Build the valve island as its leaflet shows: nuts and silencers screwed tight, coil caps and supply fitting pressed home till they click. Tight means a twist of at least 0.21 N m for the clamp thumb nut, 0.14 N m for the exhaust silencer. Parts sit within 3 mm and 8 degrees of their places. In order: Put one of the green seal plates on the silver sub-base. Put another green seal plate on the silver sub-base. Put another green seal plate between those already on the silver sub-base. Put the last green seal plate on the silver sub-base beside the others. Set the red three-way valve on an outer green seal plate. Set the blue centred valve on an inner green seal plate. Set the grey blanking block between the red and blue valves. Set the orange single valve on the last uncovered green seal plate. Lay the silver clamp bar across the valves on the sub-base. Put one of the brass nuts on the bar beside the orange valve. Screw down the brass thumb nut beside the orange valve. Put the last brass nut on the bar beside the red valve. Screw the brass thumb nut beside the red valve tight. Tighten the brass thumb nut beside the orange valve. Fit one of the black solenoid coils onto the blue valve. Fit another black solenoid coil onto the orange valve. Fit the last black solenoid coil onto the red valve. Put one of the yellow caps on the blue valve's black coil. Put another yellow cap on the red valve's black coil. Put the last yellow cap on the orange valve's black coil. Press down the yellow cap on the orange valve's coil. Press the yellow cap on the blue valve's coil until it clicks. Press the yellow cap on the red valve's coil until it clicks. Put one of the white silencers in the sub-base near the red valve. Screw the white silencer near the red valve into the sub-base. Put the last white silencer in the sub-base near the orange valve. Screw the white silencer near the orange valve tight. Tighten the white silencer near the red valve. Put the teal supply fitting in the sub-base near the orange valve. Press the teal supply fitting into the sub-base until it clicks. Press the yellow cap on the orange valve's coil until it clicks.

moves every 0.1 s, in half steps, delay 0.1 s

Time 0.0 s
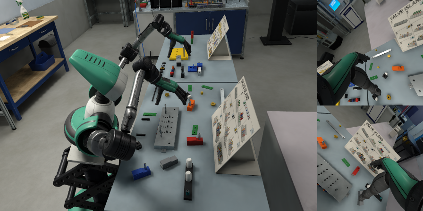C534 R508650478500600500600500508096t515488623i521606624m504606625r487607622l472604602e461645406 L524638581501600500400501492096t515512623i521394624m504394625r487393622l472396602e448644619

hold
Lm500502500
Li498500500m500519499r500511501l500502501
Li496500500m500544485r500542494l502524507
Li495500500m501554462r502563467l506554496
Lm502539457r503549448l507560468
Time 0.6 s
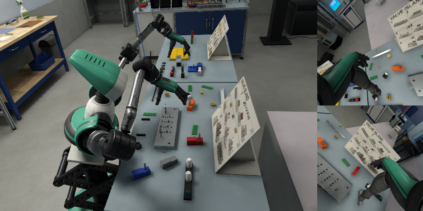C534 R508650478500600500600500508096t515488623i521606624m504606625r487607622l472604602e461645406 L524638581501600500400501492091t515512623i519394624m504418622r487412622l472404606e448644619

Li498500500m502516471r502521458l504536455
Ll501510466
Lm500501494l500499487
Lm500500495r500500498l501500497
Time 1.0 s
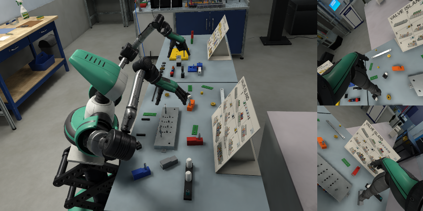C534 R508650478500600500600500508096t515488623i521606624m504606625r487607622l472604602e461645406 L524638581501600500400501492072t515512623i515395624m506457579r490461570l478462564e448644619

R499500489500498500500 Lr500500498l501500498
R501500472500492500500 Lr500500498
R502502439500484500500 Lr500500498
R504504403500474500500 L498498499l500499499
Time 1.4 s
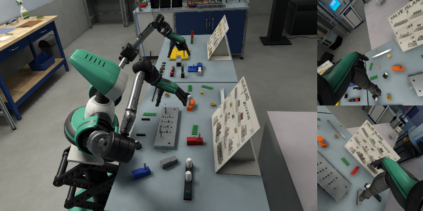C534 R508651474500600499599500512096t515488623i521606624m504606625r487607622l472604602e460647404 L525638581501600500400501492072t515512623i515394624m506456574r490461568l479462561e448644619

R506508379500470500500 Lr500499499
R506512373502468501500 Lr500499499l500499499
R504518390500472500500
R502522418500478500500
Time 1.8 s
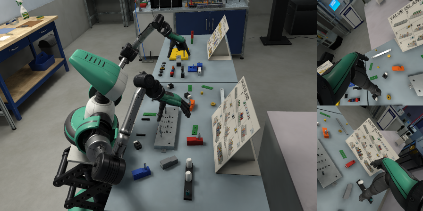C534 R509653450499600500595500532096t515488623i521606624m504606625r487607622l472604602e451659392 L524638581501600500400501492072t515512623i515394624m506456574r490460567l479461560e448644619

R502524452500486500500
R501520477500492500500
R499512492
hold
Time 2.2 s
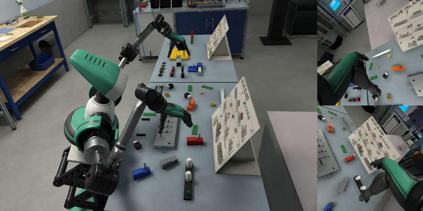C534 R509657441500600500591500541096t515488623i521606624m504606625r487607622l472604602e444667388 L524638581501600500400501492072t515512623i515394624m506456574r490460566l479461560e448644619

R500500500
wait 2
R500502500e493494499 L500502500
Re487490497 Le496494505
R500500500e483484496 L500502500e492488506
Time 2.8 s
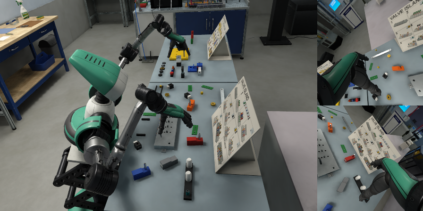C534 R509658441500600500591500541096t515488623i521606624m504606625r487607622l472604602e443667388 L524638581501600500400501492072t515512623i515394624m506456574r490460566l479461560e448644619

Re480480493 Le487480510
Re475476492 Le484476510
R500502500e470470492 Le480472512
Re470468492 Le481472513
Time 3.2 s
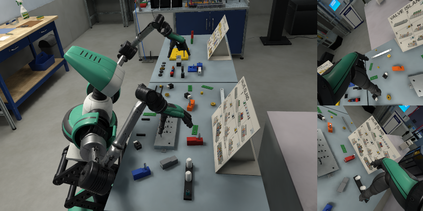C534 R509658441500600500591500541096t515488623i521606624m504606625r487607622l472604602e439663387 L525638581501600500400501492072t515512623i515394624m506456574r490460566l479461560e446640620

R500500500e471466494 Le481470510
Re474468494 L500500500e481470510
Re478472495 L499500502e485476508
R500498500e483476496 Le486478507
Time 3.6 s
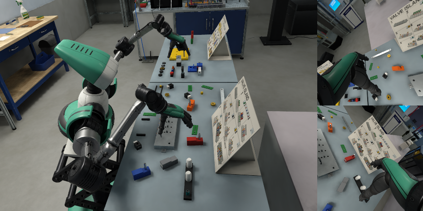C534 R509658441500600500591500541096t515488623i521606624m504606625r487607622l472604602e434656385 L524638581501600500400500492072t515512623i515394624m506456574r490460566l479461560e442634622

Re489484498 L500500500
R499498502
hold
hold
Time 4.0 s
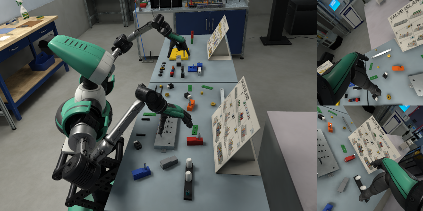C534 R509658441500600500591500541096t515488623i521606624m504606625r487607622l472604602e431652385 L524638581501600500400501492072t515512623i515394624m506456574r490460566l479461560e440631623

hold
hold
hold
B497502498
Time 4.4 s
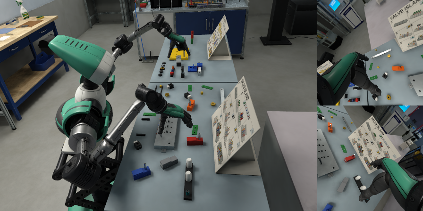C534 R509658441500600500591500541096t515488623i521606624m504606625r487607622l472604602e431652385 L525638581501600500400500492072t515512623i515394624m506456574r490460566l479461560e440631623

B490508491
B481516482
R492494503 B472523474
B465529468
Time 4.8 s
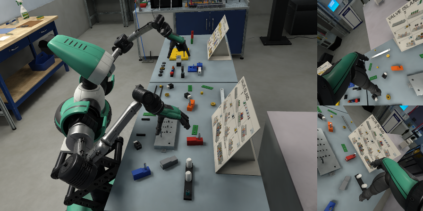C534 R504659440499600501592501538096t515488623i521606624m504606625r487607622l472604602e424652387 L524638579500600500400500494072t515512623i515394624m506456574r490460566l479461560e439631625

B460533463
B458535460
B459534461
B462532464
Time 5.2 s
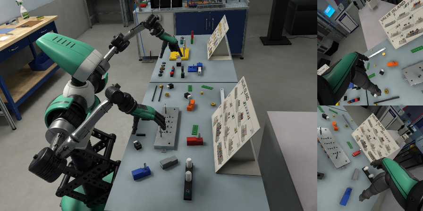C534 R479658442500600500596500529096t515488623i521606624m504606625r487607622l472604602e395652396 L512638579501600500400501504072t515512623i515394624m506456574r490460566l479461560e434631631

B468527470
B475520477
B485512486
hold
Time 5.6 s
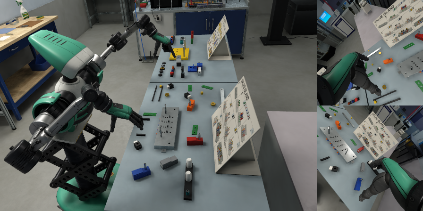C534 R460657445500600500598500521096t515488623i521606624m504606625r487607622l472604602e371652406 L504637579501600499401501512072t515512623i515394624m506456574r490460566l479461560e430631637

hold
hold
hold
hold
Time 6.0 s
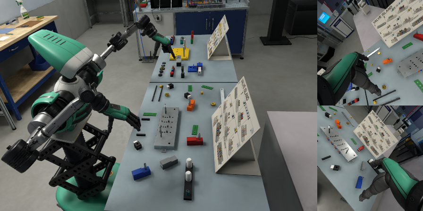C534 R458658445500600501598500519096t515488623i521606624m504606625r487607622l472604602e369652407 L504638578500600500401500514072t515512623i515394624m506456574r490460566l479461560e430631638

hold
hold
hold
L508510488t500496501i500504501
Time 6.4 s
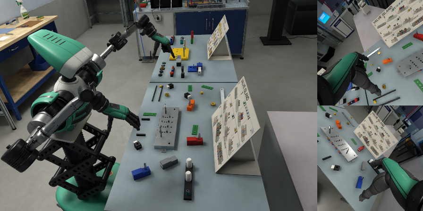C534 R457658445500600500598500520096t515488623i521606624m504606625r487607622l472604602e369652407 L503638578501600500401501514072t515512623i515394624m506456574r490460566l479461560e430631638

L514522475t500490502i500509502
L526544451500502500500t500489501i500512501
L536564431t500489500i500513496
L546580416500502500500t500490495i500511491
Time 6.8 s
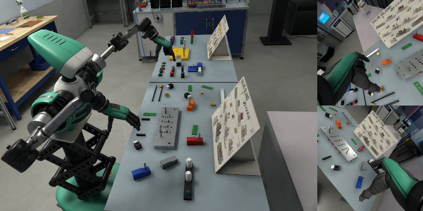C534 R457658445500600500598500520096t515488623i521606624m504606625r487607622l472604602e369652407 L506642573501600500401501514058t515503625i515404626m506456574r490460566l479461560e433631636

L550584408500502500500t500490489i500511484e545510447
L551584407498504499500t501488483i501511486e546512440
L548584407t501490487i501509492e545514436
L550588408498502499500t500495493i501503498e547522427
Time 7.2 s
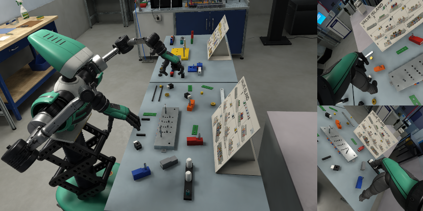C534 R457658445500600500598500520096t515488623i521606624m504606625r487607622l472604602e369652407 L516659555500600500401500516034t516488614i516422610m506456574r490460566l479461560e442633625

L551584407498502499500t499497498i500502500e544524421
L551588407500502500500t500498499e540532413
L552584405498502499500t500495499i500504499m500500499r500500498l500500499e537536405
L551588407498502499500t500499500i500501500m499500500r500500499l500501500e530542400
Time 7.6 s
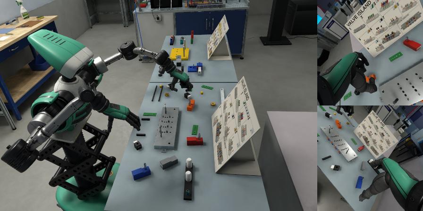C534 R457658445500600500598500520096t515488623i521606624m504606625r487607622l472604602e369652407 L526676536499600500402499518026t516482607i516426608m506456574r490460566l479461560e451638608

L550586408500504497500t500499500i500499500m500500501e522546395
L545586417m500500501r500500501e512548397
L539584430
L524576457498500499500
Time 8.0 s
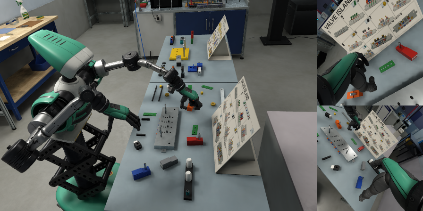C534 R457658445500600500598500520096t515488623i521606624m504606625r487607622l472604602e369652407 L536694517499600500402499520023t516480606i517426607m506456575r490460566l478461560e456648587

L511562481
L505540497
L503522500
L500508500
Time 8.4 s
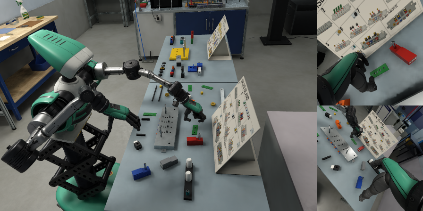C534 R457658445500600500598500520096t515488623i521606624m504606625r487607622l472604602e369652407 L539708511499600500402499520023t516479606i517426607m506456575r490460566l478461560e456656578

hold
hold
hold
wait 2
L500498500
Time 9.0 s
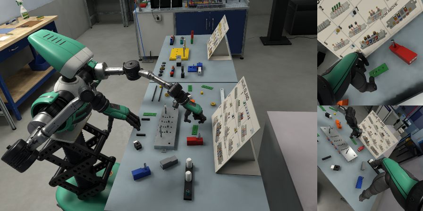C534 R457658445500600500598500520096t515488623i521606624m504606625r487607622l472604602e369652407 L539709511499600500402499520023t516479606i517426607m506456575r490460566l478461560e456656578

L499496502
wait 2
L500500500
hold
L500502500
L501516498498500499500
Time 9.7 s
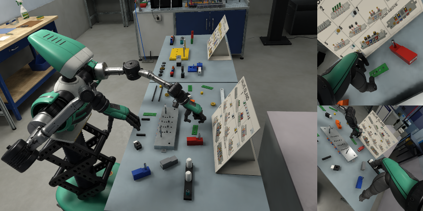C534 R457658445500600500598500520096t515488623i521606624m504606625r487607622l472604602e369652407 L539709511499600499402499520023t516479606i517426607m506456575r490460566l478461560e456656578

L501534498
L501546498
L503544500
L500534500
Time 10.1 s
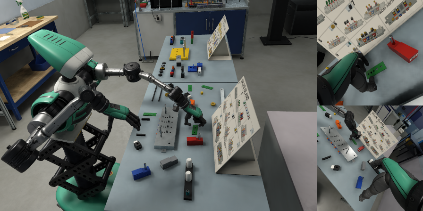C534 R457658445500600500598500520096t515488623i521606624m504606625r487607622l472604602e369652407 L540716511500600499402500520023t516479606i517426607m506456575r490460566l478461560e456659578

L500520500
hold
hold
L498500499
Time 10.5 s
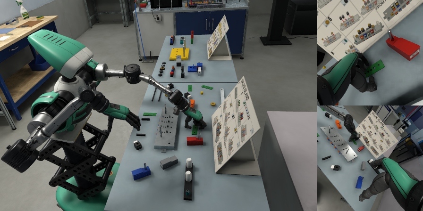C534 R457658445500600500598500520096t515488623i521606624m504606625r487607622l472604602e369652407 L540719511500600499402500520023t516479606i517426607m506456575r490460566l478461560e456662577

hold
hold
Li500500501
hold
L500502500
L500504500
L500506500
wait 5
L499502502t501495500i500504501
L499500502
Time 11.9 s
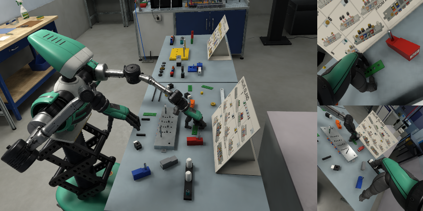C534 R457658445500600500598500520096t515488623i521606624m504606625r487607622l472604602e369652407 L540719511500600499402501520023t516479606i517427607m506456575r490460566l478461560e456662577

Li501505501
Lt500498500i500505500
Li500505500
Lt500498500i500505500
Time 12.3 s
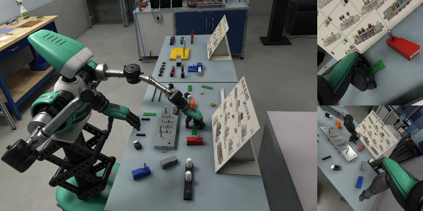C534 R457658445500600500598500520096t515488623i521606624m504606625r487607622l472604602e369652407 L540719511500600499402500520014t517474607i517433608m506457575r490460566l478461560e456662577

Lt501497500i501505500
Lt500499499i500502499m500500499r500500499
L498500499t500498498i500503498m500500497r500499498l501499498
L498494499t500495498i501505498r500500497
L500484500m500500497r500500497l501500497
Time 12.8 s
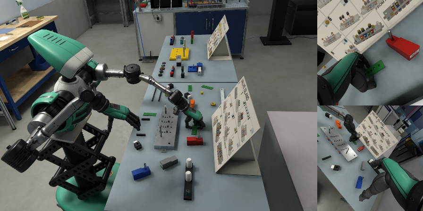C534 R457658445500600500598500520096t515488623i521606624m504606625r487607622l472604602e369652407 L540719511500600499402500520013t517474606i517435607m506456572r490460565l479461559e456662577

L502472501i501506498m500500497r500500497l500500498e499478502
L499466502500498500500e500476503
L489458504498486499500t500494497i501507497m500500497r500499498l500499498
L475456508497470500500
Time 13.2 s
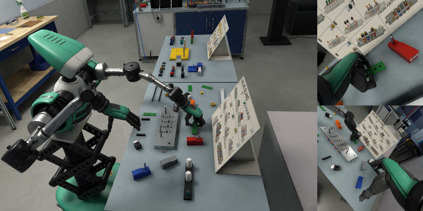C534 R457658445500600500598500520096t515488623i521606624m504606625r487607622l472604602e369652407 L539714511500600499402500519013t517473607i518435608m506456569r490460562l479461556e456658577

L453458515494444500500t500493497i501508497m500500497r500499497l500499498
L431470520493422502500t500492497i501509496m500500497l500499498
L420480523493406499500e494464500
L415484522491400498500i502510495m500499498r500499498l500499498e493470486
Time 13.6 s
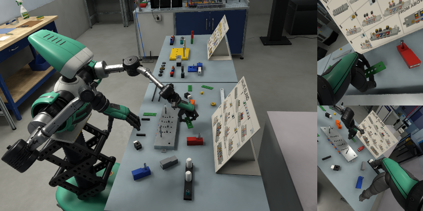C534 R457658445500600500598500520096t515488623i521606624m504606625r487607622l472604602e369653407 L529707514502600494403500477013t517473607i517435608m506456565r490459559l478459553e456651582

L412486522493398496500e494482476
L412486522494400495500e495492472
L417486521497404495500t501491496i502510496m500499499r499499498l500500499e493496468
L425488517497414495500
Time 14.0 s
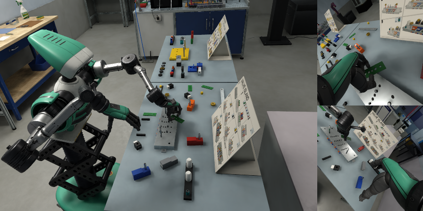C534 R457658445500600500598500520096t515488623i521606624m504606625r487607622l472604602e369652407 L512704519512599491441500419013t517473607i518435608m506455564r490458557l478458552e455647579

L439490513498430496500e495500475
L454496511498448499500e494492482
L472506508500466500500e496494483
L486516504500482500500
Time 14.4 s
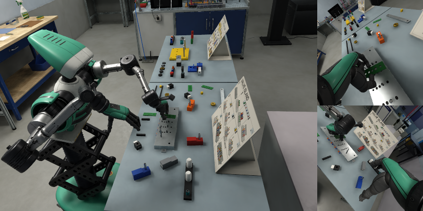C534 R457658445500600500598500520096t515488623i521606624m504606625r487607622l472604602e369653407 L501702522518598496482499402014t518473607i518435608m506455563r490457556l478458551e454646575

L493524502
L499520502
L500510500
hold
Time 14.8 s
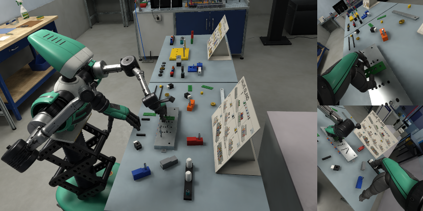C534 R457658445500600500598500520096t515488623i521606624m504606625r487607622l472604602e369652407 L500706522518598497487499401014t518473607i518435608m506455563r490457556l478458551e454647574

hold
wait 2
L497506500498500499500
L497510500498502496500
L497514500
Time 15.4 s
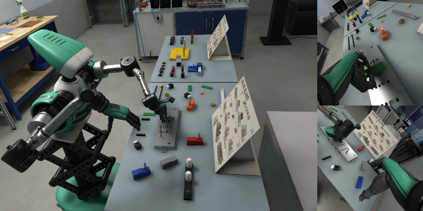C534 R457658445500600500598500520096t515488623i521606624m504606625r487607622l472604602e369652407 L500707522519598496487499401014t518473607i518435608m506455563r490457556l478458551e454648574

L497514500
L498514499
L500512500
L500508500
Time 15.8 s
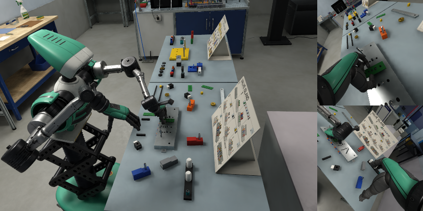C534 R457658445500600500598500520096t515488623i521606624m504606625r487607622l472604602e369652407 L499710522520598496486499401014t518473607i518435608m506455563r490457556l478458551e454649575

hold
hold
hold
hold
L500508500
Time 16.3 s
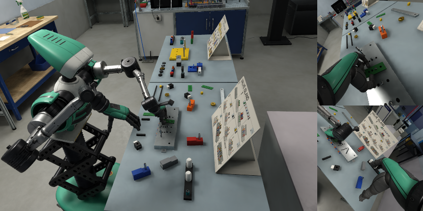C534 R457658445500600500598500520096t515488623i521606624m504606625r487607622l472604602e369652407 L499711522520598496486499401013t518473607i518435608m506455563r490457556l478458551e454650574

L500514500
L500512500
hold
hold
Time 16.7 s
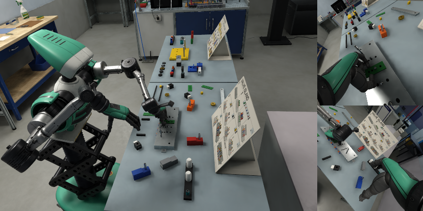C534 R457658445500600500598500520096t515488623i521606624m504606625r487607622l472604602e369652407 L499713522520598496486499401013t518473607i518435608m506455563r490457556l478458551e454651574

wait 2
Rm500499500
Ri498500500m500485500r500492501l500499501
Ri496500500m500453485r500462496l502480507
Ri495500500m501446465r502438471l505448498
Rm502461454r502449450l507439471
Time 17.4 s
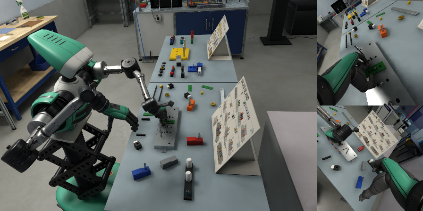C534 R457658445500600500598500520085t515488623i518605624m504570617r487578620l473590608e369652407 L499713522520598496486499401013t518473607i518435608m506455563r490457556l478458551e454651574

Ri498500500m502484466r503477452l505461452
Rl502488465
Rr500500492l500501484
Rr500500498l501500497
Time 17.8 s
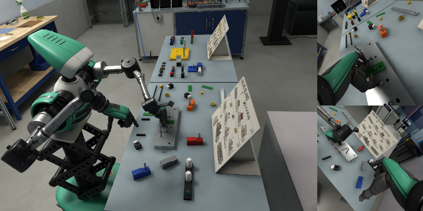C534 R457658445500600500598500520072t515488623i515605624m506544575r490540567l479538564e369652407 L499713522520598496486499401013t518473607i518435608m506455563r490457556l478458551e454651574

R502496510506502500500t500505501i500495501l500501497
R505492528517504499500t500511502i500489502
R512482560541508498500t500512501i500488501
R516466598568512500500t500511499i500487494
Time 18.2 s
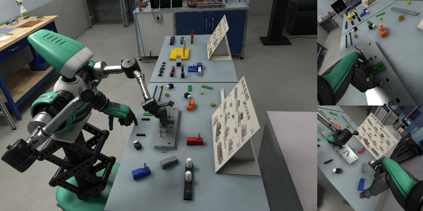C534 R458657449501600508598498518059t515496625i515597625m506543575r490540566l478539560e369652407 L499713522520598496486499401013t518473607i518435608m506455563r490457556l478458551e454651574

R518448618588516504500t500510494i500489490
R512434618597518512500t500511487i501489483
R507422606599520519500t501511484i501490488
R506414592599518526500t501509488i500497493
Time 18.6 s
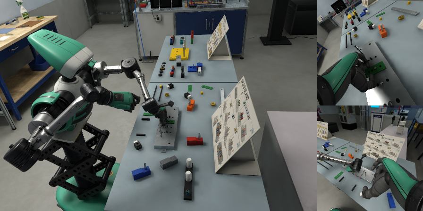C534 R461645474501577563600496504035t516511615i516579611m506543575r490540566l478539560e371652407 L499713522520598496486499401013t518473607i518435608m506455563r490457556l478458551e454651574

R507410575597516531500t500505494i500497499
R509408557596514535500t500503498i500497500
R510410540594514541500t500502499i500498499
R512412526593510545500t500508498i501494498m500500497r500500498l501500498e500498503
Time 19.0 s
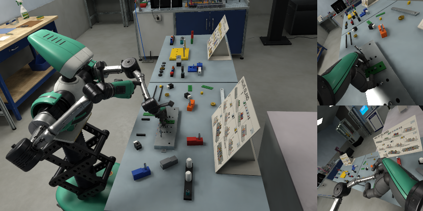C534 R463625490499521598598519497026t516518607i516574608m506543575r490540566l478539560e373652408 L499713522520598496486499401013t518473607i518435608m506455563r490457556l478458551e454651574

R517416511593508548500t500501500i500498500m500500499r500499500l501500500e503494503
R521420500591506551500t500504499i501495499m500500498r500500499l500500499
R527430487589504553500t500497501i499502501m500500501r500500501l500500501
R531440476586504553500
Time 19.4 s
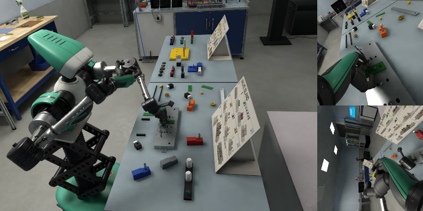C534 R467606492508460591586548514019t516523606i517570606m506543573r490540565l479539559e374651408 L499713522520598496486499401013t518473607i518435608m506455563r490457556l478458551e454651574

R536452467585502554500
R538462462587500556500
R542474457587500556500i500501500
R545488454585500554500
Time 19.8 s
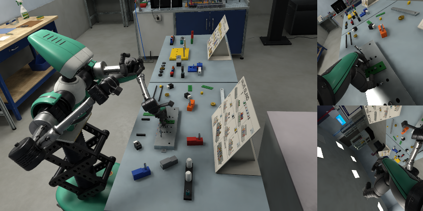C534 R475595483533422553565559547023t516520606i516573608m506543574r490540566l479539560e376651408 L499713522520598496486499401013t518473607i518435608m506455563r490457556l478458551e454651574

R546500452585498554500
R546514452585498554500
R544528451585500554500
R543540453584500553500
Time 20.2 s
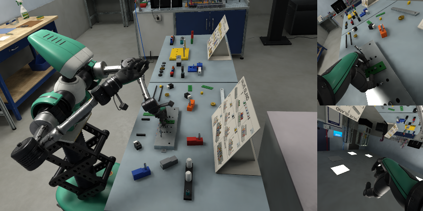C534 R486596472563423504544541580024t516520606i516574608m506543574r490540566l479539560e378651408 L499713522520598496486499401013t518473607i518435608m506455563r490457556l478458551e454651574

R541550456584502553500
R535562459585504554500
R530572465586506553500
R523580470585508552500
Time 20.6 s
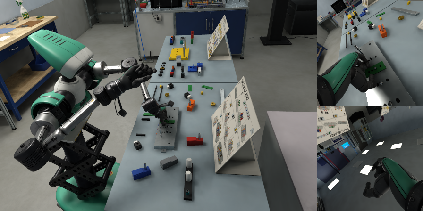C534 R494609461586462466538502593024t516520606i516574608m506543574r490540566l479539560e380653408 L499713522520598496486499401013t518473607i518435608m506455563r490457556l478458551e454651574

R518588476585512552500
R510594479585516552500
R500602487584520553500
R490604494582524552500
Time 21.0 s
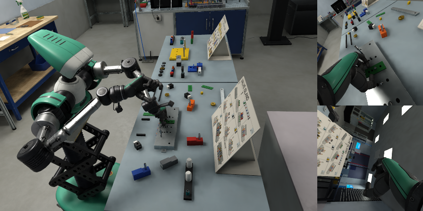C534 R498630455585519452552464578024t516520606i516574608m506543574r490540566l479539560e382654409 L499713522520598496486499401013t518473607i518435608m506455563r490457556l478458551e454651574

R480606499581528553500
R471606504578532553500
R459606507574538555500
R447604513570544557500
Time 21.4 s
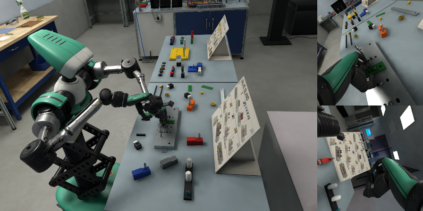C534 R492654456559572464580455539024t516520606i516574608m506543574r490540566l479539560e384655409 L499713522520598496486499401013t518473607i518435608m506455563r490457556l478458551e454651574

R436600516566550559500e513496503
R425594520561554560500e512492505
R429576518547550553500e511500502
R447550513530536539500e510500503 Le498496499
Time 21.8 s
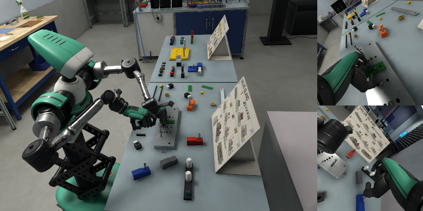C534 R476675460515598491598484491024t516520606i516574608m506543574r490540566l479539560e385655409 L499713522520598496486499401013t518473607i518435608m506455563r490457556l478458551e454651574

R468528507516522524500
hold
hold
hold
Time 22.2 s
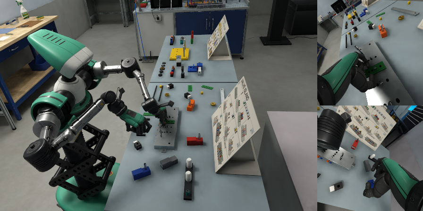C534 R470680462500600500597500477024t516520606i516574608m506543574r490540566l479539560e387655410 L500713522520598496486499401013t518473607i518435608m506455563r490457556l478458551e454650574

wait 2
R500500500 Lt500496498i500505498
L498500499t499500500i500501500
Lt500501500i500499500
L498496499t500502500i500498500
L500484500t500503500i500497500
L500470503501504498500t500503500i500496500m500500501r500500501
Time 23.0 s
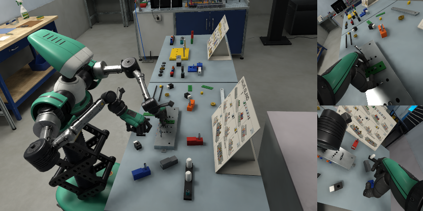C534 R470680462500600500597500477024t516520606i516574608m506543574r490540566l479539560e387655410 L499713522520598496486499401015t518474607i518434608m506455563r490457556l478458551e454650574

L501452514500516500500t499504500i499494500m500501505r500501502l500500503
L501438527500532503500t499503499m500500506r500502506l501502505
L504434545502554504500m500500506r500501504l501503504e497448590
L506440558503574505500m500501505r500501507l501502504e490448613
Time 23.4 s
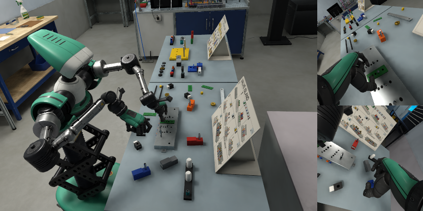C534 R470680462500600500597500477024t516520606i516574608m506543574r490540566l479539560e387655410 L500704524519598494475499403022t517479607i517428608m506455567r490459559l478459554e454645580

L508446567505586507500m500501504l501501504e481458633
L507452572506592505500m500501503r500501503l500500503e468470639
L507454572507594504500r500500501e457484640
L506458570509594505500r500500501e447498636
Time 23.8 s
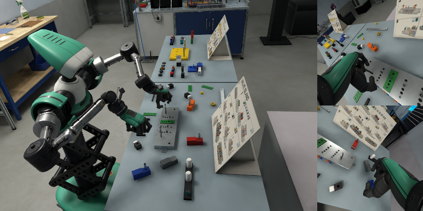C534 R470680462500600500597500477024t516520606i516574608m506543574r490540566l479539560e387655410 L501692537510599489426500433023t517479606i517427608m506456573r490460565l479461559e451636606

L506456570509594505500l501500500e440510625
L506456570509594502500
L506458570508594499500
L507460569508592499500
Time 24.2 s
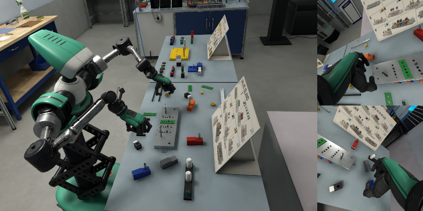C534 R470680462500600500597500477024t516520606i516574608m506543574r490540566l479539560e387656410 L502684551501600492400500493023t517479606i517427608m506457574r490460566l479461559e439637631

L506464563507584498500
L506470555505572497500e467516535
L505484544505558497500
L502494531503544497500
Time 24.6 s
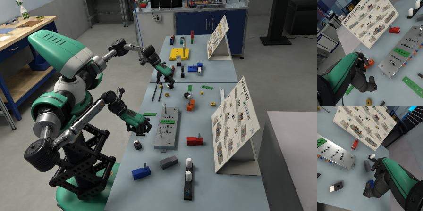C534 R470680462500600500597500477024t516520606i516574608m506543574r490540566l479539560e387656410 L503677564499600497413501549023t517479606i517427608m506457574r490460566l479461559e430643643

L500508518503526500500
L501510508
L500508503502504501500
L500502500500502500500
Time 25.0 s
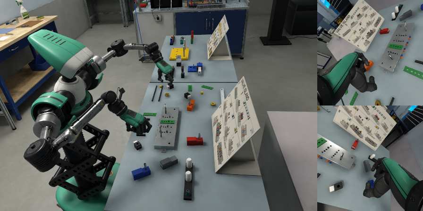C534 R470680462500600500597500477024t516520606i516574608m506543574r490540566l479539560e387656410 L503677569500600499425501567023t517479606i517427608m506457574r490460566l479461559e429645645

hold
hold
hold
R503500505499496502500
R509504521499486504500
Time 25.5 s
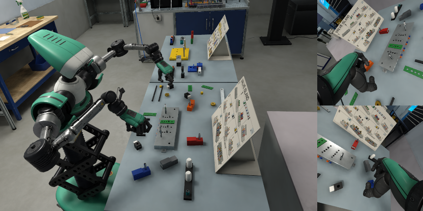C534 R470680462500600500597500477024t516520606i516574608m506543574r490540566l479539560e387656410 L503677569500600499426501567023t517479606i517427608m506457574r490460566l479461559e429646646

R516508540501474508500
R523510562499460510500e548494518
R528512584500448513500e564492526
R531514605500436513500e578492538
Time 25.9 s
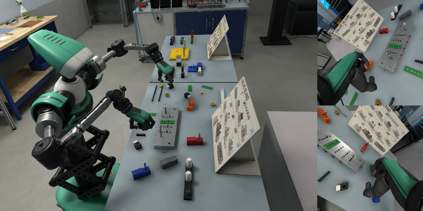C534 R474682471494600499600506499024t516520606i516574608m506543574r490540566l479539560e393655412 L503677569500600499426501567023t517479606i517427608m506457574r490460566l479461559e429646646

R531518624501428511500e584494546
R528518637502420510500e590494558
R523518646505418507500e588494567
R518512652507418501500e583494576
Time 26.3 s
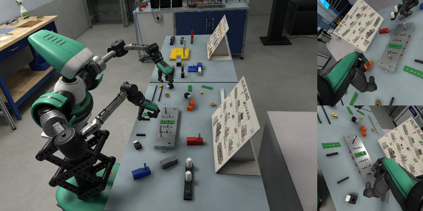C534 R480686497487599494586514549024t516520606i516574608m506543574r490540566l479539560e411654421 L503677569500600500426501567023t517479606i517427608m506457574r490460566l479461559e429646645

R509514652508422497500e576494583
R502514649511428493500e568498584
R498512638512436492500e556498582
R495510622512444492500e544500575
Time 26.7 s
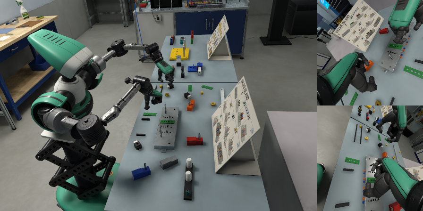C534 R482688524491599493554511583024t516520606i516574608m506543574r490540566l479539560e427652438 L503677569500600499426501567023t517479606i517427608m506457574r490460566l479461559e429645646

R493506604512454492500e533498565
R491506582511466493500e522500551
R493504554508478494500e514502533
R497502529505488497500e505502515
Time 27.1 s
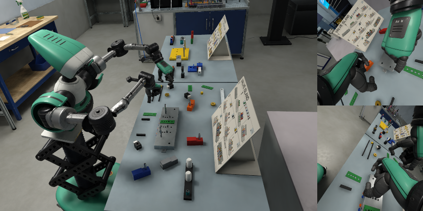C534 R481690547498600498521502598024t516520606i516574608m506543574r490540566l479539560e435652452 L503677569500600499426501567023t517479606i517427608m506457574r490460566l479461559e429646645

hold
R499498502501500498500
hold
R500498500
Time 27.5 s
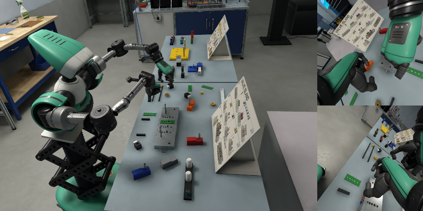C534 R481690549500600500518500598024t516520606i516574608m506543574r490540566l479539560e436652455 L503677569500600499426501567023t517479606i517427608m506457574r490460566l479461559e429645646

R500504500
R500518500
R500536500
R500560500
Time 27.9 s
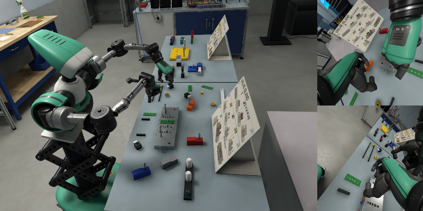C534 R481693550500600500518500598024t516520606i516574608m506543574r490540566l479539560e436652454 L503677569500600499426501567023t517479606i517427608m506457574r490460566l479461559e429645646

R499572502
R497566500e500526494
R498548499e498516496
R500530500
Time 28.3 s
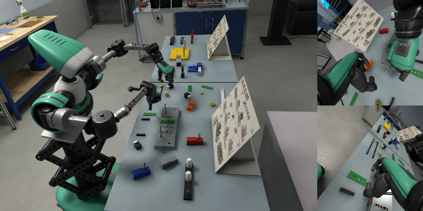C534 R481706550499600500518500598024t516520606i516574608m506543574r490540566l479539560e436658454 L503677569500600499426501567023t517479606i517427608m506457574r490460566l479461559e429646646

R500516500
hold
hold
hold
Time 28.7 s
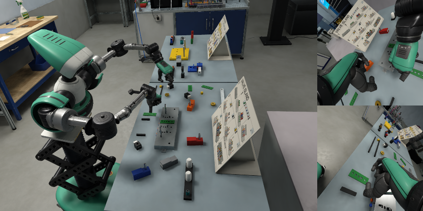C534 R481709550500600500518500598024t516520606i516574608m506543574r490540566l479539560e436660454 L503677569500600499426501567023t517479606i517427608m506457574r490460566l479461559e429645646

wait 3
R500518497
R501540496
R500552497
R500550497
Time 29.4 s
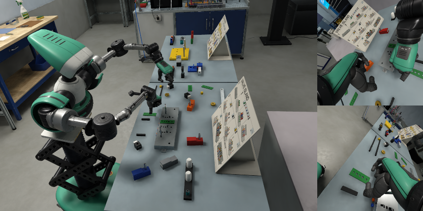C534 R481713549500600500518500598024t516520606i516574608m506543574r490540566l479539560e436662454 L503677569500600499426501567023t517479606i517427608m506457574r490460566l479461559e429645646

R498536499
R498522499500500500500
R500508500
hold
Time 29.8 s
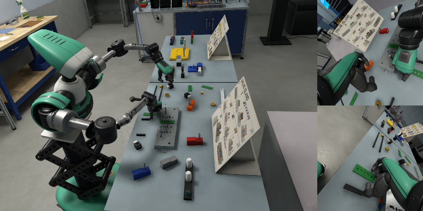C534 R481720549500600500518500598024t516520606i516574608m506543574r490540566l479539560e436666454 L503677569500600499426501567023t517479606i517427608m506457574r490460566l479461559e429645646

hold
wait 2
Rt501505500i501496501
R500500500
Ri500495500
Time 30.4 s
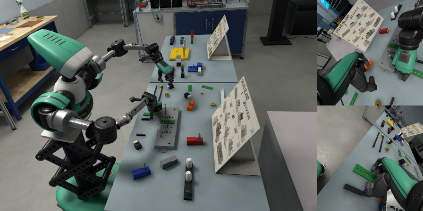C534 R481721549500600500518500598021t517522606i517572607m506543574r490540566l479539560e436666454 L503677569500600499426501567023t517479606i517427608m506457574r490460566l479461559e429645646

Rt500502500i500495500
Rt500502500i500495500
Rt500502500i501496500
Rt500503500i500495500
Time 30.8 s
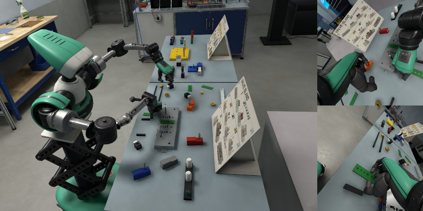C534 R481721549499600500518500598015t517525606i517566607m506543574r490540566l479539560e436666454 L503677569500600499426501567023t517479606i517427608m506457574r490460566l479461559e429645646

Rt500500499i500499500
R498498499t500502499i500497499m500500498r500500498l500500498
R498492499m500500497r500500497e501490498
R500484500t501504499i501496499m500500497r500500497l500500497e501486498
R500476500t500505498i501494498m500500497r500500497
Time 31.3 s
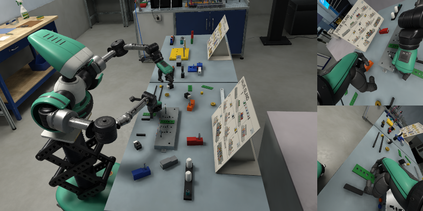C534 R481720549499600500518500598013t517526607i517565608m506543571r490540564l478539558e436665453 L503677569500600499426501567023t517479606i517427608m506457574r490460566l479461559e429645646

R500470500t500505498i501493497m500500497l501501498
R501454496t500506498i501492497m500500497r500501498l501501498
R506438487500500503500
R516432466500498506500t500507497i502491496m500500497r500501498l500500498
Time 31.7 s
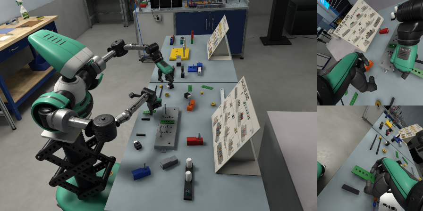C534 R481712548499600500518500598013t518527607i517565608m506544568r490541561l479540555e436663453 L503677569500600499426501567023t517479606i517427608m506457574r490460566l479461559e429646646

R527438444501498508500t500508496r500501497l500500498e491480479
R539448418502500510500e488486471
R547458398502498513500t500509496i501490495m500501498r499501498l500501498e485494471
R552472384503498515500e488502477
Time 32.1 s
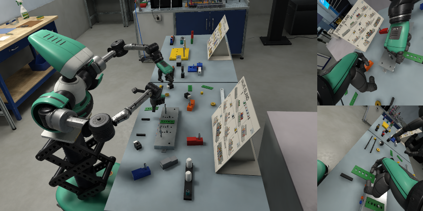C534 R487701535494600501518500598013t518527607i518565608m507544565r490542558l479540553e434659449 L503677569500600499426501567023t517479606i517427608m506457574r490460566l479461559e429646646

R556480379501498517500e493502489
R556494379501498517500m500501499r500501498l500501499e500506500
R554500388501498514500e508504512
R544516406501498511500e510506519
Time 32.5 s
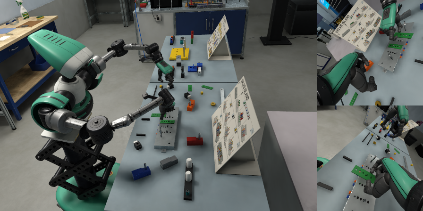C534 R498697511483598503516500599013t518527607i517565608m506545563r490543556l478542551e432659446 L503677569500600499426501567023t517479606i517427608m506457574r490460566l479461559e429645646

R533528428499498510500
R518540457
R507548482
R503538497
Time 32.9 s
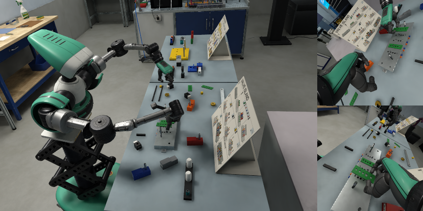C534 R503702498477597504515500599014t518527607i517565608m506545563r490543556l478542551e434661449 L503677569500600499426501567023t517479606i517427608m506457574r490460566l479461559e429645646

R500524500
R500510500
hold
hold
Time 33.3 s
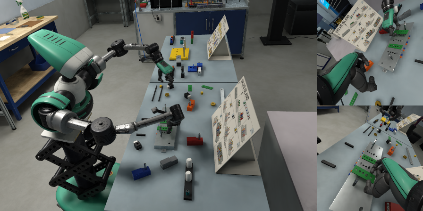C534 R503708498477597503515501599014t518527607i517565608m506545563r490543556l478542551e434664450 L503677569500600499426501567023t517479606i517427608m506457574r490460566l479461559e429645646

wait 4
R499498502
hold
hold
R498498499
hold
hold
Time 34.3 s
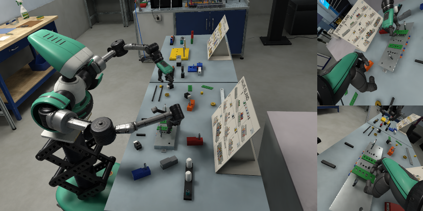C534 R503707498477597503515501599014t518527607i517565608m506545563r490543556l478542551e434664450 L503677569500600499426501567023t517479606i517427608m506457574r490460566l479461559e429645646

R502502501500496500500
R503506503498492499500
R503510503497492500500
R503510503497494500500
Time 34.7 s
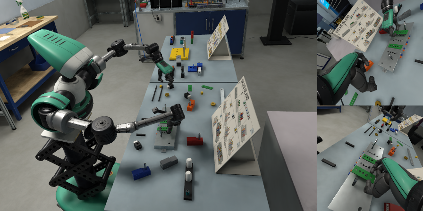C534 R503708498477597502512501599014t518527607i517565608m506545563r490543556l478542551e435664451 L503677569500600499426501567023t517479606i517427608m506457574r490460566l479461559e429645646

R502506501500496500500
hold
hold
hold
hold
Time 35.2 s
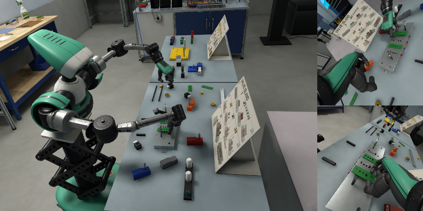C534 R504709498477597501509501600014t518527607i517565608m506545563r490543556l478542551e436665453 L503677569500600499426501567023t517479606i517427608m506457574r490460566l479461559e429645646

R498506499500502497500
R498510499
R498510499
hold
hold
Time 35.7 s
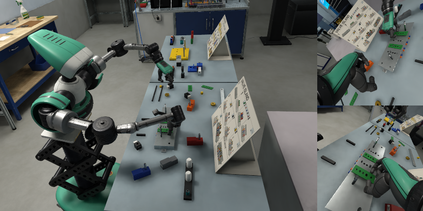C534 R504711498478598501510501599014t518527607i517565608m506545563r490543556l478542551e435665452 L503677569500600499426501567023t517479606i517427608m506457574r490460566l479461559e429645646

hold
hold
R500506500
R500510500
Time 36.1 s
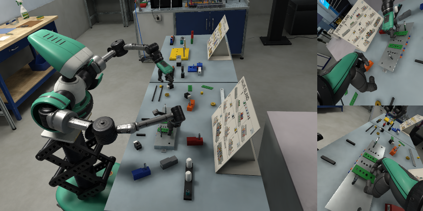C534 R504711498478598501510501599014t518527607i517565608m506545563r490543556l478542551e435665452 L503677569500600499426501567023t517479606i517427608m506457574r490460566l479461559e429645646

R500512500
R498510499
R498506499t499509495
hold
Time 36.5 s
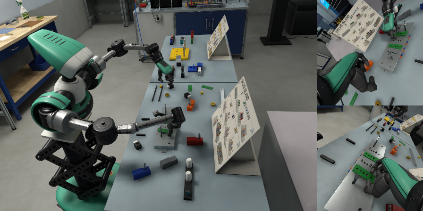C534 R504713498478598501510501599014t518527607i517565608m506545563r490543556l478542551e435666452 L503677569500600499426501567023t517479606i517427608m506457574r490460566l479461559e429645646

hold
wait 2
Rt499505498i501495498 L508504512500496500500t500501500
R500498500t501500500i500499500 L519512530500490500500
Rt500499500i500501500 L540522558500480500500
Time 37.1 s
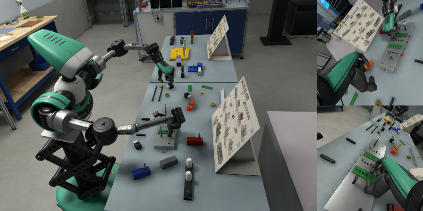C534 R504713498478598501510501599013t518527607i517565608m506545563r490543556l478542551e435667452 L504677570500600499425501567023t517479606i517427608m506457574r490460566l479461559e428646646

R500496500t500498500i500502500 L557532581500472500500
R498484499t499497500i499503500 L570538599500466500500
R495468493500502497500t499494501i499507500m500499504r500499504l501498502 L575540606500464500500e499510504
R486450467498510496500t499496499m500498507l500499503e477476446 L576542608500464500500e505506497
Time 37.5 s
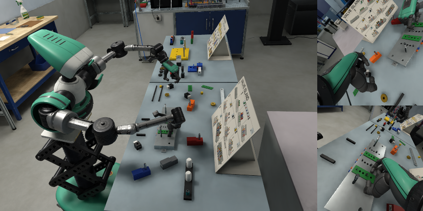C534 R504713498478598501510501599016t518525607i517567608m506545563r490543556l478542551e435666452 L513682582500600499416500555023t517480606i517427608m506457574r490460566l479461559e427649647

R475438434500520494500m500498508r500497504l501498506e455472414 L576542608500462500500e512506492
R464436404499528492500i500501499m500500506r500499505l500499504e430474391 L576542608501462498500
R454438387499534492500m500500504r500500504l500500502e410478386 L575542606501464498500
R448444379498536490500r500500504l500500502e402482396 L568548595501468498500
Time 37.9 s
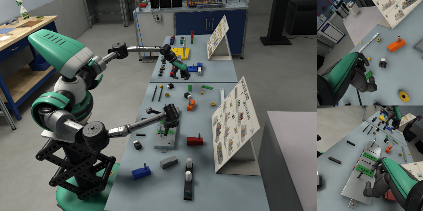C534 R500701486483599502522502597022t517521606i516573608m506543572r490540561l479540556e427661437 L531692607499600498404500528024t517480606i517427608m506457574r490460566l479461559e430650646

R451442379498536490500r500500502e401482413 L557550578501472498500
R451446379495536490500r500500502e401484428 L537554550501482498500
R452448380494536492500r500500501l501500501e406484443 L518552526501490498500
R454446387494534492500 L506538508
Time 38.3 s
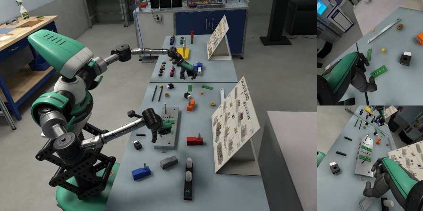C534 R489690462491600503547501588022t517521606i517573607m506543574r490541565l478540558e406658418 L542703623499600498400499510024t517480606i517427608m506457574r490460566l479461559e435653641

R458452398495530493500 L502524501
R467464419497524495500l500499501
R477474438497518497500
R486484461497512500500 L500500500
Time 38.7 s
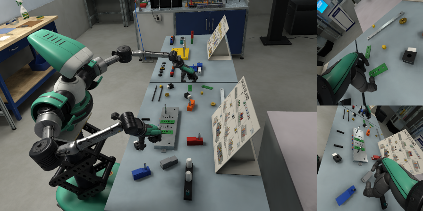C534 R481681441498600501565500576022t517521606i517573607m506543574r490540566l479539559e390656411 L543708624500600499400500508024t517480606i517427608m506457574r490460566l479461559e436655641

R491488479497506500500
hold
R498498499
R500500500500500500500
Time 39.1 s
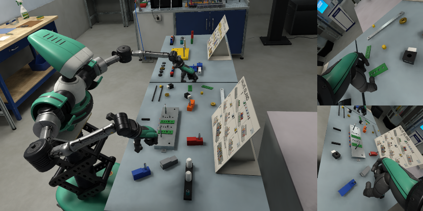C534 R479678436498600500569501572022t517521606i517573607m506543574r490540566l479539560e387656410 L543709624500600499400500508024t517480606i517427608m506457574r490460566l479461559e436655641

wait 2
L503518500500502500500
L506536500
L506550500
L504548501
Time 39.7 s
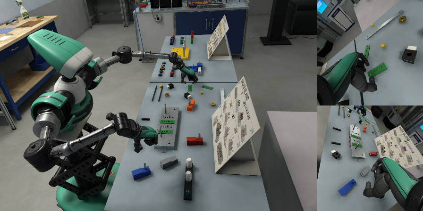C534 R479678436498600500569501572022t517521606i517573607m506543574r490540566l479539560e387656410 L543712624500600499400500509024t517480606i517427608m506457574r490460566l479461559e437657640

L502536501
L499520502
L500506500501500498500
Li499499500
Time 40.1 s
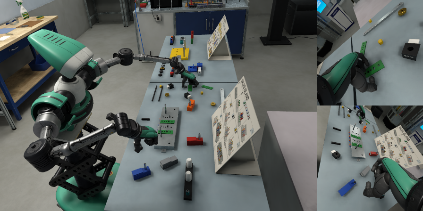C534 R479678436498600500569501572022t517521606i517573607m506543574r490540566l479539560e387656410 L544719624500600499400500509023t517480606i517427608m506457574r490460566l479461559e437659639

hold
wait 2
Lt500497500i500502500
L499500502t500496500i500504500
Lt500495500
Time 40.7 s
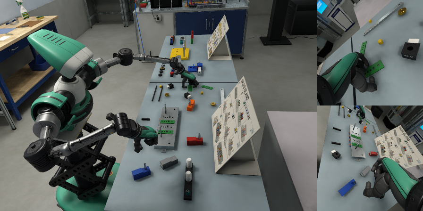C534 R479678436498600500569501572022t517521606i517573607m506543574r490540566l479539560e387656410 L544720624500600499400500509023t517480606i517427607m506457574r490460566l479461559e437659639

Li500504501
Lt500497500i500504501
Li500504501
Lt501498500i501505500
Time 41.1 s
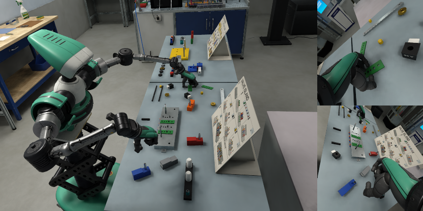C534 R479678436498600500569501572022t517521606i517573607m506543574r490540566l479539560e387656410 L544720624500600499400500509016t517475606i517432607m506457574r490460566l479461559e437659639

Li500501500
L498500499t500499499i500502499r500500499
L498494499t500498499i500503499m500500498r500500498l500499498
L500484500t500496499i501505499m500500497r500500497l500500498
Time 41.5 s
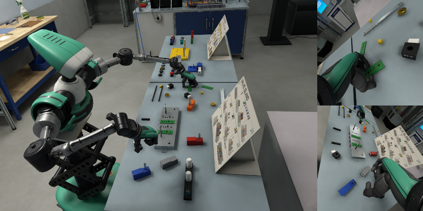C534 R479678436498600500569501572022t517521606i517573607m506543574r490540566l479539560e387656410 L544719624500600499400500509013t517474606i517434608m506457574r490460566l479461559e437659639

L502474501m500500497r500500497l500500497
L500468500t500495498i501506498m500500497r500500497l500500498
L500454494500498500500t500494498i501507497m500500497l501499498
L499440483500494500500t500493497i501508496m500500497r500499498l501499498e497472500
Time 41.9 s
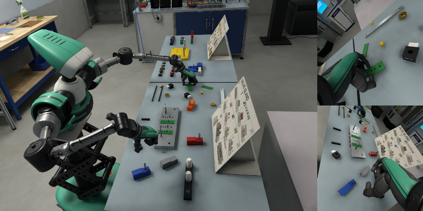C534 R479678436498600500569501572022t517521606i517573607m506543574r490540566l479539560e387656410 L544714624500600499400500509013t517473607i518435608m506456570r490460562l478461556e437658640

L497436463499488502500e501468496
L495444438497480500500t501492496i502509496m500500497r500499497l500499498e505468491
L494456408497470500500e511468481
L493466389497462500500t501490496i502510496m500499497r500499497l500499498e523468467
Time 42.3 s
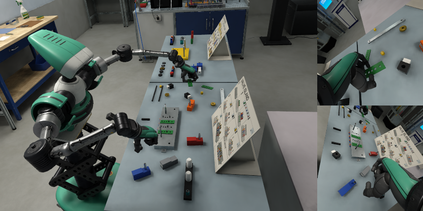C534 R479678436498600500569501572022t517521606i517573607m506543574r490540566l479539560e387656410 L543703615500600498400500498013t517473607i518435608m506456566r490459559l479459553e437653639

L492476374494456500500e533470452
L490484367494454500500e539474439
L485490364496452499500i501510495m500499499r500499499l500500499e542474426
L479492364494452498500
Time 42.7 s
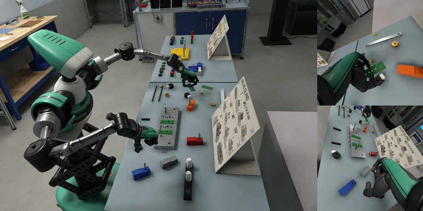C534 R479678436498600500569501572022t517521606i517573607m506543574r490540566l479539560e387656410 L541698589501600494405500468013t518473607i518435609m506455564r490458557l478459552e443646630

L470492366494450498500
L460492368494450498500e534486408
L449494372495450496500e528482403
L441492376497450497500e522486398
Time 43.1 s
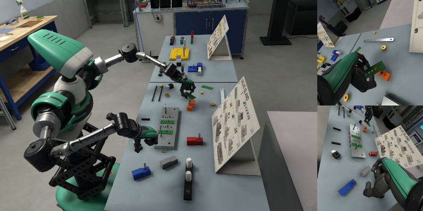C534 R479678436498600500569501572022t517521606i517573607m506543574r490540566l479539560e387656410 L535697562506599492422500437014t518473607i517435608m506455563r490457556l478459551e451643613

L431490381497452497500e515490400
L423492384495452496500e509496400
L416494389495452496500e503498398
L414496392497452497500
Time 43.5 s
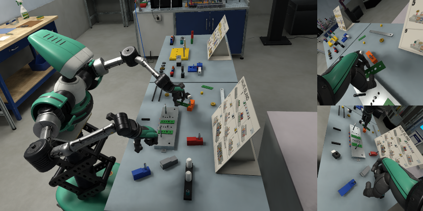C534 R479678436498600500569501572022t517521606i517573607m506543574r490540566l479539560e387656410 L521695537513599492448500415014t518473607i517435608m506455563r490457556l478459551e454640593

L412502396497454497500
L419508401498458496500
L433520422500464497500e488540416
L449532440498474499500
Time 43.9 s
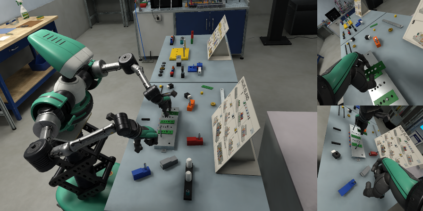C534 R479678436498600500569501572022t517521606i517573607m506543574r490540566l479539560e387656410 L504696517518598495477500403014t518473607i517435608m506455563r490457556l478459551e452643572

L470544467497484500500
L487548484
L497540497500498500500t499490495e504532495
L498524499e503526500
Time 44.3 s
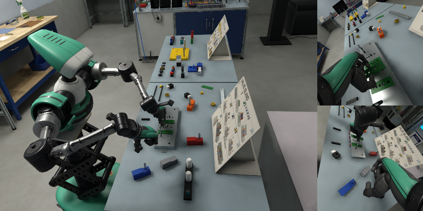C534 R479678436498600500569501572022t517521606i517573607m506543574r490540566l479539560e387656410 L498704511518598496487499401014t518473607i517435608m506455563r490457556l478459551e451650563

L500510500
hold
hold
hold
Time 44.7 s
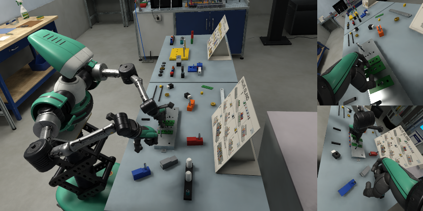C534 R479678436498600500569501572022t517521606i517573607m506543574r490540566l479539560e387656410 L498707510518598496487499401013t517473607i517435608m506455563r490457556l478459551e451654563

hold
L499508504
L499514507500502503500
L500520506
L499518502
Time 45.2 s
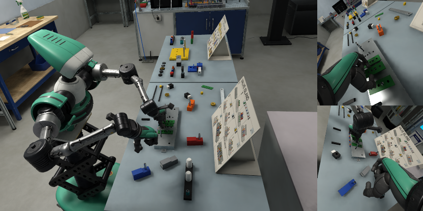C534 R479678436498600500569501572022t517521606i517573607m506543574r490540566l479539560e387656410 L498709511517598496486499401013t517473607i517435608m506455563r490457556l478459551e452655563

L498512499
hold
hold
hold
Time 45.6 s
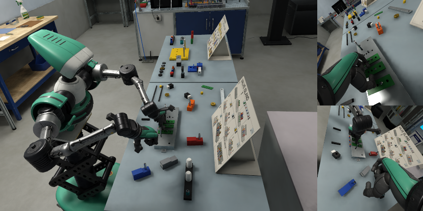C534 R479678436498600500569501572022t517521606i517573607m506543574r490540566l479539560e387656410 L498711511517598496486499401013t517473607i517435608m506455563r490457556l478459551e452656563

hold
L499506502
L499514502
hold
hold
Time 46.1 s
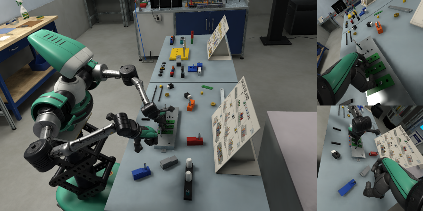C534 R479678436498600500569501572022t517521606i517573607m506543574r490540566l479539560e387656410 L498713511517598496486499401014t517473607i517435608m506455563r490457556l478459551e452657563

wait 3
Lt500495498i501505498
Lt501500500i500501500
L500500500t500501500i500499500
L500498500t500502500i500498500
L500486500t499503500i499497500
L500470503t499504500i499496500
L504448514t499506500i499493500m500501504r500501502l500501501
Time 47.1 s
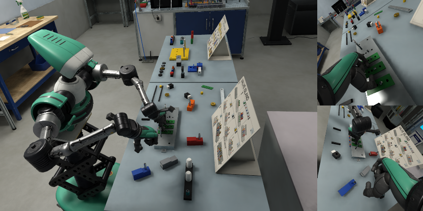C534 R479678436498600500569501572022t517521606i517573607m506543574r490540566l479539560e387656410 L498712511517598496486499401017t517475607i517433608m506455563r490457556l478459551e452656563

L511436530500502500500t500504500m500502507r500503504l501502505
L522434558502502501500t500502499m500502508r500502506e508448552
L530444581500504503500m500500506r500500504l500501503e507432569
L539454605500504503500m500500504r500501503l500500502e499420584
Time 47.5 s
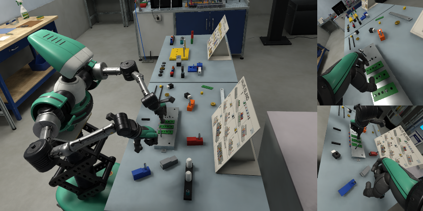C534 R479678436498600500569501572022t517521606i517573607m506543574r490540566l479539560e387656410 L500700517517599497485499401024t516480607i516426608m506457570r490460561l479461555e453650570

L543462619500504506500r500500502l500500502e494434593
Re500500500 L545468626500504506500r500500502e493452591
L547474627502504504500r500500502l500500502e488464587
L547478627502504504500r500500502e485472582
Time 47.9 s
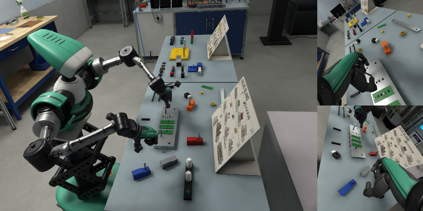C534 R479678436498600500569501572022t517521606i517573607m506543574r490540566l479539560e387655410 L509692540514599496482499402024t516480606i516426608m506457574r490460564l478461558e453636588

L547478627502504504500e484484581
L540480629502504504500e484496581
L537474632502504501500e479492577
L530480631503504503500
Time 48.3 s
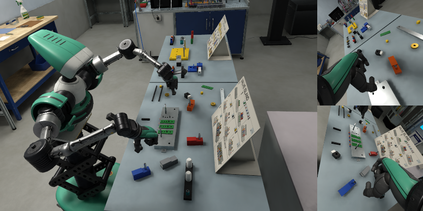C534 R479678436498600500569501572022t517521606i517573607m506543574r490540566l479539560e387656410 L517689563511599496479499402024t516480606i516426608m506457574r490460566l478461559e450632605

L524476631502504504500
L519478632502504504500
L513478635502504501500
L506480634502504501500
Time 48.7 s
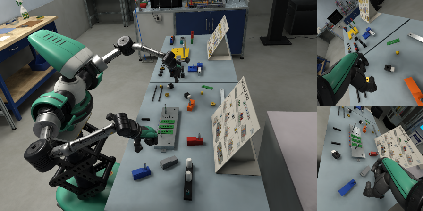C534 R479678436498600500569501572022t517521606i517573607m506543574r490540566l479539560e387656410 L524683593508600497476499403024t516480606i516426608m506457574r490460566l478461559e444633620

L501478635502504504500
L493478634502504504500e459506557
L488478634503504503500e455506556
L485478635502504501500e456508552
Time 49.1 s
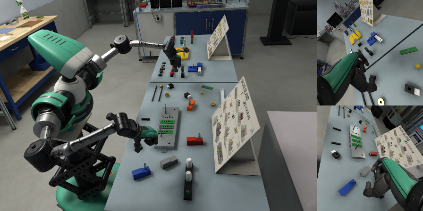C534 R479678436498600500569501572022t517521606i517573607m506543574r490540566l479539560e387656410 L524679621505600497473499404024t516480606i516426608m506457574r490460566l478461559e436635634

L483478633500504503500e459510544
L485480632502504504500
L486480627503506503500
L487490620
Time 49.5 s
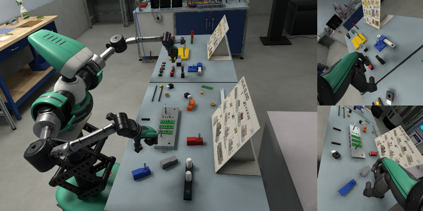C534 R479678436498600500569501572022t517521606i517573607m506543574r490540566l479539560e387656410 L521675648503600497470498405024t516480606i516426608m506457574r490460566l478461559e428637643

L487500610503504503500
L490516586
L494528556
L498528527
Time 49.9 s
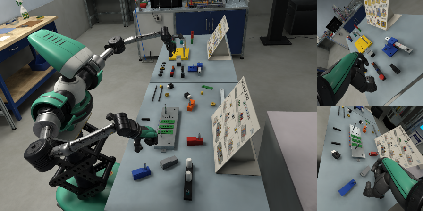C534 R479678436498600500569501572022t517521606i517573607m506543574r490540566l479539560e387656410 L518675671501600498467499406024t516480606i516426608m506457574r490460566l478461559e425641647

L499518510
L500508500
hold
hold
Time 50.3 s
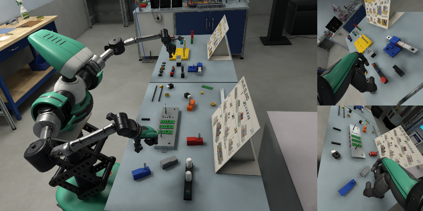C534 R479678436498600500569501572022t517521606i517573607m506543574r490540566l479539560e387656410 L518680675501600499467499406024t516480606i516426608m506457574r490460566l478461559e424643648

hold
L498498499500502500500 B502500496
B508500485
B517501470
L505502497 B525500456
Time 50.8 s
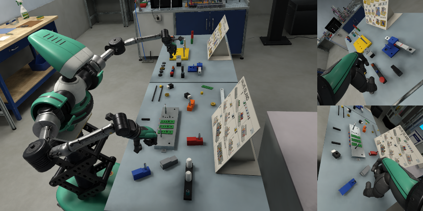C534 R478678434498600500570501571022t517521606i517573607m506543574r490540566l479539560e386656409 L521679672502600499465500406024t516480606i516426608m506457574r490460566l478461559e427643647

B530500447
B533499443
B532500445
B527500452
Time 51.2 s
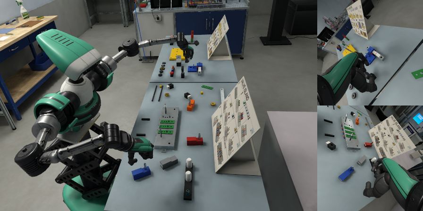C534 R474678416498600500580501561022t517521606i517573607m506543574r490540566l479539560e379656404 L550680645501600499452499412024t516480606i516426608m506457574r490460566l478461559e453643635

B520500464
B511500479
hold
hold
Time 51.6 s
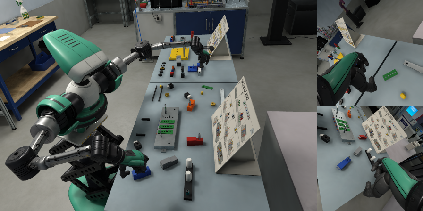C534 R470679402498600501586501552022t517521606i517573607m506543574r490540566l479539560e373656402 L569680623501600499443500418024t516480606i516426608m506457574r490460566l478461559e471643622

hold
hold
hold
hold
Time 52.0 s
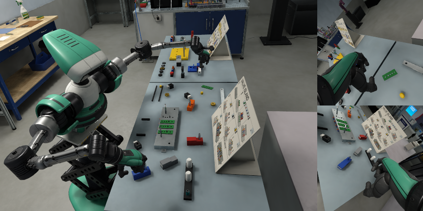C534 R469678403498600500586501552022t517521606i517573607m506543574r490540566l479539560e373656402 L569680623501600499443500418024t516480606i516426608m506457574r490460566l478461559e471643622

hold
L499500502
L497514503
L499532504
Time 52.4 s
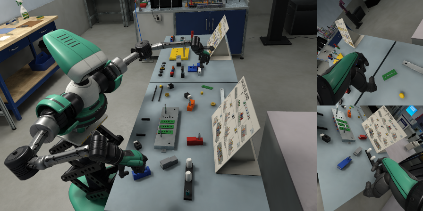C534 R469678403498600500586501552022t517521606i517573607m506543574r490540566l479539560e373656402 L569680623501600499443500418024t516480606i516426608m506457574r490460566l478461559e471643622

L500560503
L502582501
L500594500
L500590500
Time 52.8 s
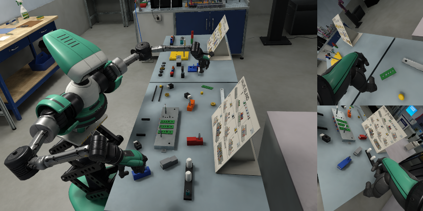C534 R469678403498600500586501552022t517521606i517573607m506543574r490540566l479539560e373656402 L569691623501600499443500418024t516480606i516426608m506457574r490460566l478461559e471647624

L501572498
L501552498
L500530500
L498518499
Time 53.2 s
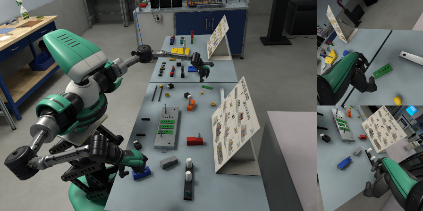C534 R469678403498600500586501552022t517521606i517573607m506543574r490540566l479539560e373656402 L569706623501600499443500418024t516480606i516426608m506457574r490460566l478461559e471651625

hold
hold
hold
hold
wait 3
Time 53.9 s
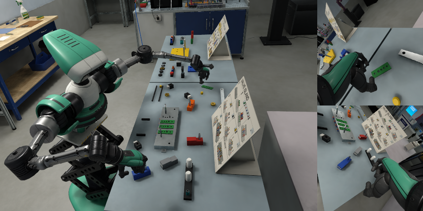C534 R469678403498600500586501552022t517521606i517573607m506543574r490540566l479539560e373656402 L569709623501600499443500418024t516480606i516426608m506457574r490460566l478461559e471652625

L500500500
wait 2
L500518500500498500500
L500538500
L499550502
L500548500
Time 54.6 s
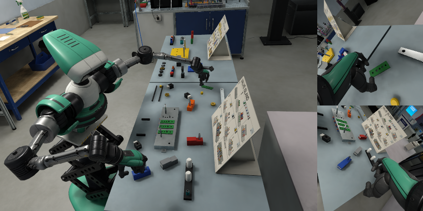C534 R469678403498600500586501552022t517521606i517573607m506543574r490540566l479539560e373656402 L569714623501600499443500418024t516480606i516426608m506457574r490460566l478461559e472653624

L500536500
L500520500
L500508500
hold
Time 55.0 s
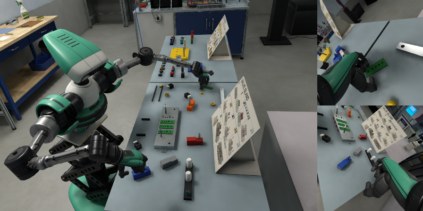C534 R469678403498600500586501552022t517521606i517573607m506543574r490540566l479539560e373656402 L569720623501600499443500418024t516480606i516426607m506457574r490460566l478461559e473655624

L498504499499500502500
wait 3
Lt501496500i501505500
L500502500
hold
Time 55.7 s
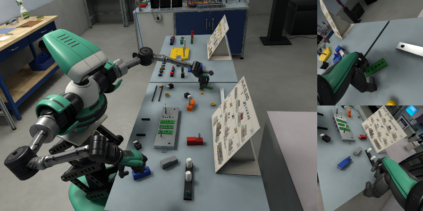C534 R469678403498600500586501552022t517521606i517573607m506543574r490540566l479539560e373656402 L569720623501600499444500417023t516480606i517427607m506457574r490460566l478461559e473655624

L500500500t500497500i500504501
Li500504501
Lt500498500i500504501
Lt500497500i500504500
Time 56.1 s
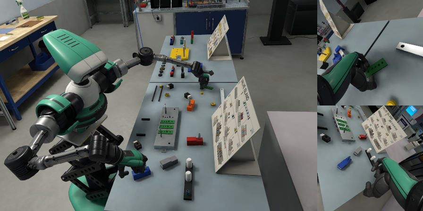C534 R469678403498600500586501552022t517521606i517573607m506543574r490540566l479539560e373656402 L569720623501600499443499418015t517475606i517433607m506457574r490460566l478461559e473655623

Lt501497500i501504500
L500500500t500500499i500501500
L500494500t500497499i500503499m500500498r500500498l501500499
L500486500m500500497r500500497l501500498
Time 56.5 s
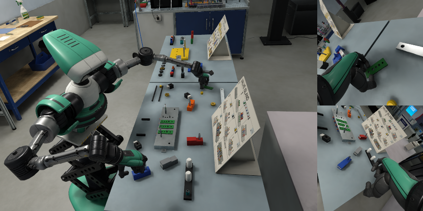C534 R469678403498600500586501552022t517521606i517573607m506543574r490540566l479539560e373656402 L569720623501600499443499418013t517474607i518435608m506457574r490460566l478461559e473655623

L500474500t501496499i501505499m500500497l501500497
L497464500t500495498i501506498m500500497r500500497
L497442500t500494498i501507497m500500497l500500498
L498418499t500493497i501508496m500500497r500500497l500499498
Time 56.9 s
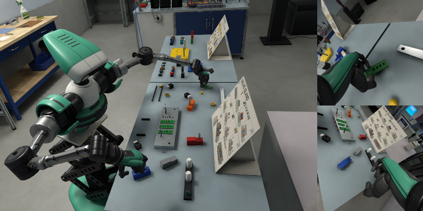C534 R469678403498600500586501552022t517521606i517573607m506543574r490540566l479539560e373656402 L569716623501600498443499418013t518473607i518435608m506457571r490460563l479461557e472654624

L495410493498506499500
Re500502500 L487416484498514499500t500492496i502509496m500500497r500499498l500499498e481478516
L479428469498526499500
L474438454500538497500t500491496i502510495m500499498r499499498l500499498
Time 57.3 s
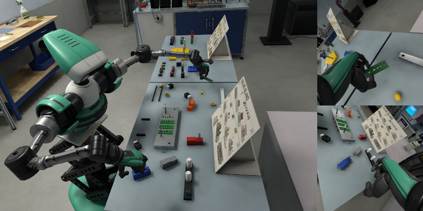C534 R469678403498600501586501552022t517521606i517573607m506543574r490540566l479539560e373656402 L568699622501600498440499420013t518473607i517435608m506457567r491460560l479460554e469651627

L463454442498548499500
L455466433497556497500m500499498r500499498l500499498
L446478422494566498500
L439490411493576499500
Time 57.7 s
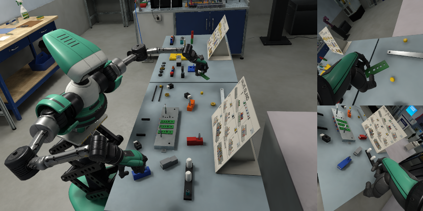C534 R469678403498600501586501552022t517521606i517573607m506543574r490540566l479539560e373656402 L561688610502600497418500443013t517473607i518435608m506456564r490459558l478458552e462652634

L431496399493588499500r499499499
L426500389492596501500
L424500385490598502500
L426500384489598504500
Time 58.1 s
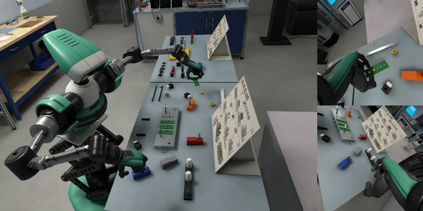C534 R469678403498600501586501552022t517521606i517573607m506543574r490540566l479539560e373656402 L547687590500600492400500499013t517473607i518435608m506455563r490458556l478458551e453658640

L426502384489598504500
L426502384489600507500
L427502382491600508500
Re498500499 L430502382492598509500e555460460
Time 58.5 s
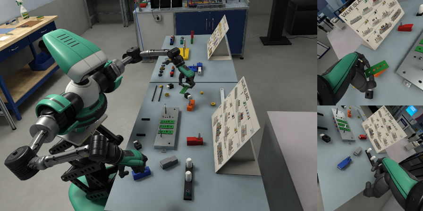C534 R469678403498600500586501552022t517521606i517573607m506543574r490540566l479539560e373656402 L532687567491599490422500563013t517473607i518435608m506455563r489458556l478458551e454657640

L432506386495592509500e560452449
L438510397495584509500
L446522409496572507500
L457532424496560507500
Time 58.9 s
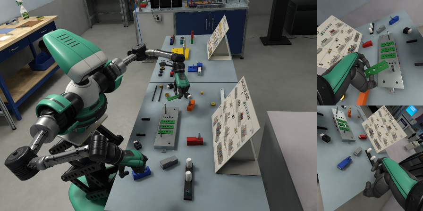C534 R469678403498600500586501552022t517521606i517573607m506543574r490540566l479539560e373656402 L519688547483598496469499595013t517473607i518435608m506455563r489458556l478458551e466649630

L466546445498546506500
L476556461499532504500
L487562478500516503500
L495562490e510508488
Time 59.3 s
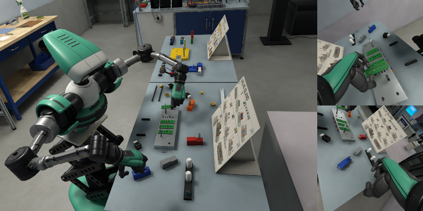C534 R469678403498600500586501552022t517521606i517573607m506543574r490540566l479539560e373656402 L510697532478598503511499599013t517473607i518435608m506455563r489458556l478458551e475648620

L498546499e503506497
L499526502498500499500
hold
hold
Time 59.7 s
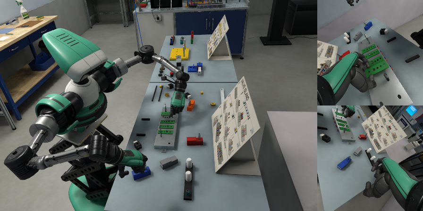C534 R469678403498600500586501552022t517521606i517573607m506543574r490540566l479539560e373655402 L509706531478597504513499599013t517473607i518435608m506455563r489458556l478458551e476650618

hold
hold
hold
L500492500
L500486500
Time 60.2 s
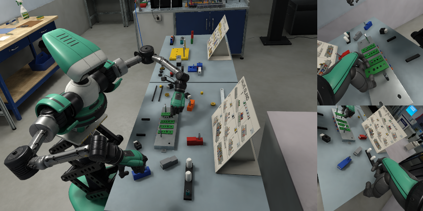C534 R469678403498600500586501552022t517521606i517573607m506543574r490540566l479539560e373655402 L509707531478597503513499599013t517473607i518435608m506455563r489458556l478458551e476650618

L503482500
L510484498504500501500
L534490495514500502500
L560498491524502502500
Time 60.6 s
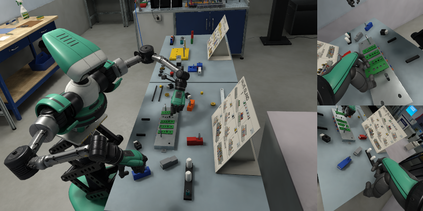C534 R469678403498600500586501552022t517521606i517573607m506543574r490540566l479539560e373655402 L510704531478597504513499599013t517473607i518435608m506455563r489458556l478458551e476649618

L588506489536502504500e552478390
L604510486541502504500e554484360
L600516485540502503500e542498352
L580524489533502502500
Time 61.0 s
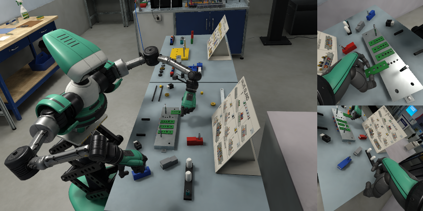C534 R469678403498600500586501552022t517521606i517573607m506543574r490540566l479539560e373656402 L526705530475593526514477596013t517473607i518435608m506455563r489458556l478458551e486646597

L546534495521502500500
L518542500511502499500
L506536502
L503522500501500498500
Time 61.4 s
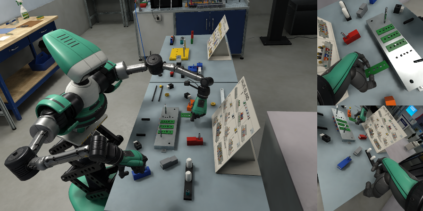C534 R469678403498600500586501552022t517521606i517573607m506543574r490540566l479539560e373656402 L537711529474588541516462591013t517473607i518435608m506455563r489458556l478458551e489650578

L500510500
hold
hold
hold
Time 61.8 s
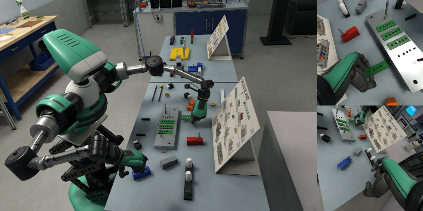C534 R469678403498600500586501552022t517521606i517573607m506543574r490540566l479539560e373656402 L537714529474587541516462591013t517473607i518435608m506455563r489458556l478458551e490652577

hold
L500506500491500498500
L500512500485498495500
L500516503481498494500
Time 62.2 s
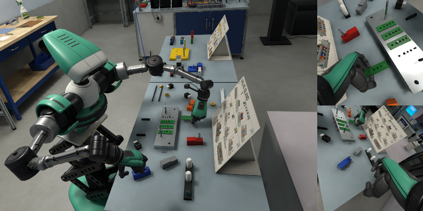C534 R469678403498600501586501552022t517521606i517573607m506543574r490540566l479539560e373656402 L538715529475589538515465592013t517473607i518435608m506455563r489458556l478458551e490652579

L500518503478498495500
L499514502483500496500
L499508502489500498500
hold
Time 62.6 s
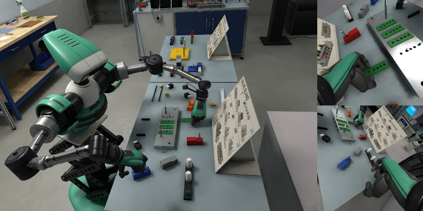C534 R469678403498600500586501552022t517521606i517573607m506543574r490540566l479539560e373656402 L538718529478594527513475596013t517473607i518435608m506455563r489458556l478458551e489654586

hold
L500500500
hold
hold
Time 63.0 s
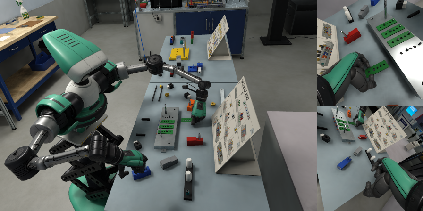C534 R469678403498600500586501552022t517521606i517573607m506543574r490540566l479539560e373656402 L538718529478594525514477596013t517473607i518435608m506455563r489458556l478458551e489654588

L500502500
L500506500
hold
hold
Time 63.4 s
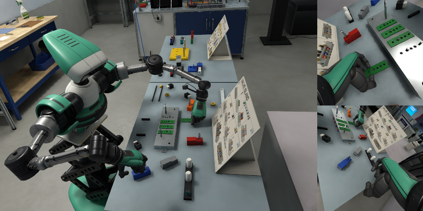C534 R469678403498600500586501552022t517521606i517573607m506543574r490540566l479539560e373656402 L538718529478594525514478596013t517473607i518435608m506455563r489458556l478458551e489654587

hold
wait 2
L499504502t500495498i501505498
L499502502t500500499i500501500
Lt500501500i500499500
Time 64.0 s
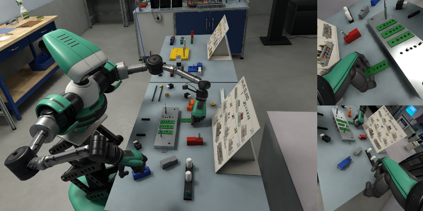C534 R469678403498600500586501552022t517521606i517573607m506543574r490540566l479539560e373656402 L538719529478594525513478597013t517473608i518435608m506455563r489458556l478458551e489654588

L499500502t500502500i500498500
L499488502501500498500t500503500i500497500
L500470500498500496500t499503500i499496500e497480510
L500446500483500486500t499504500i499494500m500501504r500501502l501502502e488468545
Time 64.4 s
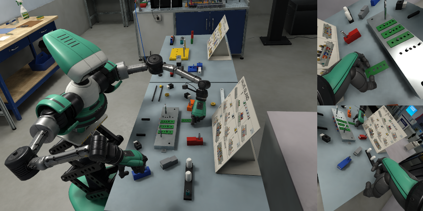C534 R469678403498600500586501552022t517521606i517573607m506543574r490540566l479539560e373656402 L538717529478594525513477596017t517476607i518433608m506455563r489458556l478458551e489654588

L497436503471500475500t499503499i499495500m500500506r500502506l501502503
L496442507467500471500t500501499m500500506l501502506
L498460506470500474500m500500506
L499490502480500483500m500501505r500500502l500501503
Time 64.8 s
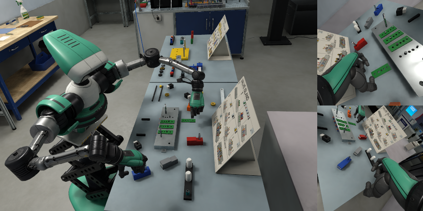C534 R469678403498600501586501552022t517521606i517573607m506543574r490540566l479539560e373656402 L538706529495600507511494599023t517479606i517428608m506456570r490460562l479461556e485649601

L500512500491500492500r500500502l500500502
L500520500l500500502
L500516500r500500502
L499510502r500500502
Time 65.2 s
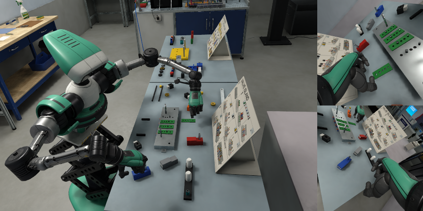C534 R469678403498600501586501552022t517521606i517573607m506543574r490540566l479539560e373656402 L538708528500600501511499599022t517479606i517427608m506457574r490460564l478461559e483651607

hold
L500500500498500499500
hold
hold
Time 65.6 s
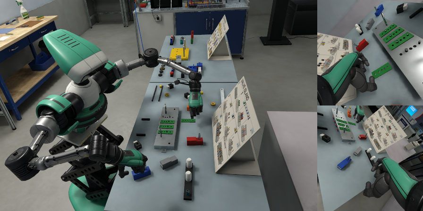C534 R469678403498600500586501552022t517521606i517573607m506543574r490540566l479539560e373656402 L538709529500600500511500599022t517479606i517427608m506457574r490460566l478461559e483651607

hold
L500518503t500501500i500499500
L499538504m500500501
L499550504e501512498
L500546503
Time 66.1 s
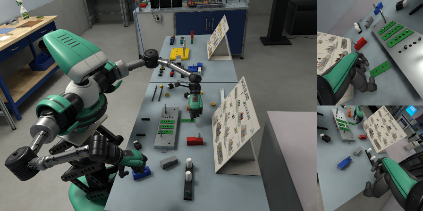C534 R469678403498600500586501552022t517521606i517573607m506543574r490540566l479539560e373656402 L538714529500600500511500599023t517480606i517427608m506457574r490460566l478461559e483653607

L500532500
L499522502
L500508500
hold
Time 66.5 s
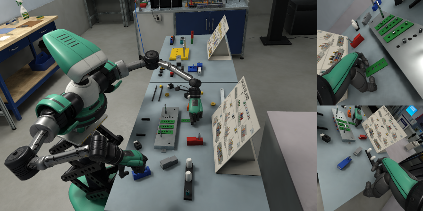C534 R469678403498600500586501552022t517521606i517573607m506543574r490540566l479539560e373656402 L538720529500600500511500599023t517480606i517427607m506457575r490460566l478461559e483655607

Li499499501
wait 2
Lt500495500i500504501
L500500500
Li500505500
Lt500498500i500505500
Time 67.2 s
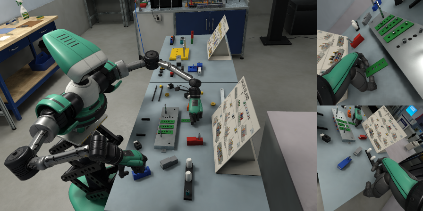C534 R469678403498600500586501552022t517521606i517573607m506543574r490540566l479539560e373656402 L538720529501600500511500599018t517476606i517430607m506457575r490460566l478461559e483655607

Lt500498500i500505500
Li500504501
Lt501497500i501505501
Lt500500499i500501499m500500499
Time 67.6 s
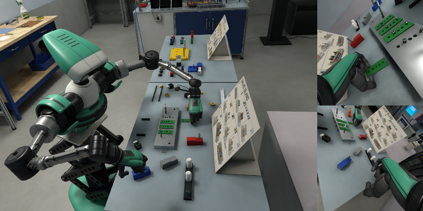C534 R469678403498600500586501552022t517521606i517573607m506543574r490540566l479539560e373656402 L538720529501600500511500599014t517474607i517434608m506457575r490460566l478461559e483655607

L500500503t500497498i500503498m500500498r500500498l501500499
L500494503m500500497r500500497l501500498
L500486500t500495499i501505499m500500497l501500497
L498478499i501506498m500500497r500500497
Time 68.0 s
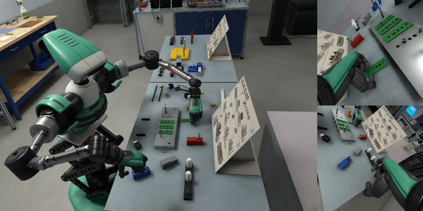C534 R469678403498600500586501552022t517521606i517573607m506543574r490540566l479539560e373656402 L538719529500600500511500599013t517473606i517434608m506457573r490460564l479461558e483655607

L497472500t500495498i501507497m500500497r500500497l500499498
L490462502500498503500t500494498i501508497m500500497l500499498
L476452500500500506500t501493497m500500497r500499498l500499498
L444450504501502514500i502509496m500500497r500499498l500499498e484476525
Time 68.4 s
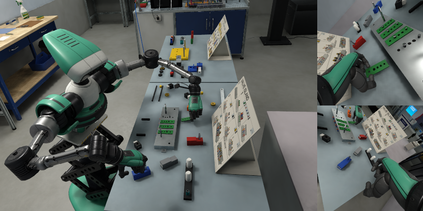C534 R469678403498600500586501552022t517521606i517573607m506543574r490540566l479539560e373656402 L538714529500600500510500599013t517473607i517435608m506457569r490460561l479460555e483653608

L413456507503502521500t501492497r500499498l500499498
L400466509503502524500t500491496i502510495m500499498r500499498l500499498
L406474509503502521500
L423482507503502518500m500499498r500499498l500499499
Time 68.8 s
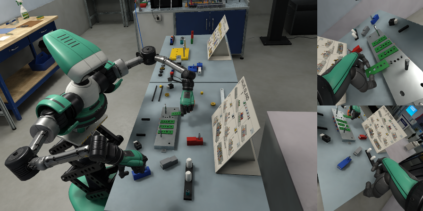C534 R469678403498600501586501552022t517521606i517573607m506543574r490540566l479539560e373656402 L522705530488599502512500599013t518473607i518435608m506456565r490459558l478459553e478650615

L444490504503502515500
L469506502
L486520501e500498500
L496522502500500503500e501500498
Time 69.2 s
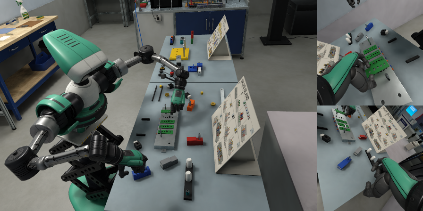C534 R469678403498600501586501552022t517521606i517573607m506543574r490540566l479539560e373656402 L510703532479598503513499599013t518473607i518435608m506455564r490458557l478458552e475650619

L500516500
L500510500
hold
hold
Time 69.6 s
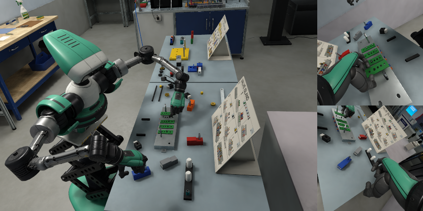C534 R469678403498600500586501552022t517521606i517573607m506543574r490540566l479539560e373656402 L509707532478597503513499599013t518473607i518435608m506455563r490458557l478458552e476651619

hold
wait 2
L500504497503504500500
L501506496506508500500
L501510496507508501500
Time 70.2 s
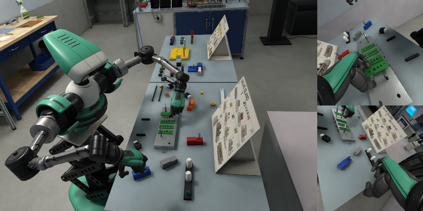C534 R469678403498600500586501552022t517521606i517573607m506543574r490540566l479539560e373656402 L509708531478597505515498599013t518473607i518435608m506455563r490458557l478458552e476651619

L503510497507506501500
hold
hold
hold
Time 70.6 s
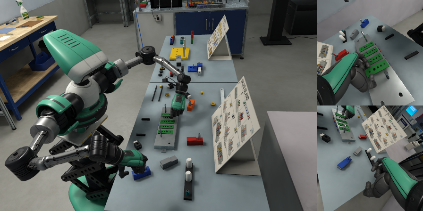C534 R469678403498600500586501552022t517521606i517573607m506543574r490540566l479539560e373656402 L510709531478597509518495598013t518473607i518435608m506455563r490458557l478458552e478650615

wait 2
L500500500498498496500
L500502500495498493500
L499506502495498493500
L499510502495498496500
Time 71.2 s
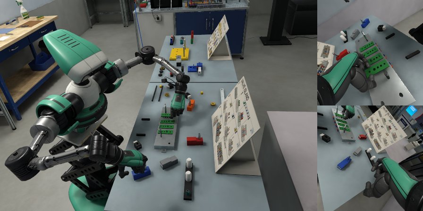C534 R469678403498600500586501552022t517521606i517573607m506543574r490540566l479539560e373656402 L510709531481598507517496598013t518473607i518435608m506455563r490458557l478458552e477650616

L500508500
hold
hold
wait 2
L499504502
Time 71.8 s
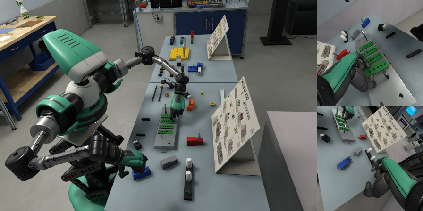C534 R469678403498600500586501552022t517521606i517573607m506543574r490540566l479539560e373656402 L510711531482598506516497599013t518473607i518435608m506455563r490458557l478458552e477651618

L499510502
L500512500
L500510500
hold
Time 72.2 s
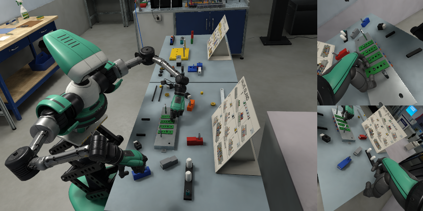C534 R469678403498600500586501552022t517521606i517573607m506543574r490540566l479539560e373656402 L510712531482598506516497599013t518473607i518435608m506455563r490458557l478458552e477652618

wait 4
Lt500495498i501505498
Lt501500500i500501500
Lt500501500i500499500
L499500502t500502500i500498500
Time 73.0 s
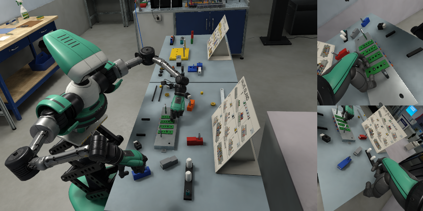C534 R469678403498600500586501552022t517521606i517573607m506543574r490540566l479539560e373656402 L510713531482598505516498599013t518473607i518435608m506455563r490458557l478458552e477652618

L500492500t499503500i499497500
L500480500t499503500i499496500
L500464500t499504499i499494500m500501504r500501502l501502502
L498454499m500500506r500503504l500501503e496482502
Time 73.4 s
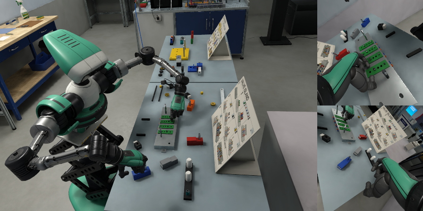C534 R469678403498600500586501552022t517521606i517573607m506543574r490540566l479539560e373656402 L510711531482598506516497599018t517477607i517432608m506455563r490458557l478458552e477652618

L498460499m500500506r500501506l500502505e496484502
L498472499m500500506r500500504e498488499
Lm500501505r500500502l500500503
Lr500500502l501500502
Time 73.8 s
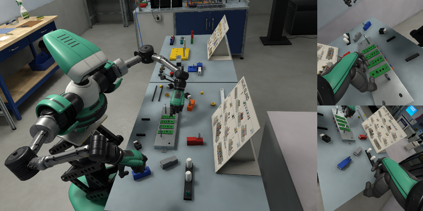C534 R469678403498600500586501552022t517521606i517573607m506543574r490540566l479539560e373656402 L509704531482598506516497599023t517479606i517428608m506456571r490459562l478460556e476649618

Lr500500502
Lr500500502
Lr500500502l500500501
Lt500501504i500496506m500500505
Lt501510513i501486514m499498521
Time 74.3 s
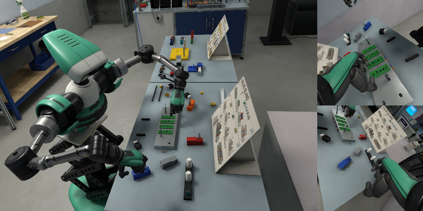C534 R469678403498600500586501552022t517521606i517573607m506543574r490540566l479539560e373656402 L510703531482598506516497599022t517479606i517428608m506457574r490460565l479460559e476649618

Lt500521517i502475516m498476542
Lt499528511i504474508m500445543l500501500
Lt500521503i506486502m501447526
Lt499510499i505495499m502463506
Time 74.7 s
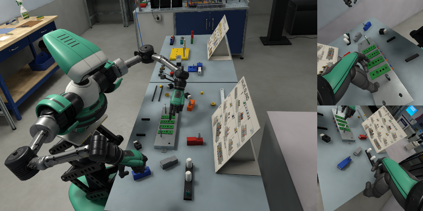C534 R469678403498600500586501552022t517521606i517573607m506543574r490540566l479539560e373656402 L510703531482598506516497599069t517501624i519401625m504432619r490460566l478461559e476649618

Lt498504499i503498500m501484500
hold
hold
Lt500501500
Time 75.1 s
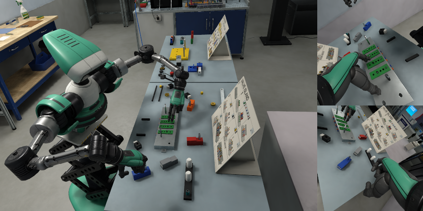C534 R469678403498600500586501552022t517521606i517573607m506543574r490540566l479539560e373656402 L510703531482598506516497599096t515512623i524396625m506394626r490460566l478461559e476649618

hold
hold
hold
L503486497500494500500
L508474488500486497500
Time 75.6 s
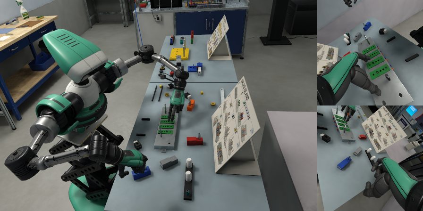C534 R469678403498600500586501552022t517521606i517573607m506543574r490540566l479539560e373656402 L510703531481598506516497599096t515512623i524396625m506394626r490460566l478461559e476649618

L519468466500466494500
L528474442500444494500
L538482425499424492500e507466477
L544488414501414490500e510446461
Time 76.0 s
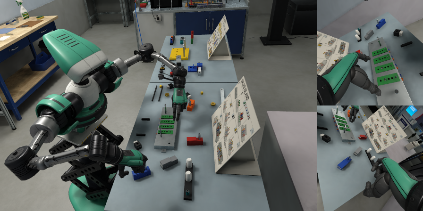C534 R469678403498600500586501552022t517521606i517573607m506543574r490540566l479539560e373656402 L514698523483599501487497599096t515512623i524396625m506394626r490460566l478461559e476646617

L544490411502412489500e512426437
L541490412503412490500e513420414
L543490413505412488500e517434394
L545490410506410490500e524464376
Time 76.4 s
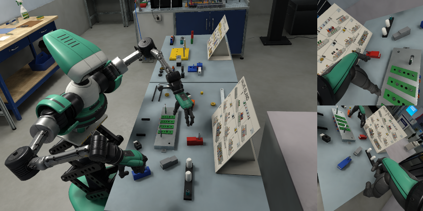C534 R469678403498600500586501552022t517521606i517573607m506543574r490540566l479539560e373656402 L523696505491599495432497573096t515512623i524396625m506394626r490460566l478461559e479633605

L544492411508414491500e522480361
L542494417506420492500e511488354
L536492431506434492500e500494371
L526494448507448495500e493500389
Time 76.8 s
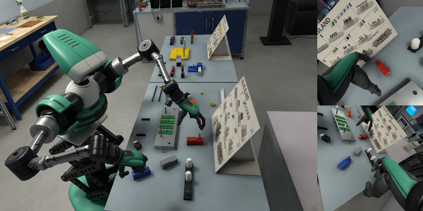C534 R469678403498600500586501552022t517521606i517573607m506543574r490540566l479539560e373656402 L532694488498600496403499524096t515512623i524396625m506394626r490460566l478461559e482628578

L516502466505466497500
L508514481503482497500
L502522494
L501520498500498500500
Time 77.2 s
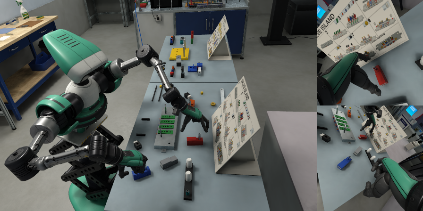C534 R469678403498600500586501552022t517521606i517573607m506543574r490540566l479539560e373656402 L535696481500600499400500503096t515512623i524396625m506394626r490460566l478461559e481629562

L500514500
hold
hold
hold
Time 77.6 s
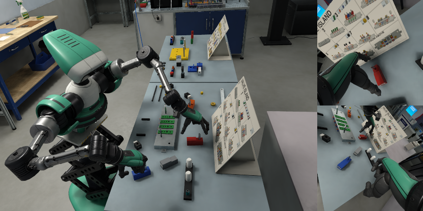C534 R469678403498600500586501552022t517521606i517573607m506543574r490540566l479539560e373656402 L535698481500600499400500503096t515512623i524396625m506394626r490460566l478461559e482630561

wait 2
L500512500498500499500
L502526501
L500546503
L500552500
L498548499e505518491
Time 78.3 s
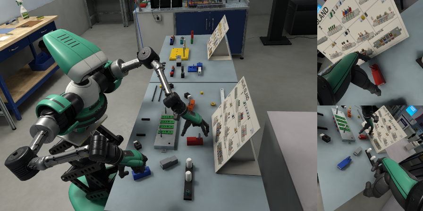C534 R469678403498600500586501552022t517521606i517573607m506543574r490540566l479539560e373656402 L536703481500600498400500503096t515512623i524396625m506394626r490460566l478461559e483632561

L500532500e502510491
L500518500e503508497
L500510500e504510501
L499506502e504510501
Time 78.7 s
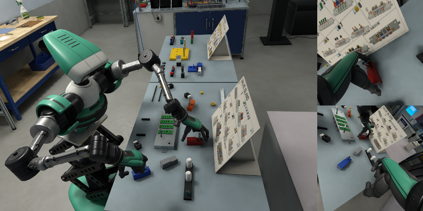C534 R469678403498600500586501552022t517521606i517573607m506543574r490540566l479539560e373656402 L536711481500600499400500503096t515512623i524396625m506394626r490460566l478461559e484635559

hold
hold
hold
L500498500
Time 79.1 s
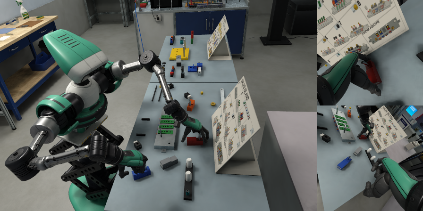C534 R469678403498600500586501552022t517521606i517573607m506543574r490540566l479539560e373657402 L536712481500600499400500503096t515512623i524396625m506394626r490460566l478461559e484636560

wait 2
Lt500497501i500503501m500503500
Lt500492502i500508501m500508500
Lt500488501i500511500m500511499
Lt500488500m500511499
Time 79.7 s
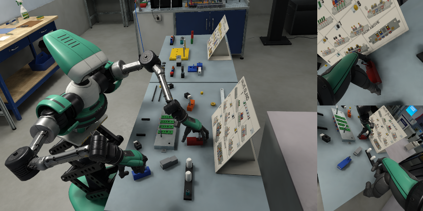C534 R469678403498600500586501552022t517521606i517573607m506543574r490540566l479539560e373656402 L536712481500600498400500503095t515509624i524400626m506397626r490460566l478461559e484636560

Lt500495500i500492498m499500500
Lt500494502i500495501m500502501r500500499
Lt501478502i499507502m500509500r500500497l501499498
Lt502462498i499519503m500518498l501499497
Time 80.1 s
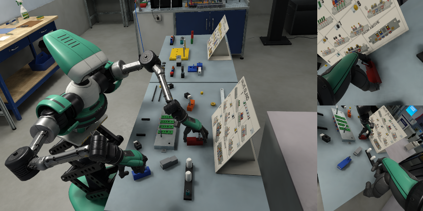C534 R469678403498600500586501552022t517521606i517573607m506543574r490540566l479539560e373656402 L536712481500600498400500503083t515499625i524399626m506404625r490460566l478461559e484636560

Li499516502m500519498r500500497
Lt501464495i499516501m500521498r500500497l501500498
Lr500500497l500500498
Lr500500497l500500498
Lr500500497l500500498
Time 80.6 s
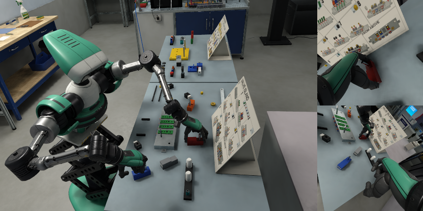C534 R469678403498600500586501552022t517521606i517573607m506543574r490540566l479539560e373656402 L536712481500600498400500503074t515495626i523406627m506406625r490460561l479460555e484636560

L500498500
L500490500r500499498l500499498
L499482502
L499472502
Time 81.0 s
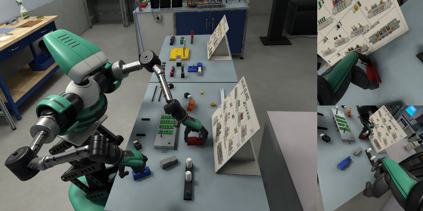C534 R469678403498600500586501552022t517521606i517573607m506543574r490540566l479539560e373656402 L536711481500600499400500503074t515495626i523406627m506406625r490459558l479460552e484636560

L497468510r499499499l500499499
L485462540500502500500
L473458572500504500500
L462464594500506500500r500499499e489458602
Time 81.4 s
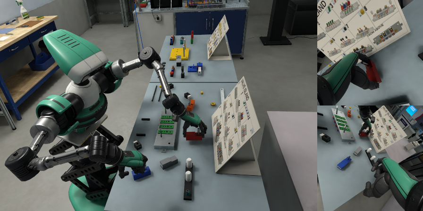C534 R469678402498600501586501552022t517521606i517573607m506543574r490540566l479539560e373656402 L534704486500600498400500503074t515495626i523406627m506406625r490458557l478458551e484633564

L451474597502506501500e483462603
L435480576502508501500e480470585
L418482546502508501500e481478563
L404484510502506501500e482478527
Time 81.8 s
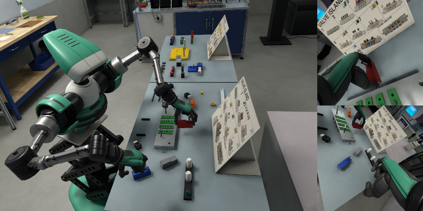C534 R469678403498600500586501552022t517521606i517573607m506543574r490540566l479539560e373656402 L523699503501600498400501508074t515495626i523406627m506406625r490458556l478458551e481625584

L397484485502506501500e485476495
L406488475502506501500e488476480
L423488476502506501500
L449504486
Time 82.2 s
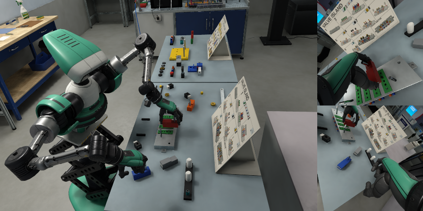C534 R469678403498600501586501552022t517521606i517573607m506543574r490540566l479539560e373656402 L504696501501600499401501512074t515495626i523406627m506406625r490458556l478458551e478621586

L475516492
L493522496
L498518499
hold
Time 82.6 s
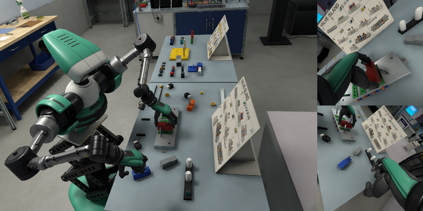C534 R469678403498600500586501552022t517521606i517573607m506543574r490540566l479539560e373656402 L499700499500600499401500513074t515495626i523406627m506406625r490458556l478458551e478620583

hold
L499498502
hold
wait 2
L498506499502500501500
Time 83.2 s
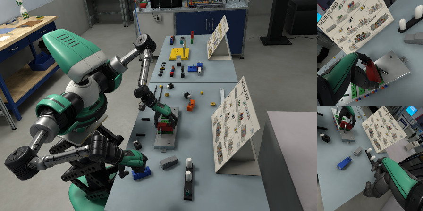C534 R469678403498600500586501552022t517521606i517573607m506543574r490540566l479539560e373656402 L499700499500600499401500513074t515495626i523406627m506406625r490458556l478458551e478621583

L498514499
L498520499502498501500
L499518502
L499512502500500500500
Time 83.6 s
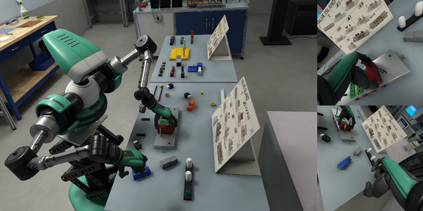C534 R469678403498600500586501552022t517521606i517573607m506543574r490540566l479539560e373656402 L499704499499600500401499513074t515495626i523406627m506406625r490458556l478458551e479622581

hold
hold
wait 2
Rt500500501i500501502m500500501
Rt501495509i500508511m499501512
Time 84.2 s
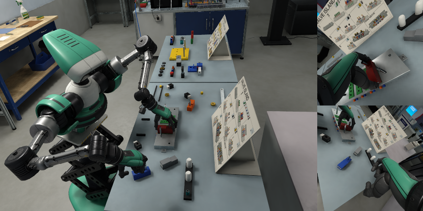C534 R469678403498600500586501552022t517521606i517573607m506543574r490540566l479539560e373656402 L499704499499600500401499513074t515495626i523406627m506406625r490458556l478458551e479622581

Rt503484516i501520517m498511532
Rt500474515i505527513m499539546
Rt498475507i506518505m501559535
Ri506507500m502543516 Li500514501m499521498
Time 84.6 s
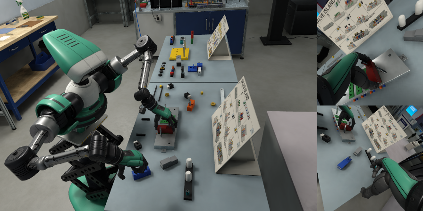C534 R469678403498600500586501552070t518499624i519600625m504568618r490540566l479539560e373656402 L499704499499600500401499513074t515495626i523406627m506406625r490458556l478458551e479622581

Rt498494499i503504499m501525502
Rt499497499m500510500
hold
hold
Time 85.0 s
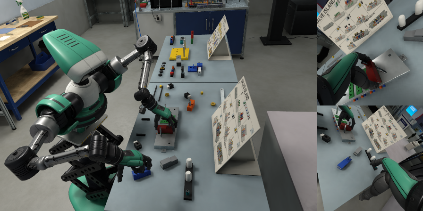C534 R469678403498600500586501552096t515489623i524606624m506605626r490540566l479539560e373656402 L498704499499600500401499513074t515495626i523406627m506406625r490458556l478458551e479622581

Rt500499500
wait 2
R500504513500502500500 Lt500473498i500511501m500516499
R499510528500504500500 L500496500t500491500i500504501m500505500
R499520557500508500500 L500486500t500501500i500499500m500499500
R498528582500512500500 L502472501t500501500i500499500m500499500e489484509
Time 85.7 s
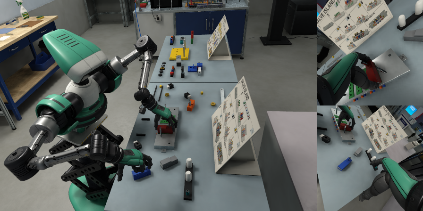C534 R469679404498600501586501551096t515488623i524606624m506606626r490540566l479539560e372656402 L499704499499600500401499513075t515495626i524406627m506406625r490458556l478458551e479622581

R497536602500514500500 L505454510500504500500t500501500i500498500m500498500
R496542607500516500500 L513446522500512500500t500501501i500498500m500498500
R498548595500514500500 L529448549500530500500t500503500i500498500m500496500r500501501l500501501
R500550574501510498500 L548456576500546500500t500506499i500498499m500496500r500503503l500500503e488548637
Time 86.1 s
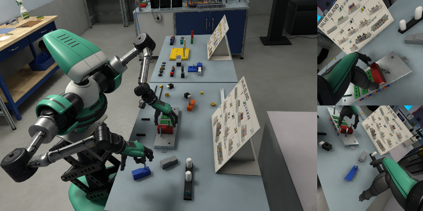C534 R469685421498600500590502543096t515488623i524606624m506606626r490540566l479539560e368658402 L499698500499600500401499515080t515498626i524403627m506404625r490458556l478458551e477620586

R500550543501506498500 L563462599500558500500t500506499m500497500r500501506l500501504
R500544518 L570466609500564500500t500506499r500501505l501503504
R499534504 L571468611500568500500i500496499l501502503e456594625
R498520499 L571468611500568500500i500495498r500500502l501501504
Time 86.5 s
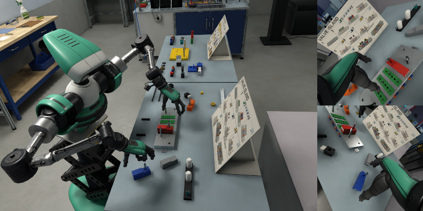C534 R469696434499600500593501537096t515488623i524606624m506606626r490540566l479539560e367660402 L511688519499600500414499552089t515505625i523404627m506399625r490460562l478460555e472632615

L573468612500568500500t500501500r500500502
L571468608498566499500r500500502
L563472599498560499500r500500502
L553476582500552497500
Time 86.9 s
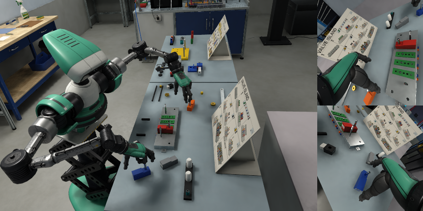C534 R469699434499600501593501537096t515488623i524606624m506606626r490540566l479539560e367660402 L524682539499600500442500582091t515507625i523403627m506399625r490460564l479461559e465646629

L540482561501540498500
R500500500 L529486543501530498500r500500501
L518490528500518500500
L510494516500510500500
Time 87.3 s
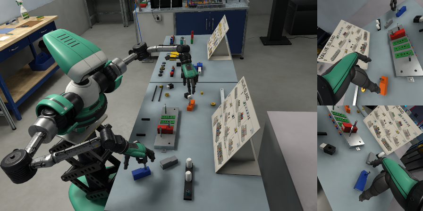C534 R469699434499600501593501537096t515488623i524606624m506606626r490540566l479539560e367660402 L535678555500600499474501597091t515507625i523404627m506399625r490460566l479461559e467647629

L505498507e501490496
Re500492500
hold
hold
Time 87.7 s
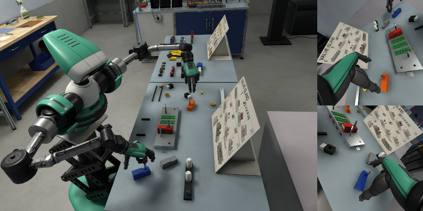C534 R469699434499600501593501537096t515488623i524606624m506606626r490540566l479539560e367660402 L537677558500600499478501598091t515507625i523404627m506399625r490460566l479461559e467646628

hold
hold
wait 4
R501500498
hold
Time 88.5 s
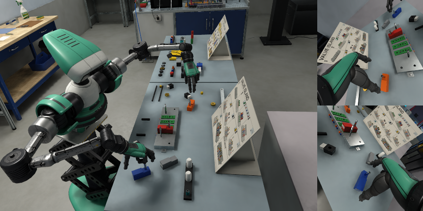C534 R469699434499600501593501537096t515488623i524606624m506606626r490540566l479539560e367659402 L537677558500600499478501598091t515507624i523404627m506399625r490460566l479461559e467646628

hold
hold
R500512500
R500528500
R500546500
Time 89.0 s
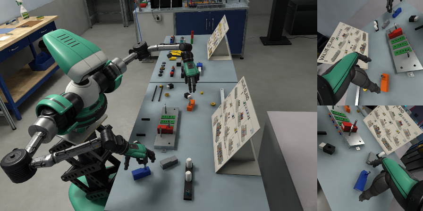C534 R469701434499600501593501537096t515488623i524606624m506606626r490540566l479539560e367659402 L537677558500600499478501598091t515507624i523404627m506399625r490460566l479461559e467646628

R500554500
R500546500
R497534500
R497520500
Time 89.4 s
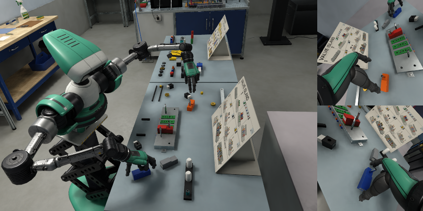C534 R469710434499600501593501537096t515488623i524606624m506606626r490540566l479539560e367662402 L537677557500600499478501598091t515507624i523403627m506399625r490460566l479461559e467646628

R499512502
R500504500
R500502500
hold
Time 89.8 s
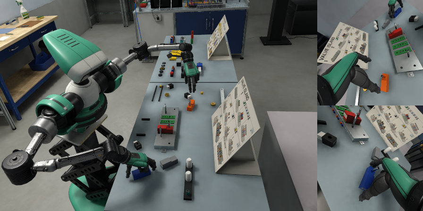C534 R469713434499600501593501537096t515488623i524606624m506606626r490540566l479539560e367662402 L537677558500600499478501598091t515507624i523403627m506399625r490460566l479461559e467646628

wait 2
Rt500511502i500495501m500495500
Rt500516502i500489501m500489500
Rt500515501i500487501m500489500
Rt500503500i500489500m500489500
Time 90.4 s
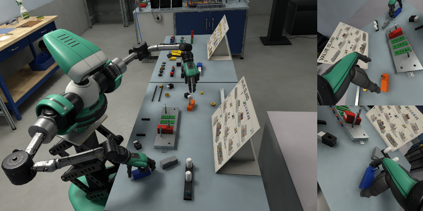C534 R469713434499600501593501537082t515500625i523597626m506598626r490540566l479539560e366662402 L537677558500600499478501598091t515507624i523403627m506399625r490460566l479461559e467646628

Ri500501500m500495500
Rt500508500i500499500m500499500
Rt501528499i499491501m500494500r500500498l500501498
Rt502541494i499482500m500485498r500500497l501500497
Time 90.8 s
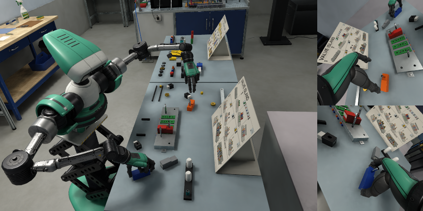C534 R469713434499600501593501537077t515502625i524594626m506594626r490540566l479539560e367662402 L537677557500600499478501598091t515507624i523403627m506399625r490460566l479461559e467646628

Rt502542493i499478500m500479497r500500497l501501497
Ri499476500m500478497r500500497l501501497
Rt502540493i499477500m500479497r500500497
Rt502537494i499479500m500480498r500500497l500500498
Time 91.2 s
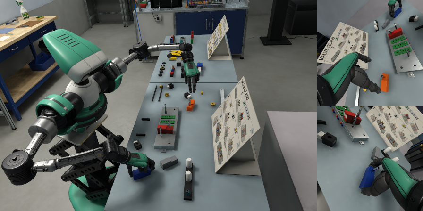C534 R469713434499600501593501537074t515505625i524593626m506594625r490540562l479540556e366662402 L537677557500600499478501598091t515507624i523403627m506399625r490460566l479461559e467646628

Rt502535495i498481500m499482498r500500497l500500498
R500494500t502531496i498482500m499483498l500500498
R500488500t502530496i499483500m499484498r500501497l500501498
R500480500t502529497m500485499l500501498
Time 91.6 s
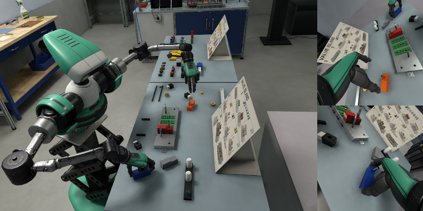C534 R469713434499600501593501537074t515505625i523593626m506594625r490540559l479540553e367662402 L537677557500600499478501598091t515507624i523403627m506399625r490460566l479461559e467646628

R499474502t502529497i499485500m500486499
R499456502t502527498i499487501m500488499r499501499l500501499
R500432500t501525498
R503418505499502502500t501524498m500489499r500502499
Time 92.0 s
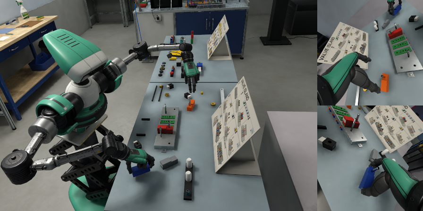C534 R469706434499600501593501537074t516504625i523593625m506594625r490542556l478542551e366661402 L537677557500600499478501598091t515507624i523403627m506399625r490460566l479461559e467646628

R505418515499504502500m500488499
R511426533500506500500t501525498
R518438550500508500500e540476500
R525448569500512500500
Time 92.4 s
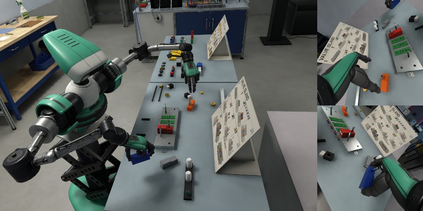C534 R471690438499600500594501534074t516504624i523593626m506594625r490543556l478542551e370658402 L537677557500600499478501598091t515507624i523403627m506399625r490460566l479461559e467646628

R531458587500514500500
R537470605500518500500
R542480617500520500500
R544490627500522500500e613470534
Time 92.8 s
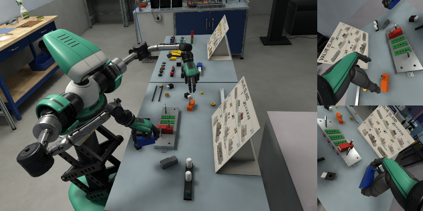C534 R478682457498600500597501524074t516504624i523593626m506594625r490543556l478542551e384654403 L537677557500600499478501598091t515507624i523403627m506399625r490460566l479461559e467646628

R547496630501522498500e619468549
R546498631501524498500e618468562
R546498631501524498500e618466580
R546502631498524499500e611466592
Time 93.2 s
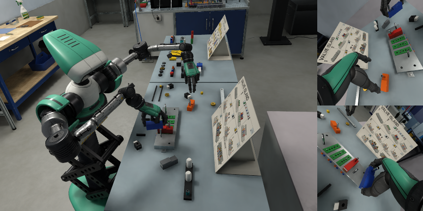C534 R487682483498600501600501508074t516504624i523593626m506594625r490543556l478542551e409647412 L537677557500600499478501598091t515507624i523403627m506399625r490460566l479461559e467646628

R546508628498522499500e602474603
R542516620501520498500e588484607
R537526608501520498500
R531536587501516498500
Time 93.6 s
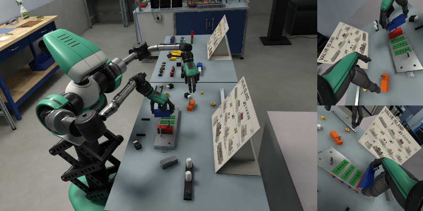C534 R497684509499600500600501492074t516504624i523593626m506594625r490543556l478542551e430642432 L537678558500600499478501598091t515507624i523403627m506399625r490460566l479461559e467646628

R524550565501512498500
R514558539
R505562515
R502552501e504518501
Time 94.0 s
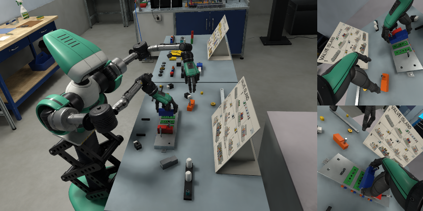C534 R501695521499600500599501485074t516504624i523593626m506594625r490543556l478542551e439645446 L537677558500600499478501598091t515507624i523403627m506399625r490460566l479461559e467646628

R498534499
R500514500
hold
R500500500500502500500
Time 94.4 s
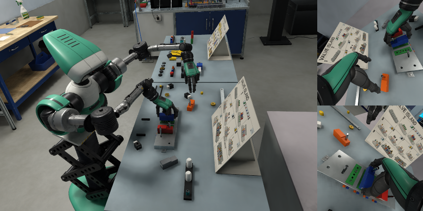C534 R501701521500600500599500485074t516504624i523593626m506594625r490543556l478542551e440648447 L537677558500600499478501598091t515507624i523403627m506399625r490460566l479461559e467646628

hold
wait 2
R500502500
R500508500498498499500
R500514500
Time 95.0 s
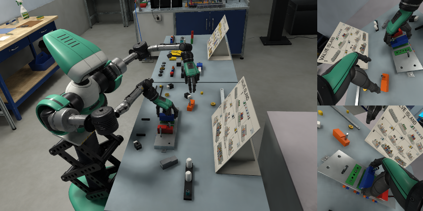C534 R502702521500600500599500484074t516504624i523593626m506594625r490543556l478542551e440648447 L537677558500600499478501598092t515507624i523402627m506399625r490460566l479461559e467646628

R498516499
R498514499
R498512499
hold
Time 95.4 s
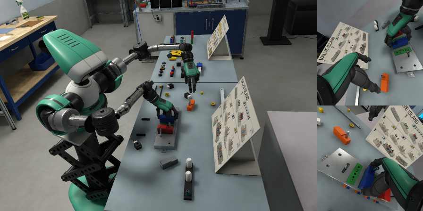C534 R502704521500600500599500485074t516504624i523593626m506594625r490543556l478542551e440650447 L537677558500600499478501598092t515507624i523402627m506399625r490460566l479461559e467646628

hold
Rt500525498i500487500
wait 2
Rt500513500i500493501m500494500
R500496500t499500500i500500501m499500500
R500484500t500499500i500501500m500501500
R500468497t500499500i500501500m500501500
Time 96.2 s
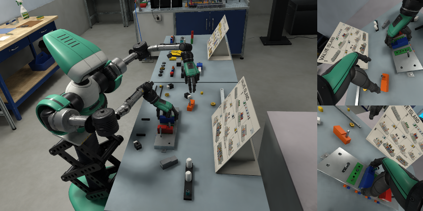C534 R502705520500600500599500485076t516503624i524594625m506595625r490543556l478542551e440650447 L537677558500600499478501598092t515507624i523402627m506399625r490460566l479461559e467646628

R499452486498496499500t500499500i500502500m500502500
R499448465497492500500t500498500i500503500m500503500
R499458428494482500500t500490500i499508500m500508500r500498504l500499503e466478442
R500472392489474501500t500486499i499508499m500509500e448484416
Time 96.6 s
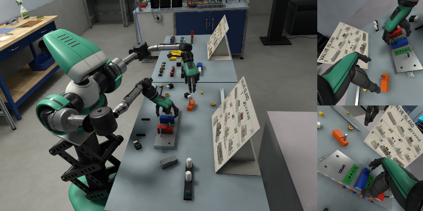C534 R501699519500600499599499487080t515501624i524597626m506596625r490543556l478542551e438647444 L537677558500600499478501598092t515507624i523402627m506399625r490460566l479461559e467646628

R498486367486466501500i500506499m500507500r500498507l501498506e434498404
R497496358484464500500t500496499l500499503e426510405
R497500356486464498500r500499504l500500503e416512410
R497500356486464498500l500500502
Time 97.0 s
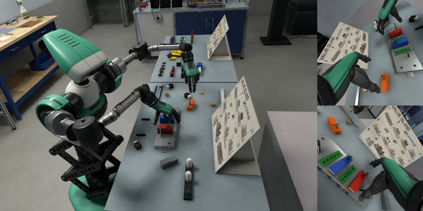C534 R501694496500600491600500506096t515488623i524606624m506606625r490541562l478540556e425646426 L537677557500600499478501598092t515507624i523402627m506399625r490460566l479461559e467646628

R497498358484464497500r500500502
R498502364485466495500
R498508380487470497500l501500501
R498514401490476497500
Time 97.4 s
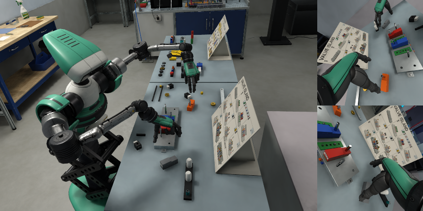C534 R501694463507598481594500534096t515488623i524606624m506606625r490540565l478540558e408650411 L537677558500600499478501598092t515507624i523401627m506399625r490460566l479461559e467646628

R498526438493484499500e469512484
R500538469496492499500l500499501
R501534490
R500522497
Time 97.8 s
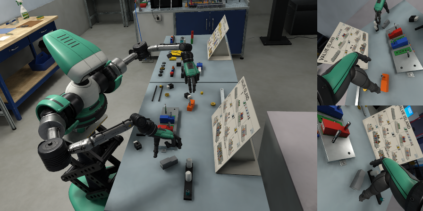C534 R500699448511597477589501545096t515488623i524606624m506606625r490540566l479539559e400653407 L537677557500600499478501598092t515507624i523401626m506399625r490460566l479461559e467646628

R499510502
R499504502
hold
hold
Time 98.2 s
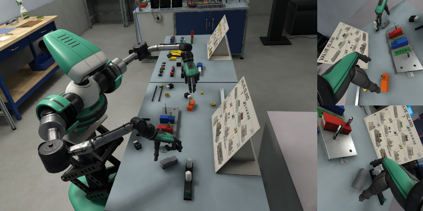C534 R500702448511597477589501545096t515488623i524606624m506606625r490540566l479539560e400655407 L537677558500600499478501598092t515507624i523401626m506399625r490460566l479461559e467646628

hold
R500518500502500501500
R500536500
R500548500
R499546502
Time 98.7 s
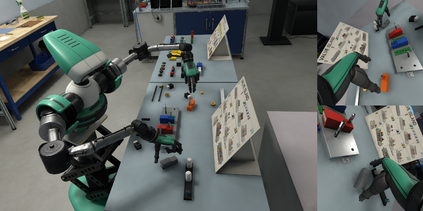C534 R500707448510597477589501546096t515488623i524606624m506606625r490540566l479539560e400656407 L537677558500600499478501598092t515507624i523401626m506399625r490460566l479461559e467646628

R499534502
R499520502
hold
R500502500
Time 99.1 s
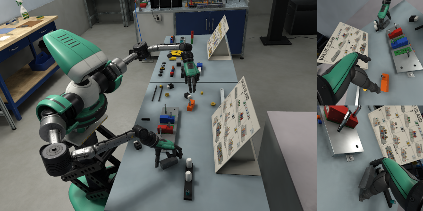C534 R500713448510597477589501546096t515488623i524606624m506606625r490540566l479539560e401659407 L537677557500600499478501598092t515507624i523401626m506399625r490460566l479461559e467646628

R500500500
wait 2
Rt500503501i500497501m500497500
Rt500508501i500492501m500492500
Rt500512501i500489501m500488500
Rt500512500i500488500m500488500
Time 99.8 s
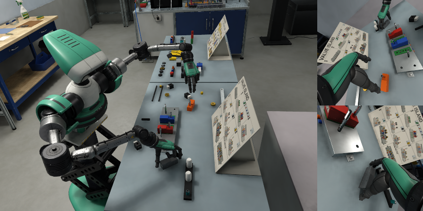C534 R500713448510597477589501546096t515491624i524602625m506602625r490540566l479539560e401659407 L537677558500600499478501598092t515507624i523401626m506399625r490460566l479461559e467646628

Rt500503501i500499500m500499500
Rt500515501i499494501m500494500r500500498l500501498
Rt501531499i499487501m500487499r500500497l501500497
Rt502541495i499480500m500480498l501500497
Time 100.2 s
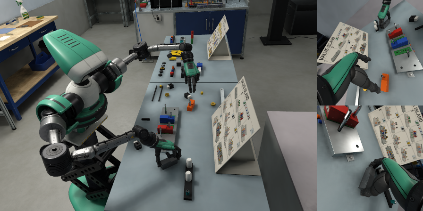C534 R500713448510597477589501546078t515501625i524594626m506594625r490540565l479539559e401659407 L537677558500600499478501598092t515507624i523401626m506399625r490460566l479461559e467646628

Ri499479500r500500497l501500497
Rt502540494i499478499m500479497r500500497
Rr500500497l500500498
Rr500500497l500500498
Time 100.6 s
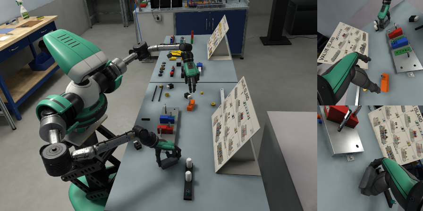C534 R500713448510597477589501545074t515504625i524592626m506593625r491540561l479539555e401659407 L537677558500600499478501598092t515507624i523401626m506399625r490460566l479461559e467646628

hold
Ri498479500r499501498l500501498
R500492500
R500484500
R500474500r500501499l500501499
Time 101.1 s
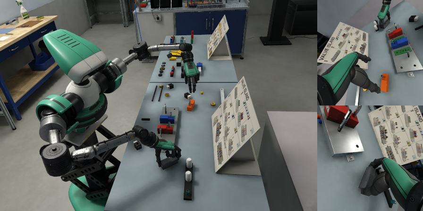C534 R500713448510597477589501546074t515504625i524592626m507593625r490541558l479540553e401659407 L537677557500600499478501598092t515507624i523401626m506399625r490460566l479461559e467646628

R499466502e497482500
R499444502e497474500
R500424503r500501499l500501499e499470502
R501418508500502500500e506470505
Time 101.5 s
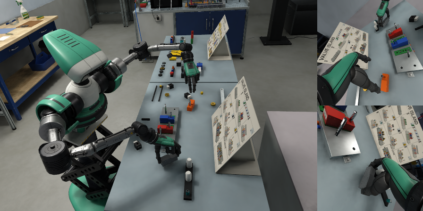C534 R500706448510597477589501546074t516504625i524592626m507593625r490541557l478541552e400656407 L537677557500600499478501598092t515507624i523401626m506399625r490460566l479461559e467646628

R502418520500506500500
R499428538500512500500
R497438558500516500500
R499452584500522500500
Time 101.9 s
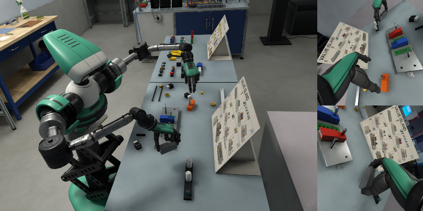C534 R500690452510597477591501542074t516504625i524592626m507593625r490542556l478542551e403650409 L537677557500600499478501598092t515507624i523401626m506399625r490460566l479461559e467646628

R499464602500528500500e562460545
R501478619500534500500e574456561
R499488631500538500500e584456580
R499498636500540500500e590462598
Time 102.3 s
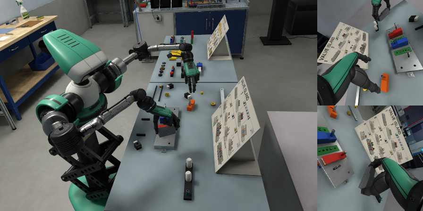C534 R500683472505597476597501524074t515504625i524592626m507593625r490542556l478542551e414642417 L537677557500600499478501598092t515507624i523401626m506399625r490460566l479461559e467646628

R499506633498540499500e585470610
R498520619498536499500e572484606
R498530601500530500500e557494596
R497546574500522500500
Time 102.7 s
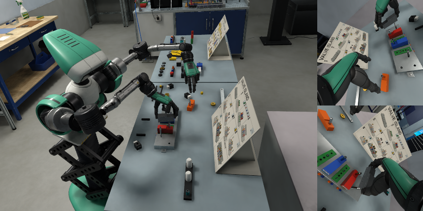C534 R500684498499597474600500496074t516504625i524592626m507593625r490542556l478542551e432636438 L537677558500600499478501598092t515507624i523401626m506399625r490460566l479461559e467646628

R498558551500514500500
R498564527500508500500
R499558510
R500540500
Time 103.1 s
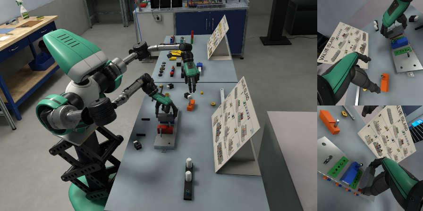C534 R500694510496597474599500485074t516504625i524592626m507593625r490542556l478542551e439639450 L537677558500600499478501598092t515507624i523401626m506399625r490460566l479461559e467646628

R498522499
R500508500
hold
hold
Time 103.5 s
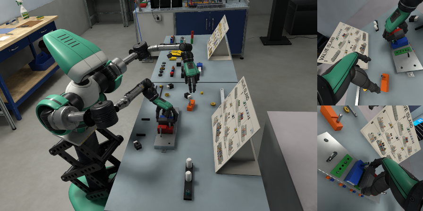C534 R500701510496597475599500484074t516504625i524592626m507593625r490542556l478542551e440642450 L537677557500600499478501598092t515507624i523401626m506399625r490460566l479461559e467646628

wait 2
R497504500501500498500
R499508502503500500500
R499514502
R500514500
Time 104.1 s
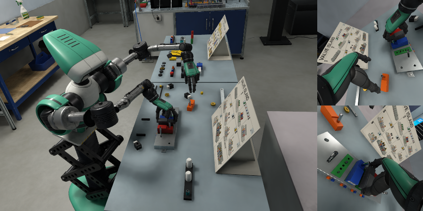C534 R500702510496597476599500484074t516504625i524592626m507593625r490542556l478542551e440643450 L537677558500600499478501598092t515507624i523401626m506399625r490460566l479461559e467646628

R499514502e500500500
R499512502
hold
hold
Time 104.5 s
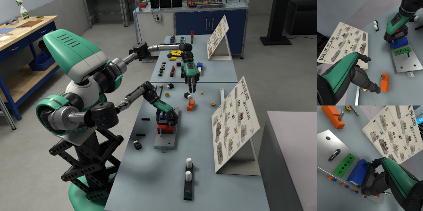C534 R500706510496597476599500484074t516504625i524592626m507593625r490542556l478542551e440644450 L537677558500600499478501598092t515507624i523401626m506399625r490460566l479461559e467646628

hold
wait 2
Rt501520499i500489500m499489499 L500506503500510500500t500505499i500493498m500494500
R500496500t501500500i500499500m500499500 L503514508500524500500
R500484500t500499500i500501500m500501500 L508530515502544501500
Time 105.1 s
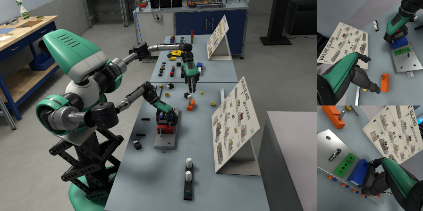C534 R500706510496597476599500484074t515504625i524592626m506593625r490542556l478542551e440644450 L537678558500600499481501598095t515509624i523399626m506398626r490460566l479461559e467646628

R500468497501498498500t500499500i500502500m500502500 L510544519500560500500
R499452486503494500500t500499500i500502500m500502500 L510558519500566500500
R496442468506488500500t500499500i500502500m500503500 L510562519500560500500
R493438431510476501500t500494500i500505500m500506500r500500503l501498502e449482412 L507560511501540498500e525508471
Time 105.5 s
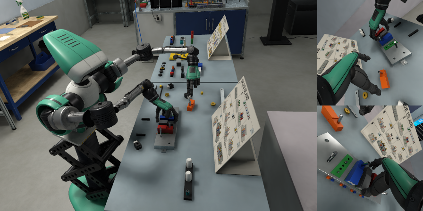C534 R500700510497597477599500486079t516501625i524595626m506595625r490542556l478542551e439642448 L539686561500600500518500598096t515512623i523395624m506393625r490460566l479461559e473647622

R489440399516464500500t499494500i500505500r500499504l500499502e421494377 L503554505501518498500e513508488
R487444376520456501500t499495500r500497504l500498505e399512363 L500536500
R488450369520452504500t500498499r500499505 L497524500
R490454376517454504500t500499500r500500504 L499508502500500500500
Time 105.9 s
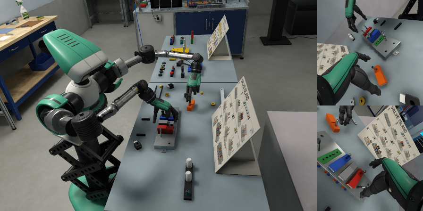C534 R498689492500599486600501509092t515494625i524601625m506601625r490541560l478540554e424641426 L540697563501600500536500593096t515512623i523395624m506393625r490460566l479461559e476649618

R493460391516460503500r500501503l501500502
R495470417513468503500r500500502
R496476436510476503500t500499500r500500502l500500502 L500500500
R497486461505484504500l500500502
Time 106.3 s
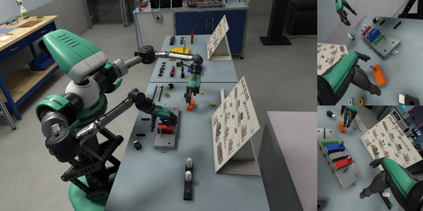C534 R497680470501600497593500537092t515493625i524601625m506601625r490540564l479539557e408648412 L540698563501600500536500593096t515512623i523395624m506393625r490460566l479461559e476650618

R498492477503492503500
Re497492500
hold
R500498500
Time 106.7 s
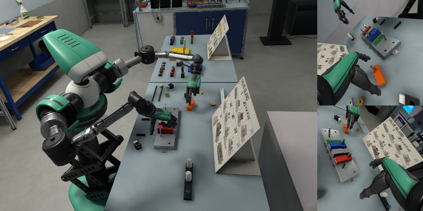C534 R496679465499600501590501544093t515493624i524601625m506601625r490540566l478539559e405649410 L540699563501600500536500593096t515512623i523395624m506393625r490460566l479461559e476650618

hold
hold
hold
hold
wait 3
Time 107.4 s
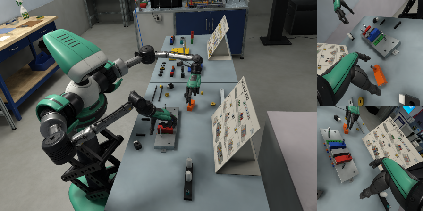C534 R496678465499600500590501544093t515493624i524601625m506601625r490540566l478539559e405648410 L540699563501600500536500593096t515512623i523395624m506393625r490460566l479461559e476650618

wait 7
L498512499
L497528500
L497546500502502501500
L499552502
L500546500500500500500
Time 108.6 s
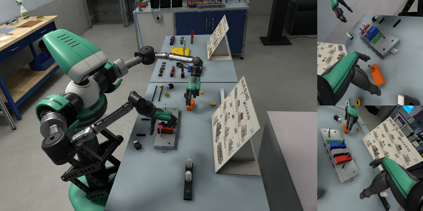C534 R496678465499600500590501544093t515493624i524601625m506601625r490540566l478539559e405648410 L539704563500600500536499593096t515512623i523395624m506393625r490460566l479461559e477652618

L500532500
L498520499
L500512500
L500506500
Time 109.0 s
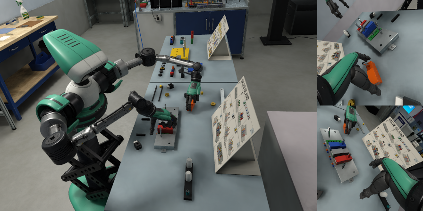C534 R496678465499600500590501544093t515493624i524601625m506601625r490540566l478539559e405648410 L539711563500600501536499593096t515512623i523395624m506393625r490460566l479461559e477654618

hold
hold
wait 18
Lt500493502i500503501m500503500
Lt500487502i500509501m500509500
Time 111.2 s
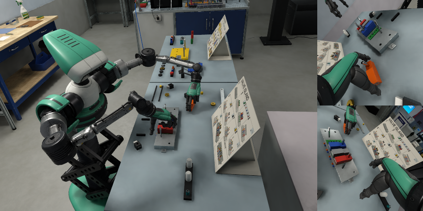C534 R496678465499600500590501544093t515493624i524601625m506601625r490540566l478539559e405648410 L540712563500600501536499593096t515512623i523395624m506393625r490460566l479461559e477654618

Lt500485501i501512501m500512500
Lt500490500i501510500m500512500
Lt500500499i500499500m500501500
Lt501485501i499505501m500505500r500499498l500499499
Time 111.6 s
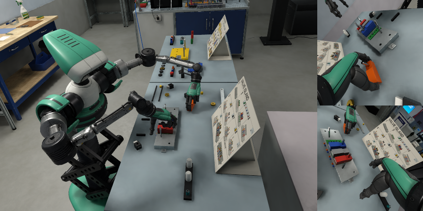C534 R496678465499600500590501544093t515493624i524601625m506601625r490540566l478539559e405648410 L540712563500600501536499593079t515498625i524406626m506404625r490460566l479461559e477654618

Lt502468499i499514501m500513499r500500497l501500497
Lt502461496i499519501m500519498r500500497l501500497
Li499519501m500519498r500500497l501500497
Lt502462493i499522499m500522497r500500497
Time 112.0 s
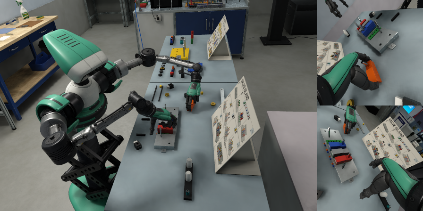C534 R496678465499600500590501544093t515493624i524601625m506601625r490540566l478539559e405648410 L540712563500600501536499593074t515495625i524406626m506406625r490460563l479461557e477654618

Lr500500497l500500498
Lr500500497l500500498
Lt502461494i498520500m499520498l500500498
Lt502463495i498519500m499519498r500499497l500499498
L499490502t502465496i499517500m499517498
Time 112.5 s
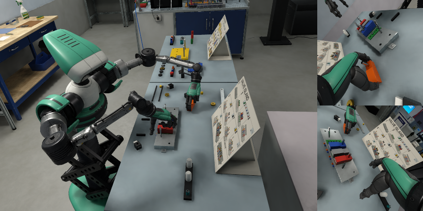C534 R496678465499600500590501544093t515493624i524601625m506601625r490540566l478539559e405648410 L540712563500600501536499593074t515496625i524407626m506407625r490460559l479461553e477654618

L499482502t502467496l500499499e500490500
L500474500t501468497i499516501m500516499r499499499l500499499e497486500
L498468499t501469497e497486500
L498444499m500515499r500499499l500499499
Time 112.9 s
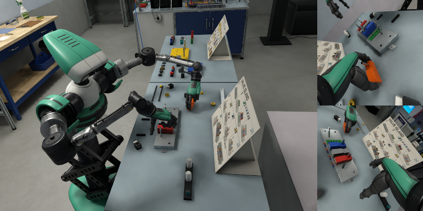C534 R496678465499600500590501544093t515493624i524601625m506601625r490540566l478539559e405648410 L540709563500600501536499593074t515496625i524407626m506407625r490459557l478459552e477653618

L498422499t501467496i499517500m500517498r500498499
L495414496500494500500t502464496i499518500m500518498
L489422491500486500500t502464495
L479432485500472500500
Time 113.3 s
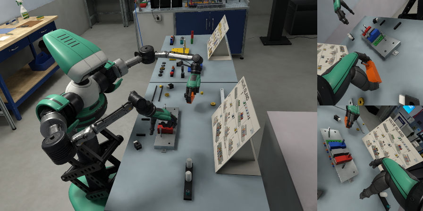C534 R496678465499600500590501544093t515493624i524601625m506601625r490540566l478539559e405648410 L539696563500600500535500594074t515496625i523407626m506407625r490457556l478458551e476649618

L470442477500460500500t502465496e466486537
L461452469500446500500e458492546
L454464461500434500500e451502551
L445476453500420500500
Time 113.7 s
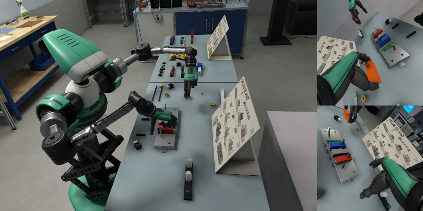C534 R496678465499600500590501544093t515493624i524601625m506601625r490540566l478539559e405648410 L534684558500600501508499600074t515496625i524407626m506407625r490457556l478458551e470647625

L439486448499412502500
L435492444499410502500
L435496444498412499500
L438502447498412499500
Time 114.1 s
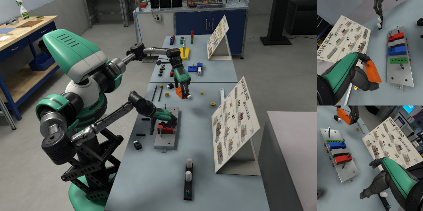C534 R496678465499600500590501544093t515493624i524601625m506601625r490540566l478539559e405648410 L522681548499600501452499588074t515496625i524407626m506407625r490457556l478458551e461650634

L440508446498412499500e518468479
L445516450499418502500e530448462
L451526456500428500500
L462540468500442500500
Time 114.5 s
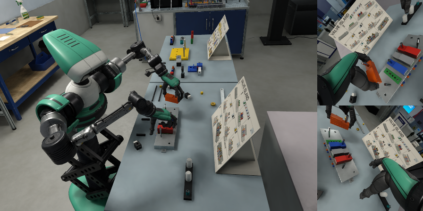C534 R496678465499600500590501544093t515493624i524601625m506601625r490540566l478539559e405648410 L511682539500600500414501551074t515496625i524407626m506407625r490457556l478458551e464644631

L473554477499458502500
L485562487499474502500
L492562494
L497546500
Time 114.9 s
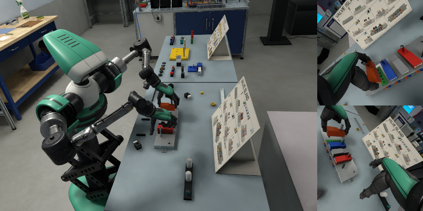C534 R496678465499600500590501544093t515493624i524601625m506601625r490540566l478539559e405648410 L504693532500600499401500515074t515496625i524407626m506407625r490457556l478458551e470639622

L499530502
L499512502
hold
L500498500
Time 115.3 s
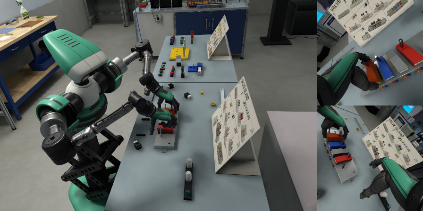C534 R496678465499600500590501544093t515493624i524601625m506601625r490540566l478539559e405648410 L503700532500600499401500514074t515496625i524407626m506407625r490457556l478458551e472641621

hold
hold
L500504500
L501510498502498501500
L501514498e505494491
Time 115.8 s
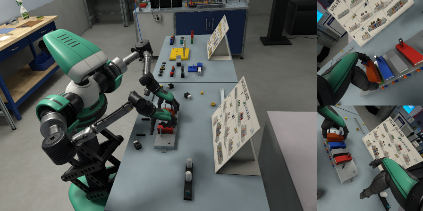C534 R496678465499600500590501544093t515493624i524601625m506601625r490540566l478539559e405648410 L504701532500600499401500514074t515496625i524407626m506407625r490457556l478458551e472641621

L500514500
L499514502
L499514502
Lt502462495i499519500m499518498
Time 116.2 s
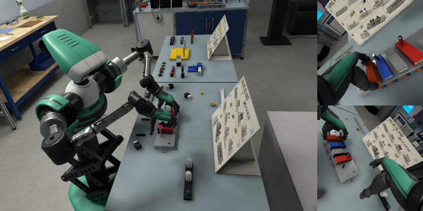C534 R496678465499600500590501544093t515493624i524601625m506601625r490540566l478539559e405648410 L504704532499600500401499513074t515496625i524408626m506407625r490457556l478458551e473641620

Lt502461494m499519498
hold
Lt502462495m500518498
L500500500t502463495i499518500
Lt502464495m500517498
hold
Lt502465496i499517501
L500502500t501474498i500513500m500512499
L500500500t500491500i500504500m500504500
L500496500t500501500i500499500m500499500
L500484500t500501500i500499500m500499500
L500466500t500501500i500499500m500499500
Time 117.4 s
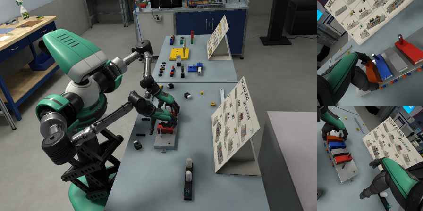C534 R496678465499600500590501544093t515493624i524601625m506601625r490540566l478539559e405648410 L504705532499600500401499513077t515498624i524406626m506406625r490457556l478458551e473641620

L500442500t500501500i500498500m500498500
L500426500t500506500i500494500m500495500r500501501l500501501
L500436500t500509500i500493500m500494500r500501502e489476501
L500458500t500506500i500496500r500502506l501502505
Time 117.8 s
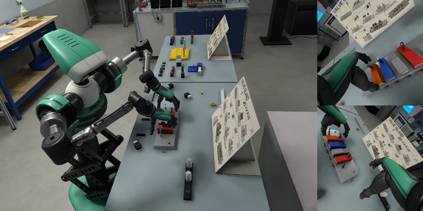C534 R496678465499600500590501544093t515493624i524601625m506601625r490540566l478539559e405648410 L504694532499600499401499513084t515501625i524402626m506403625r490457556l478458551e471639621

L500482500r500501504l501501504
Li500501500r500501507l501502504
Ll501501503
Lr500501503
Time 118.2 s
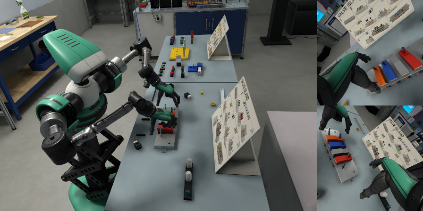C534 R496678465499600500590501544093t515493624i524601625m506601625r490540566l478539559e405648410 L504689532499600500401499513094t515507624i524399626m506399625r490459562l479461556e470637621

R500496500 L502498501t500498500i500502500m500503500r500500502l500500503
R500484500 L510488506t500493500i500508500m500509500r500500501
R499468502 L527480515t500489500i500511500m500512500
R499442502 L559484535t500490500i500510500m500512500
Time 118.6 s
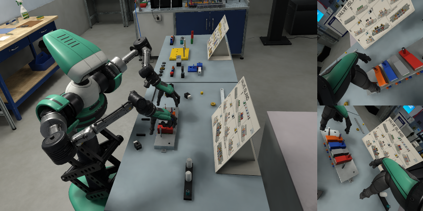C534 R496677465499600500590501544093t515493624i524601625m506601625r490540566l478539559e405648410 L505688532499600500401499513086t515504625i524403626m506403625r490460566l479462559e470637621

R499424502 L594492554t500490500i500510500m500512500
R500424500 L616502568500502500500t500490500i500510500m500512500
R500440500 L623506571t500490500i500510500m500505500e490520518
R500460500 L625510573t500492500i500504500m500505500
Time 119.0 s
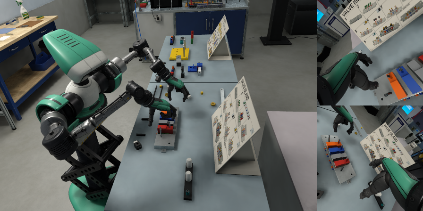C534 R496664465499600500590501544093t515493624i524601625m506601625r490540566l478539559e407643412 L521686542499600500401499513058t515491625i524417626m506419625r490460566l479461560e468642626

R498476499 L625506573t500498500i500504500
L625510573500500497500t500502500i500501500m500501500
L626508571t500495499i500505499m500503499r500500499l500499499
L626508571498502496500t500498500i500501500m501500500r499500500e525496471
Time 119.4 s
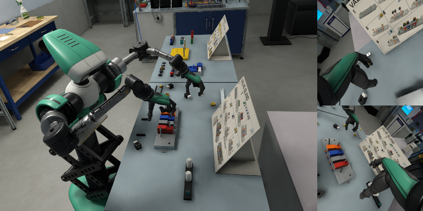C534 R496658465499600500590501544093t515493624i524601625m506601625r490540566l478539559e408641413 L547688557498600500401498514047t515485625i524423626m506424625r490460566l479461560e469644626

L625508570t500495499i500502499m500502499r500500499e532492459
L625512570t500501500i500498500m500499500r500500501l500500501
L620518566t500501500
L605530558500502497500m500499501
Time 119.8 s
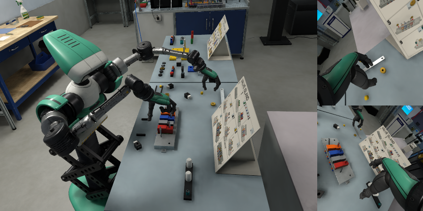C534 R496658465499600500590501544093t515493624i524601625m506601625r490540566l478539559e408641413 L572690571499600499401499515041t515481624i524425625m506425624r490460566l478461559e475644618

L584540546
L553550527
L526552512r500500499
R499498502 L509540502
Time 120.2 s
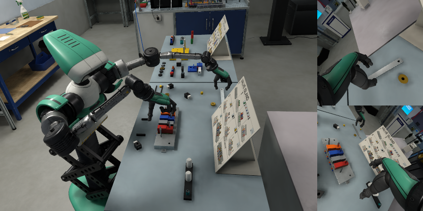C534 R496659465499600500590501544093t515493624i524601625m506601625r490540566l478539559e408641413 L590698581499600499401499516044t515483624i524424625m506424625r490460567l478461560e484650604

L503524500
L501510498
hold
hold
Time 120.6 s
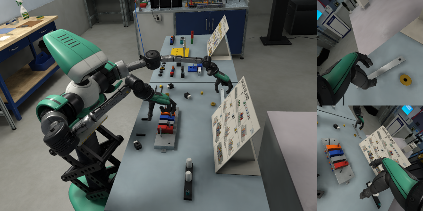C534 R496658465499600500590501544093t515493624i524601625m506601625r490540566l478539559e408641413 L591704581500600499401500516044t515483624i524424625m506424625r490460566l478461560e485653603

hold
hold
L500518500500498500500
L503536500
L503548500
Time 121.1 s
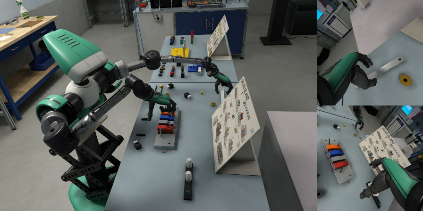C534 R496658465499600500590501544093t515493624i524601625m506601625r490540566l478539559e408641413 L591707581500600499401500515044t515483624i524424625m506424625r490460566l478461560e485653603

L503544500e501512493
L500532500
L498518499
hold
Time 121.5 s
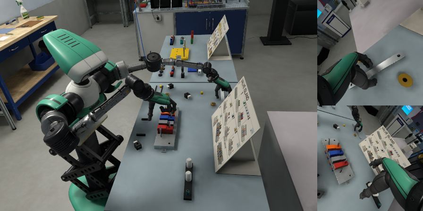C534 R496658465499600500590501544093t515493624i524601625m506601625r490540566l478539559e408641413 L592715581500600499401500515044t515483624i524424625m506424625r490460566l478461560e486656601

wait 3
L499504502m500499500
hold
hold
L500502500t500494500i500506500m500505500
L500500500t500489500i500511500m500511500
Lt500488500i500512500m500512500
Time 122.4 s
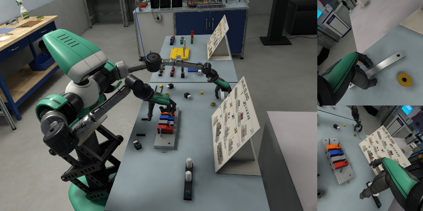C534 R496658465499600500590501544093t515493624i524601625m506601625r490540566l478539559e408641413 L592715581500600499401501515042t515482624i524425625m506425625r490460566l478461560e486657601

Lt500489500i500512500m500512500
Lt500491500i500505500m500505500
Lt500500499i500503500m500501500
Lt501491497i499504498m500504498r500500499l501500499
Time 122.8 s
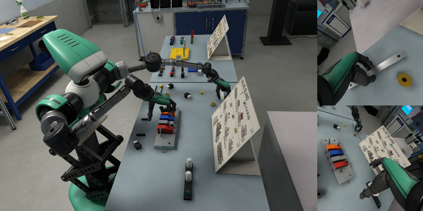C534 R496658465499600500590501544093t515493624i524601625m506601625r490540566l478539559e408641413 L592715581500600499401500515019t515471625i524437626m506437626r490460566l478461560e486656601

Lt502483494i498509497m499508496r500500497l501500497
L499500502t503476491i498511496m499511495
L499492502r500500497l501500497
L499486502t502477492i498512496m500511495r500500497
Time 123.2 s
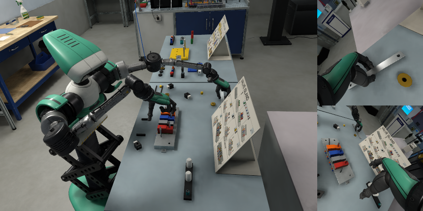C534 R496658465499600500590501544093t515493624i524601625m506601625r490540566l478539559e408641413 L592715581500600499401500515017t515470624i524438625m506438625r490460563l479461557e486656601

L500476500l501500498
L497472497r500500497l500500498
L489462491
L477456483r500499497l500500498
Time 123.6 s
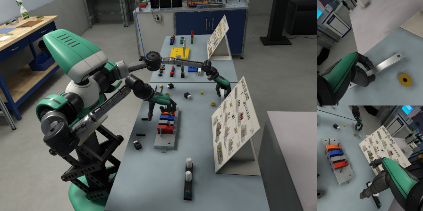C534 R496658465499600500590501544093t515493624i524601625m506601625r490540566l478539559e408641413 L591711581500600499401500515017t515470624i524438625m507438625r490460560l479461554e485655602

L460454473
L442456463r500499498l500499498
Re501500498 L422460449e463464555
L409464438499498502500
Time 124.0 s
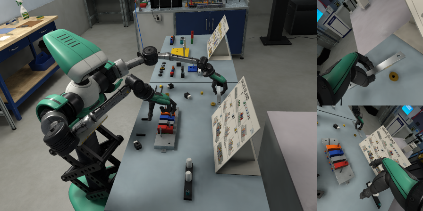C534 R496658465499600500590501544093t515493624i524601625m506601625r490540566l478539559e408641413 L582702575501600499401501515017t515470624i524438625m507438625r490459557l479460552e481649610

L396468427r499499499l500499499
L391470425
L388472422
L388472422r500498499e482488518
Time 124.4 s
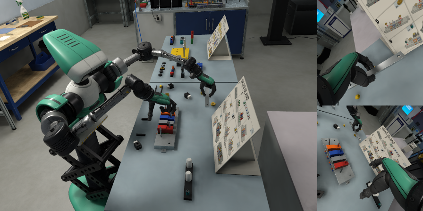C534 R496658465499600500590501544093t515493624i524601625m506601625r490540566l478539559e408641413 L561696560501600499401501514017t515470624i524438625m507438625r490458556l478459551e473645620

L386474421e487482510
L386474421e493478499
L386476421e499478492
L388474422e506474481
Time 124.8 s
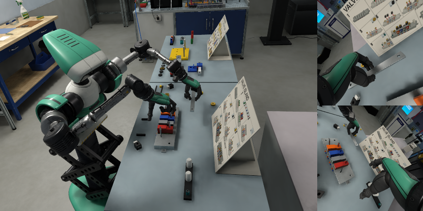C534 R496659465499600500590501544093t515493624i524601625m506601625r490540566l478539559e408641413 L538691545501600498401501514017t515470624i524438625m507438625r490457556l478459551e470642623

L388472422e509464471
L389474424502498501500e514456459
L398476429
L408478435500500503500
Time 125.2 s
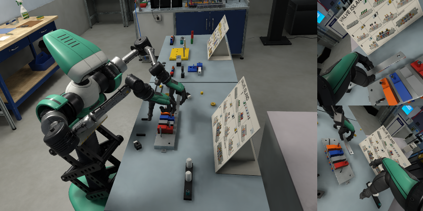C534 R496658465499600500590501544093t515493624i524601625m506601625r490540566l478539559e408641413 L516686529501600499401501513017t515470624i524438625m507438625r490457555l478459551e472635618

L421486445
L434492454
L449500464e507474464
L463508476e503480471
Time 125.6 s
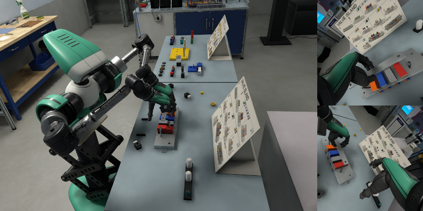C534 R496658465499600500590501544093t515493624i524601625m506601625r490540566l478539559e408641413 L502683520500600499401500513017t515470624i524438625m507438625r490457555l478459551e474629609

L479516487
L491518495
L498516499
L500512500
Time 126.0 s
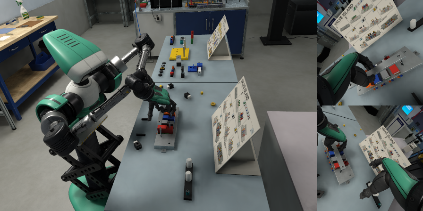C534 R496658465499600500590501544093t515493624i524601625m506601625r490540566l478539559e408641413 L497686516500600499401500513017t515470624i524438625m507438625r490457555l478459551e475626605

L500510500
L500508500
L499508502
L499506502
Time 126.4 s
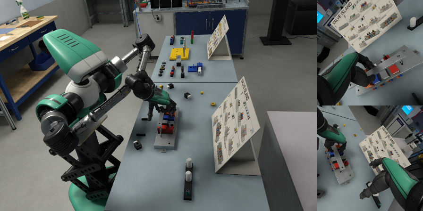C534 R496658465499600500590501544093t515493624i524601625m506601625r490540566l478539559e408641413 L497689516500600499401500514017t515470624i524438625m507438625r490457555l478459551e476627605

L500504500
hold
hold
hold
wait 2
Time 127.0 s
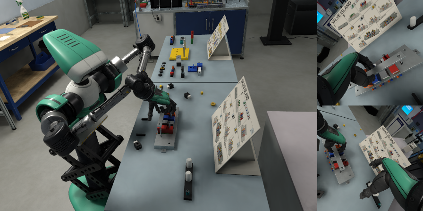C534 R496658465499600500590501544093t515493624i524601625m506601625r490540566l478539559e408641413 L497690516500600499401500513017t515470624i524438625m507438625r490457555l478459551e476628605

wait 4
L500506500500498500500
L501514498
L501518498
L498516499
L497510500
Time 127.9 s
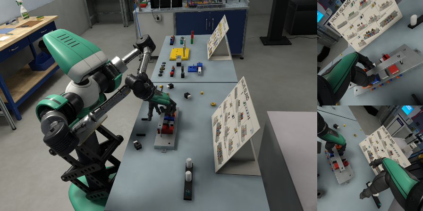C534 R496658465499600500590501544093t515493624i524601625m506601625r490540566l478539559e408641413 L497692516500600499401500513017t515470624i524438625m507438625r490457555l478459551e477629604

hold
hold
hold
hold
L500514500
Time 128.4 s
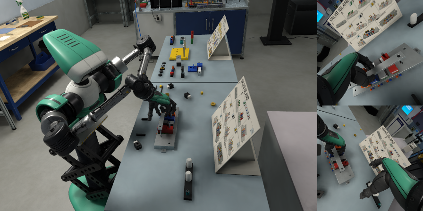C534 R496658465499600500590501544093t515493624i524601625m506601625r490540566l478539559e408641413 L497694516500600499401500513017t515470624i524438625m507438625r490457555l478459551e477629604

L500526500
L500528500
L498520499e502500494
hold
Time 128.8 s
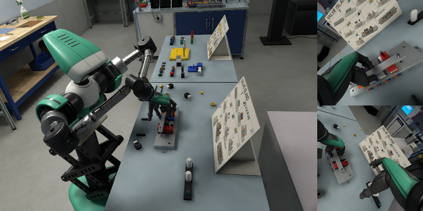C534 R496658465499600500590501544093t515493624i524601625m506601625r490540566l478539559e408641413 L497698516499600499401500513017t515470624i524438625m507438625r490457555l478459551e478631603

hold
L499500502
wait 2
Lt502489497i499506498m499506498
L500496500t500501500i500501500m500501500
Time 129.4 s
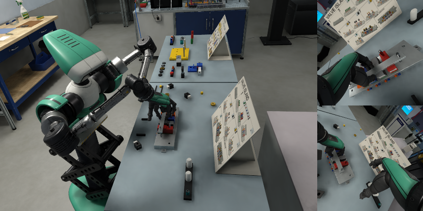C534 R496658465499600500590501544093t515493624i524601625m506601625r490540566l478539559e408641413 L497699516500600499401500513017t515470624i524438625m507438625r490457555l478459551e478630603

L500486500i500499500m500499500
L503472503500498500500t500501500i500498500m500498500
L515456510500494500500t500501500i500498500m500498500
L533450523500490500500t500505500i500494500m500494500r500502502l500501501
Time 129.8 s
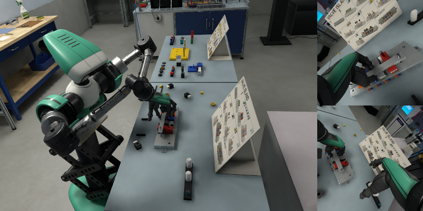C534 R496658465499600500590501544093t515493624i524601625m506601625r490540566l478539559e408641413 L497697516500600499401500512020t515472624i524437625m506437625r490457555l478459551e478630603

L563456540500482500500t500505500i500493500m500494500r500501504l500501503
L588468557500474500500m500495500r500502507l501503504e486506532
L606482567500468500500l501501505e489510528
L612492572500468500500r500500504e495514522
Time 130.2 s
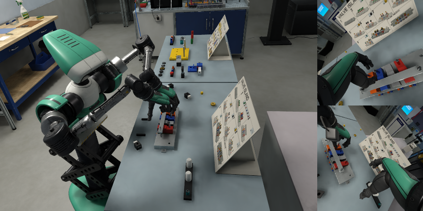C534 R496658465499600500590501544093t515493624i524601625m506601625r490540566l478539559e408641413 L509688523500600498400500500031t515476624i524430625m506430625r490458560l478460554e475630609

L614498573501466498500r500500502l500500502e501518514
L614500573501466498500r500500502l500500502e505514504
L614502573501466498500e508510494
L616500573501466498500r500500502l501500502e512508486
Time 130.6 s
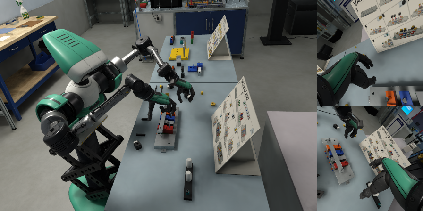C534 R496658465499600500590501544093t515493624i524601625m506601625r490540566l478539559e408641413 L532687538499600498403499477033t515477624i524429625m507429625r490459564l478461558e475633612

L615504575501466498500r500501501e517508477
L612510572501466498500e520510470
L606518567500468497500e524512463
L598526560501472496500
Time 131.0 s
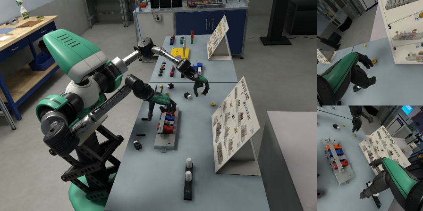C534 R496658465499600500590501544093t515493624i524601625m506601625r490540566l478539559e408641413 L555688553499600498411498454033t515477624i524429625m507429625r490460566l479461560e478635608

L578538548503478497500e526534467
L555548534501484498500
L530556518
L512554505500496497500
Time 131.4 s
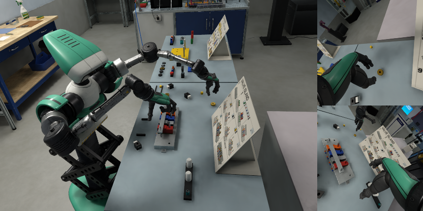C534 R496658465499600500590501544093t515493624i524601625m506601625r490540566l478539559e408641413 L572695564499600499420499440033t515477624i524429625m507429625r490460566l479461560e483641601

L501542498
L498524499
L500510500
hold
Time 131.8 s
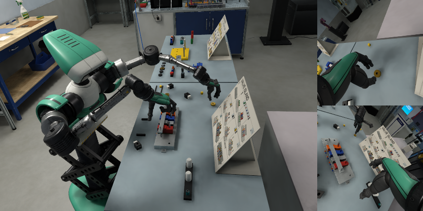C534 R496658465499600500590501544093t515493624i524601625m506601625r490540566l478539559e408641413 L573704564500600499421499439033t515477624i524429625m507429625r490460566l479461560e484644600

hold
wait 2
Lt500506500i500494500m500494500
Lt500507500
Lm500495500
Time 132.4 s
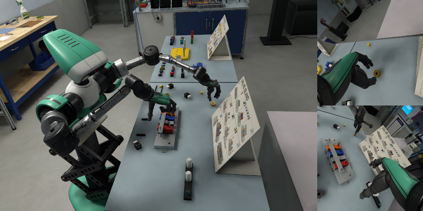C534 R496658465499600500590501544093t515493624i524601625m506601625r490540566l478539559e408641413 L573704564501600499421500439039t515480624i524426625m507426625r490460566l479461560e484644600

hold
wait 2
L500510500
L500528500
L500542500
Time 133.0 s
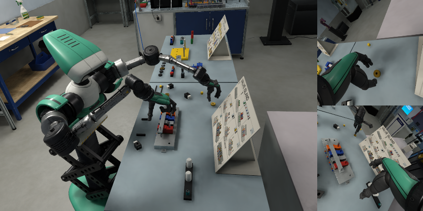C534 R496658465499600500590501544093t515493624i524601625m506601625r490540566l478539559e408641413 L574705564501600499421500439046t514484624i524423625m507423625r490460566l479461560e484645600

L500548500501500498500
L500540500
L498528499
L500512500
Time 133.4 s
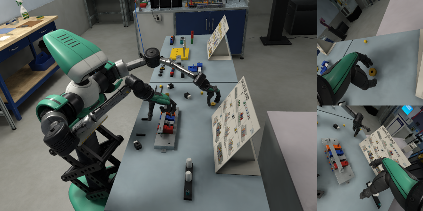C534 R496658465499600500590501544093t515493624i524601625m506601625r490540566l478539559e408641413 L574714564501600499421500439046t514484624i524423625m507423625r490460566l479461560e485648599

L500504500
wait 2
Li500499500
Lt501500500
Lt501500501
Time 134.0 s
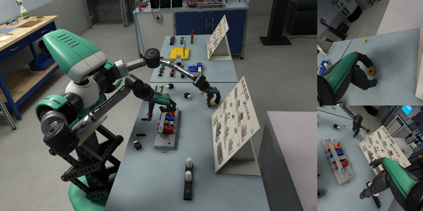C534 R496658465499600500590501544093t515493624i524601625m506601625r490540566l478539559e408641413 L574715564501600499421501439046t515483624i524423625m506423625r490460566l479461560e486649599

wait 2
L500498500t501495500i500506500m500505500
L500494500t501489500i500511500m500511500
Lt500492500i500509500m500509500
Lt501485497i499507499m500507498r500500499l500500499
Lt502471490i498513496m499513495r500500497l500500497
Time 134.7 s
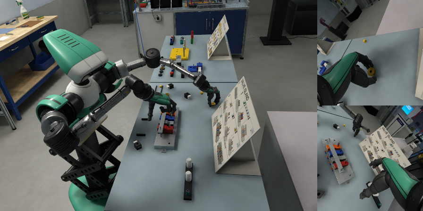C534 R496658465499600500590501544093t515493624i524601625m506601625r490540566l478539559e408641413 L574714564501600499421500439028t515475625i524432625m506432625r490460566l479461560e485649599

Lt503468487i498515495m499515494l501500497
Lt502473490r500500497
Lr500500497l501499497
Lt502476491i498514496m500513495
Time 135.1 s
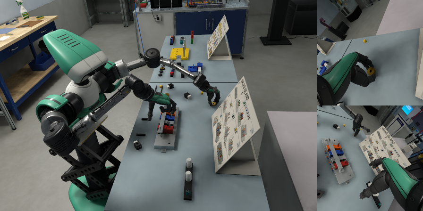C534 R496658465499600500590501544093t515493624i524601625m506601625r490540566l478539559e408641413 L574714564501600499421500439021t515469624i523434625m506433625r490460563l479461557e485649599

L500490500t502478492i499512497m500512496r500500497l500500498
L500484500t501480493i499510497m500510496r500499497l500500498e497490500
L499476502500502500500t501482494i499509497m500509497l500500498e497482500
L496472499500504500500t501485495i498508498m500508497r500499498l500499498e495486506
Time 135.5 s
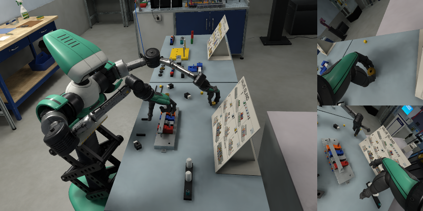C534 R496658465499600500590501544093t515493624i524601625m506601625r490540566l478539559e408641413 L574713564501600499421500439021t515470624i524434625m506433625r490460559l479461554e485648599

L484460497500514500500t501486496i499507498e485482527
L470448495500530500500t501487496m500507497r500499498l500499499
L450438491500552500500t501486496l500499499
L433436490499572502500t501485495m500508497r499499499
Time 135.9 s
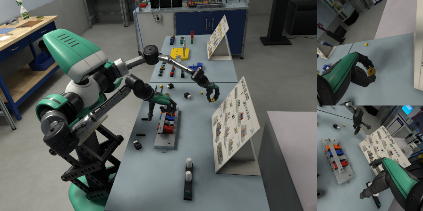C534 R496658465499600500590501544093t515493624i524601625m506601625r490540566l478539559e408641413 L571705564501600499415501448022t515471624i524434625m506433625r490459557l479459552e483644604

L420434486499584502500t501483495i498508498r499498499
L415434485499590502500t501482495i498509498m500509497l500499500
L416434484500590500500t501480494i498510498m500511497
L421438485502586501500i499511497
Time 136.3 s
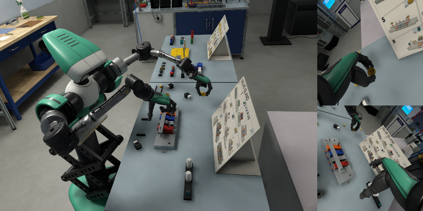C534 R496658465499600500590501544093t515493624i524601625m506601625r490540566l478539559e408641413 L558694561501600499400501492022t515471624i524434625m506433625r490457556l478459551e471645623

L429446487500576503500t501482494i499510497m500510496
L441452489499566502500t501484495i499508497m500508497
L455464491499550502500t501487496i499506498m500507497
L467474493499536502500t501488497
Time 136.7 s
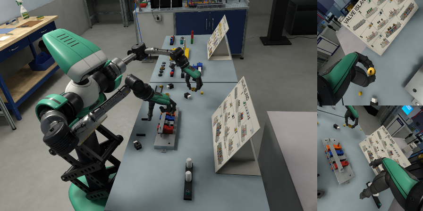C534 R496658465499600500590501544093t515493624i524601625m506601625r490540566l478539559e408641413 L541681559501600500415501552022t515471624i524435625m506434625r490457556l478458551e463649632

L478484495500524503500
L489490498500514503500t501486496
hold
hold
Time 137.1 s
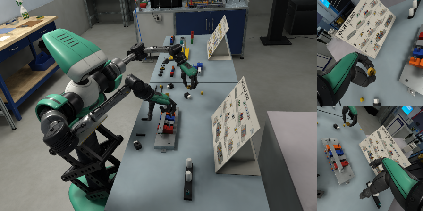C534 R496658465499600500590501544093t515493624i524601625m506601625r490540566l478539559e408641413 L536677558500600500426500567022t515471624i524435625m507434625r490457556l478458551e462649633

Lt502485496
Li499507498
Lm499508497
R500500500 L498500499e494490500
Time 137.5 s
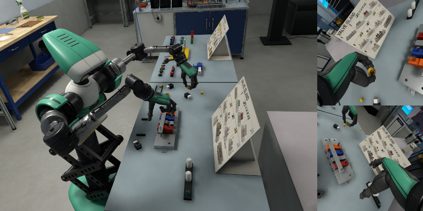C534 R496658465499600500590501544093t515493624i524601625m506601625r490540566l478539559e408641413 L536677558500600500426500568022t515471624i524435625m507434625r490457556l478458551e462649633

Re497494500 Le496488502
L500500500
R498498499500500500500e493484502 Le496484502
Re493484502 Le493478502
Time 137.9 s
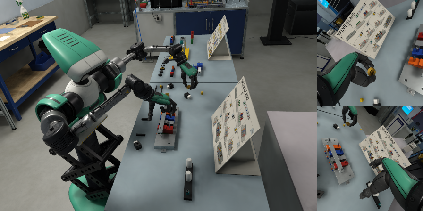C534 R496658465499600500590501544093t515493624i524601625m506601625r490540566l478539559e408640414 L536677557500600500426500568022t515471624i524435625m506434625r490457556l478458551e462648633

R500500500e490478502 Le493470502
Re492482501 Le493472502
Re490478502 Le493468502
Re490478502 Le493468502
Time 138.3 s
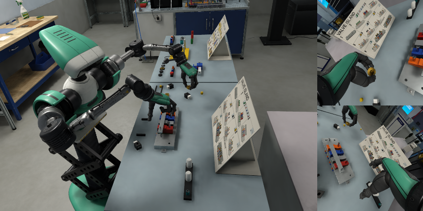C534 R496658465499600500590501544093t515493624i524601625m506601625r490540566l478539559e406636414 L536677557500600500426500568022t515471624i524435625m506434625r490457556l478458551e461643633

Re490478502 Le493468502
Re490478502 Le495466503
Re490472502 Le495460503
Re489466504 L498500499e494454500
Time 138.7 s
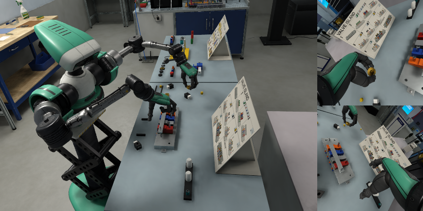C534 R496659465499600500590501544093t515493624i524601625m506601625r490540566l478539559e404632414 L536678558499600500426500568022t515471624i524435625m506434625r490457556l478458551e460636633

Re489466504 Le496454499
Re490468505 Le497454497
Re492468503 Le497454497
Re493472505 Le497460497
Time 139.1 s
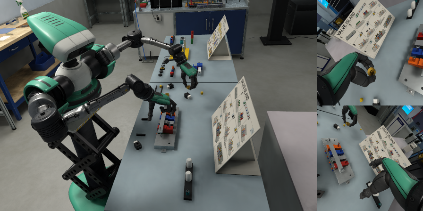C534 R496659465499600500590501544093t515493624i524601625m506601625r490540566l478539559e402625415 L536678557499600500426500568022t515471624i524435625m506434625r490457556l478458551e459626633

Re495474503 Le500460497
Re493470505 L500498500498500499500e498458496
R499500502e493470505 Le500458494
Re496470505 L497500500e502458494
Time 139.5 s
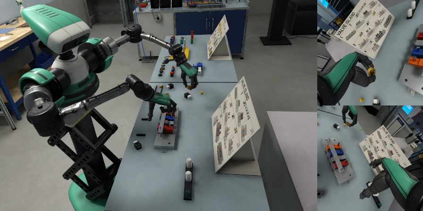C534 R496659465499600500590501544093t515493624i524601625m506601625r490540566l478539559e401619416 L536678557500600500426500568022t515471624i524435625m506434625r490457556l478458551e459618632

R500498500e496470505 Le504458493
Re496470505 Le504460493
Re496468505 Le505458491
Re496468505 L500498500e506460490
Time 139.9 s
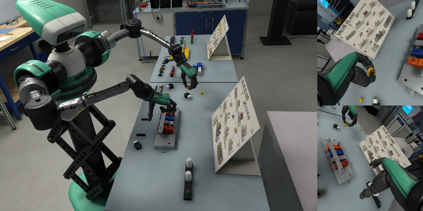C534 R496659465499600500590501544093t515493624i524601625m506601625r490540566l478539559e400612417 L536678557500600499426500568022t515471624i524435625m506434625r490457556l478458551e459609630

Re497476503 Le505468491
Re499482502 Le504474495
R500500500e499488502 L499500502e504484495
R500494500e499486502 L500494500e504486495
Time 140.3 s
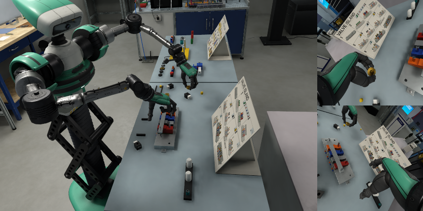C534 R496659465498600500590501544093t515493624i524601625m506601625r490540566l478539559e399607418 L536678557500600500426500568022t515471624i524435625m506434625r490457556l478458551e461602628

Re499490502 Le501488496
hold
hold
hold
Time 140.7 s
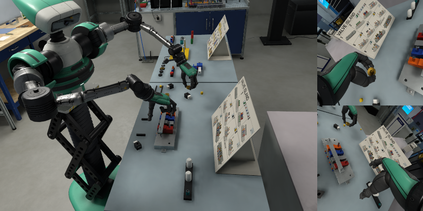C534 R496659465499600500590501544093t515493624i524601625m506601625r490540566l478539559e399605418 L536677557500600499426500568022t515471624i524435625m506434625r490457556l478458551e461600628

R500496500
hold
hold
L493498496500492500500t500485496i498508498m501507498
L482498493500480500500e492508512
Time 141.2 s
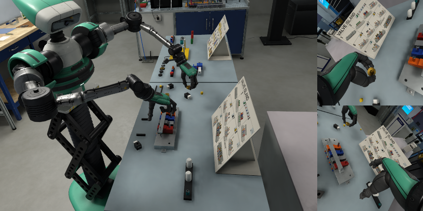C534 R496659465499600500590501544093t515493624i524601625m506601625r490540566l478539559e399605418 L536678557500600499426500568022t515471624i524435625m506434625r490457556l478458551e461600628

L465500486502464501500e490516515
L453500481502450501500e491514513
Re502502501 L440502472500434500500t502486496i499506498e497518503
L432500468500420497500t502487497m499506498
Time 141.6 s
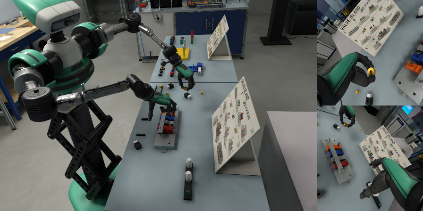C534 R496659465499600500590501544093t515493624i524601625m506601625r490540566l478539559e399606418 L531678556499600500416499554022t514471624i523435625m507433625r490457556l478458551e459602630

L425502465500412497500
L422504462500410500500
L423504463502412501500t501487496e552496426
L426506466502418501500
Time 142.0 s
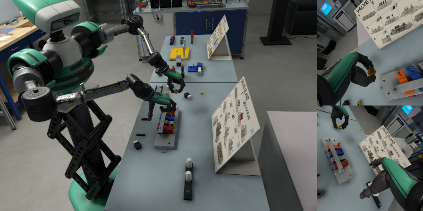C534 R496658465499600500590501544093t515493624i524601625m506601625r490540566l478539559e399605418 L517678549501600498400501501023t515471624i523434625m506433625r490457556l478458551e464604625

L438514474502430501500
L450522478502444501500t501486496i499507498m500507497
L466532487503464503500t501484495i499508498m500508497
L482540493503482503500t502483495m500509497
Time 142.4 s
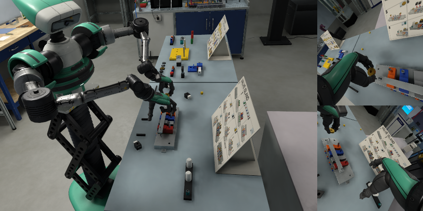C534 R496658465499600500590501544093t515493624i524601625m506601625r490540566l478539559e399606418 L503681543502600498416500446022t515471624i523434625m506433625r490457556l478458551e472606610

L494536500500494503500i499509498
L499524502
L499512502t501484495m500508497
Lt501485496i498508498
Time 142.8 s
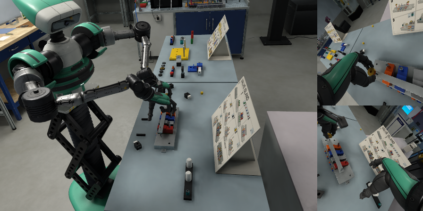C534 R496658465499600500590501544093t515493624i524601625m506601625r490540566l478539559e399606418 L501688542500600499421500439022t515471624i524435625m506434625r490457556l478458551e473609606

Lt501486496i498507498m500507497
Li499507498m500507498
Lt501487497m500506498
L500498500
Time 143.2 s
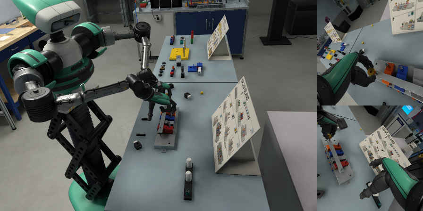C534 R496658465499600500590501544093t515493624i524601625m506601625r490540566l478539559e399606418 L501689542500600499421500439022t515471624i523434625m506434625r490457556l478458551e474610606

Lt501488497i499506498
hold
Lt501489497i499505498m500505498
L500504500i499505499e501494496
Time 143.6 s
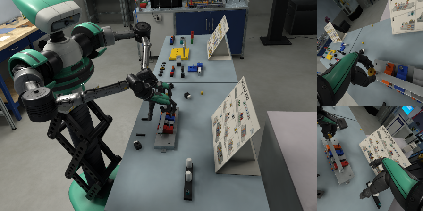C534 R496658465499600500590501544093t515493624i524601625m506601625r490540566l478539559e399606418 L501689542500600499421499439023t515472624i523435625m506434625r490457556l478458551e474610606

L501510498t501488497i499506499m500506498
L501514498t501486496i499507498
L500518500t501487496m500507498
L500512500
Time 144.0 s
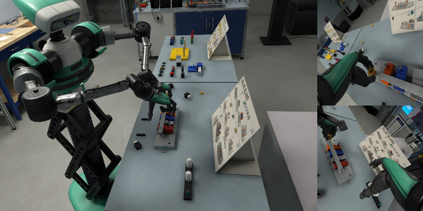C534 R496658465499600500590501544093t515493624i524601625m506601625r490540566l478539559e399605418 L501691542500600499421499439023t515471624i523434625m506433625r490457556l478458551e474610605

hold
hold
Lt501484496i499507498m500507497
Lm500508497
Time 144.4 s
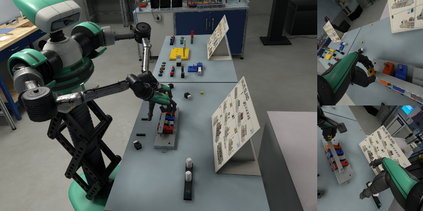C534 R496658465499600500590501544093t515493624i524601625m506601625r490540566l478539559e399605418 L501692542500600499421499439022t515472624i523435625m506434625r490457556l478458551e474610604

hold
Lt501485495m500507497
Lt501486496
Lt501487497i499506499m500506498
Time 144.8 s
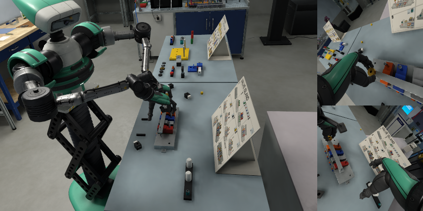C534 R496658465499600500590501544093t515493624i524601625m506601625r490540566l478539559e399605418 L501692542500600499421499439022t515471624i523435625m507434625r490457556l478458551e474610604

L500504500t501486496i499507498m500507498
L500508500t501485496
L500512500t501486496
L500510500t501487497i499506499
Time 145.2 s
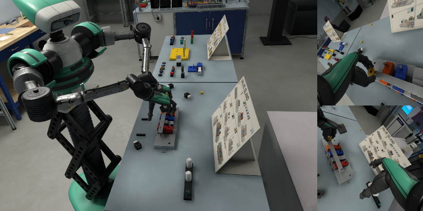C534 R496658465499600500590501544093t515493624i524601625m506601625r490540566l478539559e399605418 L501694542500600499421499439022t515471624i524435625m507434625r490457556l478458551e474611604

L500506500m499506498
L500502500t502488497
Lt502489497i499504498m500505498
Lt502490497
Lt502491498i499503499
Lt502488497i499505499
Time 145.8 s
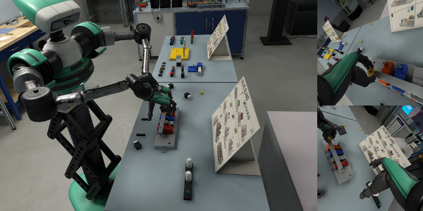C534 R496658465499600500590501544093t515493624i524601625m506601625r490540566l478539559e399605418 L501695542500600499421500439022t515472624i523435625m507434625r490457556l478458551e474612604

Lt503482495i499508498m500508497
hold
Lm499509497
L500498500500518500500t504473490i498513496m499513495
L500498500500544500500t504472490
L500498503500576500500i498514496m500514495e479480556
L500498503498600499500m500513495
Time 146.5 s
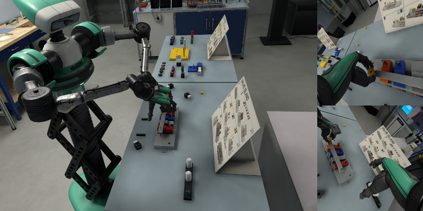C534 R496658465499600500590501544093t515493624i524601625m506601625r490540566l478539559e399605418 L501695542500600499410500456021t516471624i523435625m506434625r490457556l478458551e473611607

L499498502498614499500t502473490i499512496m500512495
L499498502500618500500t501475491i499511497m500510496
L499498502500612500500t500478492i498510497m500509496
L499500502500604500500t500479493m500509497
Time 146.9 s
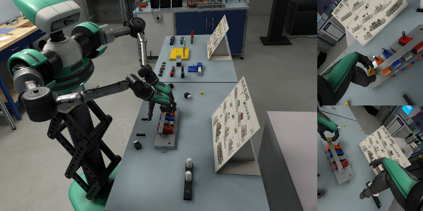C534 R496658465499600500590501544093t515493624i524601625m506601625r490540566l478539559e399606418 L501695542499600500403499523021t517471624i524435625m506435625r490457556l478458551e465608623

L499500502499592502500t500480494i498510497
L499498502497574500500t500481494
L499498502497558500500i499510497
L500500503500550500500
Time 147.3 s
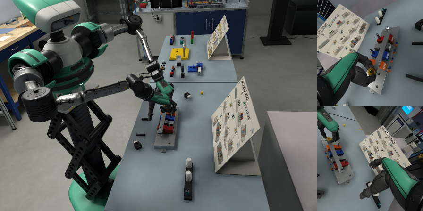C534 R496658465499600500590501544093t515493624i524601625m506601625r490540566l478539559e399606418 L501695542500600500441500581022t516471624i523435625m507434625r490457556l478458551e460605630

L500500503500548500500t500482494
L502498501500548500500e508504494
L502500501500552500500
L500500503500556500500m499509496e500546500
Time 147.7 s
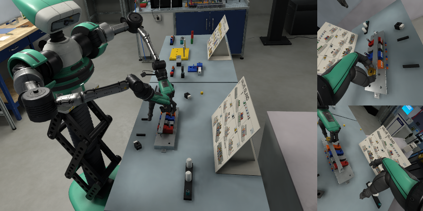C534 R496658465499600500590501544093t515493624i524601625m506601625r490540566l478539559e399606418 L501695542501600501471500596022t516471624i524435625m507434625r490457556l478458551e461601628

L500498500500560500500
L500498503502566501500t500480494m500510496e514540480
L502500501502588501500t500479493i498511497m500511496
L502498501502608501500t500478493
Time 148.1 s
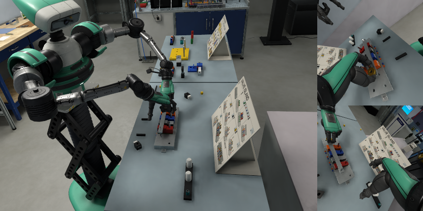C534 R496658465499600500590501544093t515493624i524601625m506601625r490540566l478539559e399605418 L501695543501600501515499599022t516471624i524434625m506434625r490457556l478458551e462609626

L500498500499618502500t500479493e549520418
L500498500499620502500
L500498500502620501500e543508397
L500498500503614500500
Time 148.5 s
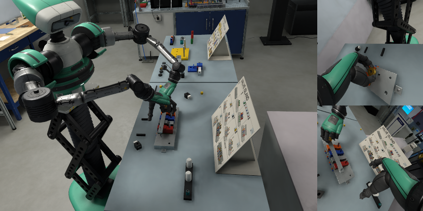C534 R496659465499600500590501544093t515493624i524601625m506601625r490540566l478539559e399606418 L501695543501600499582499557022t516471624i523435625m506434625r490457556l478458551e471614612

L500498500503598500500t500480494
L500498500503574500500
L500498500503542500500
Lt500481494i499510497m500509496
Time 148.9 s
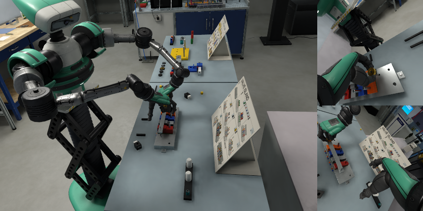C534 R496658465499600500590501544093t515493624i524601625m506601625r490540566l478539559e399605418 L501695542501600499600499499022t515471624i523435625m506434625r490457556l478458551e475615596

Li499509497
Lt499482494
hold
Lt500480493i499510497
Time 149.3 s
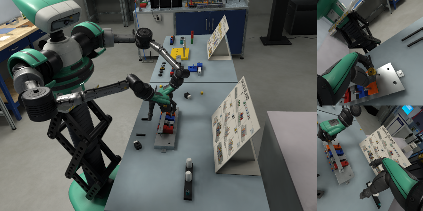C534 R496658465499600500590501544093t515493624i524601625m506601625r490540566l478539559e399605418 L501695542501600500600499496022t515471624i523435625m506434625r490457556l478458551e476616595

hold
Lm500510496
Lt500487496i499507498m500507497
L500496500500502500500t500497500i499502500m500502500
L501494498500494500500t500501500i500499500m500499500e502492501
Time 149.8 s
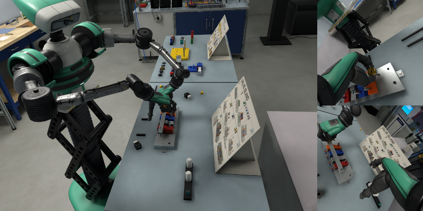C534 R496658465499600500590501544093t515493624i524601625m506601625r490540566l478539559e399605418 L501695542501600500600499496022t515471624i524435625m506434625r490457556l478458551e476616595

L503494500501470498500t500501500i500498500m500499500e499492517
L502496501501440498500t500502499m500498499
L500498503500412500500t500502500i500498500m500498500
L497500503497392500500t500506500i499496500m500496500r500501502l500501501e471494589
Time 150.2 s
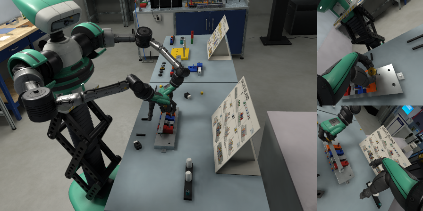C534 R496658465499600500590501544093t515493624i524601625m506601625r490540566l478539559e399606418 L502694542502600501599498516027t515473624i524432626m506431625r490457556l478458551e475615598

L499500504497384500500i499495500m500496500r501504504l501502505
L497498503498382499500i500497500m500498500r500501505l500501503
L496502502500382500500t500501500r500501503l501501505e452484590
L496500502498388499500i500501500m500501500r500499504l501501504
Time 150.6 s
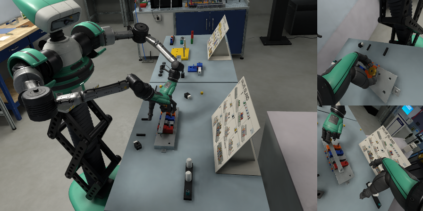C534 R496658465499600500590501544093t515493624i524601625m506601625r490540566l478539559e399605418 L502694543501600502558498581037t515479624i524427626m506427625r490459560l478460554e468613617

L497500500497406500500
L497496500498422499500r500500503l500501502
L497500500498430499500e481480523
L497500500498434499500r500500502l500500501
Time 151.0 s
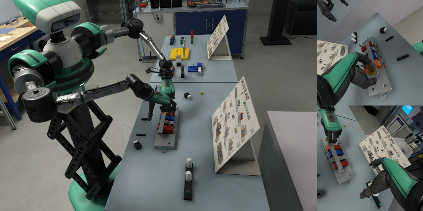C534 R496658465499600500590501544093t515493624i524601625m506601625r490540566l478539559e399606418 L501694543500600502494498600036t515479624i524428625m506428625r490459564l479461558e460610629

L497498497498438499500r500500502
L497500497500438500500r500501501
L498500499500438500500
L500500500500430500500
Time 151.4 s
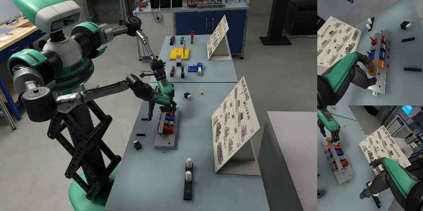C534 R496658465499600500590501544093t515493624i524601625m506601625r490540566l478539559e399606418 L500694543500600501451499587036t515479624i524428625m506428625r490459566l478461559e458607632

L500500500500422500500
L503498497498414499500
L501498496500402497500
L501498496501388498500e550520435
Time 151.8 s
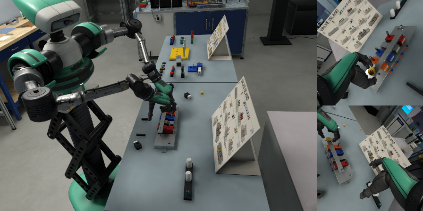C534 R496658465499600500590501544093t515493624i524601625m506601625r490540566l478539559e399606418 L500694543499600500414499551036t515479624i524428625m506428625r490460566l479461559e459611631

L501500496501382498500
L503500497501382498500e555522405
L500500497502382501500
L498500499502382501500
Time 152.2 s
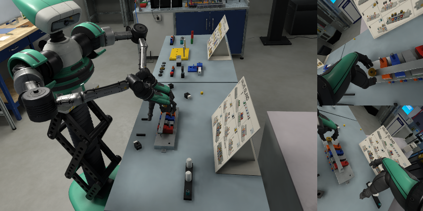C534 R496658465499600500590501544093t515493624i524601625m506601625r490540566l478539559e399606418 L501694542501600498404500474036t515479624i524428625m506428625r490460566l479461559e468616616

L498502499503382503500e526534411
L498500499503386503500
L500498497502402501500
L498500499500424503500
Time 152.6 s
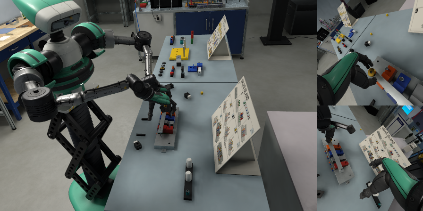C534 R496658465499600500590501544093t515493624i524601625m506601625r490540566l478539559e399606418 L501694542502600498453499411036t515479624i524428625m506428625r490460566l479461559e474623599

L499500502500458503500
L499500502502484501500
hold
hold
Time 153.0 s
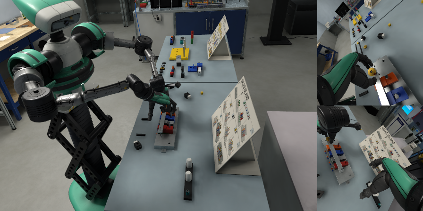C534 R496658465499600500590501544093t515493624i524601625m506601625r490540566l478539559e399606418 L501694542501600499487499401036t515479624i524428625m506428625r490460566l479461559e474626594

hold
L500500500500502500500t500497500i500504500m500503500
Lt500495500i500505500m500505500
L500500500500502500500i500505500m500505500
L500498500500504500500t500496500i500505500m500502500
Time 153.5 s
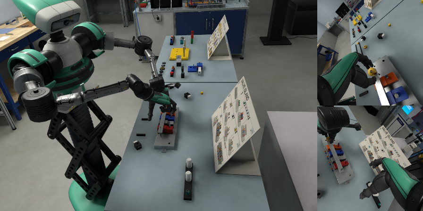C534 R496658465499600500590501544093t515493624i524601625m506601625r490540566l478539559e399606418 L501695542501600499487500401030t515476624i524431626m506430625r490460566l479461559e474626594

Lt500496500m500499500
L498500499500506500500t500496500i500501500m500499500
L498500499500524500500t501488497i499508498m500508498r500500499l500500499e502486510
L498500499500548500500t503475491i498515495m499515495r500500497l501500497
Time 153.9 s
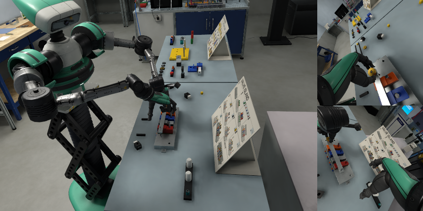C534 R496658465499600500590501544093t515493624i524601625m506601625r490540566l478539559e399606418 L501694542501600499484500401026t515472625i524433626m506431626r490460566l479461559e474626594

L499500502500578500500t503469487i497520493m499518493
L499500502500602500500t503472489i498517494m499515494r500500497l501499497
L499498502500614500500t502473489i498518494m500515494r500500497e483464575
L497498503500616500500t502475490i498516495m500513495r500500497l500500498
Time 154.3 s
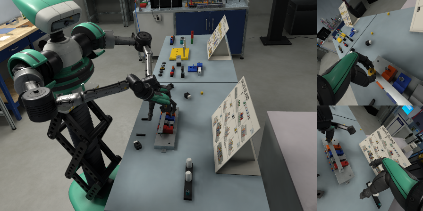C534 R496658465499600500590501544093t515493624i524601625m506601625r490540566l478539559e399606418 L501695542501600499438500421021t515470624i524435625m505434625r490460563l479460556e473622602

L499500504500616500500t502478492i497514496m500512496r500500497l500500498
L499500504500618500500t501480493i497512496m500510496l500500498e453468594
L499498504500618500500t501482495i498511497m500509497r500499497l500499498
L499500504500616500500t500483495i499510497m500508497l500499498
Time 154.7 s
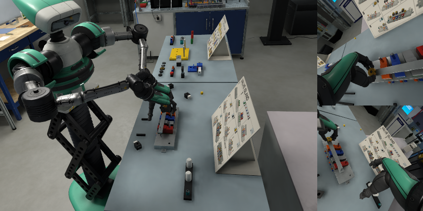C534 R496658465499600500590501544093t515493624i524601625m506601625r490540566l478539559e399606418 L501695542500600500400500492022t516471624i524436626m506434625r490460559l479460553e467615619

L500500506499604502500t500485495m500507497
L500500506499594502500t500486496i498509497r499499499l500499499e471478533
L500500506499584502500
L502500504499570502500t501483495i498511497m500509497r500498499
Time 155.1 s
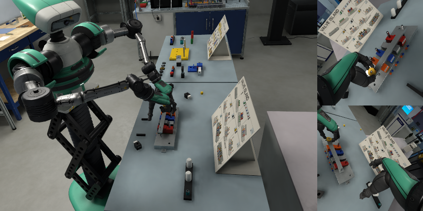C534 R496658465499600500590501544093t515493624i524601625m506601625r490540566l478539559e399606418 L500695542500600501422499563022t515471624i525435626m506433625r490459557l478459552e458611631

L502500504499560502500t501480493i498514496m500511496e505476497
L503500505499556502500t501479493m500512496
L503500505500556500500e505504494
L503500505502560501500t501480494m500511496e504526495
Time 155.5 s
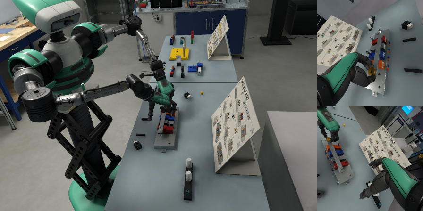C534 R496659465499600500590501544093t515493624i524601625m506601625r490540566l478539559e399606418 L501695542500600500459500591022t515470624i525435626m506433625r490457556l478458551e459606631

L503500505500564503500t501481494i497513496e509538487
L503500503500568503500t501482494
L503500503500580503500t501483495i498512496m500510496
L503500503500600503500t501484495
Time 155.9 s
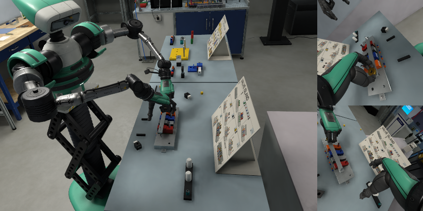C534 R496658464499600500590501544093t515493624i524601625m506601625r490540566l478539559e399605418 L501695543501600501502499600022t515470624i524435626m506433626r490457556l478458551e460612629

L504500501500612503500
L504500501500618503500
L503500500500618503500e548514401
L503500500502616501500t501483495
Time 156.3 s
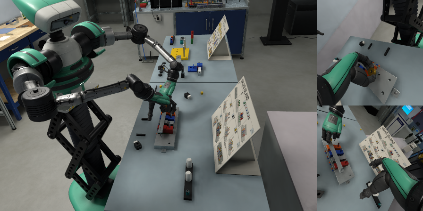C534 R496658465499600500590501544093t515493624i524601625m506601625r490540566l478539559e399605418 L501695543502600501570498572022t515470624i525435626m507433625r490457556l478458551e469617615

L503498500502604501500t501482494i497512496
L503498500503586503500t501481494m499511496e518498426
L503498500503554503500i497513496
L501498498503524500500t502480493
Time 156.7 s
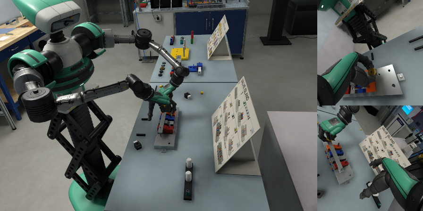C534 R496658465499600500590501544093t515493624i524601625m506601625r490540566l478539559e399606418 L501695543502600499600498507022t515471624i524435625m506433625r490457556l478458551e475618598

Li498514496m500512496
Lt502479493
Lt502481494i498512496m500510496
Lt501491498i499506499m500505499
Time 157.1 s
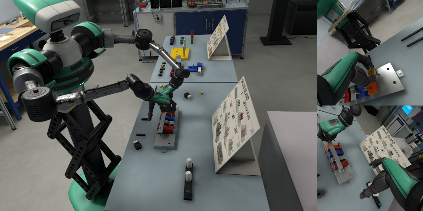C534 R496658465499600500590501544093t515493624i524601625m506601625r490540566l478539559e399605418 L501695543502600500600498496022t515471624i524435626m506433625r490457556l478458551e475617595

L501498498500500500500t500501500i499500500m499500500
L503498500500482500500t500501500i500499500m500499500
L502500501500456500500t500502500i500499500m500499500
L499500502499424502500t500502500i500499500m500498500
L499500502499400502500t500504500i499497499m500497499e476496580
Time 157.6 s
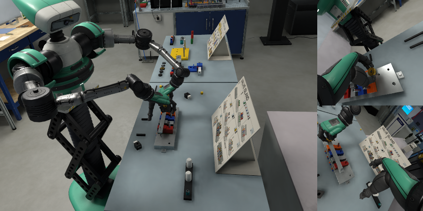C534 R496658465499600500590501544093t515493624i524601625m506601625r490540566l478539559e399605418 L502695543502600501600498509026t515472624i524432626m506431626r490457556l478458551e475618598

L500500503500386500500t500505500i499495499m500496499r500500503l501502502
L499498502500382500500m500498499r500501504l501503503
L496498502498382499500r500502507l500502505e449486596
L496498502497382500500i501500500r499501504
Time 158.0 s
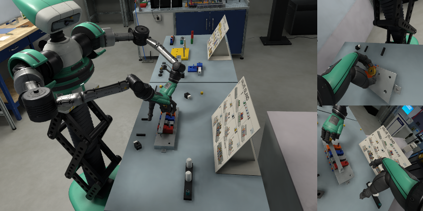C534 R496658465499600500590501544093t515493624i524601625m506601625r490540566l478539559e399606418 L502695543501600502567498575035t515477624i523428625m506427625r490458559l479460553e469617615

L496498502497394500500t500501500r499499503l500500503
L497500500498410499500r500500502e465480547
L497500500498422499500r500500502l501500502
L498498499498428499500
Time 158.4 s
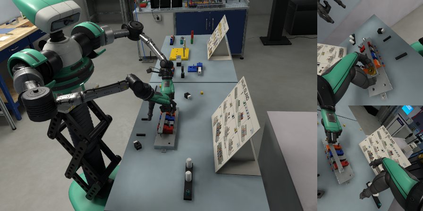C534 R496658465499600500590501544093t515493624i524601625m506601625r490540566l478539559e399605418 L501695543500600502499498600036t515478624i524427625m506428625r490458564l478461557e460613629

L496498499498432499500r500501501l500500502
L497498497500434500500r500501501l500500501
L497500497500434500500
L498500499500428500500
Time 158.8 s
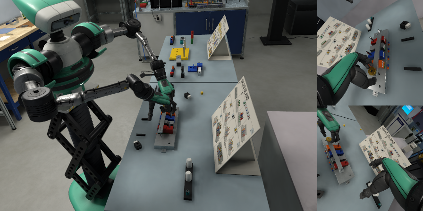C534 R496658465499600500590501544093t515493624i524601625m506601625r490540566l478539559e399605418 L501695543500600501452499588036t515478624i524427625m506428625r490460565l479461559e456611633

L500500500498420499500
L501498498498414499500
L503498497501402498500
L501500496501388498500e550526435
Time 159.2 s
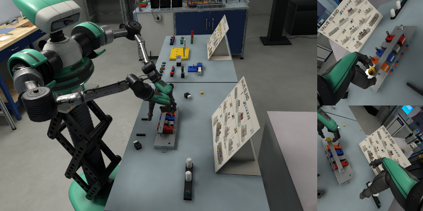C534 R496658465499600500590501544093t515493624i524601625m506601625r490540566l478539559e399605418 L500695543499600499414500551036t515478624i524427625m506428625r490460566l479461559e457614632

L501500496500382500500
L501500496500382500500
L500500497502382501500e546532403
L498500499504382501500
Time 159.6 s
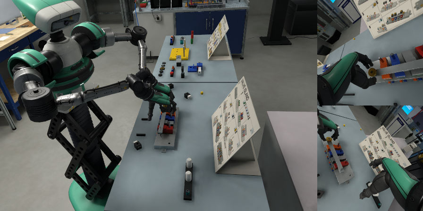C534 R496658465499600500590501544093t515493624i524601625m506601625r490540566l478539559e399606418 L501694542500600497404500474036t515478624i524427625m506428625r490460566l479461559e467621618

L501500498503382503500
L498502499503386503500e515538421
L498500499503402503500
L498500499502424501500
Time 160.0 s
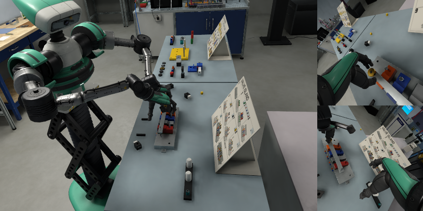C534 R496658465499600500590501544093t515493624i524601625m506601625r490540566l478539559e399606418 L501695542502600498453499411036t515478624i524427625m506428625r490460566l479461559e472628600

L499500502500458503500
L499500502502484501500
hold
hold
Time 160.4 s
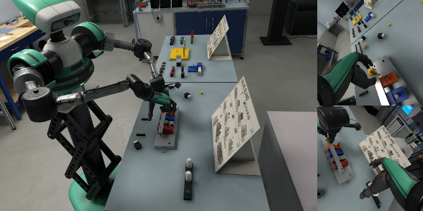C534 R496658465499600500590501544093t515493624i524601625m506601625r490540566l478539559e399606418 L501695542501600499487499401036t515478624i524427625m506428625r490460566l479461559e472631595

hold
L500500500499502502500t500497500i500503500m501502500
Lt500496500i500504500m501508500
L499500502500502500500t500496500i500505500m500504500
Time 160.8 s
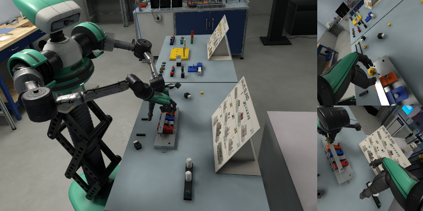C534 R496658465499600500590501544093t515493624i524601625m506601625r490540566l478539559e399606418 L501695542501600499487499401033t515477624i524429625m506429625r490460566l479461559e472631594

Lt500497500i500504500m500501500
L498500499500504500500t500497500i500504500m500498500
L500500497500508500500t500497500i500504500
L498498499500524500500t500496500i499500500e502486510
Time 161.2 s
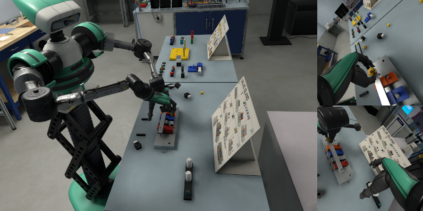C534 R496658465499600500590501544093t515493624i524601625m506601625r490540566l478539559e399606418 L501695542501600499485499401027t515473624i524433626m507430625r490460566l479461559e472631595

L498500499500546500500t501490498i499506499m500506499r500500499l500500499
L499500502498578499500t502479493i498513496m499512496r500500497l501500497
L497500503500602500500t503469486i497520493m499516493
L497498503500614500500t503467485i497519493m499516493r500500497l501499497e485462579
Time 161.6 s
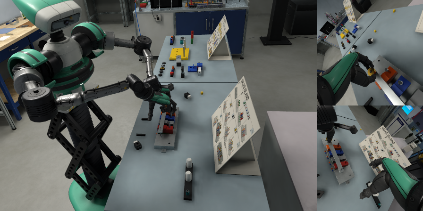C534 R496658465499600500590501544093t515493624i524601625m506601625r490540566l478539559e399605418 L501695541501600499447499415022t516470624i524435625m506432625r490460564l479461557e472628599

L499498504500618500500m500517494r500500497
L498498506500618500500t501468486l500500498
L499498507500616500500t501469487m500515495r500500497l500500498e453462594
L499500507498616499500t500472489i498515495m499514495l500499498
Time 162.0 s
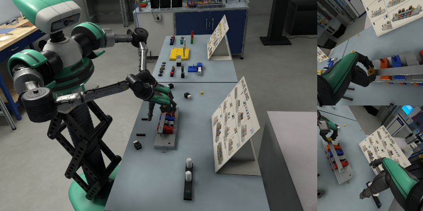C534 R496658465499600500590501544093t515493624i524601625m506601625r490540566l478539559e399606418 L500695542500600500402500482020t517470624i524435625m506433625r490460560l479461555e468621616

L501500508498616499500t499476491i498513496m499512496r500499497l500499498
L501500508500606500500t498479492i498511496m500510496l500499498e456472557
L502500507500594500500t498482494i498511497m500509497r500499498
L505500507499584502500t497484495i498510497r500499499l500499499
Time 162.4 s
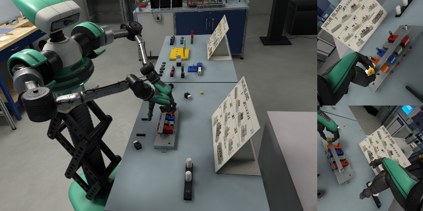C534 R496658465499600500590501544093t515493624i524601625m506601625r490540566l478539559e399606418 L500695542500600501417499556021t516469624i524435625m506432625r490459557l478459552e458615631

L505500507499574502500t498482494i498511497l500499499e495476509
L505500507497564500500r500499499
L505500507500560500500t499480493i498512497m500511496r499499499
L508500506500562500500
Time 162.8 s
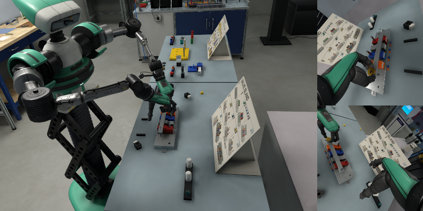C534 R496658465499600500590501544093t515493624i524601625m506601625r490540566l478539559e399606418 L500695543500600500456500590021t515470624i524435625m505432625r490458556l478458551e457610633

L507500504500566500500i498513496
L507500504499568502500i498512496r500499500e513530482
L507500504500572503500e516540475
L507500504500588503500t499481493e531536455
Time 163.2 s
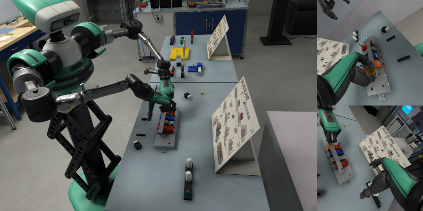C534 R496658465499600500590501544093t515493624i524601625m506601625r490540566l478539559e399605418 L500695543501600501501499600021t515470624i524435625m506432625r490457556l478458551e459612630

L507500501499606502500e547522432
L508500499499616502500
L507500498502618501500t499479493m500512496
L505498497502618501500t499478492i498513496
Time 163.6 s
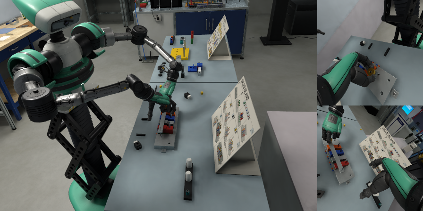C534 R496658465499600500590501544093t515493624i524601625m506601625r490540566l478539559e399606418 L501695543501600500568499573021t515470624i524435625m506432625r490457556l478458551e467618618

L504498495502614501500m500513495e536504399
L504498495502596501500
L502498494502574501500i498512496m500512495e518490436
L501498496502542501500
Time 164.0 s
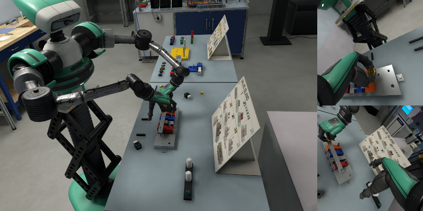C534 R496658465499600500590501544093t515493624i524601625m506601625r490540566l478539559e399605418 L501695543501600500600499509021t514470624i524436625m506432625r490457556l478458551e474619600

L501498496
Lt500479493i498511497m500512496
L498498496500500500500
hold
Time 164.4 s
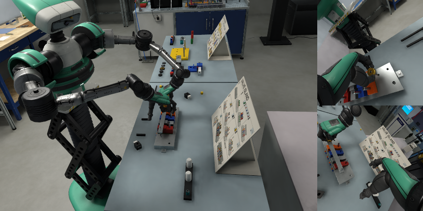C534 R496658465499600500590501544093t515493624i524601625m506601625r490540566l478539559e399606418 L502695543501600500600499496021t514470624i524436625m506432625r490457556l478458551e475619595

hold
L501498496500500500500t500485496i498507498m500508498
L501498496500498500500t500496499i499502499m500502499
L500498497500474500500t500501500i500499500m500499500
L500500497500446500500t500501500
L498500499500414500500t500502500i500499500m500499500e484498562
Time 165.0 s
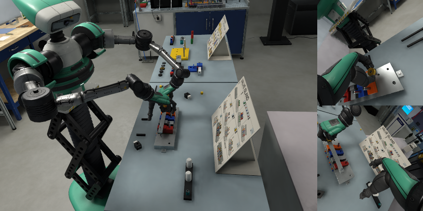C534 R496658465499600500590501544093t515493624i524601625m506601625r490540566l478539559e399606418 L502695543501600500600499501024t514471624i524434626m506431625r490457556l478458551e475619597

L500500500500394500500t500502500i500498500m500498500
L500498503500384500500t500506500i499494500m500495500r500501502l500501501
L497498503498382499500i499494499r500502503l500502504e455486599
L497498503498382499500t501504500m500498500r500503504l501503504
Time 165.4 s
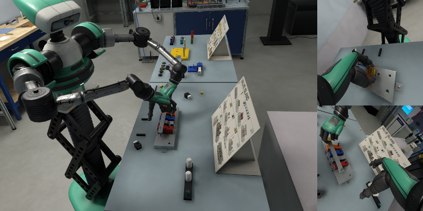C534 R496658465499600500590501544093t515493624i524601625m506601625r490540566l478539559e399606418 L502695543501600502577498564031t514475624i525430626m506428625r490457556l478458551e470618612

L499498502497384500500i500499500m500502500r500501506l501501505
L499498502497398500500m500502500r500500504
L497498500498414499500i500501500r500500502l501500503
L497500500498424499500r500500502l500500502e477482527
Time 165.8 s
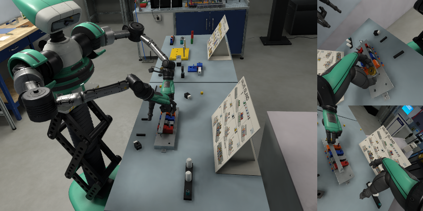C534 R496658465499600500590501544093t515493624i524601625m506601625r490540566l478539559e399606418 L501695543500600501509499600036t515478624i524427625m506427625r490459563l478461557e461615628

L497500500498430499500r500500502l500500502
L497498497498434499500r500500502
L497500497500434500500
L498500499500432500500
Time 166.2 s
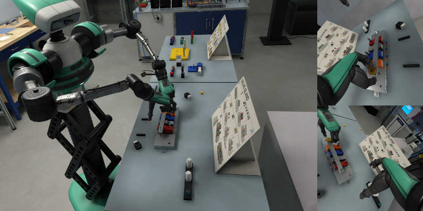C534 R496658465499600500590501544093t515493624i524601625m506601625r490540566l478539559e399605418 L501695543500600501460500592036t515478624i524428625m506428625r490459565l478461559e456612633

L501498498500424500500
L501500498500418500500
L501498498498410499500
L500500497500396497500
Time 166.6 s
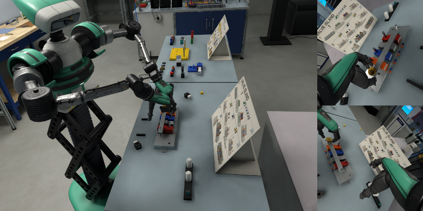C534 R496658465499600500590501544093t515493624i524601625m506601625r490540566l478539559e399605418 L500695543499600500420499560036t515478624i524428625m506428625r490459565l478461559e456615633

L501500496501386498500e551530431
L501500496500382500500
L503498497502382501500
L500500497503382503500e543536403
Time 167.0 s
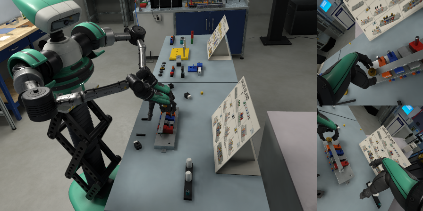C534 R496658465499600500590501544093t515493624i524601625m506601625r490540566l478539559e399606418 L501695542500600497401500488036t515478624i524428625m506428625r490459565l478461559e464621621

L500500497503382503500
L500500497503382503500
L498500499503390503500e512534424
L498500499503406503500
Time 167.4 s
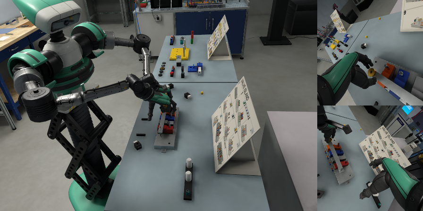C534 R496658465499600500590501544093t515493624i524601625m506601625r490540566l478539559e399606418 L501695542501600497442499419036t515478624i524428625m506428625r490459565l478461559e471629603

L498498499502434501500e508504460
L497500500502468501500
hold
hold
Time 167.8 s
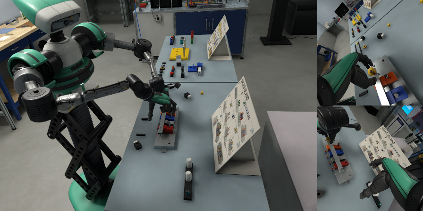C534 R496659465499600500590501544093t515493624i524601625m506601625r490540566l478539559e399606418 L501695541502600499487499401036t515478624i524428625m506428625r490459565l478461559e472631595

L500500500
Lt500496500i500504500m500505500
Li500509500
L499500502500502500500t500496500i500504500m500505500
Lt500497500m500500499
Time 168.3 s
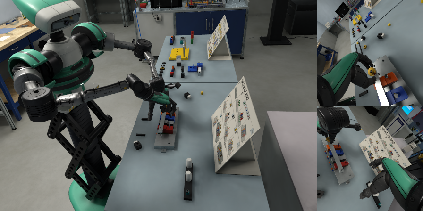C534 R496658465499600500590501544093t515493624i524601625m506601625r490540566l478539559e399606418 L501695542501600499487499401030t515476624i524432625m506431625r490459565l478461559e472631594

L500500500500502500500t500497500i499498500m500499500
L501500498500504500500t500497500
L500500500500514500500t500497500i500502500m500502500
L498498499500532500500t502482495i499510498m499510497r500500498l501500498
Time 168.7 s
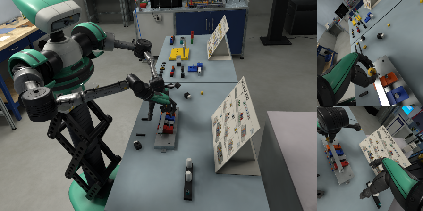C534 R496658465499600500590501544093t515493624i524601625m506601625r490540566l478539559e399606418 L501695542501600499485499401027t515473624i523431625m506430625r490459565l478461559e472631595

L497498500500558500500t503474491i499514496m499514495r500500497
L499500502500588500500r500500497l501500497e496470551
L499498502500608500500t502475491i498515496m500514495r500500497
L499498504500616500500t502472488i498515495m500515494r500500497l501500498
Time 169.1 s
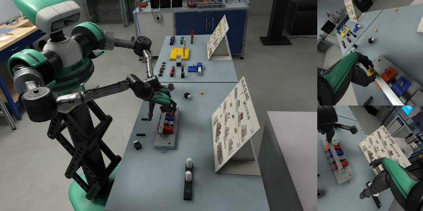C534 R496658465499600500590501544093t515493624i524601625m506601625r490540566l478539559e399606418 L501695542501600499449500414021t516470624i524434625m505433625r490460563l479461557e472628601

L499500504500618500500t502470487i497516495r500500497l500500498e470462590
L499500504500618500500l500500498
L500498506500616500500t501472489i498514496m500513495r500499497l500500498
L500498506500616500500t501474490i498513496m500512495l500499498
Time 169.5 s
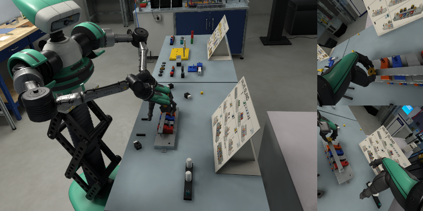C534 R496658465499600500590501544093t515493624i524601625m506601625r490540566l478539559e399606418 L500695542500600500402500480021t516470624i523435625m505434625r490460560l479461554e467620618

L500500506498612499500t501476491i498513496m501511496r500499498l500499498e451470566
L500500506497602500500t500479492i498512496m501510496r500499498
L500500506499590502500t500481494i499511497m500510497l500499499e478468529
L503500505499578502500r499499499
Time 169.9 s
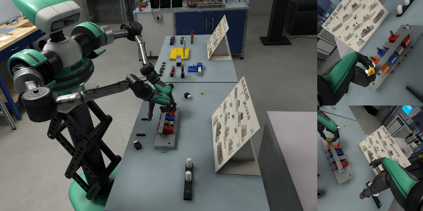C534 R496658465499600500590501544093t515493624i524601625m506601625r490540566l478539559e399606418 L500695542500600501412500548021t516470624i524434625m506433625r490459557l478460552e458614632

L503500505499568502500m500511496r499499499l500499499
L503500505499562502500
L505500504500562500500t500482494
L505500504502564501500
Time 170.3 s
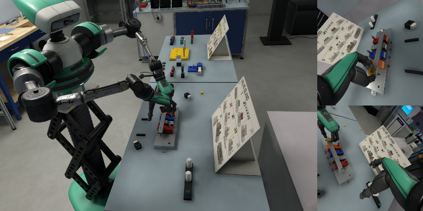C534 R496658464499600500590501544093t515493624i524601625m506601625r490540566l478539559e399605418 L500695543500600500455500589022t515469624i525434625m506432625r490458556l478458551e457610633

L503500503500566503500e513518485
L503500503500568503500e514534480
L503500503500578503500
L503500503500596503500
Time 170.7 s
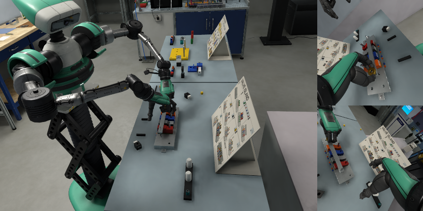C534 R496658465499600500590501544093t515493624i524601625m506601625r490540566l478539559e399606418 L501695543501600501499499600022t515470624i525434625m507432625r490457556l478458551e460613629

L504500501500612503500
L503500500500618503500
L503500500500618503500e548514401
L501500498500616503500
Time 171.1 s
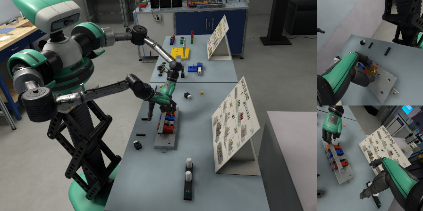C534 R496658465499600500590501544093t515493624i524601625m506601625r490540566l478539559e399606418 L501695543502600501567498574022t515469624i525434625m507432625r490457556l478458551e468619616

L501500498502608501500t502481494r500499500
L501500498503590503500e524498420
L501498498504562501500
L501498498503530500500
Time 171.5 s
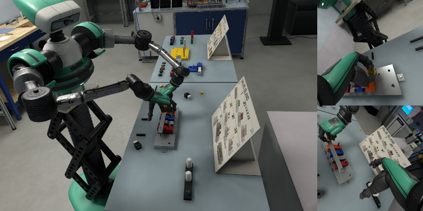C534 R496658465499600500590501544093t515493624i524601625m506601625r490540566l478539559e399605418 L502695543501600499600499509021t514470624i525434625m506432625r490457556l478458551e474620599

hold
hold
hold
Lt501490497i498506498m500506498
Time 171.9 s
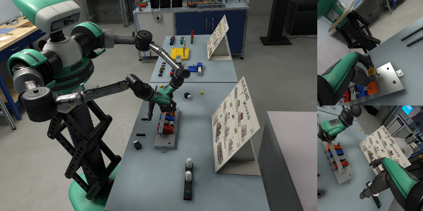C534 R496658465499600500590501544093t515493624i524601625m506601625r490540566l478539559e399605418 L502695542502600500600498496022t515470624i525434625m506432625r490457556l478458551e475619595

L500500500500498500500t500501500i500501500m500501500
L500500500500476500500i500499500m500499500
L499500502500446500500t500501500i500499500m500499500e494496534
L500500503500416500500t500501500i500498500m500498500
L499498504500394500500t500502500i500497500m500497500
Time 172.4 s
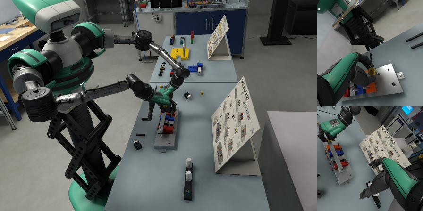C534 R496658465499600500590501544093t515493624i524601625m506601625r490540566l478539559e399605418 L502695542502600501599498513026t514472624i525432626m507431626r490457556l478458551e474619599

L497498503497384500500t501506500i499495500m500495500r500502504l500501503e462492599
L497498503497382500500m500496499r500501503
L497498503497382500500i499499500m500499500r500502507l501502506
L496500502500384500500t500502500m500502500r500500504
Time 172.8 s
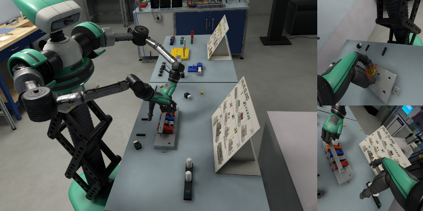C534 R496658465499600500590501544093t515493624i524601625m506601625r490540566l478539559e399606418 L502695543501600502562498578035t515477624i524427626m507426625r490458558l478459553e468617617

L497500500498398499500r500500504l500500503e458476561
L497498497498414499500r500500502l500500502
L497498497498424499500r500500502
L497498497498430499500
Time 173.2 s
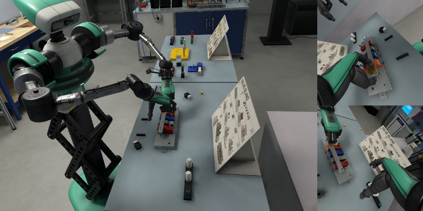C534 R496659465499600500590501544093t515493624i524601625m506601625r490540566l478539559e399606418 L501695543500600502494498600036t515478624i524428626m507427625r490459564l478460558e459613630

L496500499498434499500r500501501l501500501
L497500500497434500500r500501501
L498498499500432500500
L500498497500426500500r500500501
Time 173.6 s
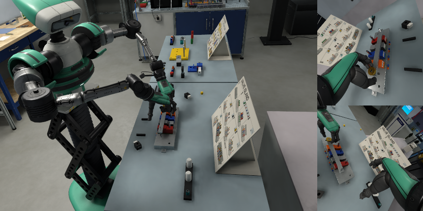C534 R496658465499600500590501544093t515493624i524601625m506601625r490540566l478539559e399606418 L501695543500600501454499589036t515479624i524428626m507427625r490459565l479461559e456612633

L500500497500420497500
L501500498500410497500
L501498498500396500500
L501498496500386500500
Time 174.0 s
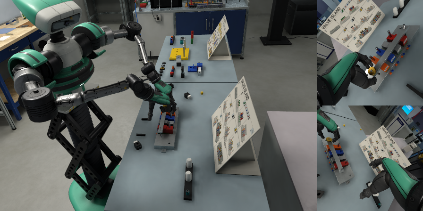C534 R496658465499600500590501544093t515493624i524601625m506601625r490540566l478539559e399606418 L500695543500600500411500546036t515479624i524428626m507427625r490460566l479461559e457616631

L501500496500382500500e554534412
L501500496503382500500
L500500497503382500500
L500502497503382503500e532540404
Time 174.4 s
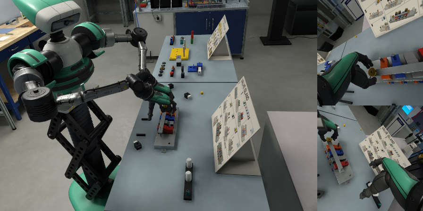C534 R496658465499600500590501544093t515493624i524601625m506601625r490540566l478539559e399605418 L501695542500600497403500478036t515479624i524428626m507427625r490460566l479461559e467622617

L500500497503380503500
L498500499503390503500
L497502500502408504500e508520444
L499500502502434501500e508500462
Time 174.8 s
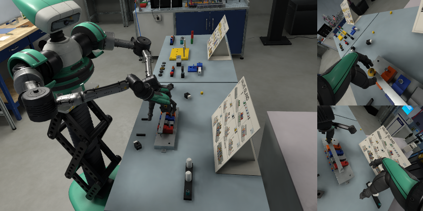C534 R496658465499600500590501544093t515493624i524601625m506601625r490540566l478539559e399605418 L501695542502600498459499409036t515479624i524428626m507427625r490460566l479461559e471631600

L500496500500466500500
hold
hold
hold
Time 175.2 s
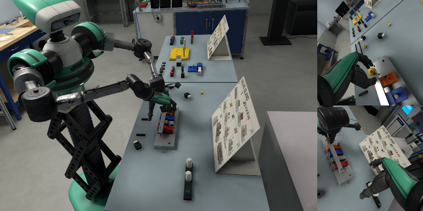C534 R496658465499600500590501544093t515493624i524601625m506601625r490540566l478539559e399605418 L501695542502600499488499401036t515479624i524428626m507427625r490460566l479461559e472631595

L500500500502502501500t500495500i500506500m500505500
hold
L500500500500502500500i500506500m500505500
L500500500500504500500t500496500i500504500
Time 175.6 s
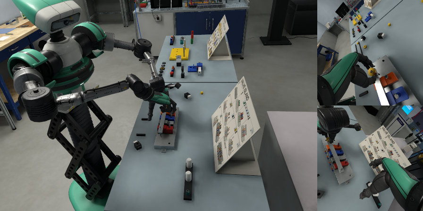C534 R496658465499600500590501544093t515493624i524601625m506601625r490540566l478539559e399605418 L501695542501600499487500401028t515474624i524433626m507431626r490460566l479461559e472631595

Li500501499m500500499
L500500497500506500500t500501500i500503499m500501499
L498500499500524500500t501487496i499509497m499508497r500500498l500500499
L498500499498548499500t502474491i498516496m499515495r500500497l500500497
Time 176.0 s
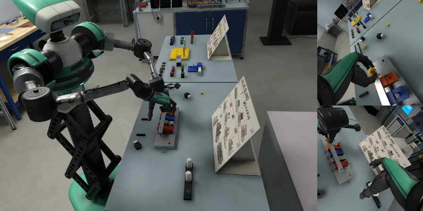C534 R496658465499600500590501544093t515493624i524601625m506601625r490540566l478539559e399605418 L501695542501600499483500402025t515473624i524434625m506432625r490460566l479461559e472631595

L498498499498578499500t504464484i497521493m499519492r500500497
L497498500500602500500r500500497l501499497e494464563
L496498502500614500500t503467486r500500497
L497498503500618500500t502470488i497517494m500516494r500500497l501499498
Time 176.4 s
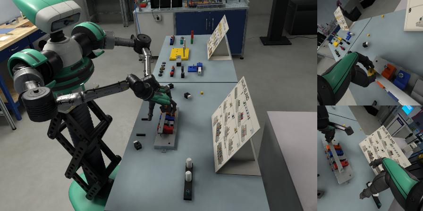C534 R496658465499600500590501544093t515493624i524601625m506601625r490540566l478539559e399605418 L501695542501600499431500428020t517470624i525437625m505434625r490460562l479460556e472627603

L498498506500618500500t501474490i497515495m500514495r500500497l500500498e463462592
L498498506500618500500t500478492i497512496m500512496l500500498
L498500506500618500500t499482494i497510497m500510497r500499497l500500498
L499500507500616500500t498485495i498509497m501508497l500499498
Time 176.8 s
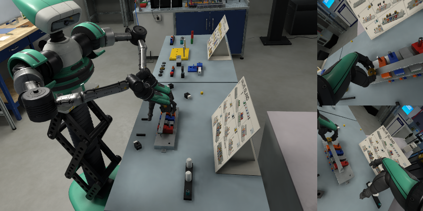C534 R496658465499600500590501544093t515493624i524601625m506601625r490540566l478539559e399606418 L501695542500600500400500502021t517471624i524436625m505434625r490460559l479460553e465619621

L499500507500606500500t498487496i498509497m501507497e458470556
L499500507500594500500t498488497i498509498r500499499l500499499
L502500507499584502500i498510497m500508497e485472521
L502500507499574502500t499482494i498512496m500511496r500499499
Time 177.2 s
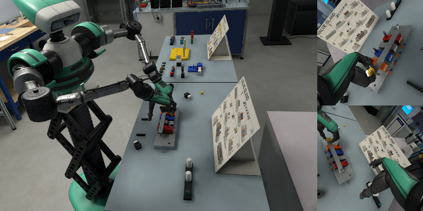C534 R496658464499600500590501544093t515493624i524601625m506601625r490540566l478539559e399605418 L500695542500600501427499568022t516471624i524435626m506433625r490458557l478458551e457614632

L502500507499566502500r499499499
L503500508499560502500
L505500507500562500500t499482494i497512496
L505500507500564500500t499481494i497513496m499512496
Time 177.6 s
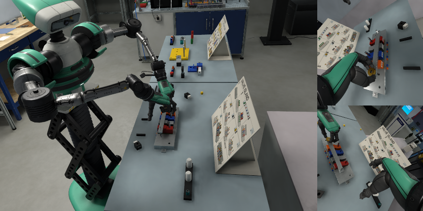C534 R496658464499600500590501544093t515493624i524601625m506601625r490540566l478539559e399606418 L500695543500600501465499594021t516471624i525435625m506433625r490457556l478458551e457610632

L505500507499568502500e513524482
L506500505499574502500e516538475
L506500505499590502500m500512495e529536457
L506500502502606501500e544528433
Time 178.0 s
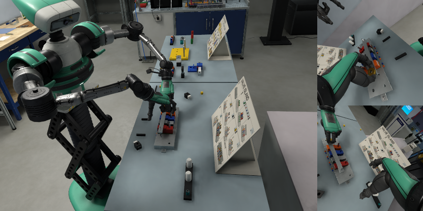C534 R496658465499600500590501544093t515493624i524601625m506601625r490540566l478539559e399605418 L501695543501600501515499599021t516470624i525435626m505433625r489457556l478458551e460614628

L506500502502616501500t499483494
L506500500502618501500e551514404
L506500500500618503500
L506498500502612501500
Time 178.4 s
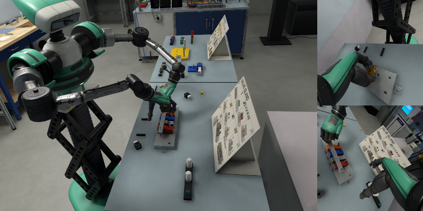C534 R496658465499600500590501544093t515493624i524601625m506601625r490540566l478539559e399605418 L501696543501600500582499557021t516471624i524436625m506434625r489457556l478458551e469619613

L504498498502596501500t499481494e526500417
L503498497502574501500
L503498497502542501500
L501498498501516498500
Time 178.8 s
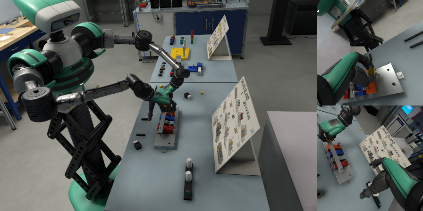C534 R496658465499600500590501544093t515493624i524601625m506601625r490540566l478539559e399605418 L501696543501600500600499503021t516471624i524436625m506434625r489457556l478458551e475620597

hold
L501498498500500500500
hold
hold
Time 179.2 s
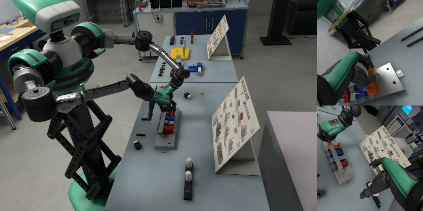C534 R496658465499600500590501544093t515493624i524601625m506601625r490540566l478539559e399605418 L501695543501600500600499496021t515471624i524436625m506434625r489457556l478458551e475620596

L503498497500500500500t499487496i498509497m501508497
L501498498500498500500t500496499i499503499m500503499
L501498498500476500500t500501500i500499500m500499500
L501500498500446500500t500501500i500499500
L502500501500416500500t500502500i500499500m500499500e484498562
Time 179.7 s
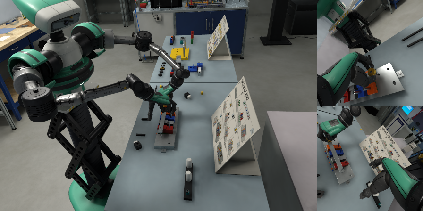C534 R496658465499600500590501544093t515493624i524601625m506601625r490540566l478539559e399605418 L501695543501600500600499497023t515472624i524435626m506433625r489457556l478458551e475620597

L500500503500398500500t500502500i500499500m500498500
L500498503500388500500t500505500i499494500m500495500r500501502l500501501
L499498502500384500500i499494499m500495499r500501504l501502503e455488596
L497498503497384500500t500504500m500497500l501503504
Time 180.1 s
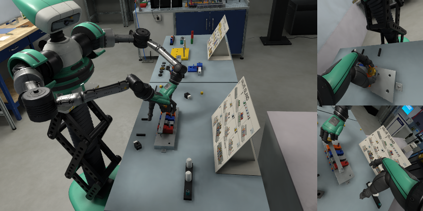C534 R496658465499600500590501544093t515493624i524601625m506601625r490540566l478539559e399606418 L502696543501600502578498562030t515475624i525431626m506429625r490458556l478458551e470620611

L497498503497386500500i500499499m500501500r500501506l501501505
L497500503498398499500i500501500
L497498500498412499500r500501505l500500503e465478547
L496498499498420499500r500500502
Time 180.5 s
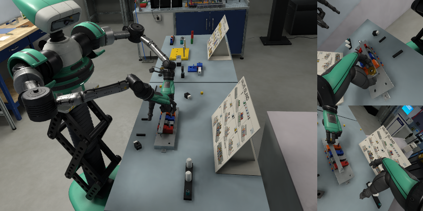C534 R496658465499600500590501544093t515493624i524601625m506601625r490540566l478539559e399605418 L501696543500600502512498599036t515478624i524427625m506427625r490459563l479461557e460616628

L497500497498426499500r500500502l500500502
L497500497500432500500
L496498499499436502500
L498498499500430500500e485526511
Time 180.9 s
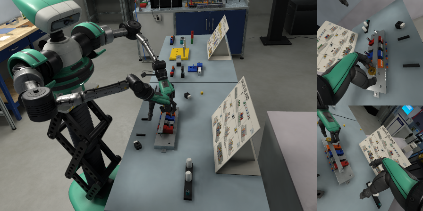C534 R496658465499600500590501544093t515493624i524601625m506601625r490540566l478539559e399605418 L501696543500600501460499592036t515479624i524428625m506428625r490460566l478461559e456613633

L498500499500422500500
L500502500500414497500e498544493
L503498497500404497500
L503500497500394500500
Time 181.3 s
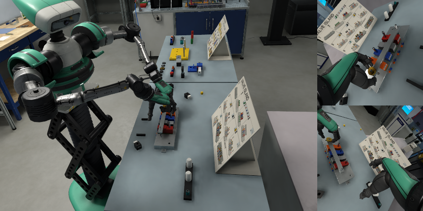C534 R496658465499600500590501544093t515493624i524601625m506601625r490540566l478539559e399606418 L500695543499600500420500559036t515479624i524428625m506428625r490460566l478461560e455619634

L501496496500402497500
L500500497501420498500
L498500499503452500500
hold
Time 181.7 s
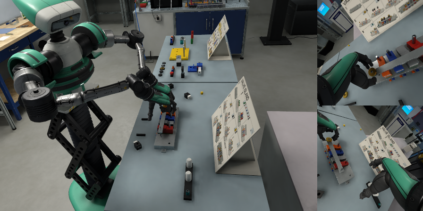C534 R496658465499600500590501544093t515493624i524601625m506601625r490540566l478539559e399606418 L501695542501600498400501498036t515479624i524428625m506428625r490460566l478461560e460627625

L499500502502496501500
hold
hold
hold
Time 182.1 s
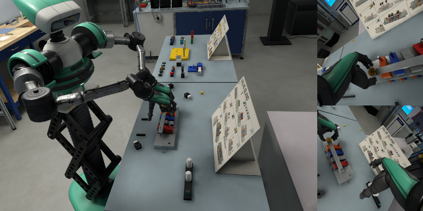C534 R496658465499600500590501544093t515493624i524601625m506601625r490540566l478539559e399606418 L500695542500600499401500489036t515479624i524428625m506428625r490460566l478461560e461629623

L500500500t500499500i500501500m500502500
L500500500500502500500t500493500i500504500m500504500
Lt500496500m500504500
L499500502500502500500t500497500i500504500m500504500
L499500502500504500500t500497500i500504500m501504500
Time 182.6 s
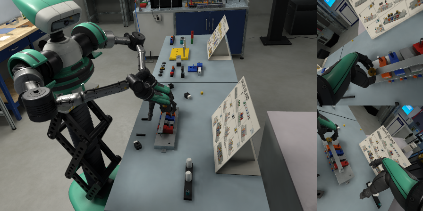C534 R496658465499600500590501544093t515493624i524601625m506601625r490540566l478539559e399606418 L500695542500600499401500490028t515474624i524431625m506432625r490460566l478461560e461629623

L500500500500506500500i500504500m501505500
L500500500500524500500i500499500m500499500
L499500502500546500500t501488497i499506499m499506498r500500499l501500499
L499500502500576500500t502474491i498513496m499513494r500500497l501500497
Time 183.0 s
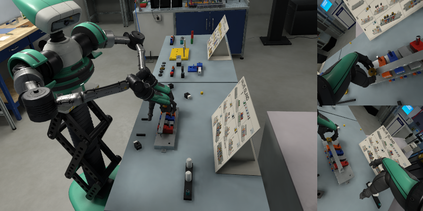C534 R496658465499600500590501544093t515493624i524601625m506601625r490540566l478539559e399606418 L501695542500600499400500501025t515473624i524433625m506433625r490460566l478461560e460628624

L499500502500598500500t504464484i497519493m499519491e468456549
L500500503500600500500t503466485m500518492r500500497l501500497
L499500504500590500500i497519493r500500497
L499500504500582500500t503468487i498518494m500517493l500500498
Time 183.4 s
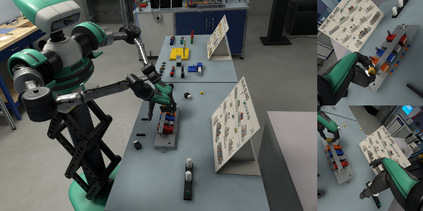C534 R496658465499600500590501544093t515493624i524601625m506601625r490540566l478539559e399605418 L501696543500600501420499561021t516470624i524434625m506435625r490460563l479461556e455621633

L500500503499578502500t502471488i498517494m499516493r500500497l500500498
L500500503499574502500t502474490i497516495m500515494l500500498e508484497
L500500503500572500500t501477492i497514496m500513495r500499497l500499498
L502500504500576500500t501479492i498513496l500499498
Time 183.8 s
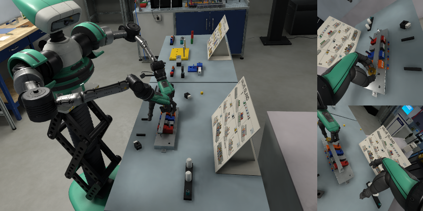C534 R496658465499600500590501544093t515493624i524601625m506601625r490540566l478539559e399606418 L501696543500600501463499593021t516470624i524434625m506434625r490460559l479460554e455617634

L502500504499580502500t501480493i498513496m500512495r500499498
L500500503499586502500t501482494i498512497m500512496r500499498l500499499
L502500501500598503500l500499499
L502500501502610501500m500512496r500499499l500499499
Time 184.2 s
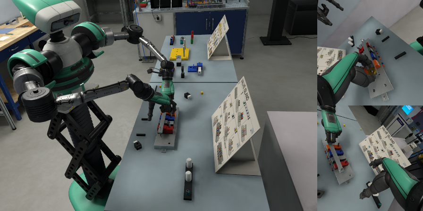C534 R496658465499600500590501544093t515493624i524601625m506601625r490540566l478539559e399606418 L501696543501600501519499598022t516470624i524433625m506434625r490459557l478459552e459619629

L502500501502616501500t500482494r500499499e551518412
L502500501502616501500
L502500501502616501500
L500500500502610501500e535498406
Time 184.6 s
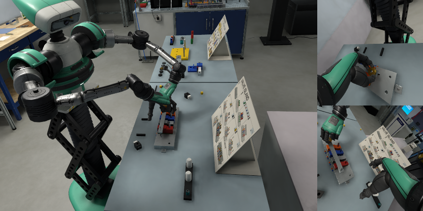C534 R496658465499600500590501544093t515493624i524601625m506601625r490540566l478539559e399605418 L501696543501600500584499554022t515470624i524434625m506434626r490458556l478458551e469623613

L500500500502594501500
L503500500503570500500
L502500501501536498500e511492472
L502500501501512498500
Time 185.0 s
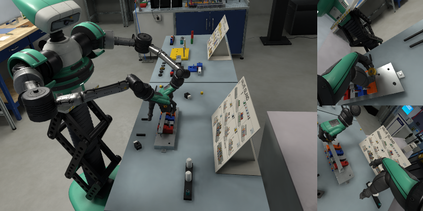C534 R496658465499600500590501544093t515493624i524601625m506601625r490540566l478539559e399605418 L501696542501600500600499498022t514471624i524434625m506434625r490458556l478458551e474623597

L502500501
hold
R500494497 Lt502488497i499507498m500508497
R498480490500502500500 L502498501t500497499i500502499m500502499
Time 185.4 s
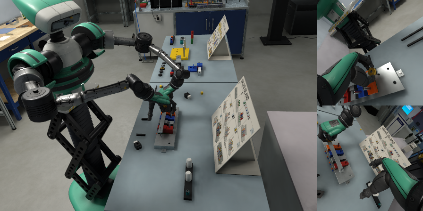C534 R496658465499600500590501544093t515493624i524601625m506601625r490540566l478539559e399606418 L501696542501600500600499496022t514471624i524434625m506434626r490458556l478458551e475622596

R492460472500506500500 L502494501t500501500i500499500m500499500
R483442440500514500500e466474481 L502480501t500501500i500499500m500499500
R475432410500522500500e447470473 L500468503500496500500t500502500i500498500m500499500
R467430390500526500500e441476471 L500460513500490500500t500503500i500498500m500499499
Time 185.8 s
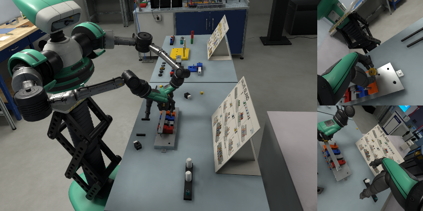C534 R494649456499600500593501537093t515493624i524601625m506601625r490540566l478539559e395603416 L502693543501600501600499496025t514472624i524432625m506431626r490458556l478458551e475622596

R466440392500524500500e444486479 L498468533500476500500t500507500i500494500m500494500r500502502l500501501
R473450411500520500500e455486485 L502476562500454500500t501510501i499492500m500491500r500502506l501502505
R482464438499514502500 L503496595500434500500m501493500r500501506l500501504
R489480464499508502500 L504506622499418502500r500500504l500501503
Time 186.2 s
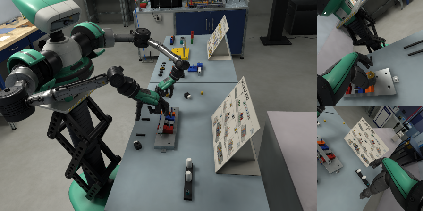C534 R488638436500600501597500522093t515493624i524601625m506601625r490540566l478539559e384599411 L502688551501600501598498519041t514481624i524425626m506424626r490460560l478460554e472618606

R496484480499504502500 L506506634499406502500r500500502l500500502
L504508640500402500500r500500502
R498498499500502500500 L503510634500404500500r500500502l501500502
L503514623500412500500r500500502
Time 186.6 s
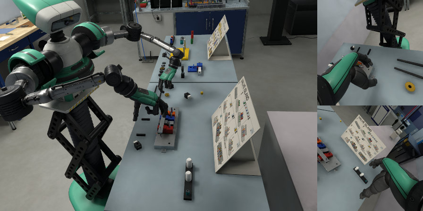C534 R487636432499600501598501519093t515493624i524601625m506601625r490540566l478539559e382598411 L503689579501600501566499575046t515483625i524423625m507422626r490460563l478460557e458616631

L503520608500424500500r500500502l500500502
L502530586500438500500
R501500498 L502542562500454500500
L501552535501474498500
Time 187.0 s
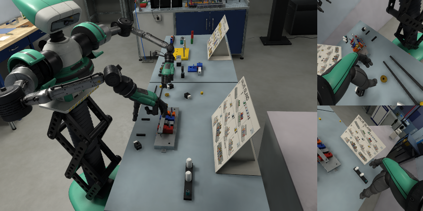C534 R486636432499600501598501519093t515493624i524601625m506601625r490540566l478539559e382598411 L504694599500600501521499598046t515483625i524423625m507422626r490460566l478460559e442611644

L500552516501490498500l501501501
L500538503
L500522500
hold
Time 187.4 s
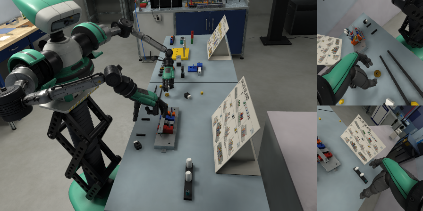C534 R487636432499600501598501519093t515493624i524601625m506601625r490540566l478539559e382598411 L504703602500600501513499599046t515483625i524423625m507422626r490460566l479461560e442613644

hold
hold
hold
hold
L501520498498500499500
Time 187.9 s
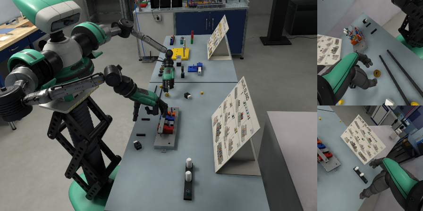C534 R487636432499600501598501519093t515493624i524601625m506601625r490540566l478539559e382598411 L504704602500600501513499599046t515483625i524423625m507422626r490460566l479461560e442613644

L500540497497498500500
L498552499
L500548500
L500536500
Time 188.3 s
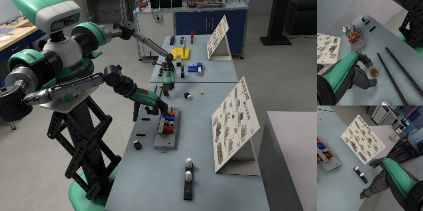C534 R487636432499600501598501519093t515493624i524601625m506601625r490540566l478539559e382598411 L504712602500600500513500599046t515483625i524423625m507422626r490460566l479461560e445616642

L500520500e509500492
hold
hold
L500506500
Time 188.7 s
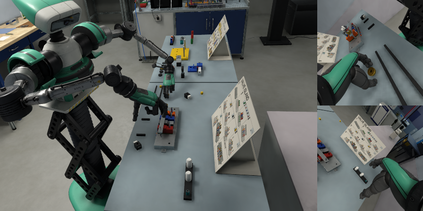C534 R486636432499600501598501519093t515493624i524601625m506601625r490540566l478539559e382598411 L504715602500600500512500599046t515484625i524423625m506423625r490460566l479461560e447617641

hold
Lt500500499i500499500
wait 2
L499504502t500499500
Lt500498500i500502500m500502500
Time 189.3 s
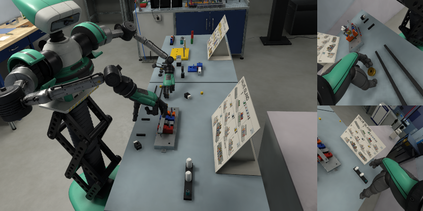C534 R486636432499600501598501519093t515493624i524601625m506601625r490540566l478539559e382598411 L504715602500600500512500599046t515484624i524424625m507423625r490460566l479461560e447617641

L499498502t500492500i500508500m500508500
L499494502t500488500i500512500m500512500
Lt500489500i500505500m500507500
Lt500498500i500504500m500505500
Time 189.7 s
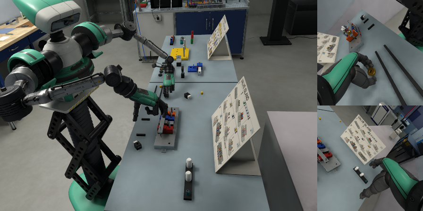C534 R487636432499600501598501519093t515493624i524601625m506601625r490540566l478539559e382598411 L504715602500600500512500599028t515475624i524433625m507432625r490460566l479461560e447617641

Lt500502500i500501500m500501500
Lt501489497i499507498m499507497r500500499l500500499
Lt502479494i499511497m499510496r500500497l500500497
Lt501483496i499508498m500508497l501500497
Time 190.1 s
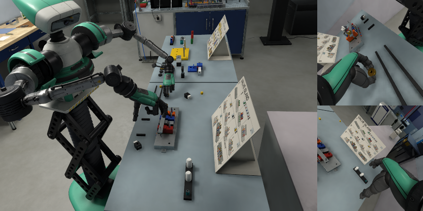C534 R487636432499600501598501519093t515493624i524601625m506601625r490540566l478539559e382598411 L504715602500600500512500599023t515473624i523435625m506435625r490460565l479461559e446616641

L500498500t502480494i499510497m500509497r500500497
L500490500i498511496m500510496r500500497l501499497
L500482500t502479493i498512496m500511496
L500474500t501481494i498511497r500500497l500500498
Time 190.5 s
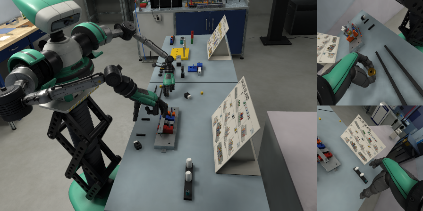C534 R487636432499600501598501519093t515493624i524601625m506601625r490540566l478539559e382598411 L504714602500600500513500599022t515472624i524436625m506435625r491460561l480461555e446616641

L498468499m500510497r500500497l500500498
L499454489500494500500t501482495i499510498m499509497l500500498
L498440477500482500500t502484495i499509497r499499498l500499498
L497438458500466500500t502486496i499508498m500508497
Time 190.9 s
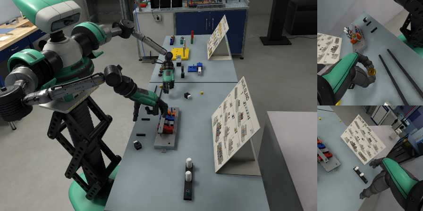C534 R487636432499600501598501519093t515493624i524601625m506601625r490540566l478539559e382598411 L504706601500600500510500600022t515472624i524436625m506435625r491460558l479460553e444614643

L494446439500452500500t501488497i499506498m500506498l500499499
L493458428500442500500t501488497r500499499l500499499
L493468425500438500500
L493474425500440500500t501488497r500499499
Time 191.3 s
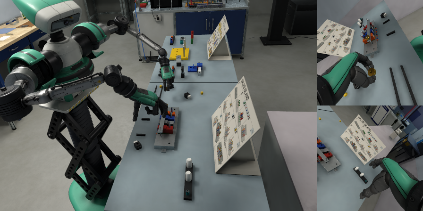C534 R486636432499600501598501519093t515493624i524601625m506601625r490540566l478539559e382598411 L503696588500600501475499597022t515473624i524436625m506435625r490459557l478459551e436609648

L492480430499444502500
L494484437497448500500
L494486439498452499500
L494486439500452500500
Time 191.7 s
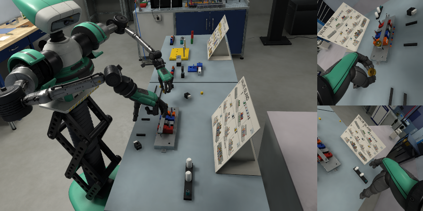C534 R487636432499600501598501519093t515493624i524601625m506601625r490540566l478539559e382598411 L501692575500600500441500581022t515473624i524436625m506435625r490458556l478459551e435608649

L494486437500448500500
L496486434500442500500
L497484429500440497500
L496482418500430497500
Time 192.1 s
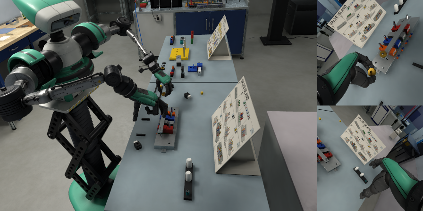C534 R487636432499600501598501519093t515493624i524601625m506601625r490540566l478539559e382598411 L500690561499600500416499554022t515473624i524436625m506435625r490458556l478459551e440611646

L494480400500416500500e605552408
L492478383500404500500
L492474377501400498500
L489474375502400501500
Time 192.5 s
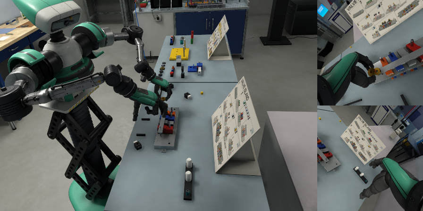C534 R487636432499600501598501519093t515493624i524601625m506601625r490540566l478539559e382598411 L498685540500600498400500497022t515473624i524436625m506435625r490458556l478459551e459620629

L486476375502400501500e566546293
L483478375503402503500e546504289
L485476376503402503500e529446293
L488480385502406501500e508422309
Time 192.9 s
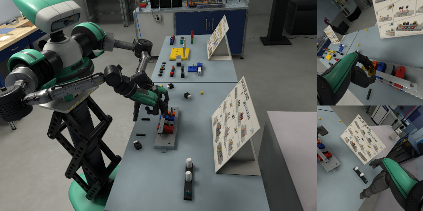C534 R487636432499600501598501519093t515493624i524601625m506601625r490540566l478539559e382598411 L496681515500600498425499434022t515473624i524436625m506435625r490458556l478459551e474629589

L490484394501412498500e480436333
L490498413500428500500e464470364
L493512431500444500500e455498393
L497534458499462502500e462518425
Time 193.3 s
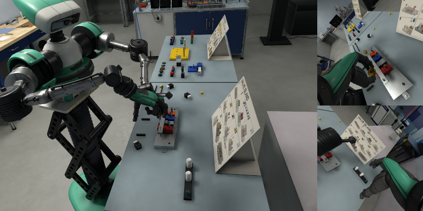C534 R487636432499600501598501519093t515493624i524601625m506601625r490540566l478539559e382598411 L494679495501600500474500404022t515473624i524436625m506435625r490458556l478459551e471617554

L498546477497480500500
L501544493498492499500
L500530500
L500516500
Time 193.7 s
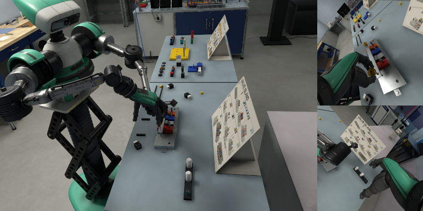C534 R487636432499600501598501519093t515493624i524601625m506601625r490540566l478539559e382598411 L493687490501600500487500401022t515473624i524436625m506435625r490458556l478459551e464621543

hold
hold
hold
hold
L502506504
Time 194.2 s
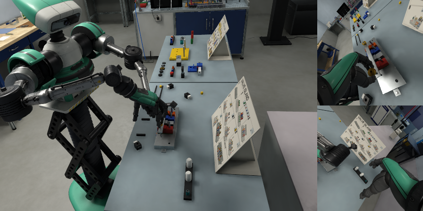C534 R487636432499600501598501519093t515493624i524601625m506601625r490540566l478539559e382598411 L493689490501600499487499401022t515473624i524436625m506435625r490458556l478459551e464622542

L503514505
L502518504
L500516500
L500510500
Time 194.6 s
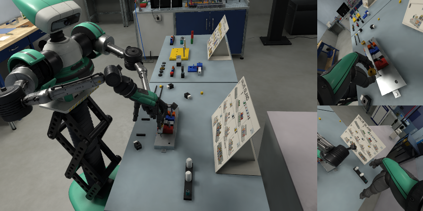C534 R487636432499600501598501519093t515493624i524601625m506601625r490540566l478539559e382598411 L494692491501600499487499401022t515473624i524436625m506435625r490458556l478459551e464623543

hold
hold
L500498500
hold
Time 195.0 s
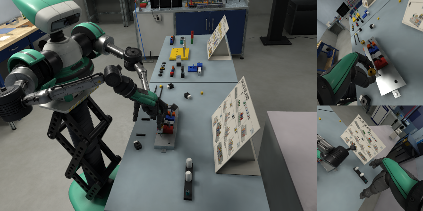C534 R487636432499600501598501519093t515493624i524601625m506601625r490540566l478539559e382598411 L494693491501600499487499401022t515473624i524436625m506435625r490458556l478459551e463624542

hold
L500504500
L500510500
L500512500
L500510500
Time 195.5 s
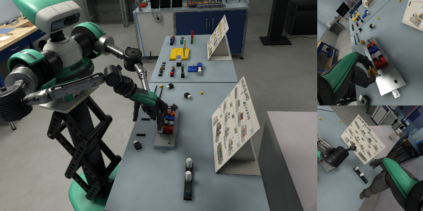C534 R487636432499600501598501519093t515493624i524601625m506601625r490540566l478539559e382598411 L494694491501600499487499401022t515473624i524436625m506435625r490458556l478459551e463625542

L500506500
hold
hold
hold
hold
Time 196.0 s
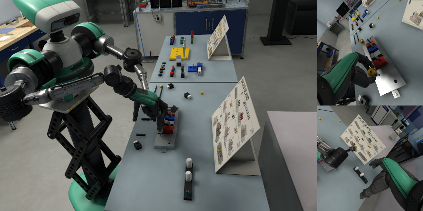C534 R486636432499600501598501519093t515493624i524601625m506601625r490540566l478539559e382598411 L494695491501600499487499401022t515473624i524436625m506435625r490458556l478459551e463625542

L500500500500526500500t502481494i498510497m500509496r500499500
L500498500500556500500t503474491i497513496m500512495
L500498500498588499500
L500498500500608500500t503473490i498515495m500514494
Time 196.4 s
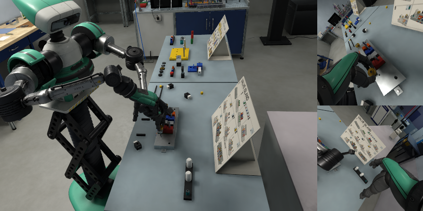C534 R487636432499600501598501519093t515493624i524601625m506601625r490540566l478539559e382598411 L494695491501600499462500407022t515472624i523436625m506436625r490457556l478459551e465625545

L500498500500618500500m500513495
L500498500500620500500t503474491i498514496
L500498500500620500500t503476492i498512496m499511496
L500500500500620500500t502478493i498511497m499510496e525460590
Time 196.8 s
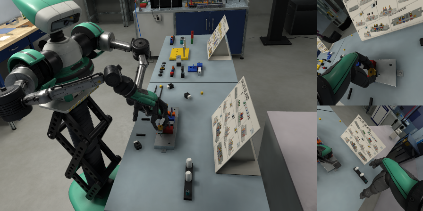C534 R486636432499600501598501519093t515493624i524601625m506601625r490540566l478539559e382598411 L494695491501600499406500466021t515472624i523436625m507436625r490457556l478459551e473619560

L500500500500620500500t502481495i499510497m500508497
L499500502500622500500t501483495i499508497e511464588
L500500503500622500500t501485496i499508498m500507498
L499500502499616502500t501486497i499507498m500506498e501462561
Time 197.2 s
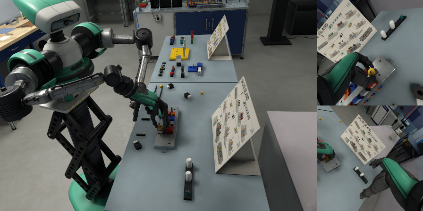C534 R487636432499600501598501519093t515493624i524601625m506601625r490540566l478539559e382598411 L494695491501600500413500549022t515472624i524436625m507435625r490457556l478459551e477611578

L500500503499590502500t501485496i498509497m500508497
L500500503499562502500i498510497
L499502502500544503500
L499502502500540503500e499464483
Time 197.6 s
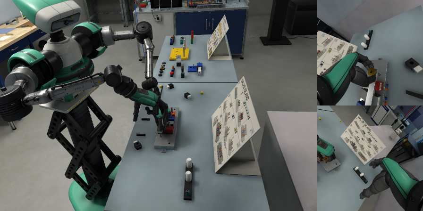C534 R487636432499600501598501519093t515493624i524601625m506601625r490540566l478539559e382598411 L494695491501600500455500589022t516472624i523435625m507435626r490457556l478459551e477605586

L500502503502540501500t500484495m499509496
L500500503500542500500m499510496e501496490
L500500500500542500500t501483495i499511497e503542515
L500500500500544503500t501482494i498512496m500510496e501574533
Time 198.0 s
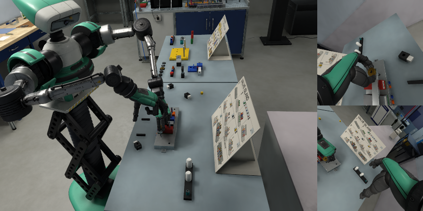C534 R487636432499600501598501519093t515493624i524601625m506601625r490540566l478539559e382598411 L494695491501600500483500599022t515472624i523435625m506435625r490457556l478459551e477599583

L500500503500546503500e498582527
L499500502499546502500e494578516
L500500500500550500500t501481494m500511496e490572505
L502500501500572500500t501480494e491574471
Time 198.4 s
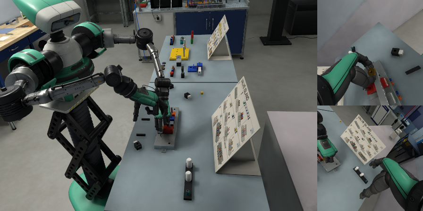C534 R487636432499600501598501519093t515493624i524601625m506601625r490540566l478539559e382598411 L494695491500600500511500599022t515472624i523436625m506435625r490457556l478459551e477614588

L500500503500598500500t501479493i499512496
L500500503500616500500
L502500501500620500500
L500500500500606500500
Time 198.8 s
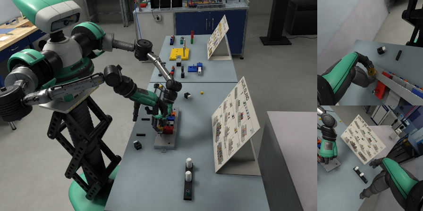C534 R486636432499600501598501519093t515493624i524601625m506601625r490540566l478539559e382598411 L494695491501600500567499574021t515472624i524436625m507435626r490457556l478459551e475626577

L499498502501584498500t502481494
L499498502501550498500
hold
L500498503501504498500t502481494i498510497m499510496
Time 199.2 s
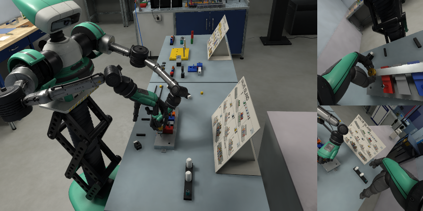C534 R487636432499600501598501519093t515493624i524601625m506601625r490540566l478539559e382598411 L494695491500600500597500523022t515473624i524437625m507436625r490457556l478459551e470627557

hold
Lm500509496
L500498500i498510497
hold
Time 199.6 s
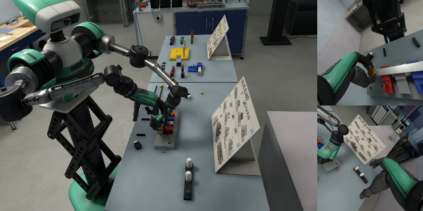C534 R487636432499600501598501519093t515493624i524601625m506601625r490540566l478539559e382598411 L494695491501600500597499522022t514472624i523436625m506435625r490457556l478459551e470627556

hold
L502498501500502500500t501485496i499508498m500508497
L503496500500500500500t501494499i500503499m500503499
L503496500501476498500t500501500i500499500m500499500e512492529
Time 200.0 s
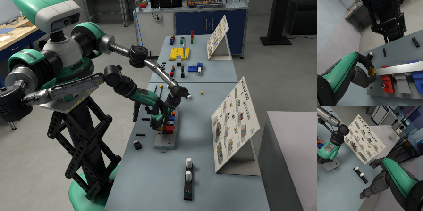C534 R487636432499600501598501519093t515493624i524601625m506601625r490540566l478539559e382598411 L494695491501600500598499522022t515473624i523436625m507435625r490457556l478459551e470627555

L503498503501446498500t500501500
L502498504500416500500t500502500i499499500m500499500
L502500504498394499500t500503500i499499500m500499500e524498629
L502498501498382499500t500505500i500495500m500495500r500500501l500500501
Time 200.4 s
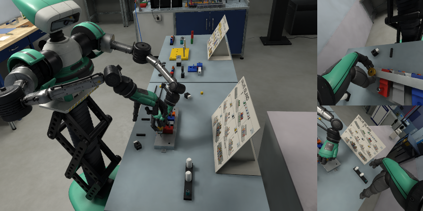C534 R486636432499600501598501519093t515493624i524601625m506601625r490540566l478539559e382598411 L494695491501600502580498560027t515474624i523433626m507432626r490457556l478459551e473626567

L500498500497384500500i500495499m500495499r500501502l500501503e510462608
L497498500496402502500i500496499m499497499r500502506
L497498500497420500500i500498500r500501504l501502505
L497500500498430499500i500500501m500501500l500500503
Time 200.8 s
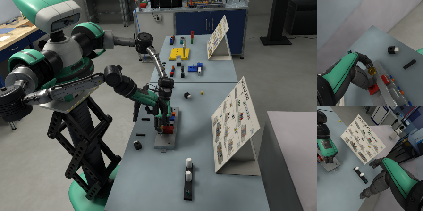C534 R487636432499600501598501519093t515493624i524601625m506601625r490540566l478539559e382598411 L494695491500600502518498598037t515479624i523427625m506427625r490459560l478460554e476620588

L497498500498436499500i500501500r500500502l500500503e506444505
L497498500499440502500l500500502
L497498500499440502500r500500502
L497500500500440500500r500500502l500500502
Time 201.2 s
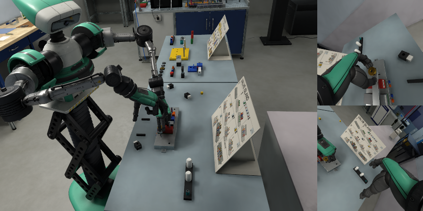C534 R487636432499600501598501519093t515493624i524601625m506601625r490540566l478539559e382598411 L494695491500600501474499597036t515479624i523428625m507428625r490459563l478460558e477611590

L498500499500432500500r500500502
L500500497498412499500l501500501e499532483
L500498497498394499500r500501501
L501496496498384499500r500501501e498534435
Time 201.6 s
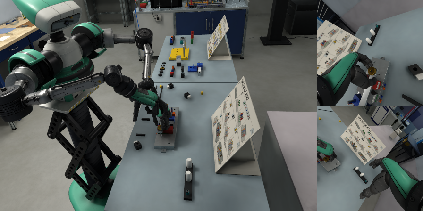C534 R487636432499600501598501519093t515493624i524601625m506601625r490540566l478539559e382598411 L493695491499600500428500570036t515479624i523428625m507428625r490459565l479460559e477615589

L500500497500382500500
L498500496501382498500e488534403
L497502497503382500500
L500498497503382500500
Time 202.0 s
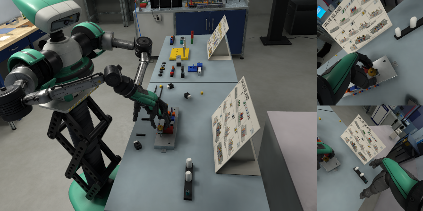C534 R487636432499600501598501519093t515493624i524601625m506601625r490540566l478539559e382598411 L494695491500600498400500495036t515479624i523428625m507428625r490460566l479460559e476622575

L498500499502380501500e465536402
L498500499502380501500
L498500499502382501500
L496502502502382504500e453510413
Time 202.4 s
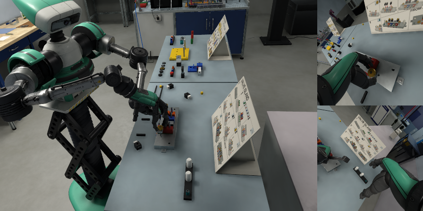C534 R487636432499600501598501519093t515493624i524601625m506601625r490540566l478539559e382598411 L494694490502600498437499422036t515479624i523428625m507428625r490460566l479460559e469629556

L496502502500390503500
L500498500500408500500e462488433
L499500502502434501500
L502498501500464500500
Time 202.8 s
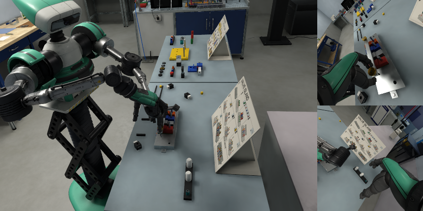C534 R487636432499600501598501519093t515493624i524601625m506601625r490540566l478539559e382598411 L494695490501600499498499400036t515479624i523428625m507428625r490460566l479460559e460630540

hold
hold
hold
hold
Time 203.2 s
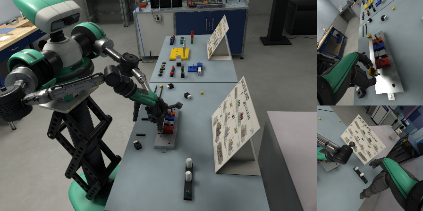C534 R487636432499600501598501519093t515493624i524601625m506601625r490540566l478539559e382598411 L494695490501600499514499401036t515479624i523428625m507428625r490460566l479460559e458629537

L500500500500502500500t500499500m500502500
Lt500496500i500506500m500505500
L500500500500504500500i500509500m500505500
Lt500496500i500504500m500505500
Lt500497500i500499500m500501500
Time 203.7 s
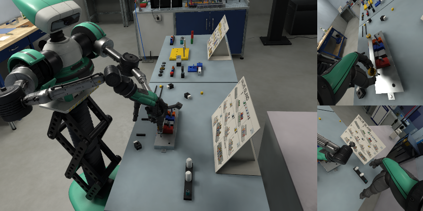C534 R487636432499600501598501519093t515493624i524601625m506601625r490540566l478539559e382598411 L494695490501600499512499401029t515476624i524432625m507432625r490460566l479460559e458629537

L498498499500506500500t500497500m500499500
L500498497500524500500t500496500
L500500500500548500500t501494498i500504499m500505498e527496533
L500500500500578500500t502480494i499512497m499513496r500500498l500500498
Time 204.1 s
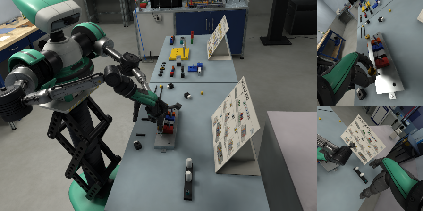C534 R487636432499600501598501519093t515493624i524601625m506601625r490540566l478539559e382598411 L494695490501600499508499400027t515473624i524431625m507432626r490460566l479460559e459629539

L499498502500602500500t503469486i498519494m499519492r500500497
L500498500500614500500t504466485i497518494m499519492r500500497l500500497e547480574
L500498500500618500500t503466485i497518494m500519492r500500497
L500498503500618500500r500500497l501500498e542462583
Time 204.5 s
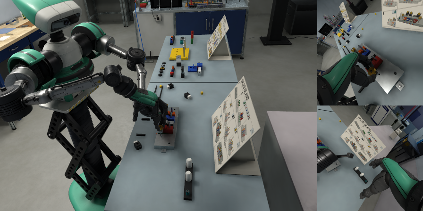C534 R486636432499600501598501519093t515493624i524601625m506601625r490540566l478539559e382598411 L493695490501600499452499412021t516470623i524434625m506434625r490460564l479460558e467627551

L500498503500616500500t503468486i498517495m500517493r500500497l501499498
L502500501500616500500t502471488i498514496m499515494r500500497l500499498e530458588
L502500501500616500500t502474490i498512496m499513494l500500498
L500500503500616500500t501477492i499511497m500512496r500499497l500500498e516462592
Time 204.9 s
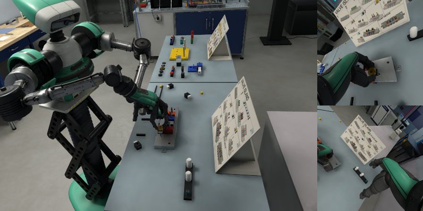C534 R487636432499600501598501519093t515493624i524601625m506601625r490540566l478539559e382598411 L493695491500600500401500487021t516470624i524435625m506435625r490460560l479460554e475620568

L500500503499616502500t501480493i499510497m500511496l500499498
L500500503499618502500t500481494i499509497m500510496e503464574
L500502503499614502500t500483494m500510496r499499499l500499499
L502502501499590502500t500484495i498509498l500499499e500450518
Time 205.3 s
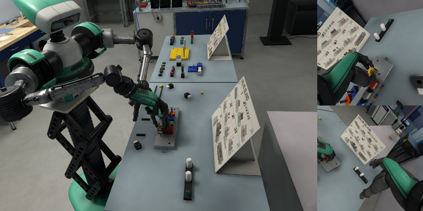C534 R487636432499600501598501519093t515493624i524601625m506601625r490540566l478539559e382598411 L493695491500600501423499564021t516470624i524434625m506434625r491459557l479459552e477612585

L502500501499564502500t500482494i498510497r499498499
L502500501499550502500t500478492i498513497m500513495
L502502501500546503500t500477491i498513496m500514494
L502500501500546500500t501476491
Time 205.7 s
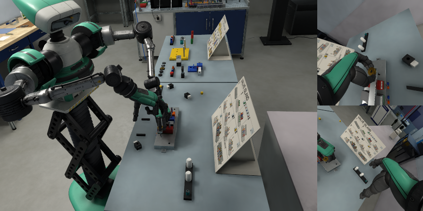C534 R487636432499600501598501519093t515493624i524601625m506601625r490540566l478539559e382598411 L493695491500600500467500594021t515470623i524434625m506434625r490458556l478458551e477604586

L503500500500550500500e500548516
L501500498502554501500e496582526
L502500501500556503500t502477492i498511497m499513495e493586518
L502500501499558502500t501479493m499512496e491576498
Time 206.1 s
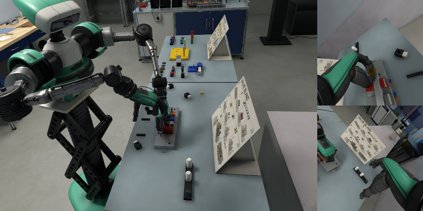C534 R486636432499600501598501519093t515493624i524601625m506601625r490540566l478539559e382598411 L494695491501600501501499600021t515470624i524435625m507434625r490457556l478458551e477611588

L503500500500578500500e489574470
L503500500500600500500t501480494i498510497
L501500498500614500500t501481494m500511496
L501500498500616500500t501482494
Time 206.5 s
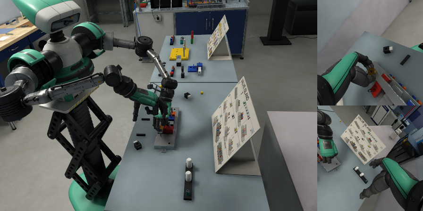C534 R486636432499600501598501519093t515493624i524601625m506601625r490540566l478539559e382598411 L494695491501600501552499585021t515470624i524434625m506434626r490457556l478458551e475625582

L501500498500602500500t500483494i498509497
L500500500500582500500
L500498500501550498500t501481494i498510497
Lt501477492i498512497m500513495
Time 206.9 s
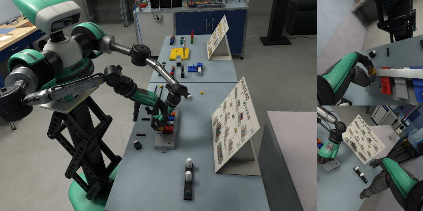C534 R487636432499600501598501519093t515493624i524601625m506601625r490540566l478539559e382598411 L494695491500600500595500531022t515471624i524434625m506434625r490457556l478458551e471627559

Lt501475491
hold
Lt501476491
Lt501478492m499512495
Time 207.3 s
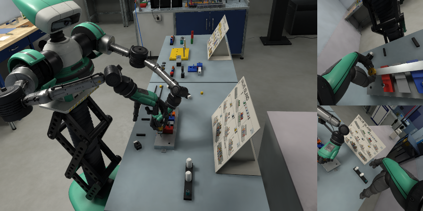C534 R487636432499600501598501519093t515493624i524601625m506601625r490540566l478539559e382598411 L494695491501600500598499522021t515471624i524434625m507434626r490457556l478458551e469627555

hold
L502500501t501480494i499510497m499511496
Lt501481494
hold
Lt501482494i498509497m500510496
hold
Lt500490498i499505499m500506498
L502500501500502500500t500499500i500501500m500501500
L502500501500492500500t500501500i500499500m500499500e505494510
L502500501500466500500t500501500i500499500m500499500e518496547
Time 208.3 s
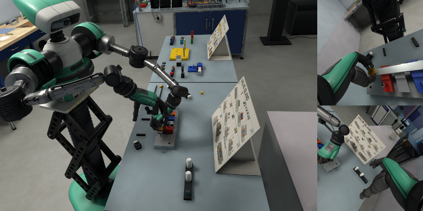C534 R486636432499600501598501519093t515493624i524601625m506601625r490540566l478539559e382598411 L494695491501600500598499522024t515472624i524433626m505433626r490457556l478458551e469627555

L502500501500434500500t500502500i500499500m500498500
L500502503500404500500t500503500i500498500m500498500
L500500503500388500500t500505500i500496500m500496499r500502502l500501501e519496632
L497498503498382499500t500505500i499495499r500502506l501502505
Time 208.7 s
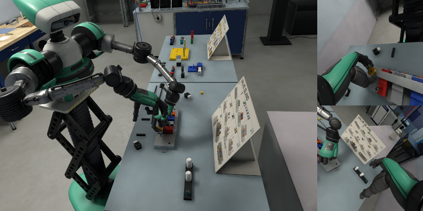C534 R487636432499600501598501519093t515493624i524601625m506601625r490540566l478539559e382598411 L495695491501600502574498567030t515474624i524430626m506430626r490457556l478458551e474627570

L497496500498390499500r500500505l500501503e507460596
L494496498497408500500i499499500m501500500r500500503l501502505
L496498499497424500500i500501500r500500502e505452534
L496500499497432500500r500500502
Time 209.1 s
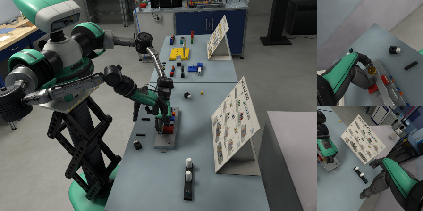C534 R486636432499600501598501519093t515493624i524601625m506601625r490540566l478539559e382598411 L494695491500600502513498599037t515478624i523426625m506428625r490459561l479460556e476620589

L497498500497436500500r500500502l500500502e506450502
L497498500497440500500i500501500r500500502
L497498500500440500500r500500502
L498500499500436500500
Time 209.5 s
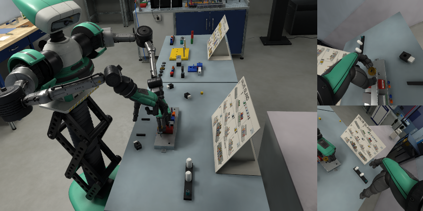C534 R487636432499600501598501519093t515493624i524601625m506601625r490540566l478539559e382598411 L494695492500600500469500595036t515478624i524427625m507428625r490459564l478461559e477612591

L500500497500418500500r500501501
L500498497498400499500r500501501e499536467
L500496497498388499500
L501498496500382497500
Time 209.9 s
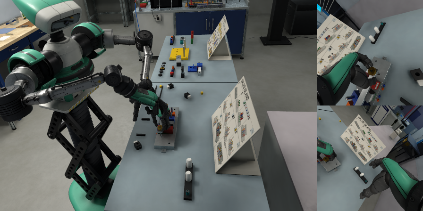C534 R487636432499600501598501519093t515493624i524601625m506601625r490540566l478539559e382598411 L494695491499600499421500561036t515478624i524428625m507428625r490460566l478461559e476617589

L498500496501380498500e490538407
L498500496503382500500
L500500497502382501500e476532398
L498502499502382501500
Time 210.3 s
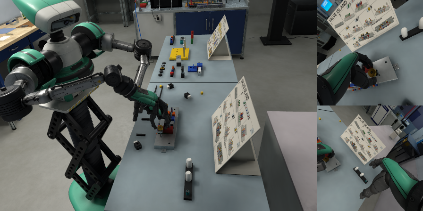C534 R487636432499600501598501519093t515493624i524601625m506601625r490540566l478539559e382598411 L494695490500600498401500483036t515478624i524428625m507428625r490460566l478461559e475625572

L497500500502382501500
L497500500503382503500e455528409
L497500500503380503500
L497502500502384501500e456490413
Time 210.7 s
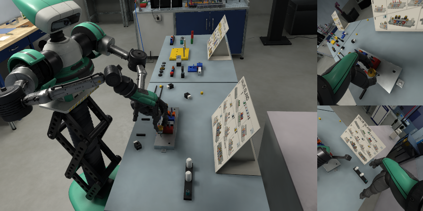C534 R487636432499600501598501519093t515493624i524601625m506601625r490540566l478539559e382598411 L494695490501600498447499415036t515478624i524428625m507428625r490460566l478461559e467631554

L497502500502400501500e460476427
L502496501500420500500
L500498503500452500500
hold
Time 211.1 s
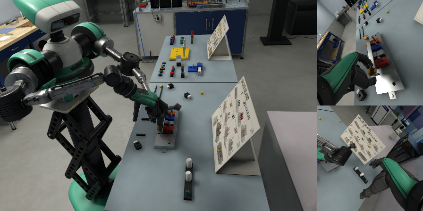C534 R487636432499600501598501519093t515493624i524601625m506601625r490540566l478539559e382598411 L494695490501600499510499401036t515478624i524428625m507428625r490460566l478461559e459629538

hold
hold
hold
Lt500496500i500504500m500505500
Li500509500
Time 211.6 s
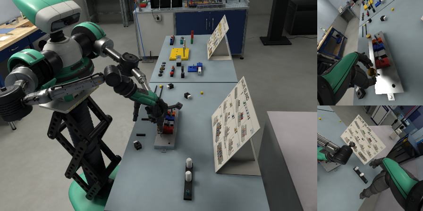C534 R487636432499600501598501519093t515493624i524601625m506601625r490540566l478539559e382598411 L494695491502600499513499401036t515478624i524428625m507428625r490460566l478461559e458629537

L500498500500502500500t500496500i500504500m500505500
Lt500497500i500504500
L500498500500504500500t500497500i500499500m499500500
L500500500500506500500t500497500
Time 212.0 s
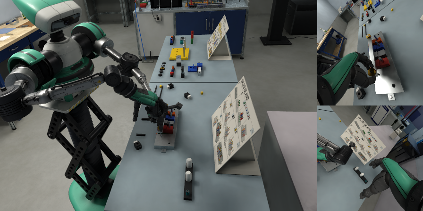C534 R487636432499600501598501519093t515493624i524601625m506601625r490540566l478539559e382598411 L494695491501600499512499401026t515474624i524433625m507432626r490460566l478461559e458629537

L498500499500524500500t500495499i500503499m500505498
L498500499500548500500t502481494i499511497m500512495r500499498l501500498
L500500500500578500500t503468487i498518494m500519492r500500497e538494554
L500498500500602500500t503465485i497519494m499520492r500500497l501500497
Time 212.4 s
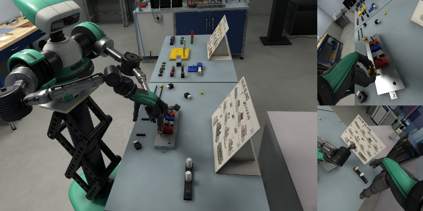C534 R487636432499600501598501519093t515493624i524601625m506601625r490540566l478539559e382598411 L494695490501600499495499400023t516471624i524434625m506433625r490460565l479461559e460630541

L499498502500614500500t503466485i497519494r500500497
L499498502500616500500i497517494r500500497l501500498e546470582
L499498502500616500500t502469487i498515495m500516493r500500497l500500498
L497498503500616500500t500474490i498512496m501513495r500500497l500500498e537458587
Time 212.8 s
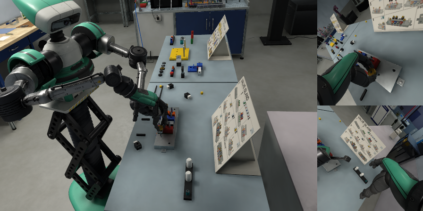C534 R487636432499600501598501519093t515493624i524601625m506601625r490540566l478539559e382598411 L494695490501600499427500431020t517471624i524437625m505435625r490460561l479461555e470626555

L499500504500618500500t499478492i498510497m501511496l500500498
L502500504500618500500t498481493i498508497m501510496r500499497l500499498e523460593
L502500504500616500500t497483495i498508498m500509497
L502500504500616500500t497485495i498507498m500508497l500499499e508466586
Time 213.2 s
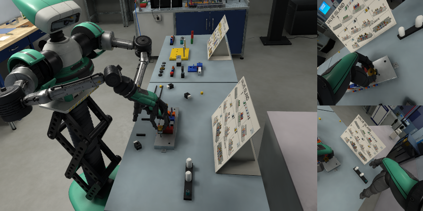C534 R486636432499600501598501519093t515493624i524601625m506601625r490540566l478539559e382598411 L493695490500600499400500508021t517471624i524436625m506435625r490460558l479460553e476618573

L503500505502616501500t497485496r500499499l500499499
L502502507500612503500e501456548
L503502505499590502500t497481494i499510497m500511496r500498499l500499499e500450521
L505500507499564502500t498480493i498512496m500512495
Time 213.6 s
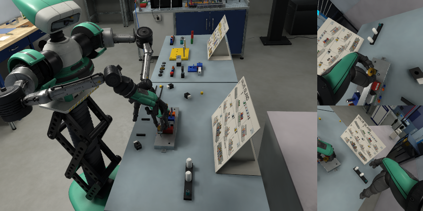C534 R487636432499600501598501519093t515493624i524601625m506601625r490540566l478539559e382598411 L493695491500600501437499578022t517471624i524434625m506433626r490459557l478459551e477610587

L505502504499550502500
L506502505499546502500m500513495r499499500
L507500504500546500500t498479493m500514495
L507500501502548501500t499477492i498513496m500515494e500546513
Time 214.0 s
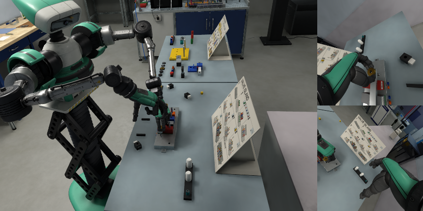C534 R486636432499600501598501519093t515493624i524601625m506601625r490540566l478539559e382598411 L493695491500600500475500597021t516470624i524435625m506433625r490457556l478458551e477603586

L507500501502552501500t499476491i498514496e497580521
L507500504499556502500t499476491i498513496e493588518
L507500501499558502500t498478492i498512496m500513495e490578499
L507500501502576501500e488576468
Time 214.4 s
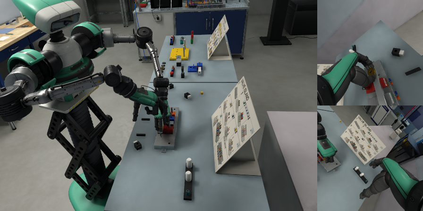C534 R486636432499600501598501519093t515493624i524601625m506601625r490540566l478539559e382598411 L493695491501600501511499599021t516470624i524436625m506434625r490457556l478458551e477615588

L507500501502598501500t498480493i498511497
L508500499500614503500m500513495
L507500498500616503500t498481494
L505500497500600503500t498482494m500512496
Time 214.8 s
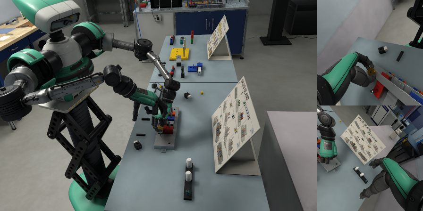C534 R486636432499600501598501519093t515493624i524601625m506601625r490540566l478539559e382598411 L494695491502600501569498572021t515470624i524435625m506433625r490457556l478458551e475626576

L503500497502580501500i498511497
L503498497500548500500
Lt498483495i498510497
hold
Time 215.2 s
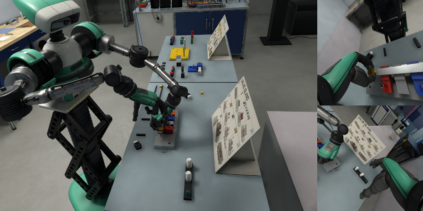C534 R486636432499600501598501519093t515493624i524601625m506601625r490540566l478539559e382598411 L494695491501600500597499523021t515470624i525435625m507433626r490457556l478458551e470627556

hold
L503500497502500501500t499491498i499505499m500507498
L503500497502496501500t500499500i500501500m500501500
L501500498500474500500t500501500i500499500m500499500e517496533
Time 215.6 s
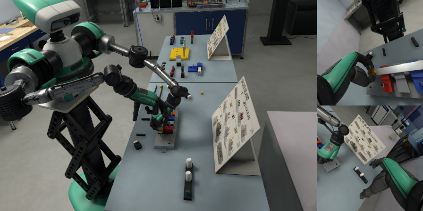C534 R486636432499600501598501519093t515493624i524601625m506601625r490540566l478539559e382598411 L494695491501600500598499521022t515471624i525435625m507433626r490457556l478458551e469627555

L503500500501446498500t500501500i500499500m500499500
L502500501500414500500t499502500i500498500m500498500
L502500501499392502500t500503500i500498500m500498500e523500627
L500498503499380502500t500505500i499495499m500496499r500501502l500501501
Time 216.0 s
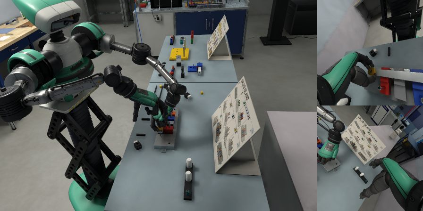C534 R487636432499600501598501519093t515493624i524601625m506601625r490540566l478539559e382598411 L494696491502600501586497551027t515473624i525432626m507431626r490457556l478458551e473627567

L499496502499382502500i498496499m500497499r500502506l501502505e508468607
L497496497497398500500t500503500i498496499r500501504l501501504
L497496497496418502500i499499500m500501500r501503504l501502504
L498498499499428502500i500501500m500501500r500502504l501502503e505458522
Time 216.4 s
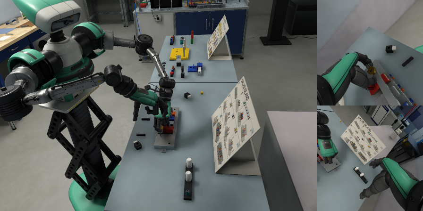C534 R487636432499600501598501519093t515493624i524601625m506601625r490540566l478539559e382598411 L494695492502600502525498597036t515477624i524427625m507427625r490458561l478460555e476621588

L500500500499434502500r500501504e507446504
L498498499499438502500r500499503l500500502
L497500500499440502500
L498498499500438500500r500500501
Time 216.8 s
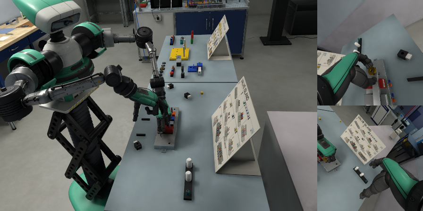C534 R487636432499600501598501519093t515493624i524601625m506601625r490540566l478539559e382598411 L494695491500600501478499598036t515478624i524427625m507428625r490460565l479462558e477612590

L500500497501426498500l500499501
L500498497500406497500
L500498497498390499500e498538456
L501498496498384499500
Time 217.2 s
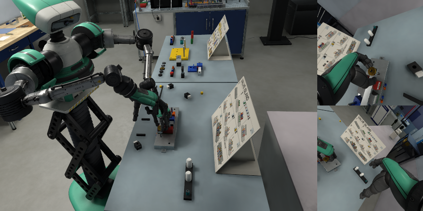C534 R487636432499600501598501519093t515493624i524601625m506601625r490540566l478539559e382598411 L494695491499600501432499574036t515478624i524428625m507428625r490460566l478461559e476617589

L501498496501382498500e493532413
L500500497501382498500
L500498497501382498500e479534398
L498500499502380501500
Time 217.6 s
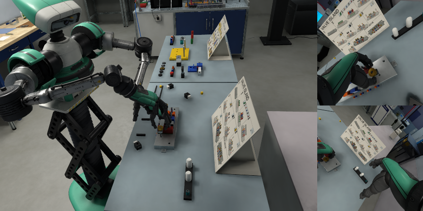C534 R487636432499600501598501519093t515493624i524601625m506601625r490540566l478539559e382598411 L494695491500600498400500501036t515478624i524428625m507428625r490460566l478461559e475624574

L497500497502380501500
L496502499503382503500e457530405
L497500500503382503500
L497500500502382501500e455500411
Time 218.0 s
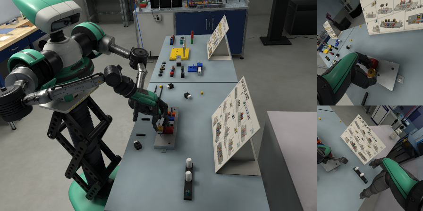C534 R487636432499600501598501519093t515493624i524601625m506601625r490540566l478539559e382598411 L494695490501600498432499427036t515478624i524428625m507428625r490460566l478461559e468631555

L497502500502392501500e457480421
L500500500500410500500
L502498501500440500500
L500500503500472500500
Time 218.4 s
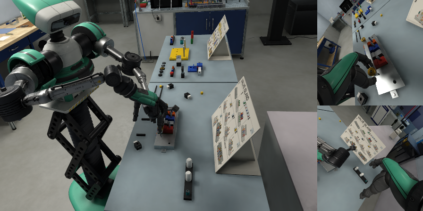C534 R487636432499600501598501519093t515493624i524601625m506601625r490540566l478539559e382598411 L494695490502600499501499400036t515478624i524428625m507428625r490460566l478461559e459629539

hold
L499500502500500500500
hold
L500498500t500495500i500504500m500505500
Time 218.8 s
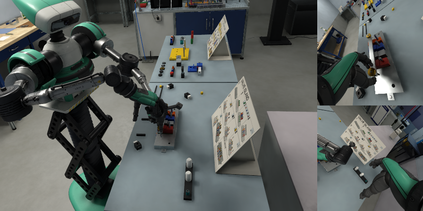C534 R487636432499600501598501519093t515493624i524601625m506601625r490540566l478539559e382598411 L494695491501600499514499401036t515478624i524428625m507428625r490460566l478461559e457629537

L501498498500502500500i500509500
Li500504500m500505500
L500500500500504500500t500496500i500504500m500505500
Lt500499500i499500500m500501500
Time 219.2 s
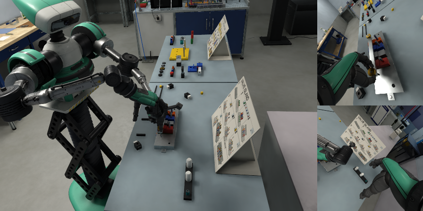C534 R487636432499600501598501519093t515493624i524601625m506601625r490540566l478539559e382598411 L494695490501600500513499401026t515474624i524433625m507432626r490460566l478461559e457629536

Lt501487496i499507498m499507497r500500499l501500499
L500500500500514500500t503473490i498513496m499513494r500500497l501500497
L500500500500536500500t504465485i498518494m499518492
L500498500500564500500t502474490i498514496m500514494r500500497l501500497e535494546
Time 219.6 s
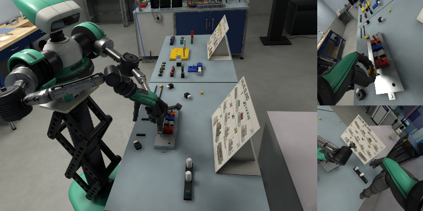C534 R487636432499600501598501519093t515493624i524601625m506601625r490540566l478539559e382598411 L494695490501600499505499400022t517470624i524434625m506434625r490460564l479461557e458629537

L499498502498590499500t500477492i498512497m500513495r500500497
L499498502500610500500t501475490i498513496m500514494r500500497l500500498
L499498502500616500500t501473489r500500497l500500498
L499498502500616500500r500500497l500500498e545464580
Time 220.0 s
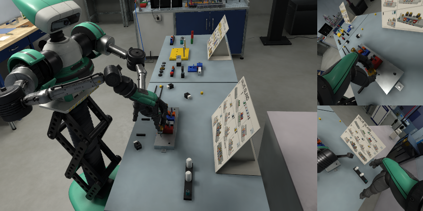C534 R486636432499600501598501519093t515493624i524601625m506601625r490540566l478539559e382598411 L494695490501600499443500418021t516471624i524435625m506434625r490460561l479461555e466628549

L500498503500616500500t500476491i498511496m499513495r500499497l500499498
L502498504500616500500t500478492i498510497m499512496
L502500504500616500500t499478492m499511496l500499499e526462593
L502500504500618500500t499479493i499509497m500510496r499499499l500499499
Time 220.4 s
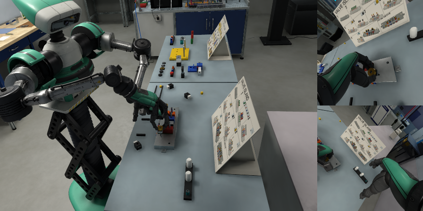C534 R486636432499600501598501519093t515493624i524601625m506601625r490540566l478539559e382598411 L493695490500600499401500486021t516471624i523435625m506434625r490459557l479460552e474621566

L503500505500618500500t499480493e511462591
L503500505500616500500m500509496r500499499l500499499
L503500505502616501500m500510496r500498499e502460562
L503500505499602502500t499478492i498511497m500512495e501452533
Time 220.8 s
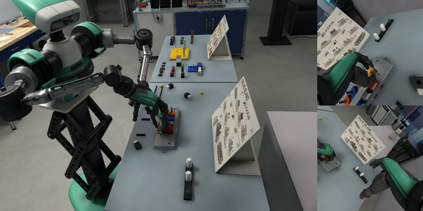C534 R486636432499600501598501519093t515493624i524601625m506601625r490540566l478539559e382598411 L493695491500600501423500564022t516470624i524435625m506433625r490458556l478458551e477614583

L506500505499576502500t499475491i498513496m500514495
L506500505499556502500t500473490i497514496m500515494e501456490
L505500504499548502500
L507500504500546500500t500475490
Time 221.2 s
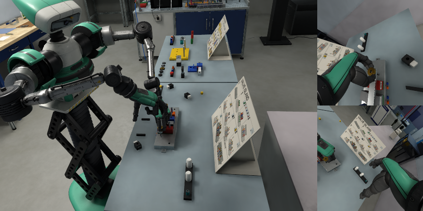C534 R486636432499600501598501519093t515493624i524601625m506601625r490540566l478539559e382598411 L493695491500600501467499594021t516470623i524434625m507433625r490457556l478458551e477605586

L507500501500546500500t499476491m499515494e501532508
L507500501500550500500t499477492i498513496
L507500501499554502500t499478492m499513495e495586522
L507500501500556503500t499479492i499511496e491582508
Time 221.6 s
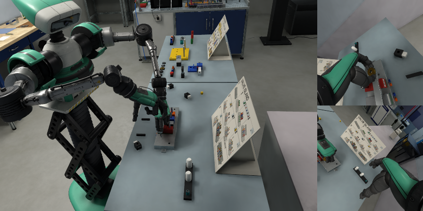C534 R486636432499600501598501519093t515493624i524601625m506601625r490540566l478539559e382598411 L493695491501600501501499600021t515470624i524435625m506433625r490457556l478458551e477608587

L508500499502566501500t499479493i499510497m500512496e487586484
L508500499500588500500t499480493
L508500499499608502500t499479493i498511497
L507500498500616503500
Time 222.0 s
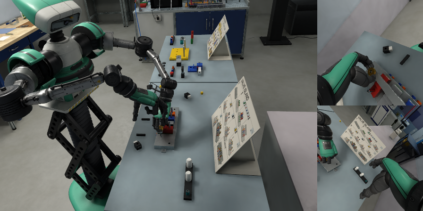C534 R486636432499600501598501519093t515493624i524601625m506601625r490540566l478539559e382598411 L494695491502600501553498585022t515470624i525435625m507433625r490457556l478458551e475624585

L505500497500608503500
L503500497502592501500
L503498497502564501500
L501498498502532501500t499481493
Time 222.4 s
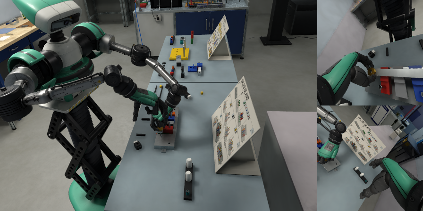C534 R486636432499600501598501519093t515493624i524601625m506601625r490540566l478539559e382598411 L494695491501600500593499536022t515470624i525435625m507433625r490457556l478458551e471627561

hold
hold
L503498497501500498500t499484495i498508497m499510496
L503498497501496498500t500494498i499503499m500504498
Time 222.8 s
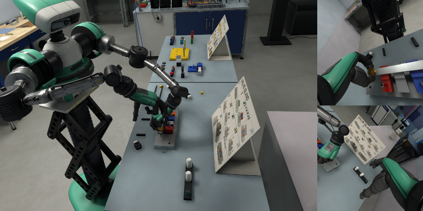C534 R487636432499600501598501519093t515493624i524601625m506601625r490540566l478539559e382598411 L494695491501600500598499522022t515470624i524435625m507433625r490457556l478458551e469627555

L503500497500474500500t500501500i500499500m501500500e512496532
L501500498500446500500t500501500m500499500
L503500500500414500500t500502500i500499500m500499500
L502500501500392500500t500502500i500499500m500498500e523498630
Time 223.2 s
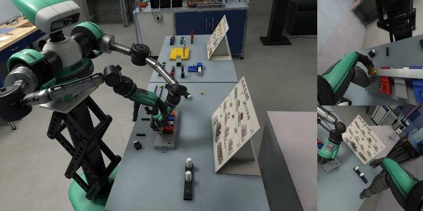C534 R486636432499600501598501519093t515493624i524601625m506601625r490540566l478539559e382598411 L494695491502600501593498537025t515472624i525433625m507431626r490457556l478458551e472626561

L502498501499380502500t500505500i500496500m500496500r500500501l500500501
L499496502499382502500t500505501i499496500m499496500r500503503l500502504e510468606
L498496499496398502500i498497500m499498500r500502506l500501503
L498496499496418502500i498498500m500501500r500501504l501502505
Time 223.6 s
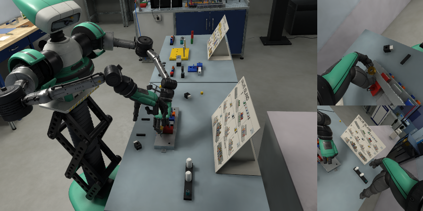C534 R487636432499600501598501519093t515493624i524601625m506601625r490540566l478539559e382598411 L494696492501600502532497595035t515477624i525428625m506426626r490459558l478460553e475624585

L498498499497430500500i499500500r500500502l500500503e506454521
L498498499500434500500i500501500r500500502l500500503
L498500499500436500500e505456497
L497500500499438502500t501501500r500500502l501500502
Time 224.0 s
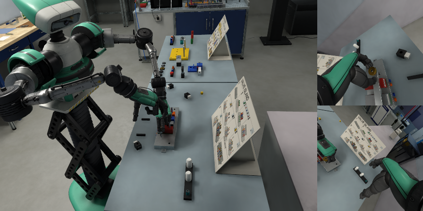C534 R487636432499600501598501519093t515493624i524601625m506601625r490540566l478539559e382598411 L494695491500600501489499599036t514478625i523427625m507428626r490459562l478460557e477615591

L498498499498440499500r500500502
L500498500500426500500r500500502
L501498498500406500500r500500502l500501501e498536477
L500498497498390499500
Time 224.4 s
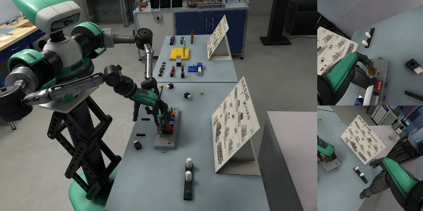C534 R487636432499600501598501519093t515493624i524601625m506601625r490540566l478539559e382598411 L494695492499600500439499580036t515479625i523428625m507428626r490459565l479460559e477615591

L500498494500384497500e497536429
L500500494501382498500
L500500497501382498500e487534402
L498500499502382501500
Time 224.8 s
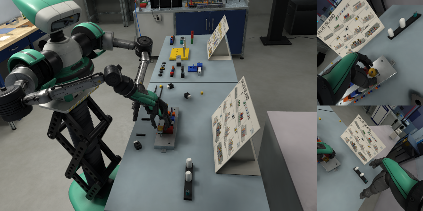C534 R487636432499600501598501519093t515493624i524601625m506601625r490540566l478539559e382598411 L494695491500600498401500511036t515479625i523428625m507428626r490459566l478461560e476622579

L498498499502382501500
L498500499502380501500e464532401
L498502499502380501500
L498500499502382501500
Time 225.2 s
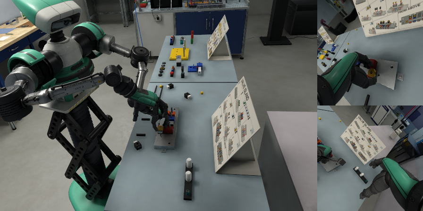C534 R487636432499600501598501519093t515493624i524601625m506601625r490540566l478539559e382598411 L494695490501600497425499434036t515479625i523428625m507428626r490459566l478461560e470630560

L497502500503384503500e453502410
L496502502503394503500e458478417
L500498500500410500500
L502496501500438500500
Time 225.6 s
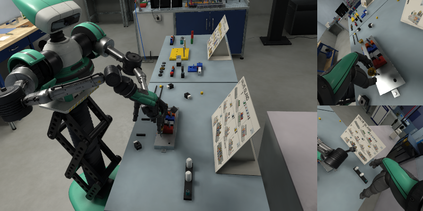C534 R487636432499600501598501519093t515493624i524601625m506601625r490540566l478539559e382598411 L494696490501600499494499400036t515479625i523428625m507428626r490459566l478461560e461631542

L499500502500470500500
L499500502
hold
hold
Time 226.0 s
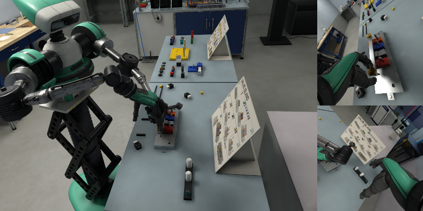C534 R487636432499600501598501519093t515493624i524601625m506601625r490540566l478539559e382598411 L494695490502600499514499401036t515479625i523428625m507428626r490459566l478461560e457629536

L500500500500502500500t500494500i500505500m500506500
hold
L500498500500504500500t500494500i500505500m500506500
Lt500495500i500505500m500501500
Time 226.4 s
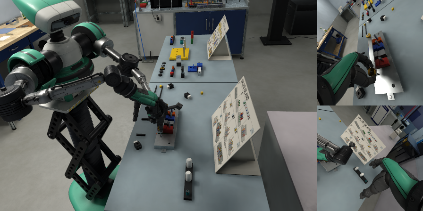C534 R487636432499600501598501519093t515493624i524601625m506601625r490540566l478539559e382598411 L494695490502600499513499401027t515474625i523432625m507432626r490459566l478461560e457629537

Lt500491498i500504499m499505498r500500499l501500499
L501500498500506500500t501479493i499509497m499511495r500500497l501500497
L501500498500524500500t502478492i499510497m499512495e515492516
L500498500500548500500i499511497m500513495r500500497l501500497
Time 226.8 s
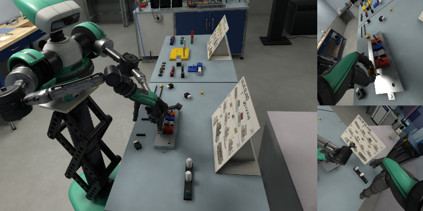C534 R487636432499600501598501519093t515493624i524601625m506601625r490540566l478539559e382598411 L494695490501600499509499400022t515470624i524434625m506433625r490459564l479461558e458629537

L500498503500578500500i498512497m500514495r500500497e544486553
L502498501500602500500t501477492i498513496m500515495l501499498
L502498501500614500500t502475491i498513496m499515494r500500497l500500498
L500498500500618500500t502474490l500500498e546466579
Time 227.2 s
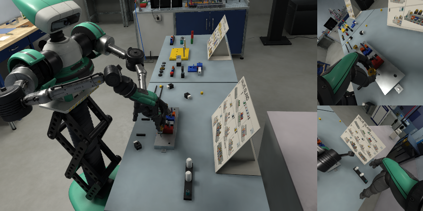C534 R486636432499600501598501519093t515493624i524601625m506601625r490540566l478539559e382598411 L494695490501600499452500412021t516471624i524435625m506434625r490460561l479460555e465627547

L500498503500618500500t502476492i498511497m500513495r500499497l500500498
L500498503500618500500t501478492i498510497m501511495l500499498
L502498504500618500500t500479493i499509497m501510496r500499498
L503498503500618500500t499480494r499499498l500499499
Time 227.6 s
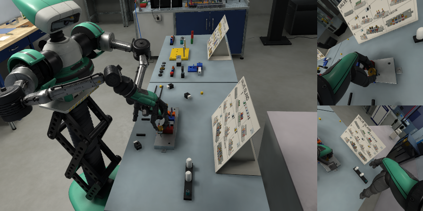C534 R487636432499600501598501519093t515493624i524601625m506601625r490540566l478539559e382598411 L494695490500600499403500476022t517471624i523435625m506435625r490459558l479460552e474620563

L503498503500618500500t499481494i499508498m500509497l500499499e514466594
L502498504500618500500t499482494i499507498m500508497r500499499
L502500504499618502500t499482495r500499499l500499499e503464574
L502502504499612502500t498483495e501456548
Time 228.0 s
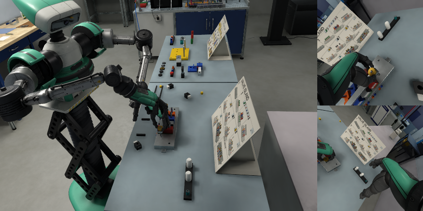C534 R487636432499600501598501519093t515493624i524601625m506601625r490540566l478539559e382598411 L493695491500600501417500556022t517471624i524434625m507434626r490458556l478459551e477614581

L502500504499590502500t499481494i498509497m499510496
L503500503499564502500t499481494i498510497m499511496r500499500
L503500503499550502500t499481494i498511497
L503500503500548500500t499480493m500512495
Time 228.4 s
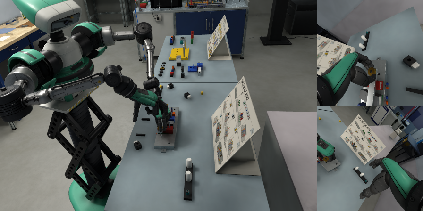C534 R487636432499600501598501519093t515493624i524601625m506601625r490540566l478539559e382598411 L493695491500600501462499592022t516471624i524434625m506434626r490457556l478458551e477606587

L506500502500548500500t499479493i498512497
L504500501500550500500e500550516
L504500501499552502500e496580526
L504500501499556502500e493586515
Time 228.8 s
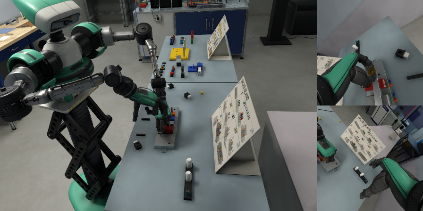C534 R486636432499600501598501519093t515493624i524601625m506601625r490540566l478539559e382598411 L494695491501600501491499600021t516471624i524435625m506434625r490457556l478458551e477607586

L504498501499560502500t498481494i498510497m500511496e490576497
L504500501500578500500e489578467
L504500501502600501500
L504500501500614503500t498483494m500510496
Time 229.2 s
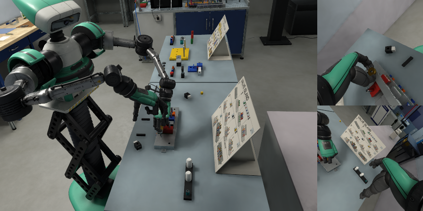C534 R487636432499600501598501519093t515493624i524601625m506601625r490540566l478539559e382598411 L494696491501600501536498593022t516471624i523434625m506434625r490457556l478458551e476623586

L506500500500616503500i499510497
L504500498500600503500
L501498498502580501500t499482494i498512496m499512495
L500498500500548500500t499480493m499513495
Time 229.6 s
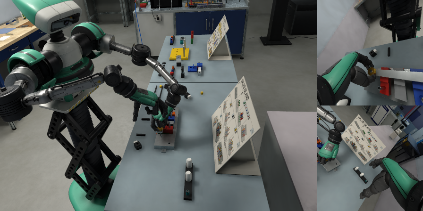C534 R486636432499600501598501519093t515493624i524601625m506601625r490540566l478539559e382598411 L494696491501600500593499536022t516470624i524434625m507433626r490457556l478458551e472628563

Lt499478493i498513496
Lt500477492m500514495
Lt500476492i498513496
Lt500481494i498510497m500511496
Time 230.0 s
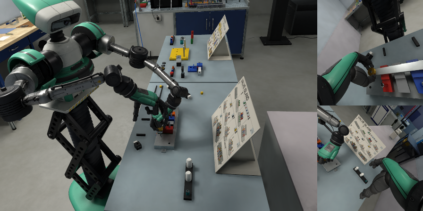C534 R487636432499600501598501519093t515493624i524601625m506601625r490540566l478539559e382598411 L494696491501600500597499522021t515470624i524434625m506434626r490457556l478458551e469627555

L503498500501502498500t500493498i499504499m500504498
L503498500500500500500t500501500i500499500m499500500
L503498500500478500500t500501500i500499500m500499500e512494526
L502500501500450500500t499502500i500499500m500499500
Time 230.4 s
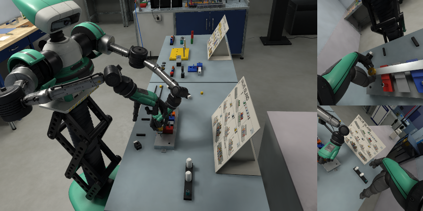C534 R486636432499600501598501519093t515493624i524601625m506601625r490540566l478539559e382598411 L494696491501600500597499523025t516472624i524432625m506432626r490457556l478458551e469627554

L500500503500418500500t500502500i500499500m500498500
L500500503500396500500t500506500i500496500m500496499r500501501l500500501e524504629
L500498503500384500500i500496499m500496499r500502504l500502504
L499500502497382500500i499496499l501503504e511470610
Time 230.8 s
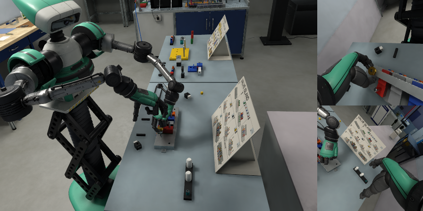C534 R487636432499600501598501519093t515493624i524601625m506601625r490540566l478539559e382598411 L495696491502600502575498566030t515474624i524429626m506429626r490457556l478458551e474627573

L497498500497398500500i499498500m500499500r500501506l500501504
L494498500497418500500i500501500m500501500l501500503
L494500500497430500500r500500504l500500503e506454524
L497500500497434500500i500502500
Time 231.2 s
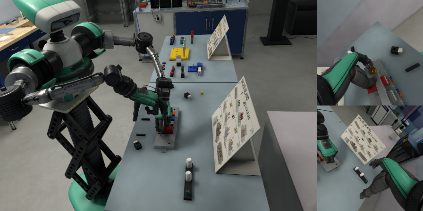C534 R486636432499600501598501519093t515493624i524601625m506601625r490540566l478539559e382598411 L494696491501600502507498600036t515478624i524427625m506427625r490459563l478460556e476620589

L497498500499436502500r500500502l500500502
L497500500499436502500e502482501
L497500500500438500500r500501501l501500501
L498498499500426500500r500501501
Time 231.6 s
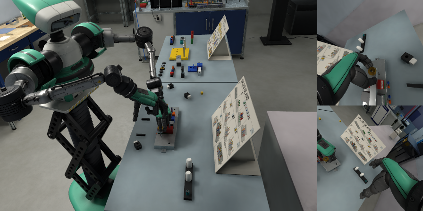C534 R487636432499600501598501519093t515493624i524601625m506601625r490540566l478539559e382598411 L494696491499600500463500593035t515478624i523428625m506428625r490459565l478460559e477613591

L500498497500408500500
L501498496500394497500l500500501e498538456
L500498497500388497500
L500498497501384498500e495530414
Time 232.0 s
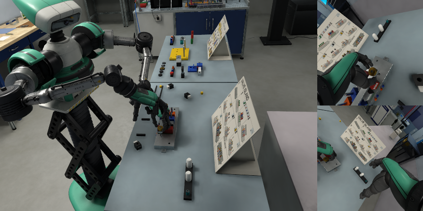C534 R487636432499600501598501519093t515493624i524601625m506601625r490540566l478539559e382598411 L494696491499600500420499560035t515478624i523428625m506428625r490460566l479461559e476619587

L500500497500382500500
L498500496500380500500
L498500499502380501500e471536399
L497500500503382503500
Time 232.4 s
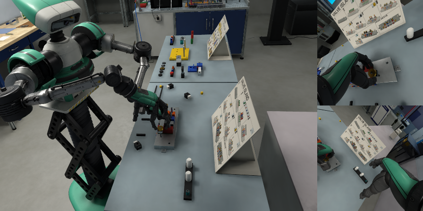C534 R487636432499600501598501519093t515493624i524601625m506601625r490540566l478539559e382598411 L494695490500600497404500472035t515478624i523428625m506428625r490460566l479461560e474627570

L498500499503382503500
L496502499503382503500e452522406
L497502500503382503500e456496407
L497502500502392501500e460478418
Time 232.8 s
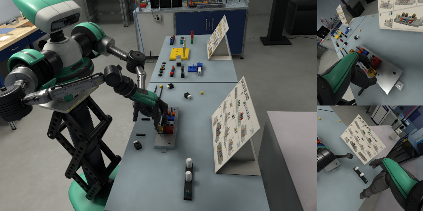C534 R487636432499600501598501519093t515493624i524601625m506601625r490540566l478539559e382598411 L494695490501600498456499410035t515478624i523428625m506428625r490460566l479461560e466632551

L500500500501408498500
L502496501500436500500
L499500504500468500500
hold
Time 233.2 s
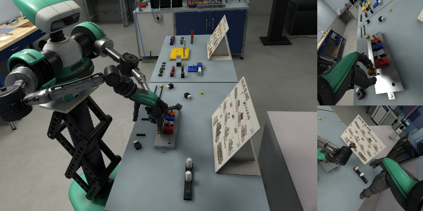C534 R487636432499600501598501519093t515493624i524601625m506601625r490540566l478539559e382598411 L494695490501600499512499401035t515478624i523428625m506428625r490460566l479461560e457629537

L500500500500500500500
hold
hold
hold
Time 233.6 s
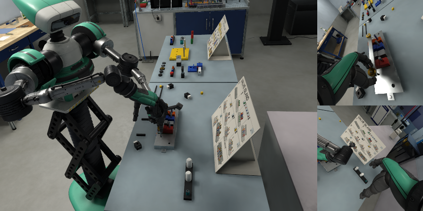C534 R487636432499600501598501519093t515493624i524601625m506601625r490540566l478539559e382598411 L494696490501600499513499401035t515478624i523428625m506428625r490460566l479461560e457629536

Lt500496500i500504500m500504500
L500498500500502500500
Li500504500m500504500
L500500500500504500500t499497500i500504500m501500500
Lt499497500i500504500m500499500
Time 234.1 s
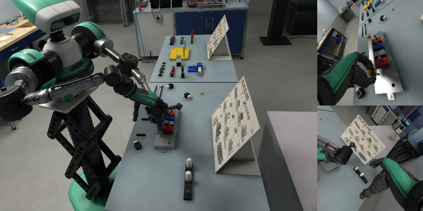C534 R487636432499600501598501519093t515493624i524601625m506601625r490540566l478539559e382598411 L494695490501600499513499401028t516474624i523432625m506431625r490460566l479461560e457629536

L500500500500506500500t500497500i500499500
L500498500500524500500t500496499i500502499m500503499
L500500500500548500500t501487496i499508498m500508497r500500498l500500498
L500500500500578500500t501484495i499510497m500509497r500500497l501500497e541496556
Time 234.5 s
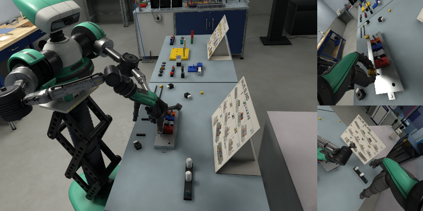C534 R487636432499600501598501519093t515493624i524601625m506601625r490540566l478539559e382598411 L494695490501600499505499400026t515472624i524432625m506431625r490460566l479461560e458630538

L499498502500602500500t501481494i499511497m499510497r500500497
L497498503500614500500t502478492i498512496m499512496r500500497l501499497
L497498503500616500500t502474490i498513496m500513495r500500497e546472582
L499498502500616500500t502470488i498514496m500513495r500500497l500500498
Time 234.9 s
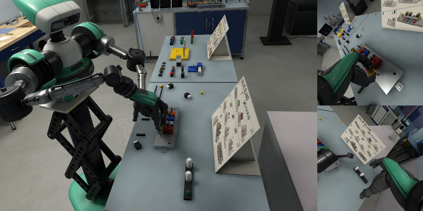C534 R487636432499600501598501519093t515493624i524601625m506601625r490540566l478539559e382598411 L494695490501600499443500418021t516471624i524436624m506433624r490460563l479460556e467628551

L499498504500618500500t501467486i498515495m500515494r500500497l500500498e537462587
L500500506500618500500t502466485i497515495l500500498
L502500504500616500500t501469486i497514495m500514494r500499497l500499498e523462596
L503500505500616500500t500472488i498513496m500513495l500499498e516460592
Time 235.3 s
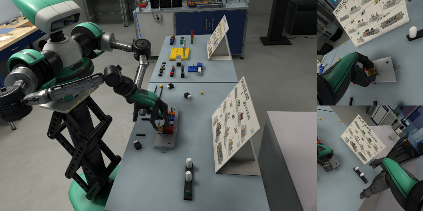C534 R486636432499600501598501519093t515493624i524601625m506601625r490540566l478539559e382598411 L493696490500600499401500487020t517470624i524436625m506434624r490460559l479460554e475621568

L505500507500618500500t499474490i499512496m500512496
L505500507500618500500t499475490r499499499l500499499e504462572
L505502507500612503500t498477491i498511496m500511496e501456551
L506500505499588502500t498479492i498510497r500498499e501450517
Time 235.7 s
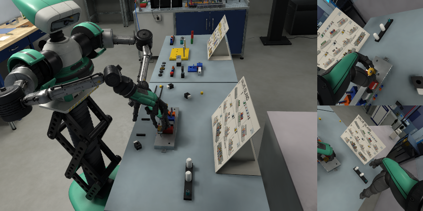C534 R486636432499600501598501519093t515493624i524601625m506601625r490540566l478539559e382598411 L493696491500600501424500565021t517470624i525435625m506433625r490459557l478459552e477613585

L507500504499564502500t498480493m499511496e501454496
L506502502499550502500e500460487
L507500504499546502500
L509500502500546500500e500506500
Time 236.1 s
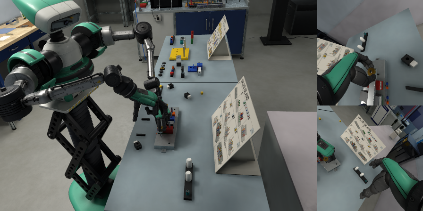C534 R486636432499600501598501519093t515493624i524601625m506601625r490540566l478539559e382598411 L493696491500600501467499594021t516469623i524435625m506432625r490457556l478458551e477604586

L508500499500550500500e500552516
L508500499500554500500t498478491i498512496m500512495r499499500e496580523
L507500501499556502500e494582510
L508500499499558502500t498476491e490576497
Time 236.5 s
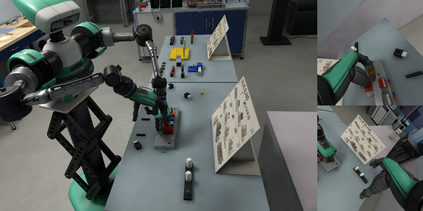C534 R486636432499600501598501519093t515493624i524601625m506601625r490540566l478539559e382598411 L493696491501600501501499600021t516470624i524436625m505433625r490457556l478458551e477611588

L508500499500576500500t499475490i497512496m500513495e488576468
L508500499500600500500t499474490i497513496
L510500498500614503500t498474490
L508500497500616503500
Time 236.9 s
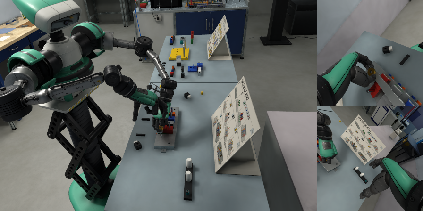C534 R486635432499600501598501519093t515493624i524601625m506601625r490540566l478539559e382598411 L494696492502600501553498585021t517470623i524435625m505433625r490457556l478458551e475625582

L505500497500600503500
L504498495500580500500t495477491
L503498497500548500500
Lt493478491m501512495
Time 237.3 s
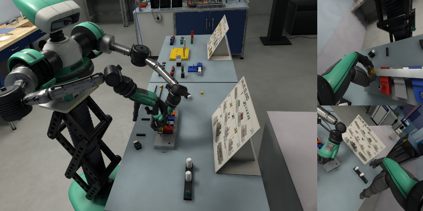C534 R487636432499600501598501519093t515493624i524601625m506601625r490540566l478539559e382598411 L494696491501600500595499531020t519469623i523434625m505433625r490457556l478458551e470627559

hold
Lt493478491i499514495m501511496
Lt496482494i499511497m500508497
L500500500501502498500t499493498i499504499m500503499
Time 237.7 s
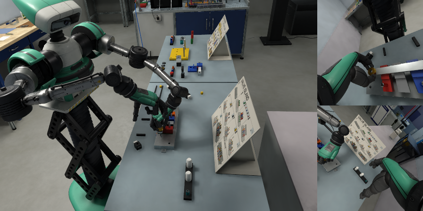C534 R487636432499600501598501519093t515493624i524601625m506601625r490540566l478539559e382598411 L494696491501600500597499523021t516469623i524434625m506433624r490457556l478458551e469627555

Lt501500500i499500500m499500500
L500500500500480500500t501501500i499499500m500499500
L502500501500452500500t500502500i500499500m500498500e524498568
L502500501500420500500t500502500i500498500m500497500
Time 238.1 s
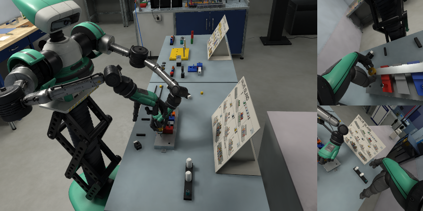C534 R486636432499600501598501519093t515493624i524601625m506601625r490540566l478539559e382598411 L494696491501600501595498532025t517472624i524431625m505432625r490457556l478458551e470627556

L500500503500400500500t500505500i500496500m500495500r500501501l500500501
L499498502497388500500t499506500m501495500r500502503l501502503e517492628
L497498503497386500500t498505500i500497499m501498500r501503504l501503504
L496498502497400500500i500499500m501501501r500501506l500501504
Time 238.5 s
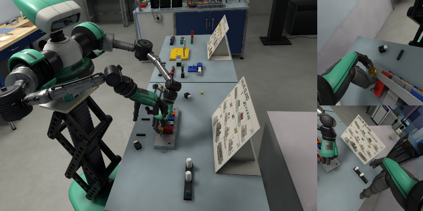C534 R487636432499600501598501519093t515493624i524601625m506601625r490540566l478539559e382598411 L495696491501600502553498585035t517477624i524427625m506426625r490458558l478459553e475626579

L496498499497416500500i500501500r500501505l500500503
L496500499497426500500m500501500r500500504l500500503e505460528
L497500500499430502500t499500501e502472523
L497498500499430502500r500500502e496506520
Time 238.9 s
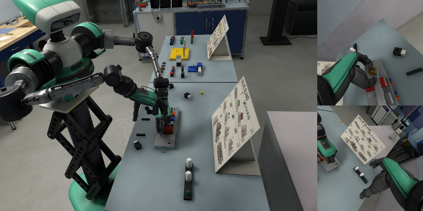C534 R486636432499600501598501519093t515493624i524601625m506601625r490540566l478539559e382598411 L494696491501600501502499600036t516479624i524427625m506428626r490460564l478460557e476620591

L496500499500430500500l501500501e489544517
L498498499500430500500e485554511
L501498498498430499500
L503498500500442497500
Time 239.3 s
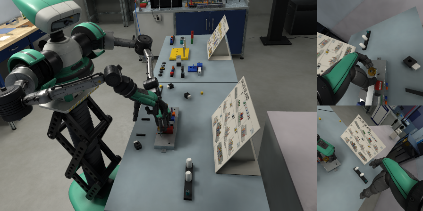C534 R487636432499600501598501519093t515493624i524601625m506601625r490540566l478539559e382598411 L494696491499600500450499587036t515479625i524428625m506428625r490460566l479461559e474625594

L501500498500466497500
hold
hold
hold
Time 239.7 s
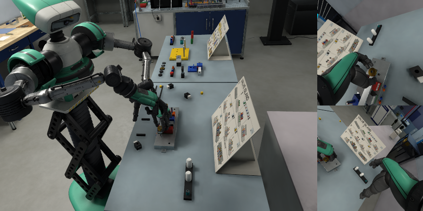C534 R487636432499600501598501519093t515493624i524601625m506601625r490540566l478539559e382598411 L494696491500600499433501574036t515479625i524428625m506428625r490460566l479460559e473629593

hold
hold
hold
L497500500
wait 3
L500500500502502501500t500494500i500505500m500505500
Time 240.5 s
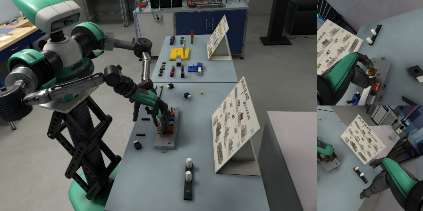C534 R487636432499600501598501519093t515493624i524601625m506601625r490540566l478539559e382598411 L493696491500600500433501574036t515479625i524428625m506428625r490460566l479460559e473629593

L497500500
L498500499500504500500t500494500i500505500m500505500
Lt500496500i500505500m501500500
Lt501493498i500503499m500503499
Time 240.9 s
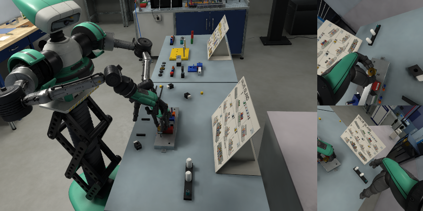C534 R487636432499600501598501519093t515493624i524601625m506601625r490540566l478539559e382598411 L493696491500600500435500576025t515473625i524433625m506432625r490460566l479460559e473629593

L499500502500506500500t502481494i499508498m500509497r500500497l500500498
L499500502500524500500t502476491i498510496m499512495
L499500502502544501500t502478493r500500497l500500497
L499500502502560501500t501477492i498513497m500513496r500500497
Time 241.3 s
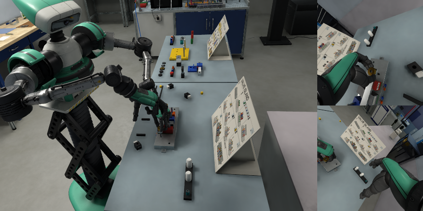C534 R487636432499600501598501519093t515493624i524601625m506601625r490540566l478539559e382598411 L493696491500600500443500582022t517470624i524433625m506433625r490460563l479460557e473628594

L500498500499562502500t500473489i498516495m500515494r500500497l501499498
L497498500497542500500t498469487i498519494m500516494r500500497l501499498
L497498500t495469487r500500497l500499498
L497498500500504500500t494471488i499516495m500513495l500500498
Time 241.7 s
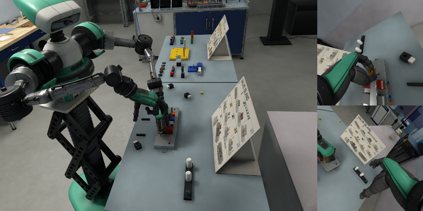C534 R487636432499600501598501519093t515493624i524601625m506601625r490540566l478539559e382598411 L494696491500600500474500597020t522469624i523434625m505435625r490460560l479459554e474625595

Lt492474489i499515495r500499498l500500498
Lt491476490i498514496m501512495r500499498l500499498
L498498499500502500500t491478492i498512497m501511496
Lt490480492i498511497m501510496r499499499
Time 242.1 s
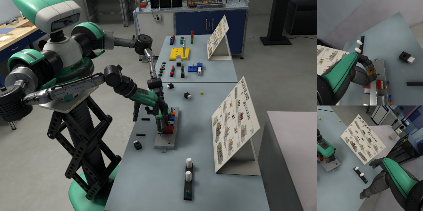C534 R487636432499600501598501519093t515493624i524601625m506601625r490540566l478539559e382598411 L493696491500600500474500597020t521469624i524434625m505435625r490459557l478459552e474625595

Lt490480493
Lt489482493i499509497m501509496r500498499
Lt490482494m501509497
Lt491482494i499508498m501508497r500499499
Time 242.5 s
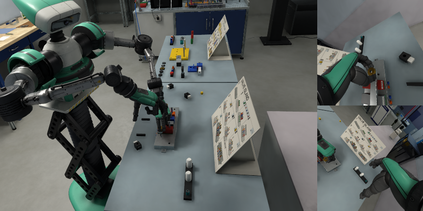C534 R487636432499600501598501519093t515493624i524601625m506601625r490540566l478539559e382598411 L493696491500600500474500597021t518470624i524434625m505434625r490458556l478458551e474625594

L500498500i499509498m501509497
Lt497481494
hold
Lt498483494m500508497
Lt498484495i498508498
L500498500500510500500t499478492i498511496m500510496e503490497
L500498500500526500500t500475491i498513496m500512496
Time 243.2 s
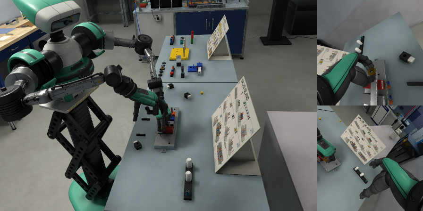C534 R487636432499600501598501519093t515493624i524601625m506601625r490540566l478539559e382598411 L494696491500600500474500597021t513470624i524434625m506434625r490457556l478458551e474625595

L500498500500540500500t500474490m500512495
L498498499500546500500t499472489i497515495m500512495
L497498500500538500500
hold
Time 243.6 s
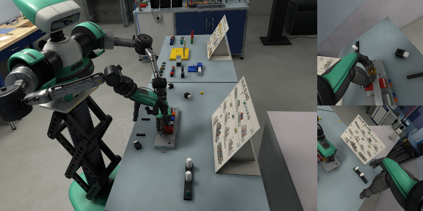C534 R487636432499600501598501519093t515493624i524601625m506601625r490540566l478539559e382598411 L494696491500600501497499600021t515470624i524434625m505435625r490457556l478458551e474624593

hold
L497498500500502500500
hold
hold
L497498500500518500500t497473489
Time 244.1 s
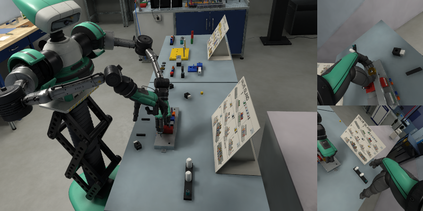C534 R487636432499600501598501519093t515493624i524601625m506601625r490540566l478539559e382598411 L494696491500600500505500600021t515470624i523434625m505435625r490457556l478458551e474625592

L497498500500536500500
L498498499500546500500
L498498499500544500500
L497498500500530500500
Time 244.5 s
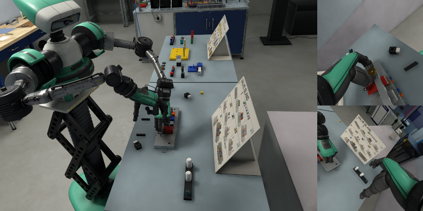C534 R487636432499600501598501519093t515493624i524601625m506601625r490540566l478539559e382598411 L494696491500600501524499597021t516470624i523433625m505435625r490457556l478458551e474627589

hold
Lt494473489
hold
hold
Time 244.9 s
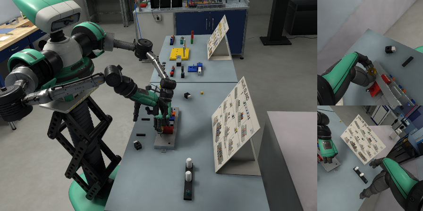C534 R487636432499600501598501519093t515493624i524601625m506601625r490540566l478539559e382598411 L494696491500600500536499593021t516470624i523433625m505436625r490457556l478458551e474628587

L497498500500518500500
L497498500500536500500
L497498500500546500500
L497498500500544500500e502498457
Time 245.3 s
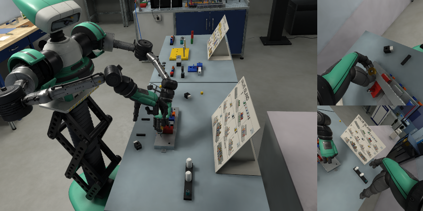C534 R487636432499600501598501519093t515493624i524601625m506601625r490540566l478539559e382598411 L494696491500600500546500589021t516470624i523433625m505436625r490457556l478458551e474629584

L497498500500530500500t493473489
hold
hold
Lt491473489m501510496
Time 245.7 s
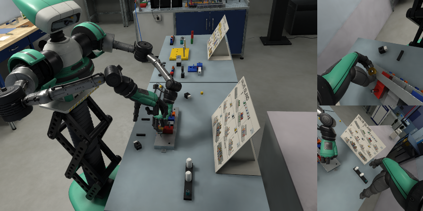C534 R487636432499600501598501519093t515493624i524601625m506601625r490540566l478539559e382598411 L494696491500600500562500578021t517470624i523433625m505436625r490457556l478458551e474629579

hold
hold
L497498500501520498500
L499498502503538500500
L497498500502546501500
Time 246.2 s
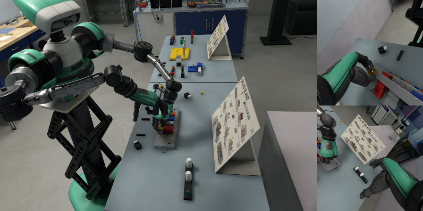C534 R487636432499600501598501519093t515493624i524601625m506601625r490540566l478539559e382598411 L494696491501600500565499576021t517470624i523433625m505436625r490457556l478458551e474629578

L496498502502544501500
L495498506501530498500t506482494i499516495m501507497
Lt515488498i499513497m500506498
Lt513498502i499509498m500504499
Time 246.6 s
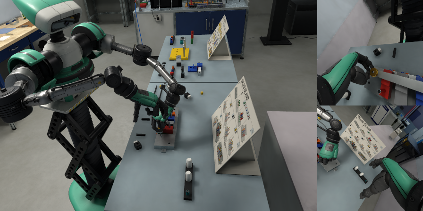C534 R487636431499600501598501519093t515493624i524601625m506601625r490540566l478539559e382598411 L494696489500600500583500556000t503452617i523437624m506442623r490457556l478458551e473629568

L505502515503500500500t512502503i499506499m499503500
Lt512504504
Lt511507504i500505499m500502500
Lt511509505i500504499m500502500
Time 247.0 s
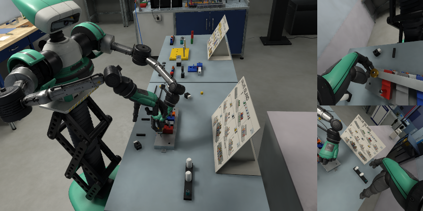C534 R487636432499600501598501519093t515493624i524601625m506601625r490540566l478539559e382598411 L493695489501600499585500553000t505451618i523438625m506441624r490457556l478458551e472629567

Lt511510505i500503499m500501500r500500502l500500501
Lt507510505r500501502
L507504516503500500500t509514505i500499500m500497500l500500502
L507504516503496500500t509521505i500493500m500491500r500503504l501502505
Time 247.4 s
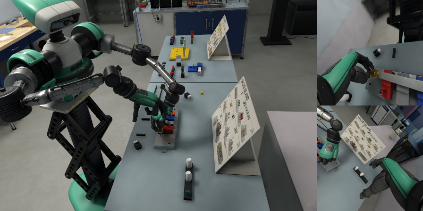C534 R486636432499600501598501519093t515493624i524601625m506601625r490540566l478539559e382598411 L493695489501600499585500553000t504452619i524439625m506441625r490458557l478458552e472629567

L507506516504474498500t509525505i500490500m500488500r500500505l501502506
L505508515504448498500t507523504r500501504
L504510514503418500500t510521504l500501503e510498590
L501508508502400501500t511516502r500500502e508488599
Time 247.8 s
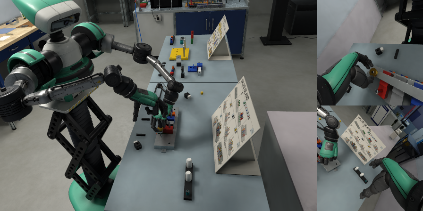C534 R487636432499600501598501519093t515493624i524601625m506601625r490540566l478539559e382598411 L494695491501600501571498571031t510475623i524429625m506429625r490459563l479460558e473629573

L500500503500400500500t505503501r500500502e504478588
L499500502500410500500t500497500r500500502
L499498502498416499500t498495500r500500502
L497500500498418499500e497490534
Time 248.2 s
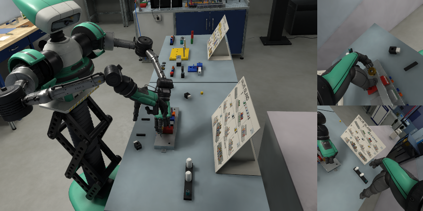C534 R487636432499600501598501519093t515493624i524601625m506601625r490540566l478539559e382598411 L494696491500600502512498599038t516481625i524428625m506428625r490460565l478461559e475626589

L497498500498420499500t499498500e492514525
L497498500499418502500
L500498500498412499500
L501498498500406497500
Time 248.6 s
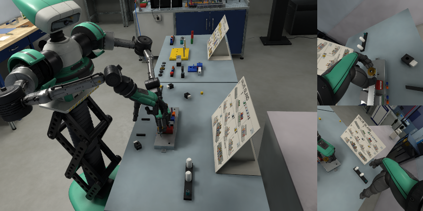C534 R487636432499600501598501519093t515493624i524601625m506601625r490540566l478539559e382598411 L493696491499600501456499590036t515479624i524428625m506428625r490460566l479461559e474627595

L500500497500400497500
L500500497500392500500e492538438
L500500497500388500500
L501498498501392498500
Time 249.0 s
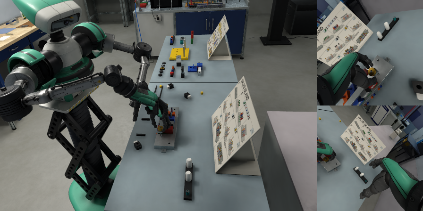C534 R487636432499600501598501519093t515493624i524601625m506601625r490540566l478539559e382598411 L493696491499600498408500539036t515479624i524428625m506428625r490460566l479461559e472634588

L498500499503408500500e485526416
L497500500503428500500
L499500502503458500500
hold
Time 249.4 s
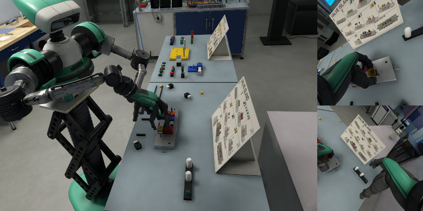C534 R487636432499600501598501519093t515493624i524601625m506601625r490540566l478539559e382598411 L493695490500600498402500481035t515478624i524428625m506428625r490460566l479461559e469640573

hold
L499500502
hold
hold
Lt500496500i500503500m500503500
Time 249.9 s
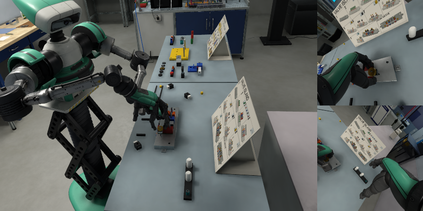C534 R487636432499600501598501519093t515493624i524601625m506601625r490540566l478539559e382598411 L493696490500600499402500478035t515478624i524428625m506428625r490460566l479461559e468640571

L502500501502502501500t500495500i500505500m500505500
Lt500495500i500505500
L500500503500502500500t500495500i500505500m500505500
L499500502500504500500t500495500i500503500m500505500
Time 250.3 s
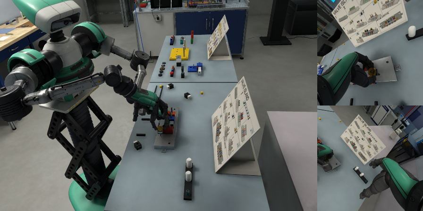C534 R487636432499600501598501519093t515493624i524601625m506601625r490540566l478539559e382598411 L493696491500600499402500479026t515474625i524433626m506432625r490460566l479461559e468640571

L499500502500506500500t500499500i500501500m500501500
L497500500500516500500t501485495i499508497m500506497r500500499l500500499
L499500502500528500500t503471489i498515495m499512494r500500497l501500497
L500500500500538500500t503466486i497518494m499516493
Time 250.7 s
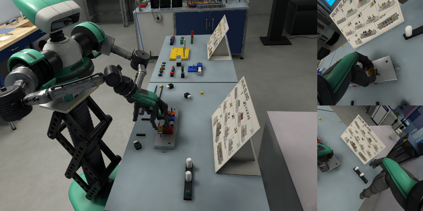C534 R487636432499600501598501519093t515493624i524601625m506601625r490540566l478539559e382598411 L493696491500600499401500487022t516471624i524434625m506434625r490460565l478461559e469640573

L500500500500540500500t503465484i497519493m499517492r500500497l501499497
L500498500500528500500t502464484i497520493m500517493r500500497
Lt500465484m501516493r500500497l500500498
Lt498466485m501515494r500500497l500500498
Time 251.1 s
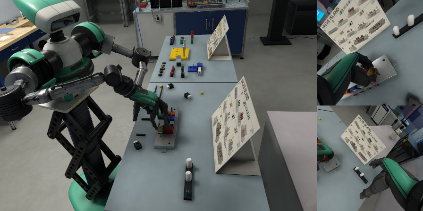C534 R487636432499600501598501519093t515493624i524601625m506601625r490540566l478539559e382598411 L493696491500600500400500509020t520470624i523434625m505436624r490460561l479460555e470638578

Lt497468486i498519494m501513494l500499498
Lt496470487i498518494r500499497l500499498
Lt495473489i498516495m500511495l500499498
Lt494474490
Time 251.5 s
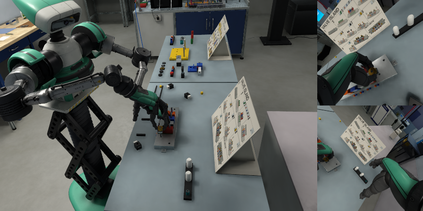C534 R487636432499600501598501519093t515493624i524601625m506601625r490540566l478539559e382598411 L493696491500600500400500509020t520470624i523434625m506436625r490459558l479460552e470638579

Lt493476491i499515496m501510496r499499499l500499499
L500500500498504499500t493477491i499514496m501509496
L500500500498518499500r499499499e507488514
L498500499500534500500t493478492i498513496r500499499
L500500497500544503500t492477491
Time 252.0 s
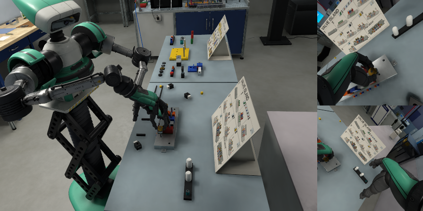C534 R487636432499600501598501519093t515493624i524601625m506601625r490540566l478539559e382598411 L493696491501600500401501513021t519471624i524434626m505436625r490458557l478458551e471638580

L500500497499544502500t492475490i498515495m501510496
L500500497499530502500t492474490i499516495
Lt491473489
L497498495t499475491
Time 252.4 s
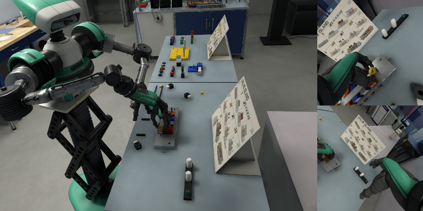C534 R487636433499600501598501519093t515493624i524601625m506601625r490540566l478539559e382598411 L494696492500600500407500538020t513470624i524433626m506437624r490458556l478458551e472635586

Lm500508497
Lt508481494i497516495m500506498
Lt509484495i497515495m500504498
Lt509485496i497513496
L494498492500502500500t509487497i498511497m500502499
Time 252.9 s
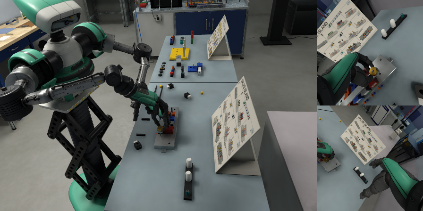C534 R487636433499600501598501519093t515493624i524601625m506601625r490540566l478539559e382598411 L494696492500600500408500539015t506467622i524434625m506439624r490458556l478458551e472635587

Lt507490498i499509498
Lt502496499i500503499m500501500
L494494492t500500499i500499500m500499500
L494482492t500501500i500499500m500499500
L494468495t500501500i500499500m500498500
L498456511500496500500t501502500i500498500m500499499
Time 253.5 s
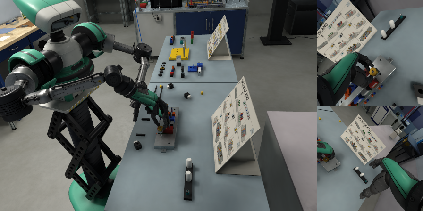C534 R487636432499600501598501519093t515493624i524601625m506601625r490540566l478539559e382598411 L494694491500600500408500540020t507469623i524432626m506436625r490458556l478458551e472635586

L503456537500488500500t501506501i500495500m500495500r500501501l500501501
L510464577500476500500t504509501i500494500m500491501r500503503l500502504e500478558
L516478611500468500500t506508501i500496500r500502506l500501503e492480583
L520488633500462500500t506505501m500495501l501501505e481482599
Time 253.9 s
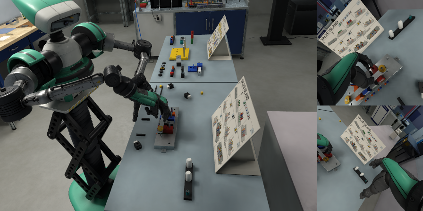C534 R486636432499600501598501519093t515493624i524601625m506601625r490540566l478539559e382598411 L495686501500600500404500529033t509476624i524427626m506430625r490460558l478460554e472631592

L519494638500458500500t504503501m500498500r500500503e472484597
L519494632502458501500r500500502l501501504e469480592
L515498621502462501500r500500502l500500502e467478582
L513498598502470501500r500500502l500500502
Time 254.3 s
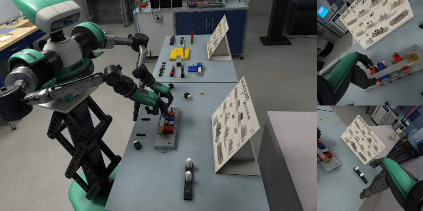C534 R487636432499600501598501519093t515493624i524601625m506601625r490540566l478539559e382598411 L499684528500600499400500502039t514480625i524426626m506427625r490460563l479461558e468627612

L512500576502478501500r500500502
L506510545502486501500r500500502
L503520521
L500522506
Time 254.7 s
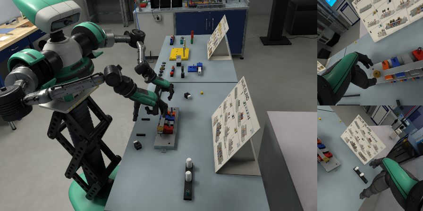C534 R487636432499600501598501519093t515493624i524601625m506601625r490540566l478539559e382598411 L500685542500600499401500488039t514480625i524426626m506427625r490460566l479461560e462625623

L500518503
L500510500
hold
hold
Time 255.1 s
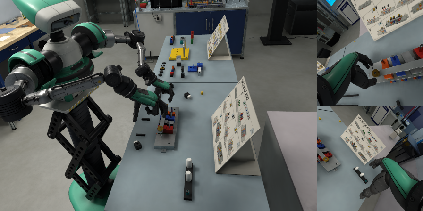C534 R487636432499600501598501519093t515493624i524601625m506601625r490540566l478539559e382598411 L501689542500600499401500488039t514480625i524426626m506427625r490460566l479461560e462626623

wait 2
L500510500500498500500t501498500i499502500m500501500
L500520500500498497500
L500530500
L500532500
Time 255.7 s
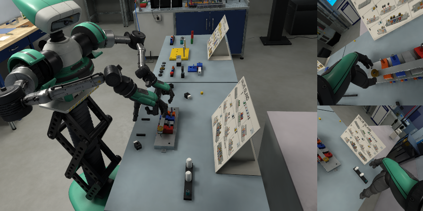C534 R487636432499600501598501519093t515493624i524601625m506601625r490540566l478539559e382598411 L501691542501600499401501487036t515479625i523428626m506427625r490460566l479461560e462627622

L500526500
L500516500
hold
hold
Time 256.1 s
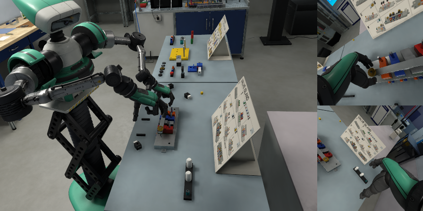C534 R487636432499600501598501519093t515493624i524601625m506601625r490540566l478539559e382598411 L501696542501600499401501487036t515479625i523428626m506428625r490460566l479461560e462629622

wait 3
L500498500t500495500i500506500m500505500
L500498500500502503500
Lt500495500i500506500m500505500
L499498502500504500500t500495500i500504500m500505500
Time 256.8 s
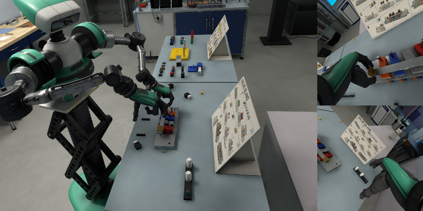C534 R487636432499600501598501519093t515493624i524601625m506601625r490540566l478539559e382598411 L501696542500600499401500487028t515475625i523432626m506431625r490460566l479461560e462629622

L499498502t500493498i500504499m500503499
L499500502500506500500t502479493i499511496m500509496r500499498l500500498
L499500502500524500500t503468487i498517494m500514493r500500497l501500497
L499498502500550500500t503471489i498515495m500513495r500500497
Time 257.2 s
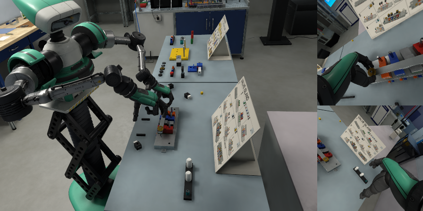C534 R487636432499600501598501519093t515493624i524601625m506601625r490540566l478539559e382598411 L501696542500600499400500490022t516472624i524435625m506434625r490460566l479461559e461628622

L500498500500584500500t502471489i497516495m500513495r500500497l501499497
L500498500500606500500t500472489r500500497e467454554
L499498502500604500500t497474490i498516495m500510496r500500497l500500498
L497500500499590502500t494477492i499515496m500509497r500500497l500500498
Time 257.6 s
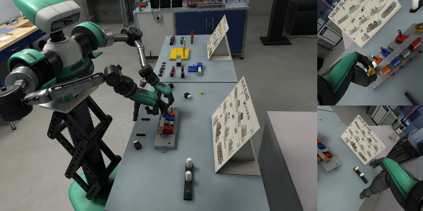C534 R487636432499600501598501519093t515493624i524601625m506601625r490540566l478539559e382598411 L501696543500600500405500531021t520471624i523435625m506436624r490460562l479460556e456622631

L498500499499580502500t492481493i499513496m500507497l500500498
L497500500499576502500t492483494i499512496r500499497l500499498e503478503
L497500500500574500500t491484495m500506498l500499498
L499500502500572500500t490485495
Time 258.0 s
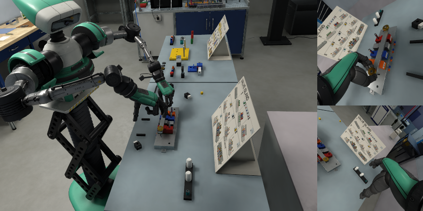C534 R487636432499600501598501519093t515493624i524601625m506601625r490540566l478539559e382598411 L501696543500600501441499581021t521470624i524434626m506436624r490460559l479460553e455617634

L503498503500574500500t490482494i498511497m501508497r499499499l500499499
L503498503500584500500t490481494i498511497m501510497
L504500501500592500500t489481493m501510496r500498499
L504500501499590502500t488481493
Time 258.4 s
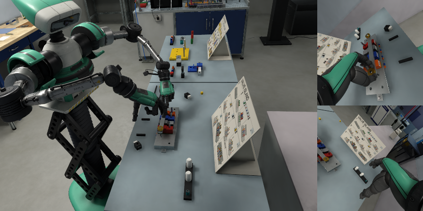C534 R486636432499600501598501519093t515493624i524601625m506601625r490540566l478539559e382598411 L501696542501600501496499600019t522469624i524436625m505434625r490458557l478458551e458618630

L504498501500582503500t485483493m501509496
L510498501500560500500t485485495i499507498
L508498499500532500500t486487495i499506498m500508497
Li499506498m500509497
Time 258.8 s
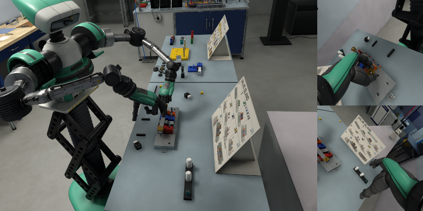C534 R486636432499600501598501519093t515493624i524601625m506601625r490540566l478539559e382598411 L500696543500600500548500588018t521469624i524438625m507434625r490457556l478458551e464622622

Lt488487495
Li499506498
hold
hold
L510498498501516498500t486482494i499508498m499511496
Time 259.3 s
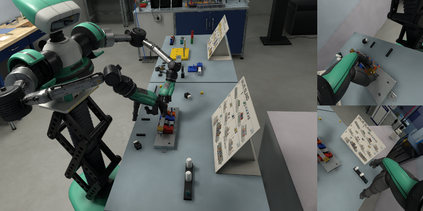C534 R486636432499600501598501519093t515493624i524601625m506601625r490540566l478539559e382598411 L500696543500600500551500586018t521469624i524437625m507434625r490457556l478458551e465622621

L510498498501534498500t487476490i498511496m499514494
L510498498501544498500t487475489m499515493e524498460
L510498495501544498500t485478490e522500459
L511498493501530498500t485480491i499508497m500515494
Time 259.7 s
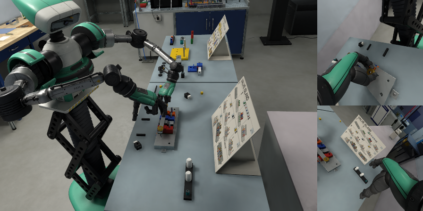C534 R486635433499600501598501519093t515493624i524601625m506601625r490540566l478539559e382598411 L500696543500600500566500575015t522466623i524439624m506434625r490457556l478458551e467622617

hold
hold
hold
hold
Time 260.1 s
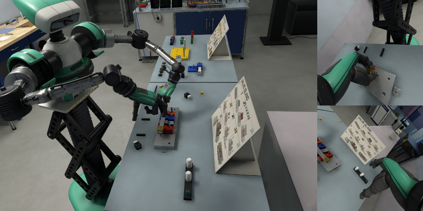C534 R486635433499600501598501519093t515493624i524601625m506601625r490540566l478539559e382598411 L500696543500600501575499567014t523466623i524439624m506434625r490457556l478458551e468623614

L510496495501520498500
L510496495501536498500
L509496492501546498500
L512496489500544500500t495482493i498507498m499513495
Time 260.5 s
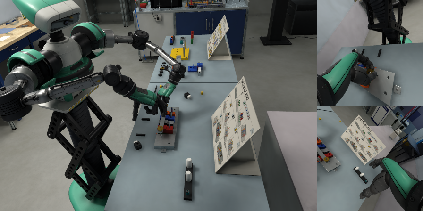C534 R486635433499600501598501519093t515493624i524601625m506601625r490540566l478539559e382598411 L500696544500600501584499554011t523463622i524442623m507434625r490457556l478458551e469623611

L510496488500530500500t495484493m499512495
Lt494487495i498506498m499511496
Lt492490496i498506498m500510496
Lt491492497i499505498m500509497
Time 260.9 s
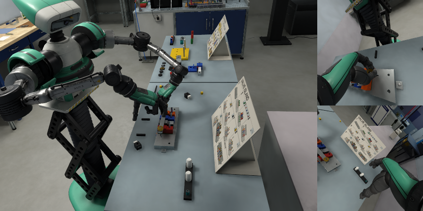C534 R486635433499600501598501519093t515493624i524601625m506601625r490540566l478539559e382598411 L500696544500600500592500539008t526461621i523441624m506434625r490457556l478458551e471624606

Lt491493497
Lt491494498i499504499m500508497
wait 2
L508494491t491496499i499503499m500507498r499500501
L508492491t492504501i500497500m500502499r500502503l501501503
L508484491t491514502i500490501m500496500r500501505l501502507
L508476491t491517502i500488501m500495500r500501505l500502505
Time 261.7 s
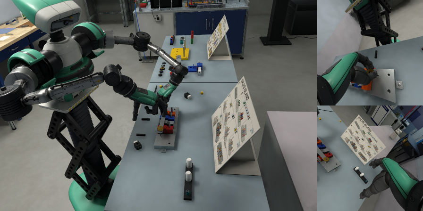C534 R486636433499600501598501519093t515493624i524601625m506601625r490540566l478539559e382598411 L501696544500600500592500539013t527463622i524438624m506433625r490458558l479459553e471624606

L504472493t489514501i500491501m500495500r500501503
L498478499t494507500i500496500m500497500r500500502l500500502
L497486503t498501500i500499500m500499500r500500502
Li500501500r500500502
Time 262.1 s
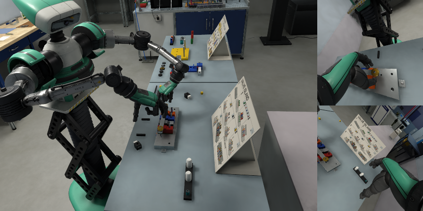C534 R487636432499600501598501519093t515493624i524601625m506601625r490540566l478539559e382598411 L502691542501600500592499539038t515480624i524427626m506427625r490459562l478461557e472622606

Lr500500502l500500501
Lr500500502
hold
Lr500501501
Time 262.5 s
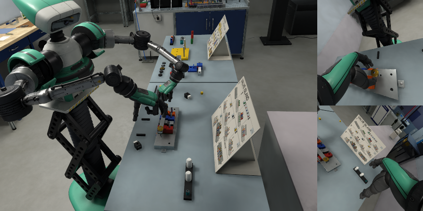C534 R487636432499600501598501519093t515493624i524601625m506601625r490540566l478539559e382598411 L501691542501600501592499539036t515479624i524428625m506427625r490459565l478460559e471622607

Lt500501500i500498500m500501500
Lt500508502i498490502m499509496
Lt500519502i496478502m499522479
Lt501527499i494475499m500527461
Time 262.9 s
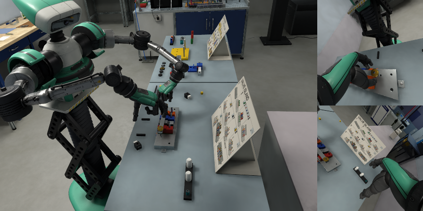C534 R487636432499600501598501519093t515493624i524601625m506601625r490540566l478539559e382598411 L501691542501600501592499539042t515484625i523420627m506434622r490460566l478460559e471622607

Lt500524497i494479496m501517458
Lt500515497i495489496
Lm501502491
Lm500500497
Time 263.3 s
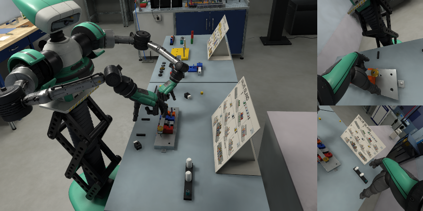C534 R487636432499600501598501519093t515493624i524601625m506601625r490540566l478539559e382598411 L501691542501600501592499539069t515511623i516398625m506457576r490460566l478460559e471622607

hold
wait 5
L505490507501494498500t500491502i500504501e499490507
L511480515501486498500t500485502i500510501e496480520
L524478534500466497500t500485501i500510500
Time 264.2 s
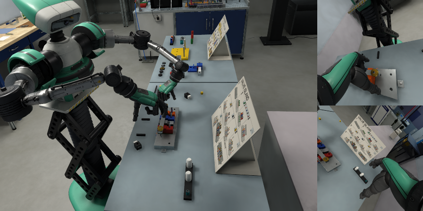C534 R487636432499600501598501519093t515493624i524601625m506601625r490540566l478539559e382598411 L502690543501600501591499541067t515510623i515400625m506457575r490460566l478460559e471622607

L538488554503446497500t500489500
L554494575504426495500t500500499i500503499
L562500587505414494500t500490500i500509500m500500499r500500499l501500500
L568502593505408494500t500498500i500501500m500500499r500499500
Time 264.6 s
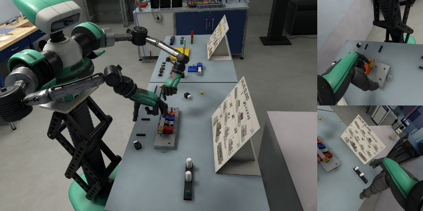C534 R487636432499600501598501519093t515493624i524601625m506601625r490540566l478539559e382598411 L511688555503600504566495575047t515495624i515411625m506457575r490460566l478460559e467619617

L568502593507406495500t500494500i500505500r500499500
L571502592508406497500t500501500i500499500m500500501r500500501e467482545
L570502591507408498500t500501500e472482536
L566506586507414498500t500502500
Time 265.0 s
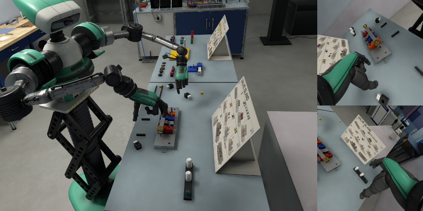C534 R487636432499600501598501519093t515493624i524601625m506601625r490540566l478539559e382598411 L523688572501600509514491599039t515490625i515416626m506457574r490459566l479460559e460616629

L559516579507422501500
L547528562506436500500
L538540545506452500500
L522548527503472500500
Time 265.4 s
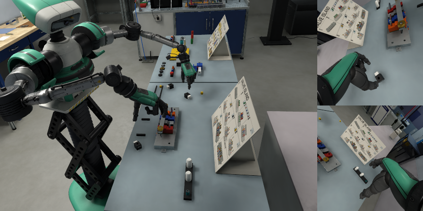C534 R487636432499600501598501519093t515493624i524601625m506601625r490540566l478539559e382598411 L536692589494599512456487589041t515492625i515414626m506457575r490460566l479460559e456615633

L509550511501488498500
L502540501501496498500
L498524499
L498510499
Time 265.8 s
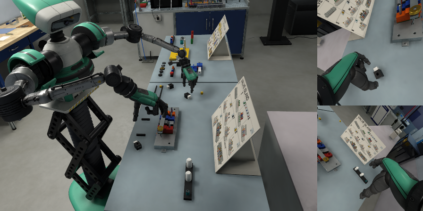C534 R487636432499600501598501519093t515493624i524601625m506601625r490540566l478539559e382598411 L538700592493599512448486584042t515492625i515414626m506457575r490460566l479460559e458618631

hold
hold
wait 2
L500516500500502500500
L500536500
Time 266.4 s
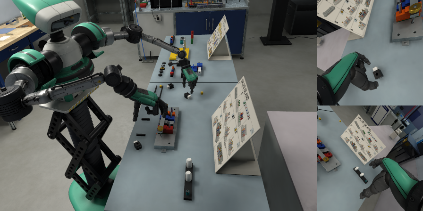C534 R487636432499600501598501519093t515493624i524601625m506601625r490540566l478539559e382598411 L538702591493599513448486584042t515492625i515414626m506457575r490460566l479460559e458619630

L500546500
L500544500
L499532502
L498520499498502499500
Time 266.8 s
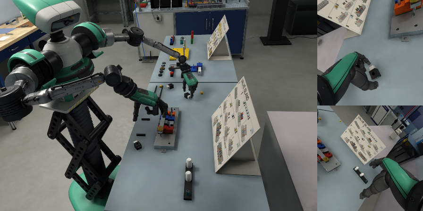C534 R487636432499600501598501519093t515493624i524601625m506601625r490540566l478539559e382598411 L538709592493599513449485585042t515492625i515414626m506457575r490460566l479460559e459622627

hold
L500502500500500500500
hold
hold
hold
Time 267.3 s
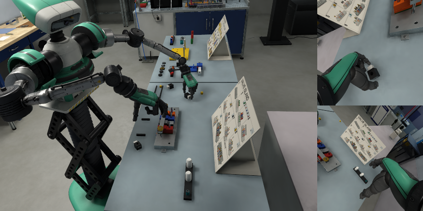C534 R487636432499600501598501519093t515493624i524601625m506601625r490540566l478539559e382598411 L538712592493599512449486585042t515492625i515414626m506457575r490460566l479460559e460624627

Lt500495500i500504500
Lt500490500i500510500
Lt500489500i500511500
Lt500501500i500501500
Lt501491498i501510498m500500498r500500498l500500499
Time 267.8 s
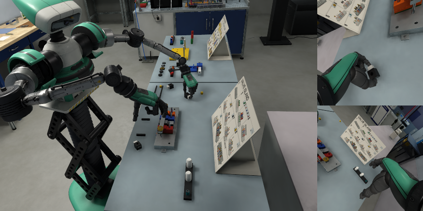C534 R487636432499600501598501519093t515493624i524601625m506601625r490540566l478539559e382598411 L538712592493599512449486585028t515483625i515424626m506457575r490460566l479460559e460624627

Lt502475494i503525494m500500497r500500497l500500498
Lt504462488i505537487m500500497r500500497l500500497
Lt503463487i505537486m500500497r500500497
Lt503462487i506537486m500500497r500500497l501499498
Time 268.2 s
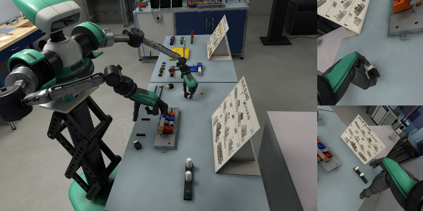C534 R487636432499600501598501519093t515493624i524601625m506601625r490540566l478539559e382598411 L538712592493599512449486585024t516480624i514427625m506456572r490460563l479460557e460624627

Lt503465489i506534488m500500497r500500497l501499498
Lt502470491i505531490m500500497r500500497l500499498
Lt502474493i503526493m500500497r500500497l500500498
Lt501478495i501522495m500500497l500500498
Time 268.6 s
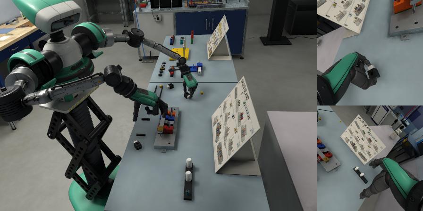C534 R487636432499600501598501519093t515493624i524601625m506601625r490540566l478539559e382598411 L538712592493599512449486585024t515480624i516426625m506456568r490460560l479459554e460624627

L500494500t502482496i500518496m500500497r500499498l500499498e503488500
L500488500t502483497i500517496m500500497l500499498e500488503
L500480500t502485498i501516497m500499498r499499499e496488507
L497476500t502484497i502517496r499499499
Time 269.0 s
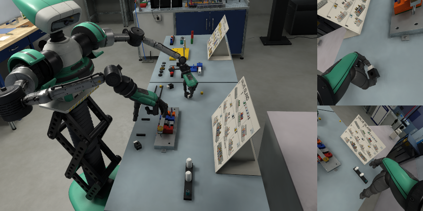C534 R487636432499600501598501519093t515493624i524601625m506601625r490540566l478539559e382598411 L538711591493599512449486585025t515481624i515426625m506456564r490459557l478458552e460622627

L496462489500496500500t502483496m500499499
L488448471500490500500r500499499
L479440445500480500500t501480496i502520496r500498499
L466440416500470500500t502476495i503524494
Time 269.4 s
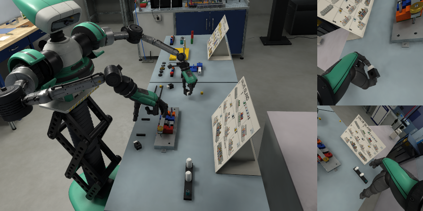C534 R487636432499600501598501519093t515493624i524601625m506601625r490540566l478539559e382598411 L537702588493599512445486582025t515481624i515426625m506455563r490458556l478458551e458619630

L459444394500462500500t502474494i503526493
L455452383500456500500t502476494i503524493
L454458379499454502500t501478495i502522494
L454460379499454502500t501480495i502521495e528492471
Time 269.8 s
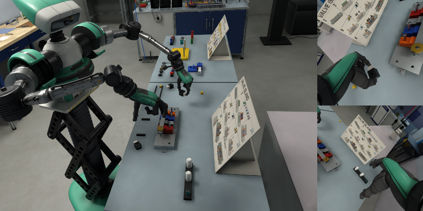C534 R486636432499600501598501519093t515493624i524601625m506601625r490540566l478539559e382598411 L528692566490599509425486565025t515480624i515426625m506455562r490457556l478458551e457614633

L455460380500454500500t501481496i502520496e539494454
L454460379500454500500i502519496e545492444
L454462382500456500500t501482496
L457466387500458500500t501484497i503517496
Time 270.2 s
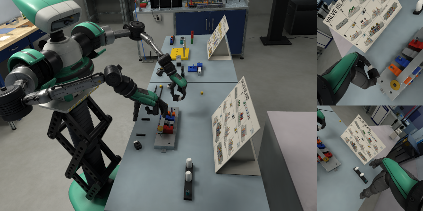C534 R487636432499600501598501519093t515493624i524601625m506601625r490540566l478539559e382598411 L518684541487599505409486538025t515481624i514426625m506455562r490457556l478458551e464613625

L463474402500464500500t501485497i503516497
L470486422499472502500i502515497
L479506448499480502500i502516496
L488524474500490500500t501483497i502517496
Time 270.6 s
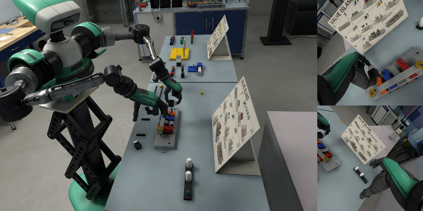C534 R487636432499600501598501519093t515493624i524601625m506601625r490540566l478539559e382598411 L511680523486599502402486516025t515481624i515426626m506455562r490457556l478458551e472614609

L497532492500496500500i502518496
L500526500t501479495i502521495
L500514500i502522495
Lt502478495
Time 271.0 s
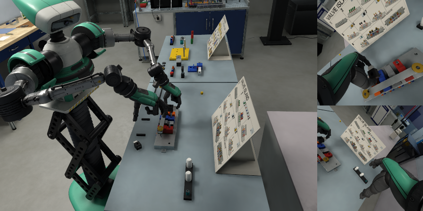C534 R487636432499600501598501519093t515493624i524601625m506601625r490540566l478539559e382598411 L510686521486599501402486513025t515481624i516426625m506455562r490457556l478458551e473616605

Lt502479495
Li502521495
Lt502481496i502519495
L499500502t502482496
Li502518496
hold
Lt502480495i502520495
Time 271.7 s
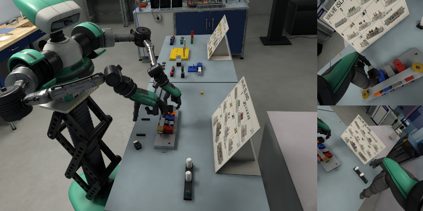C534 R487636432499600501598501519093t515493624i524601625m506601625r490540566l478539559e382598411 L510686520486599501402486513025t515481624i516426625m506455562r490457556l478458551e473617605

L500502500500498497500
L499508502498498493500t502479496i502521495e500498500
L499516502495498493500t502478495i502522494
L499518502
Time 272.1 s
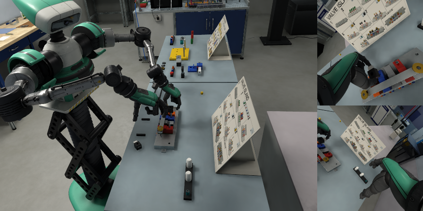C534 R487636432499600501598501519093t515493624i524601625m506601625r490540566l478539559e382598411 L510687520489599500401489512025t515481624i516426625m506455562r490457556l478458551e473617605

L499516502
Lt502479495i503520495
hold
Lt501480496
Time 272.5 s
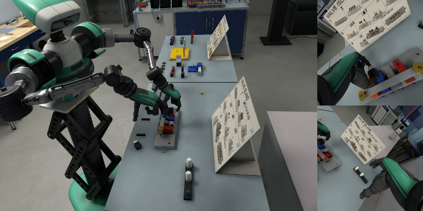C534 R487636432499600501598501519093t515493624i524601625m506601625r490540566l478539559e382598411 L510690521490599499401490512025t515481624i516426625m506455562r490457556l478458551e473618606

hold
Lt502479495i502522494
hold
hold
L500510500
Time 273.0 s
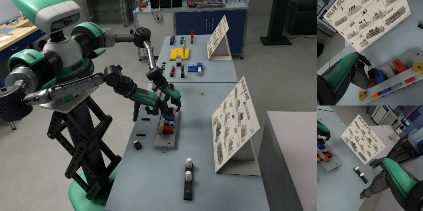C534 R487636432499600501598501519093t515493624i524601625m506601625r490540566l478539559e382598411 L510690521490599499401490512025t515481624i516426625m506455562r490457556l478458551e473618606

L500522500
L500532500
L498534499
L498526499
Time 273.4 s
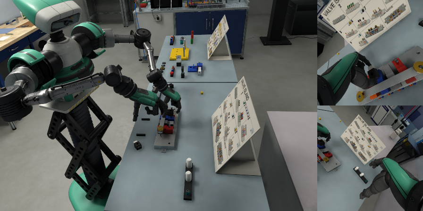C534 R487636432499600501598501519093t515493624i524601625m506601625r490540566l478539559e382598411 L510694521490599499401490512025t515481624i516426625m506455562r490457556l478458551e473619605

L500516500
Lt503478495
L499502502
hold
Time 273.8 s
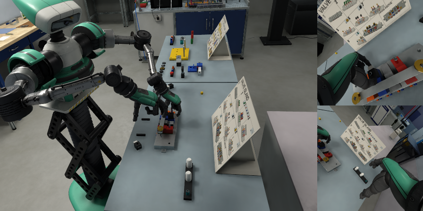C534 R487636432499600501598501519093t515493624i524601625m506601625r490540566l478539559e382598411 L510698520490599499401490512025t515481624i516426625m506455562r490457556l478458551e473621604

hold
hold
Lt501488498i500511498
L500498500t500499500i500501500
Lt500501500i500499500
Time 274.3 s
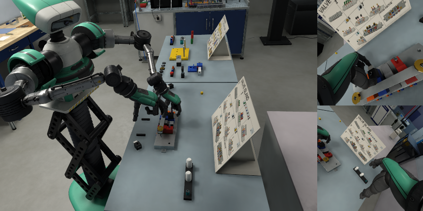C534 R487636432499600501598501519093t515493624i524601625m506601625r490540566l478539559e382598411 L510698520490599499401490512025t516481624i516426625m506455562r490457556l478458551e473621604

L500496500t500502500i501499500
L500484500t500502500i500499500
L499470502500502500500t500503500i500498500
L500462513500508500500t500503500i500497500
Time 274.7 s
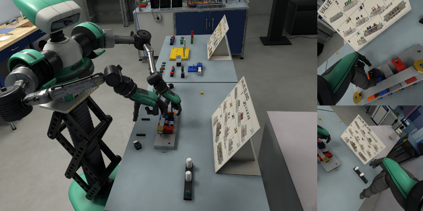C534 R487636432499600501598501519093t515493624i524601625m506601625r490540566l478539559e382598411 L510696520490599499401490512030t516484624i516423626m506455562r490457556l478458551e473621604

L499462528501518498500m500501504r500502503l500500502e490472539
L499472560500538500500i499498500m500501506r500503504l500501503
L498486588502558501500t499501500m500500506r500502507l501503504
L499496609503570503500t499500500m500500506l501502505
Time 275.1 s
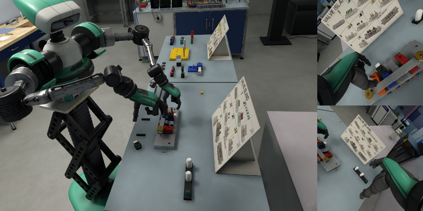C534 R487636432499600501598501519093t515493624i524601625m506601625r490540566l478539559e382598411 L510689529490599501405490531033t516486624i516420626m506456567r490459559l478459553e470616613

L498498614500574503500m500500505r500500504l500500503e432468597
L498498614500574503500m500501504l500500503
L500498608500570500500r500500502
L500500605502568501500m500500501
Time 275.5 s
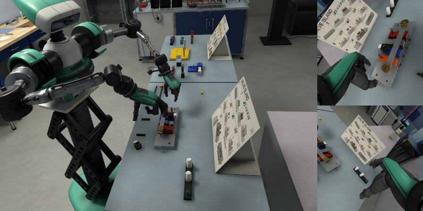C534 R487636433499600501598501519093t515493624i524601625m506601625r490540566l478539559e382598411 L510689549491599507428489569033t515486624i515420626m506456573r490460564l478460558e457611632

L500500605502568501500l500500501
L500500608502570501500
L499500612502574501500
L500500623500582503500
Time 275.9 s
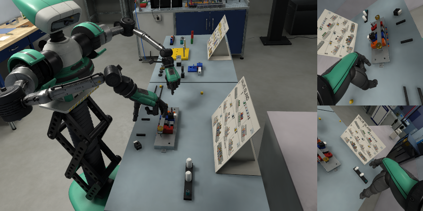C534 R487636432499600501598501519093t515493624i524601625m506601625r490540566l478539559e382598411 L510689574497599512474487596033t515486624i515420626m506456574r490460566l478461559e448610641

L498500635500590503500
L497500642502594501500
L497500642502594501500
L496506634503588503500
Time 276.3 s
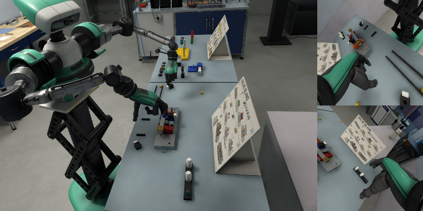C534 R487636432499600501598501519093t515493624i524601625m506601625r490540566l478539559e382598411 L510689601506599513535486593033t515486624i515420626m506456574r490460566l478461559e446610642

L496510618503578503500
L498522595503564500500
L499532572503548500500e521504484
L499546544503530503500
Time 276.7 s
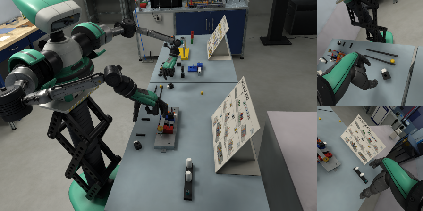C534 R487636432499600501598501519093t515493624i524601625m506601625r490540566l478539559e382598411 L510692623512599509575485564033t515486624i515420626m506456574r490460566l478461559e449612640

L500550521502514501500
L498542506
L499524502
L500508500503500500500
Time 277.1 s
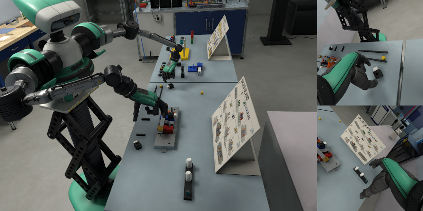C534 R487636432499600501598501519093t515493624i524601625m506601625r490540566l478539559e382598411 L510701627512599508581485556033t515486624i515420626m506456574r490460566l478461559e452614637

hold
hold
L500500500
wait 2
L500502500t500501500
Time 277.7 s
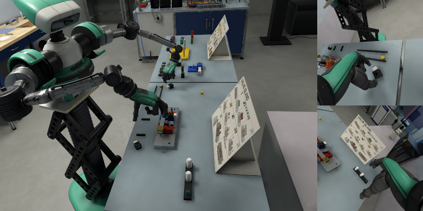C534 R487636432499600501598501519093t515493624i524601625m506601625r490540566l478539559e382598411 L510702627512599509581485556033t515486624i515420626m506456574r490460566l478461559e453614636

L498516499t500506500i500494500
L500534497498502499500
L500544497
L500544500
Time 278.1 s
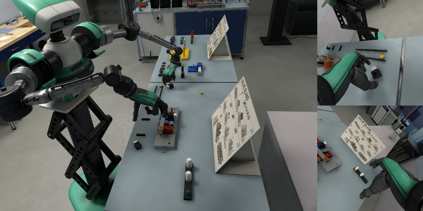C534 R486636432499600501598501519093t515493624i524601625m506601625r490540566l478539559e382598411 L510706627513599508582485556041t515491624i515415626m506456574r490460566l478461559e454615635

L500532500
L500518500
L500506500
hold
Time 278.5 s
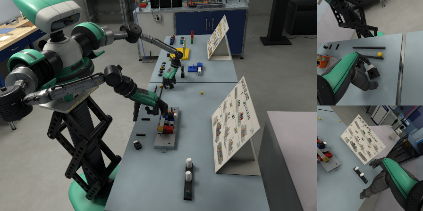C534 R487636432499600501598501519093t515493624i524601625m506601625r490540566l478539559e382598411 L510712627513599508582485556041t515492624i515414626m506456574r490460566l478461559e456619632

hold
hold
L500500500
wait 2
Lt500494500i500505500
Lt500488500i500511500
Lt500488500i500511500
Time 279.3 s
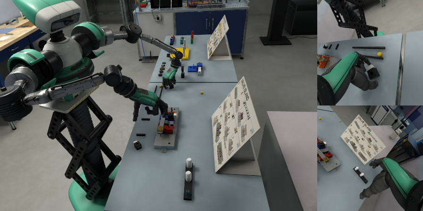C534 R487636432499600501598501519093t515493624i524601625m506601625r490540566l478539559e382598411 L510712627513599508582485556037t515489624i515417626m506456574r490460566l478461559e456619632

Lt500496500i500504500
Lt502485497i502515497m500500498r500500498l501500499
Lt503471491i504529491m500500497r500500497l501500497
Lt504463487i505537486m500500497r500500497
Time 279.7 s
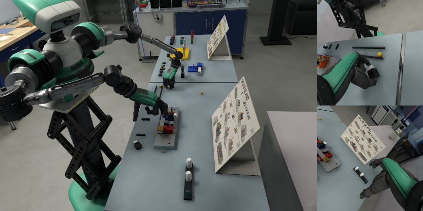C534 R487636432499600501598501519093t515493624i524601625m506601625r490540566l478539559e382598411 L510712627513599508582485556025t515480624i515425625m506456573r490460565l479461559e456619632

Lt503465488i504536487m500500497r500500497l501500497
Lt503464487i505538486m500500497r500500497
Lt503467489i501535488m500500497r500500497l500499498
Lt506469490i498533488m500500497r500500497l500500498
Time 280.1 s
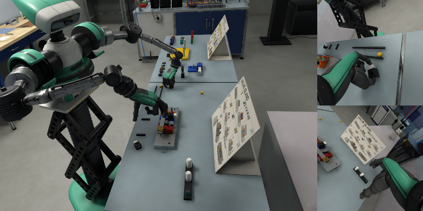C534 R487636432499600501598501519093t515493624i524601625m506601625r490540566l478539559e382598411 L510712627513599508582485556023t512479624i518425625m506456569r490460561l479461555e456619632

Lt506473492i503529491m500500497l500500498
Lt504478495i504523495m500500497r500499497l500499498
L500494500t501484497i503517497m500500497l500499498
L500488500t500487498i502514498m500499498
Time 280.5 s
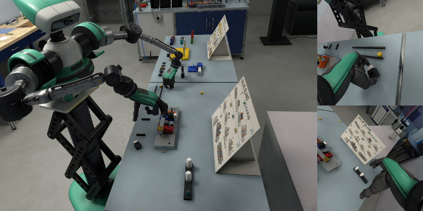C534 R487636432499600501598501519093t515493624i524601625m506601625r490540566l478539559e382598411 L510712627513599508582485556024t517480624i515425625m506456565r490459557l479460552e456619632

L498480499t499488498i501513498m500499498r500499499l500499499
L498476499t500487497i502514497
L500468487500490500500t501484497i502516497r499498499
L502460467500476500500t501481496i502519496
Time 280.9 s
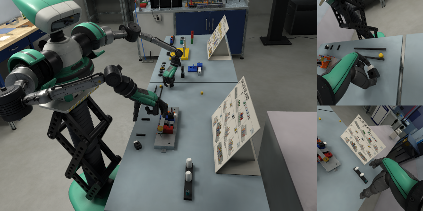C534 R487636432499600501598501519093t515493624i524601625m506601625r490540566l478539559e382598411 L510708627513599508582485556025t515481624i515425625m506455562r490458556l478459551e455617634

L502458439500456500500t502476494i503523494
L503462410500436500500i503524494
L504466388499420502500t502475494i503525494
L504466372499410502500
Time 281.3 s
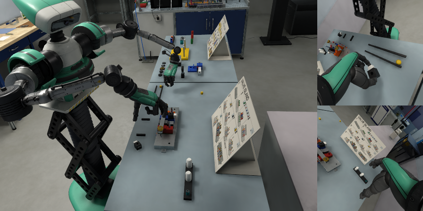C534 R487636432499600501598501519093t515493624i524601625m506601625r490540566l478539559e382598411 L510701613509599513557484581025t516480624i516425625m506455562r490457556l478458551e451614638

L505466368498406499500
L504468369498404499500t501477494i502523494
L503470376498408499500t501479495i502521495
L504474388498416499500t501481496i501520496e506488500
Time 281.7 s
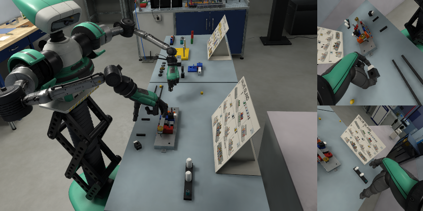C534 R487636432499600501598501519093t515493624i524601625m506601625r490540566l478539559e382598411 L511694587499599516496484599025t515480624i516425626m506455562r490457556l478458551e447612641

L503474395498424499500t501482496i501518496
L504474400498428499500t501483496
L501478403498430499500t501485497i502517497
L502476402498428499500t501486497i503515497
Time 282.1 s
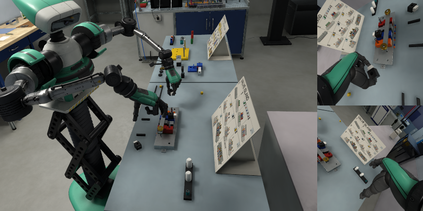C534 R487636432499600501598501519093t515493624i524601625m506601625r490540566l478539559e382598411 L511690566492599513446485583025t515480624i514425626m506455562r490457556l478458551e449610639

L502474399498426499500
L503474398498426499500i502515497e559512437
L502478405500430497500t501482497i502518496
L502480415500436497500t501479496i502521495
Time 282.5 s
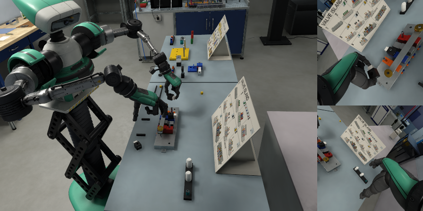C534 R487636432499600501598501519093t515493624i524601625m506601625r490540566l478539559e382598411 L511684545487599506413486546025t515480624i515425626m506455562r490457556l478458551e459611630

L502484433500448500500t501479495
L500488450500462500500t501480495i502520495
L499504473500478500500t501482496i502519496
L498516487500490500500
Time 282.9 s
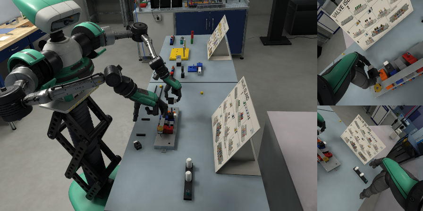C534 R487636432499600501598501519093t515493624i524601625m506601625r490540566l478539559e382598411 L511682532487599501402486515025t515480624i515425626m506455562r490457556l478458551e468613617

L500522497t501483496i502518496
L500516500i502517496
L500510500t501484497
Lt502482496i502518496
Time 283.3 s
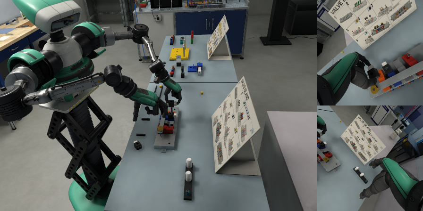C534 R487636432499600501598501519093t515493624i524601625m506601625r490540566l478539559e382598411 L511685531486599501402486513025t515480624i515425626m506455562r490457556l478458551e470614614

Lt502480495i502521495
Lt502478495
Li503522495
Lt501479495i503521495
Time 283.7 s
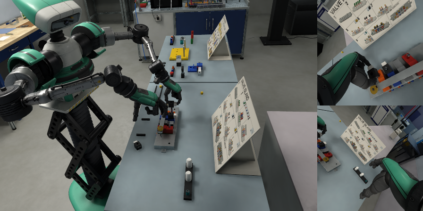C534 R487636432499600501598501519093t515493624i524601625m506601625r490540566l478539559e382598411 L511686531486599501402486513025t515480624i514426625m506455562r490457556l478458551e470615614

hold
hold
L502506501497502497500
L500512503495504493500
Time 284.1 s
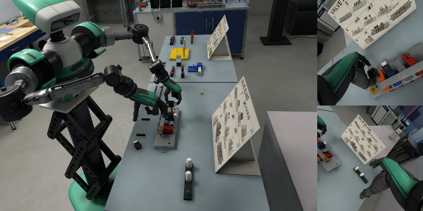C534 R487636432499600501598501519093t515493624i524601625m506601625r490540566l478539559e382598411 L511686531486599501402486513025t515480624i515425625m506455562r490457556l478458551e470615614

L500518503
L499518502
L500512500
hold
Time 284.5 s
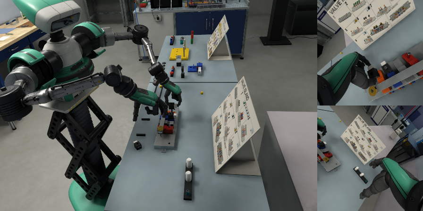C534 R487636432499600501598501519093t515493624i524601625m506601625r490540566l478539559e382598411 L512690532489599499402489515025t515480624i515425625m506455562r490457556l478458551e469616615

hold
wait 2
L500510500
L500522500
L498532499e502506494
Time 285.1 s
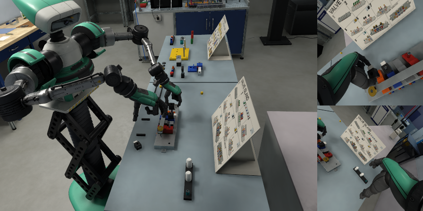C534 R487636432499600501598501519093t515493624i524601625m506601625r490540566l478539559e382598411 L512690532489599499402489515025t515480624i515425625m506455562r490457556l478458551e469617615

L498534499e504506493
L500526500
L500516500
L500506500
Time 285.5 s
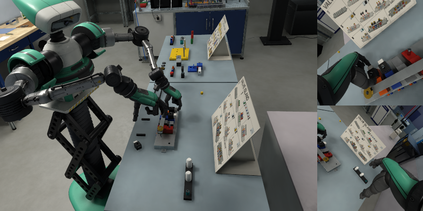C534 R487636432499600501598501519093t515493624i524601625m506601625r490540566l478539559e382598411 L512697531489599499402489515025t515480624i515425625m506455562r490457556l478458551e469618613

hold
hold
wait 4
Ri498501500m499494500
Rt500498499i496503499m498472494
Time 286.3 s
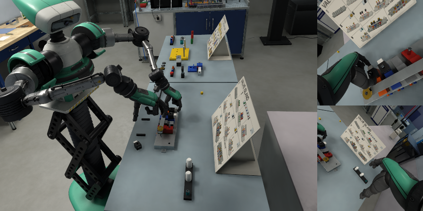C534 R487636432499600501598501519093t515493624i524601625m506601625r490540566l478539559e382598411 L512698531489599499402489515025t515480624i515425625m506455562r490457556l478458551e469619613

Rt500496499i493504499m499450472
Rt500496499i493503499m501454457
Rt500497499m502476463
Ri498500500m501493481
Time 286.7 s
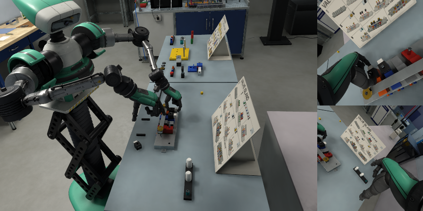C534 R487636432499600501598501519074t515489623i517605624m505550597r490540566l478539559e382598411 L512698531489599499402489515025t515480624i515425625m506455562r490457556l478458551e469619613

Rm500498493
Rm500499495
Rm500500496
hold
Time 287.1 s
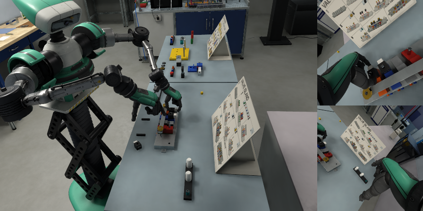C534 R487636432499600501598501519071t515488623i515605624m506543577r490540566l478539559e382598411 L512698531489599499402489515025t515480624i515425625m506455562r490457556l478458551e469619613

hold
hold
hold
Lt502479495
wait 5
R496508507500490500500t500508502i500497501 Lt502484497i502516497
R490520518499478502500t500514502i500492502 L500498500t501495499i501505499
R480542536499460504500t500516501i500489501 Lt500501500i500499500
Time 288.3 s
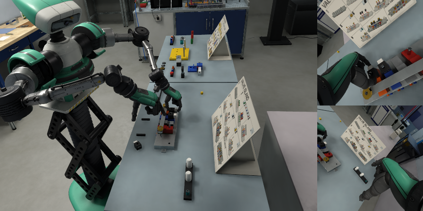C534 R486636433499600501598501521069t515490623i515604624m506543574r490540566l478539559e382599411 L512698531489599499402489515025t515480624i515425625m506455562r490457556l478458551e469619613

R471560552499442504500t500511500i500487500 L500496500t500501500i500499500
R464582569498422506500t500502500i500490500e516532503 L500484500t500502500i500499500
R457594581496410505500t500503500i500496500e523532507 L499470502500502500500t500502500i500498500
R454602587496402505500t500505500i500498500 L500454513498508499500t500505500i500496500m500500502r500501501l500501501
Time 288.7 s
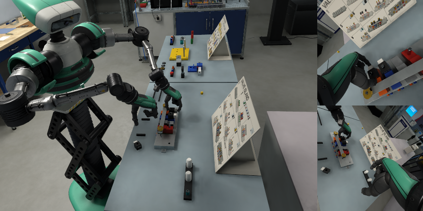C534 R481648442496600498582504557046t515505625i515589625m506543574r490540566l478539559e383604411 L512697531489599499402489515028t515482624i515423626m506455562r490457556l478458551e469618613

R453602589495400503500t501517499i501487500m500500498r500500498l500500499 L500444531500518497500t500504500i500497500m500501506r500501502l501502503
R453602592495400503500t500501500i500498500m501500500r500500501l501500500 L499442562500536494500t500502500i500499500m500502507r500502506l501502505
R452600590493400502500m500500501r500500501e561538534 L497448590499550492500m500501507r500501504l500501503
R454598587494402500500m500500501l500500501 L497456602498556490500m500500506l500500502
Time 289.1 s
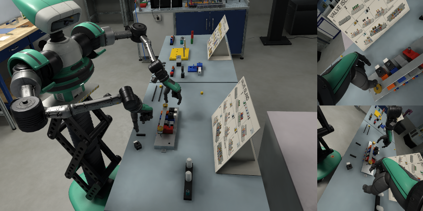C534 R473666458496600492535509593032t515515624i516580626m506544573r490540565l478539559e392613414 L512688535491600500403491524033t515486624i515420626m506456567r490458558l478460553e465614623

R457594581493408499500 L498464595495552490500r500500502l500500502
R463588568496422499500 L499472575495542493500
R470580551496438499500 L501480554497532495500r500500502l501500502
R481572531498462499500e526526528 L501488533500520497500r500500502l501500502
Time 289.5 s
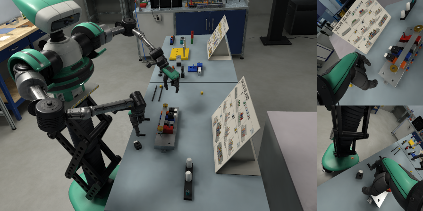C534 R463688477504599487464514592041t515508625i515585626m506543575r490540566l478539560e403621422 L511679556499600500420499560033t515486624i515420626m506457574r490459562l478461557e448610640

R490564515498482499500 L500494518500512500500r500500502
R499544504500494500500 L499496507500506500500r500500502l500500502
R499524502 Ll500500501
R500510500 Lr500501501
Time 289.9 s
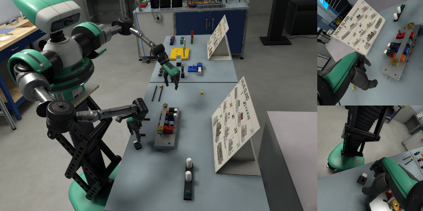C534 R461701481506599487447515584041t515508625i515585626m506543575r490540566l478539560e407626427 L512677561500600500426500568033t515486624i515420626m506457574r490459565l479461559e444609643

hold
hold
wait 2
R500516497
R500532497501498498500
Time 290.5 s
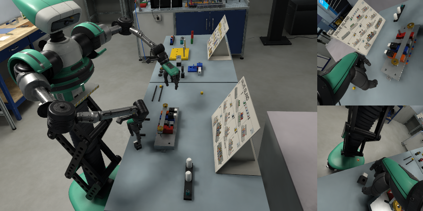C534 R461703481506599487447515584041t515508625i515585626m506543575r490540566l478539560e407626427 L512677561500600500426500568033t515486624i515420626m506457574r490460566l478461560e444609643

R500544497
R501542498 L500500500
R500532500
R499518502
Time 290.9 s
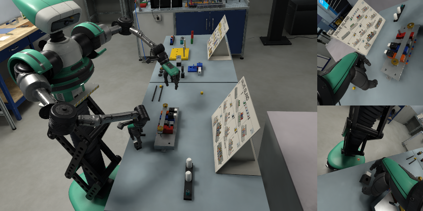C534 R461709480507599487446514583041t515508625i515585626m506543575r490540566l478539560e408630429 L512677561500600500426500568033t515486624i515420626m506457574r490460566l478461560e444609643

R500506500
hold
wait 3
Rt500504500i500495500
Rt500510500i500489500
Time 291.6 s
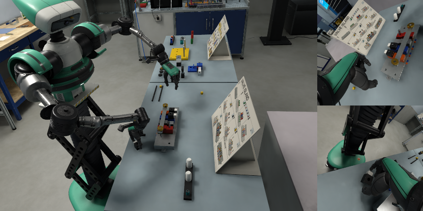C534 R461713480507599487446515583041t515508625i515585626m506543575r490540566l478539560e408632430 L512677561500600500426500568033t515486624i515420626m506457574r490460566l478461560e444609643

Rt500511500i500489500
Rt500509500i500495500
Rt500498500i500496500
Rt501511498i501485497m500500498r500500499l501500499
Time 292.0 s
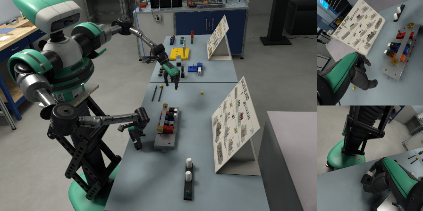C534 R461713480507599487446515583027t515517625i515576626m506543574r490540566l478539560e408631430 L512677561500600500426500568033t515486624i515420626m506457574r490460566l478461560e444609643

Rt502526493i503471491m500500497r500500497l501500497
Rt504538487i505464486m500500497
Rt503534489i505468488m500500497r500500497l500500497
Rt503532490i505468489m500500497r500500497
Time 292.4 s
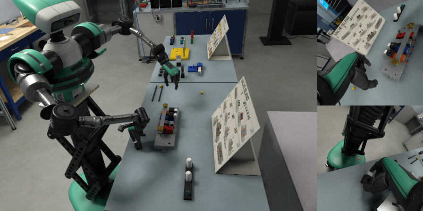C534 R461713480507599487446515583024t515519624i515572625m506543572r490540564l479539557e408632430 L512677561500600500426500568033t515486624i515420626m506457574r490460566l478461560e444609643

Rt502529492i503470491m500500497r500500497l500500498
Rt502525494i502475493m500500497r500500497l501501498
Rt503522495i499477493m500500497r500500497l501501498
R500496500t503516497i502482496m500500497l500501498
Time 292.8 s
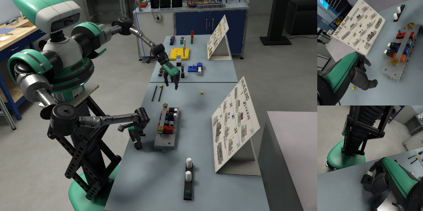C534 R461713481507599487446514583024t514519624i515573626m506544568r490540560l479540554e408632430 L512677561500600500426500568033t515486624i515420626m506457574r490460566l478461560e444609643

R500488500t502512498i500486497m500500497r500501497l500500498
R500478500t502511499i501488498l500501498
R500470500m500501498e501480493
R503458500500506500500t501515497i502485497r499501499l500501499
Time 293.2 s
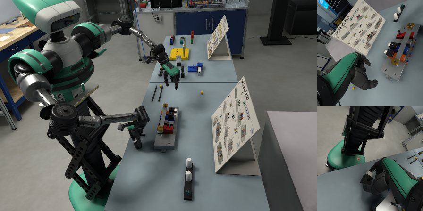C534 R461711481507599487446515583026t515518624i515573625m506544564r491541557l479541552e407631429 L512677561500600500426500568033t515486624i515420626m506457574r490460566l478461560e444609643

R510442503500514500500t501516497i502484497m500501499
R519434508499530502500r499502499
R532436514499550502500t501517497i502482496
R547440519500570500500e498476490
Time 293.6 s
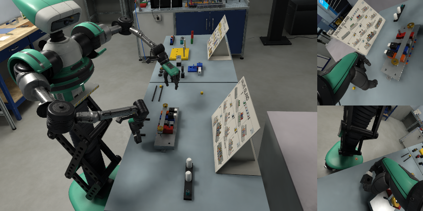C534 R463700481506599486456515588026t516518624i516573626m506545563r490542556l478542551e407626427 L512677561500600500426500568033t515486624i515420626m506457574r490460566l478461560e444609643

R559448524501586498500t500516497i501483496e499474492
R564452526500594500500t500515497i501484496e505472497
R566460527500598500500e510472501
R569464527501600498500t501514498i502485497e518466507
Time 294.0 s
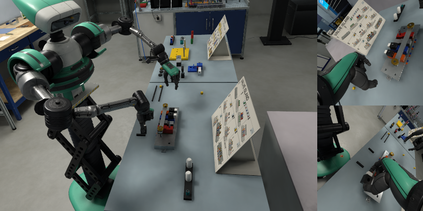C534 R474689486497599485510515598026t515518624i515573626m506545563r490543556l478542551e407621426 L512677561500600500426500568033t515486624i515420626m506457574r490460566l478461560e444609643

R570466529500600497500t501516498i502485497e522464514
R570464529500600497500t501517497i502484496e530462523
R570466526500600497500e537464534
R569468524500600497500t500515497i502485497e542468544
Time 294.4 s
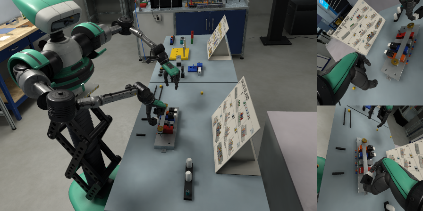C534 R488682491488599490571516568026t515518625i515573625m506545563r490543556l478542551e412614429 L512677561500600500426500568033t515486624i515420626m506457574r490460566l478461560e444609643

R567474523498596499500t500514497e545474555
R558490521498586499500e546488560
R549504516498572499500t501516497e540498561
R535524511498552499500t501517497i502483496
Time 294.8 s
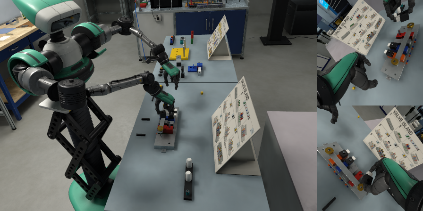C534 R501677496485599499598515510026t515518624i515573625m506545563r490543556l478542551e421609439 L512677561500600500426500568033t515486624i515420626m506457574r490460566l478461560e444609643

R519542506498528499500t501518497i502482496
R506548502498512499500
R501534498i503482496
R500518500
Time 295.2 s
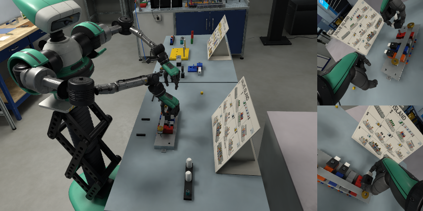C534 R506684498486599503598514485026t515518624i514573625m506545563r490543556l478542551e425612446 L512677561500600500426500568033t515486624i515420626m506457574r490460566l478461560e444609643

Rt501516497i503483496
hold
hold
Rt501518497i501482496
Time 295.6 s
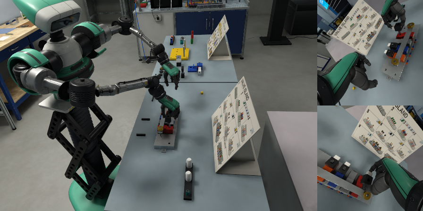C534 R506687498486599502598514485026t515518624i516573626m506545563r490543556l478542551e425614447 L512677561500600500426500568033t515486624i515420626m506457574r490460566l478461560e444609643

Rt501519496i501481495
Ri502481495
Rt501518497
Rt501517497i503482496
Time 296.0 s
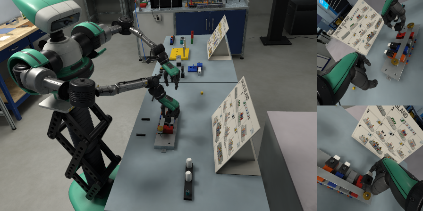C534 R506687498486599502598514485026t515518624i514573625m506545563r490543556l478542551e425614447 L512677561500600500426500568033t515486624i515420626m506457574r490460566l478461560e444609643

R500500500498500499500
R501502498495500496500
R501506498494500495500
R500510500494500495500
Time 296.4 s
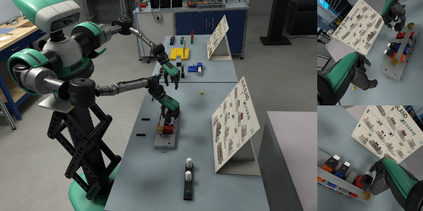C534 R506687498487599501598513485026t515518624i515573625m506545563r490543556l478542551e425614447 L512677561500600500426500568033t515486624i515420626m506457574r490460566l478461560e444609643

R500514500495500496500
R500514500
R500510500
hold
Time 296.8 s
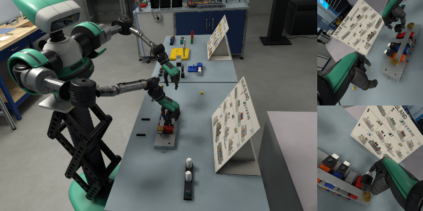C534 R507690497490599498598509484026t515518624i515573625m506545563r490543556l478542551e426615448 L512677561500600500426500568033t515486624i515420626m506457574r490460566l478461560e444609643

hold
hold
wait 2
R500510500
R500522500
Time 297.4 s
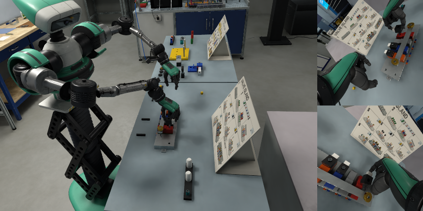C534 R507690497490599498598509484026t515518624i515573625m506545563r490543556l478542551e426615448 L512677561500600500426500568033t515486624i515420626m506457574r490460566l478461560e444609643

R497532500e502512507
R498534499e502512507
R500528500e502510507
R499518502
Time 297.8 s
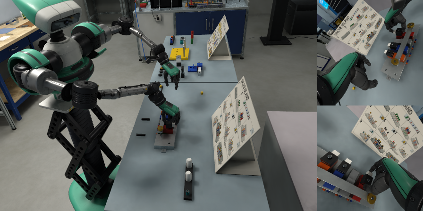C534 R507697497490599498598510484026t515518624i515573625m506545563r490543556l478542551e426617449 L512677561500600500426500568033t515486624i515420626m506457574r490460566l478461560e444609643

hold
hold
R498500499
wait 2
Lt500501500i500499500m500500501
Lt500506501i501492501m499499512
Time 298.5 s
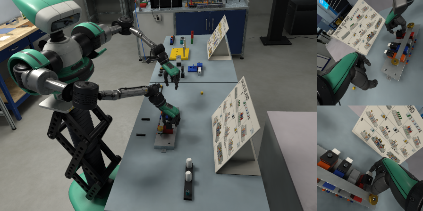C534 R507698497490599498598509484026t514518624i515573626m506545563r490543556l478542551e426618450 L512677561500600500426500568033t515486624i515420626m506457574r490460566l478461560e444609643

Lt500515501i504483501m498489532
Lt500521499i506482500m499460546
Lt500519498i506484498m501441536
Li505491498m502457516
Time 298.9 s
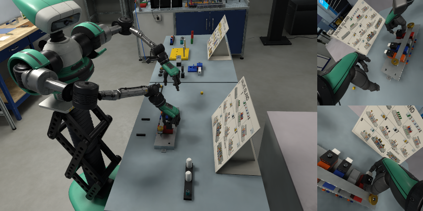C534 R507698497490599498598509484026t514518624i515573626m506545563r490543556l478542551e426618450 L512677561500600500426500568074t515505625i520401626m504432619r490460566l478461560e444609643

Lm502475502
Lm500490499
hold
hold
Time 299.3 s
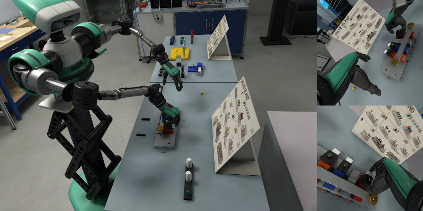C534 R507698497490599498598509484026t515518624i515573626m506545563r490543556l478542551e426618450 L512677561500600500426500568096t515512623i524394624m506394626r490460566l478461560e444609643

Rt503518497
hold
hold
hold
Rt501517497
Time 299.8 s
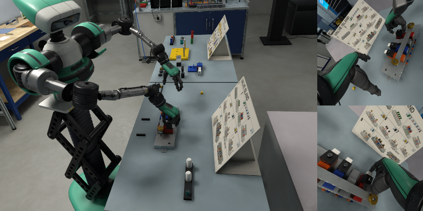C534 R507698497490599498598509484026t516518624i515573626m506545563r490543556l478542551e426618450 L512677561500600500426500568096t515512623i524394624m506393625r490460566l478461560e444609643

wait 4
Rt501515497i502484496 L511504509500496500500t500495501i500504501m500501500
R499498502t500507499i500493499 L524508521500490500500t500488501i500509501m500507500
Rt500499500i500501500 L550516540500482500500t500484501i500513501m500512500
R500496500 L571524558500474500500t500486500i500512500m500512500
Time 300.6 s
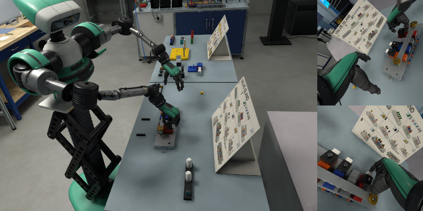C534 R507698497490599498598510484026t515518624i515574626m506545563r490543556l478542551e426618450 L514678563500600500424500565094t515506624i524400625m506396625r490460566l478461560e444609643

R500484500t500498500i500501500 L588532573500468500500t500487500i500511500m500512500
R500468497500498500500t500498500i500501500 L597534578500466500500t500487500i500511500m500512500
R495452485500492497500t500496500i500503500 L601534581501464498500t500487500i500511500m500512500
R489444464501482496500t500497500i500504500m500499505r500498504l500498504 L601536581501464498500t500489500i500511500m500512500e541506467
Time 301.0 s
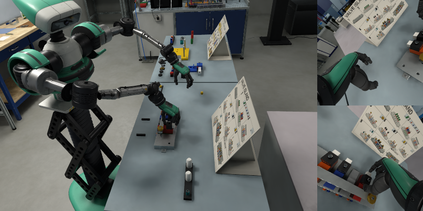C534 R507695497490599498598509485029t515516624i515576626m506545563r490543556l478542551e426617449 L531684577499600500413500549060t515488624i524415626m506412625r490460566l478461560e448610641

R479444429502464494500m500499506r500499504l500499503 L600536580501464498500i500510500m500512500
R468450399505448494500m500500506r500498506l501498506e428466396 L598534576500464497500t500499500i500506500m500505500
R464458388505442494500m500500506r500500504l501499504 L585542567501468498500t500498500i500504500m500505500
R465464396505444494500m500500505r500500503l500500503 L567546554501476498500t501497499i500503499m500502499
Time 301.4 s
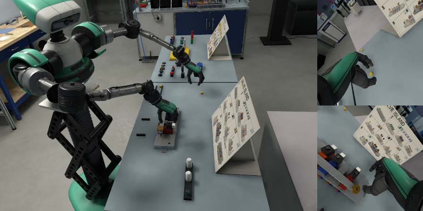C534 R503685485494600497600506508034t515513624i515580626m506544569r490541560l478540555e417610433 L551691593499600499403499525036t515478624i524428626m506426625r490460566l478461560e457613633

R472474418505454494500t500501500r500500502l500500502 L542548534503486497500t501487497i499508498m500507498r500499498l501500498
R481480439505466497500m500500502r500500502 L520548517501492496500t500499500i500501500m500501500r500499500l501500500
R490488462504480498500r500500502 L508538506t501493499i499503500m500504500r500500499l500500499
R494494479503488500500l501500501 L502524504t500506502i500496501m500498501r500500501l500500501
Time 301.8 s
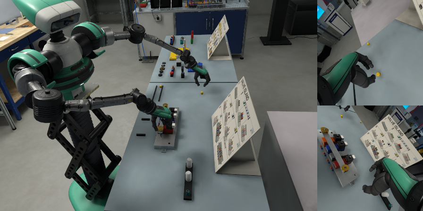C534 R497679468499600499592501539033t515514624i515580626m506544574r490541564l478539559e403609420 L561701600500600499401500514023t515471623i523434624m506431624r490459565l479461559e463618625

R497498492r500499501 L500510500500500500500
Lr500500501
hold
hold
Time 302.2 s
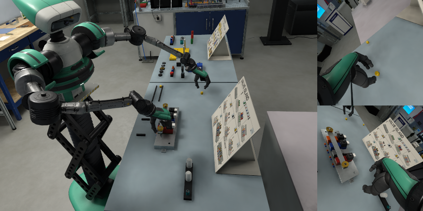C534 R496678465499600500590500544033t515514624i515580626m506544574r490541566l479539559e401610419 L561704601500600499401500513030t515475624i523431625m506430625r490460566l479461560e463620623

hold
L500518500
L500538500
L498550499502500501500
L500546500
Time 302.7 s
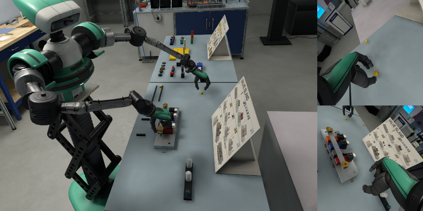C534 R496678465499600501590501544033t515514624i515580626m506544574r490540566l479539559e401610419 L561708601500600499401500513032t515476625i523430625m506429625r490460566l479461560e464622622

L500532500
L500520500
hold
hold
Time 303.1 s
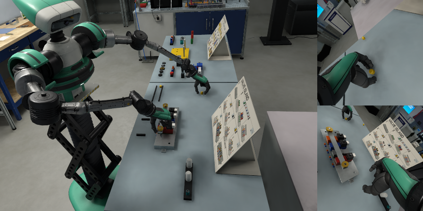C534 R496678465499600501590501544033t515514624i515580626m506544574r490540566l479539559e401610419 L561714601500600500401500513032t515476625i523430625m506429625r490460566l479461560e465626618

hold
Li501499500
R500500500
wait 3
L499500502t500494500i500504500m500504500
L499498502
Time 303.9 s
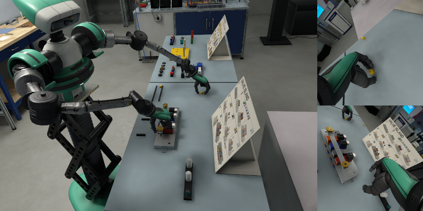C534 R496678465499600501590501544033t515514624i515580626m506544574r490540566l479539559e401610419 L561715601500600500401500513032t515477625i524430625m506429625r490460566l479461560e465626618

Lt500494500i500505500m500504500
Lt500495500i500505500m500504500
Lt500496500i500505500m500504500
Lt500495500i500505500m500504500
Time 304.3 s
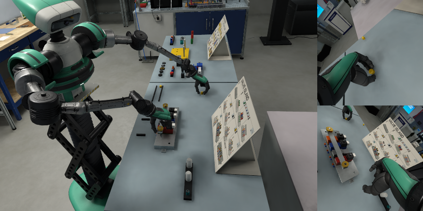C534 R496678465499600501590501544033t515514624i515580626m506544574r490540566l479539559e401610419 L561715601500600500401500513020t515470625i524435625m506434625r490460566l479461560e465626618

Lt500495500i500505500m500504500
Lt500495500i500505500m500504500
L500498500t500498499i499501500m501500500
L500492500t500490496i499504498m500503498r500500499l500500499
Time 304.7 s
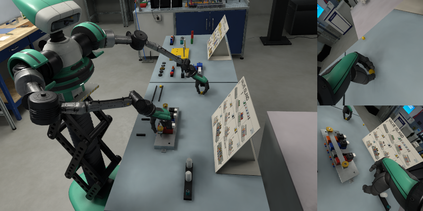C534 R496678465499600501590501544033t515514624i515580626m506544574r490540566l479539559e401610419 L561715601500600500401500513012t515466625i525441626m506439625r490460566l479461560e465626618

L500484500t501482494i498507497m500507497r500500497l501500497
L498476499t502478492i498511496m499510496e499480510
L495472493t503480492r500500497l501499497
L482462472m500511495r500500497
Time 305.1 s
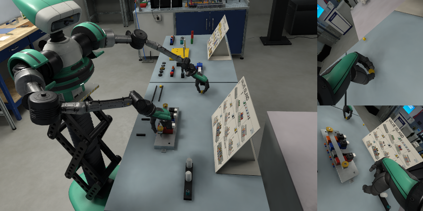C534 R496678465499600501590501544033t515514624i515580626m506544574r490540566l479539559e401610419 L561712601500600500401500513009t515463624i524441625m506438625r490460563l479461557e465624620

L463456445l500500498
L444454418t501481493r500500497l500500498
L431460399
L426464389r500499497l500499498
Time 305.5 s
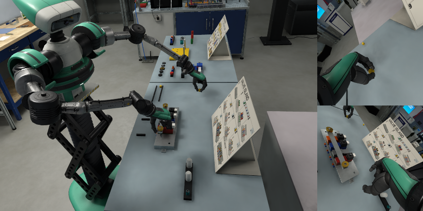C534 R496678465499600501590501544033t515514624i515580626m506544574r490540566l479539559e401610419 L555704591500600500401500513008t516463624i524441625m506439625r490460560l479460555e462617626

L426466387
L424468385e507488495
Re500494500 L424470385r500499498l500499498
L424470385
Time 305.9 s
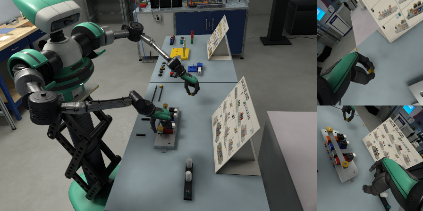C534 R496678465499600501590501544033t515514624i515580626m506544574r490540566l479539559e401610419 L539697568500600500401500513008t516463624i524442625m506439625r490459558l479459553e461614628

L424468385
L425470388r499498499
L426470389
L429470392
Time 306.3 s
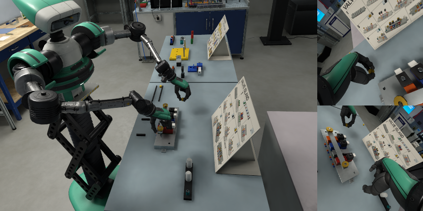C534 R496678465499600501590501544033t515514624i515580626m506544574r490540566l479539559e401609419 L524691545500600500401500513008t516463624i524442625m506439625r490458556l478458551e465614622

L434474402e532500441
L447478420e527498444
L460486442500500500500e519500456
L477500465
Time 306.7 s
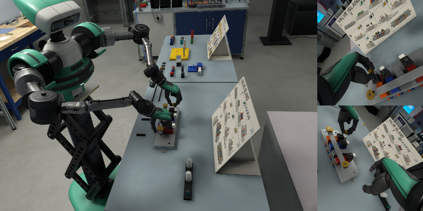C534 R496678465499600501590501544033t515514624i515580626m506544574r490540566l479539559e401609419 L511686525500600500401500513008t516463624i524442625m506439625r490457555l478458551e471615610

L489516485
L497520497
L498518499
L500510500
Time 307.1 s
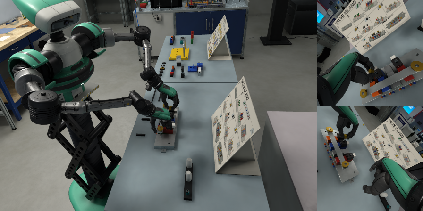C534 R496678465499600501590501544033t515514624i515580626m506544574r490540566l479539559e401609419 L508687521500600500401500513008t516463624i524442625m506439625r490457555l478458551e473616606

hold
hold
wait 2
L500508500
L498516499498500499500
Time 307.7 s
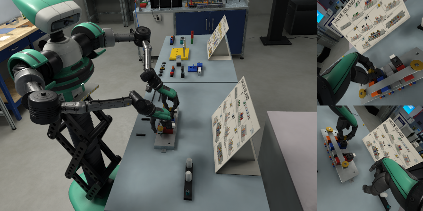C534 R496678465499600501590501544033t515514624i515580626m506544574r490540566l479539559e401609419 L508689521500600500401500513008t516463624i524442625m506439625r490457555l478458551e473617606

L497520497
L498516499
L500510500
hold
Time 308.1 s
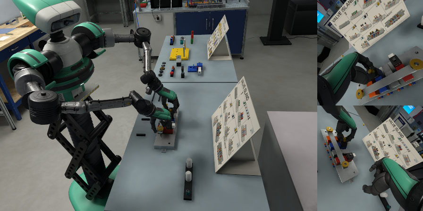C534 R496678465499600501590501544033t515514624i515580626m506544574r490540566l479539559e401609419 L507692520500600499401501513008t516463624i524442625m506439625r490457555l478458551e473618605

hold
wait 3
L500504500
L500510500
hold
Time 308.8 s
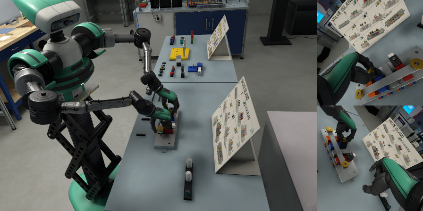C534 R496678465499600501590501544033t515514624i515580626m506544574r490540566l479539559e401609419 L508693520501600499401501513008t516463624i524442625m506439625r490457555l478458551e473619605

hold
hold
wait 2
Lt501490497i499505499m499505498
L500500500t500501500i500501500m500501500
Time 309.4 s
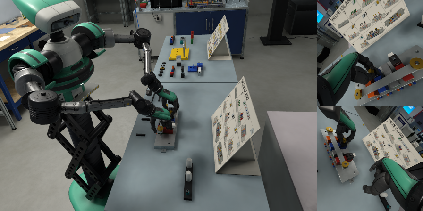C534 R496678465499600501590501544033t515514624i515580626m506544574r490540566l479539559e401609419 L508694520501600499401501513008t516463624i524442625m506439625r490457555l478458551e473619605

Li500499500m500499500
L500498500t500501500i500498500m501498500
L500486500t500501500i500498500m500497500
L500470503t500502500i500497500m500497500
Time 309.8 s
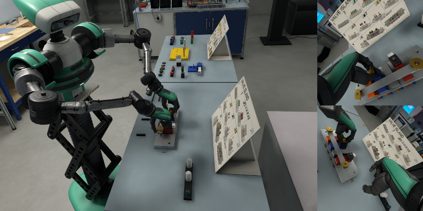C534 R496678465499600501590501544033t515514624i515580626m506544574r490540566l479539559e401609419 L508694520501600499401501513012t516466624i525440625m506438625r490457555l478458551e473619605

L499456517500498500500t500510500i500491500m500491500r500502504l500501503
L496450539500496500500t500510500i499491500e487474539
L493454576500492500500m500496501r500502507l501502506e471470570
L492462611500488500500r500500504e452472596
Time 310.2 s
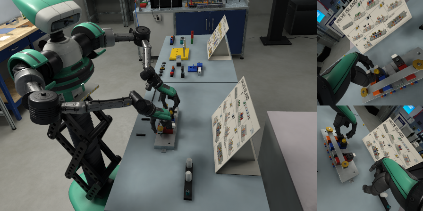C534 R496678465499600501590501544033t515514624i515580626m506544574r490540566l479539559e401609419 L507686524501600499401501512028t516474625i524432625m507430625r490459559l478459553e471616610

L490472631500486503500m500501500r500500504l500500503
L489476636500486503500l500500502
L489476636500486500500r500500502
L488478637500486500500r500500502
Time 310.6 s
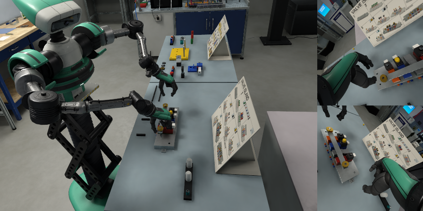C534 R496678465499600501590501544033t515514624i515580626m506544574r490540566l479539559e401609419 L506679548500600498400500503032t515477624i524430625m506430625r490459564l478460558e459611630

L489478636502486501500l501500501
L491476634502486501500r500501501
L489476636503486500500
L489476636502486501500e380492545
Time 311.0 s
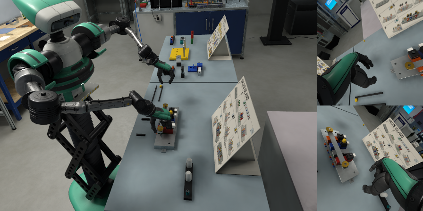C534 R496678465499600501590501544033t515514624i515580626m506544574r490540566l479539559e401609419 L504675576501600498400501493032t515477624i524430625m507430625r490459566l479461559e436609648

L491476637502486501500e382496531
L491478637500486500500e391496517
L488480637500486500500e398496508
L489478636500486500500
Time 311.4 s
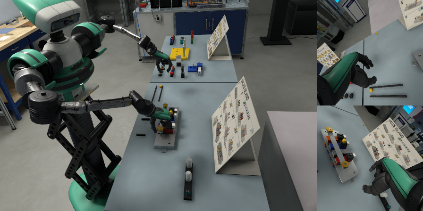C534 R496678465499600501590501544033t515514624i515580626m506544574r490540566l479539559e401609419 L501670604501600499401500483032t515477624i524430625m507430625r490460566l479461559e412607655

L489476636500484500500
L491476637500484500500e436494495
L491478637500486500500e447498494
L489478636502486501500e463498494
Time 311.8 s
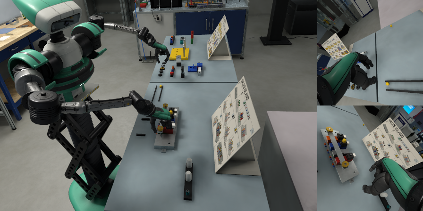C534 R496678465499600501590501544033t515514624i515580626m506544574r490540566l479539559e401609419 L499665632501600499404500473032t515477624i524430625m507430625r490460566l479461559e395606655

L489478636502486501500e473496495
L489476636500486500500e487498497
L489476636501486498500e496502499
L491474634501484498500e504502501
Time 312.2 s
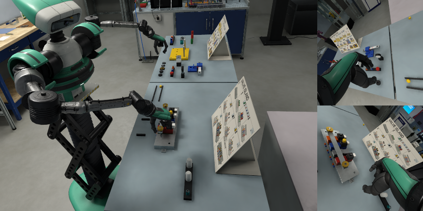C534 R496678465499600501590501544033t515514624i515580626m506544574r490540566l479539559e401610419 L497661660500600498407499464032t515477624i524430625m507430625r490460566l479461559e390605654

L489478636503484500500e513506503
L491480634502486501500
L491478627500486500500
L492480617501488498500
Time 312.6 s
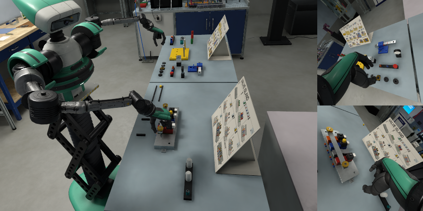C534 R496678465499600501590500544033t515514624i515580626m506544574r490540566l479539559e401609419 L495656688500600499411500454032t515477624i524430625m507430625r490460566l479461559e392606654

L493484594503490500500
L496488570503492500500
L498492543
L499494523501496498500
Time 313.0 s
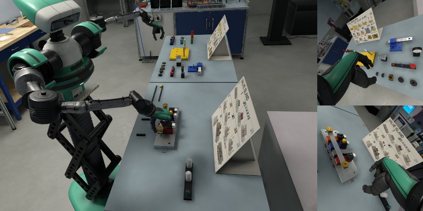C534 R496678465499600501590501544033t515514624i515580626m506544574r490540566l479539559e401609419 L494653708500600499415500448032t515477624i524430625m507430625r490460566l479461559e399607655

L501498508
hold
L500500500502500501500
hold
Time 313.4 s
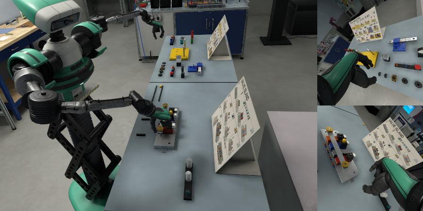C534 R496678465499600501590501544033t515514624i515580626m506544574r490540566l479539559e401609419 L493653711501600499416500446032t515477624i524430625m507430625r490460566l479461559e401607655

B500500499
B499502495
B498505486
B496509475
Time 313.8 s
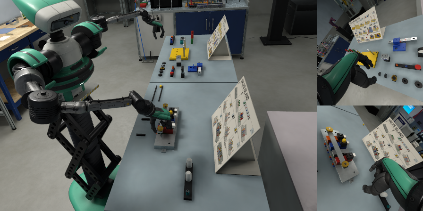C534 R496678465499600501590501544033t515514624i515580626m506544574r490540566l479539559e400609419 L494653711501600500416500446032t515477624i524430625m507430625r490460566l479461559e401606655

B495513464
L500502503 B493517455
B492520446
B491523438
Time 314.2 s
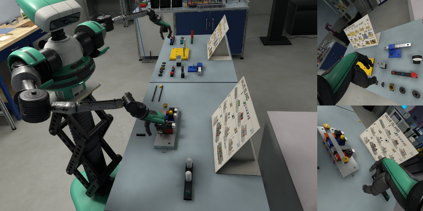C534 R489678459499600501594500535033t515514624i515580626m506544574r490540566l479539559e390609423 L511653704501600500411500455032t515477624i524430625m507430625r490460566l479461559e413606658

B491526430
B490528424
B489529420
B489531417
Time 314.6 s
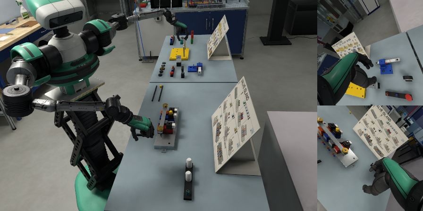C534 R473678450499600501599500516033t515514624i515580626m506544574r490540566l479539559e370609434 L542653687501600499404500473032t515477624i524430625m507430625r490460566l479461559e437606660

B489532415
B488532414
B488531415
B489530418
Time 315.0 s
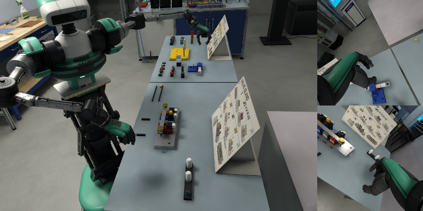C534 R455678444500600501600500496033t515514624i515580626m506544574r490540566l479539559e348609452 L572653661500600499400500493032t515477624i524430625m507430625r490460566l479461559e467606656

B490529422
B490527427
B491524434
B492521442
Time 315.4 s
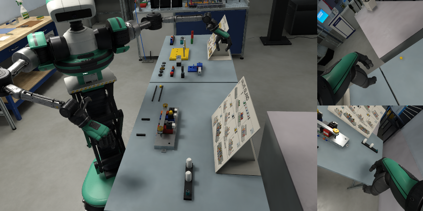C534 R432678442500600501596500470033t515514624i515580626m506544574r490540566l479539559e332609474 L600653623500600499402500519032t515477624i524430625m507430625r490460566l479461559e494606646

B492518450
B493515459
B495511469
B497507480
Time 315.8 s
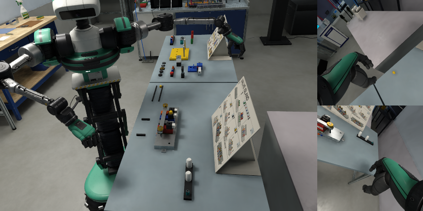C534 R419678444500600501590501457033t515514624i515580626m506544574r490540566l479539559e324609490 L611653598500600499406500533032t515477624i524430625m507430625r490460566l479461559e509606636

B499503491
hold
hold
hold
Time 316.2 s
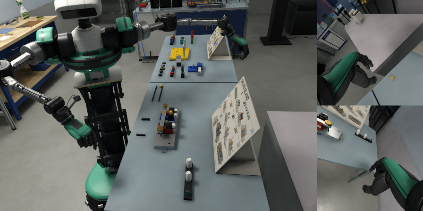C534 R416678444500600501589501453033t515514624i515580626m506544574r490540566l479539559e322609494 L613653591500600499407500537032t515477624i524430625m507430625r490460566l479461559e513606633

hold
hold
hold
hold
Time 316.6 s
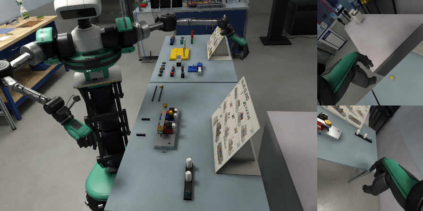C534 R415678444500600501589501454033t515514624i515580626m506544574r490540566l479539559e323609494 L613653591500600499407500537032t515477624i524430625m507430625r490460566l479461559e513606633

hold
L498516499
L500538497
L501574493500502500500
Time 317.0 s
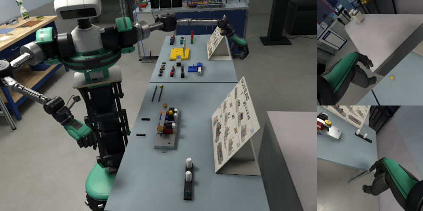C534 R415678444500600501589501454033t515514624i515580626m506544574r490540566l479539559e323609494 L613654591500600499407500537032t515477624i524430625m507430625r490460566l479461559e513607633

L502604489
L501626483500502500500
L501632480500504500500
L500628482
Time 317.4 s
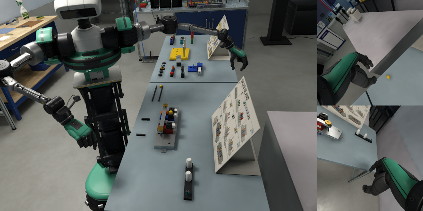C534 R415678444500600501589501454033t515514624i515580626m506544574r490540566l479539559e323609494 L613673589499600499407500538032t515477624i524430625m507430625r490460566l479461559e515610631

L500620487e517540465
L501598493e516538466
L500572497e513528472
L500542500
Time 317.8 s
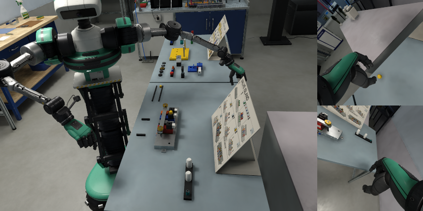C534 R415678444500600501589501454033t515514624i515580626m506544574r490540566l479539559e323609494 L613696586499600500408499539032t515477624i524430625m507430625r490460566l479461559e519618623

L500524500
L500510500
hold
hold
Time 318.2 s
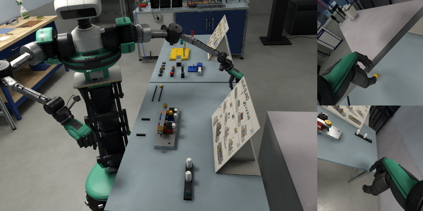C534 R415678444500600501589501454033t515514624i515580626m506544574r490540566l479539559e323609494 L613704586499600499408500539032t515477624i524430625m507430625r490460566l479461559e520620620

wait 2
L501508508
L500518516
L500530516
L502534510498502499500e491550492
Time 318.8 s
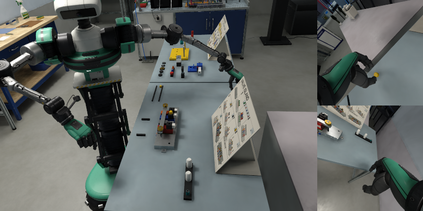C534 R415678444500600501589501454033t515514624i515580626m506544574r490540566l479539559e323609494 L613706587499600499408500539032t515477624i524430625m507430625r490460566l479461559e519621620

L502538504e482570490
L499536502500500500500e485562487
L498526499e490538487
L500516500e495520490
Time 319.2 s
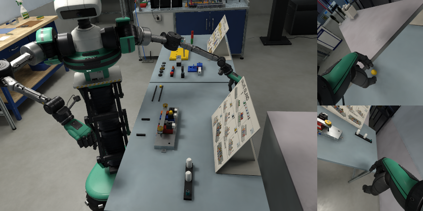C534 R415678444500600501589501454033t515514624i515580626m506544574r490540566l479539559e323609494 L613714588499600499408500540032t515477624i524430625m507430625r490460566l479461559e517632618

L499510502e497512495
hold
hold
hold
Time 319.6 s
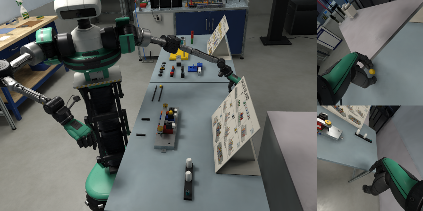C534 R415678444500600501589500454033t515514624i515580626m506544574r490540566l479539559e323609494 L613716588500600499408500540032t515476624i524430625m507430625r490460566l479461559e516635617

Lt499500500
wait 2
L500500500t500495500i500505500m500505500
hold
L502498501t500495500i500505500m500505500
Lt500495500i500505500m500505500
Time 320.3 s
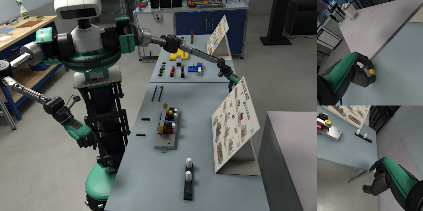C534 R415678444500600501589501454033t515514624i515580626m506544574r490540566l479539559e323609494 L613716588500600499408500540024t515473625i524434625m506434625r490460566l479461559e516635617

Lt500495500i500505500m500505500
Lt500496500i500506500m500505500
Lt500495500i500506500m500505500
Lt499500500i500501500m500505500
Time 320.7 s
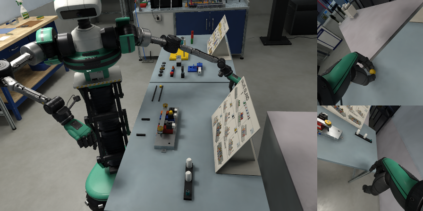C534 R415678444500600501589501454033t515514624i515580626m506544574r490540566l479539559e323609494 L613716588500600499408500540014t515468625i524440626m507440625r490460566l479461559e516635617

Lt500500499m500505500e497506500
L498492499t501494498i499504498m500501499
L498484499t502485496i499508498m499503498r500500498l500500498e495502509
L498476499t502481495i499510498m499505497r500500497e494498513
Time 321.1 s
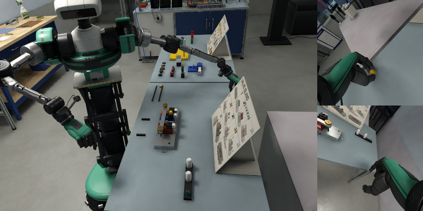C534 R415678444500600501589501454033t515514624i515580626m506544574r490540566l479539559e323609494 L613715588500600499408500540012t515468624i524441625m507443625r490460566l479461559e516635617

L493472496i498510497m499506497r500500497l501500497e490494521
L471466478t502485495i497512496m500506497r500500497e482482543
L445460456m500507497r500500497l501499498e475474557
L418464435t503484494i497513495r500500497l500500498e471470562
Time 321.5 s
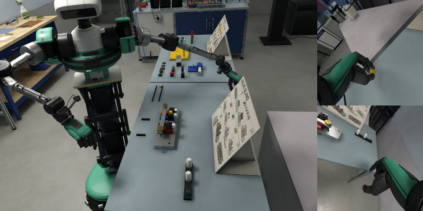C534 R416678444500600501589501454033t515514624i515580626m506544574r490540566l479539559e323609494 L609709585500600499408500540008t514465624i524440626m506443625r490460562l479461556e514634622

L403468422t503482494i497514495m500507497r500500497l500500498
L393476413t504479492i497515494m500508496r500499497l500500498
L392476411l500499498e475502526
L392480411r500499498l500499498e480512514
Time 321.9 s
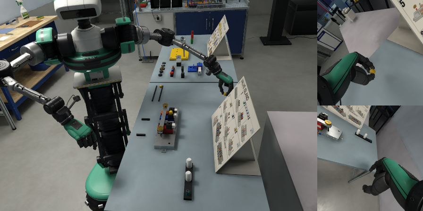C534 R415678444500600501589501454033t515514624i515580626m506544574r490540566l479539559e323609494 L590702570501600499408501540008t514465624i524441626m506444624r490460559l479460553e508629634

L394480409r500499498e488514505
L394480409e498512496
L394478409r500499499l500499499e506514487
L394478409e514514478
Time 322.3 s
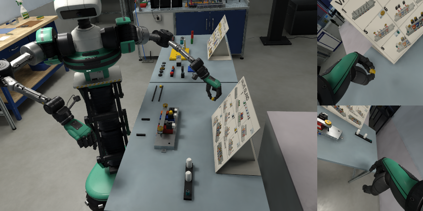C534 R415678444500600501589501454033t515514624i515580626m506544574r490540566l479539559e323609494 L571698554501600499408501539008t514465624i524441626m506444624r490459557l478459552e505632635

L394478409e529502467
L395476410r499499499e553468453
L394476412e577430432
L394478412e586408405
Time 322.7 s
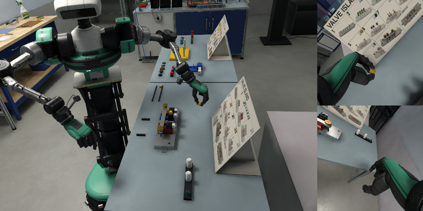C534 R415678444500600501589501454033t515514624i515580626m506544574r490540566l479539559e323609494 L547693533500600499408501539007t514465624i524441626m506444624r490458556l478458551e511631629

L392480411e581404377
L394478409e566418359
L392480411
Re499500502 L397480414e523464359
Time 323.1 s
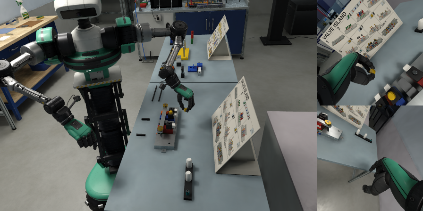C534 R416678444500600501589501454033t515514624i515580626m506544574r490540566l479539559e323609494 L525688515500600499408501540007t514465624i524441626m506444624r490457556l478458551e526613606

L406480422e507478369
L421486438
L444488452
L468502473
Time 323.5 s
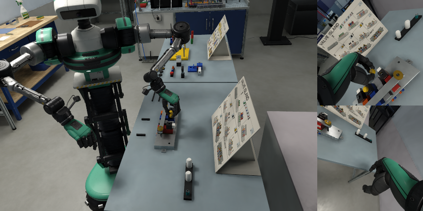C534 R415678444500600501589501454033t515514624i515580626m506544574r490540566l479539559e323609494 L507685500500600499408500539007t514465624i524441626m506444624r490457556l478458551e529607579

L486516488
L497520497t504486496i497512496m500504499r500499500
L500516500
L500508500i497512495
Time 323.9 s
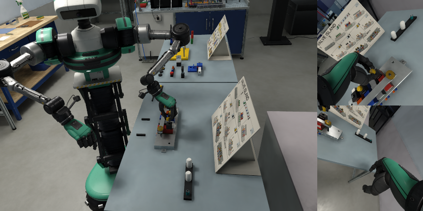C534 R415678444500600501589501454033t515514624i515580626m506544574r490540566l479539559e323609494 L504687498500600499408500539008t514465624i524441626m506444625r490457556l478458551e528607572

L500504500
hold
hold
hold
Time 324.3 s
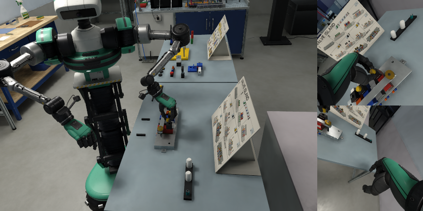C534 R415678444500600501589501454033t515514624i515580626m506544574r490540566l479539559e323609494 L504689498500600499408500540009t515467625i523441626m506445625r490457556l478458551e528607572

L502502501501498496500
L503506503504498493500
L502510504505500491500
L503510503504500493500
L503506503
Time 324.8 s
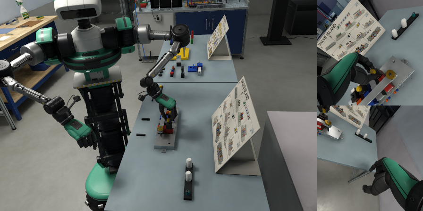C534 R415678444500600501589501454033t515514624i515580626m506544574r490540566l479539559e323609494 L505690498504600501408503539009t515467625i523441626m506445625r490457556l478458551e527607570

hold
hold
hold
hold
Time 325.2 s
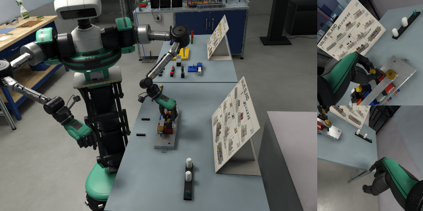C534 R415678444500600501589501454033t515514624i515580626m506544574r490540566l479539559e323609494 L505691499505600502408504539009t515467625i523441626m506445625r490457556l478458551e527608569

L497500500504500495500
L497502500506500492500
L496506499t502484495m500502499
L498510499504500498500
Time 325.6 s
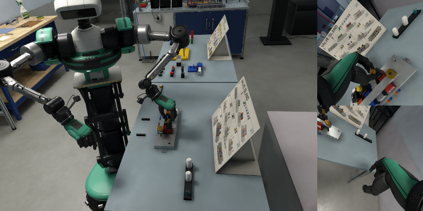C534 R415678444500600501589501454033t515514624i515580626m506544574r490540566l479539559e323609494 L505691499509600504408506539009t515467625i523441626m506445625r490457556l478458551e526608567

hold
hold
Lm500504498
hold
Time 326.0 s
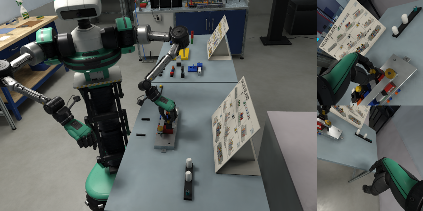C534 R415678444500600501589501454033t515514624i515580626m506544574r490540566l479539559e323609494 L505692499509599506408506539009t515466625i523441626m506444625r490457556l478458551e526608565

hold
L499504502t502485495i498512496m499503499
L499508502
L499508502
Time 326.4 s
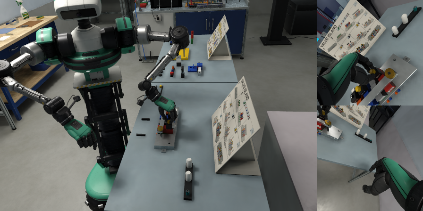C534 R415678444500600501589501454033t515514624i515580626m506544574r490540566l479539559e323609494 L505693499509599506408506539008t515466624i524441626m506444625r490457556l478458551e526608565

hold
hold
Lt503484495i498514495m500505498
Lt503482493i497515494m500506497
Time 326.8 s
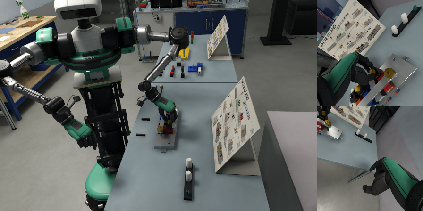C534 R415678444500600501589501454033t515514624i515580626m506544574r490540566l479539559e323609494 L505693499509599505408506539008t514466624i524441626m506444625r490457556l478458551e526609565

Lt503480493i497516494m500507497
Lm500506497
Lt504480493
R497500500 Lt503485495i496512496m500505498
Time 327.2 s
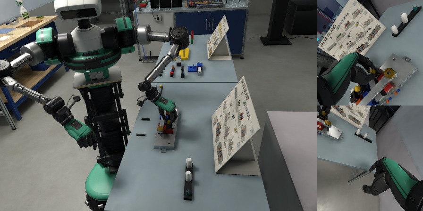C534 R415678444500600501589501454033t515514624i515580626m506544574r490540566l479539559e323609494 L505693499509599505408506539007t514465624i526442626m506444625r490457556l478458551e526609565

R482500503 L500500500t501495499i498504499m500502500
R461498506500498500500 L500498500t500501500i500499500m500499500
R426498510 Lt500501500i500499500
R395500512500496500500 Lt500501500i500498500m500498500
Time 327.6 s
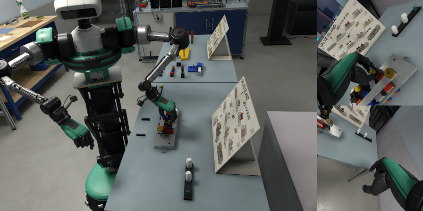C534 R410678445500600501589500454033t515514624i515580626m506544574r490540566l479539559e319609495 L505693499509599506408506539010t514467625i525440626m506443625r490457556l478458551e526609565

R372502514500494500500e408500555 L499486502t500502500i500498500m500498500
R362500516502494501500e406494567 L499474502t501505500i500494500m500493500r500501501l500501501
R359498517502494501500 L500460506497494500500t501510500i499489499m500488500r500501502
R361500518 L503456515499484502500t501508500i499492499r500502506l501502505
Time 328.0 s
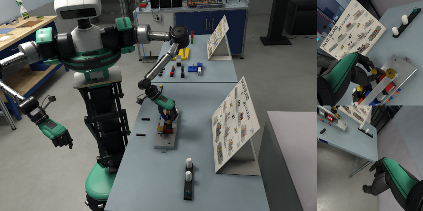C534 R384678448500600501590500457033t515514624i515580626m506544574r490540566l479539559e301609506 L504690499509599505408506539019t514471625i525436626m506438625r490457556l478459551e526608566

R367500518502494501500 L503456537496464505500r500501504l501501503
R376500515 L504466554494446508500t500501500r500501507l501502504e505492522
R397500512502496501500 L503476561491438508500r500501505l500501504
R423498507 L505484559492440506500i499500500r500501503
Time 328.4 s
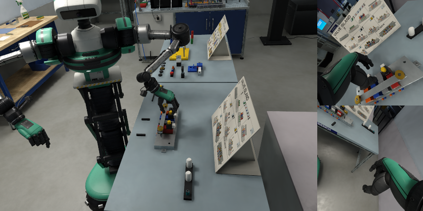C534 R358678452500600501592501460033t515514624i515580626m506544574r490540566l479539559e287610521 L505682507503600503401503512033t515477625i524429625m506430625r490459563l479461556e527606571

R451502505502498501500 L504492548495452503500r500500501l501500502
R473504504 L503494534497464503500r500500501
L503496521499476502500
L502498513499486502500
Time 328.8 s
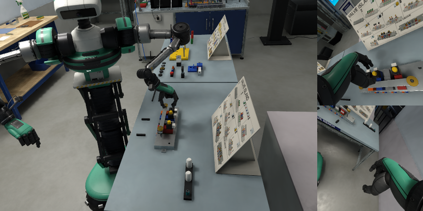C534 R349678453499600501592501461033t515514624i515580626m506544574r490540566l479539559e284609528 L505680516500600499402500480033t515477625i523429625m506430625r490460566l479461559e528607575

hold
hold
hold
B500500502
B501499507
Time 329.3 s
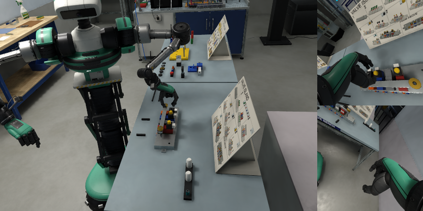C534 R349678453499600502592502461033t515514624i515580626m506544574r490540566l479539559e284609528 L505680517500600499403499477033t515477625i523429625m506430625r490460566l479461559e528607576

B501498516
R498500499 B502497525
B503497534
B504496542
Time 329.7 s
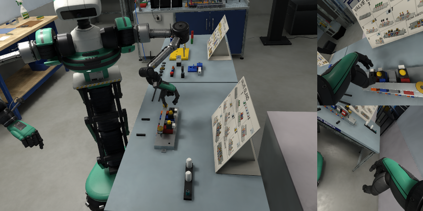C534 R355678449499600501594501466033t515514624i515580626m506544574r490540566l479539559e285609522 L508680522500600499404499472033t515477625i523429625m506430625r490460566l479461559e528607581

B504495550
B505493557
B505493564
B506493570
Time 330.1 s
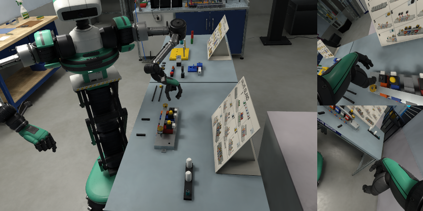C534 R373678442499600501598502480033t515514624i515580626m506544574r490540566l479539559e292609505 L514680536500600499409499458033t515477625i523429625m506430625r490460566l479461559e525607596

B507492575
B507491579
B507491583
B508491586
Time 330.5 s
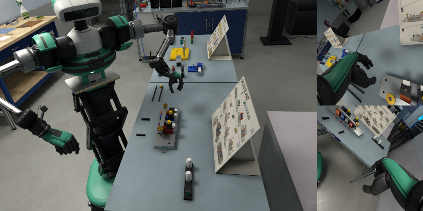C534 R400679435498600501600502502033t515514624i515580626m506544574r490540566l479539559e308609480 L518680557500600499421499439033t515477625i523429625m506430625r490460566l479461559e516607618

B508491587
B508491588
B508491588
B508491587
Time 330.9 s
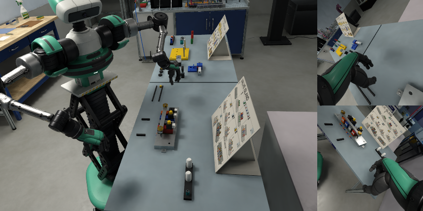C534 R433678436498600501596502526033t515514624i515580626m506544574r490540566l479539559e332609456 L516680583501600499438499422033t515477625i523429625m506430625r490460566l479461559e500607641

B507491585
B507491582
B507492578
B507493573
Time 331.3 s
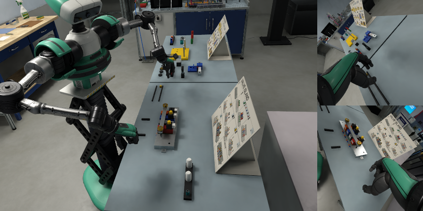C534 R463679443498600500587502548033t515514624i515580626m506544574r490540566l479539559e361609439 L510680606501600499458499409033t515477625i523429625m506430625r490460566l479461559e479607659

B506493568
B505493562
B504494555
B504495548
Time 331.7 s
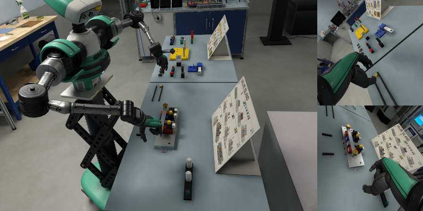C534 R486679455498600500577502564033t515514624i515580626m506544574r490540566l479539559e387609431 L500680623501600499476499403033t515477625i523429625m506430625r490460566l479461559e460607670

B504496540
B503497531
B502498522
B501498514
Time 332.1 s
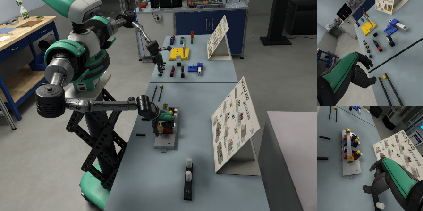C534 R497679463498600500570502572033t515514624i515580626m506544574r490540566l479539559e403609429 L494680632501600499487499401033t515477625i523429625m506430625r490460566l479461559e447607674

L497498500
hold
hold
hold
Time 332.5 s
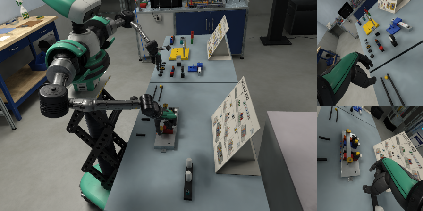C534 R499678464498600500568502573033t515514624i515580626m506544574r490540566l479539559e406609428 L492680633501600499488499401033t515477625i523429625m506430625r490460566l479461559e444607675

L500518500
L501540498
L501572496500502500500
L501592496
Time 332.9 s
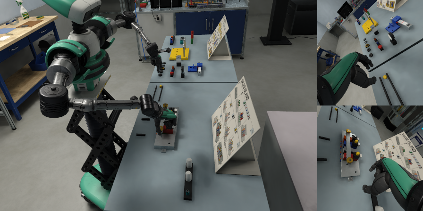C534 R499678464498600500568502573033t515514624i515580626m506544574r490540566l479539559e406609428 L493685633501600499488500401033t515477625i523429625m506430625r490460566l479461559e446608674

L500592497
L498574499e527516481
L499548502e517512486
L500526500e509508492
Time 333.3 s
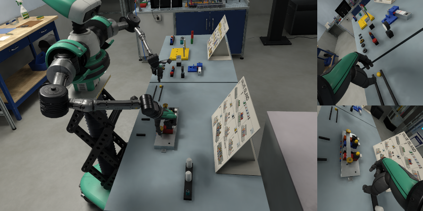C534 R499679464498600500568502573033t515514624i515580626m506544574r490540566l479539559e406609428 L493701632501600500488500401033t515477625i523429625m506430625r490460566l479462559e452613670

L498510499
L500502500
hold
hold
hold
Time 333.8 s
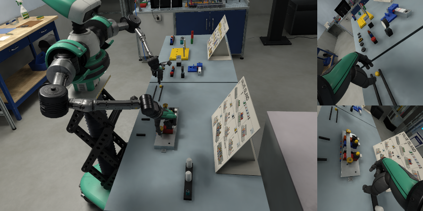C534 R499678464498600500568501573033t515514624i515580626m506544574r490540566l479539559e406609428 L493705632501600499487500401033t515477625i523429625m506430625r490460566l479462559e453614669

hold
hold
L499500502
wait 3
L500516497
L501536496
L501546496e512528486
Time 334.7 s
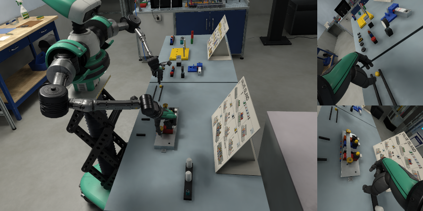C534 R499678464498600500568502573033t515514624i515580626m506544574r490540566l479539559e406609428 L493706632501600499488499401033t515477625i523429625m506430625r490460566l479462559e453614669

L501544498e508528488
L498532499
L498518499500502500500
L500508500
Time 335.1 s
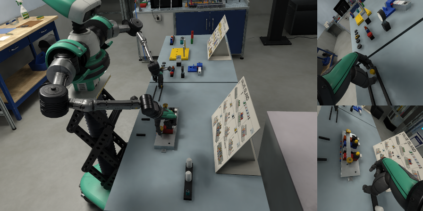C534 R499678464498600500568502573033t515514624i515580626m506544574r490540566l479539559e406609428 L493715632501600500487500401033t515477625i523429625m506430625r490460566l479462559e455619667

hold
Lt501500500
Lm501500500
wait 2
L499500502t501495500i500504500m500505500
L499498502
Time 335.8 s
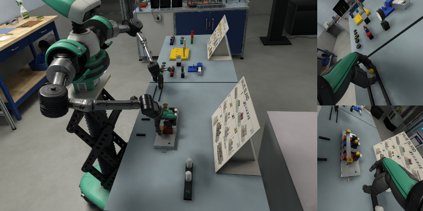C534 R499679464498600500568501573033t515514624i515580626m506544574r490540566l479539559e406609428 L493715632501600499487500401032t515477624i523429625m507430625r490460566l479462559e455619666

Lt500495500i500499500m500505500
Lt500495500m500505500
Lt500496500i500499500m500505500
Lt500496500m500505500
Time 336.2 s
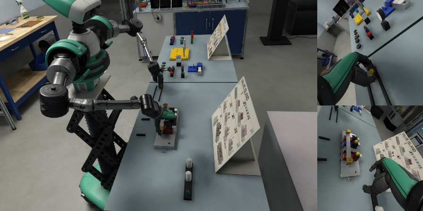C534 R499679464498600500568502573033t515514624i515580626m506544574r490540566l479539559e406609428 L493715632501600499487500401023t515471624i523429625m507436625r490460566l479462559e455619667

Lt500496500m500505500
Lt500496500m500505500
L500498500t500497499i500502500m500501499
L500492500t500493497i500504499m499503498r500500498l500499499
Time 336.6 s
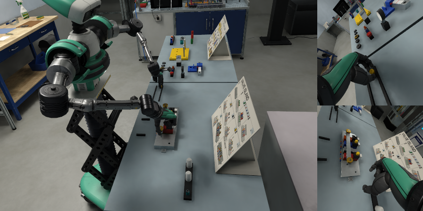C534 R499678464498600500568502573033t515514624i515580626m506544574r490540566l479539559e406609428 L493715632501600500487500401017t515468625i523430625m507441626r490460566l479462559e455619667

L500484500t500490497i500505499m499504498r500500497l500500497
L500476497m499505497r500500497l501500497
L501468490i500503499m500506497r500500497l501499497
L507460461500506500500m500508497r500500497
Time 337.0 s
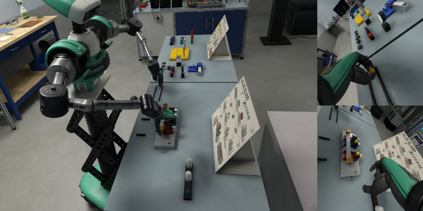C534 R499679464498600500568502573033t515514624i515580626m506544574r490540566l479539559e406609428 L493712632501600500487500401011t516464624i523434625m506440625r490460563l479461557e454618667

L513456427500510500500r500500497l500500498
L517458394500516500500t499491497i499502500m500509497r500500497l500500498e560500446
L523464372500518500500t499489496i499503500m500509496l500500498e573504423
L523468362500520500500t499488496i499504500m500509496r500499497l500499498e575506409
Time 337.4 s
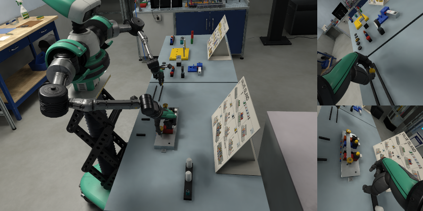C534 R499678464498600499568502573033t515514624i515580626m506544574r490540566l479539559e406609428 L495704619501600499481500402011t517464624i523436624m506441625r490460560l479460554e460617662

L523470362500522500500i500504499m499510496e568506403
L522468364500522500500t499486495i500505499m499511495l500499499e559504398
L522468364500520500500t499484494i499505498m499512495r500499499l500499499e550502395
L523468362497520500500t499482493i499506498m500511494e541502390
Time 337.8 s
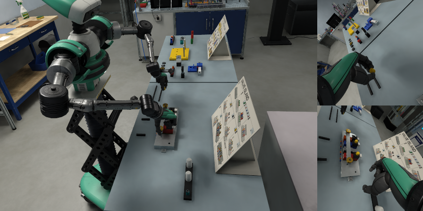C534 R499678464498600500568502573033t515514624i515580626m506544574r490540566l479539559e406609428 L500698590501600500466500406009t517464624i523437624m506442625r490459557l479459552e475618642

L523470362497522500500i499507498m500510495r500499499e532500388
L522470364498522499500i499508498r499499499e522498388
L522470364500520500500t498483494r499499499e514494385
L521470368498520499500e504492388
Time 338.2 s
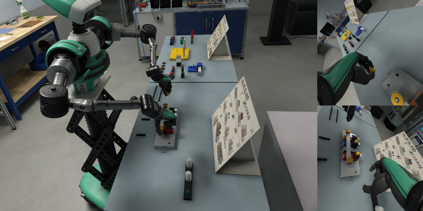C534 R499679464498600500568502573033t515514624i515580626m506544574r490540566l479539559e406610428 L504691562501600500453500412007t516462623i524436625m506445624r490458556l478459551e481618619

L520472378498518499500e496492394
L516476401498516499500i499510497r500499500e492492411
L513484427498512499500
L508500457498508499500
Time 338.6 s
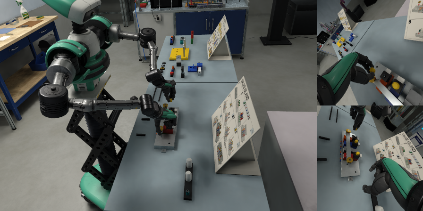C534 R499679464498600500568502573033t515514624i515580626m506544574r490540566l479539559e406609428 L508686537500600500442500418007t515462623i524436625m506445624r490457556l478459551e481617597

L506514481
L503522497
L500518500
L500510500e497514503
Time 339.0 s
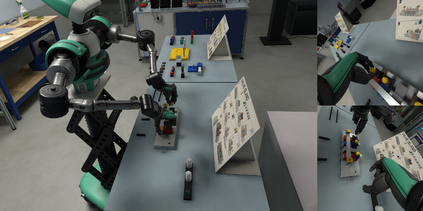C534 R499679464498600500568502573033t515514624i515580626m506544574r490540566l479539559e406609428 L509687531500600500439500421006t515462623i524436625m506445624r490457556l478459551e479618592

L500504500
hold
hold
hold
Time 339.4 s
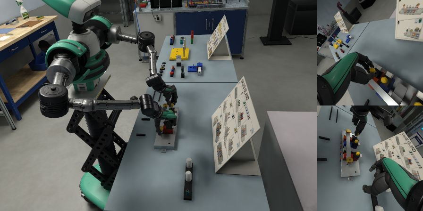C534 R499678464498600500568501573033t515514624i515580626m506544574r490540566l479539559e406609428 L509689531501600499439500421006t515462623i524436625m506445624r490457556l478459551e479620592

L497502500502500494500
L496504499505500488500e495514493
L493508499506500484500
L493510499505500485500e494520492
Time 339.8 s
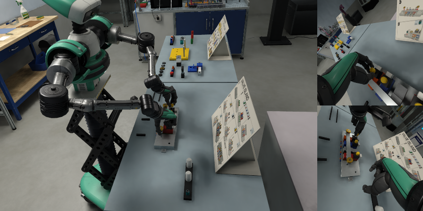C534 R499679464498600500568502573033t515514624i515580626m506544574r490540566l479539559e406609428 L509690531506600501439505421006t515462623i524436625m506445624r490457556l478459551e479621591

L496506499505500491500t501484494i498510497m500509497e494514495
hold
hold
Lt501483494i498511497
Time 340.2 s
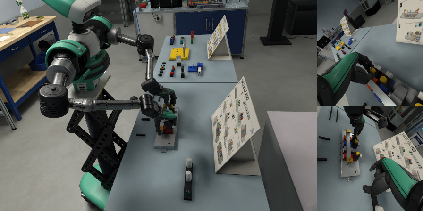C534 R499678464498600500568502573033t515514624i515580626m506544574r490540566l479539559e406609428 L508691531511599504440510421006t515462624i524436625m507445625r490457556l478459551e478624590

hold
hold
hold
L500502500503500500500
L499506502507498501500e493512489
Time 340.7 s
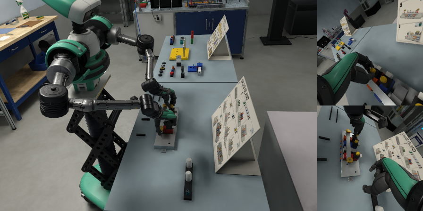C534 R499679464498600500568502573033t515514624i515580626m506544574r490540566l479539559e406609428 L508691531511599504440510421006t515462624i524436625m507446625r490457556l478459551e478624590

L499510502507498501500
L499512502504500501500e492520494
Le496514499
hold
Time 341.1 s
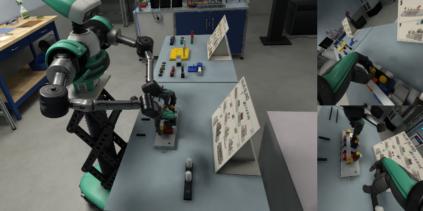C534 R499679464498600500568502573033t515514624i515580626m506544574r490540566l479539559e406609428 L508692531511599508440513421006t515462624i524436625m507446625r490457556l478459551e476626588

hold
L500500500
hold
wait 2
L500504500i498512496
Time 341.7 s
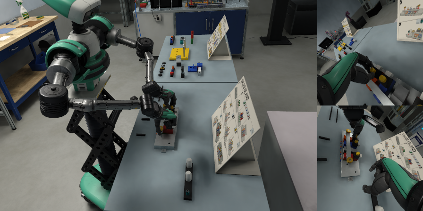C534 R499679464498600500568502573033t515514624i515580626m506544574r490540566l479539559e406609428 L508693531511599508440513421006t515462624i524436625m507446625r490457556l478459551e476627588

L500508500e496514499
L500508500
hold
hold
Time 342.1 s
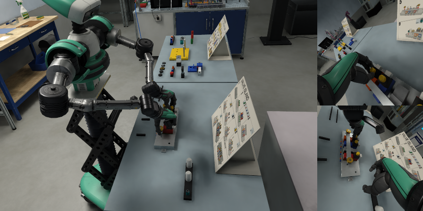C534 R499678464498600500568501573033t515514624i515580626m506544574r490540566l479539559e406609428 L508693531511599508440513421006t515462624i524436625m507446625r490457556l478459551e476629588

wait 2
L499504502t500492497i499506498m499504498
Lt501500500i500501500m500501500e497510500
Lt500501500i500499500m500499500
L500500500t500502500i500499500m500499500
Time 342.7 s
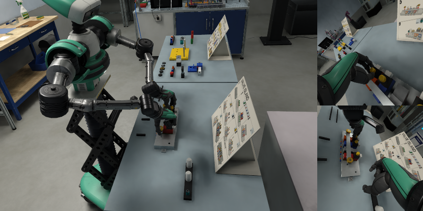C534 R499679464498600500568502573033t515514624i515580626m506544574r490540566l479539559e406609428 L508693531511599508440513421007t516462624i524435625m506445626r490457556l478459551e476629588

L500486500t499503500i500498500m500498499e500506503
L500472500t499503500i500498500m500498499
L500464503t499510500i500492500m500487499r500502503l500500502
L500466503i499494500m500489500r500501503l500501503
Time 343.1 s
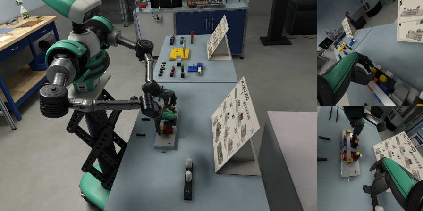C534 R499679464498600500568502573033t515514624i515580626m506544574r490540566l479539559e406610428 L508691531510599508440513421013t515465624i525433625m506442625r490457556l478459551e476630589

L499478502i499497500r500502507l501502506
L500492500i499502500r500501505
Li500504500r500500503l500500503
Li500504500r500500502l500500502
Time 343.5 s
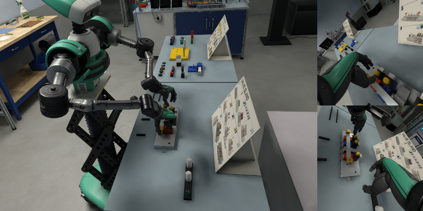C534 R499678464498600500568501573033t515514624i515580626m506544574r490540566l479539559e406609428 L508686532511599508440513421029t515474624i524427625m506432625r490459562l479460556e476628590

Li500502500r500500502
Lt515496501i501489501m500495502r500500502
Lt540476493i502465497m500478504r500501516l501502505
Lt549456477i503445487m499445497r497477548l497494528
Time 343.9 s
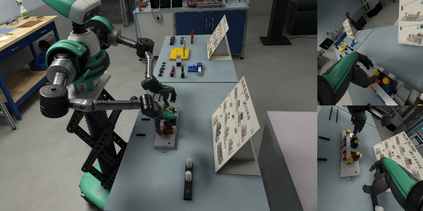C534 R499679464498600500568502573033t515514624i515580626m506544574r490540566l479539559e406609428 L508686532511599508440513421030t519474624i524428626m506430626r490459565l478461558e476628590

Lt534443461i502444474m498432482r493426548l487460545
Lt501443456i501464476m498444473r493397510l477426524
Lt492466472i500483485l484430499
Lt489486489i499496497m499494494r500477488l497458483
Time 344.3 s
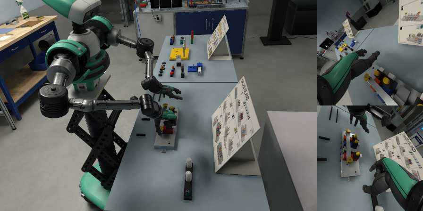C534 R499679464498600500568502573033t515514624i515580626m506544574r490540566l479539559e406609428 L508686531511599508440513421037t571412585i527363604m505358612r483388619l462422605e476628590

Lt495500501i496511511m499509508r500500499l501489492
Lt496513510i491540526m499548522r501526515l502503502
Lt489527514i492571526m500590501r504568511l506540515
Lt478539508i496576512m502587466r507590476l515572496
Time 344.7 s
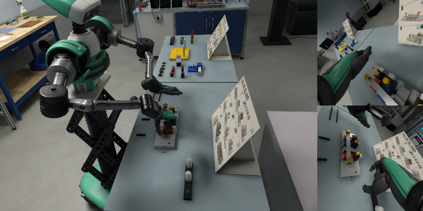C534 R499679464498600500568502573033t515514624i515580626m506544574r490540566l479539559e406609428 L508686532511599508440513421016t558402579i522374614m504367618r483369609l460383591e476628590

Lt469541496i499549500m503551453r506566452l515567466
Lt477528493r503525455l504535460
Lt487515495i500505499l504508476
Lt496505498i500503499m500501494r500500493l504500494
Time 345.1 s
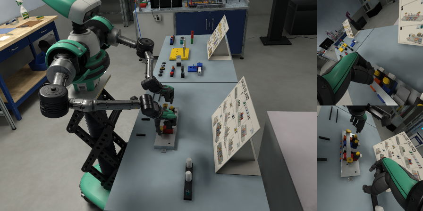C534 R499679464498600500568502573033t515514624i515580626m506544574r490540566l479539559e406609428 L508686531511599508440513421000t528448583i517447626m506456580r490460573l474462569e476628590

L500498500t498502499l502500496
L500488500501506498500t498503499i500503499e504488501
L500478500501516498500e511474512
L500474500504538498500
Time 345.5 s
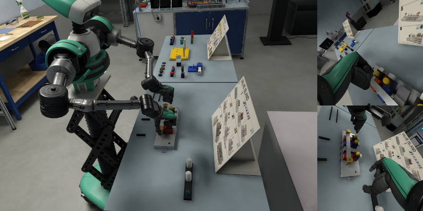C534 R499679464498600500568502573033t515514624i515580626m506544574r490540566l479539559e406609428 L508686531511599508439513422000t522454581i517450625m506457574r490460566l478462560e477628590

L500478503505560497500i500501500
L500486503505578494500
L500494506506586492500
L500498506505584491500e513460580
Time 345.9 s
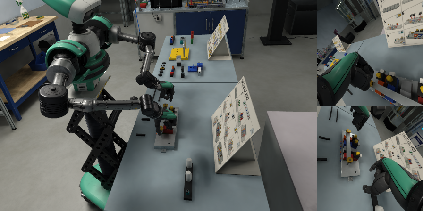C534 R499679464498600500568501573033t515514624i515580626m506544574r490540566l479539559e406609428 L509681531517598506415518451000t521456580i517452625m506457574r490460566l478462560e480621599

L499500504504576493500
L500500503501560496500
L500502503500544497500e500480550
L500512503500526497500
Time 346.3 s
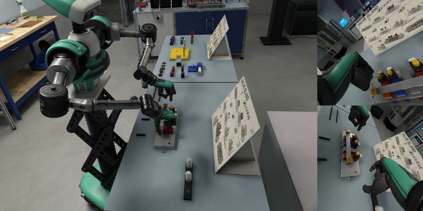C534 R499678464498600500568501573033t515514624i515580626m506544574r490540566l479539559e406609428 L509681532523597499403523501000t521456580i517452625m506457574r490460566l478462560e482614614

L499522502498512499500
L500522500
L501516498500500500500
hold
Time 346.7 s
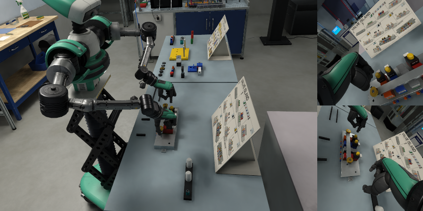C534 R499679464498600500568502573033t515514624i515580626m506544574r490540566l479539559e406609428 L509685532524597496404524513000t521456580i517452625m506457574r490460566l478462560e482614617

hold
L499500502
hold
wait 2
L500512500
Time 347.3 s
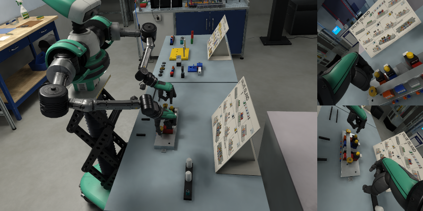C534 R499679464498600500568502573033t515514624i515580626m506544574r490540566l479539559e406609428 L509686532524597496404524513000t521456580i517452625m506457574r490460566l478462560e482615617

L500526500e500510494
L498530499e499512492
L500526500e500510494
L498522499
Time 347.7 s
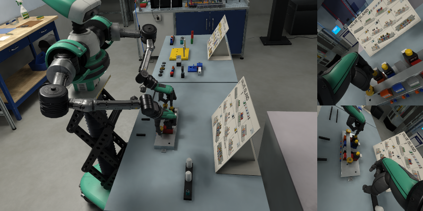C534 R499679464498600500568502573033t515514624i515580626m506544574r490540566l479539559e406609428 L509690532524597496404525513000t521456580i517452625m506457574r490460566l478462560e482617616

L497526503
L497528503500500503500
hold
hold
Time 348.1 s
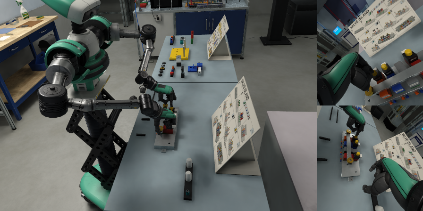C534 R498678464499600499568501573033t515514624i515580626m506544574r490540566l479539559e406609428 L509690532526596495404526513000t521456580i517451625m506457574r490460566l478462560e482618615

L499512502
L499500502i500502500
L499486489
L497476476
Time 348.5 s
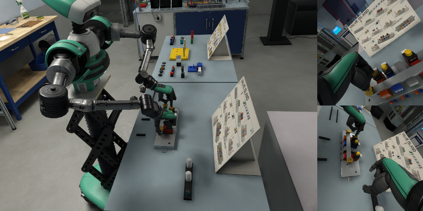C534 R499679464498600500568502573033t515514624i515580626m506544574r490540566l479539559e406609428 L509690532525597496404525513000t521456580i517452624m506457574r490460566l478462560e482617616

L494480458i500501500e503492460
L490492450e500500450
L492508457i500499500e498510456
L496520473e496514473
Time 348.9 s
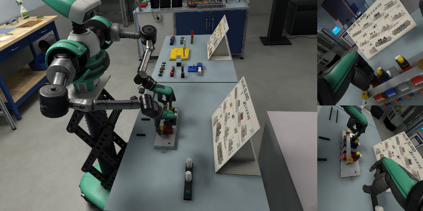C534 R499678464498600500568502573033t515514624i515580626m506544574r490540566l479539559e406609428 L508687524524597496404524513000t521456580i517453624m506457574r490460566l478462560e482617609

L499524492
L500522500
L499520502i500498501
L499526502i500499500
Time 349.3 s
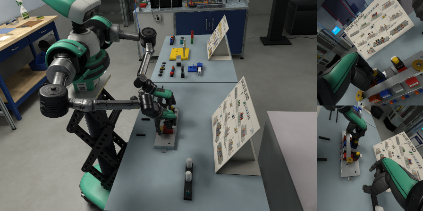C534 R499678464498600500568502573033t515514624i515580626m506544574r490540566l479539559e406609428 L507690521525597495404525513000t521456580i518455624m506457574r490460566l478462560e482619605

Li499498501
L500526503i499497501
hold
hold
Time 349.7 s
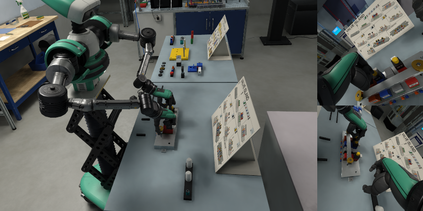C534 R498678464498600499568501573033t515514624i515580626m506544574r490540566l479539559e406609428 L507690521526597495404526513000t521456580i518454624m506457574r490460566l478462560e481619605

L500526503i499496501
hold
L500524503
L500510503i499497501
L500494500
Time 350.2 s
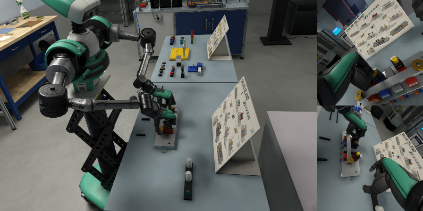C534 R498678464498600500568501573033t515514624i515580626m506544574r490540566l479539559e406609428 L507690521525597495404526513000t521456580i518454624m506457574r490460566l478462560e481620605

L500482484i499496501
L497474466e499488470
L492480448i500498501e496492452
L490488438e491502440
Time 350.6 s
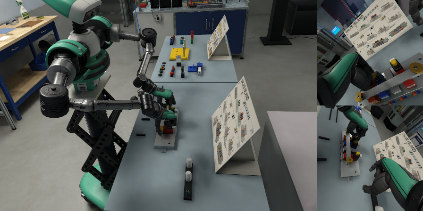C534 R499679464498600500568502573033t515514624i515580626m506544574r490540566l479539559e406609428 L507688518524597496404524513000t521456580i517453624m506457574r490460566l478462560e482618603

L490496431i500499500e485518440
L492500433i500501500e480536446
L493510447e478546458
L494518464e479548472
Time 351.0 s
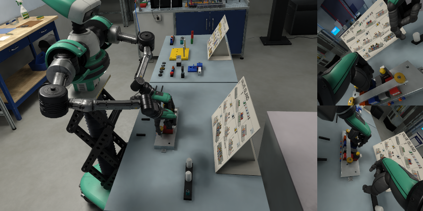C534 R499678464498600500568501573033t515514624i515580626m506544574r490540566l479539559e406609428 L505686506524597496404524513000t521456580i517452625m506457574r490460566l478462560e479622591

L497520482e483540486
L498524493e488534495
L500522500e492526501
L499524502e492524503
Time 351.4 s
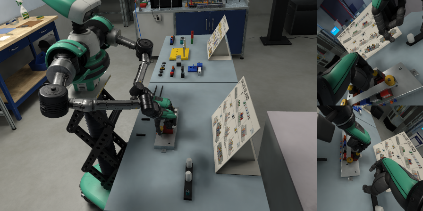C534 R499678464498600500568502573033t515514624i515580626m506544574r490540566l479539559e406609428 L504690499524597496404524513000t521456580i517453624m506457574r490460566l478462560e475630587

L499524502
hold
hold
hold
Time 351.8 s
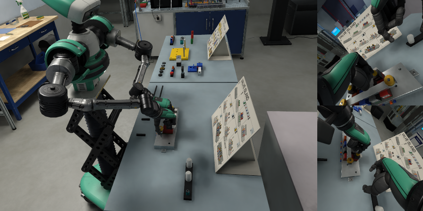C534 R498678464498600499568501573033t515514624i515580626m506544574r490540566l479539559e406609428 L504690499525597495404526513000t521456580i517452625m506457574r490460566l478462560e474632588

hold
Rt500499500i500501500m500500501
Rt500494501i502508501m499501512
Rt500485501i505517501m498514535
Rt500479499i505522498m499537545
Rt500481498i506514498m501557535
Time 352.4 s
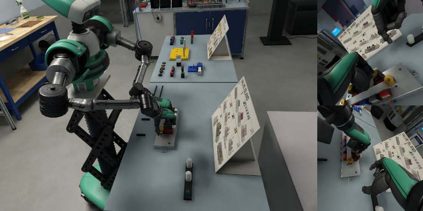C534 R498678464498600499568501573046t515507625i517589627m505545591r490540566l479539559e406609428 L504690499526597495404526512000t521456580i517452625m506457574r490460566l478462560e474632588

Ri504509498m502545515
Rm501526501
hold
Rm500504499
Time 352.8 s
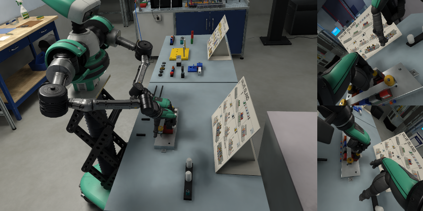C534 R498678464498600499568501573096t515489623i523605624m506600626r490540566l479539559e406609428 L504690499525597495404526512000t521456580i517452625m506457574r490460566l478462560e474632588

R509504492t500510501i500494501m500494500 L500516500e496512502
R519508484500504500500t500515501i500489501m500488500 L500502500502500504500e495518506
R534514469500508500500t500515500i501488500m500488500 L502484501e495520509
R556520450500512500500t500512500i501488500m500488500 L505462504e498514514
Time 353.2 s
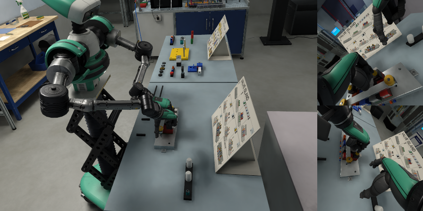C534 R500679463498600499569501572087t515497624i523599625m506599625r490540566l479539559e407610428 L504690499525597495404525513000t521456580i517451625m506457574r490460566l478462560e474633588

R572526435500514500500t500513500i500488500m500488500 L513452522500508503500e510502538
R581532427500518500500t500514500i500487500m500488500 L525456548500520506500
R578538430498518499500t500506500i500488500m500488500 L542468578503532508500
R568544442498514499500t500503500i500495500m500495500 L553480601504542511500
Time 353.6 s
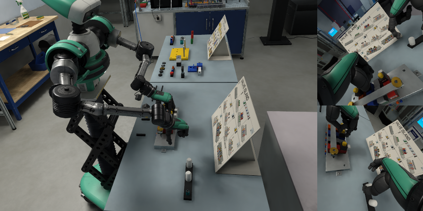C534 R513684450498600500576501565054t515514624i524583625m506583625r490540566l479539559e418612431 L506682503522597495404523519000t521456580i517452625m506457574r490460566l478462560e476634596

R547548461498510499500t500502500i500495500m500495500 L560490614505548512500e509462650
R523548480 L562492619507550514500e497454642
R505540491t500502500i500498500 L562492619507550514500e486450625
R500528497t501514498i499493499m500493498r500500498l500500498 L562492616507550514500
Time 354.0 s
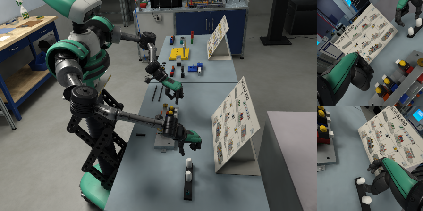C534 R523693441498600500580502559042t515518624i524575625m506575625r490540566l479539559e429618436 L518680525512599494414514548000t521456580i517452625m506457574r490460566l478462560e478627625

R500512500t500502500i500499500m500499500r500500501l500499500 L558490608508548512500
R500506500t500498500i500501500r500500501l500500501 L553492595508542509500
Rt499494501l500500501 L544494577505534507500
L534496558505526504500
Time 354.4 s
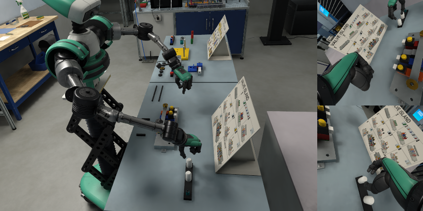C534 R523697441498600500580501559033t516524624i523571625m506572625r490540566l479539559e430619437 L528678545504600497431505572000t521456580i517452625m506457574r490460566l478462560e475619642

Ri500501500 L522498539505518504500
L512498523503510503500
L505500512502504501500
hold
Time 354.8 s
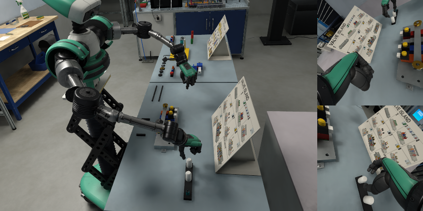C534 R523697441498600500580502559039t515520624i524574625m506574625r490540566l479539560e430619437 L534677556500600500444500583000t521456580i517452625m506457574r490460566l478462560e473618645

R499500502
hold
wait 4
R502500501
hold
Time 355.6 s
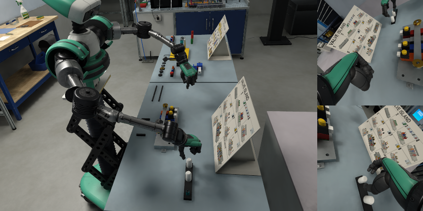C534 R523697441498600500580502559039t515520624i524574625m506574625r490540566l479539560e430619437 L535677557500600500444500583000t521456580i517452625m506457574r490460566l478462560e473618645

hold
hold
R498516499501502498500
R497532497
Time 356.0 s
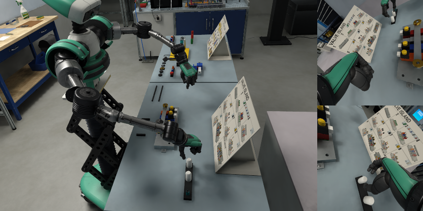C534 R524697441499600500580501559039t515520624i524574625m506574625r490540566l479539560e430619437 L535677557500600500444500583000t521456580i517452625m506457574r490460566l478462560e473618645

R497542500
R500538500
R500530500
R500518500
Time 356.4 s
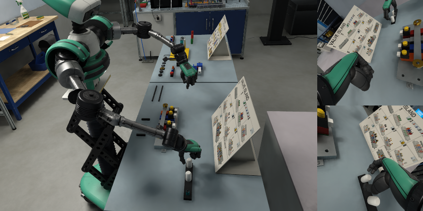C534 R523704441499600500581501559039t515520624i524574625m506574625r490540566l479539560e431623439 L535677557500600500444500583000t521456580i517452625m506457574r490460566l478462560e473618645

hold
R499502502
hold
hold
hold
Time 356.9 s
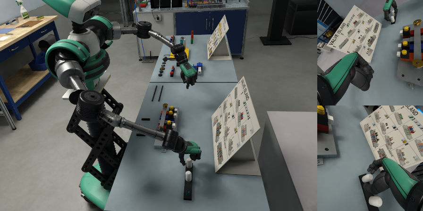C534 R523707441499600500581501559039t515520624i524574625m506574625r490540566l479539560e432624440 L535677557500600500444500583000t521456580i517452625m506457574r490460566l478462560e473618645

Rt500506500i500495500m500495500
Rt500512500i500490500m500489500
Rt500511500i500489500m500489500
Rt501509498i500496499m500496499r500500499l500500499
Rt502521493i499491497m500491496r500500497l501500498
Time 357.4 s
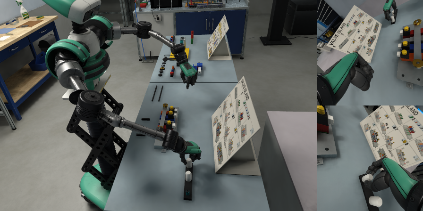C534 R523707441499600500581501559020t515529625i524564625m506565626r490540566l479539560e432624440 L535677557500600500444500583000t521456580i517452625m506457574r490460566l478462560e473618645

Rt503533485i498486494m500484492l501500497
Rt503530487r500500497
Rt501521492i498490497m499487494r500500497l501500497
Rr500500497
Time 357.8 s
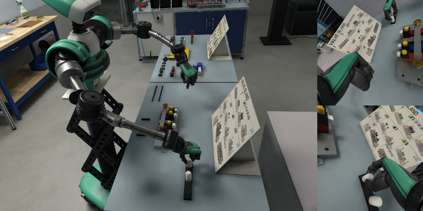C534 R523707441499600500581501559016t516533623i524563624m507565625r490540563l479539557e432624440 L535677557500600500444500583000t521456580i517452625m506457574r490460566l478462560e473618645

Rt501520492r500500497l500501498
Ri499491497m500488495r500501497l500500498
R500494500t501518493l500500498
R500488500m500489495r500501498l500501498
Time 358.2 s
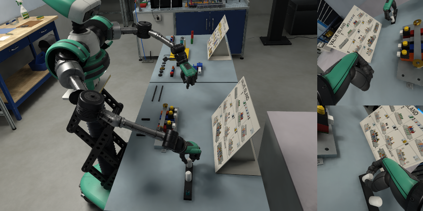C534 R523707441499600500581501559017t516533623i524563624m506565625r490540559l479539553e432624440 L535677557500600500444500583000t521456580i517452625m506457574r490460566l478462560e473618645

R498480499r500501498
R499472502500498500500t501519493l500501499
R495468509500484500500t501520492m500488495r500501499l500501499
R486466522500462500500e508486499
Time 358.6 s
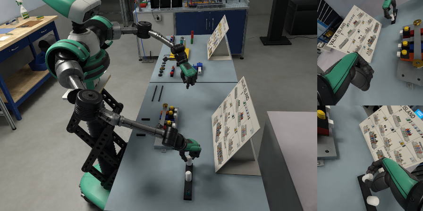C534 R523702441499600500580501560017t516532623i524563624m506565624r490541557l478541552e430623439 L535677557500600500444500583000t521456580i517452625m506457574r490460566l478462560e473618645

R479472537500438500500e519492508
R474480549500418500500t501523491i498490497m499487495r499501499e534500521
R469488555502406501500t501527489i498488496m499485494
R468490559500402503500t502530486i497486495m499483492
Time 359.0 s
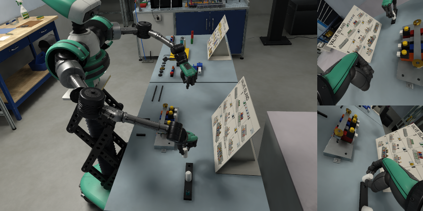C534 R519698449499600499545501589016t516532623i524563624m506565625r490542556l478541551e434621440 L535677557500600500444500583000t521456580i517452625m506457574r490460566l478462560e473618645

R466494561500400503500t503532486i497485495m500482492
R466494561500400500500t503532485i498484494m500481491
R466494561500400500500t503532486e547494540
R464492561499400502500t502530487i498485495m499482492
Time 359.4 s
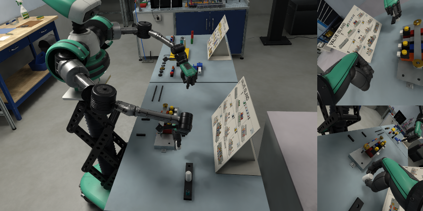C534 R512696461500600499477501597016t515533623i524562624m506565625r490543556l478541551e443623448 L535678557500600500444500583000t521456580i517452625m506457574r490460566l478462560e473618645

R468492559500402503500t502528488i497487496m499483493
R469494555500410503500t502526489i497489496m499484493
R473496548499422502500t501524491i498490496m499485494
R477496536499438502500t501522492i498490497m500486494e515488516
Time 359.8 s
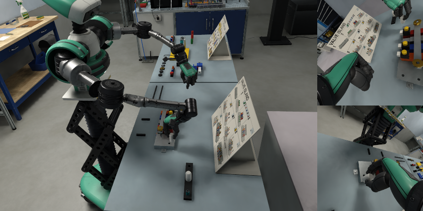C534 R506695472500600498422501563016t515532623i524562625m506564625r490543556l478541551e450621454 L535677557500600500444500583000t521456580i517452625m506457574r490460566l478462560e473618645

R485502524499458502500t501521493i498491497m500487495
R492512512500478500500
R498522506502492501500t500514496i499495499m500491497
R500520503t500513496
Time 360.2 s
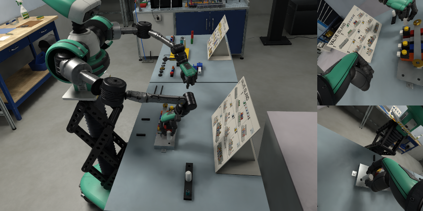C534 R503696477501600498409501541017t515532624i523562625m506564625r490543556l478541551e452620456 L535677557500600500444500583000t521456580i517452625m506457574r490460566l478462560e473618645

R499514502
Rt500513496i499495498
hold
R500500500
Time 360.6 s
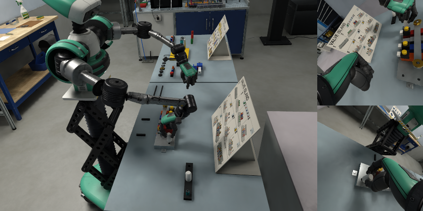C534 R503699477500600498409500540017t515531624i524562625m507565625r490543556l478541551e452622457 L535677557500600500444500583000t521456580i517452625m506457574r490460566l478462560e473618645

hold
Rt500515495i499494498m499490496
hold
Rt501516495
hold
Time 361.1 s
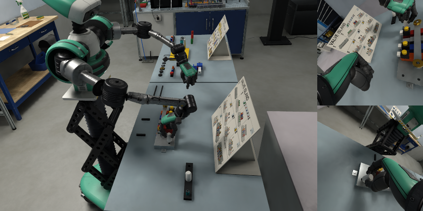C534 R503699477500600498409501541017t515531624i524562624m506564625r490543556l478541551e452622458 L535677557500600500444500583000t521456580i517452625m506457574r490460566l478462560e473618645

R498502499t501517494i499493498m500489495
R498510496498500499500
R497516495
R497518497
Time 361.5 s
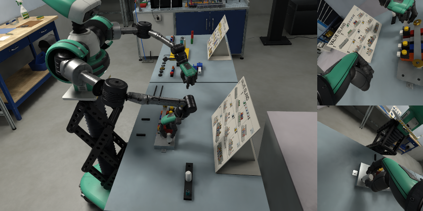C534 R503700477500600498409501541017t515531624i524562624m506564625r490543556l478541551e452622458 L535677557500600500444500583000t521456580i517452625m506457574r490460566l478462560e473618645

R498514499t501518494
hold
hold
Rt501521492i498492497m500488495
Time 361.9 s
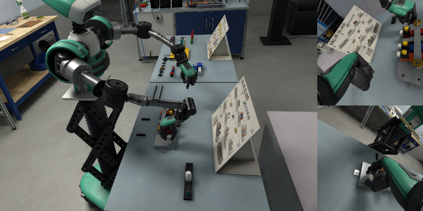C534 R503703476500600498409501541017t515531624i524562624m506564625r490543556l478541551e452624458 L535677557500600500444500583000t521456580i517452625m506457574r490460566l478462560e473618645

Rt501518494i498493498m500489496
hold
Rt501519494i499493498
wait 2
R500502500500524500500t501518494i499494498
R499504502500554500500t501517494m500490496
R499504502500584500500t501518494i499493498m499489496e462502455
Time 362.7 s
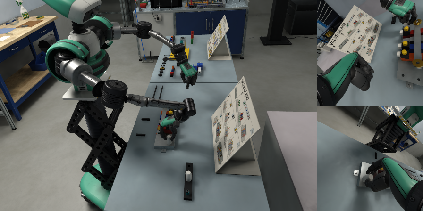C534 R503703476500600498413501550017t515531624i524562624m506564625r490543556l478541551e452624458 L535677557500600500444500583000t521456580i517452625m506457574r490460566l478462560e473618645

R499504502501602498500t501521493i498492498m499488495
R499504502501612498500t502525491i498491497m499487494
R499504502501614498500t502526490i498490496m500486494e418490430
R500504503501616498500t502525490
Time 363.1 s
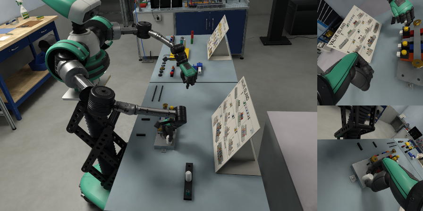C534 R502703476499600498467502594016t515531624i523562624m505564624r490543556l478541551e441624446 L534677557500600500444500583000t521456580i517452625m506457574r490460566l478462560e473618645

R500504503501616498500
R500504503501610498500t502527489e421476454
R500504503501604498500i498490497
R500504503501590498500e459470478
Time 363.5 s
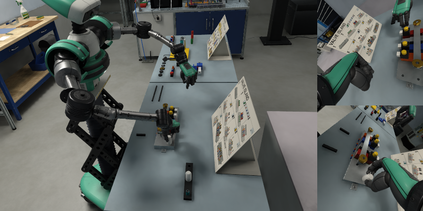C534 R502703477498600498543502590016t515531624i524562624m506564624r490543556l478541551e425620435 L534677557500600500444500583000t521456580i517452625m506457574r490460566l478462560e473618645

R500504503501572498500t501526490
R500504503501560498500t501525490
R500504503500558500500
R500504503500560500500t501523491i499492497m499488495
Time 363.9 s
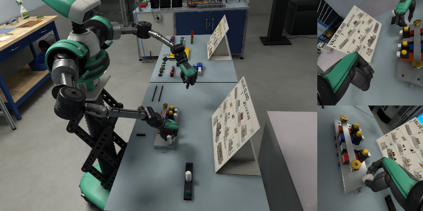C534 R502703477499600500581501558016t515531624i523561624m506564624r490543556l478541551e418615431 L534677557500600500444500583000t521456580i517452625m506457574r490460566l478462560e473618645

R500504503500562500500
R500504503501562498500t502523492m500488495
R502504501500568500500
R502504501500584500500
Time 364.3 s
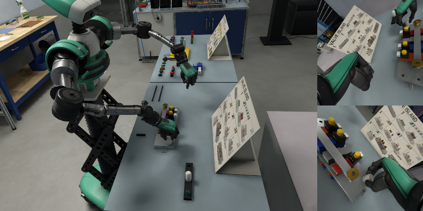C534 R502703478499600500597501524016t514531624i524561624m505564624r490543556l478541551e416616431 L534677557500600500444500583000t521456580i517452625m506457574r490460566l478462560e473618645

R503504503498600499500
R504504501498612499500
R504502501498616499500t503524491m499487495
R503502500500616500500
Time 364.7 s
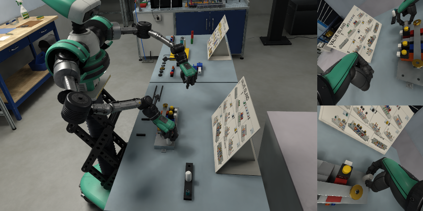C534 R503703478500600501587501450016t514531624i524561624m506564624r490543556l478541551e421622434 L534677557500600500444500583000t521456580i517452625m506457574r490460566l478462560e473618645

R503504500500612500500e572540554
R501502498499598502500t504525490i498491497m500486494
R500502500499576502500
R500502500499544502500
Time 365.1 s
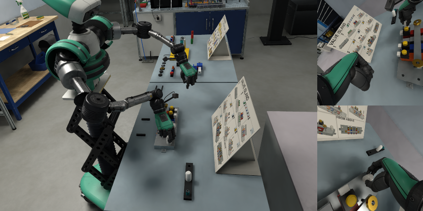C534 R503703477501600501532500405016t514532624i523561624m505564624r490543556l478541551e434630443 L535677557500600500444500583000t521456580i517452625m506457574r490460566l478462560e473618645

R500502500499518502500
hold
hold
hold
R499500502500502500500t501513496i499495498m500493497
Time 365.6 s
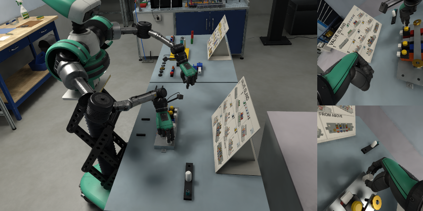C534 R503703477501600500519500402016t515532624i523562624m505564625r490543556l478541551e438632447 L535677557500600500444500583000t521456580i517452625m506457574r490460566l478462560e473618645

R497496500500498500500t500499500i500499500m500499500
R497496500500476500500i500501500m500501500
R497498500500446500500t500499500i500501500m500501500e473476469
R496498502500416500500t500499500i500502500m500502500
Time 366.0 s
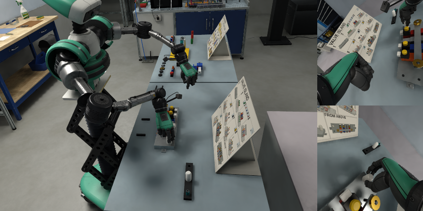C534 R503703477501600500529500404020t515530624i524564625m505565625r490543556l478541551e437632446 L535678557500600500444500583000t521456580i517452625m506457574r490460566l478462560e473618645

R496498499500396500500t499498500i500502500m500503500
R496498499500384500500t499496500i500503500m500503500
R497498497501382498500e426454455
R498498499501384498500t500497500i500502500r500499502l500499502
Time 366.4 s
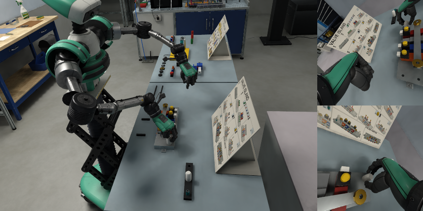C534 R502703477499600500580501440025t515528624i524566625m505568625r490543556l478541551e425625436 L535677557500600500444500583000t521456580i517452625m506457574r490460566l478462560e473618645

R498500499500388500500m501500500r500499504l500499503
R498500499501406498500t501498500i500502500m501500500r501497505l501497504
R500498497503426500500i500502500r500499506l501499505e488476492
R501498496503438500500i500501500
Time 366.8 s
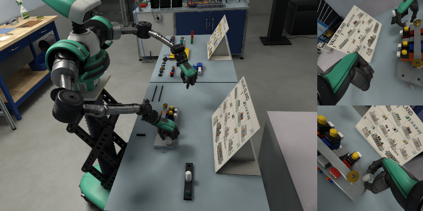C534 R502703477498600499599502512029t515525624i524568625m506569625r490541560l478540554e415618431 L535677557500600500444500583000t521456580i517452625m506457574r490460566l478462560e473618645

R503496497501442498500i500501501r500501503l500501503
R503498497501442498500r500500502l500500502
R503498497500442500500
R501498498500442500500m500501500r500499501
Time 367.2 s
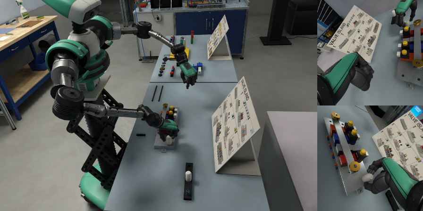C534 R502703477499600499583501556031t515524624i524570625m506569625r490541565l478539559e416615431 L535677557500600500444500583000t521456580i517452625m506457574r490460566l478462560e473618645

R500498500502442501500r500500501
R500500500502426501500
R502500501500408500500
R502500501501394498500
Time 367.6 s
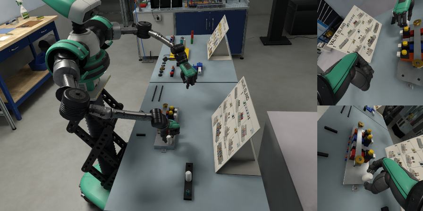C534 R502703476498600499548502588032t515524624i524570626m506570625r490540566l478539559e421617433 L534677557500600500444500583000t521456580i517452625m506457574r490460566l478462560e473618645

R503498500502386501500
R503498500502382501500e593520564
R503500500499382502500
R503500500497382500500
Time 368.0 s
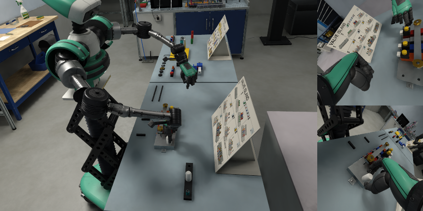C534 R503703476499600500471500596032t515524624i524570626m506570625r490540566l478539559e436623442 L535677557500600500444500583000t521456580i517452625m506457574r490460566l478462560e473618645

R502500501497382500500e577502576
R502498501497382500500
R499500502496382502500
R500500500497392500500e535488546
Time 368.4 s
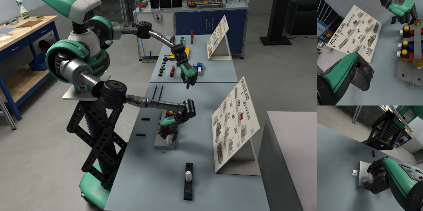C534 R503703477500600500410500544031t515524624i524570626m506570625r490540566l478539559e451624456 L535678557500600500444500583000t521456580i517452625m506457574r490460566l478462560e473618645

R501500498496410499500
R501498498496440499500
hold
hold
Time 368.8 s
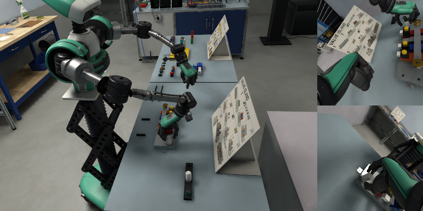C534 R503703477501600499400501493032t515524624i524570626m506570625r490540566l478539559e456622463 L535677557500600500444500583000t521456580i517452625m506457574r490460566l478462560e473618645

hold
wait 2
R498500499t500502501i500496500m500497501
Rt500504501i500495500m500496501
R498500499500502500500t500504500i500494500m500495500
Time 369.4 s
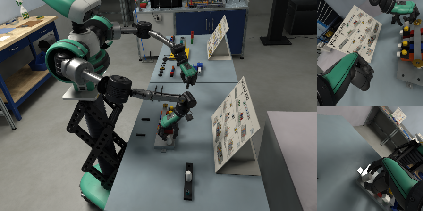C534 R503703477501600498400501490029t515525624i524568626m506569626r490540566l478539559e456622463 L535677557500600500444500583000t521456580i517452625m506457574r490460566l478462560e473618645

Rt500506500i500495500m500494500
R500500500500502500500t500504499i500498499m500497499
R500500500500506500500t501515496i499493498m500493497r500500498l501500499
R501500498500524500500t502524491i498488496m500488494r500500497l501500497
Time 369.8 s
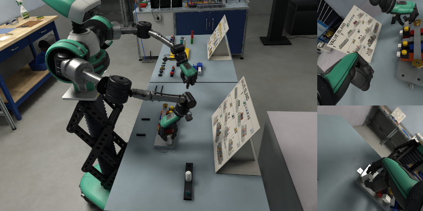C534 R503703477501600498400500492020t515530624i524564625m506565626r490540566l478539559e456622462 L534677557500600500444500583000t521456580i517452625m506457574r490460566l478462560e473618645

R501500498500548500500t503527489i498486495m499486494r500500497
R498500499500578500500m499486494r500500497l501500497
R498498499500602500500t503522492i498488496m499487495r500500497e472506463
R498498499501614498500t502516494i498492497m500491496r500500497l500500498
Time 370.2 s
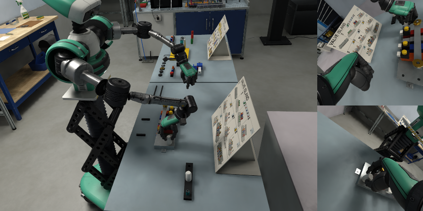C534 R503703476500600498405501532016t515532624i524563625m506564625r490540562l479539556e454624461 L535677557500600500444500583000t521456580i517452625m506457574r490460566l478462560e473618645

R498500499501618498500t502518494i498491497m500490496r500500497l500500498
R498500499501618498500t502519493i498490497l500500498e427496425
R497498500500618500500t502521492i498489496m500488495r500501497l500501498
R497500500501618498500
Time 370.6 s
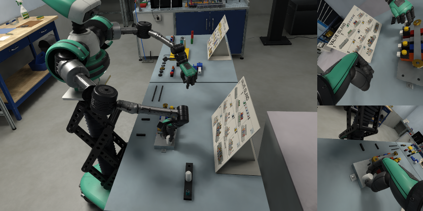C534 R503703476499600498459501591017t515532624i524563625m506564625r490540559l479539553e443624448 L535677557500600500444500583000t521456580i517452625m506457574r490460566l478462560e473618645

R497500500500616497500t502522492i498488496l500501499e408480435
R499498502500612497500t503523491r500501499l500501499
R499500502500608497500t503524490m499487494
R499500502500592497500r499501499l500501499
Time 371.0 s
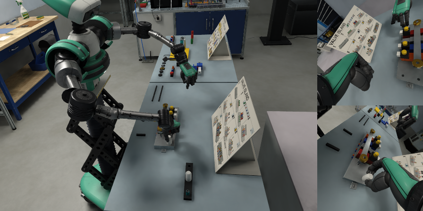C534 R502703477498600498538502592017t515532624i523563625m506564625r490541557l478541551e426620436 L534677557500600500444500583000t521456580i517452625m506457574r490460566l478462560e473618645

R499500502501574498500r499501499
R500500500501562498500t503524490i498487495e478476489
R499500502500560500500t502523491i498488496m500488495r500501499
R499498502500560500500
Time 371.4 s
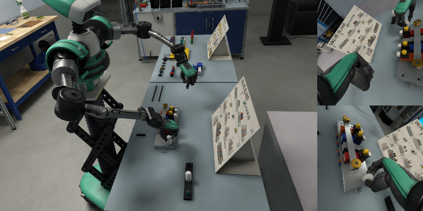C534 R502703477499600500579501561017t516532623i523563625m506564625r490542556l478542551e417616432 L535677557500600500444500583000t521456580i517452625m506457574r490460566l478462560e473618645

R499500502500560500500t502525490i498487496m500487495r500501500
R499500502500560500500
R500500500500562500500t503524491
R500500500500576500500
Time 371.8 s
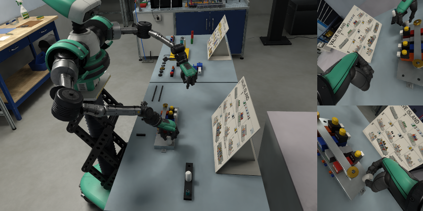C534 R502703477499600500597501524017t515532623i523563625m506564625r490543556l478542551e415616431 L535677557500600500444500583000t521456580i517452625m506457574r490460566l478462560e473618645

R502498501498592499500t503522492i498488496m500488495
R502498501498606499500
R502498501498614499500t503521492i499489496
R502498501500618500500m499489495e577538545
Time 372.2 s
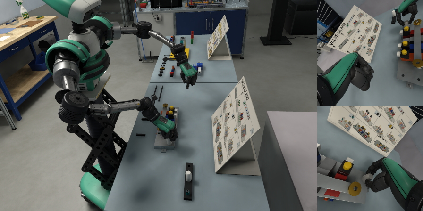C534 R502703477500600501591500459017t515532624i523563625m506564625r490543556l478542551e419621433 L535677557500600500444500583000t521456580i517452625m506457574r490460566l478462560e473618645

R503498500500618500500t502520493i498490497
R503498500499606502500
R502498501499590502500t503522492
R500498500499560502500
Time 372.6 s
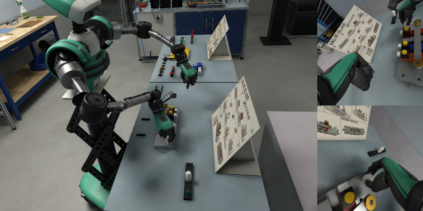C534 R503703477502600500537500407017t514531624i523563625m505564625r490543556l478542551e433629442 L535677557500600500444500583000t521456580i517452625m506457574r490460566l478462560e473618645

R500498500500528503500
hold
Rt502514495i499493497m501493497
hold
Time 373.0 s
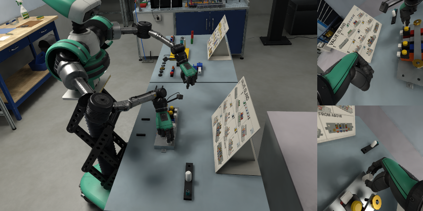C534 R503703477501600500519500402017t515531624i523563625m505564625r490543556l478542551e437632447 L535677557500600500444500583000t521456580i517452625m506457574r490460566l478462560e473618645

Rt502515495i499493498
Rt501511497i499495499m500494498
R500498500500502500500t500503500i500498500m500498500
R500498500500496500500t500499500i500501500m500501500e504492498
R499498502500472500500t500499500m500501500
R499500502500444500500t500499500i500502500m500502500
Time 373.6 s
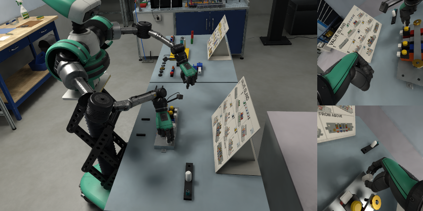C534 R503703477501600500521500402021t515529624i524564625m506566625r490543556l478542551e438632447 L535678557500600500444500583000t521456580i517452625m506457574r490460566l478462560e473618645

R497500500500414500500t500498500i500502500m500502500
R496500499500394500500t500497500i500503500m500503500e432462447
R496498499500384500500t500497500
R496498499500382500500t500497500i500502500r500498503l500499503
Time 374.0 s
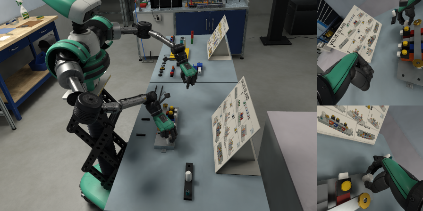C534 R503703478500600500574500433026t515527624i524567625m506569625r490543556l478542551e429626439 L535677557500600500444500583000t521456580i517452625m506457574r490460566l478462560e473618645

R496500499500384500500i500502500r500497504
R497502497502388501500t500498500r500498507l501498506e453462475
R500500497503408500500l501499503
R500498497504428498500r500499503l500500503
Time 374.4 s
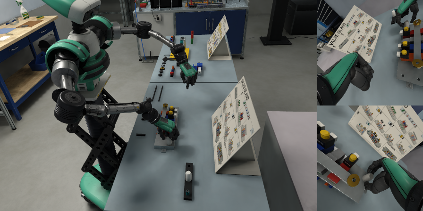C534 R502704477498600499600502507030t515524624i523569625m506570625r490540562l478540556e416619432 L534677557500600500444500583000t521456580i517452625m506457574r490460566l478462560e473618645

R498498499503440500500r500500502l500500502e504478498
R500498497501442498500r500500502
R503498497500442500500r500500502
R501500496500442500500l501500501
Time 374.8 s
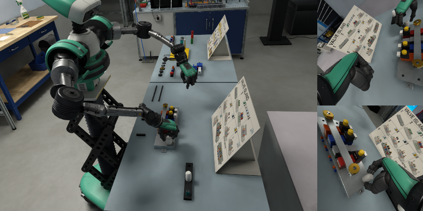C534 R502703477499600499588501548030t515524624i524569625m506570625r490540565l478540558e416614431 L535677557500600500444500583000t521456580i517452625m506457574r490460566l478462560e473618645

R501498498500442500500
R500500500502440501500
R500500500502424501500l500499501
R500500500502406501500
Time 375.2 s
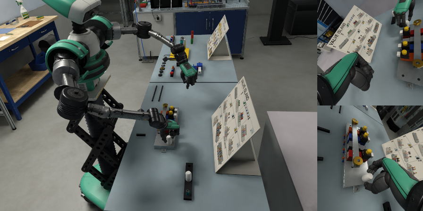C534 R502703476498600499565502576030t515524624i523569625m506570625r490540566l479540559e420616432 L535677557500600500444500583000t521456580i517452625m506457574r490460566l478462560e473618645

R502498501503392500500
R503498500502386501500
R503500500500384500500
R503500500500382500500
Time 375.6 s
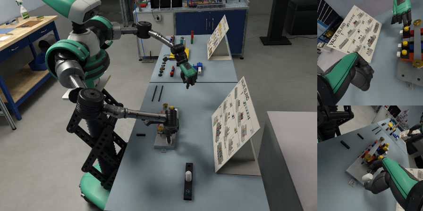C534 R502703476499600499489501599031t515524624i523569625m506570625r490540566l479539560e432622439 L535677557500600500444500583000t521456580i517452625m506457574r490460566l478462560e473618645

R502500501499382502500e586506578
R502498501497382500500
R503498500497382500500
R500502500496382502500m501502500e547492562
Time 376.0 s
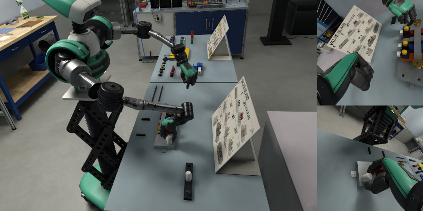C534 R503703476500600500420500560030t515524624i523569625m506568625r490540566l479539560e449624454 L535677557500600500444500583000t521456580i517452625m506457574r490460566l478462560e473618645

R500500500496394499500
R500498500496412499500
R500498497497444500500
R501498498497476500500
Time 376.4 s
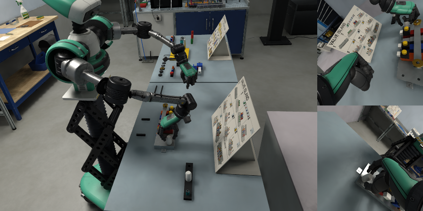C534 R503703477501600499400501495031t515524624i523569625m507570625r490540566l479539560e455622462 L535677557500600500444500583000t521456580i517452625m506457574r490460566l478462560e473618645

R501500498497494500500
hold
hold
hold
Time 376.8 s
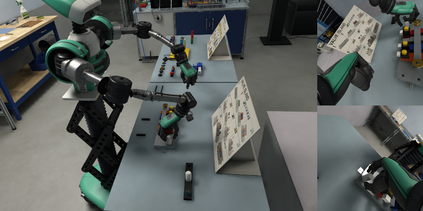C534 R504703477500600498401500490031t515524624i523569625m507570625r490540566l479539560e456622463 L535677557500600500444500583000t521456580i517452625m506457574r490460566l478462560e473618645

Rt500503500i500497500m500496500
R498500499500502500500t500504500i500496500m500495500
Ri500496500m500495500
R500500500500504500500t500503501i500496501m499500500
Rt500503500i500496500m500501499
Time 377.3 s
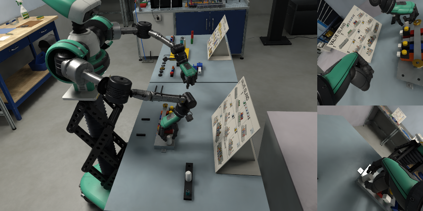C534 R503703476500600498400500491023t515528624i524566625m506566626r490540566l479539560e456622463 L535677557500600500444500583000t521456580i517452625m506457574r490460566l478462560e473618645

R500500500500506500500t500504500i500499500m500501500
R500500500500524500500t501507498i499495498m500494498l500501499
R500500500500548500500t502518494i498489497m500489497r500500497l501501498e495502493
R498500499500578500500t503523491i498486495m499487495l501500497
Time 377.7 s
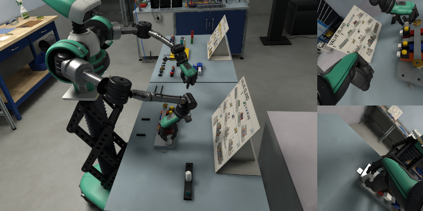C534 R503703476500600498400500503019t515531624i524564625m506566625r490540566l478539559e456623463 L535677557500600500444500583000t521456580i517452625m506457574r490460566l478462560e473618645

R498498499500602500500i498487496r500500497l501500497
R498498499501614498500t502521492r500500497e456506444
R498498499501616498500t503523491i498486495m500487495r500500497l500500498
R497498500501616498500t503525490i498485495m500486495r500500497l500500498
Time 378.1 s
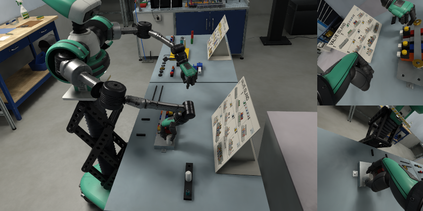C534 R503703476499600498426501567017t515532624i524563625m506565625r490540562l479539556e451624456 L535677557500600500444500583000t521456580i517452625m506457574r490460566l478462560e473618645

R497498500500618500500t503526489i498484494r500501497l500501498e419488423
R497498500498618499500t503525490i497486495m500487495r500501497l500501498
R497500500500618497500t503523491i497488496m500488495l500501498
R497500500500618497500t503520493i497489497m500489496r500501498l500501498
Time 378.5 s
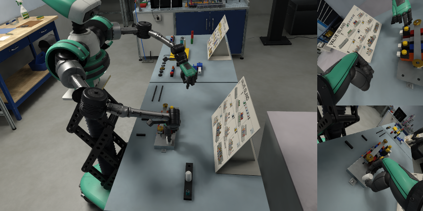C534 R502703476498600498500502600016t515532624i524562625m506564625r490540558l478540553e435622441 L535678557500600500444500583000t521456580i517452625m506457574r490460566l478462560e473618645

R497500500500614497500t502519494i498490497m499490497e427466459
R499500502500594497500t502517495m499491497r500501499l500501499
R499500502500572497500t501515495i499491497r499502499
R499500502500560500500t501514495m500492497
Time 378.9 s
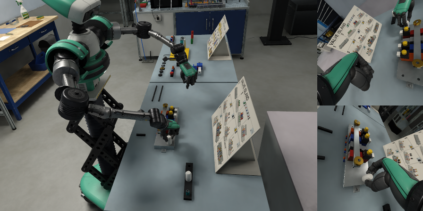C534 R502703477498600499562502578017t515532624i524563626m506564625r490541556l478541551e420617433 L534677557500600500444500583000t521456580i517452625m506457574r490460566l478462560e473618645

R499500502500558500500t501513496i499493498m501493497
R497500500500560500500
R497500500500560500500t502514496m500493497
R499500502500560500500t502513496
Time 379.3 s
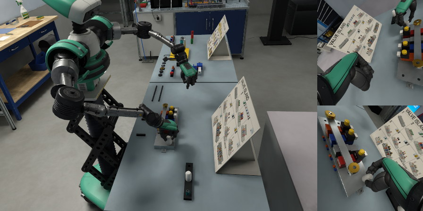C534 R502704477498600500589502546017t514531624i524562625m507565625r490543556l478542551e416614431 L535678557500600500444500583000t521456580i517452625m506457574r490460566l478462560e473618645

R499500502500564500500t503515496i498492498m499492497
R499500502498580499500t503517494i498491497m500491496
R502500501498596499500m500490496
R502500501498608499500
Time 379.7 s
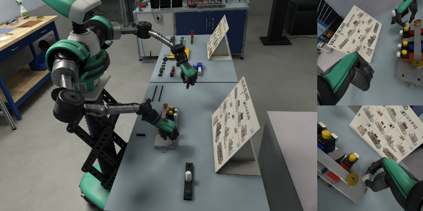C534 R502704477499600501600501493017t515532624i524563626m506565625r490543556l478542551e416618431 L535677557500600500444500583000t521456580i517452625m506457574r490460566l478462560e473618645

R502500501500614500500t503518494
R502498501499618502500t503520493i498490497
R502498501499618502500m499490496e581538556
R502498501499604502500
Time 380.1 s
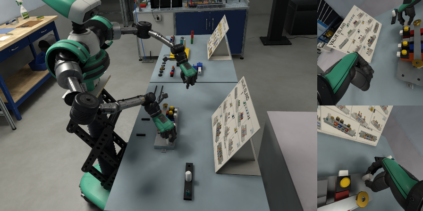C534 R503703477501600501564500424017t515531624i524562625m506564625r490543556l478542551e427626437 L535677557500600500444500583000t521456580i517452625m506457574r490460566l478462560e473618645

R502498501499584502500
R500498500499552502500
R499498502499524502500
hold
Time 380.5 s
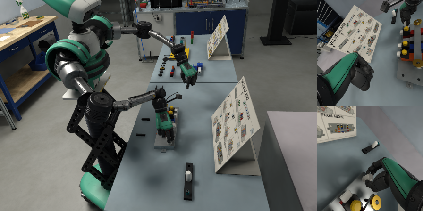C534 R503703477502600500520499402017t514531624i523562625m506564625r490543556l478542551e437631446 L535678557500600500444500583000t521456580i517452625m506457574r490460566l478462560e473618645

Rt503517494i499491497m500491496
Rt503512497i499494498m500493498
hold
hold
hold
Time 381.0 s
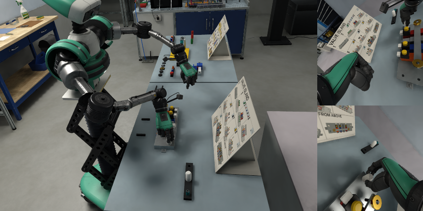C534 R503703477501600500518499402018t515531624i524563625m506564625r490543556l478542551e438632447 L535677557500600500444500583000t521456580i517452625m506457574r490460566l478462560e473618645

hold
Rt501507498i499496499m500496498
R499498502500498500500t500501500i500499500m500499500
R499498502500476500500t500499500i500501500m500501500
R499498502500446500500t500498500i500501500m500501500
R497498500500416500500t500498500i500502500m500502500e454466455
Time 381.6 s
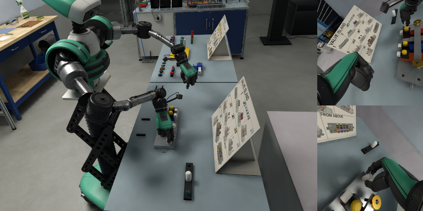C534 R503703477501600500524499403020t515530624i524564626m506566626r490543556l478542551e437631446 L535678557500600500444500583000t521456580i517452625m506457574r490460566l478462560e473618645

R496498499500396500500t500497500i500502500m500502500
R496500499500386500500t500495500i500505500m500505500r500499502l500499502
R496500499500382500500m500503500r500499504
R497500497502384501500r501497505l501498505
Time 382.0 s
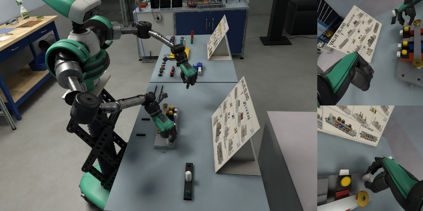C534 R502703478500600500580500440027t515526624i524567626m506569626r490542556l478542551e425624436 L535677557500600500444500583000t521456580i517452625m506457574r490460566l478462560e473618645

R497500497502388501500m501499499r500499506l501499503e455456475
R498498496501406498500r500500504
R501496496501426498500r500501503l501499503
R500500497502438501500r500500502
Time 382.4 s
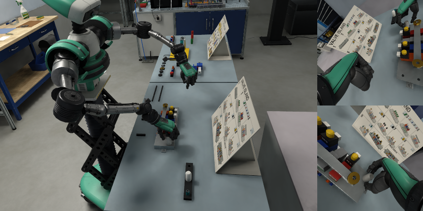C534 R502704478499600499599501512031t514524624i524570626m506570625r490540563l478540556e416617431 L534677557500600500444500583000t521456580i517452625m506457574r490460566l478462560e473618645

R501500496502442501500r500500502
R501498496503444500500l500500502
R503498497501444498500r500500501
R503498500500442500500
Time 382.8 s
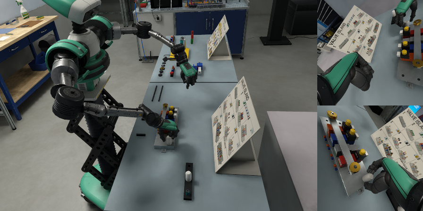C534 R502704477498600500586502552031t514524624i524570626m507570625r490541566l479539559e417614431 L535677557500600500444500583000t521456580i517452625m506457574r490460566l478462560e473618645

R500500500500440500500
R498500499502426501500
R500500500502408501500
R503498500502394501500
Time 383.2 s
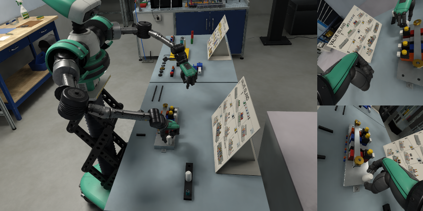C534 R502704476498600499555502583031t515524624i524570626m507570625r490541566l479539560e421617433 L535677557500600500444500583000t521456580i517452625m506457574r490460566l478462560e473618645

R503500500500386500500
R503500500500382500500
R502498501500382500500e591514570
R502498501499382502500
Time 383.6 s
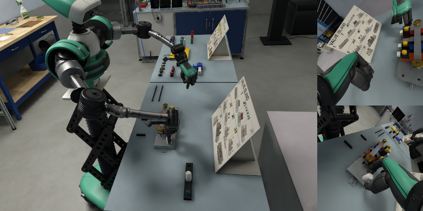C534 R502703476500600499481501598031t514524624i524570626m507570625r490541566l479539560e436623442 L535677557500600500444500583000t521456580i517452625m506457574r490460566l478462560e473618645

R503498500497382500500
R502500501496382502500e565498574
R497502500496380502500
R500500500497392500500m500503501
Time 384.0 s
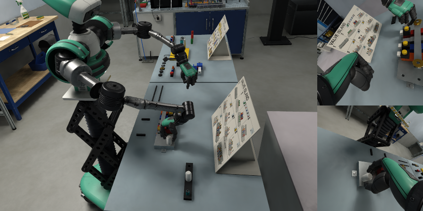C534 R503703477500600500415500553030t515524624i524570626m506568625r490541566l479539560e451624457 L535678557500600500444500583000t521456580i517452625m506457574r490460566l478462560e473618645

R501498498497410500500m500501500e523486528
R501498498496440499500
R501498498496472499500
hold
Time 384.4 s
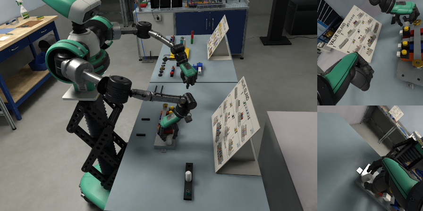C534 R503703477500600499400500493031t515524624i524570626m506570625r490541566l479539560e456622463 L534678557500600500444500583000t521456580i517452625m506457574r490460566l478462560e473618645

hold
hold
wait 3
R500502497
hold
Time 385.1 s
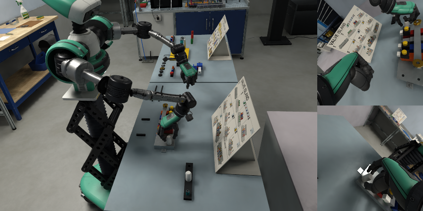C534 R503703477501600498401500490031t515524624i524570626m506570625r490541566l479539560e456621463 L535677557500600500444500583000t521456580i517452625m506457574r490460566l478462560e473618645

R500500500
hold
Rt500503500i500495499m500498500
Rt500505500i500493499m500496500
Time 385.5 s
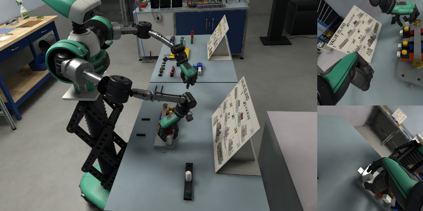C534 R503703476501600498401500490031t515524624i524570626m506570625r490541566l479539560e456621463 L535677557500600500444500583000t521456580i517452625m506457574r490460566l478462560e473618645

R500500500500502500500i500494500
Rt500504500i500498500m500496500
R500500500500502500500t500504500i500501500m500501500
R500500500500502500500t501508498i499495499m500496499r500500499l500500499
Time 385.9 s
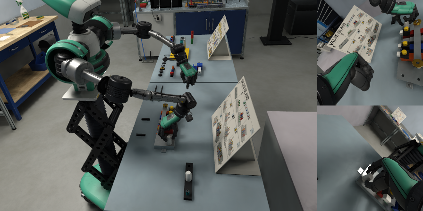C534 R503703476501600498400500491021t515529624i524565626m506567625r490541566l479539560e456622463 L535677557500600500444500583000t521456580i517452625m506457574r490460566l478462560e473618645

R500500500500508500500t503522492i498487496m499489496r500500497l500500497
R498500499500526500500t504533485i497481493m499482493l501500497
R498498499500550500500t503529487i498483494m499485494r500500497l501501497
R498498499500582500500t502522492i498486496m500488496r500500497l501501497
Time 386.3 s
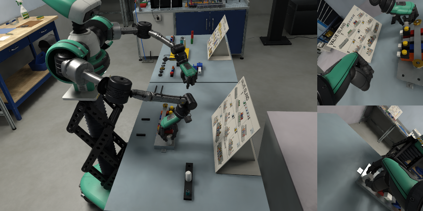C534 R503703476500600498400500503016t515533624i524563625m506565625r490540563l479539557e456622463 L535677557500600500444500583000t521456580i517452625m506457574r490460566l478462560e473618645

R497498500500604500500t502521492i498488496m500489496r500500497e470506461
R496500499501616498500t502519493i498489496m500489496r500500497l500500498
R498500499501616498500t502518494i498490497m500490497r500500497l500500498
R498500499501616498500l500500498e427494425
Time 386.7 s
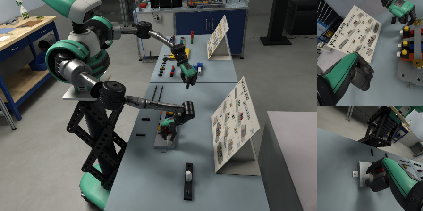C534 R503703476499600498428501569016t514532624i525562625m507565625r490540560l479540554e450624455 L535677557500600500444500583000t521456580i517452625m506457574r490460566l478462560e473618645

R497500500500618500500t504518494m499490496r500501498l500501498
R497500500498618499500
R497500500498618499500t503516494i498491497m499491496r500501498l500501499e407480436
R497500500500616497500t502516495r499501499l500501499
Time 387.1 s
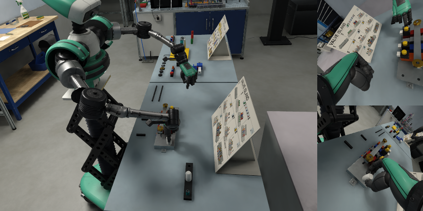C534 R502704476498600498502502600017t515532624i524562625m506565625r490541557l479541551e434623441 L535677557500600500444500583000t521456580i517452625m506457574r490460566l478462560e473618645

R497500500500612497500m500492497e429464460
R499500502500592497500t503519494i498490497m500491497r500502499
R500500500500570497500t503520493i498489496m500490496
R500500500500558497500
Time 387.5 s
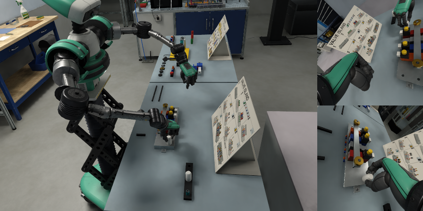C534 R502704477498600499567502574017t515532624i524562625m506565625r490543556l478542551e420616433 L534677557500600500444500583000t521456580i517452625m506457574r490460566l478462560e473618645

R499500502500556500500t503519493
R497500500500558500500t502513496i498493498m499494498
R499500502500560500500t502514496m499493498
R500500500500562500500t503516495i498491497m499491497
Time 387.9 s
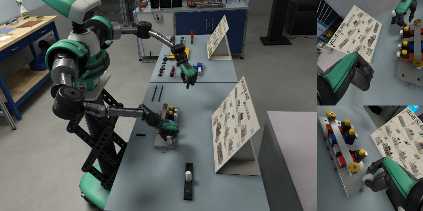C534 R502704477498600500591501542017t514532624i524562625m506565625r490543556l478542551e416614431 L535678557500600500444500583000t521456580i517452625m506457574r490460566l478462560e473618645

R500500500500566500500t503518493i498490496m500490496
R500500500498580499500t503519493i498489496
R500500500498594499500m500490496
R502500501498606499500t503522492i497487496m500488495
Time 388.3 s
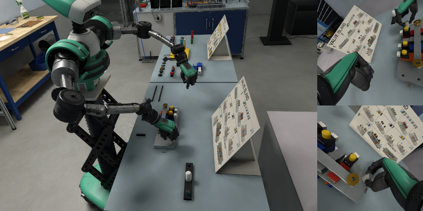C534 R502704477499600500600501501017t515532624i524563625m506565625r490543556l478542551e416618431 L535677557500600500444500583000t521456580i517452625m506457574r490460566l478462560e473618645

R503500500500614500500t503523491
R503498500500618500500e577538545
R503498500500618500500t503522492
R501498498499604502500
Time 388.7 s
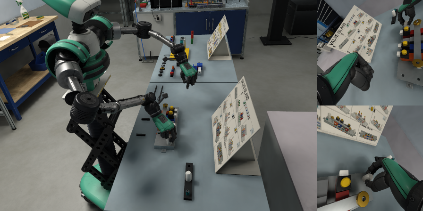C534 R503704477501600501564500423017t515532624i524562625m507565625r490543556l478542551e427625438 L535678557500600500444500583000t521456580i517452625m506457574r490460566l478462560e473618645

R500498500499584502500t503521492i498489496m499490496
R500498500499552502500t503519493i499490496m499491496
R500498500499522502500t502517494i499491497m500492497
Rt502512497i499494498m500494498
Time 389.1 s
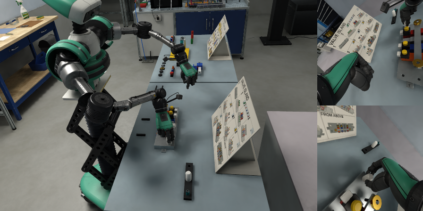C534 R503704477501600500519500402017t515532624i524562625m506565625r490543556l478542551e437632446 L535677557500600500444500583000t521456580i517452625m506457574r490460566l478462560e473618645

Rt502513496i498494498
Rt502511497m500495498
Rt501505498i500497499m500498499
Rt500500499i501500500m501500500
R497498500500482500500t500499500i500501500m500501500e493486489
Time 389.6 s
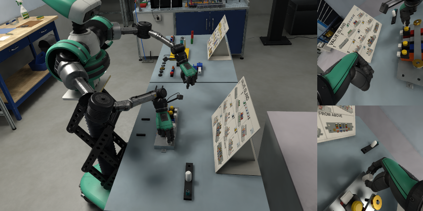C534 R503704477501600500519499402018t515531624i524562625m506565625r490543556l478542551e438632447 L535677557500600500444500583000t521456580i517452625m506457574r490460566l478462560e473618645

R497498500500454500500t500499500i500502500m500502500
R497498500500420500500t500498500i500502500m500502500
R497500500500398500500t500496500i500505500m500504500
R496500499500386500500t500495500m500504500r500499502l500499501e425460446
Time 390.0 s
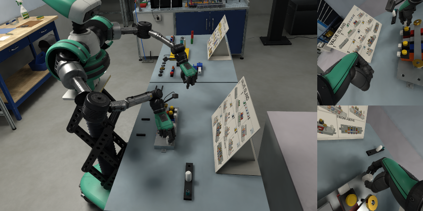C534 R503703477501600500547500412022t515529624i524565625m506567625r490543556l478542551e434628442 L535677557500600500444500583000t521456580i517452625m506457574r490460566l478462560e473618645

R496500499500382500500i499504500m500501500r500498506l500498505
R496500499502382501500r500498504l500499504
R496500499502384501500r500498506l501499506e447462473
R497500497503400500500t500500501r500499505
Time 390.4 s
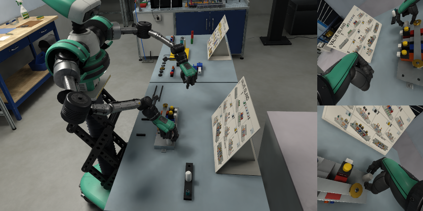C534 R502704477499600499593501463031t515524624i524569625m506570625r490542560l478540554e419621433 L535677557500600500444500583000t521456580i517452625m506457574r490460566l478462560e473618645

R500498497501422498500l501499504
R501498498503438500500
R503498497503442500500r500500501l500500501e510480501
R503498497503444500500
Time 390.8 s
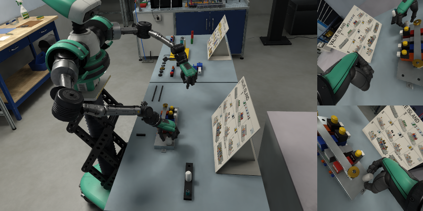C534 R501704477498600499595502532031t515524625i523570625m506569625r490540565l479539559e415616431 L535677557500600500444500583000t521456580i517452625m506457574r490460566l478462560e473618645

R503498497500444500500
R500500500500444500500
R500498500500444500500
R500498500500434500500e517536511
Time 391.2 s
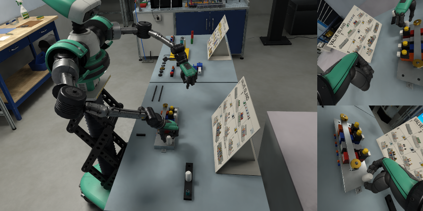C534 R502704477498600499575502566031t515524625i523570625m506569625r490540566l479539560e419614432 L535677557500600500444500583000t521456580i517452625m506457574r490460566l478462560e473618645

R500498500502412501500
R500502497502394501500
R504498498503384500500m500501500
R503500500502382501500
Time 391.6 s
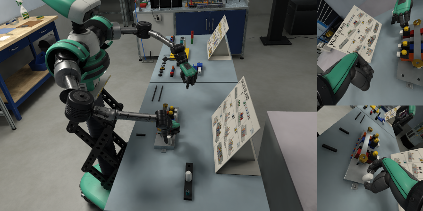C534 R502704476498600499536502593031t515524625i523570625m506569625r490540566l479539560e426621436 L534677557500600500444500583000t521456580i517452625m506457574r490460566l478462560e473618645

R503500500500382500500
R503498500500388500500e586506571
R503498500497406500500
R503498500496430502500
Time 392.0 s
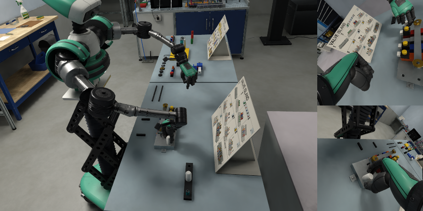C534 R503704476500600500457500590031t515524625i523570625m506570625r490540566l479539560e443626448 L535678557500600500444500583000t521456580i517452625m506457574r490460566l478462560e473618645

R498500499496462502500
hold
hold
Rm501504501
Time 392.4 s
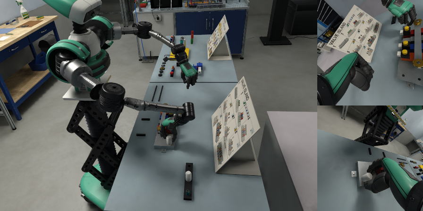C534 R503703477499600500425499566030t515524625i523570625m506567625r490540566l479539560e449626455 L535678557500600500444500583000t521456580i517452625m506457574r490460566l478462560e473618645

hold
Rm501504501
Rm500504501
Rm500504501
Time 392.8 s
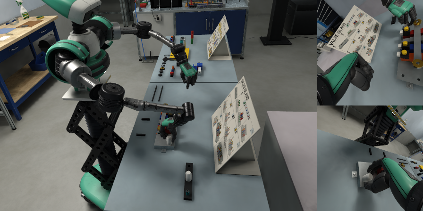C534 R503703476499600500424499565030t515524625i523570625m507568625r490540566l479539560e449626455 L535677557500600500444500583000t521456580i517452625m506457574r490460566l478462560e473618645

Rt500506500i500496500m500496500
Ri500495500m500494500
R500502500496502499500t500506500i500495500
Rt500504500i500495500m500498500
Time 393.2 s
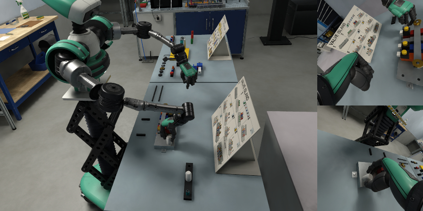C534 R503703476499600499424500565022t515529625i524566625m507565626r490540566l479539560e449626455 L535677557500600500444500583000t521456580i517452625m506457574r490460566l478462560e473618645

R501502498497502497500t501511497i500496499m499494498r500500499l500500499
R501502498498502499500t503523491i499491496m499488494r500500497l500500497
R501500498498512499500t503527489i498488496m499485493l501500497
R498500499500532500500t502522492i498490497m499487495r500500497
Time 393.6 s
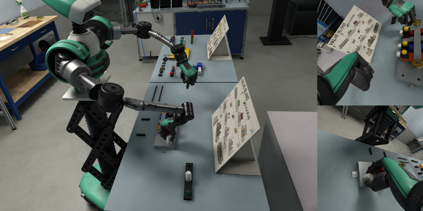C534 R503704476499600498425501567017t515532624i524563625m506565625r490540564l479539558e449626454 L535677557500600500444500583000t521456580i517452625m506457574r490460566l478462560e473618645

R498500499498560499500t502522491i498490497m499486494r500500497l501501498
R498500499498590499500t502521492i498491497m499487495l500500498e440492441
R497500500498610499500t502519493m500488495r500500497l500500498
R497500500500620497500t502520493l500500498
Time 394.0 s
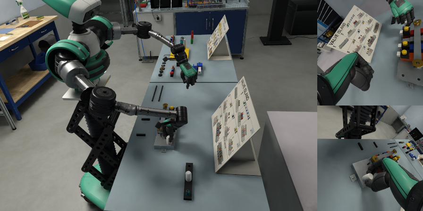C534 R502704476499600498465502594017t515532624i523563625m506564625r491540561l479540555e442625447 L535677557500600500444500583000t521456580i517452625m506457574r490460566l478462560e473618645

R498500499500620497500r499501497l500501498e406476438
R498500499501614498500t503521492l500501498
R500500500501606498500m499487495l500501498
R501500498500590497500t508521493i499493498r500501499
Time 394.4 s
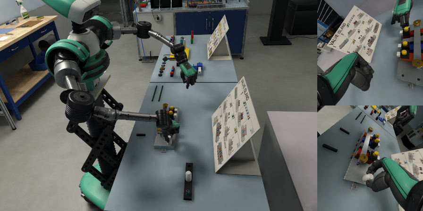C534 R502704477497600499544502590017t510532623i523562624m507566625r490541558l479541552e424621435 L534677557500600500444500583000t521456580i517452625m506457574r490460566l478462560e473618645

R503500497500574497500
R503500497500564497500t513521493m498485494r500501499l500501499
R501500498498562499500
R503500497498564499500t516518494i498497499r500501499e483506496
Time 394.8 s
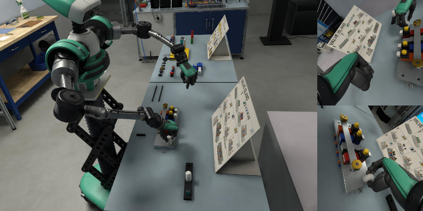C534 R501704477498600500582501557015t506533623i524560624m507566626r490542556l478542551e416618431 L535677557500600500444500583000t521456580i517452625m506457574r490460566l478462560e473618645

R503500497498566499500t517517495m499486495
R504498495498550499500
Rm500486494
Rt503515495i499497499m500483493
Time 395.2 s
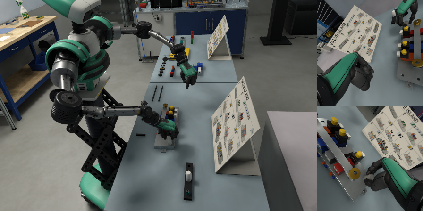C534 R501704478499600500597501526013t518534623i523559624m506566626r490543556l478542551e414619431 L534677557500600500444500583000t521456580i517452625m506457574r490460566l478462560e473618645

Rt496511496
Rt493508497
Rm499486494
R499500489t492508498i500499500m499487495
Rt492507498
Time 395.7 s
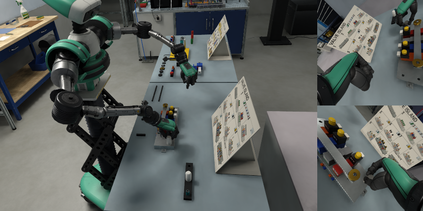C534 R502704479499600500597501523009t523538623i523558624m507564626r490543556l478542551e414620431 L535677557500600500444500583000t521456580i517452625m506457574r490460566l478462560e473618645

R499500489500502500500t491508497m498486494
R499500489500516500500t490508497m499487494
R499500489499532502500t490507497i500501500
R499500489497542500500t490506498m500488495
R499500489497544500500t490506497m499486494
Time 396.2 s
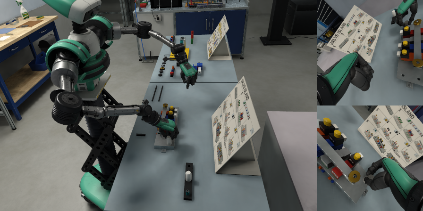C534 R502704479499600501599500513009t521537623i523558624m507565626r490543556l478542551e414620431 L535677557500600500444500583000t521456580i517452625m506457574r490460566l478462560e473618645

R500500487498534499500t491508497i500498499
hold
Rt494512496i499497499m498484493
Rt494513495
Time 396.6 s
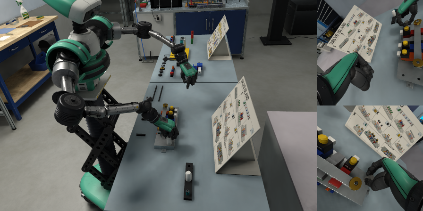C534 R502704479501600501600499492011t518535623i523557623m508565626r490543556l478542551e415622432 L535678557500600500444500583000t521456580i517452625m506457574r490460566l478462560e473618645

Rt494514495i499497499m498483492
R497500485
Rt493513495
hold
Rt494510497i500499500m498486494
Rt497504499m499494498
R497500485497502503500t500499500i500501500m500501500
R496502486497486503500
R496502486497462503500t499498500i500502500m500501500
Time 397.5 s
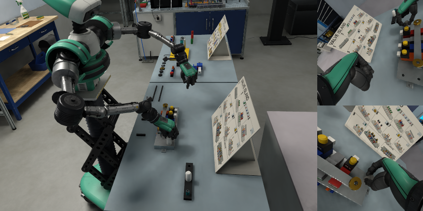C534 R502704479500600501600500492012t519535624i523557623m509567627r490543556l478542551e415622432 L535677557500600500444500583000t521456580i517452625m506457574r490460566l478462560e473618645

R498502487499444502500t498498500i500502500m500501500
R498502487499438502500t498495500i499504500m500503499
R498502490499436502500t496491500i500508501m499504499r500498503l500499501
R499502492499436502500t496491500i500510501m498502499r500498506l501498505
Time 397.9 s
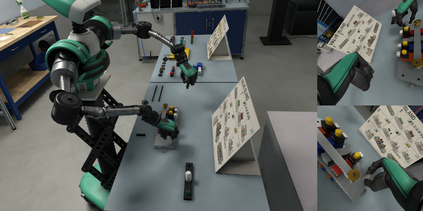C534 R502704478499600500597501525019t519531624i523562624m509569626r490543556l478542551e413620431 L534677557500600500444500583000t521456580i517452625m506457574r490460566l478462560e473618645

R502502494500438500500t498495500i500510501l500498504
R503500500500438500500i501506501m499499500l500500504
R503500500502434501500i501499501r500500502l500499504
R500498500502422501500r500500502l501499504
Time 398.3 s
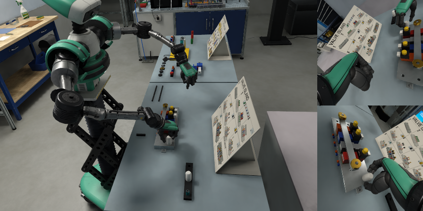C534 R502704476499600498577502564034t515524624i523574625m507571626r490541562l478540555e416619431 L535677556500600500444500583000t521456580i517452625m506457574r490460566l478462560e473618645

R500498500502410501500i500496500r500500502e551518523
R503498500502402501500r500500502
R504498498500404500500r500500502
R500500500500416500500r500500502
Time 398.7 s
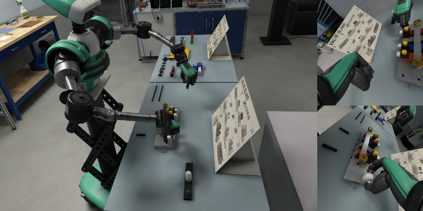C534 R502704476499600498527502596032t515523624i524570626m507570626r490540564l479539559e425622436 L534677557500600500444500583000t521456580i517452625m506457574r490460566l478462560e473618645

R500500500500436500500
R500500500499464502500
R500500500499486502500
hold
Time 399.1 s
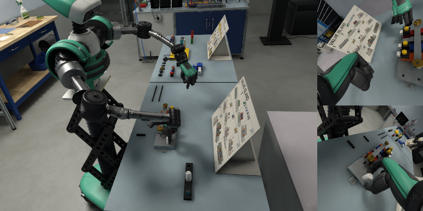C534 R502704476499600499482501598032t515523624i524570626m507570626r490540566l479539559e435626442 L535677557500600500444500583000t521456580i517452625m506457574r490460566l478462560e473618645

hold
hold
Rt500502501i500496500m500496500
R498500499500502500500t500507501i500494500m500494500
Ri500494500m500494500
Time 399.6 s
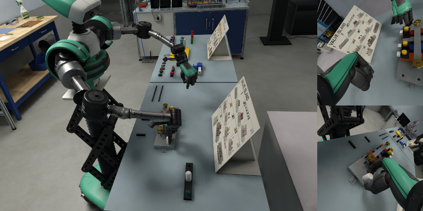C534 R502704476499600498481501598030t515524624i524569626m507569626r490540566l479539559e435626442 L535677557500600500444500583000t521456580i517452625m506457574r490460566l478462560e473618645

R498498499500502500500t500506500i500495500
R500498500500502500500t500503499i500497499m500497499
R500500500500506500500t501514495i499492497m499492496r500500498l500501499
R498500499500516500500t502525490i498488495m499486493r500500497l501500497e492492491
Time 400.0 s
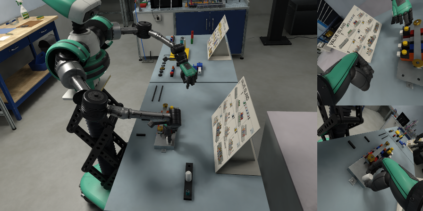C534 R502704476499600498482501598020t515530625i524564626m507566626r490540566l479539559e435626442 L535677557500600500444500583000t521456580i517452625m506457574r490460566l478462560e473618645

R498498499500528500500t503527489i497487495m499486493l501500497
R500498500500538500500t504530487i497485495m499484493r500500497l501500497
R500498500500540500500t506532485i497484494m499482492r500500497
R502496501501528498500t507531486r500500497l500500498
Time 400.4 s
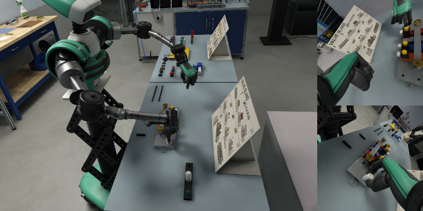C534 R502704476498600499499501600016t513532624i524562625m506565625r490540563l479539556e431624439 L535677557500600500444500583000t521456580i517452625m506457574r490460566l478462560e473618645

R503498500t509529487i498487495m500483492r500500497l500500498
Rt510527489i498489496m500483493l500500498
Rt510525490i498490496m500485493r500501497l500501498
Rt509523491i498491497m499486494
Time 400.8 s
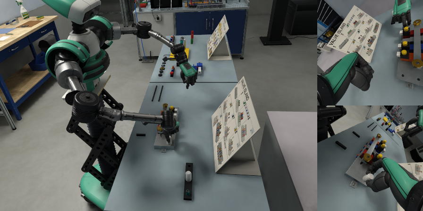C534 R502704476498600499511501599016t511533623i524561625m507565625r491540559l479539553e428624438 L534677557500600500444500583000t521456580i517452625m506457574r490460566l478462560e473618645

Rt509521492i498492497l500501499
Rt509520493m499487495r499501499l500501499
Rt510519493m499487495
R503498500498504499500r499501499l500501499
R503498500498518499500t510520493r500501499
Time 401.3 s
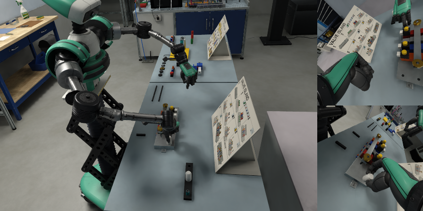C534 R502704476499600499511501599016t512532623i525561625m507566625r490542557l478541551e428624438 L535677557500600500444500583000t521456580i517452625m506457574r490460566l478462560e473618645

R503498500500534500500t510522492i497491497m499486494
R502498501500544500500t511523491i497490497m499485494
R503498500500544500500t512524491r500501500
R503498500500530500500t514524491
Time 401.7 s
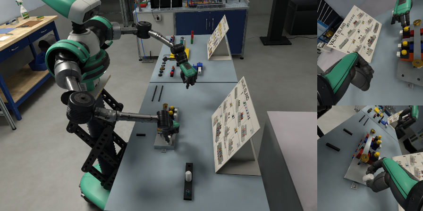C534 R501704477498600499533502594016t509532623i524560625m507566625r490542556l478542551e424623436 L534677557500600500444500583000t521456580i517452625m506457574r490460566l478462560e473618645

Rt516523491i498492497
R506498500
Rt518521492i498494497m498485494
Rt514520493i498495498m498486494
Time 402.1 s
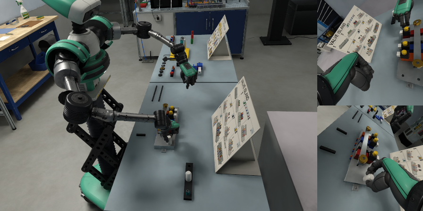C534 R501704477498600499541501591015t514532623i524559624m507566625r490543556l478542551e422622434 L534677557500600500444500583000t521456580i517452625m506457574r490460566l478462560e473618645

Rt505518493
Rt492512495i499495498m499488495
Rt491508497m500490496
R508496491t495509497i499494498m500488496
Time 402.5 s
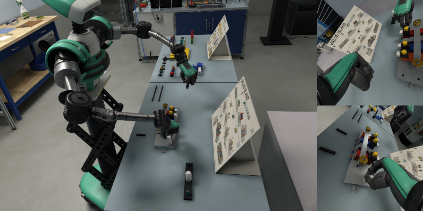C534 R501704478497600500541501591000t526544620i523556623m506563625r490543556l478542551e422622434 L534677557500600500444500583000t521456580i517452625m506457574r490460566l478462560e473618645

R508496491500504497500t494502499i500499499m500492497r500499502l500499501
R509498492498502499500t491489503i501507501m500500499r500498506l501498505
R509498492498484499500t490480504i501513502m500506500r500498505l500499505
R508498491498462499500t489479504i501513502m500507500r500499507l501499507e528502513
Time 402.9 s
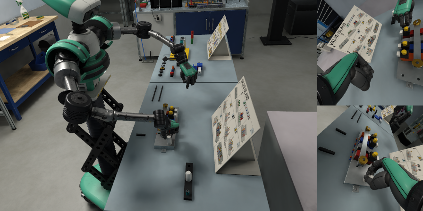C534 R501704478498600500541501591006t525542620i523560624m506564625r490541560l479540554e422622434 L534677557500600500444500583000t521456580i517452625m506457574r490460566l478462560e473618645

R506500490498440499500t488479503i500507501r500499505e546506523
R504502498500426500500t493490501m500502500r500499503l501499503
R503500500500432500500t499499500r500500501
R499498502499446502500t501503500
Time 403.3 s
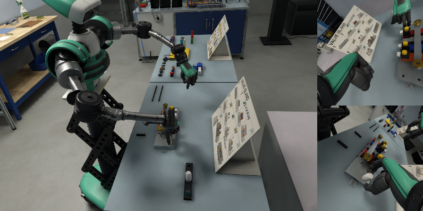C534 R502704476499600499506501600035t514520624i524570625m507571625r490540566l479539559e430624438 L535677556500600500444500583000t521456580i517452625m506457574r490460566l478462560e473618645

R499498502499468502500
Rt501502500
hold
hold
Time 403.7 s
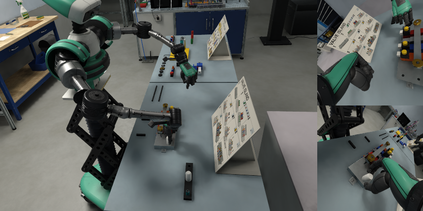C534 R502704476499600498481502598032t515523624i524570625m507571625r490540566l479539560e435625442 L535677557500600500444500583000t521456580i517452625m506457574r490460566l478462560e473618645

hold
hold
Rt500502500i500498500m500498500
Rt500508500i500496500m500492500
R498498499500502500500t500504500i500496500m500495500
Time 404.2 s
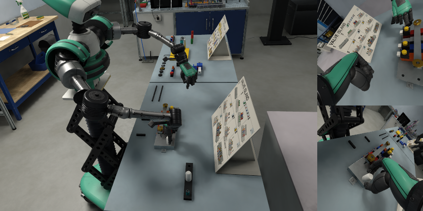C534 R502704476499600498481502598029t515525624i524569625m506569625r490540566l479539560e435625442 L535677557500600500444500583000t521456580i517452625m506457574r490460566l478462560e473618645

Rt500504500i500495500m500495500
R500498500500504500500t500504500i500495500m499500500
R500500500500506500500i500495500m500500499
R500500500500516500500t500505498i500497499m500496498
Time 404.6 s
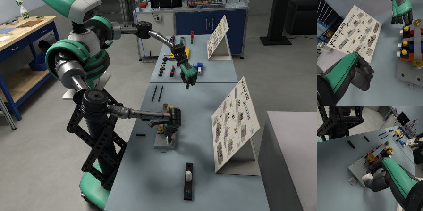C534 R502704476499600498483502599020t515530625i524564626m506566626r490540566l479539560e435625442 L535677557500600500444500583000t521456580i517452625m506457574r490460566l478462560e473618645

R500500500500526500500t502518494i498491497m500488496r500500498l500500498
R498500499500538500500t503524491i498488496m499486495r500500497l500500497
R500498500501540498500t504525491i498488496r500500497l501500497
R500498500501528498500t506528489i498488495m499486494r500500497l501500497
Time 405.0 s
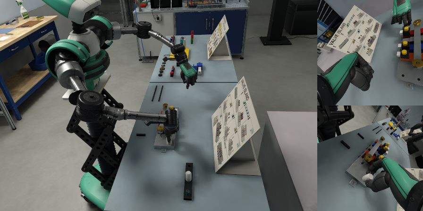C534 R502704476498600498503502600017t513531624i524562625m506564625r490540563l479539557e431625440 L535677557500600500444500583000t521456580i517452625m506457574r490460566l478462560e473618645

Rt507530487i497487495m499484493r500500497
Rt509531486i497487495m499483492r500500497l500500498
Rt509529487i498488495m500484493r500500497l500500498
Rt509528488l500501498
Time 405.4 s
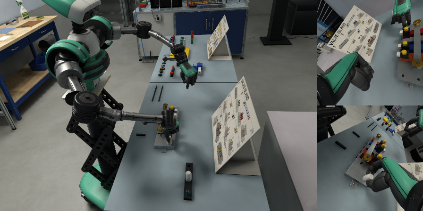C534 R502704476498600499511501599016t511532623i524561625m505565625r490540560l479539554e428624438 L534677557500600500444500583000t521456580i517452625m506457574r490460566l478462560e473618645

Rt509526490i498489496m500485494r500501498l500501498
Rt509525490i497490496
Rt509524491i497490497m498486495r499501498l500501499
R502498501500504500500t509522492i497491497m498487495r499501499l500501499e501492498
R502498501500518500500t509521492
R502498501500534500500m500488495r500502499l500501499
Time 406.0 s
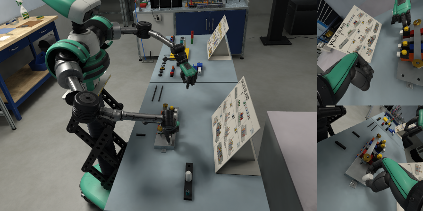C534 R502704476499600499512501599017t512532624i524562625m506565625r490541557l479541552e428624438 L534677557500600500444500583000t521456580i517452625m506457574r490460566l478462560e473618645

R502498501500544500500i498491497
R502498501498544499500
R503498500498530499500t513522492m499487494
hold
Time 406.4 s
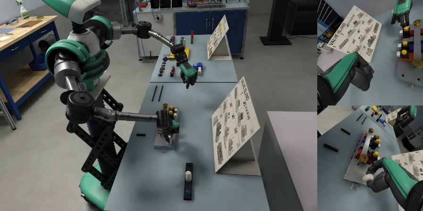C534 R502704477498600499537502593016t509532623i524560625m507565625r490543556l478542551e423622435 L534677557500600500444500583000t521456580i517452625m506457574r490460566l478462560e473618645

Rt516522492m499486494
Rt517523492i498492497
hold
Rt518523491
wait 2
R503498500500522500500
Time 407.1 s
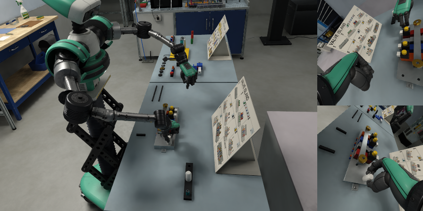C534 R502704477498600499541502591015t509532623i524560624m507565625r490543556l478542551e422622434 L534677557500600500444500583000t521456580i517452625m506457574r490460566l478462560e473618645

R503498500500544500500
R503498500498560499500
R504498498498568499500
R505498494498570499500t494516494
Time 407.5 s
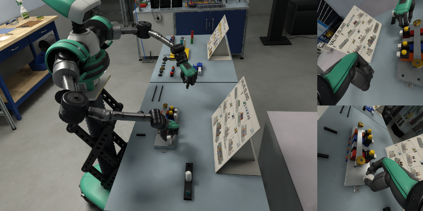C534 R501704478498600499561502579008t524538622i523557623m507565625r490543556l478542551e418620433 L534677557500600500444500583000t521456580i517452625m506457574r490460566l478462560e473618645

R505498491498568499500i499494498m499486495
R503498490500566497500t492507498
R503500487500564497500e481516497
R502500486498562499500t493506498i499496499m498488496
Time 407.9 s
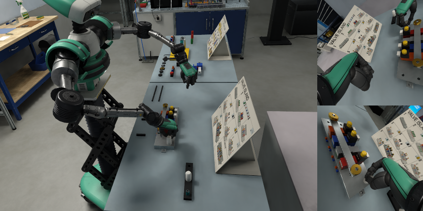C534 R502704479498600500590502543000t524545620i523556623m508563625r490543556l478542551e415618431 L535677557500600500444500583000t521456580i517452625m506457574r490460566l478462560e473618645

R502500486497554500500t493502500i500498500m498490497
R503500484497534500500t493499501i500499500m498491497
Rt494497501i501501500m499492497
Rt494496501i501502501m499494498
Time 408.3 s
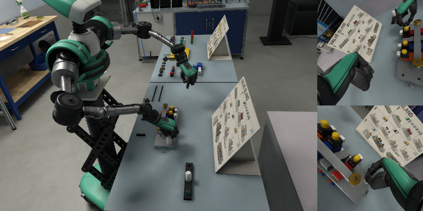C534 R502703480499600501599501511002t522542622i523555624m507564626r490543556l478542551e413622431 L535677557500600500444500583000t521456580i517452625m506457574r490460566l478462560e473618645

Rt494495501i500503501r500500501l500499501
Rt493495502m499495498r500499502l501499502
Rt493494501i500502500r500499503l501499503
R495504485497502500500t493494501m500496498r500499504l501499503
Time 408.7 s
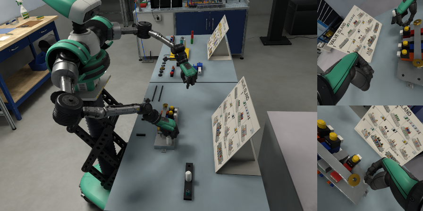C534 R503703479499600501600500510006t523540622i523558625m507563626r490543557l478541552e413622431 L535677557500600500444500583000t521456580i517452625m506457574r490460566l478462560e473618645

Rt492494502r500499504l500499503
Rt493497501i500499500m500495498
R496504486497506500500t493502500i500497500m499493498r500500501
R496504486497522500500t494504499i500496499m499492497r500501497l500501498
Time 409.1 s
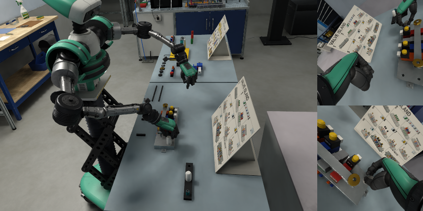C534 R503703479500600501600500509008t523538623i523559625m507564626r490541562l478540556e413622431 L535678557500600500444500583000t521456580i517452625m506457574r490460566l478462560e473618645

R496504486499536502500t493502499i500498499l501501498
R497504485499546502500t493499500i500501500m499493497l501501498
R496506486497542500500t494498501i500503501m499494498r500500498
R496504486496526502500r500500499
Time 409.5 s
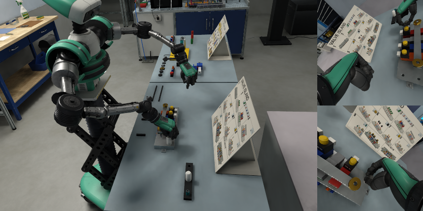C534 R503703479500600502599500489008t521538623i523556624m507565627r490542559l479541554e414624432 L535678557500600500444500583000t521456580i517452625m506457574r490460566l478462560e473618645

Rt494499500m500495498r500500501l500500501
R495506488499504502500t494499500r500499502
Rt494498500i500501500r500499502l500499502
Rt494499500r500499502
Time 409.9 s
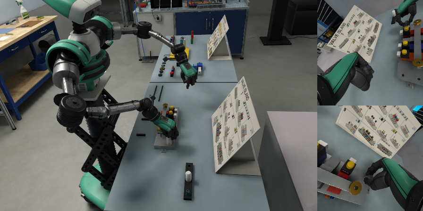C534 R503703479501600501598500478010t521536623i523558625m507565627r490542560l479541554e416625433 L535678557500600500444500583000t521456580i517452625m506457574r490460566l478462560e473618645

Rt494500500
Rt495504499i500498500m499494498
Rt495507498i500497499m499492497r499501498l500501498
R495504488497506503500t495505498
R495506488497522503500t495504499i500499500m499493498r500501497l501501498
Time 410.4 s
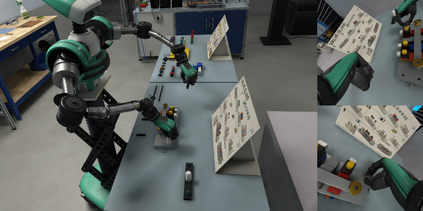C534 R503703479501600501598499478010t521536623i523558624m507565627r490541561l478540555e415625433 L535678557500600500444500583000t521456580i517452625m506457574r490460566l478462560e473618645

R495506488499536502500t495503499i500501500r500501497l500501498
R493504489499544502500
R493504489497542503500t496503499i500501500
R493506489496528502500
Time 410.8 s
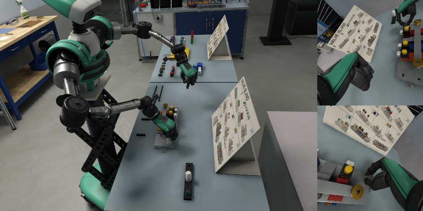C534 R503703479501600501593500463011t521536623i523557624m507566627r490542558l478541552e418627434 L535678557500600500444500583000t521456580i517452625m506457574r490460566l478462560e473618645

Rt497505499i500499500r500500501l501499501
Rt498506498
Rr500500499l501500500
Rt498505499r500500499
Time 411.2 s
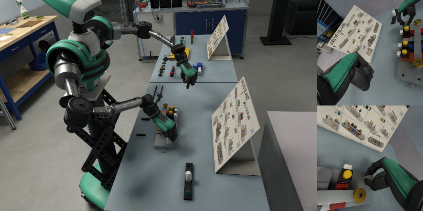C534 R503703479501600501586499449012t520535624i524558624m507566627r490542558l478541553e420629435 L535678557500600500444500583000t521456580i517452625m506457574r490460566l478462560e473618645

Rt498505499
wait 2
R494504492t499503499m499495498 L500480503
R494502492t500501500i499500500m500499500 L502460513500498500500e497476513
R494490492t500499500i500501500m500501500 L509430536500492500500
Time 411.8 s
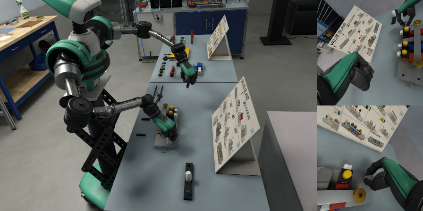C534 R503703478501600500586499449013t521535624i524558624m507566627r490542557l479541552e420629436 L535675557500600500444500583000t521456580i517452625m506457574r490460566l478462560e473618645

R495476490t499498500i500502500m500501500 L515408560500486500500
R500460482499496502500t499498500i500501500m500502500 L519392579500482500500
R505456470499488502500t499498500i500501500m500503500e480464483 L521390589502480501500
R518466442500472500500t498493500i500507500m500505499r500500502l500499502 L521396589502480501500
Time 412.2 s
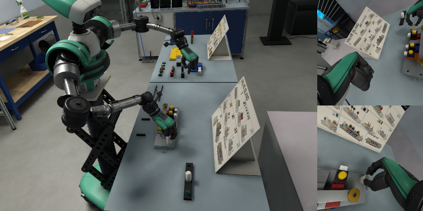C534 R503697476500600500587500450017t521532624i524560625m507568628r490542557l479541552e419627434 L538657570500600499436501577000t521456580i517452625m506457574r490460566l478462560e470611652

R530478413502458501500t496488500i500512500m500507498 L522404582500480500500
R535490388500446503500t496490500i500511500m500505498r500498506l500498505 L519424567500484500500
R539494381500442500500t497494500m499502499 L514442549502488501500
R537496386500446500500r500500503l500500503 L508464531502494501500
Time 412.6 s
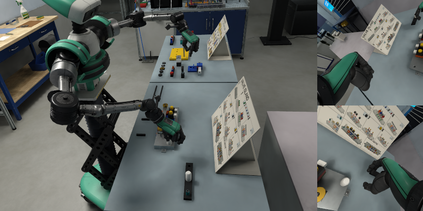C534 R508694458498600500598502479038t517521624i524572625m507575626r490541562l478539556e411619430 L542639586500600499427501568000t521456580i517452625m506457574r490460566l478462560e464605659

R536496396501452498500t499499500m500499500r500500502l501500502 L504480517502496501500
R534496405501456498500t499499500r500500502 L502490510
R534496408500456497500l500500502 L502496504500498500500
R533496412498458499500r500500501l500500501 L502498501
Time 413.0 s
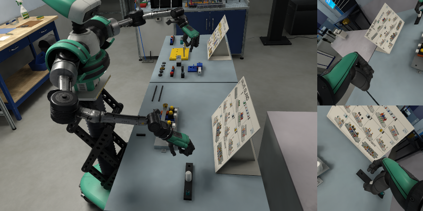C534 R515693437498600500599502513039t516520624i524574625m507574625r490540565l479539559e412618430 L543635589500600500425500566000t521456580i517452625m506457574r490460566l478462560e463603660

R526498427498464499500r500500501
R517502449501472498500
R508512472500484500500
R503520490
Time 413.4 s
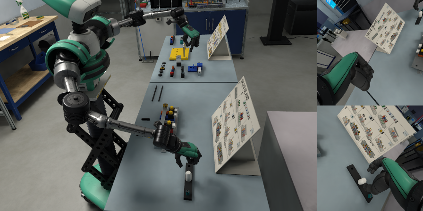C534 R520693424499600501594501535039t515519624i524574625m507574625r490541566l479539559e421622434 L543635589500600500425500566000t521456580i517452625m506457574r490460566l478462560e463603660

R500520497498498499500
R501516498
hold
R500504500
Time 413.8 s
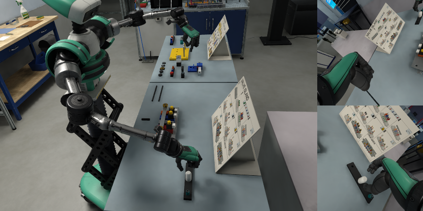C534 R521697423499600500593501537039t515519624i524574625m507574625r490541566l479539559e423625436 L543635589500600500425500566000t521456580i517452625m506457574r490460566l478462560e463603660

hold
hold
hold
R498516499
R497532497
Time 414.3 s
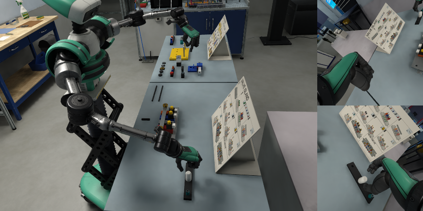C534 R521697423499600500593501537039t515519624i524574625m507574625r490541566l479539559e423625436 L543635589500600500425500566000t521456580i517452625m506457574r490460566l478462560e463603660

R497542497
R498540499502502501500
R500530500
R502518501
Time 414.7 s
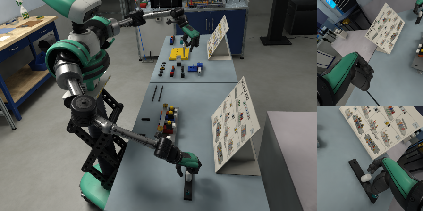C534 R520705422498600501593501536039t515519624i524574625m507574625r490541566l479539559e425628438 L543635589500600500425500566000t521456580i517452625m506457574r490460566l478462560e463603660

R500508500
hold
hold
hold
hold
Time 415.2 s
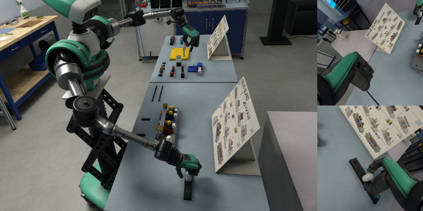C534 R520707423498600501593501536039t515519624i524574625m507574625r490541566l479539559e426630439 L543635589500600500425500566000t521456580i517452625m506457574r490460566l478462560e463603660

Rt500505500i500496500m500494500
Rt500511500i500490500m500489500
Rt500511501i500490501m500489500
Rt500503500i500496500m500494499
Ri500499500m500499500
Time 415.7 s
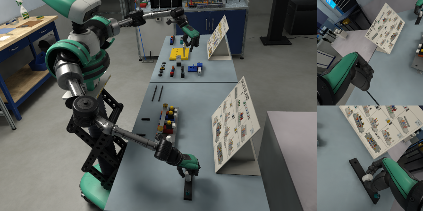C534 R520707423498600501593501536021t515528625i524564626m507564626r490541566l479539559e426630439 L543635589500600500425500566000t521456580i517452625m506457574r490460566l478462560e463603660

Rt501513496i499495498m499493497r500500499l500500499
Rt502527490i498488496m499488495r500500497l501500497
Rt504535484i497484494m499482491
Rt503530487i498486495m499483492r500500497l501501497
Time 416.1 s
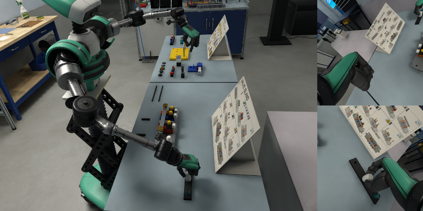C534 R520707423498600501593501536017t516532623i524563625m506564625r490540564l479539558e426630439 L543635589500600500425500566000t521456580i517452625m506457574r490460566l478462560e463603660

Rt501521492i498489496m499486494r500500497
Rt501519493r500500497l500500498
Rt500518494i498490497m501487495r500500497l500500498
Rt500517494i499491497m501489495l500500498
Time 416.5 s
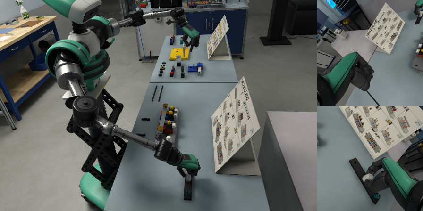C534 R520707423498600501593501536017t516531623i523563625m505563625r490540560l479540555e426630439 L543635589500600500425500566000t521456580i517452625m506457574r490460566l478462560e463603660

R500494500t500516495i499492498m500489496r500501497l500501498e501490496
R500488500m499490496l500501498
R498480499t500516495
R497474500i499493498m500490496r499501499l500501499
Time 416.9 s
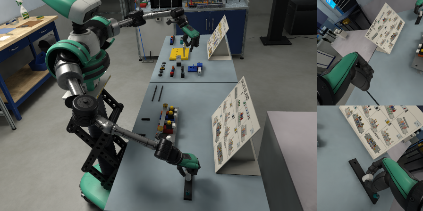C534 R520706423499600500593501536017t516531624i523562625m506563625r490541557l479541552e426628438 L543635589500600500425500566000t521456580i517452625m506457574r490460566l478462560e463603660

R499460502
R500442503
R502428507500496500500t500516495r500501499
R503428518500492500500
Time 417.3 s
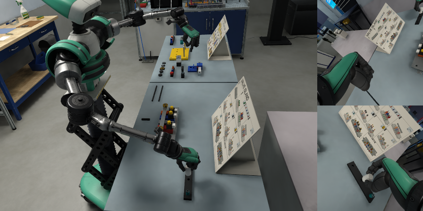C534 R520696423499600500593501536017t515531624i523562625m506563625r490542557l478542551e424625436 L543635589500600500425500566000t521456580i517452625m506457574r490460566l478462560e463603660

R510434538500484500500r500501499
R516444558500476500500t500515495
R520456581499468502500
R523468596499462502500e531490513
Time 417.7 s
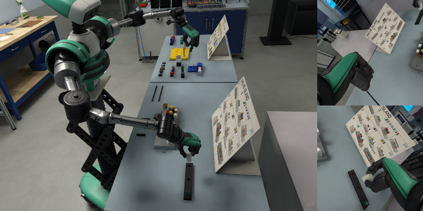C534 R522684432499600500588501548017t515531624i523562625m506563625r490543556l478542551e423621434 L543635589500600500425500566000t521456580i517452625m506457574r490460566l478462560e463603660

R527478610502456501500
R529488623502450501500
R529496630502446501500
R526498633500446500500
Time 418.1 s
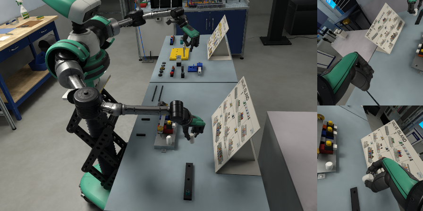C534 R528680455498600499568502573017t515531624i523562625m506563625r490543556l478542551e431620438 L543635589500600500425500566000t521456580i517452625m506457574r490460566l478462560e463603660

R520500633501446498500e565508550
R511500635501446498500e561506552
R501500635500446500500t500517495i499492498e554504554
R492500635500444500500t500516496i499493498e553506558
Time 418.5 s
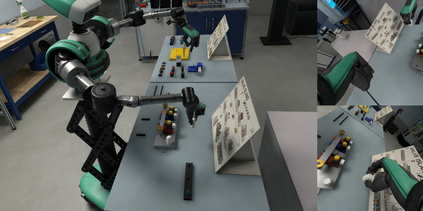C534 R532680478499600499540502592017t515531624i523562625m506563625r490543556l478542551e444622448 L543635589500600500425500566000t521456580i517452625m506457574r490460566l478462560e463603660

R483498633502444501500e546508560
R473500633502446501500e540508558
R465500630500446500500t500515495i499494498m500491496e536506557
R458500630500446500500t500513496i499495498e536504560
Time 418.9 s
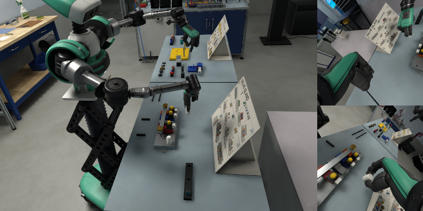C534 R528680509499600498497502600017t515530624i524562625m506563625r490543556l478542551e454624460 L543635589500600500425500566000t521456580i517452625m506457574r490460566l478462560e463603660

R455504627502448501500t500512496e533504565
R454510621502450501500i499496499m500492497
R458516611500454500500t501514496
R462526597500460500500t501516495i499494498m499491496
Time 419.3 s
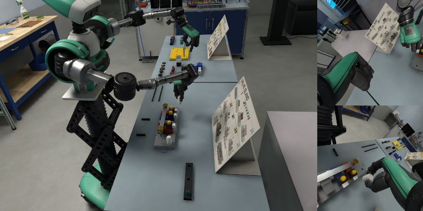C534 R520682535499600498460501592018t514530624i523562625m507563625r490543556l478542551e461625473 L543635589500600500425500566000t521456580i517452625m506457574r490460566l478462560e463603660

R472538576500468500500
R479552556502476501500
R486560532500486500500t501517495m500490496
R494560513t501516495
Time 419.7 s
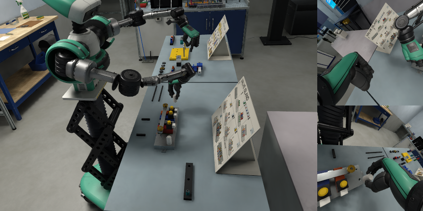C534 R514690549499600498442501581017t514530624i523562625m506563625r490543556l478542551e464628487 L543635589500600500425500566000t521456580i517452625m506457574r490460566l478462560e463603660

R499550502
R500532500
R500516500
hold
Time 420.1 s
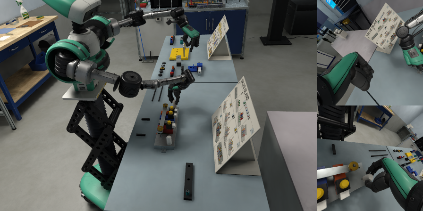C534 R514699550499600498441502581017t514530624i523562625m506563625r490543556l478542551e463633492 L543635589500600500425500566000t521456580i517452625m506457574r490460566l478462560e463603660

hold
hold
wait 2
R497506497
R495512496
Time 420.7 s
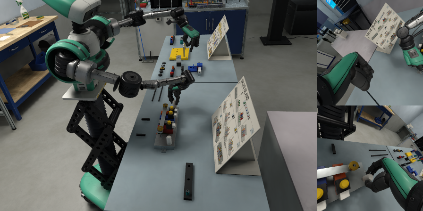C534 R514700550500600498441502581017t514530624i523562625m506563625r490543556l478542551e463633492 L543635589500600500425500566000t521456580i517452625m506457574r490460566l478462560e463603660

R495516496
R498514499e500500503
R500508500e502498504
R500502500500498500500e502498501
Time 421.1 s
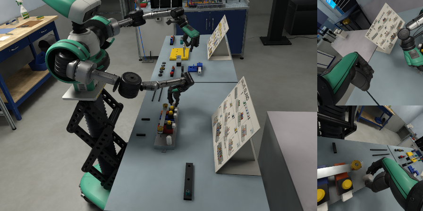C534 R513703550499600498441501581017t514530624i523562625m506563625r490543556l478542551e463634492 L543635589500600500425500566000t521456580i517452625m506457574r490460566l478462560e463603660

Rt502519494i499492497m500489495
Rt502517495i499493498m500490496
Rt503515495m500488495
Rt503518494i498492497m499487494
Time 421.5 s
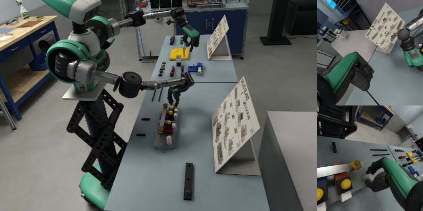C534 R513703550499600498440501580017t514531624i524562625m506564626r490543556l478542551e463634493 L543635590500600500425500566000t521456580i517452625m506457574r490460566l478462560e463603660

Rt503520494i498490497m499486494
Rt504522492i498489496m499485493
R500498497500504500500m500484493
R500500500500526500500t504521492m500485493
R500502500500552500500t504520493
R498504499501580498500e474508407
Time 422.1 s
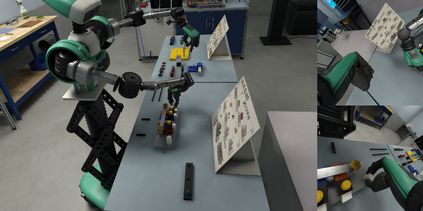C534 R513703550499600497446502584017t515532624i523562625m506564626r490543556l478542551e462634490 L543635590500600500425500566000t521456580i517452625m506457574r490460566l478462560e463603660

R498502499501598498500
R497502500501600498500
R500504500500594500500
R499504502500588500500
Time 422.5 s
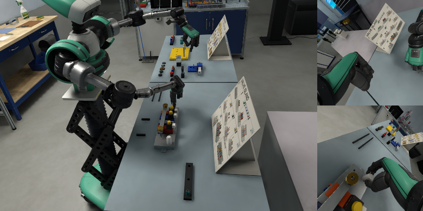C534 R513703551499600498504502600017t515531624i523562625m506564625r490543556l478542551e457635472 L543635589500600500425500566000t521456580i517452625m506457574r490460566l478462560e463603660

R497502500501584498500e482498466
R497502500501580498500
R499504502501584498500
R499504502500592500500
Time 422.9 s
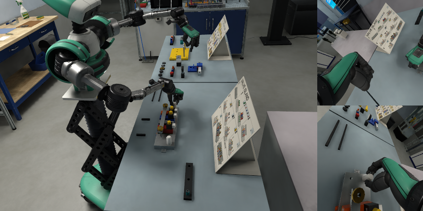C534 R513703551499600499560502580017t515531624i523562625m506564625r490543556l478542551e453634465 L543635589500600500425500566000t521456580i517452625m506457574r490460566l478462560e463603660

R499502502501600498500
R502502501500606497500
R502502501498612499500e505546568
R503502500498614499500
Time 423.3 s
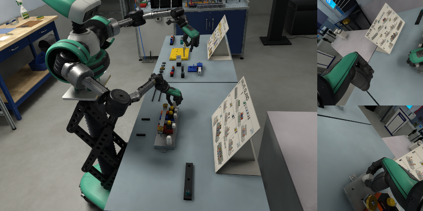C534 R513703551499600500597501525017t515531624i523562625m506564625r490543556l478542551e451643469 L543635589500600500425500566000t521456580i517452625m506457574r490460566l478462560e463603660

R503502500498614499500
R504502498498614499500e511528607
R504502498497614500500t502522492 L500500500
R504502498497614500500e511504617
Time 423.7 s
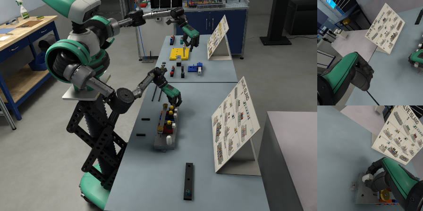C534 R514703552500600502586501449017t515531624i523561624m506563625r490543556l478542551e453650487 L543635589500600500425500566000t521456580i517452625m506457574r490460566l478462560e463603660

R501502498497614500500e519476611
R501502498497614500500e528448603
R501502498497606500500e526436596
R501502498499590502500e518440584
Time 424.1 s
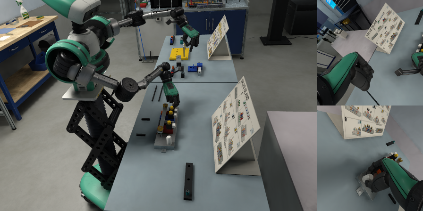C534 R514703551502600500524500403016t514531624i523561624m506563625r490543556l478542551e456646509 L543635589500600500425500566000t521456580i517452625m506457574r490460566l478462560e463603660

R501500498499566502500
R501500498500536500500t504523492e503472537
hold
hold
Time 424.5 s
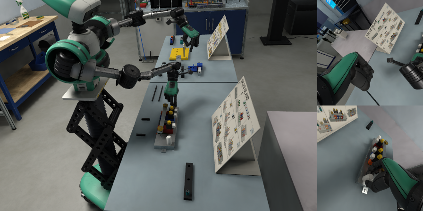C534 R514703551502600499476500403016t514531624i523561624m506564625r490543556l478542551e459637522 L543635589500600500425500566000t521456580i517452625m506457574r490460566l478462560e463603660

hold
hold
R500500500t502514496i499494498m500491496
R499498502499498502500t500502500i500499500m500498500
R499496502499476502500t500499500i500501500m500501500e509498474
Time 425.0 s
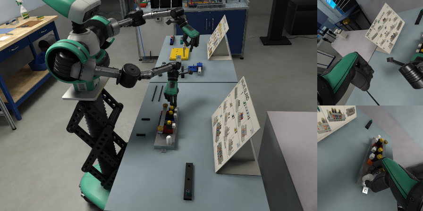C534 R514703551502600499476500403017t514531624i523562624m506564625r490543556l478542551e459637521 L543635589500600500425500566000t521456580i517452625m506457574r490460566l478462560e463603660

R499498502500446500500t500499500i500501500m500501500
R497498500500414500500t500498499i500501499m500501499
R497498500500394500500t500498500i500502500m500502500e516494398
R496500499500384500500t500496500i500504500m500504499
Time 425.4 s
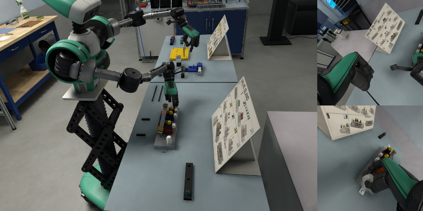C534 R514703551502600500519499402022t514528624i524564624m506566625r490543556l478542551e461638511 L543635589500600500425500566000t521456580i517452625m506457574r490460566l478462560e463603660

R496500499499382502500i500503500m500503500r500500501
R496500499500380503500i500502500r500499502l500499501
R497500500502380501500i500502500r500497503l500500503
R497500500502382501500t500499501i500502501r500498506l500499503e488460397
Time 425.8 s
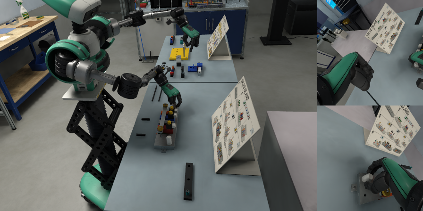C534 R514703551500600499580499440028t514525624i524567624m506570625r490542557l478541552e463633490 L543635589500600500425500566000t521456580i517452625m506457574r490460566l478462560e463603660

R497498500502382501500r500499504l501497504
R498498499502380501500l501498504e484454423
R501498498503384500500t501500500r500500502l501499503
R503496500503404500500r500500502
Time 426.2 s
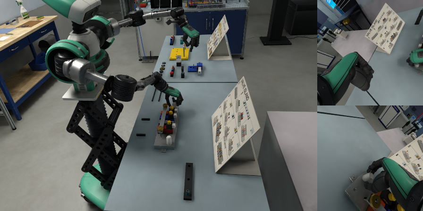C534 R512704551499600498595502531031t514524625i524569625m506570625r490540562l479539557e460625471 L543635589500600500425500566000t521456580i517452625m506457574r490460566l478462560e463603660

R503498500503426500500i500501500r500500502l500500502e506454492
R502498501503436503500r500500502
R503498500502440501500r500500502
R506496500503444500500
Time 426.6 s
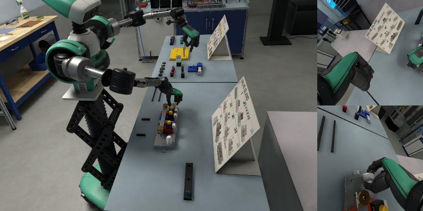C534 R512704551499600498570502572031t515524625i524570625m506570626r490540565l479539559e460616468 L543635589500600500425500566000t521456580i517452625m506457574r490460566l478462560e463603660

R507496498501448498500
R506498500500448500500e488558495
R501498498500446500500
R501500498502434501500e489578517
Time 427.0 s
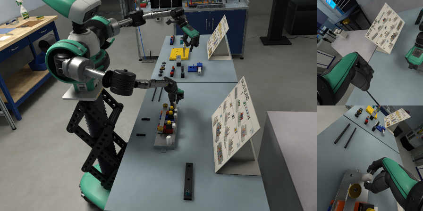C534 R513703551499600498534502594031t515524624i524570625m506570626r490540566l478539559e460618469 L543635589500600500425500566000t521456580i517452625m506457574r490460566l478462560e463603660

R503498500500414500500
R501502498500398500500
R504500501500388500500
R502500501500390500500
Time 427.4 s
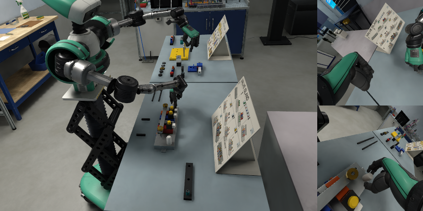C534 R514703550500600498473502596031t515524624i524570625m506570626r490540566l478539559e461630477 L543635589500600500425500566000t521456580i517452625m506457574r490460566l478462560e463603660

R500498503499404502500
R502496501497430500500
R502496501497462500500
hold
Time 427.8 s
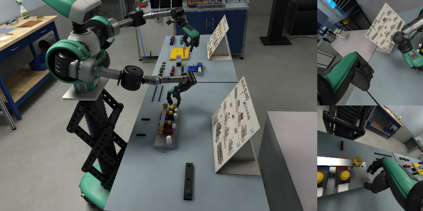C534 R514703551499600499424500565031t515524624i524570625m506570626r490540566l478539559e465631503 L543635590500600500425500566000t521456580i517452625m506457574r490460566l478462560e463603660

hold
hold
hold
R500500500
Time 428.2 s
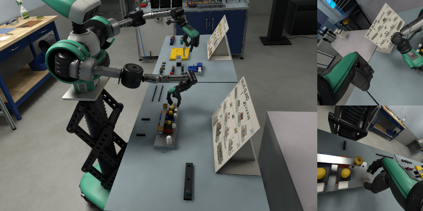C534 R514703550499600498422501563031t515524624i524570625m506570626r490540566l478539559e465630508 L543635589500600500425500566000t521456580i517452625m506457574r490460566l478462560e463603660

hold
hold
Rt500505500i500495500m500495500
R500500500501502498500
Rt500505500i500494500m500495500
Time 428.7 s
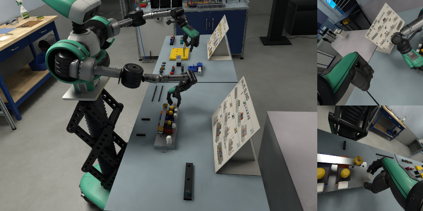C534 R514703550499600498422501563029t515525625i524569626m506569626r490540566l478539559e465630507 L543635589500600500425500566000t521456580i517452625m506457574r490460566l478462560e463603660

R500498500500504500500t500501500i500499500m500499500
Rt501509498i499496499m500495498r500500499l500500499
R500500500500506500500t502521492i498490496m500489495r500500497l501501498
R500500500500524500500t503531486i498484494m499484492l501501497
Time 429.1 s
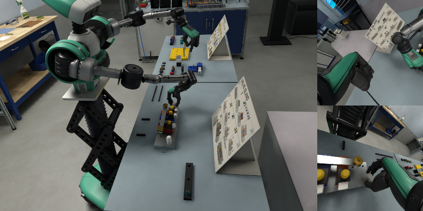C534 R514703551500600498423501564020t515530624i524565626m506565626r490540566l478539559e465630506 L543635589500600500425500566000t521456580i517452625m506457574r490460566l478462560e463603660

R498498499500548500500t503529487m499485493r500500497e499500412
R498498499500578497500t503531486i498483494m499483493r500500497l500500498
R498498499500600497500r500500497l500500498
R497498500501608498500t503529487i497484494m500484493r500500497l500501498e468496378
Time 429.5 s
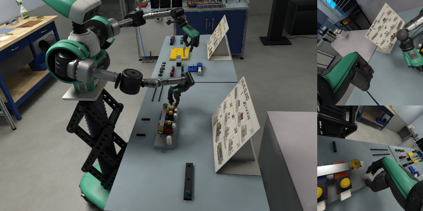C534 R514703550500600497447503585016t516533623i524563625m505564625r490540562l479540556e464631490 L543635589500600500425500566000t521456580i517452625m506457574r490460566l478462560e463603660

R497498500503606500500t503526489i497486495m501486494r500501497l501501498e475472403
R499498502503596500500t502524491i497487496m501487495l500501498
R499498502501580498500t502522491i498488496m500488495r500501498l500501498
R497498500501568498500t502521493i498489497m500489496r500501498l500501498
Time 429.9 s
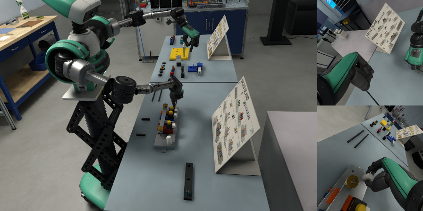C534 R513703550499600498517502598016t515532624i524563625m506564625r490541558l479541553e459626470 L543635589500600500425500566000t521456580i517452625m506457574r490460566l478462560e463603660

R496500502500564500500t502518494i498491497m500490496e499474486
R496500502502568501500t502517494m500491496r499501499e489512485
R497500500500572500500t503516494i498492497r499501499
R499500502500576500500t504517494
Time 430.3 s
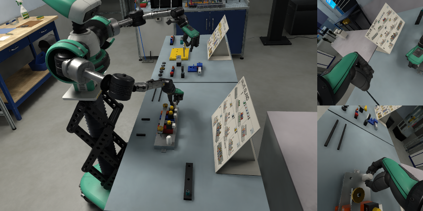C534 R513703551499600499560502580017t514532624i524563625m506564625r490542556l478542551e458622466 L543635589500600500425500566000t521456580i517452625m506457574r490460566l478462560e463603660

R499498502498590499500t504520493i498490497m500488495
R499498502498606499500t505525490i498487496m500486494r500501500
R500498503498618499500t505526490i498486496m499485494
R502498501500622500500e513548580
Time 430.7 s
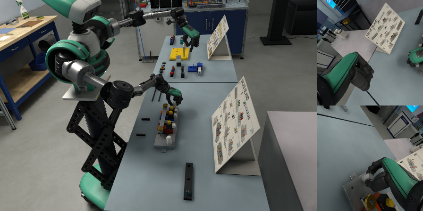C534 R513703551499600500592501540017t514532623i524564625m506564625r490542556l478542551e456632468 L543635589500600500425500566000t521456580i517452625m506457574r490460566l478462560e463603660

R502498501498622499500t504525490i498488495m499487494
R503498500498622499500t504523491i498489496m500489495
R503498500497622500500t504521492i498491497m501491496e506532616
R503498500499622502500t504520493e505514620
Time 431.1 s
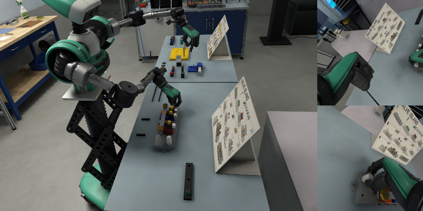C534 R513703551501600501586500449016t515531624i524562625m505563625r490543556l478542551e458641486 L543635589500600500425500566000t521456580i517452625m506457574r490460566l478462560e463603660

R500500500497620503500i498492497e513482617
R500500500497620503500e515458615
R501498498499608502500e511456601
R503498500499590502500t504521492i498491497e500462589
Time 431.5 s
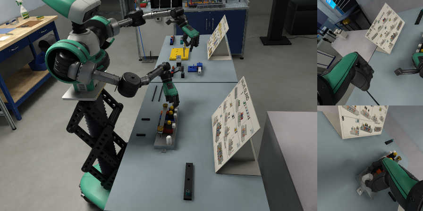C534 R514703551502600500519500402017t515531624i524563625m506564625r490543556l478542551e460640508 L543635589500600500425500566000t521456580i517452625m506457574r490460566l478462560e463603660

R501498498499558502500t505523492i498490497m499488496 Le500494500
Rt506524491i498489497m499487495
Rt506525490i498488496
Rt505524491
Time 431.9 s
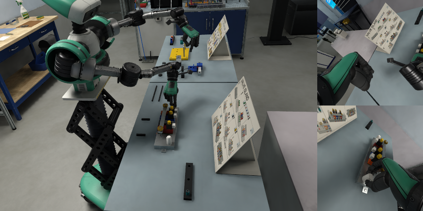C534 R514703551503600499476500403017t514532624i523563625m505564625r490543556l478542551e460635521 L543635589500600500425500566000t521456580i517452625m506457574r490460566l478462560e463602660

Rt505521493i499490497m500489496
R500498500500502503500t502510497i499495499m500495498
Rt500500499i500501500m500501500
R498498499502484501500t500499500
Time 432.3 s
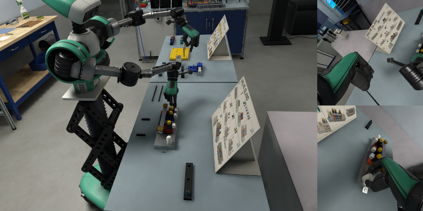C534 R514703551502600499476500403018t514531624i523564625m505565625r490543556l478542551e460634521 L543635589500600500425500566000t521456580i517452625m506457574r490460566l478462560e463602660

R498498499500456500500t500498500i500501500m500501500
R498500499499424502500t500498500i500502500m500501500
R497500500499398502500t500497500i500504500m500503500e517494409
R496500499499384502500t501495500i500504500m501504499r500498503l501498502
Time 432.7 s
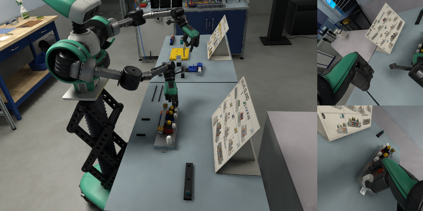C534 R515703551503600499513499401023t514529624i523566625m505567626r490543556l478542551e462636513 L543635589500600500425500566000t521456580i517452625m506457574r490460566l478462560e463602660

R493500499499382502500i500503500r500497504l501497503e513470393
R493500499500382503500t501497501m501501500r500498507l500498505
R496500499500382503500e499458399
R497498500502380501500r500499503l500500502
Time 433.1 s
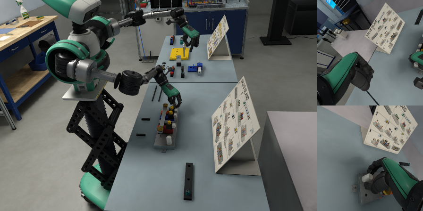C534 R514703551501600500576499435031t515524624i523569625m506570625r490540561l479539555e464631492 L543635589500600500425500566000t521456580i517452625m506457574r490460566l478462560e463602660

R497498500502380501500r500500502l501500502e486454409
R497500500502382501500r500500502
R500498500502382501500l500500502e488450443
R500498500502400501500r500500501l500500502
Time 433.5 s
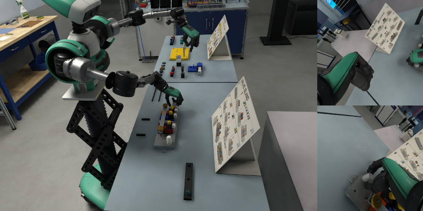C534 R513704551499600499597501524031t515523625i523570625m506570625r490540565l479539558e462622474 L543635589500600500425500566000t521456580i517452625m506457574r490460566l478462560e463602660

R504496498503426500500
R502498501503444500500e506458502
R502500501502450501500
R502498501502452501500
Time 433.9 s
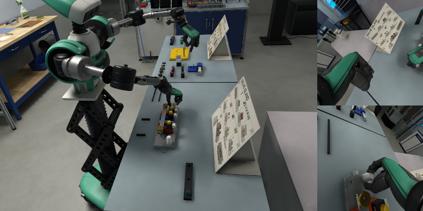C534 R513704551499600499572501570031t515523625i523570625m506570625r490540566l479539560e461613469 L543635589500600500425500566000t521456580i517452625m506457574r490460566l478462560e463602660

R506498500502454501500e503490508
R506496500500458500500e493536489
R501500498500458500500e484568476
R501498496500456500500e482574482
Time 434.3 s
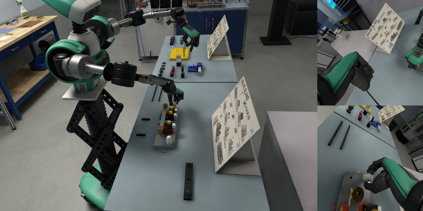C534 R513703551499600498547502588031t515523625i523570625m506570625r490540566l479539560e462610471 L543635589500600500425500566000t521456580i517452625m506457574r490460566l478462560e463602660

R500500497500456500500e484568491
R502498501501446498500e487572510
R503502500500424500500e496574539
R503500497500404500500
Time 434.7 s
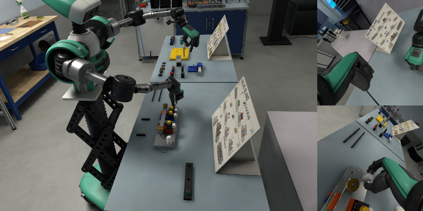C534 R513703551499600498513502599031t515523625i523570625m506570625r490540566l479539560e459625470 L543635589500600500425500566000t521456580i517452625m506457574r490460566l478462560e463602660

R501500498500390500500
R502498501500388500500
R502498504499400502500
R502498504497422500500
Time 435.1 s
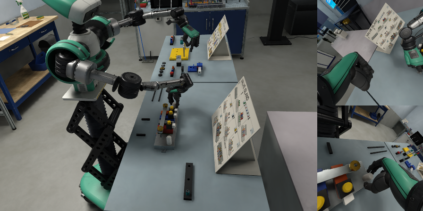C534 R514703550500600499442501581031t515523625i523570625m506570625r490540566l479539560e463632488 L543635589500600500425500566000t521456580i517452625m506457574r490460566l478462560e463602660

R502498501498456499500
R501498498
hold
hold
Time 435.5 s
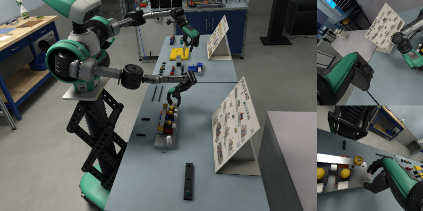C534 R514703551500600499422500563031t515523625i523570625m506570625r490540566l479539560e464631506 L543635590500600500425500566000t521456580i517452625m506457574r490460566l478462560e463602660

hold
hold
hold
hold
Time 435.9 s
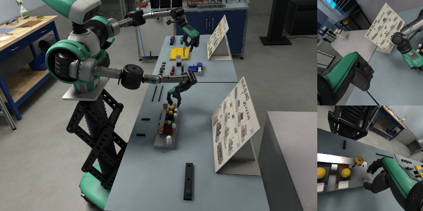C534 R514703550500600498422501563031t515523625i523570625m506570625r490540566l479539560e464631506 L543635589500600500425500566000t521456580i517452625m506457574r490460566l478462560e463602660

R500498500t500504500i500497500m500496500
R500498500499502502500t500506500i500495500m500495500
Rt500506500i500495500m500495500
R499498502500502500500t500505500i500495500
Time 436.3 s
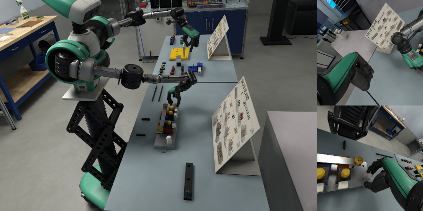C534 R514703550500600498423501564024t515528625i523566625m506566626r490540566l479539560e465630507 L543635589500600500425500566000t521456580i517452625m506457574r490460566l478462560e463602660

Rt500504499i500498500m500498499
R501500498500506500500t501516494i499493497m500492496r500501498l500500498
R501500498500526500500t503528489i498487495m499487494r500500497l501500497
R498500499498548499500t503526489r500500497e497502411
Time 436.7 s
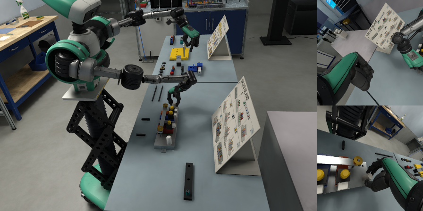C534 R514703551500600498425501566018t515532624i524564625m506564625r490540565l479539558e465631506 L543635589500600500425500566000t521456580i517452625m506457574r490460566l478462560e463602660

R498498499500578497500t503529488i498485495m499486494r500500497l501501497
R498498499501600498500t503529487m500486494r500500497
R498498499503608500500r500500497l500500498e469496376
R497498500501606498500t503527488m500487494r500500497l500500498
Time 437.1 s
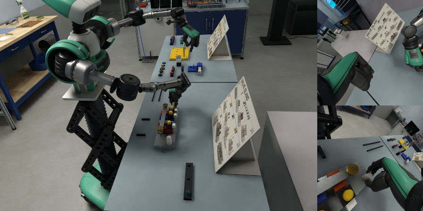C534 R514703550499600497473503596016t515533624i524564625m506564625r490540561l479540555e462632484 L543635589500600500425500566000t521456580i517452625m506457574r490460566l478462560e463602660

R497498500501596498500t503525490i497486496m499487495l500500498
R496498502503582500500t503523491i497487496m499488495r500501498l500501498
R497498500501572498500t503522491i498488496r500501498l500501498
R499500502500570500500t503521492i498489496m500490496
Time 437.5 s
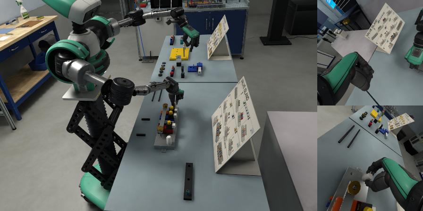C534 R513704550499600498536502593017t515532624i523564625m506564625r490541558l479540552e458627468 L543635589500600500425500566000t521456580i517452625m506457574r490460566l478462560e463602660

R499500502500570500500t503519493r500501499l500501499e495496490
R497498503500570500500m500491496
R499498502500570500500t504520492m500490496r499501499
R499498502498584499500t504522492r499501499
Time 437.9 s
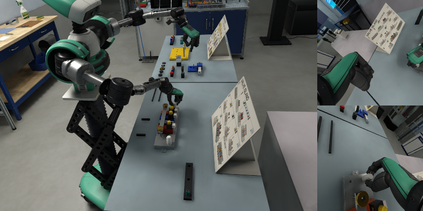C534 R513704551498600499576502566017t514532624i523564625m506564625r490542557l478541551e456626465 L543635589500600500425500566000t521456580i517452625m506457574r490460566l478462560e463602660

R499498502498604499500t504523491i499488496m500489495r500501499
R500498503498618499500t504525490i499486495m500488495e509550560
R502498501498622499500
R502498501498622499500e516540598
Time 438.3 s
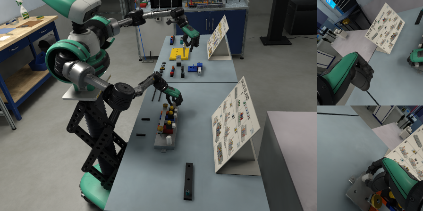C534 R513704551499600501600501499017t515532624i524563625m507564625r490543556l478542551e456635471 L543635589500600500425500566000t521456580i517452625m506457574r490460566l478462560e463602660

R502498501498622499500i497488496
R504498501497622500500
R503498500497620500500e505516620
R503498500497620503500t505525490i498489496e516480616
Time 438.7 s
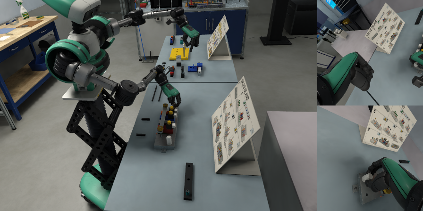C534 R513703551501600501566500424017t514531624i523563625m507564625r490543556l478542551e458643491 L543635589500600500425500566000t521456580i517452625m506457574r490460566l478462560e463602660

R503498500499620502500e520452612
R503498500499608502500t505524491m499489496e509454603
R501498498497588500500e499462591
R500498500499556502500
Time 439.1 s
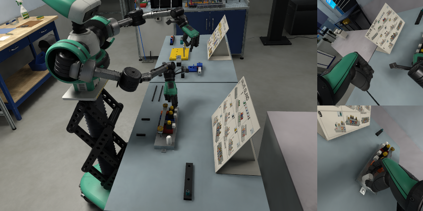C534 R514703551502600500494500400017t514532624i523563625m506564625r490543556l478542551e461638513 L543635589500600500425500566000t521456580i517452625m506457574r490460566l478462560e463602660

R500498500499526502500
hold
hold
R500498497502502501500t505521493i499489497m500490496
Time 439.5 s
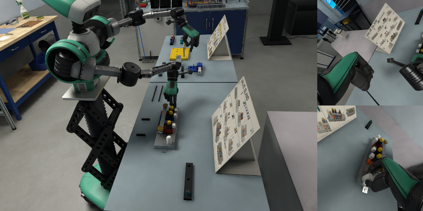C534 R514703551502600499476499403017t514532624i523564625m506564625r490543556l478542551e460635521 L543635589500600500425500566000t521456580i517452625m506457574r490460566l478462560e463602660

R501498498500498500500t502510497i500495498m500495498
R501498498499476502500t500499500i500501500m500501500
R500498500499446502500
R500498497500414503500t500498500i499501500m500501500e519500413
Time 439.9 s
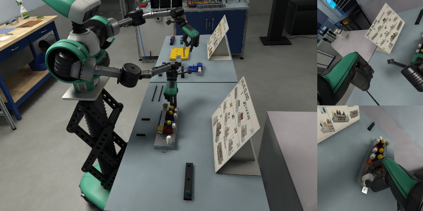C534 R514703552503600499486499401020t514530624i524565625m506565625r490543556l478542551e460635519 L543635589500600500425500566000t521456580i517452625m506457574r490460566l478462560e463602660

R500498497499392502500t500498500i500502500m500502500
R494500498499382502500t500496500i500504500m500503500
R493500499499380502500i500502500e509470394
R493500499500380503500
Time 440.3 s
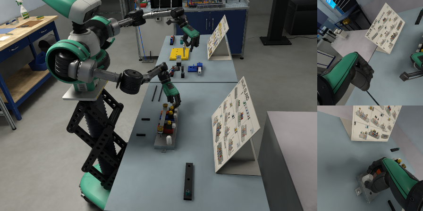C534 R514703551502600500557499418026t514527624i523568625m506569625r490543556l478542551e463634500 L543635589500600500425500566000t521456580i517452625m506457574r490460566l478462560e463602660

R496500499500382503500t500498500r500498503l501498502e498456401
R498500499499382502500i500501500r500498506l501498505
R498500499500380500500m501500500r500499505l500499504e486454412
R498500499502380501500t501499501r500500503l500499503
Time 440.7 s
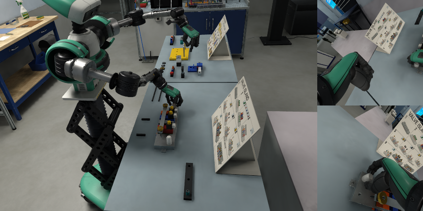C534 R513704551500600499599500488029t514525624i523569625m506569625r490541560l479540555e463626481 L543635589500600500425500566000t521456580i517452625m506457574r490460566l478462560e463602660

R500498497502384501500r500500502l500500502e489450446
R501498498502406501500i501501500r500500502
R503498500502430501500r500500502l500500502
R502498501502444501500r500500502
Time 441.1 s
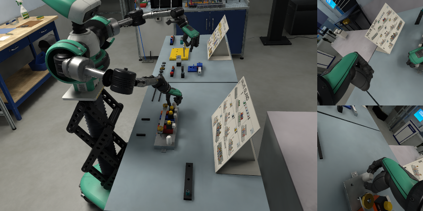C534 R513704551499600499582502558031t515524625i524570625m507569625r490541563l478539557e461616469 L543635589500600500425500566000t521456580i517452625m506457574r490460566l478462560e463602660

R503498500502448501500r500500502l500500502e513448522
R504498498502450501500
R506498500501454498500r500500501e502502504
R503498500501456498500e488554480
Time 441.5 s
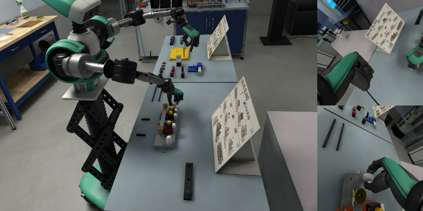C534 R513704551499600499556502583031t515524625i524570625m507569625r490541565l478539559e463607473 L543635589500600500425500566000t521456580i517452625m506457574r490460566l478462560e463602660

R500500497500456500500e483578477
R503498497500454500500l501500500e482576487
R501498498500450500500e485574503
R501502498500430500500e494572529
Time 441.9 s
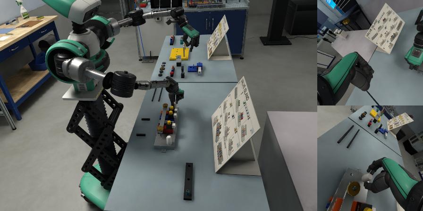C534 R514703551499600498527502596031t515524625i524570625m507569625r490541566l479539559e460620469 L543635589500600500425500566000t521456580i517452625m506457574r490460566l478462560e463602660

R501500498500408500500
R502500501500392500500
R503500503500386500500
R502500501499396502500
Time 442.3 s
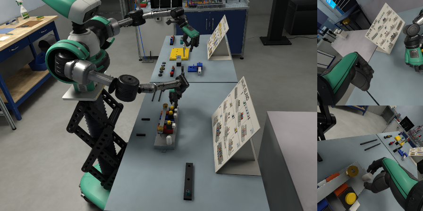C534 R514703550500600498463502593031t515524625i524570625m507569625r490541566l479539559e461631480 L543635589500600500425500566000t521456580i517452625m506457574r490460566l478462560e463602660

R502498501499414502500
R500496500498448499500
R500496500497478497500
R501498496
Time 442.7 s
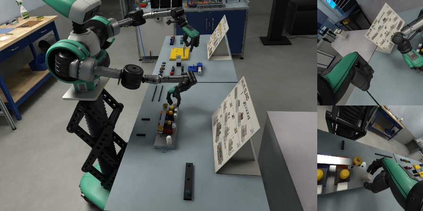C534 R514703551500600499423500564031t515524625i524570625m507569625r490541566l479539559e464631506 L543635590500600500425500566000t521456580i517452625m506457574r490460566l478462560e463602660

hold
hold
Rt500503500m500498500
R502500501500502500500t500507500i500494501m500495500
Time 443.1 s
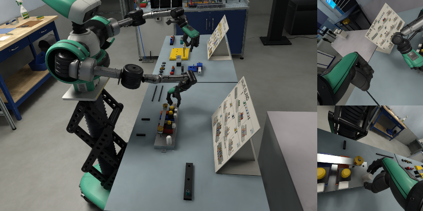C534 R514703550500600498422502563031t515524625i524570625m507569625r490541566l479539559e465630506 L543635589500600500425500566000t521456580i517452625m506457574r490460566l478462560e463602660

R500500500i500491501m500495500
R500500500500502500500t500505500i500495500m500495500
R498500499500502500500t500503499i499498499m500498499
R501500498500506500500t501511497i499495498m499496498r500500499l500500499
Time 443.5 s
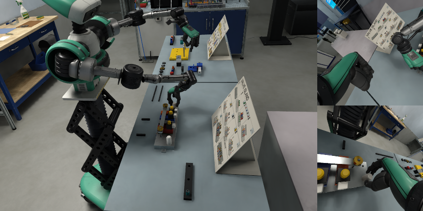C534 R514703551500600498423502564020t515530625i524565626m507565626r490541566l479539559e465630506 L543635589500600500425500566000t521456580i517452625m506457574r490460566l478462560e463602660

R501500498500524500500t502517494i499492497m499493496r500500497l500500497
R500500500500548500500t502517494i499491497m500492497e499500415
R498498499500578500500t502520493i498490497m500491497r500500497l501500497
R497498497500600500500t503526490i497486496m500488496r500500497
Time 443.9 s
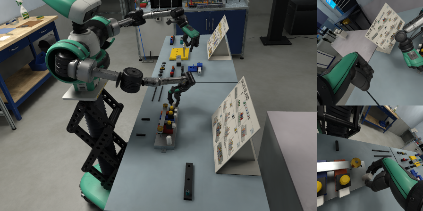C534 R514704551500600497435502576017t515532624i524564625m506564625r490541563l479539557e465631497 L543635590500600500425500566000t521456580i517452625m506457574r490460566l478462560e463602660

R497498497501608498500t503527489m499487495l500501498e469494373
R497498500501606498500t503525490m499488495r499500497l500500498e474470399
R497498500501596498500t503523491i498487496l500500498
R499498502501580498500t503522492i498488496m500490496r500501497l500501498e494450455
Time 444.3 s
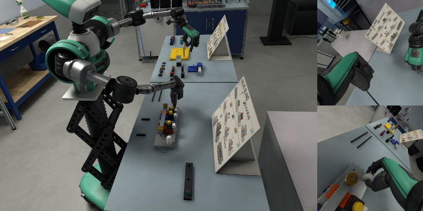C534 R514704550499600497509503600017t514532624i524564625m506564625r490540559l479540554e460628474 L543635589500600500425500566000t521456580i517452625m506457574r490460566l478462560e463602660

R499498502501568498500t503520492i499489496m500491496l500501498
R497500503500562500500t503518494i499491497m500492497r500501498e499472486
R496500502500564500500t503517494r500501499l500501499e487514484
R496498502500570500500t503518494
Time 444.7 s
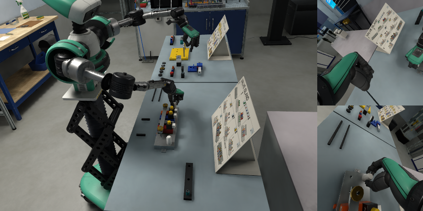C534 R513704550499600498550502587017t514532624i524563625m506564625r490541557l479541552e459620467 L543635589500600500425500566000t521456580i517452625m506457574r490460566l478462560e463602660

R499498502500574500500t504518494r499501499
R499498502498584499500t504519493m500490496r499501499
R500498503498600499500
R500498503500614497500i498490497
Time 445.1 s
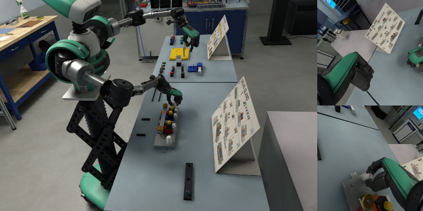C534 R513704551498600500586502551017t514532624i524564625m506565625r490542556l478542551e456628466 L543635589500600500425500566000t521456580i517452625m506457574r490460566l478462560e463602660

R502498501500622497500t504521493i498489497e512550576
R502498501498622499500m500489496
R504498501497622500500
R504498501497622500500m499491496e509534616
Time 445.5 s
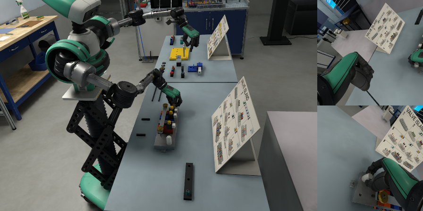C534 R513704551500600501593500462017t514531624i524563625m507564625r490543556l478542551e458638479 L543635589500600500425500566000t521456580i517452625m506457574r490460566l478462560e463602660

R503498500497622500500t505520493i498492497m499492497
R502500501499620502500t505519494i498493498m500493497e511490617
R501498498499620502500t505518494i499494498e516464616
R501498498497610503500i499493498m500493497e510454608
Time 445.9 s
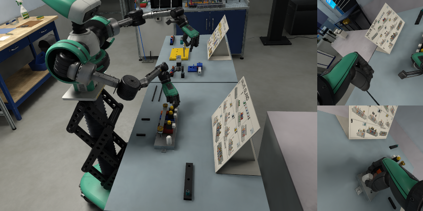C534 R514703551502600501534500406017t514531624i524563625m506564625r490543556l478542551e459643502 L543634589500600500425500566000t521456580i517452625m506457574r490460566l478462560e463602660

R503498500499594502500e500460595
R501498498499564502500t505518494
R501498498499532502500t505519494i498492498m500491497
Rt506519493i498491497m500490496
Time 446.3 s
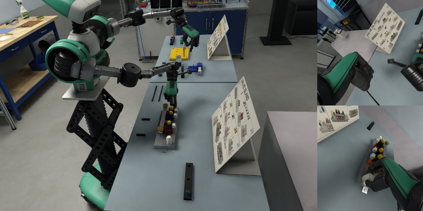C534 R514703551502600499478500403017t514532624i524564625m506565625r490543556l478542551e460635520 L543635590500600500425500566000t521456580i517452625m506457574r490460566l478462560e463602660

hold
hold
R498498499500502500500t503510497i499495498m500495498
R500498497500498500500t499500500i500500501m500500501
R501498498500476503500t500499500i500501500m500501500
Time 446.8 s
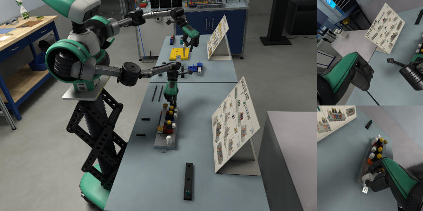C534 R514703551503600499476500403018t514532624i523564625m506565625r490543556l478542551e460635521 L543635589500600500425500566000t521456580i517452625m506457574r490460566l478462560e463602660

R500498500500446503500t500499500i500501500m500502500e514502446
R498498499499414502500t501499500i500502500m500502500
R497500497499392502500t500498500i500503500m500502500
R494500498500384503500t500494500i500504500m500504500r500500503l501498502
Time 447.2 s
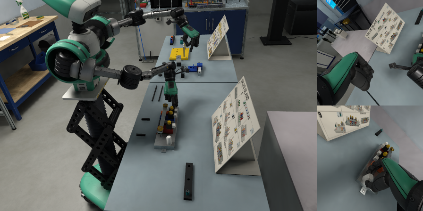C534 R515703551502600499509499400022t514530624i524566626m506568626r490543556l478542551e462635511 L543635589500600500425500566000t521456580i517452625m506457574r490460566l478462560e463602660

R493500499500382503500t500494500m500502500r500499504l501498503
R494500500502380501500t501496500r500498507l500498505
R497500500500380500500t501499500
R497500500500382500500r500501503
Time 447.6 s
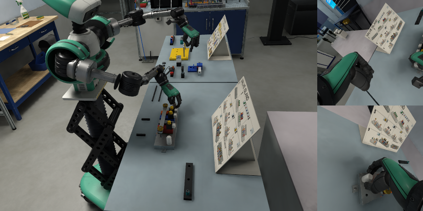C534 R514704551501600500580499440032t514523624i524570626m506570626r490541560l478540555e463631490 L543635589500600500425500566000t521456580i517452625m506457574r490460566l478462560e463602660

R497500500500382503500r500500502l501500502e484458410
R498500499500380503500r500500502
R501498498502384501500l501500502e488448443
R501498498503404500500r500499501l500500502
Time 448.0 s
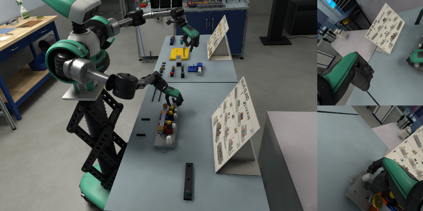C534 R513704551499600498598501520031t515523624i524570626m506570626r490541564l479539558e461624472 L543635589500600500425500566000t521456580i517452625m506457574r490460566l478462560e463602660

R503496500503428500500r500499501
R502498501502440501500
R503498500502444501500
R506498500502448501500
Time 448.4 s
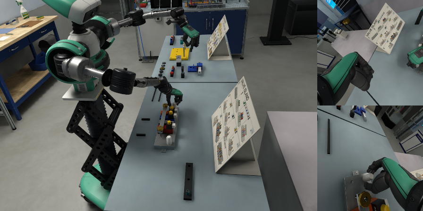C534 R512704551499600498571502570031t515523624i524570626m506570626r490540566l478539560e461615469 L543635589500600500425500566000t521456580i517452625m506457574r490460566l478462560e463602660

R507498501502452501500e499514502
R504498501500452500500e488556490
R500500497500450500500e480574486
R500498497501448498500e484572500
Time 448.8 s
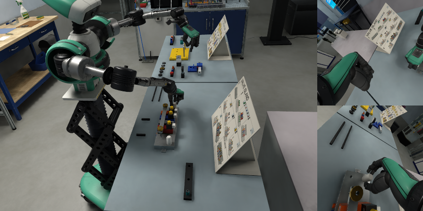C534 R513704551499600498542502591031t515523624i524570626m506570626r490540566l478539560e461616470 L543635589500600500425500566000t521456580i517452625m506457574r490460566l478462560e463602660

R501500498500430500500e491576526
R503500500500408500500
R503500500500390503500
R503498503502384501500
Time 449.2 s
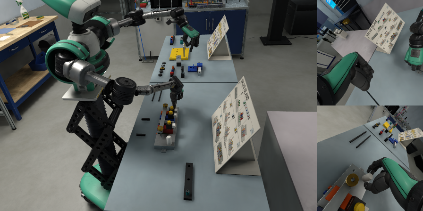C534 R513704550499600498495502600031t515523624i524570626m506570626r490540566l478539560e459631474 L543635589500600500425500566000t521456580i517452625m506457574r490460566l478462560e463602660

R502498504500394500500
R500500503498412499500
R500498500497444500500
R500496500497474500500
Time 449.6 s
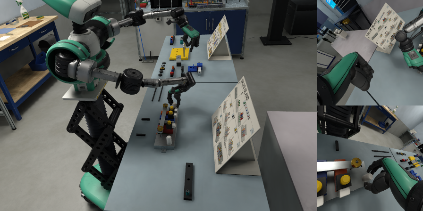C534 R514704551500600499430501571031t515523624i524570626m506570626r490540566l478539560e464632500 L543635589500600500425500566000t521456580i517452625m506457574r490460566l478462560e463602660

hold
hold
hold
hold
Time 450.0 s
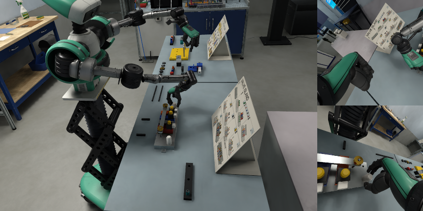C534 R514703551499600498422501563031t515523624i524570626m506570626r490540566l478539560e464631508 L543635589500600500425500566000t521456580i517452625m506457574r490460566l478462560e463602660

R500500500
hold
Rt500501500i500498500m500498500
Rt500505500i500494500m500494500
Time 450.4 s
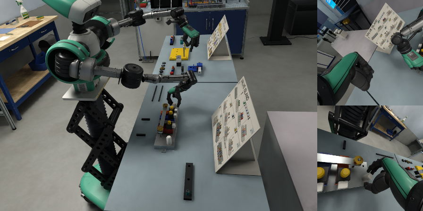C534 R514703551500600498422501563031t515524624i524570626m506570626r490540566l478539560e464631508 L543635589500600500425500566000t521456580i517452625m506457574r490460566l478462560e463602660

R500498500500502500500
R500498500t500504500i500494500m500494500
R500500500498504499500t500504500i500499499m500499499
R501500498t500504500m500500499
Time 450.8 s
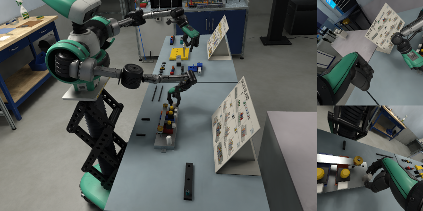C534 R514703551500600498423501563021t515528624i524564626m506565626r490540566l478539560e464631507 L543635589500600500425500566000t521456580i517452625m506457574r490460566l478462560e463602660

R501500498500504500500t501508498i499493498m500494498r500500499l501500499
R501500498501516498500t502519493i498486496m500487495r500500497l501500497
R498500499501538498500t503529488i497481494m499481492e501502425
R500498497501568498500t503528488m499484493r500500497l501500497
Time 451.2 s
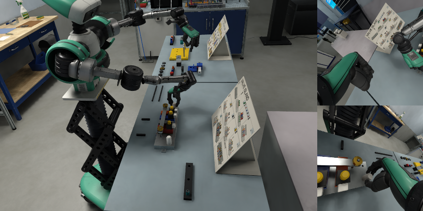C534 R514704551500600497428502570017t515531624i524563625m507564625r490540564l479539558e464631504 L543635590500600500425500566000t521456580i517452625m506457574r490460566l478462560e463602660

R500498497500594500500t503526490i497484495m499486494r500500497
R500498497501608498500t503524490i498486495m500487494l501501498e473496369
R498498499501610498500t503521492i498487496m500488495r500500497l500500498
R498500499501600498500t502517494i498489496m500490496l500500498
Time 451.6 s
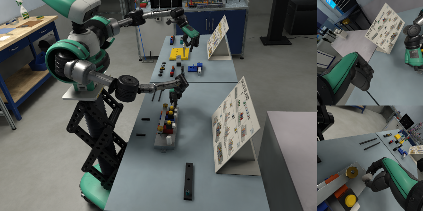C534 R514704551500600497485503599017t515531624i524563625m507563625r490540561l479540555e461631480 L543635589500600500425500566000t521456580i517452625m506457574r490460566l478462560e463602660

R498500499503584500500t502515495i498490497m499491497r500501497l500500498
R498498499501574498500t502514496i498491497m499492497l500501498
R497500500501570498500t502513496r500501498
R497500500501568498500t502514496r500501499l500501499
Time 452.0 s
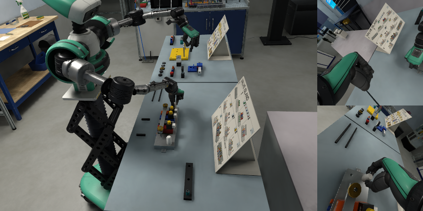C534 R513704551499600498542502591017t515530624i524562625m506563625r490541558l479540552e458626468 L543635589500600500425500566000t521456580i517452625m506457574r490460566l478462560e463602660

R496500499500568500500t502515495r500501499l500501499
R497500500500570500500t503518494i498490497m500490496r500501499l500501499
R497500500500584500500i498489497r499501499
R497498500501600498500t503519494r499502499
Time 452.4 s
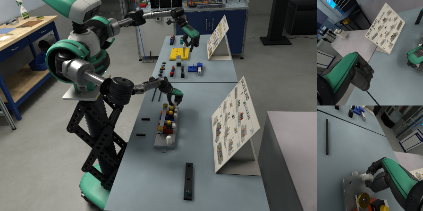C534 R513704551498600499580502560017t514531624i524562625m506563625r490542556l478541551e457625466 L543635589500600500425500566000t521456580i517452625m506457574r490460566l478462560e463602660

R499498502500612497500
R499498502498616499500t503518494e511550570
R500498500498616499500t504517495
R500498500498616499500t507515495i498491497m499490496e513536598
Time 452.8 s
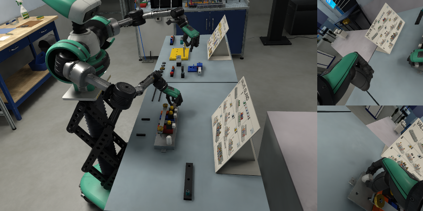C534 R513704551500600501599500488017t511531623i524561625m507564626r490543556l478542551e457636474 L543635589500600500425500566000t521456580i517452625m506457574r490460566l478462560e463602660

R500498497497602500500t509514496i498493498m499490496
R498498496497582500500t512513496i499495498m499491496
R498498496499552502500t512512497i499496499
Rt513512497m499492497
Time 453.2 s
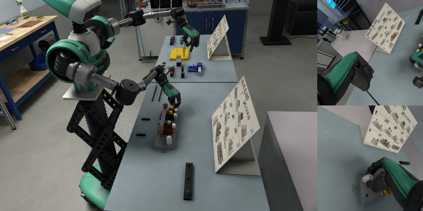C534 R514704551501600500571499430017t509530623i525560625m506563625r490543556l478542551e458643491 L543635590500600500425500566000t521456580i517452625m506457574r490460566l478462560e463602660

Rt511514496i498494498m500492497
R498498499t510515496
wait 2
R498498499500518500500t510517494i497492497m499490496
R500498500500534500500t510522492i497490496m499488495
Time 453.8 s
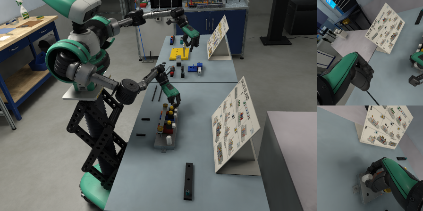C534 R514703551501600500568500427017t513530624i525561625m507563625r490543556l478542551e458643494 L543635589500600500425500566000t521456580i517452625m506457574r490460566l478462560e463602660

R500498500500544500500i497489496e502502544
R498498499500544500500t511523491m499487494e505492541
R497498497500530500500t511524491m499486494
Rt512524491
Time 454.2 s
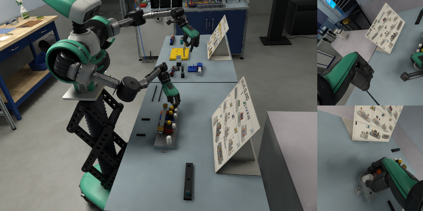C534 R514703552501600500547499412016t512531623i524560625m506564626r490543556l478542551e459644501 L543635590500600500425500566000t521456580i517452625m506457574r490460566l478462560e463602660

Rt513523491
Rt513522492m500486494
Rt514521493i497491497m500487495
hold
Rt514519493
Rt513518494i497492497m500488495
R497500497500506500500t512517494m500489495
R498500499500520500500e507488516
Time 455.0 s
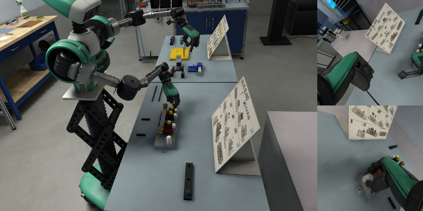C534 R514703552501600500543499410016t512531624i524560625m506564626r490543556l478542551e459643502 L543635589500600500425500566000t521456580i517452625m506457574r490460566l478462560e463602660

R498500499500534500500i497493497e514476530
R497498500499544502500t510519493i498492497m499488495e510474540
R494498500499544502500t504522492i498491497m499485494
R492498501500528500500t498519493i498491497m499483493
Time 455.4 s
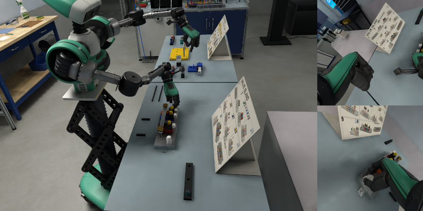C534 R515703551502600499524499403010t524536622i523557624m506563625r490543556l478542551e460640508 L543635589500600500425500566000t521456580i517452625m506457574r490460566l478462560e463602660

Rt493515494i499493497m500486494
R488496505502502501500t492511496i499493497m500487495
Rt492507497i499495498m500488496
Rt491504499i499496499m500490497
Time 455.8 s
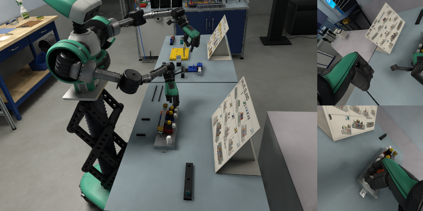C534 R515703551502600499511499401000t526544620i523554623m506561625r490543556l478542551e460639511 L544635589500600500425500566000t521456580i517452625m506457574r490460566l478462560e463602660

Rt491500500i500498500m500492497
Rt490497502i500499501m500493498
Rt490495502i500501500m500494498
Rt492494502i500501500m500495498r500500501l500500501
R489500507502500501500t492492502i500504500m500498498r500498502
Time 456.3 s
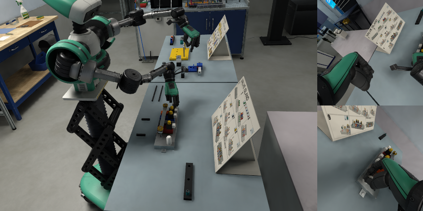C534 R515703550502600499511498401002t526541622i523555624m507561626r490543556l478542551e460639511 L543635589500600500425500566000t521456580i517452625m506457574r490460566l478462560e463602660

R489500507502496501500t491487503i501510501m499504499r500499503l501499503
R488500508502472501500t490483503i501513501m499508500r500498508l501498506
R489500507502444501500t490482503m500508500l501499504
R493500502500414500500t489487501i500505500e509490418
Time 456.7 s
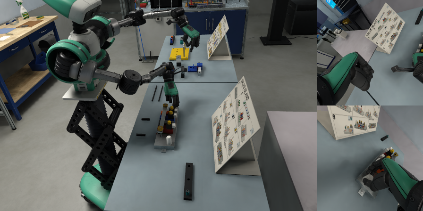C534 R514703551502600499522499402023t520528624i524567625m506567625r490541562l478540556e460639509 L543635589500600500425500566000t521456580i517452625m506457574r490460566l478462560e463602660

R498500499500392500500t496496500r500500502l500500502
R498500499500382500500t499501500r500500502e506468392
R498500499500380503500
R497500500500380503500l501500501e493458397
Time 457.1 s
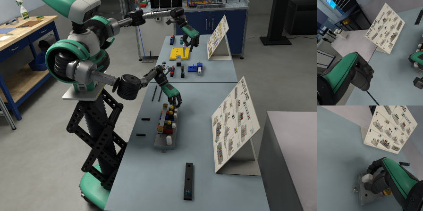C534 R514704551501600500582499443033t514522625i524570625m507570625r490540566l478540558e462636491 L543635589500600500425500566000t521456580i517452625m506457574r490460566l478462560e463602660

R497500500502384501500
R497498500503400500500e486462425
R498496499503420500500l500499501
R500496500501454498500
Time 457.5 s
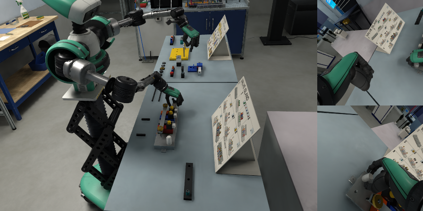C534 R513704551500600499599501515032t515523625i524570625m507570625r490540566l479540559e460628473 L543635589500600500425500566000t521456580i517452625m506457574r490460566l478462560e463602660

R502500501500482500500
hold
hold
R500498500
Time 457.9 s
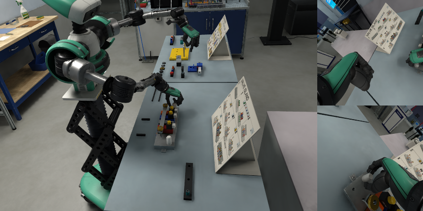C534 R513704551500600499596501529032t515523625i524570625m507570625r490540566l479539560e459626470 L543635589500600500425500566000t521456580i517452625m506457574r490460566l478462560e463602660

hold
hold
R500498500503502500500t500506500i500495500m500495500
hold
R499500502500502500500t500506500i500495500m500495500
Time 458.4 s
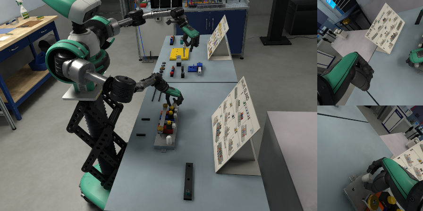C534 R513704551500600500596500528029t515525625i524568625m507569625r490540566l479539560e459626470 L543635589500600500425500566000t521456580i517452625m506457574r490460566l478462560e463602660

R499500502500502500500t500505500i500495500m500495500
R499500502500502500500t501507498i499497499m500497499r500500499
R498500499500504500500t503521492i498491497m499490496r500500497l501501498
R500500500500516500500t504532486i498486495m499485493
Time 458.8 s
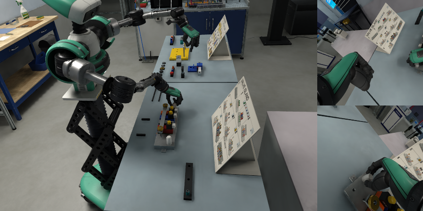C534 R513704551500600500596500527019t515530625i524563625m507565626r490540566l479539560e459626470 L543635589500600500425500566000t521456580i517452625m506457574r490460566l478462560e463602660

R500498500500528500500t503525490i498488496m499487494r500500497l501500497
R500498500500538500500t504526489i498488495m499486493r500500497l501500497e508510525
R500498500500542500500r500500497
R501498498500530500500t506525490i498489496r500500497l500500498
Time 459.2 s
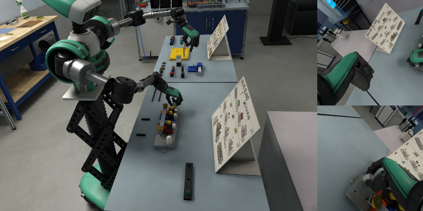C534 R513704552500600501599500511016t512533624i524562625m506566625r490540562l479539556e459628472 L543635589500600500425500566000t521456580i517452625m506457574r490460566l478462560e463602660

Rt508525490i498490497m500485494r500500497l500500498
hold
Rt510525490r500501497l500501498
hold
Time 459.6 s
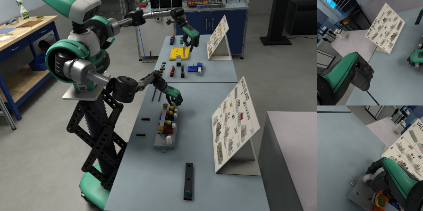C534 R513704552500600501600500498016t510533623i524561625m507566625r490540559l479539554e460629475 L543635590500600500425500566000t521456580i517452625m506457574r490460566l478462560e463602660

Rt510523491i498491497m498486494l500501498
Ri498492497r500501499l500501499
Rt510522492
R500498497498502499500t511522492m500487495r500501499
R500498497500516500500
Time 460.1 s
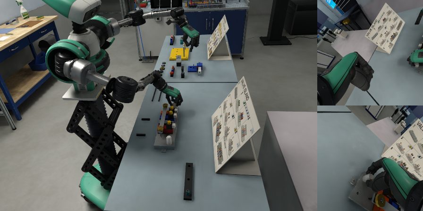C534 R513704552500600501600500498016t511533623i524561625m506566625r490541557l478541551e460629475 L543635590500600500425500566000t521456580i517452625m506457574r490460566l478462560e463602660

R500498497500534500500
R501498496499544502500
R501498496499544502500e507510535
R501498496500530500500t514522492m499486494r499501500
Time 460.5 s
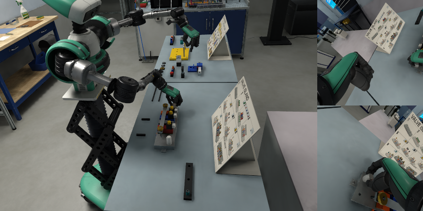C534 R513704552500600501598500480016t510533623i524561624m507566625r490542556l478541551e461632479 L543635590500600500425500566000t521456580i517452625m506457574r490460566l478462560e463602660

R500498494498514499500
Rt517521492i498494498m498485494
hold
Rt517521492
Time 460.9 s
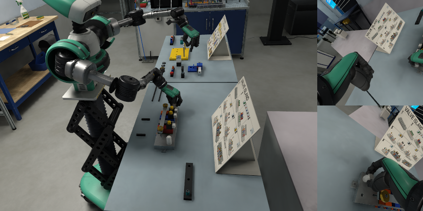C534 R513704552501600501595500468016t508533623i524560624m507567625r490543556l478541551e461632482 L543635590500600500425500566000t521456580i517452625m506457574r490460566l478462560e463602660

Rt506520492i498493497m499484493
Rt496513495i499492497m499483492
Rt492511496i499492498m500486495
Rt495510496i499493498m500487495
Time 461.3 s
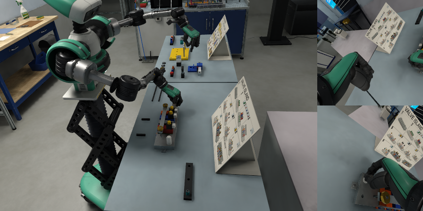C534 R514704552501600501595499467000t527546619i523557623m506564625r489543556l478541551e461632482 L543635590500600500425500566000t521456580i517452625m506457574r490460566l478462560e463602660

Rt494503499i499498499m500492497r500499502l500500501
R494494492t491488503i500507501m500500499r501497504l501498505
R492482491t490478504i501513501m500506500r500498508
R493468489t489476504i501514501m500507500r500499507l501499506
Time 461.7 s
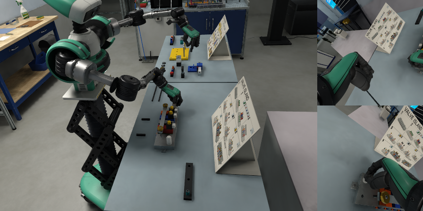C534 R514703552501600500594499467006t526542621i523561624m506566625r490540560l478540554e461632482 L543635590500600500425500566000t521456580i517452625m506457574r490460566l478462560e463602660

R493448484500498500500t488479502i501508500m500506500
R494434479502492501500t495492501i500503500m500502500r500500502l500500502
R495436456499486502500t499500500l500500501e491458437
R493448431499478502500t501503500e476456414
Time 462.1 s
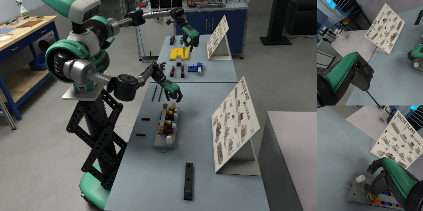C534 R513694549501600501595499468038t513519624i524572625m506572625r490540565l479539559e461628477 L543635589500600500425500566000t521456580i517452625m506457574r490460566l478462560e463602660

R486462399500470500500e450458386
R482470377502462501500t501501500i500499500e422460367
R479480364500458500500e402462371
R479490361499458502500e389464384
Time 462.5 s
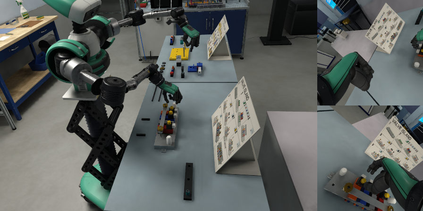C534 R510685527500600501600500492035t515522624i524572625m506572625r490540566l479539559e452620456 L543635589500600500425500566000t521456580i517452625m506457574r490460566l478462560e463602660

R481494362499458502500
R482498364500458503500
R482504367502458501500
R483508369500460500500
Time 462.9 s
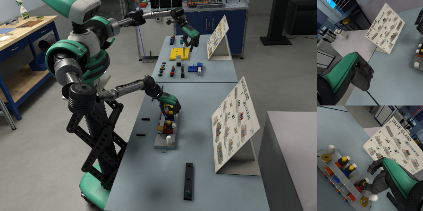C534 R506684503499600500598501518035t515522624i524571625m506572625r490540566l479539559e428613436 L543635589500600500425500566000t521456580i517452625m506457574r490460566l478462560e463602660

R486520388500466500500
R489534414500472500500
R493546449500482500500
R498550477
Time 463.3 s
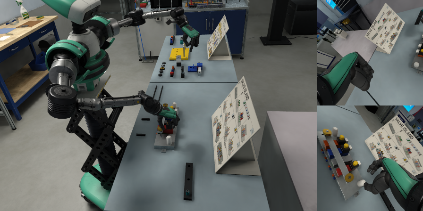C534 R502689479499600501590501543035t515522624i524571625m506572625r490540566l479539559e412612430 L543635589500600500425500566000t521456580i517452625m506457574r490460566l478462560e463602660

R500540494
R500524500e509500502
R499510502
hold
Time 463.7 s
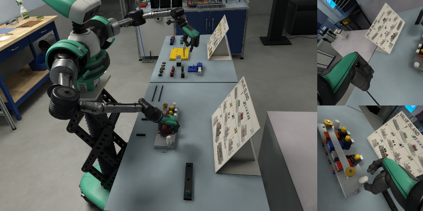C534 R502696477499600500590501544035t515522624i524571625m506572625r490540566l479539559e413613430 L543635589500600500425500566000t521456580i517452625m506457574r490460566l478462560e463602660

hold
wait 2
R498510499t500502500m500499500
R497520497t501511498i500496499m500495498r500500499l500500499
R497530497t500502500i500500501m500499500r500500501l501500500
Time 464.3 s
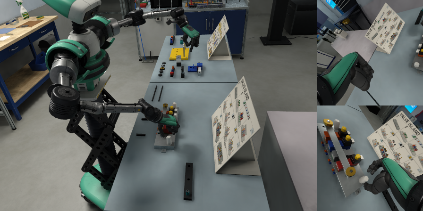C534 R502696477499600500590501544035t515522624i524571625m506572625r490540566l479539559e414613430 L543635589500600500425500566000t521456580i517452625m506457574r490460566l478462560e463602660

R498532499t501510498i499495500m500495499r500500499l500500499
R500526500t500496501i500501501m500501501r500500501l500500501
R499516502
Rt499493501
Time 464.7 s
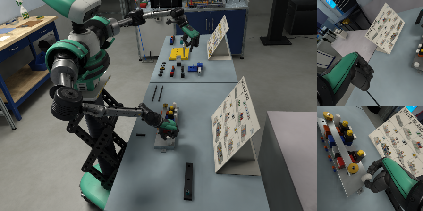C534 R502703477499600500590501544023t516530623i523568625m506567624r490540565l478539559e415615431 L543635589500600500425500566000t521456580i517452625m506457574r490460566l478462560e463602660

Rt500497501
Rt500499500
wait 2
R503500500t500505500i500494500m500496500
hold
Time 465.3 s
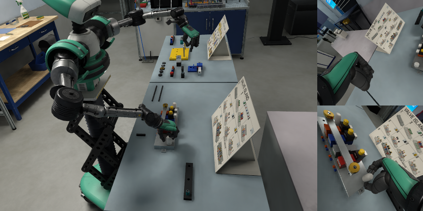C534 R502704477499600500590501544031t515524624i524570626m506570625r490540566l478539560e415615431 L543635589500600500425500566000t521456580i517452625m506457574r490460566l478462560e463602660

R502498501500502500500i500493499m500495500
Rt500504500m500495500
R500500500500502500500t500504500i500499500m501500500
R498500499499504502500t500499500m500499500
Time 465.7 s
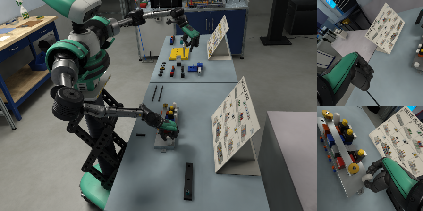C534 R502704477499600500590501543021t515529624i524564625m506565626r490540566l478539560e416615431 L543635589500600500425500566000t521456580i517452625m506457574r490460566l478462560e463602660

R497500500499516502500t501513496i499492498m500493497r500500498l501500499
R499500502500528500500t503526490i498485495m499485494r500500497l501500497
R500500500500538500500t504533485i497482493m499482492r500500497
R500500500500542500500t504531486i497484494r500500497l501500497
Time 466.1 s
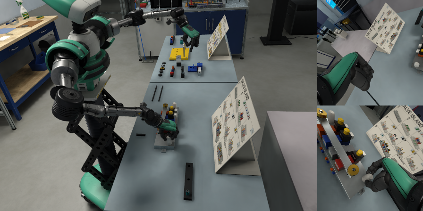C534 R502704477498600500594501534017t515531624i524562625m506565625r490540565l479539559e415616431 L543635589500600500425500566000t521456580i517452625m506457574r490460566l478462560e463602660

R500498500500528500500t505528489i497486495r500500497
R501498498500512500500t507527489m499483493r500500497l500500498
Rt509526490i498488496m499484494r500500497l500500498
Rt509523492i498490497m499486495l500500498
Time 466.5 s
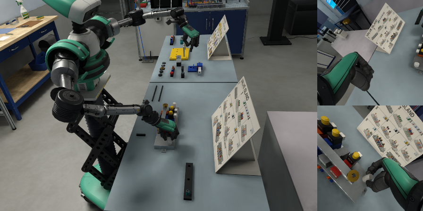C534 R502704478498600501599501515016t511532623i524560625m507565625r490540561l479539555e415617431 L543635590500600500425500566000t521456580i517452625m506457574r490460566l478462560e463602660

Rt509521493i498492497m499488495r500501497l500501498
Rt508518494i498493497m499489495l500501498
Rt508515495i498493498m499490496l500501498
Rt509515496i498494498r500501499
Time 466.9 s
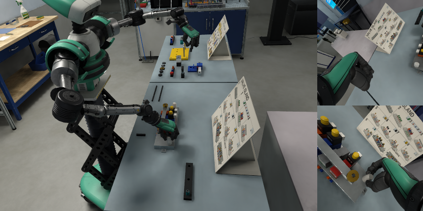C534 R502704477498600500599502515017t512531624i524561625m506565625r490541557l478541552e415617431 L543635589500600500425500566000t521456580i517452625m506457574r490460566l478462560e463602660

R500500497500504500500t509517495i498492498m499488496l500501499
R500500497500516500500t509519494i498491497m499488495r500501499
R498500499500528500500r499501499
R498500499498536499500i498492497r499501499
R498500499498536499500t510518494r500502499
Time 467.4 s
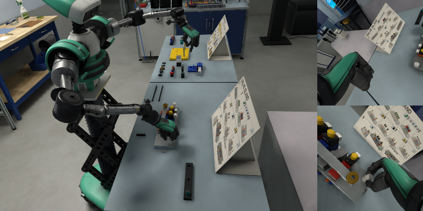C534 R502704477499600501600501506016t512531624i524561625m506564625r490542556l478541551e415618431 L543635589500600500425500566000t521456580i517452625m506457574r490460566l478462560e463602660

R500498497500526500500
R500498497t513518494
hold
hold
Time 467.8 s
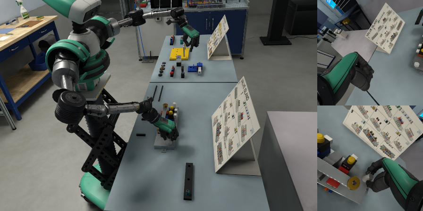C534 R502704478499600501599501489016t512532624i524560625m506565626r490543556l478542551e416620432 L543635590500600500425500566000t521456580i517452625m506457574r490460566l478462560e463602660

Rt510519493i498492497m500487494
Rt510520493
Rm500486494
Rt509521493
Rt507516495i498494498m499489496
Rt502505499i499498500m500496499
R500494497t500499500i500501500m500501500
R500484497t500499500i500501500e500488497
R500472494t500498500i500502500m500501500
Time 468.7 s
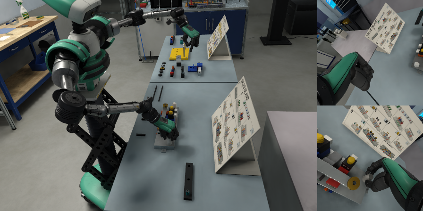C534 R502704478499600501599501489018t514531624i525561625m506566626r490544556l478542551e416620432 L543635589500600500425500566000t521456580i517452625m506457574r490460566l478462560e463602660

R503468487t500498500i500501500m500502500
R504474474t500495500i500506500m500505500r500499501l500499501
R513484442t501495500i499507500m500503500r500499502
R520494409r500498506l501498505
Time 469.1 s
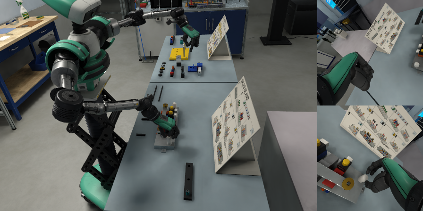C534 R503698475499600500599501488024t514528624i525564625m506569626r490543556l478541551e415617431 L543635589500600500425500566000t521456580i517452625m506457574r490460566l478462560e463602660

R526498383500502500500r500499504l501499504
R530500373r500499506
R531498369500502500500r500499505l500500502
R530498370500502500500r500498503
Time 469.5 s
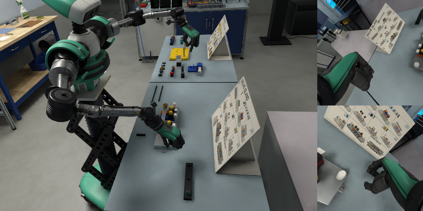C534 R506698457499600501599501488031t515524624i524570625m506571626r490541561l479540555e410615429 L543635589500600500425500566000t521456580i517452625m506457574r490460566l478462560e463602660

R530498370r500500502l500500502e516494503
R530500370498502499500
R530498376l500500502
R525500387
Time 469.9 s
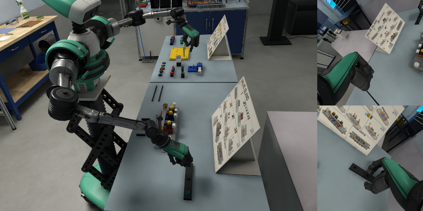C534 R513697426499600501599501486031t515524624i524570625m506571626r490540566l478539558e413614430 L543635589500600500425500566000t521456580i517452625m506457574r490460566l478462560e463602660

R520500409500502500500
R515502434l501500501
R508510462
R501520483
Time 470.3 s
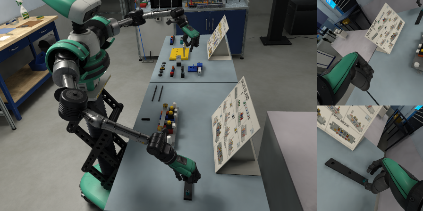C534 R518697407499600501599501485031t515524624i524570625m506571626r490541566l478539559e420618433 L543635589500600500425500566000t521456580i517452625m506457574r490460566l478462560e463602660

R501522496
R498518499
R500510500
hold
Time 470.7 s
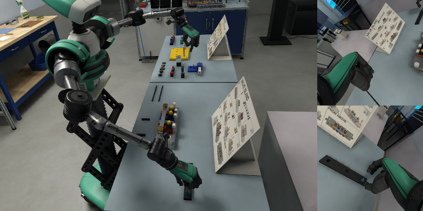C534 R518701405499600501599501485031t515524624i524570625m506571626r490541566l479539560e422620434 L543635589500600500425500566000t521456580i517452625m506457574r490460566l478462560e463602660

hold
hold
hold
R498516499m500499500
R498534499
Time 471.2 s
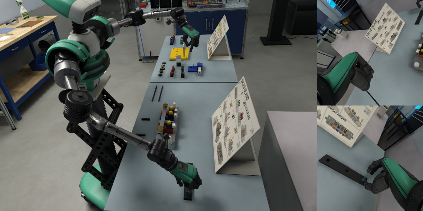C534 R518702405499600501599501485031t515524624i524570625m506570626r490541566l479539560e423621434 L543635589500600500425500566000t521456580i517452625m506457574r490460566l478462560e463602660

R498544499
R500540500
R500530500
R500518500498500499500
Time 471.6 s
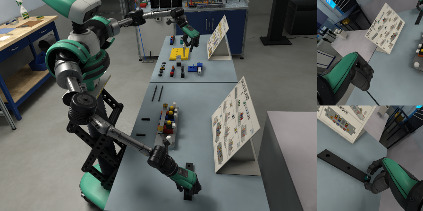C534 R518710404499600501599501485031t515524624i524570625m506570626r490541566l479539560e425625436 L543635589500600500425500566000t521456580i517452625m506457574r490460566l478462560e463602660

hold
hold
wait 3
Rt500504501i500495500m500494500
hold
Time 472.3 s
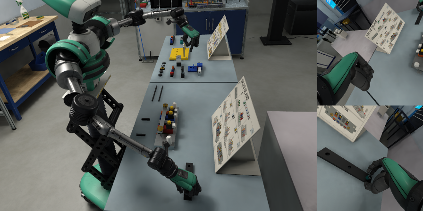C534 R518712404499600500599501485031t515524624i524570625m506570626r490541566l479539560e426626437 L543635589500600500425500566000t521456580i517452625m506457574r490460566l478462560e463602660

Rt500504500i500495500m500494499
Rt500506500i500494500m500494500
Ri500495500m500494500
Rt500505500i500494500m500495500
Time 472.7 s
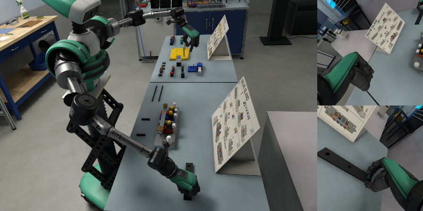C534 R518712404499600500599501485018t515529625i524563626m506562625r490541566l479539560e426626437 L543635589500600500425500566000t521456580i517452625m506457574r490460566l478462560e463602660

Rt500506500i500494500m500494500
Rt500505500i500494500m500499500
Rt500500499i499494499
Rt500505498i499498499m500496498
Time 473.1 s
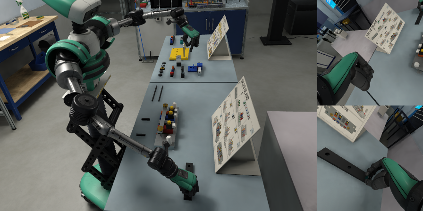C534 R518712404499600500599501485008t515534625i524556626m506558627r490541566l479539560e426626437 L543635589500600500425500566000t521456580i517452625m506457574r490460566l478462560e463602660

Rt501510497i499497498m500493497r500500498l500500498
Rt501513496i499496498m499492497r500500497
Rl501500497
Rt501511497r500500497
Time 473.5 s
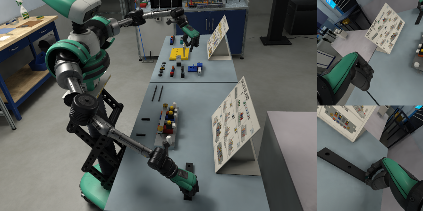C534 R518712404499600500599501485006t515535624i524555625m507557626r490541564l479539558e426626437 L543635589500600500425500566000t521456580i517452625m506457574r490460566l478462560e463602660

Rr500500497l501500498
Rl500500498
Rt500510497r499500497l500500498
R499496502
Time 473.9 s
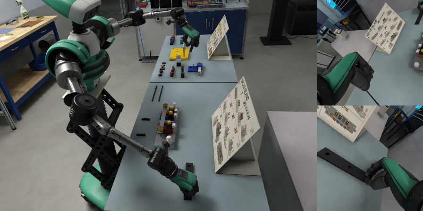C534 R518712404499600500599501485005t515536624i524555625m506557626r491540561l479540555e426626437 L543635589500600500425500566000t521456580i517452625m506457574r490460566l478462560e463602660

R499488502r500501497l500500498
R500480500
R500474500
R500458500r499501498l500501499e489470488
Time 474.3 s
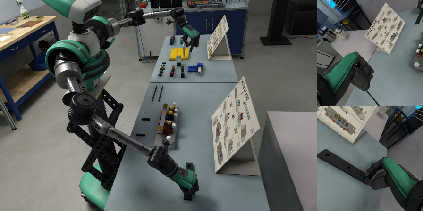C534 R518709404499600500599501485005t515536624i524555625m506557626r490541558l479540553e425625436 L543635589500600500425500566000t521456580i517452625m506457574r490460566l478462560e463602660

R499432502
R499412504
R497408513t500511497r500502499l500501499
R495414527500496500500t500513496i498495498m500491496
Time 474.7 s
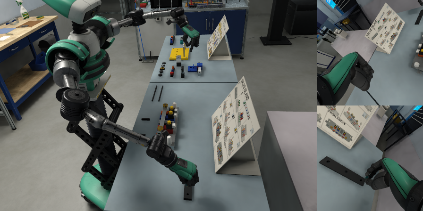C534 R518695405499600500599501485005t515536624i524555625m506557626r490542556l478541552e421618433 L543635589500600500425500566000t521456580i517452625m506457574r490460566l478462560e463602660

R494426547500492500500t500514495i498494498l500501499
R491440569502488501500m500490495
R489454590502486501500t500514495
R487466607502484501500
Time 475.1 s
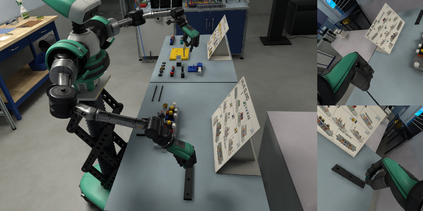C534 R516681416499600500600501491005t515536624i523555625m506557626r490544556l478542551e413612430 L543635589500600500425500566000t521456580i517452625m506457574r490460566l478462560e463602660

R484478623502482501500
R483488630500480500500
R482496635500478500500e494490498
R482500635502478501500
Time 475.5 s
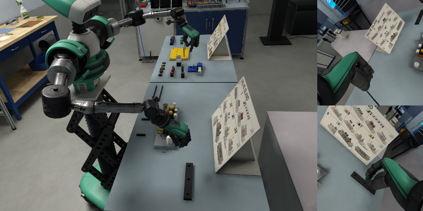C534 R514677438499600500600501502005t515536624i523555625m506557626r490544556l478542551e408610429 L543635589500600500425500566000t521456580i517452625m506457574r490460566l478462560e463602660

R484498636502478501500
R482500638502480501500
R482500638502480501500
R481502636502480501500
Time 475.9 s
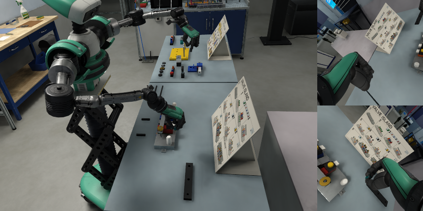C534 R510677469499600500598501518005t515536624i523555625m506557626r490544556l478542551e411610429 L543635589500600500425500566000t521456580i517452625m506457574r490460566l478462560e463602660

R482500635502478501500
R482500635500478500500e557506520
R484500636501478498500t500513496i499495498m499491496e564504526
R482498638501480498500t499510497i500496499m499492496e572502533
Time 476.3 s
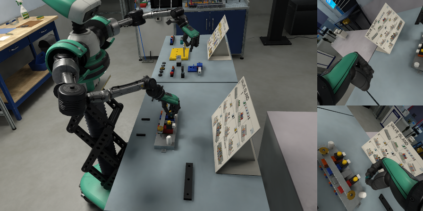C534 R507677496499600500594501533005t515536624i523555625m506557626r490544556l478542551e421611432 L543635589500600500425500566000t521456580i517452625m506457574r490460566l478462560e463602660

R481500636502480501500
R482504635502480501500
R483506633500478500500i499497499
R483514628500480500500
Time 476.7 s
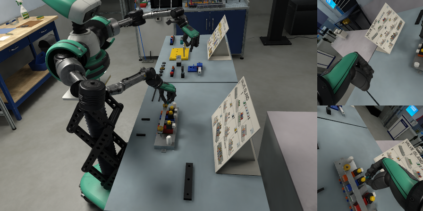C534 R503678524499600500589501546005t515536624i524554625m506557626r490544556l478542551e436613440 L543635589500600500425500566000t521456580i517452625m506457574r490460566l478462560e463602660

R484524618501482498500e568522568
R486536599501486498500e555524562
R489548577501488498500t500513496i499496498m500491496e540528555
R493560552500492500500t500514495i499495498
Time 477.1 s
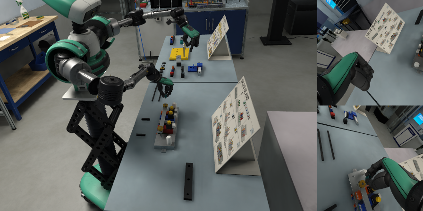C534 R501684547499600499582501557005t515536624i524554625m506557626r490544556l478542551e450617453 L543635589500600500425500566000t521456580i517452625m506457574r490460566l478462560e463602660

R495570530502494501500t500515495m500490495
R497576513
R499570504
R499554502
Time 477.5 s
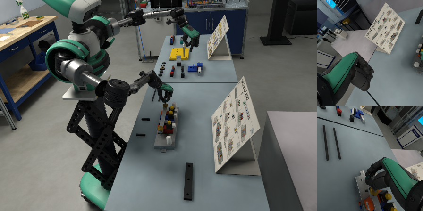C534 R500698553498600500580502560005t515536624i524554625m506557626r490544556l478542551e454625461 L543635589500600500425500566000t521456580i517452625m506457574r490460566l478462560e463602660

R500532500t500512496i498496499m499491496
R498516499t500510497i499497499m499492496
hold
R500500500500500497500
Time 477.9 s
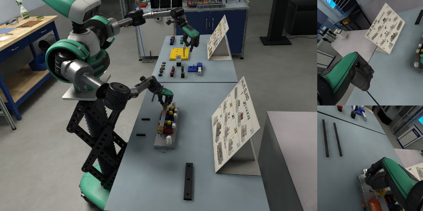C534 R500704553498600500580502560005t515536624i524554625m506557626r490544556l478542551e453630462 L543635589500600500425500566000t521456580i517452625m506457574r490460566l478462560e463602660

hold
hold
hold
R501500498499500504500
R501502498499500510500
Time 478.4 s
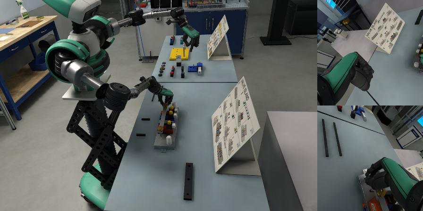C534 R500704553499600500580501560005t515536624i524554625m506557626r490544556l478542551e453630462 L543635589500600500425500566000t521456580i517452625m506457574r490460566l478462560e463602660

R503504500498500511500e512486510
R503508500498500511500
R503510500499500510500
R501512498
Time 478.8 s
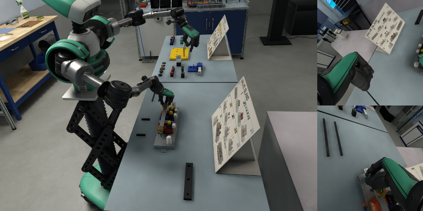C534 R500705553492600499580507560005t515536624i524554625m506557626r490544556l478542551e455628464 L543635589500600500425500566000t521456580i517452625m506457574r490460566l478462560e463602660

R500508500
hold
hold
hold
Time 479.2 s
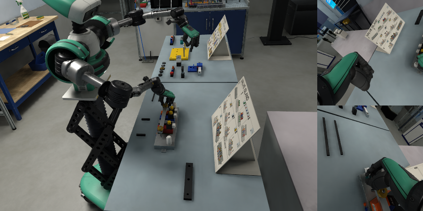C534 R500707553490599499580509560005t515536624i524554625m506557626r490544556l478542551e455628464 L543635589500600500425500566000t521456580i517452625m506457574r490460566l478462560e463602660

hold
R500504500
R500506500
R500506500
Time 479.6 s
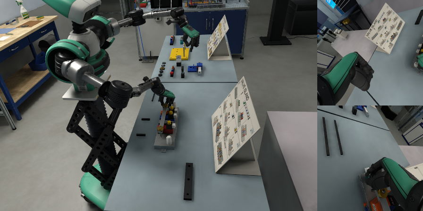C534 R500708553490599499580509559005t515536624i524554625m506557626r490544556l478542551e455629465 L543635589500600500425500566000t521456580i517452625m506457574r490460566l478462560e463602660

hold
hold
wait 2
R498498499t500505498i499498499m500496498
Rt499500500i500499500m500499500
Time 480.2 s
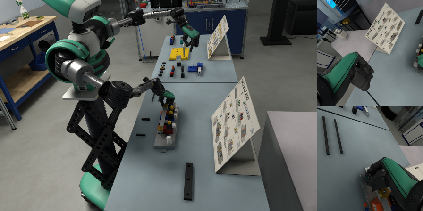C534 R500708553490599499580509560005t515536624i524554625m506557626r490544556l478542551e455629465 L543635589500600500425500566000t521456580i517452625m506457574r490460566l478462560e463602660

R500498500t500499500i500501500m500501500
R500496500t500499500i500502500m500502500
R500484500t500498500i500503500m500502500
R500472500t500497500i500503500m500503500
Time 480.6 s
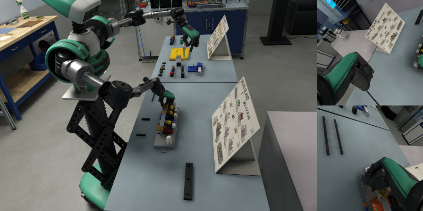C534 R500708553490599499580509559009t515534625i524556625m506559626r490544556l478542551e455629465 L543635589500600500425500566000t521456580i517452625m506457574r490460566l478462560e463602660

R500466500t500493500i500510500m500508499r500498504l501499503
R500470500r500499503l500499503
R500482500r500498506l501498506
Rm500501500r500499504l500499503
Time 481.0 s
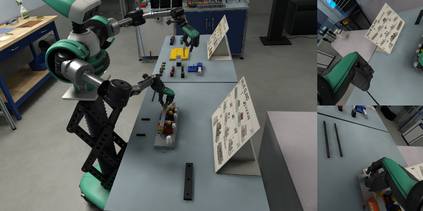C534 R500702553490599499580509559022t515528625i524564625m506566625r490542558l478541553e455626463 L543635589500600500425500566000t521456580i517452625m506457574r490460566l478462560e463602660

Rr500500504l500500503
Rr500500502l500500502
Rt501500500i500501500
Rt515506500i500511501m501505502r500500502
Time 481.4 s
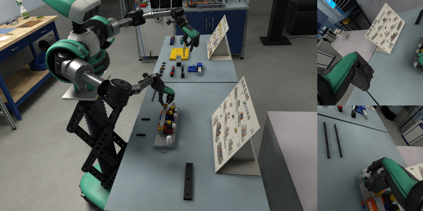C534 R501701553490599499580509559025t515526625i524566625m506567625r490541563l478540557e455626463 L543635589500600500425500566000t521456580i517452625m506457574r490460566l478462560e463602660

Rt539524492i502534499m501524505r500499520l501499505
Rt548542477i502558486m500556498r497521548l497506530
Rt534555462i501556476m498567484r493572548l487542545
Rt502556456i500536478m498554474r493600512l478574524
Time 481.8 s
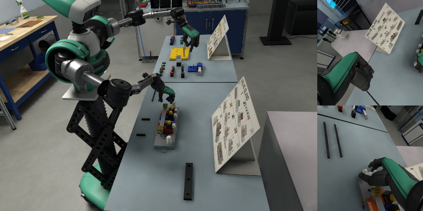C534 R501701553490599499580509559037t554548617i526603624m507596631r490541589l482539569e455626463 L543635589500600500425500566000t521456580i517452625m506457574r490460566l478462560e463602660

Rt490536471m498528480r496577484l484571497
Rt492513489i500507493m499508493r495540485l496532489
Rt500498503i497492507m499492507r499504496l500509493
R500500500t498485511i491463524m499451521r500479512l501496502
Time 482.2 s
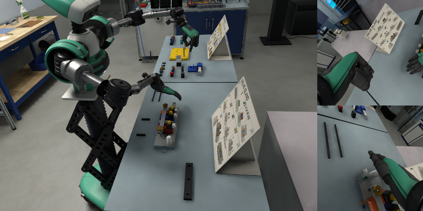C534 R500701553490600499580509559028t561602574i526640601m504650606r483639604l458615593e455626463 L543635589500600500425500566000t521456580i517452625m506457574r490460566l478462560e463602660

Rt488472514i491430526m500410501r504431509l506465511
Rt475461507i495428514m502412462r507409474l516430494
Rt466458494i500448500m503450453r506433450l517435465
Rt477472492r502457451l505464461
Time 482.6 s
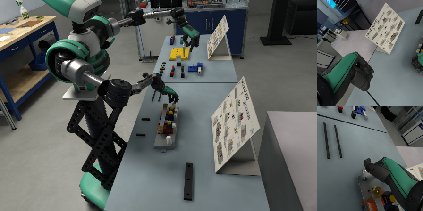C534 R501701554491600500579508561000t547574589i516572629m504557608r487583616l473574602e455626464 L543635590500600500425500566000t521456580i517452625m506457574r490460566l478462560e463602660

Rt487485496i501491497m501497492r501496483l506493475
Rt494496498i500497499m500500494r501500494l503500492
R500496500t497498498i500498500l501500496
R499486502500498497500i500498499r500500497
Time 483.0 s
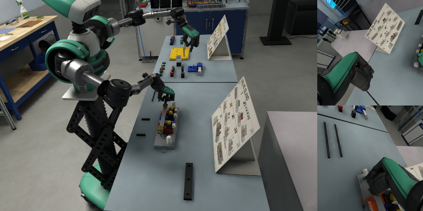C534 R500701553490599499580509560000t523546582i517549625m506543577r490540569l478538562e455626463 L543635589500600500425500566000t521456580i517452625m506457574r490460566l478462560e463602660

R499476502504492493500t499499499i500498499
R497476497514480480500
R495482493522470469500e465502452
R492492491524470468500e461508453
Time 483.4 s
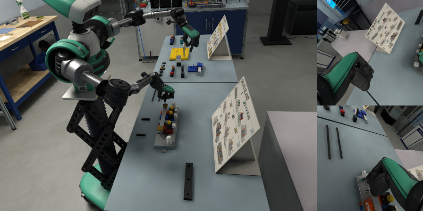C534 R501698553496600502576501565000t521544580i518546624m506544574r490540566l478538560e453625460 L543635590500600500425500566000t521456580i517452625m506457574r490460566l478462560e463602660

R492500494522474474500e466512463
R495512496514484483500
R498524499506492492500
R502522501
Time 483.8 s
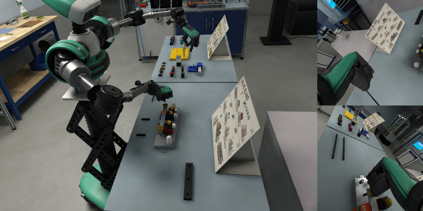C534 R500698552513598517562479576000t521544580i518545624m506544574r490540566l478538560e446628453 L543635589500600500425500566000t521456580i517452625m506457574r490460566l478462560e463602660

R502518501
hold
R500502500
hold
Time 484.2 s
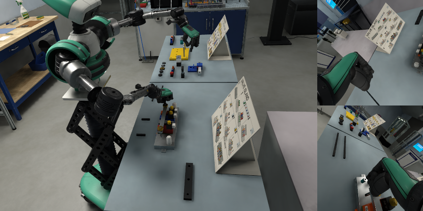C534 R500701552514597518560477576000t521544580i518545624m506544574r490540566l478538560e446630453 L543635589500600500425500566000t521456580i517452625m506457574r490460566l478462560e463602660

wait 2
R498510499501500498500
R497520497
R497526497
R498524499
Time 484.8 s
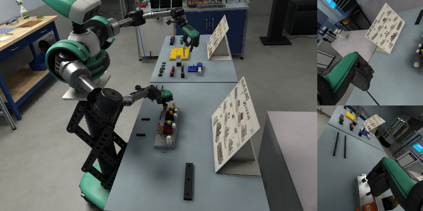C534 R500703552514597518560477576000t521544580i518545624m506544574r490540566l478538560e445631453 L543635589500600500425500566000t521456580i517452625m506457574r490460566l478462560e463602660

R500522500500502500500
R498522499500502500500i500502501
R498528496
R500532494
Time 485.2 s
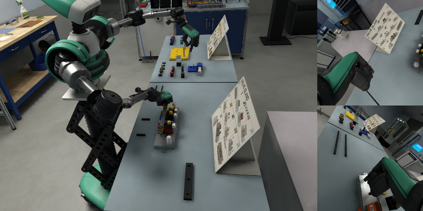C534 R500706553515597519561476576000t521544580i518545623m506544574r490540566l478538560e444634454 L543635589500600500425500566000t521456580i517452625m506457574r490460566l478462560e463602660

Ri499504501
hold
hold
hold
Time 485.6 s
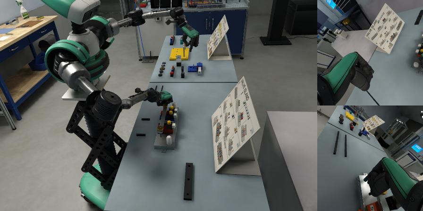C534 R500706553516597520560474576000t521544580i518545623m506544574r490540566l478538560e444635454 L542634589500600500425500566000t521456580i517452625m506457574r490460566l478462560e463602660

Ri499505502
R499532492
R499532489i499506502
R499532486i499507502
R502532486i499507502
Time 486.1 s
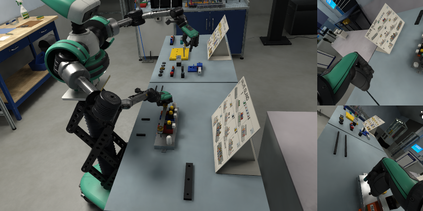C534 R499706552516597520560474576000t521544580i517546624m506544574r490540566l478538560e444634453 L542634589500600500425500566000t521456580i517452625m506457574r490460566l478462560e463602660

R503532484i499507502
hold
Ri498508502
hold
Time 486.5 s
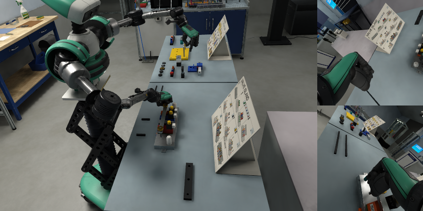C534 R499706552515597520560475576000t521544580i517547624m506544574r490541566l478538560e444634453 L542634590500600500425500566000t521456580i517452625m506457574r490460566l478462560e463602660

Ri498508502
Ri499507502
Rr500498499
R505530485
R503522487i498508502
R503512490
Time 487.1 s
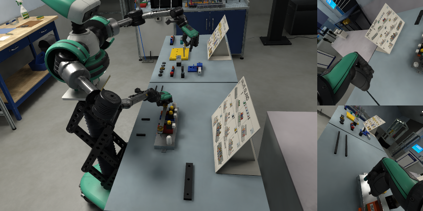C534 R499706552515597520560475576000t521544580i517548624m506544574r490541567l478538560e444634453 L542634590500600500425500566000t521456580i517452625m506457574r490460566l478462560e463602660

R504498493
R503484497
R502478501
R500476503i500498500
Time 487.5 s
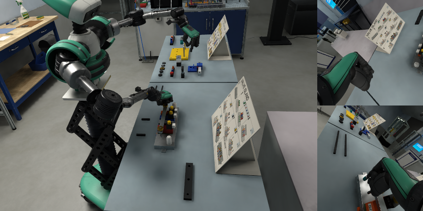C534 R500705552514597518561477576000t521544580i517552626m506544574r490540566l478538560e444633453 L543635589500600500425500566000t521456580i517452625m506457574r490460566l478462560e463602660

R499484502i501496499r500501500
hold
Rr500501501
hold
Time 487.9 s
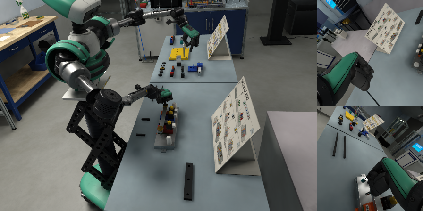C534 R500701552515597519561476576000t521544580i517549625m506544574r490540566l478538560e445631452 L543635589500600500425500566000t521456580i517452625m506457574r490460566l478462560e463602660

hold
hold
R500510500
R500520500e506502508
R500526500499500502500e505504510
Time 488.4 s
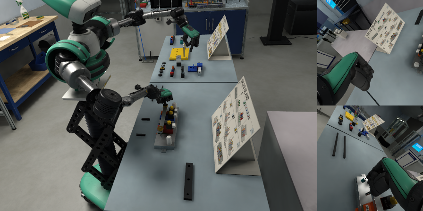C534 R500702552514597519561476576000t521544580i517548625m506544574r490540566l478538560e445632453 L543635589500600500425500566000t521456580i517452625m506457574r490460566l478462560e463602660

R503524500e502508507
R500522500
R500524497500500500500
R498528496
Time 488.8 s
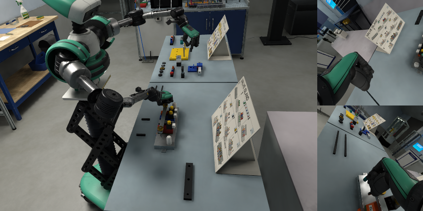C534 R500706553514597519561476576000t521544580i518547624m506544574r490540566l478538560e445633454 L543635589500600500425500566000t521456580i517452625m506457574r490460566l478462560e463602660

R498532496i499501500
R500532494
hold
R498534493
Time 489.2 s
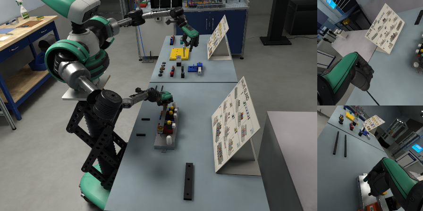C534 R500706553515597520560475576000t521544580i517547624m506544574r490540566l478538560e445634454 L542634589500600500425500566000t521456580i517452625m506457574r490460566l478462560e463602660

Ri499503501
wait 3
R498534490
R498534487
R498534487
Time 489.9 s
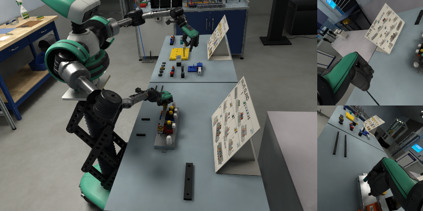C534 R500706553515597520560474576000t521544580i517548624m506544574r490540566l478538560e445634454 L542634589500600500425500566000t521456580i517452625m506457574r490460566l478462560e463602660

R499532486
R497532485
R500532484i500501500
R500532484
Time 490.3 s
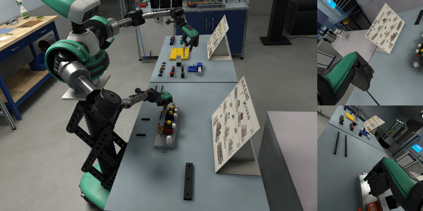C534 R499706552515597521560474576000t521544580i517550625m506544574r490541567l478538560e444633453 L542634590500600500425500566000t521456580i517452625m506457574r490460566l478462560e463602660

Rr500499499
Ri499501500
R500532484i500495499
hold
Ri501494498r500498499
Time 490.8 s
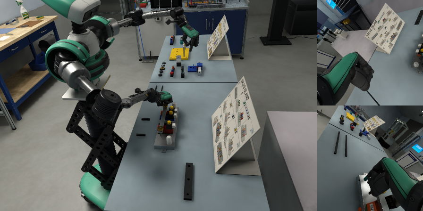C534 R499706552515597520560475576000t521544580i517551625m506544574r490541567l478538560e444633453 L542634590500600500425500566000t521456580i517452625m506457574r490460566l478462560e463602660

R500532484
Ri501494497r500498498
R500522487i501496498
R501512490i500497499
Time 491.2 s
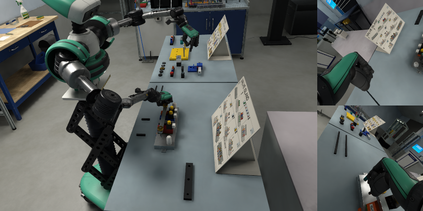C534 R500706552515597520560475576000t521544580i517550625m506544574r490540567l478538560e444633453 L542635590500600500425500566000t521456580i517452625m506457574r490460566l478462560e463602660

R501498493i501492497
R500484497i502491497r501499498
R502476501
R500474503i499503501r500500499
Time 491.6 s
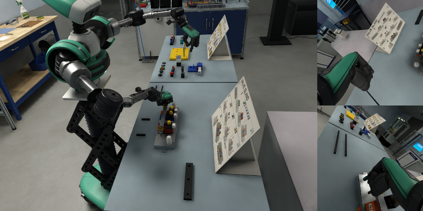C534 R500705552514597518561477576000t521544580i518543622m506544574r490539566l478538560e445632453 L543635589500600500425500566000t521456580i517452625m506457574r490460566l478462560e463602660

Ri499506503r500501501
Ri499506502
R502500501r500501501
Ri499500500
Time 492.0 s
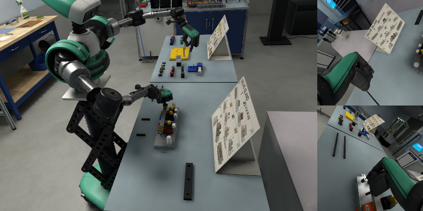C534 R500701552514597518561477576000t521544580i518547624m506544574r491540565l478538560e445630453 L543635589500600500425500566000t521456580i517452625m506457574r490460566l478462560e463602660

Ri500500501
hold
hold
R498484499
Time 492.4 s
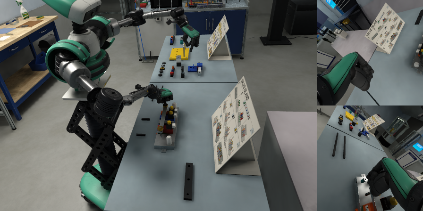C534 R500701552514597518561477576000t521544580i518547624m506544574r490540566l478538560e445630453 L543635589500600500425500566000t521456580i517452625m506457574r490460566l478462560e463602660

R498464496
R497434479
R494412461
R493394441e471408451
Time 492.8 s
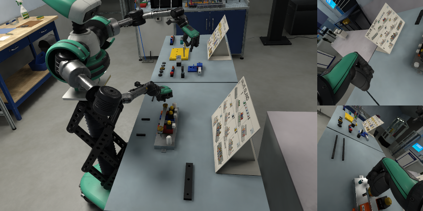C534 R500694551514597518561477576000t521544580i518546624m506544574r490540566l478538560e445626450 L543635589500600500425500566000t521456580i517452625m506457574r490460566l478462560e463602660

R490390428
R490392426
R490402431
R491420445
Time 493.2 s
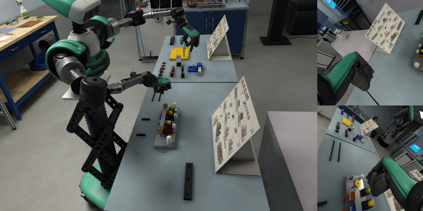C534 R498673537515597519561476575000t521544580i518546624m506544574r490540566l478538560e436608440 L543635589500600500425500566000t521456580i517452625m506457574r490460566l478462560e463602660

R494440461
R497462476
R499478486
hold
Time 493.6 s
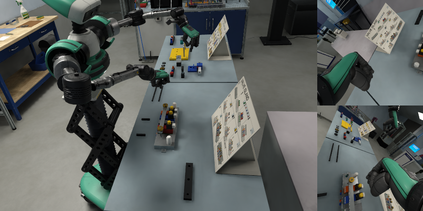C534 R497660529514597519561476575000t521544580i518546624m506544574r490540566l478538560e426602435 L543635589500600500425500566000t521456580i517452625m506457574r490460566l478462560e463602660

R500496497
hold
hold
R500500500
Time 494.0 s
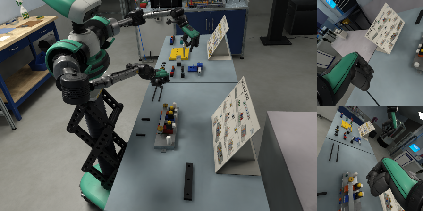C534 R497659528514597519561477576000t521544580i518546624m506544574r490540566l478538560e426601434 L543635589500600500425500566000t521456580i517452625m506457574r490460566l478462560e463602660

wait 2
R507512501
R517528504
R533554507e537508518
R543576511
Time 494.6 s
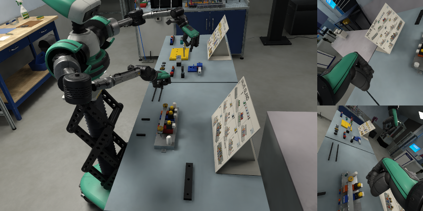C534 R499662528514597519561477576000t521544580i518546624m506544574r490540566l478538560e427602435 L543635589500600500425500566000t521456580i517452625m506457574r490460566l478462560e463602660

R546588511
R539590510
R525574505
R510556501
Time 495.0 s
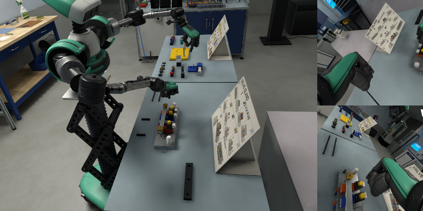C534 R507678530513597518561477576000t521544580i518546624m506544574r490540566l478538560e437607441 L543635589500600500425500566000t521456580i517452625m506457574r490460566l478462560e463602660

R501536498
R498520499
R500508500
hold
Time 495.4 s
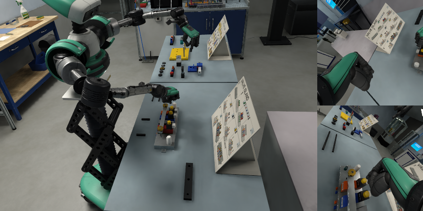C534 R508687530514597519561477576000t521544580i518546624m506544574r490540566l478538560e439611442 L543635589500600500425500566000t521456580i517452625m506457574r490460566l478462560e463602660

hold
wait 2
R500508497
R501518496
R501524496
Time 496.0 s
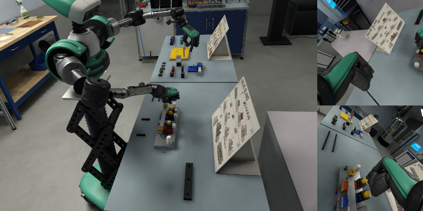C534 R508687530514597519561477576000t521544580i518546624m506544574r490540566l478538560e439612442 L543635589500600500425500566000t521456580i517452625m506457574r490460566l478462560e463602660

R501524498
R500522500
R498520499
R497524497i499502501
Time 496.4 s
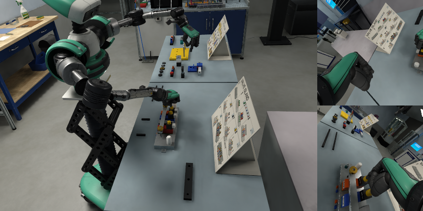C534 R509691530514597519561476576000t521544580i518546624m506544574r490540566l478538560e440614443 L543635589500600500425500566000t521456580i517452625m506457574r490460566l478462560e463602660

R500528497
R500528497i499503501
Ri499504501
Ri499505502
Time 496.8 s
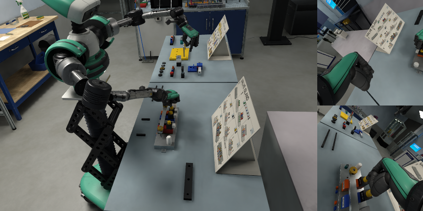C534 R509691530515597520561475575000t521544580i518545623m506544574r490540566l478538560e440615443 L542634589500600500425500566000t521456580i517452625m506457574r490460566l478462560e463602660

hold
R498528496i498507502
Ri499505502
R498526496
R498518496i499506502
R498508496i498507502e503490500
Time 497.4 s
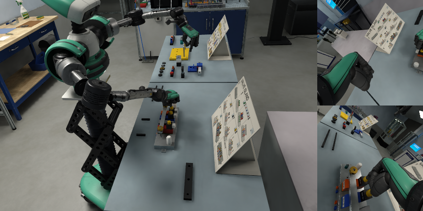C534 R509691530515597520561475575000t521544580i518545624m506544574r490540566l478538560e440615443 L542634589500600500425500566000t521456580i517452625m506457574r490460566l478462560e463602660

R500494497e503486500
R503480500i499506502
R503472500i499504501
R500474500i500499500
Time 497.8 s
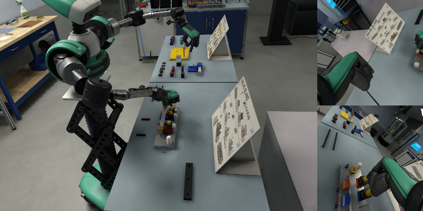C534 R509690530514597519561477576000t521544580i517550625m506544574r490540566l478538560e440612443 L543635589500600500425500566000t521456580i517452625m506457574r490460566l478462560e463602660

R497486500i501496499
hold
hold
hold
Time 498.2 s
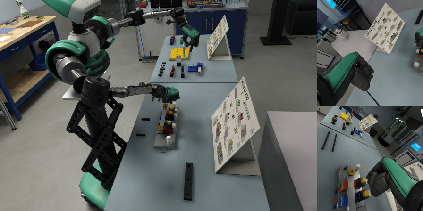C534 R508686530514597519561477576000t521544580i517549625m506544574r490540566l478538560e439611442 L543635589500600500425500566000t521456580i517452625m506457574r490460566l478462560e463602660

hold
hold
R498482499
R498462493
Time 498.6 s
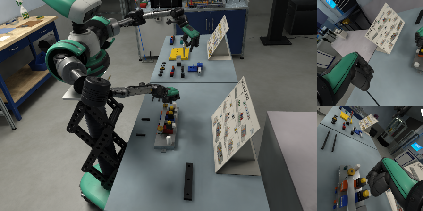C534 R509687529514597519561477576000t521544580i517548625m506544574r490540566l478538560e439611442 L543635589500600500425500566000t521456580i517452625m506457574r490460566l478462560e463602660

R497434466
R494418439
R489410417
R486416412
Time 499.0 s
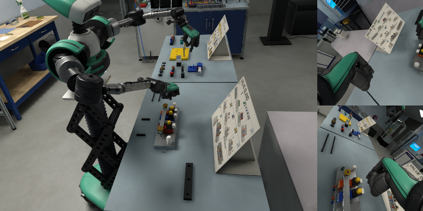C534 R508675523514597519561477575000t521544580i517548625m506544574r490540566l478538560e433605438 L543635589500600500425500566000t521456580i517452625m506457574r490460566l478462560e463602660

R488432421
R492450438499498502500
R496470462
R500482479
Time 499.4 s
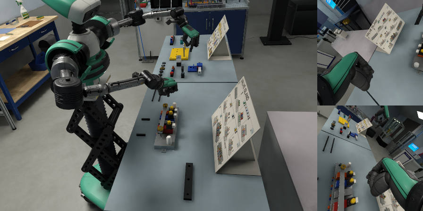C534 R505661508514597519561476576000t521544580i517548625m506544574r490540566l478538560e419604431 L543635589500600500425500566000t521456580i517452625m506457574r490460566l478462560e463602660

hold
hold
R498500499
hold
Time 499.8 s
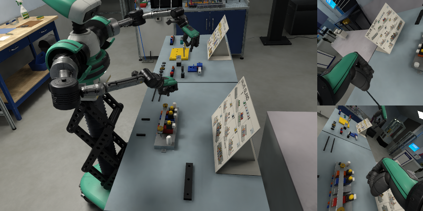C534 R505658505514597518561477576000t521544580i517548625m506544574r490540566l478538560e417604431 L543635589500600500425500566000t521456580i517452625m506457574r490460566l478462560e463602660

hold
hold
hold
hold
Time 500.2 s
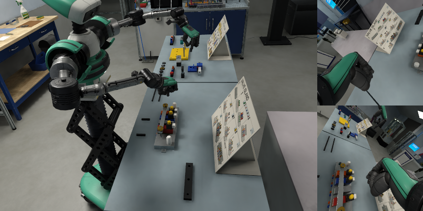C534 R505658505514597518561477576000t521544580i517548625m506544574r490540566l478538560e417604431 L543635589500600500425500566000t521456580i517452625m506457574r490460566l478462560e463602660

hold
hold
hold
hold
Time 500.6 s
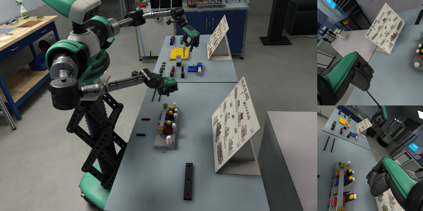C534 R505658505514597518561477576000t521544580i517548625m506544574r490540566l478538560e417604431 L543635589500600500425500566000t521456580i517452625m506457574r490460566l478462560e463602660

done
